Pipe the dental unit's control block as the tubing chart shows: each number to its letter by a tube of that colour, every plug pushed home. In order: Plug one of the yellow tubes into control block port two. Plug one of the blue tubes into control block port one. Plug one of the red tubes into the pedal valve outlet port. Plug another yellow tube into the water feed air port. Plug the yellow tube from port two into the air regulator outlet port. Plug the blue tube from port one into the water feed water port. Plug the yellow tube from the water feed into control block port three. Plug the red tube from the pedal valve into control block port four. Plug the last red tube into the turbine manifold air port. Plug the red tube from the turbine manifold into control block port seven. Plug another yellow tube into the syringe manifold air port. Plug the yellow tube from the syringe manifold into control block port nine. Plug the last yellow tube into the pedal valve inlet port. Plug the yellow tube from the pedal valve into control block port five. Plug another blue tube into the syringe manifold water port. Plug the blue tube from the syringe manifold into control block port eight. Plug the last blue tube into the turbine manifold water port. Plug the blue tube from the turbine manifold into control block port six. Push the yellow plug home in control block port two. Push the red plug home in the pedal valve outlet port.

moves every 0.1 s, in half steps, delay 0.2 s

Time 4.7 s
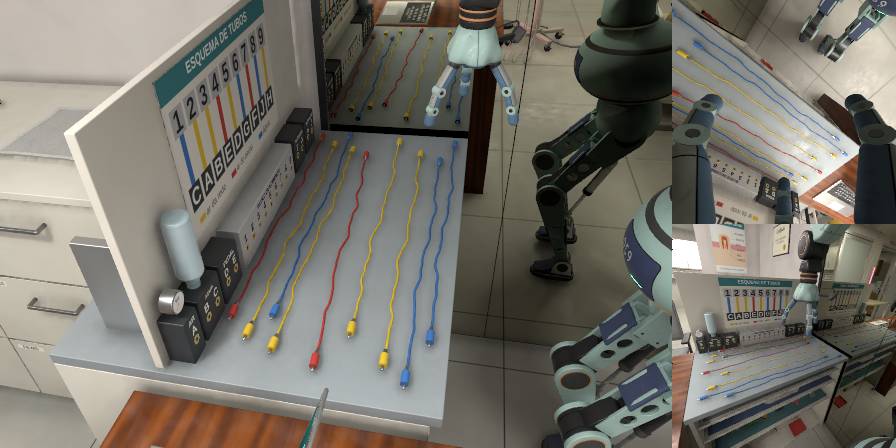C537 R552606482500600500492500400142t500418647i571541647m429541647e626507455

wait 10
B505499497
B517497488
B532493476
B544490467
B552488462
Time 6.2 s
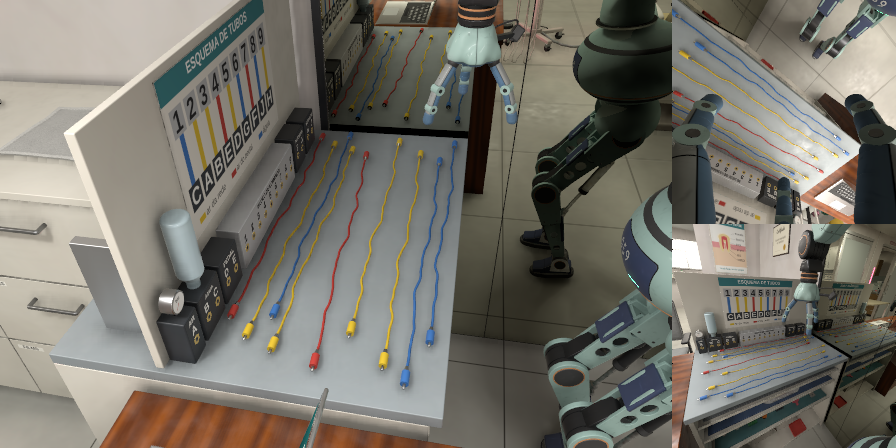C537 R551606484499600500490500400142t500418647i571541647m429541647e623507456

B551488463
B544490468
B532493476
B517497487
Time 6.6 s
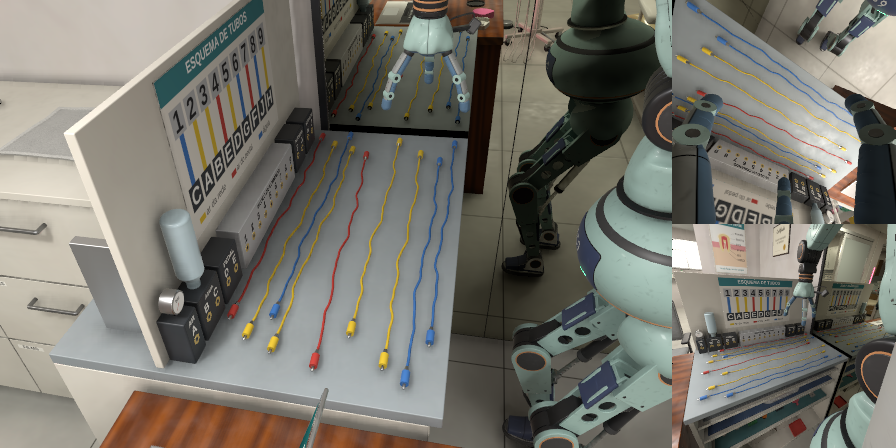C537 R534607501500600500480500402142t500418647i571541647m429541647e604507465

hold
hold
hold
hold
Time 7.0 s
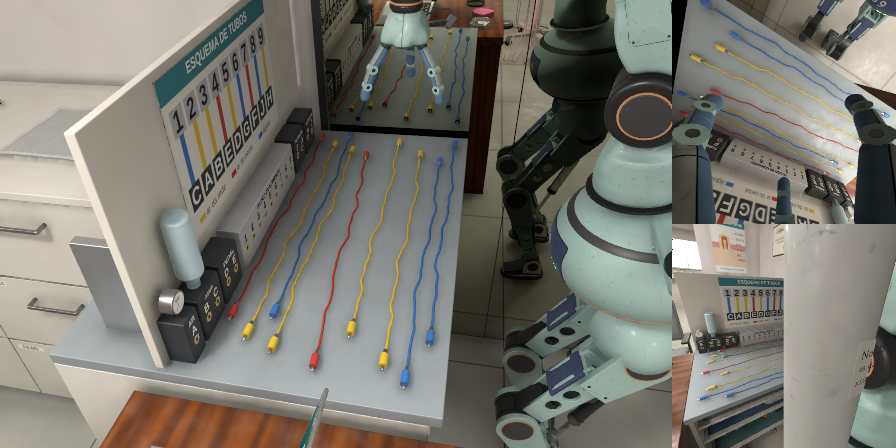C537 R527607509500600500475500403142t500418647i571541647m429541647e595507470

hold
hold
hold
R494506490500498500500t500507500i494497500m506497500
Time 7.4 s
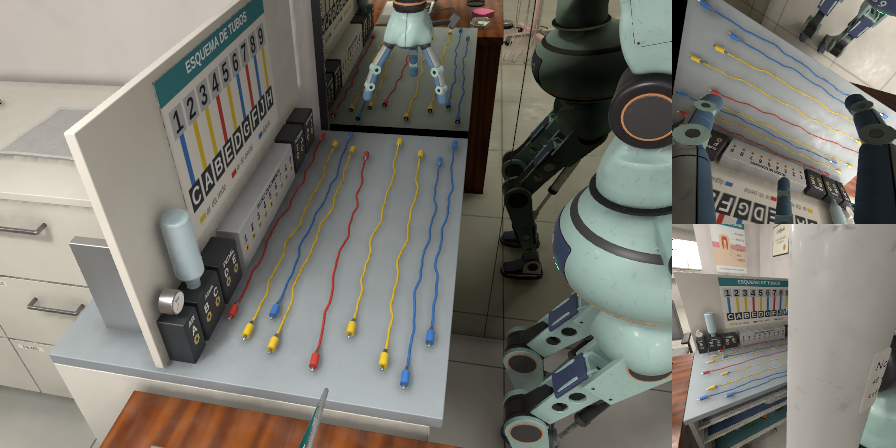C537 R528606509500600500475500403142t500418647i571541647m429541647e596507469

R483514480t500512500i490494500m510494500
R473520469500496500500t500511500i490494500m510494500
R467526459500494500500t500509499i491495499m509495499
R459532450500492500500t500506500i491495500m509495500
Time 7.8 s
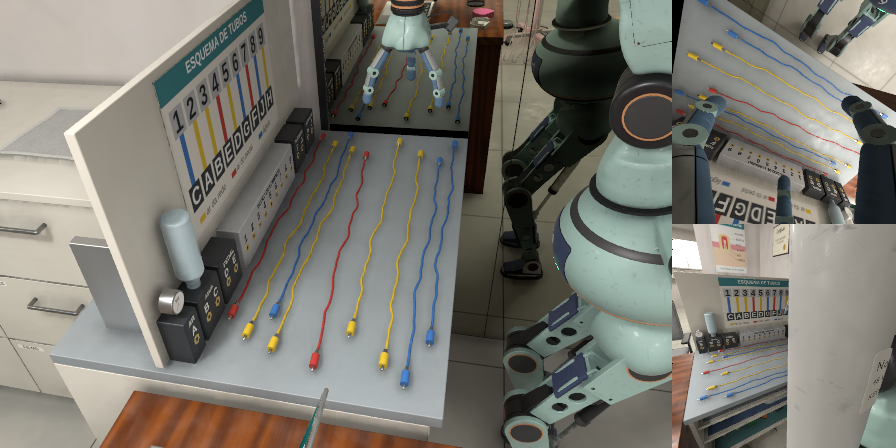C537 R526608506500600500476500403135t500424647i565538647m435538647e594507470

R453536445500492500500t500505500i490495500m510495500
R452540440498492501500t500506500i490494500m510494500
R450542437498490501500t500507500i490494500m510494500
R450540440498490501500t500508500i490494500m510494500
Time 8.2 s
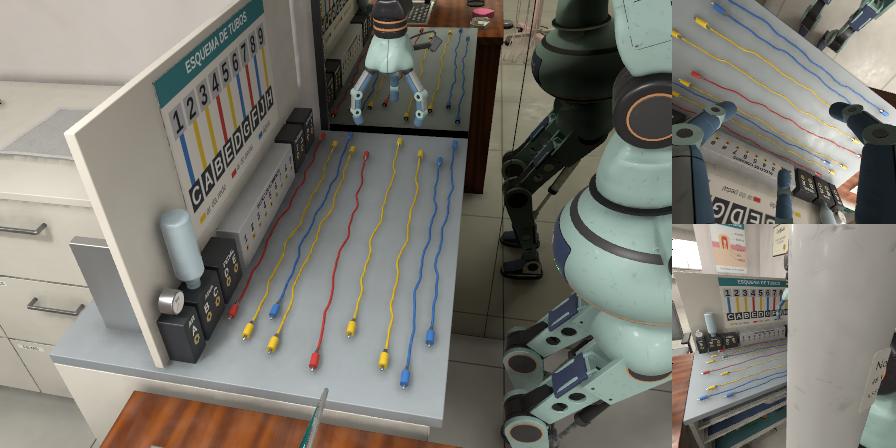C537 R519613498500600501481501402114t500434647i556532647m444532647e588510470

R449540438499490503500t500508500i490494500m510494500
R450540440499492503500t500508500i490494496m510494496
R450538440500492500500t500508500i490494492m510494492
R450540440500490500500t500508500i489494487m511494487
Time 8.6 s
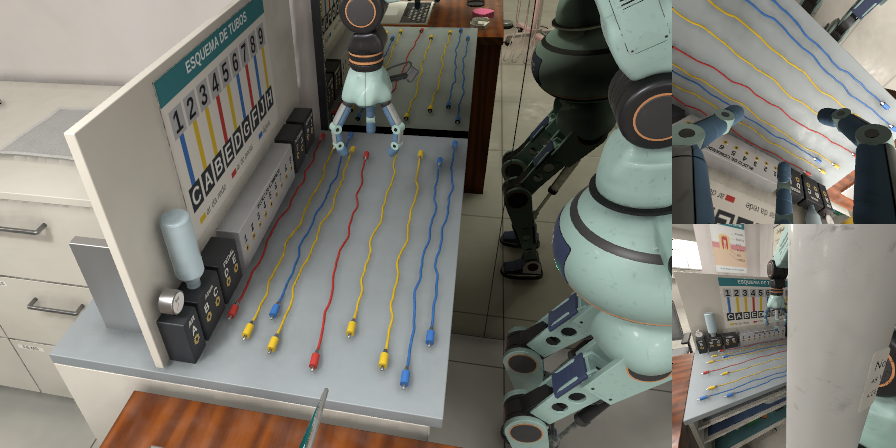C537 R506624483500600500489500401087t500443647i542525647m458525647e577514468

R451540439498490501500t500510497i490494489m510494489
R450540437498490501500t500512493i490494493m510494493
R449540438498492501500t500512490i491495498m509495498
R450542440498492501500t500513488i495497499m505497499
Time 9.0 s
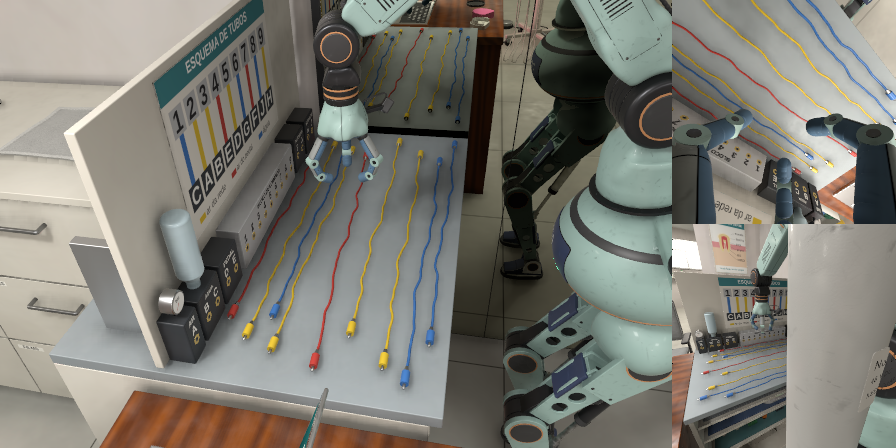C537 R495632470501600500496501400059t500453646i529517635m471517635e566521465

R450542440499490503500t500511492i495497500m505497500
R450540440499490503500t500508496
R450540440500490500500t500506499
R451540441500492500500t500505500
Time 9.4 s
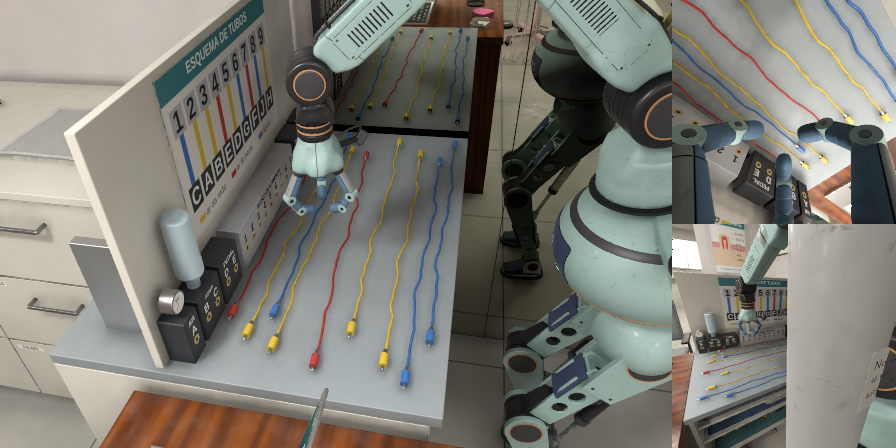C537 R483641456500600500503500400037t500470634i521512633m479512633e554530460

R451540439499492503500t500505500
R451540439499490503500t500503499i498499499m502499499
R450540440498490501500t500504498i496498497m504498497
R450542440498492501500t500501499i498499499m502499499
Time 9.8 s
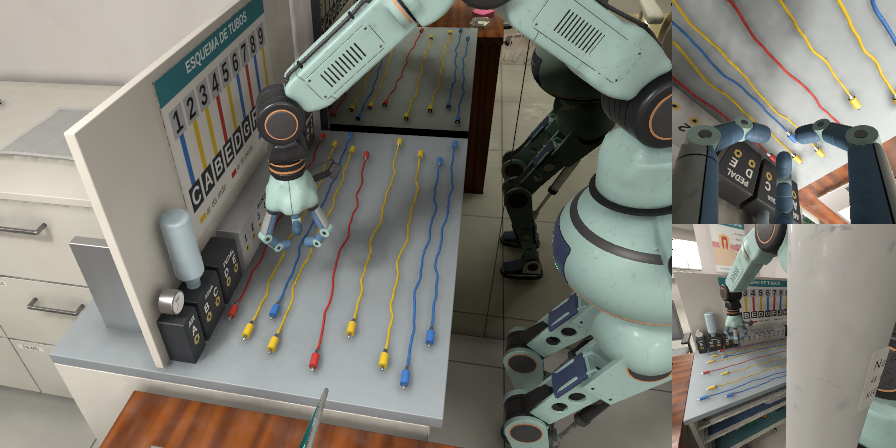C537 R472650443501600501510500400029t500476633i519511633m481511633e544542453

R452544443499492503500t500501501i501500501m499500501
R460544452499492503500
R468540461498492501500t500500501i502501501m498501501
R478532473
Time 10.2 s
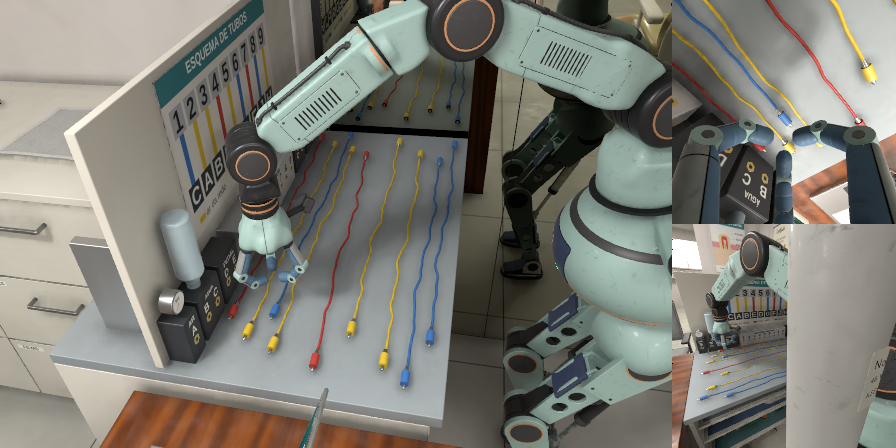C537 R461659430500600500517500401023t500479632i517510632m483510632e536557446

R486524483501498502500
R491514489501498502500
R493508493
hold
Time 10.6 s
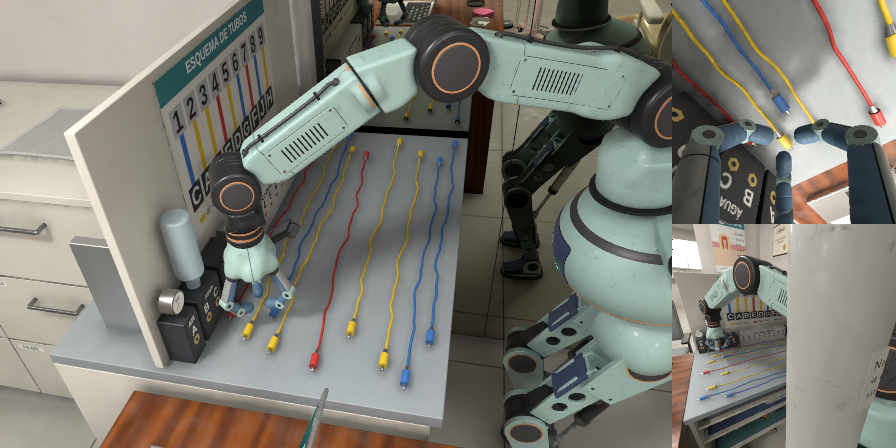C537 R456666424500600500520500402026t500479633i518510633m482510633e532569442

hold
hold
hold
hold
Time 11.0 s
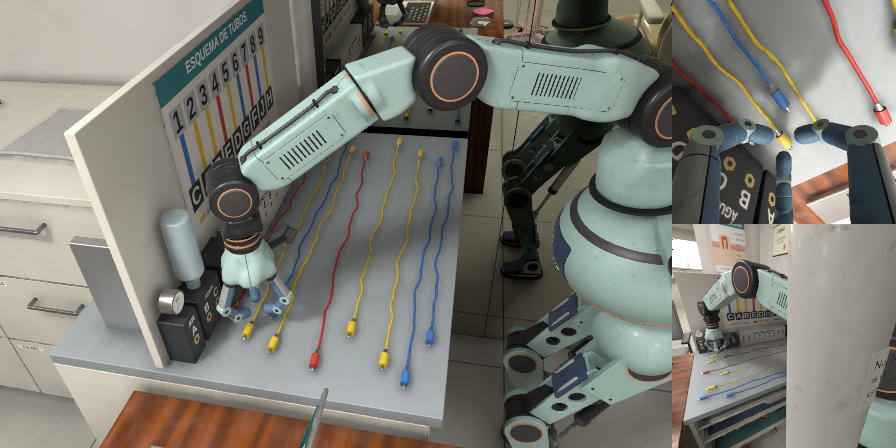C537 R455667423500600500521500402026t500479633i518510633m482510633e532571441

R488514503
R475528506
R477540508
R484542505
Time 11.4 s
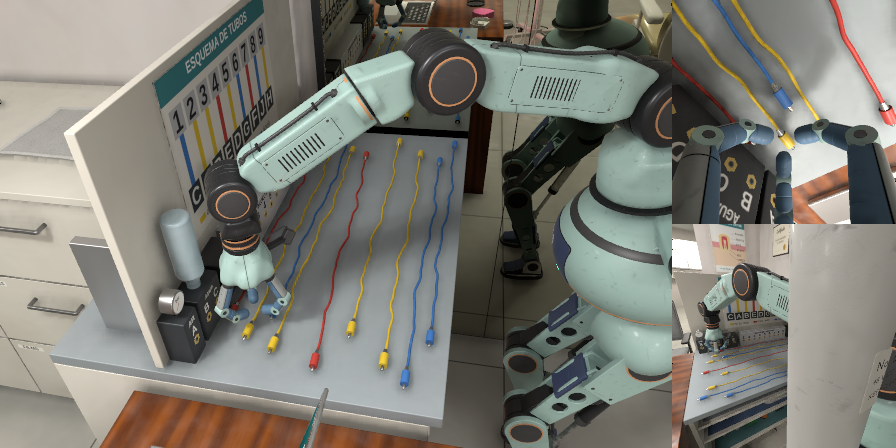C537 R453669423500600500521500402026t500479633i518510633m482510633e531573441

R492534503
R496522500498500501500t500505500i495498500m505498500
R500512500
R500506500t500505500
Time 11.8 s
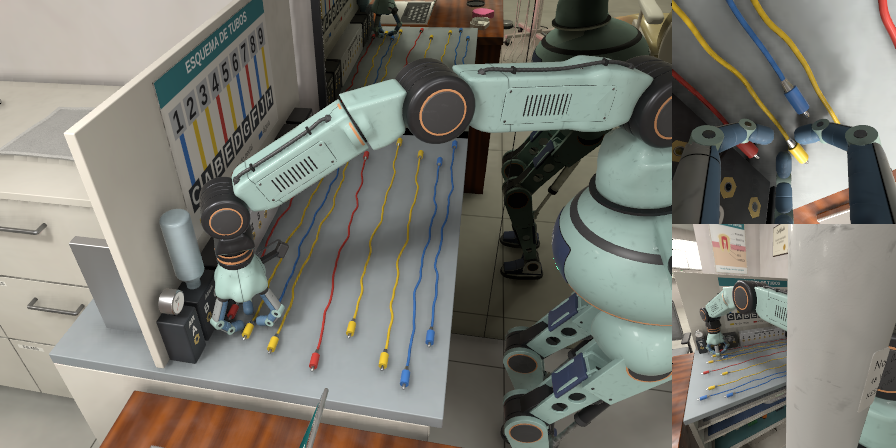C537 R450677424500600500521500402026t500479633i518510633m482510633e529584441

Rt500504500i496497500m504497500
Rt500504500i496497500m504497500
Rt500504500i496497500m504497500
Rt500504500i500501500m500501500
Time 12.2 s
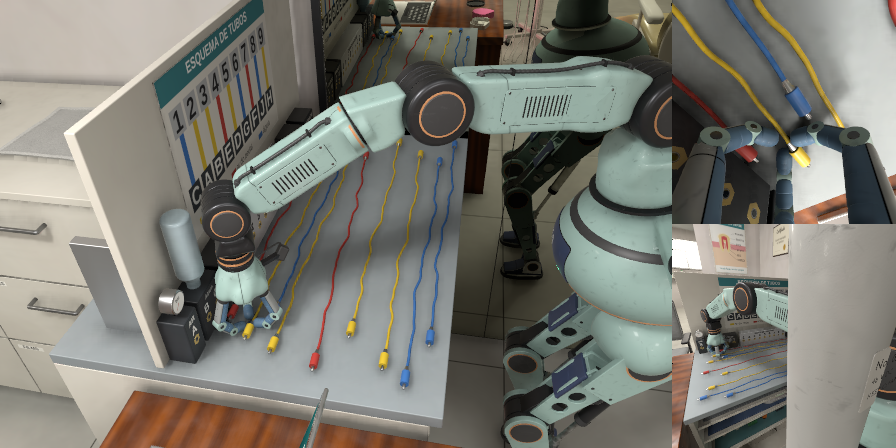C537 R450678424500600500521500402015t500485633i513508633m487508633e529585442

Rt500505500
Ri501501499m499501499
Rt500505500
Rt500505500
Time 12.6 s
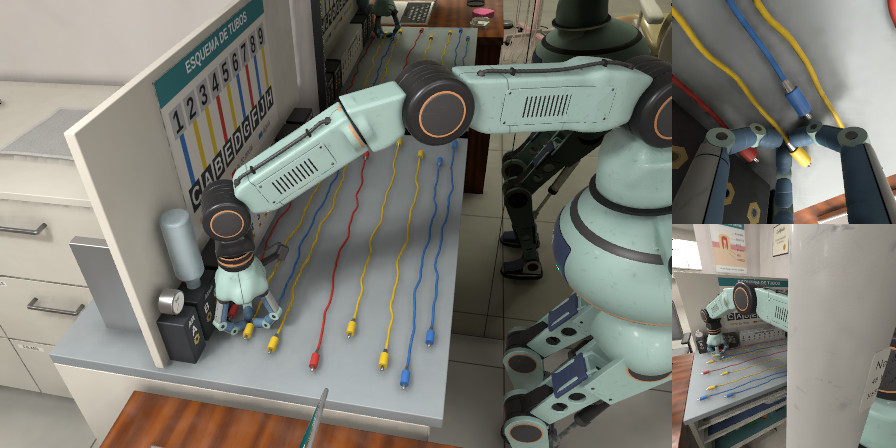C537 R450678424500600500521500402011t500490633i513508633m487508633e529584442

Rt500505500
Rt500505500
hold
Rt500505496i492495495m508496495
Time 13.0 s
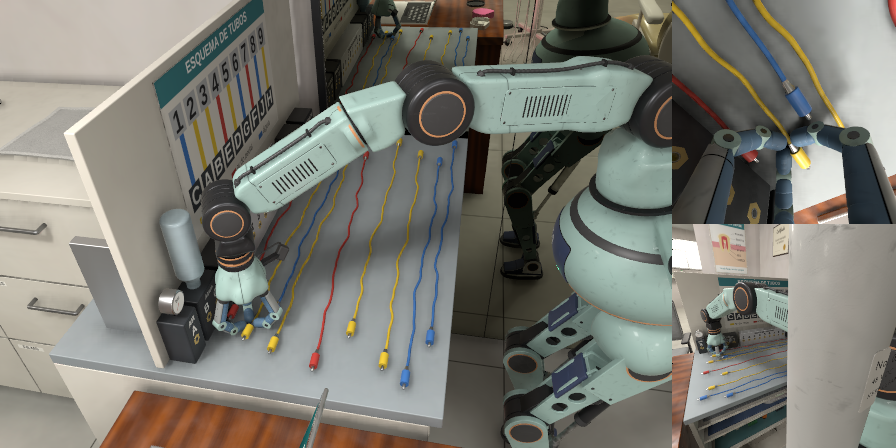C537 R450678424500600500521500402009t500495633i514508633m486508633e529584442

R502494499t500509492i486491490m514492490
R504482500t500512489i482488486m518490487
R506472501500504500500t500509493i488491491m510494493
R506472506501510502500t500505496i493494495m505497497
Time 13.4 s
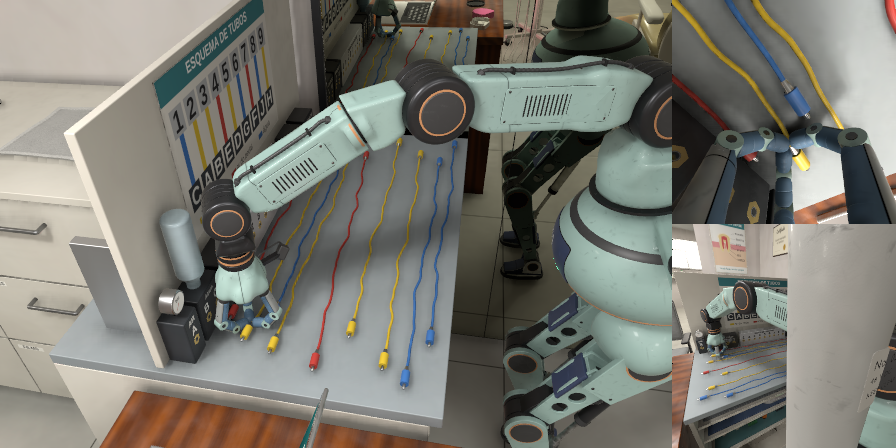C537 R450677424500600500521500402002t500498632i512508632m490505630e529584442

R508472509499518503500t500505497
R511466514498524504500
R514460517498530504500i492494495
R516460521496534505500
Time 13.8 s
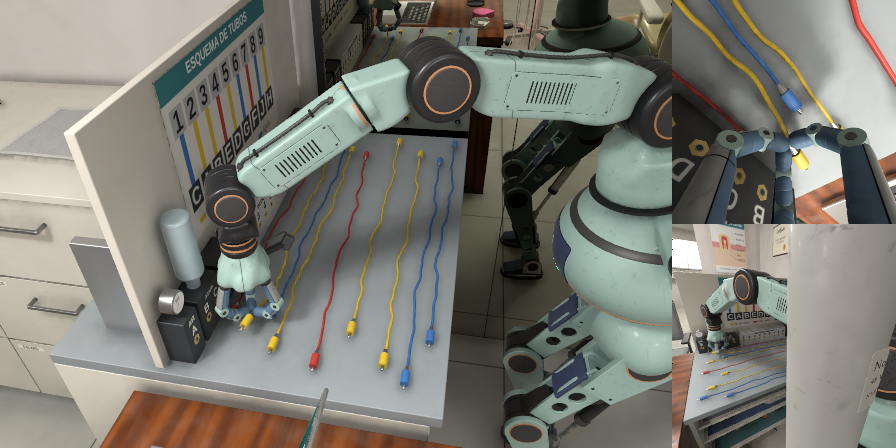C537 R452671425498600500511500401002t500498632i511508632m491505631e530576442

R519462526495536503500t500506496
R519468533495536503500
R519476540496536505500
R521484544495536503500
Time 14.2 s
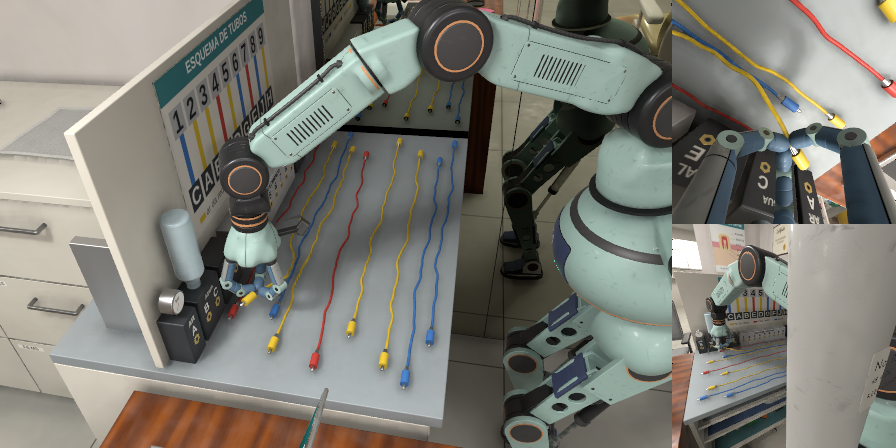C537 R455663430495600498489497401002t500498632i511508632m491505631e534562446

R519492545495536503500
R517498546495536503500
R518500548495536503500
R518500548495534503500
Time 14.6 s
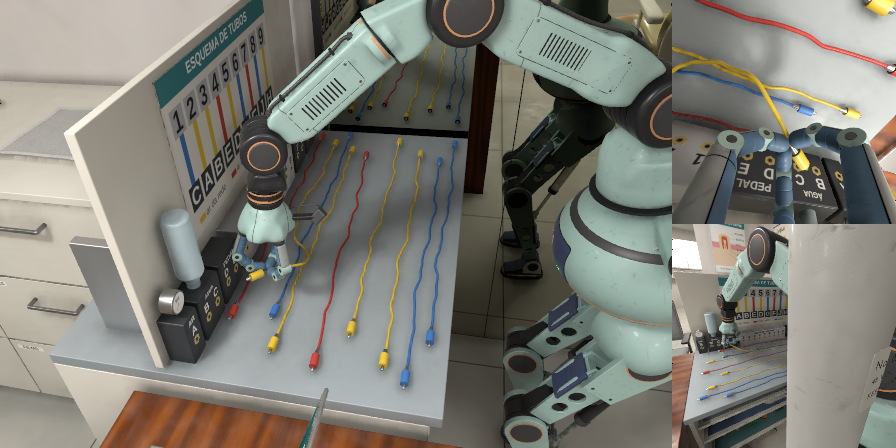C537 R460660440490599496459492409002t500498632i511508632m491505631e538552452

R517498546494534502500
R518500548492536503500
R518500548493536504500
R517502546492536503500
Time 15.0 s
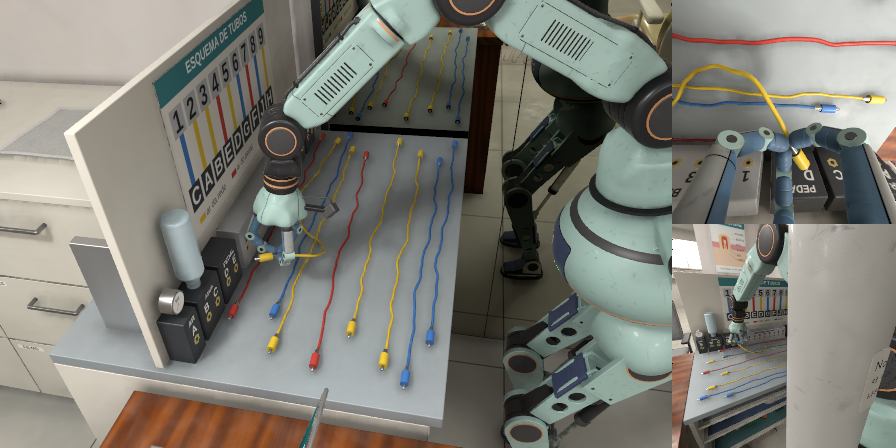C537 R463659450486599494437487424002t500498632i511508632m491505631e541547457

R513504546492534503500
R508512547492534503500
R503518546492536503500
R495526541489536502500
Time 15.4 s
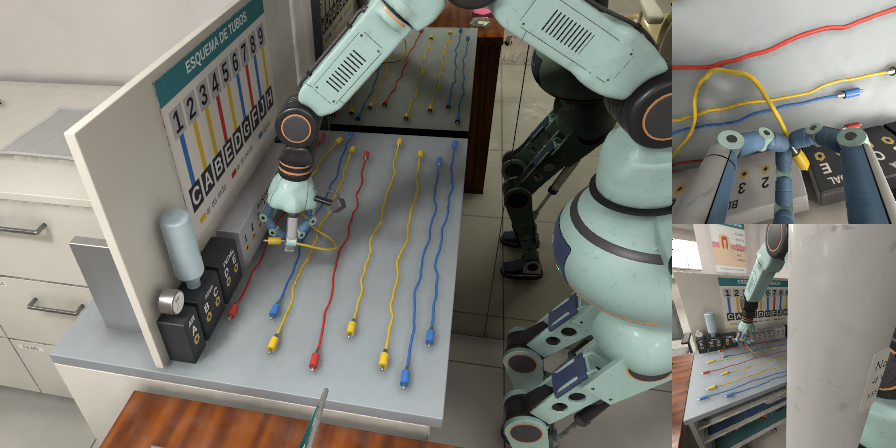C537 R467660460481598493419481444002t500498632i511508632m491505631e544543463

R488530534490534504500
R484532527492530503500
R484528520492526503500m506497496
R488524515494520502500
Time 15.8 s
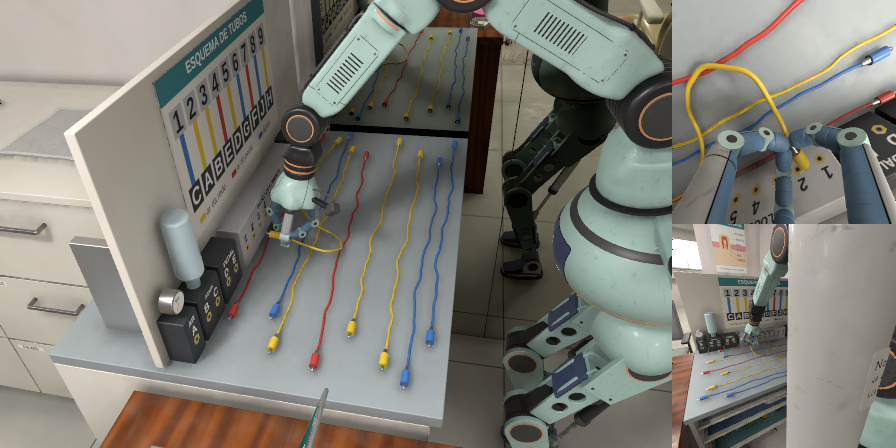C537 R465666469477597491408476469002t500498632i512508632m491505631e542545468

R491514508496514500500
R495508503498508501500
R498504501
hold
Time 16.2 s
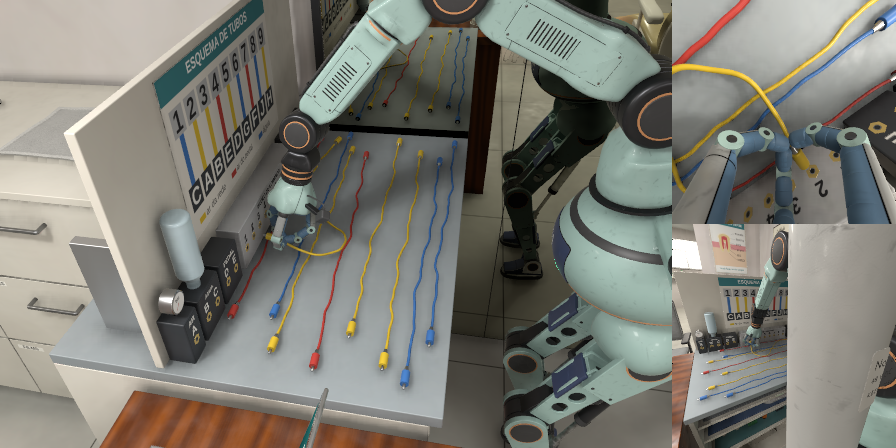C537 R463670471476596490405474483002t500498632i512508632m491505631e540550470

R500500500
hold
hold
hold
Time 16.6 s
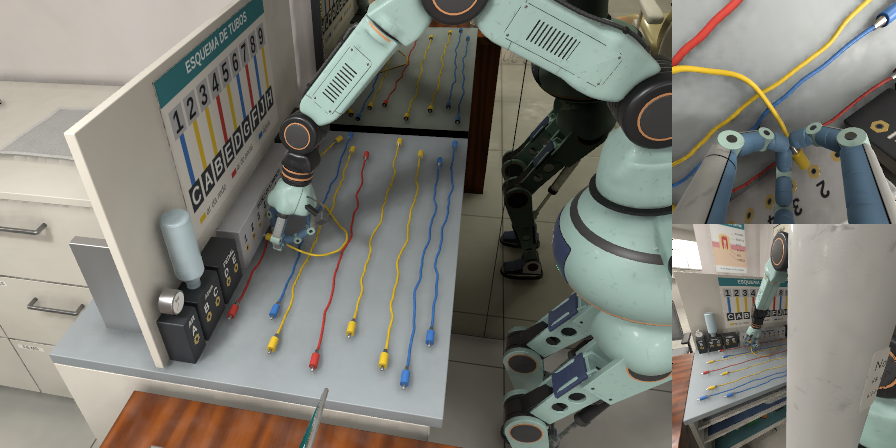C537 R463671471475596491405474483002t500498632i512508632m491505631e540550470

R487500501497500495500
R475500502495500489500
R478502502
R488500503501500497500
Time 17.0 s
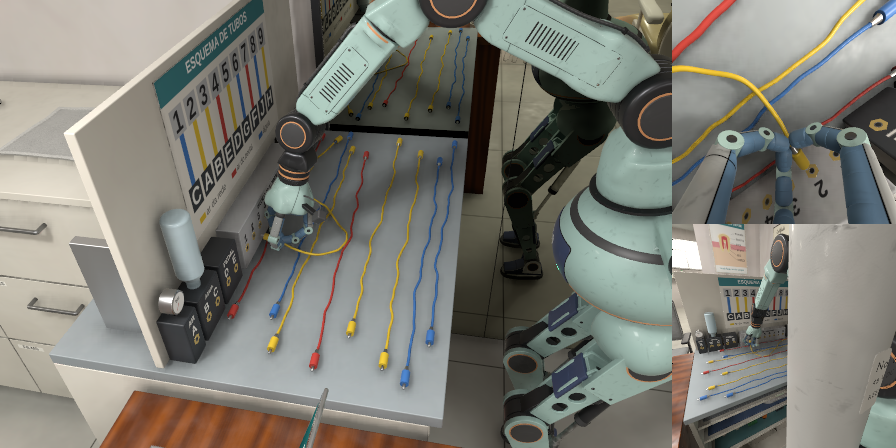C537 R461671472478597489404476484002t500498632i512508632m491505631e539551470

R494500502
R494500502
R492498505
R493496507498502501500
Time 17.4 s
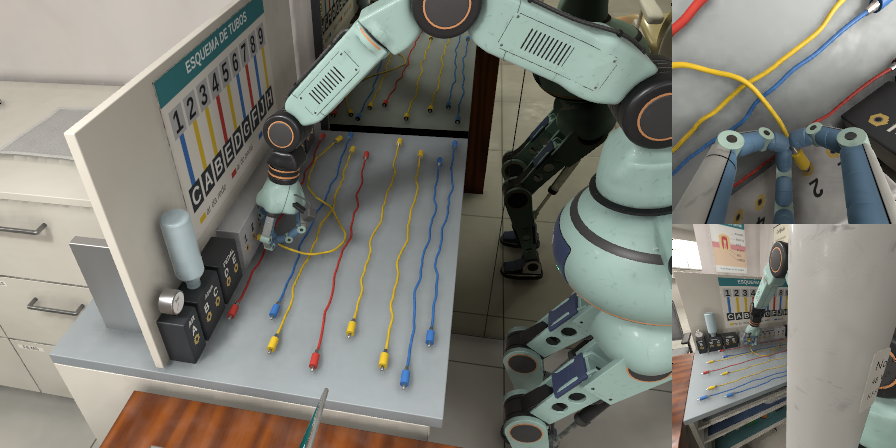C537 R458671472480597489404479484002t500498632i512508632m491505631e537555471

R494494506501508509500t500507495i490493493m508496495
R494492509502514518500t500509493i488492491m509495493
R494494506501518523500t500510492i486492490m511494492
R494496506501518523500t500512491i485491488m512493490
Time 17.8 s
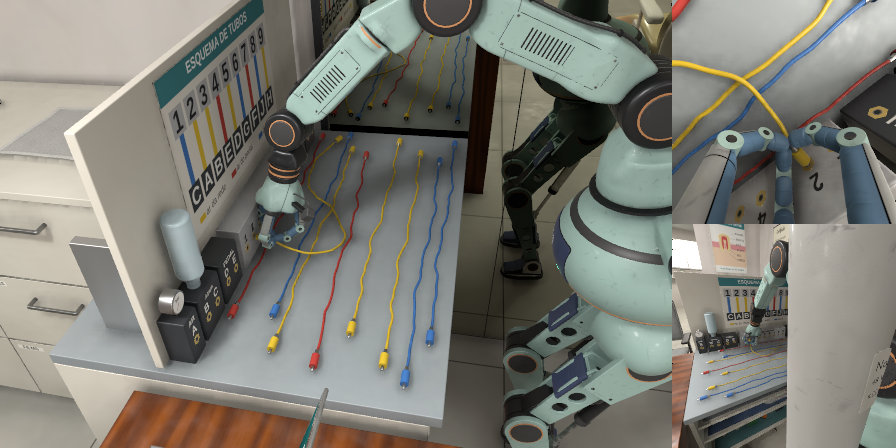C537 R457670473476597490404475487002t500497633i512507632m491505631e537555471

R492498505501510513500t500513490i483490487m514492489
R486498504t500513490i483490486m514492488
R482498505m514492487
R480498506t500514490
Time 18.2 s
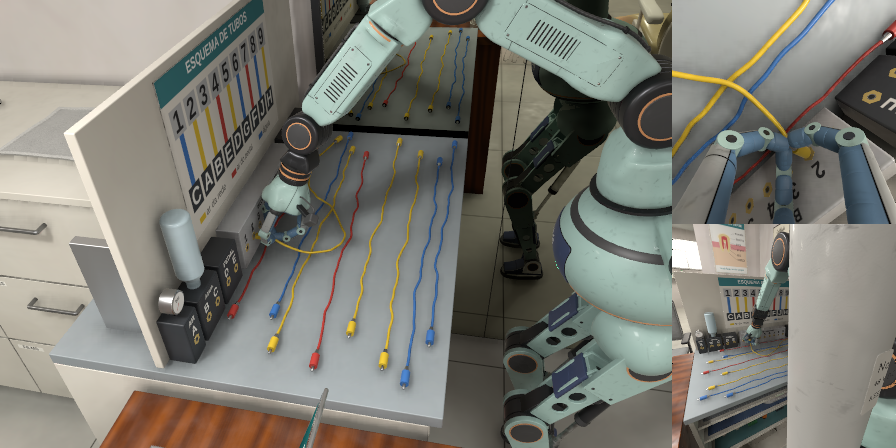C537 R457670474464593493407464496000t500498632i511507632m493504631e540550471

R481498507
R485498507
R486494504
R488494503
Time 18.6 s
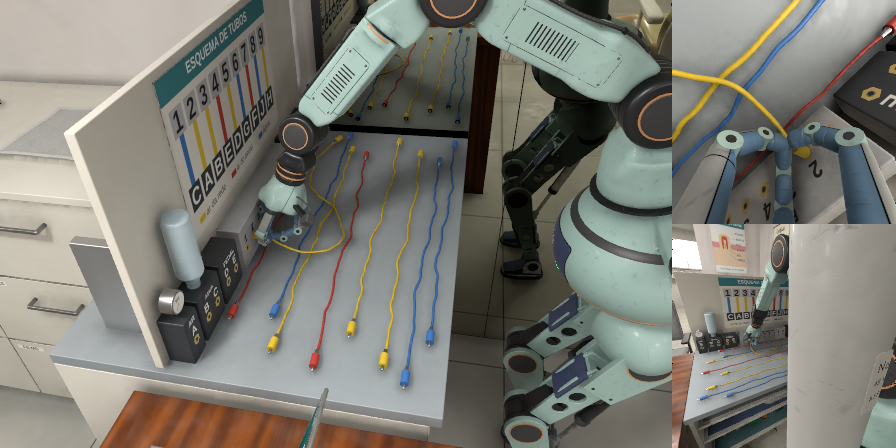C537 R455670474464593493407464496000t500497632i511506632m493504631e539552471

R496496500
R503498501i482490485
R506500501
R506500501t500514489
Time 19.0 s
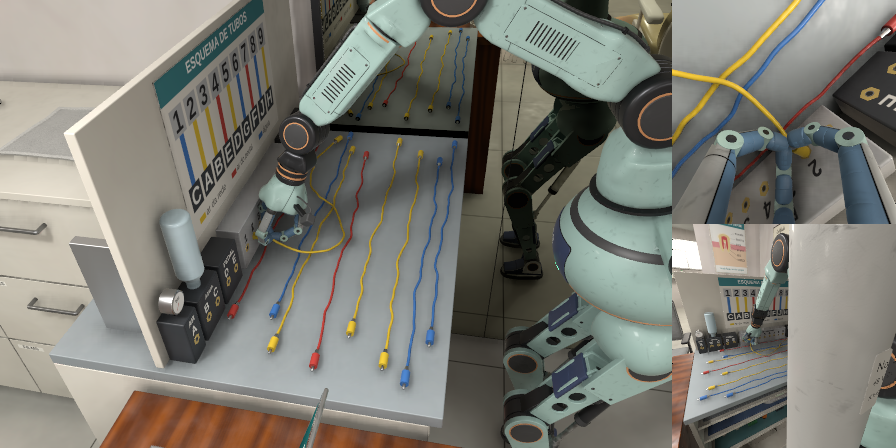C537 R455669474464593493407463496000t500497633i511506632m492504632e539551471

R504500500t500514489
hold
hold
Rm515491486
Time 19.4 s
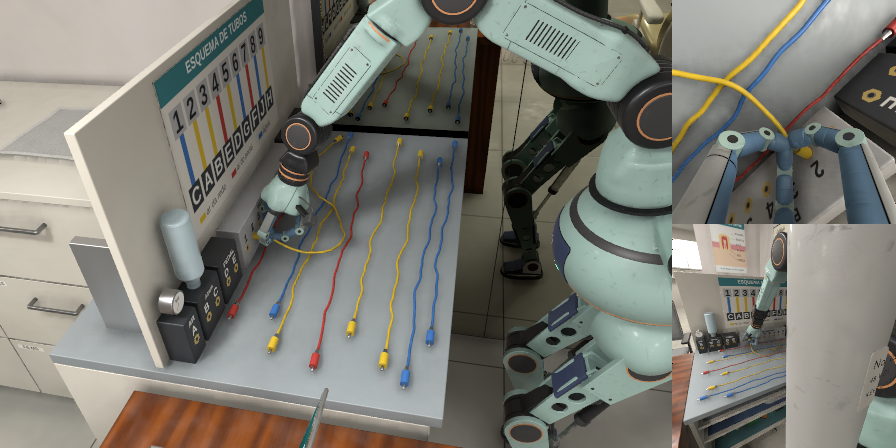C537 R456670474463593494407463496000t500499632i511507633m493505632e540550471

R500498500t500512490i483489486m514491487
R500496500t500503494i489493491m507495492
R498494501t500491499i499498498m498500499
Rt500486500i503501500m493503501
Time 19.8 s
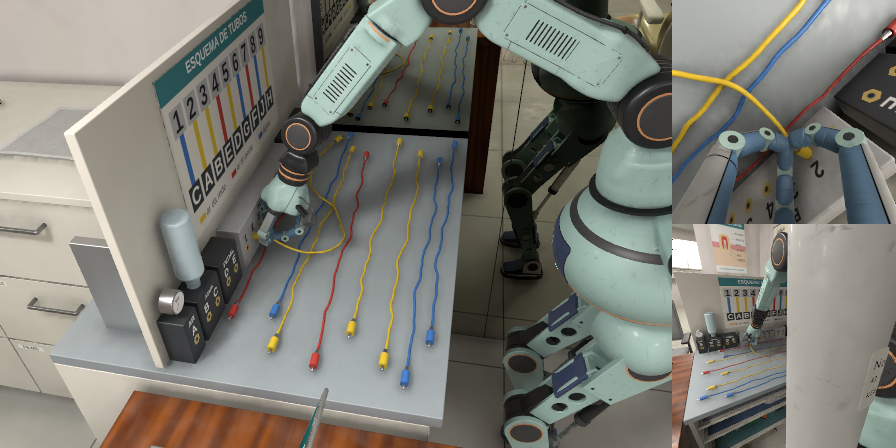C537 R456670474464593493407463496000t500499632i511507633m493505632e540550471

R503498501t500486500i503503500
Rt500487502i502503500
Rt500494501
Rt500500501
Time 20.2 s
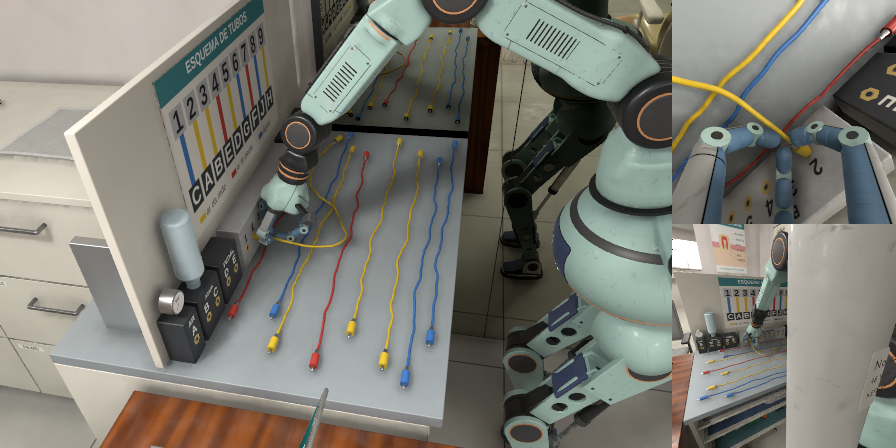C537 R456669474464593493407463496015t500485632i514508633m487507632e540550471

Rt500498500i504502500m496503500
R502496499502496499500
R504490500504490500500
R508482497508482497500
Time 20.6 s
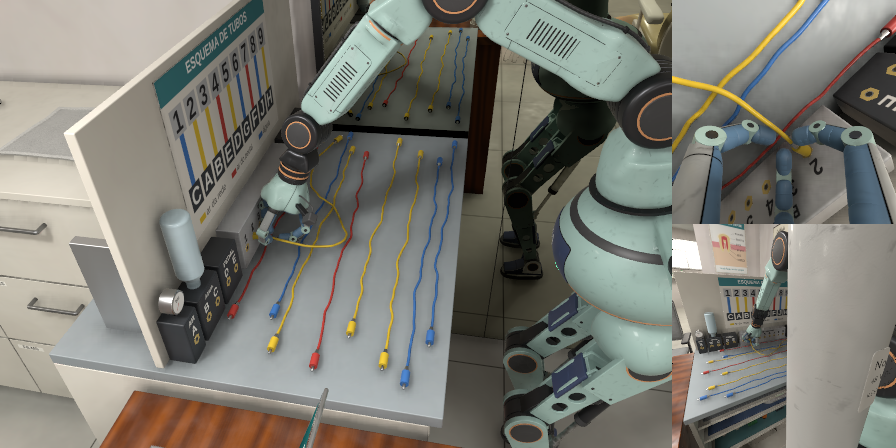C537 R456669474464593494407463496021t500481633i516510633m484509633e540550471

R511476495510476496500
R512474490511472495500
R514474484513468494500
R513480475512466492500
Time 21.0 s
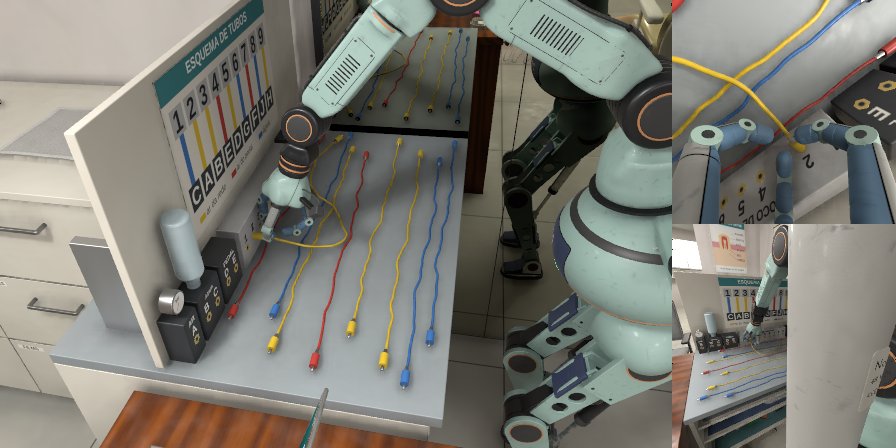C537 R458665473466594494408466480026t500479633i518511633m482511633e542547470

R508486469512468492500
R506492465512468492500
R505496463510466494500
R504496465510466494500
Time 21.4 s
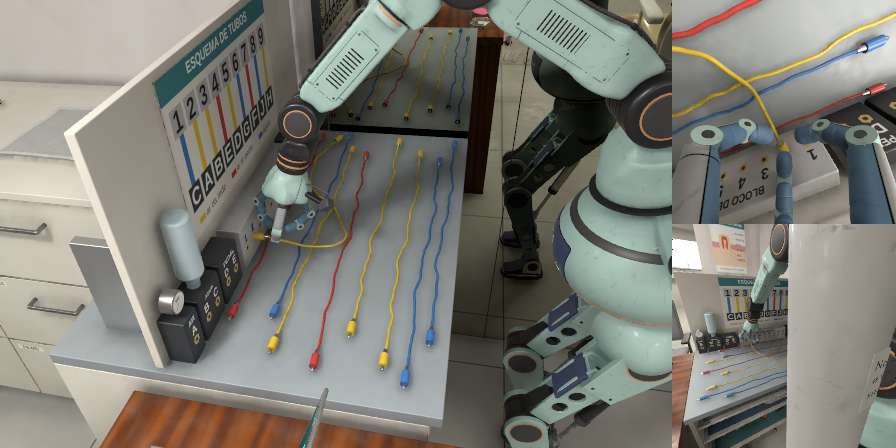C537 R461661467472596495415473455026t500479633i518511633m482511633e543544467

R504496465510466494500
R505496463508466495500
R505496463508466495500
R504494465507466493500
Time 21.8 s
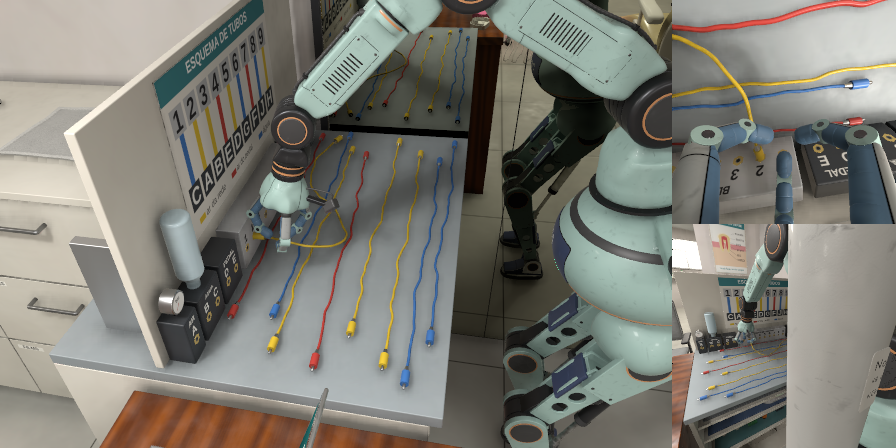C537 R462660460478598496429481432026t500479633i518511633m482511633e543544463

R502496463507464493500
R504496465507466493500
R505498463507466493500
R505500463505466492500
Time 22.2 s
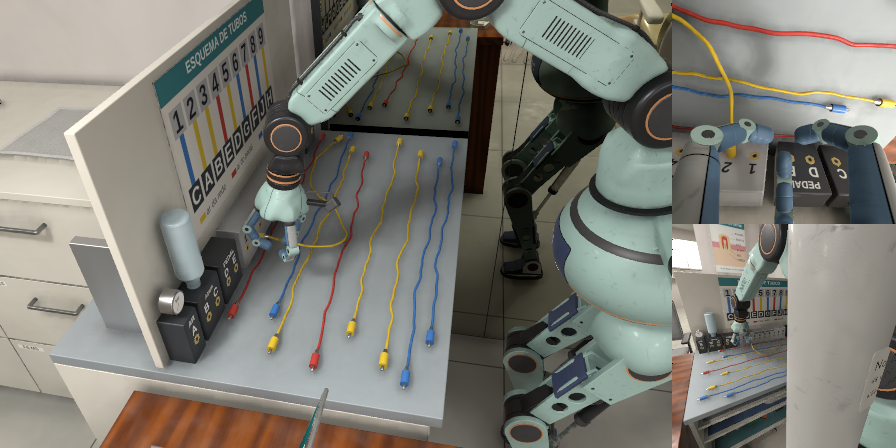C537 R463659452484599497448489415026t500479633i518511633m482511633e542545458

R505504463505464492500
R503510467505464492500
R503514467505464492500
R504518469505466492500
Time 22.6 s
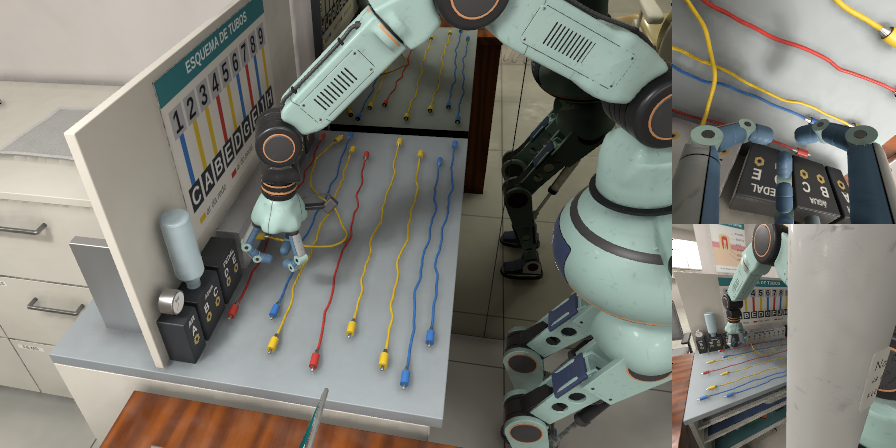C537 R464659445489599498469495405026t500479633i518511633m482511633e541547454

R503522472503466493500
R503526475503468493500
R502524480501470494500
R502520485501476494500
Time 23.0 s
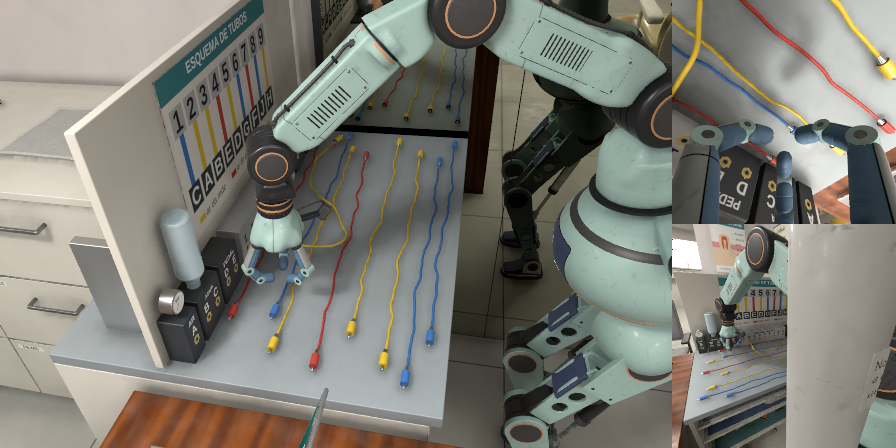C537 R465664437496600499498499400026t500479633i518511633m482511633e538552450

R501514490501482497500
R501510494501490497500
R501504497500494500500
R501502497
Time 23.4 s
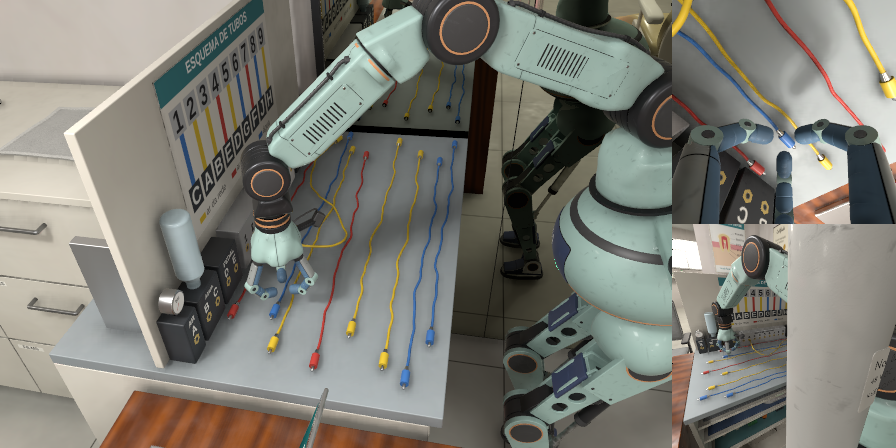C537 R465667435500600500514500401026t500479633i518511633m482511633e536557448

R499500498500500500500
R500500500
hold
hold
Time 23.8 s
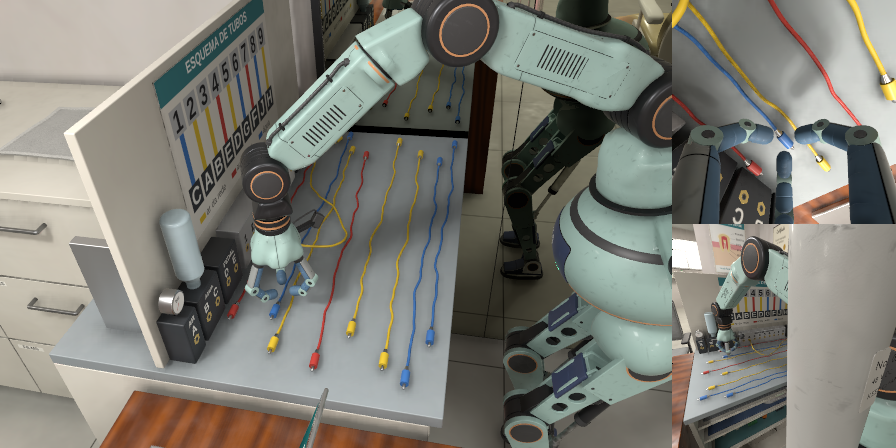C537 R465668434500600500516500401026t500479633i518511633m482511633e536558448

hold
R488510496500496500500
R476520492500492500500
R476534492
R482538495500496500500
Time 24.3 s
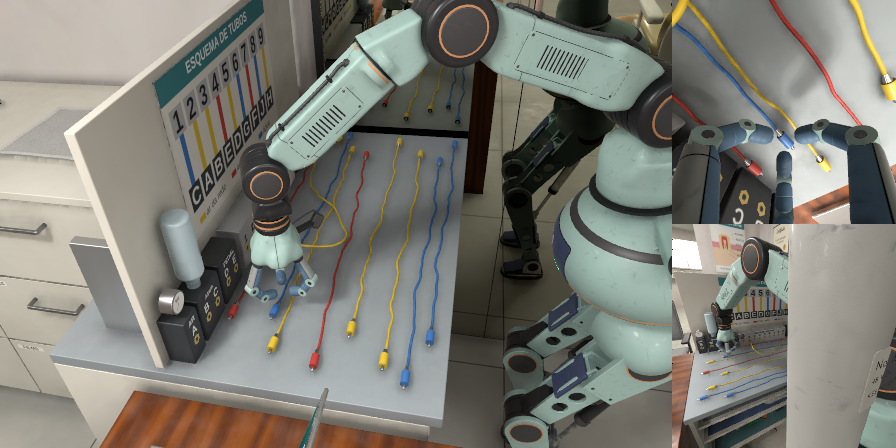C537 R464669434500600500518500402026t500479633i518511633m482511633e535559447

R487530499500502500500
R487516501500508500500
R483508504500514500500
R483504506499516503500
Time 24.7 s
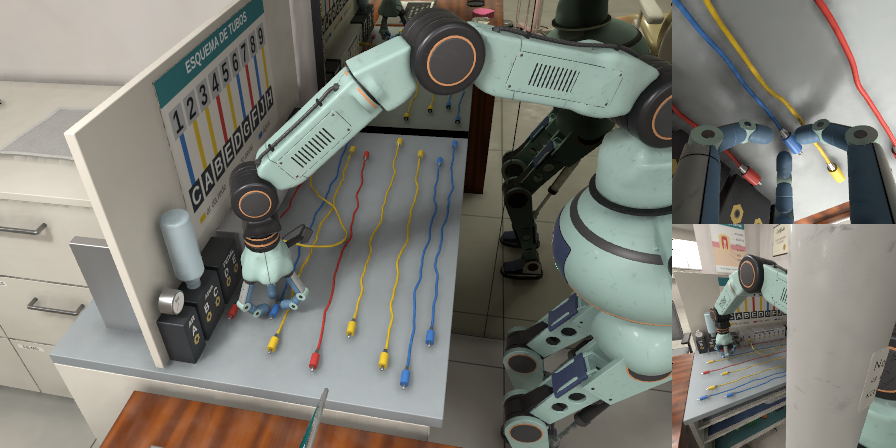C537 R460676433501600500520500402026t500479633i518511633m482511633e532568446

R492504510499510503500
R499504513500506500500
R501506513
R505506511t500506500i495497500m504497500
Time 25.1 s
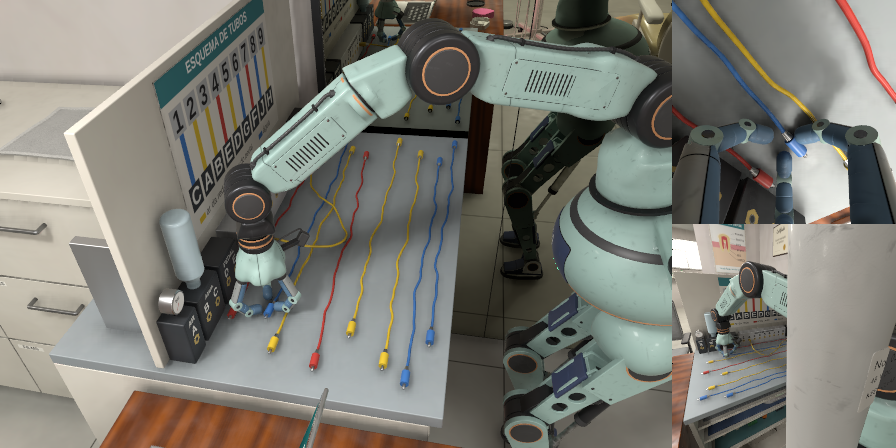C537 R457677434500600500511500401026t500479633i518511633m482511633e531571447

R504504507
R502504503m504497500
Rt500504500i495497500m504497500
Rt500504500m504498500
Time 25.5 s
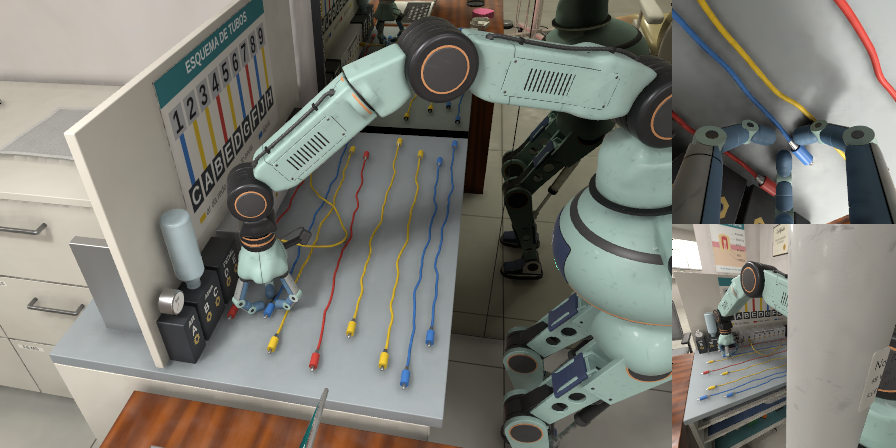C537 R458678436500600500509500400020t500483633i516509633m484509633e531571448

Ri496497500m504498500
Rt500504500i501500500m500501500
Rt500505500m499501500
hold
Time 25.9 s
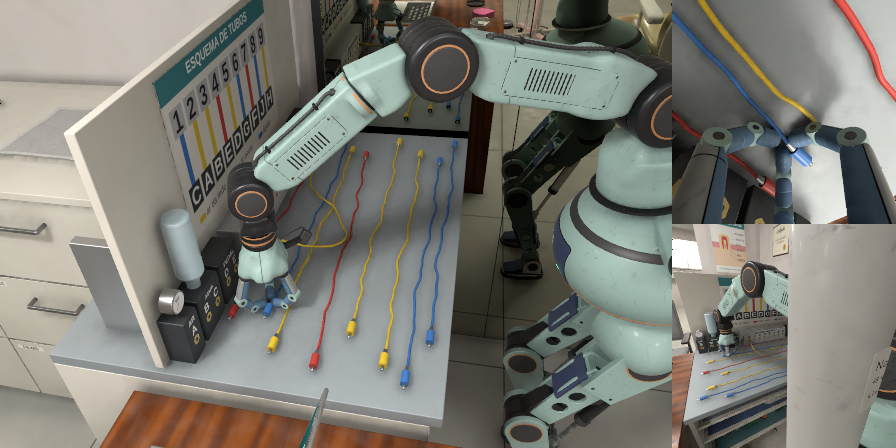C537 R458678436500600500509500400011t500487633i512507633m488507633e531571448

Rt500505500
Rt500505500
Rt500505500
Rt500505500
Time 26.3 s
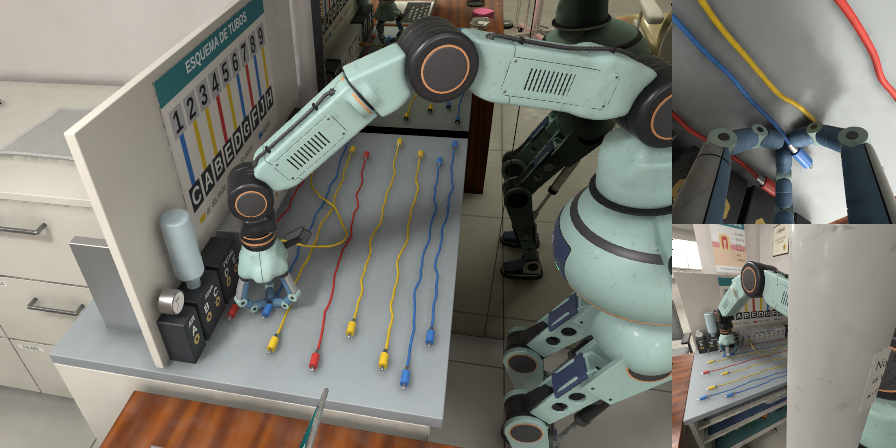C537 R458678437500600500509500400010t500491633i513508633m487507632e531571448

Rt500505500
Rt500502498i497498498m503498498
R501496497t500506494i490493493m510494493
R500482500t500511491i484489488m516491488
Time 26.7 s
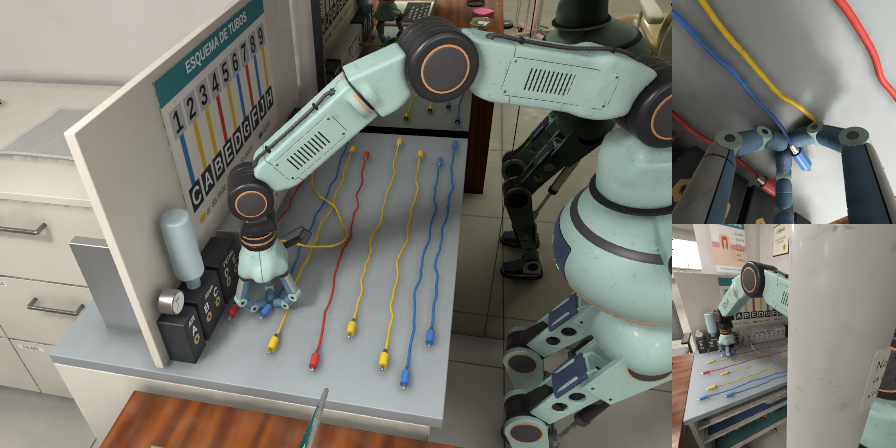C537 R458678437500600500509500400007t500496633i513508633m487507633e531571448

R501474502500504500500t500512490i483489486m516491488
R502476503499510503500
R502478506498518504500
R505478511498526504500t500508494i488492492m509495493
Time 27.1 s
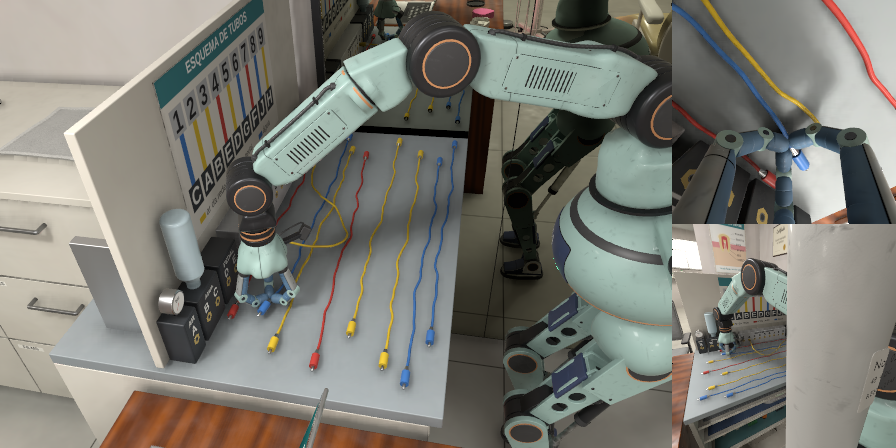C537 R458675437500600500508500400001t500498631i511508631m491505630e532568449

R506474513498532504500t500505497i492494496m505497497
R506470513496534505500
R506470517496536505500t500506496i492494495
R507474519495536503500m506497496
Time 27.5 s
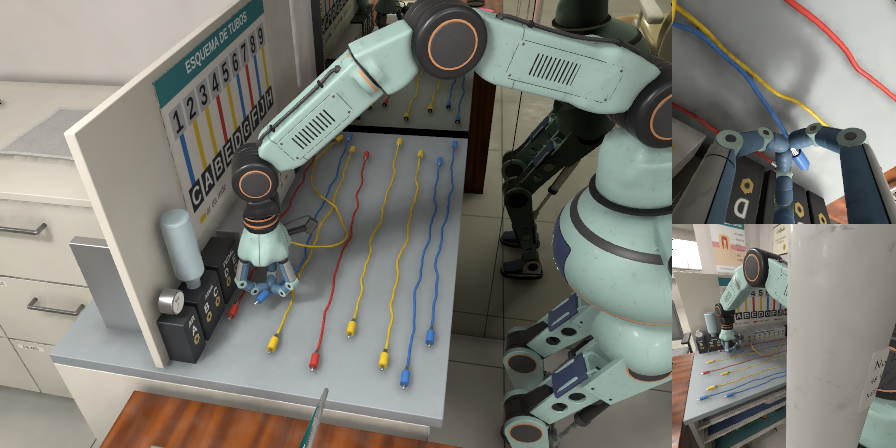C537 R459670438497600499493499400001t500497632i511508632m492505631e534562450

R510478522495536503500i491494494
R511482524495536503500
R510486527495536503500
R512490530495534503500
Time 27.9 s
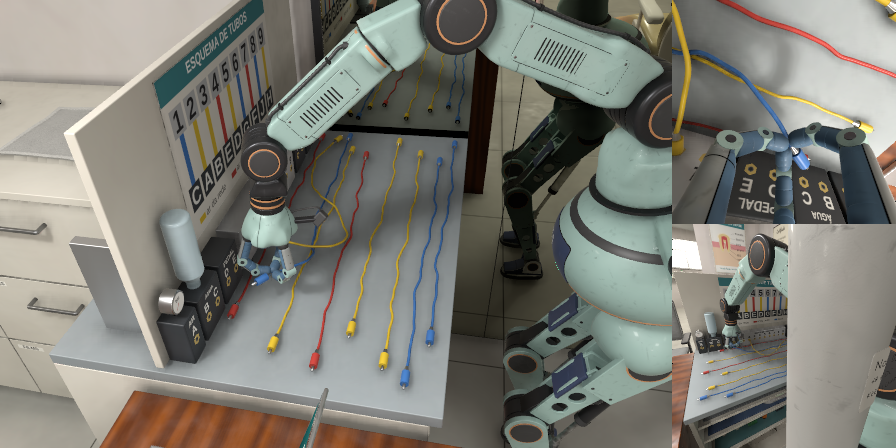C537 R460664443493600496463494407002t500497633i511507633m491505631e537554453

R512494530493534504500
R512498530493536504500
R509504532492536503500
R506508532492534503500
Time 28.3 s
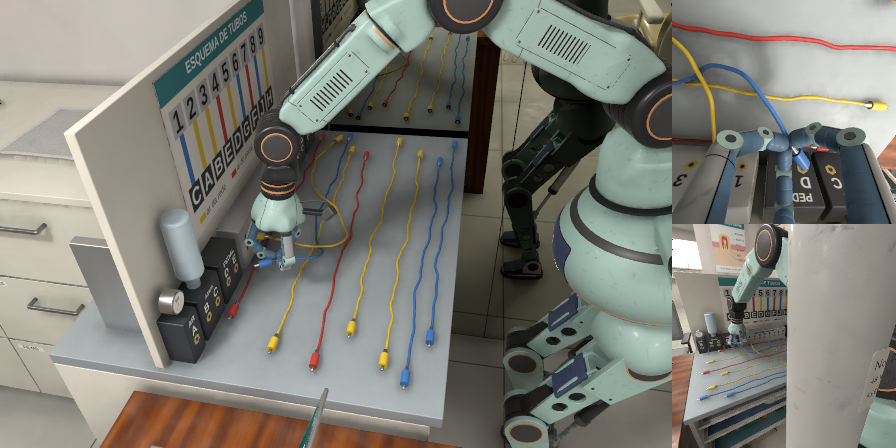C537 R463662449488599494440488421002t500497633i512507633m491505631e540549457

R503512531492534503500
R499516529492536503500
R492518524492534503500
R490522521492534503500
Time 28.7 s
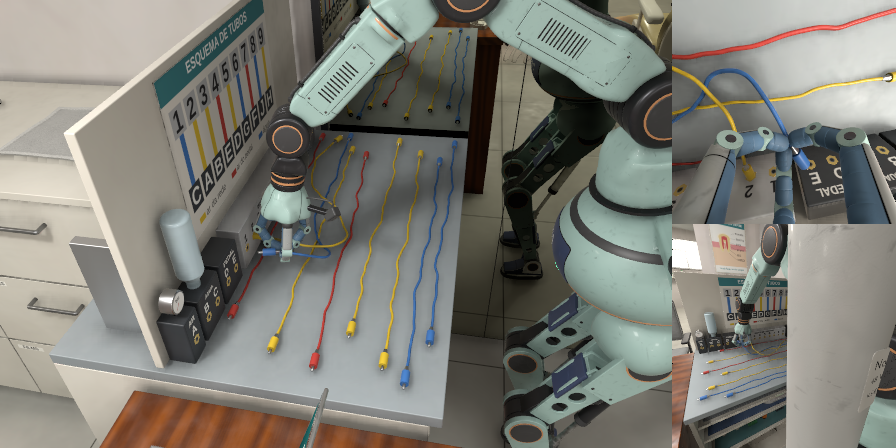C537 R464663456484598492422483441002t500497633i512507633m491505631e541547461

R489522519492534503500
R489522516492532503500
R489518512492526503500
R491512508494518502500
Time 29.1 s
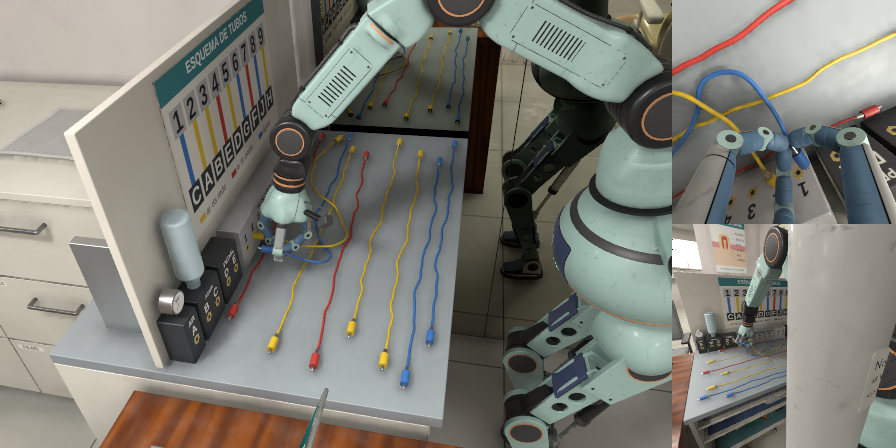C537 R462668460480598491409478464002t500497633i512507633m491505631e540549464

R494508506497512502500
R498506504498508501500
hold
hold
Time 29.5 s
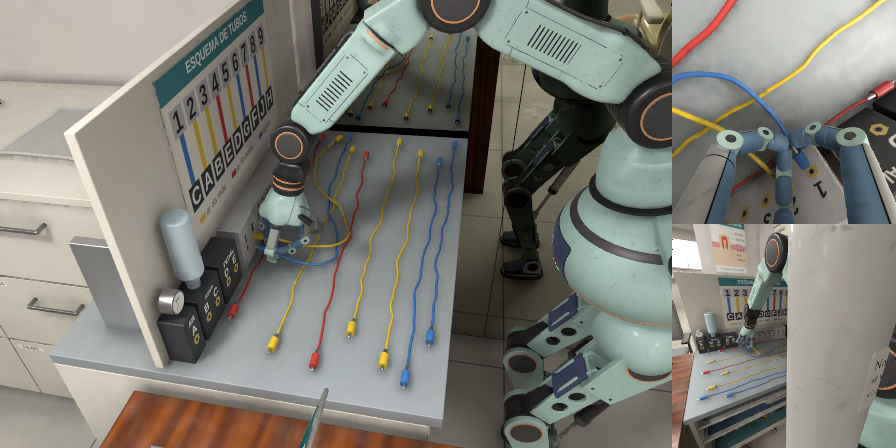C537 R460670462478597490405476479002t500497633i512507633m491505631e538552466

hold
R500500500
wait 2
R490500499498502497500
R480500498497502495500
R481500500
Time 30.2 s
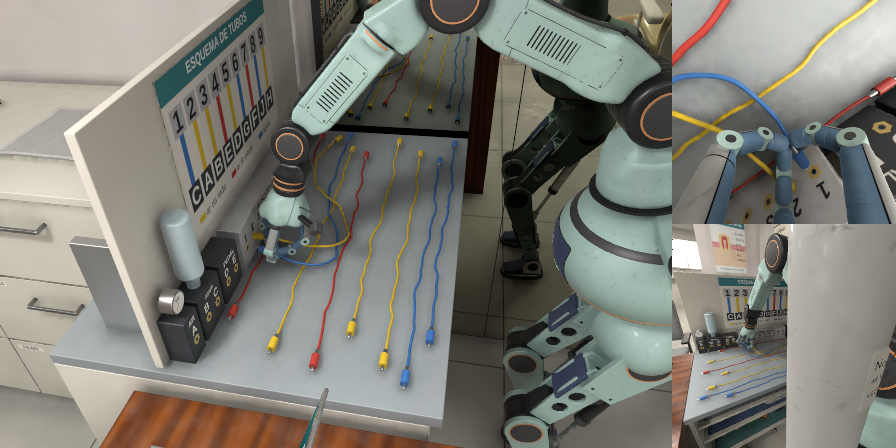C537 R460671463477597490405476481002t500497633i512507633m491505631e538552466

R488500500
R492500503
R492498503
R493498504
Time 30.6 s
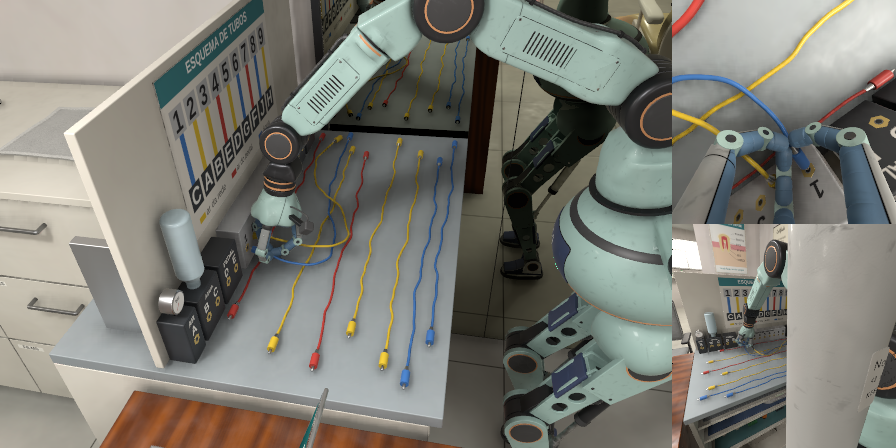C537 R456671463479597489404478482002t500497633i512507633m491505631e536555466

R493496507501502502500
R493494507501510509500t500507495i490494493m507496495
R494492506501516516500t500509494i488493492m508495494
R496494505500518522500t500510492i487492490m510495492
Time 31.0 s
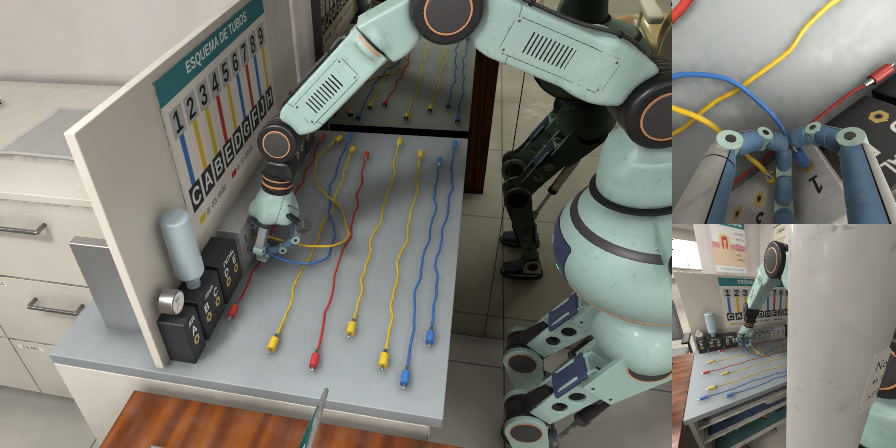C537 R455670464478597490404477484002t500497633i512507633m491505631e536556466

R493496504498518520500t500512491i485491488m512494490
R489498505500512512500t500513490i483491487m513493489
R486500504t500514489i482490485m514492487
R482500505499502503500
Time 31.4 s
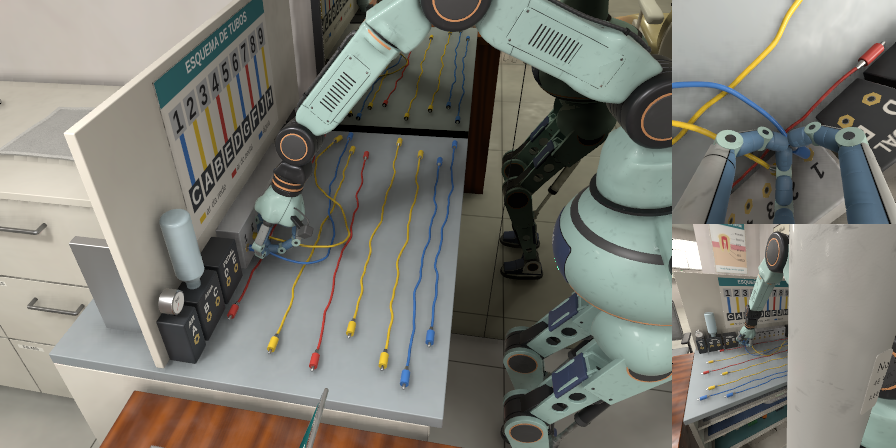C537 R455669464465593493407464495001t500497633i511506633m492505631e539551466

R480498506
R480496506
hold
hold
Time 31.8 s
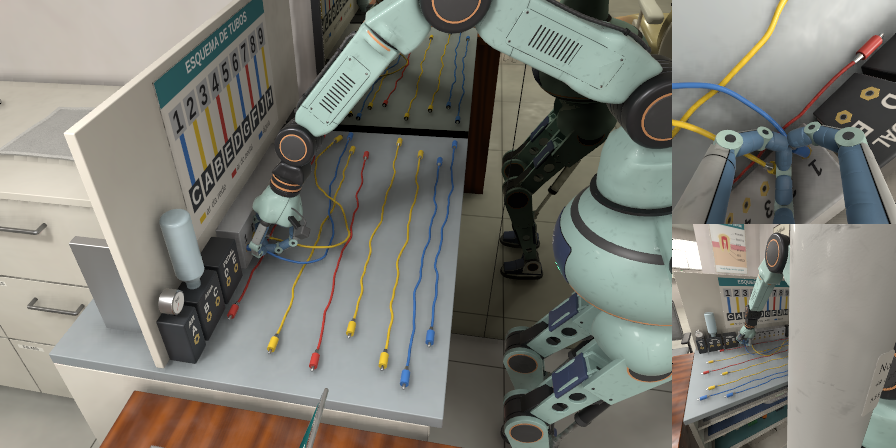C537 R453669465464593493407463496001t500497632i511506633m492504631e538552466

R488496503
R496498500
R503498501
R504500500
R504500500
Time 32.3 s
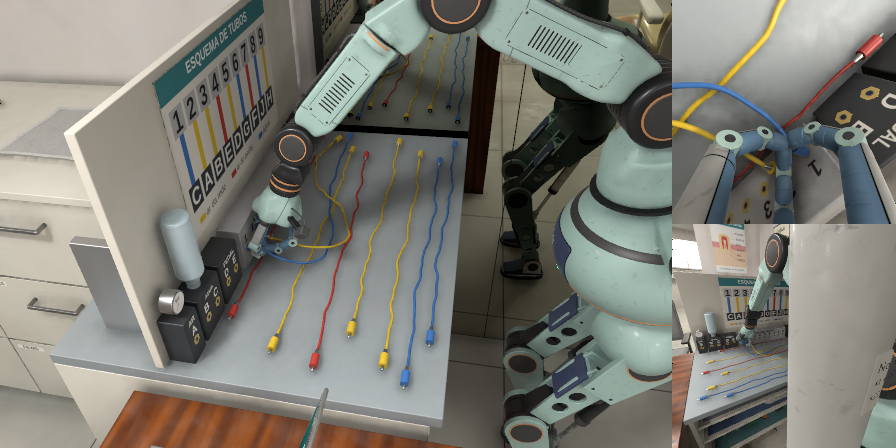C537 R453669465463593493407463496001t500497632i511506633m492504631e538552466

R504500500m514492487
hold
Rt500512491i484490487m512492489
Rt500508494i489493492m508495494
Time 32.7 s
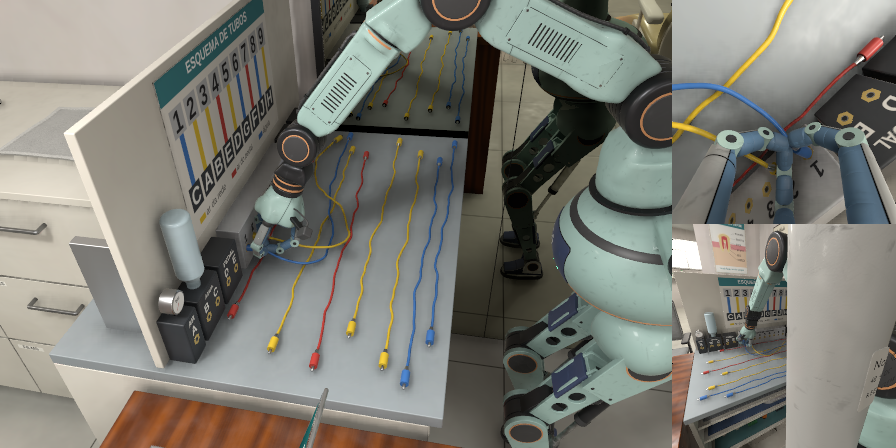C537 R454670465463593493407463496000t500498632i511507633m492505631e539551466

Rt500505497i493495495m503497497
Rt500504497i494496496m502498498
Rt500505497i493495495m503497497
R502498499t500506496i492495494m504497496
Ri491494494m505496496
Rt500507495i491494493m506496495
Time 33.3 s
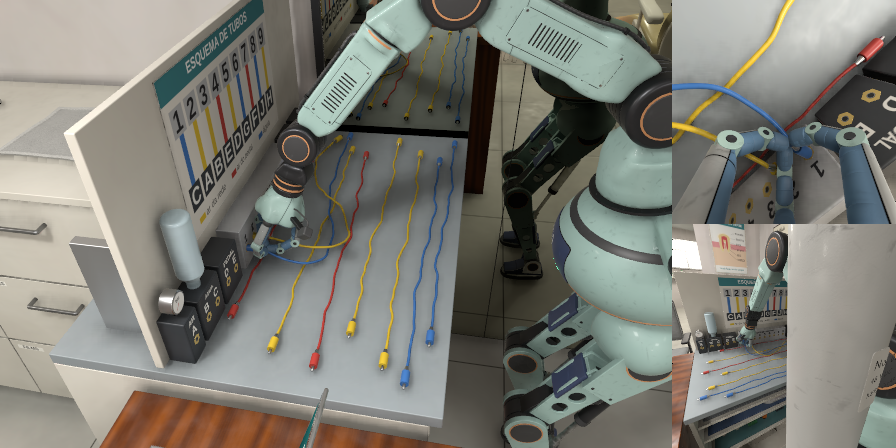C537 R454670465463593493407463497002t500497633i512507633m492506632e539551466

Ri490493493
Rt500508494i489493492m507495494
Rt500506495i490494493m506495495
R500496500t500498498i495496496m501498498
Rt500489499i501499498m496501500
R500496500t500486500i503501499m494503501
Rt500486501
Rt500491501
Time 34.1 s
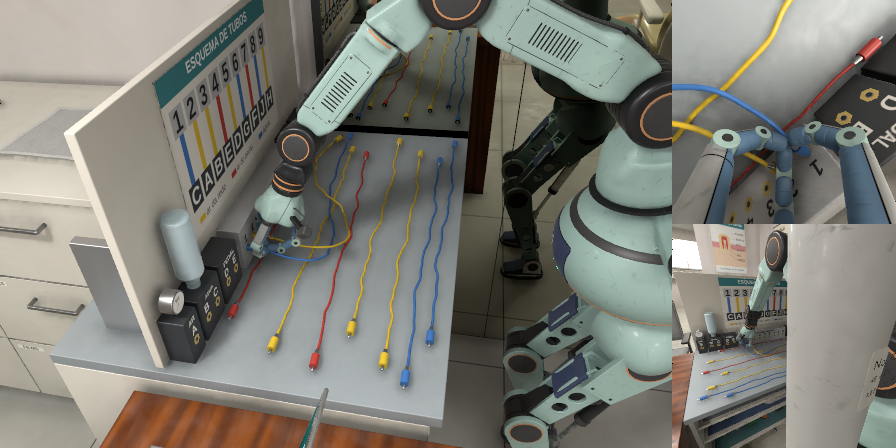C537 R454669465463593493407463497006t500493631i513507633m490505631e539551466

Rt500498500
Rt500501500
Rt500502500
R498500501
hold
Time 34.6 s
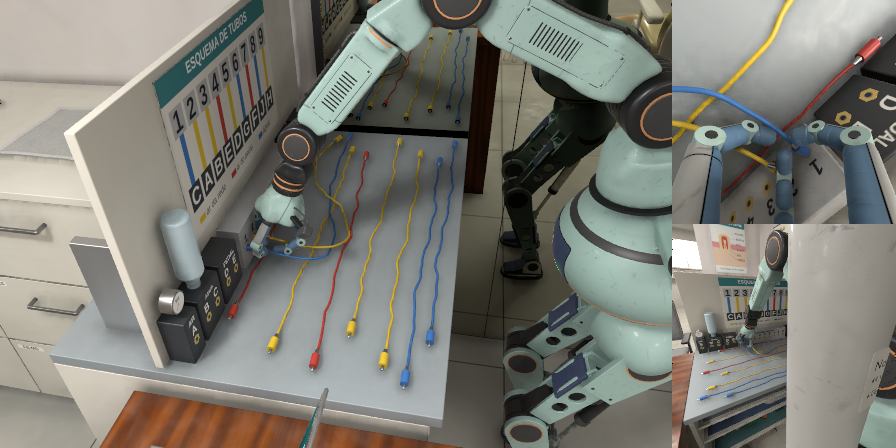C537 R454669464463593493407463497018t500482633i515508633m486508632e539550466

hold
hold
R502496499502498499500t500496500i504502500m496502500
R504492500502496496500
R506488498504494495500i503502500
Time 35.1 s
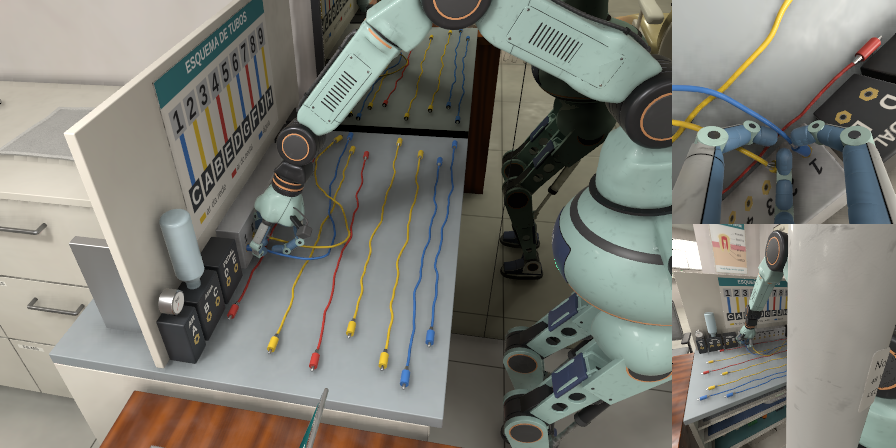C537 R454669465463593493407463497017t500483633i515508633m486508632e539551466

R506486498504490495500
R508484497503488493500
R510482496505488492500
R509480492505488492500
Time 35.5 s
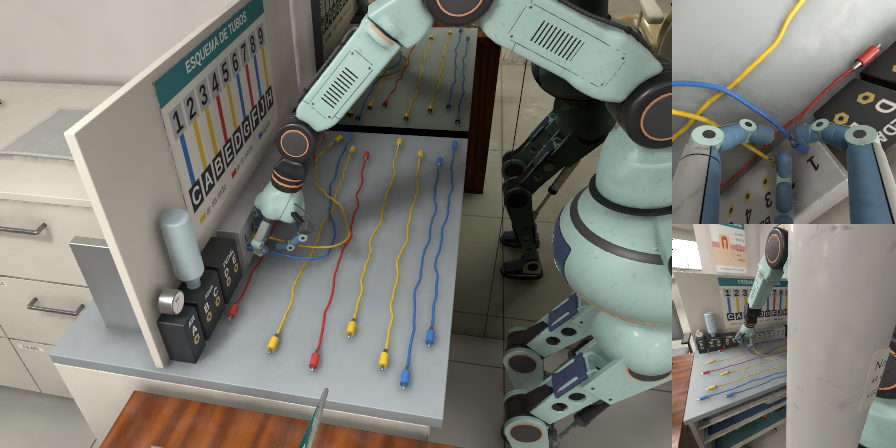C537 R455667464466594494406466491025t500479633i518510633m482510632e540549465

R509482487505486492500
R508486483505486492500
R509490480506486491500t500494500i505503500m495503500
R509494477505486490500t500487503i515509508m485509508
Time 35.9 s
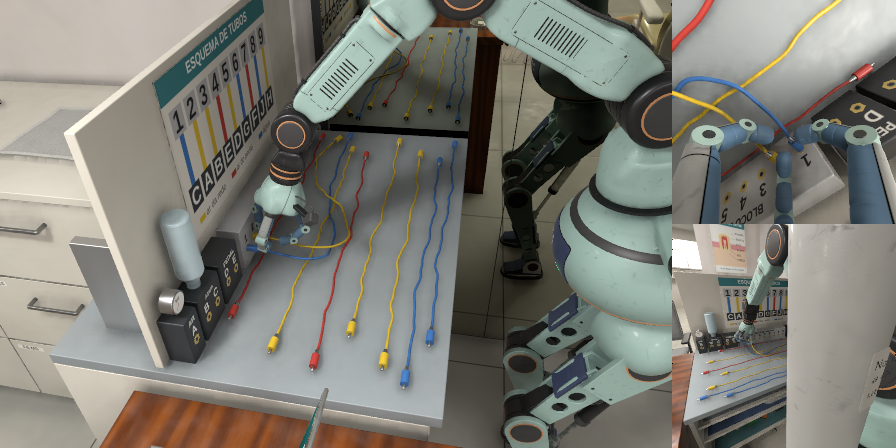C537 R458663463472596494406471481026t500479633i518510633m482510632e541547464

R508496476504486491500t500481511i521512513m479512513
R507498474504484491500t500466513i531518513m468518513
R506498472504482491500t500464510i530517507m470517507
R507498470504482491500t500468504i527516502m473516502
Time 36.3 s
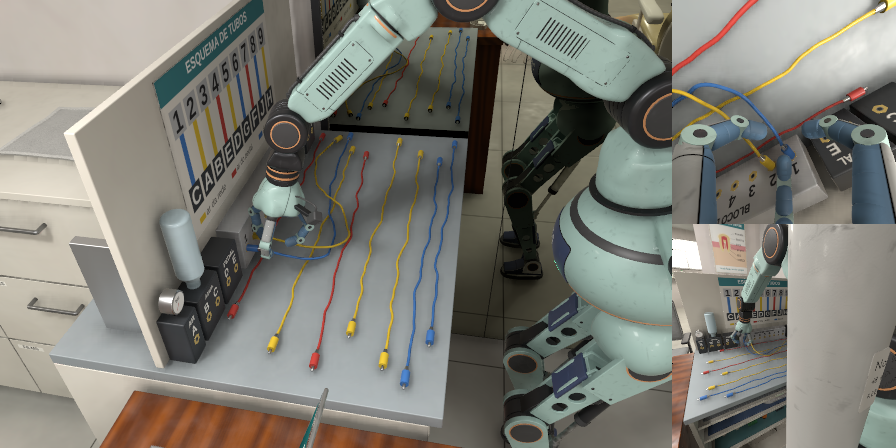C537 R460661458479598495407479470051t500468637i530517640m470517639e541547462

R507498470504484488500t500481501
R505498471502484489500t500490499
R507498470502482489500
R508498471502482489500
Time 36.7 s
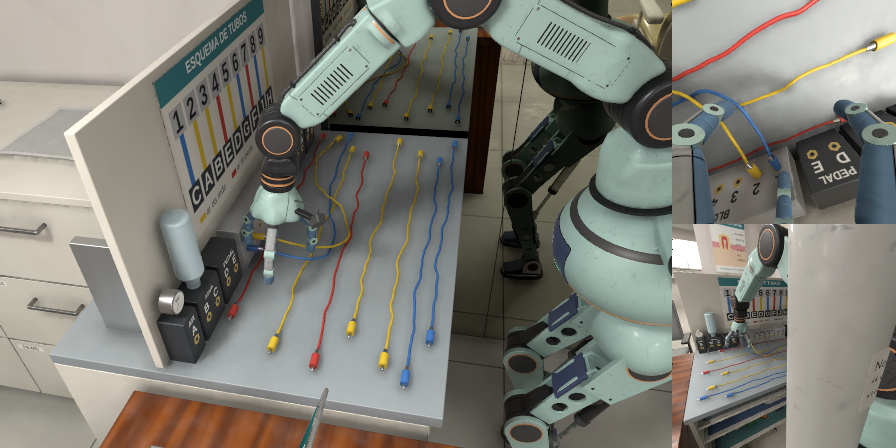C537 R461660451488599496411487457128t500429647i562536647m438536647e540549458

R507498470502482489500t500499500
R504502469501482490500
R502504470501482490500
R499506472501484490500
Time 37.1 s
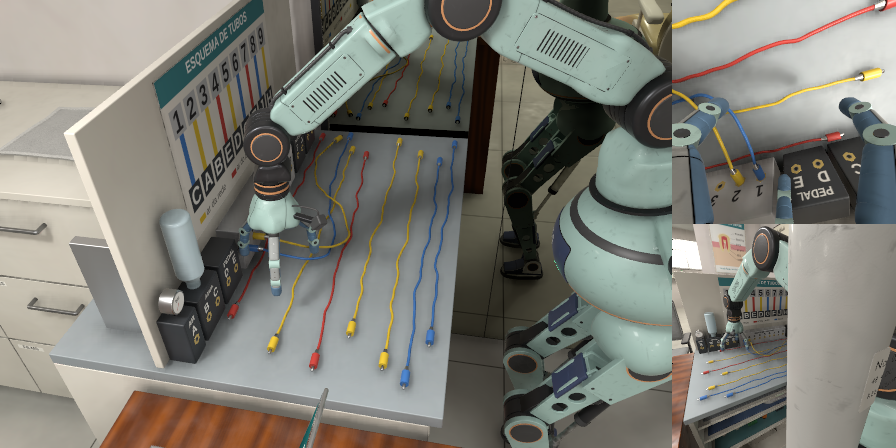C537 R463660445496600496416495445134t500425646i565538647m435538647e538552455

R496508474501484490500
R493510478499486491500
R494510483500488493500
R496508486500490496500
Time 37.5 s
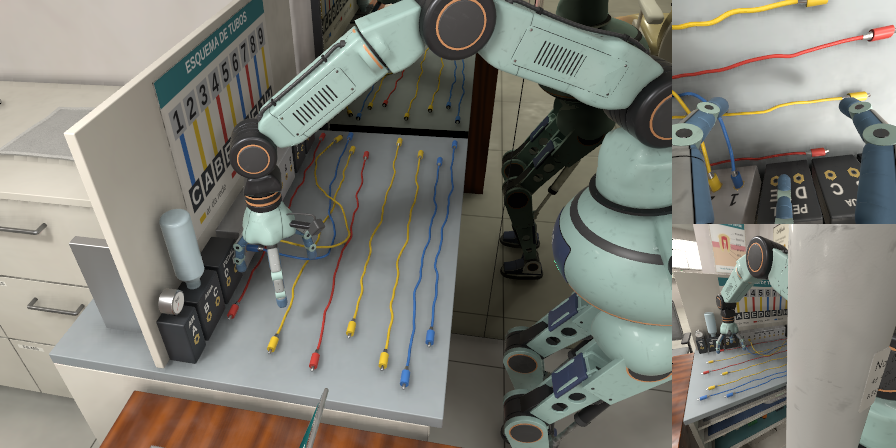C537 R463661439504600497424501435135t500424646i565538647m435538647e536557451

R495506489500492496500
R497504492500494496500
R497502495
R498502497500498500500
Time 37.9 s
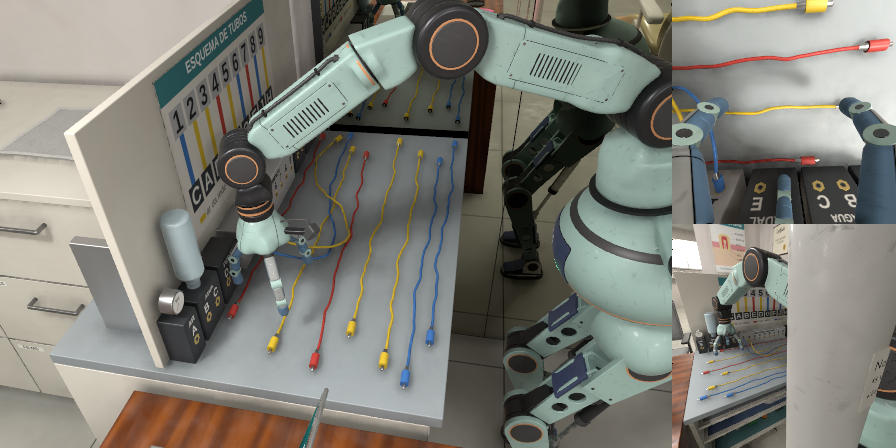C537 R462663435509600497430505429135t500424646i565538647m435538647e533563449

R498504497
R499502498
hold
hold
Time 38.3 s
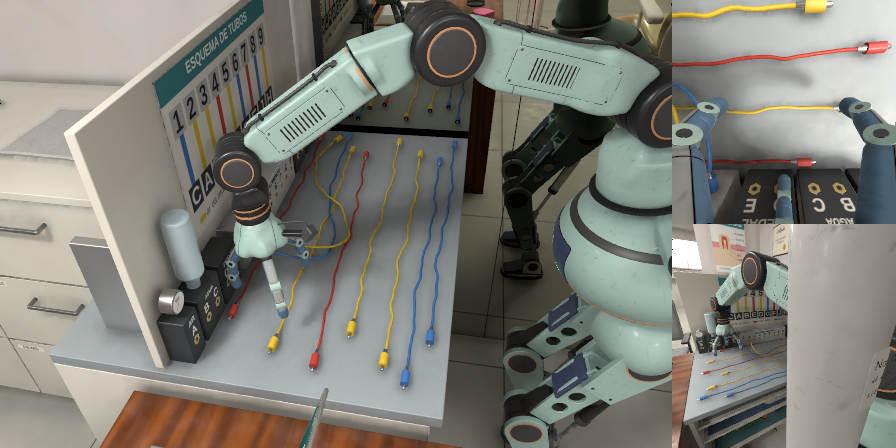C537 R461664434510599497431505428135t500424646i565538647m435538647e533565448

hold
hold
R494514502
R488530503
R488538503
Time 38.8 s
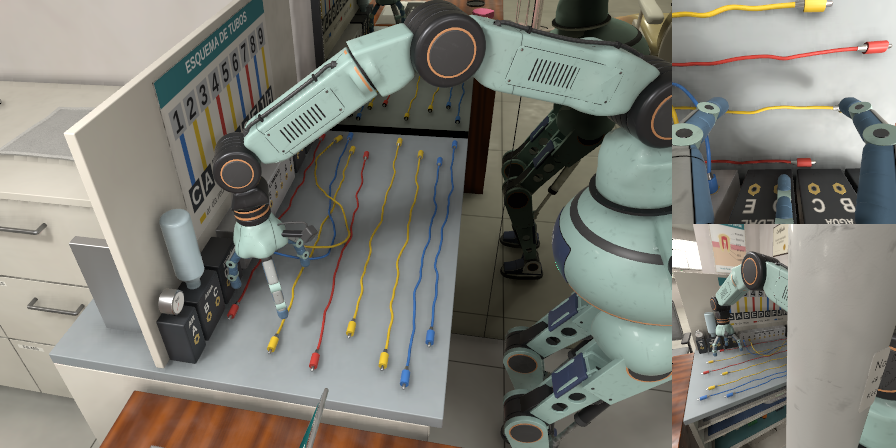C537 R461664434510599497431505428135t500424646i565538647m435538647e533565448

R496534500t500507500i495497500m505497500
R508522497500500500500t500513500i490494500m510494500
R517510496i490494500m510494500
R523504495t500508500i490494500m510494500
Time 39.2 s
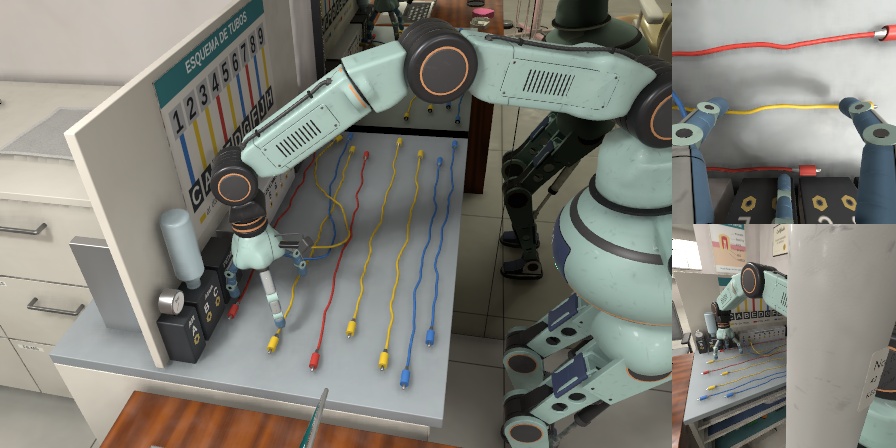C537 R460671435510599497431505428133t500426647i564537647m436537647e531572448

R525500494t500504500i490494500m510494500
R521494496t500504500i490494500m510494500
R515486498499498498500t500505500i490494500m510494500
R508482497499494498500t500507500i490494500m511494500
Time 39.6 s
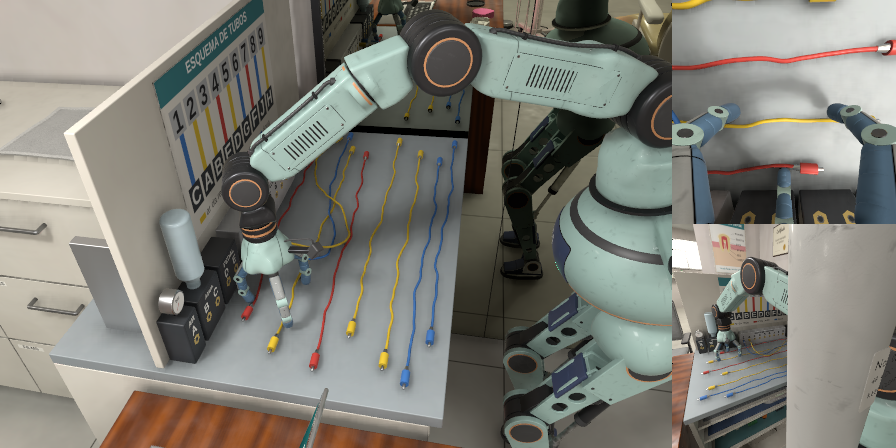C537 R464672434510599497431505428105t500438647i552530647m448530647e532568448

R498482497500490500500t500508500i490494496m511494497
R495488496499482503500t500509500i490494492m510494493
R494494494498474504500t500509500i490494489m510494489
R492494495498468504500t500510498i489494489m510494489
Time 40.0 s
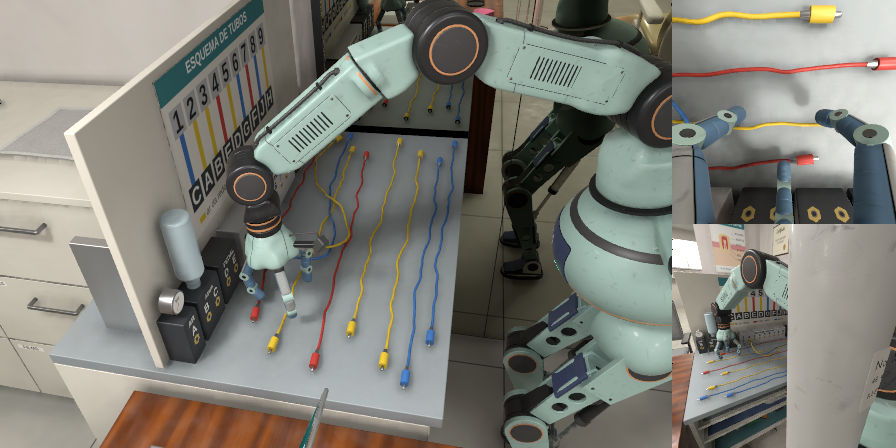C537 R466668433511599497434505425082t500446647i540523646m460523646e533564448

R492496495498466504500t500512492i490494493m510494492
R492498495499466506500t500512489i490495496m510495496
R491498496499464506500t500512489i492495499m508495499
R491498496498464504500t500510493m505497500
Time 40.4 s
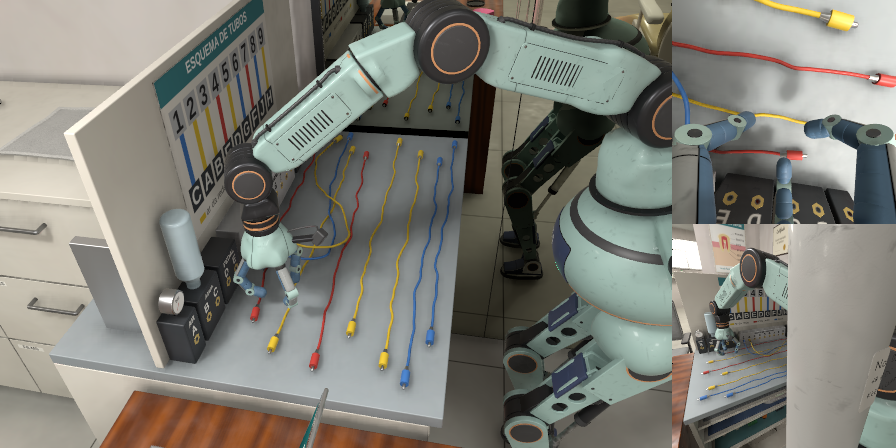C537 R464667432508600498453502412053t500458644i527515634m473516634e533563447

R489500498498464504500t500508496m503498500
R490502499499464506500t500506499
R491502501500464504500t500505500
R492502503500466504500t500505500
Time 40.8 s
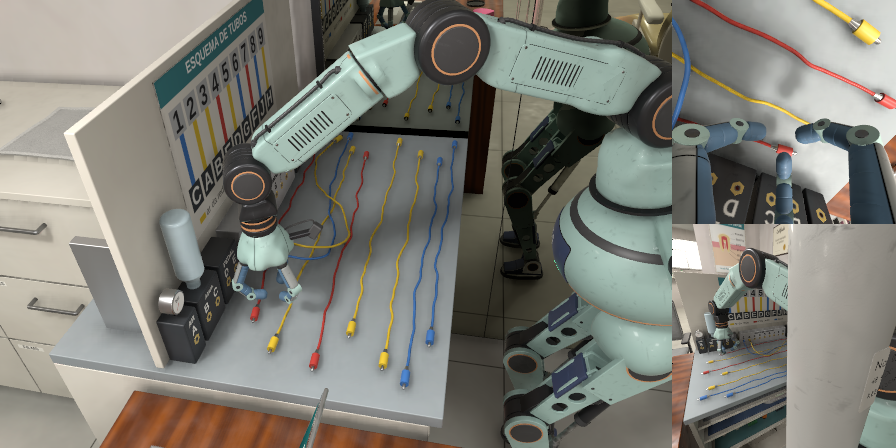C537 R462667432505600498478500402033t500472633i519511633m480511633e533564447

R492504503500466504500t500503499i499500499m501499499
R492502503500470504500t500504498i496498498m504498498
R494502502499476503500t500501499i498499499m502499499
R496502500499484503500t500502499i496498498m504498498
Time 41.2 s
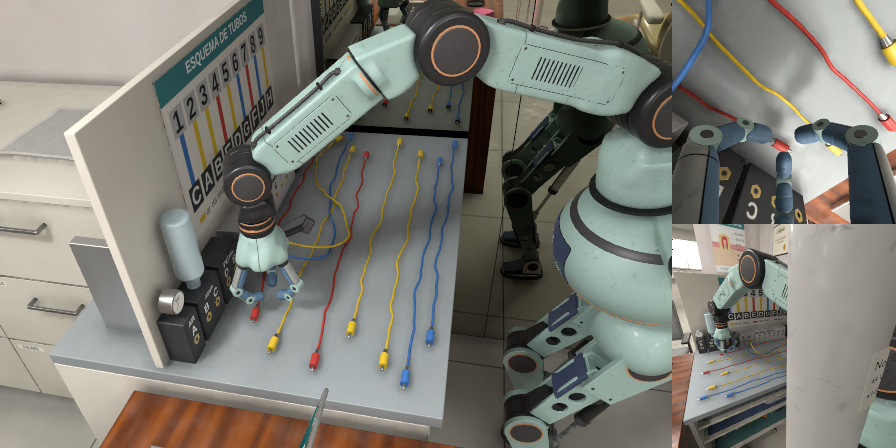C537 R460667432502600499502499400028t500477633i519510633m481511633e533564446

R496502500501490502500t500500501i502501501m498501501
R498500501500494500500m498501501
R500500500500496500500
hold
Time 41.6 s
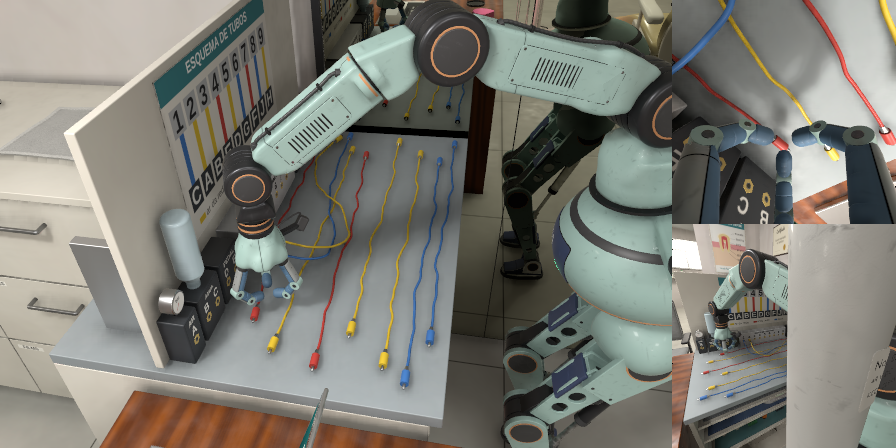C537 R459668432500600500519500402022t500479632i516509631m484509631e533564446

hold
R491506501500494500500
R481512503500488500500
R471520507500482500500
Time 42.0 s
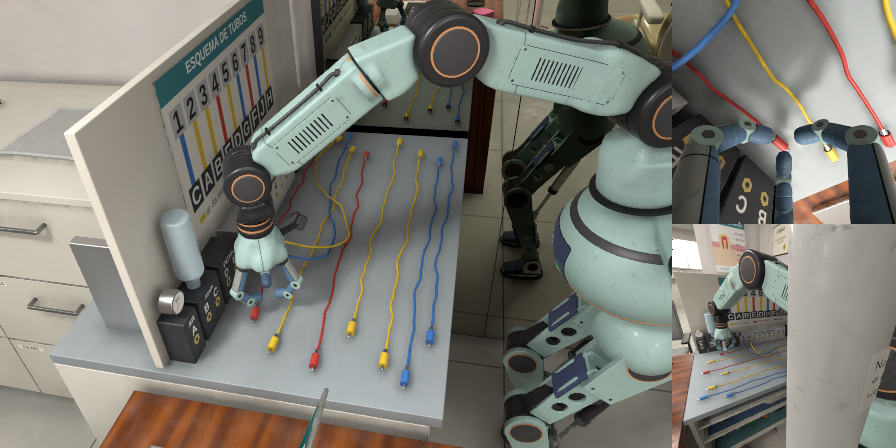C537 R458668432500600500521500402026t500479632i518510632m482510632e533564446

R467524507500478500500
R474530504500484500500
R485534502500492500500
R492528503
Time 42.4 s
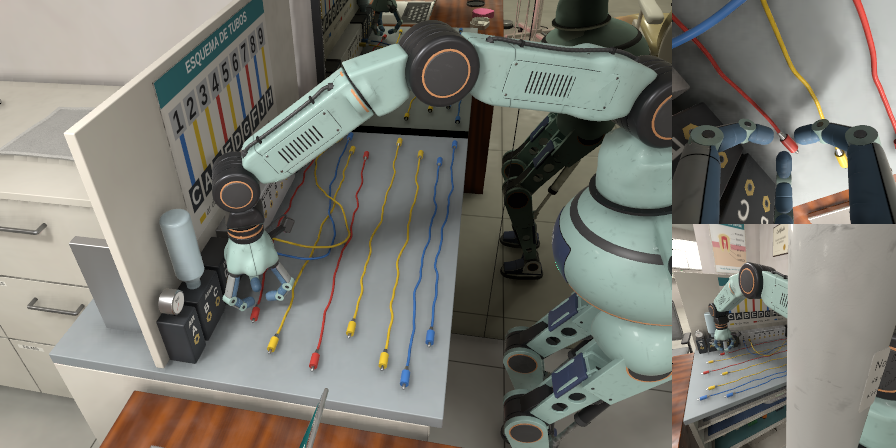C537 R453672434501600500533500406026t500479632i518510632m482510632e530573447

R497518499t500505500i496498500m504498500
R500510500
R500506500t500505500i496498500m504498500
Rt500504500i496498500m504498500
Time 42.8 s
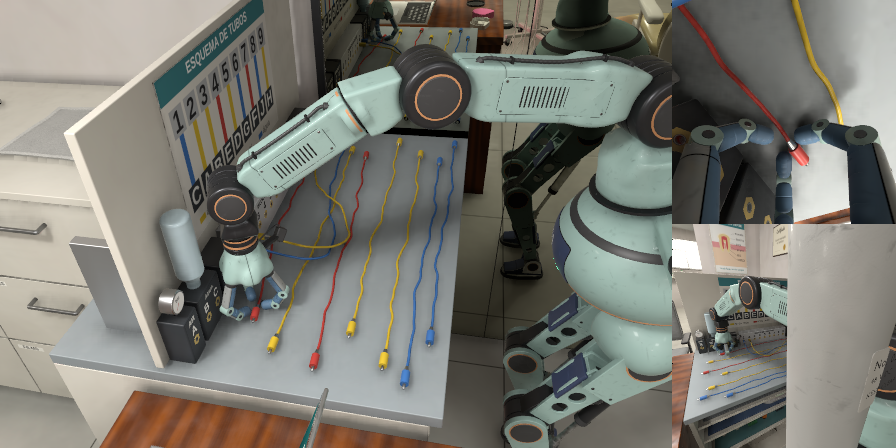C537 R451677434501600500536500407025t500480633i518510632m482510632e529580447

Rt500503500i496498500m504498500
Rt500503500i496498500m504498500
Rt500504500i501500500m499500500
Rt500504500i501501500
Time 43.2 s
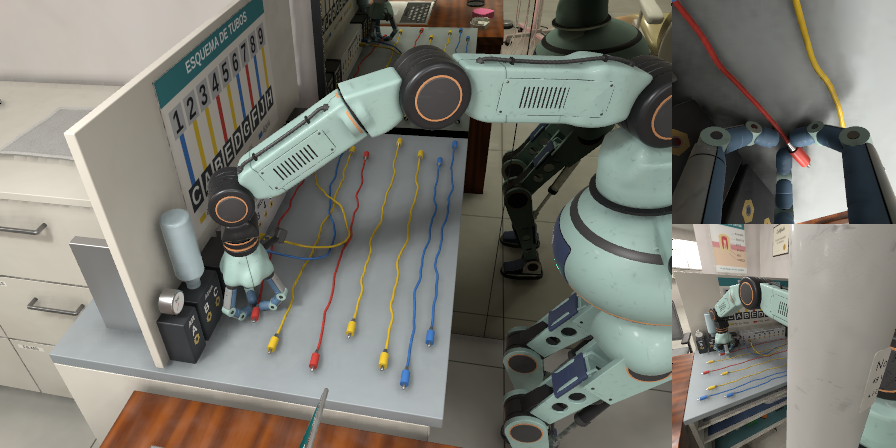C537 R451678434500600500536500407014t500486632i513508632m487508632e529581447

Rt500504500
Rt500504500
Rt500504500
Rt500504500
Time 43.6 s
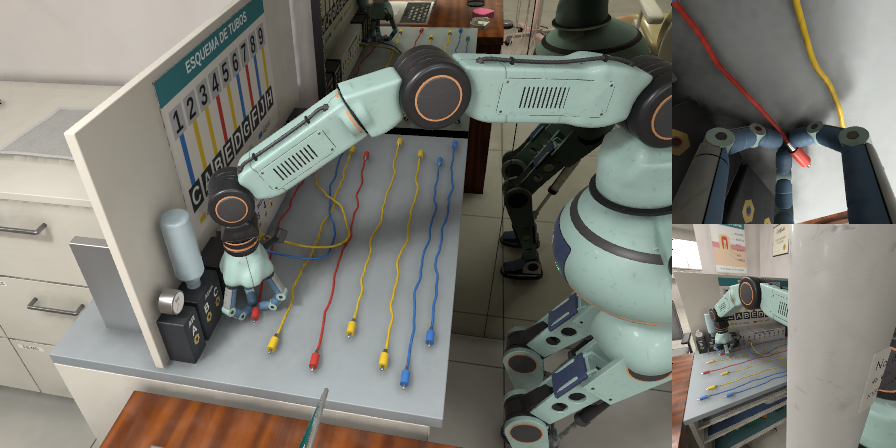C537 R451678434500600500536500407012t500490632i513508632m486508632e529581447

Rt500504500
Rt500504500
Rt500505500
R503494501t500505500
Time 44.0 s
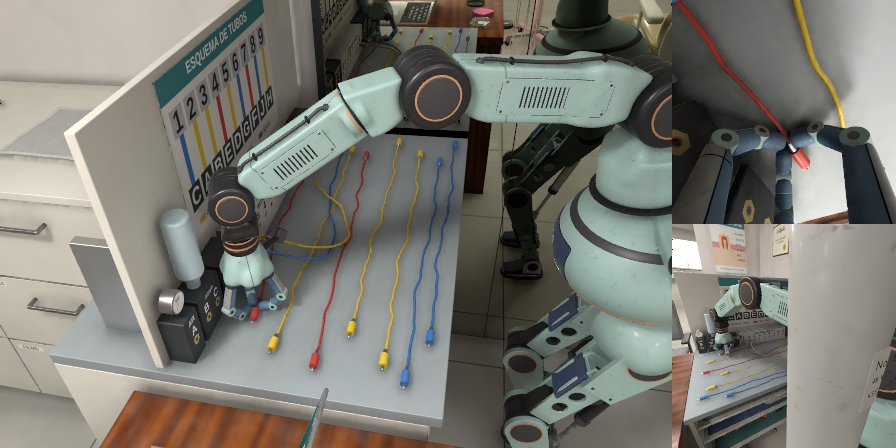C537 R451678434500600500536500407009t500494632i514508632m486508632e529581447

R507482500t500502498i496497498m504498498
R507478500499504503500t500507494i489492492m511494493
R508484502499510503500t500511490i483489487m517491488
R505488504499520503500t500510492i485490489m513493491
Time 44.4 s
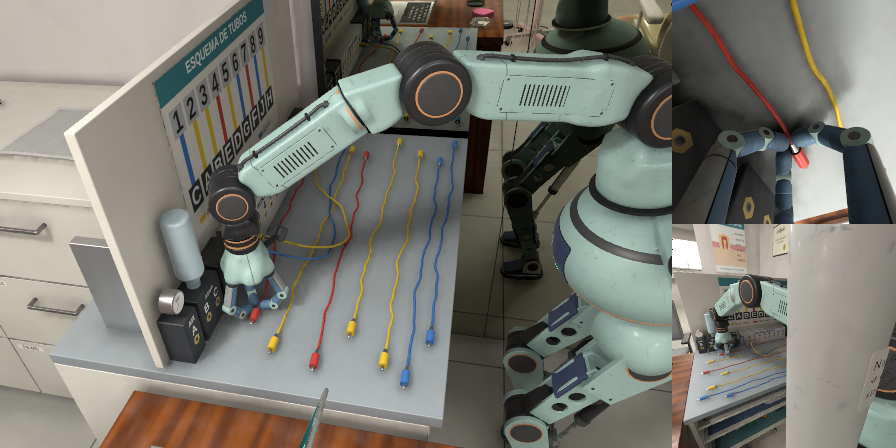C537 R451677434501600500536500407008t500498633i514509633m486508632e529578447

R504490507498528504500t500506495i491493494m506496496
R505490508498532504500t500506497i492494495m506497497
R508492509497534502500t500507495i490493493m507496495
R507492507496536505500t500505496i492494495m505497497
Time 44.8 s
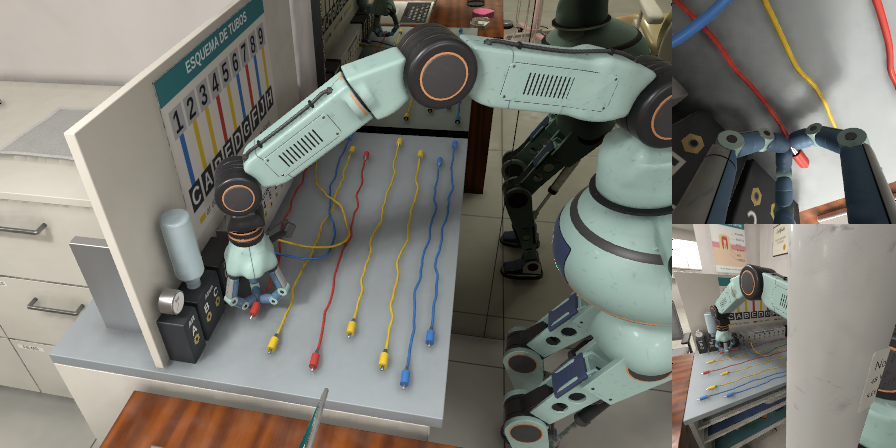C537 R453673435497600499523500403001t500498631i511508632m491505630e531572448

R508492509496536505500t500506496
R506490510496536505500t500507495i490493493m507496495
R506492510495536503500t500506496i492494495m506497497
R508492509495536503500t500507495i491493494m507496496
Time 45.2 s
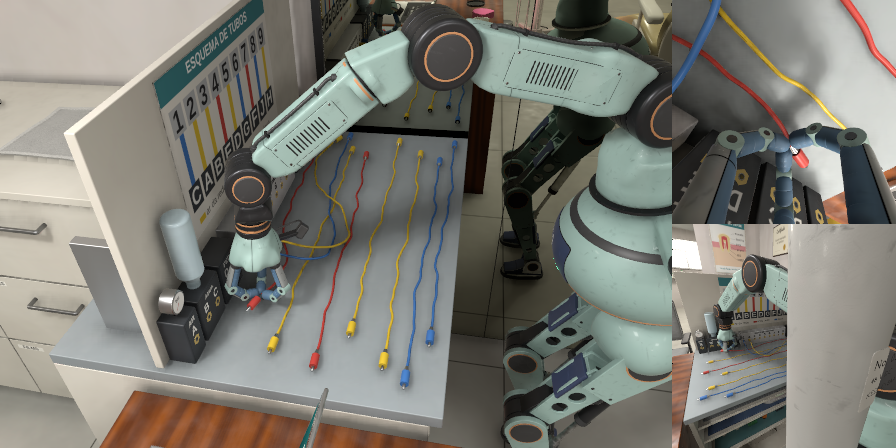C537 R454671437494600498496497400002t500498632i512508632m491505631e532566449

R507492507495536503500t500508494i489492492m508495494
R505490508495536503500t500507495i490493493m507496495
R506492510493536504500t500508494i489492492m508495494
R506492510493536504500t500510492i487491490m510494492
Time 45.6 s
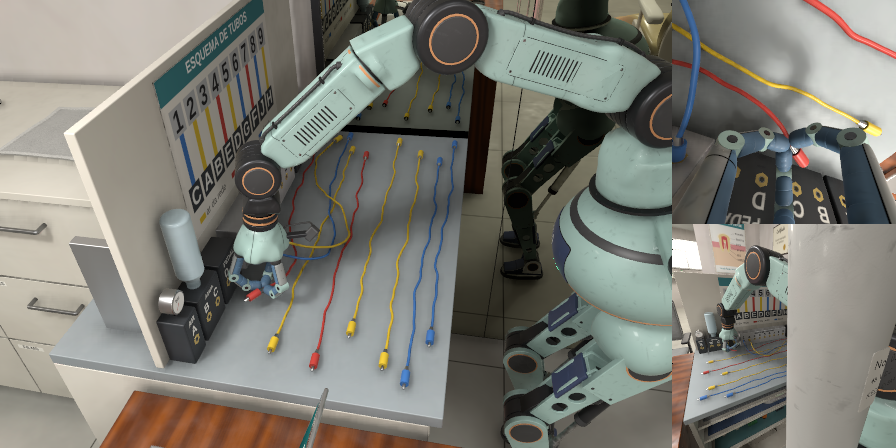C537 R456670438490599496469493405001t500498632i511508633m491505631e534561451

R508492512495536503500
R508492512492536503500
R505494511492536503500t500509493
R503498512492536503500
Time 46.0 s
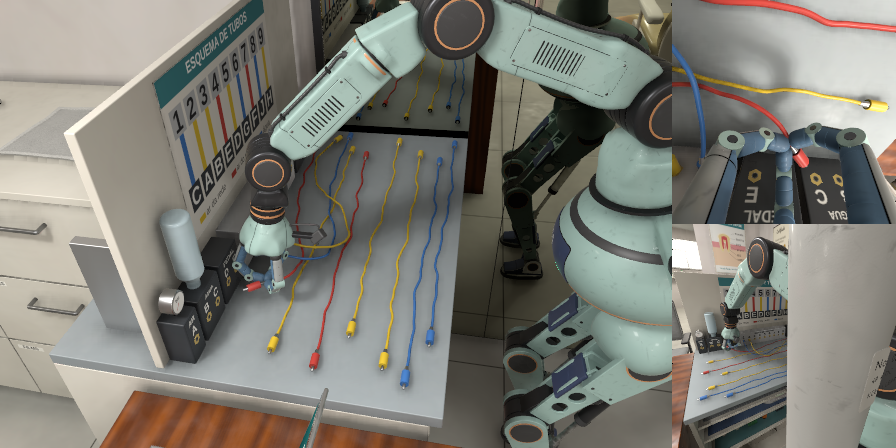C537 R457668441486599495445488418001t500498632i511508632m491505631e536556453

R501500513492536503500
R499502513492536503500
R498506511490536504500
R495508510490534504500
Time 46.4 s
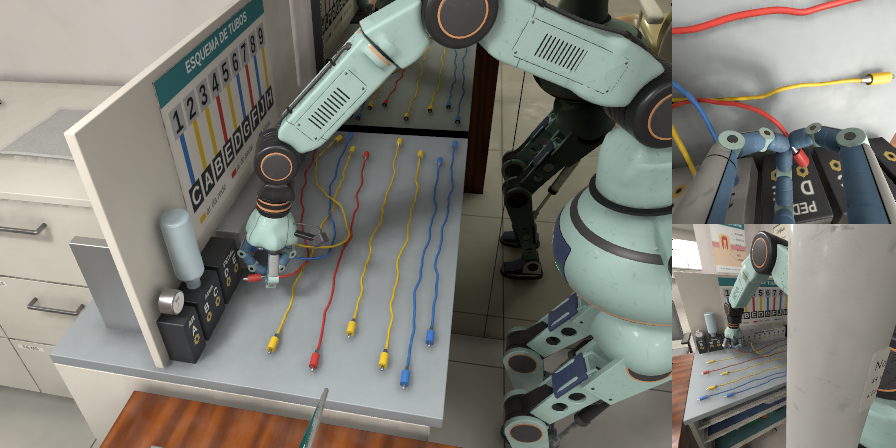C537 R458667443482598493425482437001t500498632i511508632m491505631e537553455

R494510509489534502500
R495510508489534502500
R495510508490532504500
R496508505492528503500
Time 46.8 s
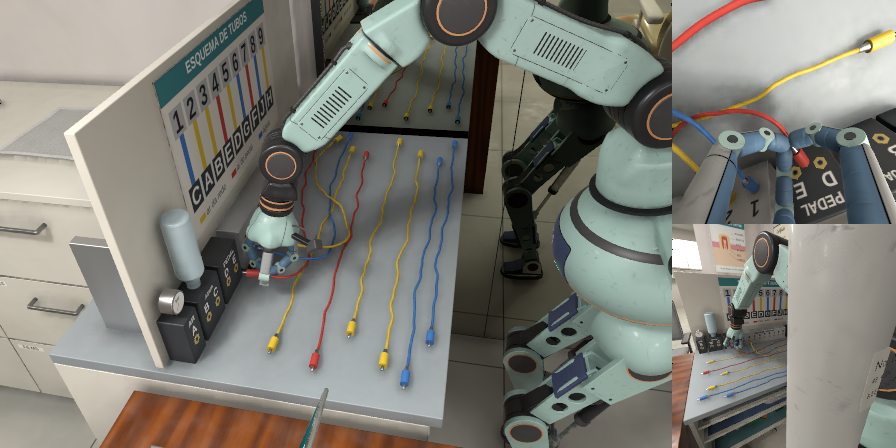C537 R457669446478597492411476460001t500498632i511508632m491505631e537553456

R496506505494520502500
R498504504496514500500
R498502501497508499500
hold
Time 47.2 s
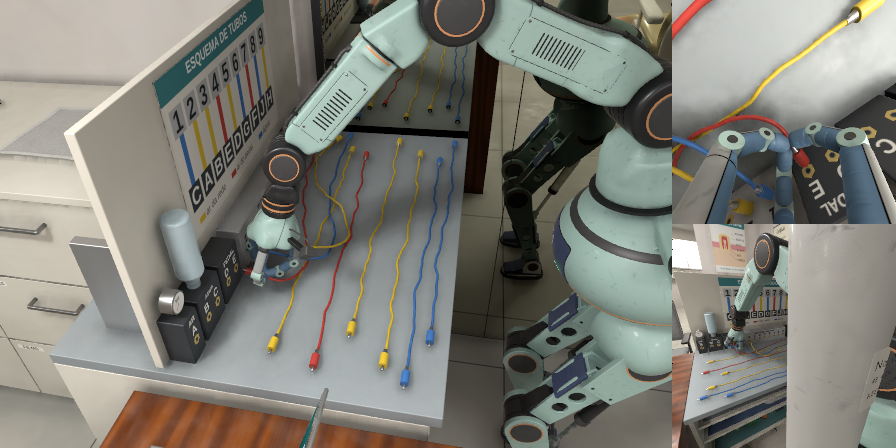C537 R456671447474596491406473481001t500498632i511508632m491505631e537554457

R500500500500502500500
hold
hold
hold
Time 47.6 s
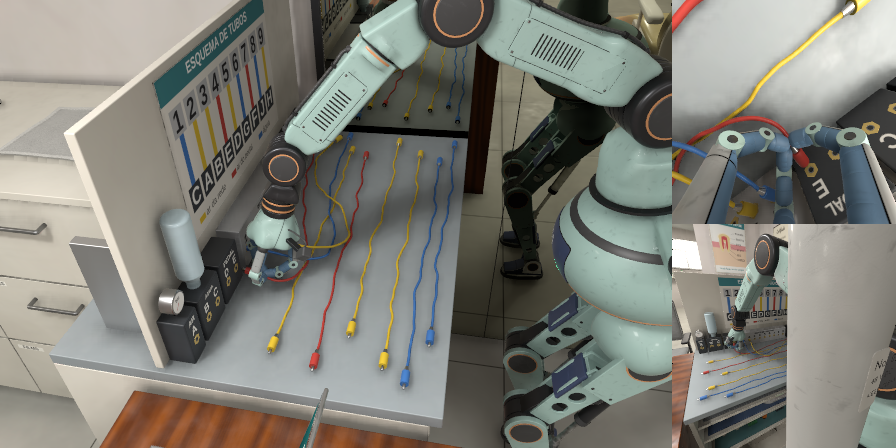C537 R455671447474596491405473485001t500499632i511508632m491505631e537554457

R495502503501496502500
R487502506502492503500
R487502506
R490500504
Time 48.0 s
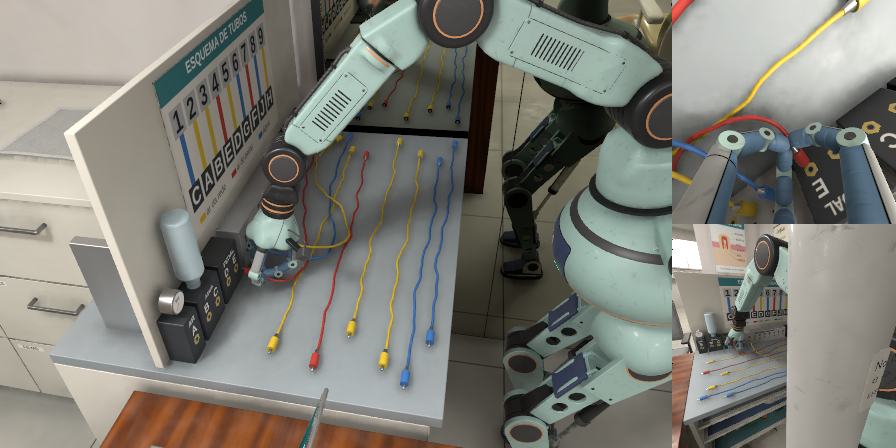C537 R455671448473596491405472483001t500499632i511508632m491505631e537554457

R491500501
R491498501
R493496504
R494496506501502502500
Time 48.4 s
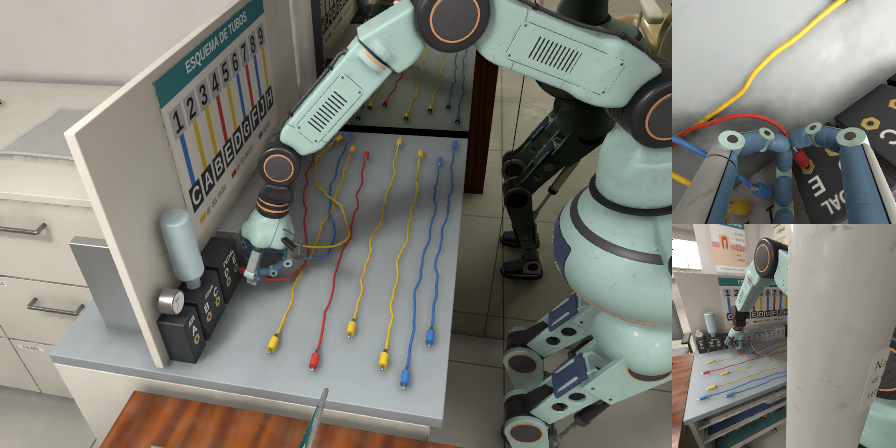C537 R452671448473596491406472482001t500498632i511508632m491505631e536556458

R494494506499508506500t500511492i485491489m512493491
R493494504496516509500t500512490i484490487m513493489
R493494504498520511500t500513489i482489485m515492487
R492496503498518511500
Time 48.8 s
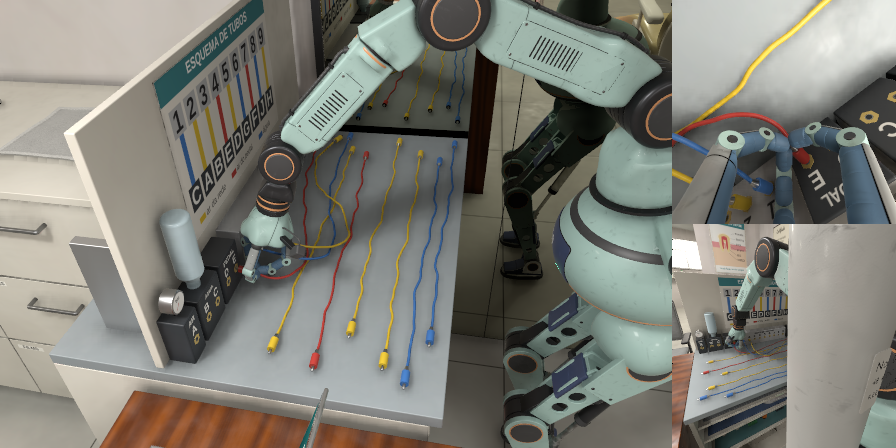C537 R452670449470595491406469486001t500498632i511507633m491505631e536556458

R488498503498512508500
R484498505m513492487
R482498505
R479498504
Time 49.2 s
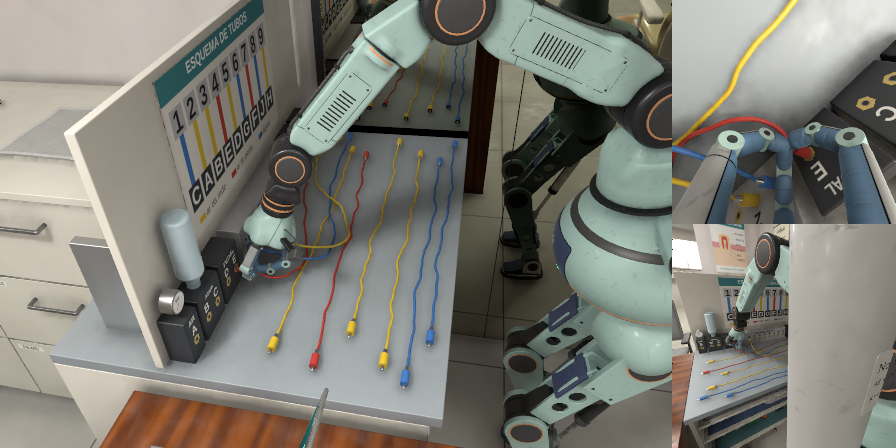C537 R451670450464593494407463496000t500498632i511507632m493504631e537554458

R482498505
R484496505
hold
R488496503
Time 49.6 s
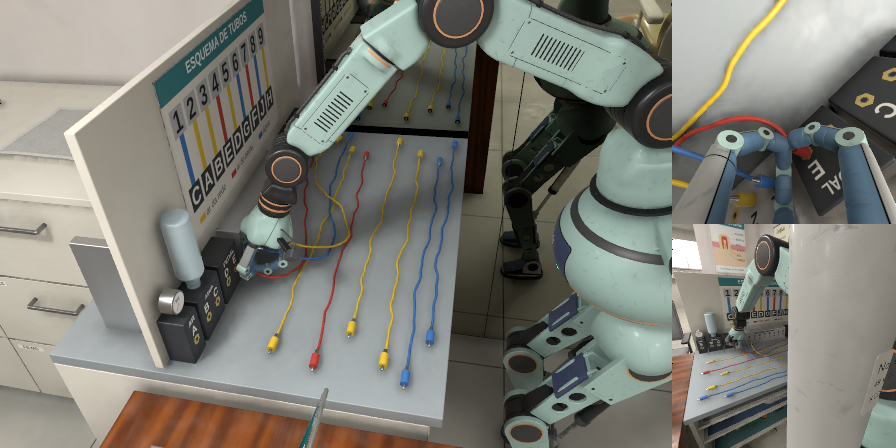C537 R450670450464593494407464496000t500498632i511506632m493503631e537555458

R494496502
R503498501
R504500500
R504500500
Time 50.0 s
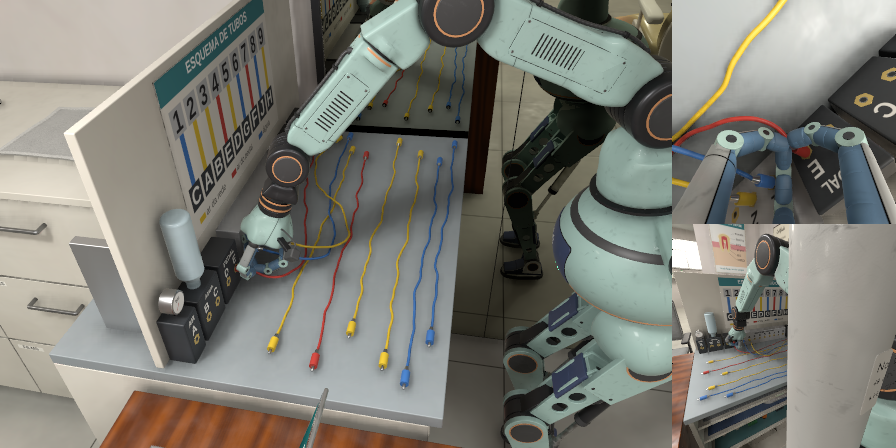C537 R450670450463593494407463496000t500498632i511506632m493504631e537554458

Rt500513490
Rm513492487
hold
Rt500513490
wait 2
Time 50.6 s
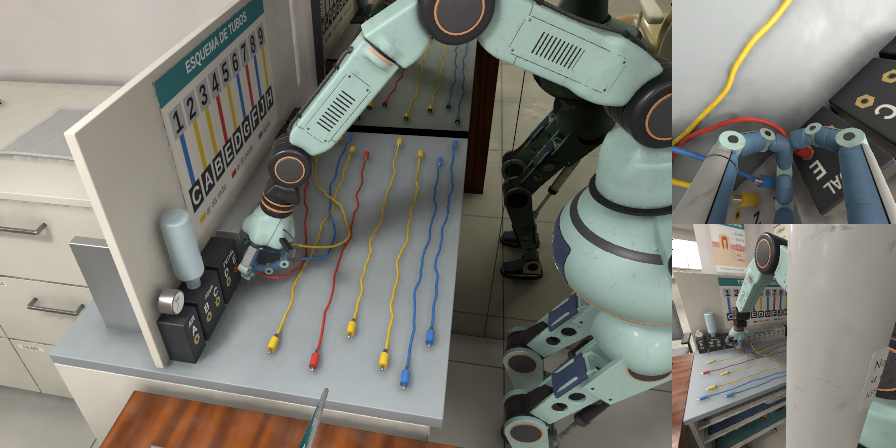C537 R451670450463593494407463496000t500500632i511508632m493505632e537553458

R501498502t500510491i484489487m512493488
R500496500t500500496i491493493m504497494
R498496501t500488501i500498499m496502500
Rt500484502i503501500m493504501
R503498501t500485502i503503500
Rt500488501
Rt500493500
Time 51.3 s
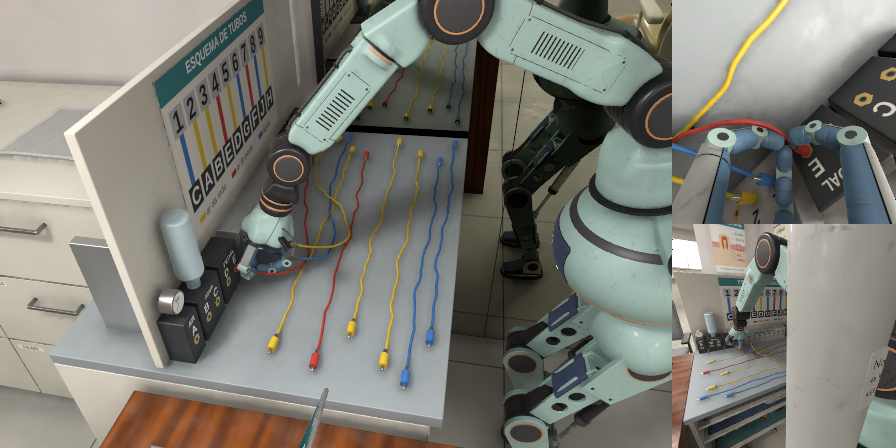C537 R450669450463593494407463496011t500488633i514507633m489506632e537553458

Rt500496499
R502498499502496499500t500493499i503502500m495503500
R504492500503492498500
R506486498506486498500i503502500m496502500
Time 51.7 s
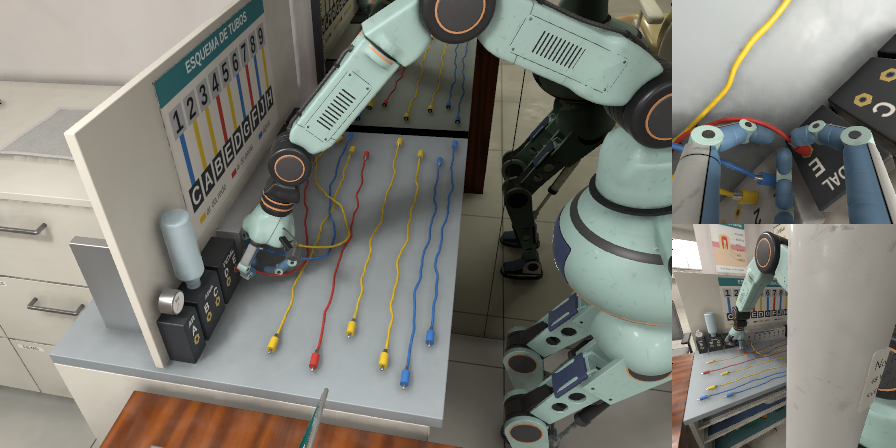C537 R451669450463593494407463496020t500479633i515509633m486508633e537553458

R508480497508478497500t500502500
R513478494511472495500t500505501
R514476489513470494500
R515478483513468494500
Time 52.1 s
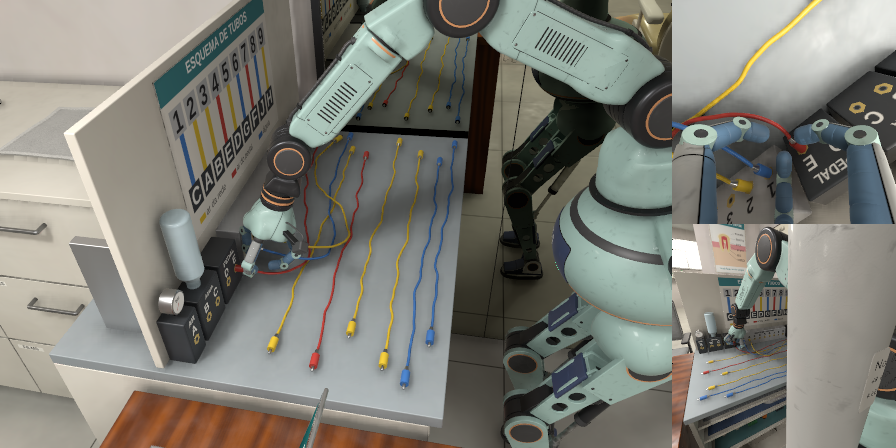C537 R452666449466594494408465482029t500475632i518510633m482510633e539551458

R514482477512466492500t500501500
R512490474512466492500
R511492469510464494500
R510496467510466494500
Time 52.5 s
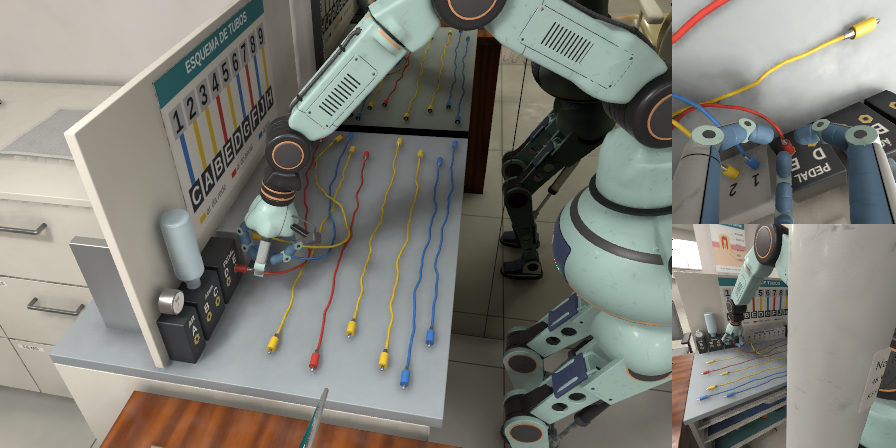C537 R456661445472596495414473456026t500479633i518511633m482510633e540548456

R510496467510466494500
R511496469510466494500
R511496469508464495500
R510496467507464493500
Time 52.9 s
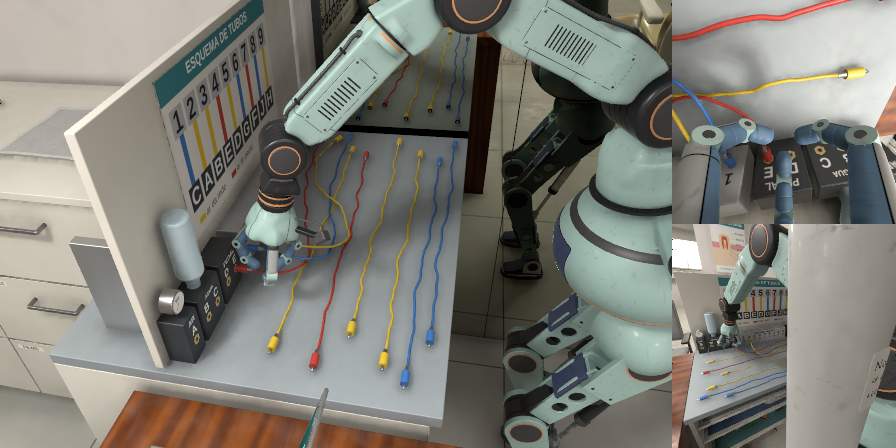C537 R458660439477597496426480436026t500479633i518511633m482510633e541548452

R510498467507466493500
R510498467507466493500
R511498469507464493500
R511500469507464493500
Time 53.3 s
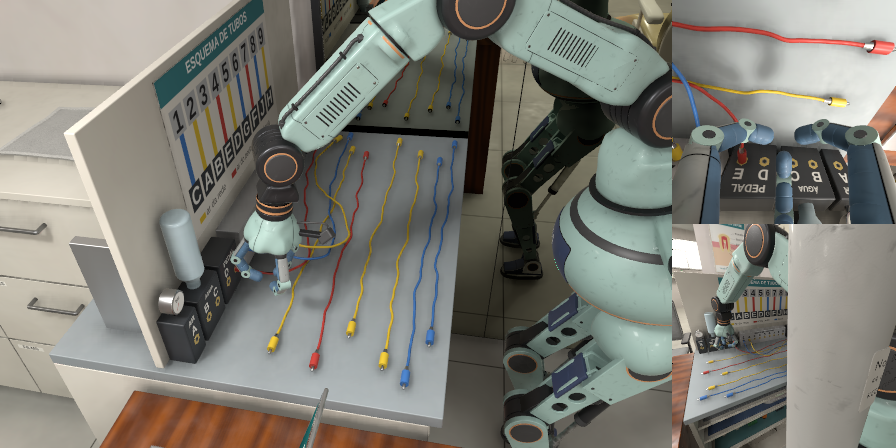C537 R461660431483599497448489416026t500479633i518511633m482510633e541549448

R510502467506466494500
R511506469505466492500
R511512469505464492500
R508516471505464492500
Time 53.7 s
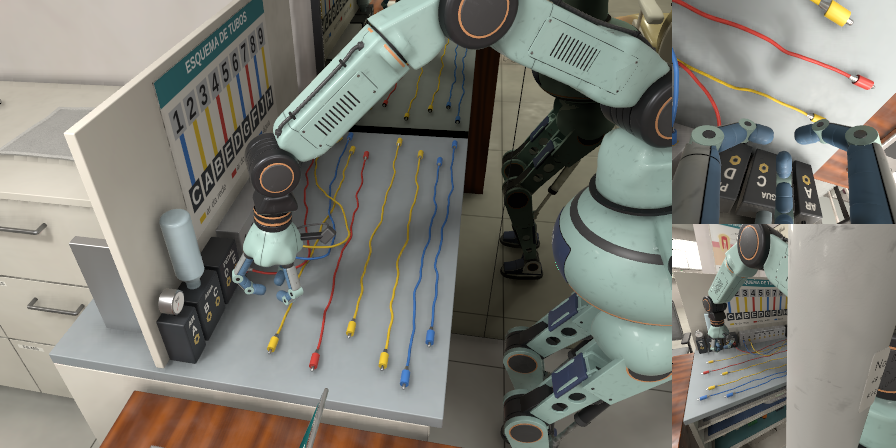C537 R463660424489599498472495404026t500479633i518511633m482510633e540550444

R507520474503464493500
R509522477503466493500
R509522480503468493500
R505520485501474494500
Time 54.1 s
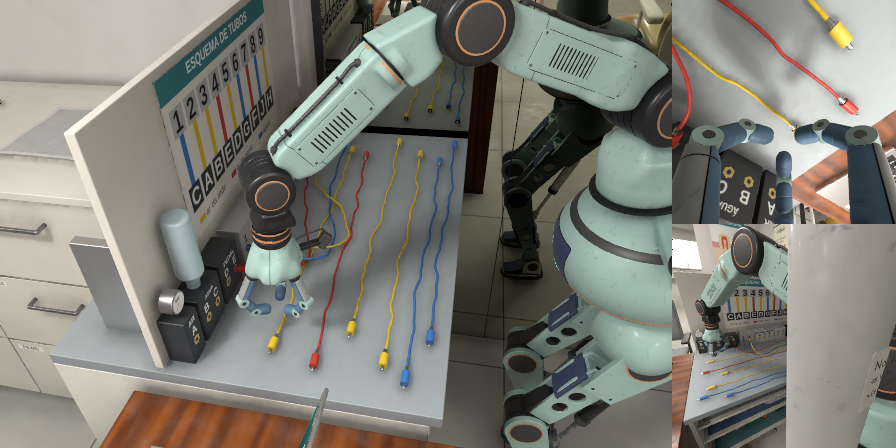C537 R465664418495600499499499400026t500479633i518511633m482510633e539555441

R502514489500480496500
R503510493501486497500
R501506494501492497500
R501504497500496500500
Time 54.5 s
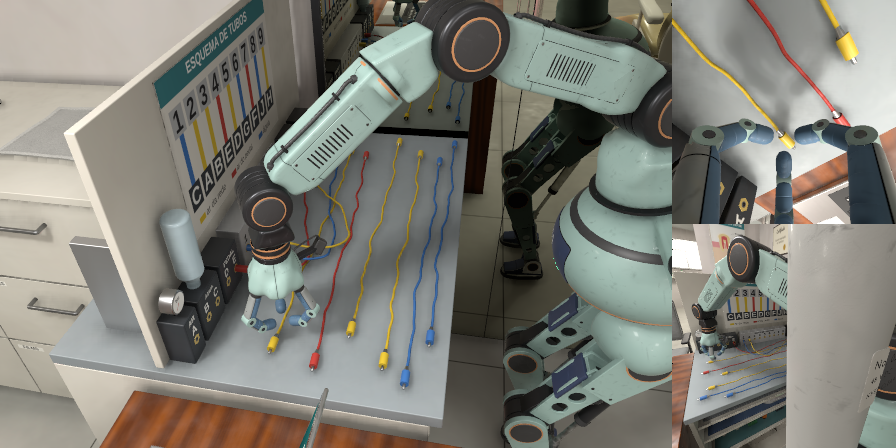C537 R466667415499600500517500401026t500479633i518511633m482510633e537559438

R500502500500498500500
hold
R500500500
hold
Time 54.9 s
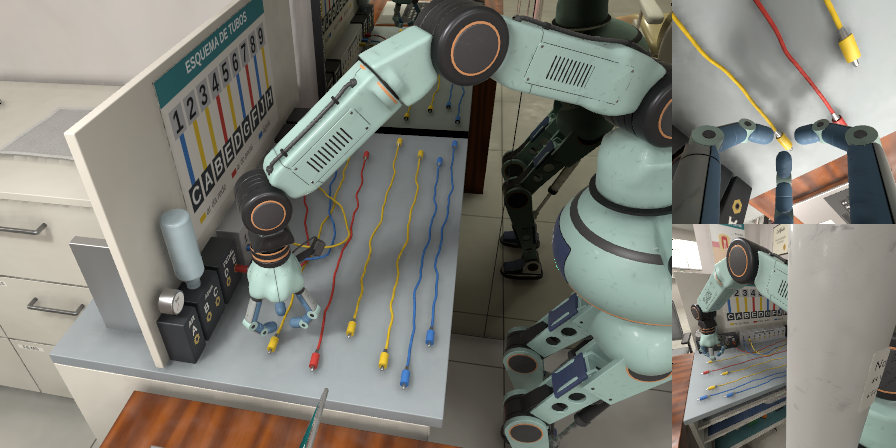C537 R466668415500600500520500402026t500479633i518511633m482510633e537560438

hold
R488512503
R475524506500498500500
R475536506
R483540504
R492532503
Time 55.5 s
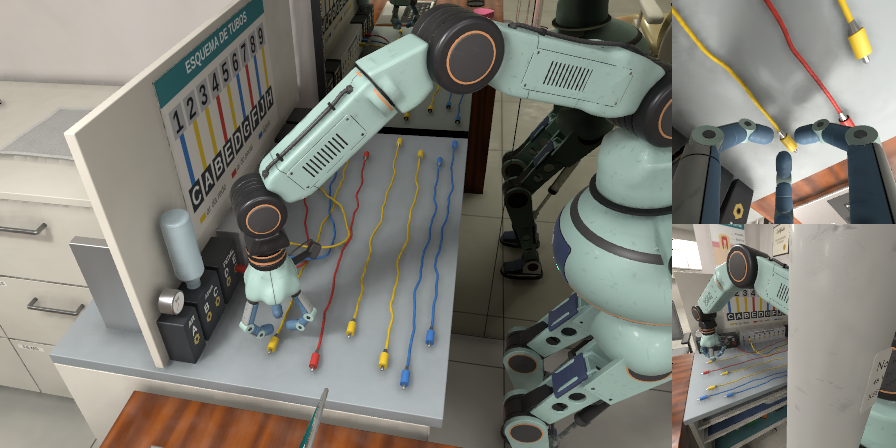C537 R464671415500600500521500402026t500479633i518511633m482510633e535564438

R497520502t500505500i496497500m504498500
R500510500
R500504500i496497500m504498500
R500502500t500504500i495498500m504497500
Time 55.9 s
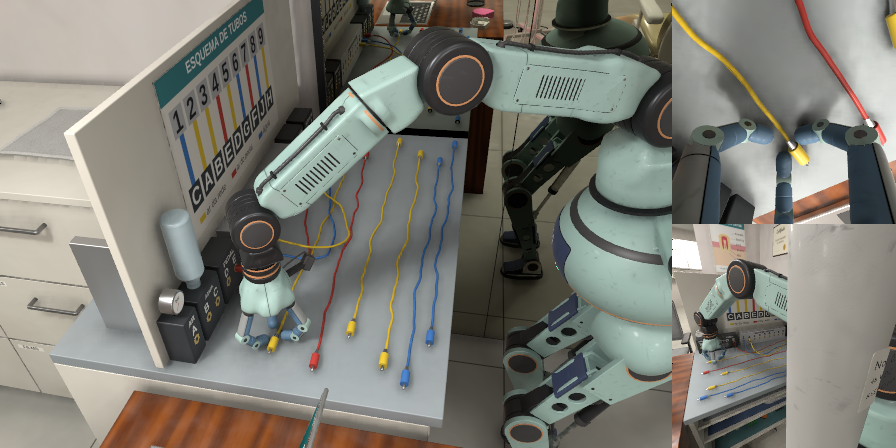C537 R462677416500600500521500402025t500480633i518510633m482510633e533571438

Rt500504500i495498500m504497500
Rt500504500i495498500m504497500
Rt500504500i500500499m500501500
Rt500505500i501501500
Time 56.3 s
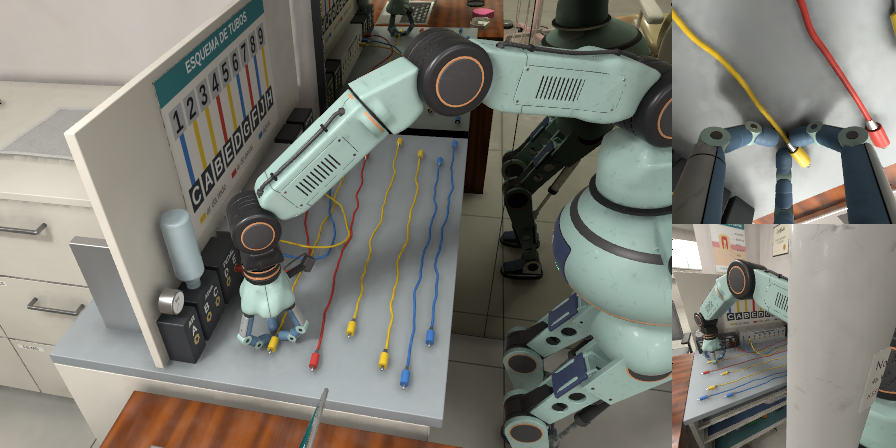C537 R461678416500600500521500402014t500486633i513507633m487507633e533571438

Rt500505500
Rt500505500
Rt500505500
Rt500505500
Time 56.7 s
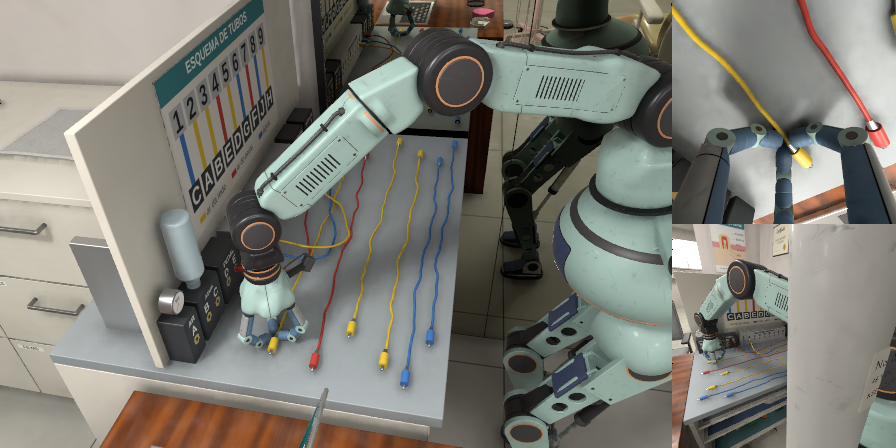C537 R461678416500600500521500402010t500490633i513508633m487507633e533571438

Rt500505500
Rt500506500
Rt500503498i496497498m504498498
R499496498t500507494i489492492m511493493
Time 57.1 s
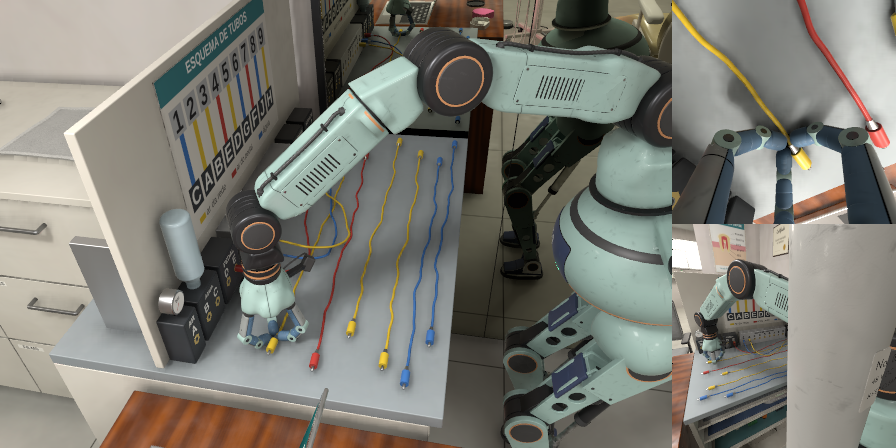C537 R461678416500600500521500402008t500495633i513509633m486508633e533571438

R499482498t500511489i483488486m517490487
R497476499500504500500t500511490i484489487m514492489
R497482499498510501500t500507495i490492493m508496495
R497490499499516503500t500505496i492494495m505497497
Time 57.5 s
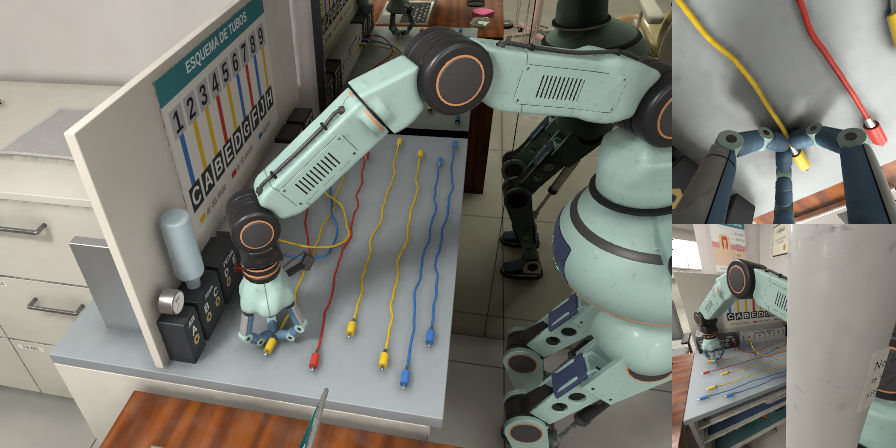C537 R461676416500600500521500402002t500498632i511508632m491505630e533570438

R497490499498524504500
R496490500498530504500t500506496i492493494
R494488502498534504500m506497496
R494490499496536505500
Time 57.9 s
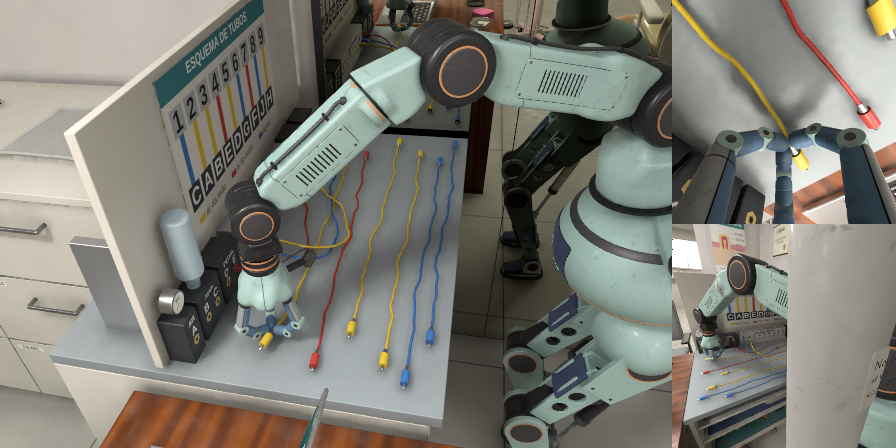C537 R461673416498600499509499400002t500497632i511508632m491505631e534567438

R493490497496536505500
R493488500496534505500
R493488500495534503500
R493490500495536503500
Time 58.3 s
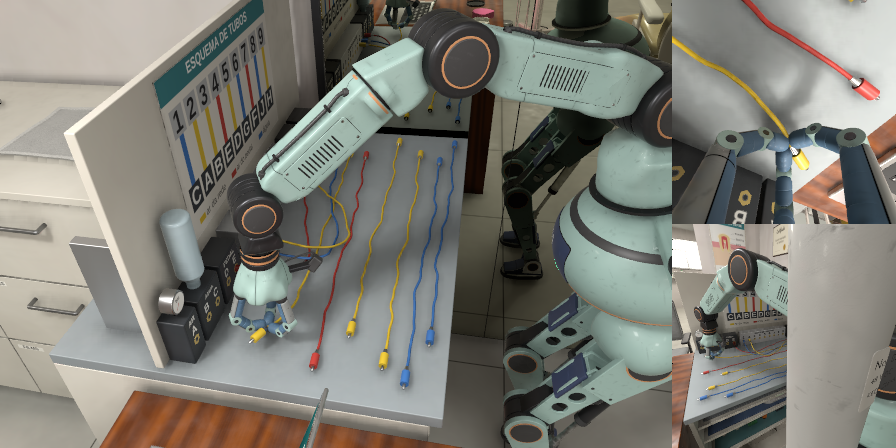C537 R459671416494600498482497402002t500497633i511508633m491505631e534565439

R493492500495536503500
R490492499493534504500
R488494500493534504500
R488496500493536504500
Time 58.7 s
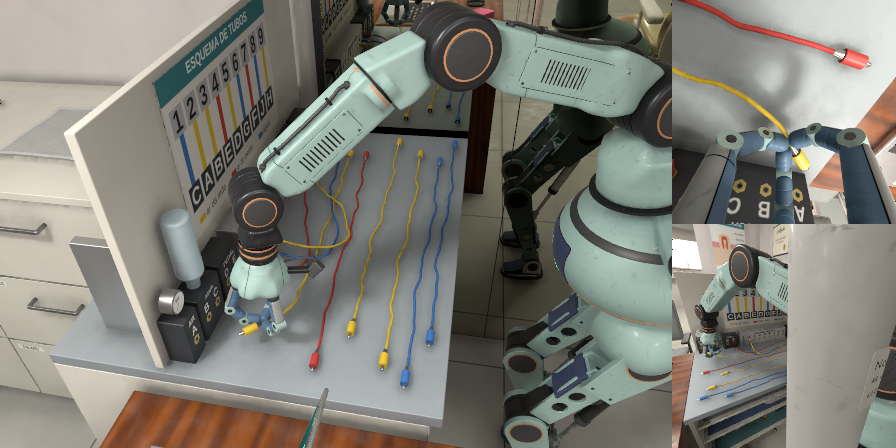C537 R458669416491599496457492410002t500497633i511508633m491505631e535563439

R488498500493536504500
R488500500492534503500
R489502502492534503500
R489504502492534503500
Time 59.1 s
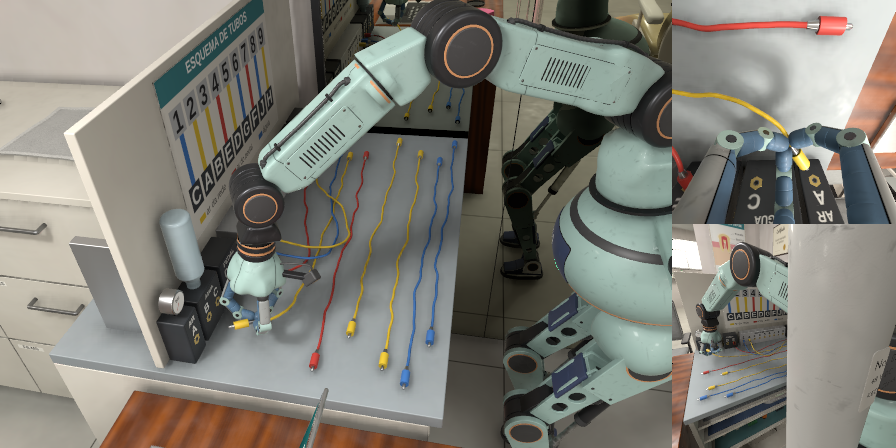C537 R455668416486599494435486425002t500497632i511508633m491505631e535562440

R489506502492534503500
R489508502492536503500
R489506502492534503500
R492506503489532502500
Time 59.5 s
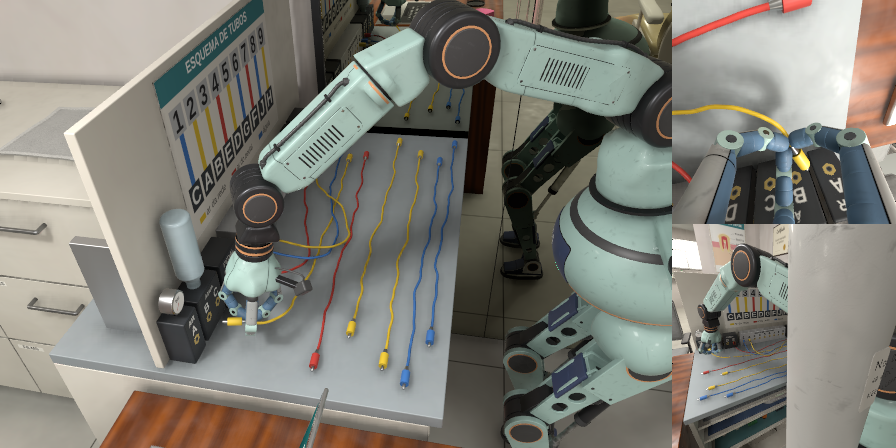C537 R452668416482598492418481445002t500497632i511508633m491505631e535563441

R492508503489530502500
R494506502492528503500
R493504500494522502500
R496502500496514500500
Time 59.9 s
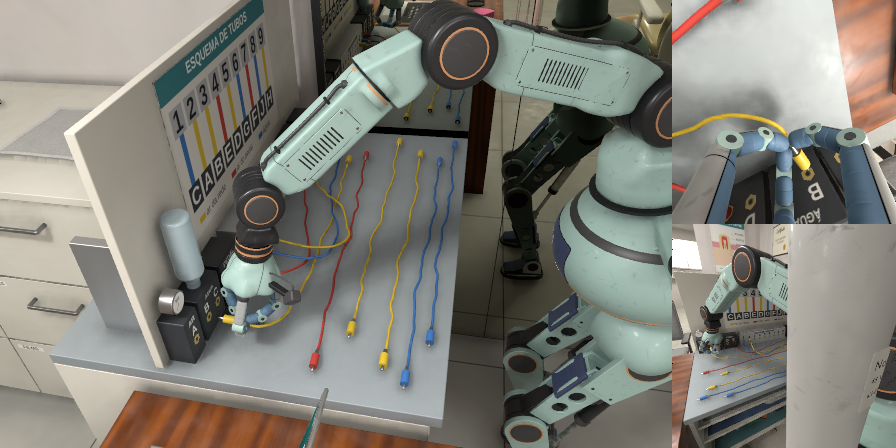C537 R450670417479597490408477469002t500497632i511508633m491505631e534563441

R498502501498508501500i491494494
hold
R499500498
hold
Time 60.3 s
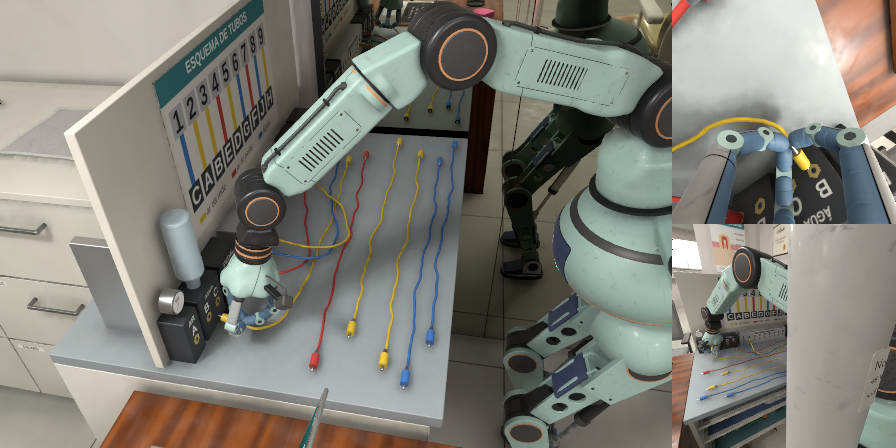C537 R449671417477597490405475481002t500497632i511508633m491505631e534563442

hold
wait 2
R490502499498502494500
R482504497497504492500
R483504499497504495500
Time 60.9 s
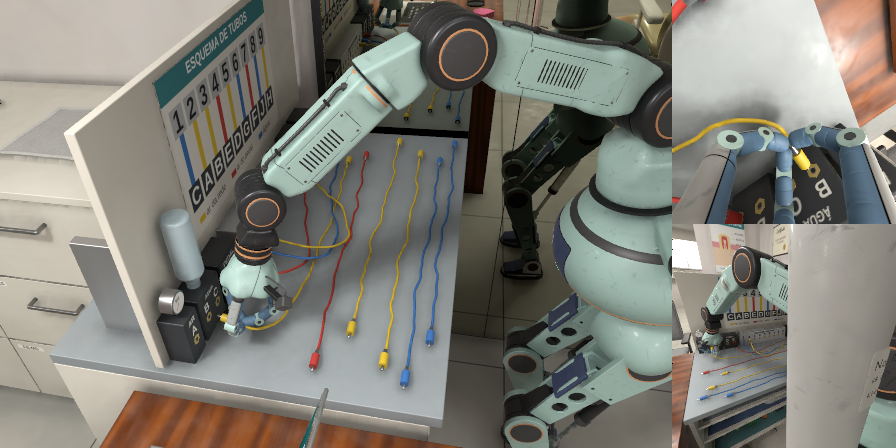C537 R449671417477597490405475481002t500497633i511508633m491505631e534564442

R488500500499502498500
R492498503
R494500502
R493498504
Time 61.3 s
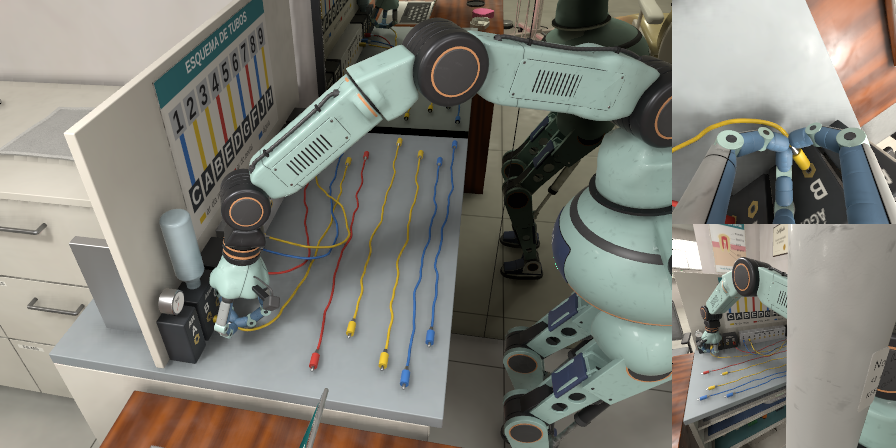C537 R446671416480597489404479484002t500497633i511508633m491505631e532569442

R492494505499502503500
R493494507501508509500t500507495i490493493m507496495
R495494508502514518500t500508494i488492492m508495494
R496494505502518522500t500510492i487492489m510494492
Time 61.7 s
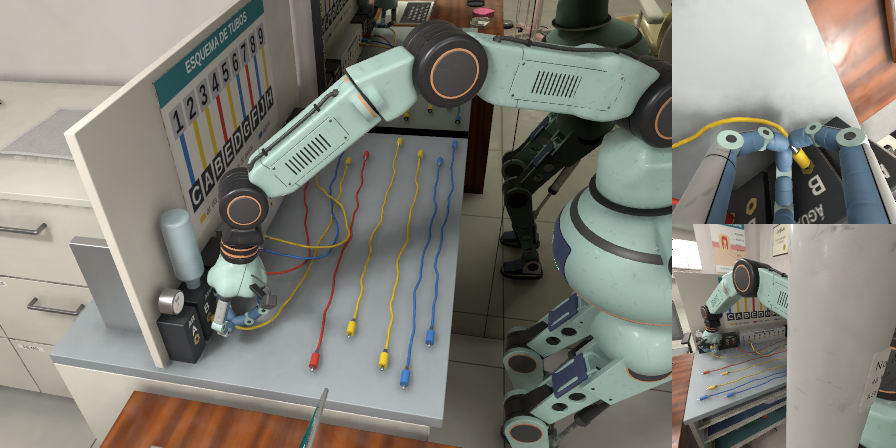C537 R445670417479597489404477485002t500497633i512507633m491505631e532570442

R495494503500518522500t500512491i485491488m512494491
R489496502t500513490i483490486m513493489
R485498502499504506500t500514489i482489485m514492488
R482498505m514492487
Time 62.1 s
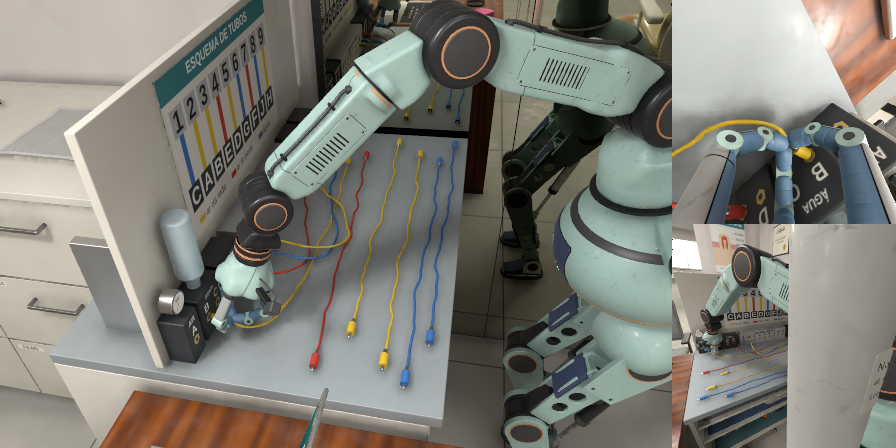C537 R444670418465593493407464496001t500497632i511507633m492504631e535563441

R480496506
R482496505
R486498504
hold
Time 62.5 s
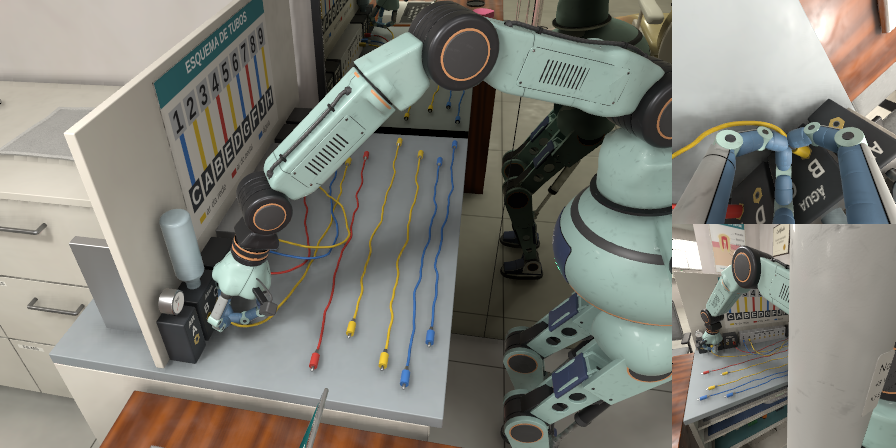C537 R442669419464593493407463496001t500496632i511506633m492504631e534564441

R489496502
R497498502
R504500500
R506500498
R504500500
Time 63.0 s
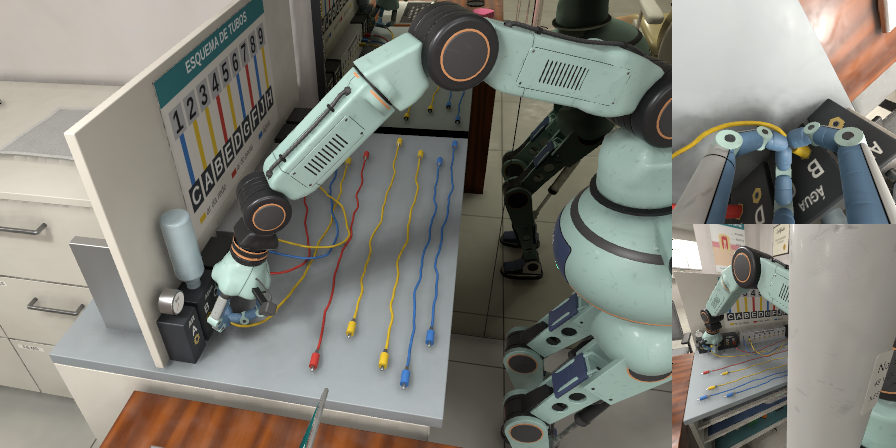C537 R442669418464593494407463496001t500496633i511506633m492504631e535563441

R503500501
R503500501
Rt500512491i485490488m511493490
Rt500508494i489493492m507495494
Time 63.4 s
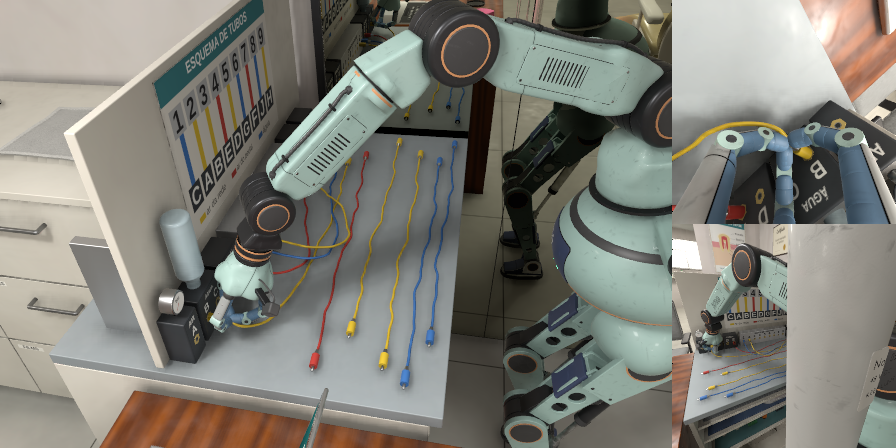C537 R443670418463593493407463496000t500497632i511507633m492505631e535562441

Rt500506496i491494494m505497496
R500496500t500502497i494496495m502498497
Rt500493499i499498498m498501499
R500496500t500487500i503501499m494503501
Rt500487500
Rt500488501i502502499
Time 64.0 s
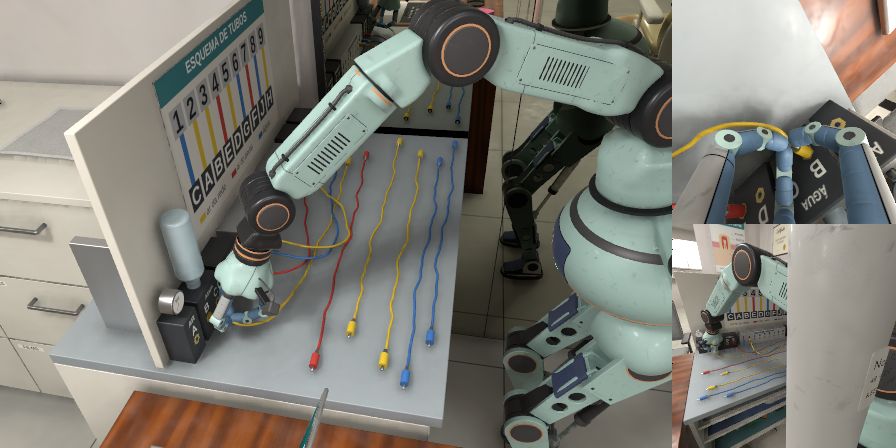C537 R443669418463593493407463497004t500495632i512506633m491505631e535562441

Rt500492501i501501500
R500498500t500490500i504503500m495503500
R506486498501502497500t500491500i504502500
R515472498501504497500t500493500m496502500
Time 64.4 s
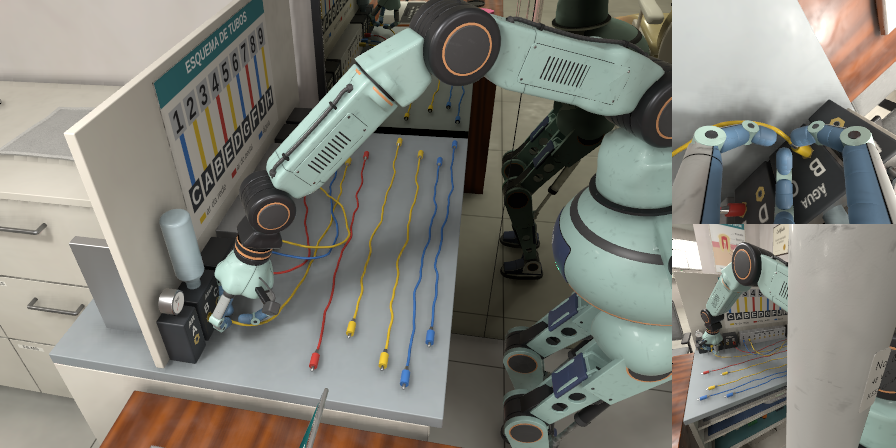C537 R444669418463593493407463497018t500481632i514508632m486508632e535562441

R516464499499504498500t500498500
R515460505498504497500t500503500
R513460513500504496500t500505500
R510460520500504496500
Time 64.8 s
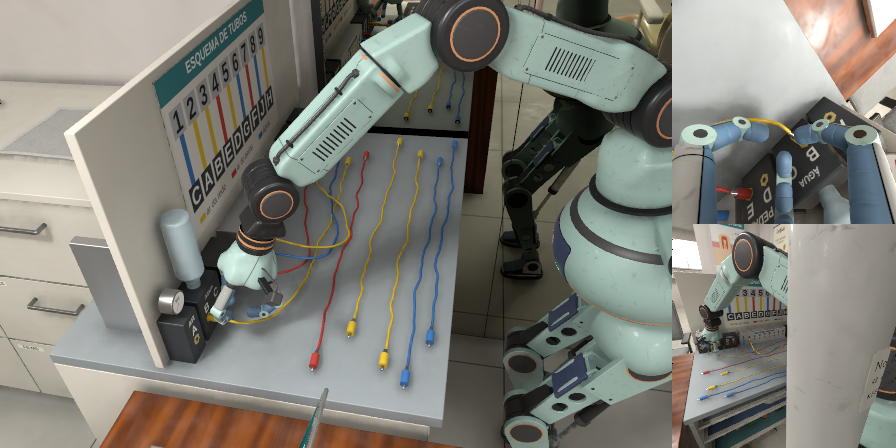C537 R446664418464593494407464499029t500474632i518510632m482510632e537557441

R510456534500506496500
R513458554498508494500
R518472576497510492500
R522486595497510492500
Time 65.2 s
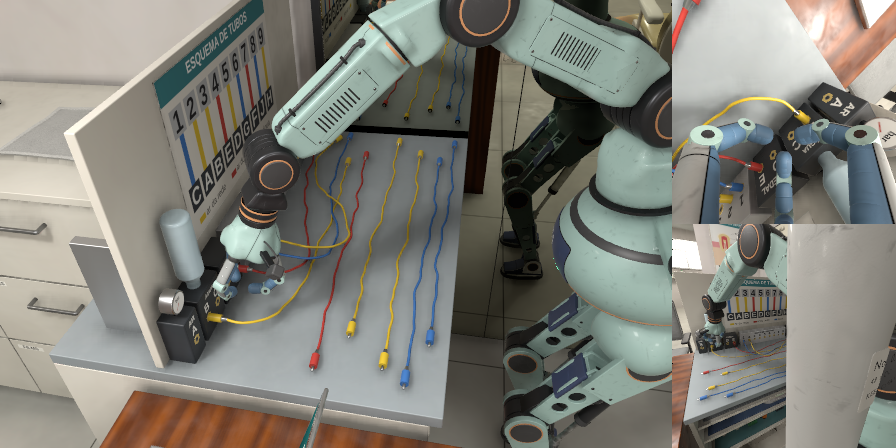C537 R449654424467594495406467503026t500478632i518510632m482510632e541550444

R523494604497510492500
R526498607499512491500
R526500607499512491500
R524500605499512491500
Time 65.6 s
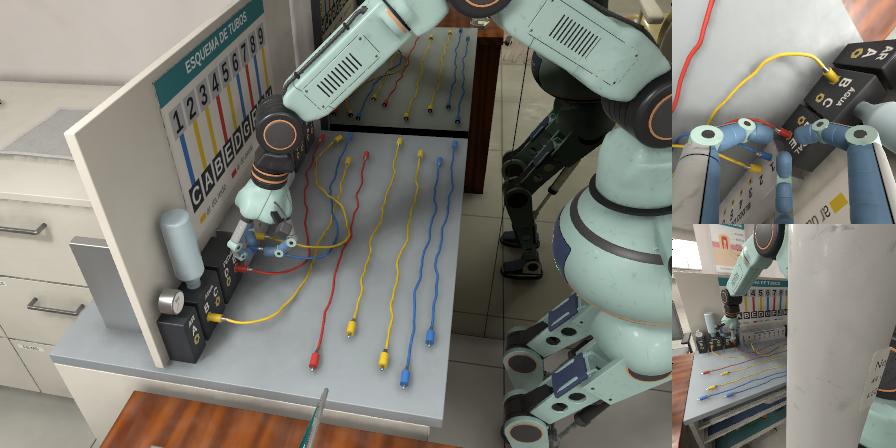C537 R455651445472596495404473511026t500479632i518510632m482510632e543543454

R526500607499512491500
R524502605499512491500
R524500605499512491500
R526500607500512493500
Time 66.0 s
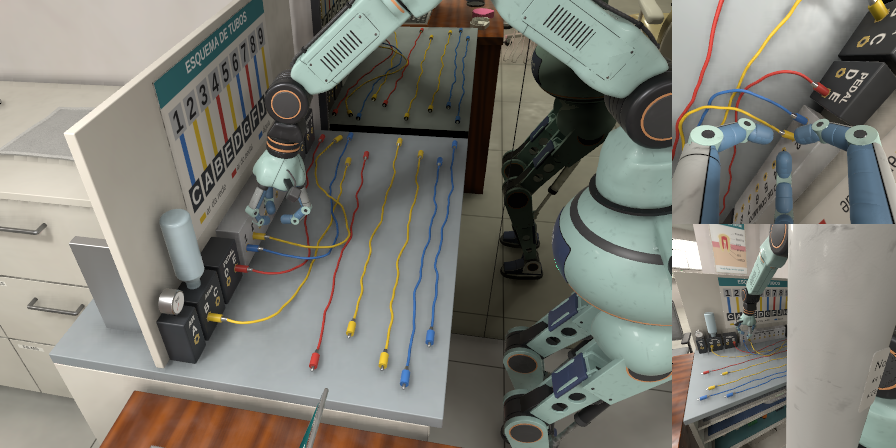C537 R461651468478597496404479520026t500479632i518510632m482510632e545541465

R527500606500512493500
R526500604500512493500
R524500605501510490500
R524500605501510490500
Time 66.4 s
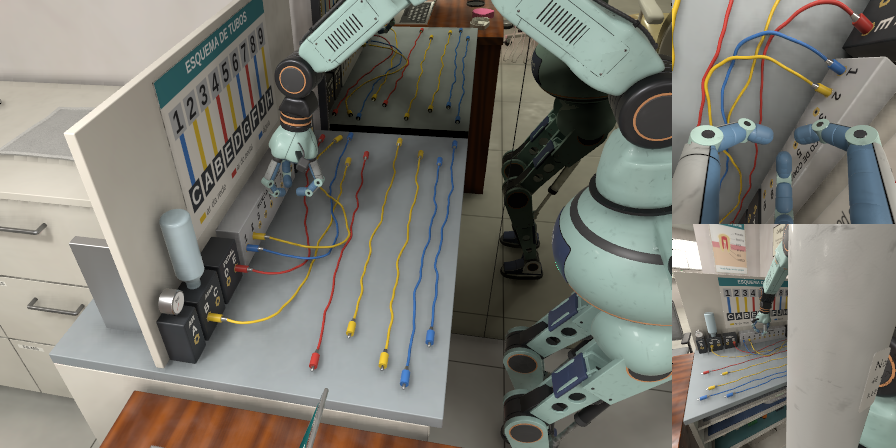C537 R467651491483598497406484529026t500479632i518510632m482510632e547541475

R524500605500512493500
R526500604500512493500
R527502606502512492500
R526502607502512492500
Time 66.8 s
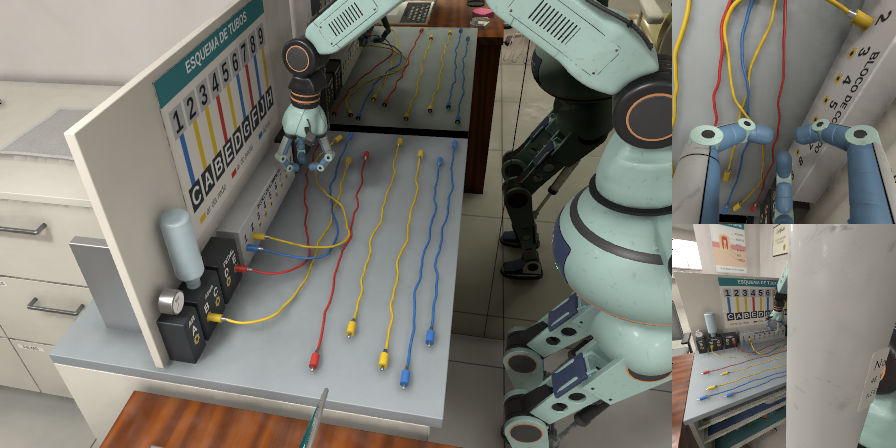C537 R473651515488599497408490537026t500479632i518510632m482510632e548543486

R524500605502512492500
R526500604503512493500
R525502603503512493500
R524500596500512493500
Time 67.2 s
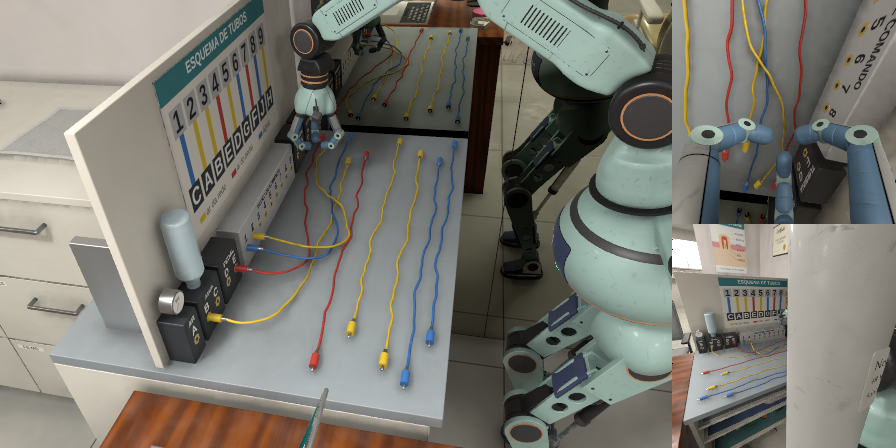C537 R479651538494600498411496545026t500479632i518510632m482510632e549549497

R518500581501508494500
R515502564502506496500
R510502541502506496500
R506500525
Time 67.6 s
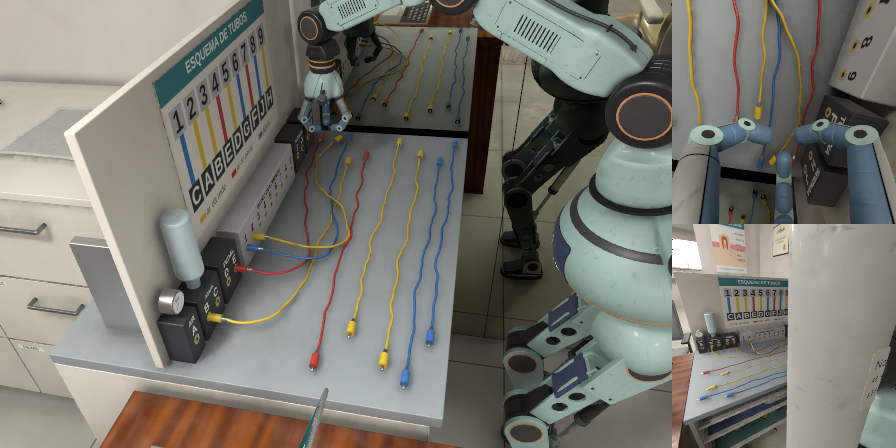C537 R484651557499600499414499551026t500479632i518510632m482510632e550558508

R502500511
hold
hold
hold
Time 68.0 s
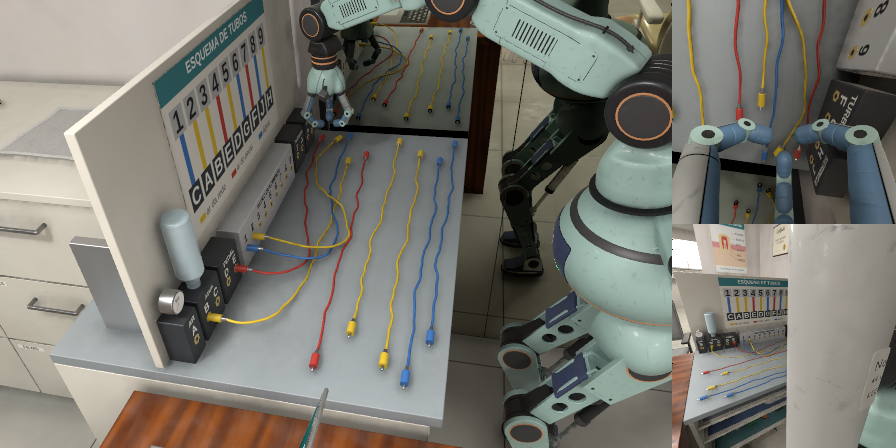C537 R486651562500600500415500553026t500479632i518510632m482510632e550562511

B500498500
B500491500
R501500502 B500483500
B500476500
B500475500
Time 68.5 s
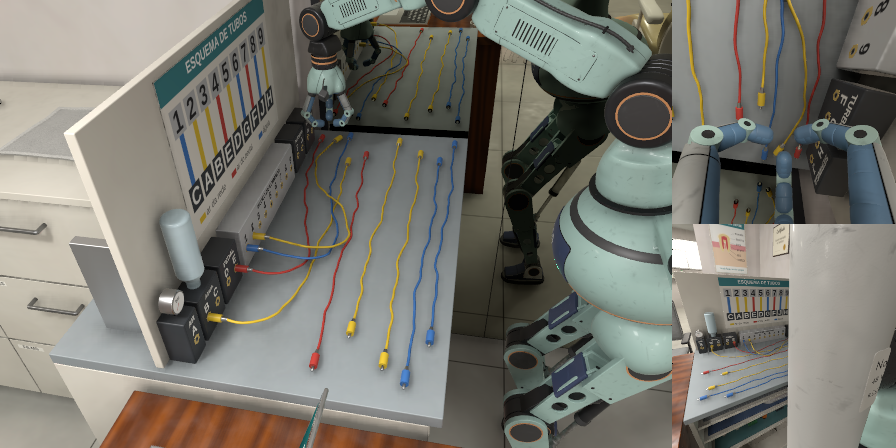C537 R486651563500600500415500553026t500479632i518510632m482510632e550562512

B500479500
B500486500
hold
hold
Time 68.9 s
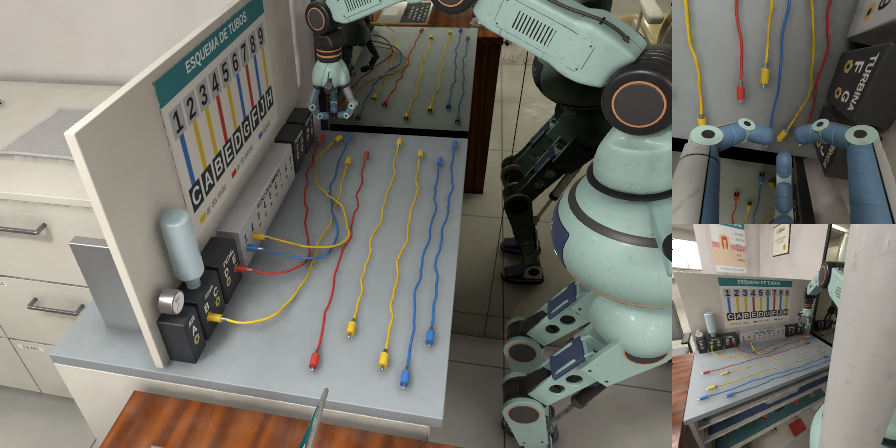C537 R488651574500600500415500553026t500479632i518510632m482510632e553562522

hold
hold
hold
hold
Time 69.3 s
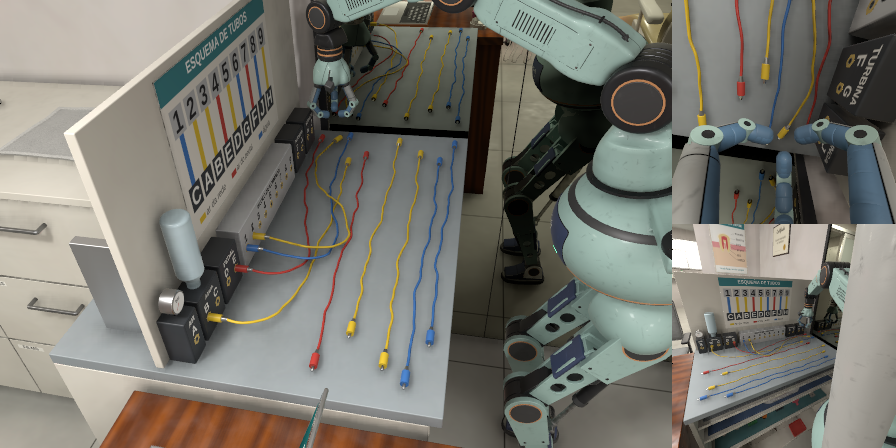C537 R488651574500600500415500553026t500479632i518510632m482510632e553562523

hold
R502516506
R504534514
R505552523
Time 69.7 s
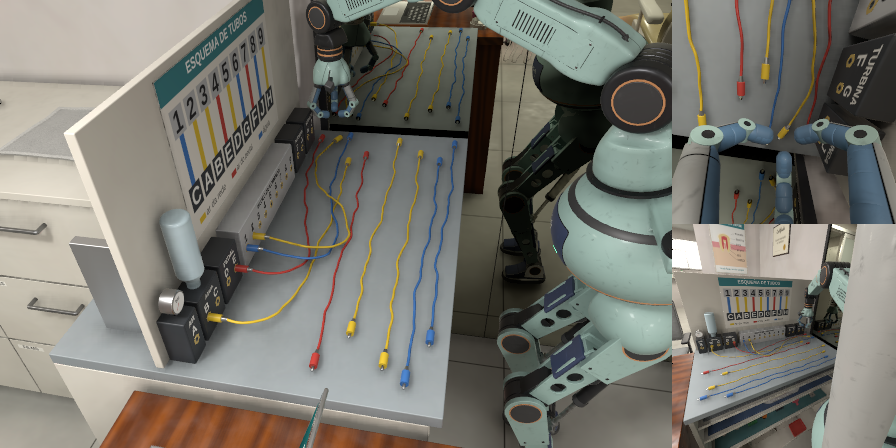C537 R489651574500600500415500553026t500479632i518510632m482510632e553562523

R506560527
R506556525
R505544518
R502528511
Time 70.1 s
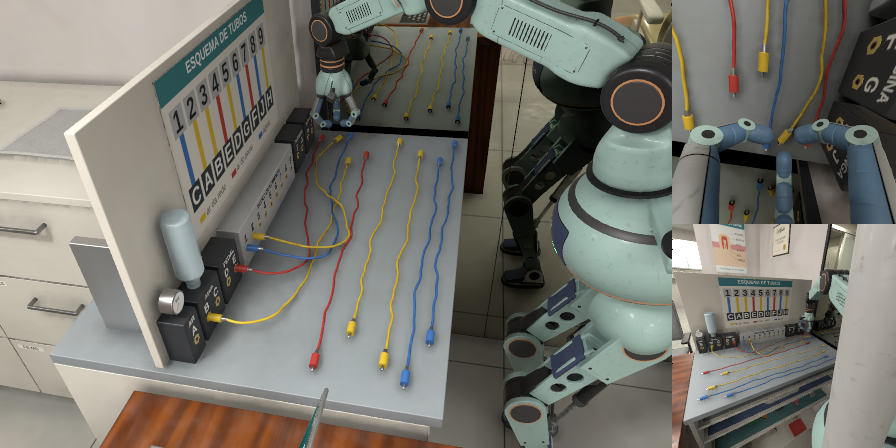C537 R489659578500600500415500553026t500479632i518510632m482510632e552570526

R502516506
hold
hold
hold
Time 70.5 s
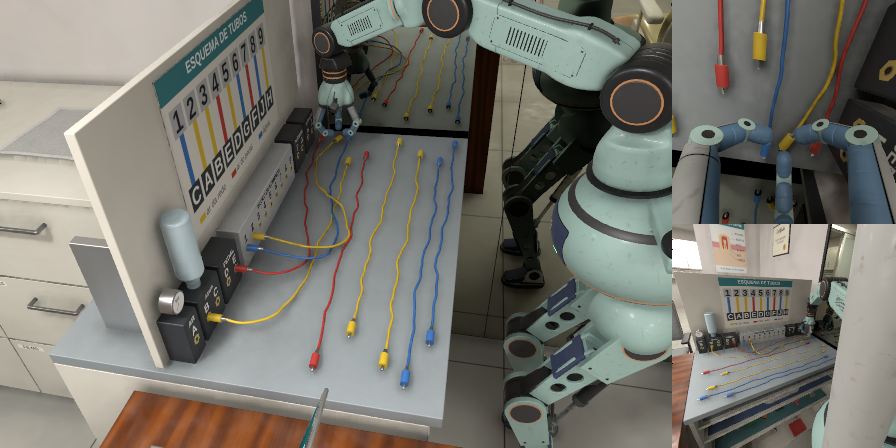C537 R490668582500600500415500553026t500479632i518510632m482510632e552576529

hold
hold
R494500499500502500500
R490500499
hold
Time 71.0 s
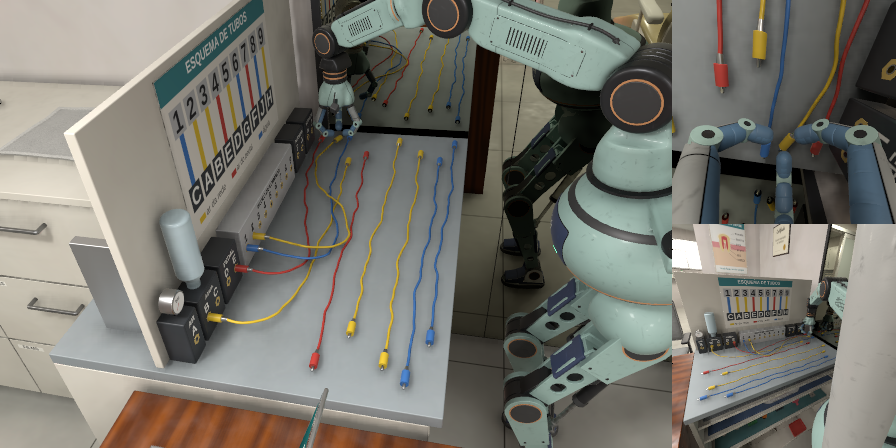C537 R490668582500600500415500553026t500479632i518510632m482510632e552576529

hold
R500500500
hold
hold
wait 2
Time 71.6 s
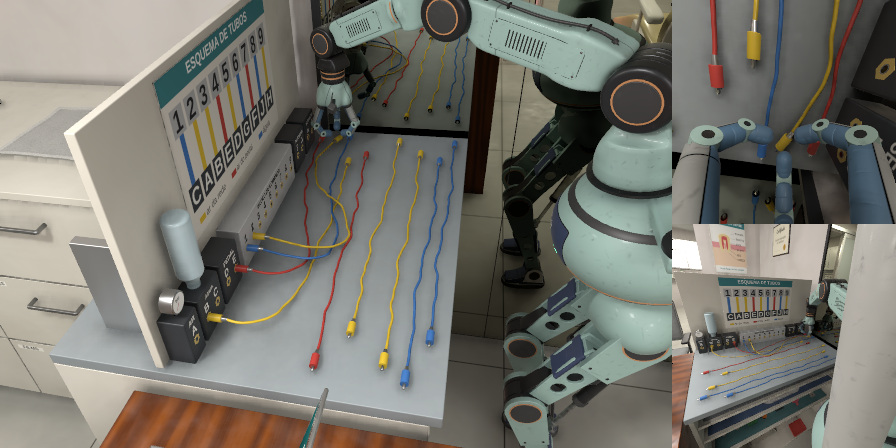C537 R489668582500600500416500554026t500479632i518510632m482510632e551577529

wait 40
R497504502502502506500
R494506506503502512500
R494508509504500517500
R492512510504498521500
R488520510506500525500
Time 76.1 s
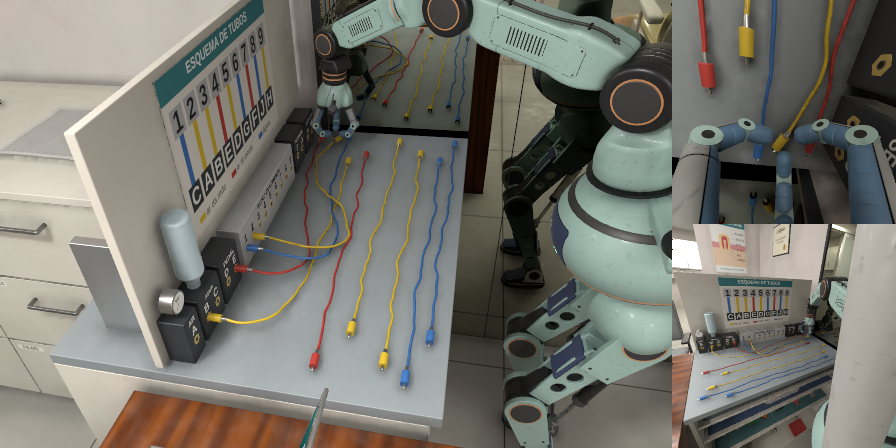C537 R488669583494600502416494555026t500479632i518510632m482510632e552575529

R489526512507500526500
R494530509
R499524503
R502516499497500492500
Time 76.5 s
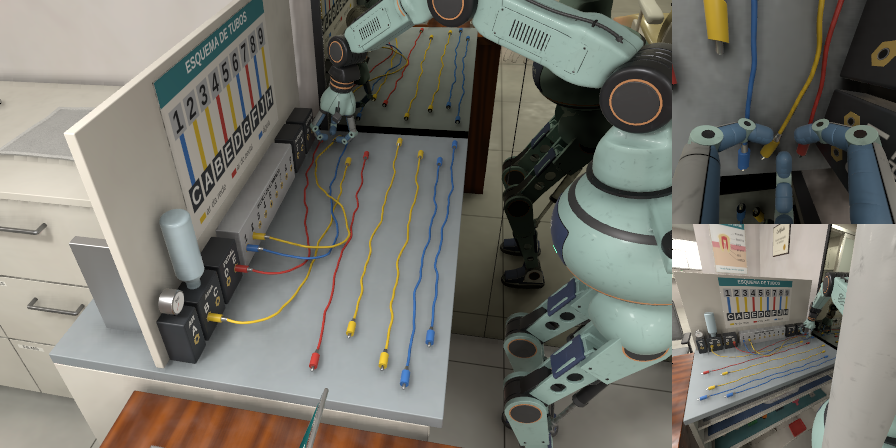C537 R485674585477597506418478554026t500479632i518510632m482510632e554571530

R503508498496500483500
R503510498496500479500t500500501
R506508498495500477500
R506506498494500480500
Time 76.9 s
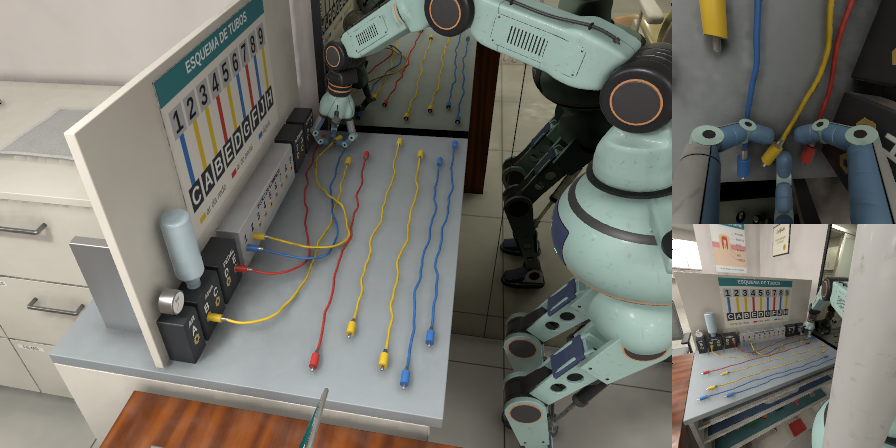C537 R486676585483598504417483554026t500480632i518510632m482510632e553575530

R506506498498502485500t500499501
R504504500498502489500
R503502501498500494500t500504500i496498500m504498500
R502504499t500505500
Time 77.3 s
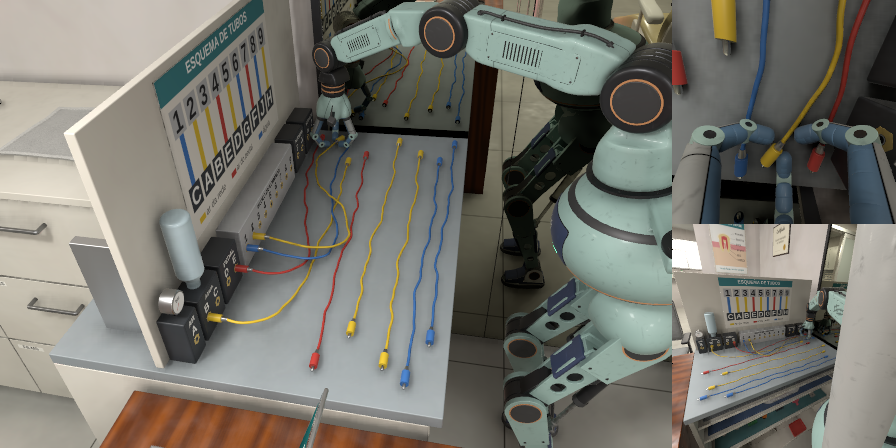C537 R487678585497600501416497555026t500480633i518510632m482510632e551586530

Ri496498500m504498500
R500504500t500504500i496498500m504498500
Rt500503500i496498500m504498500
Rt500503500i496498500m504497500
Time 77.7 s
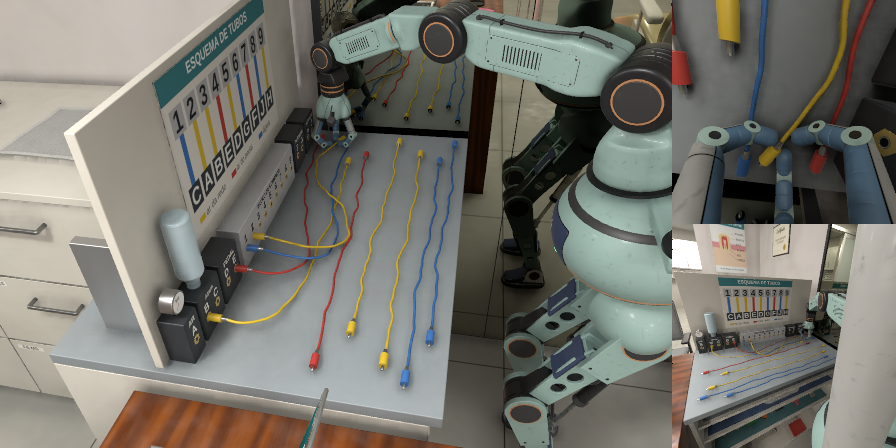C537 R488678584499600500416499554017t500484632i515508632m485509632e551589531

Rt500498500i496498500m499500500
R500504500499500498500i496497500
Ri496497500
Ri496497500
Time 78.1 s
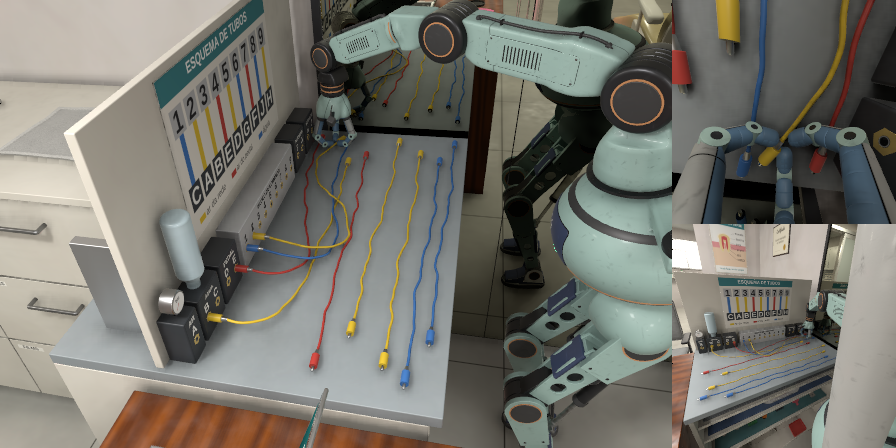C537 R488678585499600500416499554013t500485633i512507633m488508633e551589531

Ri496498500
Ri496498500
Ri496498500
Ri496498500
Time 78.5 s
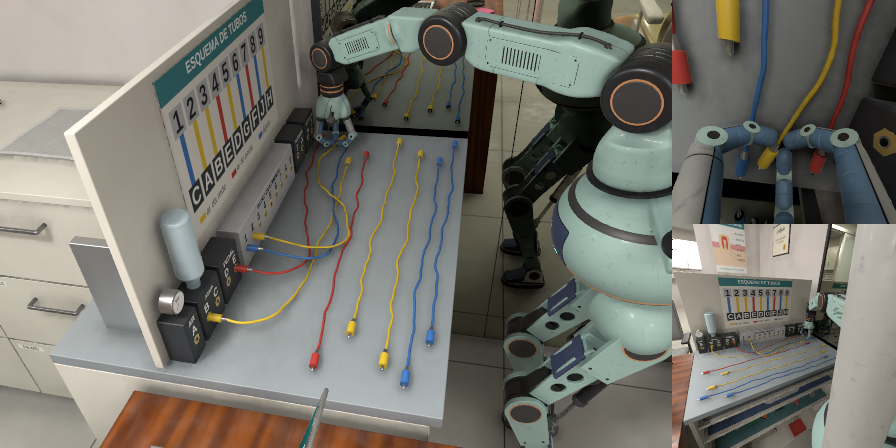C537 R488678585500600500416500554011t500483632i507504632m486508632e551590531

Ri496498500
R500498500i496498500
R500488500t500503499i497498498m503498499
R500478500t500509496i492495492m510494494
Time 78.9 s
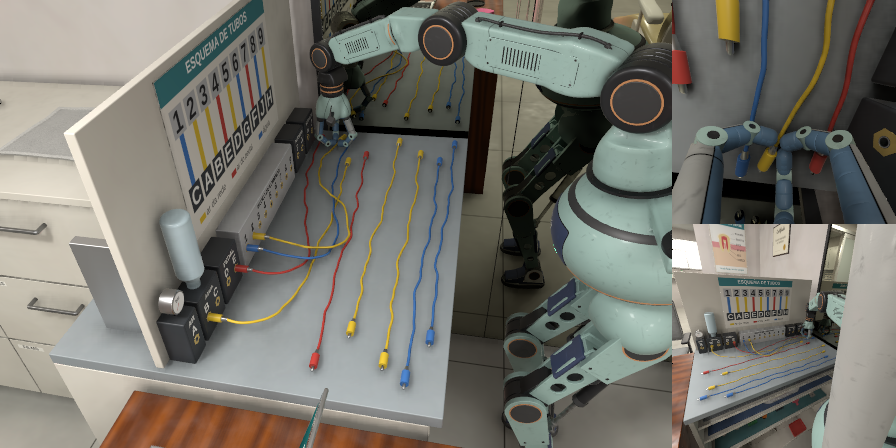C537 R488678585500600500416500554008t500483632i503502632m486508632e551590531

R500474500t500514492i486491485m516491488
R500474500t500514491i485490484m516491487
R500476500i484490484m514492489
R500480500
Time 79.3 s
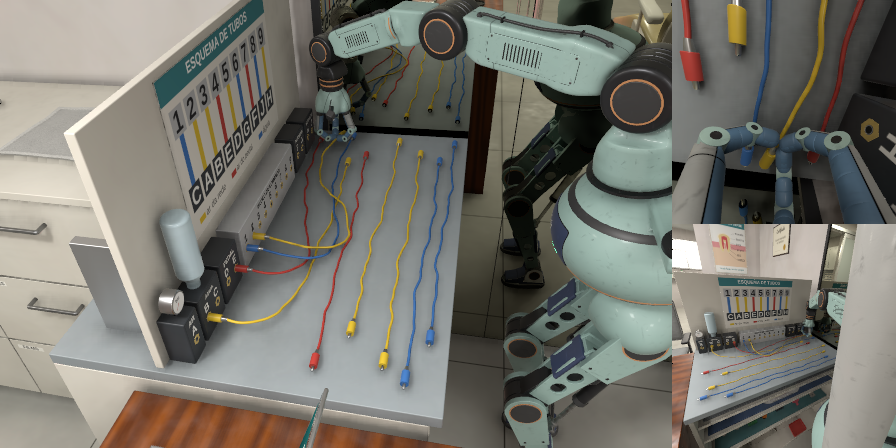C537 R488673585500600500416500554002t500486632i502502632m490505630e551587531

R500486500t500513492
R500494500i484489484m514492488
hold
Rt500513491
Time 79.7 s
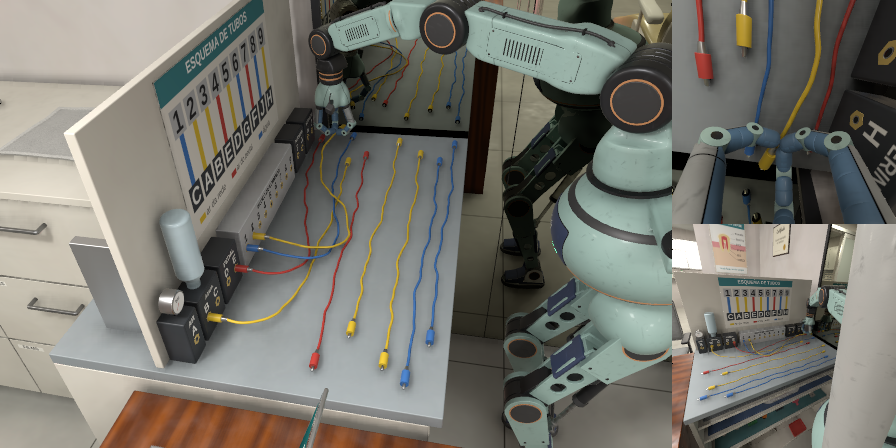C537 R488670585500600500416500554002t500487632i502503632m491505631e551584530

hold
hold
R502482492501494502500
R505462482503486501500
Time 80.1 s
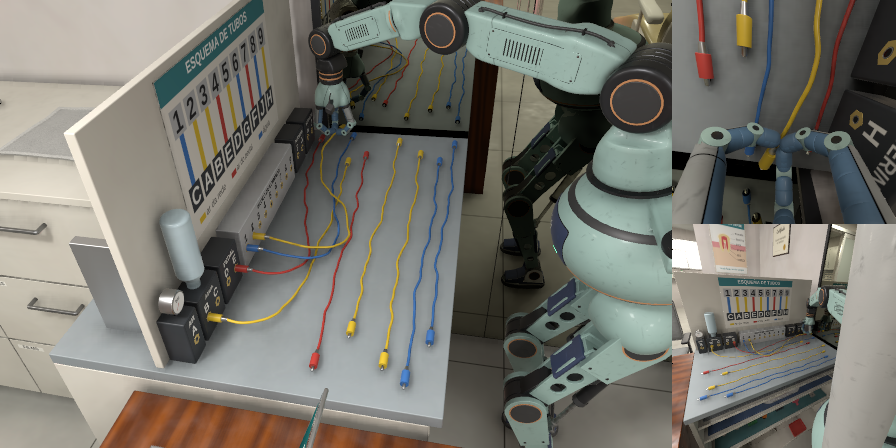C537 R488670585500600500416500554002t500487632i502503632m491505631e551584530

R509442473503478501500
R509432461504472502500
R505432440504468502500
R499444417504464502500
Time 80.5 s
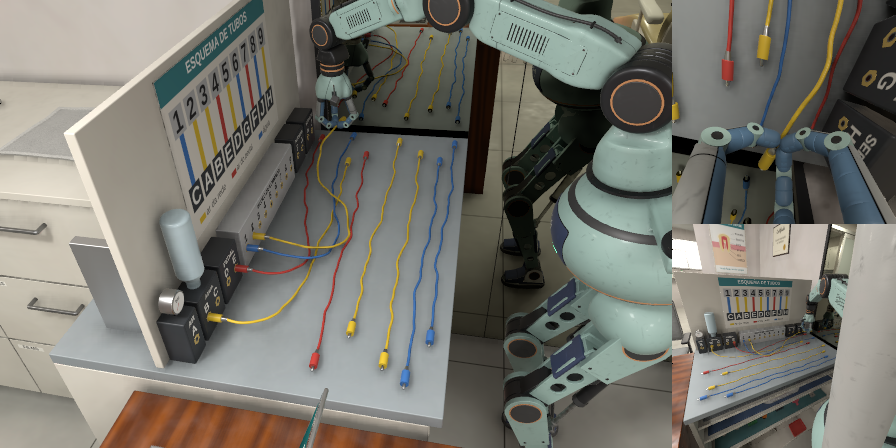C537 R489661580499600502410498543002t500487632i502503632m491505631e552572527

R490468402503462501500
R485488395504462500500
R482498390504462500500
R482500393504464502500
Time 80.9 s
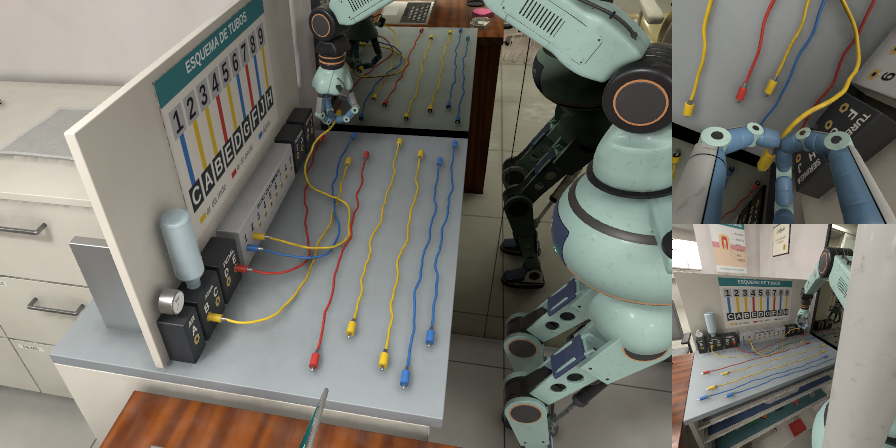C537 R488651562496600504402496517002t500487632i501503632m491505631e554552516

R482500393506464501500
R482500390504462500500i484489484
R482500390504462500500
R482500393506464501500
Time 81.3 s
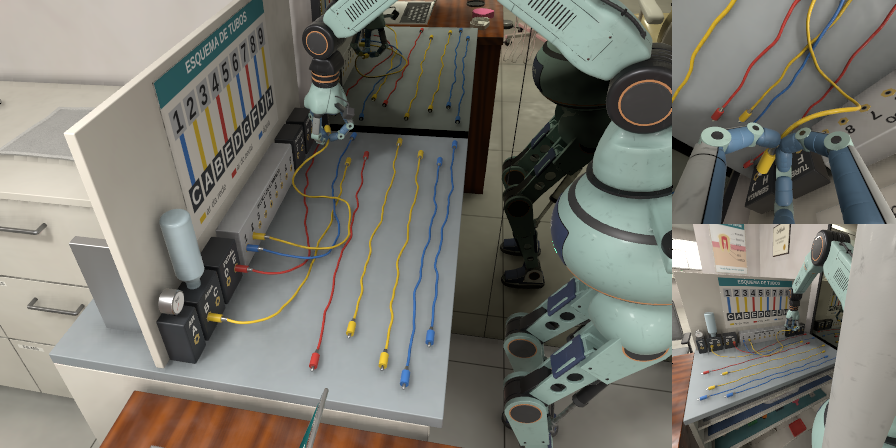C537 R483651538494600508401495489002t500487632i501503632m491505631e553543503

R482500393507464500500
R482500393506462498500
R482500393506462498500
R483500392506464498500
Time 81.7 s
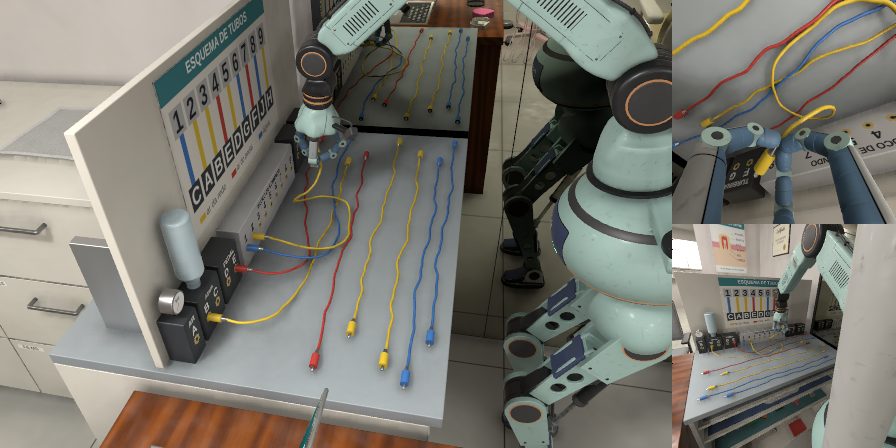C537 R479651514491599511408496461002t500487632i501502632m491505631e552539491

R483500392506464498500m515492488
R482500393506462498500
R481500391506462498500
R482500393506464498500
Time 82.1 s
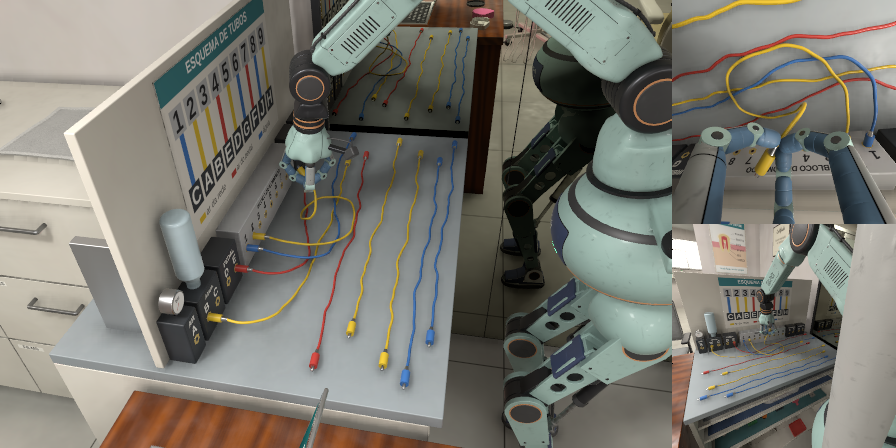C537 R475651491489599513423500437001t500487632i501502632m491505631e551538480

R483500392506464498500i484489484
R483502392508464497500t500500501i501499501m503499502
R482500393509464499500
R482500393509464499500
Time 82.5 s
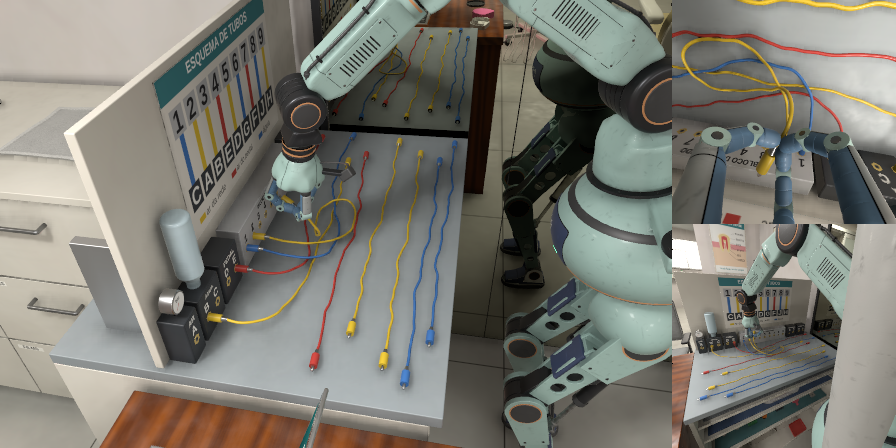C537 R470651467487598515443505418001t500487632i501502632m491505631e549540468

R483500395508464497500t500501499m505497500
R483502399508466497500m506497499
R487502416508472497500m506497499
R491500434508478497500m507497498
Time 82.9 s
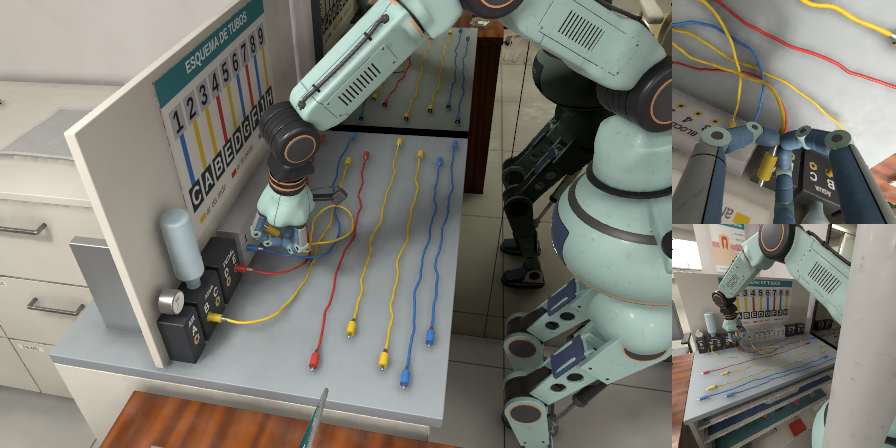C537 R467651447484597518464511407003t500486634i504502634m492505634e547545456

R494500457503484498500t500501500m505497498
R496500474502490499500t500507496i489496492m510495491
R498502489t500511493i484494486m515491485
Rt500514490i480492481m519490480
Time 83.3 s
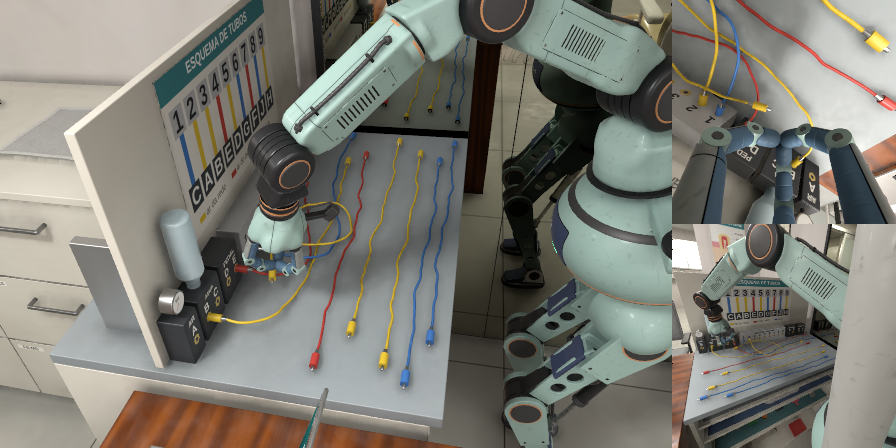C537 R464651431483596520482517403001t500487633i506501634m494503635e546550447

Rt500512491m519490482
R500498500t500508494i486495488m514493488
Rt500503498i492498494m508496494
Rt500499500i497501498m503499498
Ri498501498m502499498 B500502500
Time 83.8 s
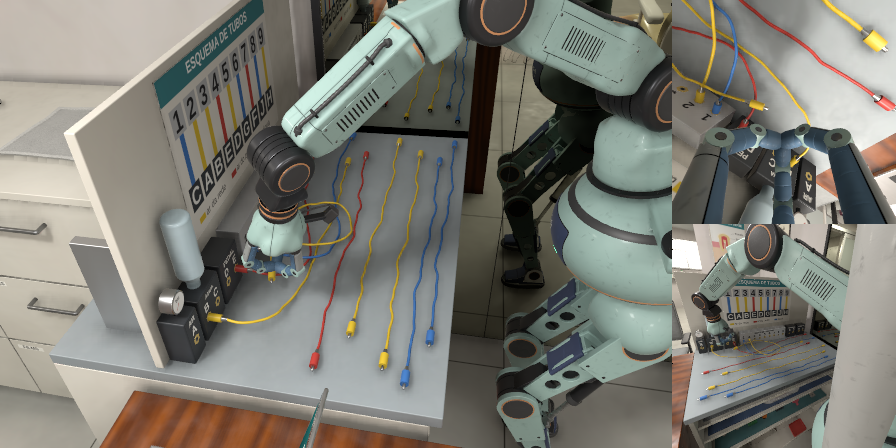C537 R464651430483596520483517403000t500490631i505499632m495501633e546551447

B500508500
B500515500
B500522500
B500528500
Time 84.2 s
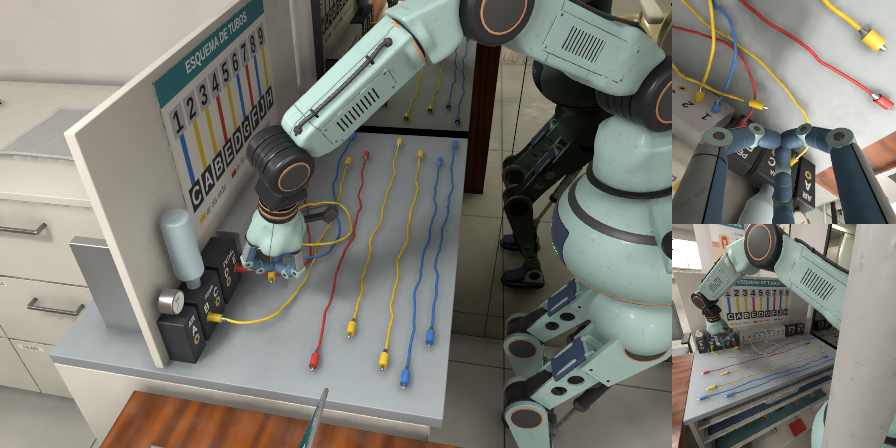C537 R464651430483596520483517403000t500488632i506500633m494502633e545551445

B500531500
Rt500503501i500501500m500500499 B500531500
B500529500
Rt500504501 B499525500
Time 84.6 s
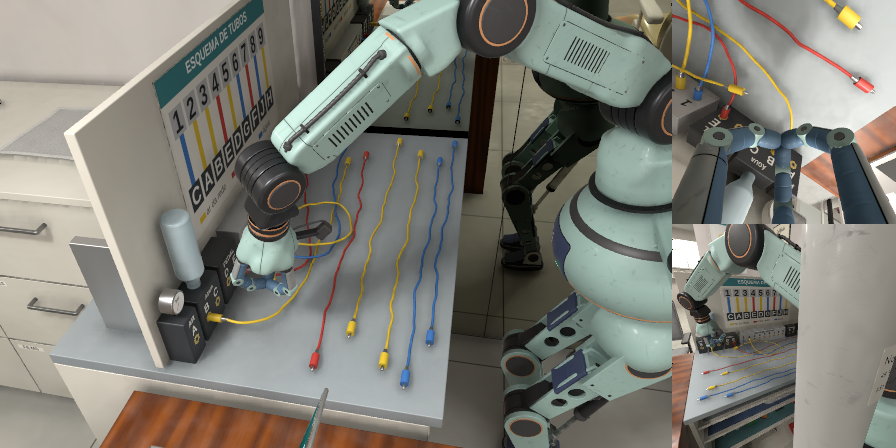C537 R461651420483596520483517403000t500488632i506501632m494502633e543551434

Rt500504500 B499520500
Rt500505500 B500513500
Rt500502499i499499498m501499498
Rt500502498i497497497m503498497
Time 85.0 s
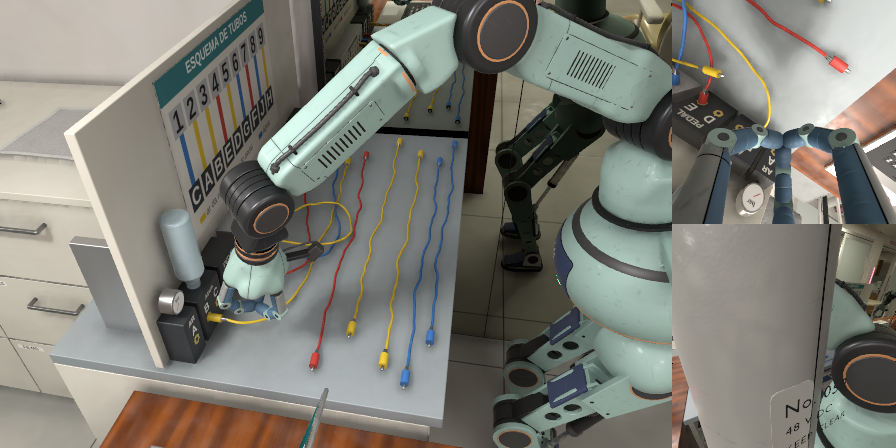C537 R458651407483596520483518403000t500491633i507503633m493503633e540551423

Rm503497497 B500500500
hold
hold
hold
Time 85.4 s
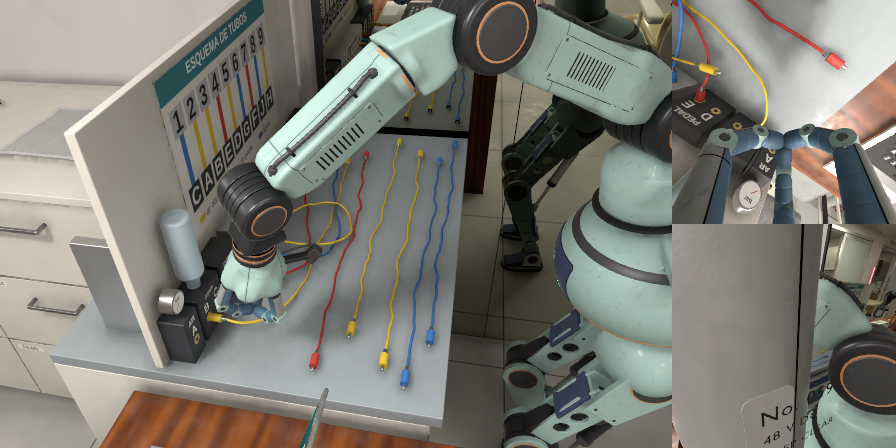C537 R458651406483596520483517403000t500492633i507503633m493504633e540551422

hold
Rm503497498
hold
hold
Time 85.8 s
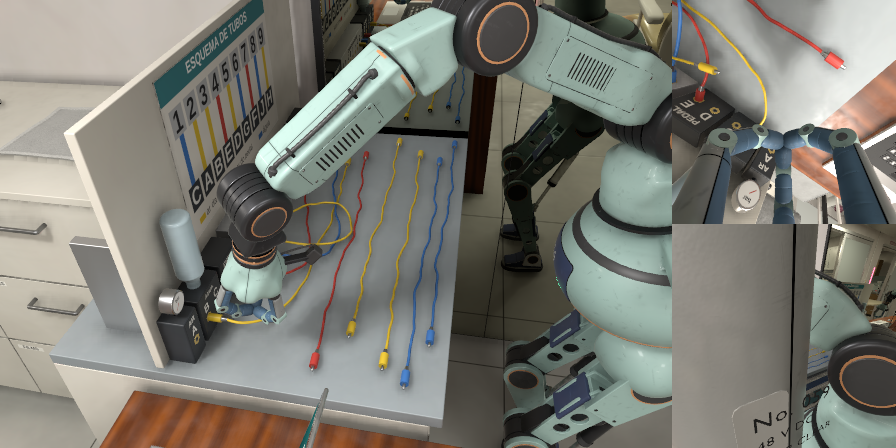C537 R458651406483596520483517403000t500492633i507503633m493503633e540551422

hold
hold
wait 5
R493512500
R485528498
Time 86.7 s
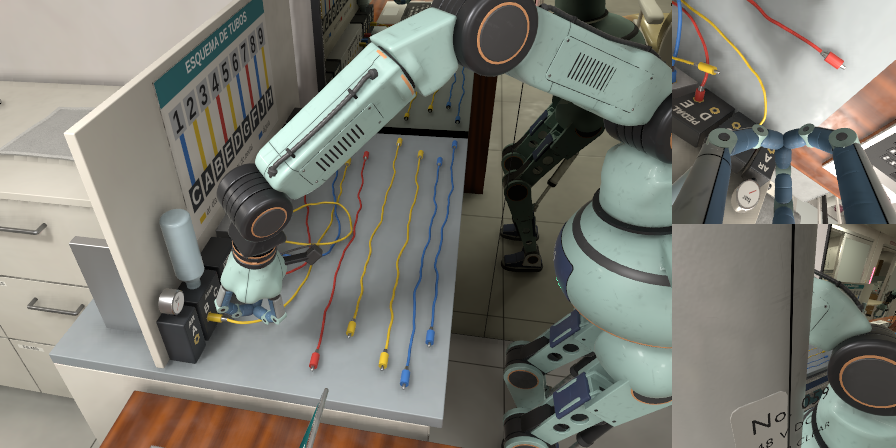C537 R458651406483596520483517403000t500491633i507503633m493503633e540551422

R476544496
R471552495
R468558494
R470556493
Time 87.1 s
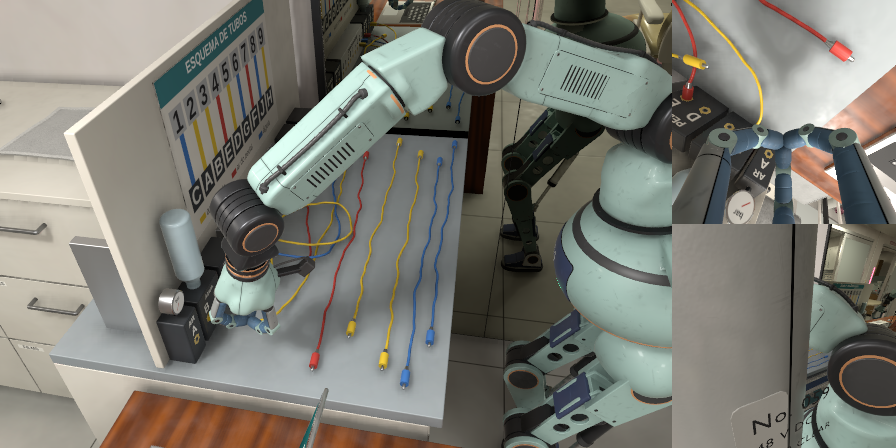C537 R454658405483596520483518403000t500491633i507503633m493503633e537556421

R475546494
R482532497
R488520500
R493512500
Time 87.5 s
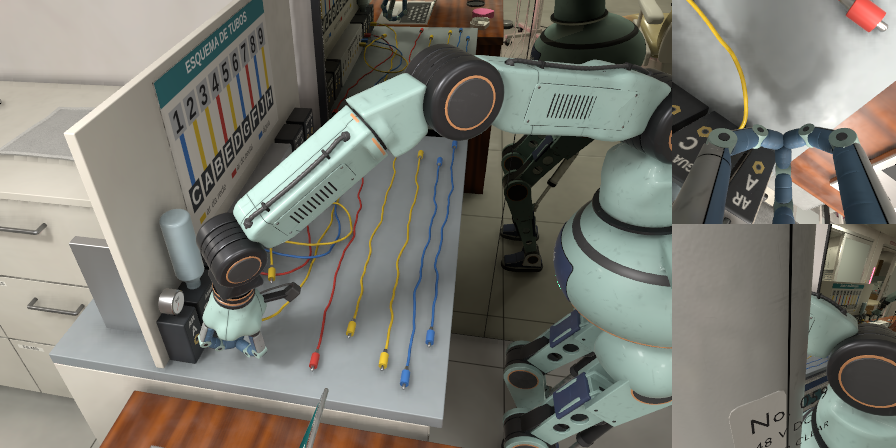C537 R448669404483596520483518403000t500491633i507503633m493503633e532570419

R497506499
hold
hold
hold
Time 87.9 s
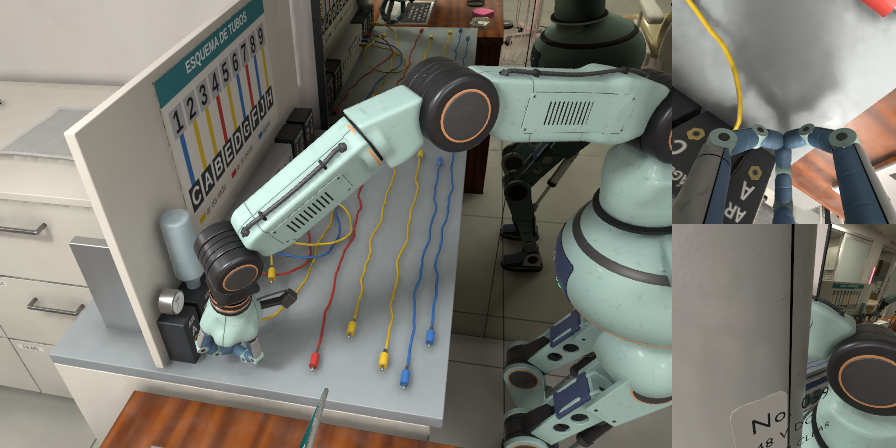C537 R447671404483596520483517403000t500491633i507503633m493503633e531574419

hold
R507486503499494498500t500501499i498498498m502498498
R515470509498490497500t500496499i504501499m496501499
R523454518497486492500t500489501i511505500m489505500
R530446528495480489500t500488501i513506500m487506500
R534452550495474489500t500491500i510506500
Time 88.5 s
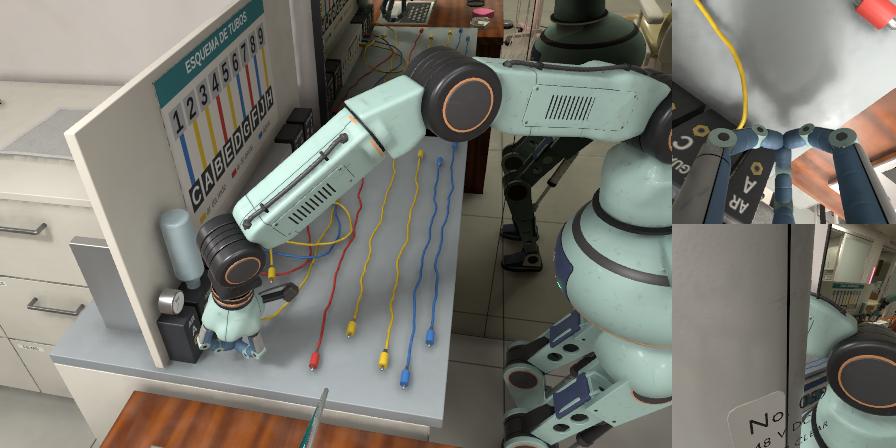C537 R448668405483597519487517402001t500491632i508503633m493503633e532570420

R535462573494472487500i505504500m495504500
R528480589493472485500i501502500m499502500
R524492596494470487500
R524500596494470487500
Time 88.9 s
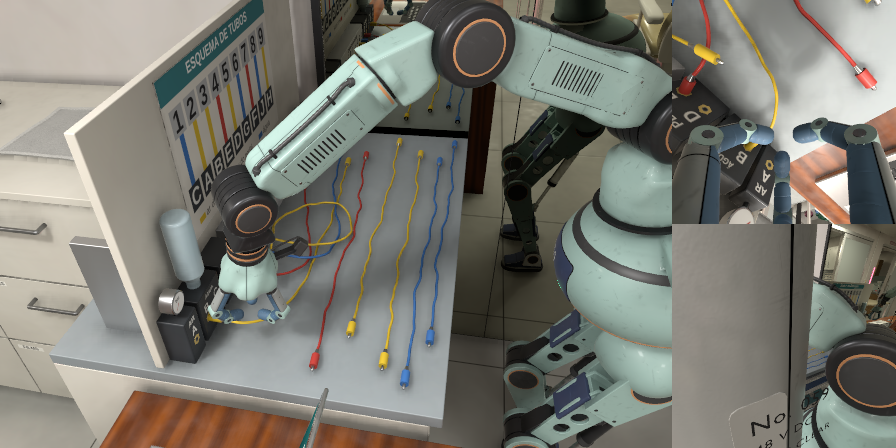C537 R456658415488598513506514401026t500479633i519509632m481509633e536555428

R522500598492470488500
R518504591494474490500i499501500m501501500
R511508581495476492500
R504512559496480493500
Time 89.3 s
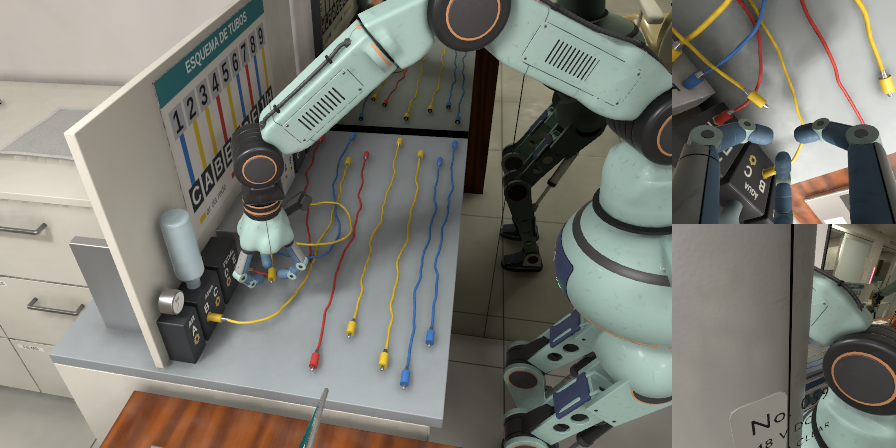C537 R461657436495600505530507405027t500479632i519510632m481510632e537549441

R499512543497486495500
R498508527498492497500
R498504515499496498500
hold
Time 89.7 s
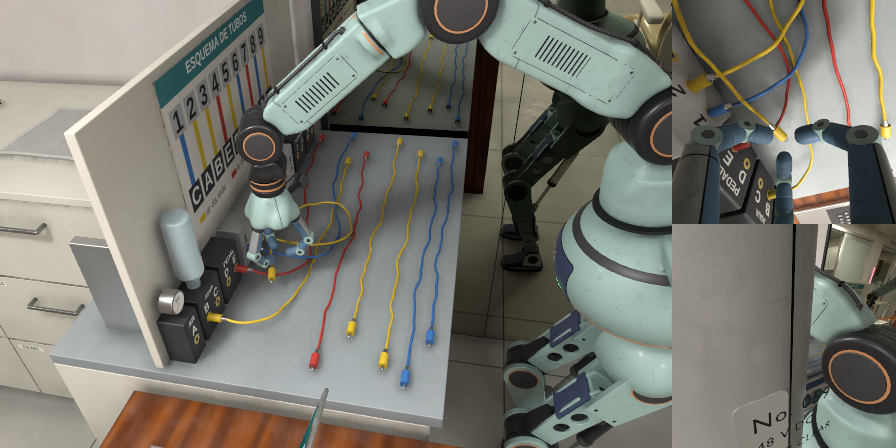C537 R463659449499600501544501410027t500479632i519511632m482511632e536550449

hold
R500502500500500500500
hold
R500500500
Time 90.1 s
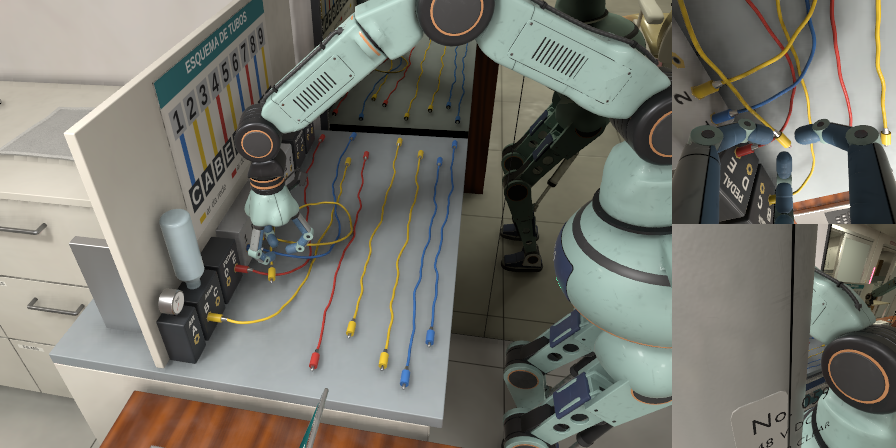C537 R463660452500600500545500411027t500479632i519511632m482511632e536551450

hold
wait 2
R486510500500498500500
R472522501500496500500
R471536502
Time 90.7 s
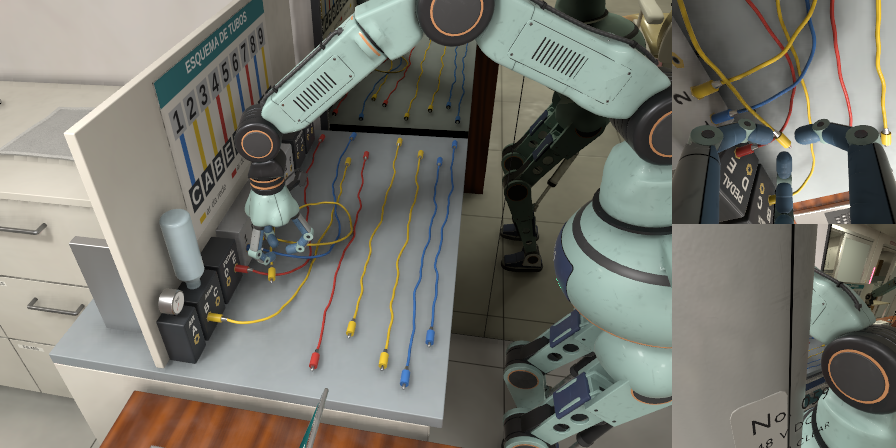C537 R463660452500600500545500411027t500479632i519511632m482511632e536551450

R481540503500498500500
R491534501
R497520499t500505500i496498500m504497500
R500510500
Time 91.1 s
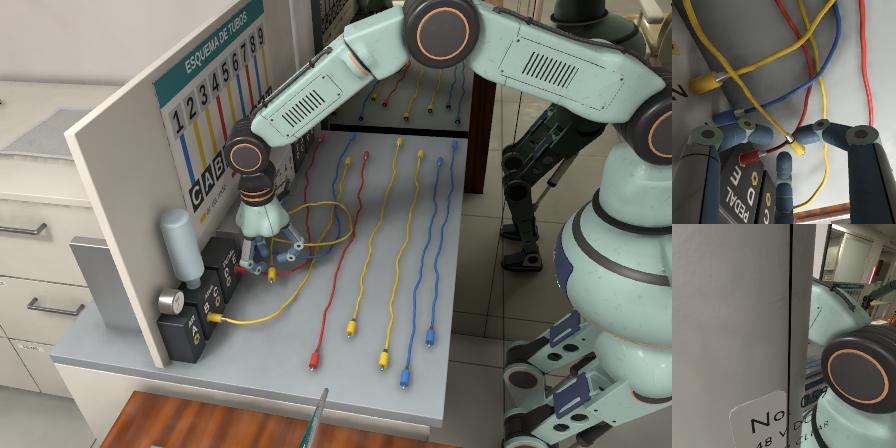C537 R457667452501600500547500412027t500479632i518511632m482511632e531560450

R500506500i496498500
Rt500504500i496498500m505498500
Ri496498500m505498500
Rt500504500i496497500m505498500
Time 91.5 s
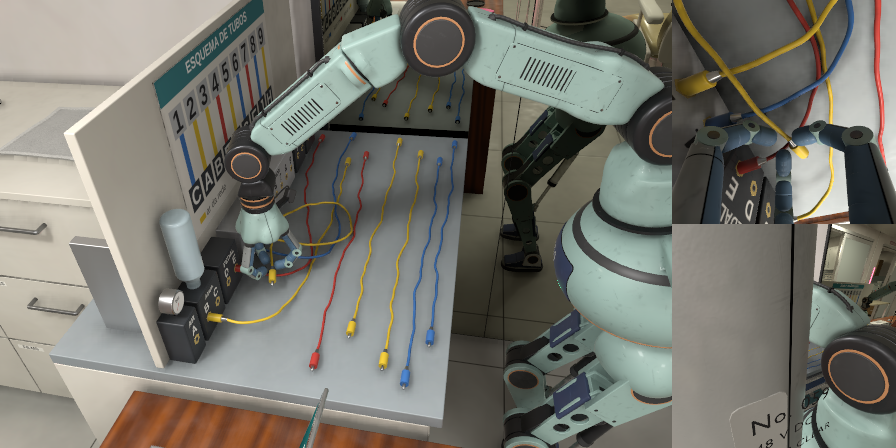C537 R457669452500600500547500412020t500483632i516509632m484509633e530562450

Rt500504500i496497500m505497500
Rt500504500i500499500m505497499
Rt500504500i501500500m505497499
Rt500504500m506497499
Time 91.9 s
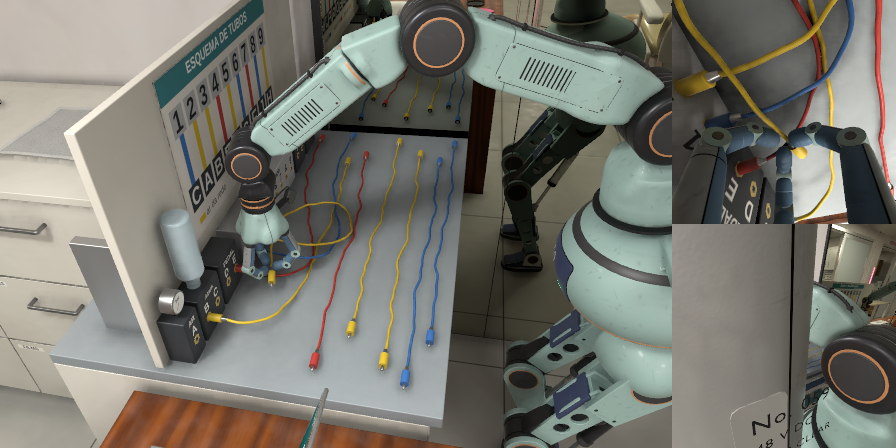C537 R457670452500600500547500412011t500487633i512507633m488507633e530562450

Rt500505500i501501500
Rt500505500m505497500
Rt500505500m505497500
Rt500506499m505496499
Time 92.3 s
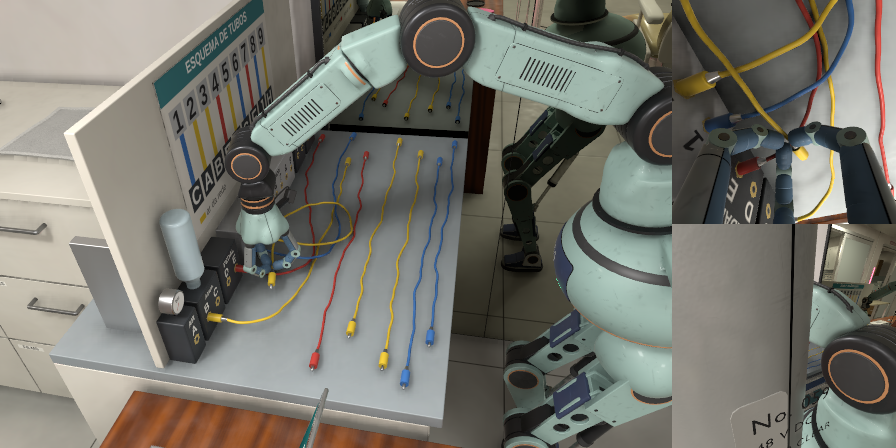C537 R457670452500600500547500412005t500491633i512507633m493504633e530562450

Rt500506499m506496498
Rt500506495i493496496m508494493
Rt500511490i486492490m515490485
Rt500515486i481489485m520486479
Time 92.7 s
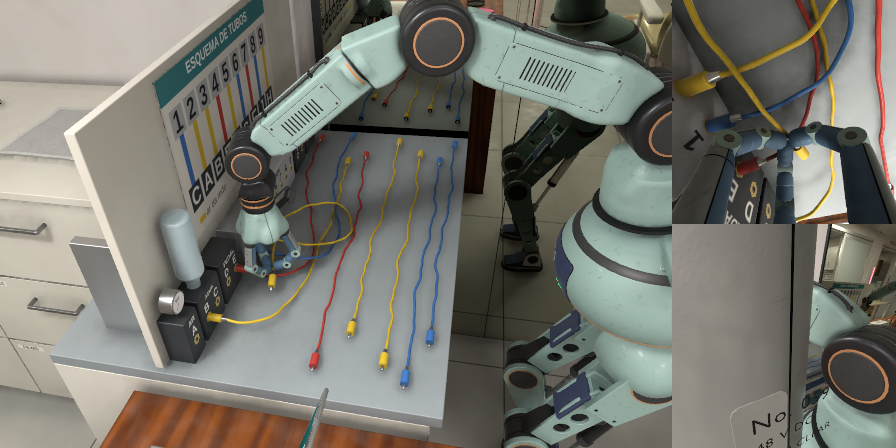C537 R457670452500600500547500412002t500495635i513507633m495505635e530562450

Rt500512491i486492490m516489485
Rt500508494i491495495m511492491
Rm510492491
R508494495
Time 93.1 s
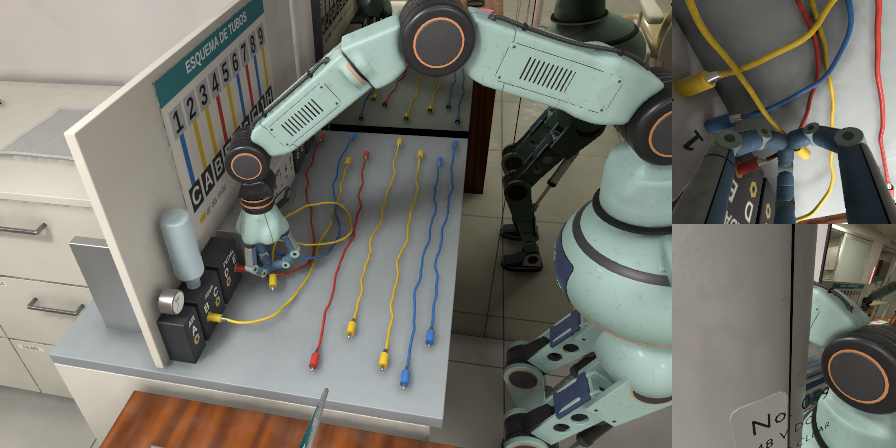C537 R457670452500600500547500412000t500496634i510506632m496505634e530562450

R520486490500502500500
R526484481500504500500
R529488475500504500500
R530496465500504500500
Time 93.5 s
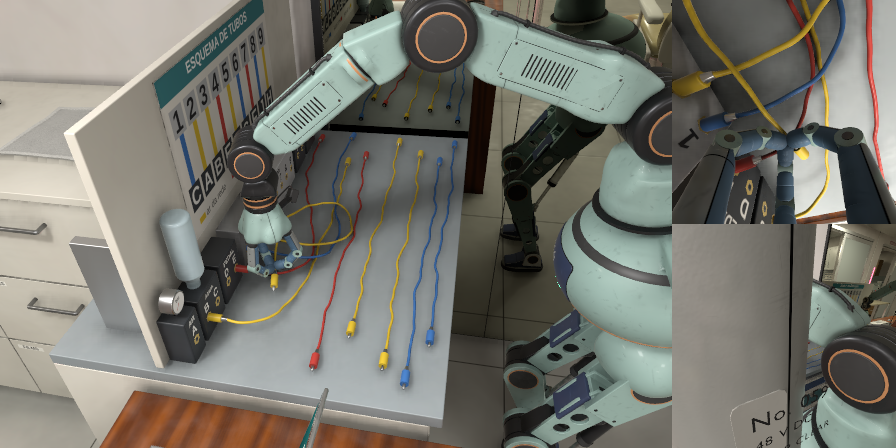C537 R459668451500600500547500412000t500495634i510506632m495505635e532559450

R529502456499504498500
R530504450499504498500
R532506446500504500500
R530510443500506500500
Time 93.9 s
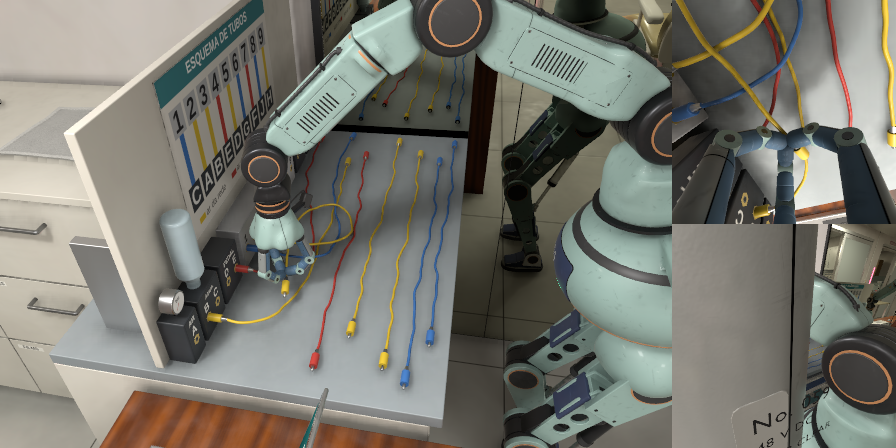C537 R465667443500600500544500410000t500495634i510506632m495505635e534553446

R525518446
R516526454
R508532464
R504528476500502500500
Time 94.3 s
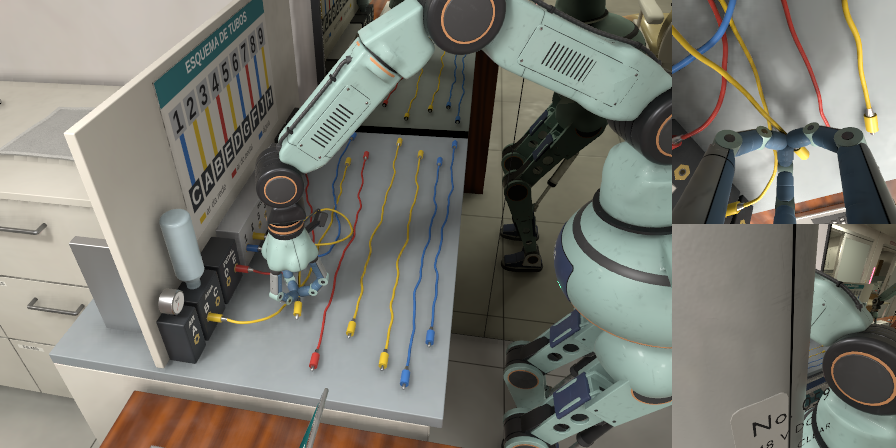C537 R471670431500600500541500409000t500495634i510506632m495505635e536551440

R500518486
R498510494
R499506498t500508494i492496494
R499502498t500503496i495498496m506495493
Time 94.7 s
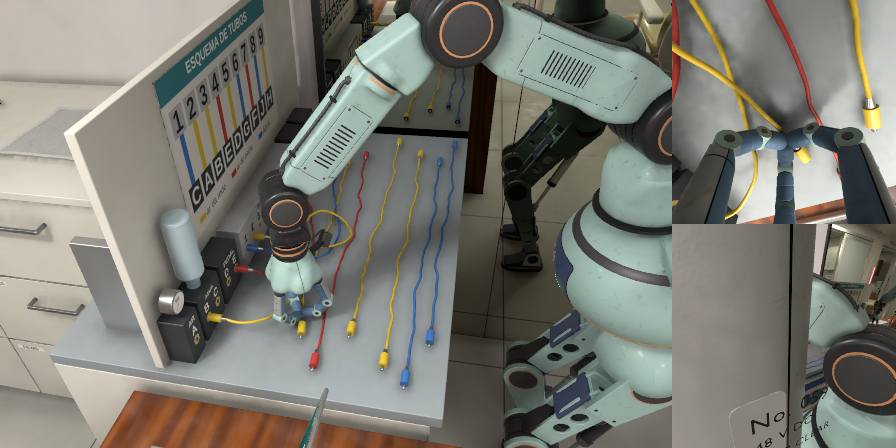C537 R472675425500600500540500408000t500495634i510506632m495505635e534554437

Rt500493498i502501499m495501497
Rt500485500i507505500m488505498
Rt500484500i508506501m486506499
Rt500489500m490505500
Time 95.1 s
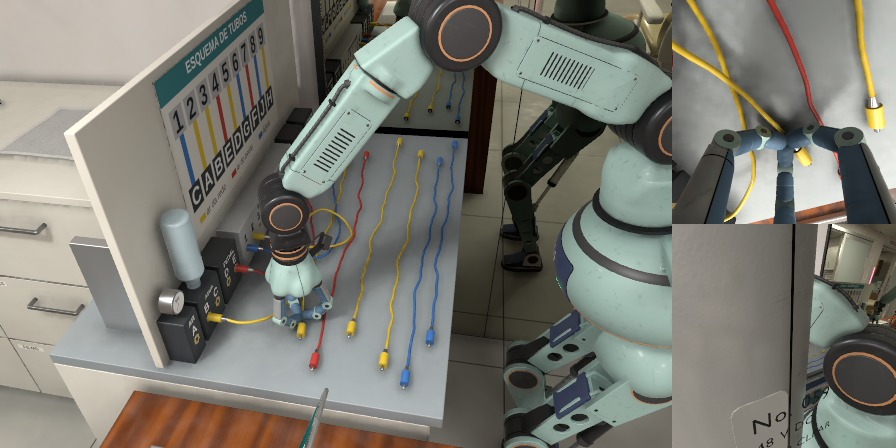C537 R472676425500600500540500408000t500495634i510505632m495504634e534555437

Rt500496499
Rm498501500
hold
hold
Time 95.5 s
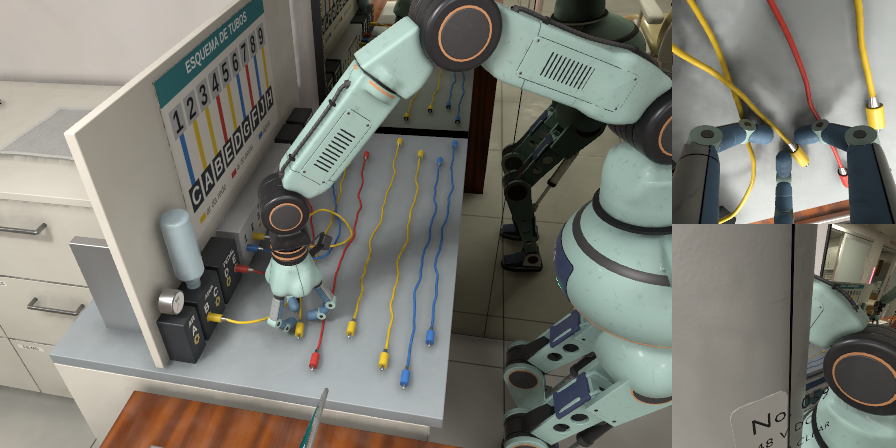C537 R472676425500600500540500408026t500479633i518511633m483510632e534555437

hold
hold
hold
R500486500500502500500
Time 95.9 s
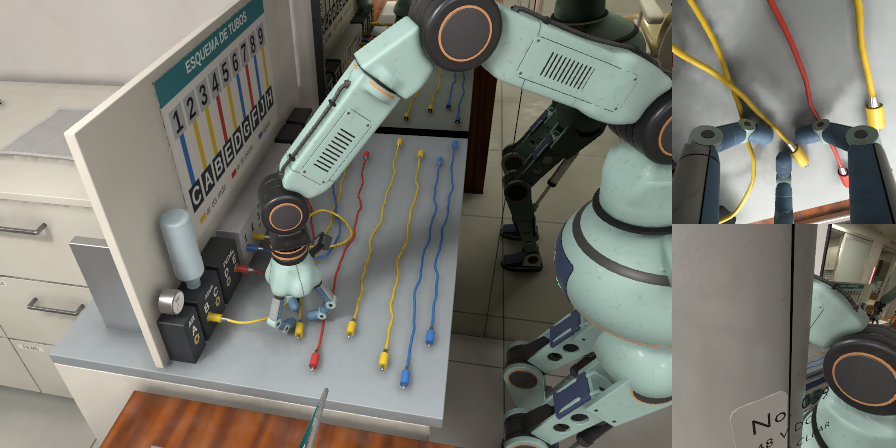C537 R472676425500600500540500408027t500479632i519511633m482510632e534555437

R503470501500506500500
R513464501500508500500
R525470503500508500500
R523480502500506500500
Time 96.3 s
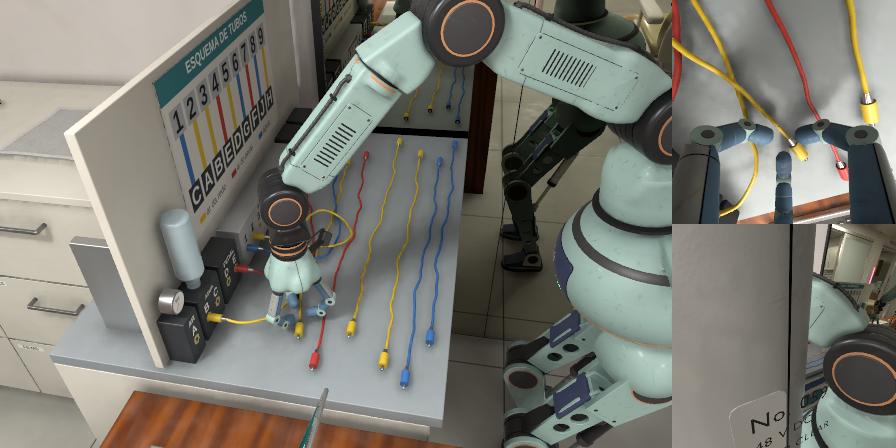C537 R472674425500600500539500408027t500479632i519511633m482510632e535552437

R515490502500504500500
R510498501
R506498501500502500500
hold
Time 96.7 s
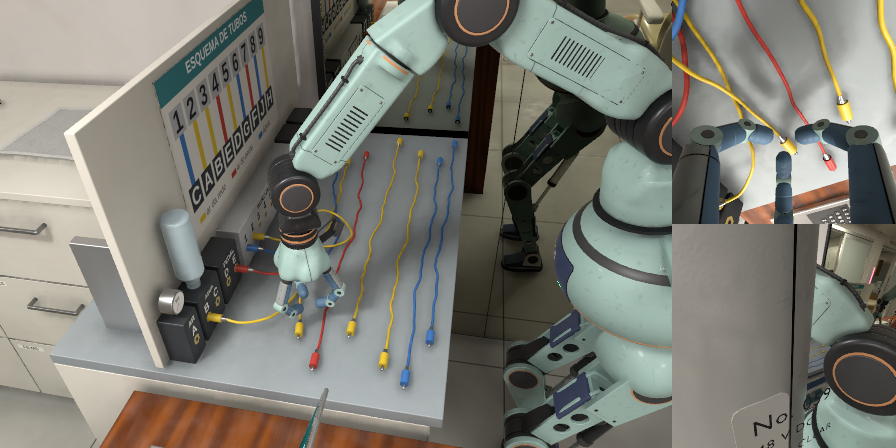C537 R477668425500600500534500406027t500479632i519511633m482510632e539547437

hold
hold
R487510494499496498500
R472522489499492498500
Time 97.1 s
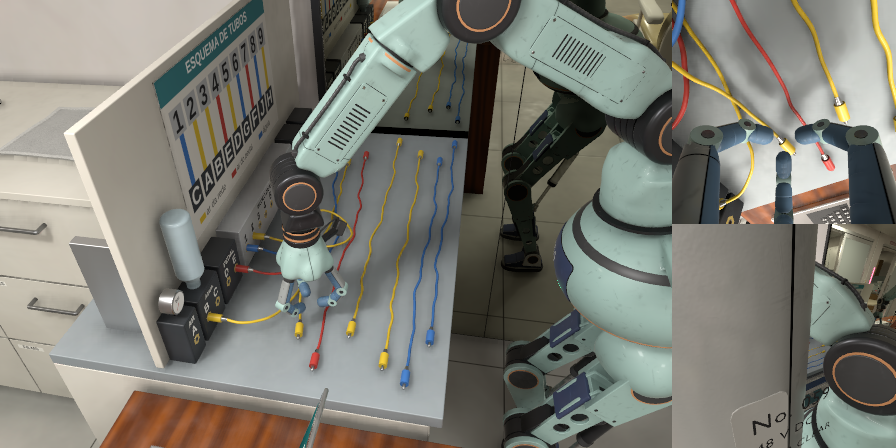C537 R477668426499600500533500406027t500479632i519511633m482510632e539546438

R469536489500492500500
R477542493500494500500
R488532496501496502500
R497520499t500505500i496497500m504498500
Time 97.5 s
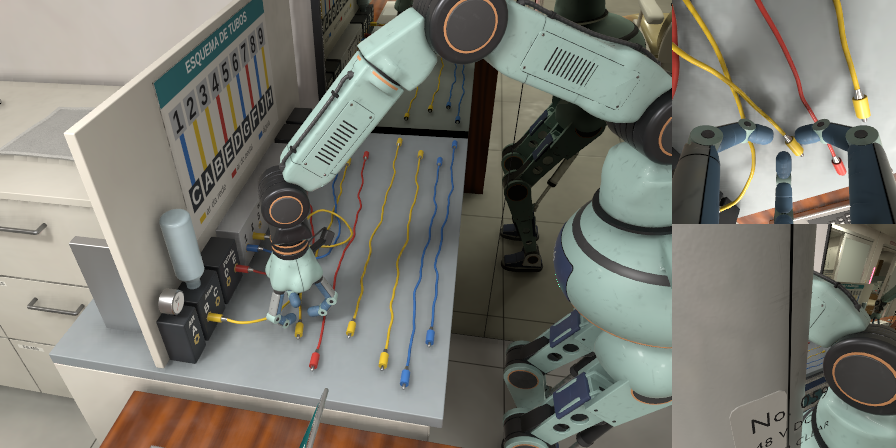C537 R472674424501600500538500407027t500479632i519511633m482510632e536552436

R500510500
R500506500t500505500i496497500m504498500
Rt500504500i495497500m504498500
Rt500503500i495498500m504498500
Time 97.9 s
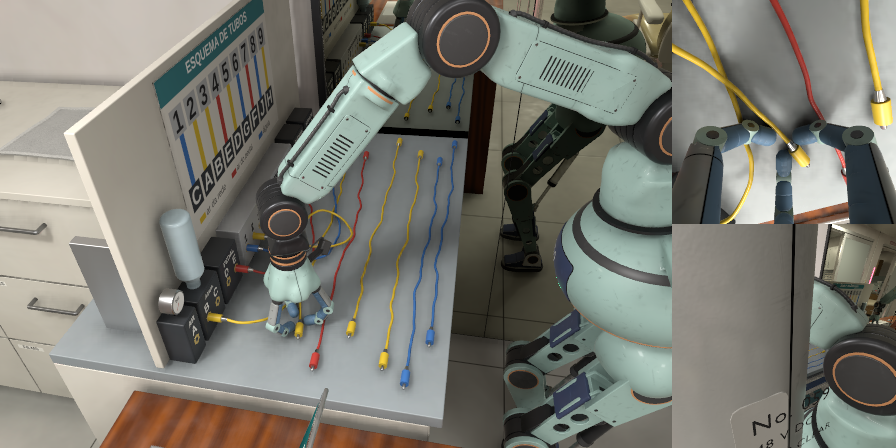C537 R471678424500600500539500408019t500483632i516509633m484509632e533556436

Rt500503500i495498500m504498500
R500502500t500504500i500500499m500501500
Rt500504500m500501500
Rt500505500i500501499
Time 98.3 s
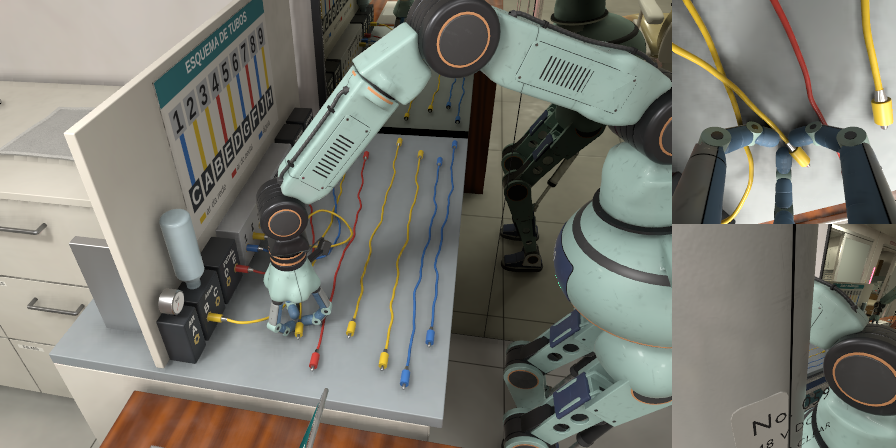C537 R471678423500600500539500408013t500486633i512507633m487507633e533556436

Rt500505500
Rt500505500
Rt500505500i500499500
Rt500505500i500499500
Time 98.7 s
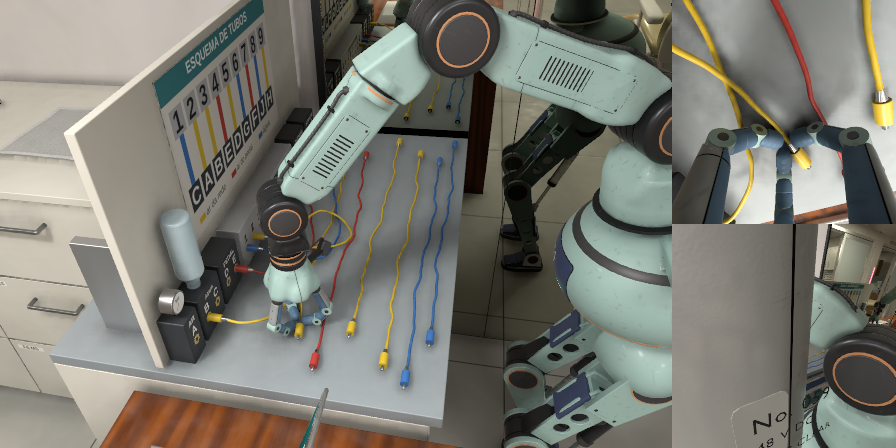C537 R471678424500600500539500408011t500491633i513508633m487508633e533556436

Rt500505500
Rt500505500
R500494500t500505497i493495496m507496496
R499482498t500509492i487491490m514492490
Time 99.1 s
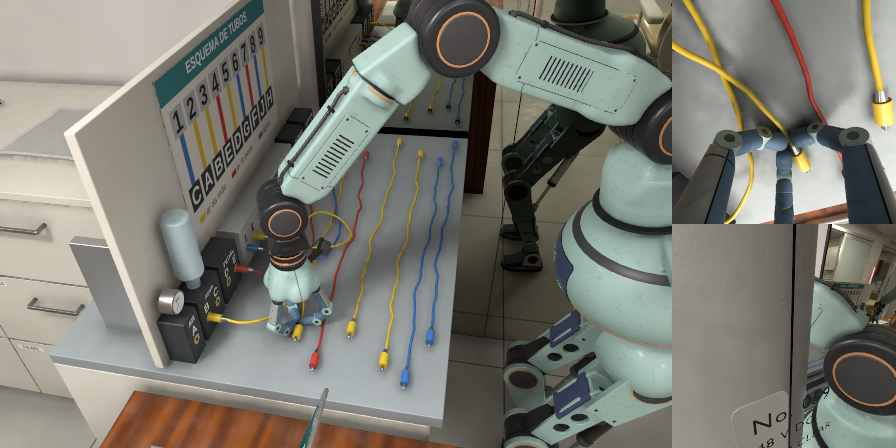C537 R471678424500600500539500408007t500496633i513509633m487508633e533556436

R499474498500504500500t500513488i481488485m518489485
R498476497498510501500m515491488
R497478495498518501500t500509493i487491491m510494492
R495478492498526501500t500505496i492494495m506496496
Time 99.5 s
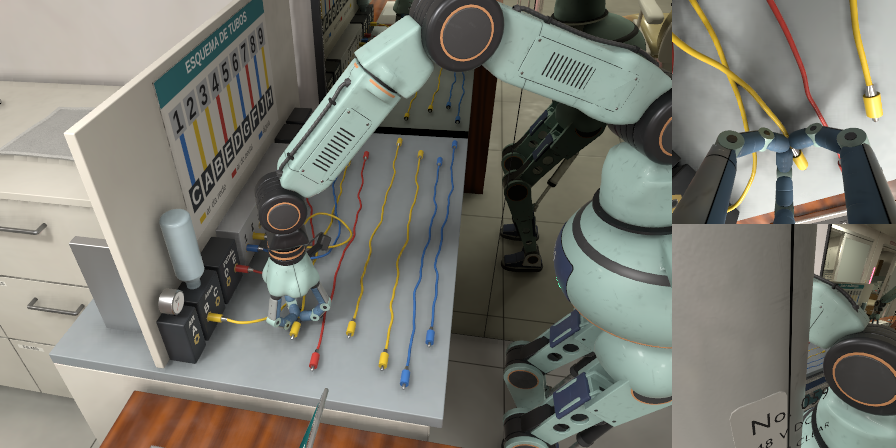C537 R471675423500600500538500407001t500498632i511508632m491505630e534554436

R494474490498532504500
R491472489496534505500
R491472489496536505500
R490474488498536504500
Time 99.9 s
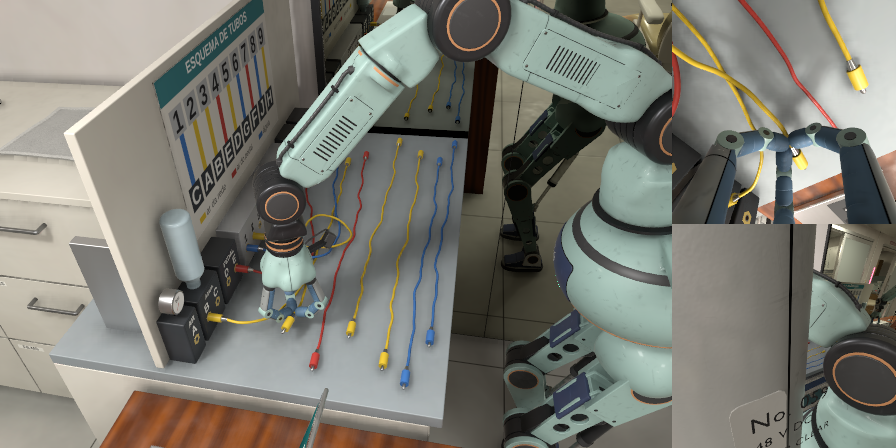C537 R470669421497600499517499401001t500498632i511508632m491505631e536551436

R490474485497536502500
R488476481495536503500
R485482481495536503500
R483486477495536503500
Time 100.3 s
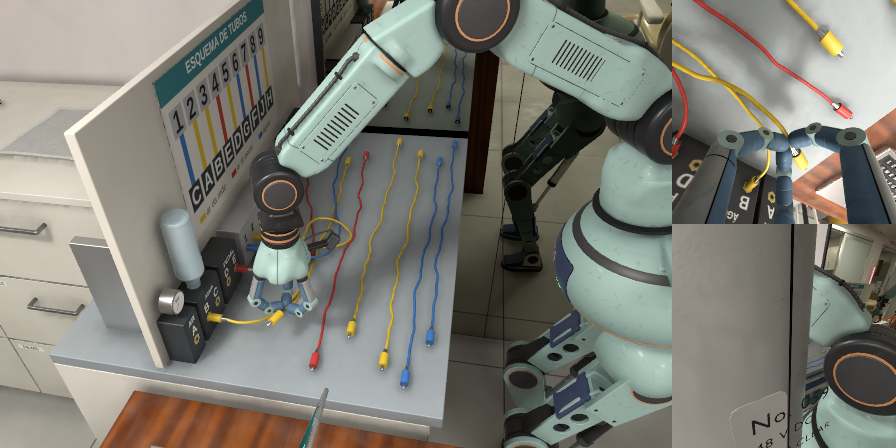C537 R468663418494600497489496401001t500498632i511507632m491505631e538548435

R482490476495536503500
R482494476493536504500
R482498476493536504500
R479502475493536504500
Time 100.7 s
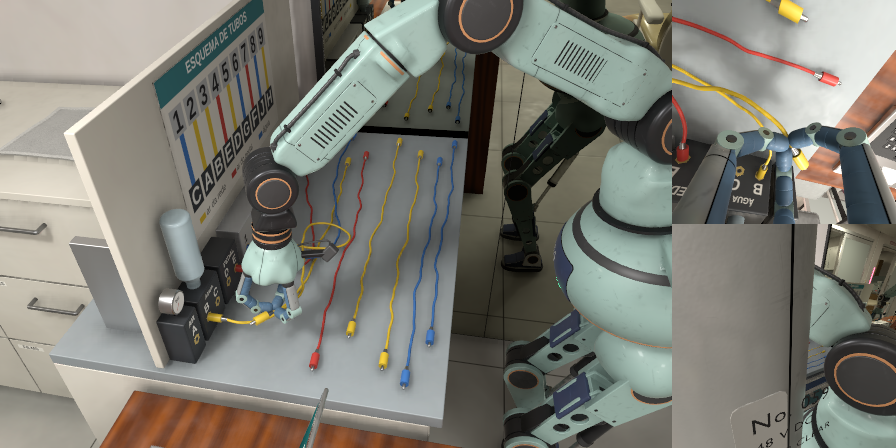C537 R464660414491599496466493406001t500498632i511507632m491505631e538548433

R478504476492534503500
R479508478492536503500
R478510481492536503500
R477512486492534503500
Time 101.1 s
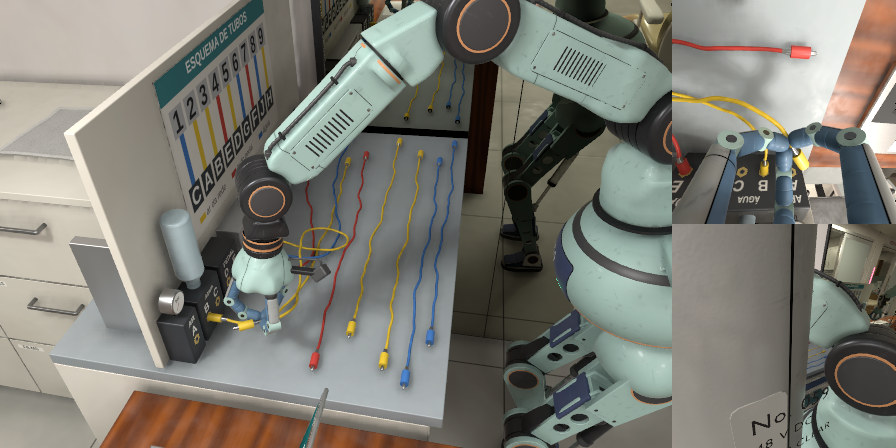C537 R459660408486599493439486422001t500498632i512507632m491505631e537550431

R476516489492534503500
R476520492492536503500
R477520493492536503500
R478520495490536504500
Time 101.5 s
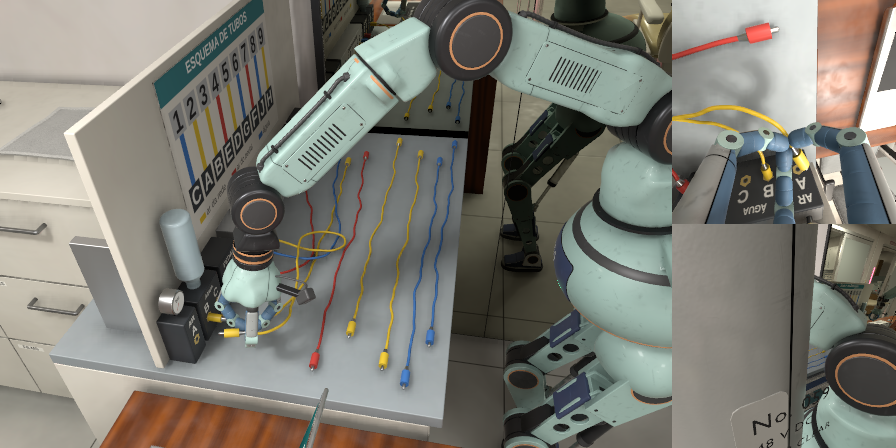C537 R454664405483598492421481442001t500498632i512507632m491505631e535555430

R479520497489534502500
R479520497491532501500
R482518497492528503500
R487514499494520502500
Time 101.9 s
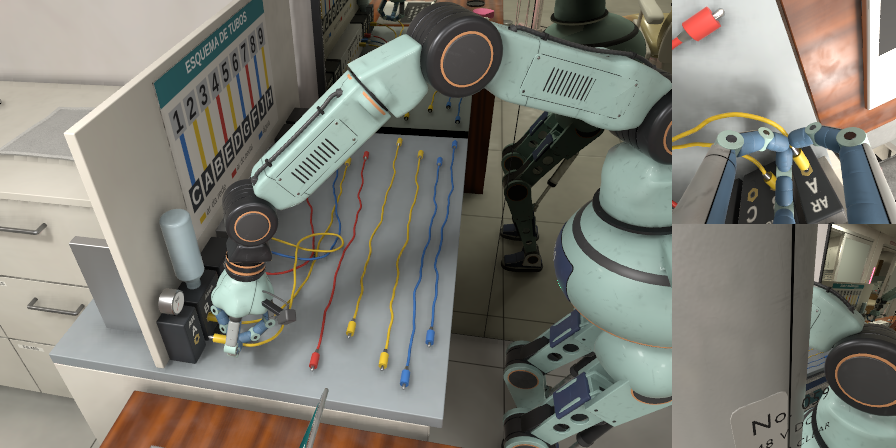C537 R449668404479597490409477466001t500498632i512507632m491505631e533560429

R492508498496514500500
R494504499498508501500
hold
hold
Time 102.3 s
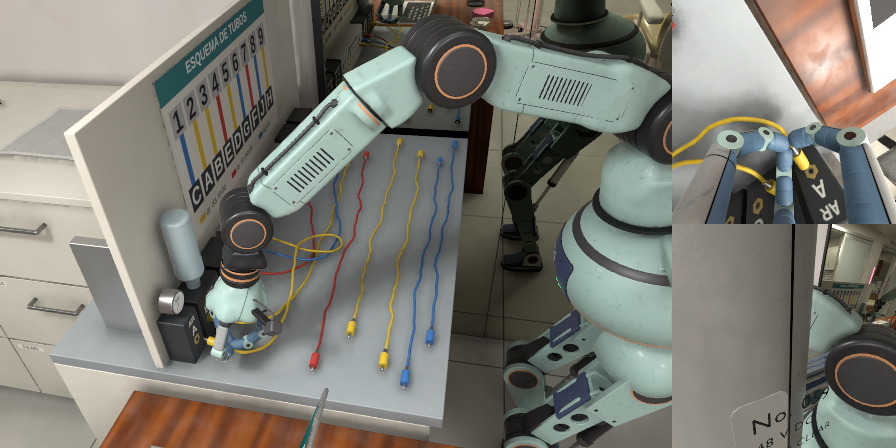C537 R446671404477597490405475480001t500498632i512507632m491505631e531564429

hold
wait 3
R493502500500502500500
R487504499
R487504501
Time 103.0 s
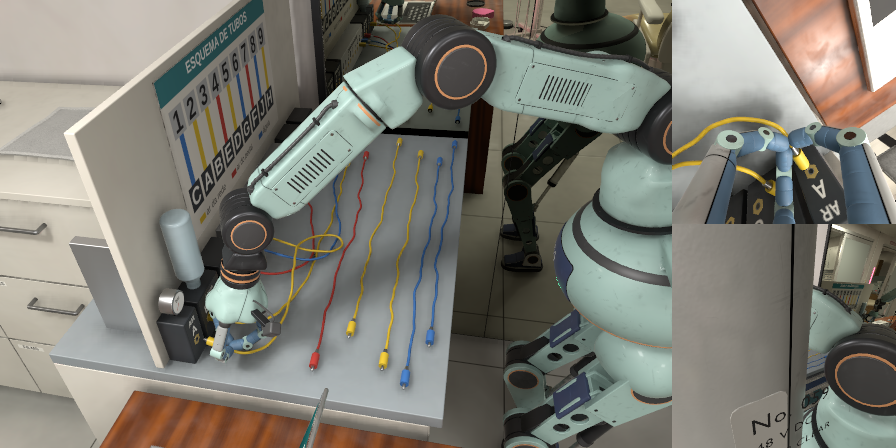C537 R446671404477597490405475481001t500498632i512507632m491505631e531564429

R489502502
R491500501499500503500
R492500503
R493496504500500500500
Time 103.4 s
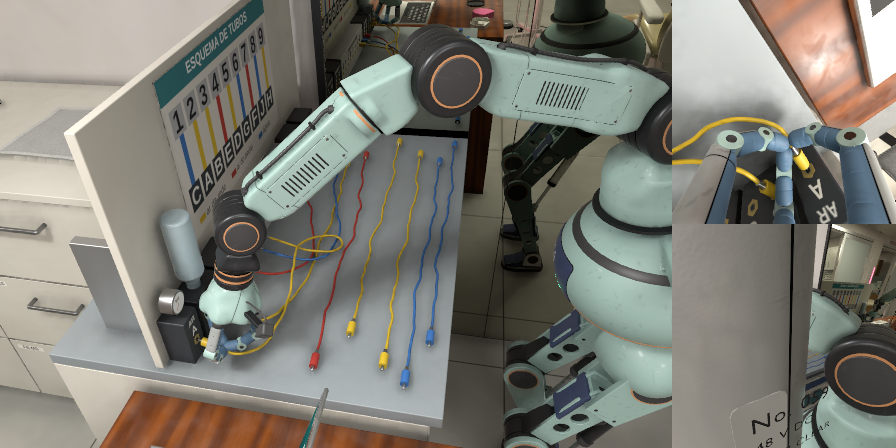C537 R443671404476597490405475482001t500498632i512507632m491505631e530567429

R494494506500502500500
R493494507500508507500t500508495i489494493m508496495
R493494507499516513500t500509493i488493491m509495493
R494494506498520515500t500511492i486492490m511494492
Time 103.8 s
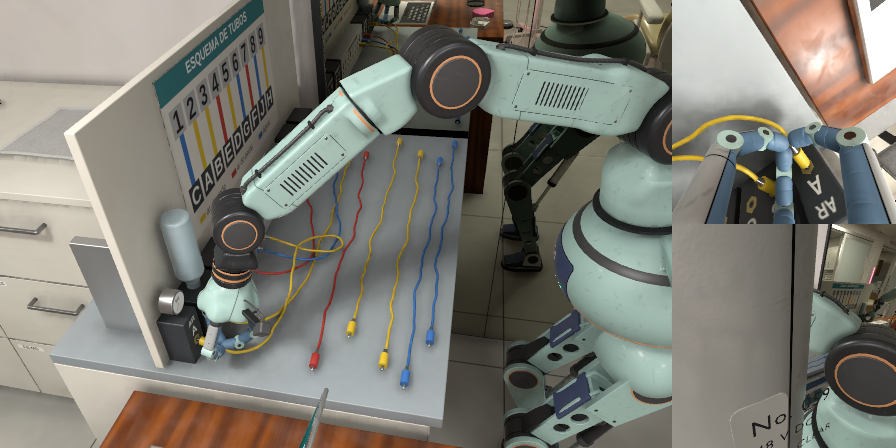C537 R442671405475596490405474483002t500497633i512507632m491505631e530568429

R493496504498520515500t500512491i484491488m513493490
R489498502499512510500t500513489i483491486m514492488
R485498502t500514489i482490485m515492487
R482496505499502503500
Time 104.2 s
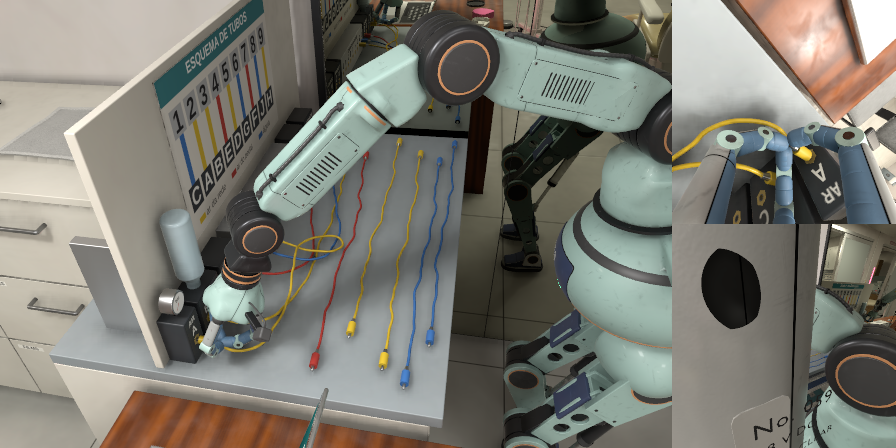C537 R441670406465593493407464495001t500497633i511506633m492505631e532563429

R481496507
R481496507
hold
R488498503
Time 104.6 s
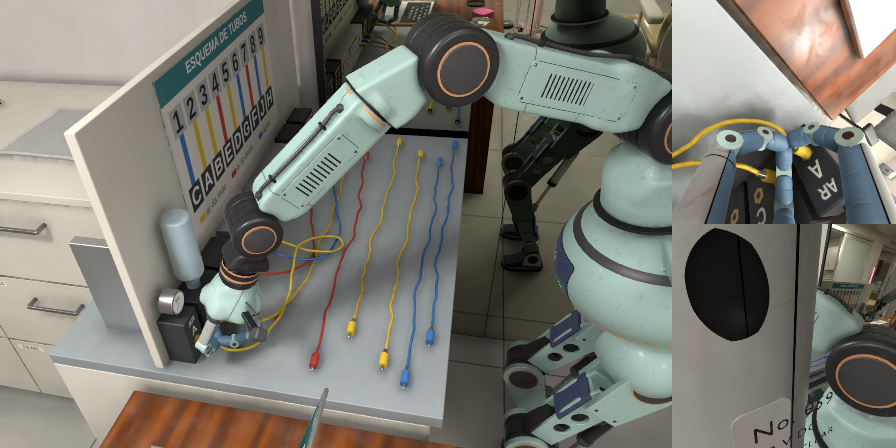C537 R440670406464593494407463496001t500497633i511506632m492504631e532563429

hold
R496500500
R504500500
R504502500i483491486
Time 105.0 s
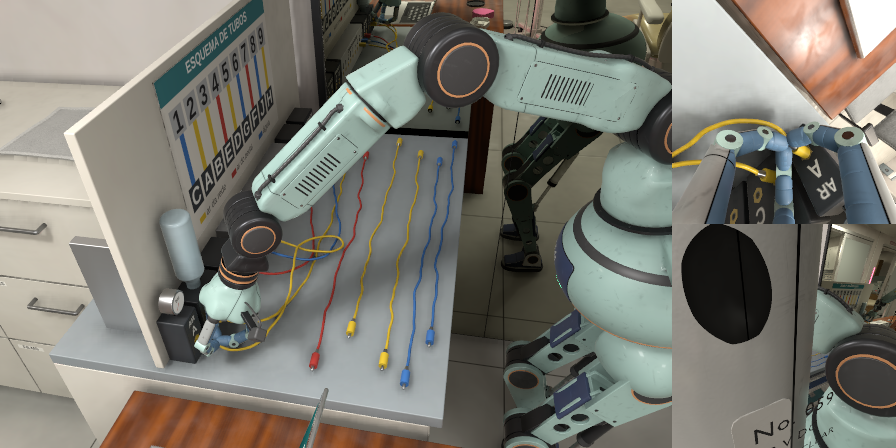C537 R440670406463593494407463496001t500497633i511506632m492504631e532564429

R504502500t500512492i486492489m511494491
R503500501t500509494i489494492m508495493
Rt500507495i491494494m506496495
Rt500508494i490494493m507495494
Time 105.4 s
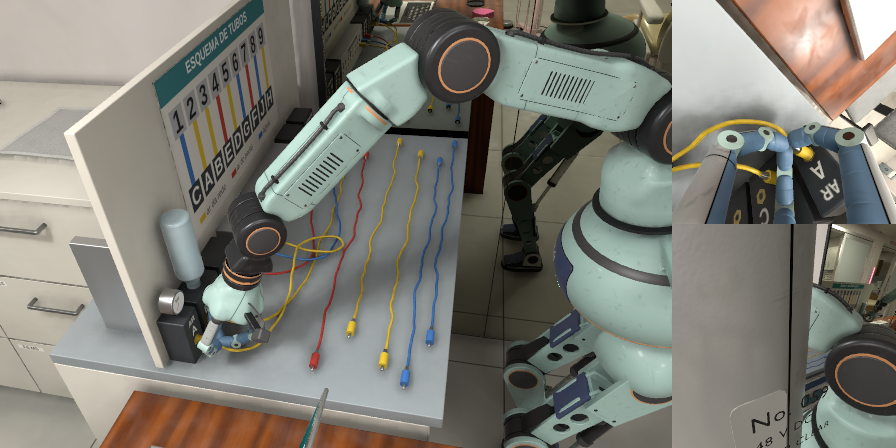C537 R441670406463593494407463496000t500498633i511507633m492505632e532562429

Rt500507495i491494494m506496495
hold
R498498501t500502497i493496495m503497497
R498496501t500493499i498499498m498500499
Rt500487501i502501500m494503501
Rt500486500i502502499
Rt500488500i502503499
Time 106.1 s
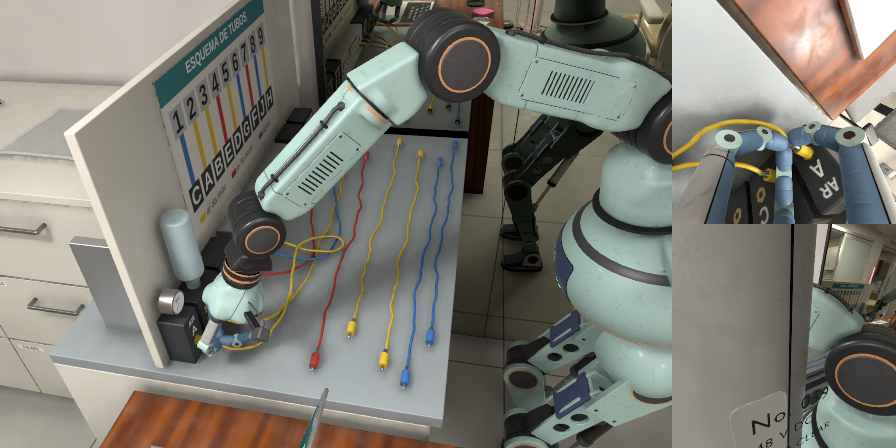C537 R441669406463593494407463496004t500495632i512506633m491505631e532562429

Rt500492500
Rt500495500i501501500
R502494499t500492500i504502500m496502500
R510482496499502498500t500493500
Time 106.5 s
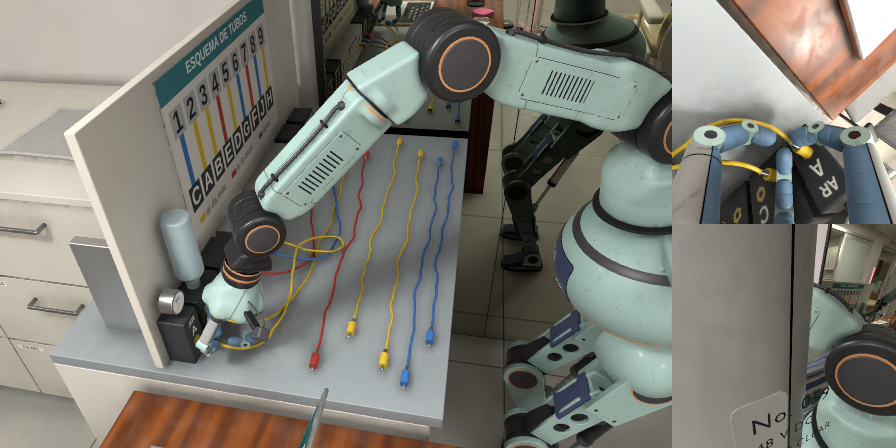C537 R441669406463593494407463496019t500481632i514509632m486508633e532562429

R517468496501502497500m496502500
R518462503501502497500t500501500
R514460508500502496500t500504500
R511460514500502496500t500505500
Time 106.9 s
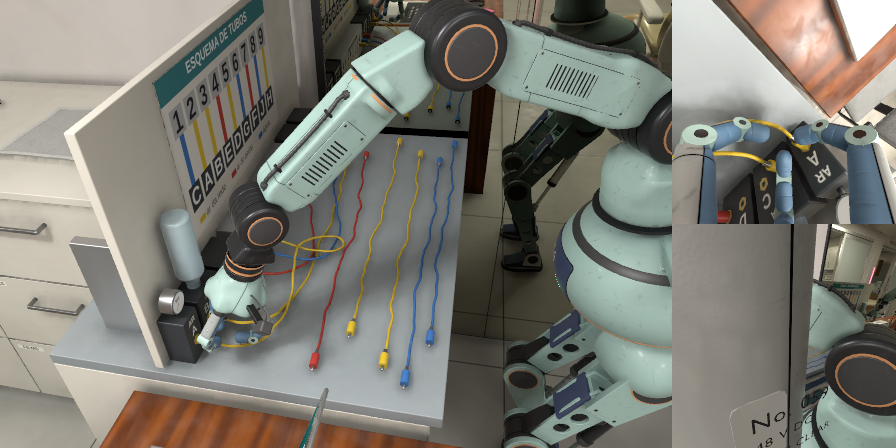C537 R443664406464593494407464497029t500474632i518510632m482510633e534558429

R512458526500502496500
R515456542500504496500
R518458562500504496500
R524476582500504493500
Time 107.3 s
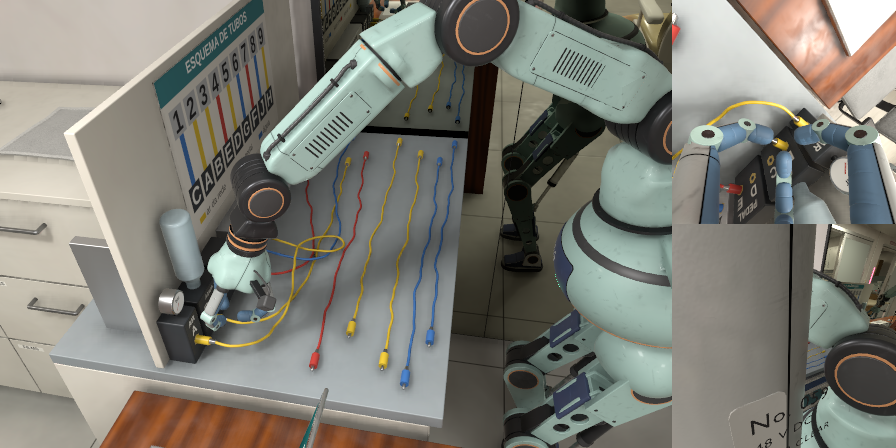C537 R446655410467594494406467499026t500479632i518510632m482510633e537551431

R530490599499506491500
R533498607499506491500
R533500607500506493500
R532500606500506493500
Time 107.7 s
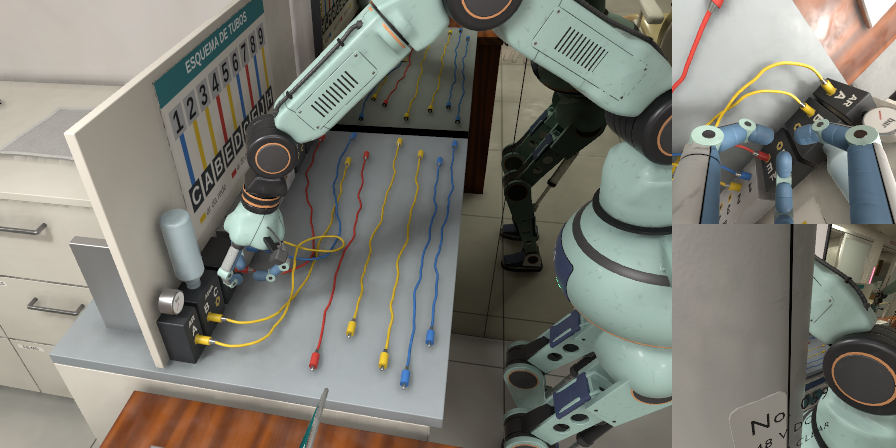C537 R453651429471596495404471503026t500479632i518510632m482510633e541543440

R532500606500506493500
R532500606502506492500
R532500606502506492500
R533500607500506493500
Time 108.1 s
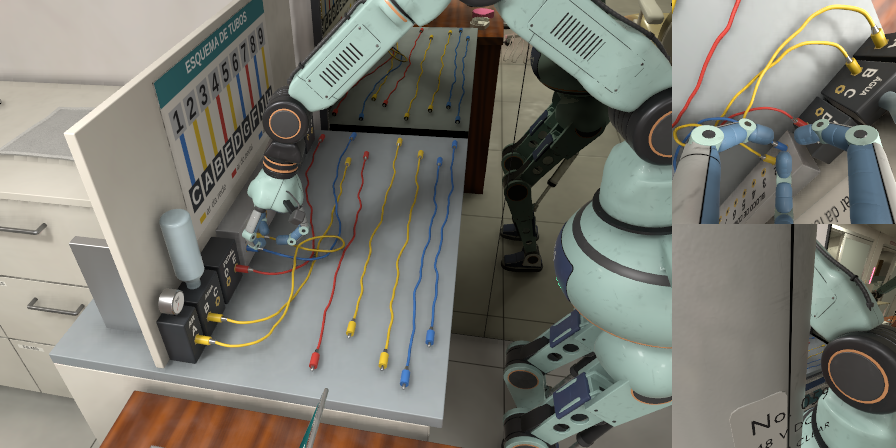C537 R460651452475597496403476507026t500479632i518510632m482510633e544539451

R533500607500504493500
R532500606502504492500
R532500606502506492500
R532500606500508493500
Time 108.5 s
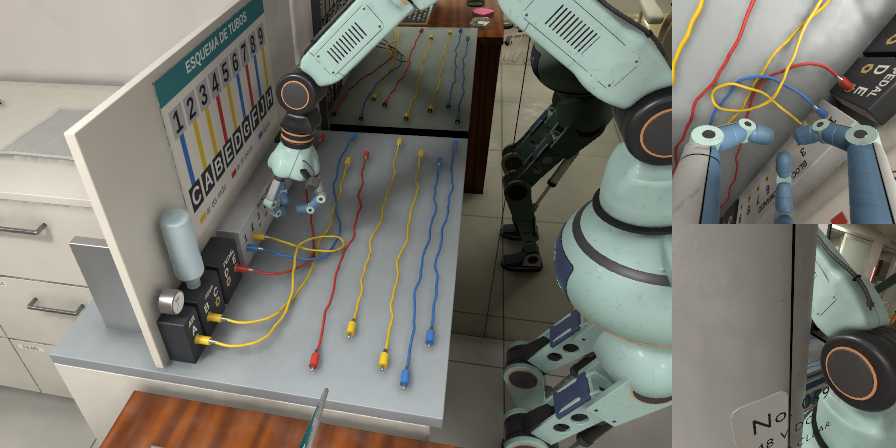C537 R468651475480598496402481511026t500479632i518510632m482510633e547537461

R533500604500506493500
R533500604502506492500
R533500607502506492500
R533502607502506492500
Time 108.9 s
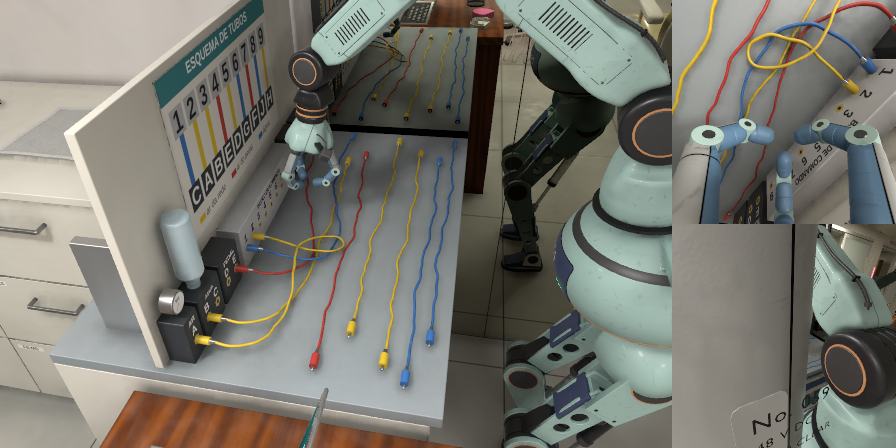C537 R475651498486599497402486515026t500479632i518510632m482510633e549538472

R532502606503506493500
R532500606503506493500
R533500604500506493500
R533500604500506493500
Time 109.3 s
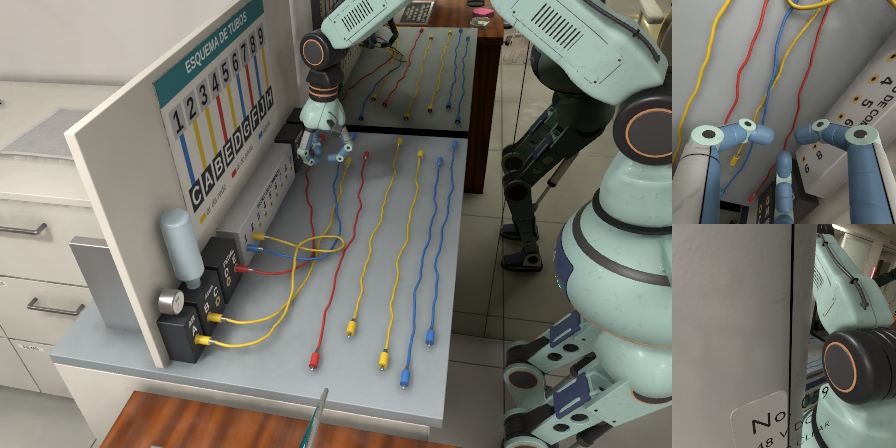C537 R483651522491600498402491520026t500479632i518510632m482510633e550542483

R532500606503506493500
R531502604503506493500
R530502595503506493500
R524502579501504494500
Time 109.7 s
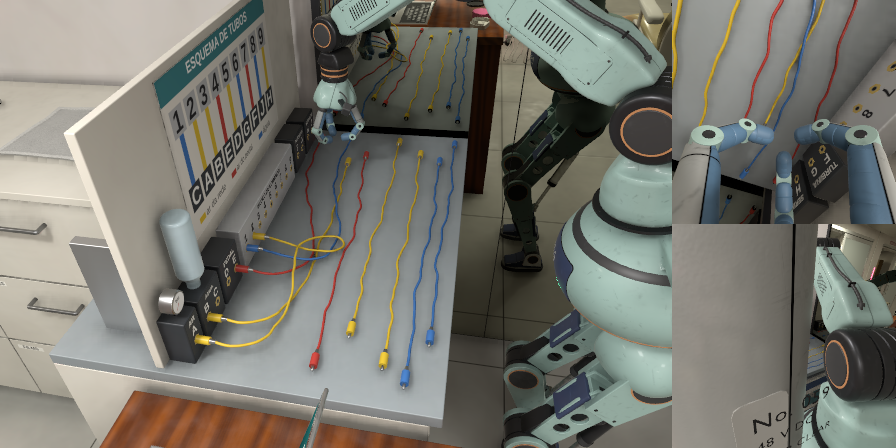C537 R490651545496600499403496524026t500479632i518510632m482510633e552549494

R518500558502502496500
R512500537
R506500520502502499500
hold
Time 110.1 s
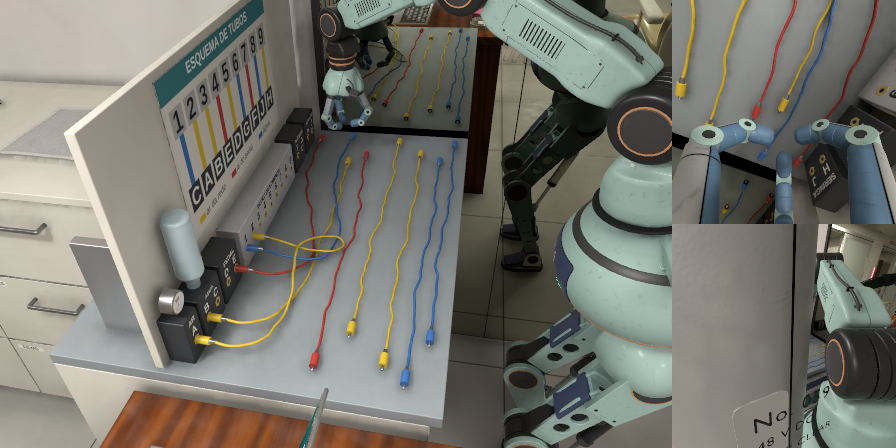C537 R496651560500600500404500526026t500479632i518510632m482510633e553558503

hold
hold
B500499500
B500493500
B500484500
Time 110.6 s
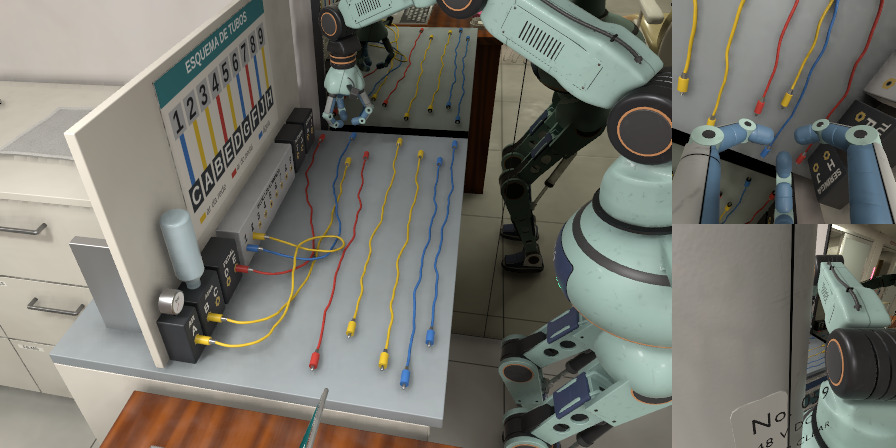C537 R496651562500600500404500527026t500479632i518510632m482510633e553559504

B500477500
B500473500
B500473500
B500478500
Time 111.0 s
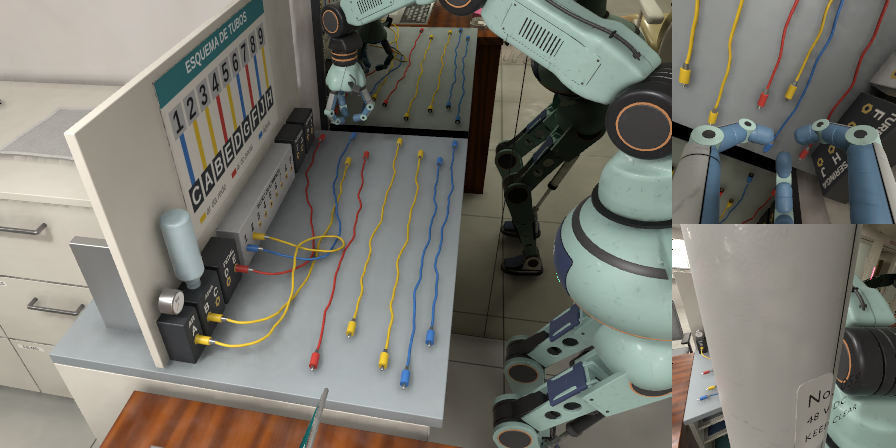C537 R498651568500600500404500527026t500479632i518510632m482510633e555559510

B500486500
hold
hold
hold
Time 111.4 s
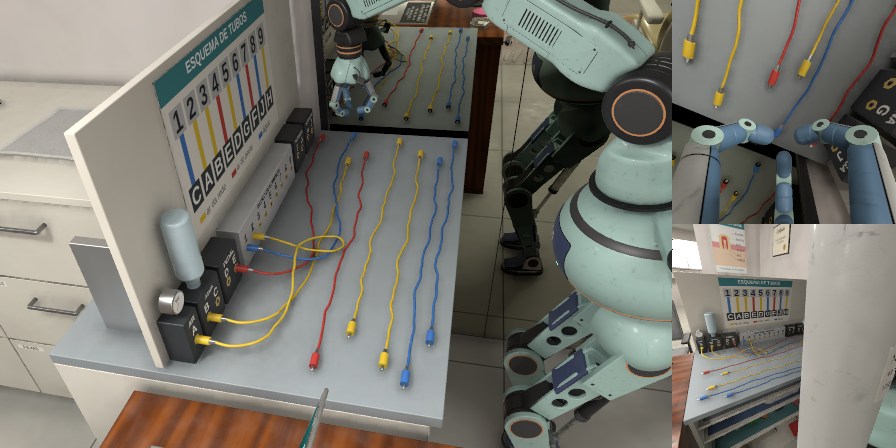C537 R500651578500600500404500527026t500479632i518510632m482510633e557559519

hold
hold
hold
hold
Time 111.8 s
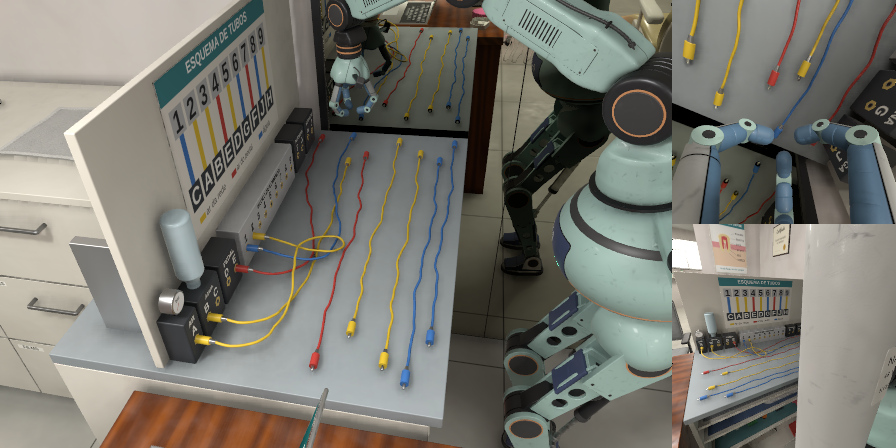C537 R500651577500600500404500527026t500479632i518510632m482510633e557559519

R502516506
R504534514
R505552523
R507562526
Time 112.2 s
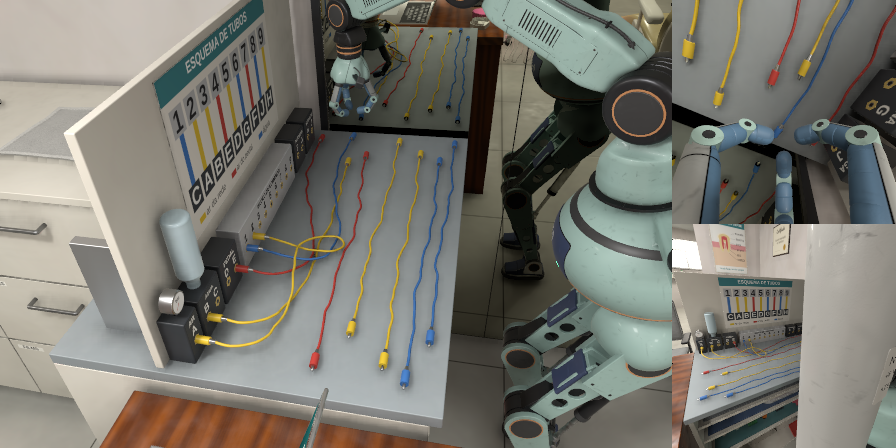C537 R500652577500600500404500527026t500479632i518510632m482510633e557560520

R508556523
R505542518
R502528511
R502516506
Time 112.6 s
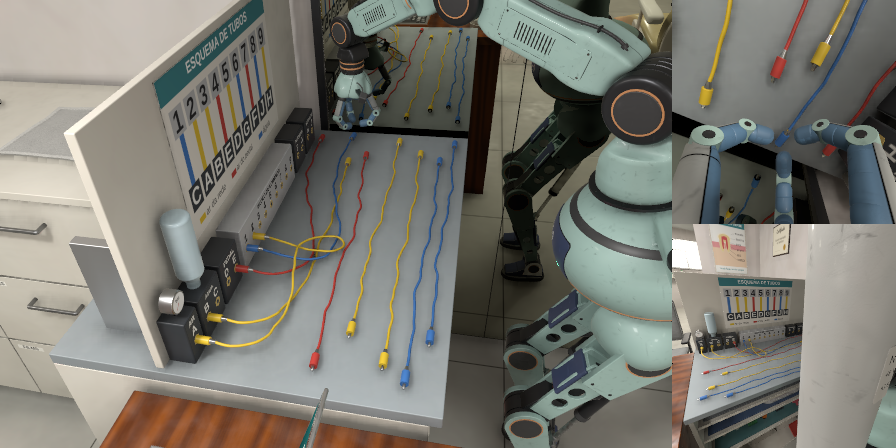C537 R501664583500600500404500527026t500479632i518510632m482510633e556569524

hold
hold
hold
hold
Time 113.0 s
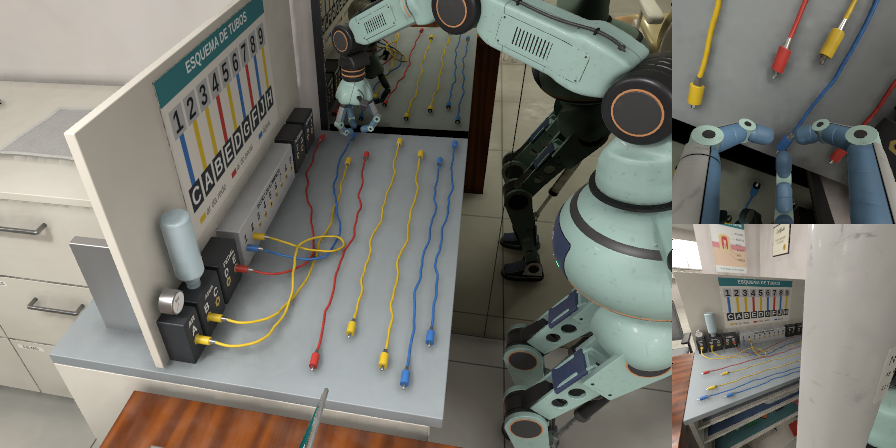C537 R502668584500600500404500527026t500479632i518510632m482510633e556573525

hold
R487512506
R474524512500498500500
R474538512
R484540508
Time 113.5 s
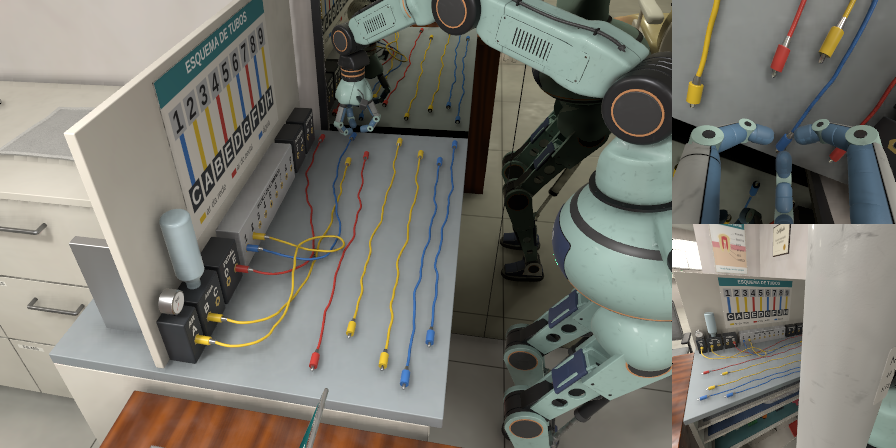C537 R501669585500600500404500527026t500479632i518510632m482510633e556575526

R492532503
R497522502t500504500i496498500m505498500
R498512501
R500506500t500504500m505498500
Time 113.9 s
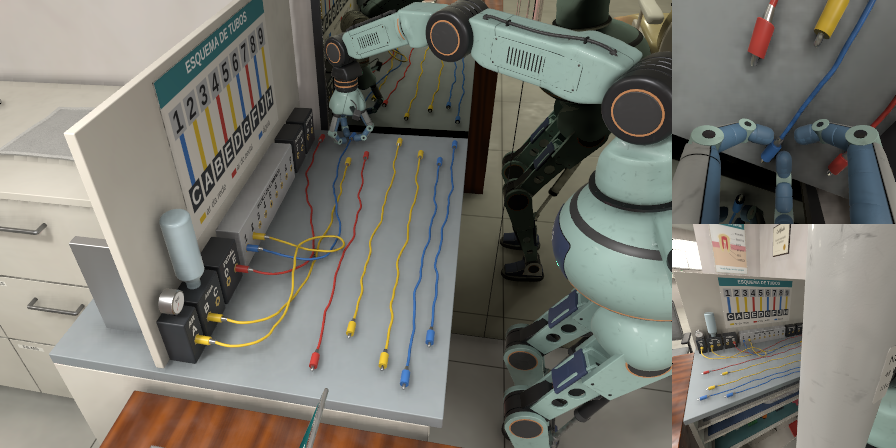C537 R497676587500600500404500526026t500479632i518510632m482510633e554588527

Rt500504500i496498500m504497500
Ri496498500m504497500
Rt500503500m504497500
Rt500498500i496498500m499500500
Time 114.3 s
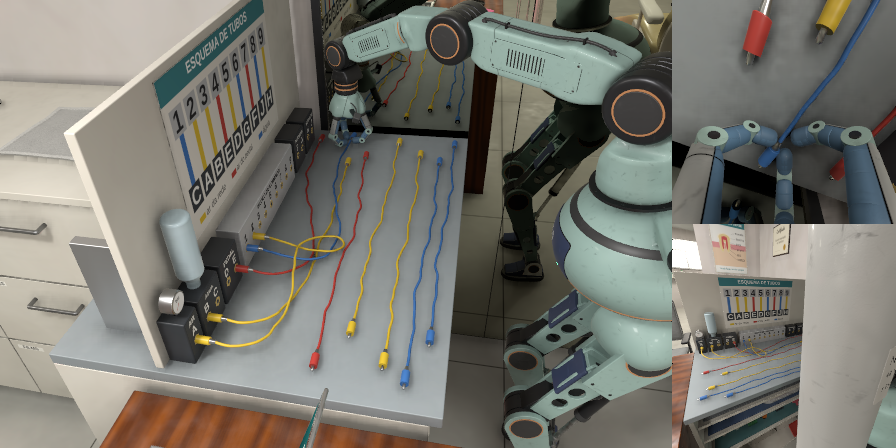C537 R497678587500600500404500526016t500484632i514508632m487508632e554589527

Ri496498500
Ri496497500
Ri496497500
Ri496497501
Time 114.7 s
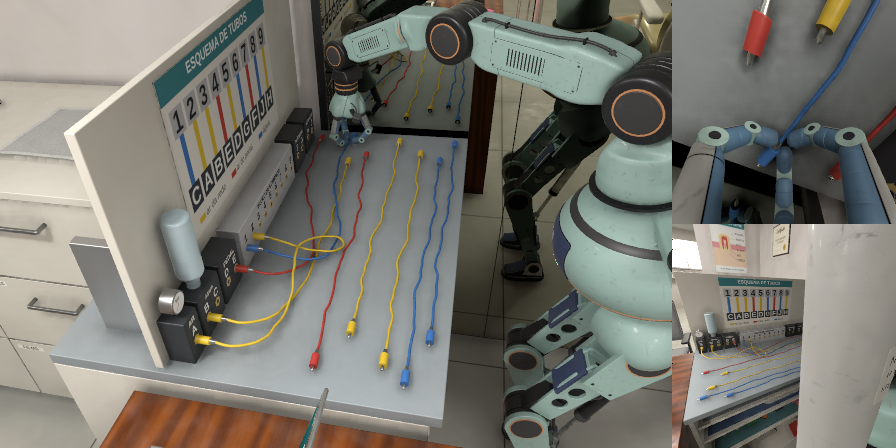C537 R497678587500600500404500526012t500484632i510506632m488507632e554589527

Ri496498501
Ri496498500
Ri496498500
Ri496497500
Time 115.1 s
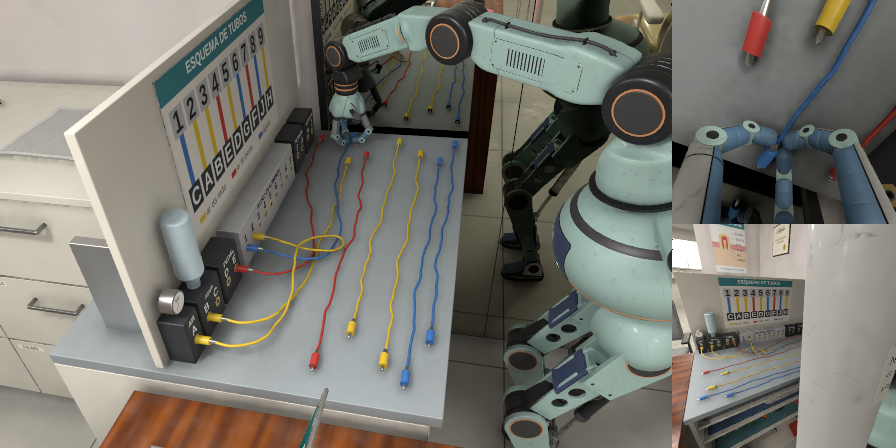C537 R497678587500600500404500526010t500483632i505503632m487507632e554589527

R500496500t500503499i497498498m503498498
R500482500t500509496i492495492m510494493
R499468498500498500500t500514492i486492485m516491488
R498462494500494500500t500514491i485491484m516491488
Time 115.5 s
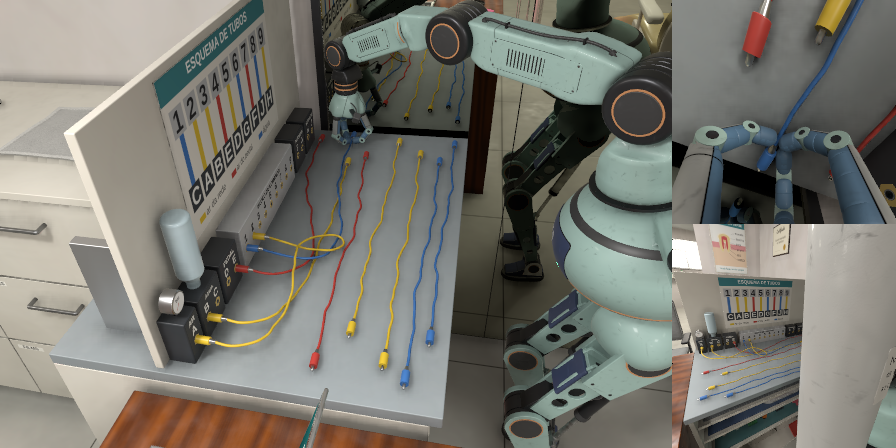C537 R497678587500600500404500526007t500483632i502501633m487507632e554588527

R497456488501490502500t500511493i486491487m513493491
R496444483501486502500t500507496i491494492m508496495
R496428474503482501500t500505498i493495495m506497497
R493418459503478501500t500506497
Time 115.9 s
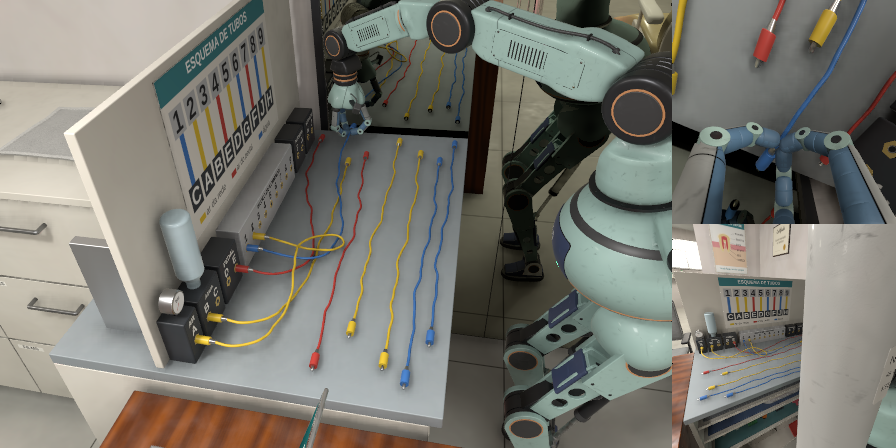C537 R496670585499600501403499522002t500486631i502502631m491505630e554580526

R487426439503474501500t500507496i491494493m507496495
R484452415503474501500t500509495i489493491m509495493
R479476400503474501500t500507496i492494493m507496495
R479492392503472501500
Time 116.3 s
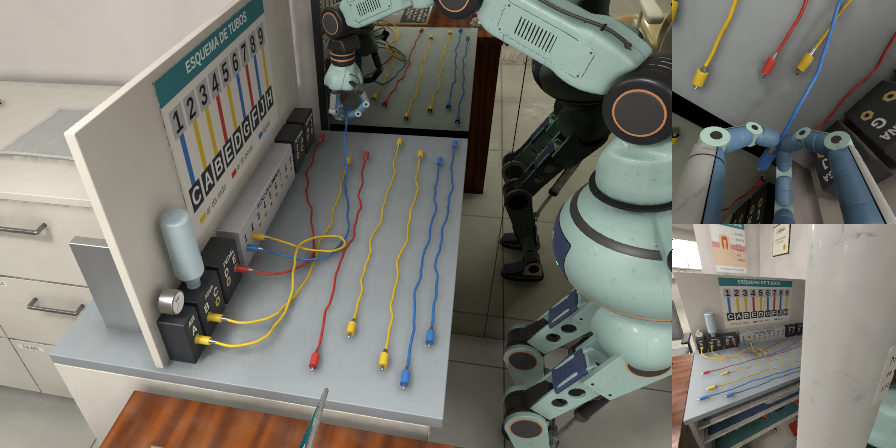C537 R495655579498600503400498509002t500486632i502502632m491505631e555562519

R478498391503472501500
R479498392503474501500
R479500392503474501500
R479500392504472502500
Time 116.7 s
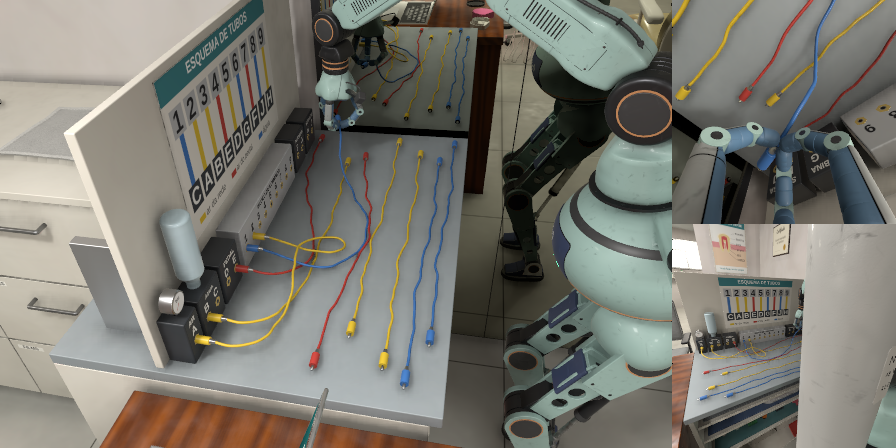C537 R490651554496600505401497485002t500486632i502502632m491505631e554548505

R479500392504472502500
R479498392503474501500
R479500392504474500500
R479500392504474500500
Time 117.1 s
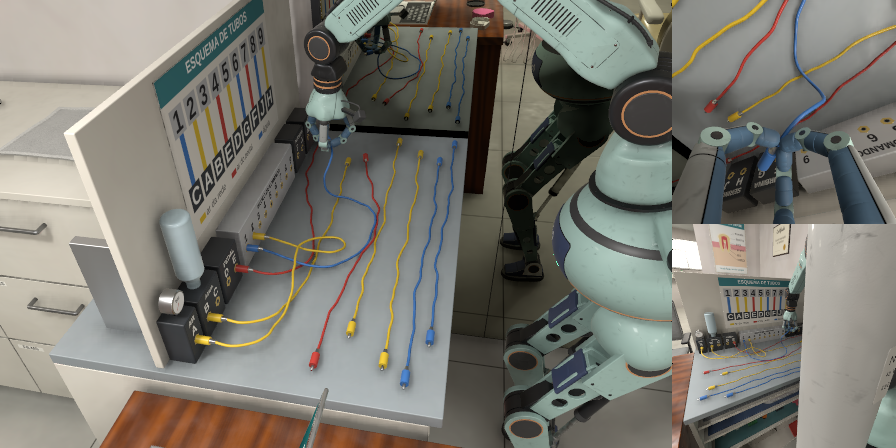C537 R485651530493599508406496465002t500486632i502502632m491505631e553540493

R480500390504472500500
R479498392504472500500
R479500392504474500500
R479500392504474500500
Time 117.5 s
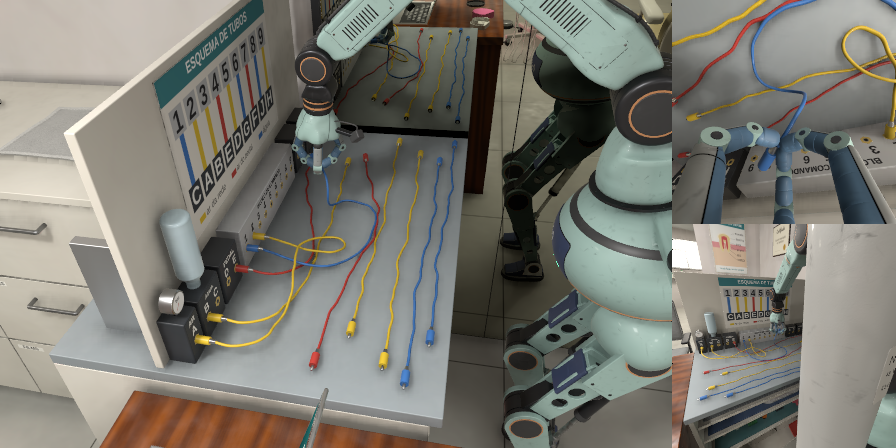C537 R480651510492599510414498449002t500486632i502502632m491505631e551537481

R479500392504474500500
R478500391504472500500
R479500392504472500500
R481500391504474500500
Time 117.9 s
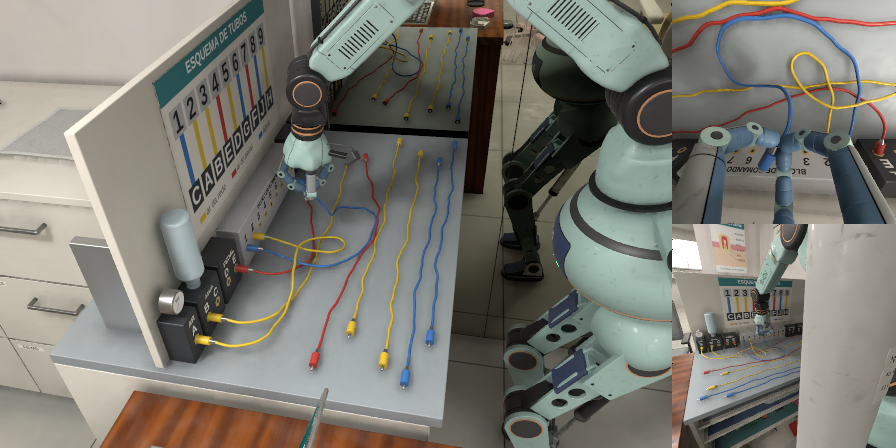C537 R475651486490599512426501433002t500486632i502502632m491505631e550537470

R481500391506474498500
R478500391506472498500
R479502392506474498500
R477502394504474500500
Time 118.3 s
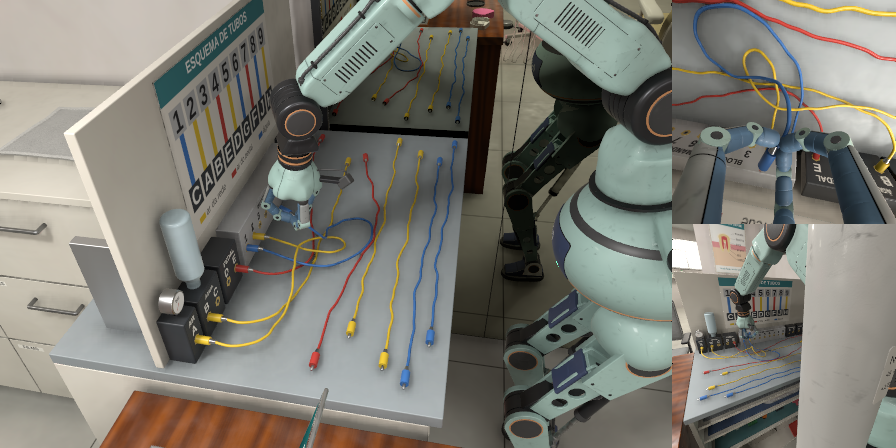C537 R470650459488598515443506418002t500486633i501502632m491505631e547539458

R473514398504474500500
R465532408506474498500
R457554428506474498500
R453570459506476498500i491493493m508496495
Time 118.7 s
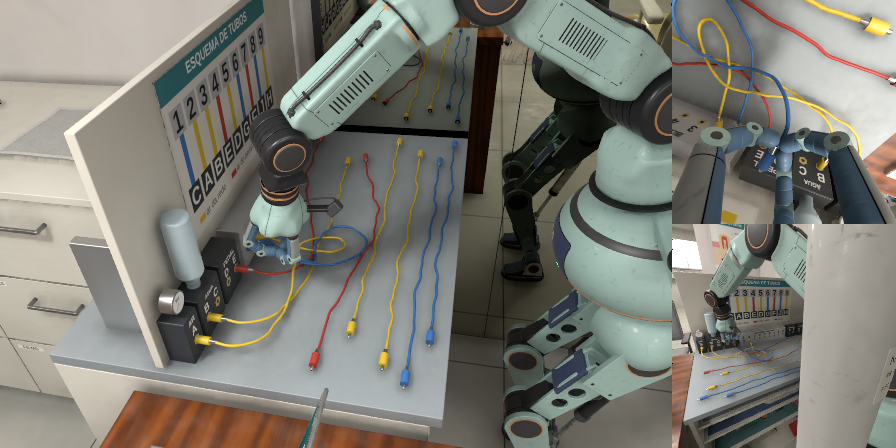C537 R464652437486598517461510409002t500486633i501502632m491505631e544546446

R458568482504480500500t500509495i489493491m509495494
R468554494503484501500t500510494i488492489m511494492
R477538498503488501500t500512492i486491487m513493490
R486524500t500511493i487491488m512493491
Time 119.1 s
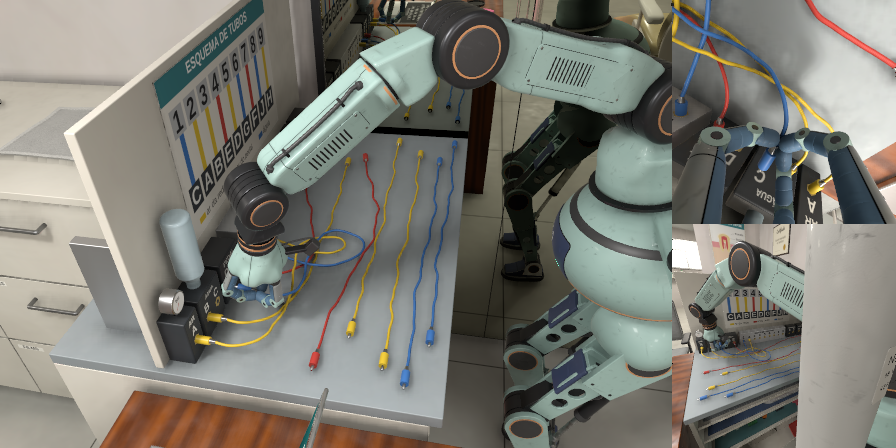C537 R455665426485597519478516404002t500486633i501502633m491505632e536564438

R493512500501496502500t500507496i492494493m507496495
hold
R500500500
Rm508496495
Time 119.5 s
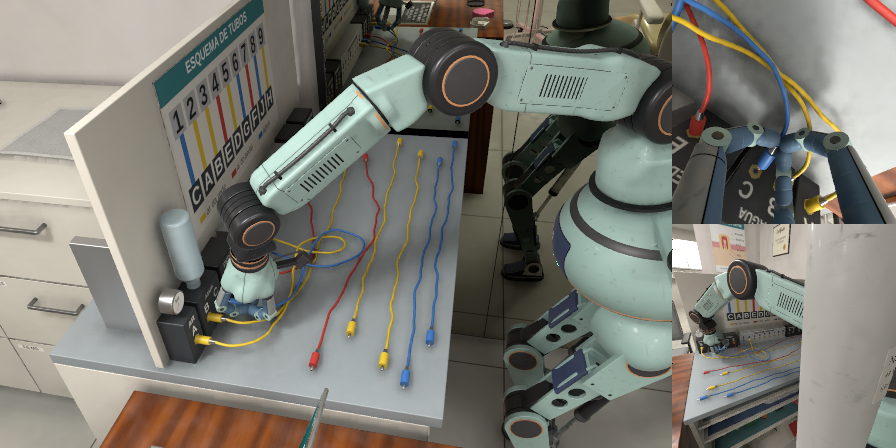C537 R451671425484597520484517403002t500487633i501502633m491505632e534571437

hold
hold
R490500504500500496500
R485502507499498491500
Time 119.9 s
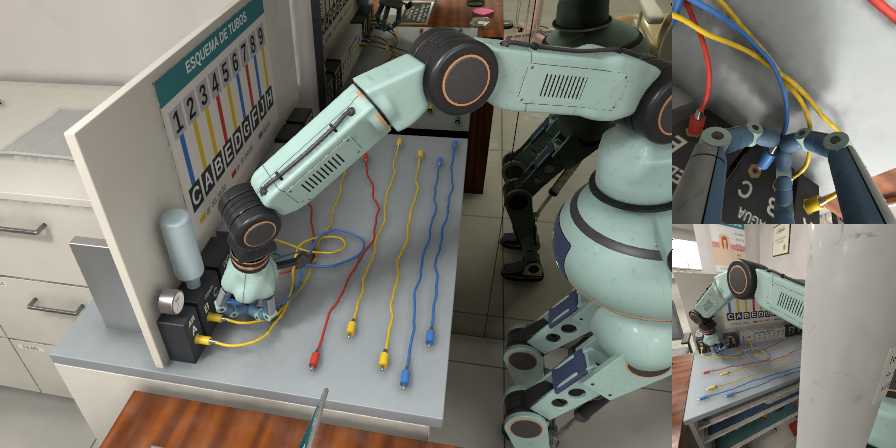C537 R451671425484597520484517403002t500486633i501502633m491505632e534571437

R487504506
R489500502
R491498501
R491500501
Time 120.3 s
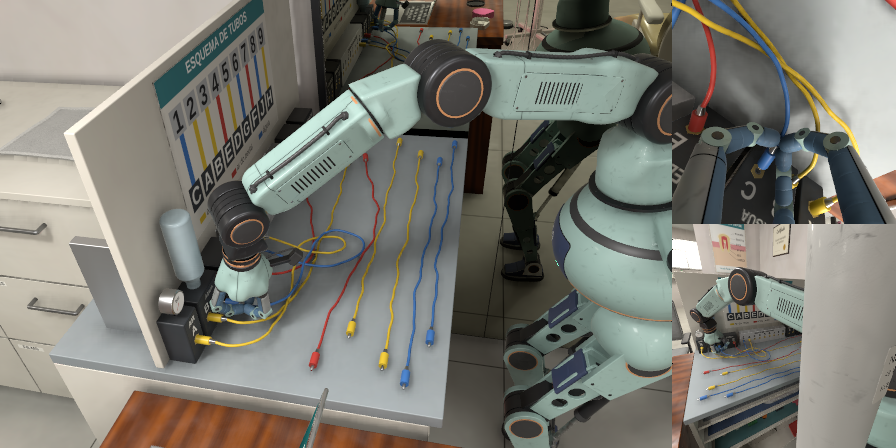C537 R449671426487597519486517403002t500486633i501502633m491505632e533576438

R493498500
R492496498500498500500
R491494496503492508500t500508495i491493492m509495494
R491494496506486517500t500509494i489492490m510494493
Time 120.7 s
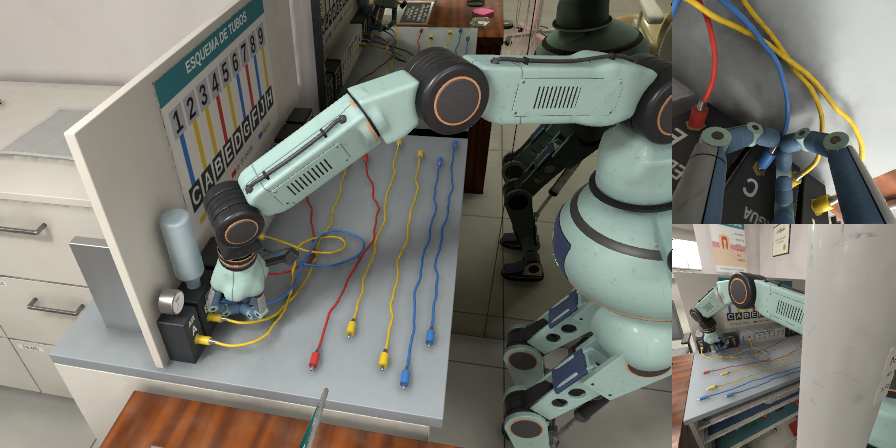C537 R447671427487597519486517403002t500486633i501502633m491505632e532578438

R492494495508482521500t500511493i487491488m512494491
R493496497507482519500t500512492i486490486m514493489
R490498499504488514500t500513491i484490485m515492488
R487498501t500514490i483489483m517492486
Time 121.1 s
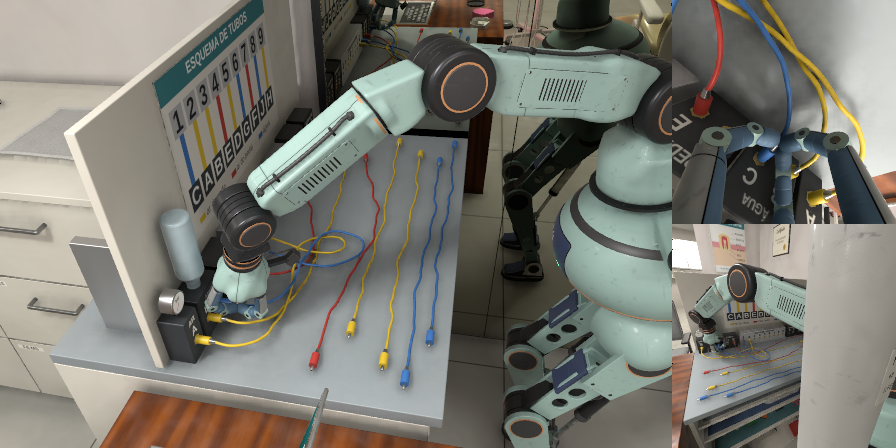C537 R446670426477595522493520402001t500487633i501502633m491504632e534572437

R483500504
R480500506
R479500504500500500500
hold
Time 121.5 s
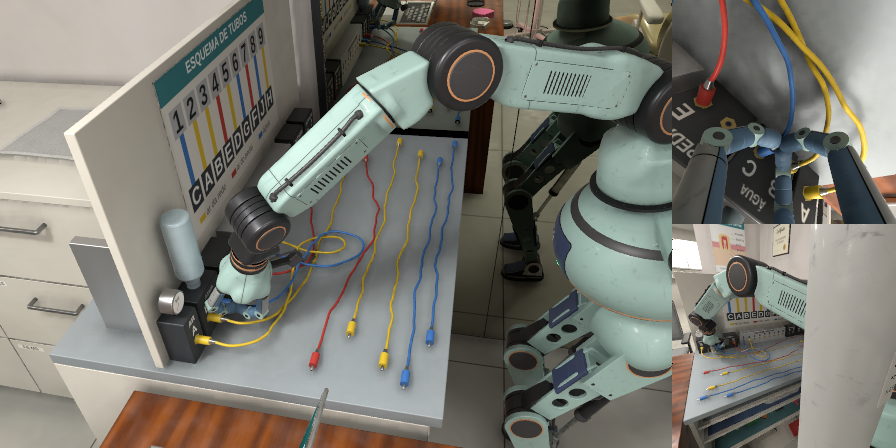C537 R445669426470593522496522403000t500488633i501502632m491504632e535569437

R487496501
R488496503
R494498502
R502500499
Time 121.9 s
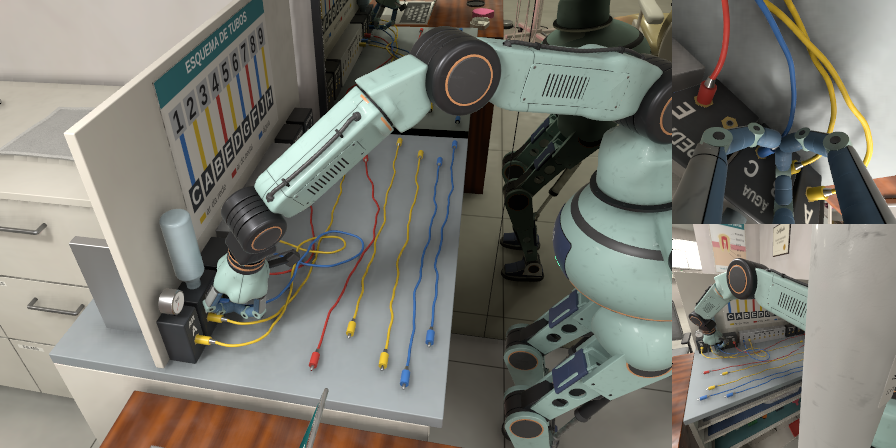C537 R444669426470593522496522403001t500488633i501502632m491504632e535571437

R505500497
R503502498
R502502499
Rt500512491i484489485m515493488
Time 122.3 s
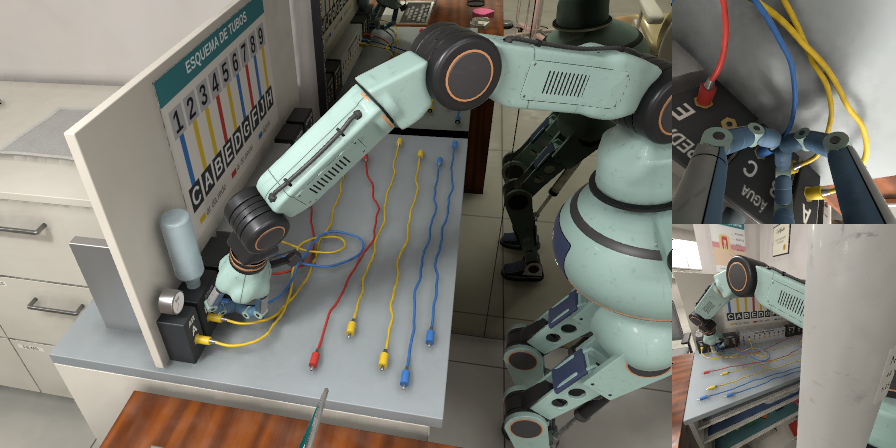C537 R445669426470593522496522403000t500488633i501502632m491504632e535569437

Rt500513491i483489484m516492487
Rt500512492i485490486m514493489
R502500499t500512491i484490485m515493488
R500498500t500509494i491493490m511495492
R500496500t500502497i503500497m502500497
Rt500497499i512506499m496504500
R500498500t500496500i514506500m495504501
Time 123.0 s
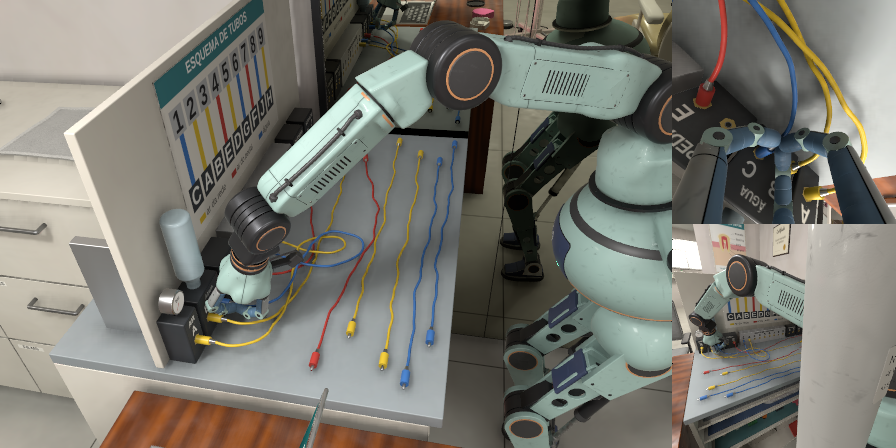C537 R445669426470593522496522403001t500487633i501502633m491504632e535569437

Rt500496500i514506501
Rt500498500i507503501
R500498500t500495500i506503501m494504501
R506486498497504499500i503502501m494504501
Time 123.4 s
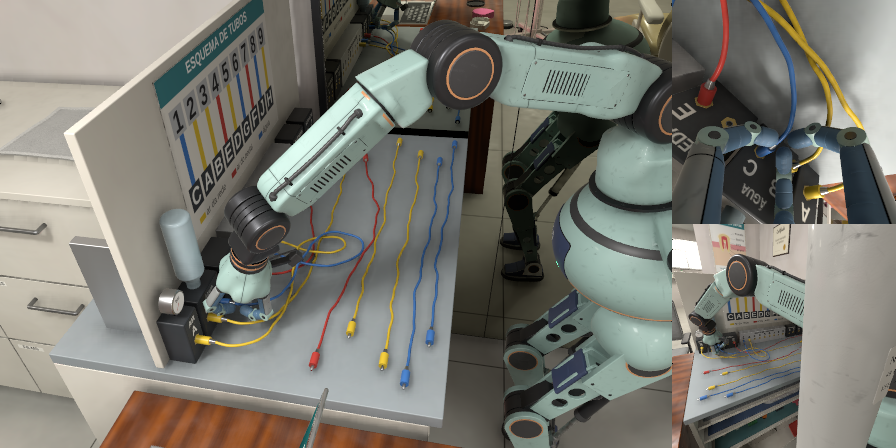C537 R445669426470593522496522403015t500484633i513508632m487507632e535568437

R513472499497510499500m495503500
R516462499496512500500m498501500
R518462503494512499500
R514460510493512500500m501499500
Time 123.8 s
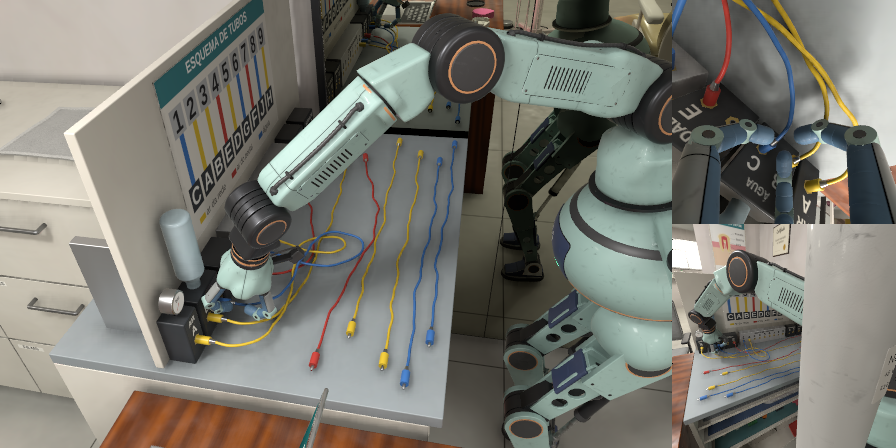C537 R447666426471593522493521402026t500479633i518510633m482511633e536565437

R513460520493514500500
R514458534493518500500
R517458549493520500500
R525468572490526499500
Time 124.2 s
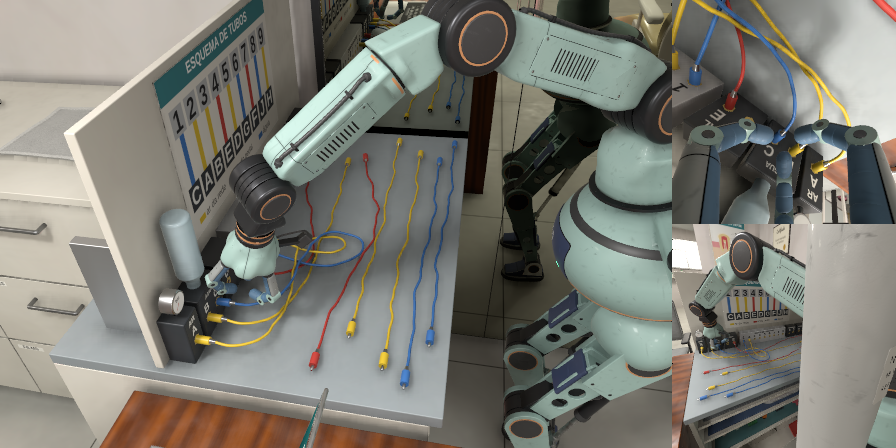C537 R450657428472594520483516403026t500479633i518510633m482511633e539557440

R532484591487530499500
R536494598487530499500
R537498602489532498500
R537500602489532498500
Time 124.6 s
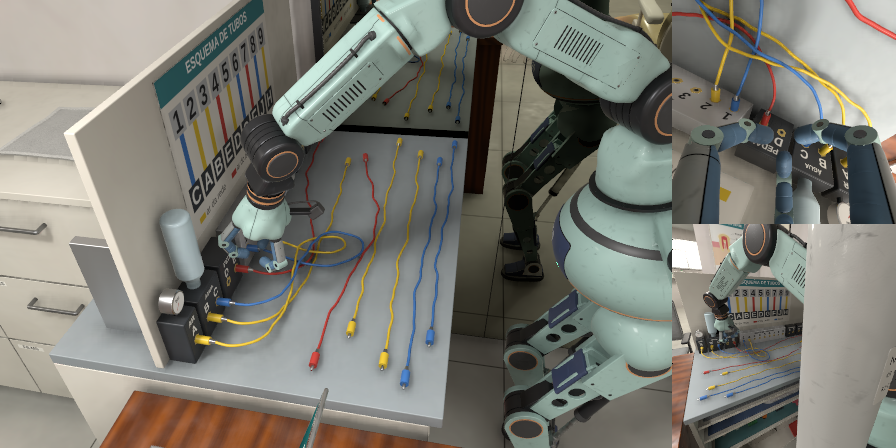C537 R456651442476595518465508407026t500479633i518510633m482510633e543547448

R537500602489534498500
R538500601489534498500
R540500603489534498500
R538500604491532496500
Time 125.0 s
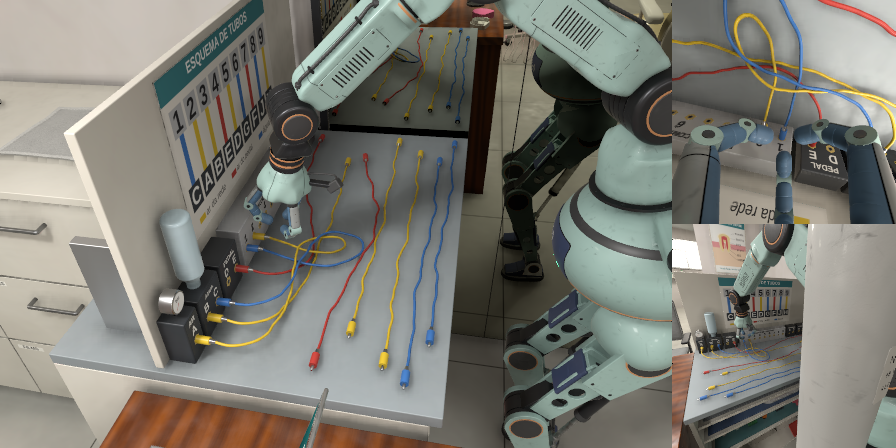C537 R464651464480597514444501417026t500479633i518510633m482510633e547540460

R536498601492532498500
R536500601492532498500
R537500602492534495500
R538500604492534495500
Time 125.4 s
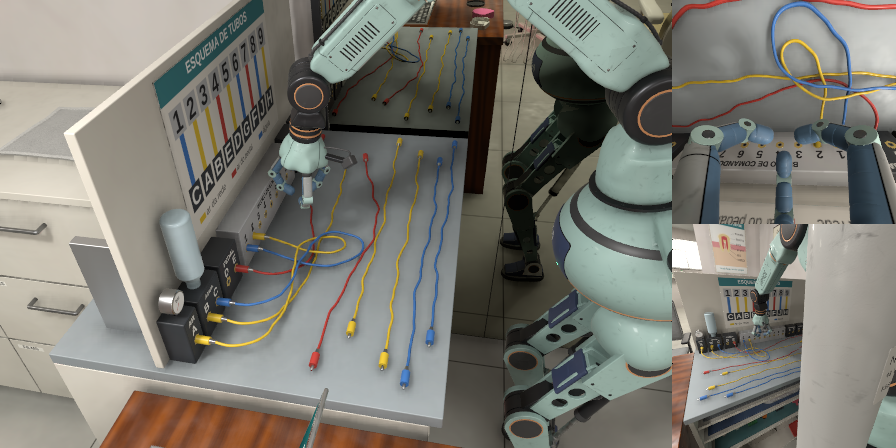C537 R473651487484598511425495434026t500479633i518510633m482510633e550536472

R537500602492532495500
R537500600492532495500
R537500600493534497500
R537500600495534496500
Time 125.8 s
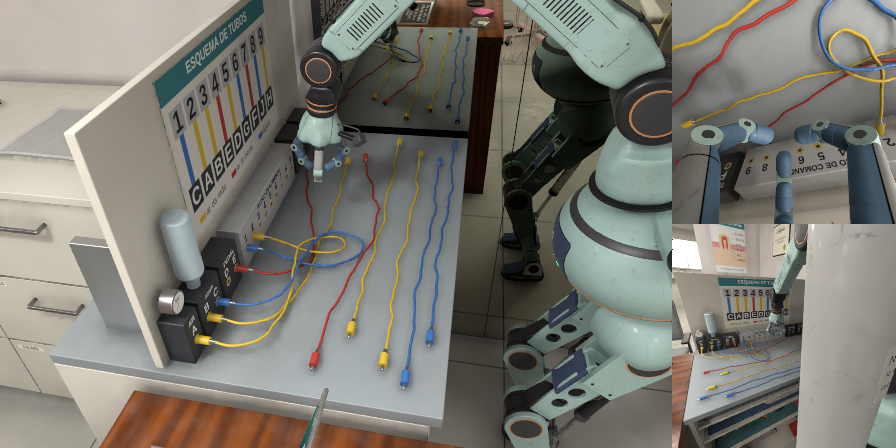C537 R481651506489599508412494453026t500479633i518510633m482510633e553536483

R537502602494534494500
R536514601494534494500
R533528593494532494500
R529550579496530493500
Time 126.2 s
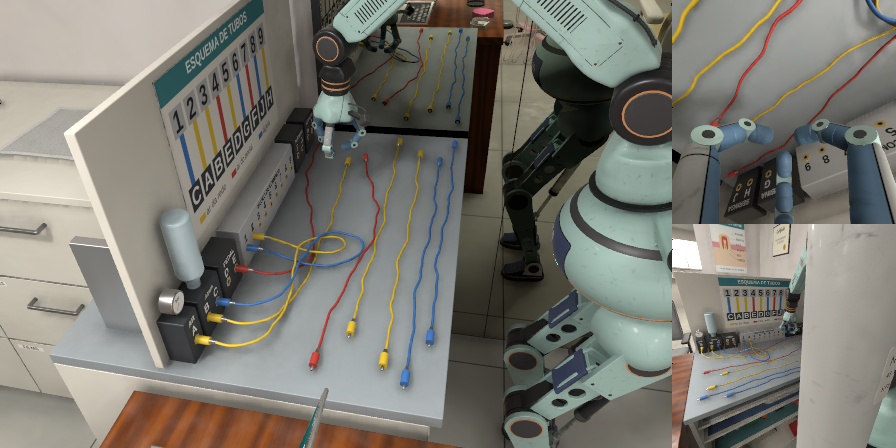C537 R491651531494600504402495480026t500479633i518510633m482510633e556538494

R522564560497528495500
R515560538498524497500
R510546522499518498500
R505530511502510499500
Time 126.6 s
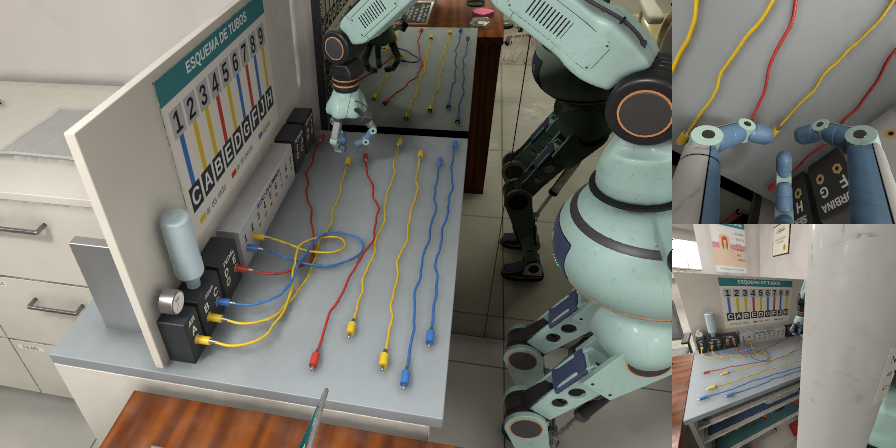C537 R497661548499600500400499503026t500479633i518510633m482510633e554548505

R502518506502506499500
R501506502500502500500
hold
R500500500
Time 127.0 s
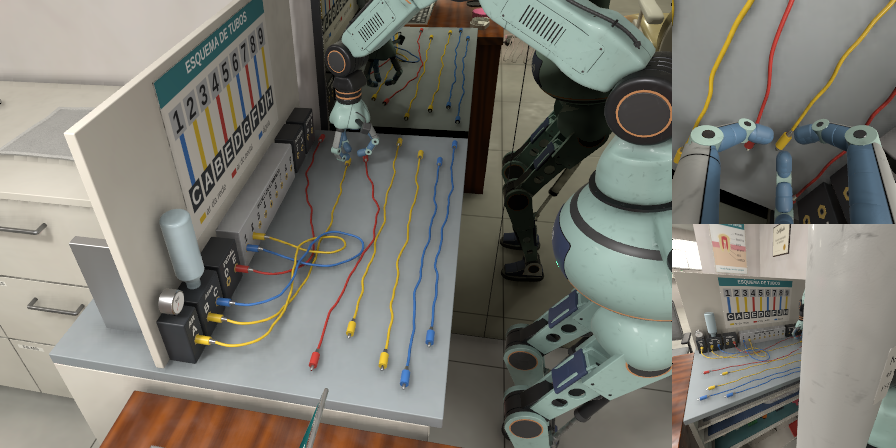C537 R498668551500600500401500512026t500479633i518510633m482510633e552553509

hold
hold
R487512501500498500500
R476526503500496500500
R477536505
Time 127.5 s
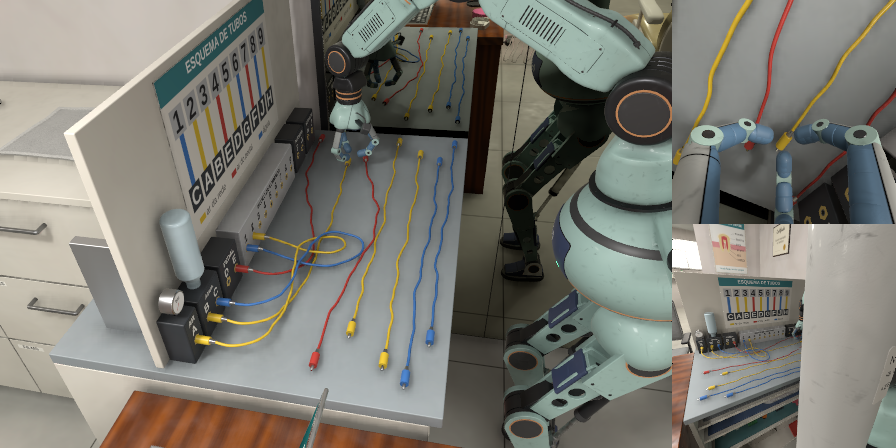C537 R498668552500600500401500513026t500479633i518510633m482510633e553553509

R483540504500498500500
R491532501
R498520501t500505500i495497500m505497500
R500510500
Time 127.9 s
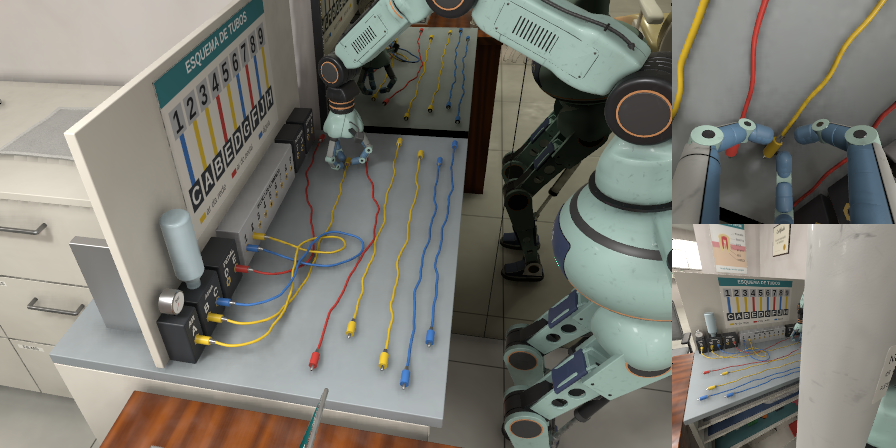C537 R494675552500600500401501511026t500479633i518510633m482510633e549561510

Rt500505500
R500504500t500504500i495497500m505497500
Rt500504500i496498500
Rt500499500i496498500m501500500
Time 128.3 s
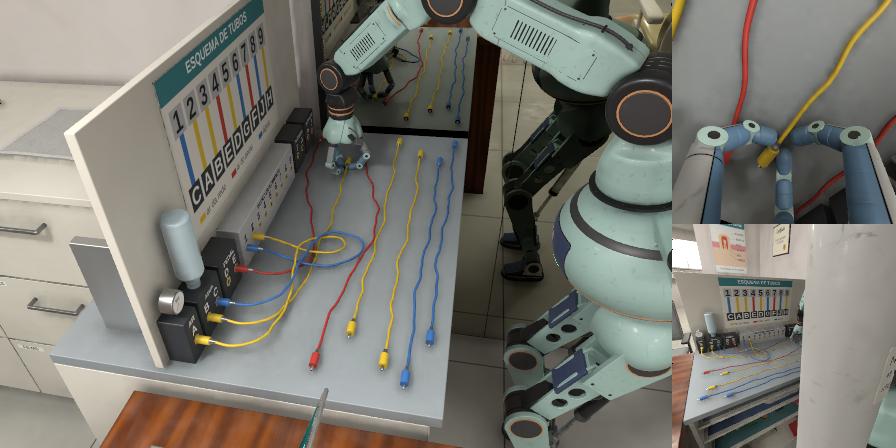C537 R494678552500600500401500511018t500483633i514508633m486508633e548563511

Ri496498500m499500500
R502504499i495497500
hold
Ri496497500
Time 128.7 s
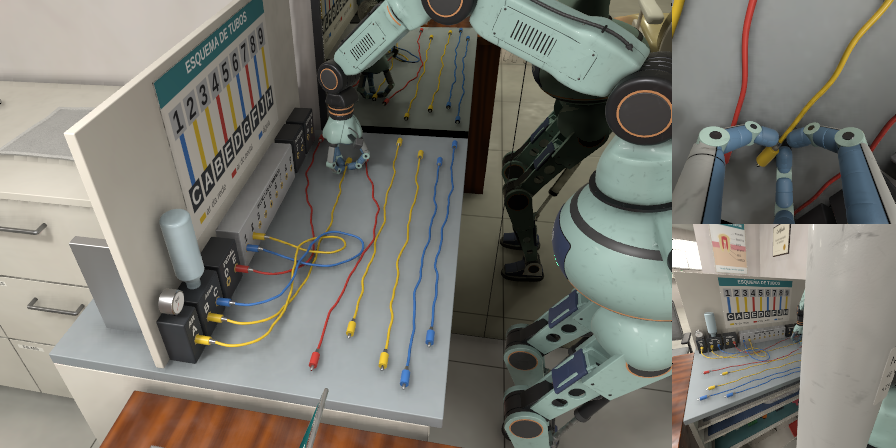C537 R493678553500600500401500511012t500484633i510506633m488507632e548563511

Ri496497500
Ri496497500
Ri496498500
Ri496498500
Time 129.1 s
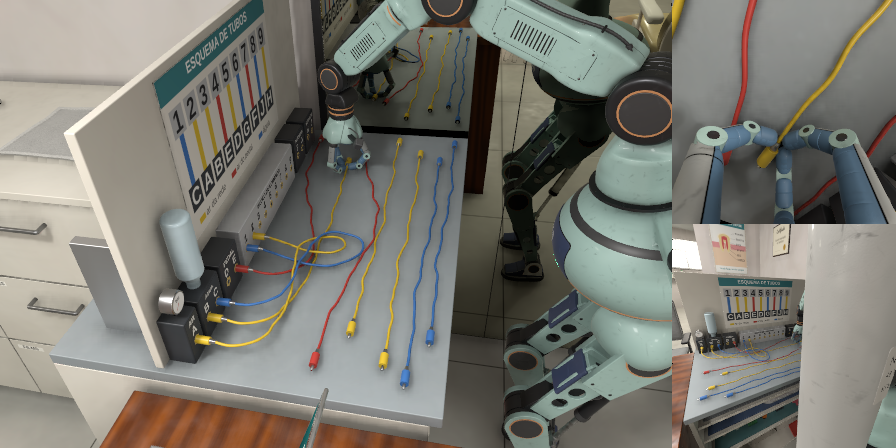C537 R494678552500600500401500511010t500483632i506504633m487507632e548563511

Rt500503499i497498498m504498498
R501496502t500509496i491495492m510494493
R500482500t500513492i486492486m516491488
R499470498500498500500t500512492
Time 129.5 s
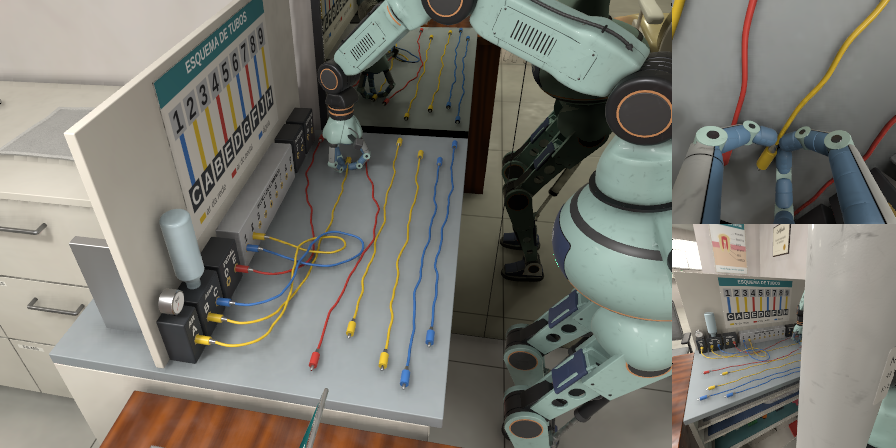C537 R494678552500600500401500511007t500483632i502502633m488507632e548563511

R498466494501492502500t500508496i490494492m508495495
R499462491503486501500t500506497i492495494m506497497
R499454487503480501500
R495442482504474502500
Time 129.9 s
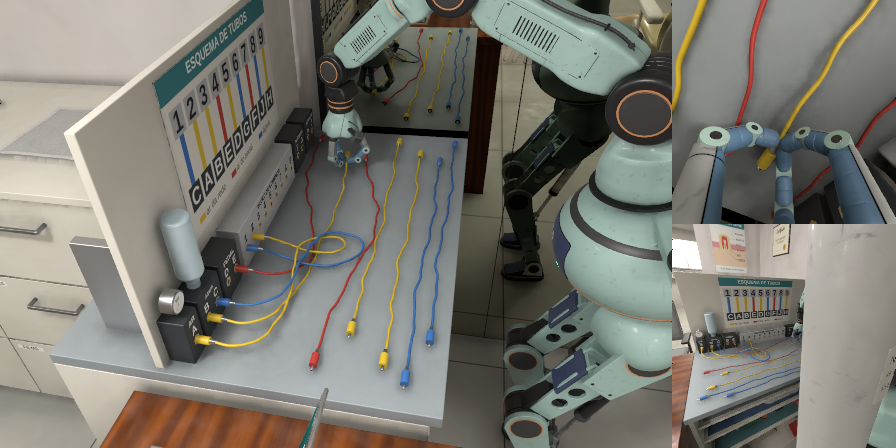C537 R493673552500600500400500508002t500486632i502502632m492505631e550559510

R494432475504470502500t500507496
R491432463504468502500
R486440448506466501500
R484458434506464501500
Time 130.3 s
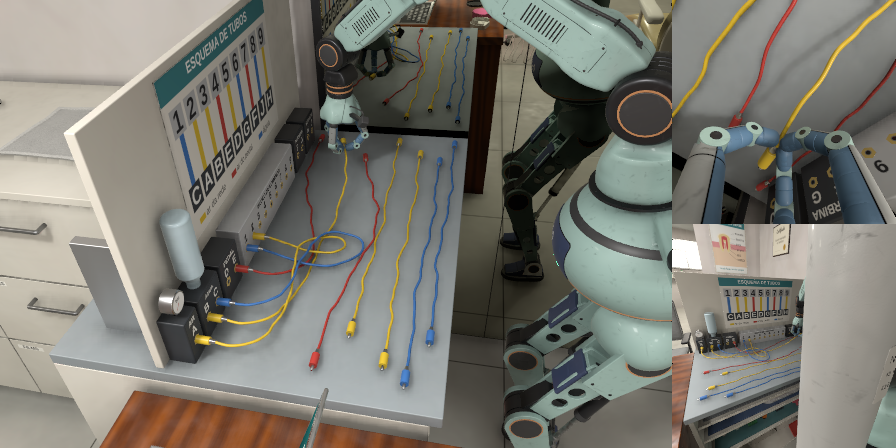C537 R493660548498600503401498490002t500486632i502502632m491505631e552549505

R482478424506464501500
R481492417506466501500
R480498416506466501500
R481500417506464501500
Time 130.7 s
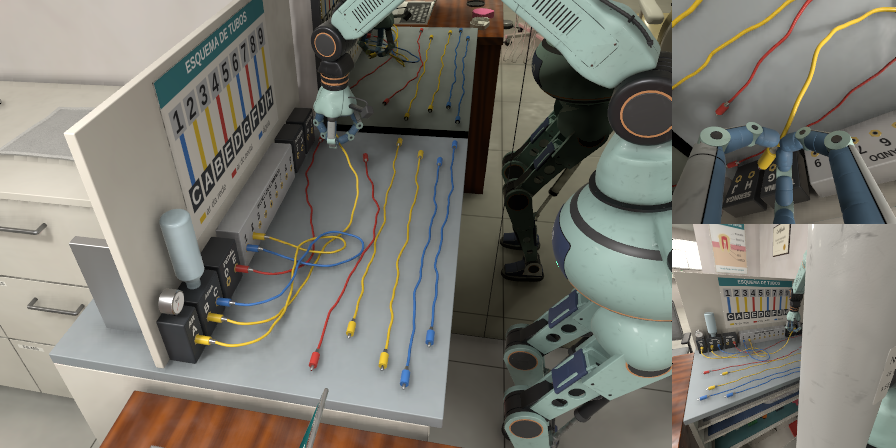C537 R489651534495600507407498463002t500486633i502502632m491505631e554540495

R481500417506466501500
R480502416506466498500
R480500416506466498500
R480500416507464500500
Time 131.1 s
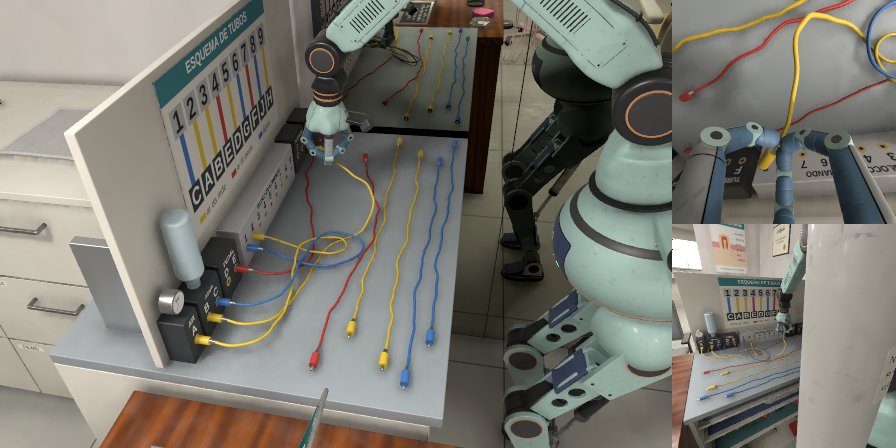C537 R484651516492599510420499440002t500486633i502502632m491505631e554536486

R481500417507464500500
R479506419507466500500
R474514422507466500500
R469530432509466499500
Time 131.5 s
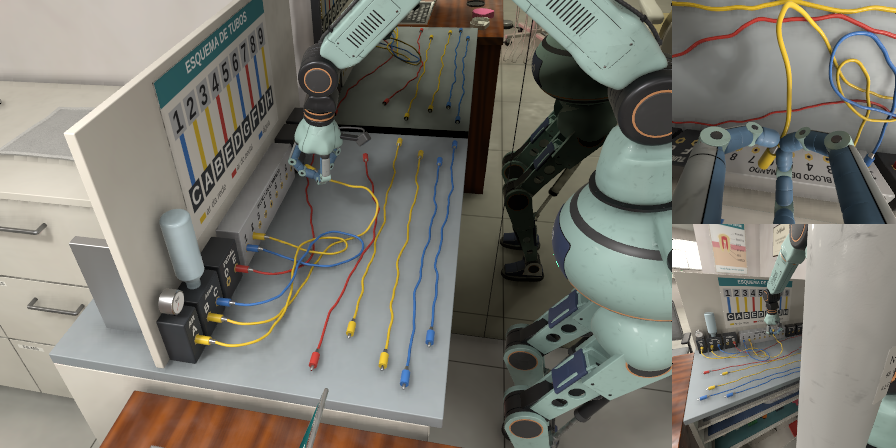C537 R480651498490599513439504421002t500486633i502502632m491505631e552535476

R461548449509466499500
R458560468508468497500t500508495i490493492m508495494
R460562483508470497500t500510494i488492490m510494493
R469554492507474500500t500511493i487491488m512493491
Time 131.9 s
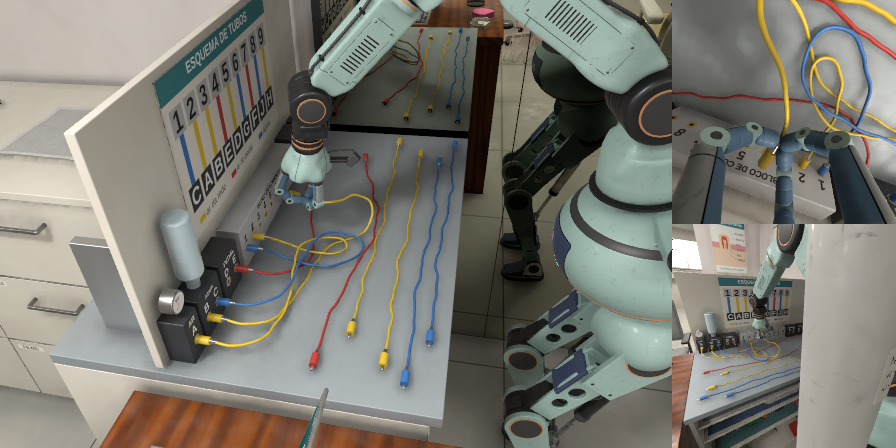C537 R472657484487598517461510408002t500486633i502502632m491505631e547540469

R478540495506480501500t500512492i485491486m513492489
R486526497503488501500t500513491i483490484m515492488
R490516499501492502500i485490486m514492489
R496508500t500509495i489493491m509495494
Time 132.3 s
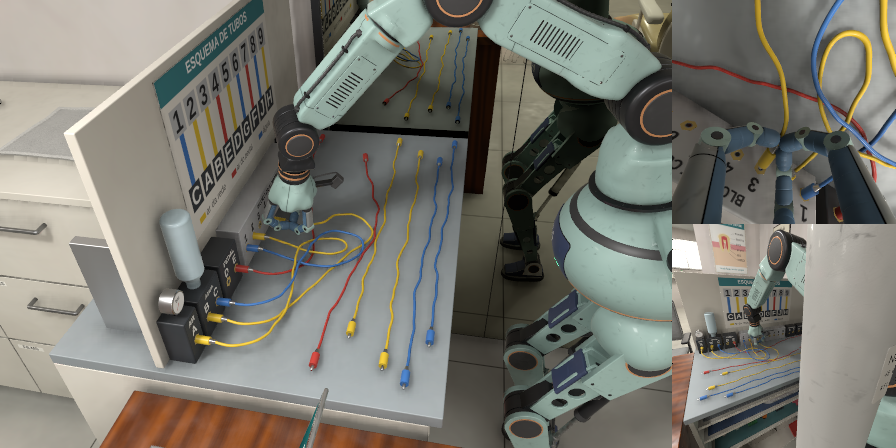C537 R466668481485597519478515404002t500486633i502502632m492505631e539551467

R498502501t500507496i491494493m507496495
hold
R500500500502500499500
hold
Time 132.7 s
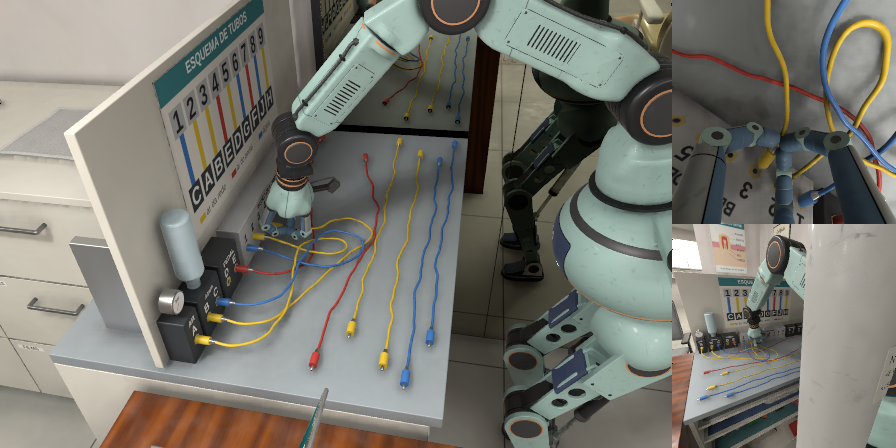C537 R464671481484597519483516403002t500486633i502502633m492505632e538553467

hold
hold
R492500503499500498500
R484500505500500496500
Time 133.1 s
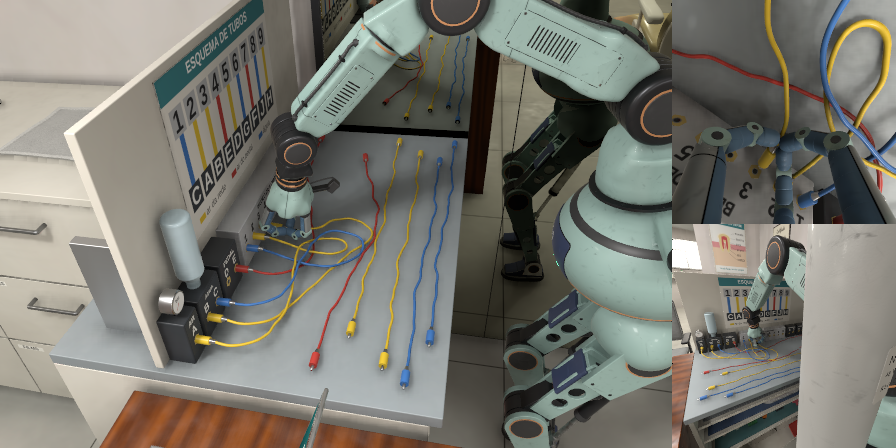C537 R464671481484597520484517403002t500486633i502502633m491505632e538553467

R486502504
R489502502
R491500501
R492500503
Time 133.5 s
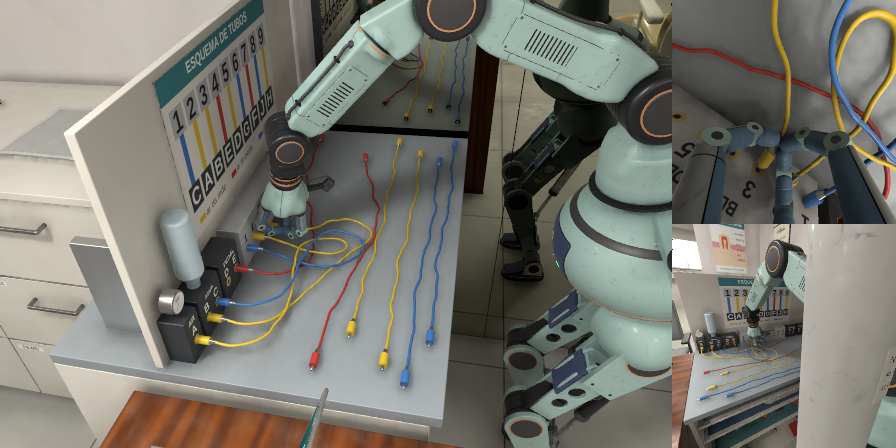C537 R461671482486597519484517403002t500486633i502502633m491505632e537556467

R493496500
R492494498501498502500
R491494496503490508500t500508495i490493492m508495494
R492494498505484516500t500510494i488492490m510494493
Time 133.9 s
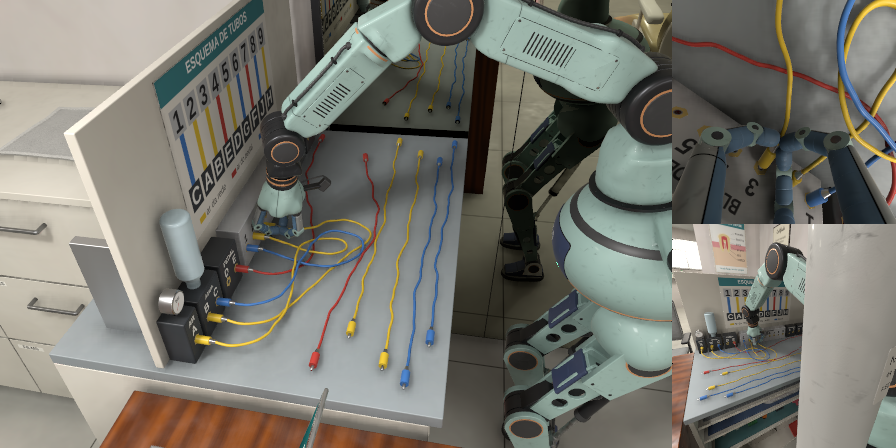C537 R460671482486597519484517403002t500486633i502502633m491505632e536557467

R492494498509480518500t500511493i487491488m512494491
R493496497508482516500t500512492i485491486m513493489
R490498499505488511500t500513490i484490484m515492487
R485498502t500514490i482489483m516491486
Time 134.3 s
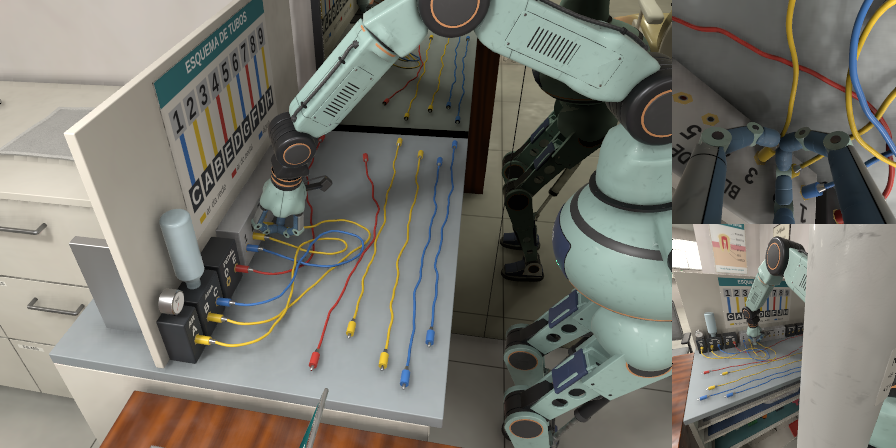C537 R459670482478595521491519402002t500486633i502502633m491505632e538553466

R482498502
R481498503
R481498503
R484498501t500514490
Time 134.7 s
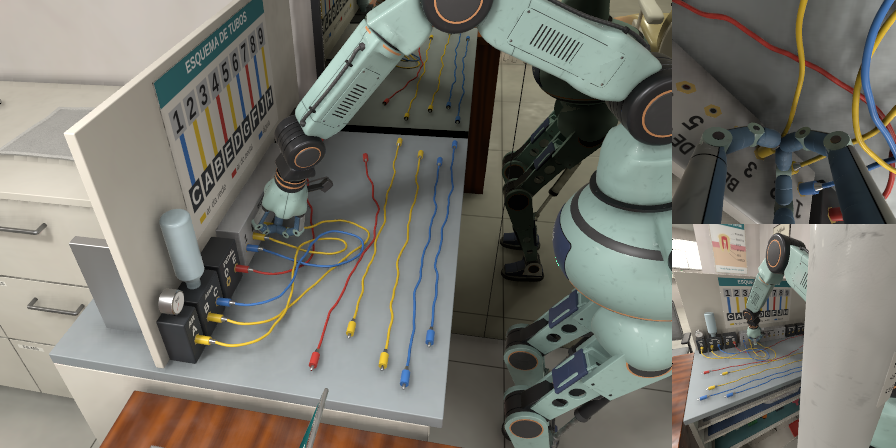C537 R458670482471593522496522403001t500487633i502502632m492504632e539552466

R486496500
R487496501
R494498499
R502500496
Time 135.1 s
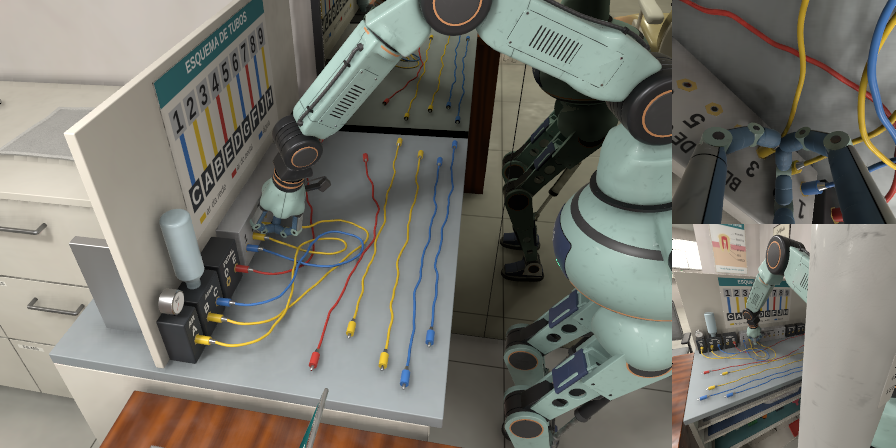C537 R457669482471593523496522403001t500487633i502502632m492504632e538553466

R505500497
R505500497i482489483
hold
Rt500511493i486491488m512494491
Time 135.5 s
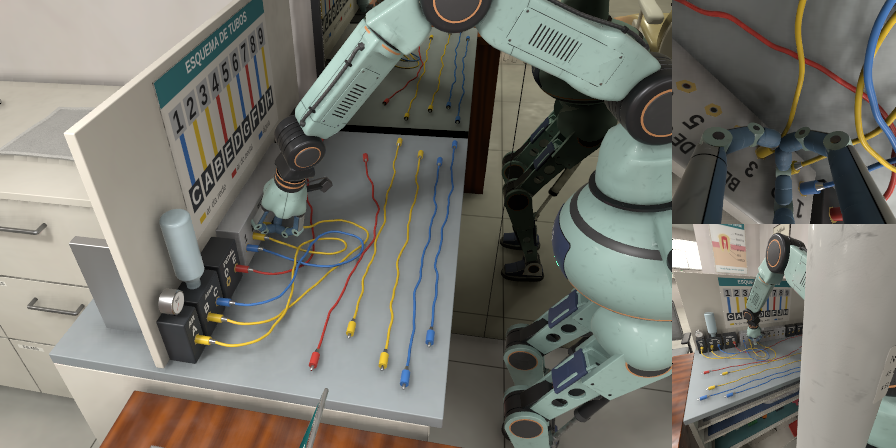C537 R458670482470593522496522403000t500487633i502502632m492504632e539552466

Rt500509494i488492490m510495493
R502500499t500508495i489493492m509496494
Rt500507495i491494493m508496495
R500498500t500505496i496497495m505498496
R500496500t500501498i505502498m499501499
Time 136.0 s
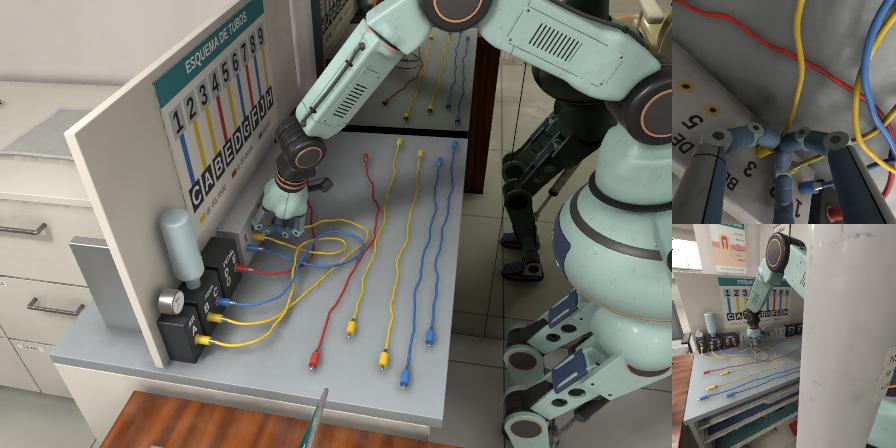C537 R458670481470593522496522403001t500487634i502502633m491504632e539552466

Rt500498499i512506499m495504500
R500498500t500497499i513506500
Ri512506501m496503501
Ri505502501
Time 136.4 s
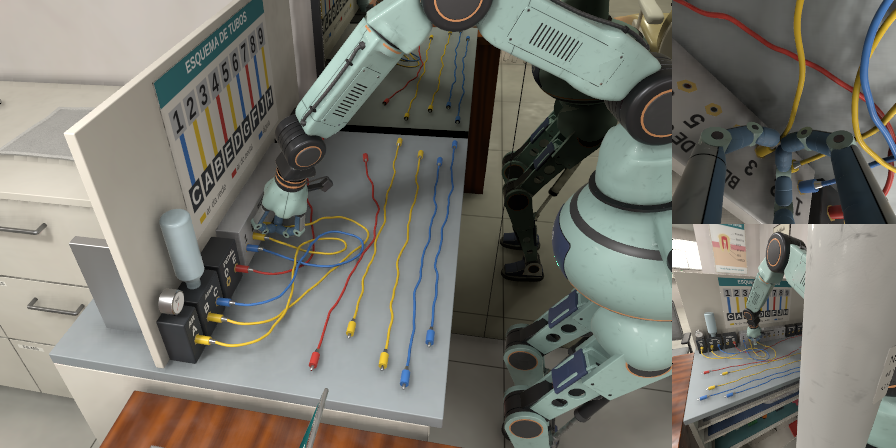C537 R458669481470593522496522403006t500485633i505504632m490505632e539551466

R500498500t500495500i505503500m495503500
R504492500499502498500
R509482499496504498500
R511476498496506498500
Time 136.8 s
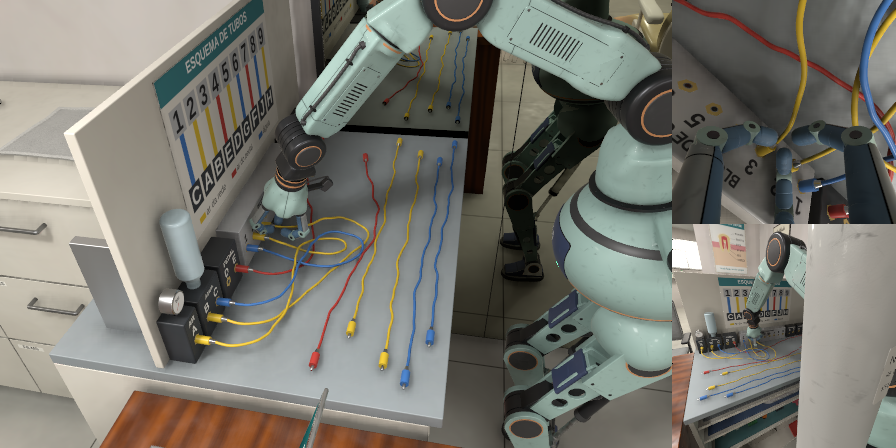C537 R458669481470593522496522403019t500483632i516509633m486508633e539551466

R512472500496508498500
R513472501495508496500
R510472505495506496500
R508474509496506498500
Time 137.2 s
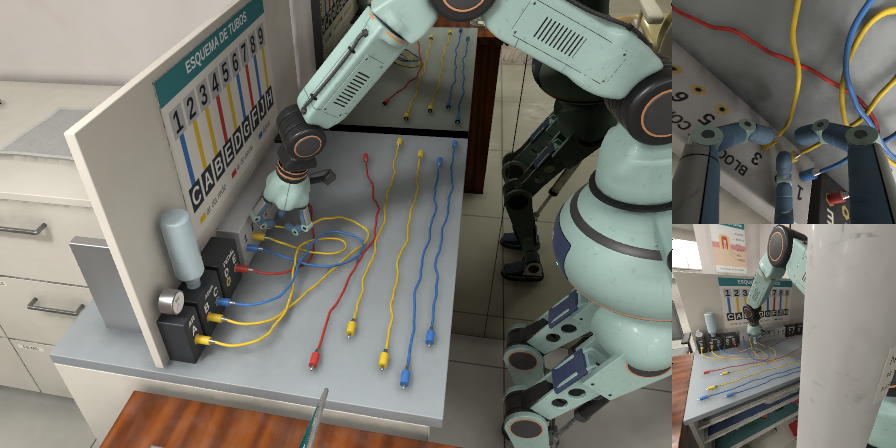C537 R460664481472594521492520402026t500479633i518511632m482511632e542547466

R508474512496508498500
R506472517495508496500
R508470523495510496500
R510468534492512495500
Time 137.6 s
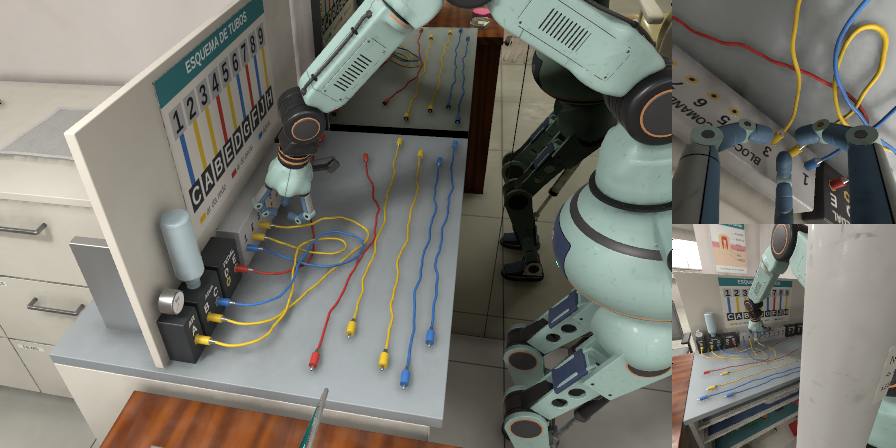C537 R462659482475595520488517402026t500479633i518511632m482511632e544543468

R515472545492514495500t500494500i505503500m495503500
R521482555491514494500t500488503i515509508m484509508
R525492565490516492500t500481511i521512513m479512513
R527498568492518491500t500466514i532518513m468518513
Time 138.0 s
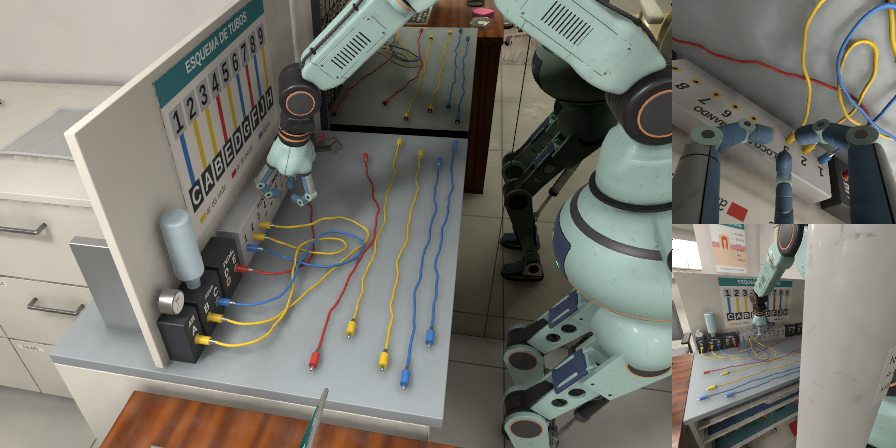C537 R465652490480597516479512403028t500478633i519511632m481511632e547540472

R528500570492518491500t500463510i534520507m466520507
R528500570493518493500t500468504i527515502m473515502
R528500570493520493500t500481500
R527500568492518491500t500490499
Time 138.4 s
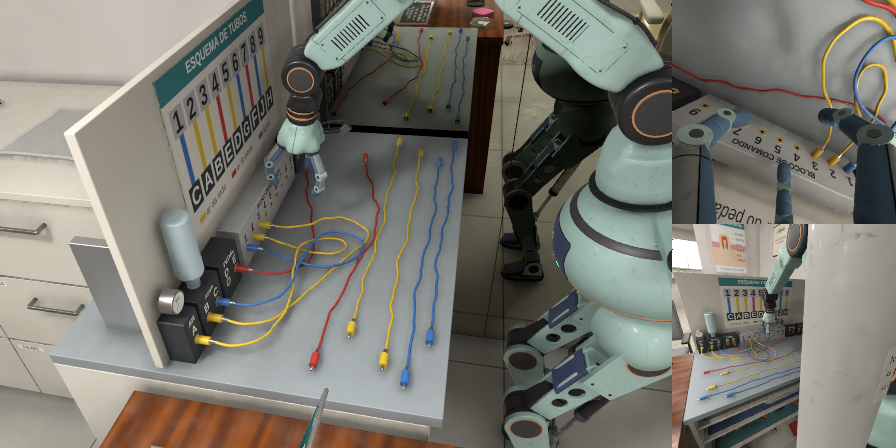C537 R471651504487599512468507406098t500444647i550529647m450529647e548540480

R527500568492518491500
R528500570495518492500
R528500570495518492500
R527500568494518490500
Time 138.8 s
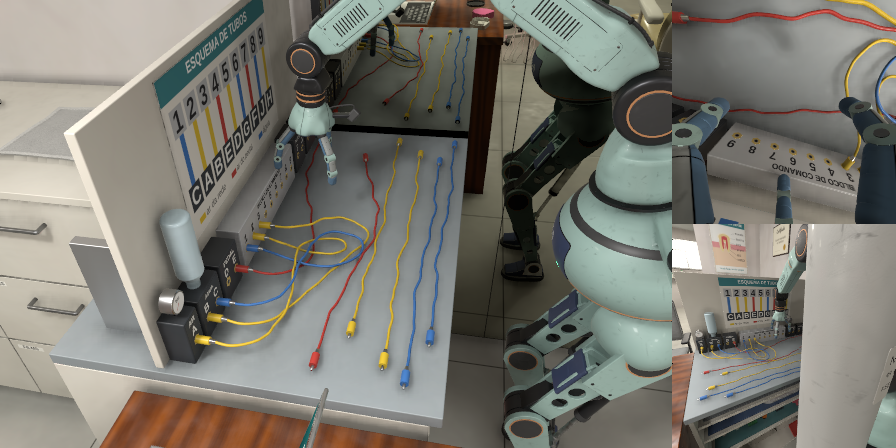C537 R478651519495600507455503411134t500425646i565537647m435537647e549542488

R528502570495518489500
R527502568496518490500
R526502564496518490500
R524500556497516492500
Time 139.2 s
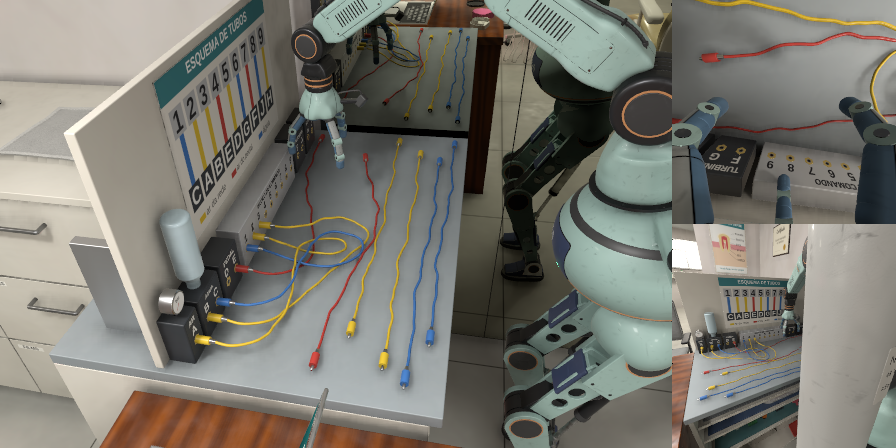C537 R484651534502600502443503418135t500424646i565537647m435537647e550547497

R518500548497512492500
R514500536497510495500
R510500527498508497500
R508500516501504497500
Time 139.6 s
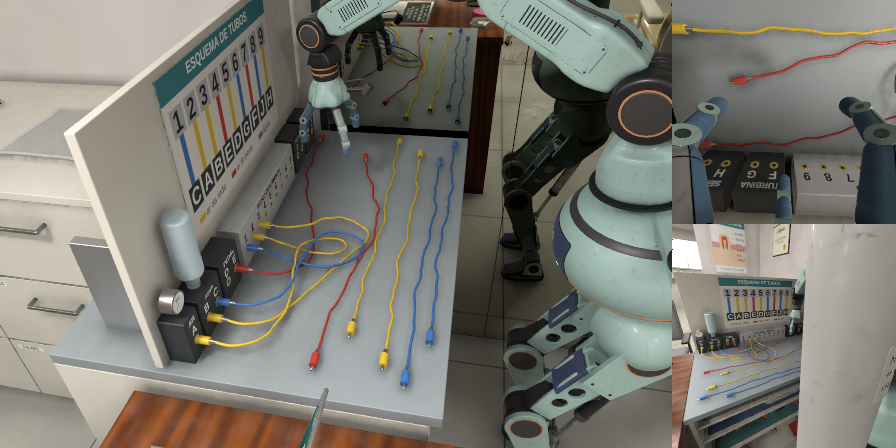C537 R490651546508600499434505425135t500424646i565537647m435537647e550552504

R505500511501502497500
R502500506
hold
hold
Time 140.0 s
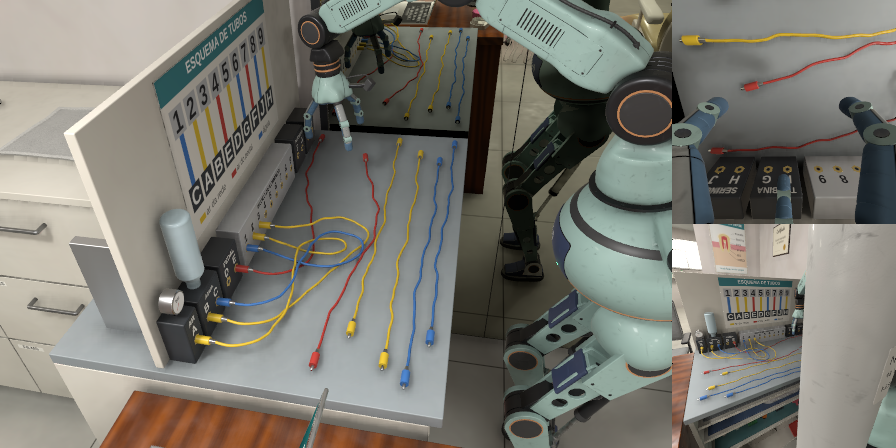C537 R492651551511599497431505427135t500424646i565537647m435537647e550555507

hold
B500498500
B500492500
B500484500
B500477500
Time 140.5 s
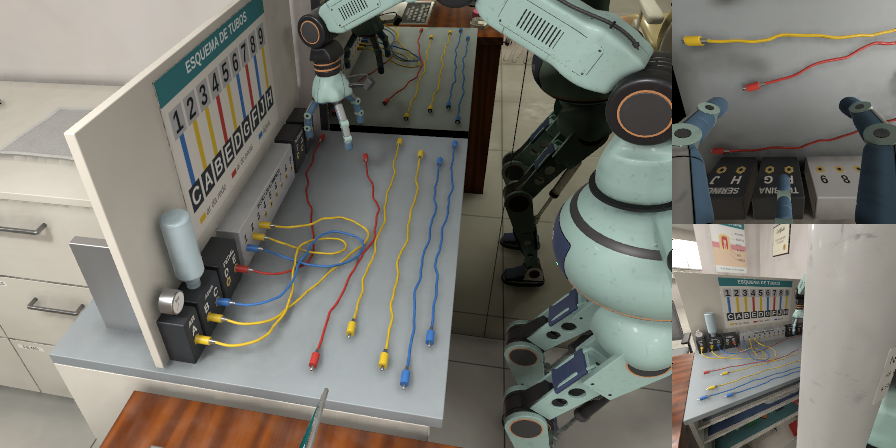C537 R492651551511599498431506428135t500424646i565537647m435537647e550555507

B500472500
B501470500
B501473500
B500478500
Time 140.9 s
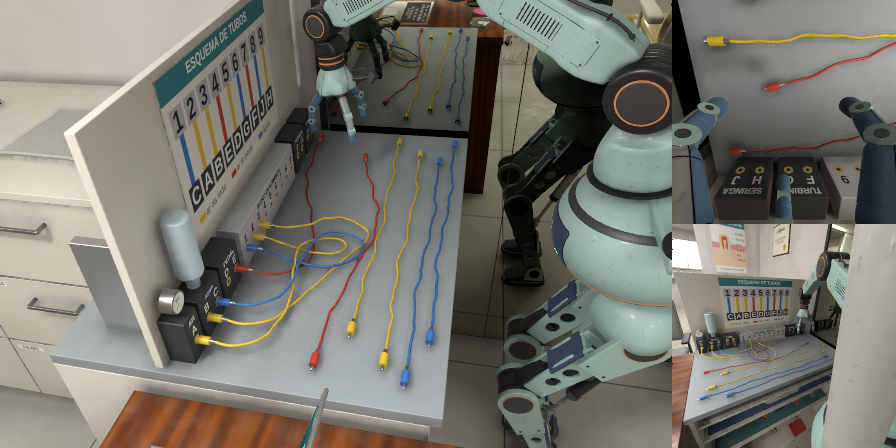C537 R494651562511599497431506428135t500424646i565537647m435537647e552555516

B500485500
B500493500
hold
hold
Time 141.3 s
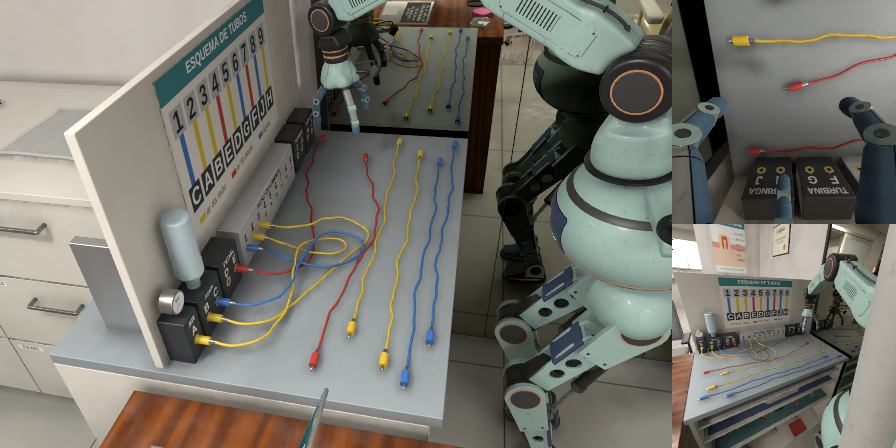C537 R496651570511599497431505427135t500424646i565537647m435537647e555555526

hold
hold
hold
hold
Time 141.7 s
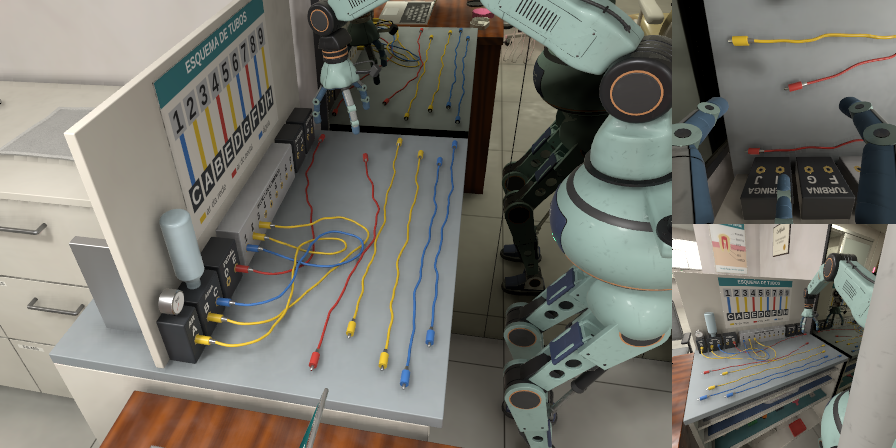C537 R496651570511599497431506427135t500424646i565537647m435537647e555555526

hold
R498512508
R497526518
R497540525
R497546528
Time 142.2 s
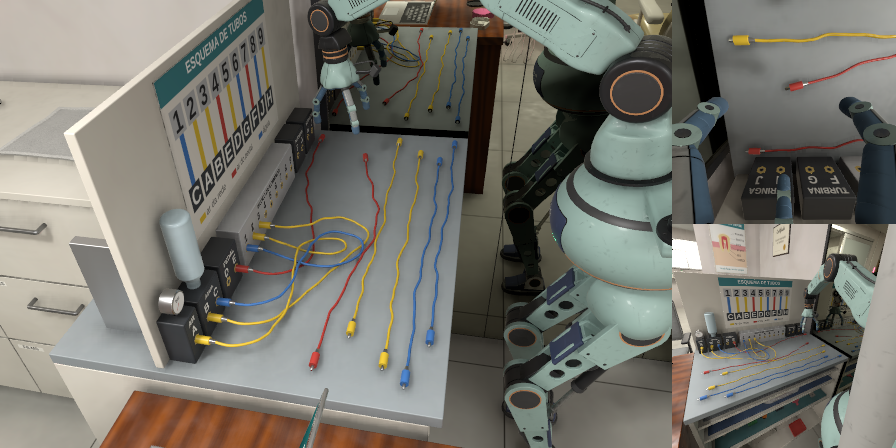C537 R496652571511599498431506427135t500424646i565537647m435537647e554556527

R497542525
R498532520
R499520513
R498512508
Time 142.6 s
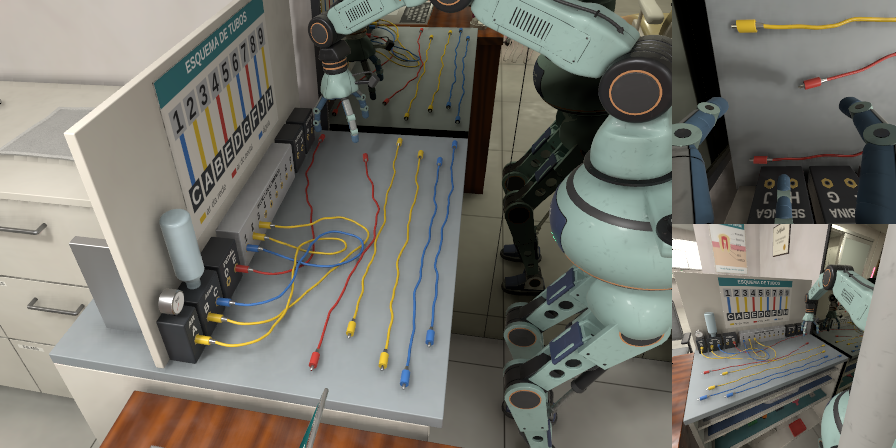C537 R495660576511599497431506427135t500424646i565537647m435537647e553565531

hold
hold
hold
hold
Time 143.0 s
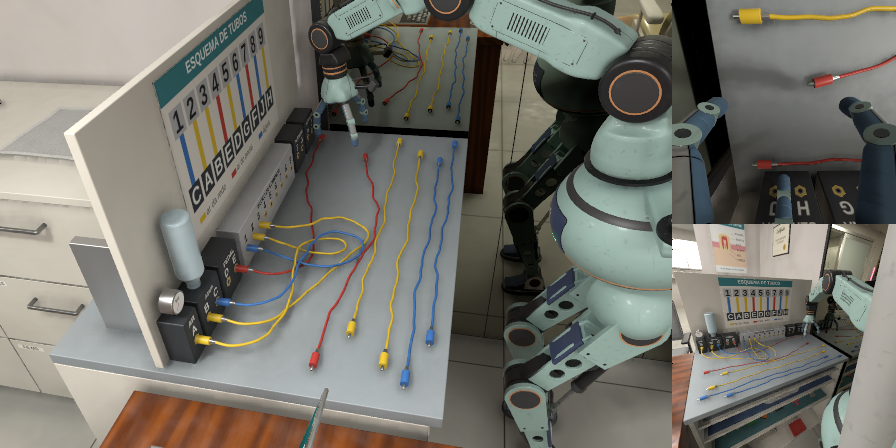C537 R495664579511599497431506428135t500424646i565537647m435537647e552568532

hold
R491516501
R483532504
R488538503
R494534502t500507500i495497500m505497500
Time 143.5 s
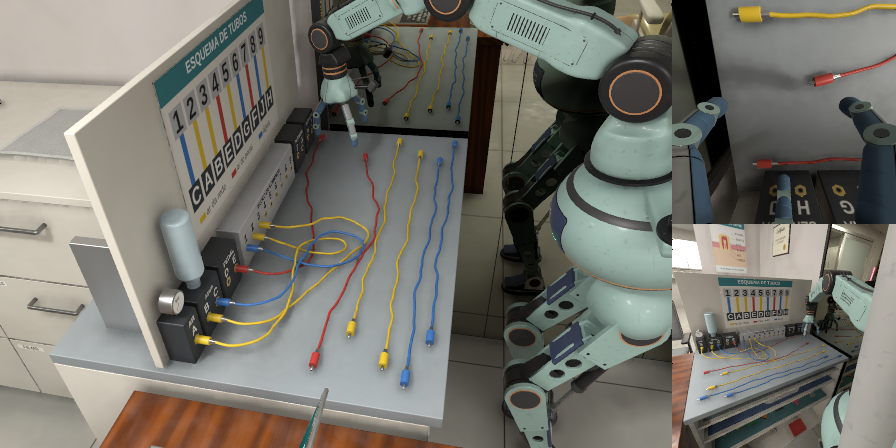C537 R494665579511599497431506428135t500424646i565537647m435537647e552570532

R506522498t500514500i490494500m511494500
R518510495i490494500
R525500494t500508500i490494500m511494500
R521494496t500504500i490494500m511494500
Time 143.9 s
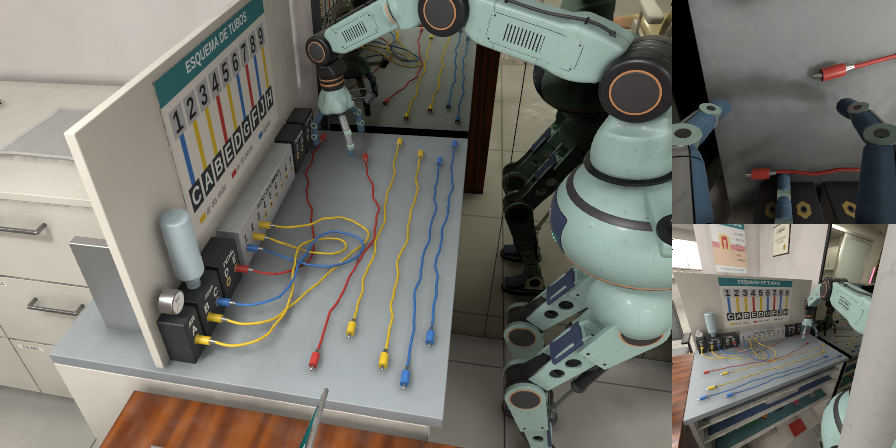C537 R493672579511599497431506427124t500431646i561535647m438535647e550576533

R512484500500502500500t500503500i490494500m511494500
R502478503500506500500t500505500i490494500m511494500
R498484504503516501500t500507500i490494500m511494500
R496490505504524502500t500508500i489494496m511494496
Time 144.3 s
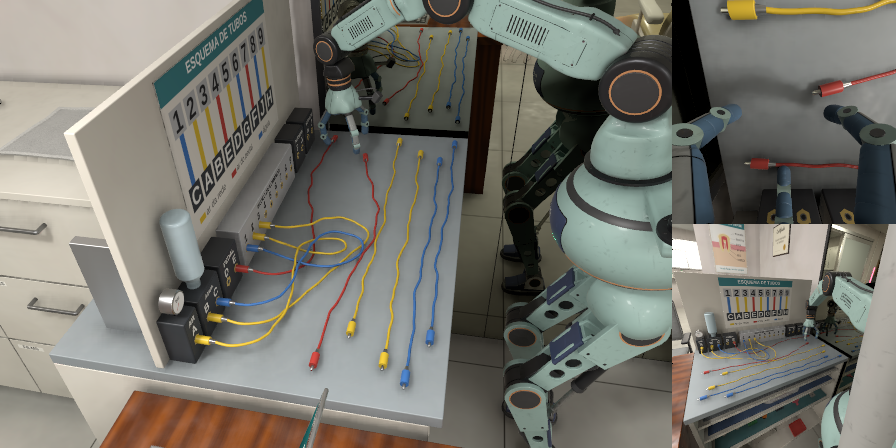C537 R497670578510599498431505428099t500440646i549528647m451528646e552569533

R494494506504532502500t500509500i489494493m510494492
R495496508504536502500t500508500i489494488m512493487
R495498508502536503500t500511496i490494489m510494489
R494498509503536505500t500512492i491495492m510494493
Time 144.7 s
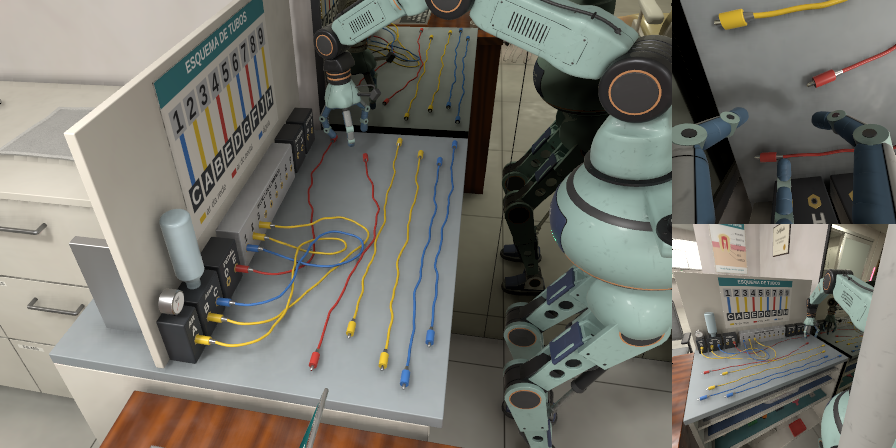C537 R496668579509600498419506441073t500448646i536520643m465520643e553568533

R493498507505538504500t500512490i491495497m509495498
R492500505504538502500t500512490i494497499m505497500
R492502505502536503500t500510493i495498500m504498500
R490502504502536503500t500508496i496498500m503498500
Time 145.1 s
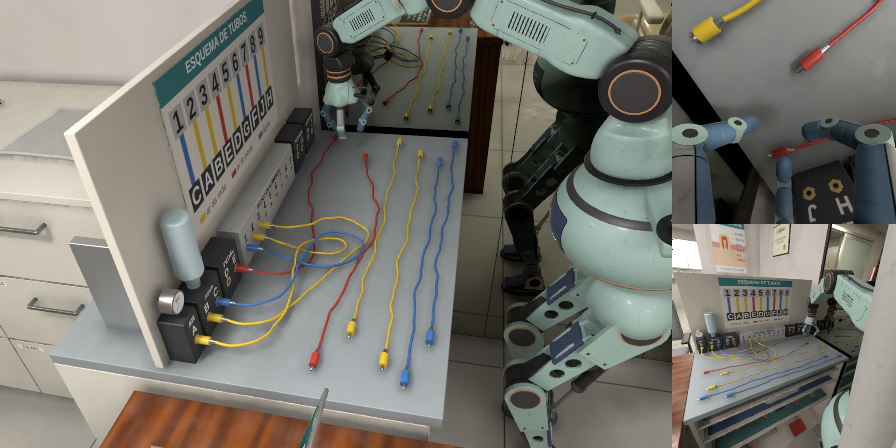C537 R495667581506600499406505466046t500463639i524514633m477513633e553568533

R490500504502538503500t500506499
R489502502502536503500t500505500
R492504503500530504500t500505500
R494504502500526504500t500503499i499499499m501499499
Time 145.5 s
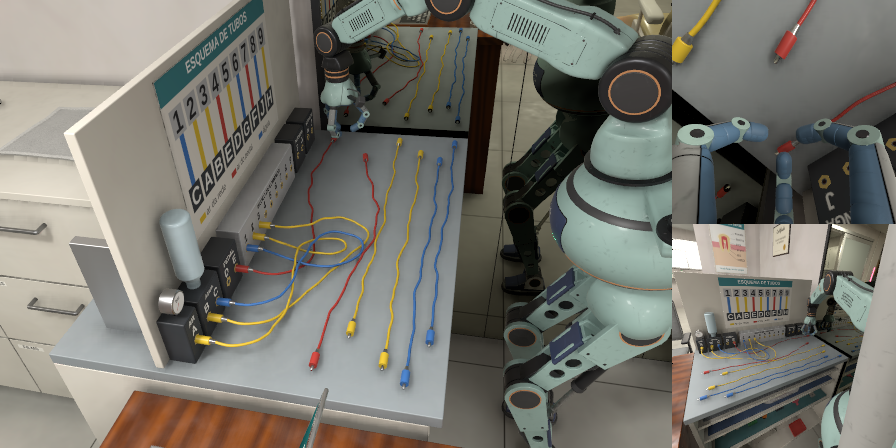C537 R493667582503600499401503490032t500473633i520512633m481511633e553569533

R497502502502520503500t500504498i496497497m504498497
R497500499501512502500t500500499i499499499m502499499
R497500499500506500500t500502499i497498498m504498498
R498500501500504500500t500500502i502501502m498501502
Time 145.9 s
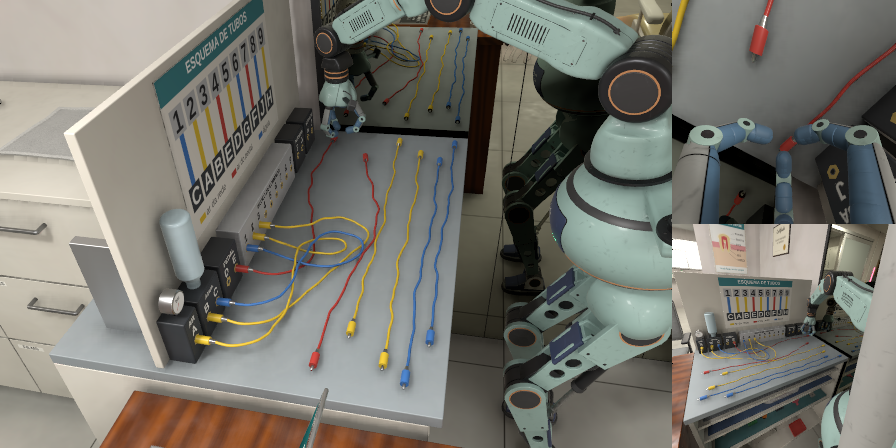C537 R491668582500600500401500514025t500478632i517510632m482510632e553569534

hold
Rt500500501m497502502
hold
hold
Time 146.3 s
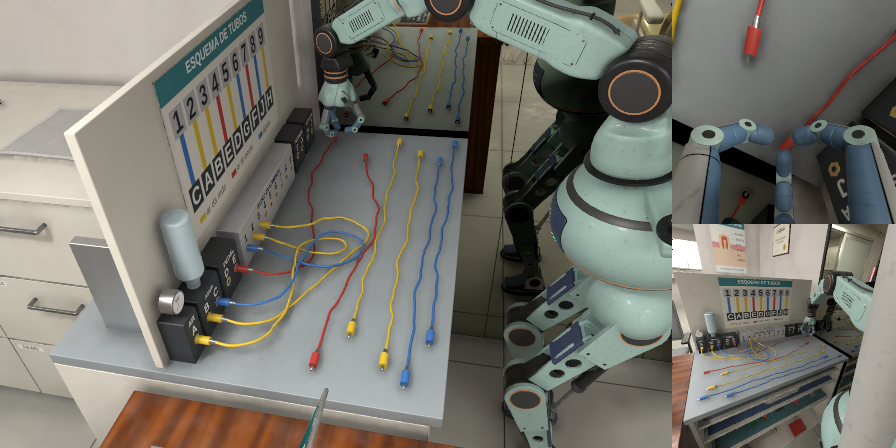C537 R491668582500600500402500518024t500479633i517510632m483509632e553569534

R489508502500504500500
R477516505500506500500
R468524509500508500500
R469530510500510500500
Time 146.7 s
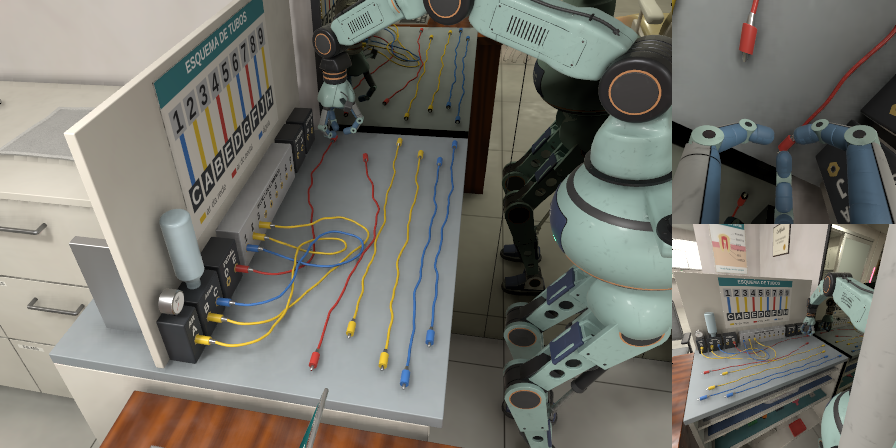C537 R490669583500600500402500519025t500479633i518510633m482510633e552571534

R478532507
R489528502501502502500
R497520499
R500514500t500506500i495498500m505497500
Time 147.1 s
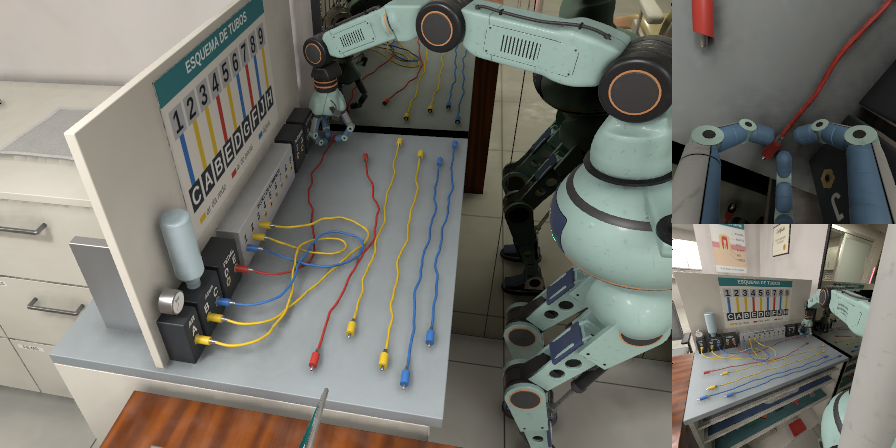C537 R484675584501600500403501524025t500479633i518510633m482510633e550585535

R500508500
R500504500i495497500
R500504500t500504500i496497500m505497500
Rt500504500i496497500m502499500
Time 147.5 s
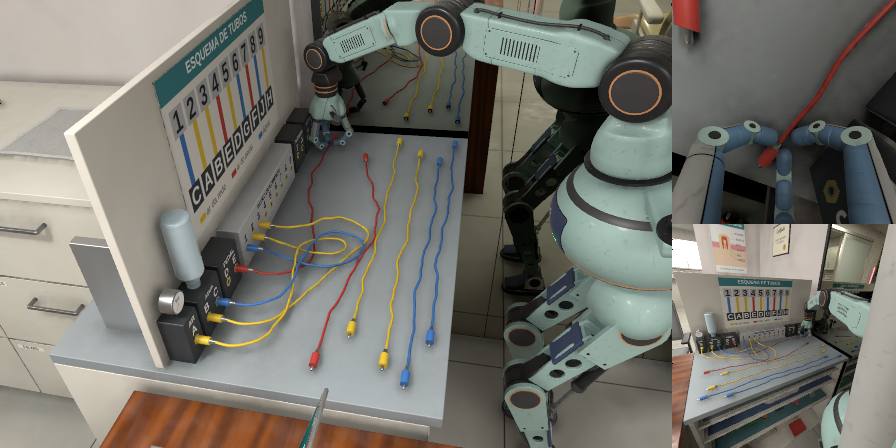C537 R484678584500600500403500524017t500484633i514509633m485508633e549587535

Rt500499500i496497500m500500499
Ri495497500m499500500
hold
Rt500499500i495497500
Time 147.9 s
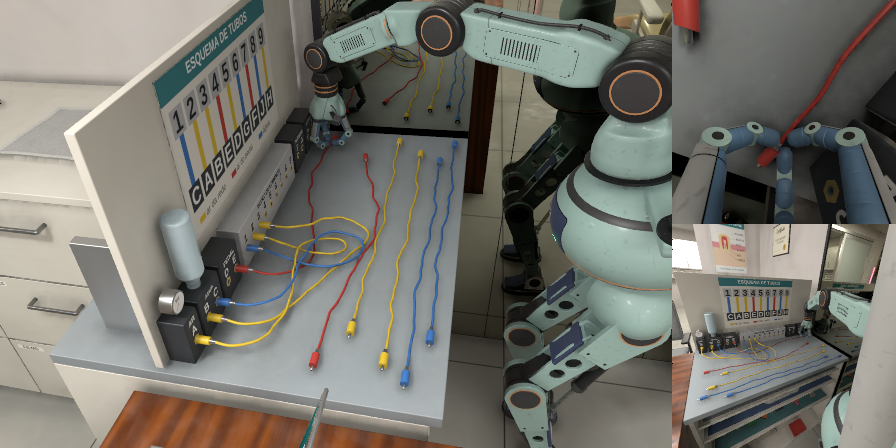C537 R484678584500600500403500524012t500486633i511506633m487508633e549587535

Ri495497500
hold
Ri495497500
Ri495497500
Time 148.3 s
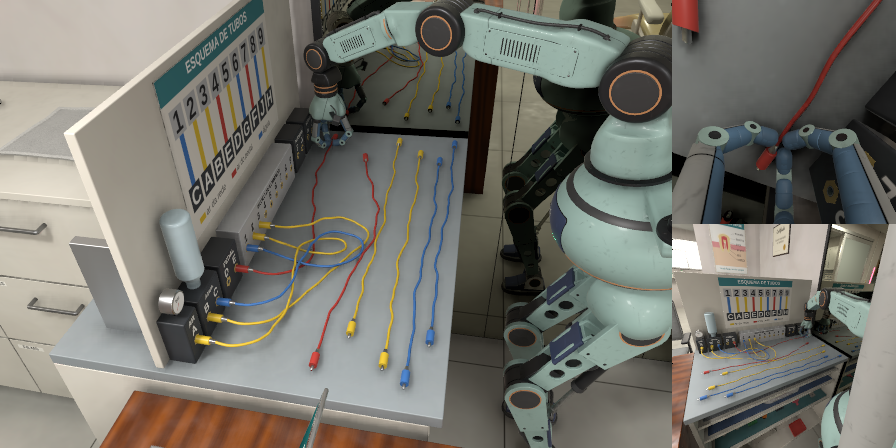C537 R484678584500600500403500524009t500484633i506503633m486508633e549587535

Rt500501499i499499499m501499499
Rt500507496i493496493m509495494
R503500501t500512493i488493487m515492489
R506488498t500514491i484491484m517491487
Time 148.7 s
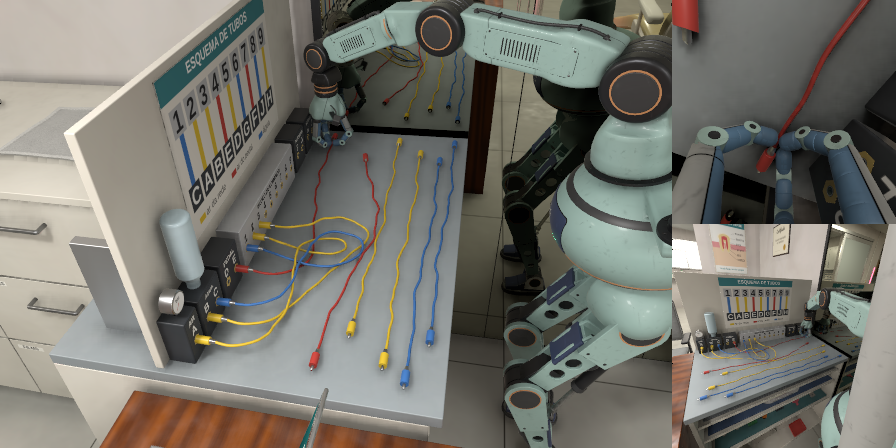C537 R484678584500600500403500524007t500484632i503502633m487507632e549587535

R510476496m513492490
R510468494500496500500t500513492i484490485m513492489
R511464491500490500500m513492489
R510458486501484502500
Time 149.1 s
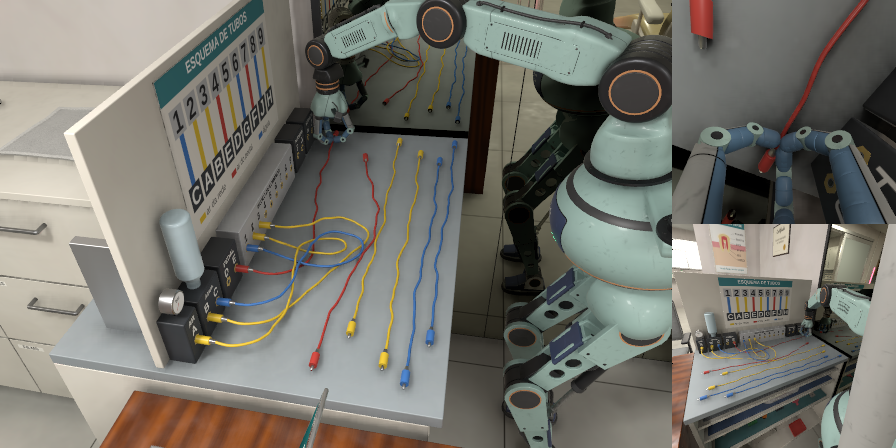C537 R485675584500600500403500524002t500487632i503502631m492505630e550583535

R509448480503480501500m514492488
R510432475504474502500t500513491i483489484
R511424465504468502500
R509432447506466501500
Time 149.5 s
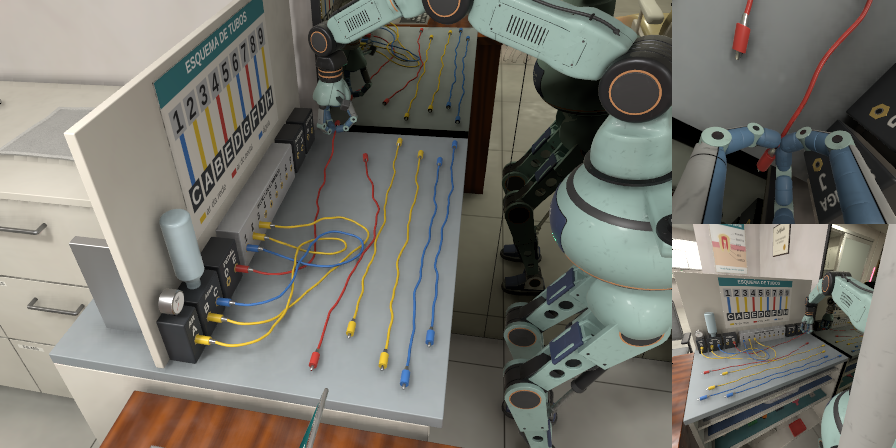C537 R487666581499600501401498513001t500487632i502503632m492504631e552570532

R503448430506464501500
R496472415504464500500
R491490408504464500500
R489498408504464500500
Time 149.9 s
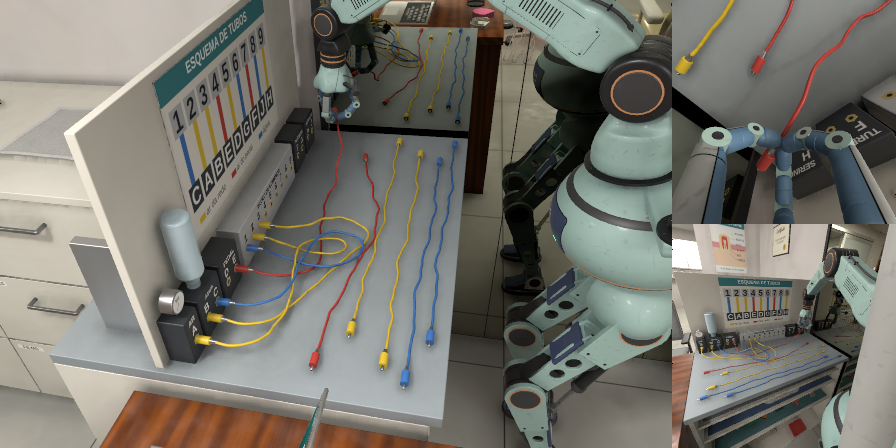C537 R488651568495600505401496484001t500487632i502503632m492504631e555551523

R488498406506464501500
R488500406506466501500t500511493i485490487m512494490
R489500405504466500500
R488500406506464498500t500510494i487491490m510495492
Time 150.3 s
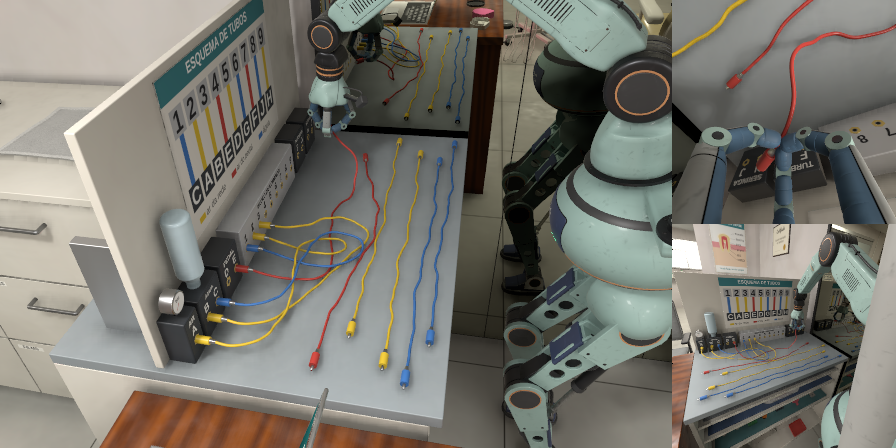C537 R486651550493599508408497461001t500487632i502503632m492504631e556543512

R488500406507464500500
R489500408506464498500
R489498408506466498500
R489500408507466500500i487491489
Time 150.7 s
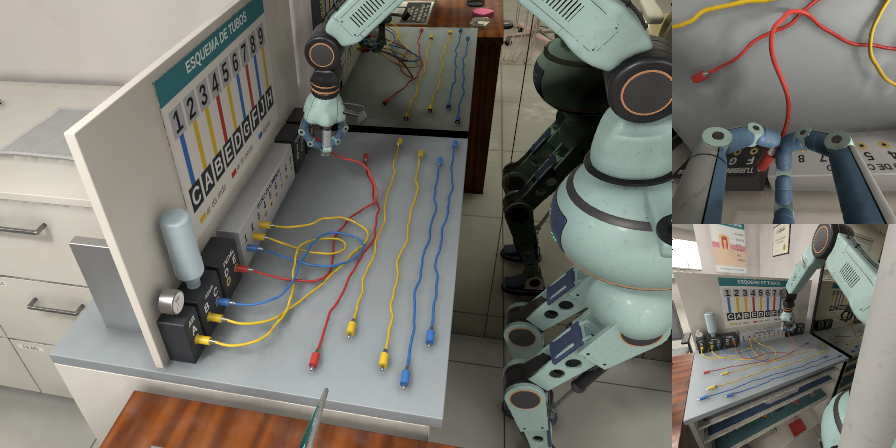C537 R483651529491599511422500438001t500487633i502503632m492504631e555538502

R489502405507464500500
R487506409506466498500
R479514411508466497500
R472534426508464497500
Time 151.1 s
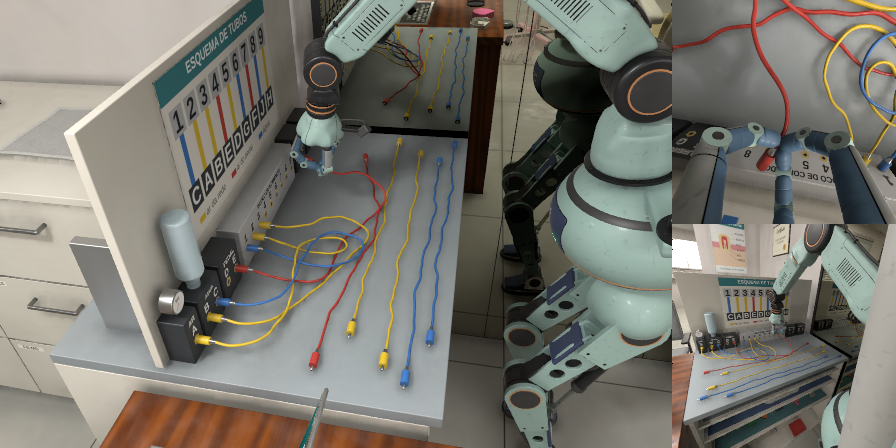C537 R480651506488598514444505418001t500487633i502503632m492504632e555536491

R465554444508466497500
R462564467509468499500t500512492i485490487m512494490
R465566482507470500500t500513491i484489485m514493488
R471554492504478500500t500514490i483489483m515492487
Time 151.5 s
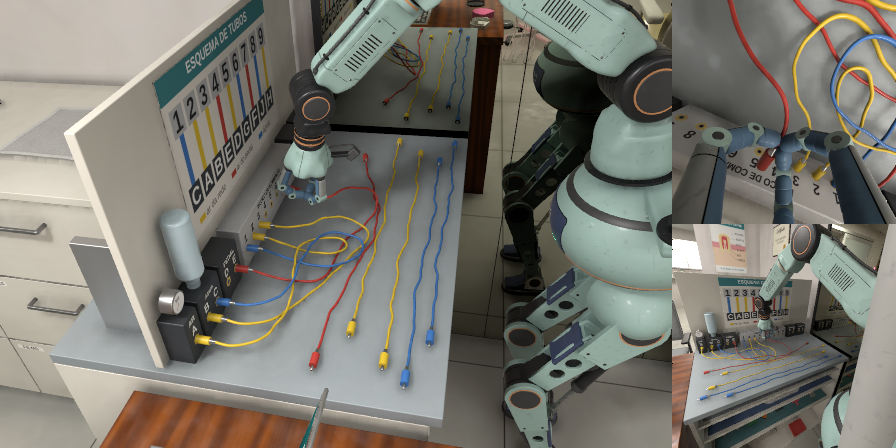C537 R473660492486597518467512406001t500487633i502502632m491504632e549542483

R479538497504484500500
R487522499503490501500t500514490
R494512499t500510493i487491489m511495492
R497504499500498500500t500507495i491493493m507497495
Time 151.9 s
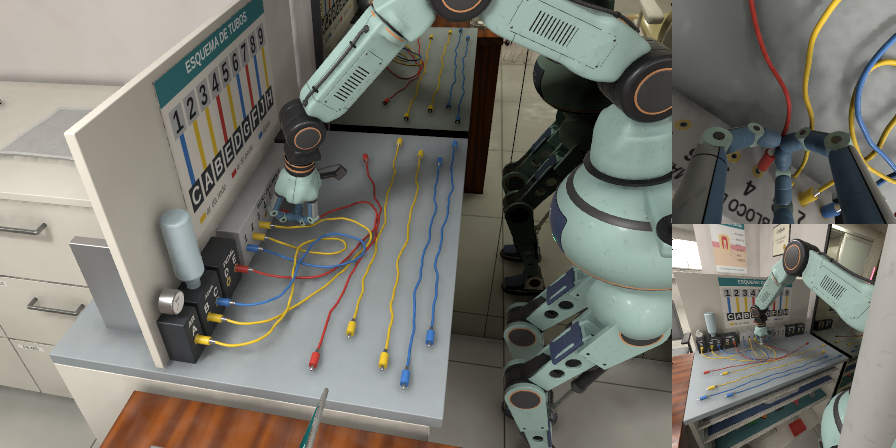C537 R467669490485597519481516403001t500487633i502503632m491504631e543553481

hold
R500500500
hold
Rt500508495
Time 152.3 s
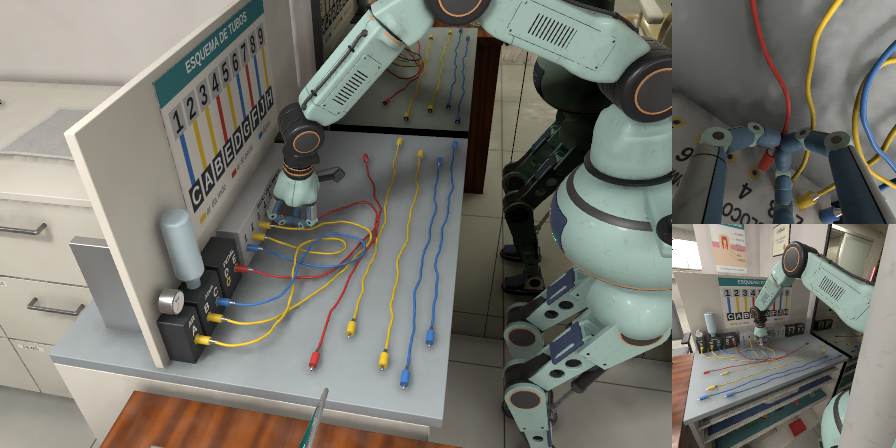C537 R466671490484597519484517403002t500487633i502503633m491504632e542554481

hold
hold
R494500506501498497500
R487500509501498494500
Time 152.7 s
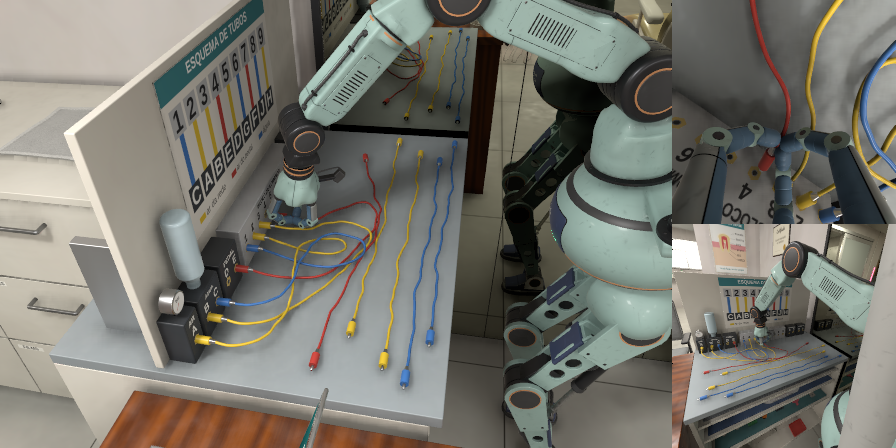C537 R466671490484597519484516403002t500487633i502503633m491504632e542554481

R485500507
R489500505
R492500503
R493500500
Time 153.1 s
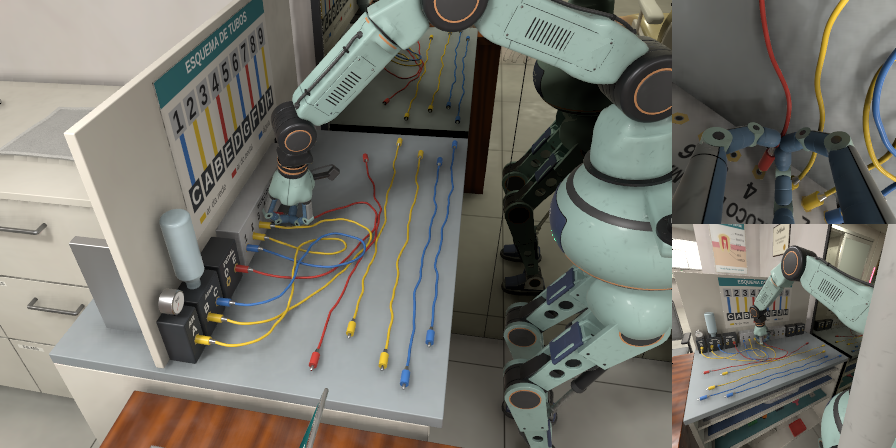C537 R464671492486597519485517403002t500487633i502503633m491504632e541557481

R492496498
R492494495501498502500
R491494494503492508500i490493492
R491496494505484516500t500510493i488492490m510496492
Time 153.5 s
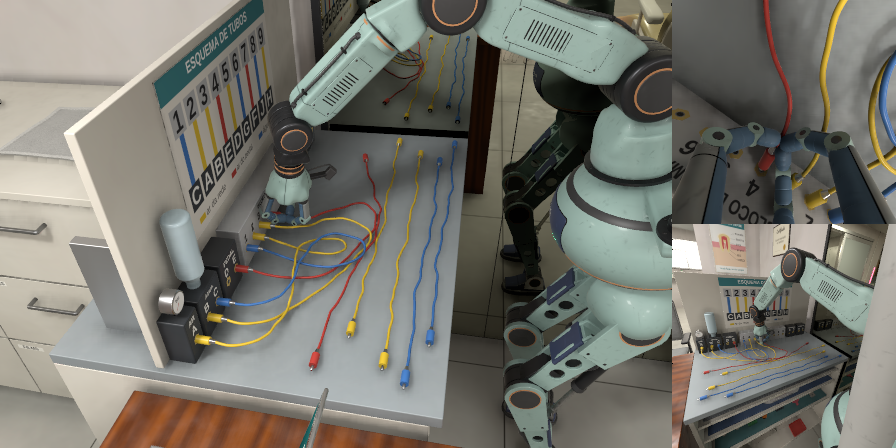C537 R463671492486597520485517403002t500487633i502503633m491504632e540558482

R493496497507480519500t500511492i487491488m512495491
R493498497509482518500t500512491i485490486m513494489
R490498499505488511500t500513491i484489485m515493488
R486498500t500514490i482488483m516492486
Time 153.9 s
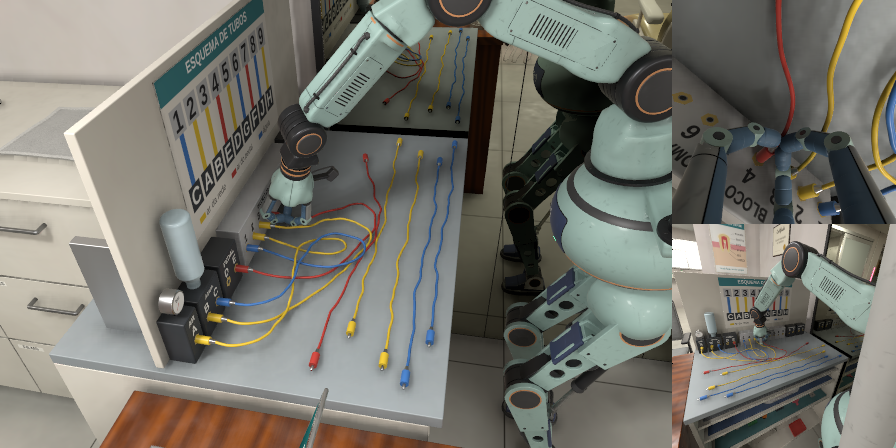C537 R462670491474594522494521402001t500487633i502503633m491504632e542554481

R482498502
R481498503501500502500
R481498503
R486500500
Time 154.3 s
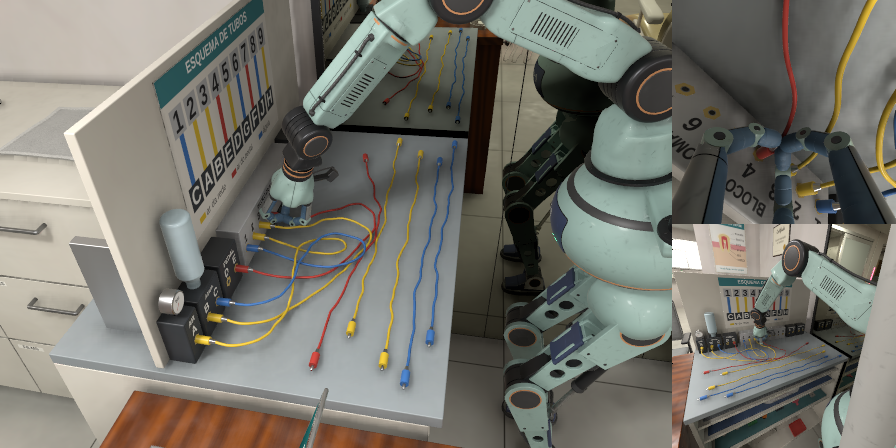C537 R460670491471593522496522403001t500488633i502503632m491503632e542554480

R487496501
hold
R496498500
R503500498
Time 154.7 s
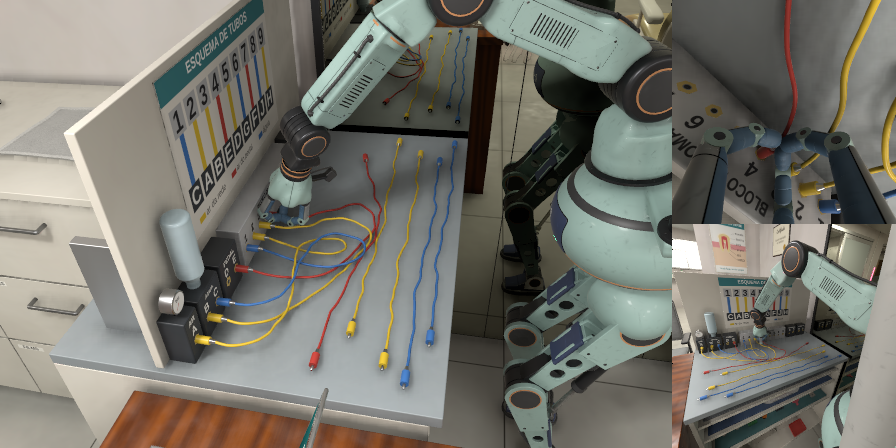C537 R460670491471593523496523403001t500488633i502503632m491504632e542554480

R505500497
R505500497t500512491i485489486m513494489
Ri485489487
R502500499i484489486m514494489
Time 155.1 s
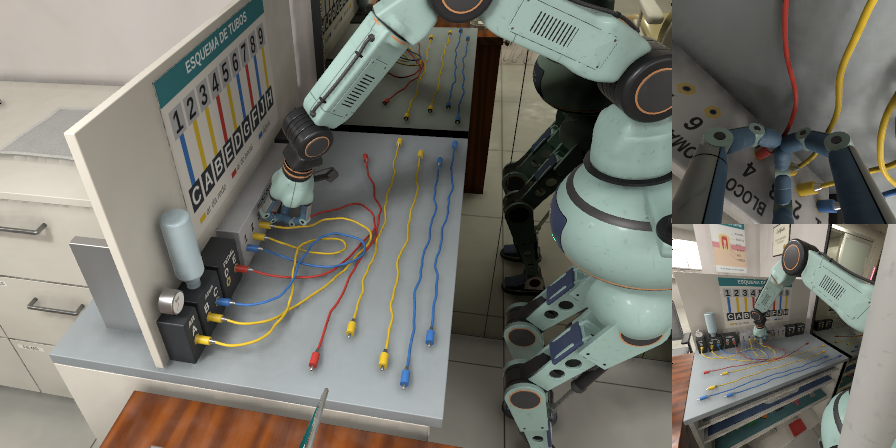C537 R461670491470593523496523403000t500488633i502503632m491503632e543553480

Rt500513491i484489485m515494488
Rt500513490i483488484
Rm515493487
R500498500t500509492i490492489m511496491
R500496500t500502497i502499497m502501498
Rt500496499i511505500m495505501
Rt500496500i513505500m495505501
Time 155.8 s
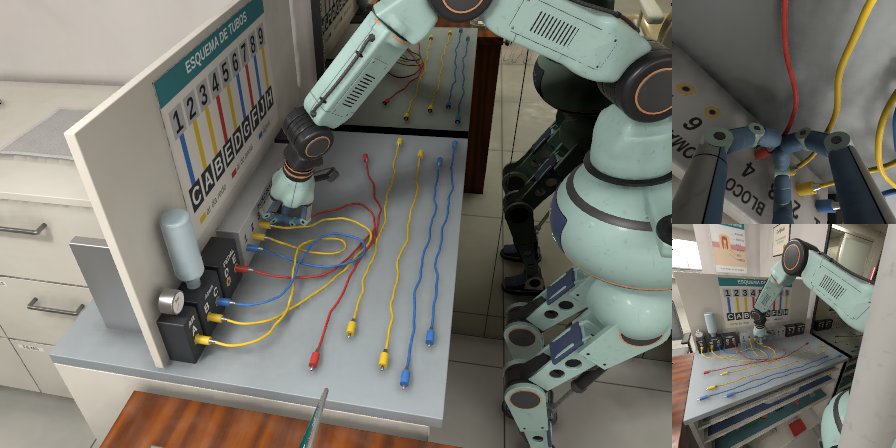C537 R461670491470593523496523403001t500488633i502503632m491503632e543553480

Rt500496500i514505501
Ri507503501m497503501
Rt500499500i502501501m498503501
hold
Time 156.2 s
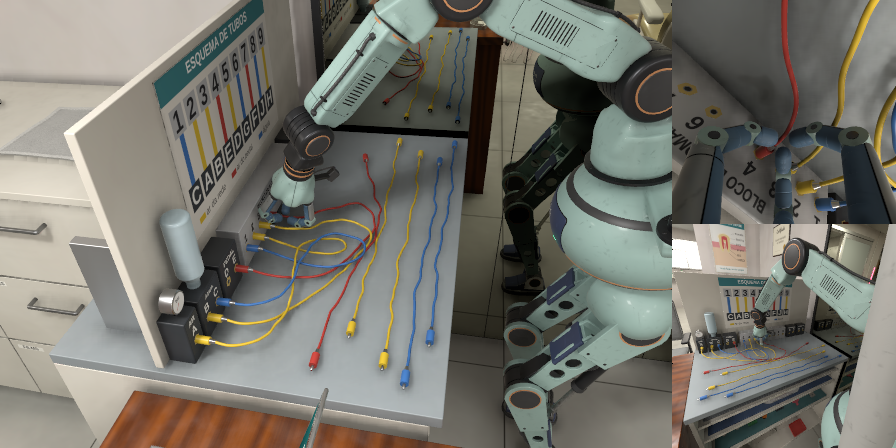C537 R461669491470593523496523403016t500484633i514508632m487507632e543553480

R502494499497502499500t500496500i503502500m494505500
R508482497496508500500i503502500m493505500
R513472499496512500500m495503500
R517464501494514499500m499500500
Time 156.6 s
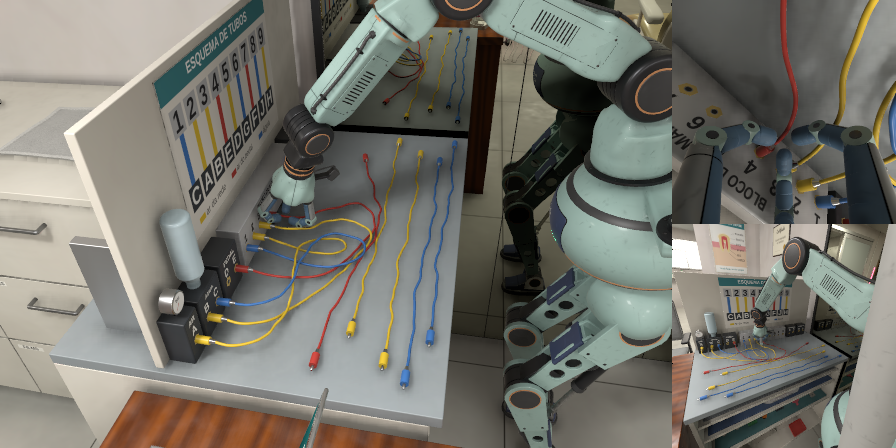C537 R461668491470593522495521402022t500481633i516509633m484510632e543552480

R518462505492516498500
R516460511492518498500
R519460519492520498500
R521456529490522499500
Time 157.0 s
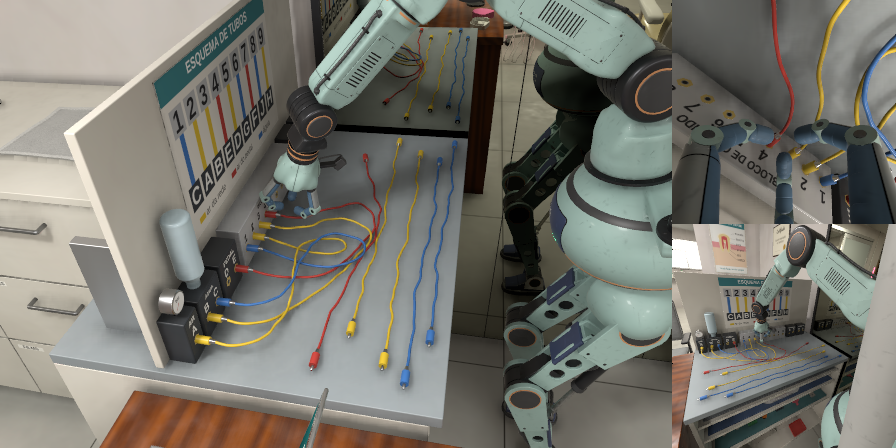C537 R465660491473594520484516403027t500479632i518510633m481511632e547546481

R527462542490526499500
R538474559487530499500
R544484569486534497500
R547492574486534497500
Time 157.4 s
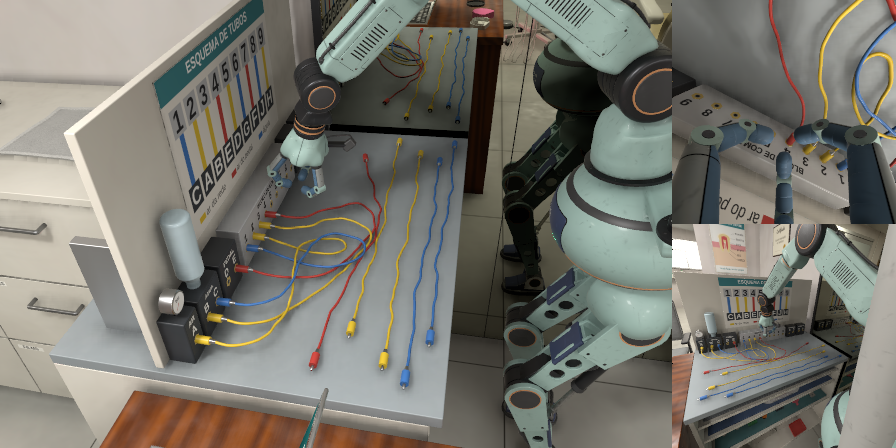C537 R471652498476596518466509406026t500479632i518510633m481511632e552539485

R548498576488534496500
R547500574488536496500
R550500575488536496500
R550500575491536496500
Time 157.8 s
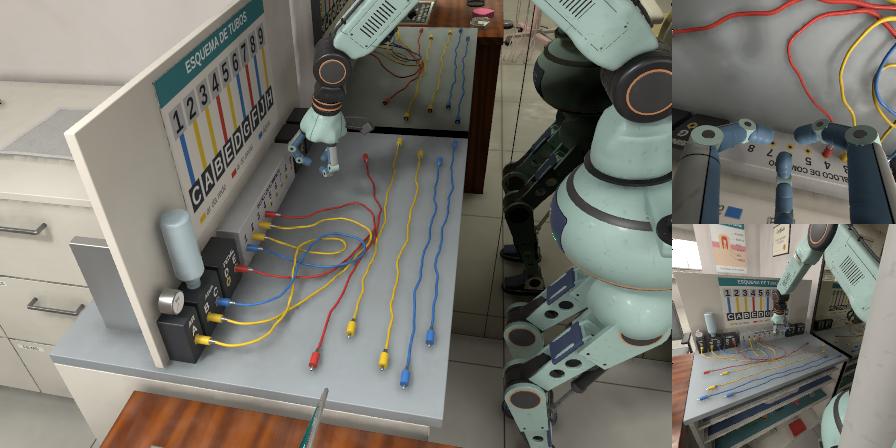C537 R480651512481597514446502416026t500479632i518510633m481511632e557534493

R547500574491536496500
R548500576490536495500
R550502575491534494500
R550504575491536494500
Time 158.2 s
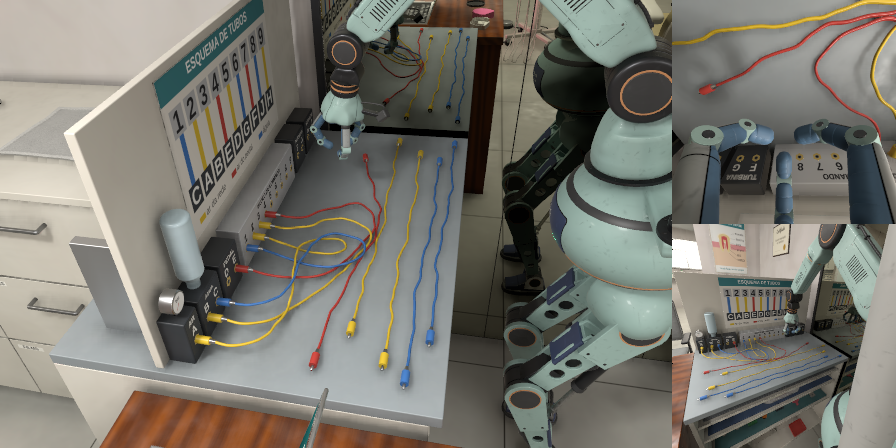C537 R493651530487599509423496436026t500479632i518510633m481511632e561532501

R546512573491536494500
R543526567493536493500
R538544559493534493500
R530556547494532494500
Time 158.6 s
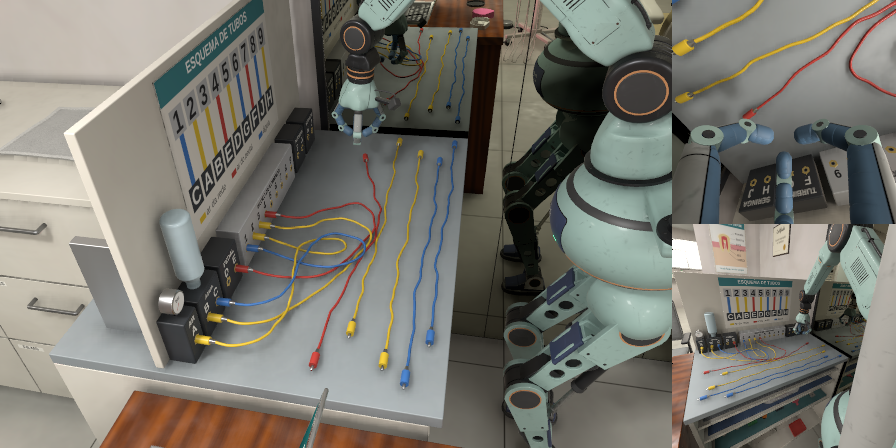C537 R504653546493600504409496460026t500479632i518510633m481511632e564533510

R522556531497528495500
R515546519497522495500
R508534512498516497500
R504522507501510497500
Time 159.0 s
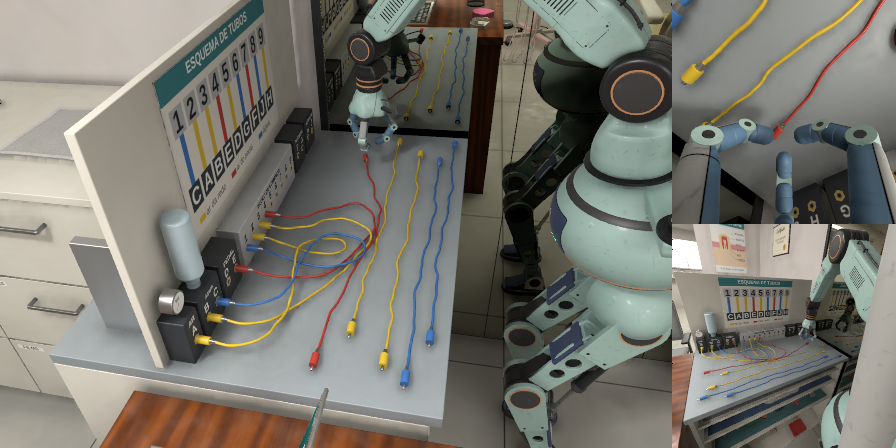C537 R510664555499600501402499482026t500479632i518510633m481511632e561540519

R503510505
hold
hold
hold
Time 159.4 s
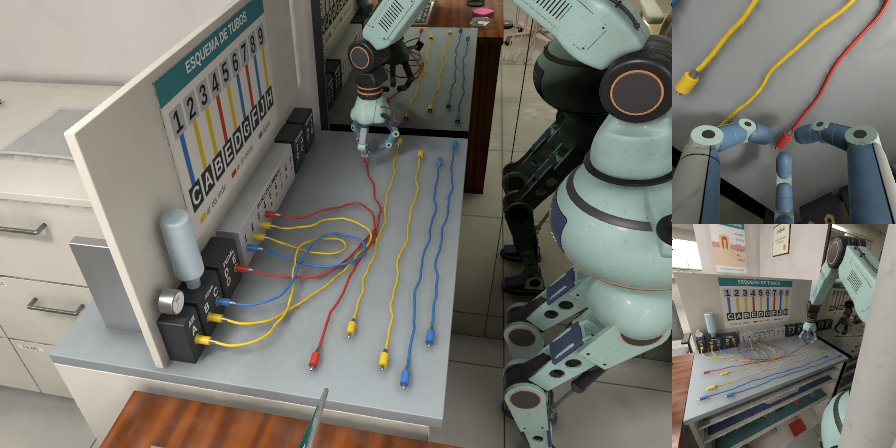C537 R511668557500600500401500488026t500479632i518510633m481511632e560544521

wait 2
R487512499
R476526496498498501500
R476538496
R485540498
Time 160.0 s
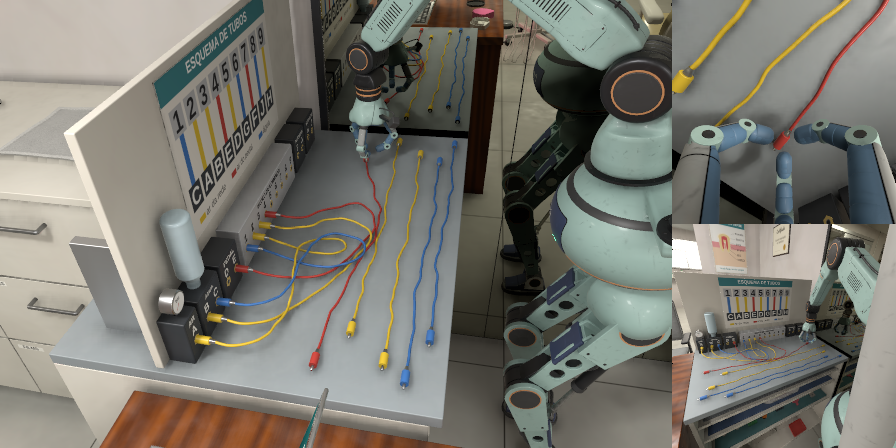C537 R510669556500600500401500488026t500479632i518510633m481511632e559545521

R494532499
R497518499t500505500i495498500m504498500
R500510500
Rt500505500i495497500m504498500
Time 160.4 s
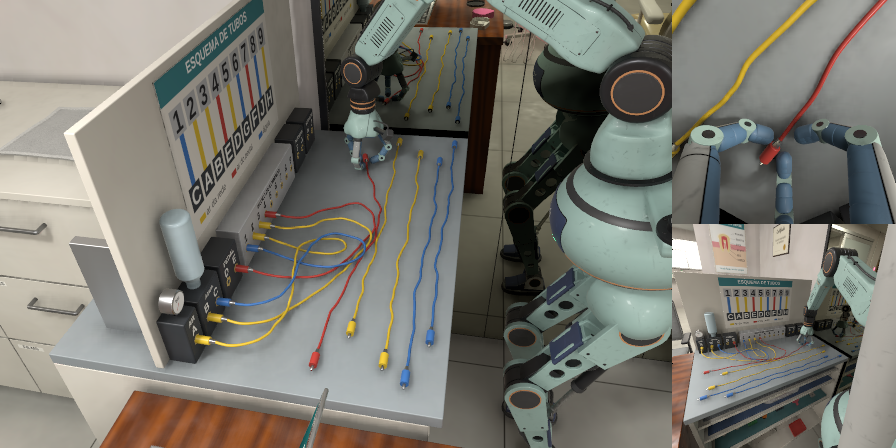C537 R506677556500600500401500487026t500479632i518510633m481511632e555551523

R500502500t500504500i495497500m504498500
Rt500504500i496497500m504497500
Ri496497500m504497500
Rt500498500i496497500m499500500
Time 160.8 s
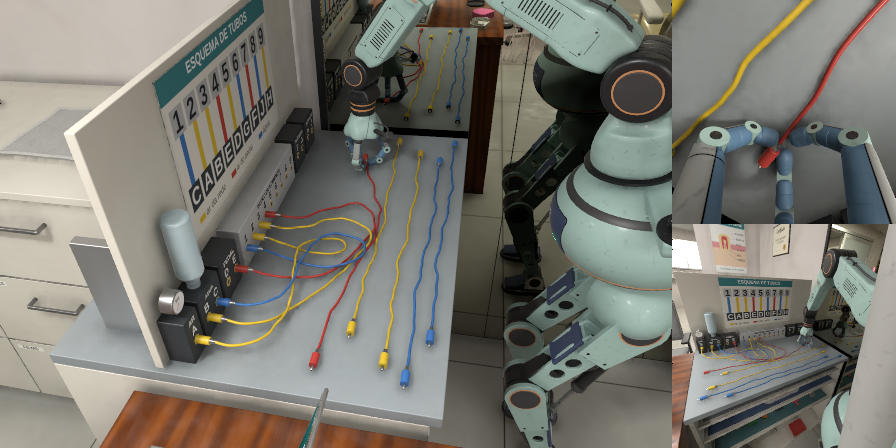C537 R506678556500600500401500487014t500485632i512507633m486508632e555552523

Ri495497500
hold
Ri495497500
Ri495497500
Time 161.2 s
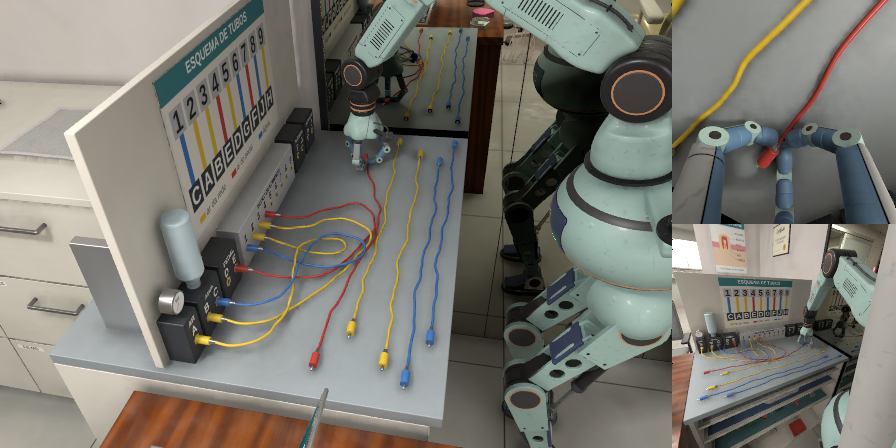C537 R506678556500600500401500487012t500484633i508505633m486508633e555552523

hold
Ri495497500
Rt500503498i497498497m504498498
R501498502t500509495i491495491m510494493
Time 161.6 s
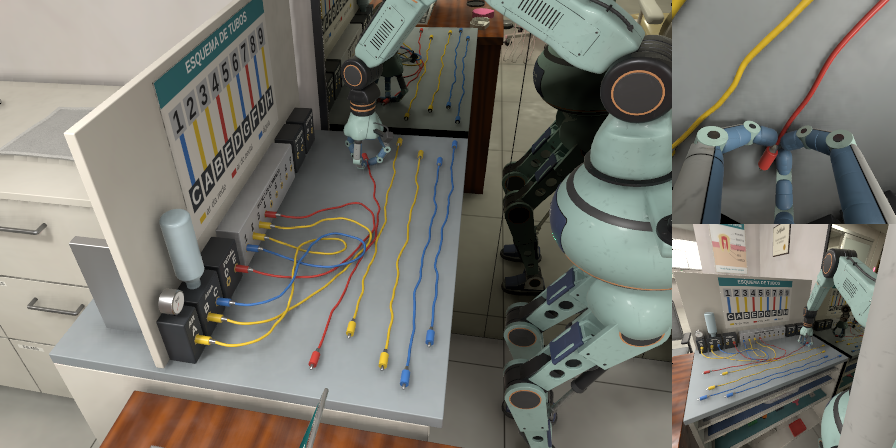C537 R506678556500600500401500487009t500483633i504502633m486508633e555552523

R500486500t500513492i486492485m516491488
R497474499502498499500t500513492i485491485m514492489
R493478497503492501500t500508495i489493491m508496495
R491482496501484502500t500505498i492495495m504498498
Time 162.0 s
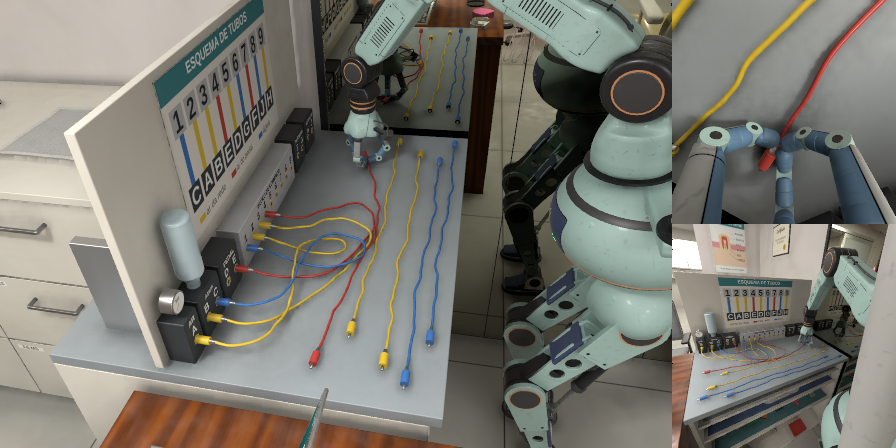C537 R506676556500600500401500487002t500486631i503502631m491505629e555551523

R488484496504476502500
R482484495505472504500t500506497
R480484491505468504500
R479482492507466503500t500507496i491494493m505497496
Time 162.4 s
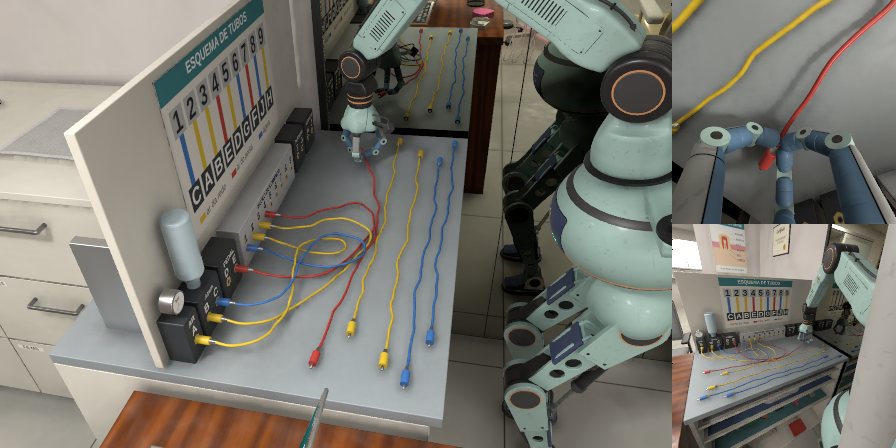C537 R504672555499600502403499476003t500486632i503502632m491506630e556548521

R479480492507466503500
R479482492507466503500
R479484492508466502500
R476486492508466502500
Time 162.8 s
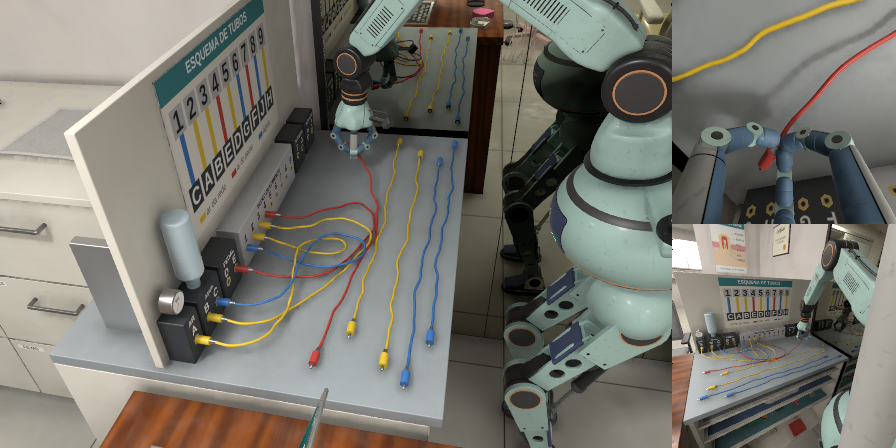C537 R499668554495600506414499449003t500486632i503503633m491506631e556546518

R473488491508466502500
R472492494508466502500
R472498494507466500500
R472502494509464499500
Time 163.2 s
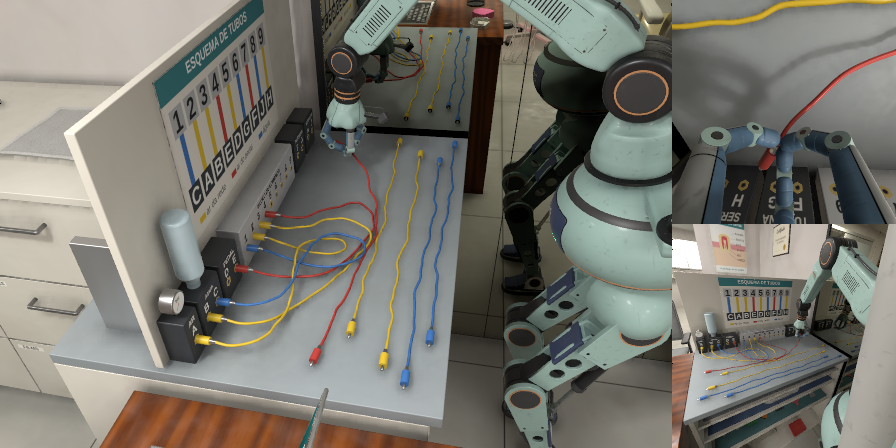C537 R494665552491599511430502429003t500486633i502503633m491506631e555545515

R472506497510466501500
R475512497510466501500
R476514499509466499500
R477514501509468499500
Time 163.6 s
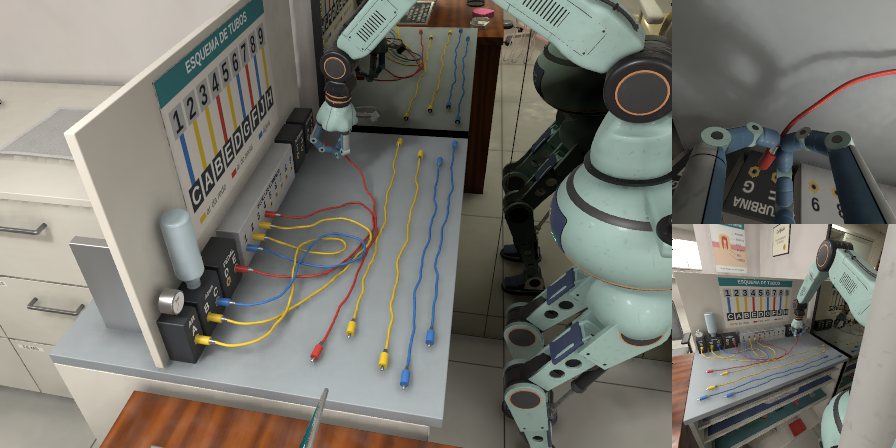C537 R487666551488598515451507413003t500486633i502503633m491506631e553547513

R479518501509470499500
R481516500509472499500
R486510500507478500500
R492508498506486501500
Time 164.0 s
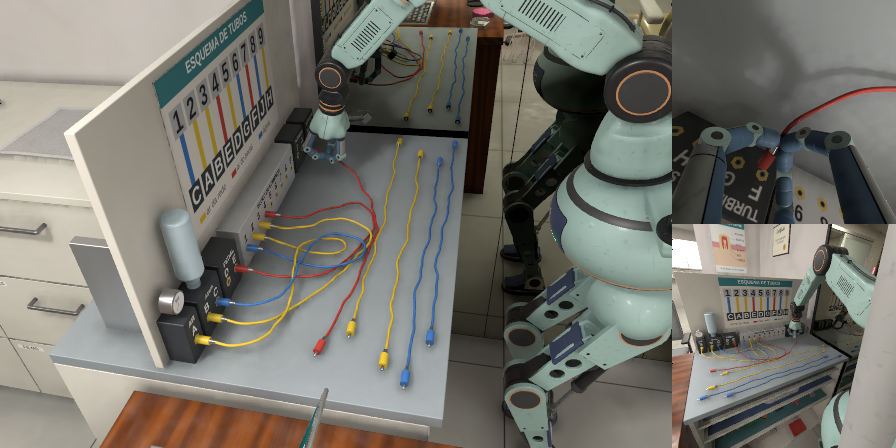C537 R482669552486597518473514405003t500486633i502503632m491506631e550551513

R494506499503492501500
R496502500502494499500
R498500501
hold
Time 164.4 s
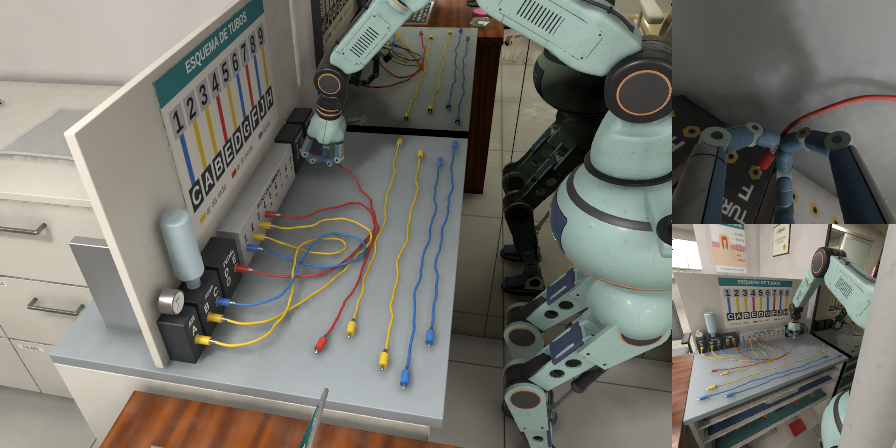C537 R480671551484597520483517403003t500486633i502503632m491506631e549553512

hold
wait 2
R490500504499500498500
R482502505500498496500
R483502504500498496500
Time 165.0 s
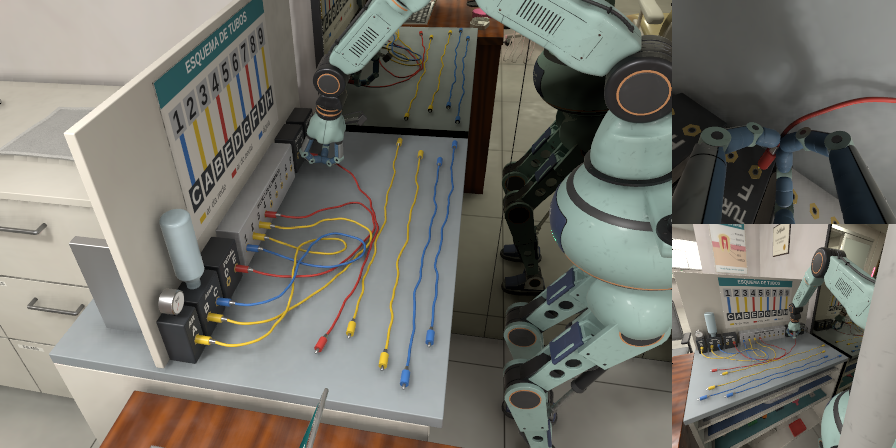C537 R480671552484597520484517403003t500486633i502503632m491506631e549553512

R489502502
R492500503
R492500503
R493498500
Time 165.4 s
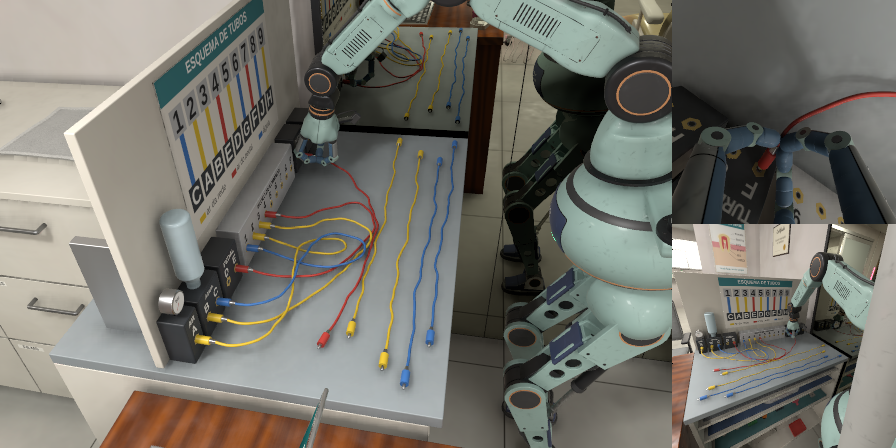C537 R477671552486597519485517403003t500486633i502503632m491506631e547556513

R492496498501498502500
R491492496503492508500t500507496m506496496
R491492496507486515500t500509494i489492490m508495494
R494494499509482518500t500510494i487491489m510494493
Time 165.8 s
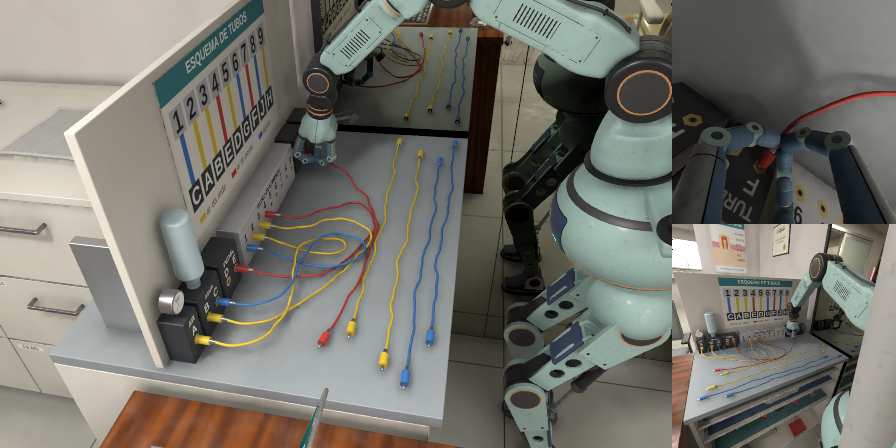C537 R476671552485597519486517403003t500486633i502503633m491506631e547557513

R493496500509482518500t500511493i486490487m511493491
R489498502506488513500t500512492i484490485m513492490
R485498502t500513491i483489483m515492488
R482498505
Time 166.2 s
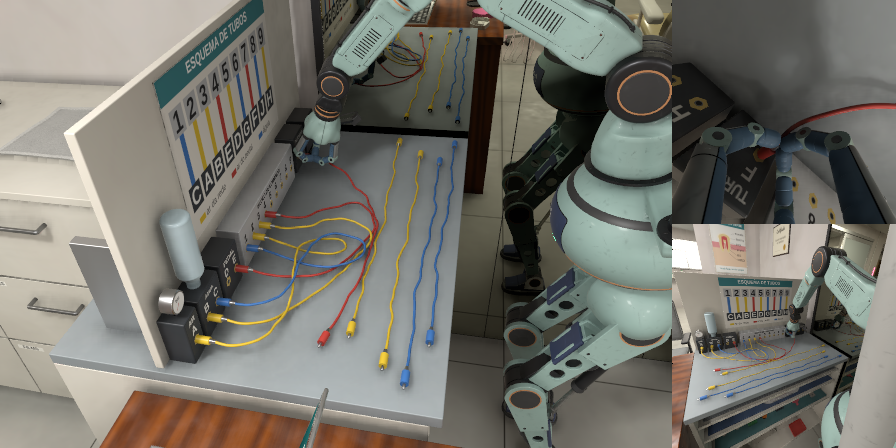C537 R475670552472593523495522403002t500487632i502503632m491505631e549552512

R480498506t500513491
R481498503i482488484
R484498501
R487496501
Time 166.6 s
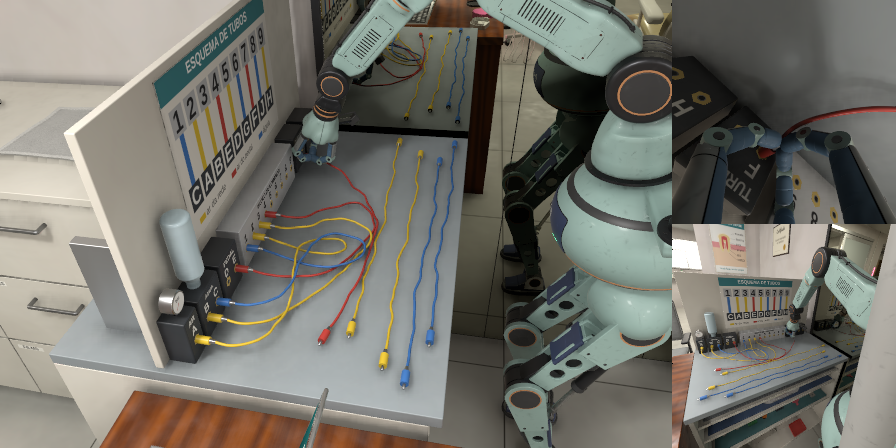C537 R473670552471593523496522403001t500488632i502503632m492505631e549553512

R488496503i482488483
R494496502m514491487
R502498499
R505500497
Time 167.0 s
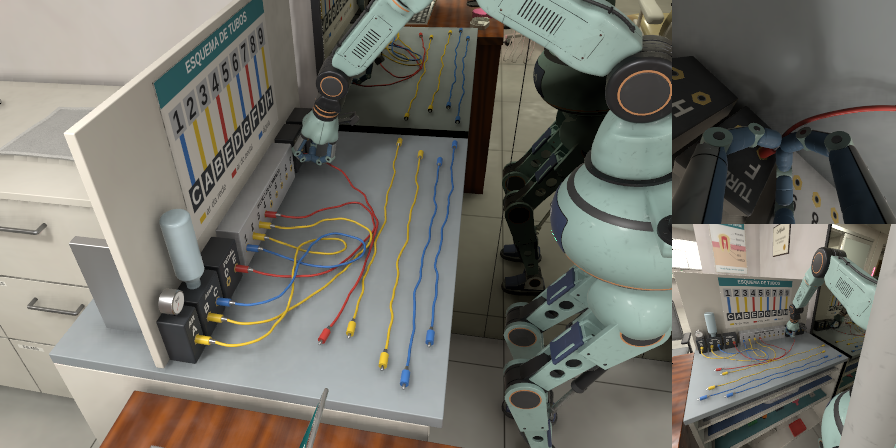C537 R473670553470593523496522403001t500488632i502503632m492505631e549553512

R505500497
Ri483489484m514492488
Rt500510494i487491489m510495492
Rt500506496i491494494m506497496
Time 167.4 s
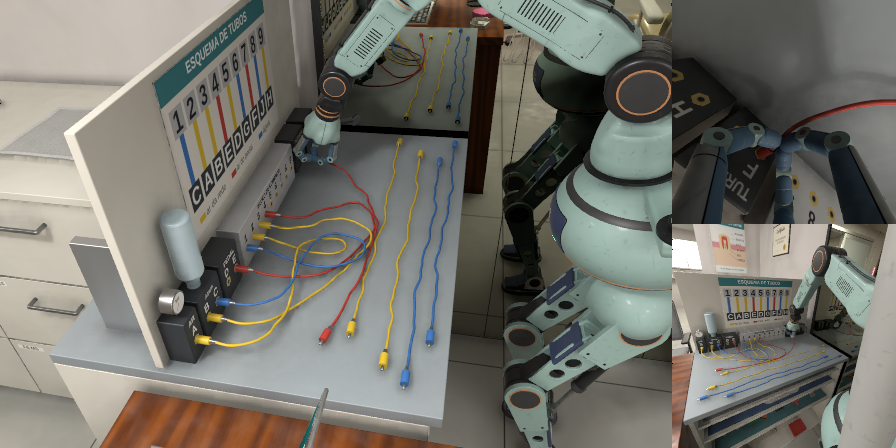C537 R474669552470593523496523403001t500488633i502502632m491505631e550551512

Rt500504497i494495496m502499498
hold
Rt500505497
Rt500504497i496496496m503499498
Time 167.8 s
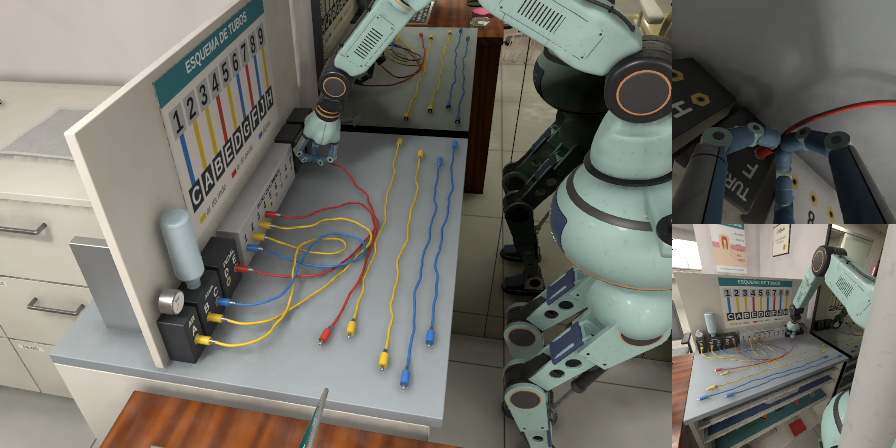C537 R474669552470593523496523403002t500487633i502503633m491505632e550551512

R500498500t500501498i503500498m500501499
R498496501t500498499i510504499m496502501
Rt500497499i512505499m496503501
Rt500497500i513505500
Ri510504500
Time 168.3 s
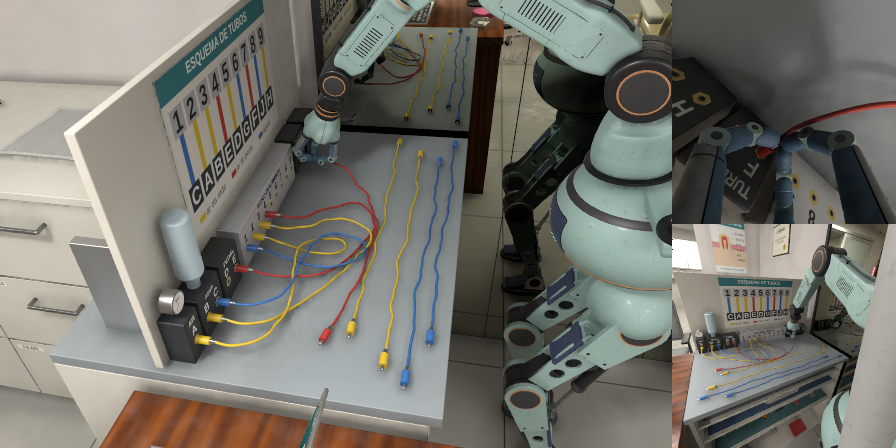C537 R474669552470593523496523403008t500486633i506505632m489507632e550551512

Ri504502501
R504492500499498498500t500496500i504502501m495502500
R512478497501494497500t500496500
R516468495502492496500m496502500
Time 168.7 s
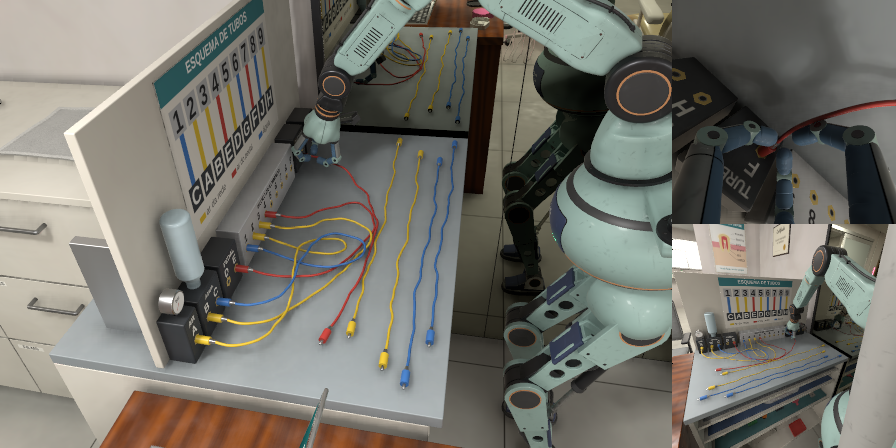C537 R474669552470593523496522403019t500483633i517509632m486508633e550551512

R515462490501492494500
R510462486500490496500
R508462483500490496500
R504460473501490494500
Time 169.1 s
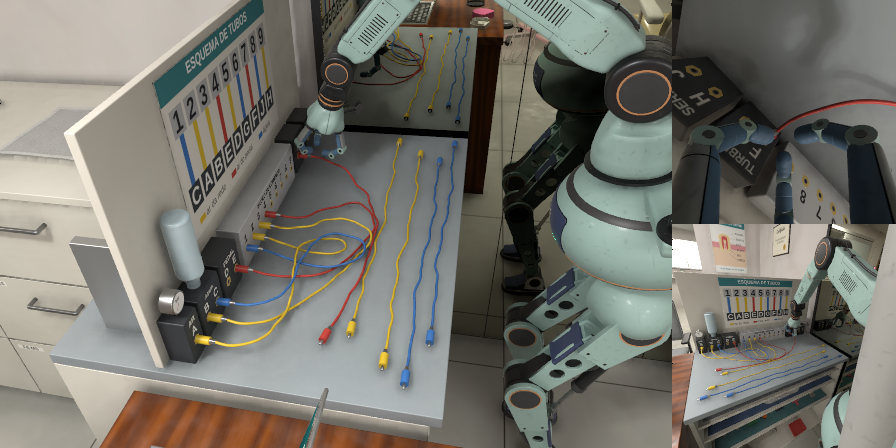C537 R477662550471593522503523403026t500479633i519510633m482510633e553546511

R501456461500488493500
R503464441501486490500
R502476418501482490500
R503488404501478490500
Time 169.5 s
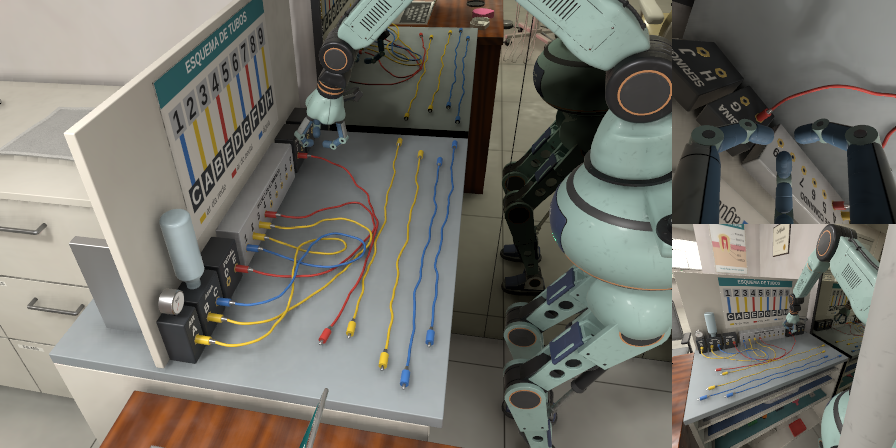C537 R478653543474594519512523403026t500479633i519510633m482511633e556539507

R504496398501478490500
R504500395501478490500
R504500395500476488500
R504500395498476489500
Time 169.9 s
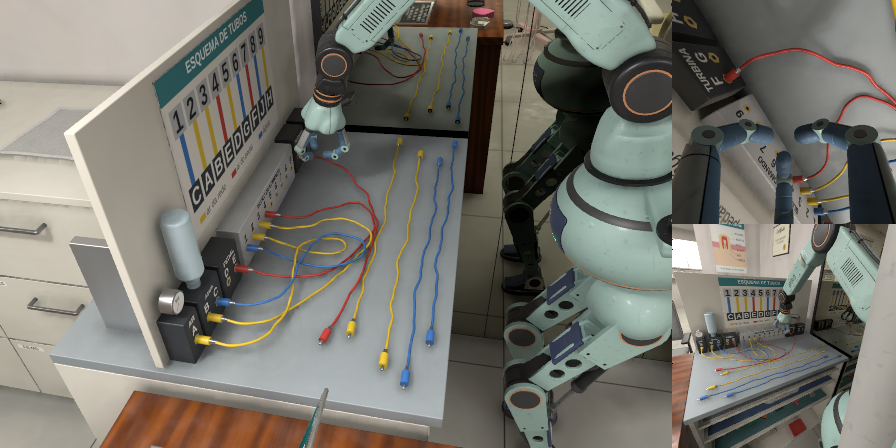C537 R479651522478596517529523407026t500479633i519510633m482511633e557535498

R504500395499478491500
R504500395499478491500
R504500398499478491500
R504500395498476489500
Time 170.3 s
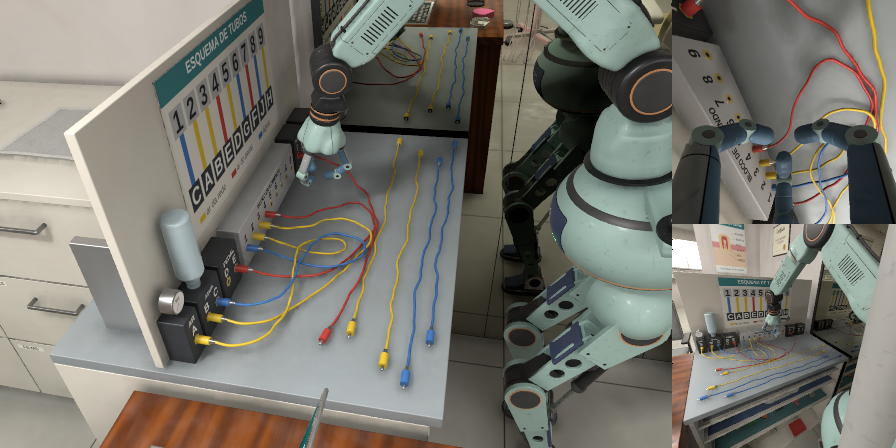C537 R480651499482597514546520414026t500479633i519510633m482511633e557534488

R504500395496476490500
R503502394497476492500
R504502395497478492500
R504500398497478492500
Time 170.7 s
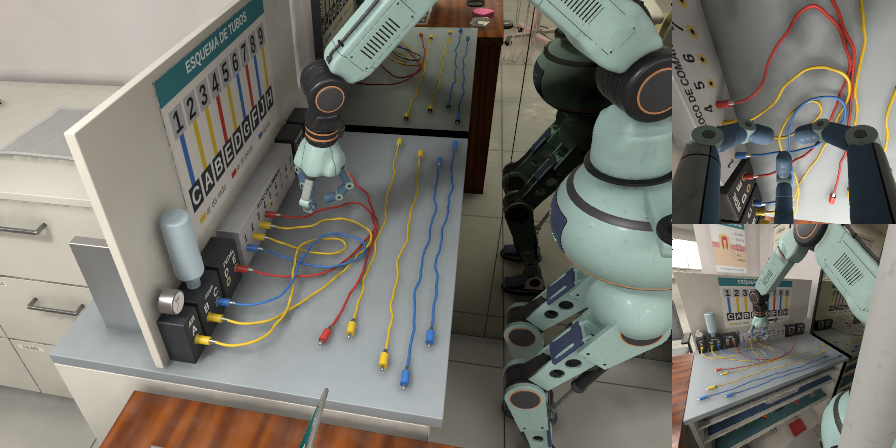C537 R481651476487599510562516423026t500479633i519510633m482511633e556534479

R503500396497476492500
R504500395496476490500
R504500395495478492500
R505510400496478493500
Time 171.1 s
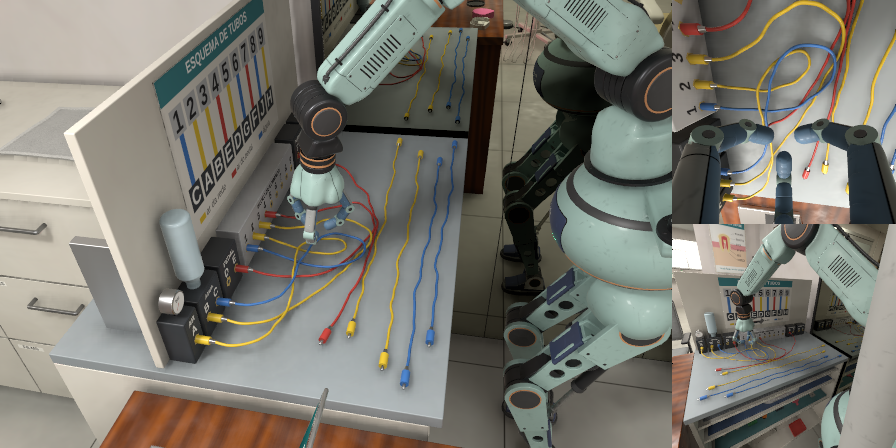C537 R481651452492599507576511435026t500479633i519510633m482511633e554538469

R503524401496476493500
R503544415496478493500
R502560437494480494500
R502562458495482496500
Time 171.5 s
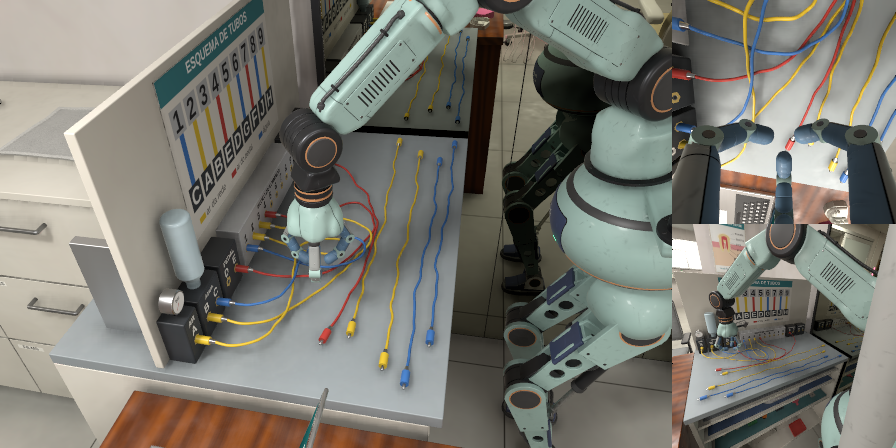C537 R482653433496600504585505448026t500479633i519510633m482511633e552544458

R502550473496486498500
R501534483497492499500
R500520493499496498500
R501510497500498500500
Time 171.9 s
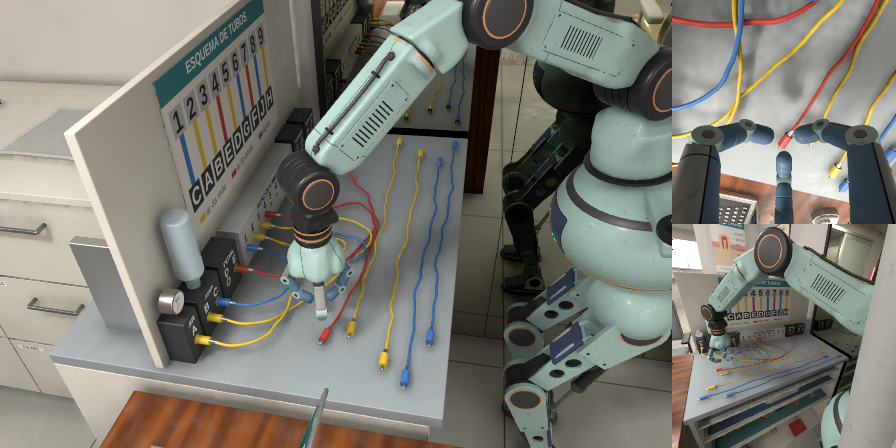C537 R482666422500600500592500460026t500479633i519510633m482511633e547554452

hold
R500500500
hold
hold
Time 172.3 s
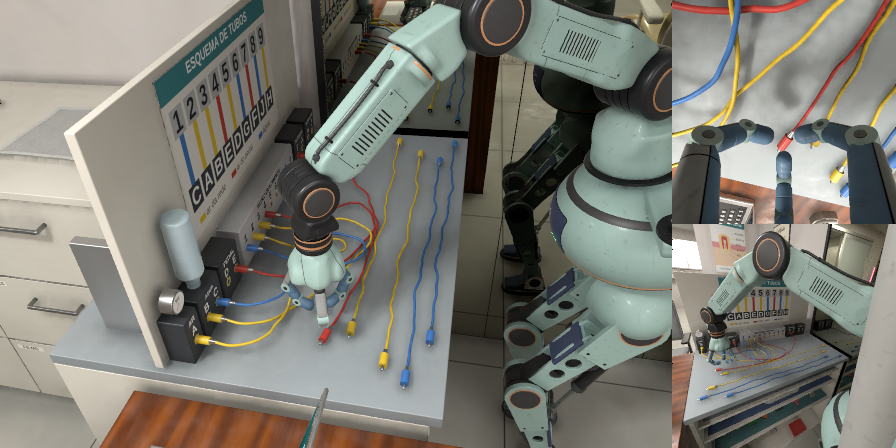C537 R482668421500600500592500461026t500479633i519510633m482511633e546556451

R510512494500496500500
R521524489500492500500
R521536489500492500500
R515540490500494500500
R508534495
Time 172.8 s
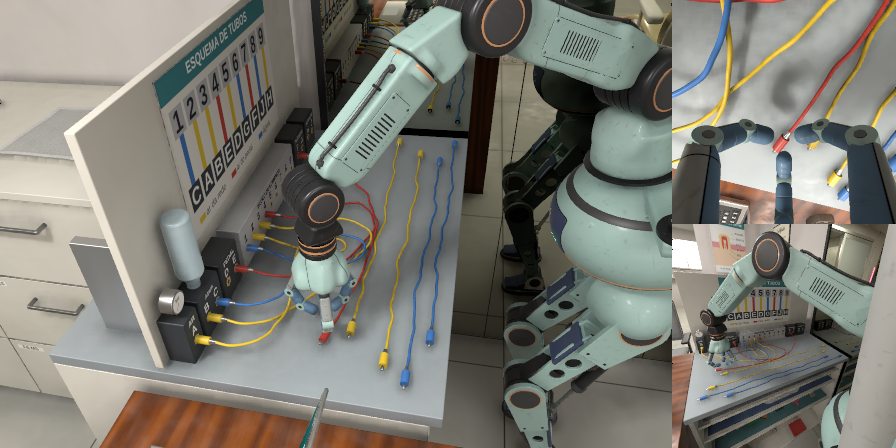C537 R484671420500600500593500464026t500479633i519510633m482511633e547557450

R503520498t500506500i495498500m504497500
R500510500
R500506500i495498500m505497500
Rt500504500i495497500m505498500
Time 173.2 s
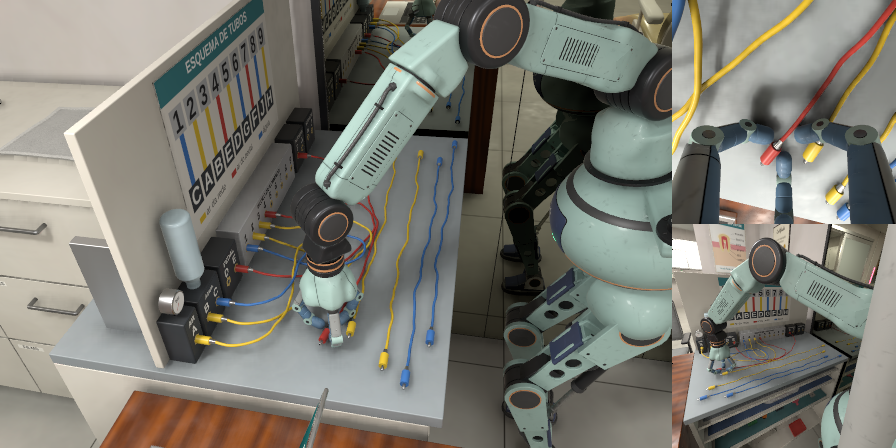C537 R487678418500600500594500466025t500480633i518510633m482510633e546560449

Rt500499500i496497500m502499500
Ri496497500m499500500
Ri495497500
Ri495497500
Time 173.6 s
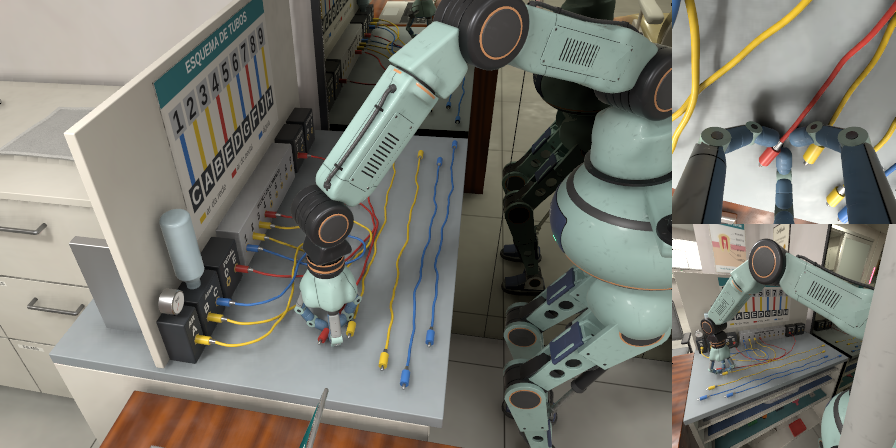C537 R486678418500600500594500466014t500485633i512507633m487508633e546560449

Ri495497500
Ri495497500
Ri495497500
Ri495497500
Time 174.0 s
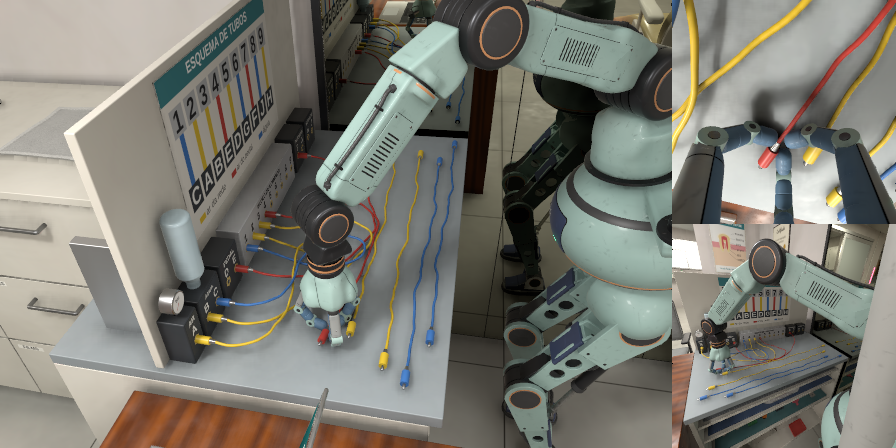C537 R487678418500600500594500466012t500484633i508504633m486508633e546560449

Ri495497500
R500500500t500501499i499500499m501500499
R498490501t500507496i493496494m508496495
R498476501t500512493i488493488m514492490
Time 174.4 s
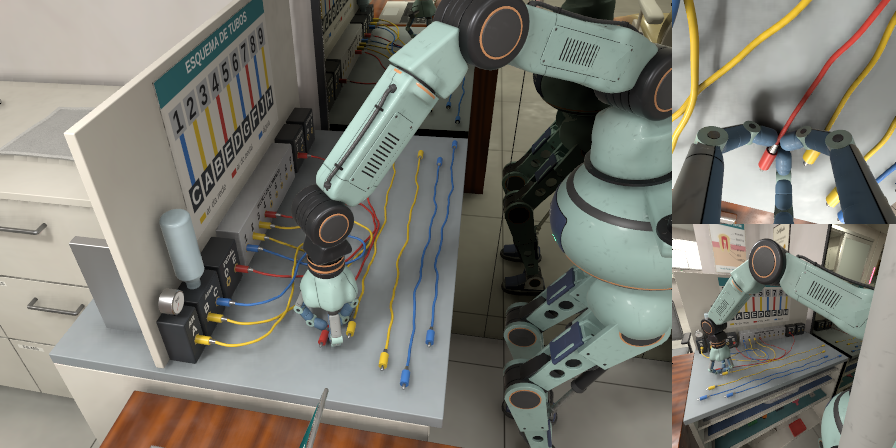C537 R487678418500600500594500466009t500483633i504502633m485508633e546560449

R500468504500504500500t500514491i484490484m517490487
R500462507500508500500t500510494i488492489m509495494
R499454513501514502500t500506497i492495494m504498498
R499444517504518502500
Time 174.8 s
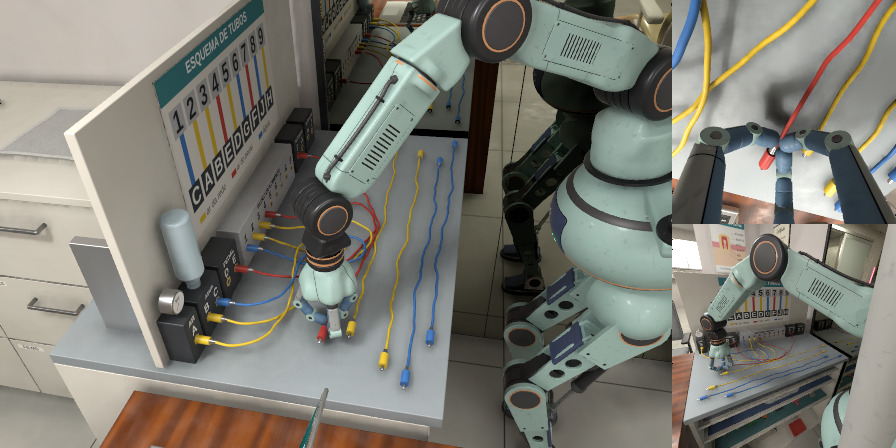C537 R486675419500600500594500466003t500486632i502502632m491505629e547557450

R500428526504524502500m505497497
R499420539504528502500
R498436563505530504500t500507496i491494493m506496496
R496456583503532505500t500509495i489493491m507495495
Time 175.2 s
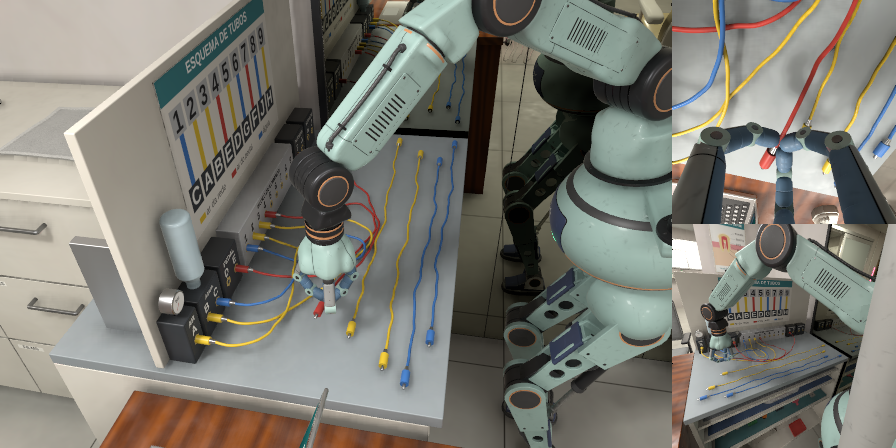C537 R486661423498600502588503453003t500486632i502502632m491506630e551548453

R495478596503532505500t500508496i490493492m506496496
R495492603503532505500t500507496i491494493m505497496
R496500605503532505500
R497500604503532505500
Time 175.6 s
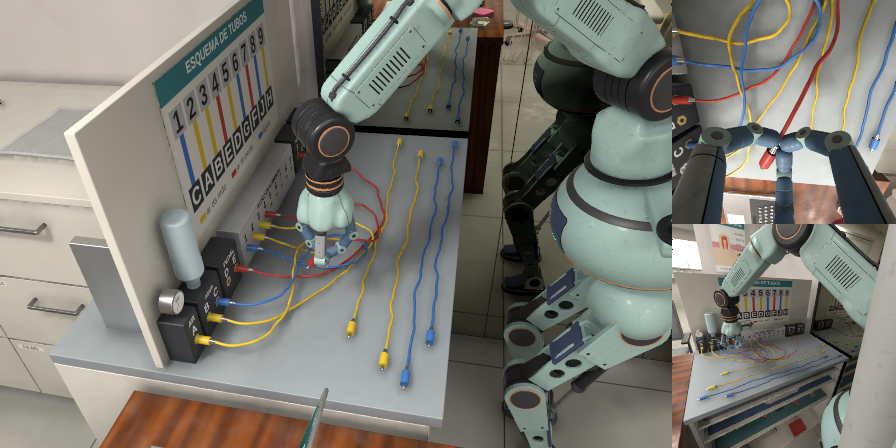C537 R486651440495600505574507433002t500487633i502503633m491506631e555538462

R496500605504532507500
R496500605504532507500
R496500602503532505500
R497500604502532506500
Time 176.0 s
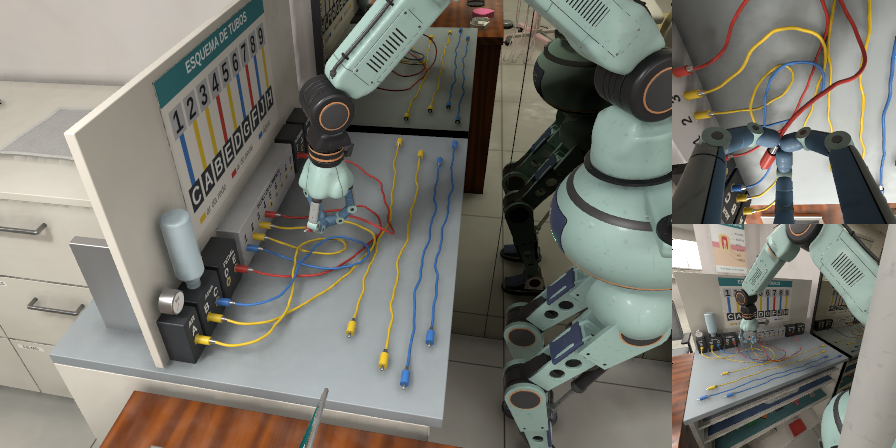C537 R485651463492599509555511417003t500487633i502503633m491506631e556535472

R497500604503532508500
R496500602503532508500
R495504603503532508500
R491510601503532508500
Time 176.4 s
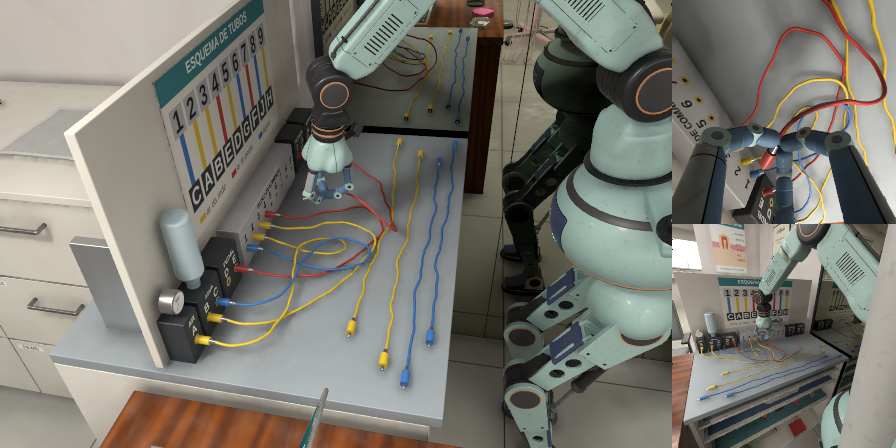C537 R485651486490599512533515407003t500487633i503503633m491506631e557533482

R480530591502532511500i490493492m506496496
R471550578502530511500
R463564554501528509500t500509494i488492490m508495494
R463568535501526509500t500510493i487491488m510494492
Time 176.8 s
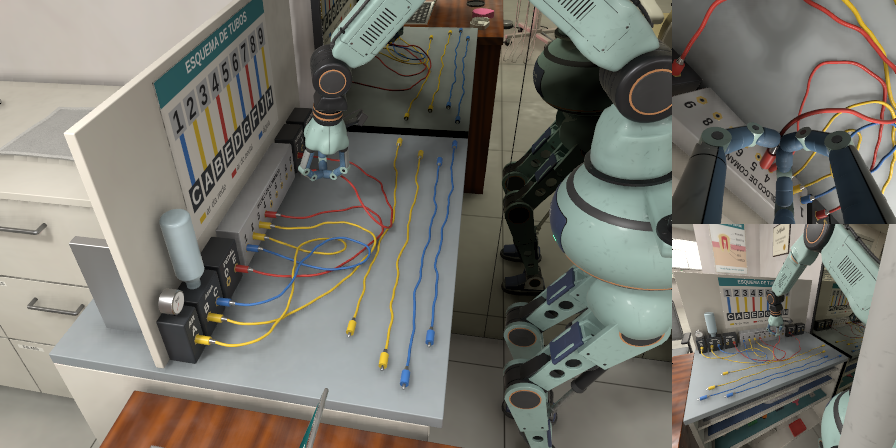C537 R483654508487598515508517402003t500487633i503503633m491506631e555536491

R469558522502520506500t500512492i485490486m511493491
R478540514500514504500t500513491i484489484m513492489
R485526507500510504500t500512492i485490486m512493491
R492514503t500508495i489493491m507496495
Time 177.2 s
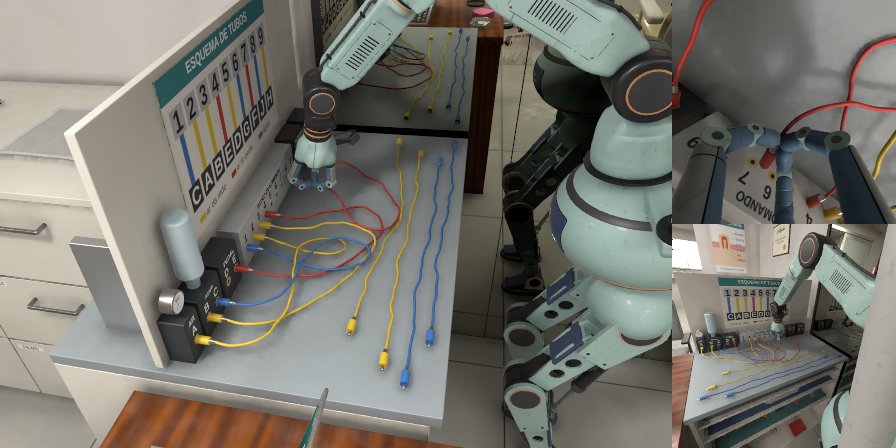C537 R475667517485597518489517402002t500487633i503502633m491505631e547548495

R496506500501502502500t500507496i490493493m505497496
hold
Rm506496495
Ri490493492
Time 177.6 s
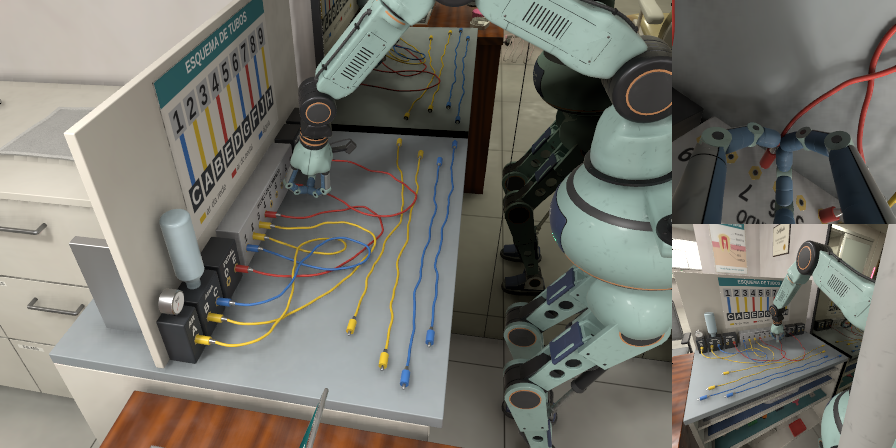C537 R473671518484597519483517403002t500487633i503503633m491505631e545551495

hold
hold
R492500505501500502500
R484498508500498504500
R483498506
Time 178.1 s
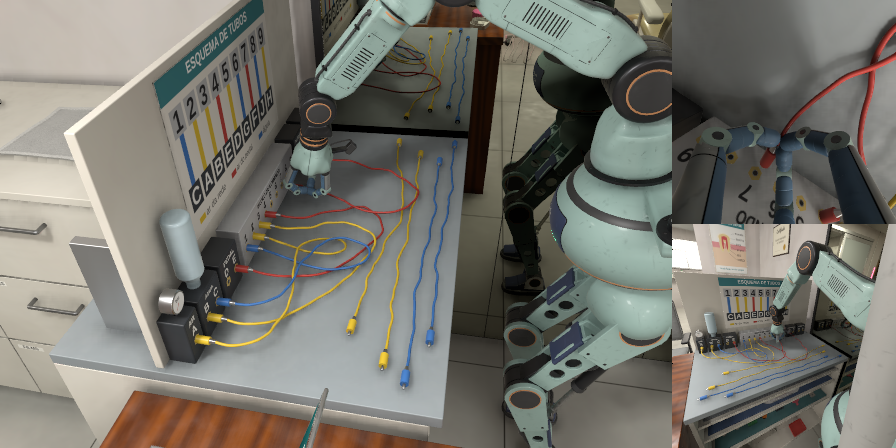C537 R473671518484597520483517403002t500487633i503503634m491505631e545551495

R488498503
R492500503
R491500501
R490498499
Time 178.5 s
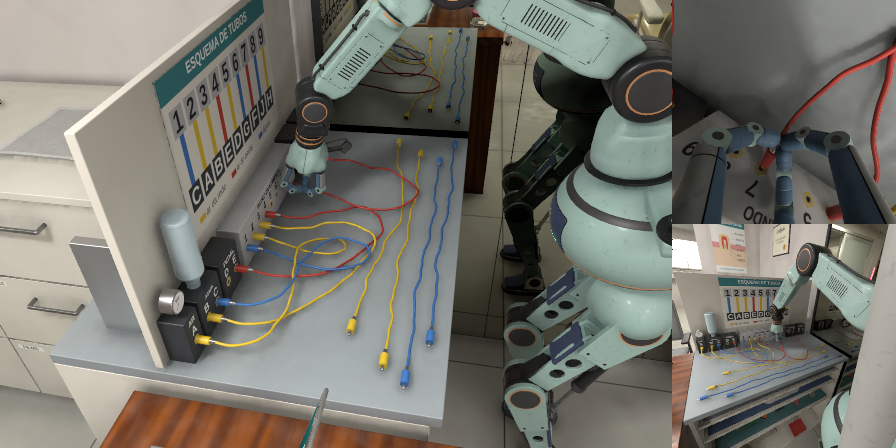C537 R470671519482596520484517403002t500487633i503503634m491505631e544553496

R492496495
R493494493503492505500t500508495i489493491m507496495
R491494494508484512500t500510494i487492489m509495493
R493496497509480513500t500511492i486491487m510494491
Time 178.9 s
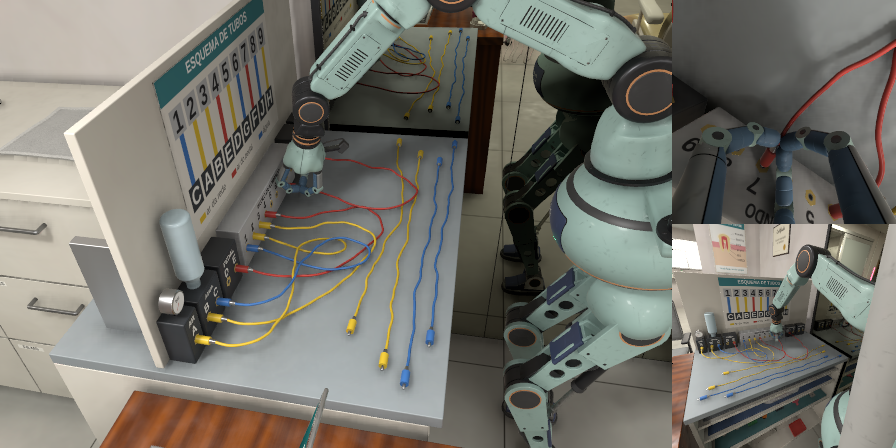C537 R468670519482596520484517403002t500487633i503503634m491505631e544554496

R494496499508480512500t500512491i484490485m512493490
R491498501505488508500t500513490i483489483m514492488
R487498501t500514490i481488482m515491487
R482498502
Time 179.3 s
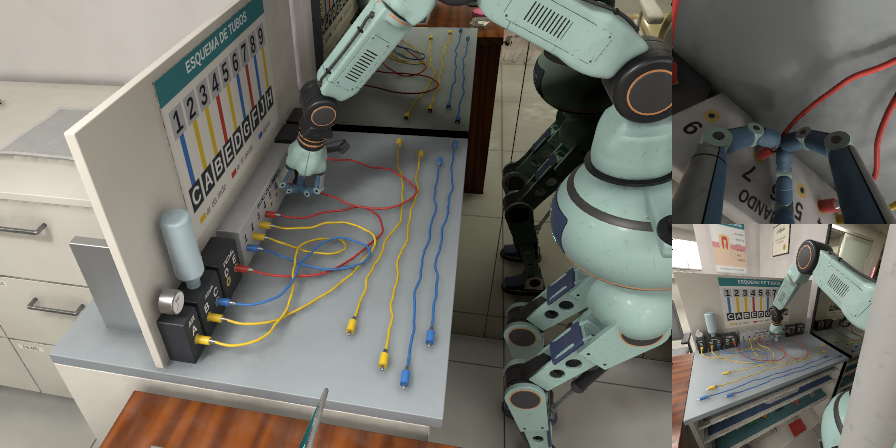C537 R467669518472593522495521402002t500487633i502503633m491505631e545550495

R481498503
R481498503
Rt500514490
R488496503
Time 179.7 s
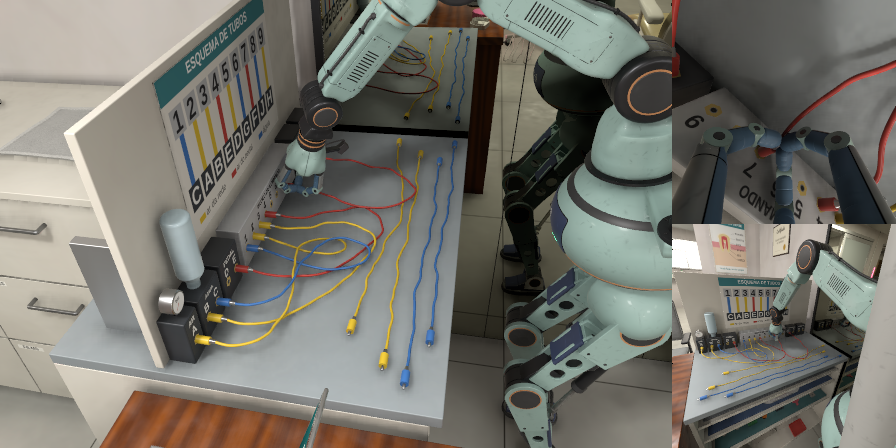C537 R466669519470593523496522403001t500488633i502503633m492505632e545551495

R489496502
R496498500
R503500498
R507502496500498500500t500512491i483489485m513493489
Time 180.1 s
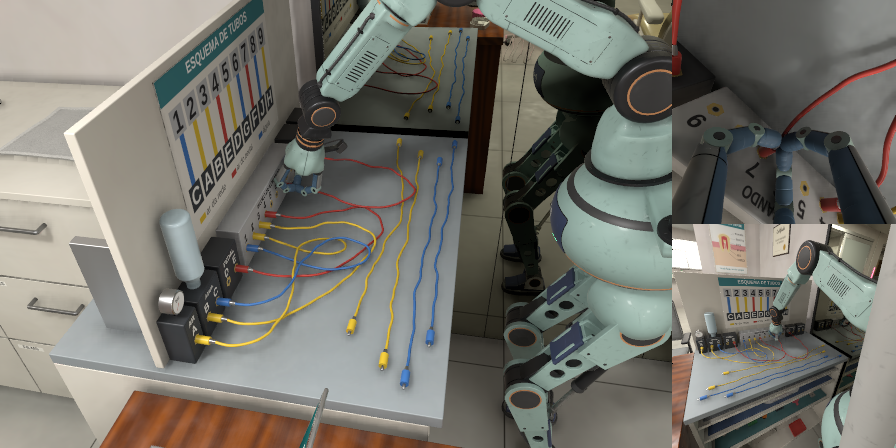C537 R466669519471593523496522403001t500488633i502503633m492505632e545551495

R505502497t500510493i486491488m510495492
R503500498t500508495i489493492m507496495
Ri489492491m508496494
Rt500508495i490493492m507496495
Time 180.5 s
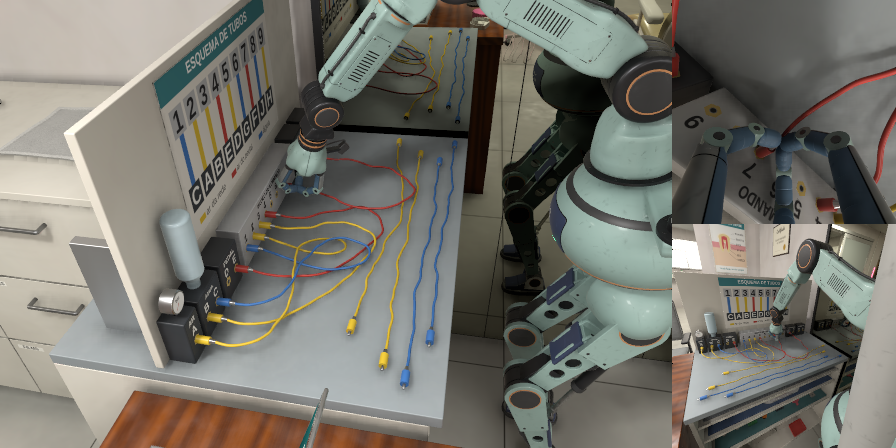C537 R467669519470593522496522403001t500488633i502502633m491505632e545550495

Rt500509494i488492490m509495493
Rt500510493i487491489m509495492
R500498500t500507495i493495493m506497495
R500496500t500501497i504501497m500501498
Rt500497499i511505499m495503500
Rt500496499i513505499m495503501
Rt500496500i513505501
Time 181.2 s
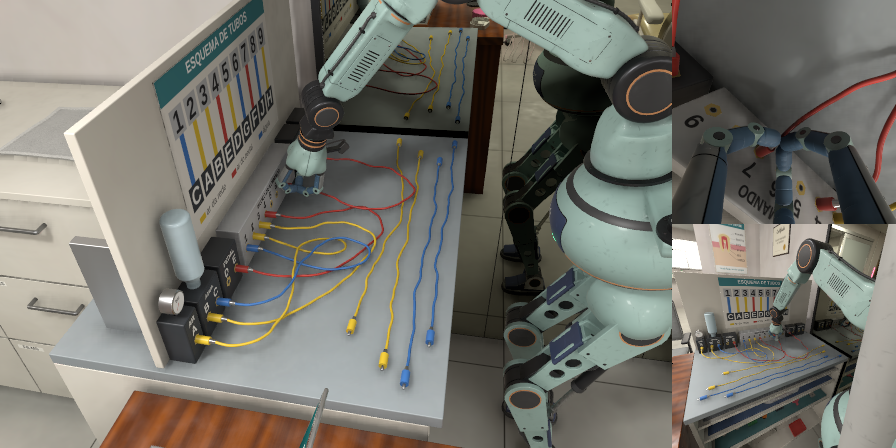C537 R467669518470593522497522403002t500487633i502503633m491505632e546550495

Rt500498500i507503501
R500498500500502500500t500495500i506503500m495503500
R504488500497506499500t500496500i503502500
R511478498494510502500m496502500
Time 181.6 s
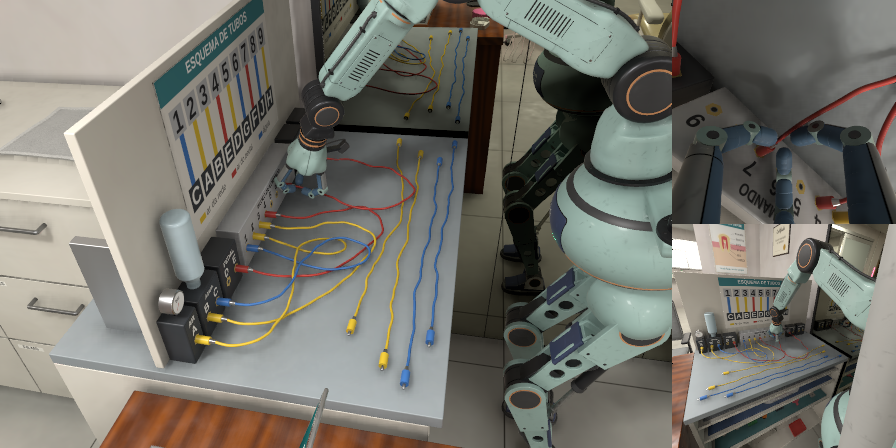C537 R467669518470593522497522403017t500483633i515508632m487508632e546550495

R516468499494516502500
R520464502493518500500
R519462504490518499500
R519462511490520499500
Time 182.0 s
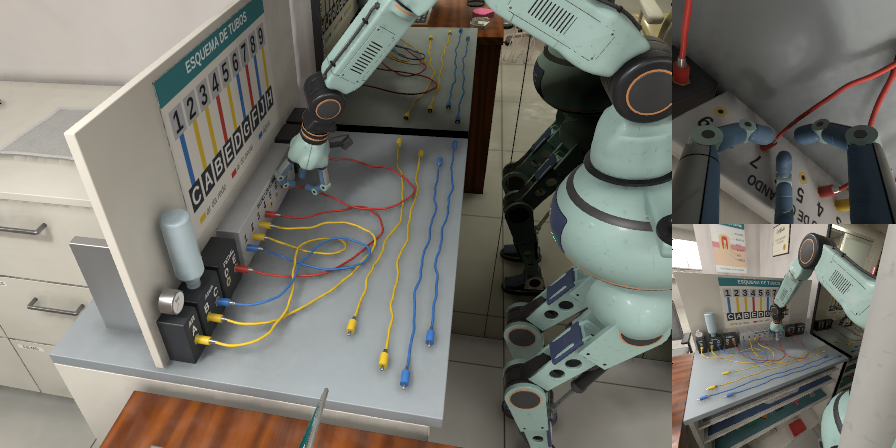C537 R469665518471593522489519403026t500479632i518510632m482510632e548546495

R521460518491522501500
R527462523490524499500
R536468534490528499500
R546476546487532499500
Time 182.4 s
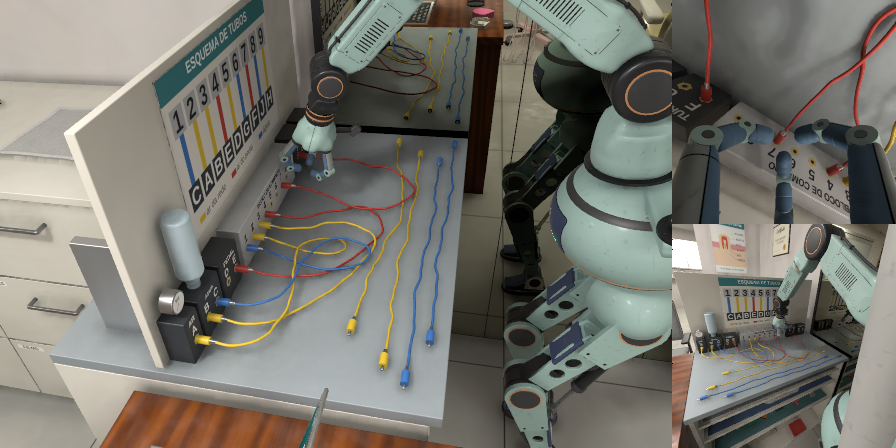C537 R474656520474595519474512404026t500479633i519510632m482510633e553539496

R554488551487534499500
R555494553487536499500
R554498551487536499500
R555500553489534498500
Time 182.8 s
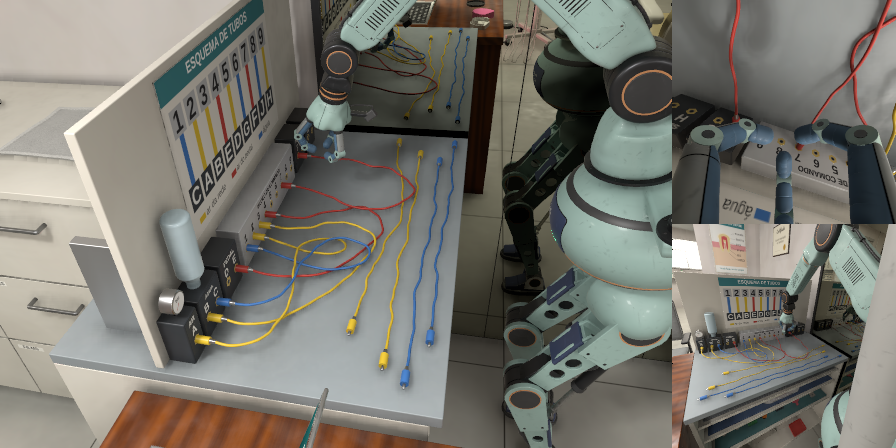C537 R483651529478596516453504412026t500479633i519510632m482510633e559534500

R555500553489534498500
R555500553489536498500
R554500551491536496500
R557500552491534496500
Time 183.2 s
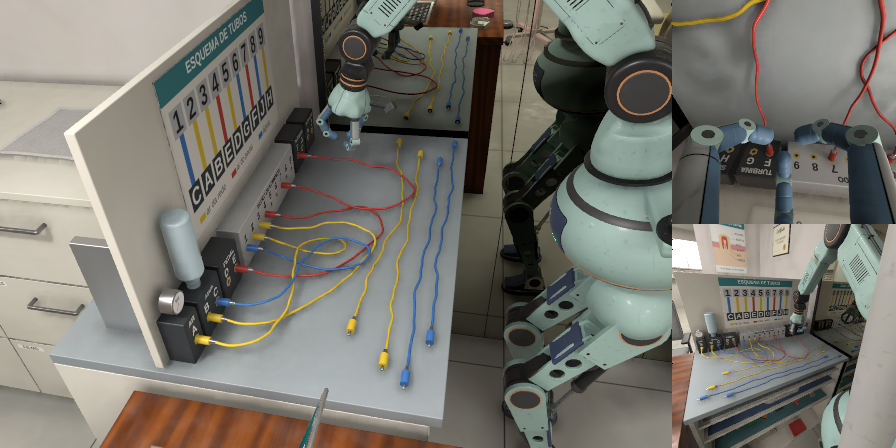C537 R496651540483598513431497428026t500479633i519510632m482510633e564531506

R554500551491534496500
R555500553491536496500
R555500553492536495500
R554502551492534495500
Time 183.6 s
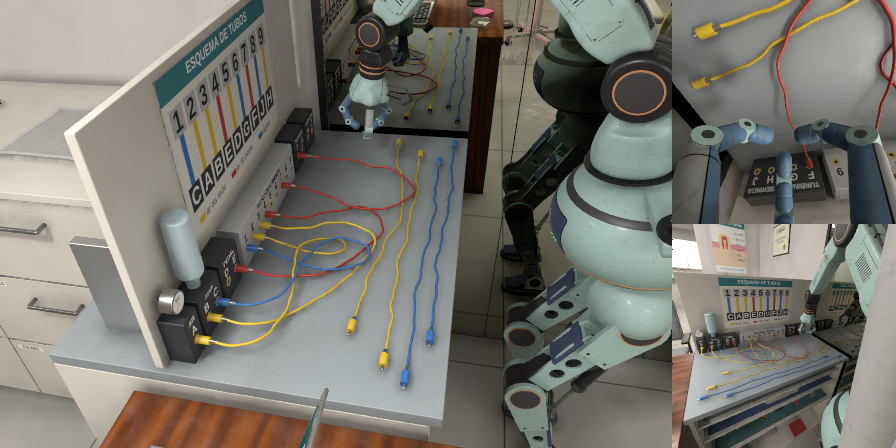C537 R508651551487599509414494449026t500479633i519510632m482510633e569529512

R554508551492534495500
R553516549494536494500
R548528545493536493500
R542542540494534494500
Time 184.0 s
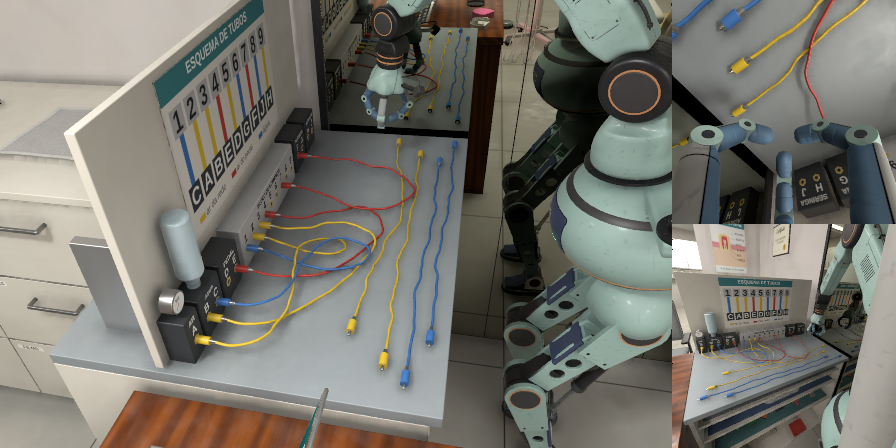C537 R519651561491599506405493471026t500479633i519510632m482510633e572529518

R532552532496532493500
R524554523497530495500
R517546515498524497500
R512534511498518497500
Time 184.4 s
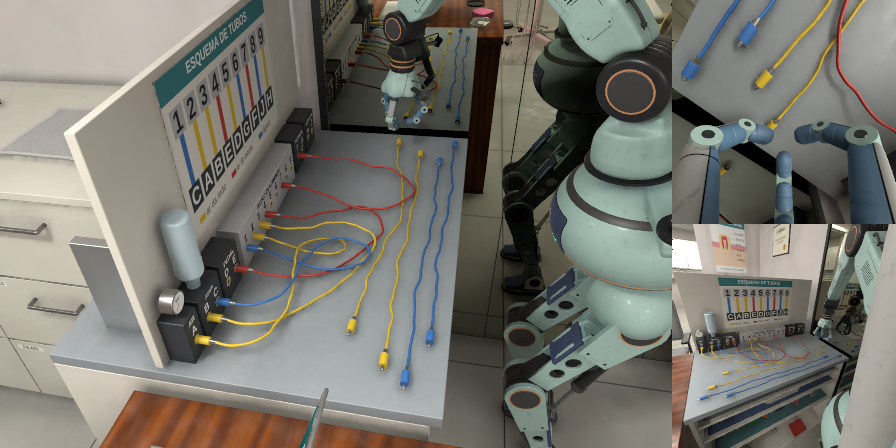C537 R530660571497600502400497500026t500479633i519510632m482510633e572535526

R506520506499510498500
R502510503500506500500
R503504501
R502502499
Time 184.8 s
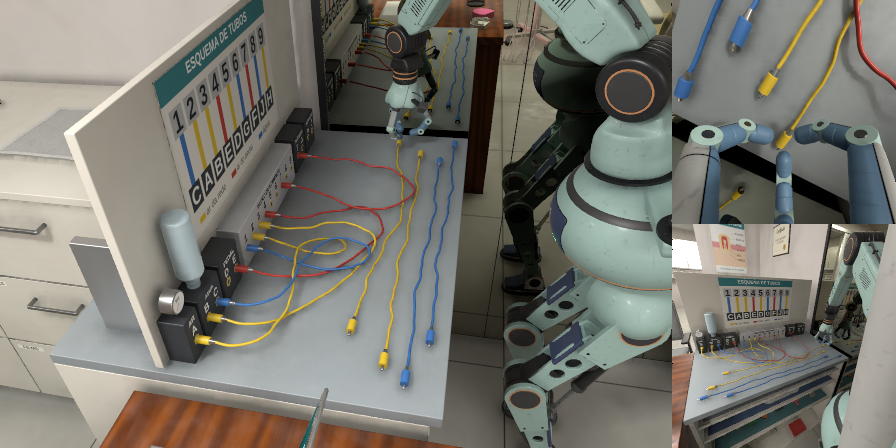C537 R533667573500600500401500514026t500479633i519510632m482510633e570540531

hold
hold
hold
R487512501499494498500
R476524503499488498500
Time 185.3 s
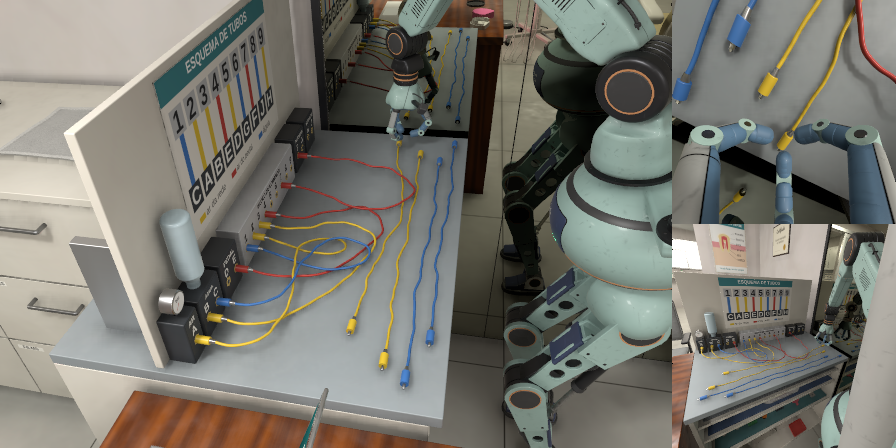C537 R533668574500600500401499516026t500479633i519510632m482510633e570540531

R478536502500488500500
R484540501501492502500
R491530501
R497520499t500506500i496498500m504498500
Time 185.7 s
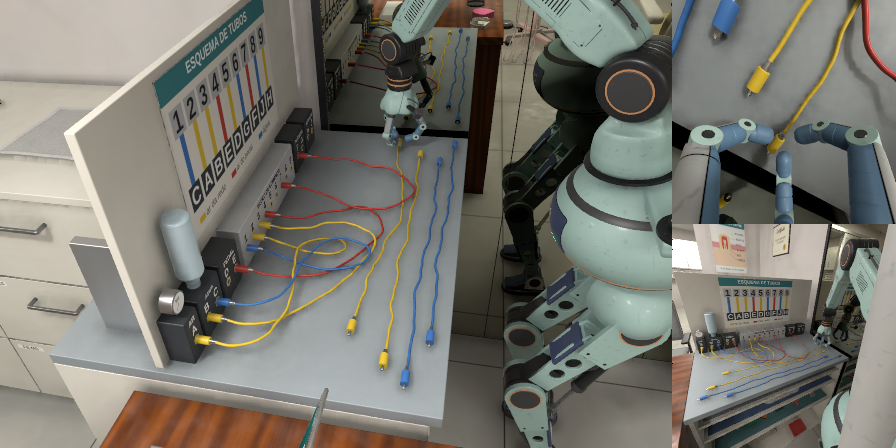C537 R529673574500600500400500509026t500479633i519510632m482510633e567545532

R500512500500500500500
Ri496498500m504498500
R500502500t500504500i496498500m504498500
Rt500503500i496498500m504498500
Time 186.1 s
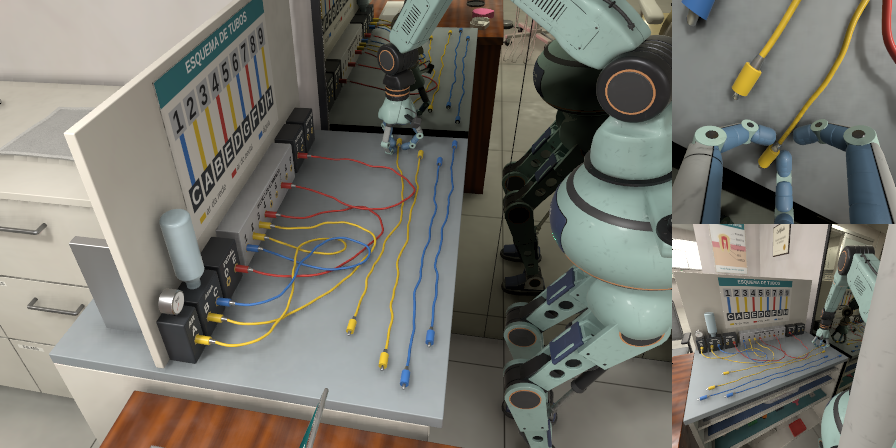C537 R528678574500600500400500508020t500483633i516509632m484509632e565549534

Rt500501500i496498500m504497500
Rt500498500i496498500m499500500
Ri496497500
Ri496497500
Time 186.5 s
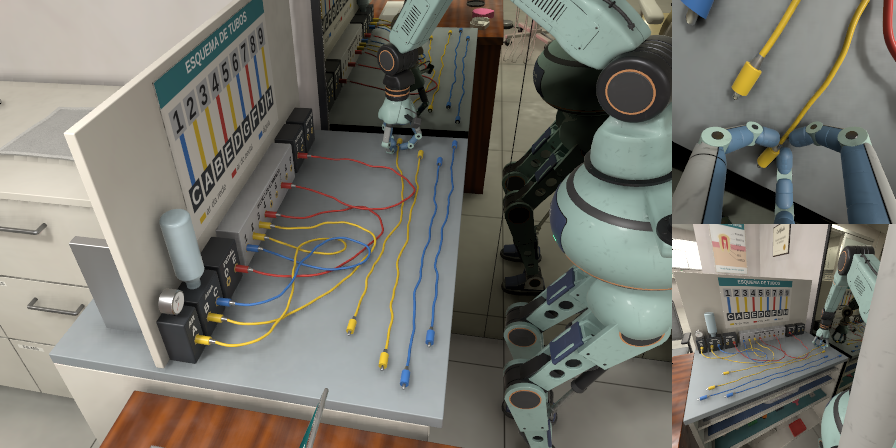C537 R528678574500600500400500508013t500486633i512507633m487508633e565549534

Ri496498500
Ri496498500
Ri496498500
Ri496498500
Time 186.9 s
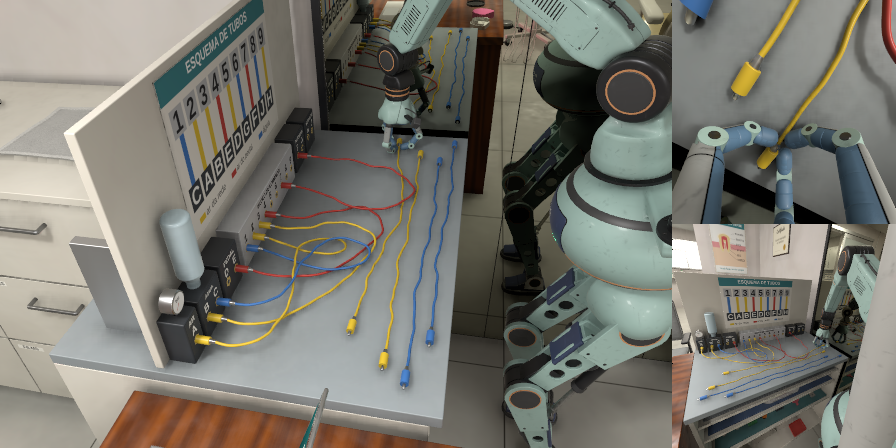C537 R528678574500600500400500508012t500484632i509505632m486508632e565549534

R500500500i496498500
R500488500i496497500
R498474501500498500500i496497500
R496470500501492502500t500504498i497498497m504498498
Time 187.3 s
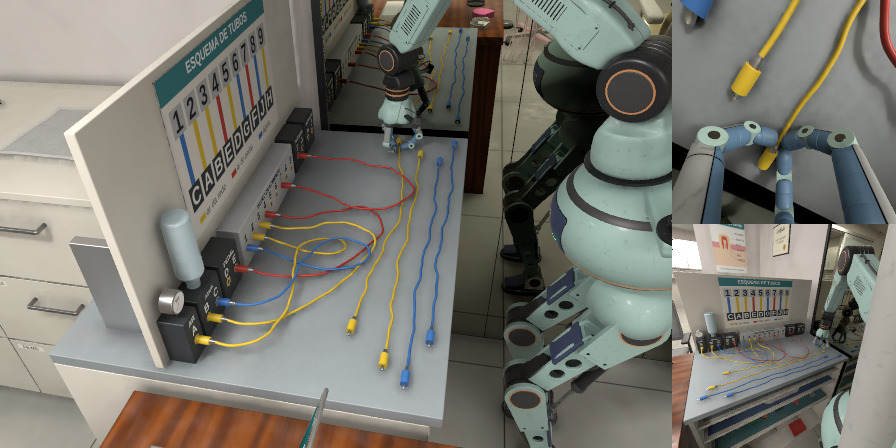C537 R528678574500600500400500508009t500484633i505503633m486508632e565548534

R493472500503486501500t500509495i491495491m511494493
R490470499503478501500t500514491i485491484m516490487
R485466498504470502500t500514491i484490483m515491488
R482460497505466504500t500512493i486491486m512493491
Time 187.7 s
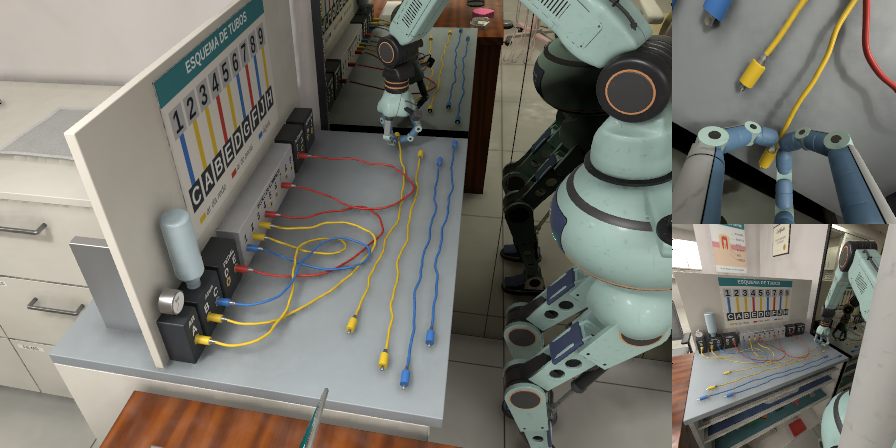C537 R527672574499600501400499502005t500485632i502502632m489507631e566545532

R480458498505466504500t500507496i490494492m507496496
R476460499506464501500t500506497i492495494m505497497
R470466498506464501500i492494494
R462472496506464501500
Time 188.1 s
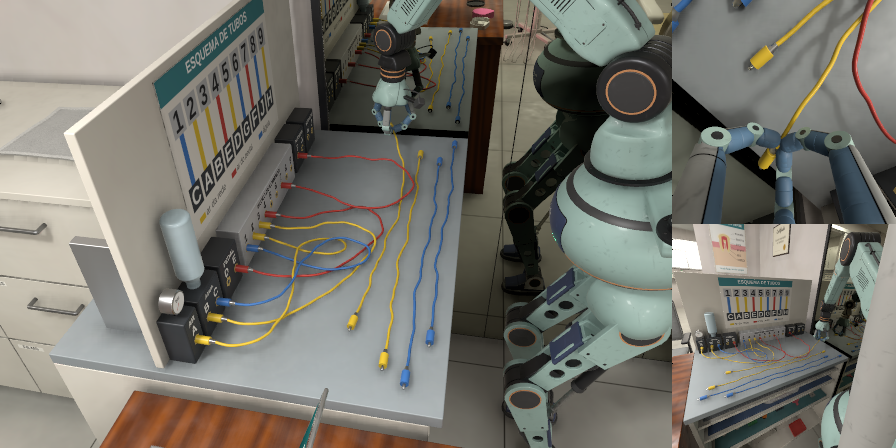C537 R523664574496600504403497478002t500487632i502502632m491505630e568540528

R457478496507464503500
R456488497508464502500
R453496497508464502500
R452504495507464500500
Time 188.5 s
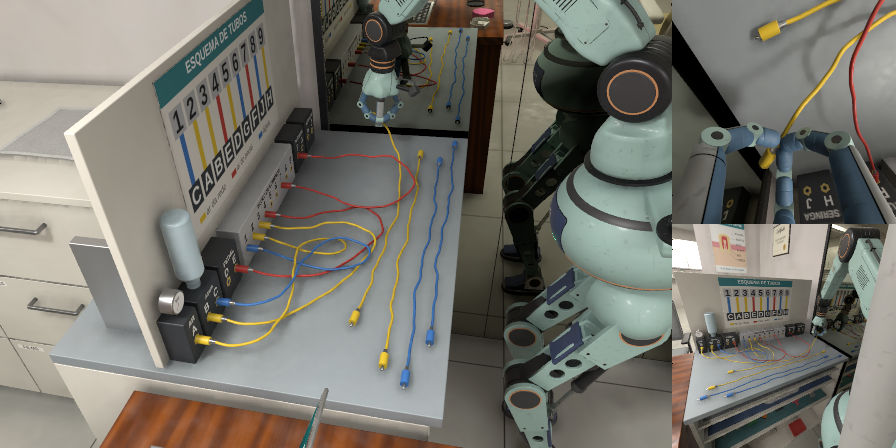C537 R516657573494600507412498452002t500487632i502503633m491505631e567538525

R453506497507464500500
R454510499508464502500
R457516499508464502500
R458522501509464499500
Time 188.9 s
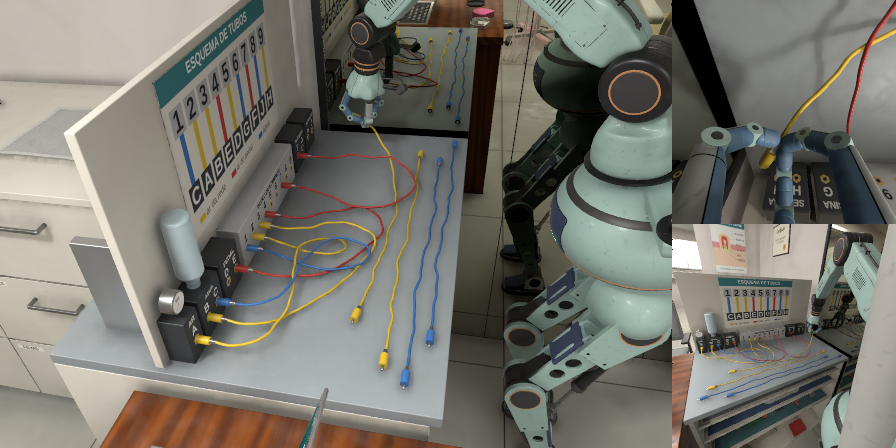C537 R505657573491599511429502430002t500486632i502503633m491505631e563541524

R459526502509464499500
R462528503510466501500
R464530504512464500500
R469530503509466499500
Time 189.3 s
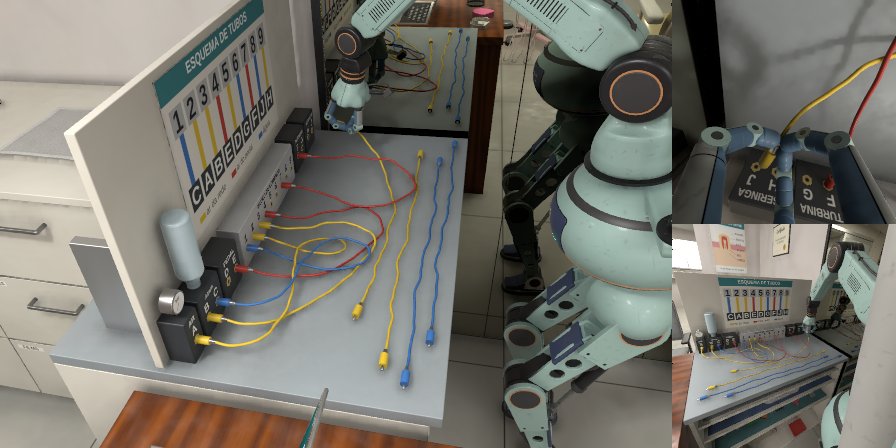C537 R496662573488598514451507413002t500486632i502503633m491505631e558548524

R472528504509470499500
R476522503507476500500
R482516502504484500500m506497496
R488508500504490500500i492494493
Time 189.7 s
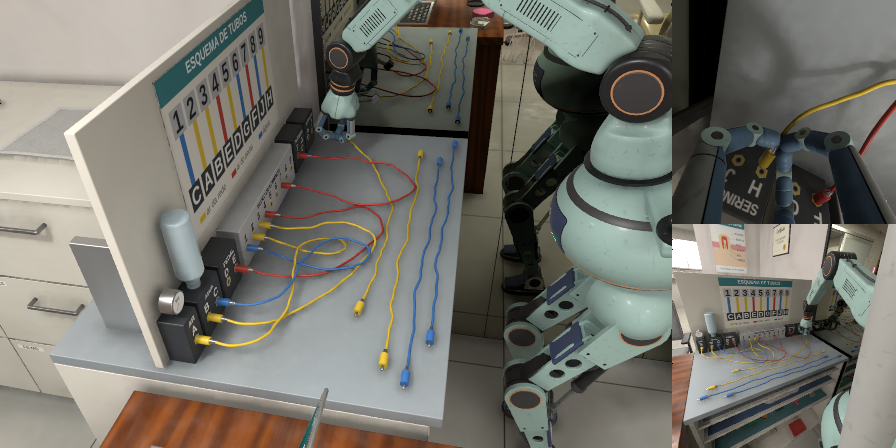C537 R488668574485597518474514404002t500486632i502502633m491505631e554554524

R494506499503494501500
Rt500507496
hold
hold
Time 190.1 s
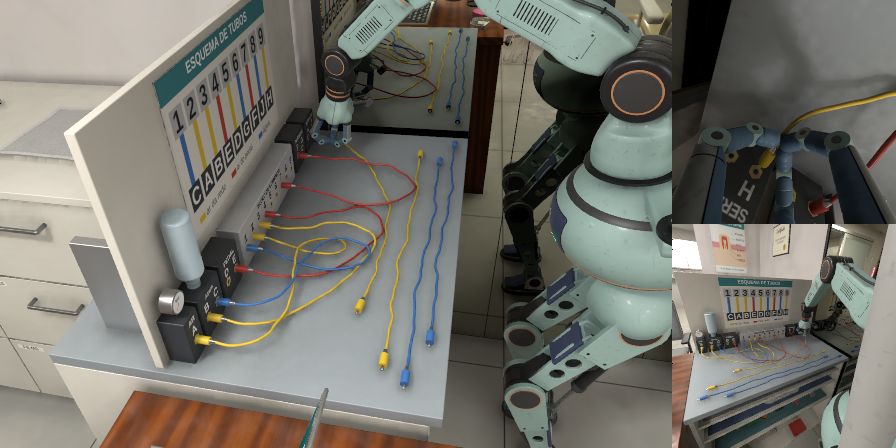C537 R486671574484597520483517403002t500486632i502503633m491505631e552557524

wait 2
R492500503501498502500
R484502505502498503500
R484502505
R488500503
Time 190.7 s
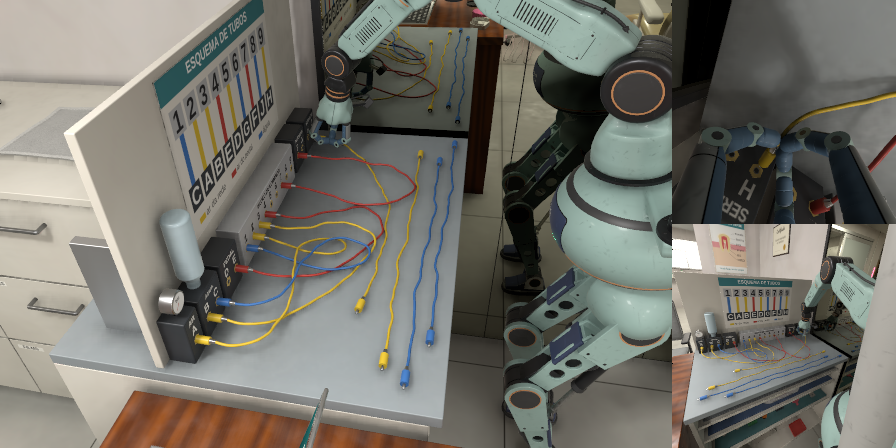C537 R484671575483596520484517403002t500487633i502503633m491506631e552557524

R491500501
R492500503
R493498500
R492494498501498502500
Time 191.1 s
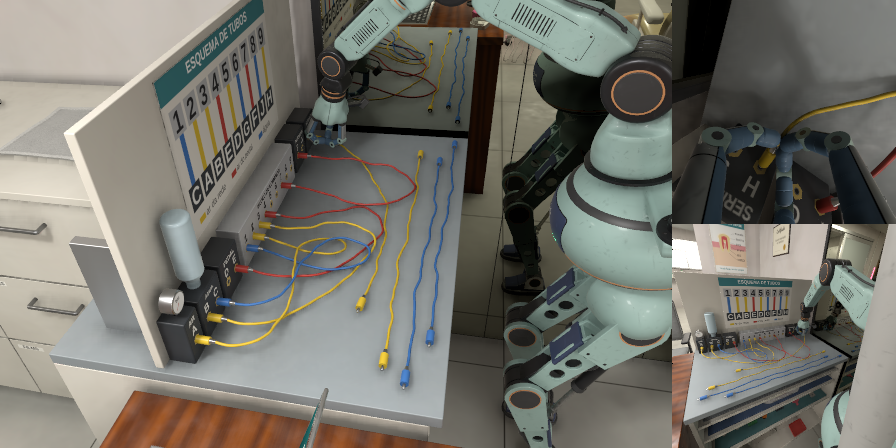C537 R482671576482596520484517403002t500487633i502503633m491506631e551559525

R492492498503492505500i491493492m507496495
R493494497506484510500t500509495i489492491m508495494
R494496499508480512500t500510493i487491488m510494492
R493496500508482512500t500511493i486490487m512493491
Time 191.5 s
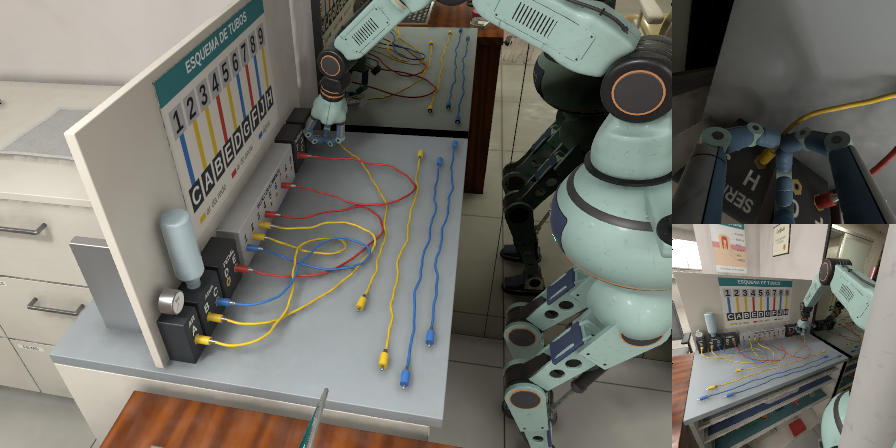C537 R481670575479596521487519403002t500487632i502503633m491505631e551559524

R489498502505488508500t500512492i484489485m514492489
R486498504t500513491i483489483m515491488
R482498505t500513491
R479498504t500513491i482488483m515491487
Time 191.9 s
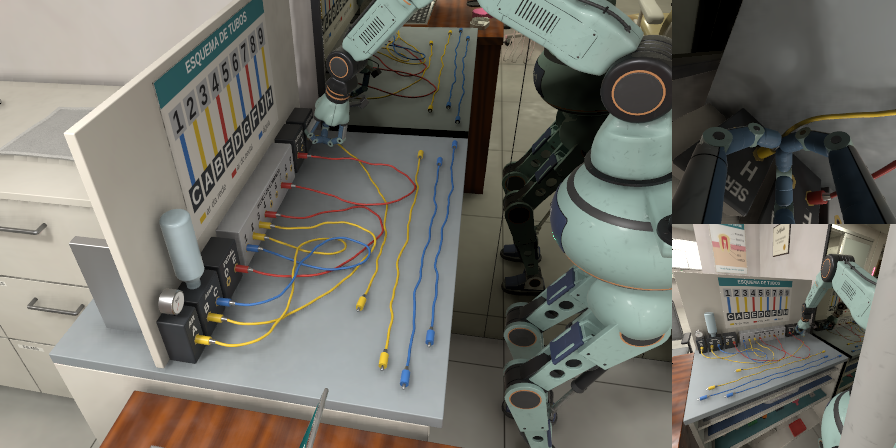C537 R480670575471593522497522403001t500488632i502503633m491505631e553556524

R481498503
R485500502
R485496502
R488496503
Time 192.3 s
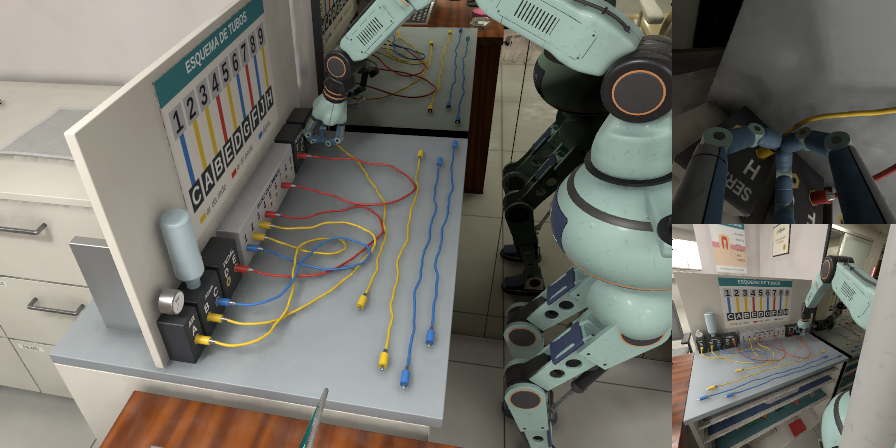C537 R479670575471593522497522403001t500488632i502503632m492505631e552557524

R496498500
R502500499
R503500498
R505502497t500512492i485490486m513493489
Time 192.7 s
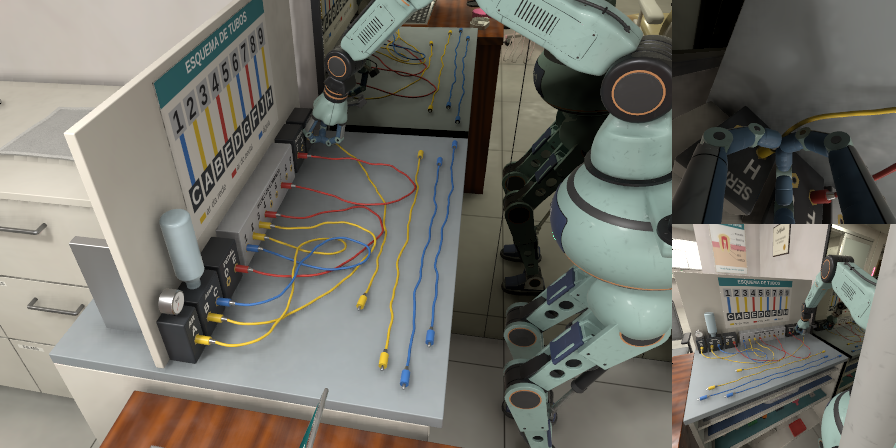C537 R479669575470593522496522403001t500488632i502503632m491505631e553557524

Rt500509494i488492490m510495493
R502500499t500507496i490493493m507497495
Rt500508495i490493492m507496494
Rt500507495i490493492m507496495
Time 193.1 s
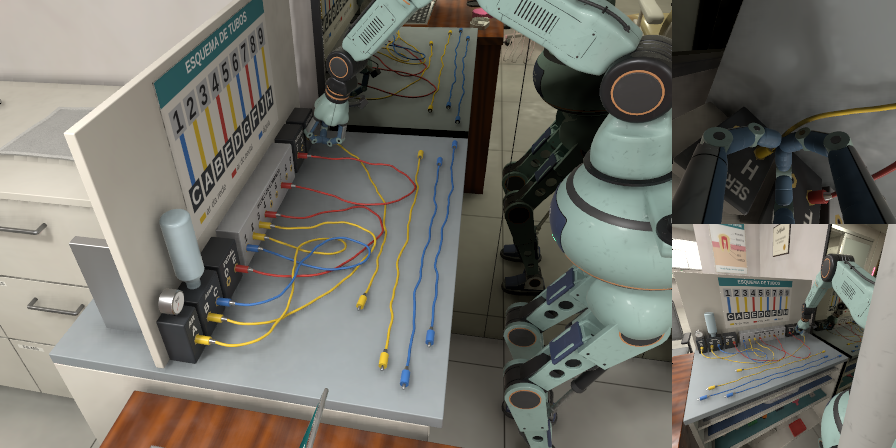C537 R480670575470593523497523403001t500488633i502502633m491505632e553556524

Ri491493492
R500498500t500505496i496496494m504498496
R498496501t500500498i505501498m499501499
Rt500497499i512505499m496503500
Rt500496500i513505500m496503501
Rt500496500i513505501
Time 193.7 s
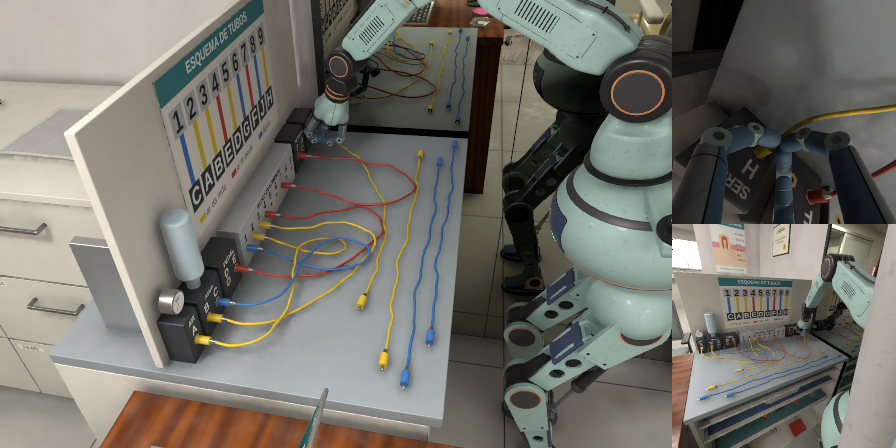C537 R480669575470593522497523403003t500487633i502503633m490505631e553556524

Rt500498500i510504501
R502498499t500495500i509505501m495503501
R508486497499500498500t500496500i504502500
R514472496i501501500m496502500
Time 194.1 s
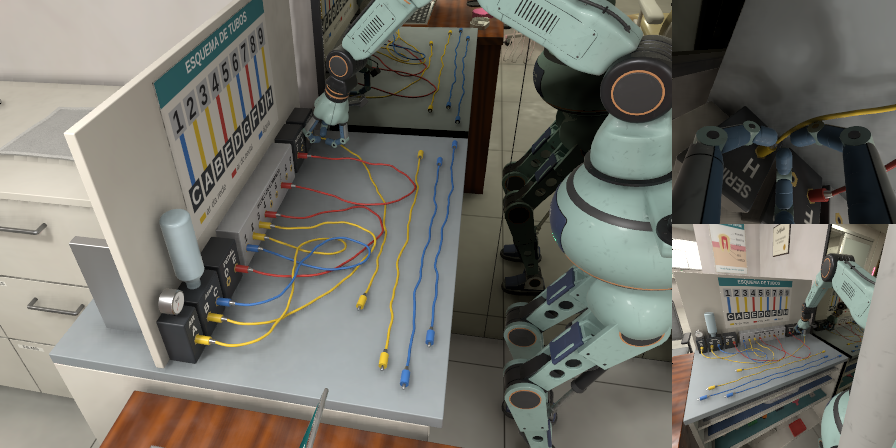C537 R480669575470593522497523403017t500483633i514508632m487508632e553556524

R517462494499500498500
R515460490498500497500i498500500
R511462484
R507460477498498497500
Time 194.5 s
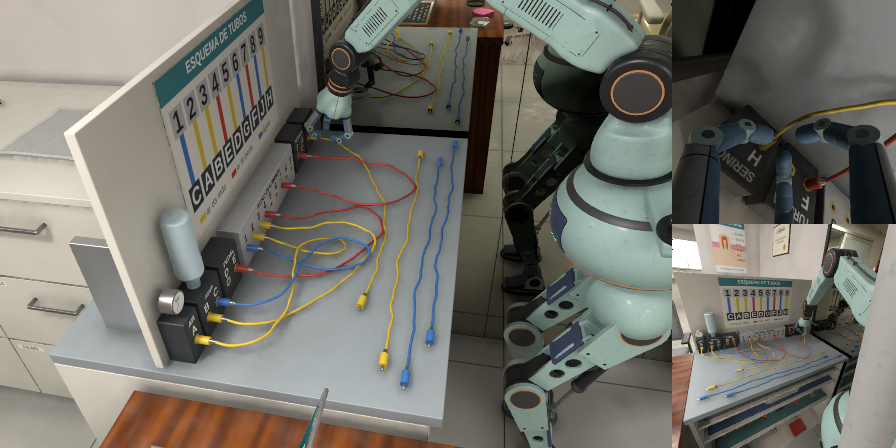C537 R482664574471593522497522403027t500479633i519511632m482510633e555551523

R508458464497498495500
R509458447497500495500
R513470423497500495500
R516486402496498493500
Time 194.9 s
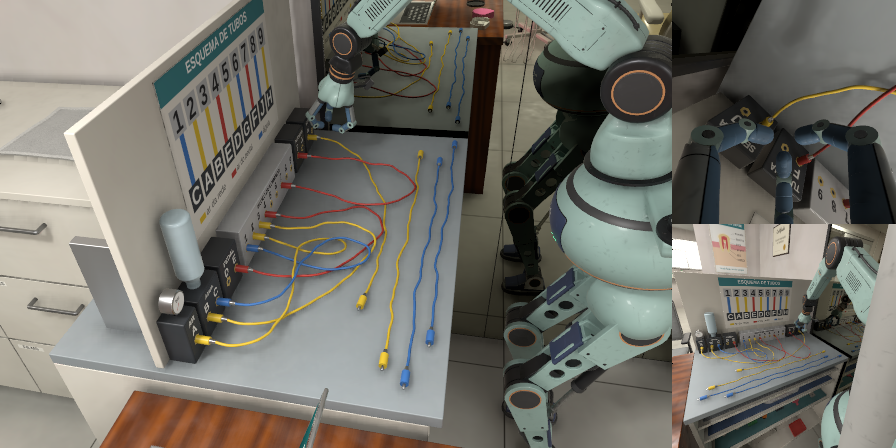C537 R484655569473594520498520402026t500479633i518511632m482510633e559543519

R518496394495498492500
R518498394496498493500
R517500392494500494500
R518500391493500493500
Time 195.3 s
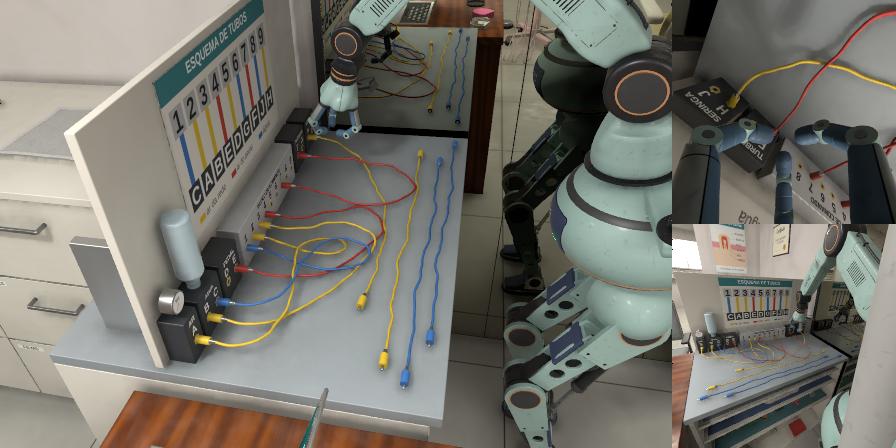C537 R488651549477596518500518402026t500479633i518511632m482510633e561535509

R518500391495498492500
R518498391496498493500
R517500392496498493500
R517500392493498493500
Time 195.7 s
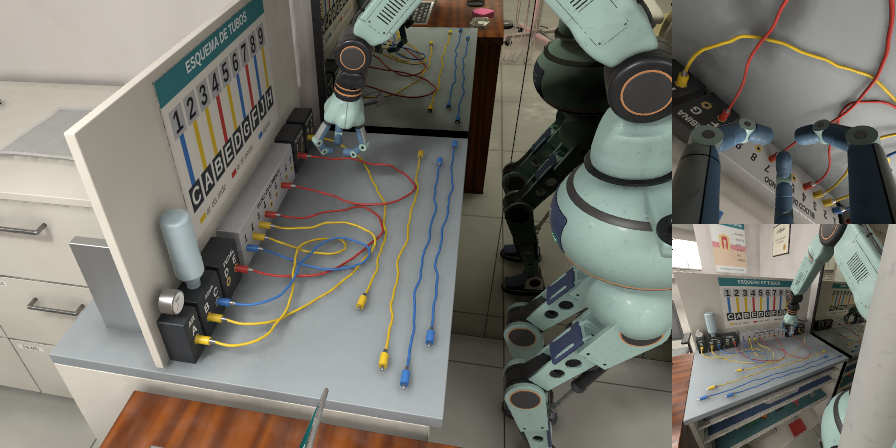C537 R491651525481597514501515401026t500479633i518511632m482510633e562530499

R519500393493498493500
R518500391496498493500
R517500392496500493500
R517500392493500493500
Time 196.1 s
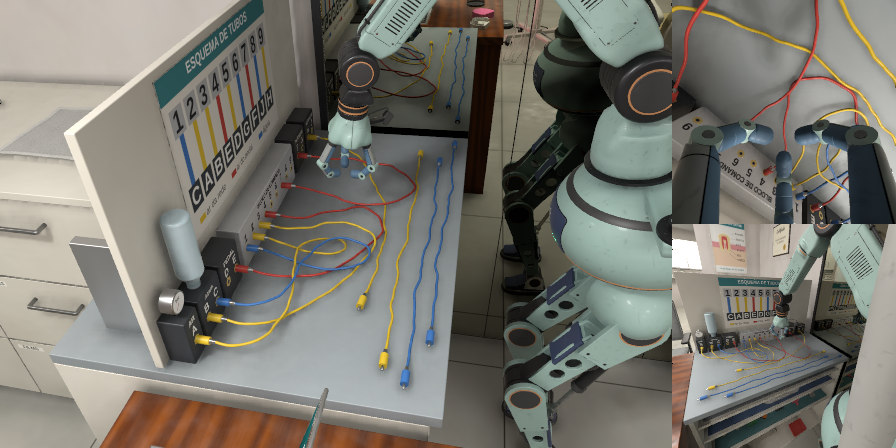C537 R495651501486598511503511401026t500479633i518511632m482510633e564527489

R518500394493498493500
R519500396494498494500
R518500394494498494500
R518502391496498493500
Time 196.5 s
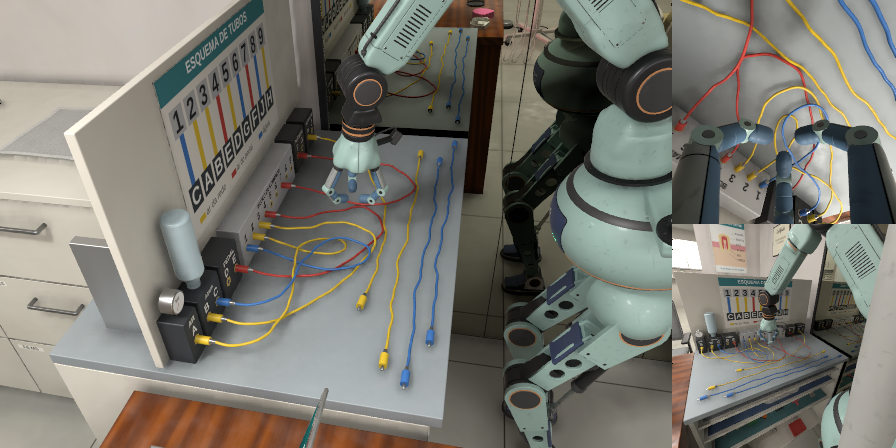C537 R499651477491599508504508400026t500479633i518511632m482510633e564526479

R517512392496498493500
R516526399493498493500
R515548419493500493500
R511564439494500494500
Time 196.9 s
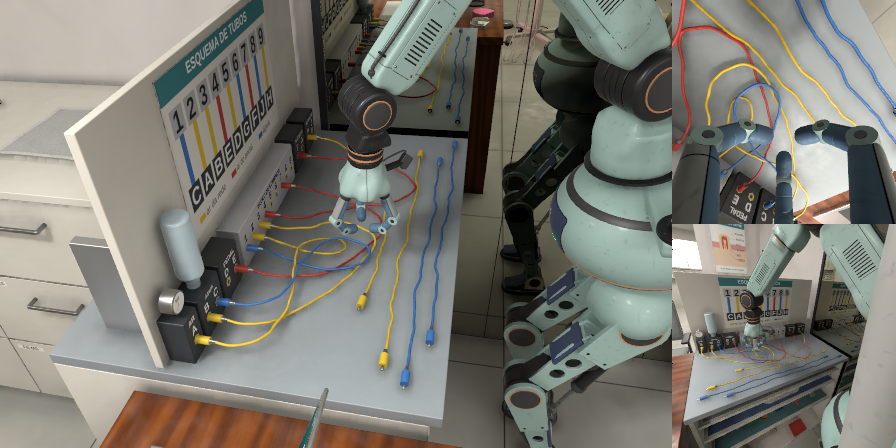C537 R502651456494600505505505400026t500479633i518511632m482510633e563528469

R505560459
R504548476496498498500
R504530488
R503518493
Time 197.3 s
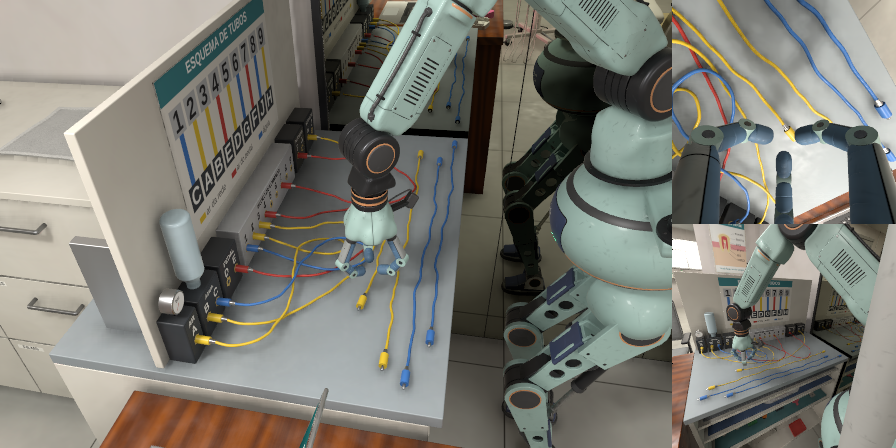C537 R505664439499600501506502400026t500479633i518511632m482510633e557536461

R501508497
hold
hold
R500500500
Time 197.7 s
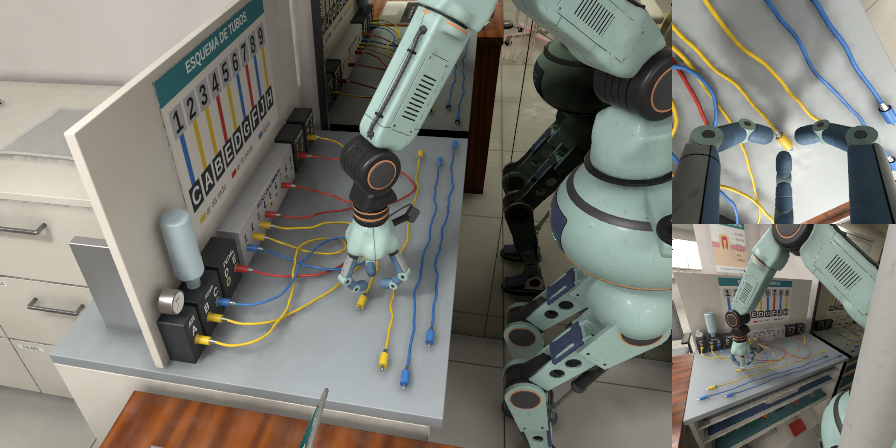C537 R505668437500600500507500400026t500479633i518511632m482510633e555539460

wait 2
R487512506499498498500
R475526509499494498500
R477538508500494500500
R484540505501496502500
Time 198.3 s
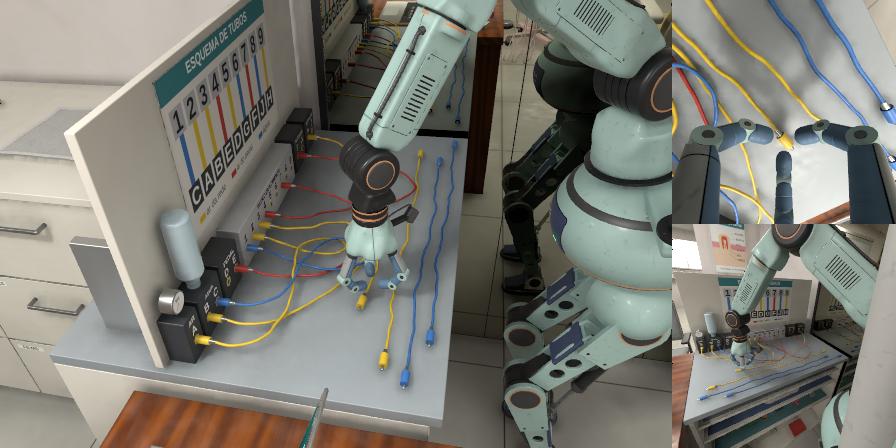C537 R504669437500600500508500400026t500479633i518511632m482510633e554540460

R493532504
R499522503t500505500i496497500m504498500
R500510500
R500504500t500505500i496497500m504498500
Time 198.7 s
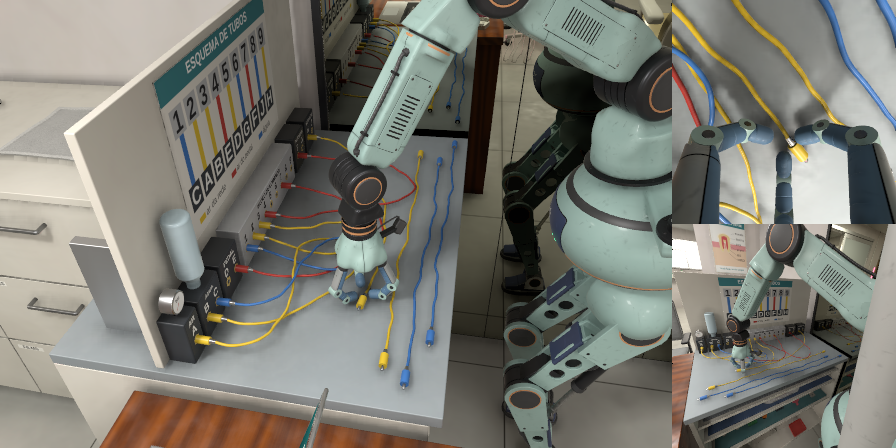C537 R501677439500600500511500401026t500479633i518511632m482510633e550546460

R500504500t500504500i496497500m504498500
Rt500503500i496498500m504498500
Rt500503500i496498500m504498500
Rt500504500i501501500m499500500
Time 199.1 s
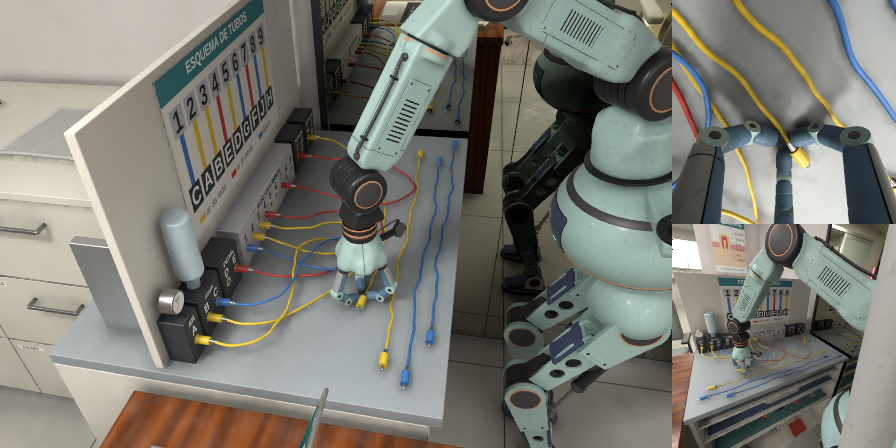C537 R501678439500600500511500401017t500484632i514508632m486508632e549547459

Rt500504500
Rt500504500
Rt500504500
Rt500504501
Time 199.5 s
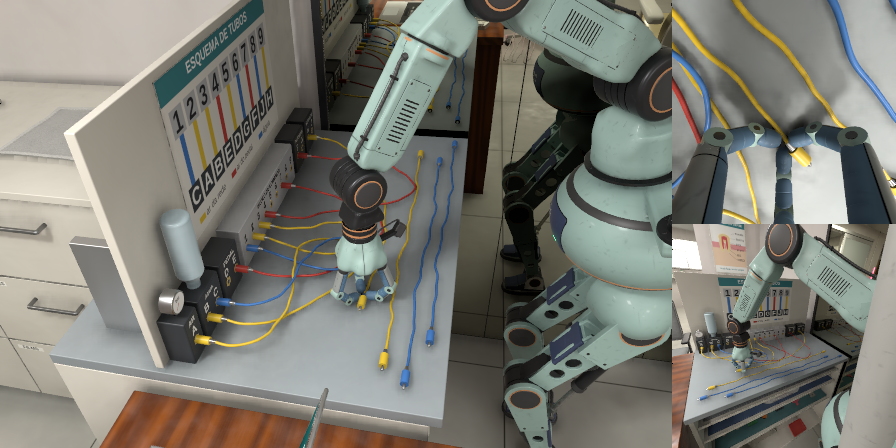C537 R500678439500600500511500401012t500489632i513507632m487507632e549547459

Rt500504501
Rt500504501
Rt500505500
Rt500505500
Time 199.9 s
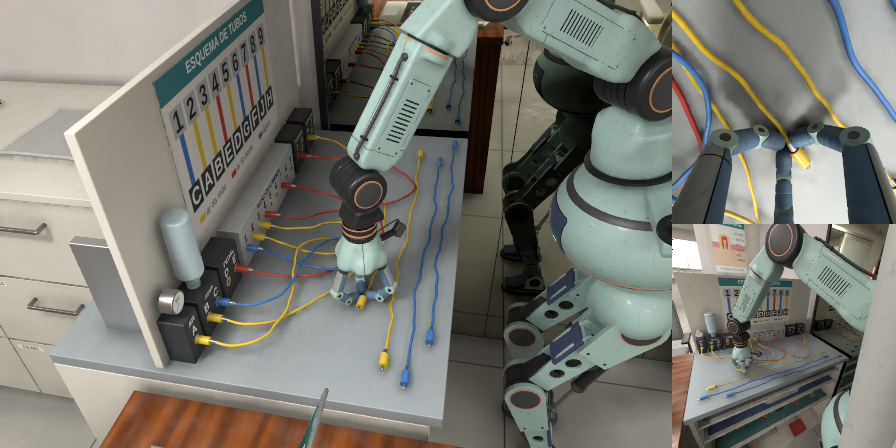C537 R500678439500600500511500401010t500493632i514508632m486508632e549547459

R502496499t500501500
R500484500t500504497i493495496m507496496
R498472501500502500500t500509492i486491490m514492491
R499466506500506500500t500513489i482489486m517490487
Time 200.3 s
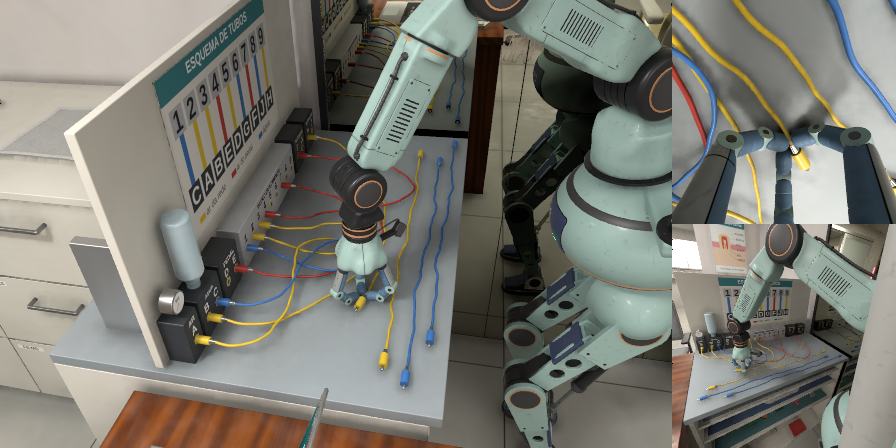C537 R501678439500600500511500401008t500497633i514509633m486508632e549547460

R499460510498512501500t500509493i488492491m510495493
R497448514498518501500t500508494i489492492m509495494
R497434521498522504500
R496422531498528504500
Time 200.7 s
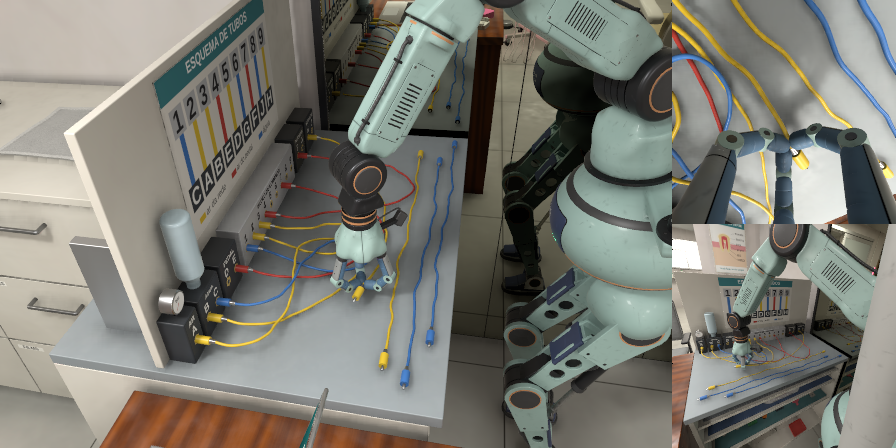C537 R500671440499600500506500400001t500498631i511508631m491505630e552542461

R492426550498532504500
R488442574496536505500t500509494i488491491m510495493
R487466591496536505500i489492492m509495493
R486486601496536505500
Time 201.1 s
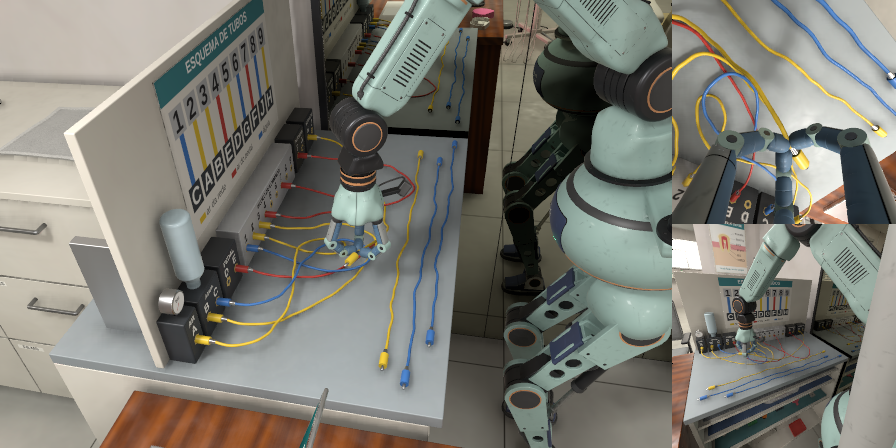C537 R500657445496600498489498401001t500498631i511508632m491505630e560532468

R483496603496534505500i488491491
R485500602495534503500
R485500602495536503500
R484500605496536505500
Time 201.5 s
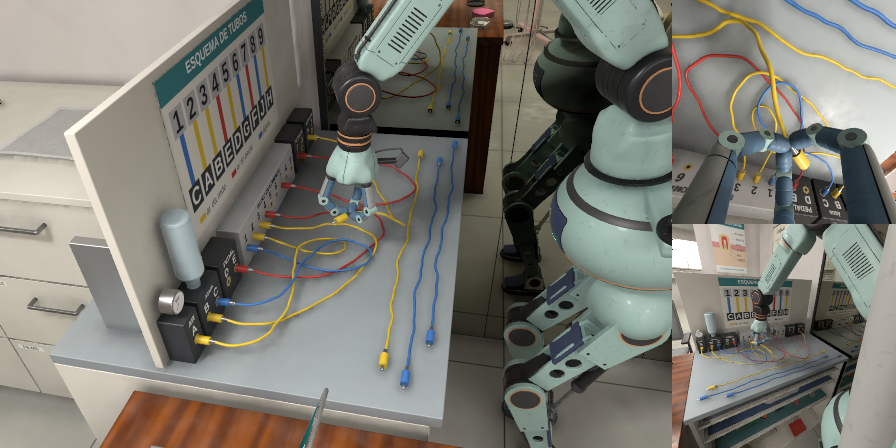C537 R497651466491600496463493407001t500499632i511509632m491505630e563527478

R486502604495534503500m510494493
R485502602493534504500
R485500602493534504500
R486500604493534504500
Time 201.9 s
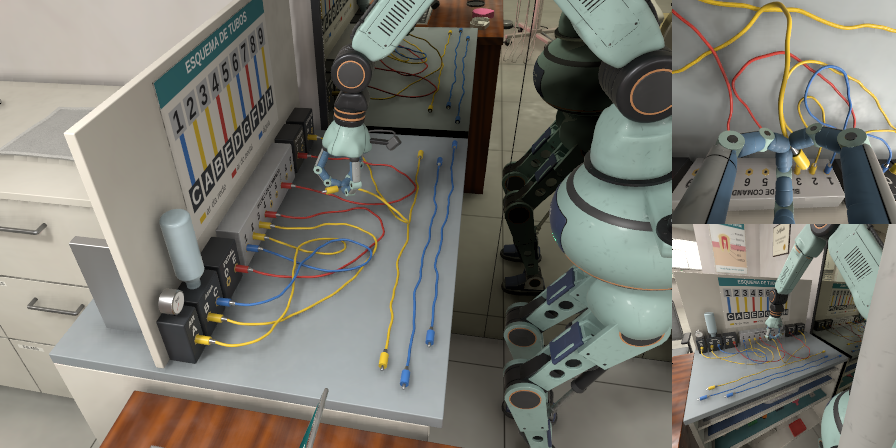C537 R493651491487599494438488423001t500499632i511508632m491505631e562528489

R486504604493536504500
R482506602493536504500
R475520594492534503500
R467542583492534503500
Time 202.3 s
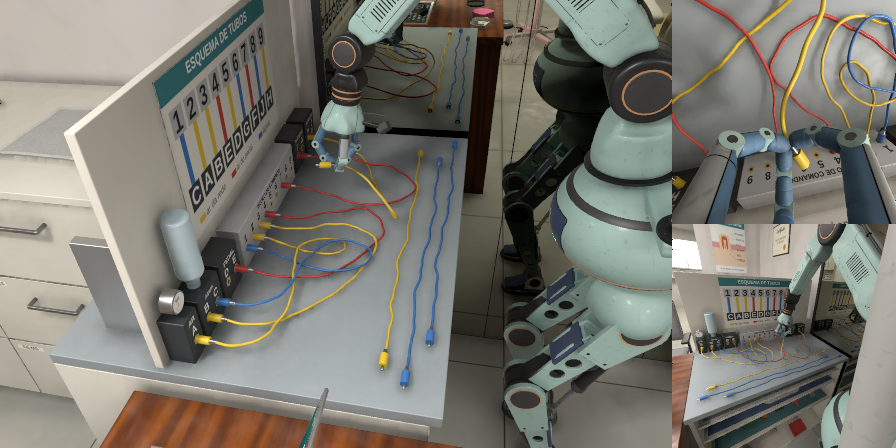C537 R490651514482598492420481443001t500499632i511508632m491505631e562531500

R461560565492532503500t500510493i487491490m511494492
R459566543492530503500t500511491i485490488m512493490
R464562525495526503500t500512491i484489487m514492489
R473550517495520503500t500512490i483488486m515491488
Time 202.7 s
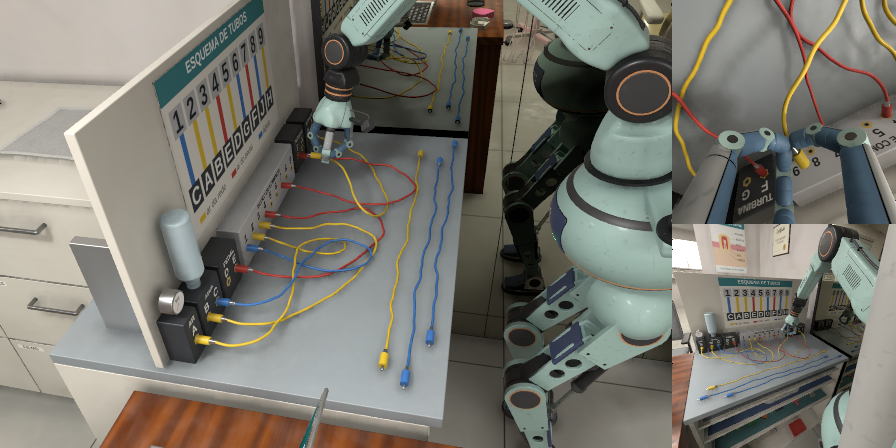C537 R483659532479597491409477466001t500499632i511508632m491505631e556541510

R483534511497514502500
R489518505499508503500
R494510502t500509493i487491490m510494492
Ri488491491
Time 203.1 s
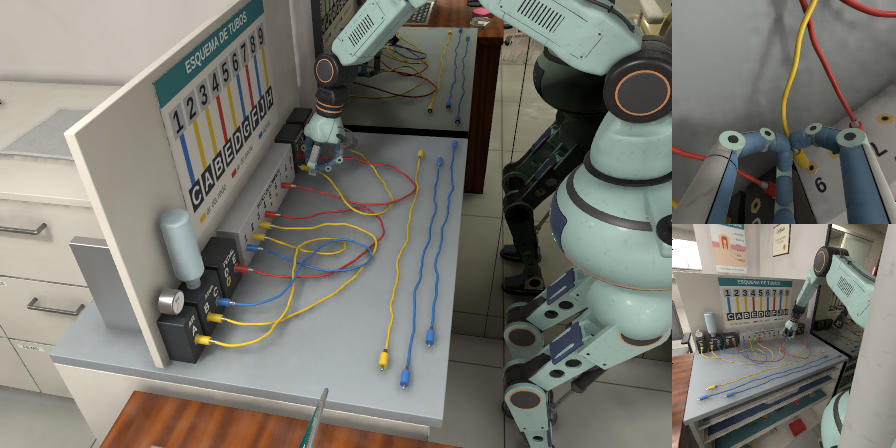C537 R477669536476597490405475481000t500499632i511508632m491505631e550552514

hold
hold
hold
hold
hold
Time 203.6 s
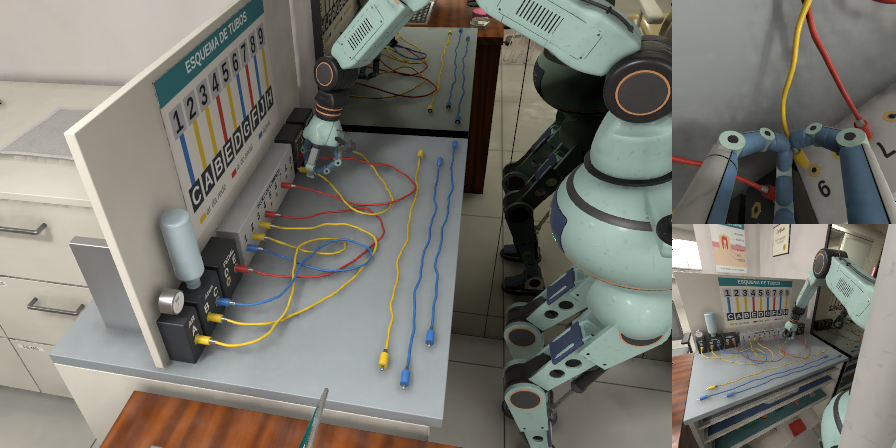C537 R476671537475596491405474483000t500499632i511508632m491505631e550553515

R492500498501498502500
R485500498500498504500
R486500500500498504500
R489500502
R491500501
R494500502
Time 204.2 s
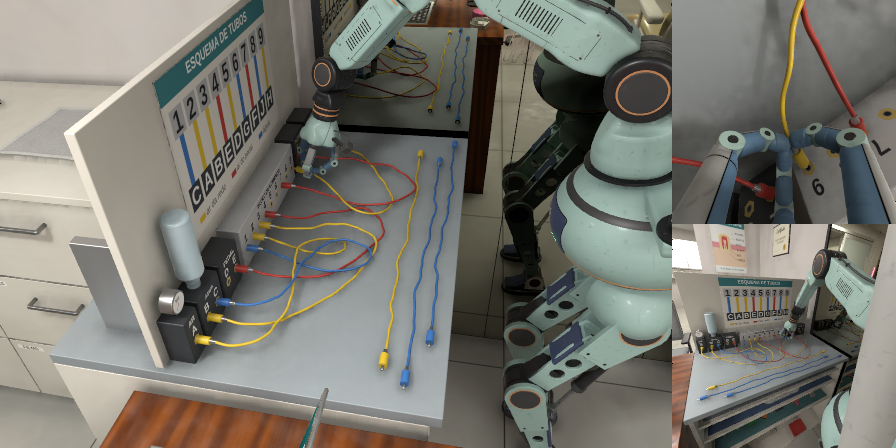C537 R474671537473596491406472482000t500499632i511508632m491505631e549554514

R493498504
R493496507
R494494509499508506500t500510492i487491489m511494491
R494494509499516510500t500511491i485490488m513493490
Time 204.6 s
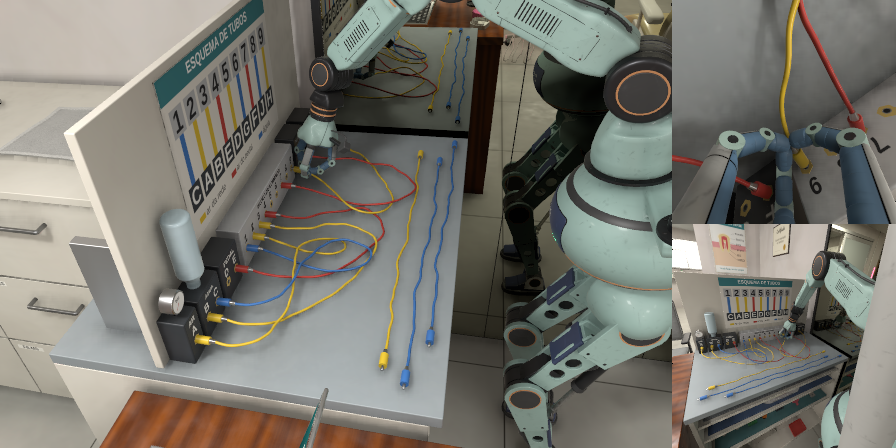C537 R473671537473596491406472482000t500499632i511508633m491505631e549555515

R495494508499520513500t500513490i483489486m514492488
R493496504498520511500t500513489i483489485m515492487
R490498504497512507500m514492487
R485498502499504503500t500513490
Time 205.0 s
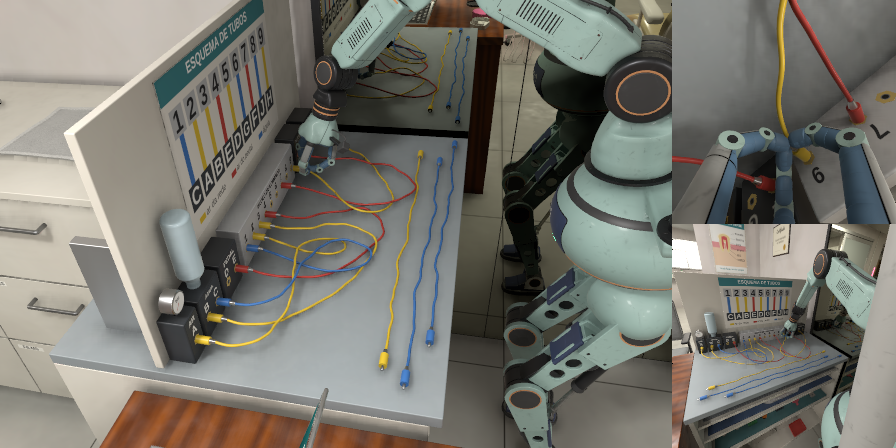C537 R472670538468594492406467489000t500498632i511507632m491505631e550553515

R482498505i483489486
R480498506
R480498506
hold
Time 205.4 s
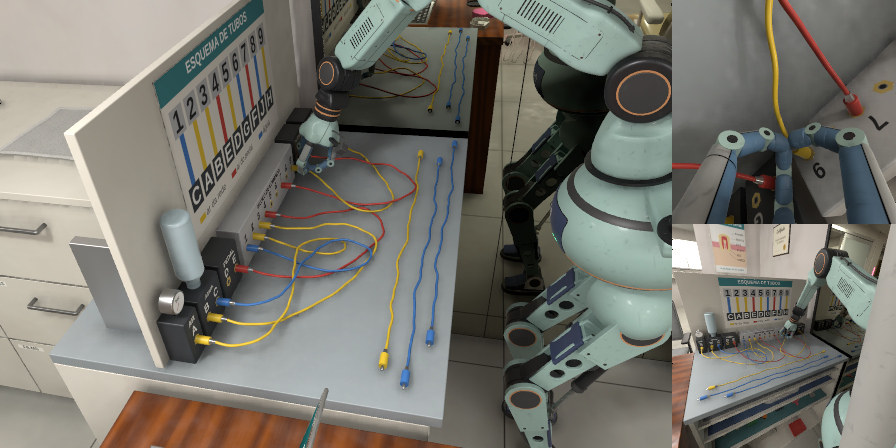C537 R471670539464593493407464496000t500498632i511507632m493504631e550553515

R486496504
R488496503
R494496502
R503498501
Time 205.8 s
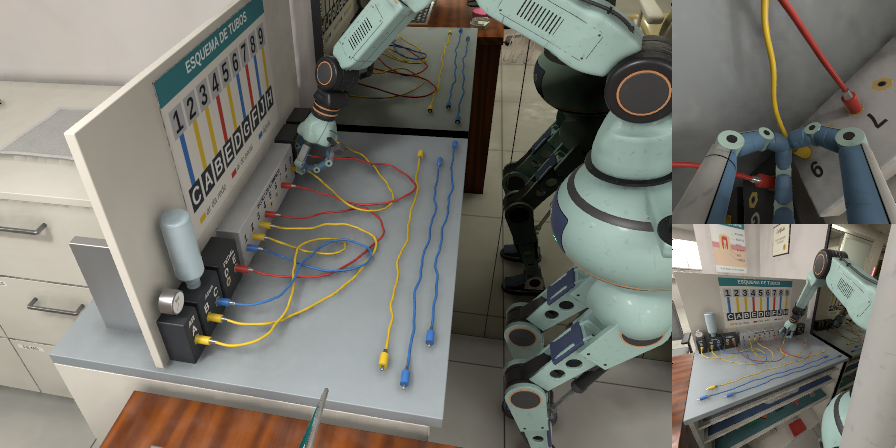C537 R470670539464593493407464496000t500498632i511507632m493503631e550554515

R506500501
R506500501
Rt500513490
hold
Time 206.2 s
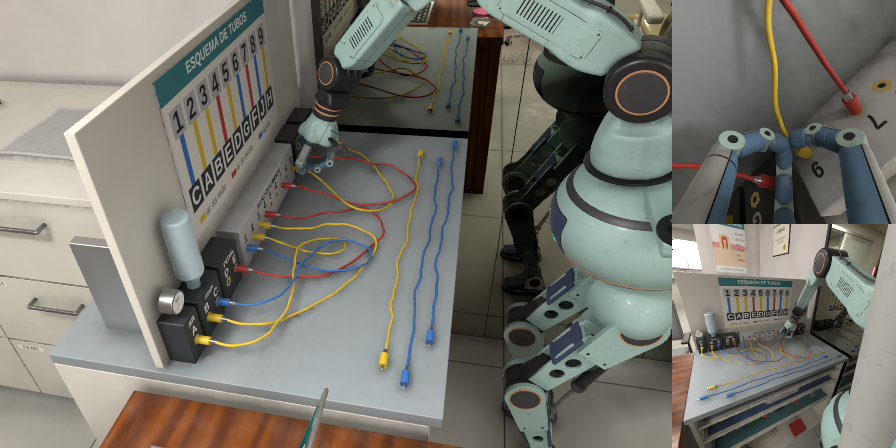C537 R471670539464593494407463496000t500499632i511508632m493504632e550552515

hold
R500498500t500511491i484489487m512492488
R500496500t500500496i491493493m505497494
Rt500489499i500498498m497501499
Rt500485500i503501500m494503501
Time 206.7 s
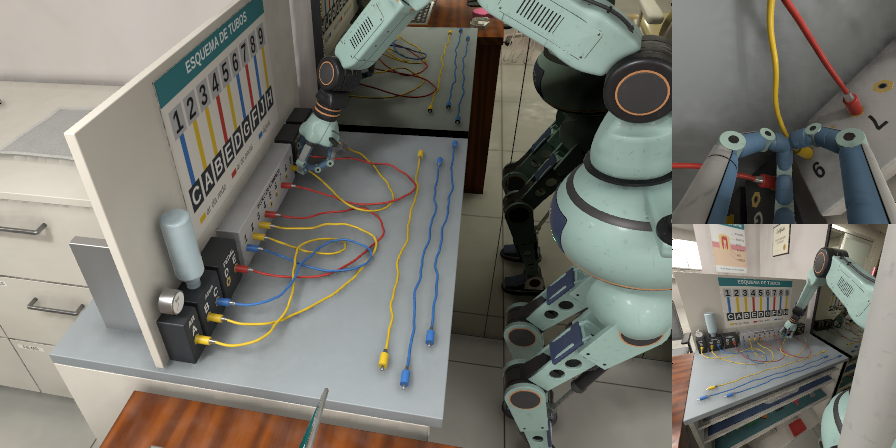C537 R471670539464593494407463496000t500499632i511508632m492505632e550552515

Rt500485501i503502500
Rt500488502i503502500
R500496500i505502500m495503501
R506484498502496499500t500496500m495503500
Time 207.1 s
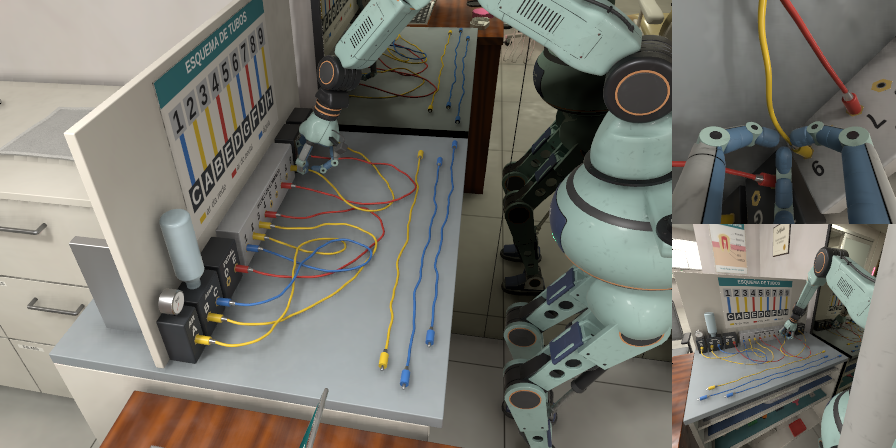C537 R471669539464593494407463496013t500486632i513508633m488507632e550552515

R514472496504490500500t500499500
R519464493506488498500i501501500
R517462489505488497500
R511460484505486497500
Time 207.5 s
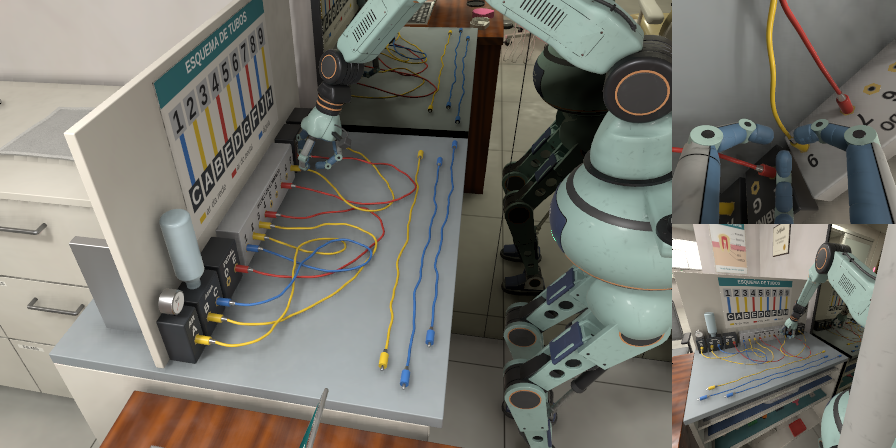C537 R473665538464593494407464491025t500479633i518510633m482510632e552549514

R509460477505486497500
R512458464505484497500
R514456448508478497500
R521470425511472495500
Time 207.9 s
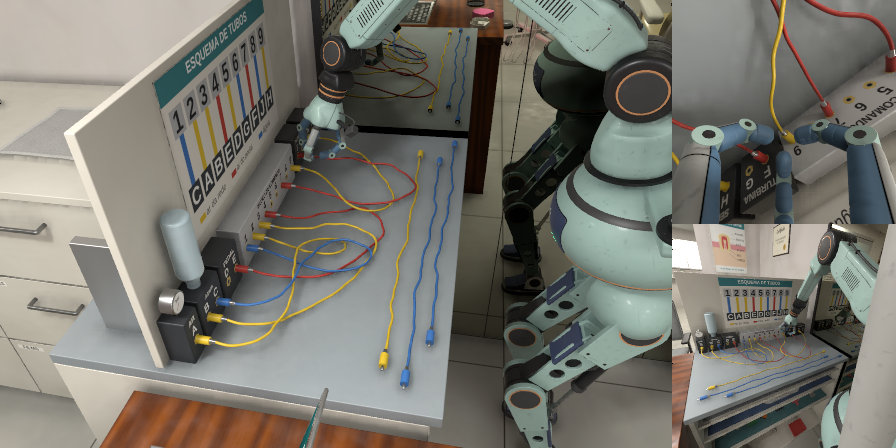C537 R476656534467594494408466480026t500479633i518510633m482510632e556542511

R528486406510470494500
R529494396510468494500
R529498394510468494500
R531500392510466494500
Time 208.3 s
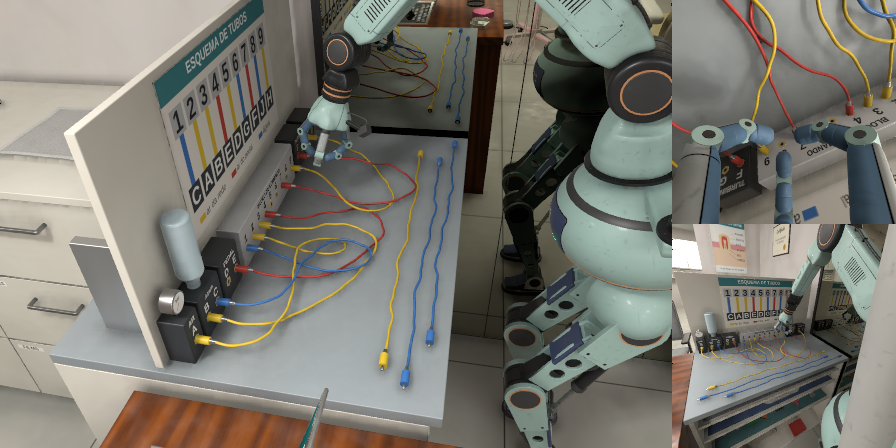C537 R480651519470595495412471462026t500479633i518510633m482510632e560533502

R530500395510466494500
R529500394509466492500
R530498395507468493500
R531498392507466493500
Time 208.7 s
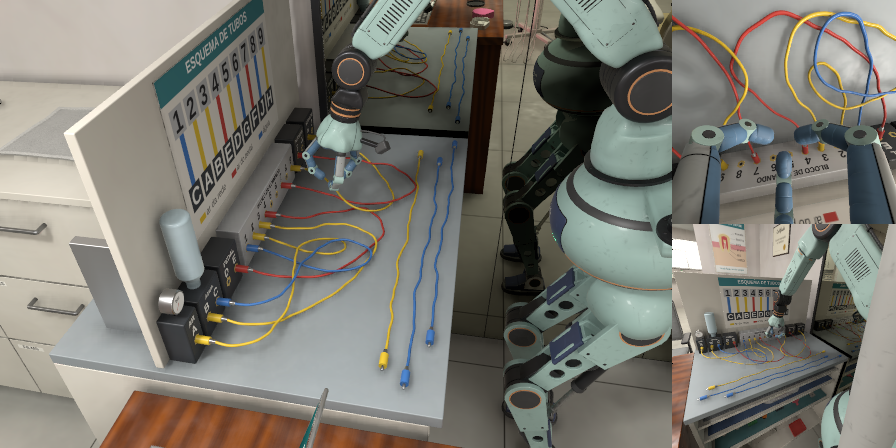C537 R488651493476597497426480436026t500479633i518510633m482510632e562528491

R530500395507466493500
R530500395506466494500
R530500395505466492500
R529500394505466492500
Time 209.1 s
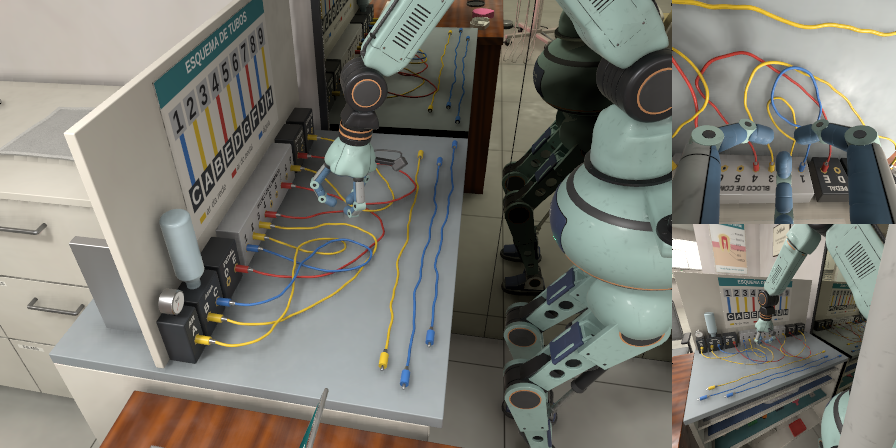C537 R493651472481598498441487420026t500479633i518510633m482510632e564526480

R529500394505466492500
R530500395505466492500
R531500392505466492500
R531500392503466493500
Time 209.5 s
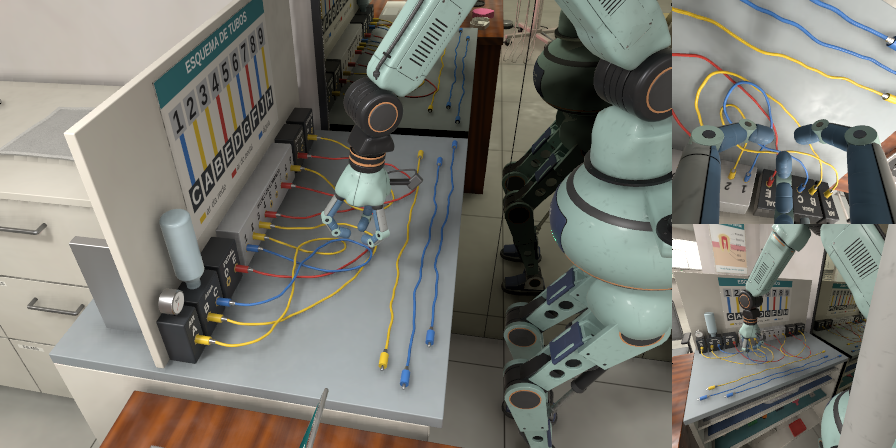C537 R501651447488599498466494406026t500479633i518510633m482510632e565526470

R529502394503466493500
R529512396503466493500
R529526403502466492500
R524548418502466492500
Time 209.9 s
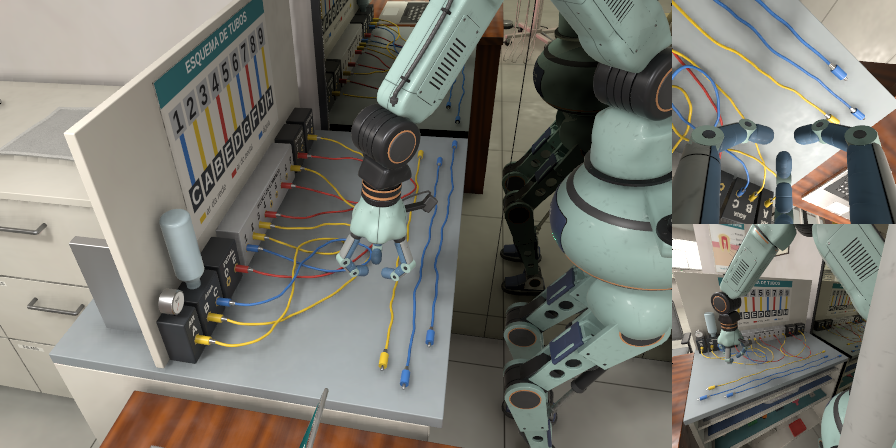C537 R507651423493600499491499400026t500479633i518510633m482510632e565529458

R517564437501470494500
R512562459500476496500
R508550476498482497500
R504532488499490498500
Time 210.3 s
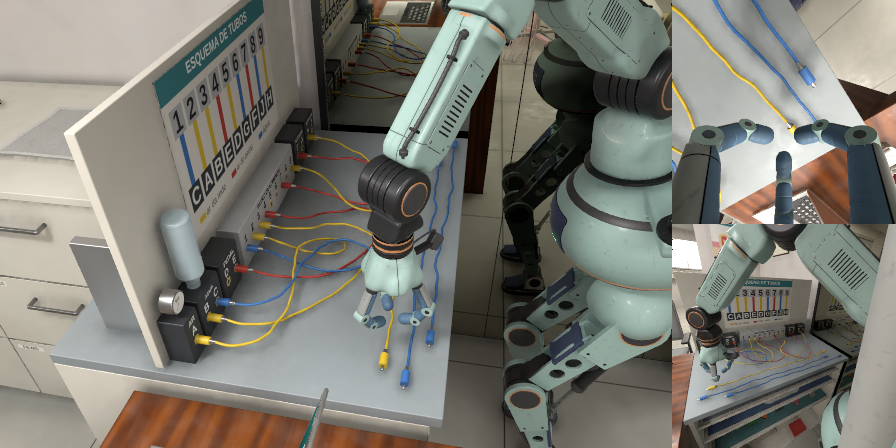C537 R512662406499600500515501401026t500479633i518510633m482510632e562538446

R503518493499494498500
hold
R500502500500500500500
hold
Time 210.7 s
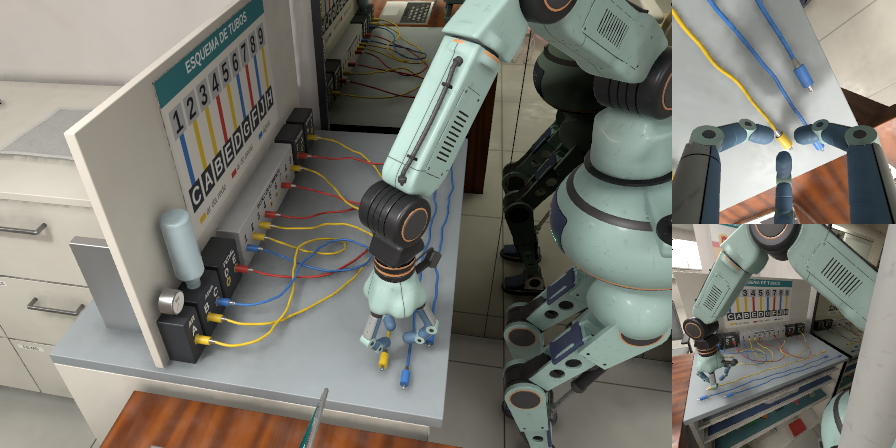C537 R513668404500600500522500403026t500479633i518510633m482510632e559544442

hold
hold
R486512504
R475524506
R477534508
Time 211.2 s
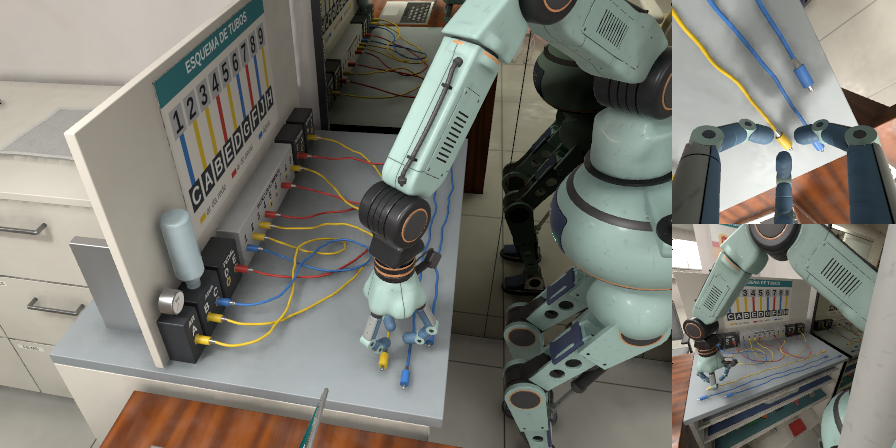C537 R512668404500600500522500403026t500479633i518510633m482510632e559544442

R483540506
R492532503
R498520501t500506500i496497500m504498500
R500510500
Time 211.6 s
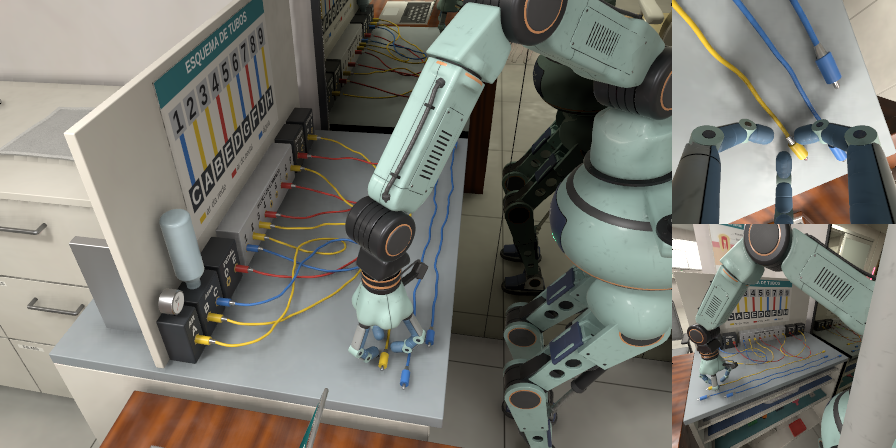C537 R508676405501600500522500403026t500479633i518510633m482510632e555550442

R500506500i496497500m504498500
Rt500504500i495498500m504498500
R500502500500498500500t500504500i495498500m504498500
Rt500504500i495498500m504498500
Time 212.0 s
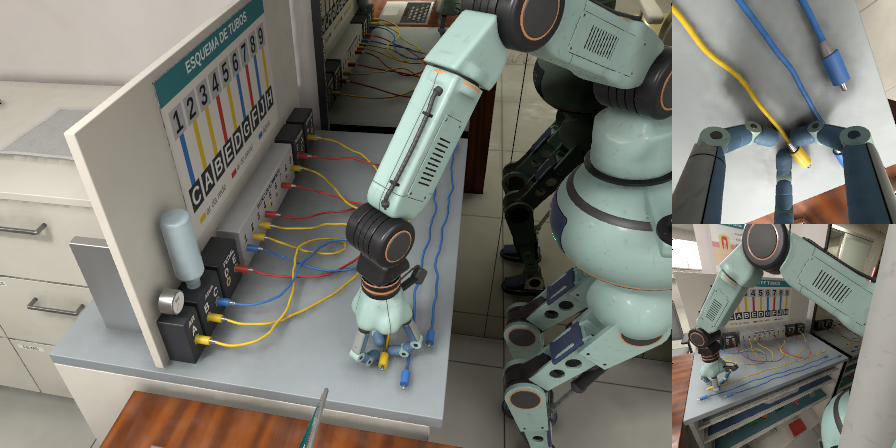C537 R508678405500600500522500403016t500485633i514508633m485508632e554552441

Rt500504500i500501500m499500500
Rt500505500m499501500
Rt500505500
Rt500505500i501500500
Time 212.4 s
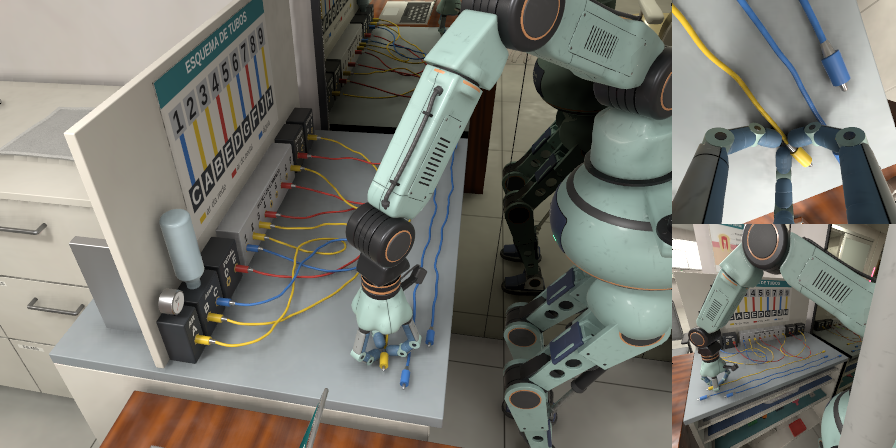C537 R508678405500600500523500403011t500489633i512507633m487507633e554552441

Rt500505500
Rt500505500
Rt500505500
Rt500501499i499498499m501499499
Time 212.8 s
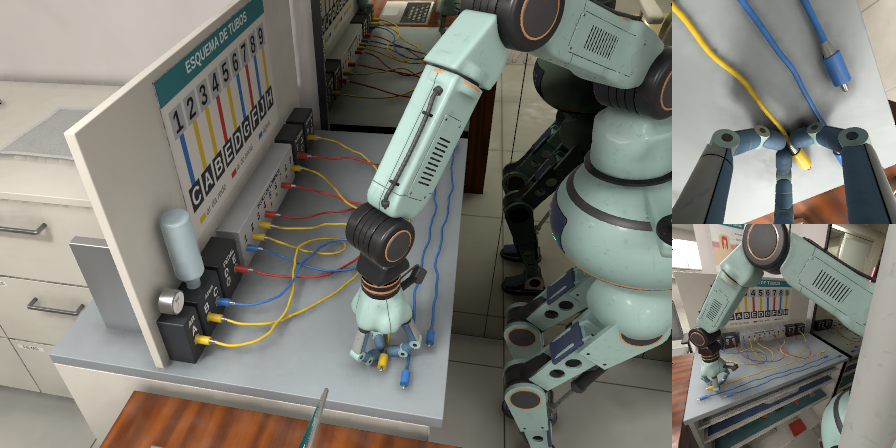C537 R508678406500600500523500403009t500494633i513509633m486508633e554552441

Rt500505496i492494495m509495495
R502494499t500510492i485490489m515492490
R500480500t500513490i482488486m517491487
R498470501498504501500t500509493i488491490m509495493
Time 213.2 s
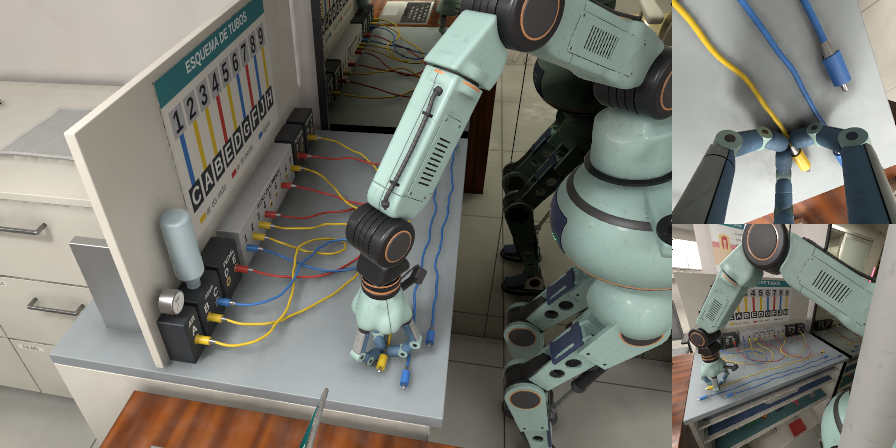C537 R508678405500600500523500403004t500497632i511508632m489506631e554552441

R495468503499510503500t500506496i493494495m505497497
R492464505499518503500
R490458506499524503500
R487448509498528504500
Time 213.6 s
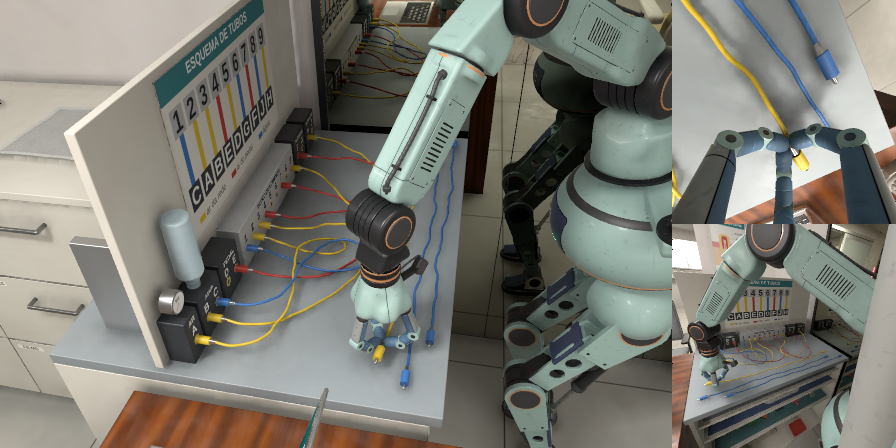C537 R507672406499600499518500402002t500497632i511508632m491505630e555548443

R484440512498532504500
R479440516497536502500
R472444520495536503500
R464454525496536505500
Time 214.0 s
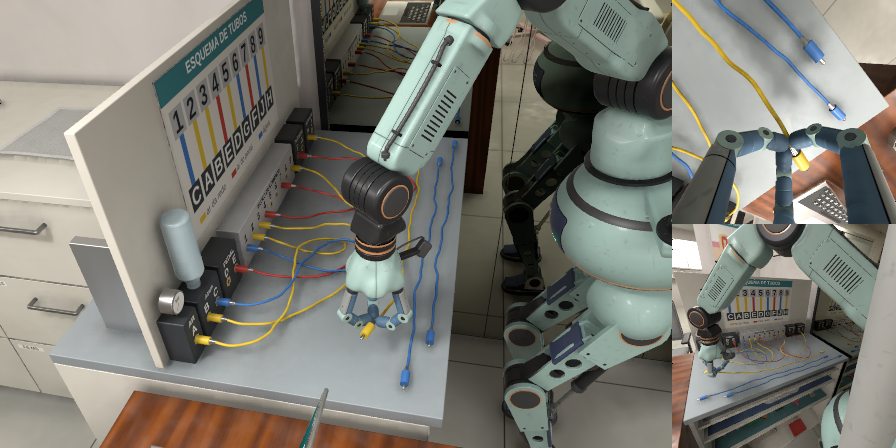C537 R504660408496600498495498400002t500497632i511508632m491505631e559541446

R456468531496536505500
R447484536495536503500
R446494539495536503500
R445500540495536503500
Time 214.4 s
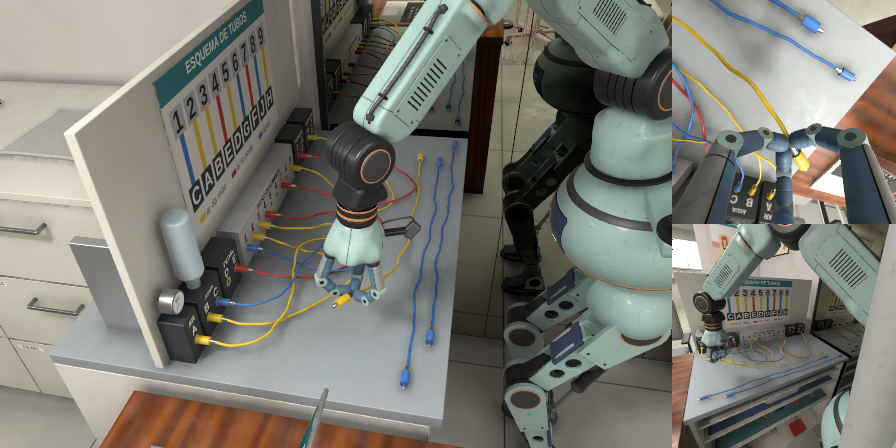C537 R495651414492600496468494405002t500497632i511508632m491505631e560537452

R446500539495536503500
R446500539493536504500
R445502537493534504500
R444508538493536504500
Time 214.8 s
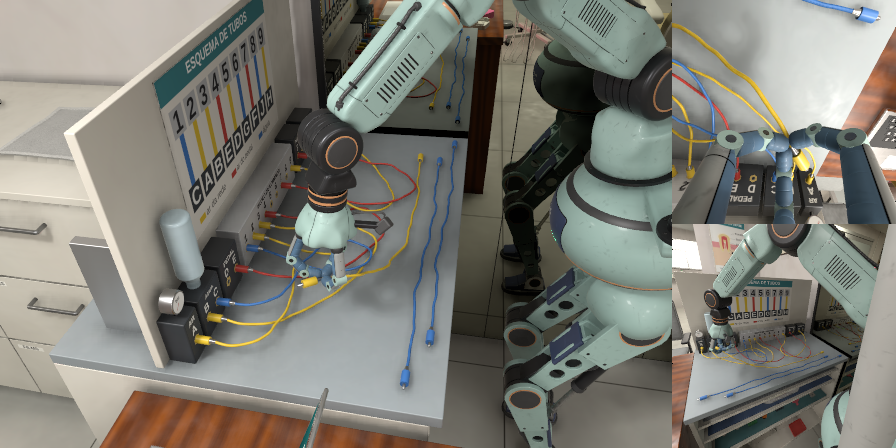C537 R483650423489599495444489418002t500497632i511508632m491505631e556540456

R445514537493536504500
R448522533493534504500
R449530528492536503500
R453540523490536504500
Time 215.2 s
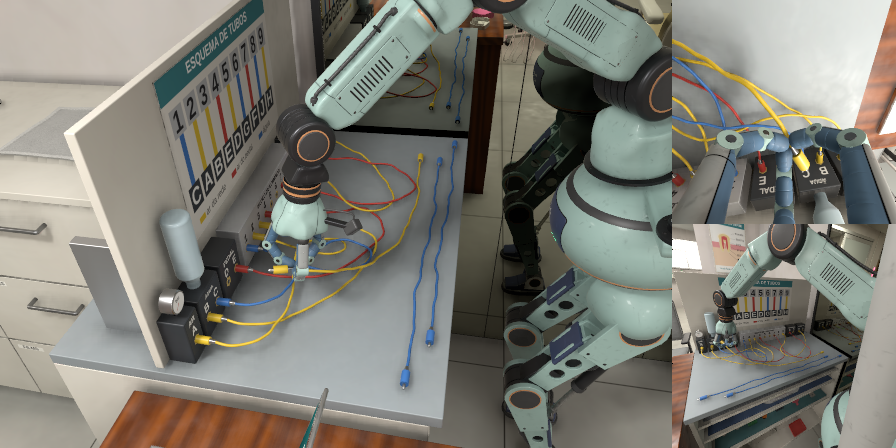C537 R471653431484599493424484437002t500497632i511508632m491505631e551544460

R456548521490536504500
R461550518490534504500i491493494m506497496
R465546513492530503500m505497497
R470540509492526503500m506497496
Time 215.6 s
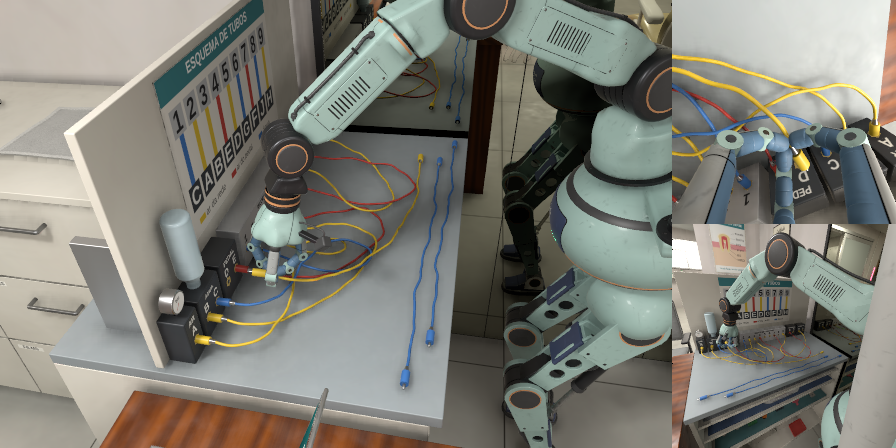C537 R461662436481598491410479461002t500497632i511508632m491505631e544554462

R477530508494520502500t500507495
R485520507497514502500i490492493m507496495
R493512504498508501500
R497506502498504501500
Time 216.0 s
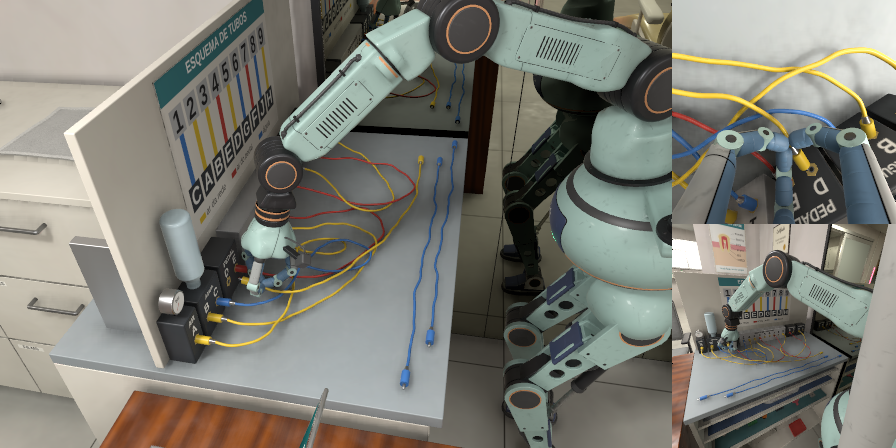C537 R455670439478597490405476478002t500497632i511508633m491505631e540563463

hold
hold
hold
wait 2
R488502496499502498500
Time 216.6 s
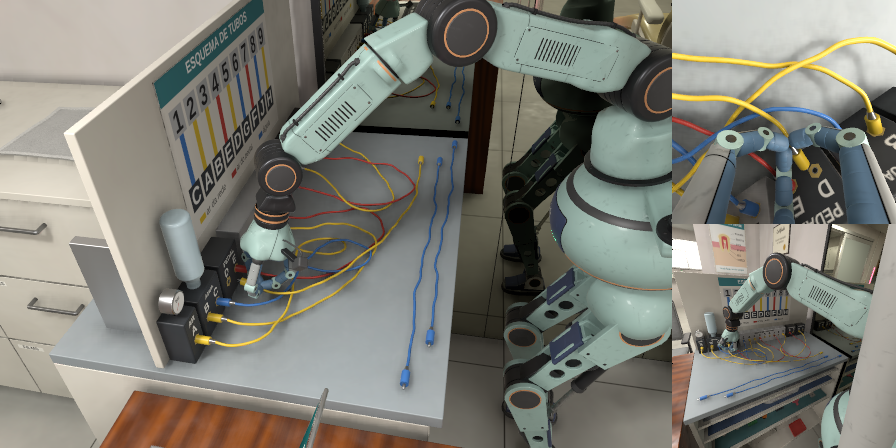C537 R454671439477597490405476481002t500497632i511508633m491505631e539564464

R479502492498504494500
R482502495
R488500500
R492498503
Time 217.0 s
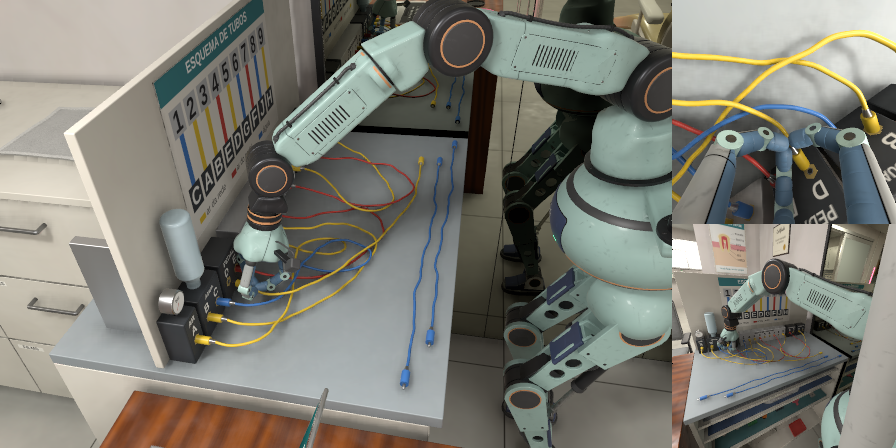C537 R452671438480597489404478483002t500497632i511508633m491505631e538568463

R492500503i491494494m505497496
R493498504
R493496507t500506495
R494494509501508509500t500508494i490493492m507496495
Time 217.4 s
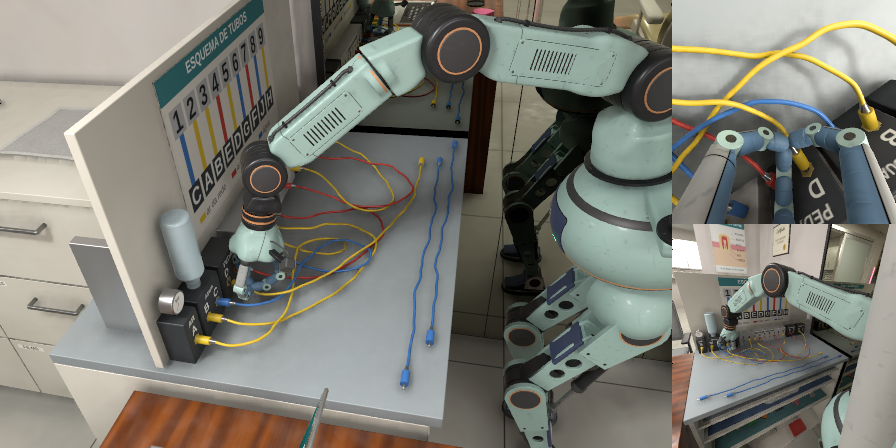C537 R450671438480597489404478483002t500497632i511508633m491505631e537570463

R494494509500516519500t500509493i488492490m509495493
R494492506500518522500t500511492i486491489m510495492
R493494504501518521500t500512491i485490488m512494491
R489496502500512514500t500513490i483490486m513493489
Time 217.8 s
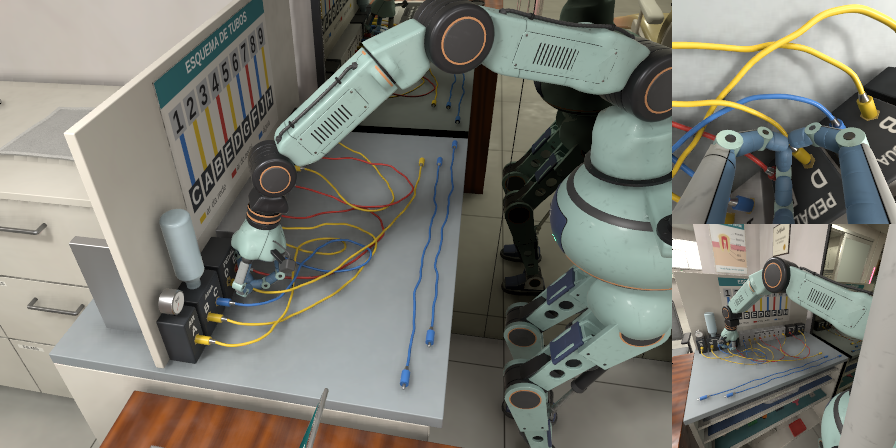C537 R449670440471595491405470490002t500497632i511507633m491505631e539567464

R485498502499504506500t500514489i483489485m514492488
R483498506
R480498506
R480496506
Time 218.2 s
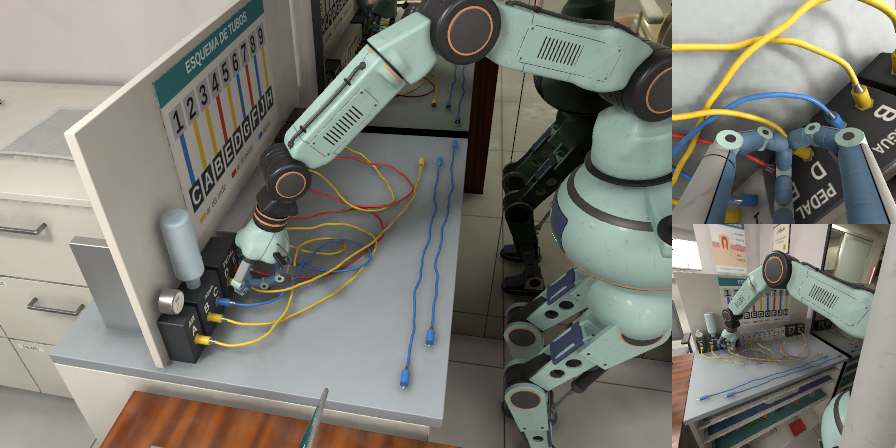C537 R448670440464593494407463496000t500497632i511507632m492504631e540563463

R487498506
R487496506
R488496503
R496498500
R503500501
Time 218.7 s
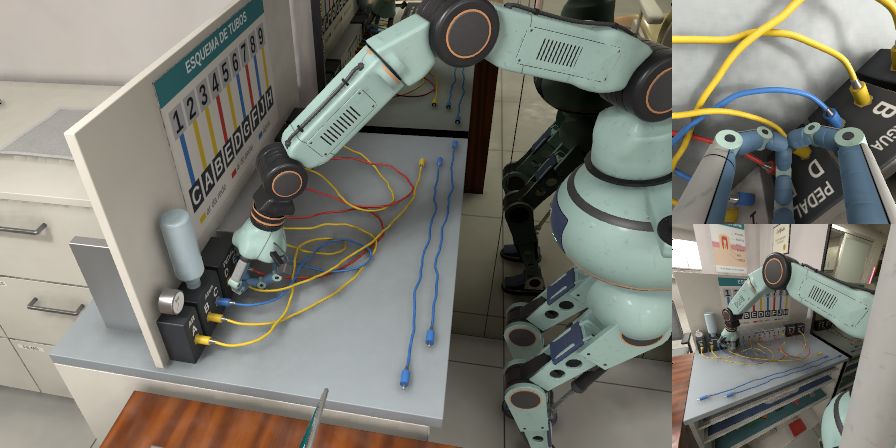C537 R447670440464593494407463496001t500496632i511506632m492504631e540564463

R506500501
R506500501
R503500501
Rt500513490i484489486m513492488
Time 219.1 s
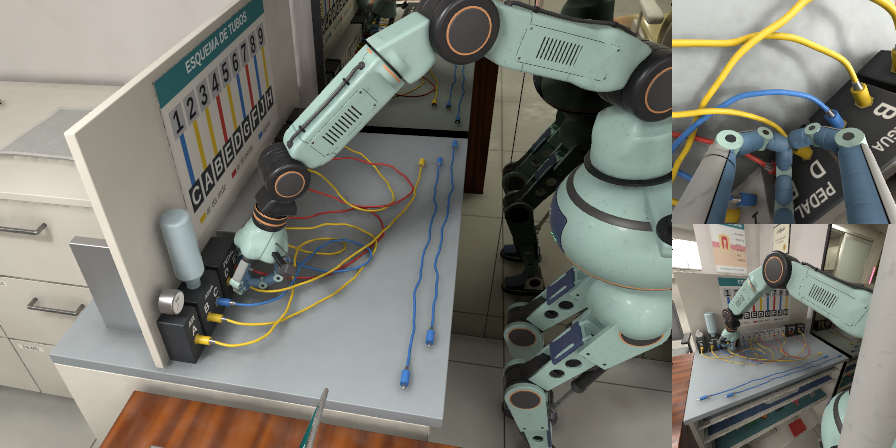C537 R448670440463593494407463496000t500497632i510507632m492504631e540563463

Rt500510493i487491490m509494492
Rt500508495i490493493m506496495
Rt500506496i492494494m504497496
R500498500t500502497i494495495m502498497
R498496501t500493499i499498498m497501500
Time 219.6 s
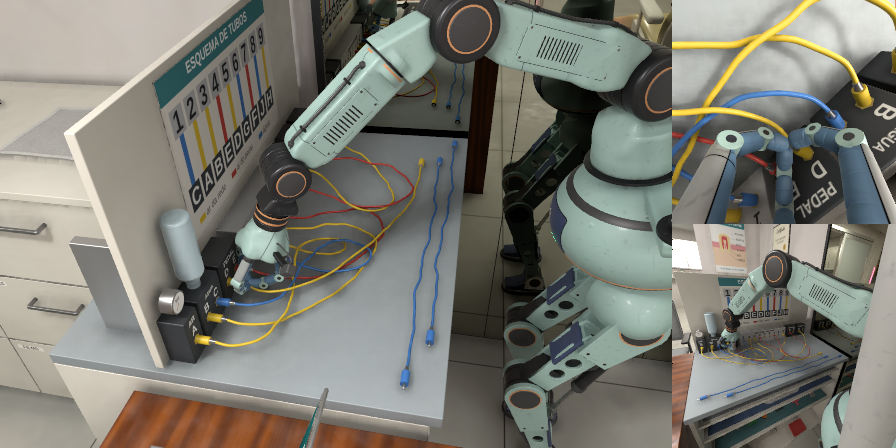C537 R448670440463593494407463496001t500497633i511508633m492505631e540563463

Rt500487501i503500499m494503501
Rt500487501i503502499
R502498499t500488501
Rm498501501
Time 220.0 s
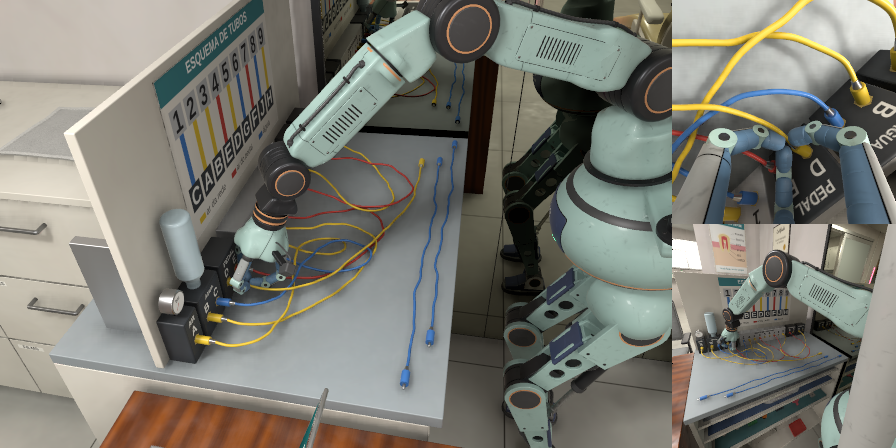C537 R448669441463593494407463496010t500490632i513507633m488506632e540562463

R502498499t500495499i504503500m495503500
R506486498i504502500
R513472499501502497500
R519462500500502496500
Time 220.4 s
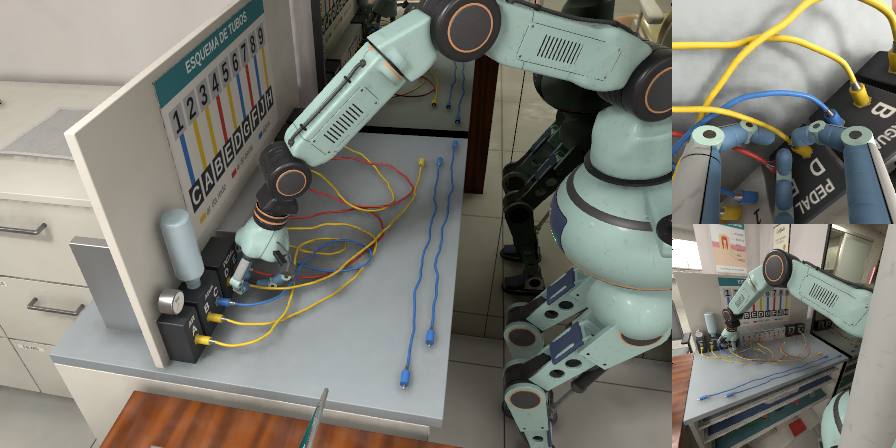C537 R449669440463593494407463496022t500480632i516509632m484509632e540562463

R520460502
R519460507501500497500
R520460516501502494500
R525458529
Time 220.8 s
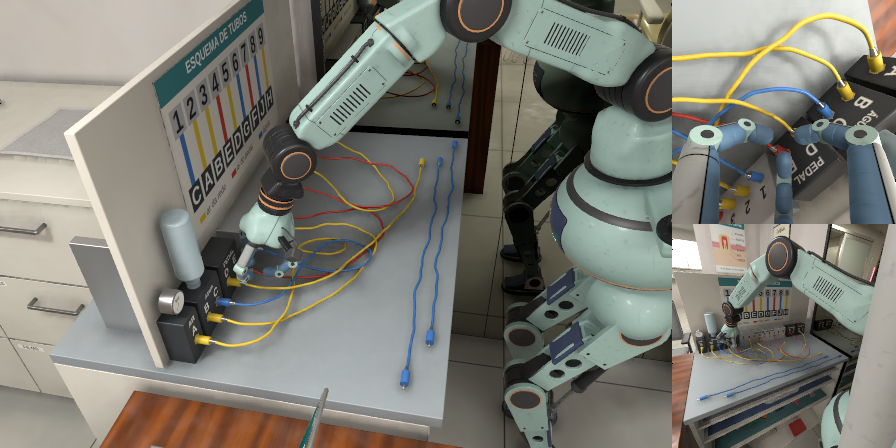C537 R453661440465593494407465497027t500478632i518510632m482511632e543555464

R534456542500502496500
R550470560500504493500
R563486576501504490500
R567496583501504490500
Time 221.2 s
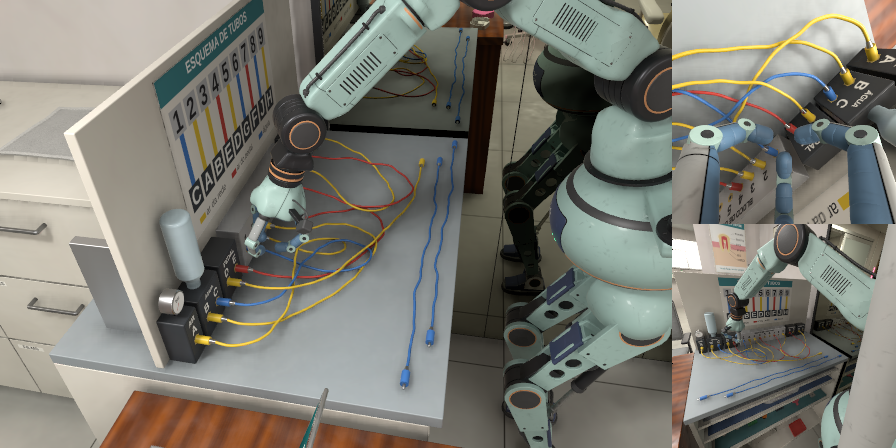C537 R458652446467594494406467499027t500478632i518510632m482511632e548545467

R571498585501504490500
R573500584501504490500
R571500585500504493500
R570500584502504492500
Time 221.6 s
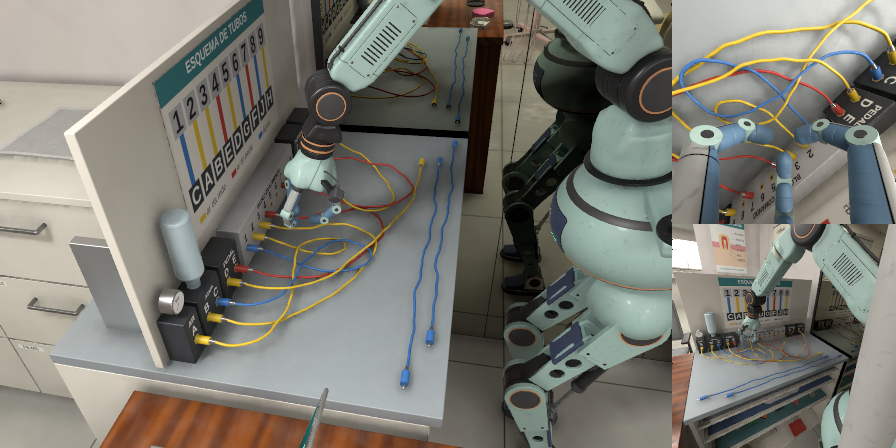C537 R475651466474596495404474502027t500478632i518510632m482511632e555535476

R571500585501504490500
R571500585501504490500
R571500585502504492500
R570500584502504492500
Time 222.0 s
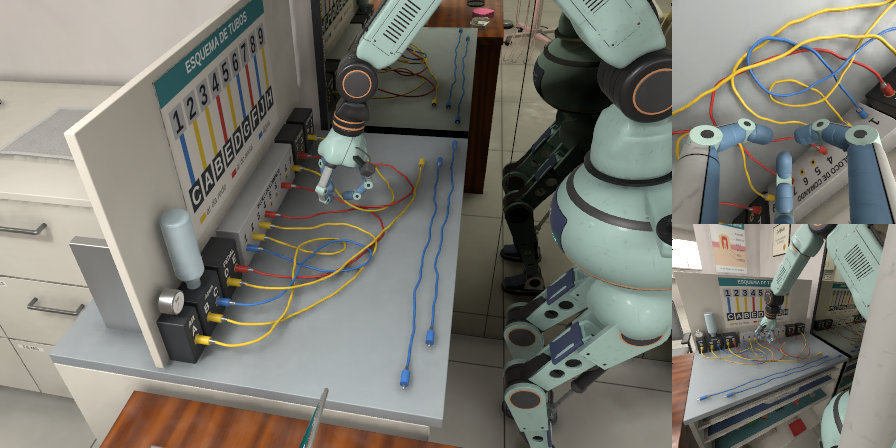C537 R491651484479598496402479505027t500478632i518510632m482511632e563527484

R571498585501504490500
R571500585501504490500
R571500585502504492500
R571500585502504492500
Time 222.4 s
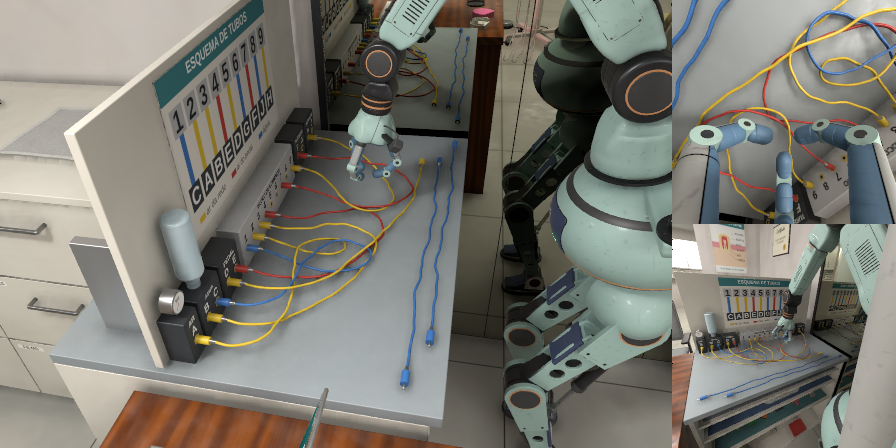C537 R505651500484599497402484507027t500478632i518510632m482511632e570522492

R571500585504504491500
R570500584504504491500
R570502584502504492500
R568512585502504492500
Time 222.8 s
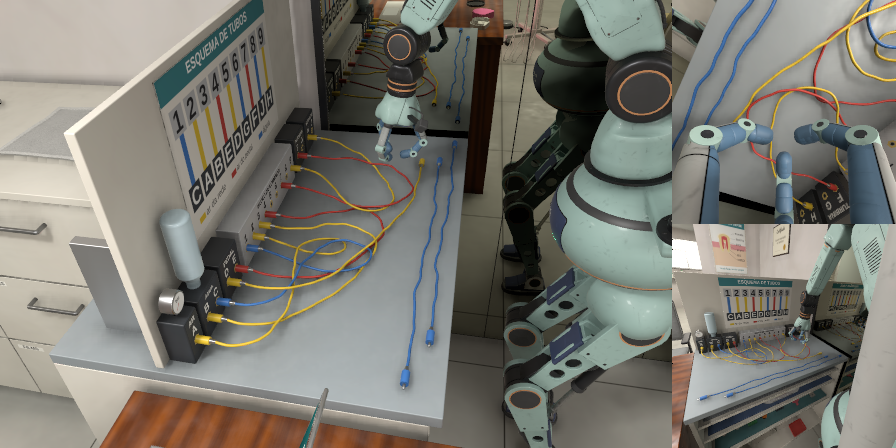C537 R523651521490599498401490510027t500478632i518510632m482511632e576520499

R566524581504504491500
R556548566504504491500
R542564551502504492500
R527562535503504493500
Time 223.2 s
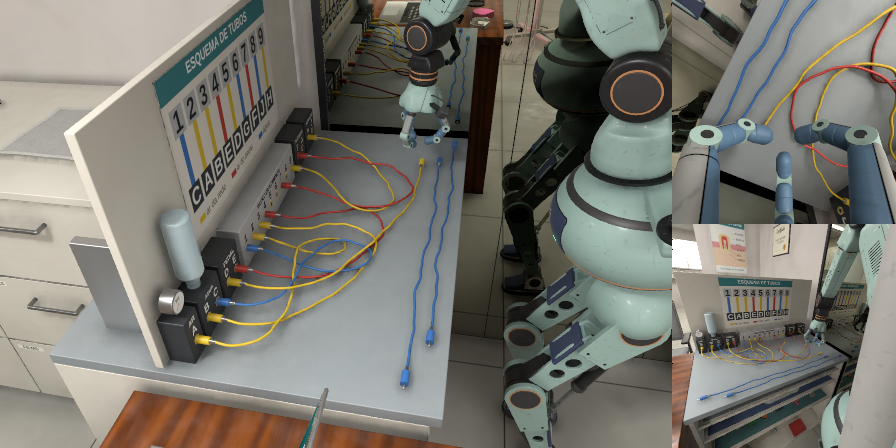C537 R538654538495600499401495513027t500478632i518510632m482511632e579520507

R516550521502502496500
R508532509501500497500
R505518504
R502508503502500499500
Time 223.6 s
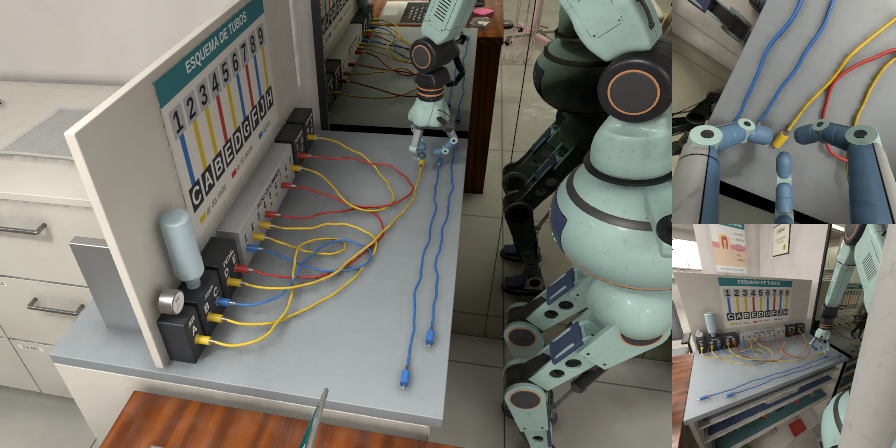C537 R544666544499600499401499515027t500478632i518510632m482511632e574527516

hold
R500500500
hold
hold
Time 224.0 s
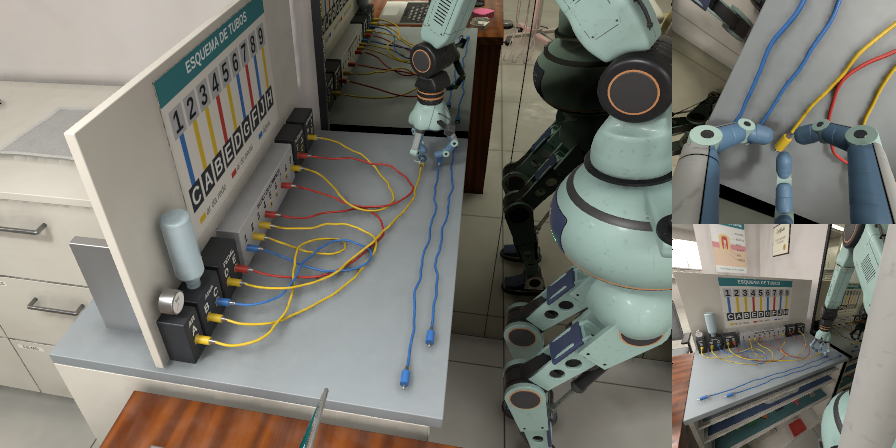C537 R544668545500600500401500515027t500478632i518510632m482511632e573529518

R486512504
R477524508
R477536508
R484540505
R494534502
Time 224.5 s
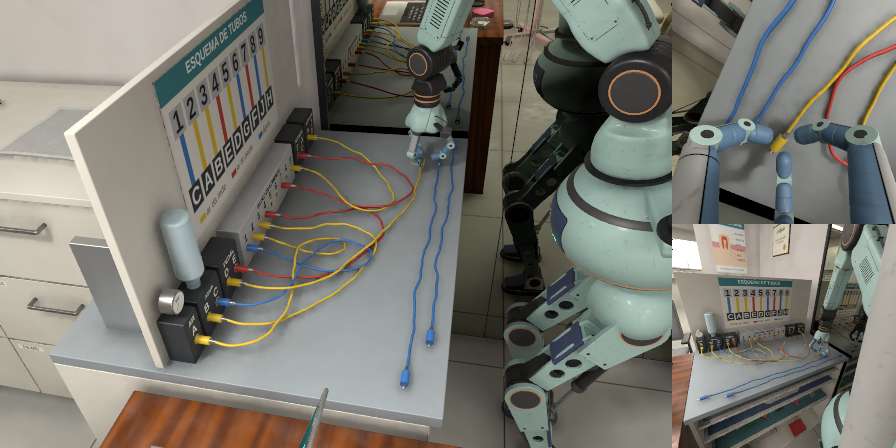C537 R542671546500600500401500515027t500478632i518510632m482511632e570531519

R498520501t500505500i496498500m504498500
R500510500
Rt500505500i496498500
R500502500t500504500i496498500m504498500
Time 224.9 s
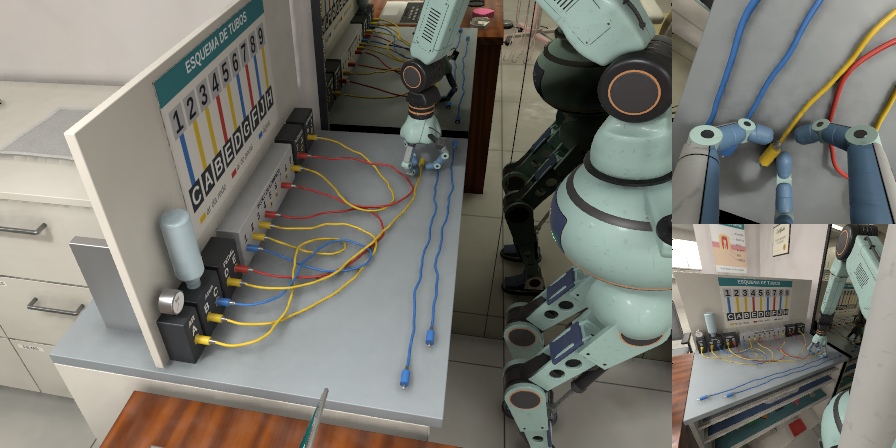C537 R540677547500600500401500515027t500479632i518510632m482511632e566537522

Ri496498500m504498500
Rt500503500i496498500m504498500
Rt500499500i496498500m501499500
Ri496498500m499500500
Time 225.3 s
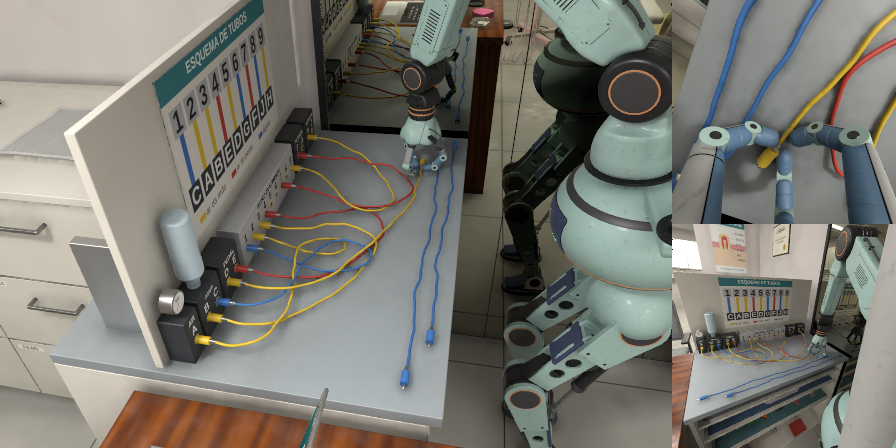C537 R540678547500600500401500515016t500485632i514508632m486508632e566537522

Ri496497500
Ri496497500
Ri496497500
Ri496498500
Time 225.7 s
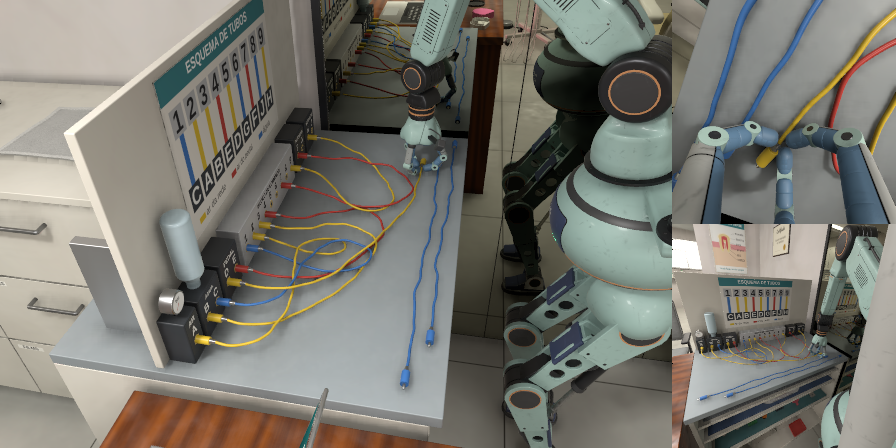C537 R540678547500600500401500515011t500484632i509505632m487508632e566537522

Ri496498500
Ri496498500
Ri496497500
R500492500t500501500i499499500m501499500
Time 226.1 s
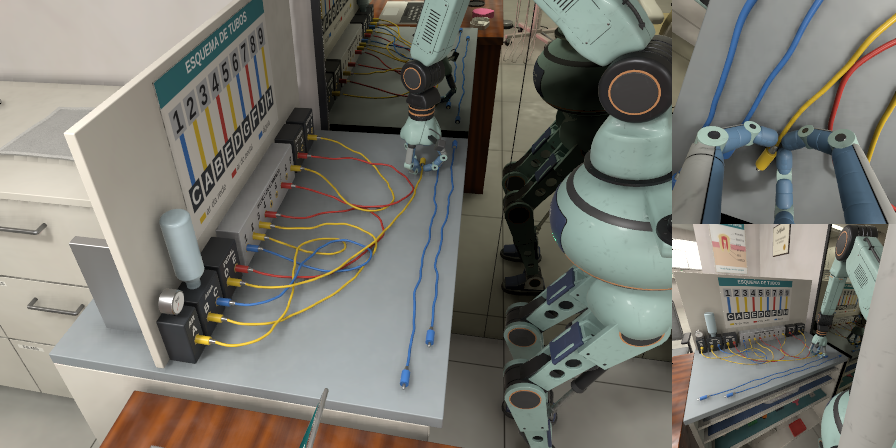C537 R540678547500600500401500515009t500484632i505503632m487508632e566537522

R500478500t500507497i493496494m508495495
R497468499500498500500t500512493i487493487m514492490
R495466496501492502500t500514491i484490483m516490487
R490458492503484501500t500514491m514492489
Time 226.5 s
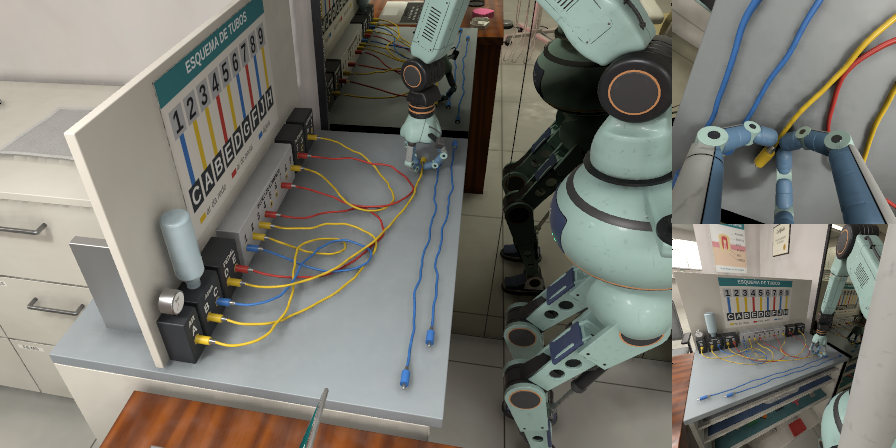C537 R540676547500600500401500515006t500484632i503502633m488507632e567535521

R486450490503478501500i483490484
R483438485504472502500
R478426481504468502500m514492488
R467430471504466502500i483489484
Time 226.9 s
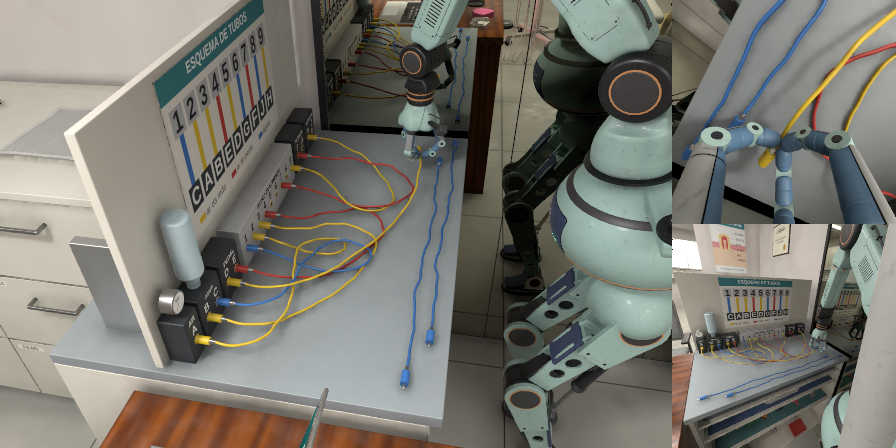C537 R538668546499600501400499506002t500487632i503502632m491505630e571529516

R454446461504464502500
R443468451506464501500
R434486445506464501500t500514491
R432498441506464501500
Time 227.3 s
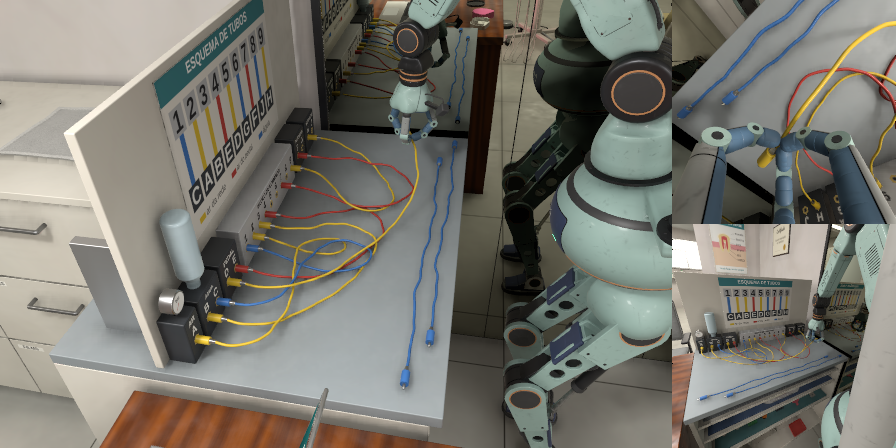C537 R531653539496600505402497478002t500487632i502502632m491505631e576521507

R432500441506464501500
R435500442507464503500i482489483m515492487
R434502440507464503500
R432500441507464500500
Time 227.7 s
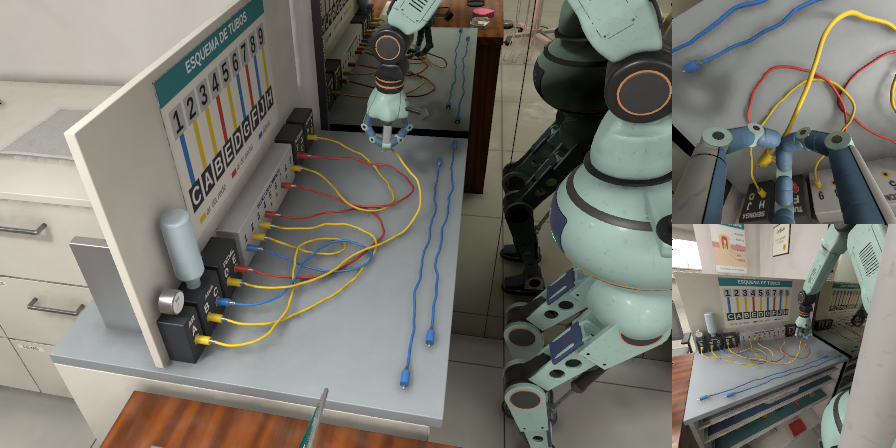C537 R516651527494599508412499453001t500487633i502503632m491505631e572523501

R433500443507464500500m515491487
R433502443507464500500
R433502443507464500500
R432508446507464500500t500514490
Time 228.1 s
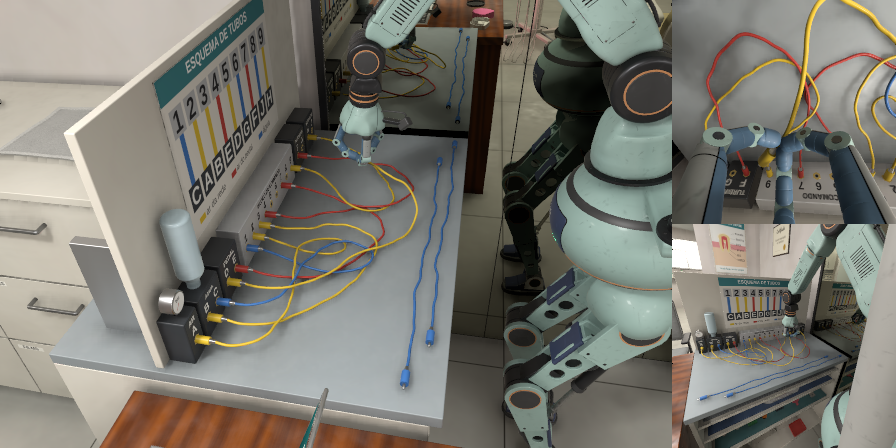C537 R503651516492599512426502433001t500487633i502503632m491505631e565527494

R433520450507466500500
R432536460509466499500
R436550474509464499500
R444558486507466500500
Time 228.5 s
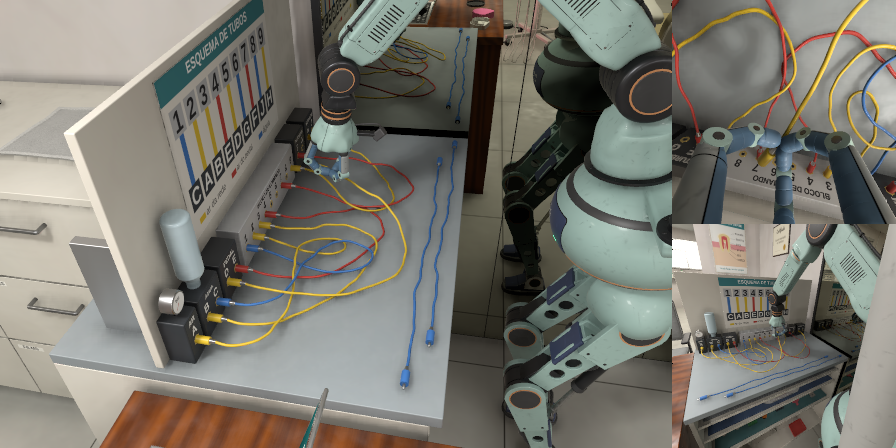C537 R488652504489598515447507416001t500488633i502503632m491505631e557533489

R452560492507470500500
R463552498507474500500
R474538500506482501500i483488483
R484526501503488501500
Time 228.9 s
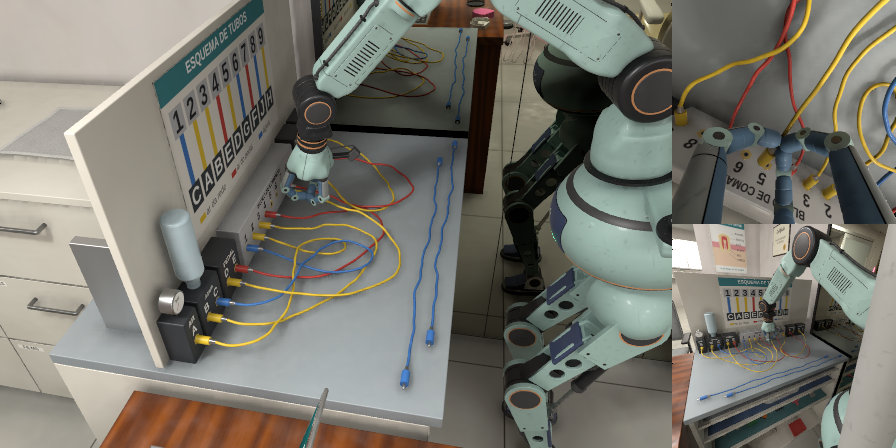C537 R473665499486597518473514405001t500488633i502503632m491505631e547547486

R490514499503492501500
R496508500
hold
hold
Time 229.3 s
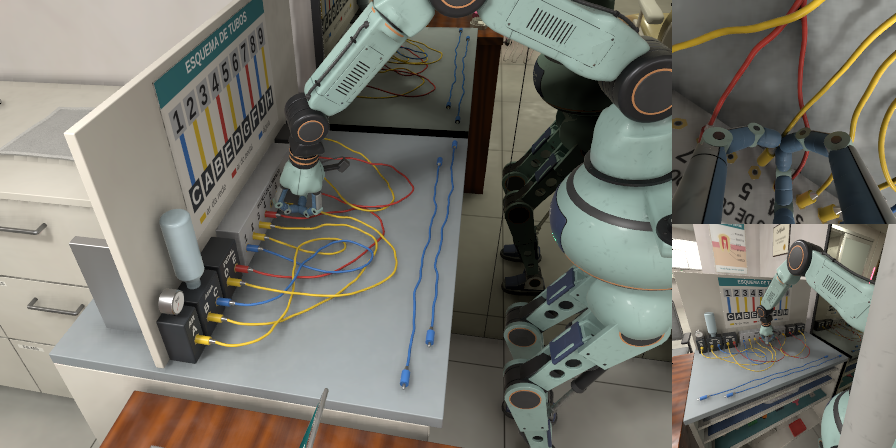C537 R469671499485597520483517403001t500488633i502503632m491505631e543553485

hold
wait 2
R492500503503498512500
R485502502504496521500
R488502500502498515500
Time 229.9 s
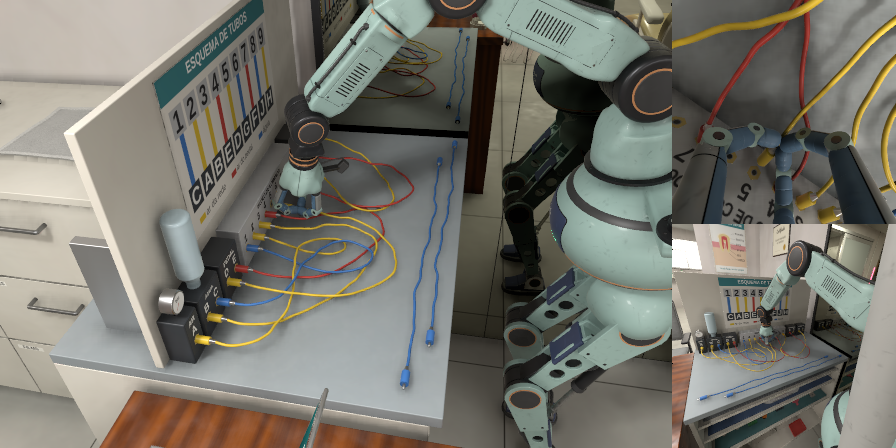C537 R469671499484597520483517403001t500488633i502503632m491505631e543553485

R491502501502500506500
R491500501
R491500501
R491496501
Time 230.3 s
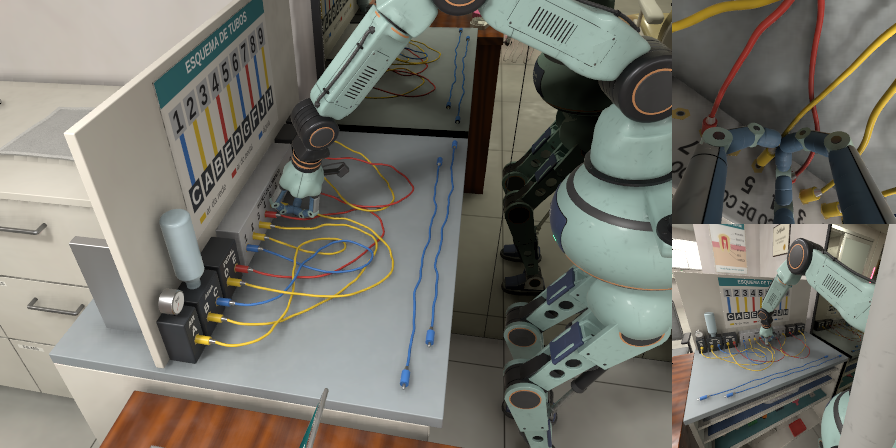C537 R466671500474594522483518403001t500488633i502503632m491504631e543552485

R491494501500498500500
R491492501503492501500
R491494501506486501500
R493494500506482501500
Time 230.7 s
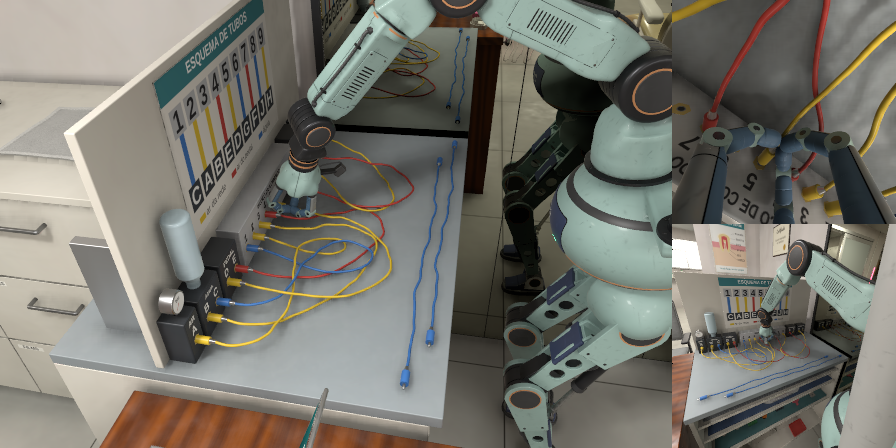C537 R464671500474594522483518403001t500488633i502503632m491504631e543553485

R494496502506482501500
R489498502
R483498504501496502500
R481498503
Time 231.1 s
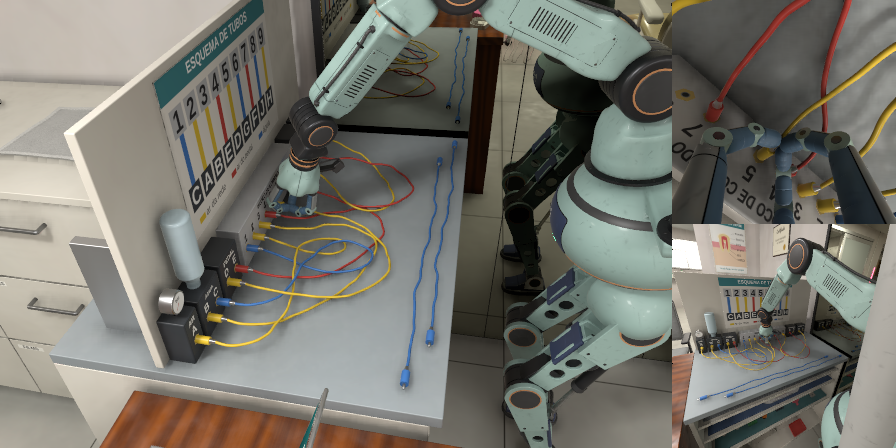C537 R464670500471593522495522403001t500488633i502503632m491504631e544551485

R481498503
R482500502
R484498501
R485496502
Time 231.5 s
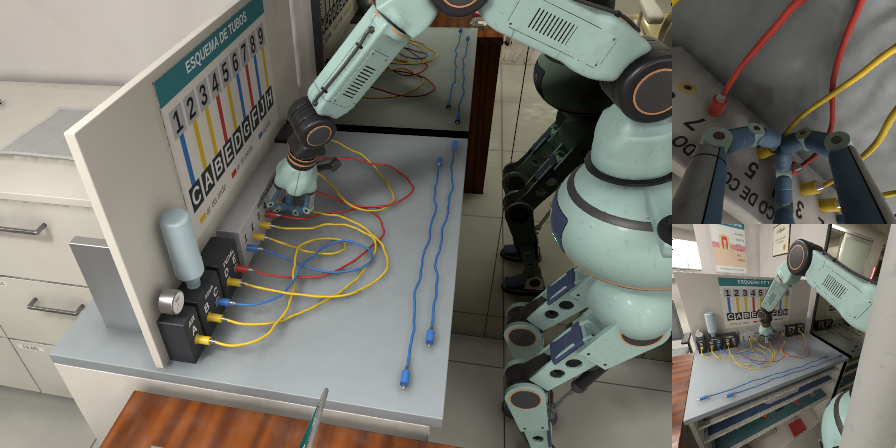C537 R462670501470593522496522403001t500488633i502503632m491505631e543553485

R488496503
R496498500
R502500499
R503500498t500513491i483489485m515492488
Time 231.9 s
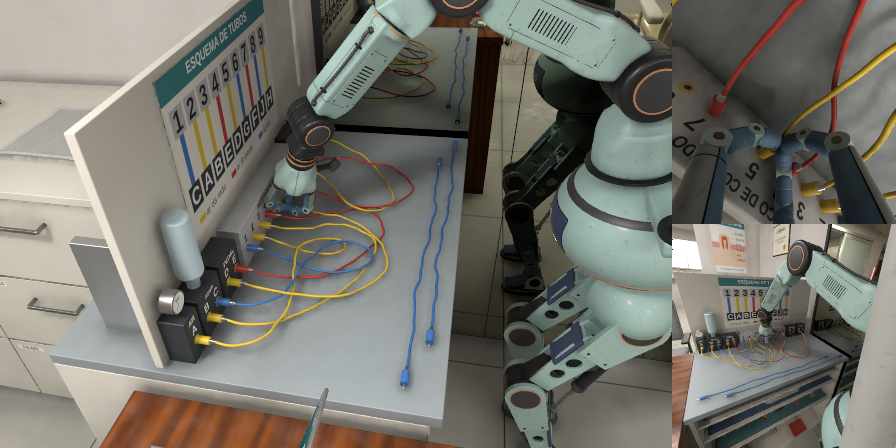C537 R462670501470593523496522403001t500488633i502503632m491505631e543553485

R503500498t500511493i486490488m512494491
R502500499t500511492i485490487m513493490
Rt500512491i485489486m514493489
Rt500513491i484489485m514492488
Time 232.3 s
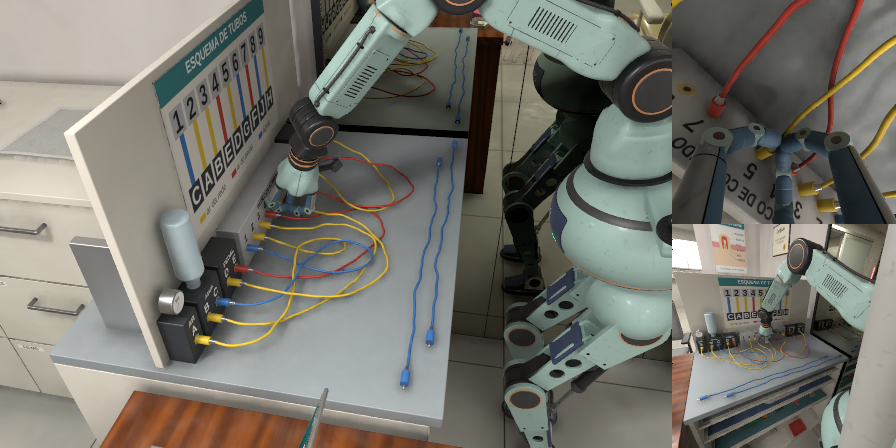C537 R463670500470593522496522403001t500488633i502503632m491505632e544551485

Rt500513490i483489484m515492487
hold
R500498500t500510492i490492489m510495491
Rt500502497i502500497m502500498
R498498501t500497499i512505500m495503501
Rt500496499i513505500m495503501
Rt500495501i514505501
Rt500498501m497502501
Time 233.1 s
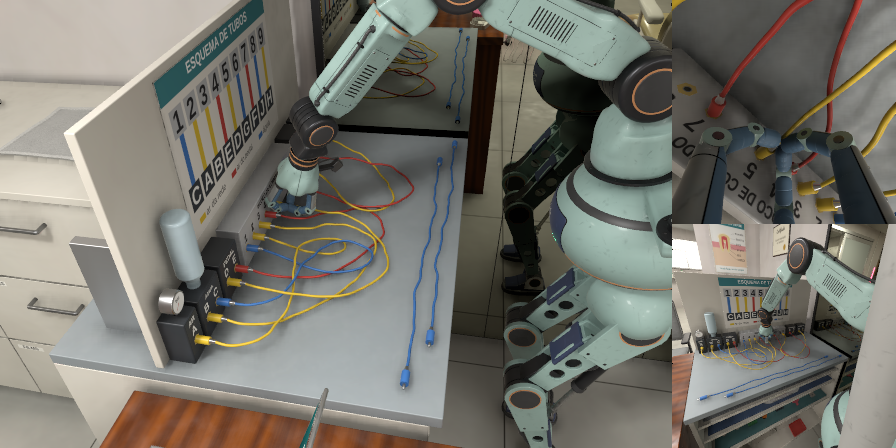C537 R463669500470593522496522403004t500487632i504504631m491505631e544551485

R502498499t500495501i506503501m494504501
R506486498497506499500t500496500m494504501
R512474497494510499500i501501500m495503500
R518466498493514500500m498501500
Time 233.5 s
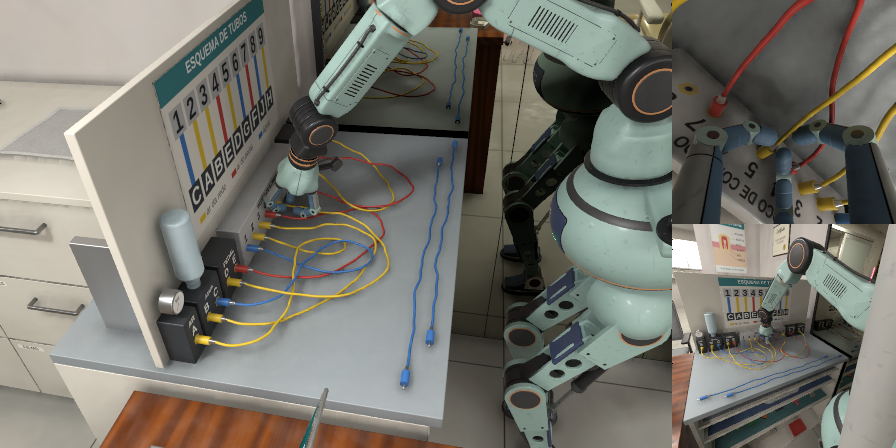C537 R463669500470593522496522403020t500482633i517509632m486508633e544551485

R522462500493516500500
R521460503493518500500m501500500
R521462508493518500500
R529460515493520500500
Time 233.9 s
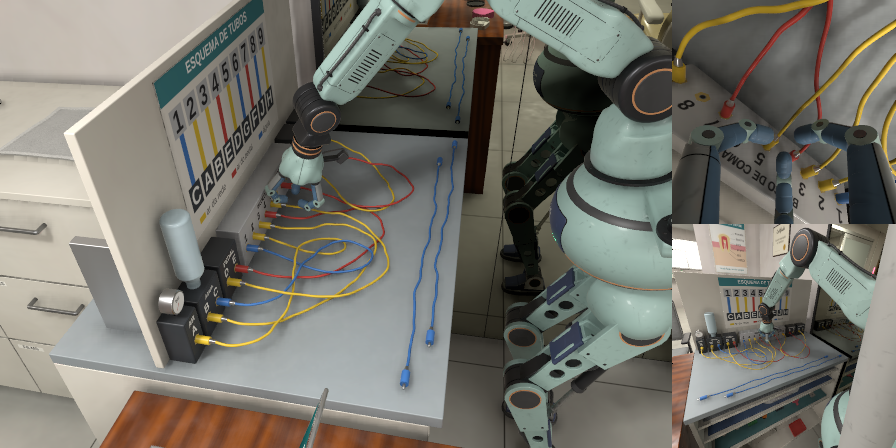C537 R466662500472594521486518402027t500479633i518510633m481511633e548545486

R537458521490524499500
R553466530488528500500
R567478538487532499500
R575488543487536499500
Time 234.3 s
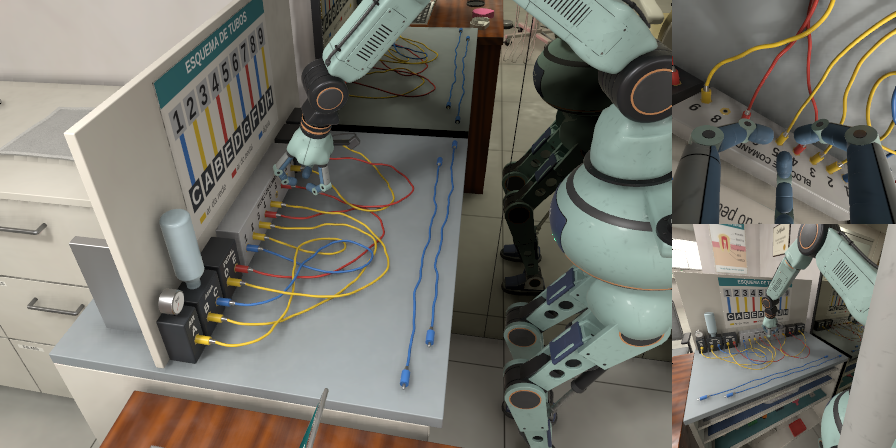C537 R473654503475595519471511405026t500479633i518510633m482511633e554537487

R577496543487536499500
R577500543487536499500
R576500542489536498500
R577500543488536496500
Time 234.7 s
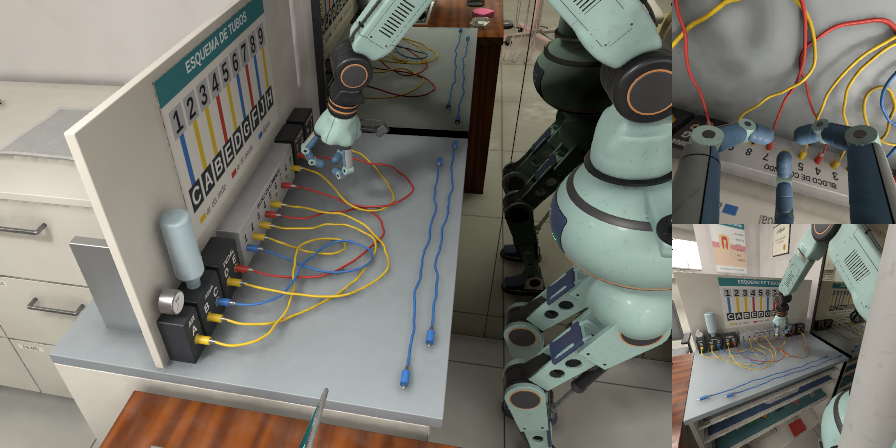C537 R489651511479596516448502415026t500479633i518510633m482511633e562529492

R577500543488534496500
R577500543491536496500
R577498543491536496500
R577500543491536496500
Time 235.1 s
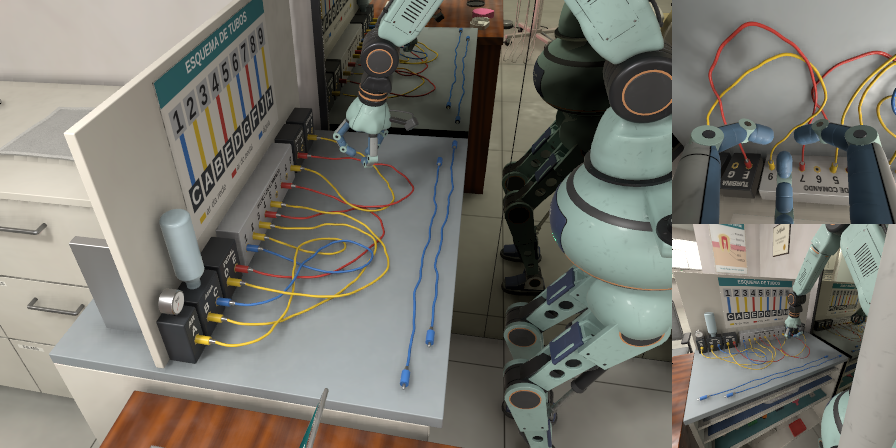C537 R506651520484598512427496432026t500479633i518510633m482511633e570523497

R576500542491536496500
R577500543491536494500
R577500543491536494500
R577502543492536495500
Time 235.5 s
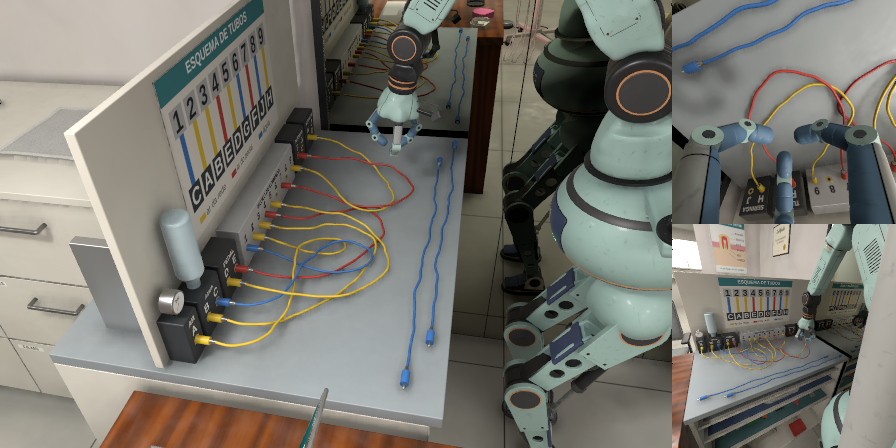C537 R524651529488599508411493455026t500479633i518510633m482511633e577519501

R576506542494536494500
R574522541493536493500
R566538536493536493500
R554552529496534493500
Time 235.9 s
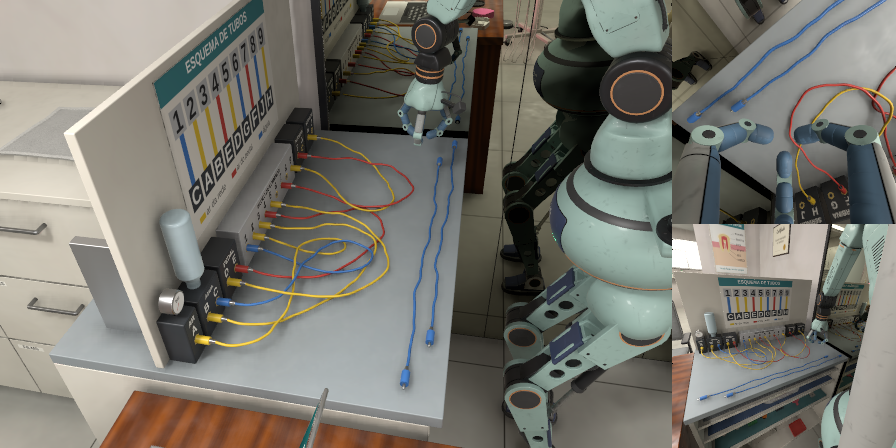C537 R539651537492600505403493478026t500479633i518510633m482511633e583517506

R540560522497530495500
R526552514497524495500
R515538509498518497500
R509526504501512497500
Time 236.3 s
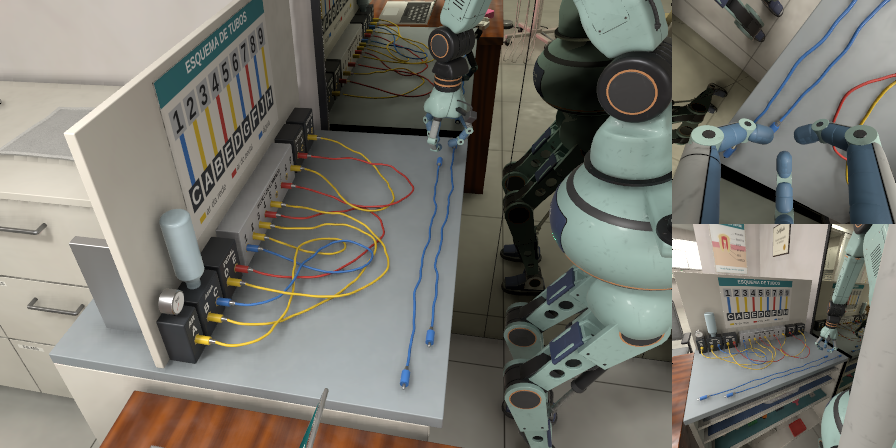C537 R553662545498600501400498507026t500479633i518510633m482511633e580522515

R506514501501506497500
R503506501
R501502502500502500500
hold
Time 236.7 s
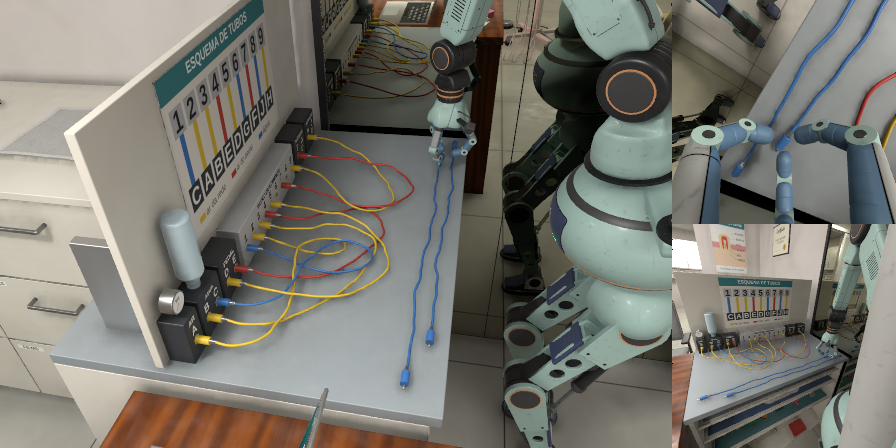C537 R555668546500600500401500517026t500479633i518510633m482511633e577526519

hold
hold
R488510503500498500500
R475524506500496500500
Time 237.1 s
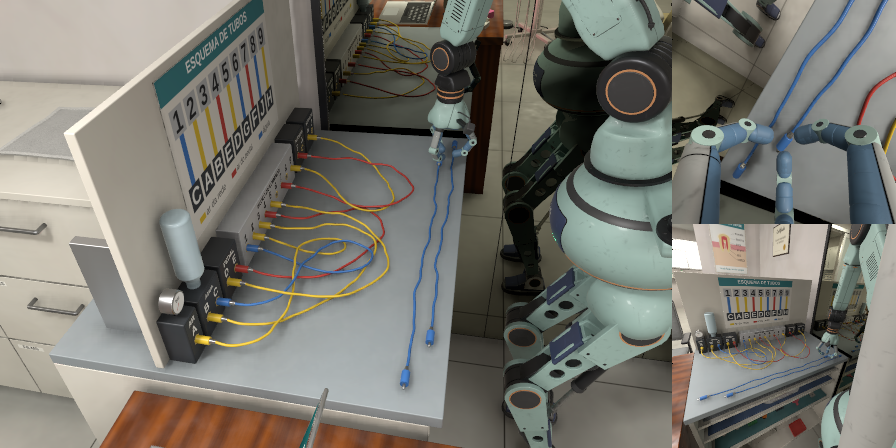C537 R556668546500600500402500518026t500479633i518510633m482511633e577526519

R477536508
R483540506
R490532504
R497520499t500505500i496498500m504497500
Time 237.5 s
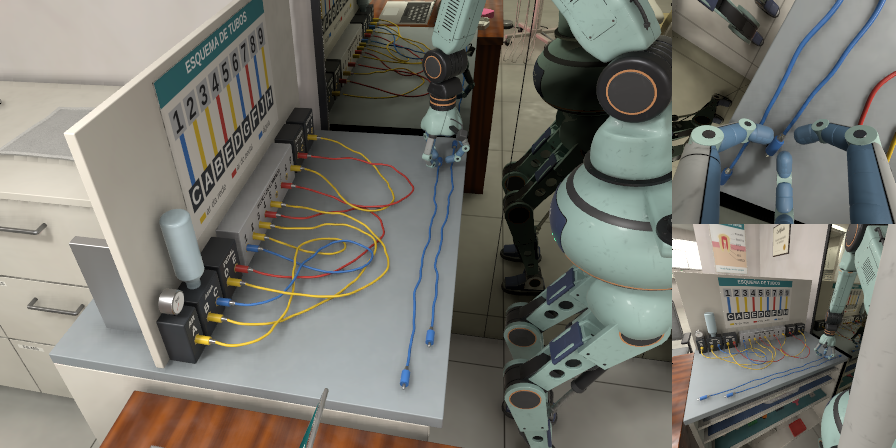C537 R551674547501600500401501516026t500479633i518510633m482511633e573531522

R500510500
R500506500t500505500i496498500m504497500
Rt500504500i496498500m505497500
Rt500504500i496498500
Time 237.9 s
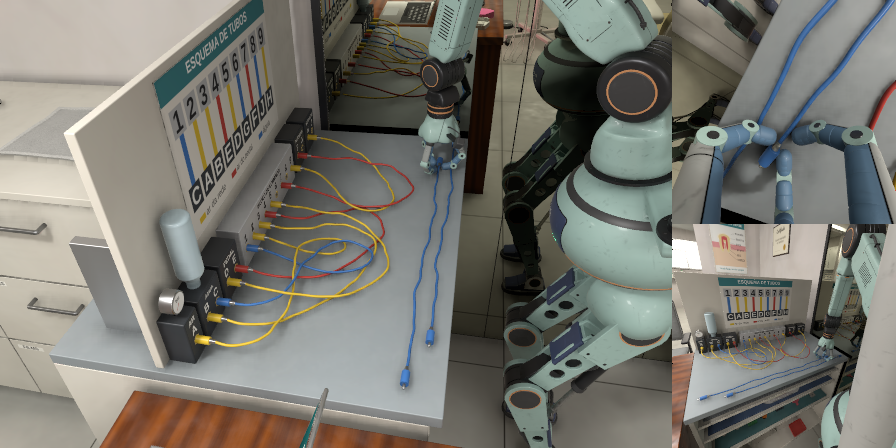C537 R551678548500600500401500516019t500483633i515509633m485509633e570535524

Rt500504500i496498500m504497500
Rt500499500i496498500m499500500
Ri495497500
hold
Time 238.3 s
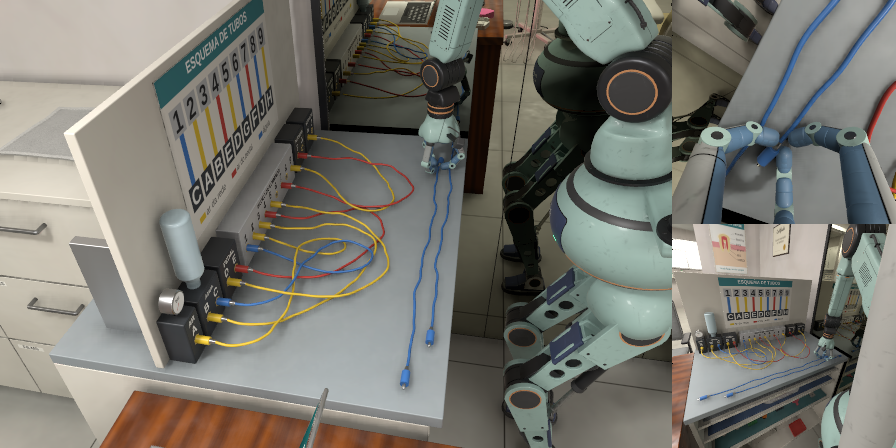C537 R551678548500600500401500516012t500486633i512507633m488507633e570535524

Ri495497500
Ri495497500
hold
Ri495497500
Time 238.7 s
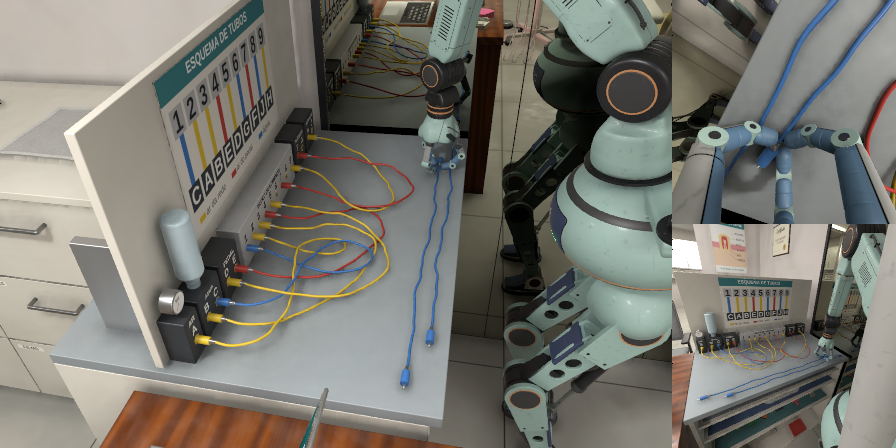C537 R551678547500600500401500516010t500484633i507504633m487507633e570535524

Ri495497500
R500496500t500501500i497498500m501500500
R500484500t500506497i495497495m507496496
R499472503500498500500t500511493i489493488m513492490
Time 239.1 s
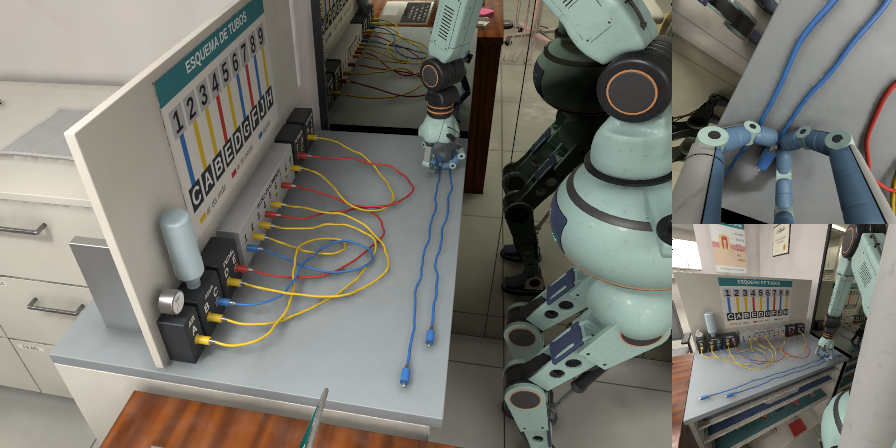C537 R551678547500600500401500516008t500484633i503502633m487507633e570535524

R497468502501492502500t500515490i484490482m518490486
R493464504501486502500t500511493i487492487m512493491
R490456506503478501500t500507496i492495493m506497496
R487446509504474502500t500506497i492495494m505497496
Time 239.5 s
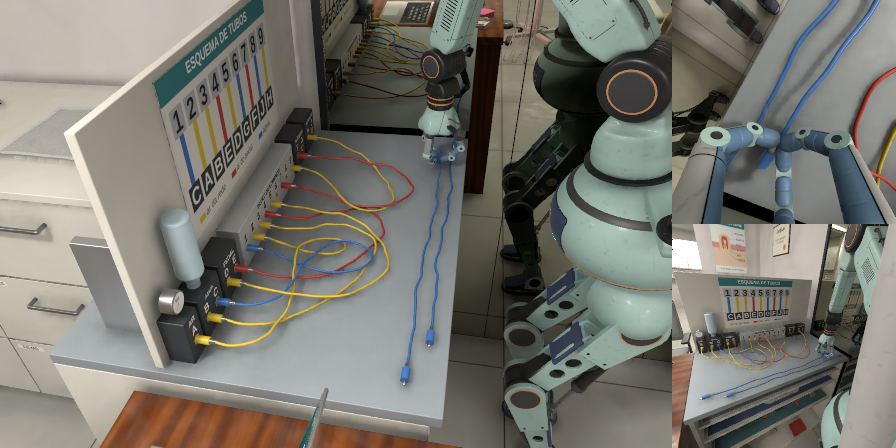C537 R550672548499600500401499512002t500487632i502502632m491505630e573531522

R481438512504468502500
R476436515504466502500
R465440520506464501500m506497496
R455452526506464501500
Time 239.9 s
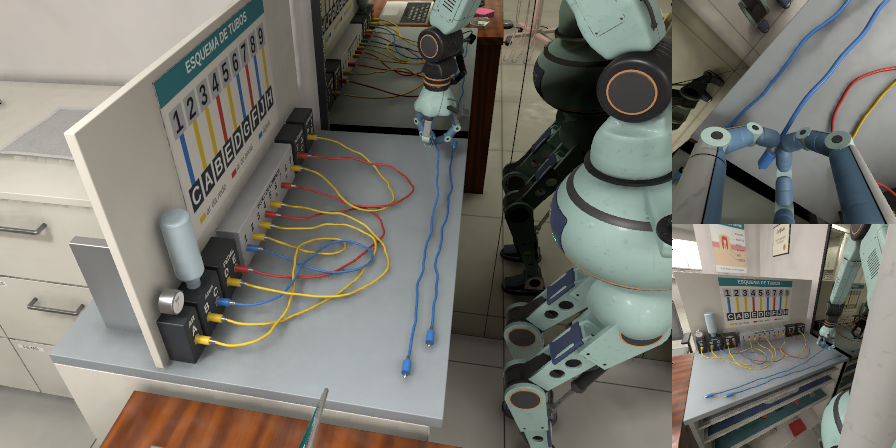C537 R547662550498600503400498494002t500486632i502503632m491505631e578524516

R446472534506464501500
R439488539507466503500m506496496
R436496541507464503500
R435500539507464503500
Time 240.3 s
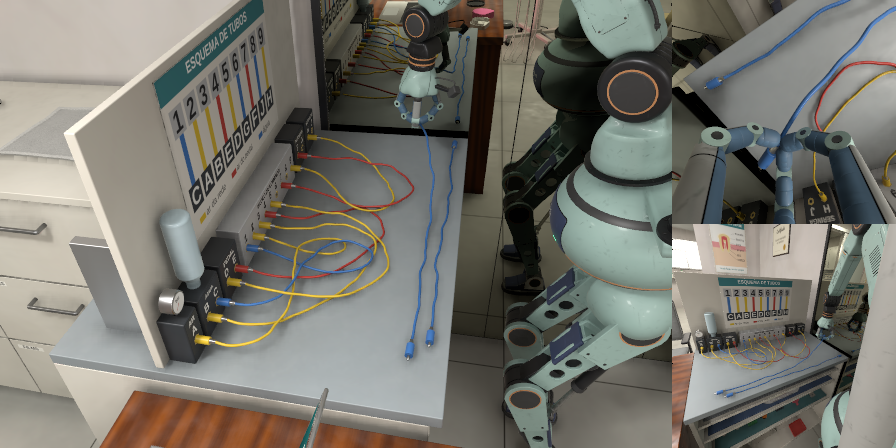C537 R536651557495600506407498464002t500487632i502503632m491505631e580522514

R435502539507464500500t500507496i491494493m507496495
R437502538507466500500
R438500540508466502500i492494493m506496496
R436502541508464502500t500508495i490493491m508495494
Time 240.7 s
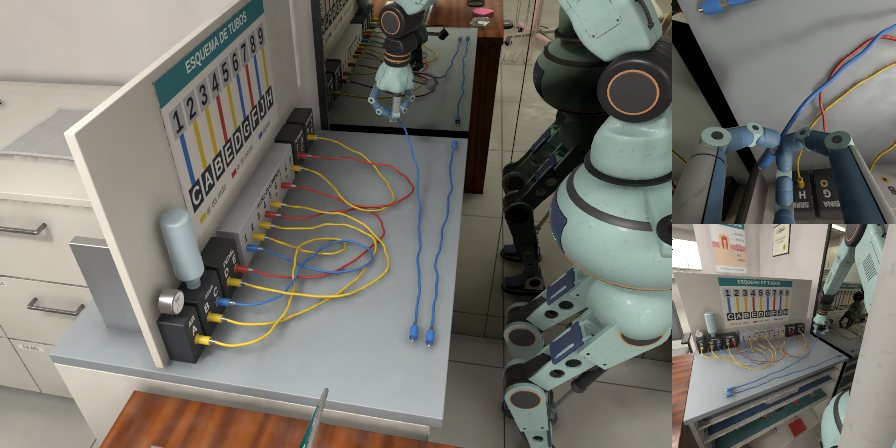C537 R524651565493599509418499443002t500487632i502503632m491505631e574528518

R437506538510464501500t500509494i488492490m510494493
R437514535510464501500t500508495i490493491m508495494
R439524531509466499500t500509494i488492490m510494493
R442536528509466499500t500511493i487491488m512494491
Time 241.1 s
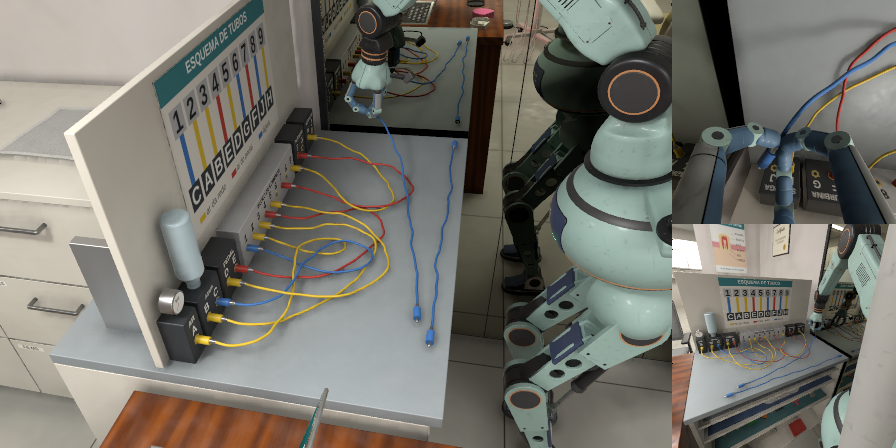C537 R508652575490599513439504421002t500487633i502502633m491505631e568536522

R446546523510464501500t500512492i485490486m513493489
R452552518510466501500t500513491i484489484m515492488
R459552514510468501500t500514490i483489483m515491487
R465548513509472499500
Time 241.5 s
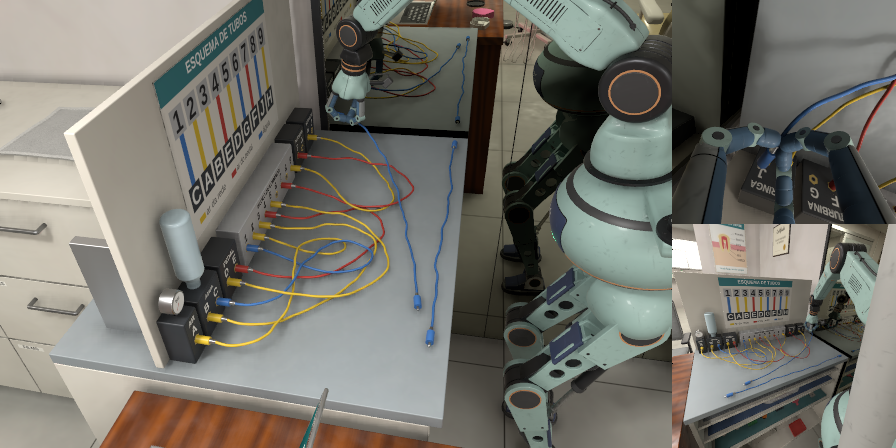C537 R497659580487598516460509409001t500487633i502502632m491505631e560547526

R473536510507480500500
R482524505504486500500t500513491i484489485m515492488
R489514502503490501500t500509494i488492490m510495492
R494508502t500507496i491494493m507497495
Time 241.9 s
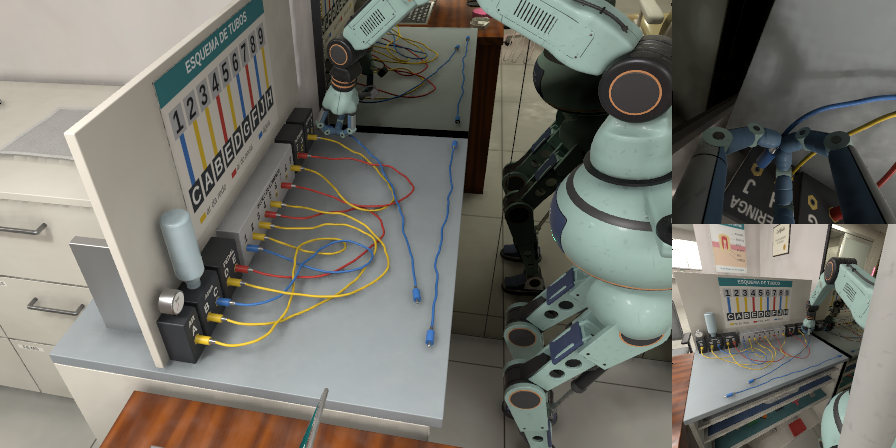C537 R489669583485597519480516403001t500488632i502502632m491504631e555558529

hold
R500502500m507496495
hold
hold
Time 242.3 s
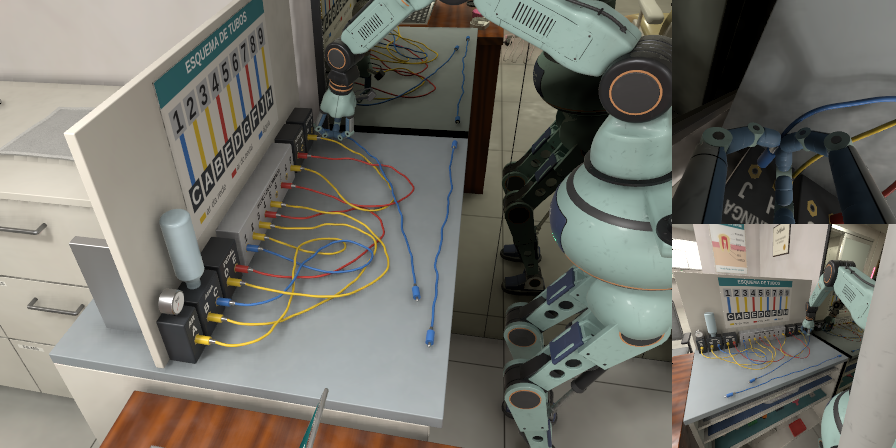C537 R487671584484597519483516403002t500487633i502503633m491505632e554560529

hold
R491500501
R482502502501500502500
R485504502
R489502502
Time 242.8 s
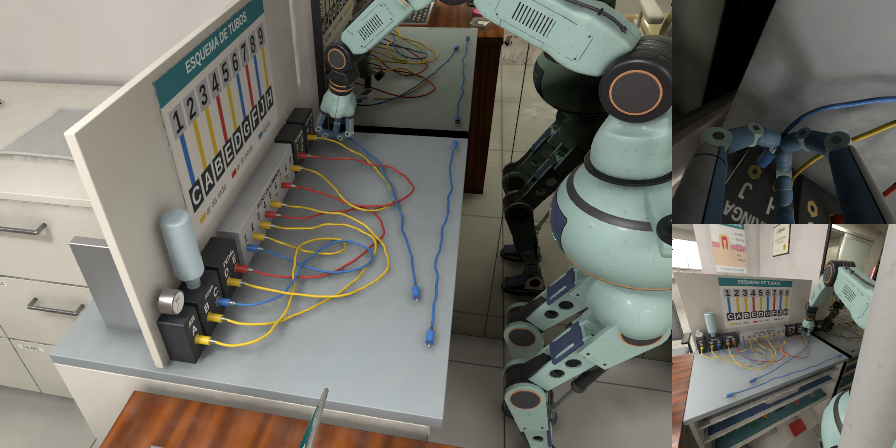C537 R487671584484597519483516403002t500487633i502503633m491505632e554561529

R491500501
R491500501
R491498501t500508495i490493492m508496494
R493496500502498499500i491493493m507496495
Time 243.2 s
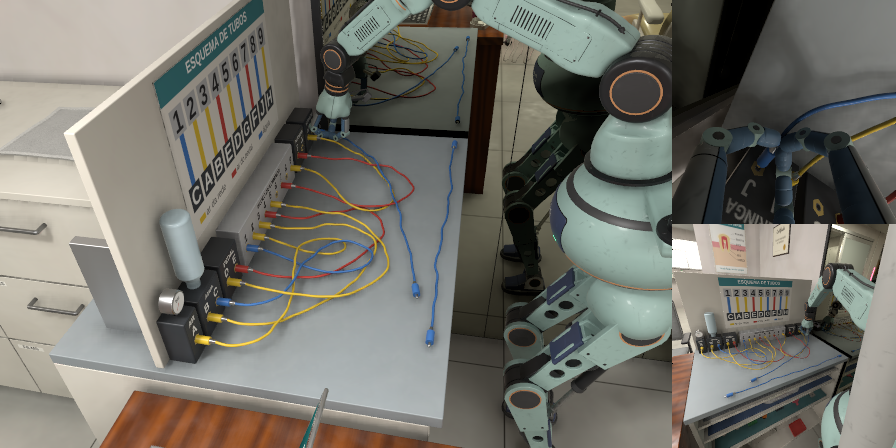C537 R484671584483597519483517403002t500487633i502503633m491505632e553563529

R492494498505490504500t500509494i489492490m509495493
R492492498508482512500t500510493i488491489m511494492
R493494500508480516500t500511492i486491487m513493490
R493496500509480513500t500513491i485490485m514493488
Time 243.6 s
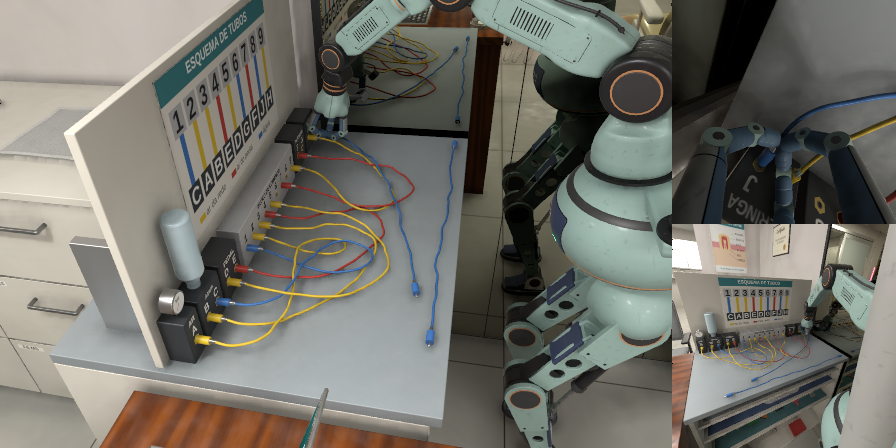C537 R483671584482596520486518403002t500487633i502503633m491504632e552563529

R489498502505486508500t500514490i483489483m516492487
R485498502m516492486
R482498505t500514490
R479498504
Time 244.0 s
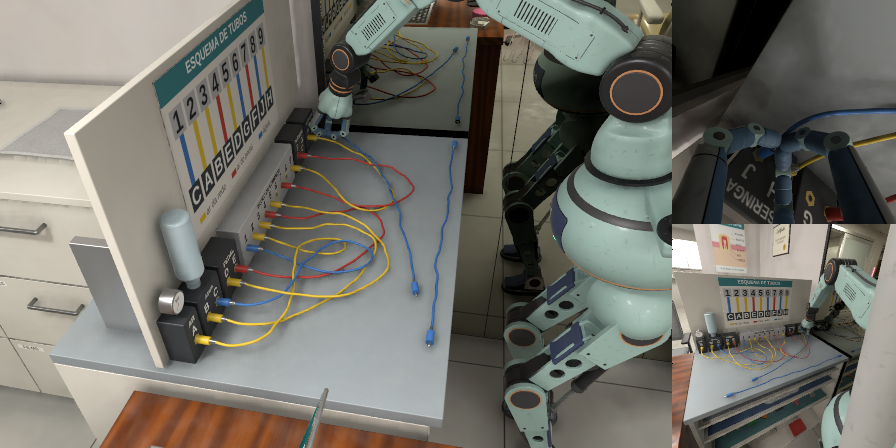C537 R482670584471593522496522402001t500488633i502503633m491504632e554559529

R481500503
R485498502i482488483
hold
R488496503503500501500
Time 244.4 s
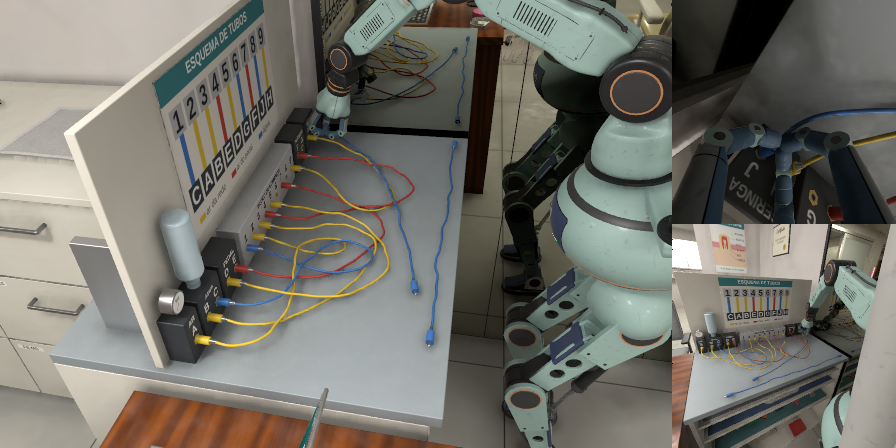C537 R481670585471593522497522402000t500488633i502503632m492504632e554560529

R494498502
R502500499
R503502498
R503502498i483489484m516492487
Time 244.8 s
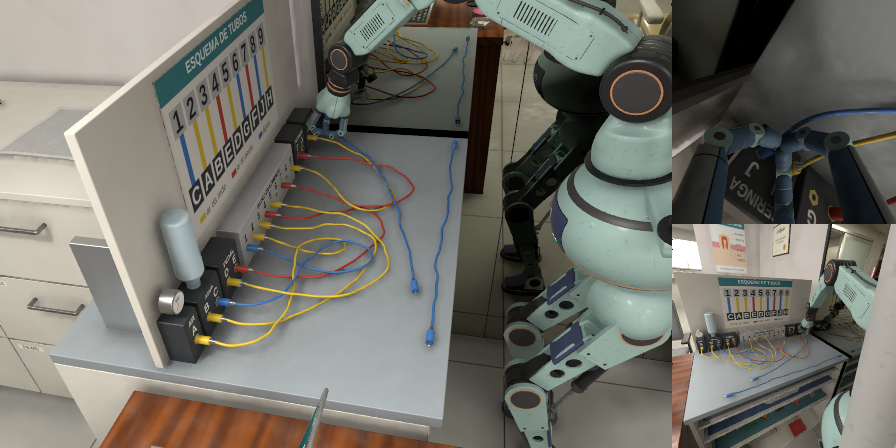C537 R481669585470593522496522403000t500488633i502503632m491504632e554559529

R503500498t500511492i486490487m513494490
Rt500508494i489492491m509496493
Rt500506496i492494494m507497496
Rt500507496i491493493m507497495
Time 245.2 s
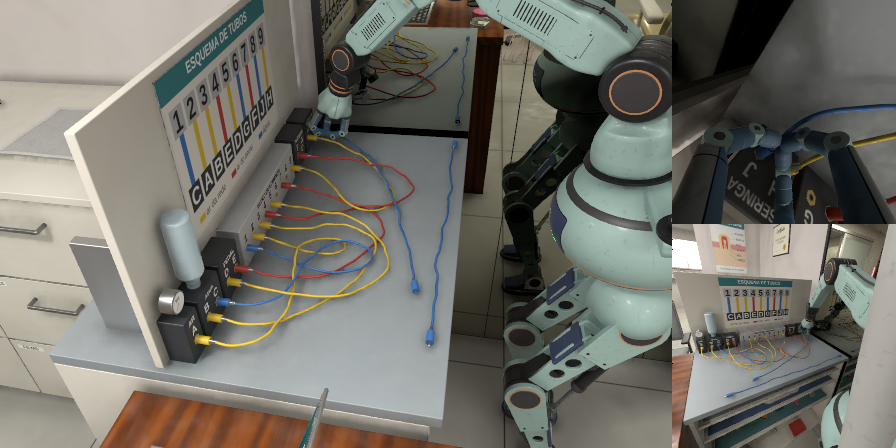C537 R482670584470593523496523403000t500488633i502502633m491504632e554558529

Rt500505497i494495496m504499497
Rt500504497i496496496m504499497
R500498500t500502498i502500498m501501499
R498498501t500498499i509504499m497503500
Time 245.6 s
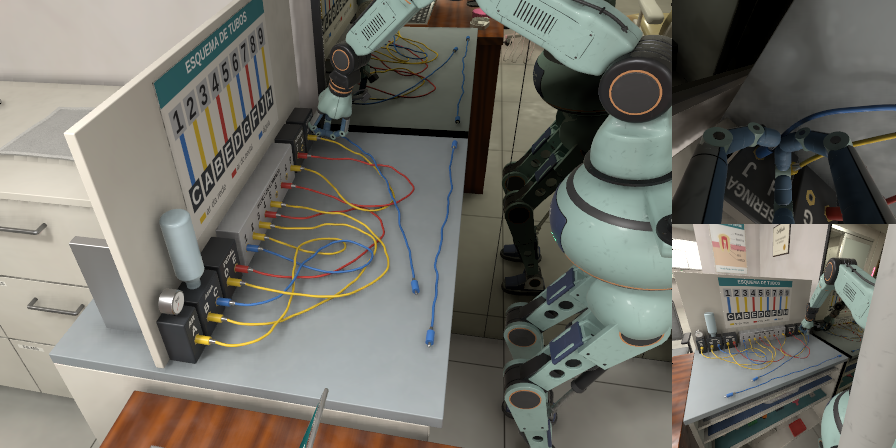C537 R482670584470593523496523403001t500487634i502503633m491504632e554558529

Rt500497499i512505499m496504500
Rt500497499i513505500m495504501
Ri511504501
Rm496503501
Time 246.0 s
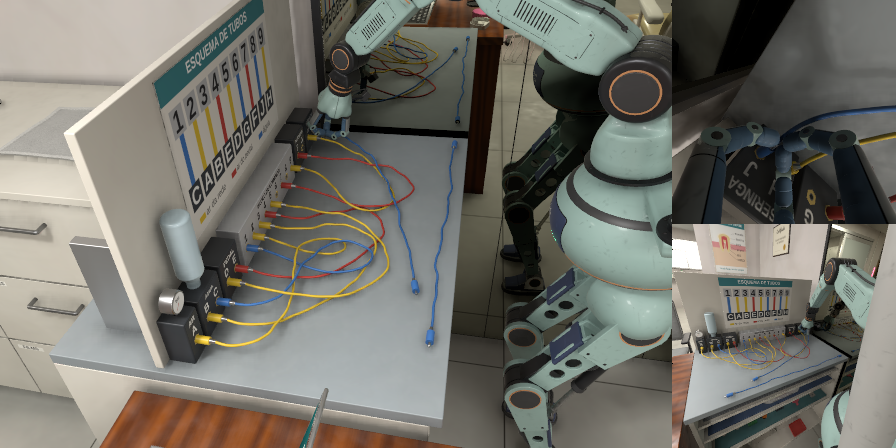C537 R482669584470593523496523403008t500485633i507505632m489506632e555558529

R503494498t500495500i507504500m493505501
R510480496499498498500i503502500m493506500
R514468496m495503500
R517462494500496496500i499500500m499500500
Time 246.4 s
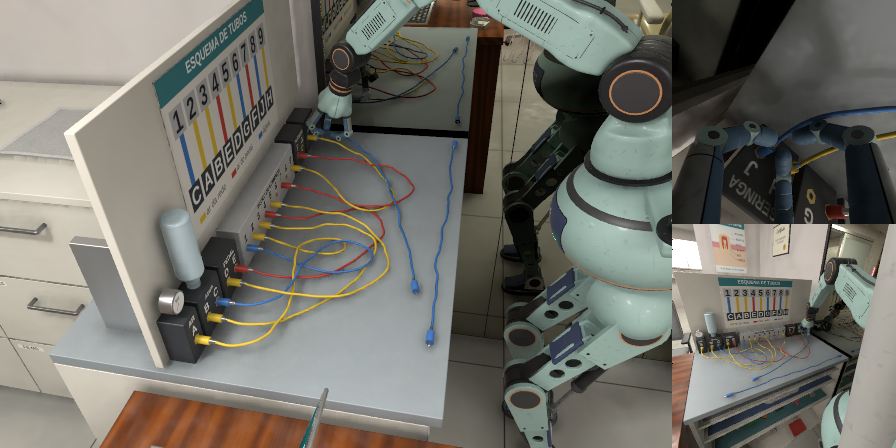C537 R482669584470593523496522403021t500483632i517510633m484509633e555558528

R514462489m502498500
R513464483498498497500
R511460476498496497500
R512456466500496496500
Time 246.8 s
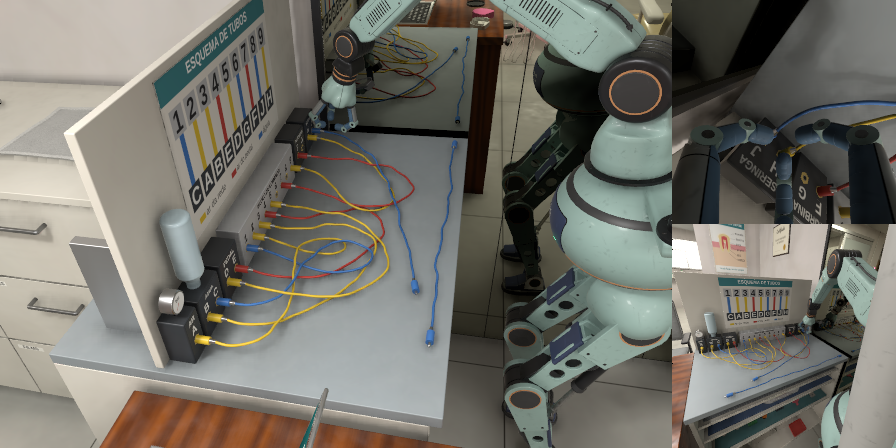C537 R485661582472593522499522402028t500479632i519511632m480511633e558551527

R517460449498496494500
R524474426497494492500
R529486408497492492500
R531494404497492492500
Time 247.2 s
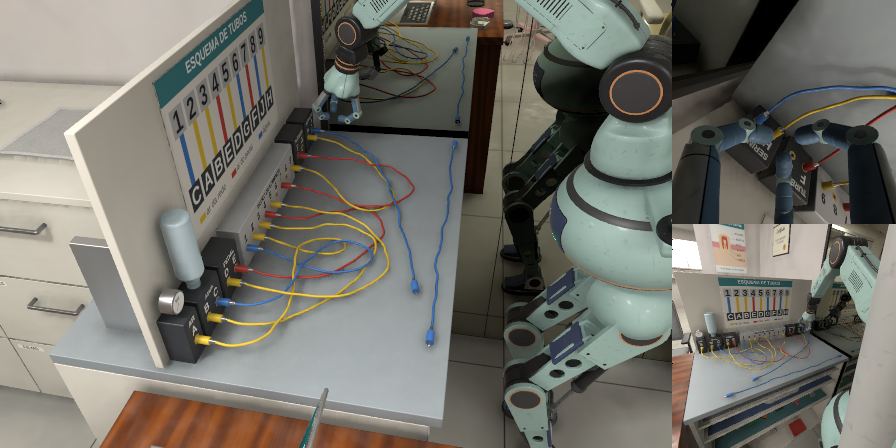C537 R488652575474594520502521402026t500479632i518511632m482510632e561542521

R534498400497492492500
R533500399496492493500
R533500399496492493500
R532500401496492490500
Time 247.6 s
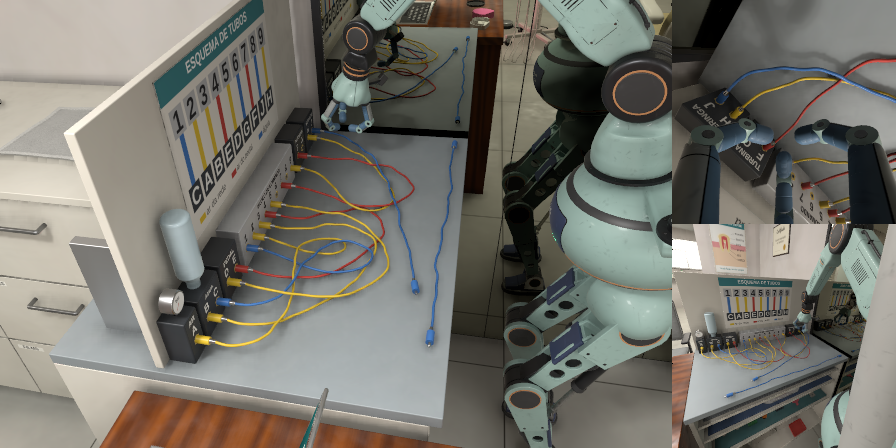C537 R495651554478596517509520402026t500479632i518511632m482510632e564532511

R534500400496492490500
R533500399496492493500
R533500399496492493500
R534500400495492492500
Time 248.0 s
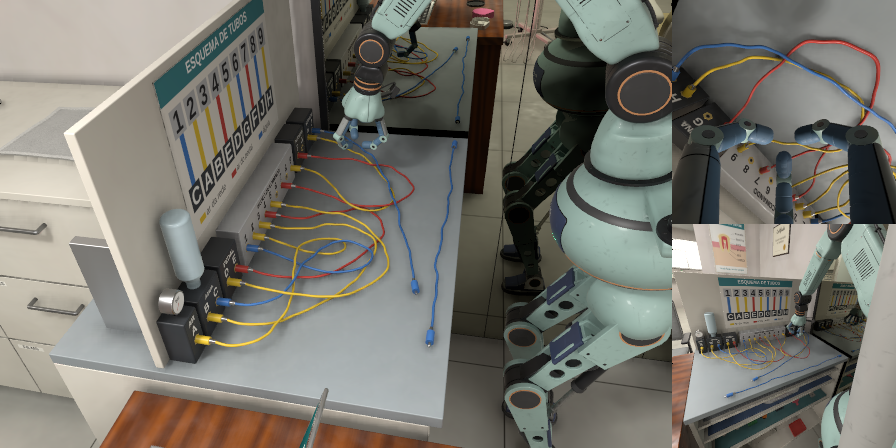C537 R502651531482597514516517403026t500479632i518511632m482510632e568526501

R532500401495492492500
R533500399496492493500
R533500399496492493500
R532500401496492493500
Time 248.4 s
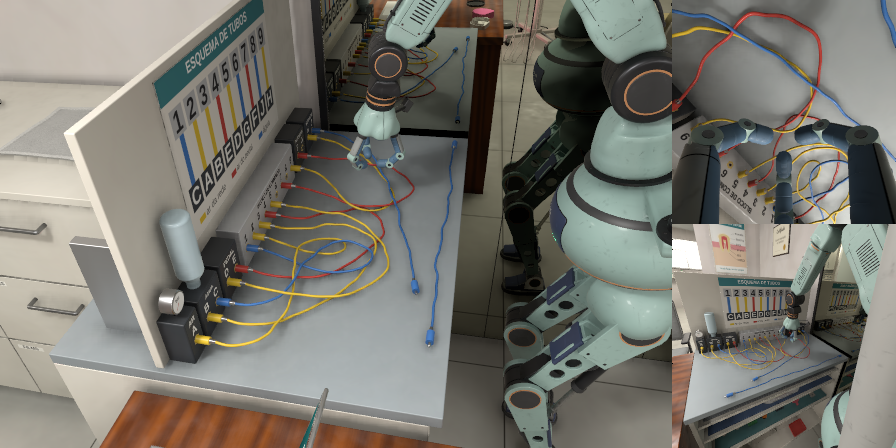C537 R508651512485598511522514403026t500479632i518511632m482510632e571522492

R533500399496492493500
R533500399495492492500
R534500400495492492500
R534500400496492493500
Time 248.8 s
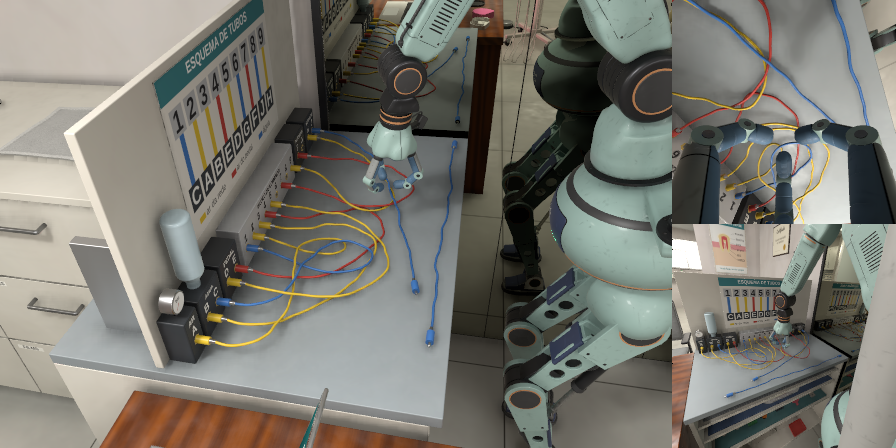C537 R516651487490599508529511405026t500479632i518511632m482510632e574519484

R532506401494494494500
R530522402493492493500
R526540415495492492500
R521560432496494493500
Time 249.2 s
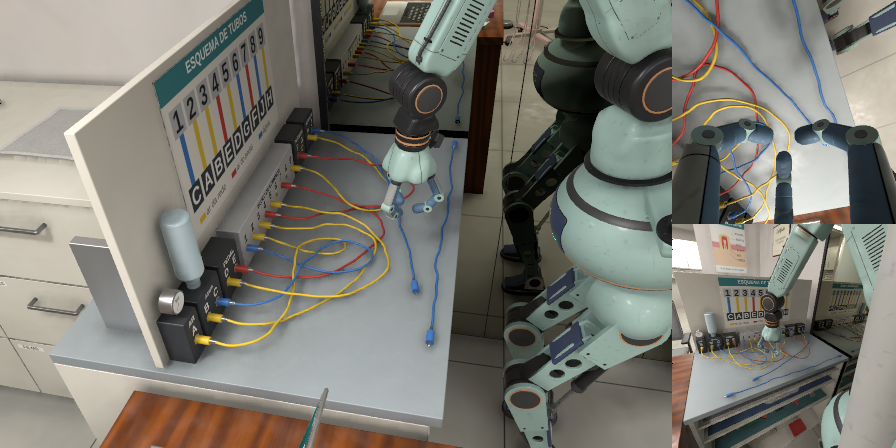C537 R523651468494600505534507406026t500479632i518511632m482510632e575518475

R515564453495494496500
R509554470495494496500
R505538485
R505524492
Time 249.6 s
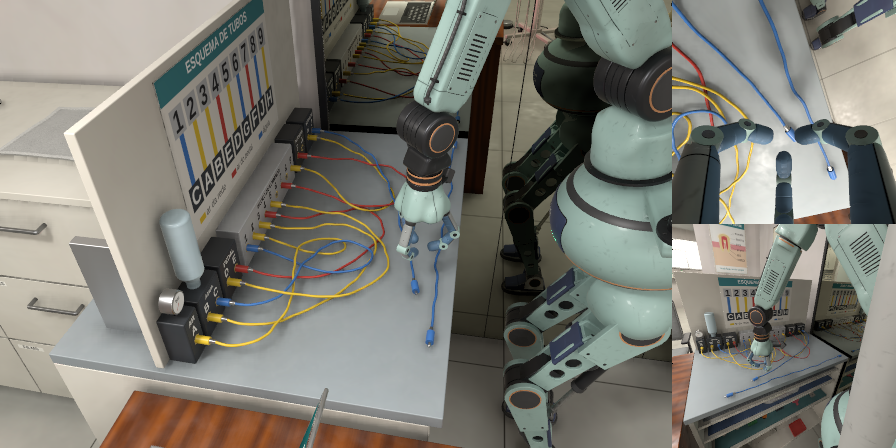C537 R528662450499600502540502408026t500479632i518511632m482510632e568525467

R502512496
R501504497
hold
hold
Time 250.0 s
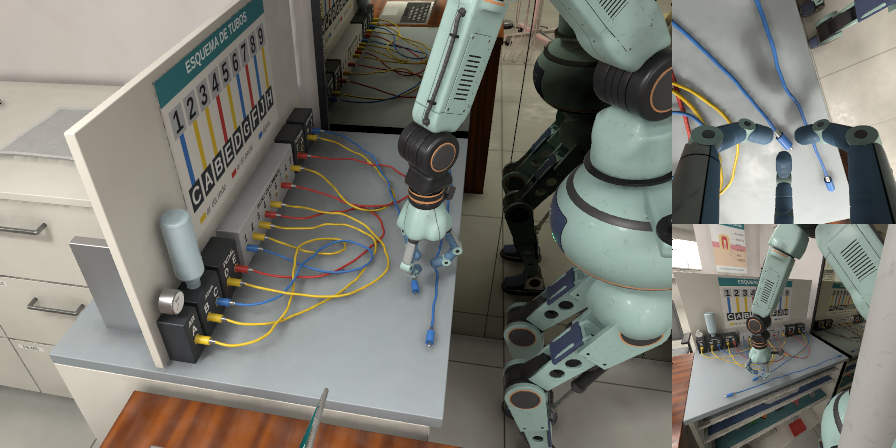C537 R529668447500600501541501409026t500479632i518511632m482510632e564528464

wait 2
R487512501499496498500
R475526502499494498500
R475536502500494500500
R481540500
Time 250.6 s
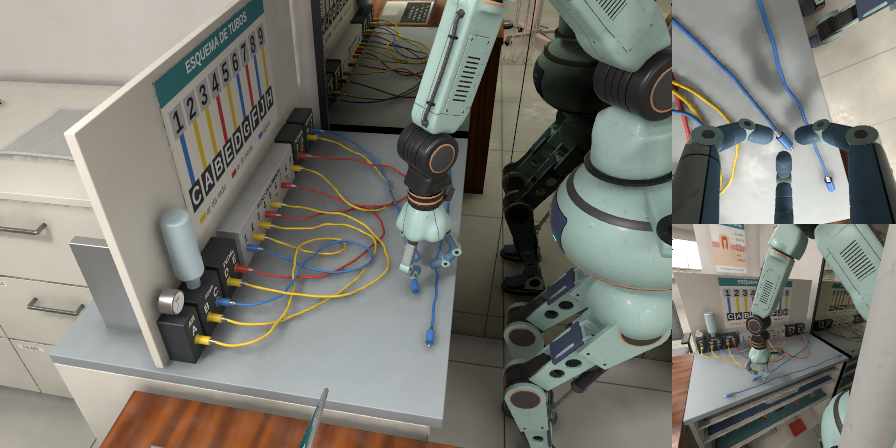C537 R528669447500600500542500409026t500479632i518511632m482510632e562530464

R490532499
R497520499t500505500i496498500m504498500
R500510500
R500506500i496498500m504498500
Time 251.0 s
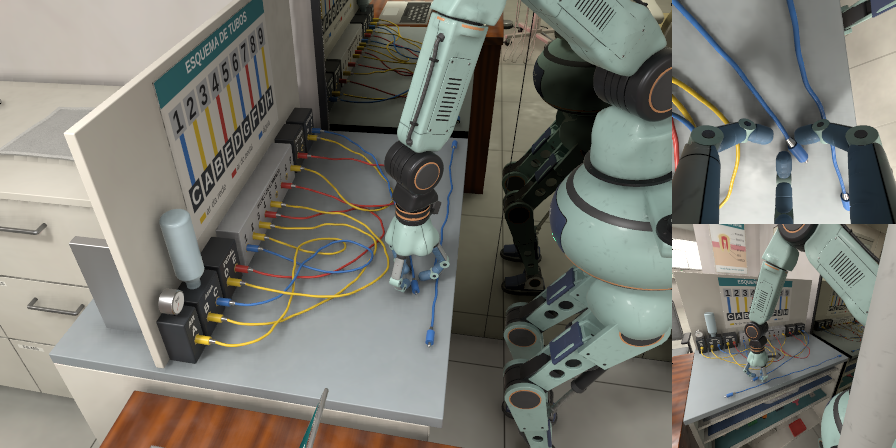C537 R524677447501600500544500410026t500479632i518511632m482510632e556536463

Rt500504500i496497500m504498500
Ri496498500m504498500
Rt500503501i496498501m504498501
Rt500503500i501500500m499500500
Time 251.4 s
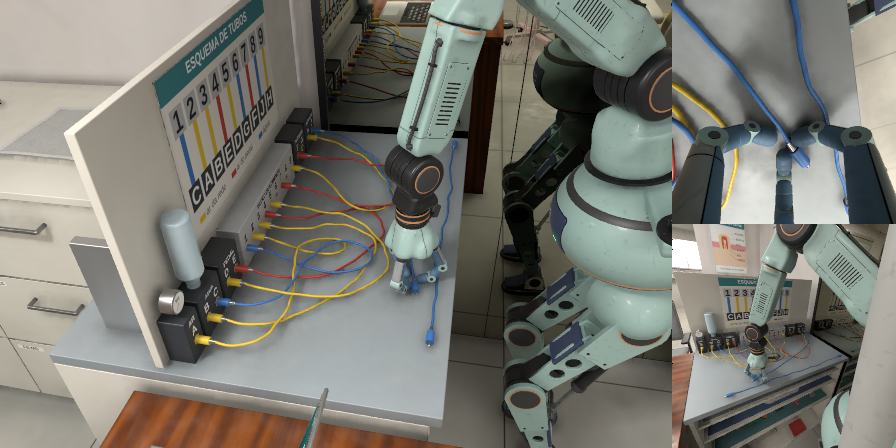C537 R524678447500600500544500410017t500484632i514508632m486508632e556537463

Rt500504500m499501500
Rt500504500
Rt500504501
R500502500t500504501
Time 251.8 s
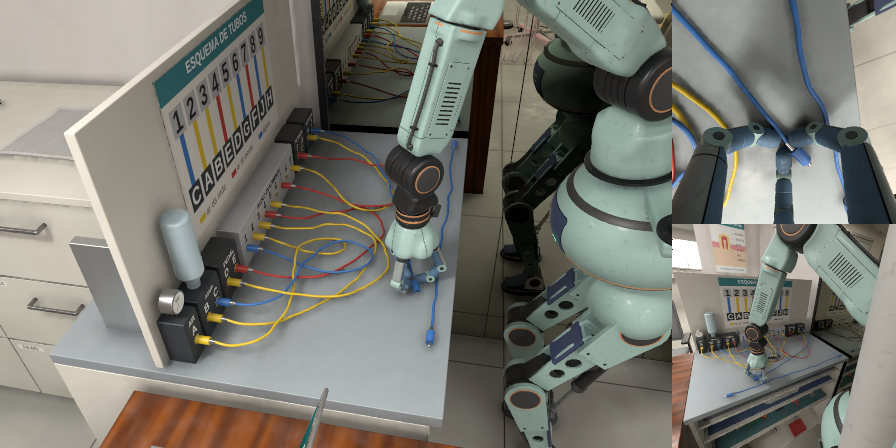C537 R524678447500600500544500410012t500488632i513507632m487507632e556537463

Rt500504501
Rt500504501
Rt500504500
Rt500505500
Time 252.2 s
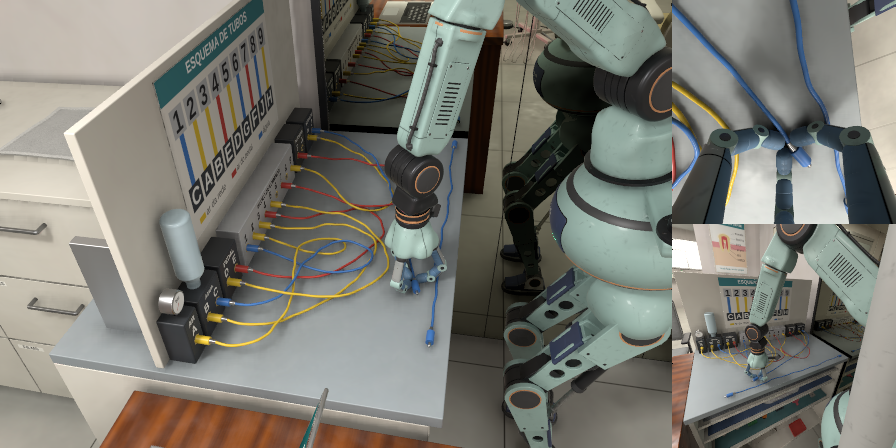C537 R524678447500600500544500410010t500493632i514508632m487508632e556537463

R500496500t500505500
R500482500t500504497i494496496m506496496
R498470501498502501500t500509492i486492490m513492491
R498466504498508501500t500512489i481488486m518489487
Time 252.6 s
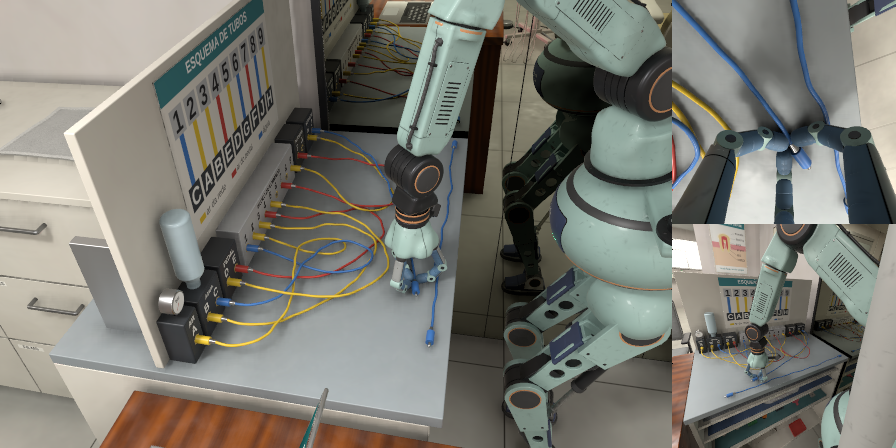C537 R524678447500600500544500410008t500497633i514509632m487508632e556537463

R496462509499516503500t500508494i488492492m510494494
R494452513499522503500t500504497i493495496m505497497
R492442517499526503500t500505496i492494495m506496496
R490432521498532504500t500505497i492495496m505497497
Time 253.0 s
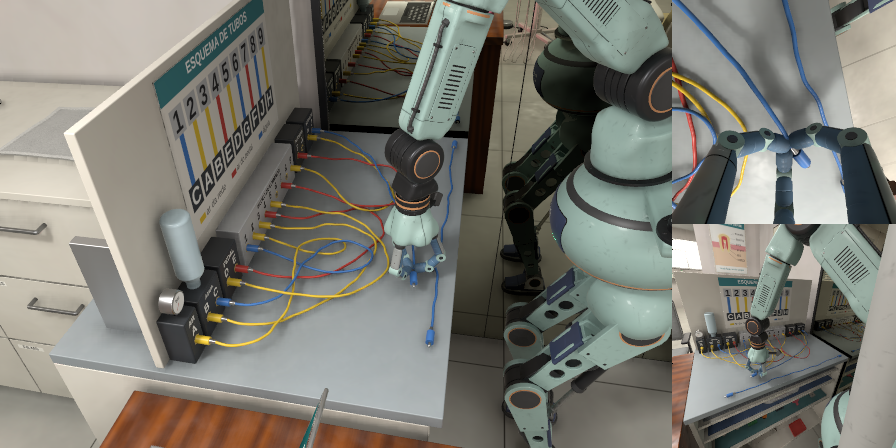C537 R523671448499600499539500408001t500499631i511508631m491505630e560531465

R483432530498536504500i492495495
R477442543497536502500t500506496
R470458557495536503500m506497496
R466478566496536505500
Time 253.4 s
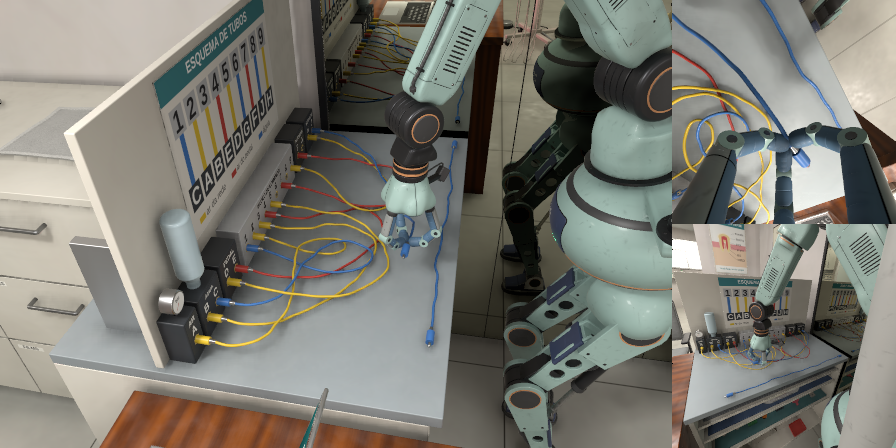C537 R521657453495600498516499401002t500498632i512507632m491505631e569523471

R464492570498536504500
R462500571498536504500t500507495i491494494m507496495
R462502571495536503500t500508494i489493493m508495494
R462500571495536503500t500509493i487492491m510494492
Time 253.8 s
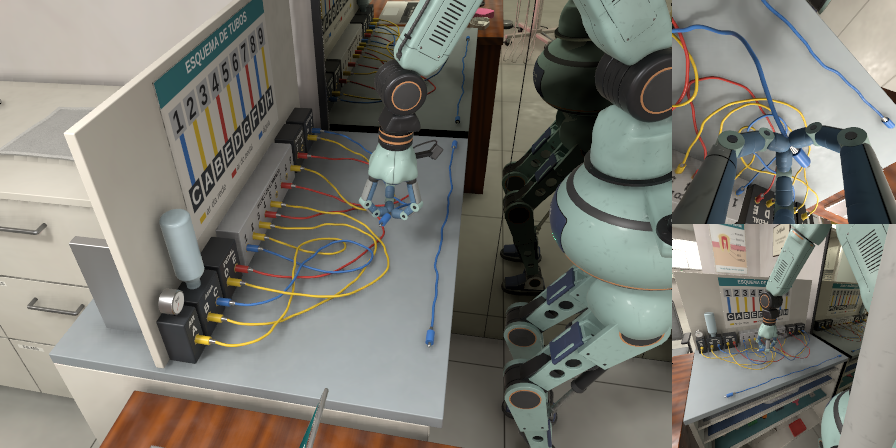C537 R514651467492600497489496401002t500498632i512507632m491505631e572520478

R465500572496536505500t500508494i489493493m508495494
R464500570496536505500t500507495i491494494m507496495
R464502573493536504500t500508494i489493492m509495494
R462502571493536504500t500507495i490494494m507496495
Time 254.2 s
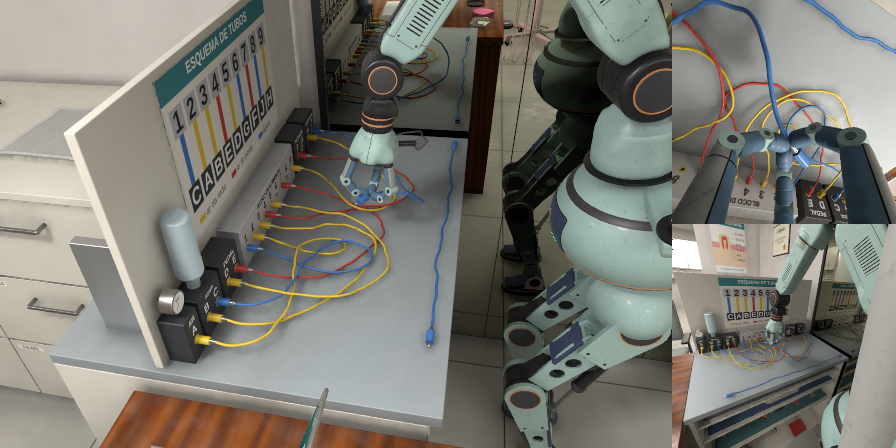C537 R506651483488599495462491408001t500499632i512507632m491505631e569522485

R462500571493536504500t500506496i491494495m506496496
R462500571493536504500
R464500573493536504500
R462504571492534503500
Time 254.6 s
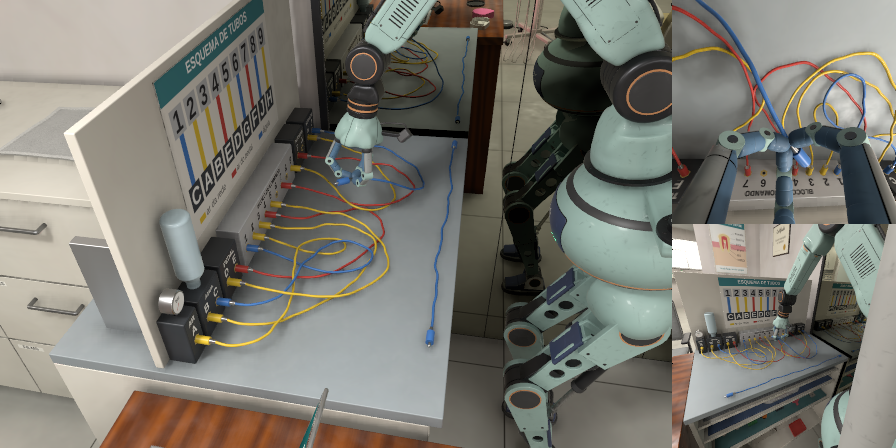C537 R498651498484599494439485422001t500498633i512507632m491505631e566526492

R460510568492534503500t500507495
R459522562492536503500
R456536554492536503500
R456550542492536503500t500507494i490494493m508496495
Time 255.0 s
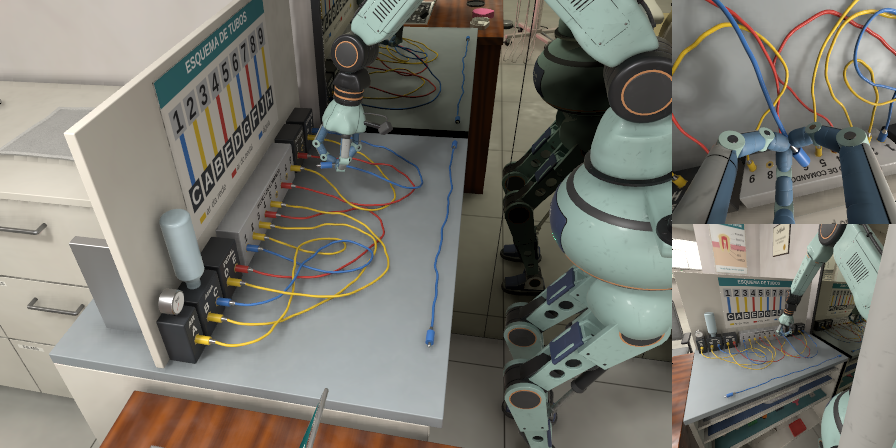C537 R490652514480598492421480442001t500498633i512507633m491505631e562531500

R458556531490534504500t500509493i488493491m509495493
R462556522490532504500t500510492i486492490m511494492
R469550518492528503500t500511491i485491488m512493490
R477538512495520503500t500512490i483490487m514492489
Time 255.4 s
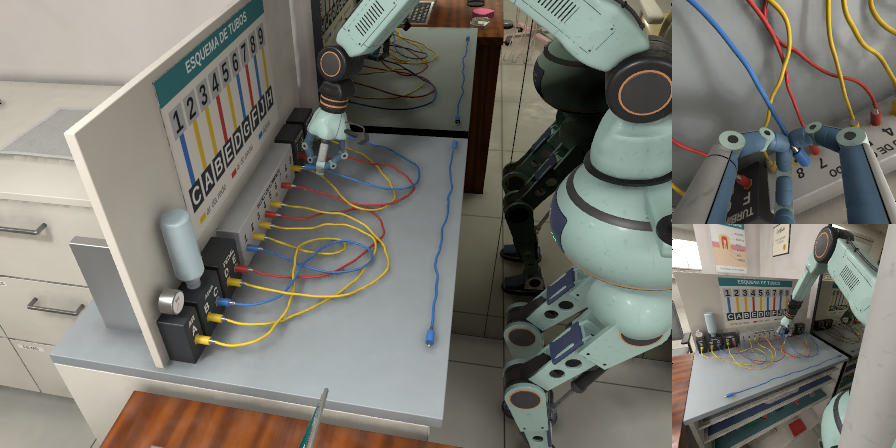C537 R480662524477597491409475467001t500498633i512507633m491505631e554542507

R484524508497512502500t500511491i485491488m513492490
R490516504498508501500t500509492i487492490m511493491
R495506503
R498502501t500510492
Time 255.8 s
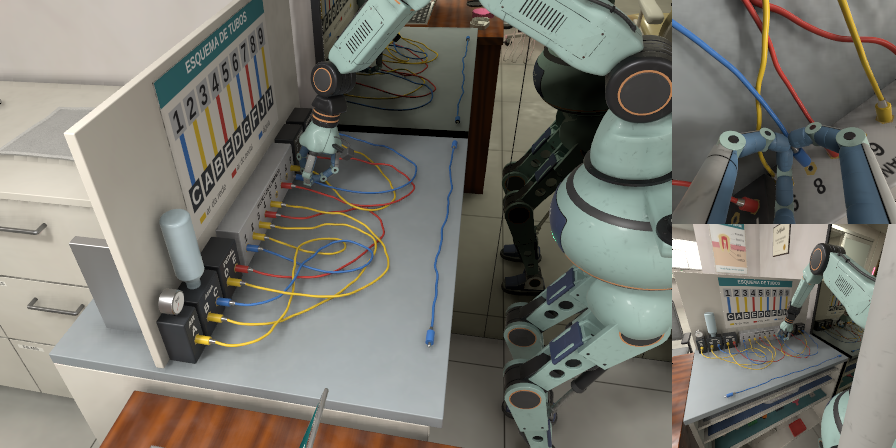C537 R474670527474596490405473483000t500499633i512507632m492506631e549551509

hold
hold
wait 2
R495500503501498502500
R490500506501494502500
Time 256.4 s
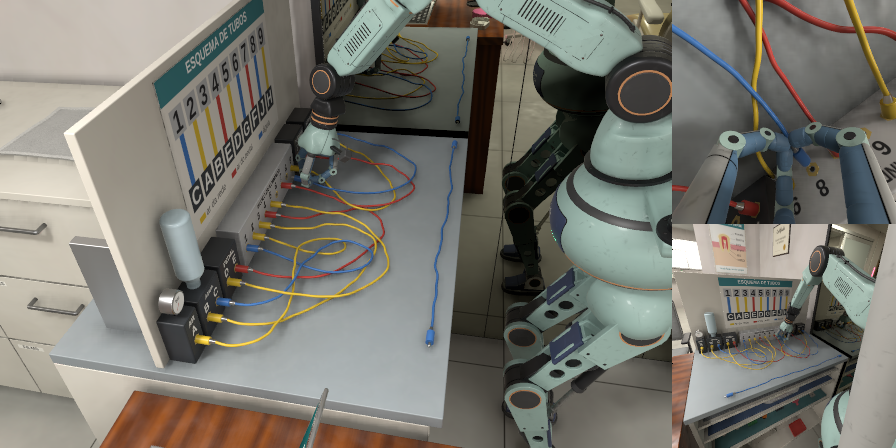C537 R474671527474596491405473485001t500499633i512507633m492505631e548552510

R489500505
R489500502
R491500501
R492500503
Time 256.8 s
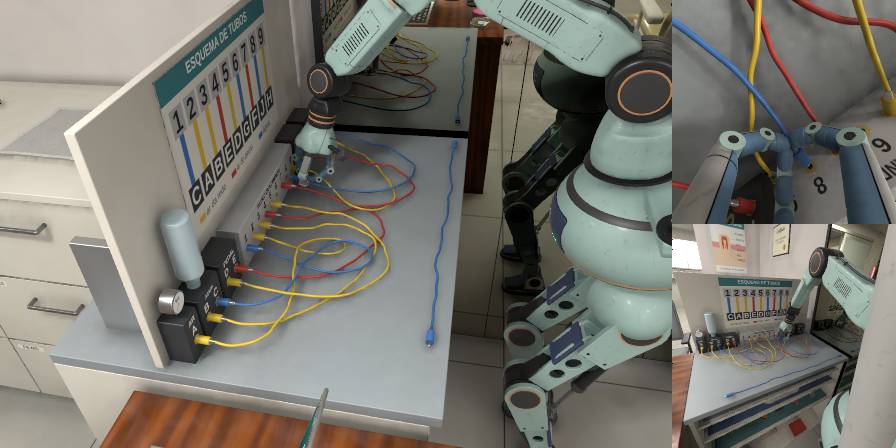C537 R472671528473596491406472482001t500499633i512507633m492505631e548553510

R492498503
R492494503
R493492504500508504500t500511491i485491489m512492490
R493494504499516510500t500512490i483490487m514492488
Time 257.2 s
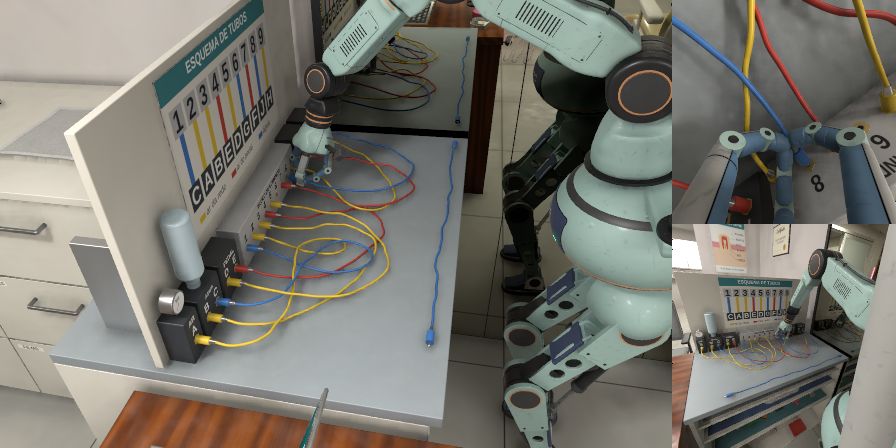C537 R470671529473596491406472482001t500499633i512507633m491505631e547554510

R492496503497520514500t500514489i482489485m515491487
R492496503497518514500
R490496504498512508500
R486498504
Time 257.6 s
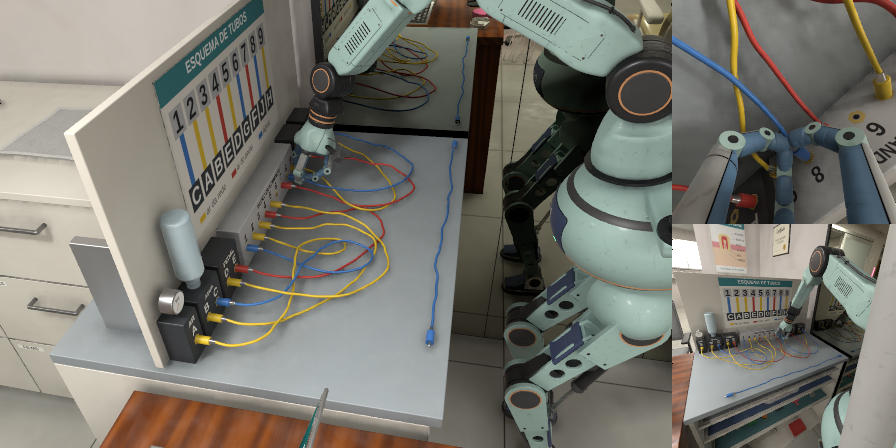C537 R470670529467594492406466491000t500499633i511507632m492505631e548552510

R482498505m514492486
R480498506
R481498507m514492486
R484498505
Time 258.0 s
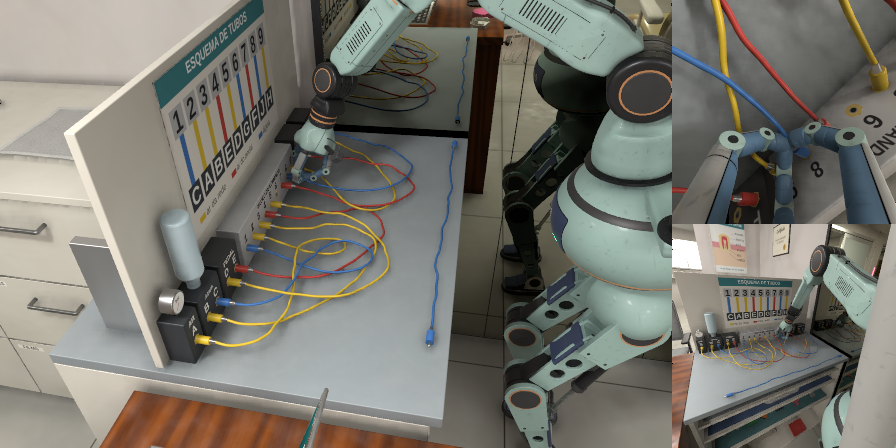C537 R468669529464593493407463496000t500499632i511507632m493504632e549552510

hold
R487496501
R494496502
R503498501
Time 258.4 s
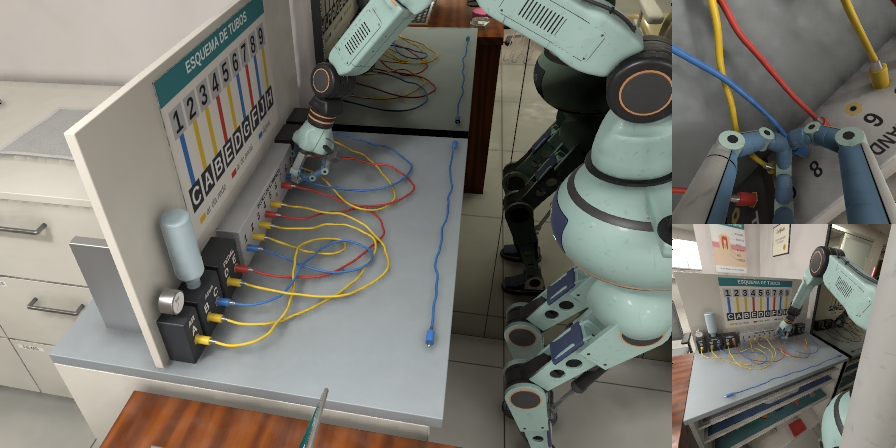C537 R468670530464593493407463496000t500498632i511506632m493503632e548552510

R504500500
R504500500i482489485
hold
Rt500510492i486491490m510494490
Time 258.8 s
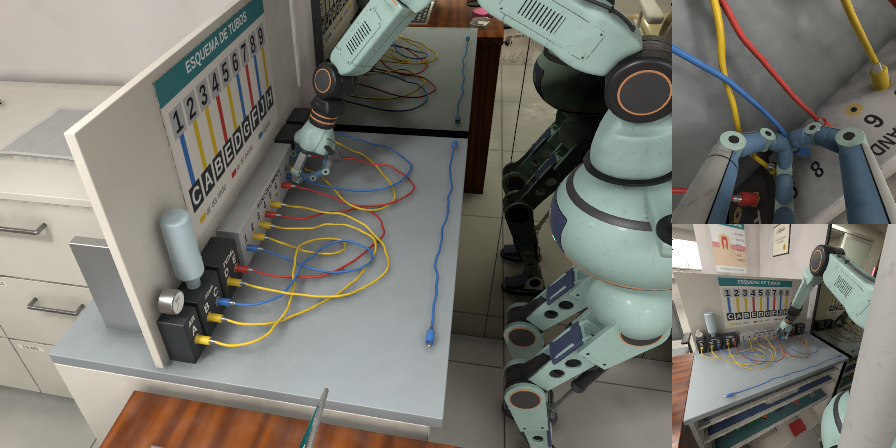C537 R469670529463593493407463496000t500500632i511507632m494504632e549551510

Rt500510493m510494491
hold
Rt500508494i488492492m507495493
R500498500t500502496i492494494m504497495
R500496500t500492499i498498497m497501498
R500496500t500485501i502500499m493504500
Rt500484501i502502500m493504501
Rt500486501i502502500
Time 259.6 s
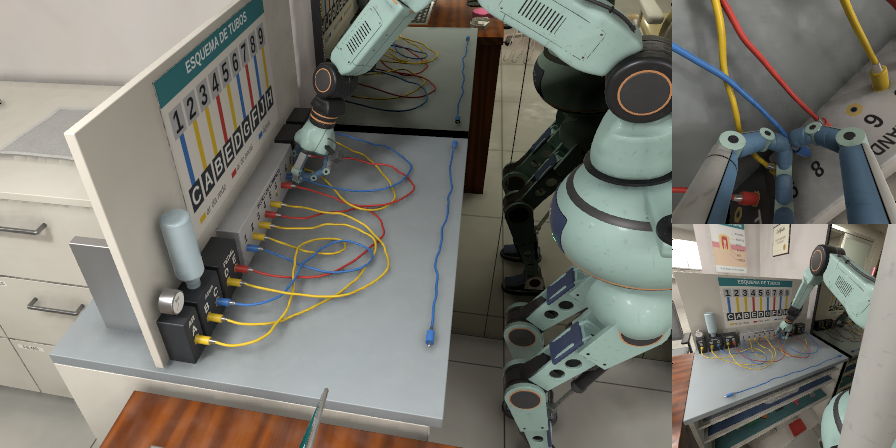C537 R469669530463593493407463496000t500498633i512506633m492504632e549551510

hold
Rt500499500i501500500
Rt500501500
Rt500498500i503502500m495503501
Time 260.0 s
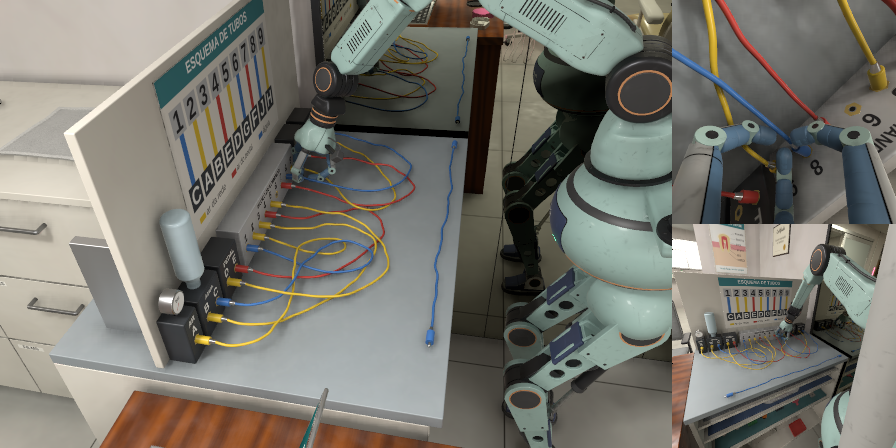C537 R469669529463593493407463496017t500482633i514508633m487508632e549551510

R506488498m493503500
R512474497501502497500i503502500m493504500
R518464498500502496500m498501500
R521462499500502496500
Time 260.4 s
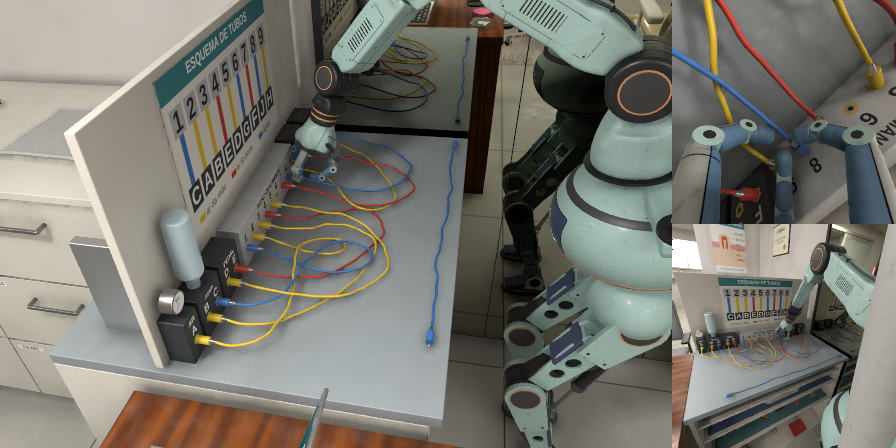C537 R470667529463593494407463496025t500479633i517510633m482510633e550550510

R523460502500502496500m502499500
R523460507500502496500
R532460513501504494500
R545458519500504493500
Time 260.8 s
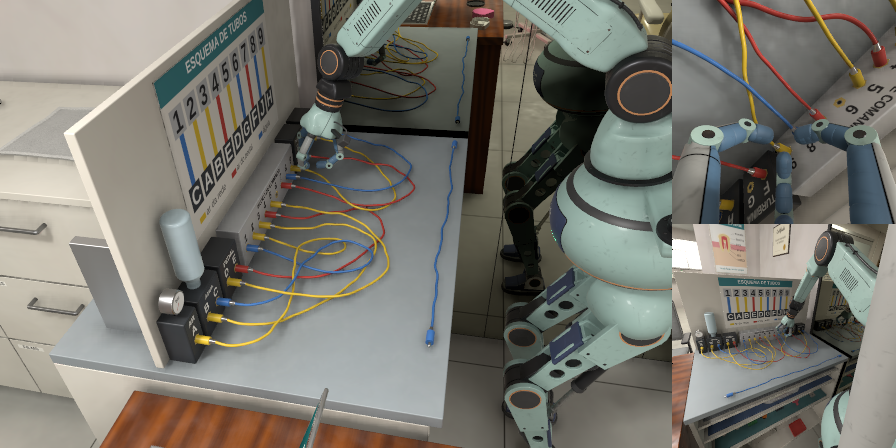C537 R474660529466594494406466498027t500479633i518510633m481511633e554543508

R567466526499504491500
R586482535499504491500
R597494540501506490500
R601498543500506488500
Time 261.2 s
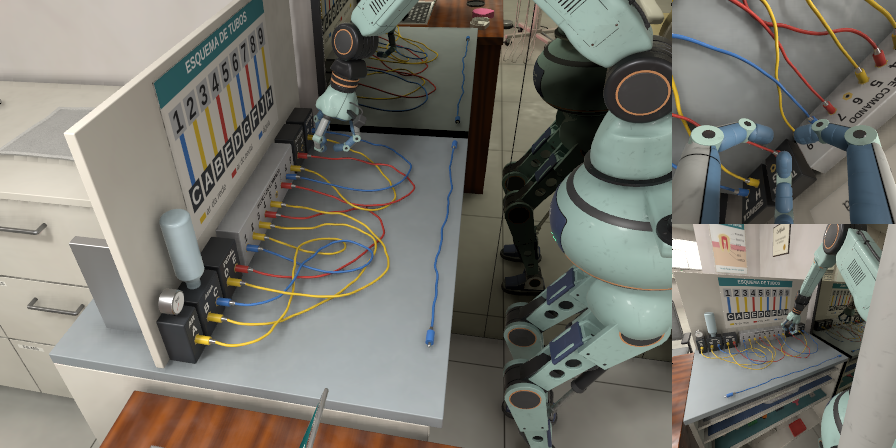C537 R487651534471595495404471501026t500479633i518510633m482511633e561534508

R602500541500506488500
R602500541500506488500
R602500541501506487500
R603500543501506487500
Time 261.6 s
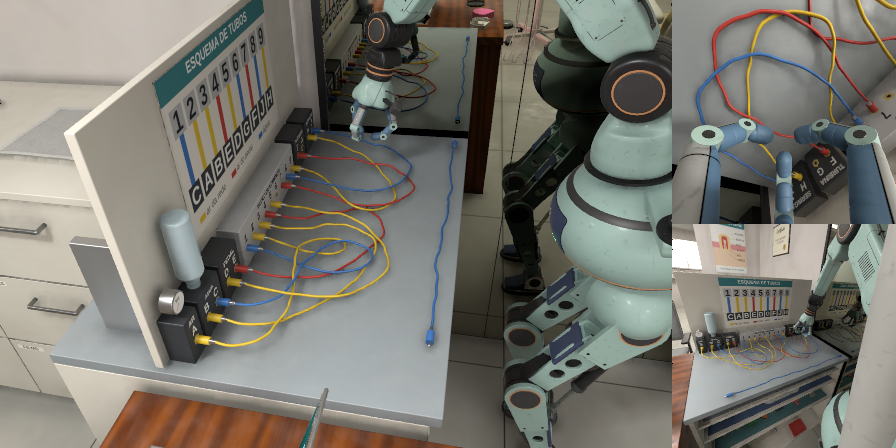C537 R509651543477597496403477505026t500479633i518510633m482511633e570527511

R601500543501506487500
R603502543501506487500
R601500543501506490500
R601502543501504490500
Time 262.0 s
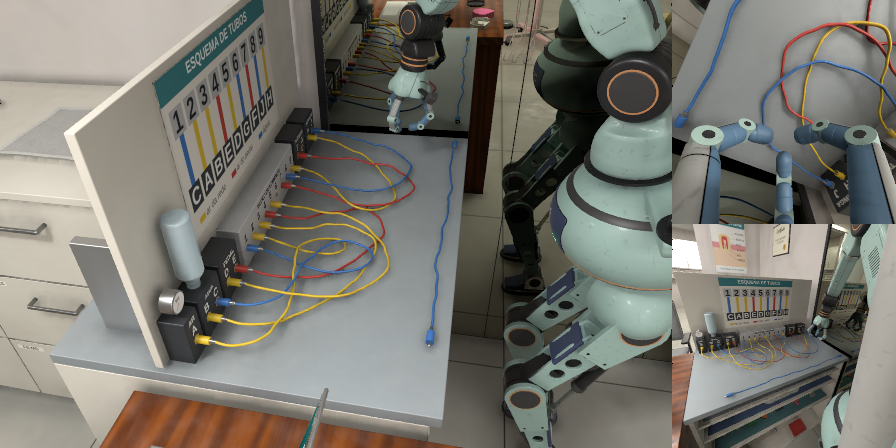C537 R529651550484599497402484509026t500479633i518510633m482511633e579523514

R600510541502506489500
R597522540501506487500
R581544534501506487500
R565564527502506489500
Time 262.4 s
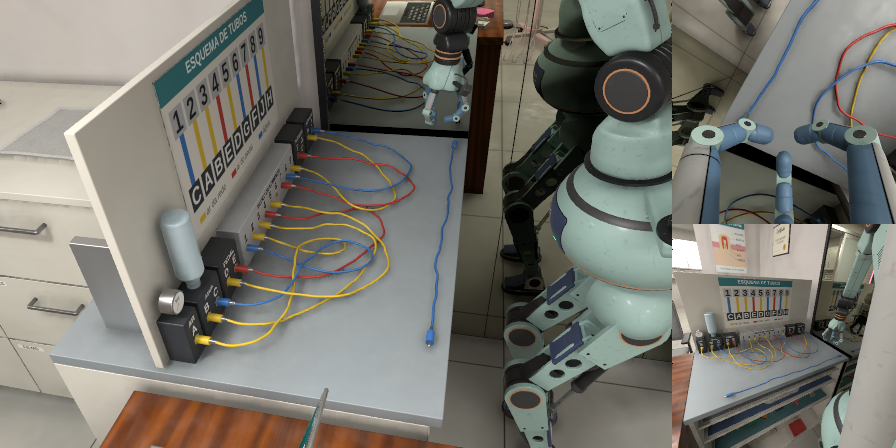C537 R552652559491600498401491514026t500479633i518510633m482511633e586520518

R545566519502504492500
R526554512503502493500
R513536506502502496500
R507520503
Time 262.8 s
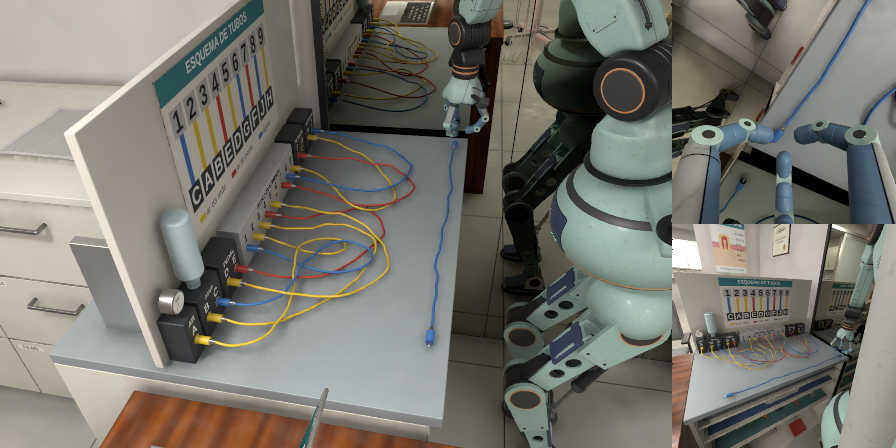C537 R567665565498600499402498518026t500479633i518510633m482511633e586525527

R504510500
R502504499
hold
hold
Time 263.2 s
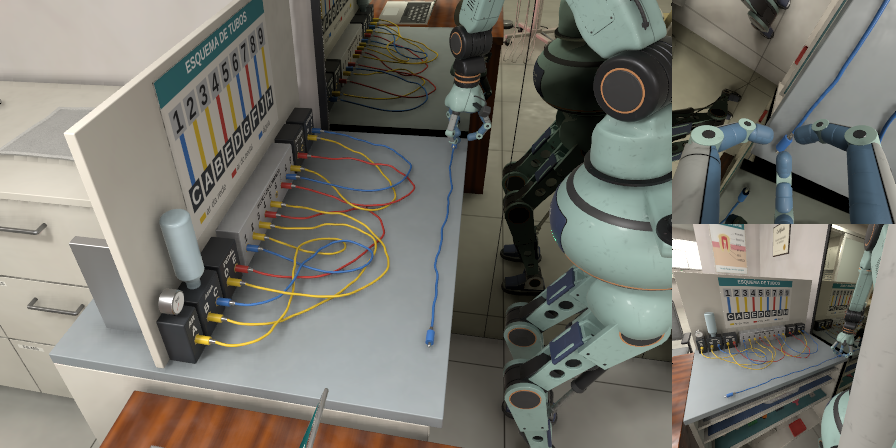C537 R568669566499600500402499518026t500479633i518510633m482511633e584529531

hold
R487510506
R475522509501502497500
R475534509
R480540506
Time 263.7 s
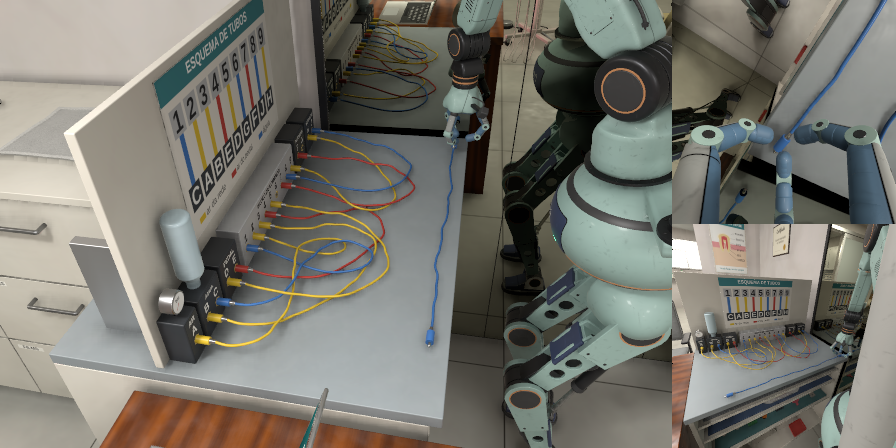C537 R567670567500600500402500518026t500479633i518510633m482511633e584530531

R490532504
R498520501t500505500i495497500m505497500
R500510500
R498504501t500505500
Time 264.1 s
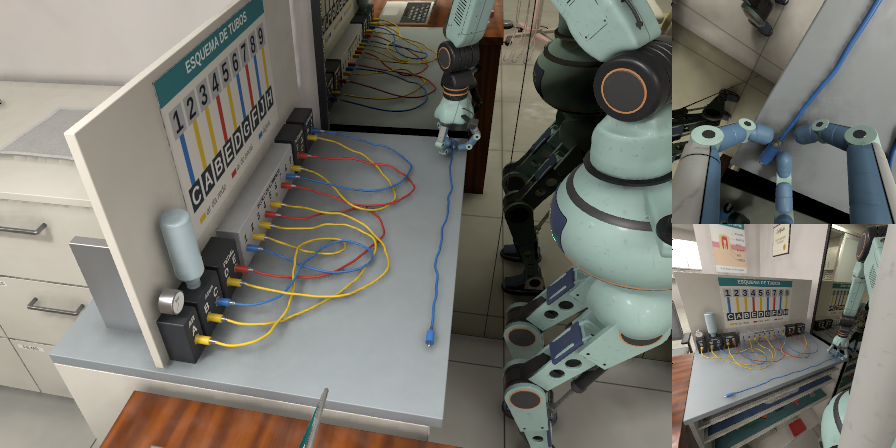C537 R563677568501600500402501519026t500479633i518510633m482510633e579536535

R500502500t500504500i495497500m505497500
Rt500504500i495498500m504498500
Rt500499500i496498500m502499500
Ri495497500m499500500
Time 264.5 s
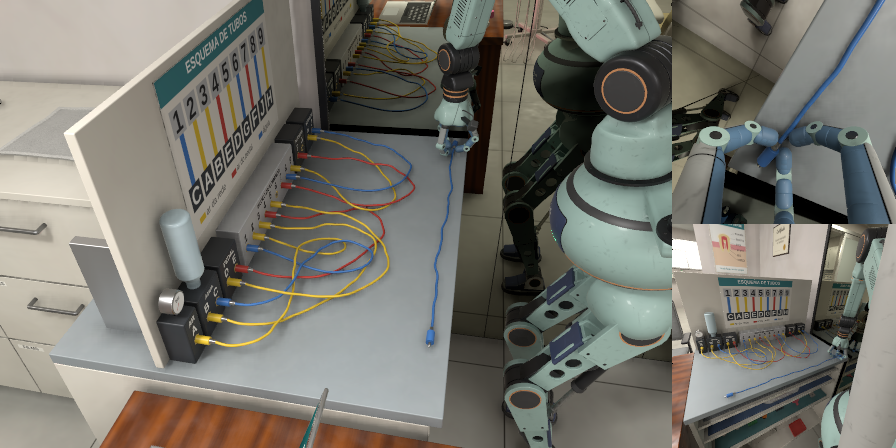C537 R563678568501600500402501519015t500484633i513507633m487508633e578537536

Ri495497500
hold
R500502500i495497500
Ri495497500
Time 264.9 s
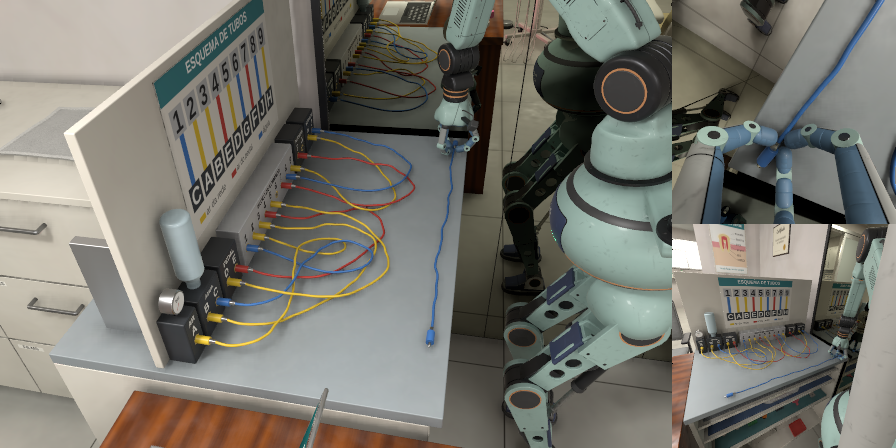C537 R563678568501600500402501519011t500483633i507504633m487507633e578537536

hold
Rt500501500m501500500
Rt500506497i494496495m507496496
R500498500t500511493i488493488m514492490
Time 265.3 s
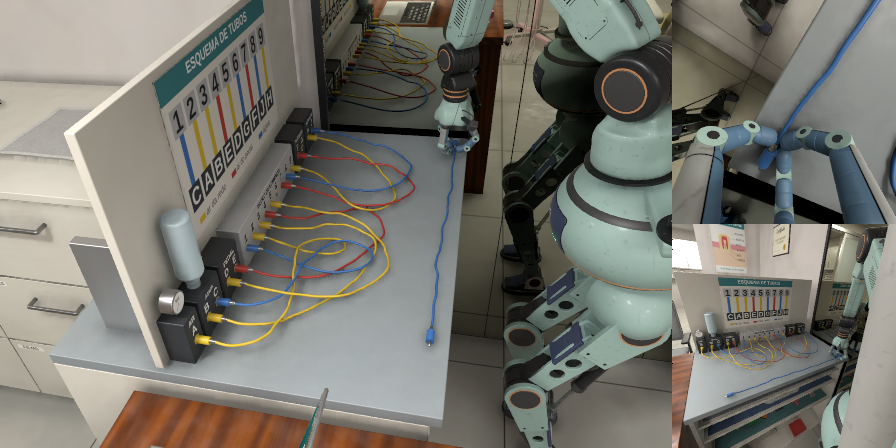C537 R563678568501600500402501519008t500483633i503502633m487507633e578537536

R500484500t500514491i485491484m516490487
R498470501501498502500t500509495i489494491m509495494
R496466500501492502500t500506497i492496494m505497497
R492464498501486502500t500506497
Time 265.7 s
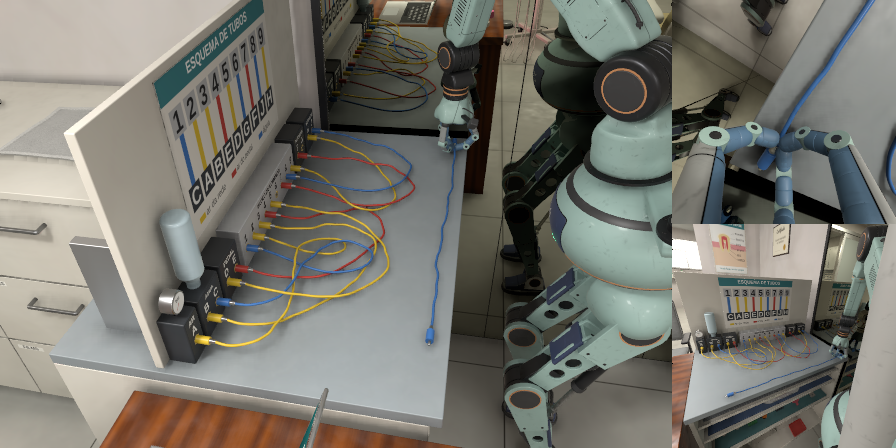C537 R563676568500600500402500519002t500486632i502501631m492504630e579536535

R486452497501480502500i492495494m506497496
R481442496503474501500
R476432496504468502500t500507496
R466432495504464502500
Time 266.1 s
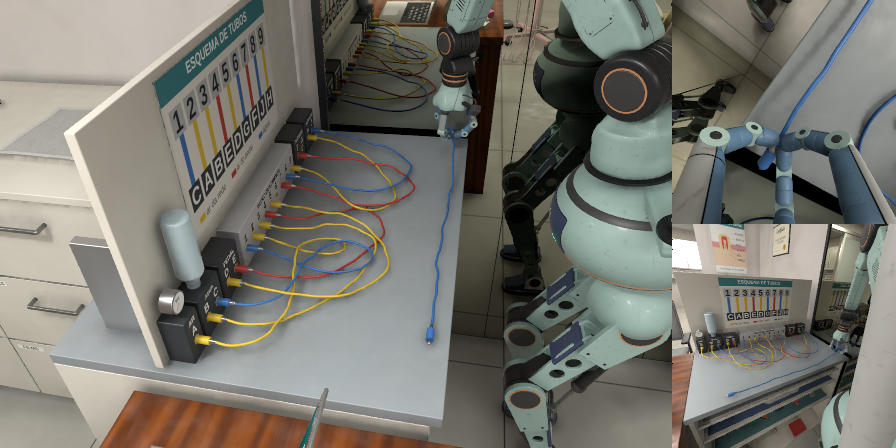C537 R561666567499600501400499507002t500486632i502502632m491505631e582530530

R452442492506464501500
R437458490507464503500
R426478488505464504500
R421492488506462501500
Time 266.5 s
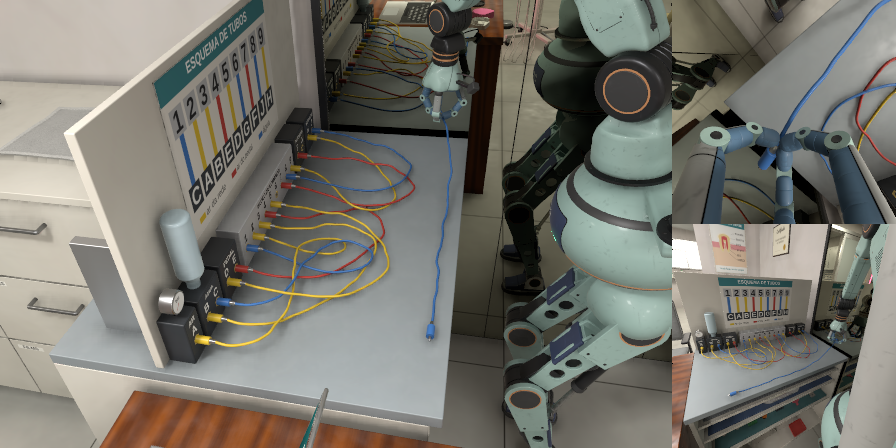C537 R552653566497600505402498480002t500486632i502502632m491505631e585522521

R419498488506462501500
R419500488506464501500
R419502488508464502500
R418500486508464502500
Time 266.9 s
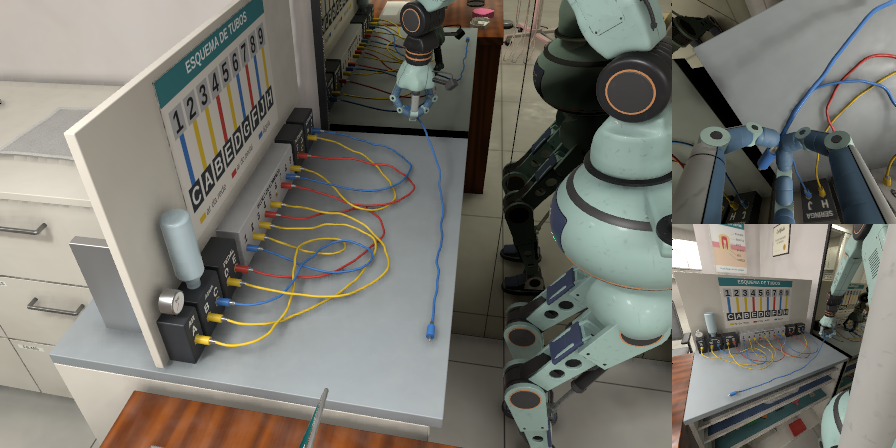C537 R534651564494599508412498453002t500486632i502502632m491505631e579524517

R419500485507464500500
R420502487507464500500
R420504489508464502500
R420508489508464502500
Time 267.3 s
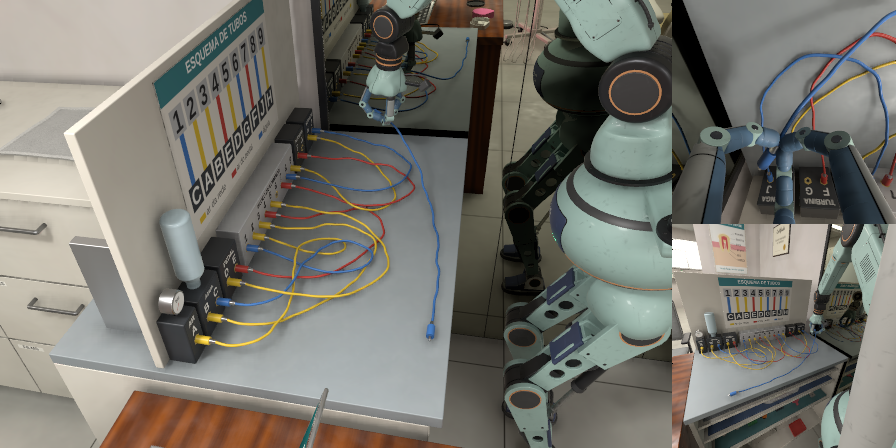C537 R517651561492599512428502431002t500486632i502502632m491505631e572528516

R424520492507464500500
R427534494509464499500t500508495i490494492m508495494
R433546500509464499500t500510494i489492490m510494493
R441552500509466499500t500511493i487492488m511493491
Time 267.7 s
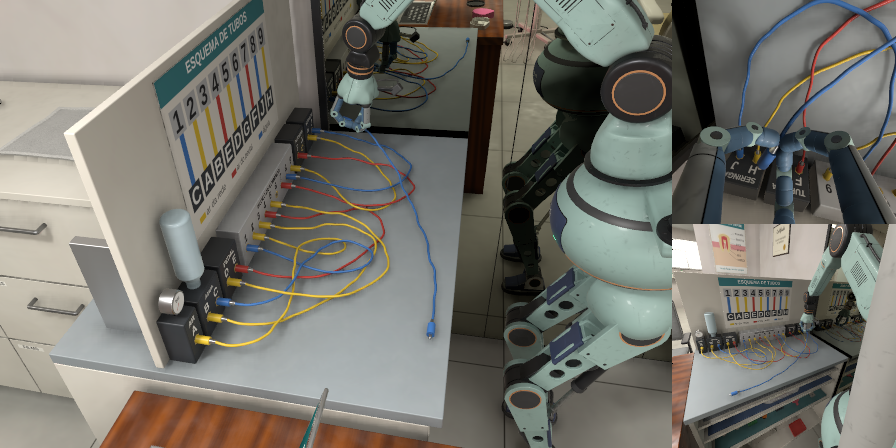C537 R499654560489598515449507414002t500486632i502502632m491505631e563536515

R450556503510468501500t500512492i485491486m513492489
R460552504510470501500t500513491i484490485m515492488
R471542502507476500500t500514491i483489484m515491487
R479528501504486500500
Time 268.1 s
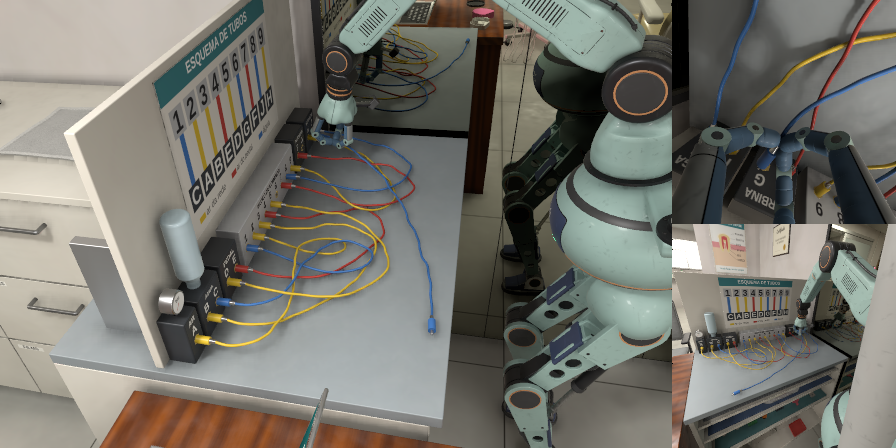C537 R487665560486597518473514405001t500487632i502502632m491505631e554547516

R487516501503492501500t500511493i486491488m512493490
R494508502501494502500t500507496i491494493m508496495
Rm507496495
hold
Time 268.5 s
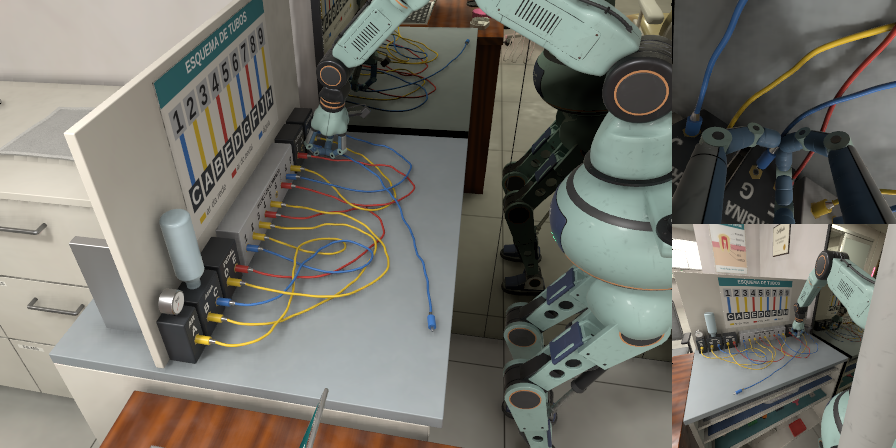C537 R482671561484597519483517403001t500487633i502502632m492505631e550554517

hold
hold
hold
R488500500500500496500
R479500501500498493500
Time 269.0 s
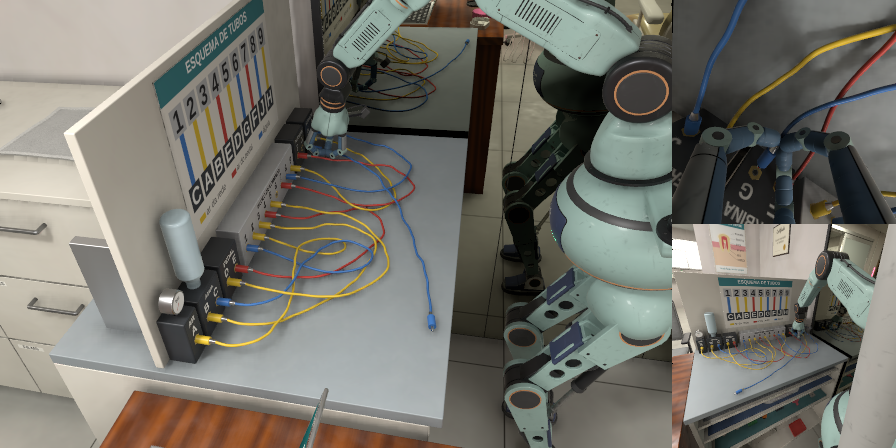C537 R482671561484597519484517403002t500487633i502503633m491505632e550554517

R482502502
R489502502
R492500503t500508495i490493492m509495494
R491500501t500509494i489492490m510494492
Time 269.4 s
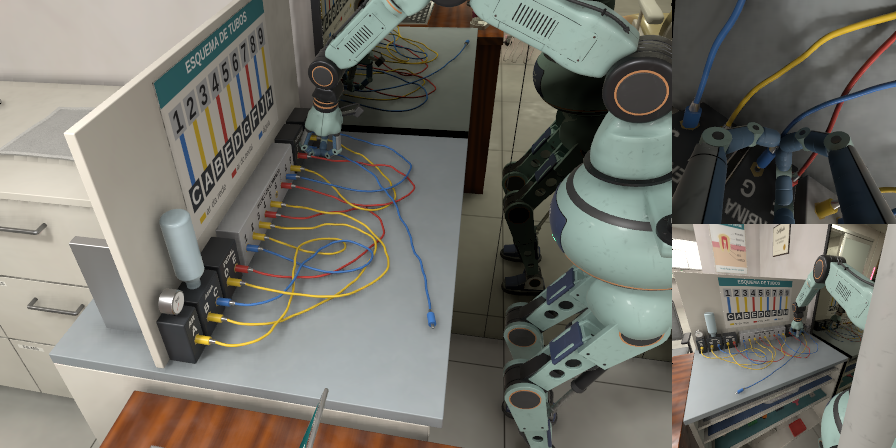C537 R479671561487597519485517403002t500487633i502502633m491505632e549557517

R491498501t500507495i491493492m508496494
R491496501500498500500t500508495i490493492m509495494
R492494498504492507500t500509494i488492490m510494493
R492492498508484516500t500511493i487491488m512493491
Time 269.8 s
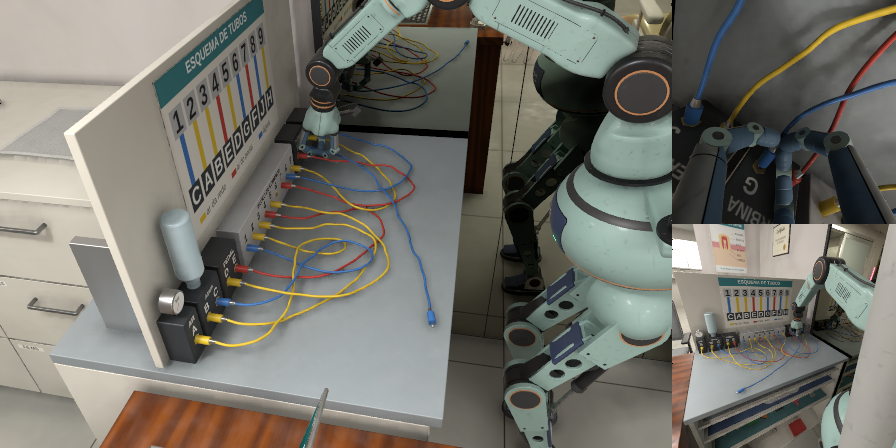C537 R478671561487597519485517403002t500487633i502502633m491505632e548559518

R493492500507480519500t500512492i485490486m513493489
R493496500509482518500t500514490i484489484m515492487
R489498502506490513500t500515489i482489482m517491485
R485498502
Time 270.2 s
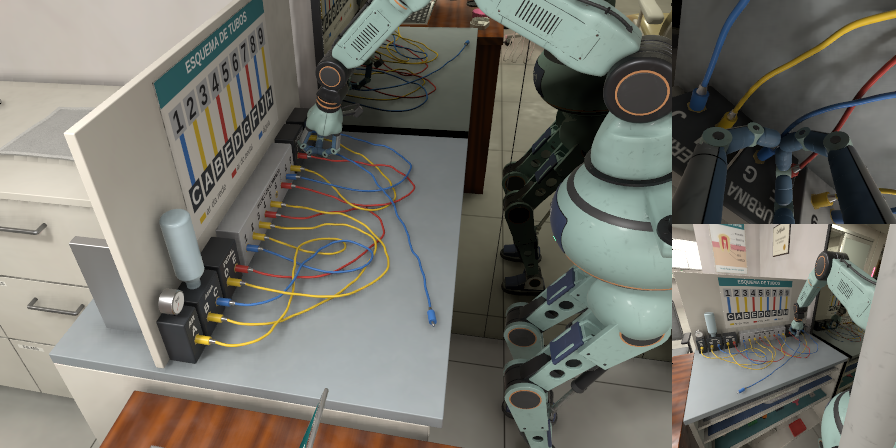C537 R477670561475594521494521402001t500487633i502502633m491504632e550555517

R482498505501498502500t500514490
R479498504m516491486
R478498502
R484498501
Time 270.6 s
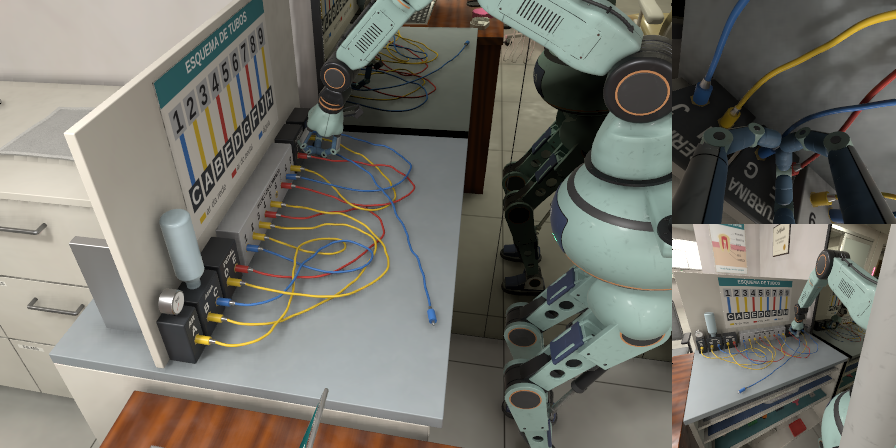C537 R476669562470593522496522403001t500488633i502503633m492505632e551554517

R485496502
hold
R494498502
R502500499
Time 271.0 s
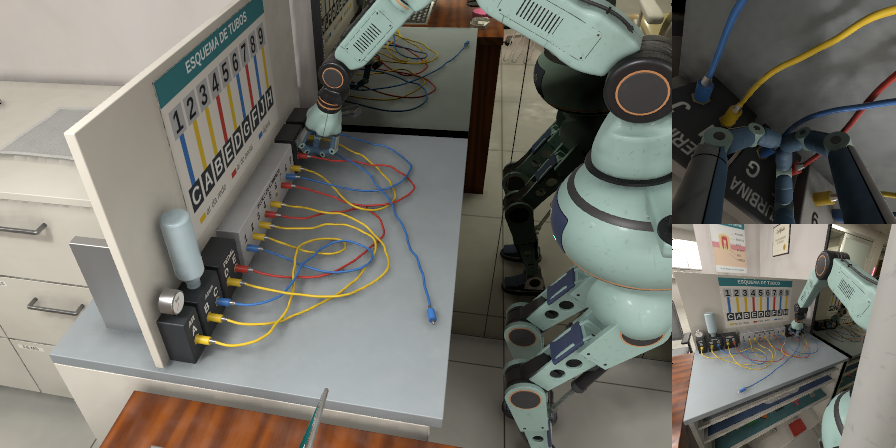C537 R475669562471593522496522403001t500488633i502503633m492505632e550554517

R503500498
R503500498
hold
Rt500512491i484490485m514492488
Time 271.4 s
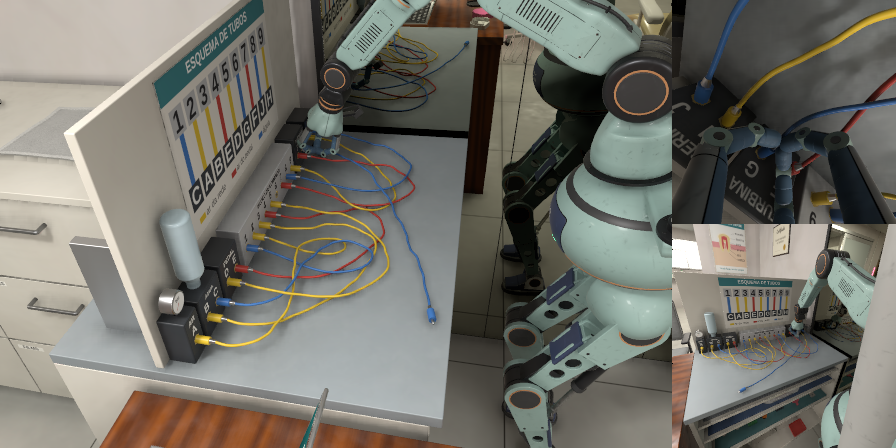C537 R476669561470593522496522403000t500488633i502502633m492504632e551553517

Rt500508494i489492491m510495493
Rt500505496i493494494m506497496
Rt500504497i494495496m504498497
R500498500t500503498i499498497m502500498
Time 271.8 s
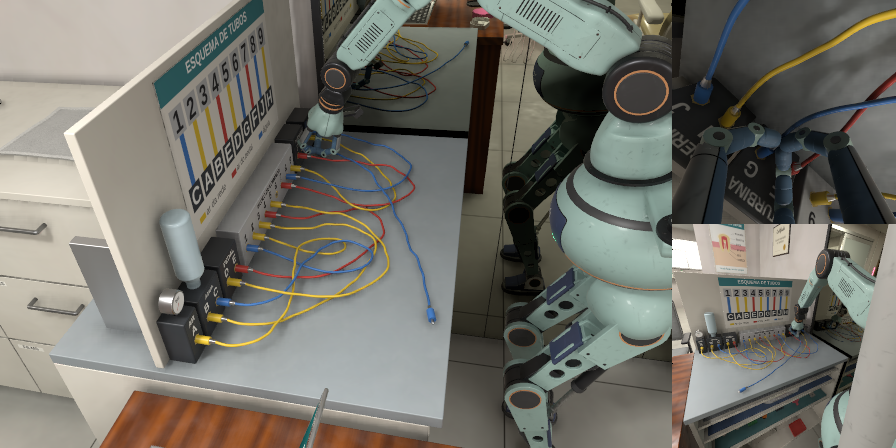C537 R476670561470593522496522403001t500487633i502502633m491504632e551553517

R500496500t500500499i507502499m498502500
Rt500498499i512505499m496503500
Rt500497499i513505500m496503500
R500500500t500497499i512505500
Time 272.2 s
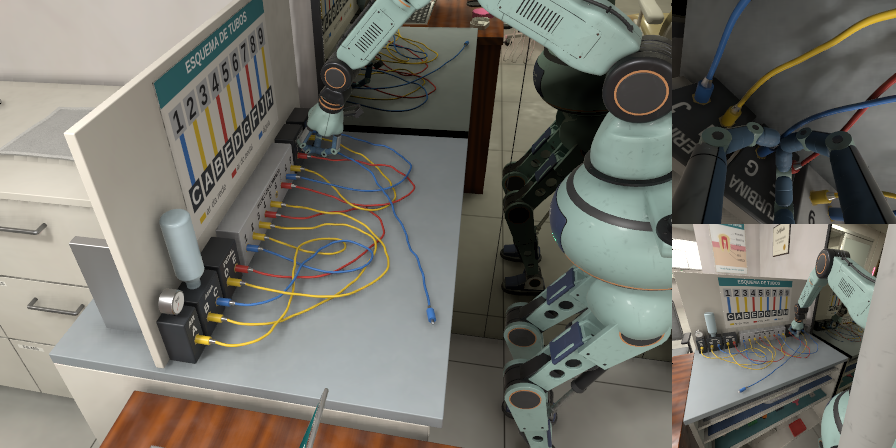C537 R476669561470593522496522403003t500486633i502503633m490505632e551553517

Rt500499500i507503501
R500498500t500495500i506503500m495503500
R506486498499500498500i503502500m494503500
R514472496501498497500
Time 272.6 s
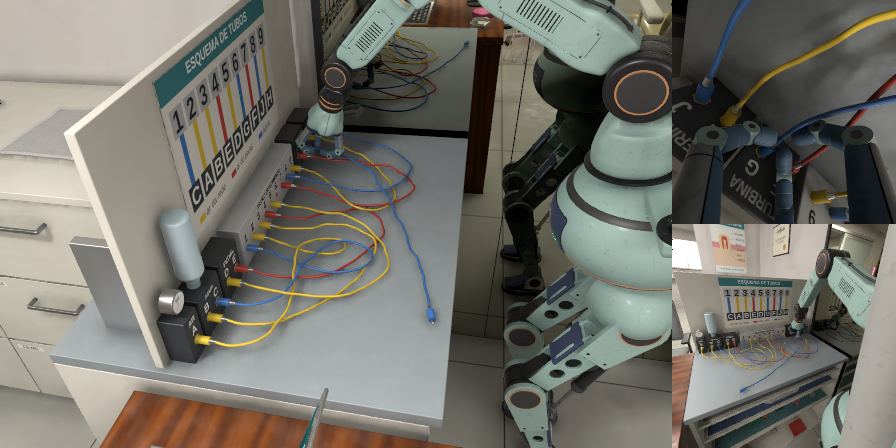C537 R476669561470593522496522403018t500483632i516509632m486508632e551553517

R517464494501496497500i500501500m498501500
R515462490498496497500
R513464487498498497500
R513462483500498496500
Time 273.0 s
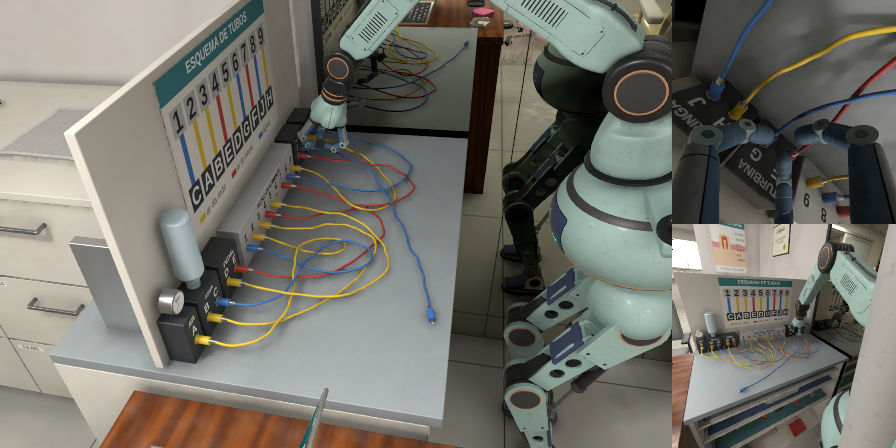C537 R479663560471593522499522403027t500479632i518511632m481511632e553548516

R515460471500496496500
R518460458498494494500
R525468439498494494500
R534482419497494492500
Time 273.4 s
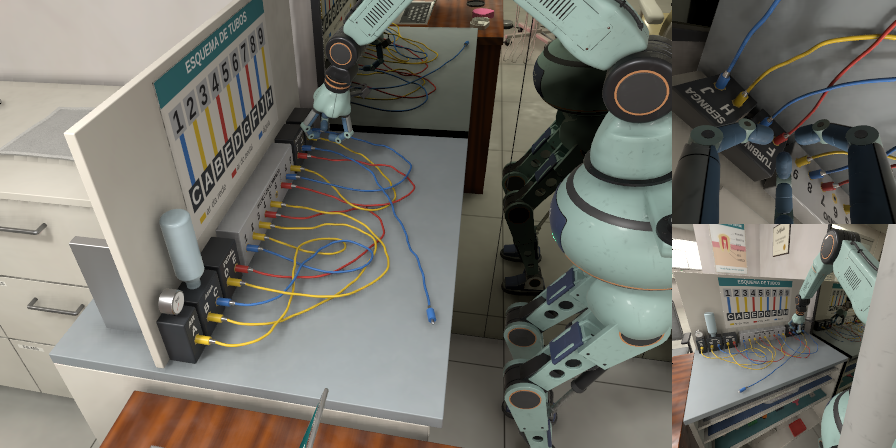C537 R482654555473594520502522402027t500479632i518511632m481511632e557541513

R538492407497494492500
R540498403497492492500
R540498403496492493500
R540500403496492493500
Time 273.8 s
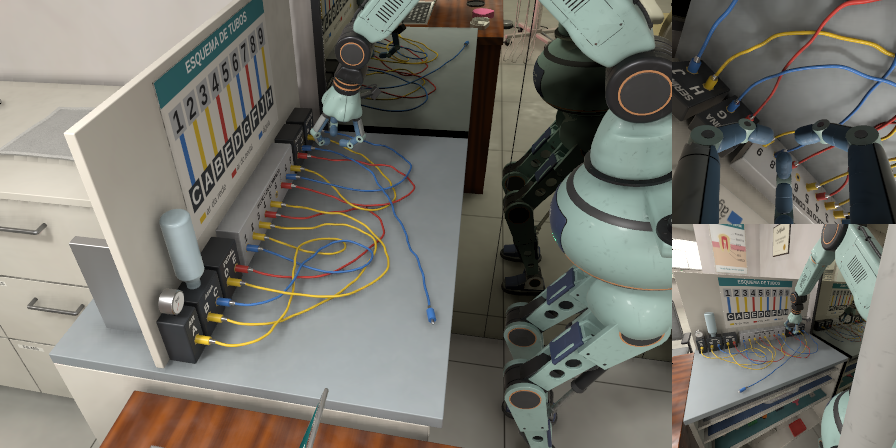C537 R490651537477596518507520402027t500479632i518511632m481511632e562532504

R540500403496492490500
R541500400496492490500
R540500403496492493500
R540500403496492493500
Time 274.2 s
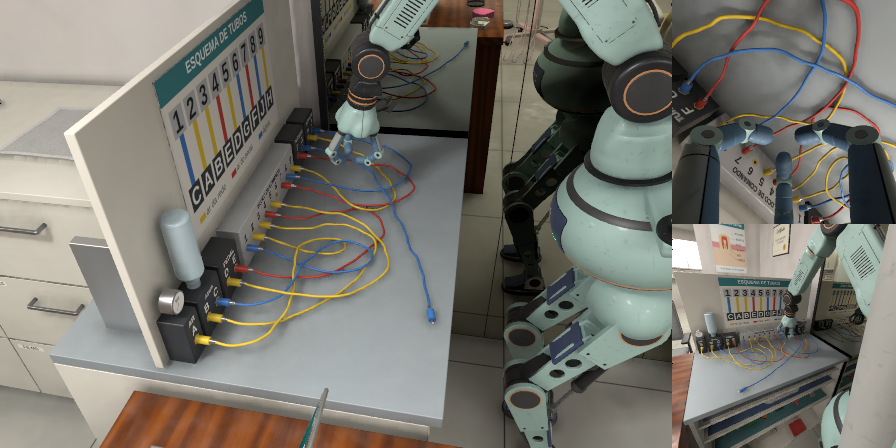C537 R498651515481597515514518403027t500479632i518511632m481511632e566526495

R540500403495492492500
R540500403495492492500
R540500403496492493500
R540500403496492493500
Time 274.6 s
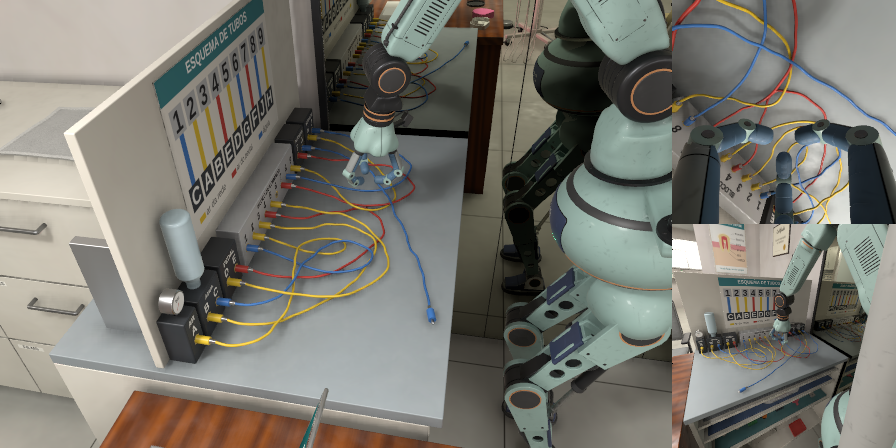C537 R507651494485598511521514403027t500479632i518511632m481511632e570522487

R542500402495492492500
R540500403495492492500
R540500403496492493500
R540500403496492493500
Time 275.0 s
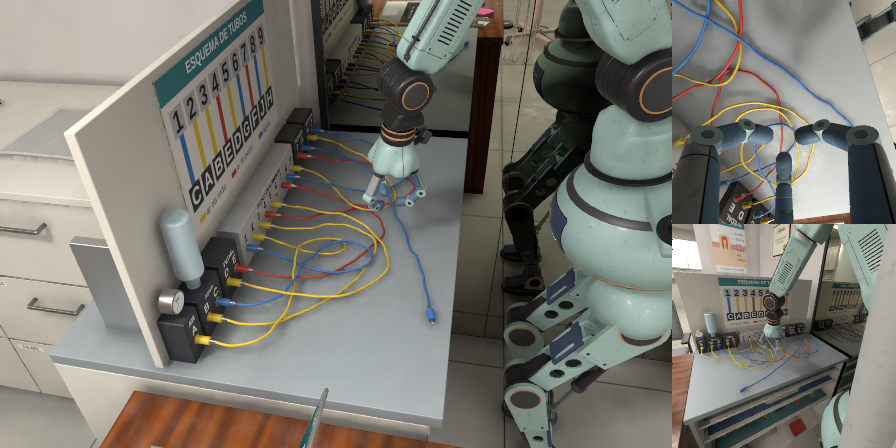C537 R515651475489599509526511404027t500479632i518511632m481511632e573519478

R540500403496492493500
R539504404495492492500
R538516407495492492500
R536532411494492494500
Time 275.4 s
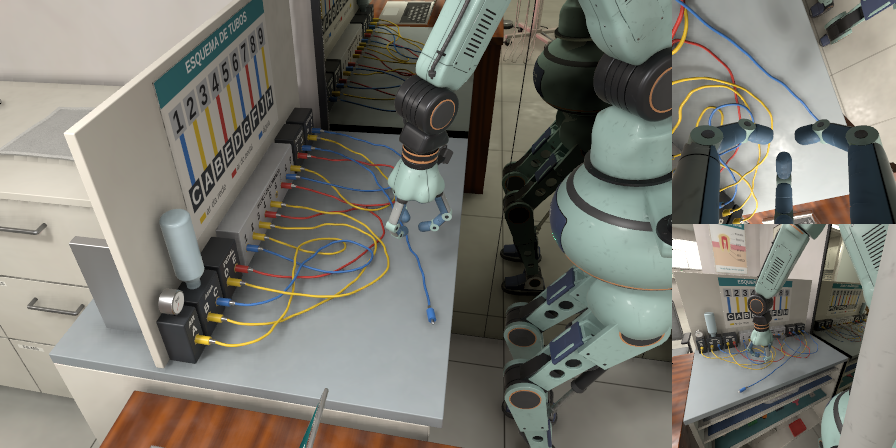C537 R525651451494600506533507406027t500479632i518511632m481511632e575519470

R529552427494492494500
R522564448494494494500
R513560468495494496500
R507546481496496498500
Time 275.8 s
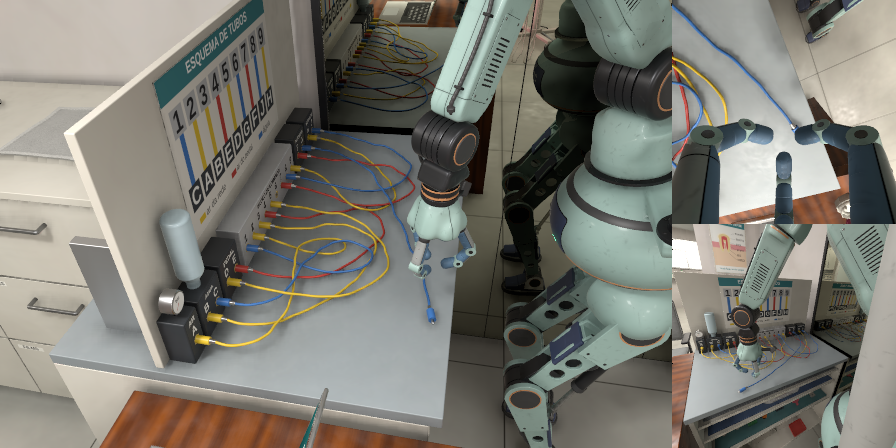C537 R532659433498600502539503408027t500479632i518511632m481511632e572523460

R505530490
R503516493499498498500
R501506497
hold
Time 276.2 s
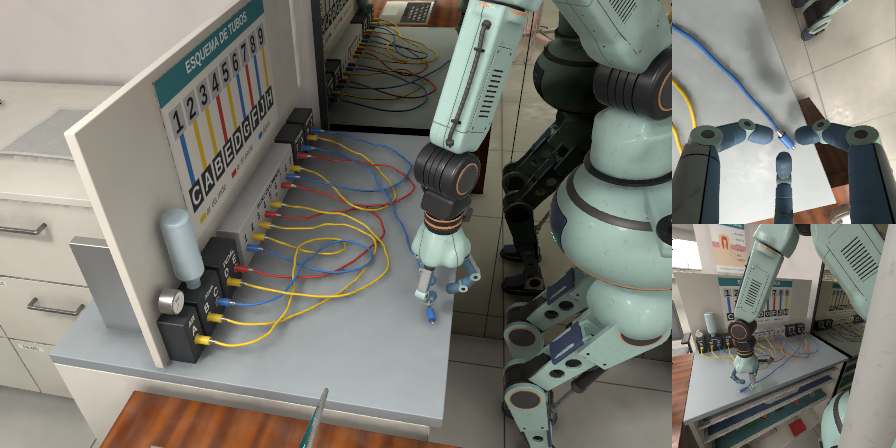C537 R534668429500600501541501409027t500479632i518511632m481511632e566529455

hold
R500500500
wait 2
R486512500500498500500
R474524500500494500500
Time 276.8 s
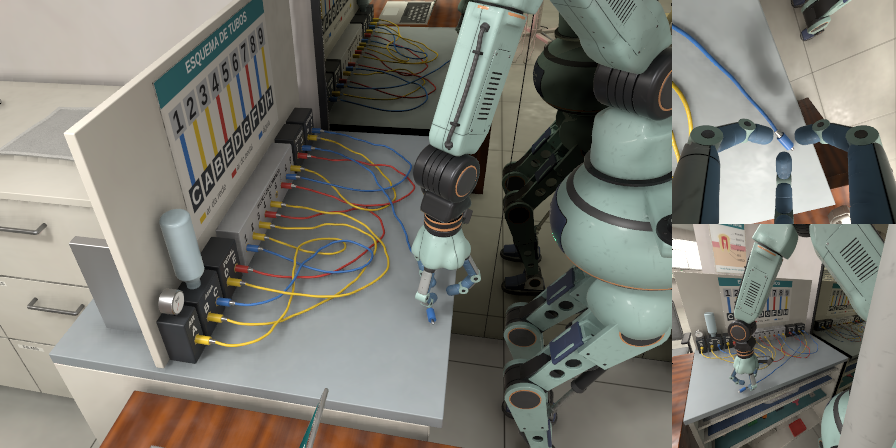C537 R534669429500600500542500409027t500479632i518511632m481511632e566530454

R476536499500494500500
R483540499498496501500
R493532500
R497520499t500505500i496498500m504498500
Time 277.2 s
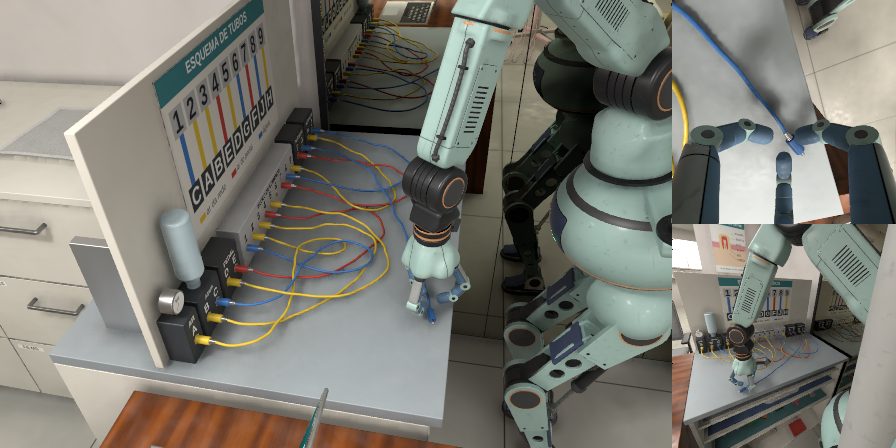C537 R529674429500600500545500411027t500479632i518511632m481511632e562534453

R500510500
R500506500t500505500i496497500
Rt500504500i496497500m504498500
Rm504498501
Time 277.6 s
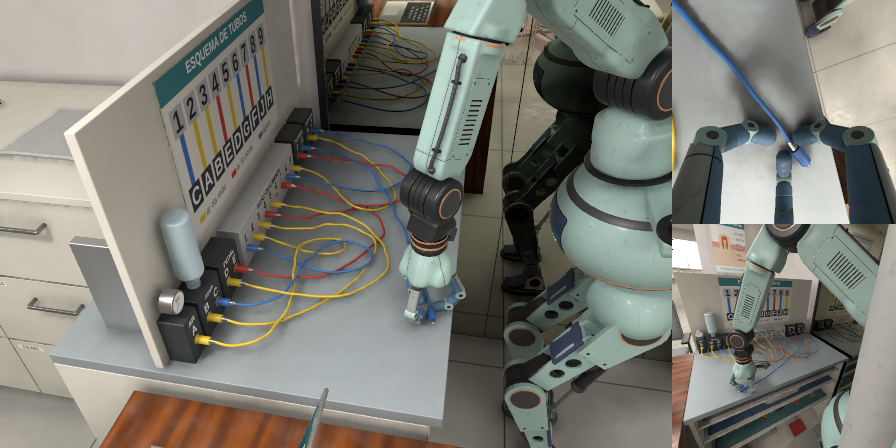C537 R529678429500600500545500411021t500482632i516510632m484509632e559538452

Rt500503501i496498501
Rt500503501i501500501m499500501
Rt500504500i501501500
Rt500504500
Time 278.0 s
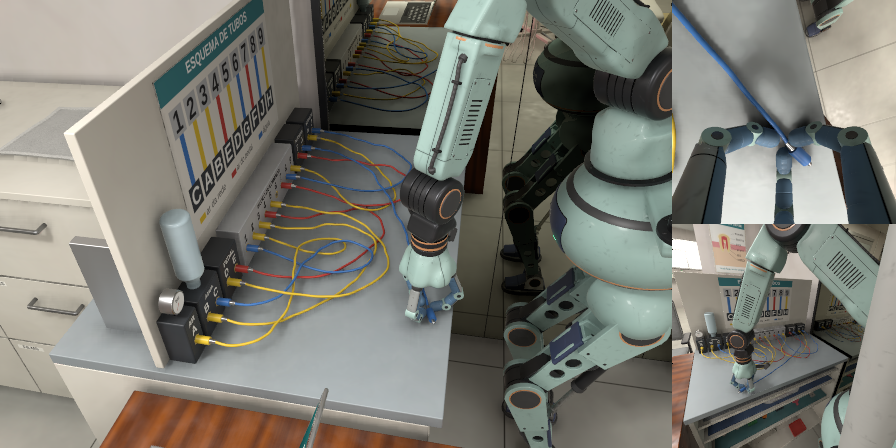C537 R529678429500600500545500411012t500487632i513507633m487507633e559538452

Rt500504500
Rt500504500
Rt500504500
Rt500504500
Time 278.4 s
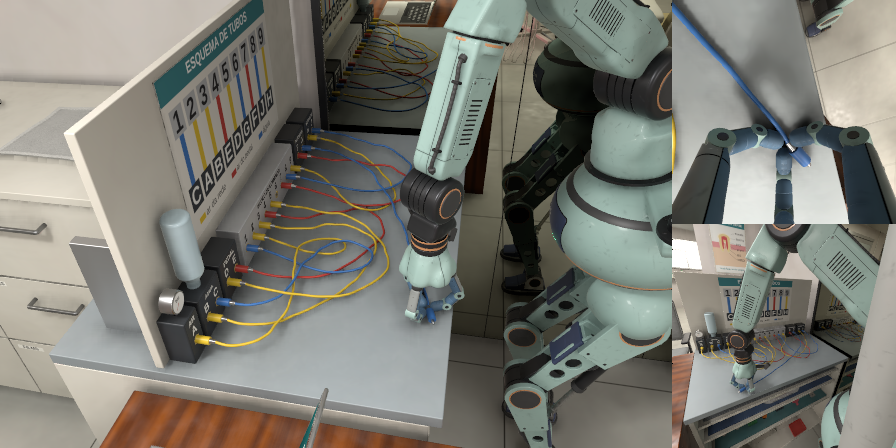C537 R529678429500600500545500411011t500491632i514508632m487508632e559538452

Rt500504500
Rt500504500
R500494500t500505500
R501480502t500501500m501500500
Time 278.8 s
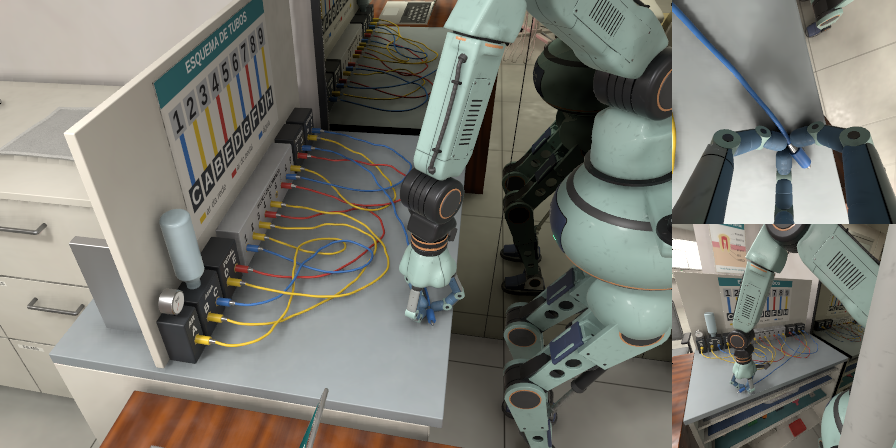C537 R529678429500600500545500411009t500495632i514508632m486508632e559538452

R499470503500504500500t500505496i492495495m508496495
R496466505500508500500t500507494i489492493m512493493
R494458509499516503500t500506496i491494495m508495495
R491450513499522503500t500506496i492494495m506496496
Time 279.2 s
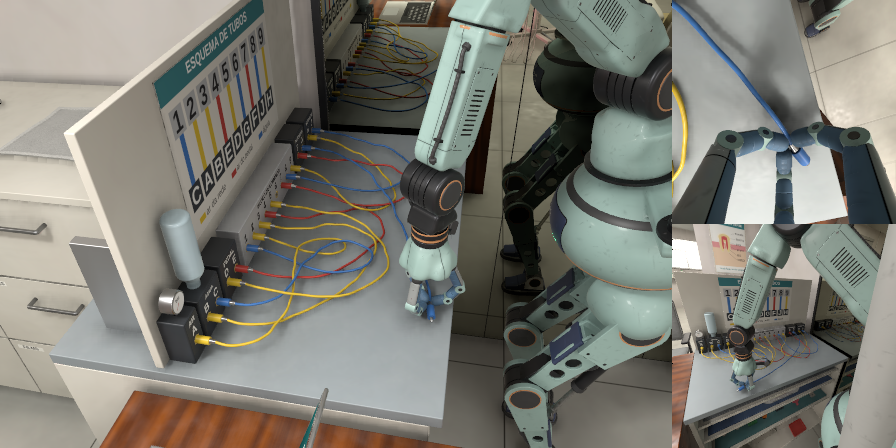C537 R528674429500600500543500410004t500497632i512509632m489506631e561535453

R489440516499528503500t500507495i490493493m508496495
R488430522498532504500t500509493i488492491m510495493
R480432532496536505500
R471442547498536504500m509494493
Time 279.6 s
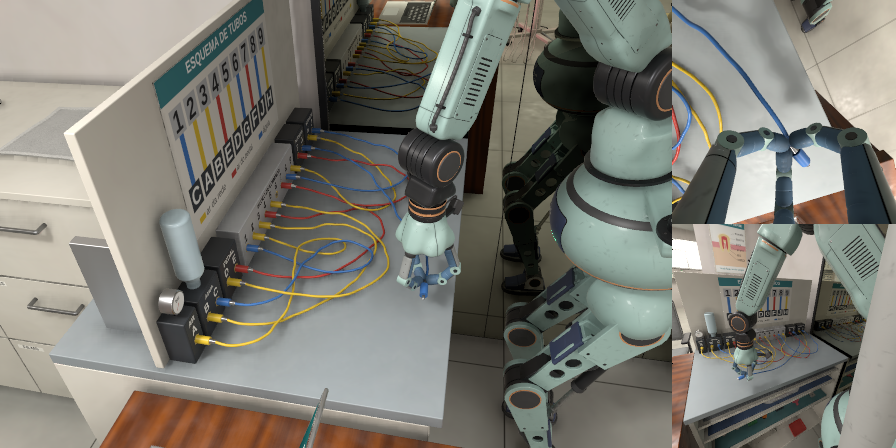C537 R526662432497600499527500404002t500498632i511508632m491505630e566528458

R463464557497536502500
R456482566496536505500
R454496570496536505500
R454498572496536505500
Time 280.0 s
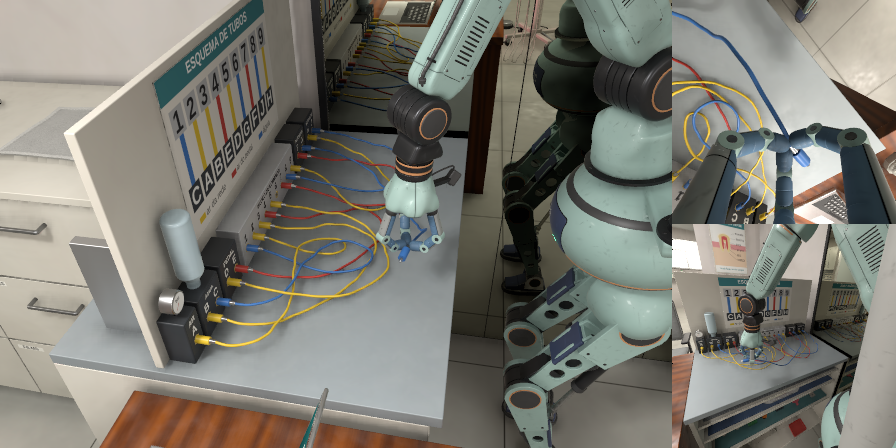C537 R521651441494600497503497400001t500498632i511508632m491505630e572521467

R455500571495536503500t500509493i487491491m510494492
R457500570495536503500i488492492m509494493
R455502571495536503500
R455502571495536503500i488492491
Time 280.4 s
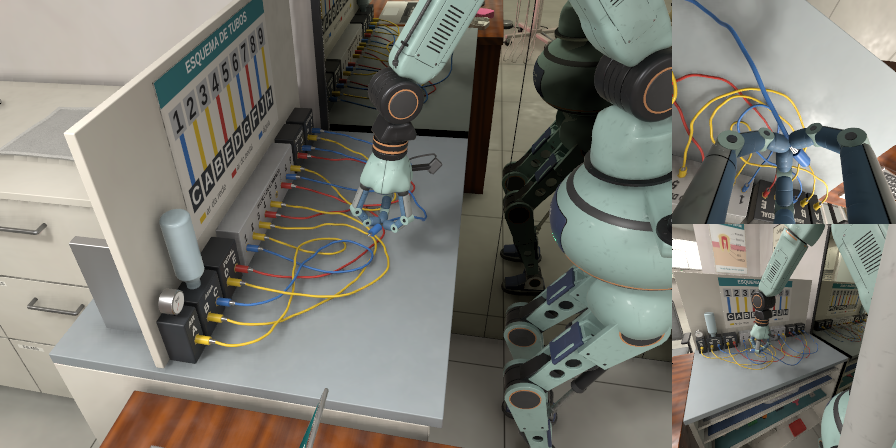C537 R510651459490599495472492404001t500498632i511508632m491505630e570522474

R455500571495536503500
R455500571495536503500
R455500571495536503500
R455500571493536504500
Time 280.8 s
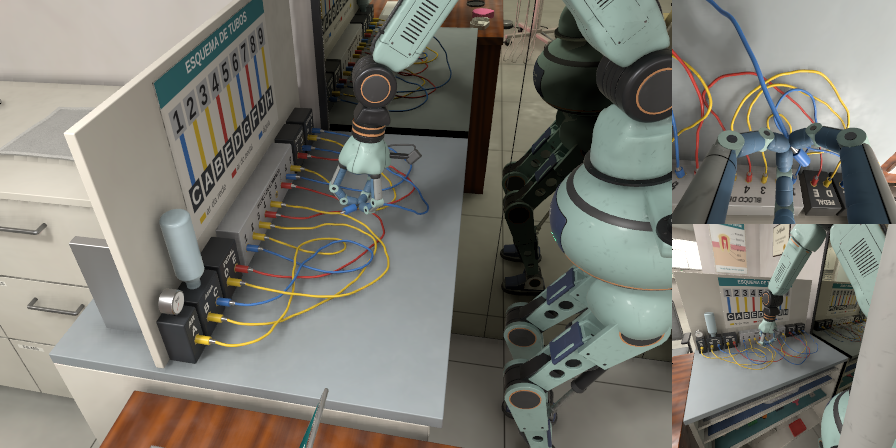C537 R500651475486599494447488416001t500498632i511508632m491505631e567524481

R455502571493536504500
R455504571493536504500
R453510568492536503500
R452522562492536503500
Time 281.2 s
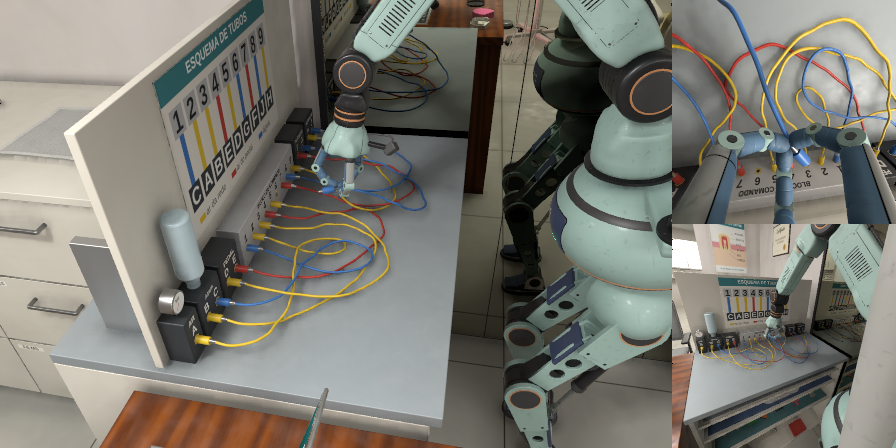C537 R490651490482598493427482434001t500498632i511508632m491505631e563528488

R451536553492536503500
R451548543490536504500i487491490m510494492
R456556531490534504500t500511492i486490489m512493491
R460558523492532503500t500512491i484490487m513492489
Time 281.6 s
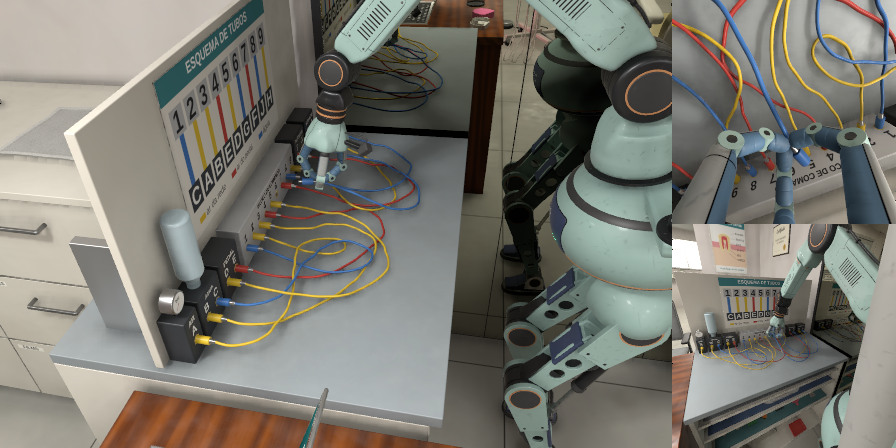C537 R480657503479597492412477458001t500498632i511508632m491505631e556536495

R467550516493526504500t500512490i483489486m514491488
R476538511495520503500t500512490
R484524508497512502500
R489514505498508501500t500510492i486490489m512492490
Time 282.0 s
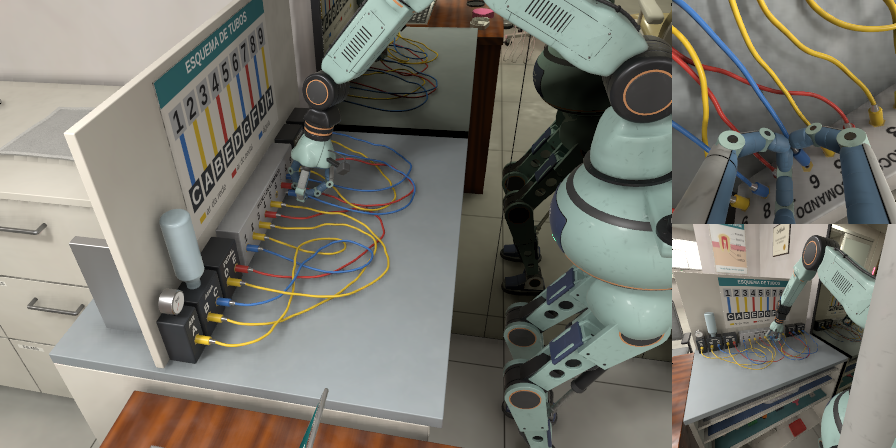C537 R471668508475596491406474480000t500499632i511508632m492506631e548547499

R497508502t500508494i488492492m509494493
hold
R500500500i488492491
Rt500509493m510494492
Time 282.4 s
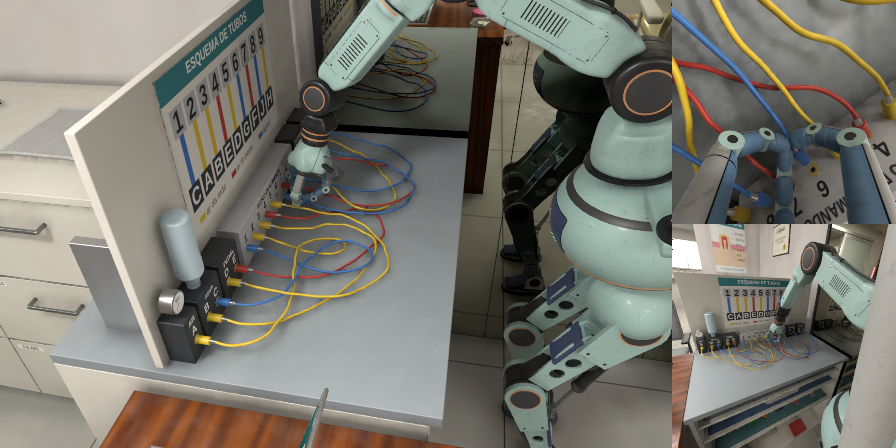C537 R470671509474596491405473485001t500499632i511508632m492505631e546551500

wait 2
R495500503500498504500
R489500505503496508500
R489500505502496506500
R489500502
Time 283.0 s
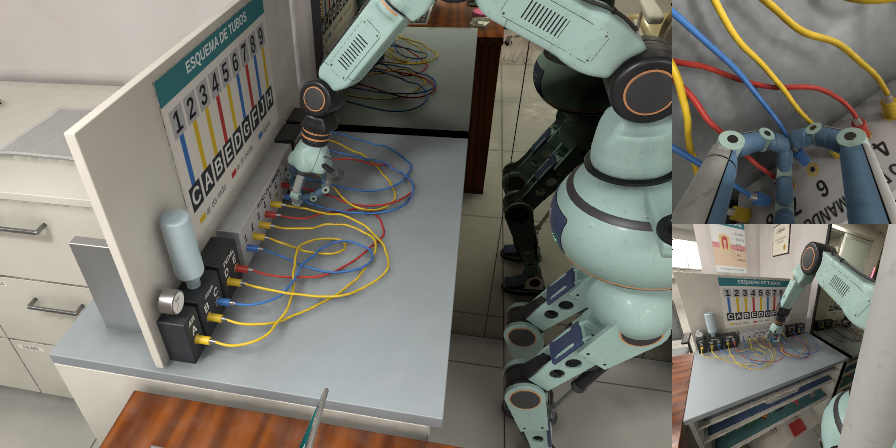C537 R469671509473596491405472484001t500499632i511508632m492505631e546551500

R491500501501500502500
R492500503
R492498503
R492494503
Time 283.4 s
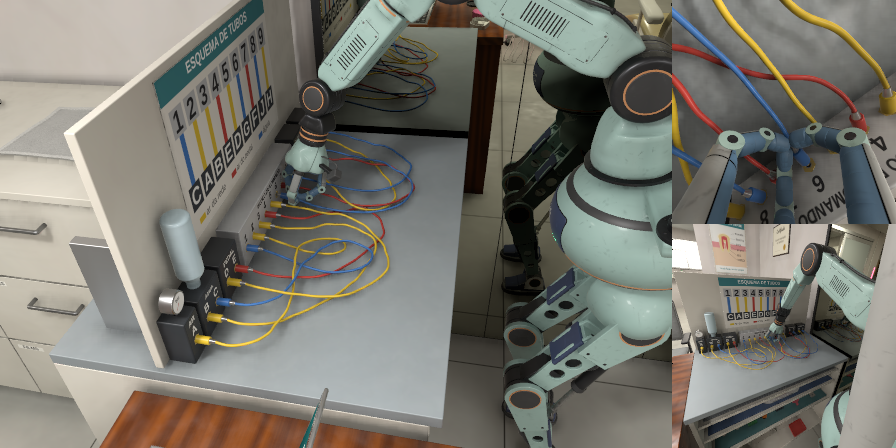C537 R467671510470595491407469482001t500499632i511508632m492505631e546552500

R493494504499508503500t500510492i486491489m511493491
R492494505497516507500t500511491i484490487m513492489
R493494504496518509500t500513490i483489486m514491488
R492496503496518509500
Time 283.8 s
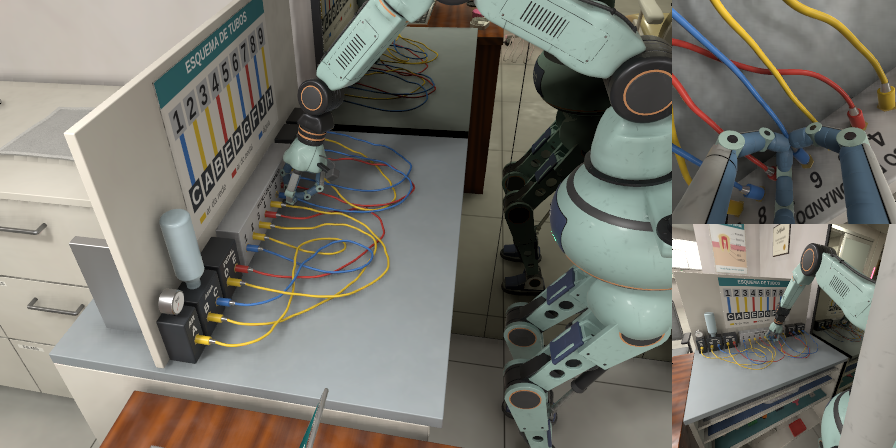C537 R466670510469595492406469484001t500499632i511508632m492505631e546552500

R489498505497512507500
R484498505m514492487
R482496505
R480496506500502500500
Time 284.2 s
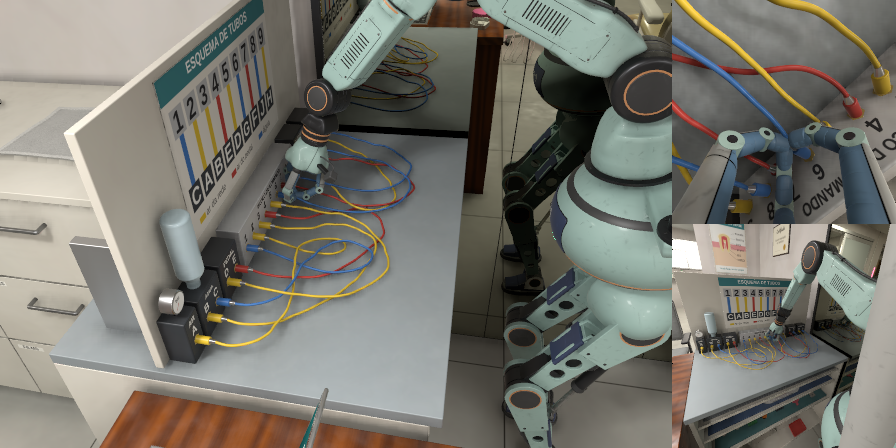C537 R465670511464593493407463495000t500498632i511507632m493504631e547550500

R480498506
R484498505
Ri483490486
R486494504
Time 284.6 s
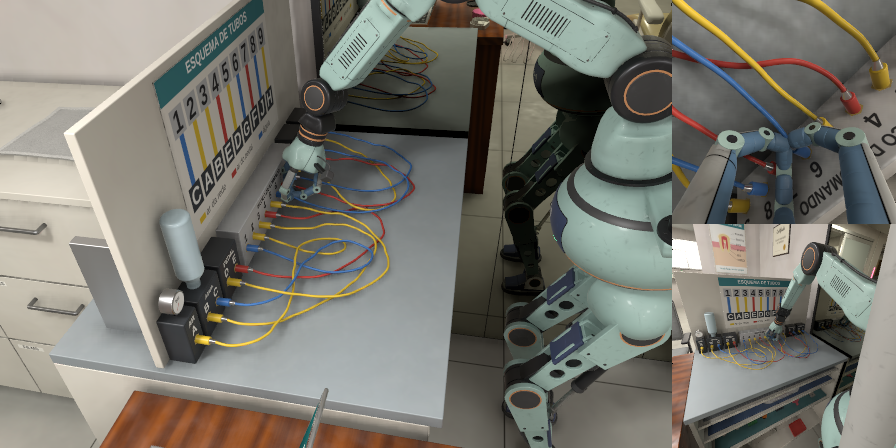C537 R464670511464593493407464496000t500498632i511507632m493504631e546551500

R494496502
R503498501
R504500500
R504500500
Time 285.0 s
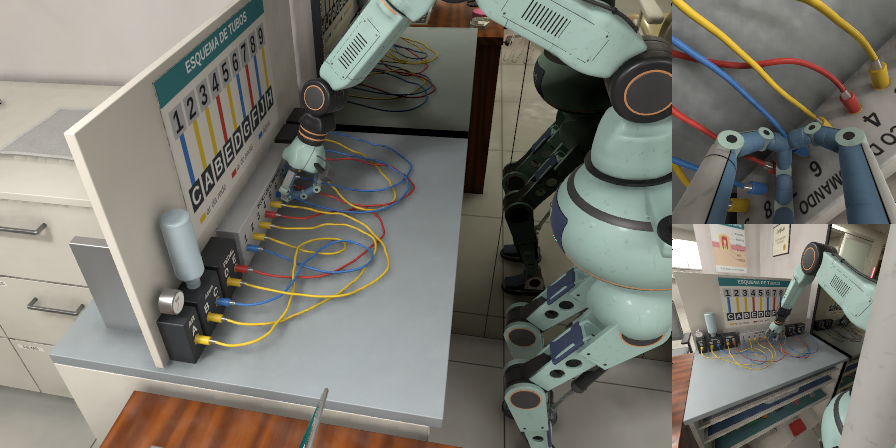C537 R464670511464593493407463496000t500498632i511507632m493504631e546551500

Rt500513490i483489486
Rt500510493i487491490m509494491
Rt500509493
hold
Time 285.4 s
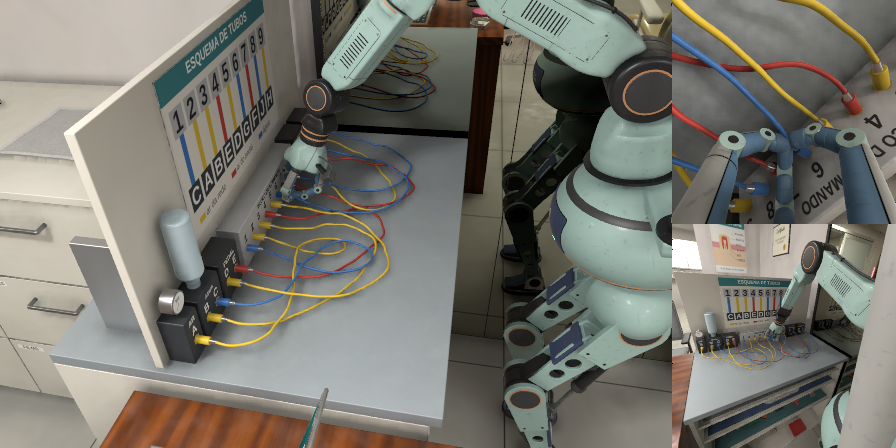C537 R464670511463593494407463496000t500500632i511508632m493505632e546550500

Rt500509493i487491490m509494491
R500496500t500503496i491493493m505496494
Rt500492499i498497497m498500498
R500496500t500485502i503500500m493503501
Rt500484501m493504501
Rt500486501i502502500
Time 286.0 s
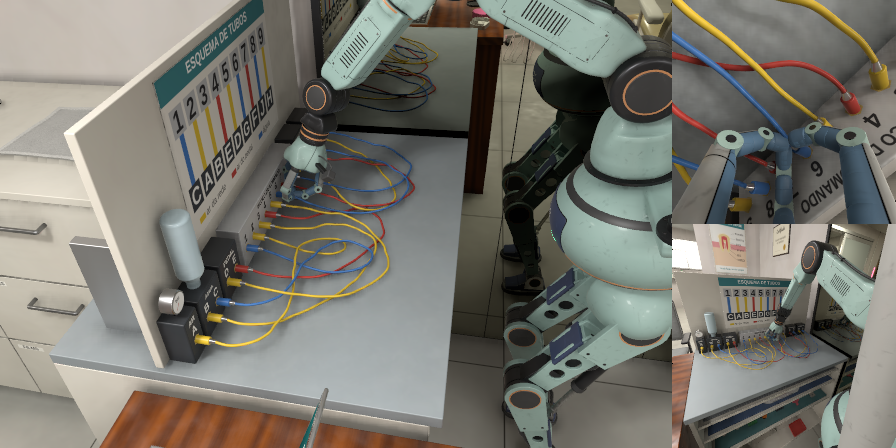C537 R464669511463593494407463497002t500496631i512506632m492504631e547550500

Rt500494500m497502501
R500498500t500496499i504503500m495503500
R506486498501500497500t500498500i504502500m495503500
R515472498501500494500
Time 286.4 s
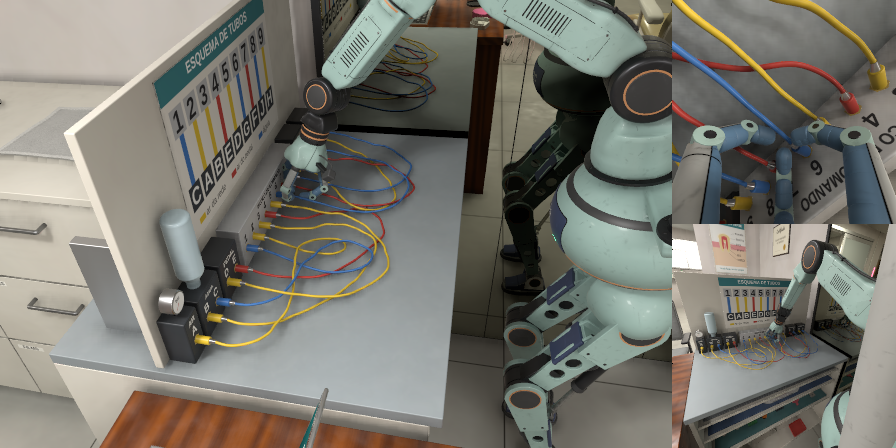C537 R465669511463593494407463497019t500481633i515509633m486508632e547550500

R521466496502500492500
R525464494502500489500t500495500i505503500m495503500
R526466493502500489500t500490500i508505500m492505500
R532468491501500490500t500491500
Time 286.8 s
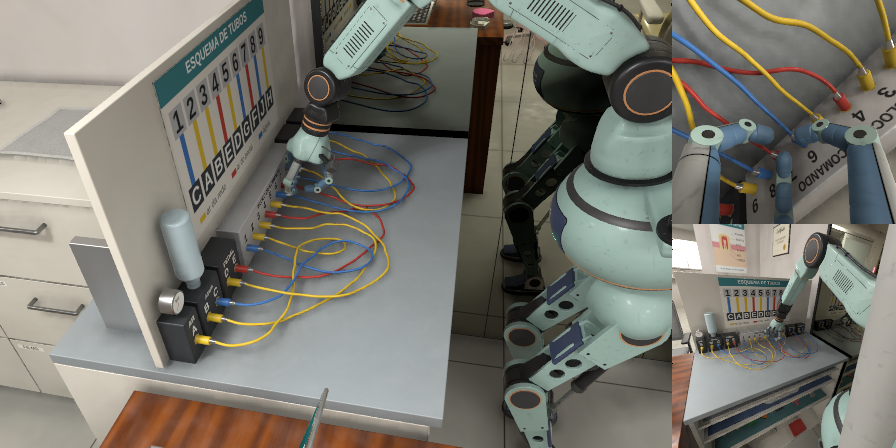C537 R467664510467594494406466496026t500479633i518510633m482510632e549546499

R543466489501500487500i505503500
R554460487502500485500
R567450483503500482500
R578442481505498478500
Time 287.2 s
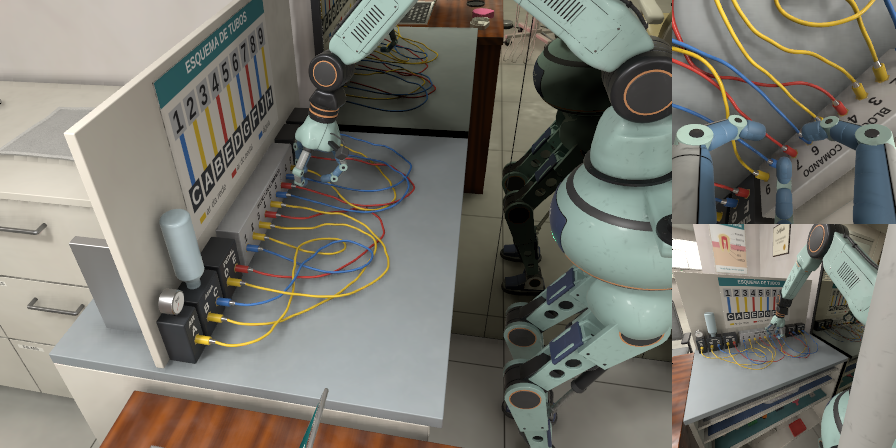C537 R477656508476597496403476496044t500470633i526515633m474515632e554539497

R578440481504498476500
R574446482503500479500
R561456485503500482500
R547466489502500485500
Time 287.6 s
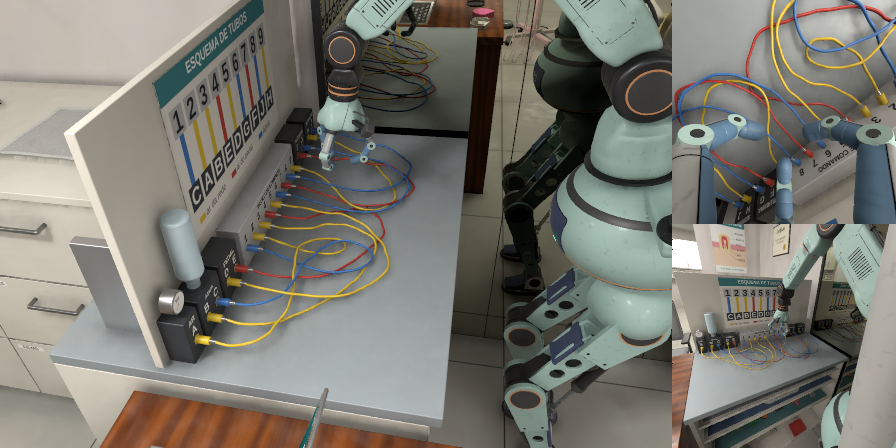C537 R494643504490600498401490495045t500469633i526515633m474515632e564527493

R529478493502500489500
R517488496500500493500
hold
hold
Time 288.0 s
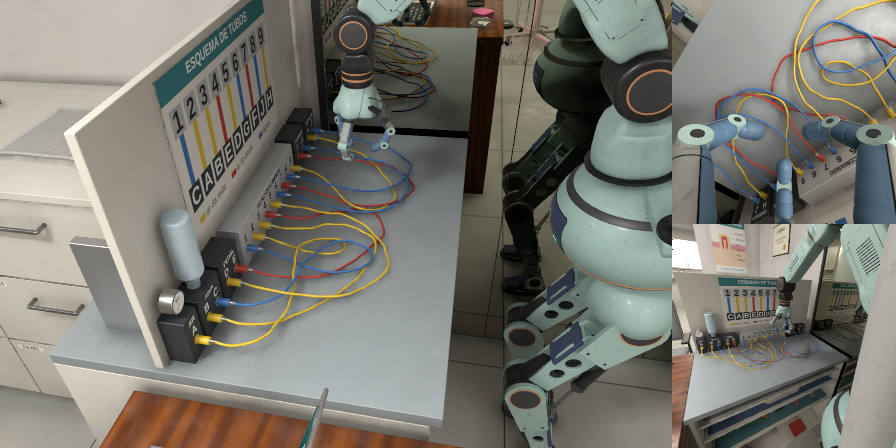C537 R503637502499600500400499495045t500469633i526515633m474515632e571522491

R500500500
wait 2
Rt500494505i506503505m494503505
Rt500479514i519511514m481511514
Rt500466515i531518515m470517515
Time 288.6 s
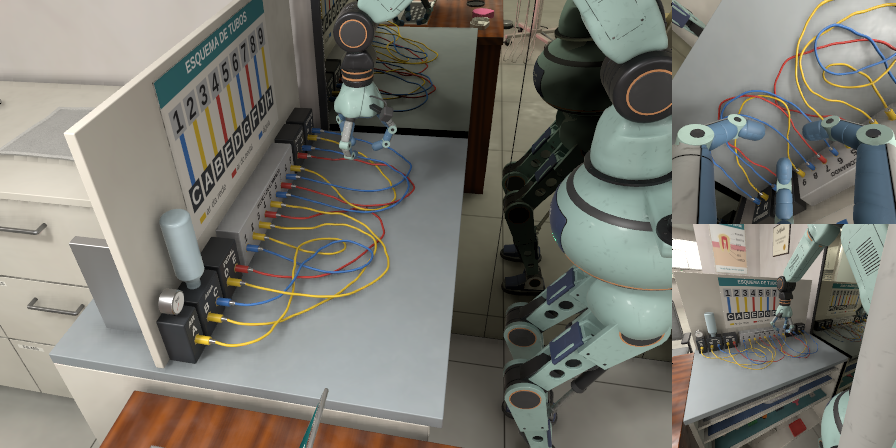C537 R503637502500600500400500495045t500469633i526515633m474515632e571521491

Rt500458509i535520510m465520510
Ri524514502
Rt500481498i517510498m483510498
hold
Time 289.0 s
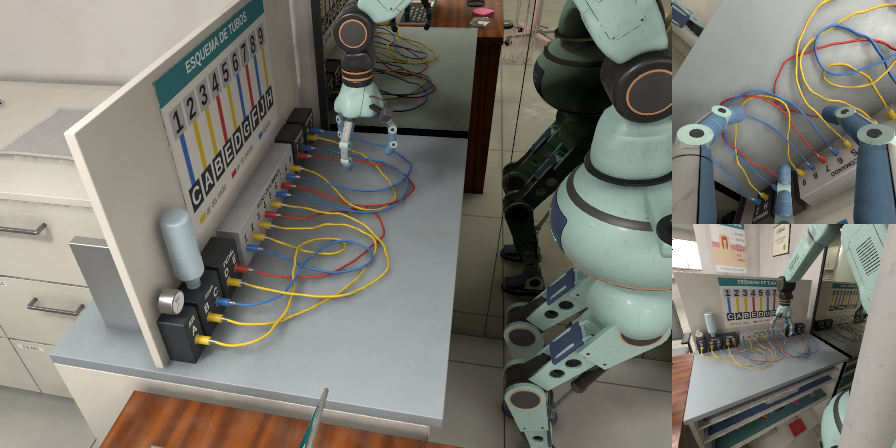C537 R503637502500600500400500495109t500437649i554531649m446531648e571521491

Ri505503499
hold
R499500498t500505500i495497500m505497500
R498500497t500514500i489494500m511494500
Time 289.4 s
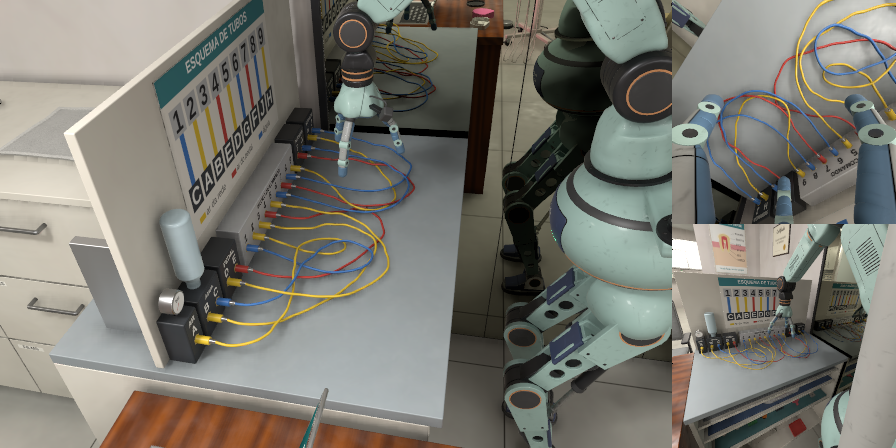C537 R503637502500600500400500495142t500419647i571541647m430540647e571521491

R494502494501500502500
R492504491t500510500i491495500m509495500
R491504489501500502500t500506500i491495500m510494500
R491504489499500503500t500504500i491494500m510494500
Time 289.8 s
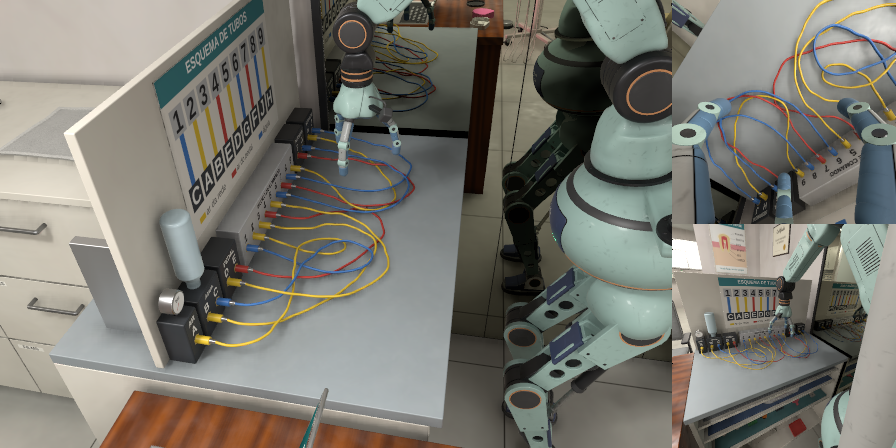C537 R503637501500600500400500495126t500430647i562536647m439535647e571522491

R490506488500498504500t500504500i491495500m510494500
R486506485t500506500i491495500m510494500
R485506484502500503500t500507500i491495500m510494500
R484508482500500504500t500508500i491494500m510494500
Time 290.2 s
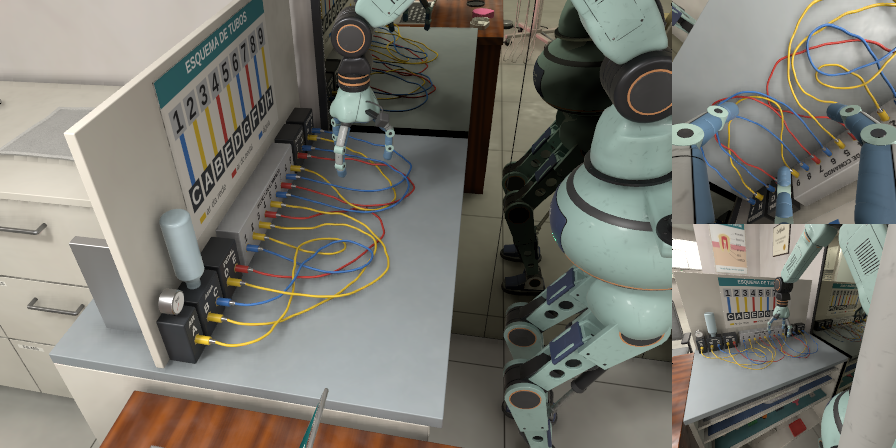C537 R500638499498600500400498494105t500436647i552530647m450529647e570522490

R483508480500498504500t500508500i490494500m510494500
R482508479500498504500t500509500i490494500m510494500
R479508475502498506500t500509500i490494500m511494500
R478508476502498506500t500509500i489494500m511494500
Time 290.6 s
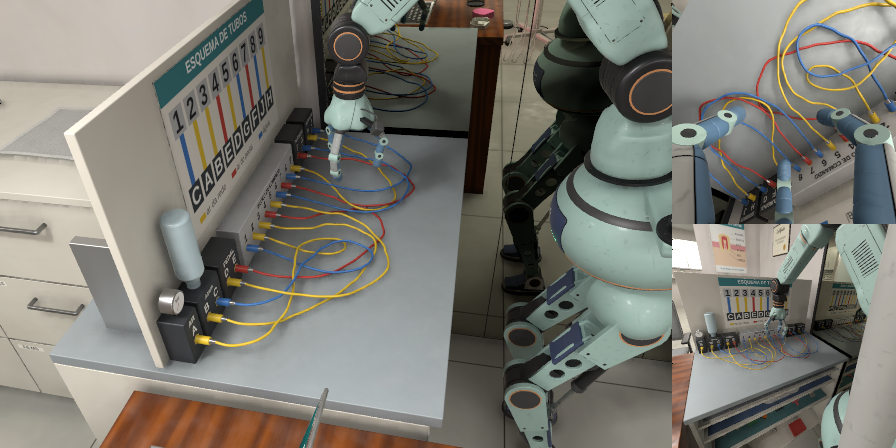C537 R497639495495600501400495494083t500445647i542524647m461523647e568524488

R478510476502500506500t500512500i489494500m511494500
R477510475502500506500t500512500i489494500m511494500
R477508475502498506500t500513500i489493500m511494500
R477510475502498506500t500513500i489494500m505497500
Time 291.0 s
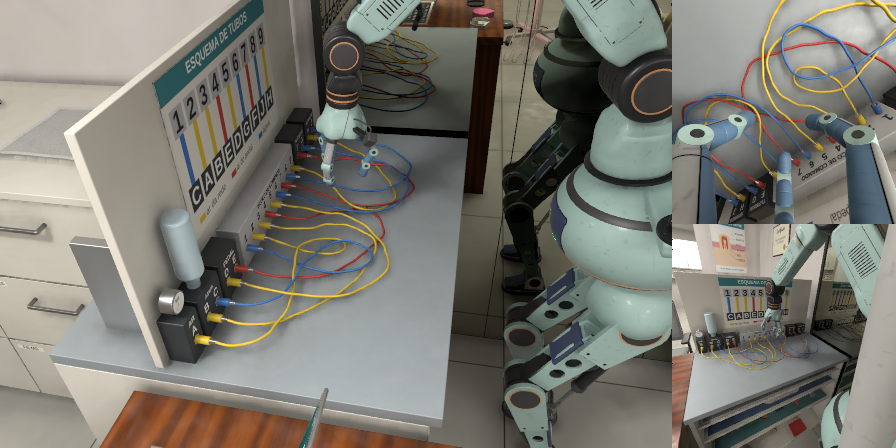C537 R492641490491600503401491493057t500456647i530517647m473516647e565525486

R478510473502498506500t500513499i494497499m505497499
R477510475502498506500t500513499i495498499
R477510475500498507500t500505498i492495497m509495497
R477510475500498507500t500503500i499499500m501499500
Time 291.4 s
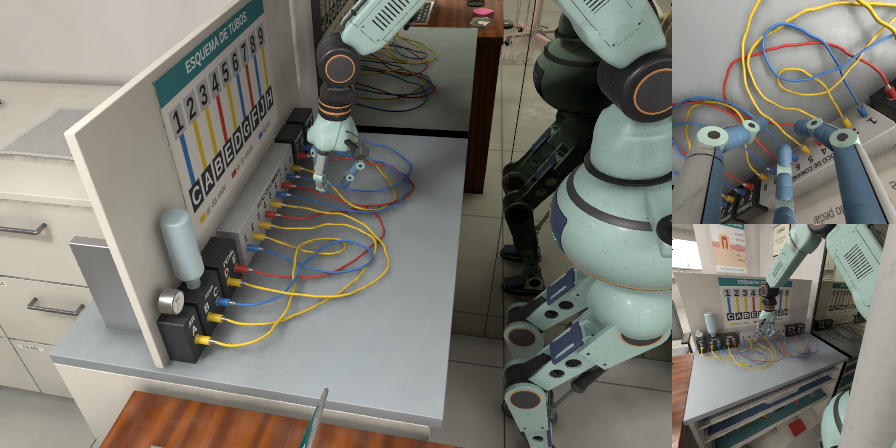C537 R487643485487599504401488492033t500471647i519511647m482511647e562528483

R477508475502498506500t500504498i494496497m506496497
R477510475502498506500t500511496i488493493m512493493
R477512475502498506500t500500501i499500500m499500500
R476512477502498506500t500503499i496498498m504498498
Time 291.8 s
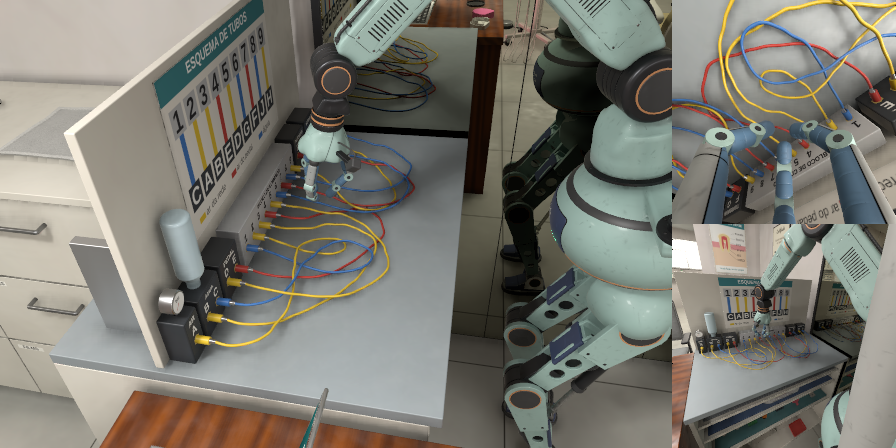C537 R481645479482598504402483490019t500480646i514508646m487508645e560530481

R474512478502498506500t500496503i509505505m491505505
R473514484502500506500i507504503
R473516487502500506500m493504503
R472518489502498506500
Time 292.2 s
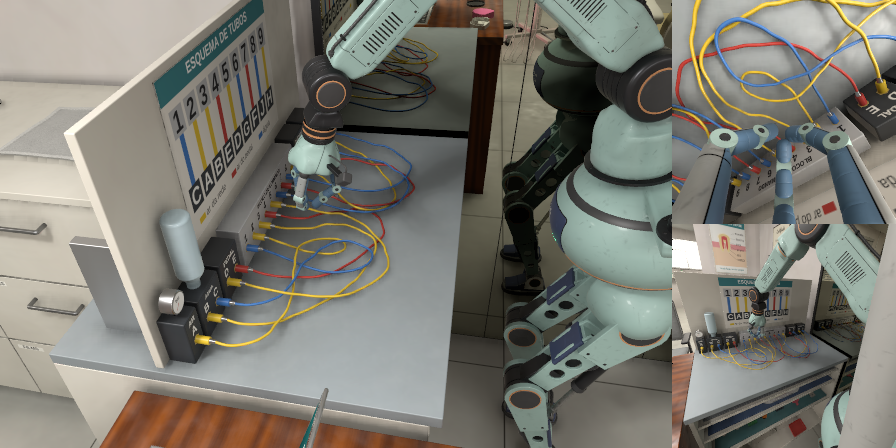C537 R476648474478598505403479488009t500484645i509505643m491505643e557533478

R471520495502498506500
R473520498502498506500
R475518502502498506500
R478516502
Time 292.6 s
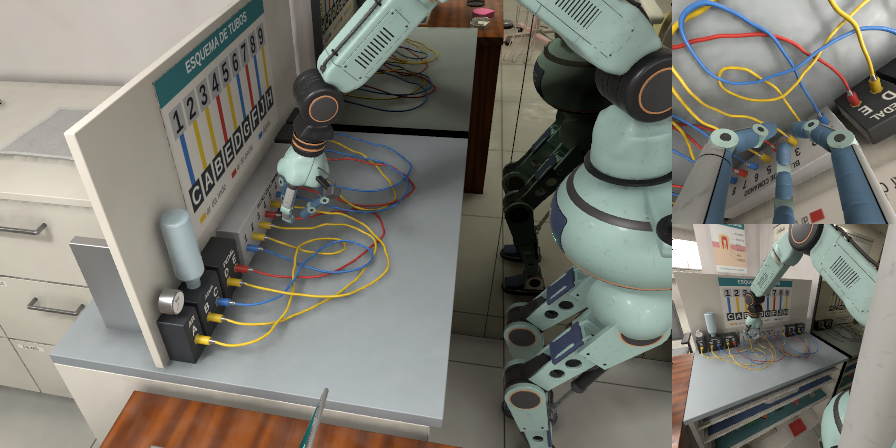C537 R470651472474596507404475487020t500482646i516509646m484509646e553538476

R479514504500500504500
R482514505500498504500
R484514505502498503500
R486512504502500503500
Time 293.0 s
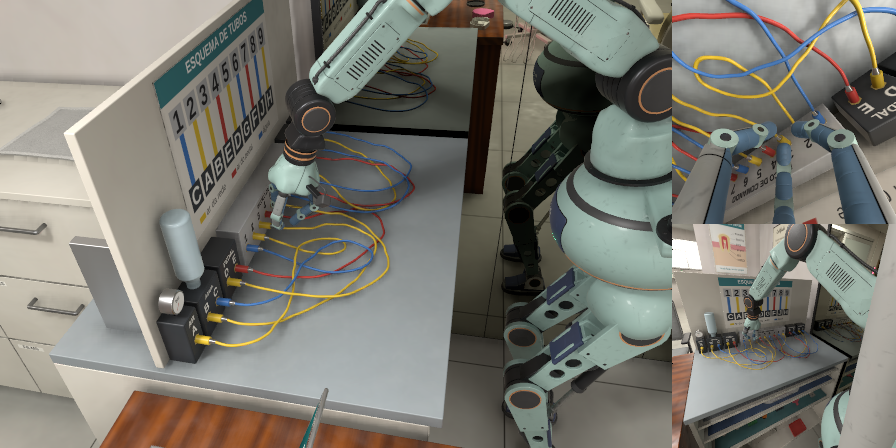C537 R464655472471595507405472486021t500482646i516509646m484509646e549542476

R488510503
R491506501499500503500
R494506502
R494506502501498502500
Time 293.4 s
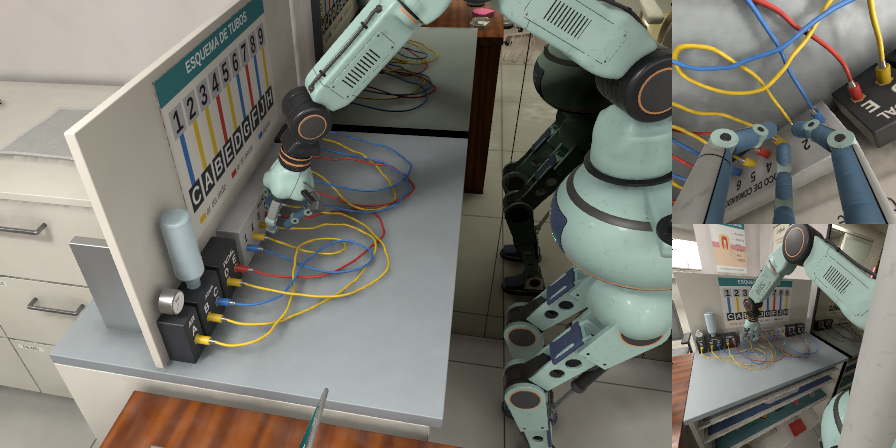C537 R461658473469595508406470485021t500482646i516509646m484509646e547545476

R494504502
R496504500501500502500
R496502500
R496502500
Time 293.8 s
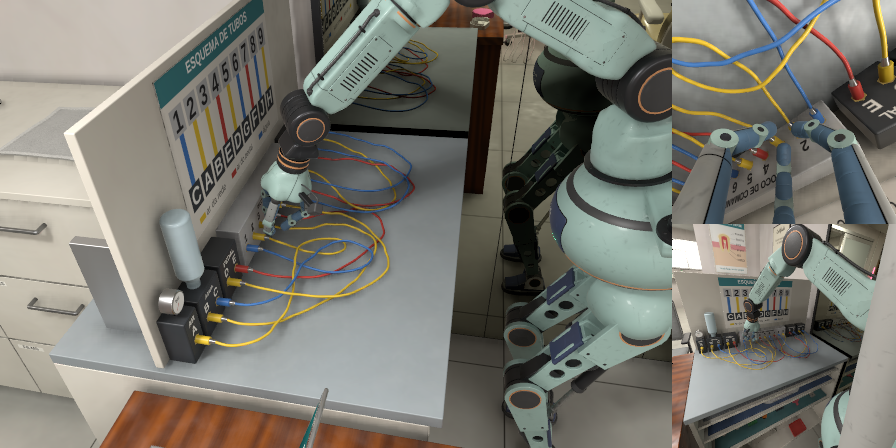C537 R459659473468594508406469484021t500482646i516509646m484509646e547546476

hold
hold
hold
hold
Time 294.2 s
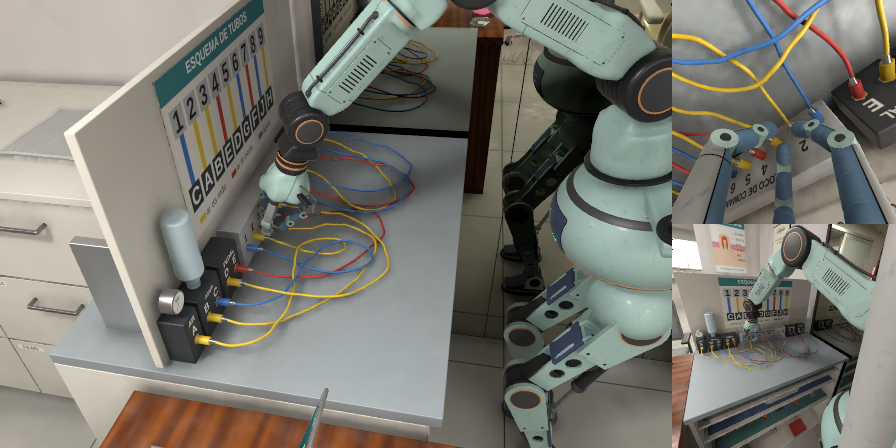C537 R458660474467594508406469484021t500482646i516509646m484509646e546547476

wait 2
R498510501
R497520502
R494526502
R494526502
R496522500
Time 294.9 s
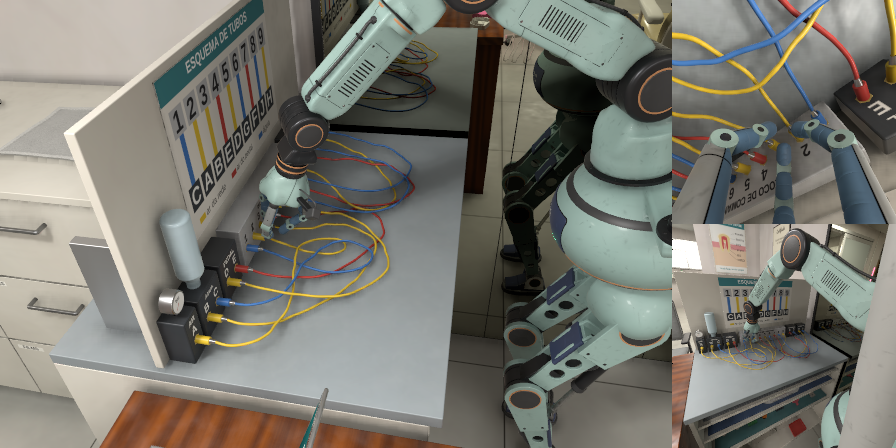C537 R458662474467594508406469484021t500482646i516509646m484509646e545549476

R496520500
R497516502
R498510501t500505500i496498500m504498500
hold
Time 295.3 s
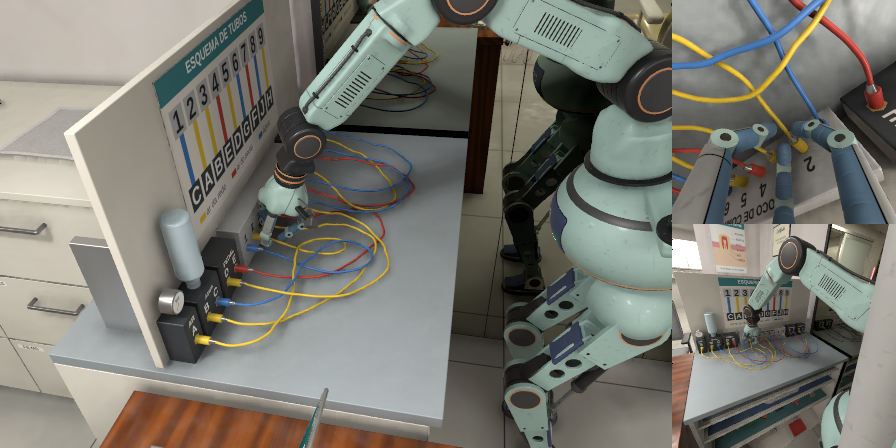C537 R457667474467594508406469484021t500482646i516509646m484509646e543552476

Rt500505500i496498500m504498500
Rt500505500i496497500m504498500
R498500501t500505500i496497500m504498500
R496500500t500505500i495497500m504498500
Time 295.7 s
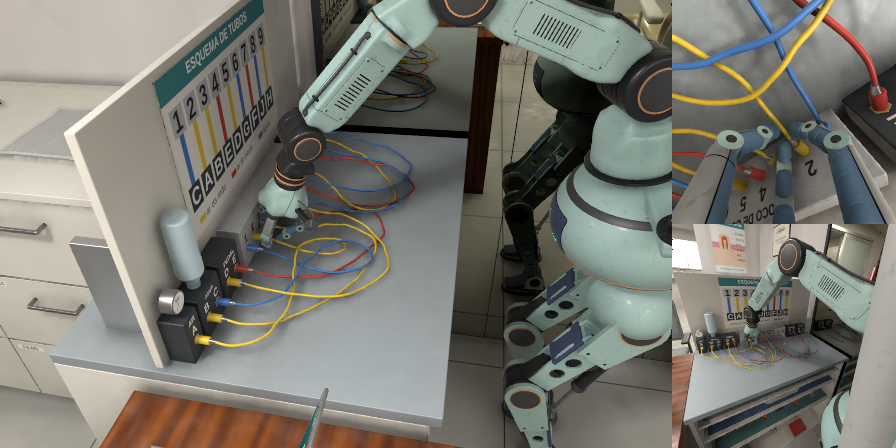C537 R457668474467594508406469484013t500487646i513508647m487507647e543553476

R492498503t500505500i495497500m505498500
R490496504t500505500i494497499m505498500
R489498502t500506500i498500499m506498500
R491498501t500507499m506499499
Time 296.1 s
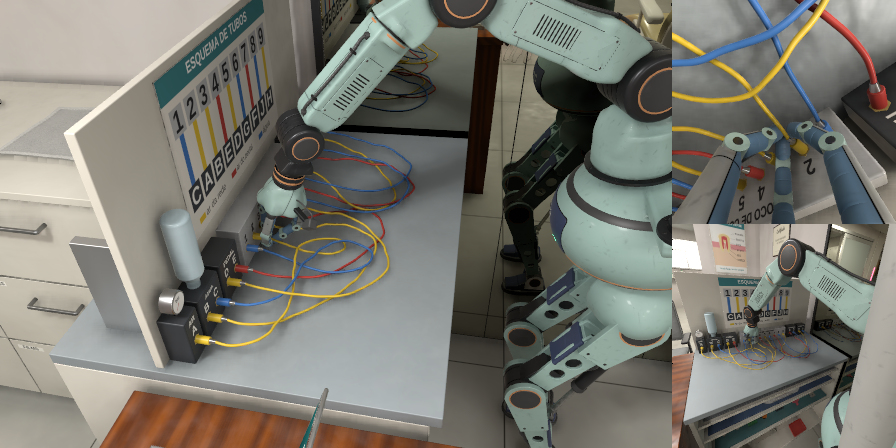C537 R456668474467594508406469484005t500491647i512505648m490504647e542554476

R491498501t500508498m507499499
Rm508499499
Rm508498499
R500498500t500512494i485495493m514495492
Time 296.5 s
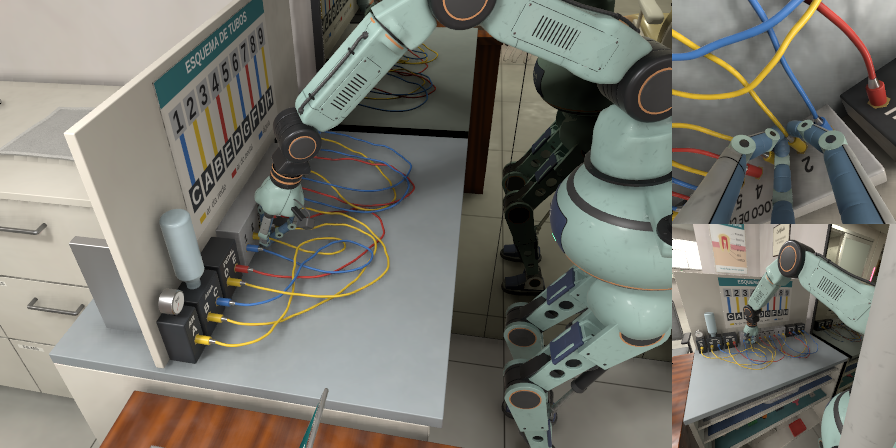C537 R455667475467594508406469485003t500493649i513504648m492502648e542554476

R506500498t500521488i475489485m524488482
R508500497t500527482i468485477m531484473
R508500497t500522486i473487481m528485478
Rt500512491i482491487m520489484
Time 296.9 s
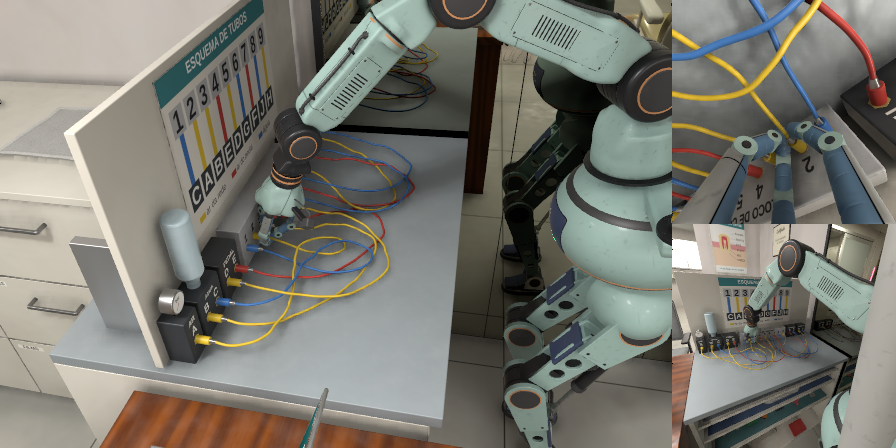C537 R455668475467594508406469485000t500497647i509504647m492504649e542554476

R502498499t500495498i498499496m504497494
Rt500483500i508505500m493504498
Rt500483501i509507501m492505499
Ri510507501
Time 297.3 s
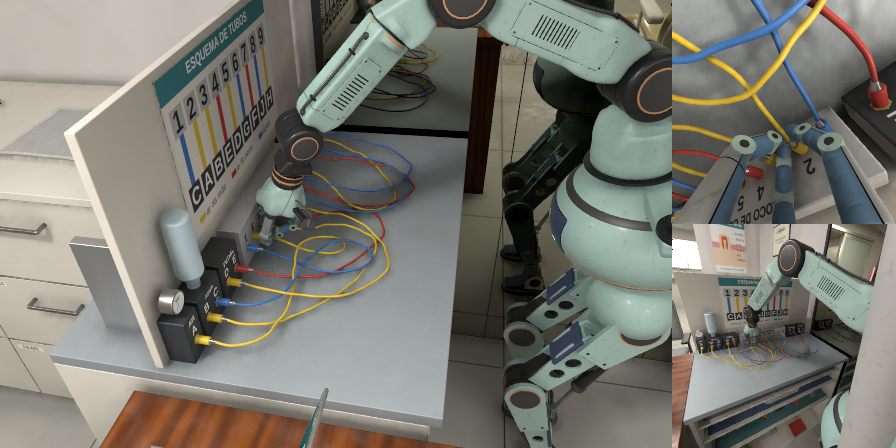C537 R455668474467594509406469485000t500496646i508504645m491504647e542554476

Ri506504501m494505501
Rt500499500i502501500m497502500
Ri499499500m499501500
Ri499499500
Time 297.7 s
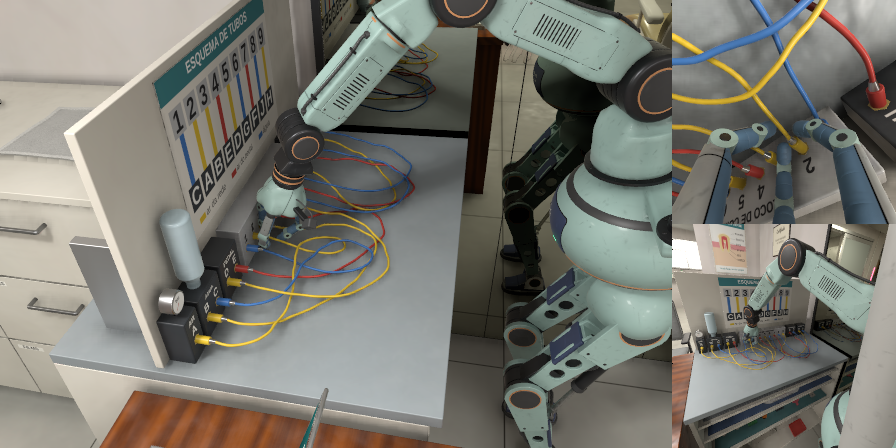C537 R456667474467594508406469484023t500481647i518510646m484510647e543554476

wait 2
R508488497t500498500i501501500m499501500
R514474496
R514464489
R513466483t500501500i499500500m501499500
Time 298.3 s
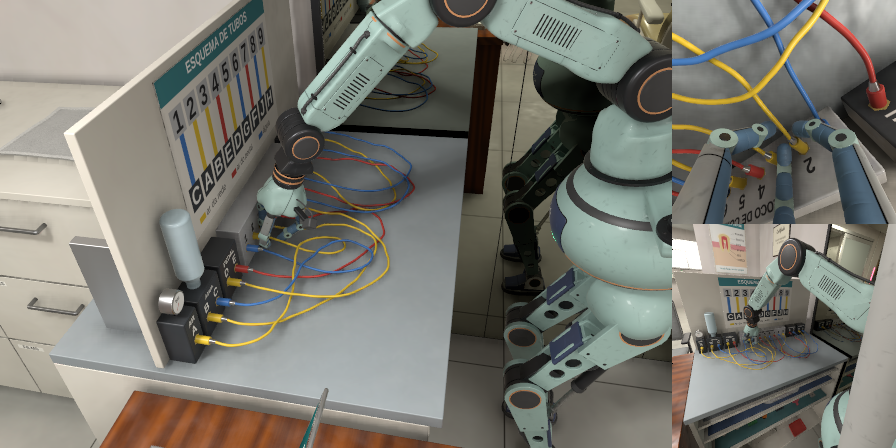C537 R456667474467594508406469484023t500481647i517510646m483510647e543553476

R506474472t500505498i495497498m505496498
R500484462500500500500t500501500i500499500m500499500
R493484448t500505498i494496497m506496497
R490484435t500498501i502501501m499501501
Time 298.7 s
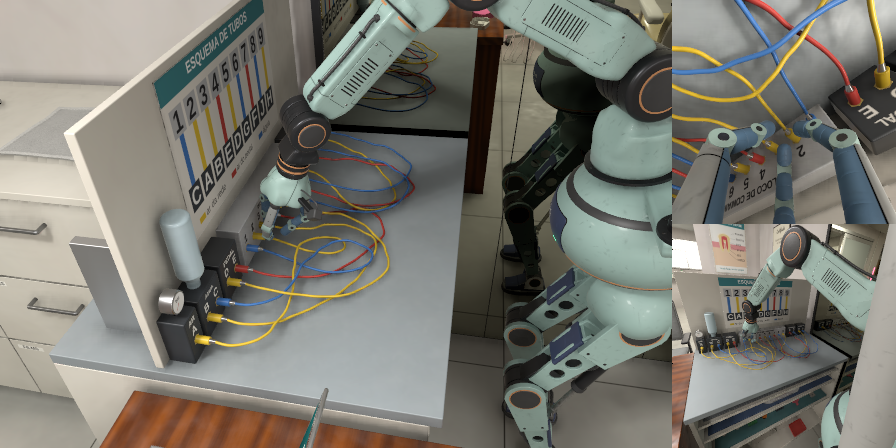C537 R459660470467594508406469484023t500481646i517510646m483510646e546547475

R486484426t500503499i496498499m504498499
R486488426t500498501i502502502m498502502
R484504446m498501501
R482518471
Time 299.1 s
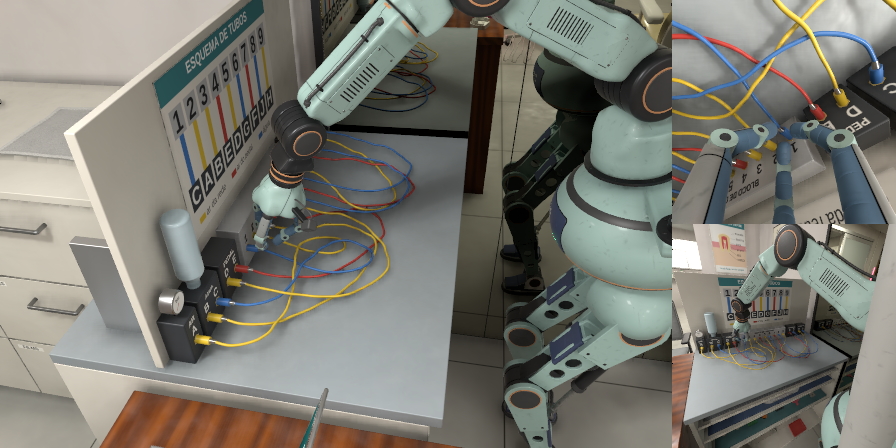C537 R457656457467594508406468485018t500482646i515508645m486508646e546548468

R486522490
R492514498i501500500
R497506502
hold
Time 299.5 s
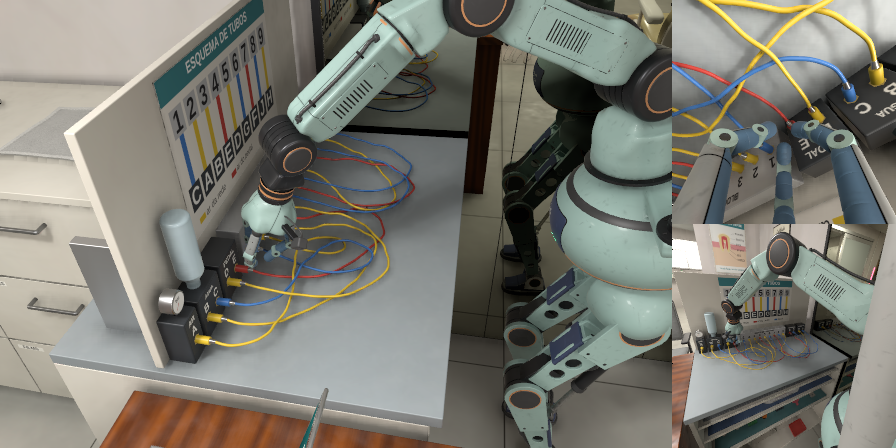C537 R453659449467594509406469485020t500481646i515509647m484509647e544554464

R500500500
hold
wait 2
R498510501
R497520502
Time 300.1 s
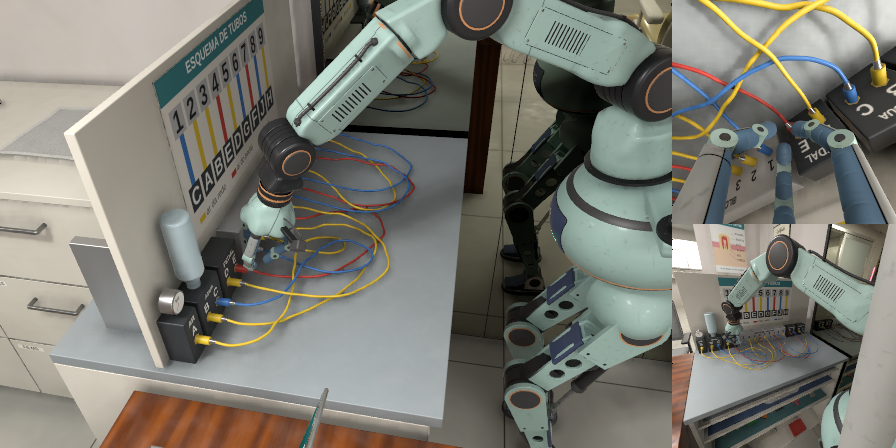C537 R453660449467594508406468485021t500481646i516509647m484509647e544554464

R494524502
R494524502
R494522502
R497522502
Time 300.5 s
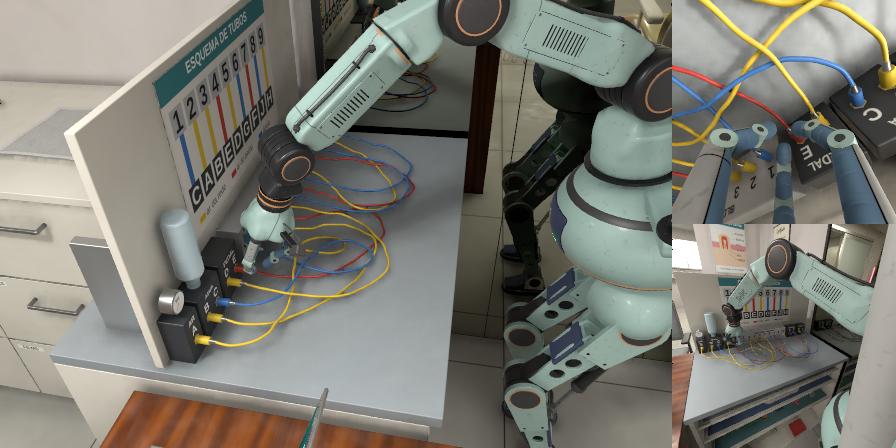C537 R452663450467594508406468485021t500481646i516509647m484509647e543557464

R498518501
R497510499t500504500i496498500m504498500
hold
Rt500505500i496498500m504498500
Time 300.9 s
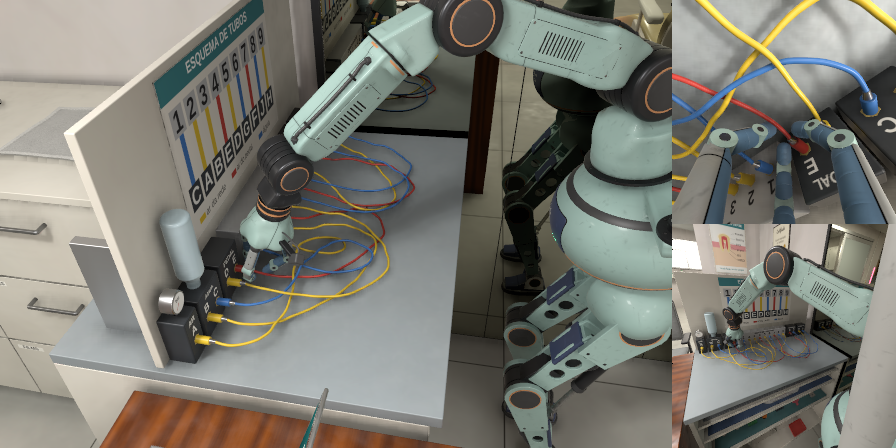C537 R451668450467594508406468485021t500481646i516509647m484509647e541560463

R500500500t500505500i495497500m505497500
Rt500504500m505497500
R496498500t500505500i495497500m505497500
R492496503t500505500i495497499m506497499
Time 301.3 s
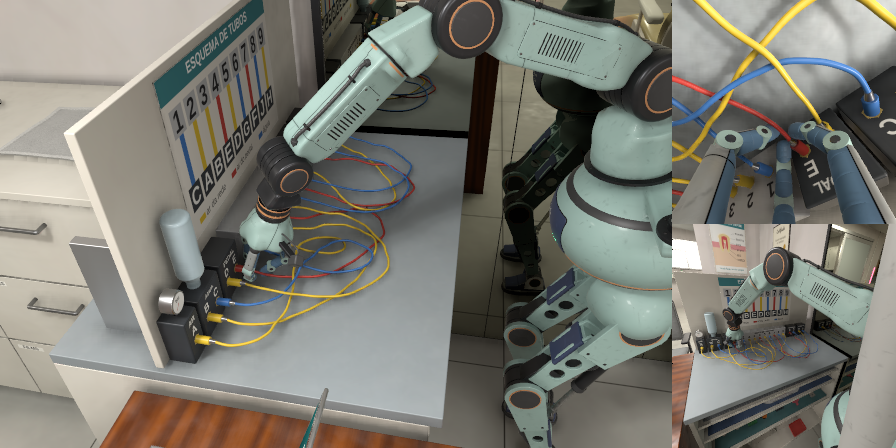C537 R451668450467594508406468485012t500487646i512507647m487507647e541561463

R490496504t500505500i494497499m506498499
R489498502t500506500i498500499m506499500
R489498502t500507499m506499500
Rt500508499m506500500
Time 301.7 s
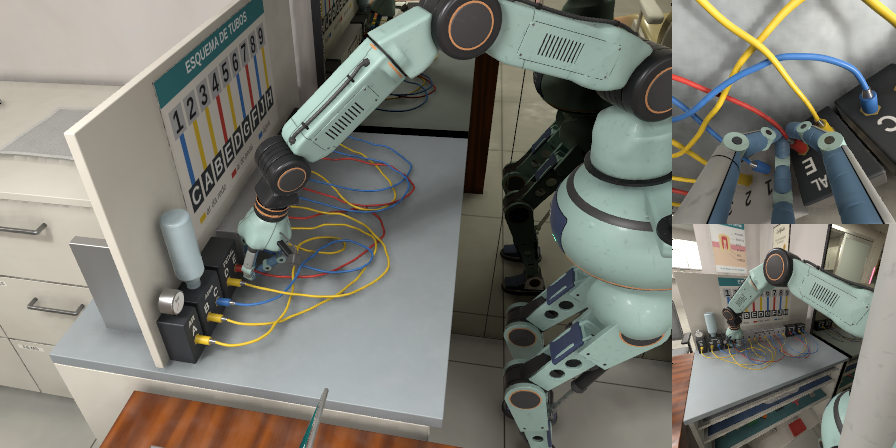C537 R450667450467594508406468484004t500490648i511504648m492502647e541562463

R493498500t500507497i495500498m504501498
R494498499t500514493i484494492m514495492
R499500498t500522487i474488484m524489483
R503500498t500527483i468485477m530486476
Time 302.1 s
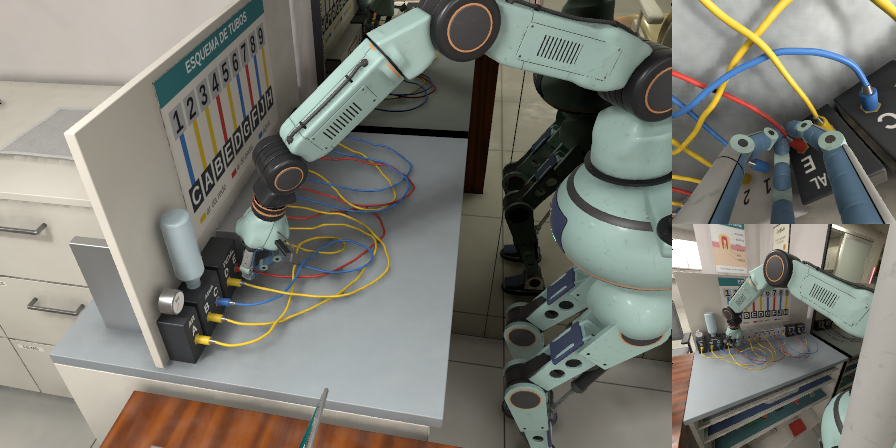C537 R449667450467594509406469485003t500491650i512504648m493500648e540562464

R505500497t500526483
R505500497t500524484i472486479
Rt500515489i480491486m521490484
R502500499t500499496i496499495m504500494
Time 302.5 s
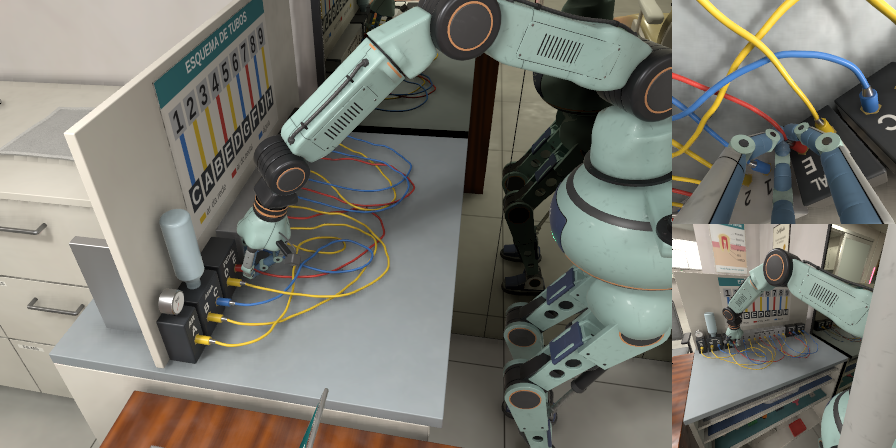C537 R450668450467594508406468485000t500494648i508503647m494501647e540561463

Rt500488499i508506500m491507499
Rt500486500i510507500m490508500
Rt500487501i510507501
Rt500494501i506504501m493507502
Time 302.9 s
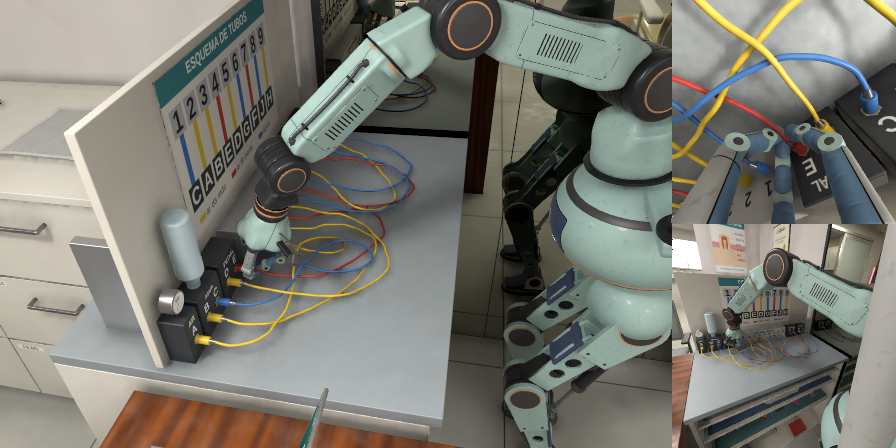C537 R450668450467594508406468485000t500493646i508504646m493502646e541561463

Rt500499500i502501501m496505501
Ri499499500m499501500
Rt500501500i499499500
Rt500501500
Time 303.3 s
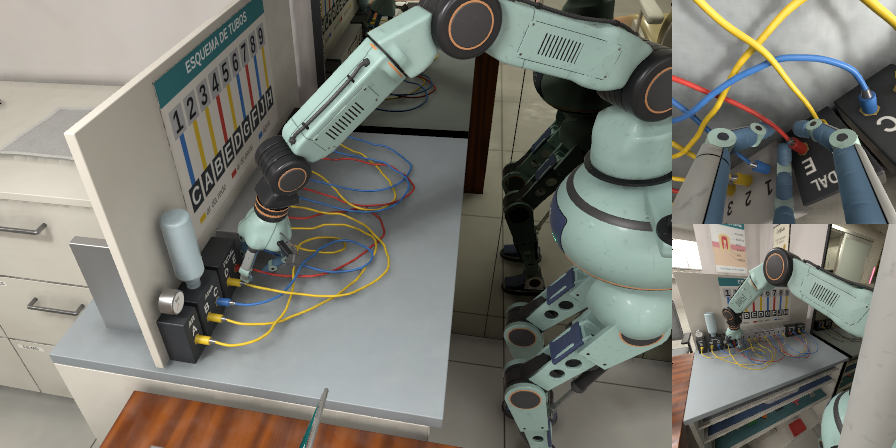C537 R450668450467594508406468485025t500479647i518510647m483510647e541561463

Rm501499500
hold
R500498500t500498500i501501500m499500500
R506486498499500498500
R515472498498500494500
R521464496499500491500
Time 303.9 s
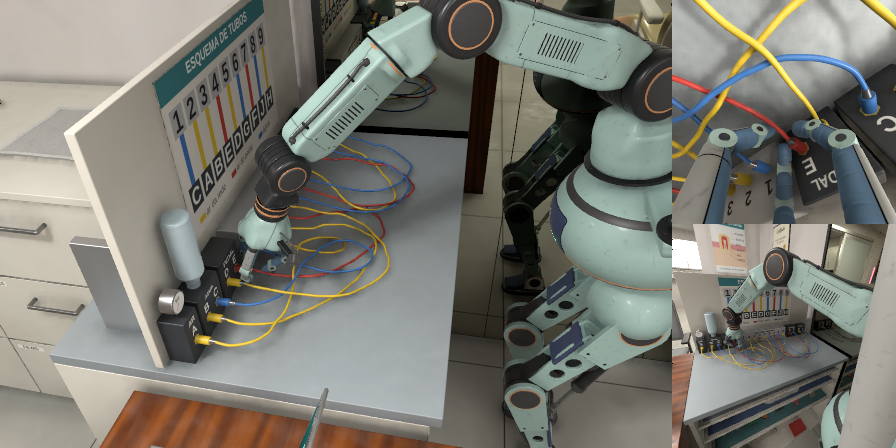C537 R450667450467594508406468485024t500480647i517510647m483510647e541561463

R523462495499500491500t500495500i506503500m495503500
R526468493497500492500t500491500i509505500m491505500
R533470493496500490500m492505500
R543464489497500488500
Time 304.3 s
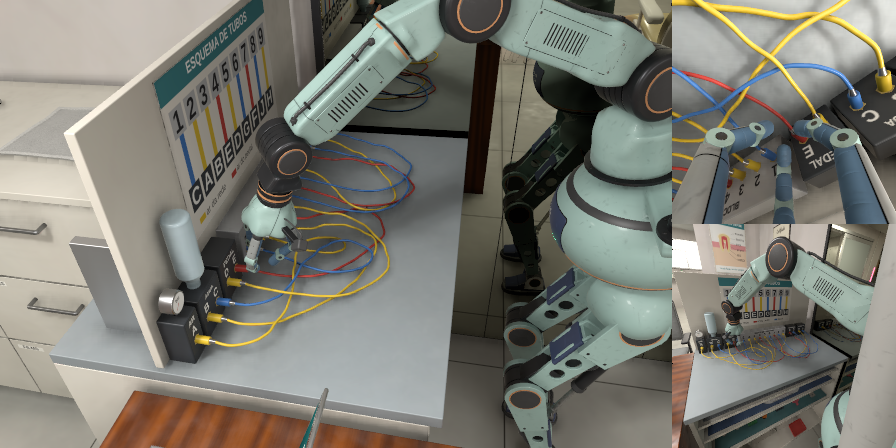C537 R455660449472596507405473485030t500477647i520512647m480511647e543555464

R554460487498500485500
R566450484496500483500
R578442481495500482500
R581440482496500479500
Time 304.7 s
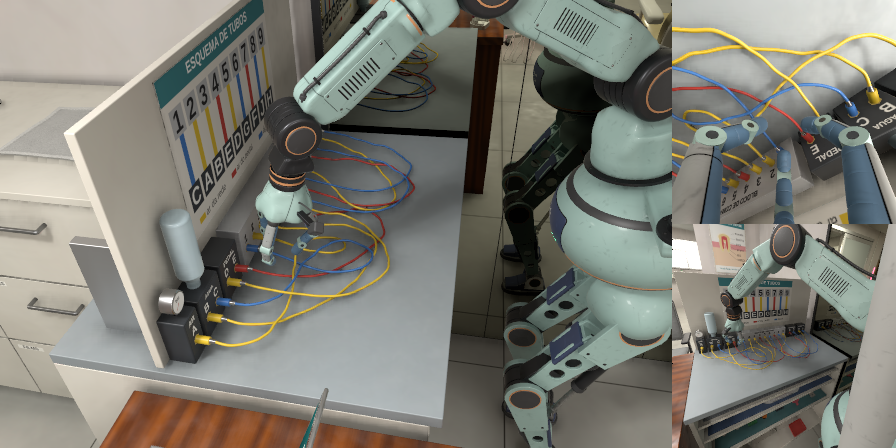C537 R464653447479598505403480485044t500470647i526515647m474515647e548547464

R577444484496500479500
R561456485496500483500
R546466487499500487500
R529478493498500489500
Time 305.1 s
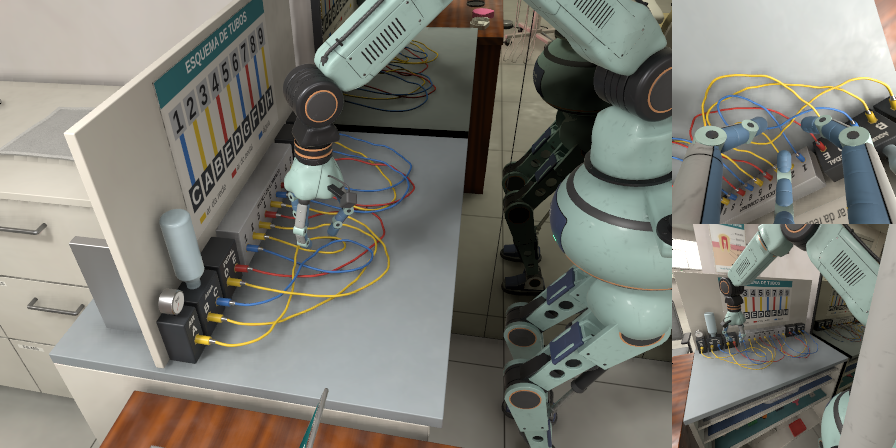C537 R483639442494600501401494486045t500470647i526515647m474515647e557535465

R515488498
R506496498
R502498499
hold
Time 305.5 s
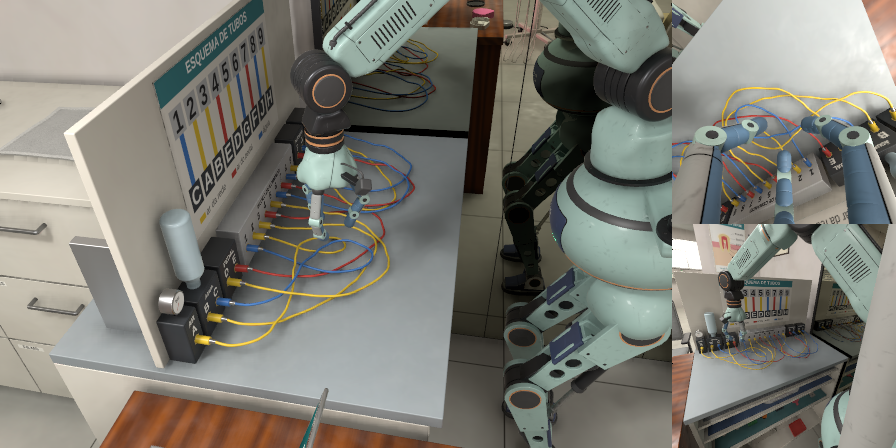C537 R489635441499600500401499486045t500470647i526515647m474515647e561531465

R500500500
hold
hold
hold
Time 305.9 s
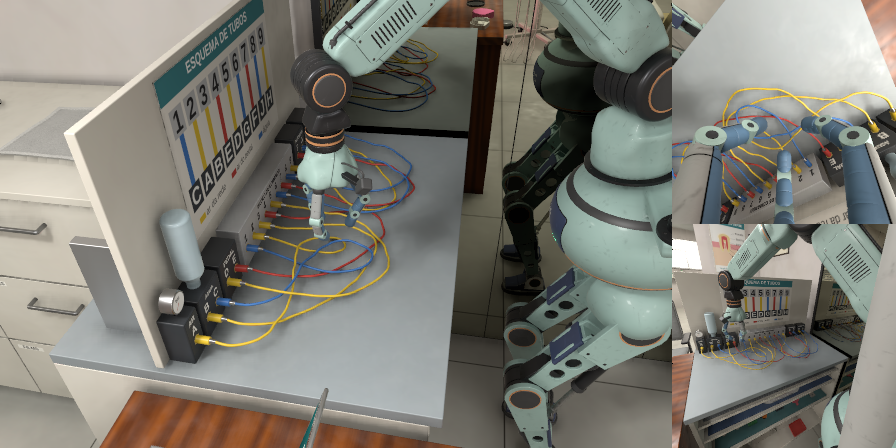C537 R489635440500600500401500486045t500470647i526515647m474515647e561531465

hold
hold
hold
hold
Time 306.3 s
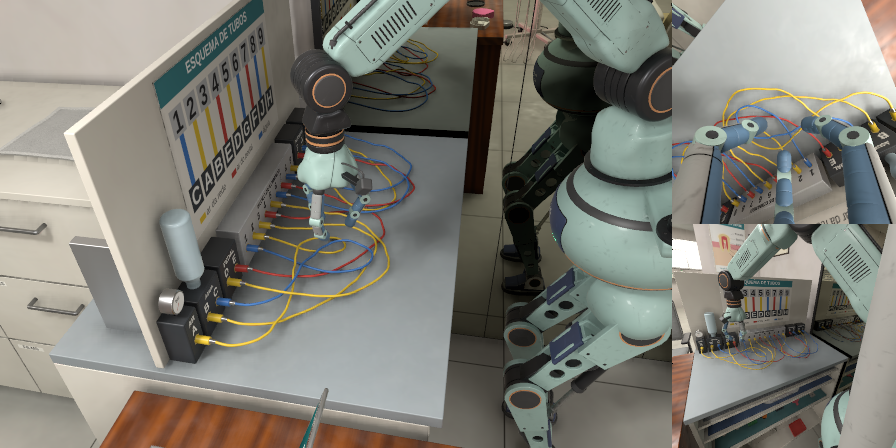C537 R489635440500600500401500486045t500470647i526515647m474515647e561531465

done
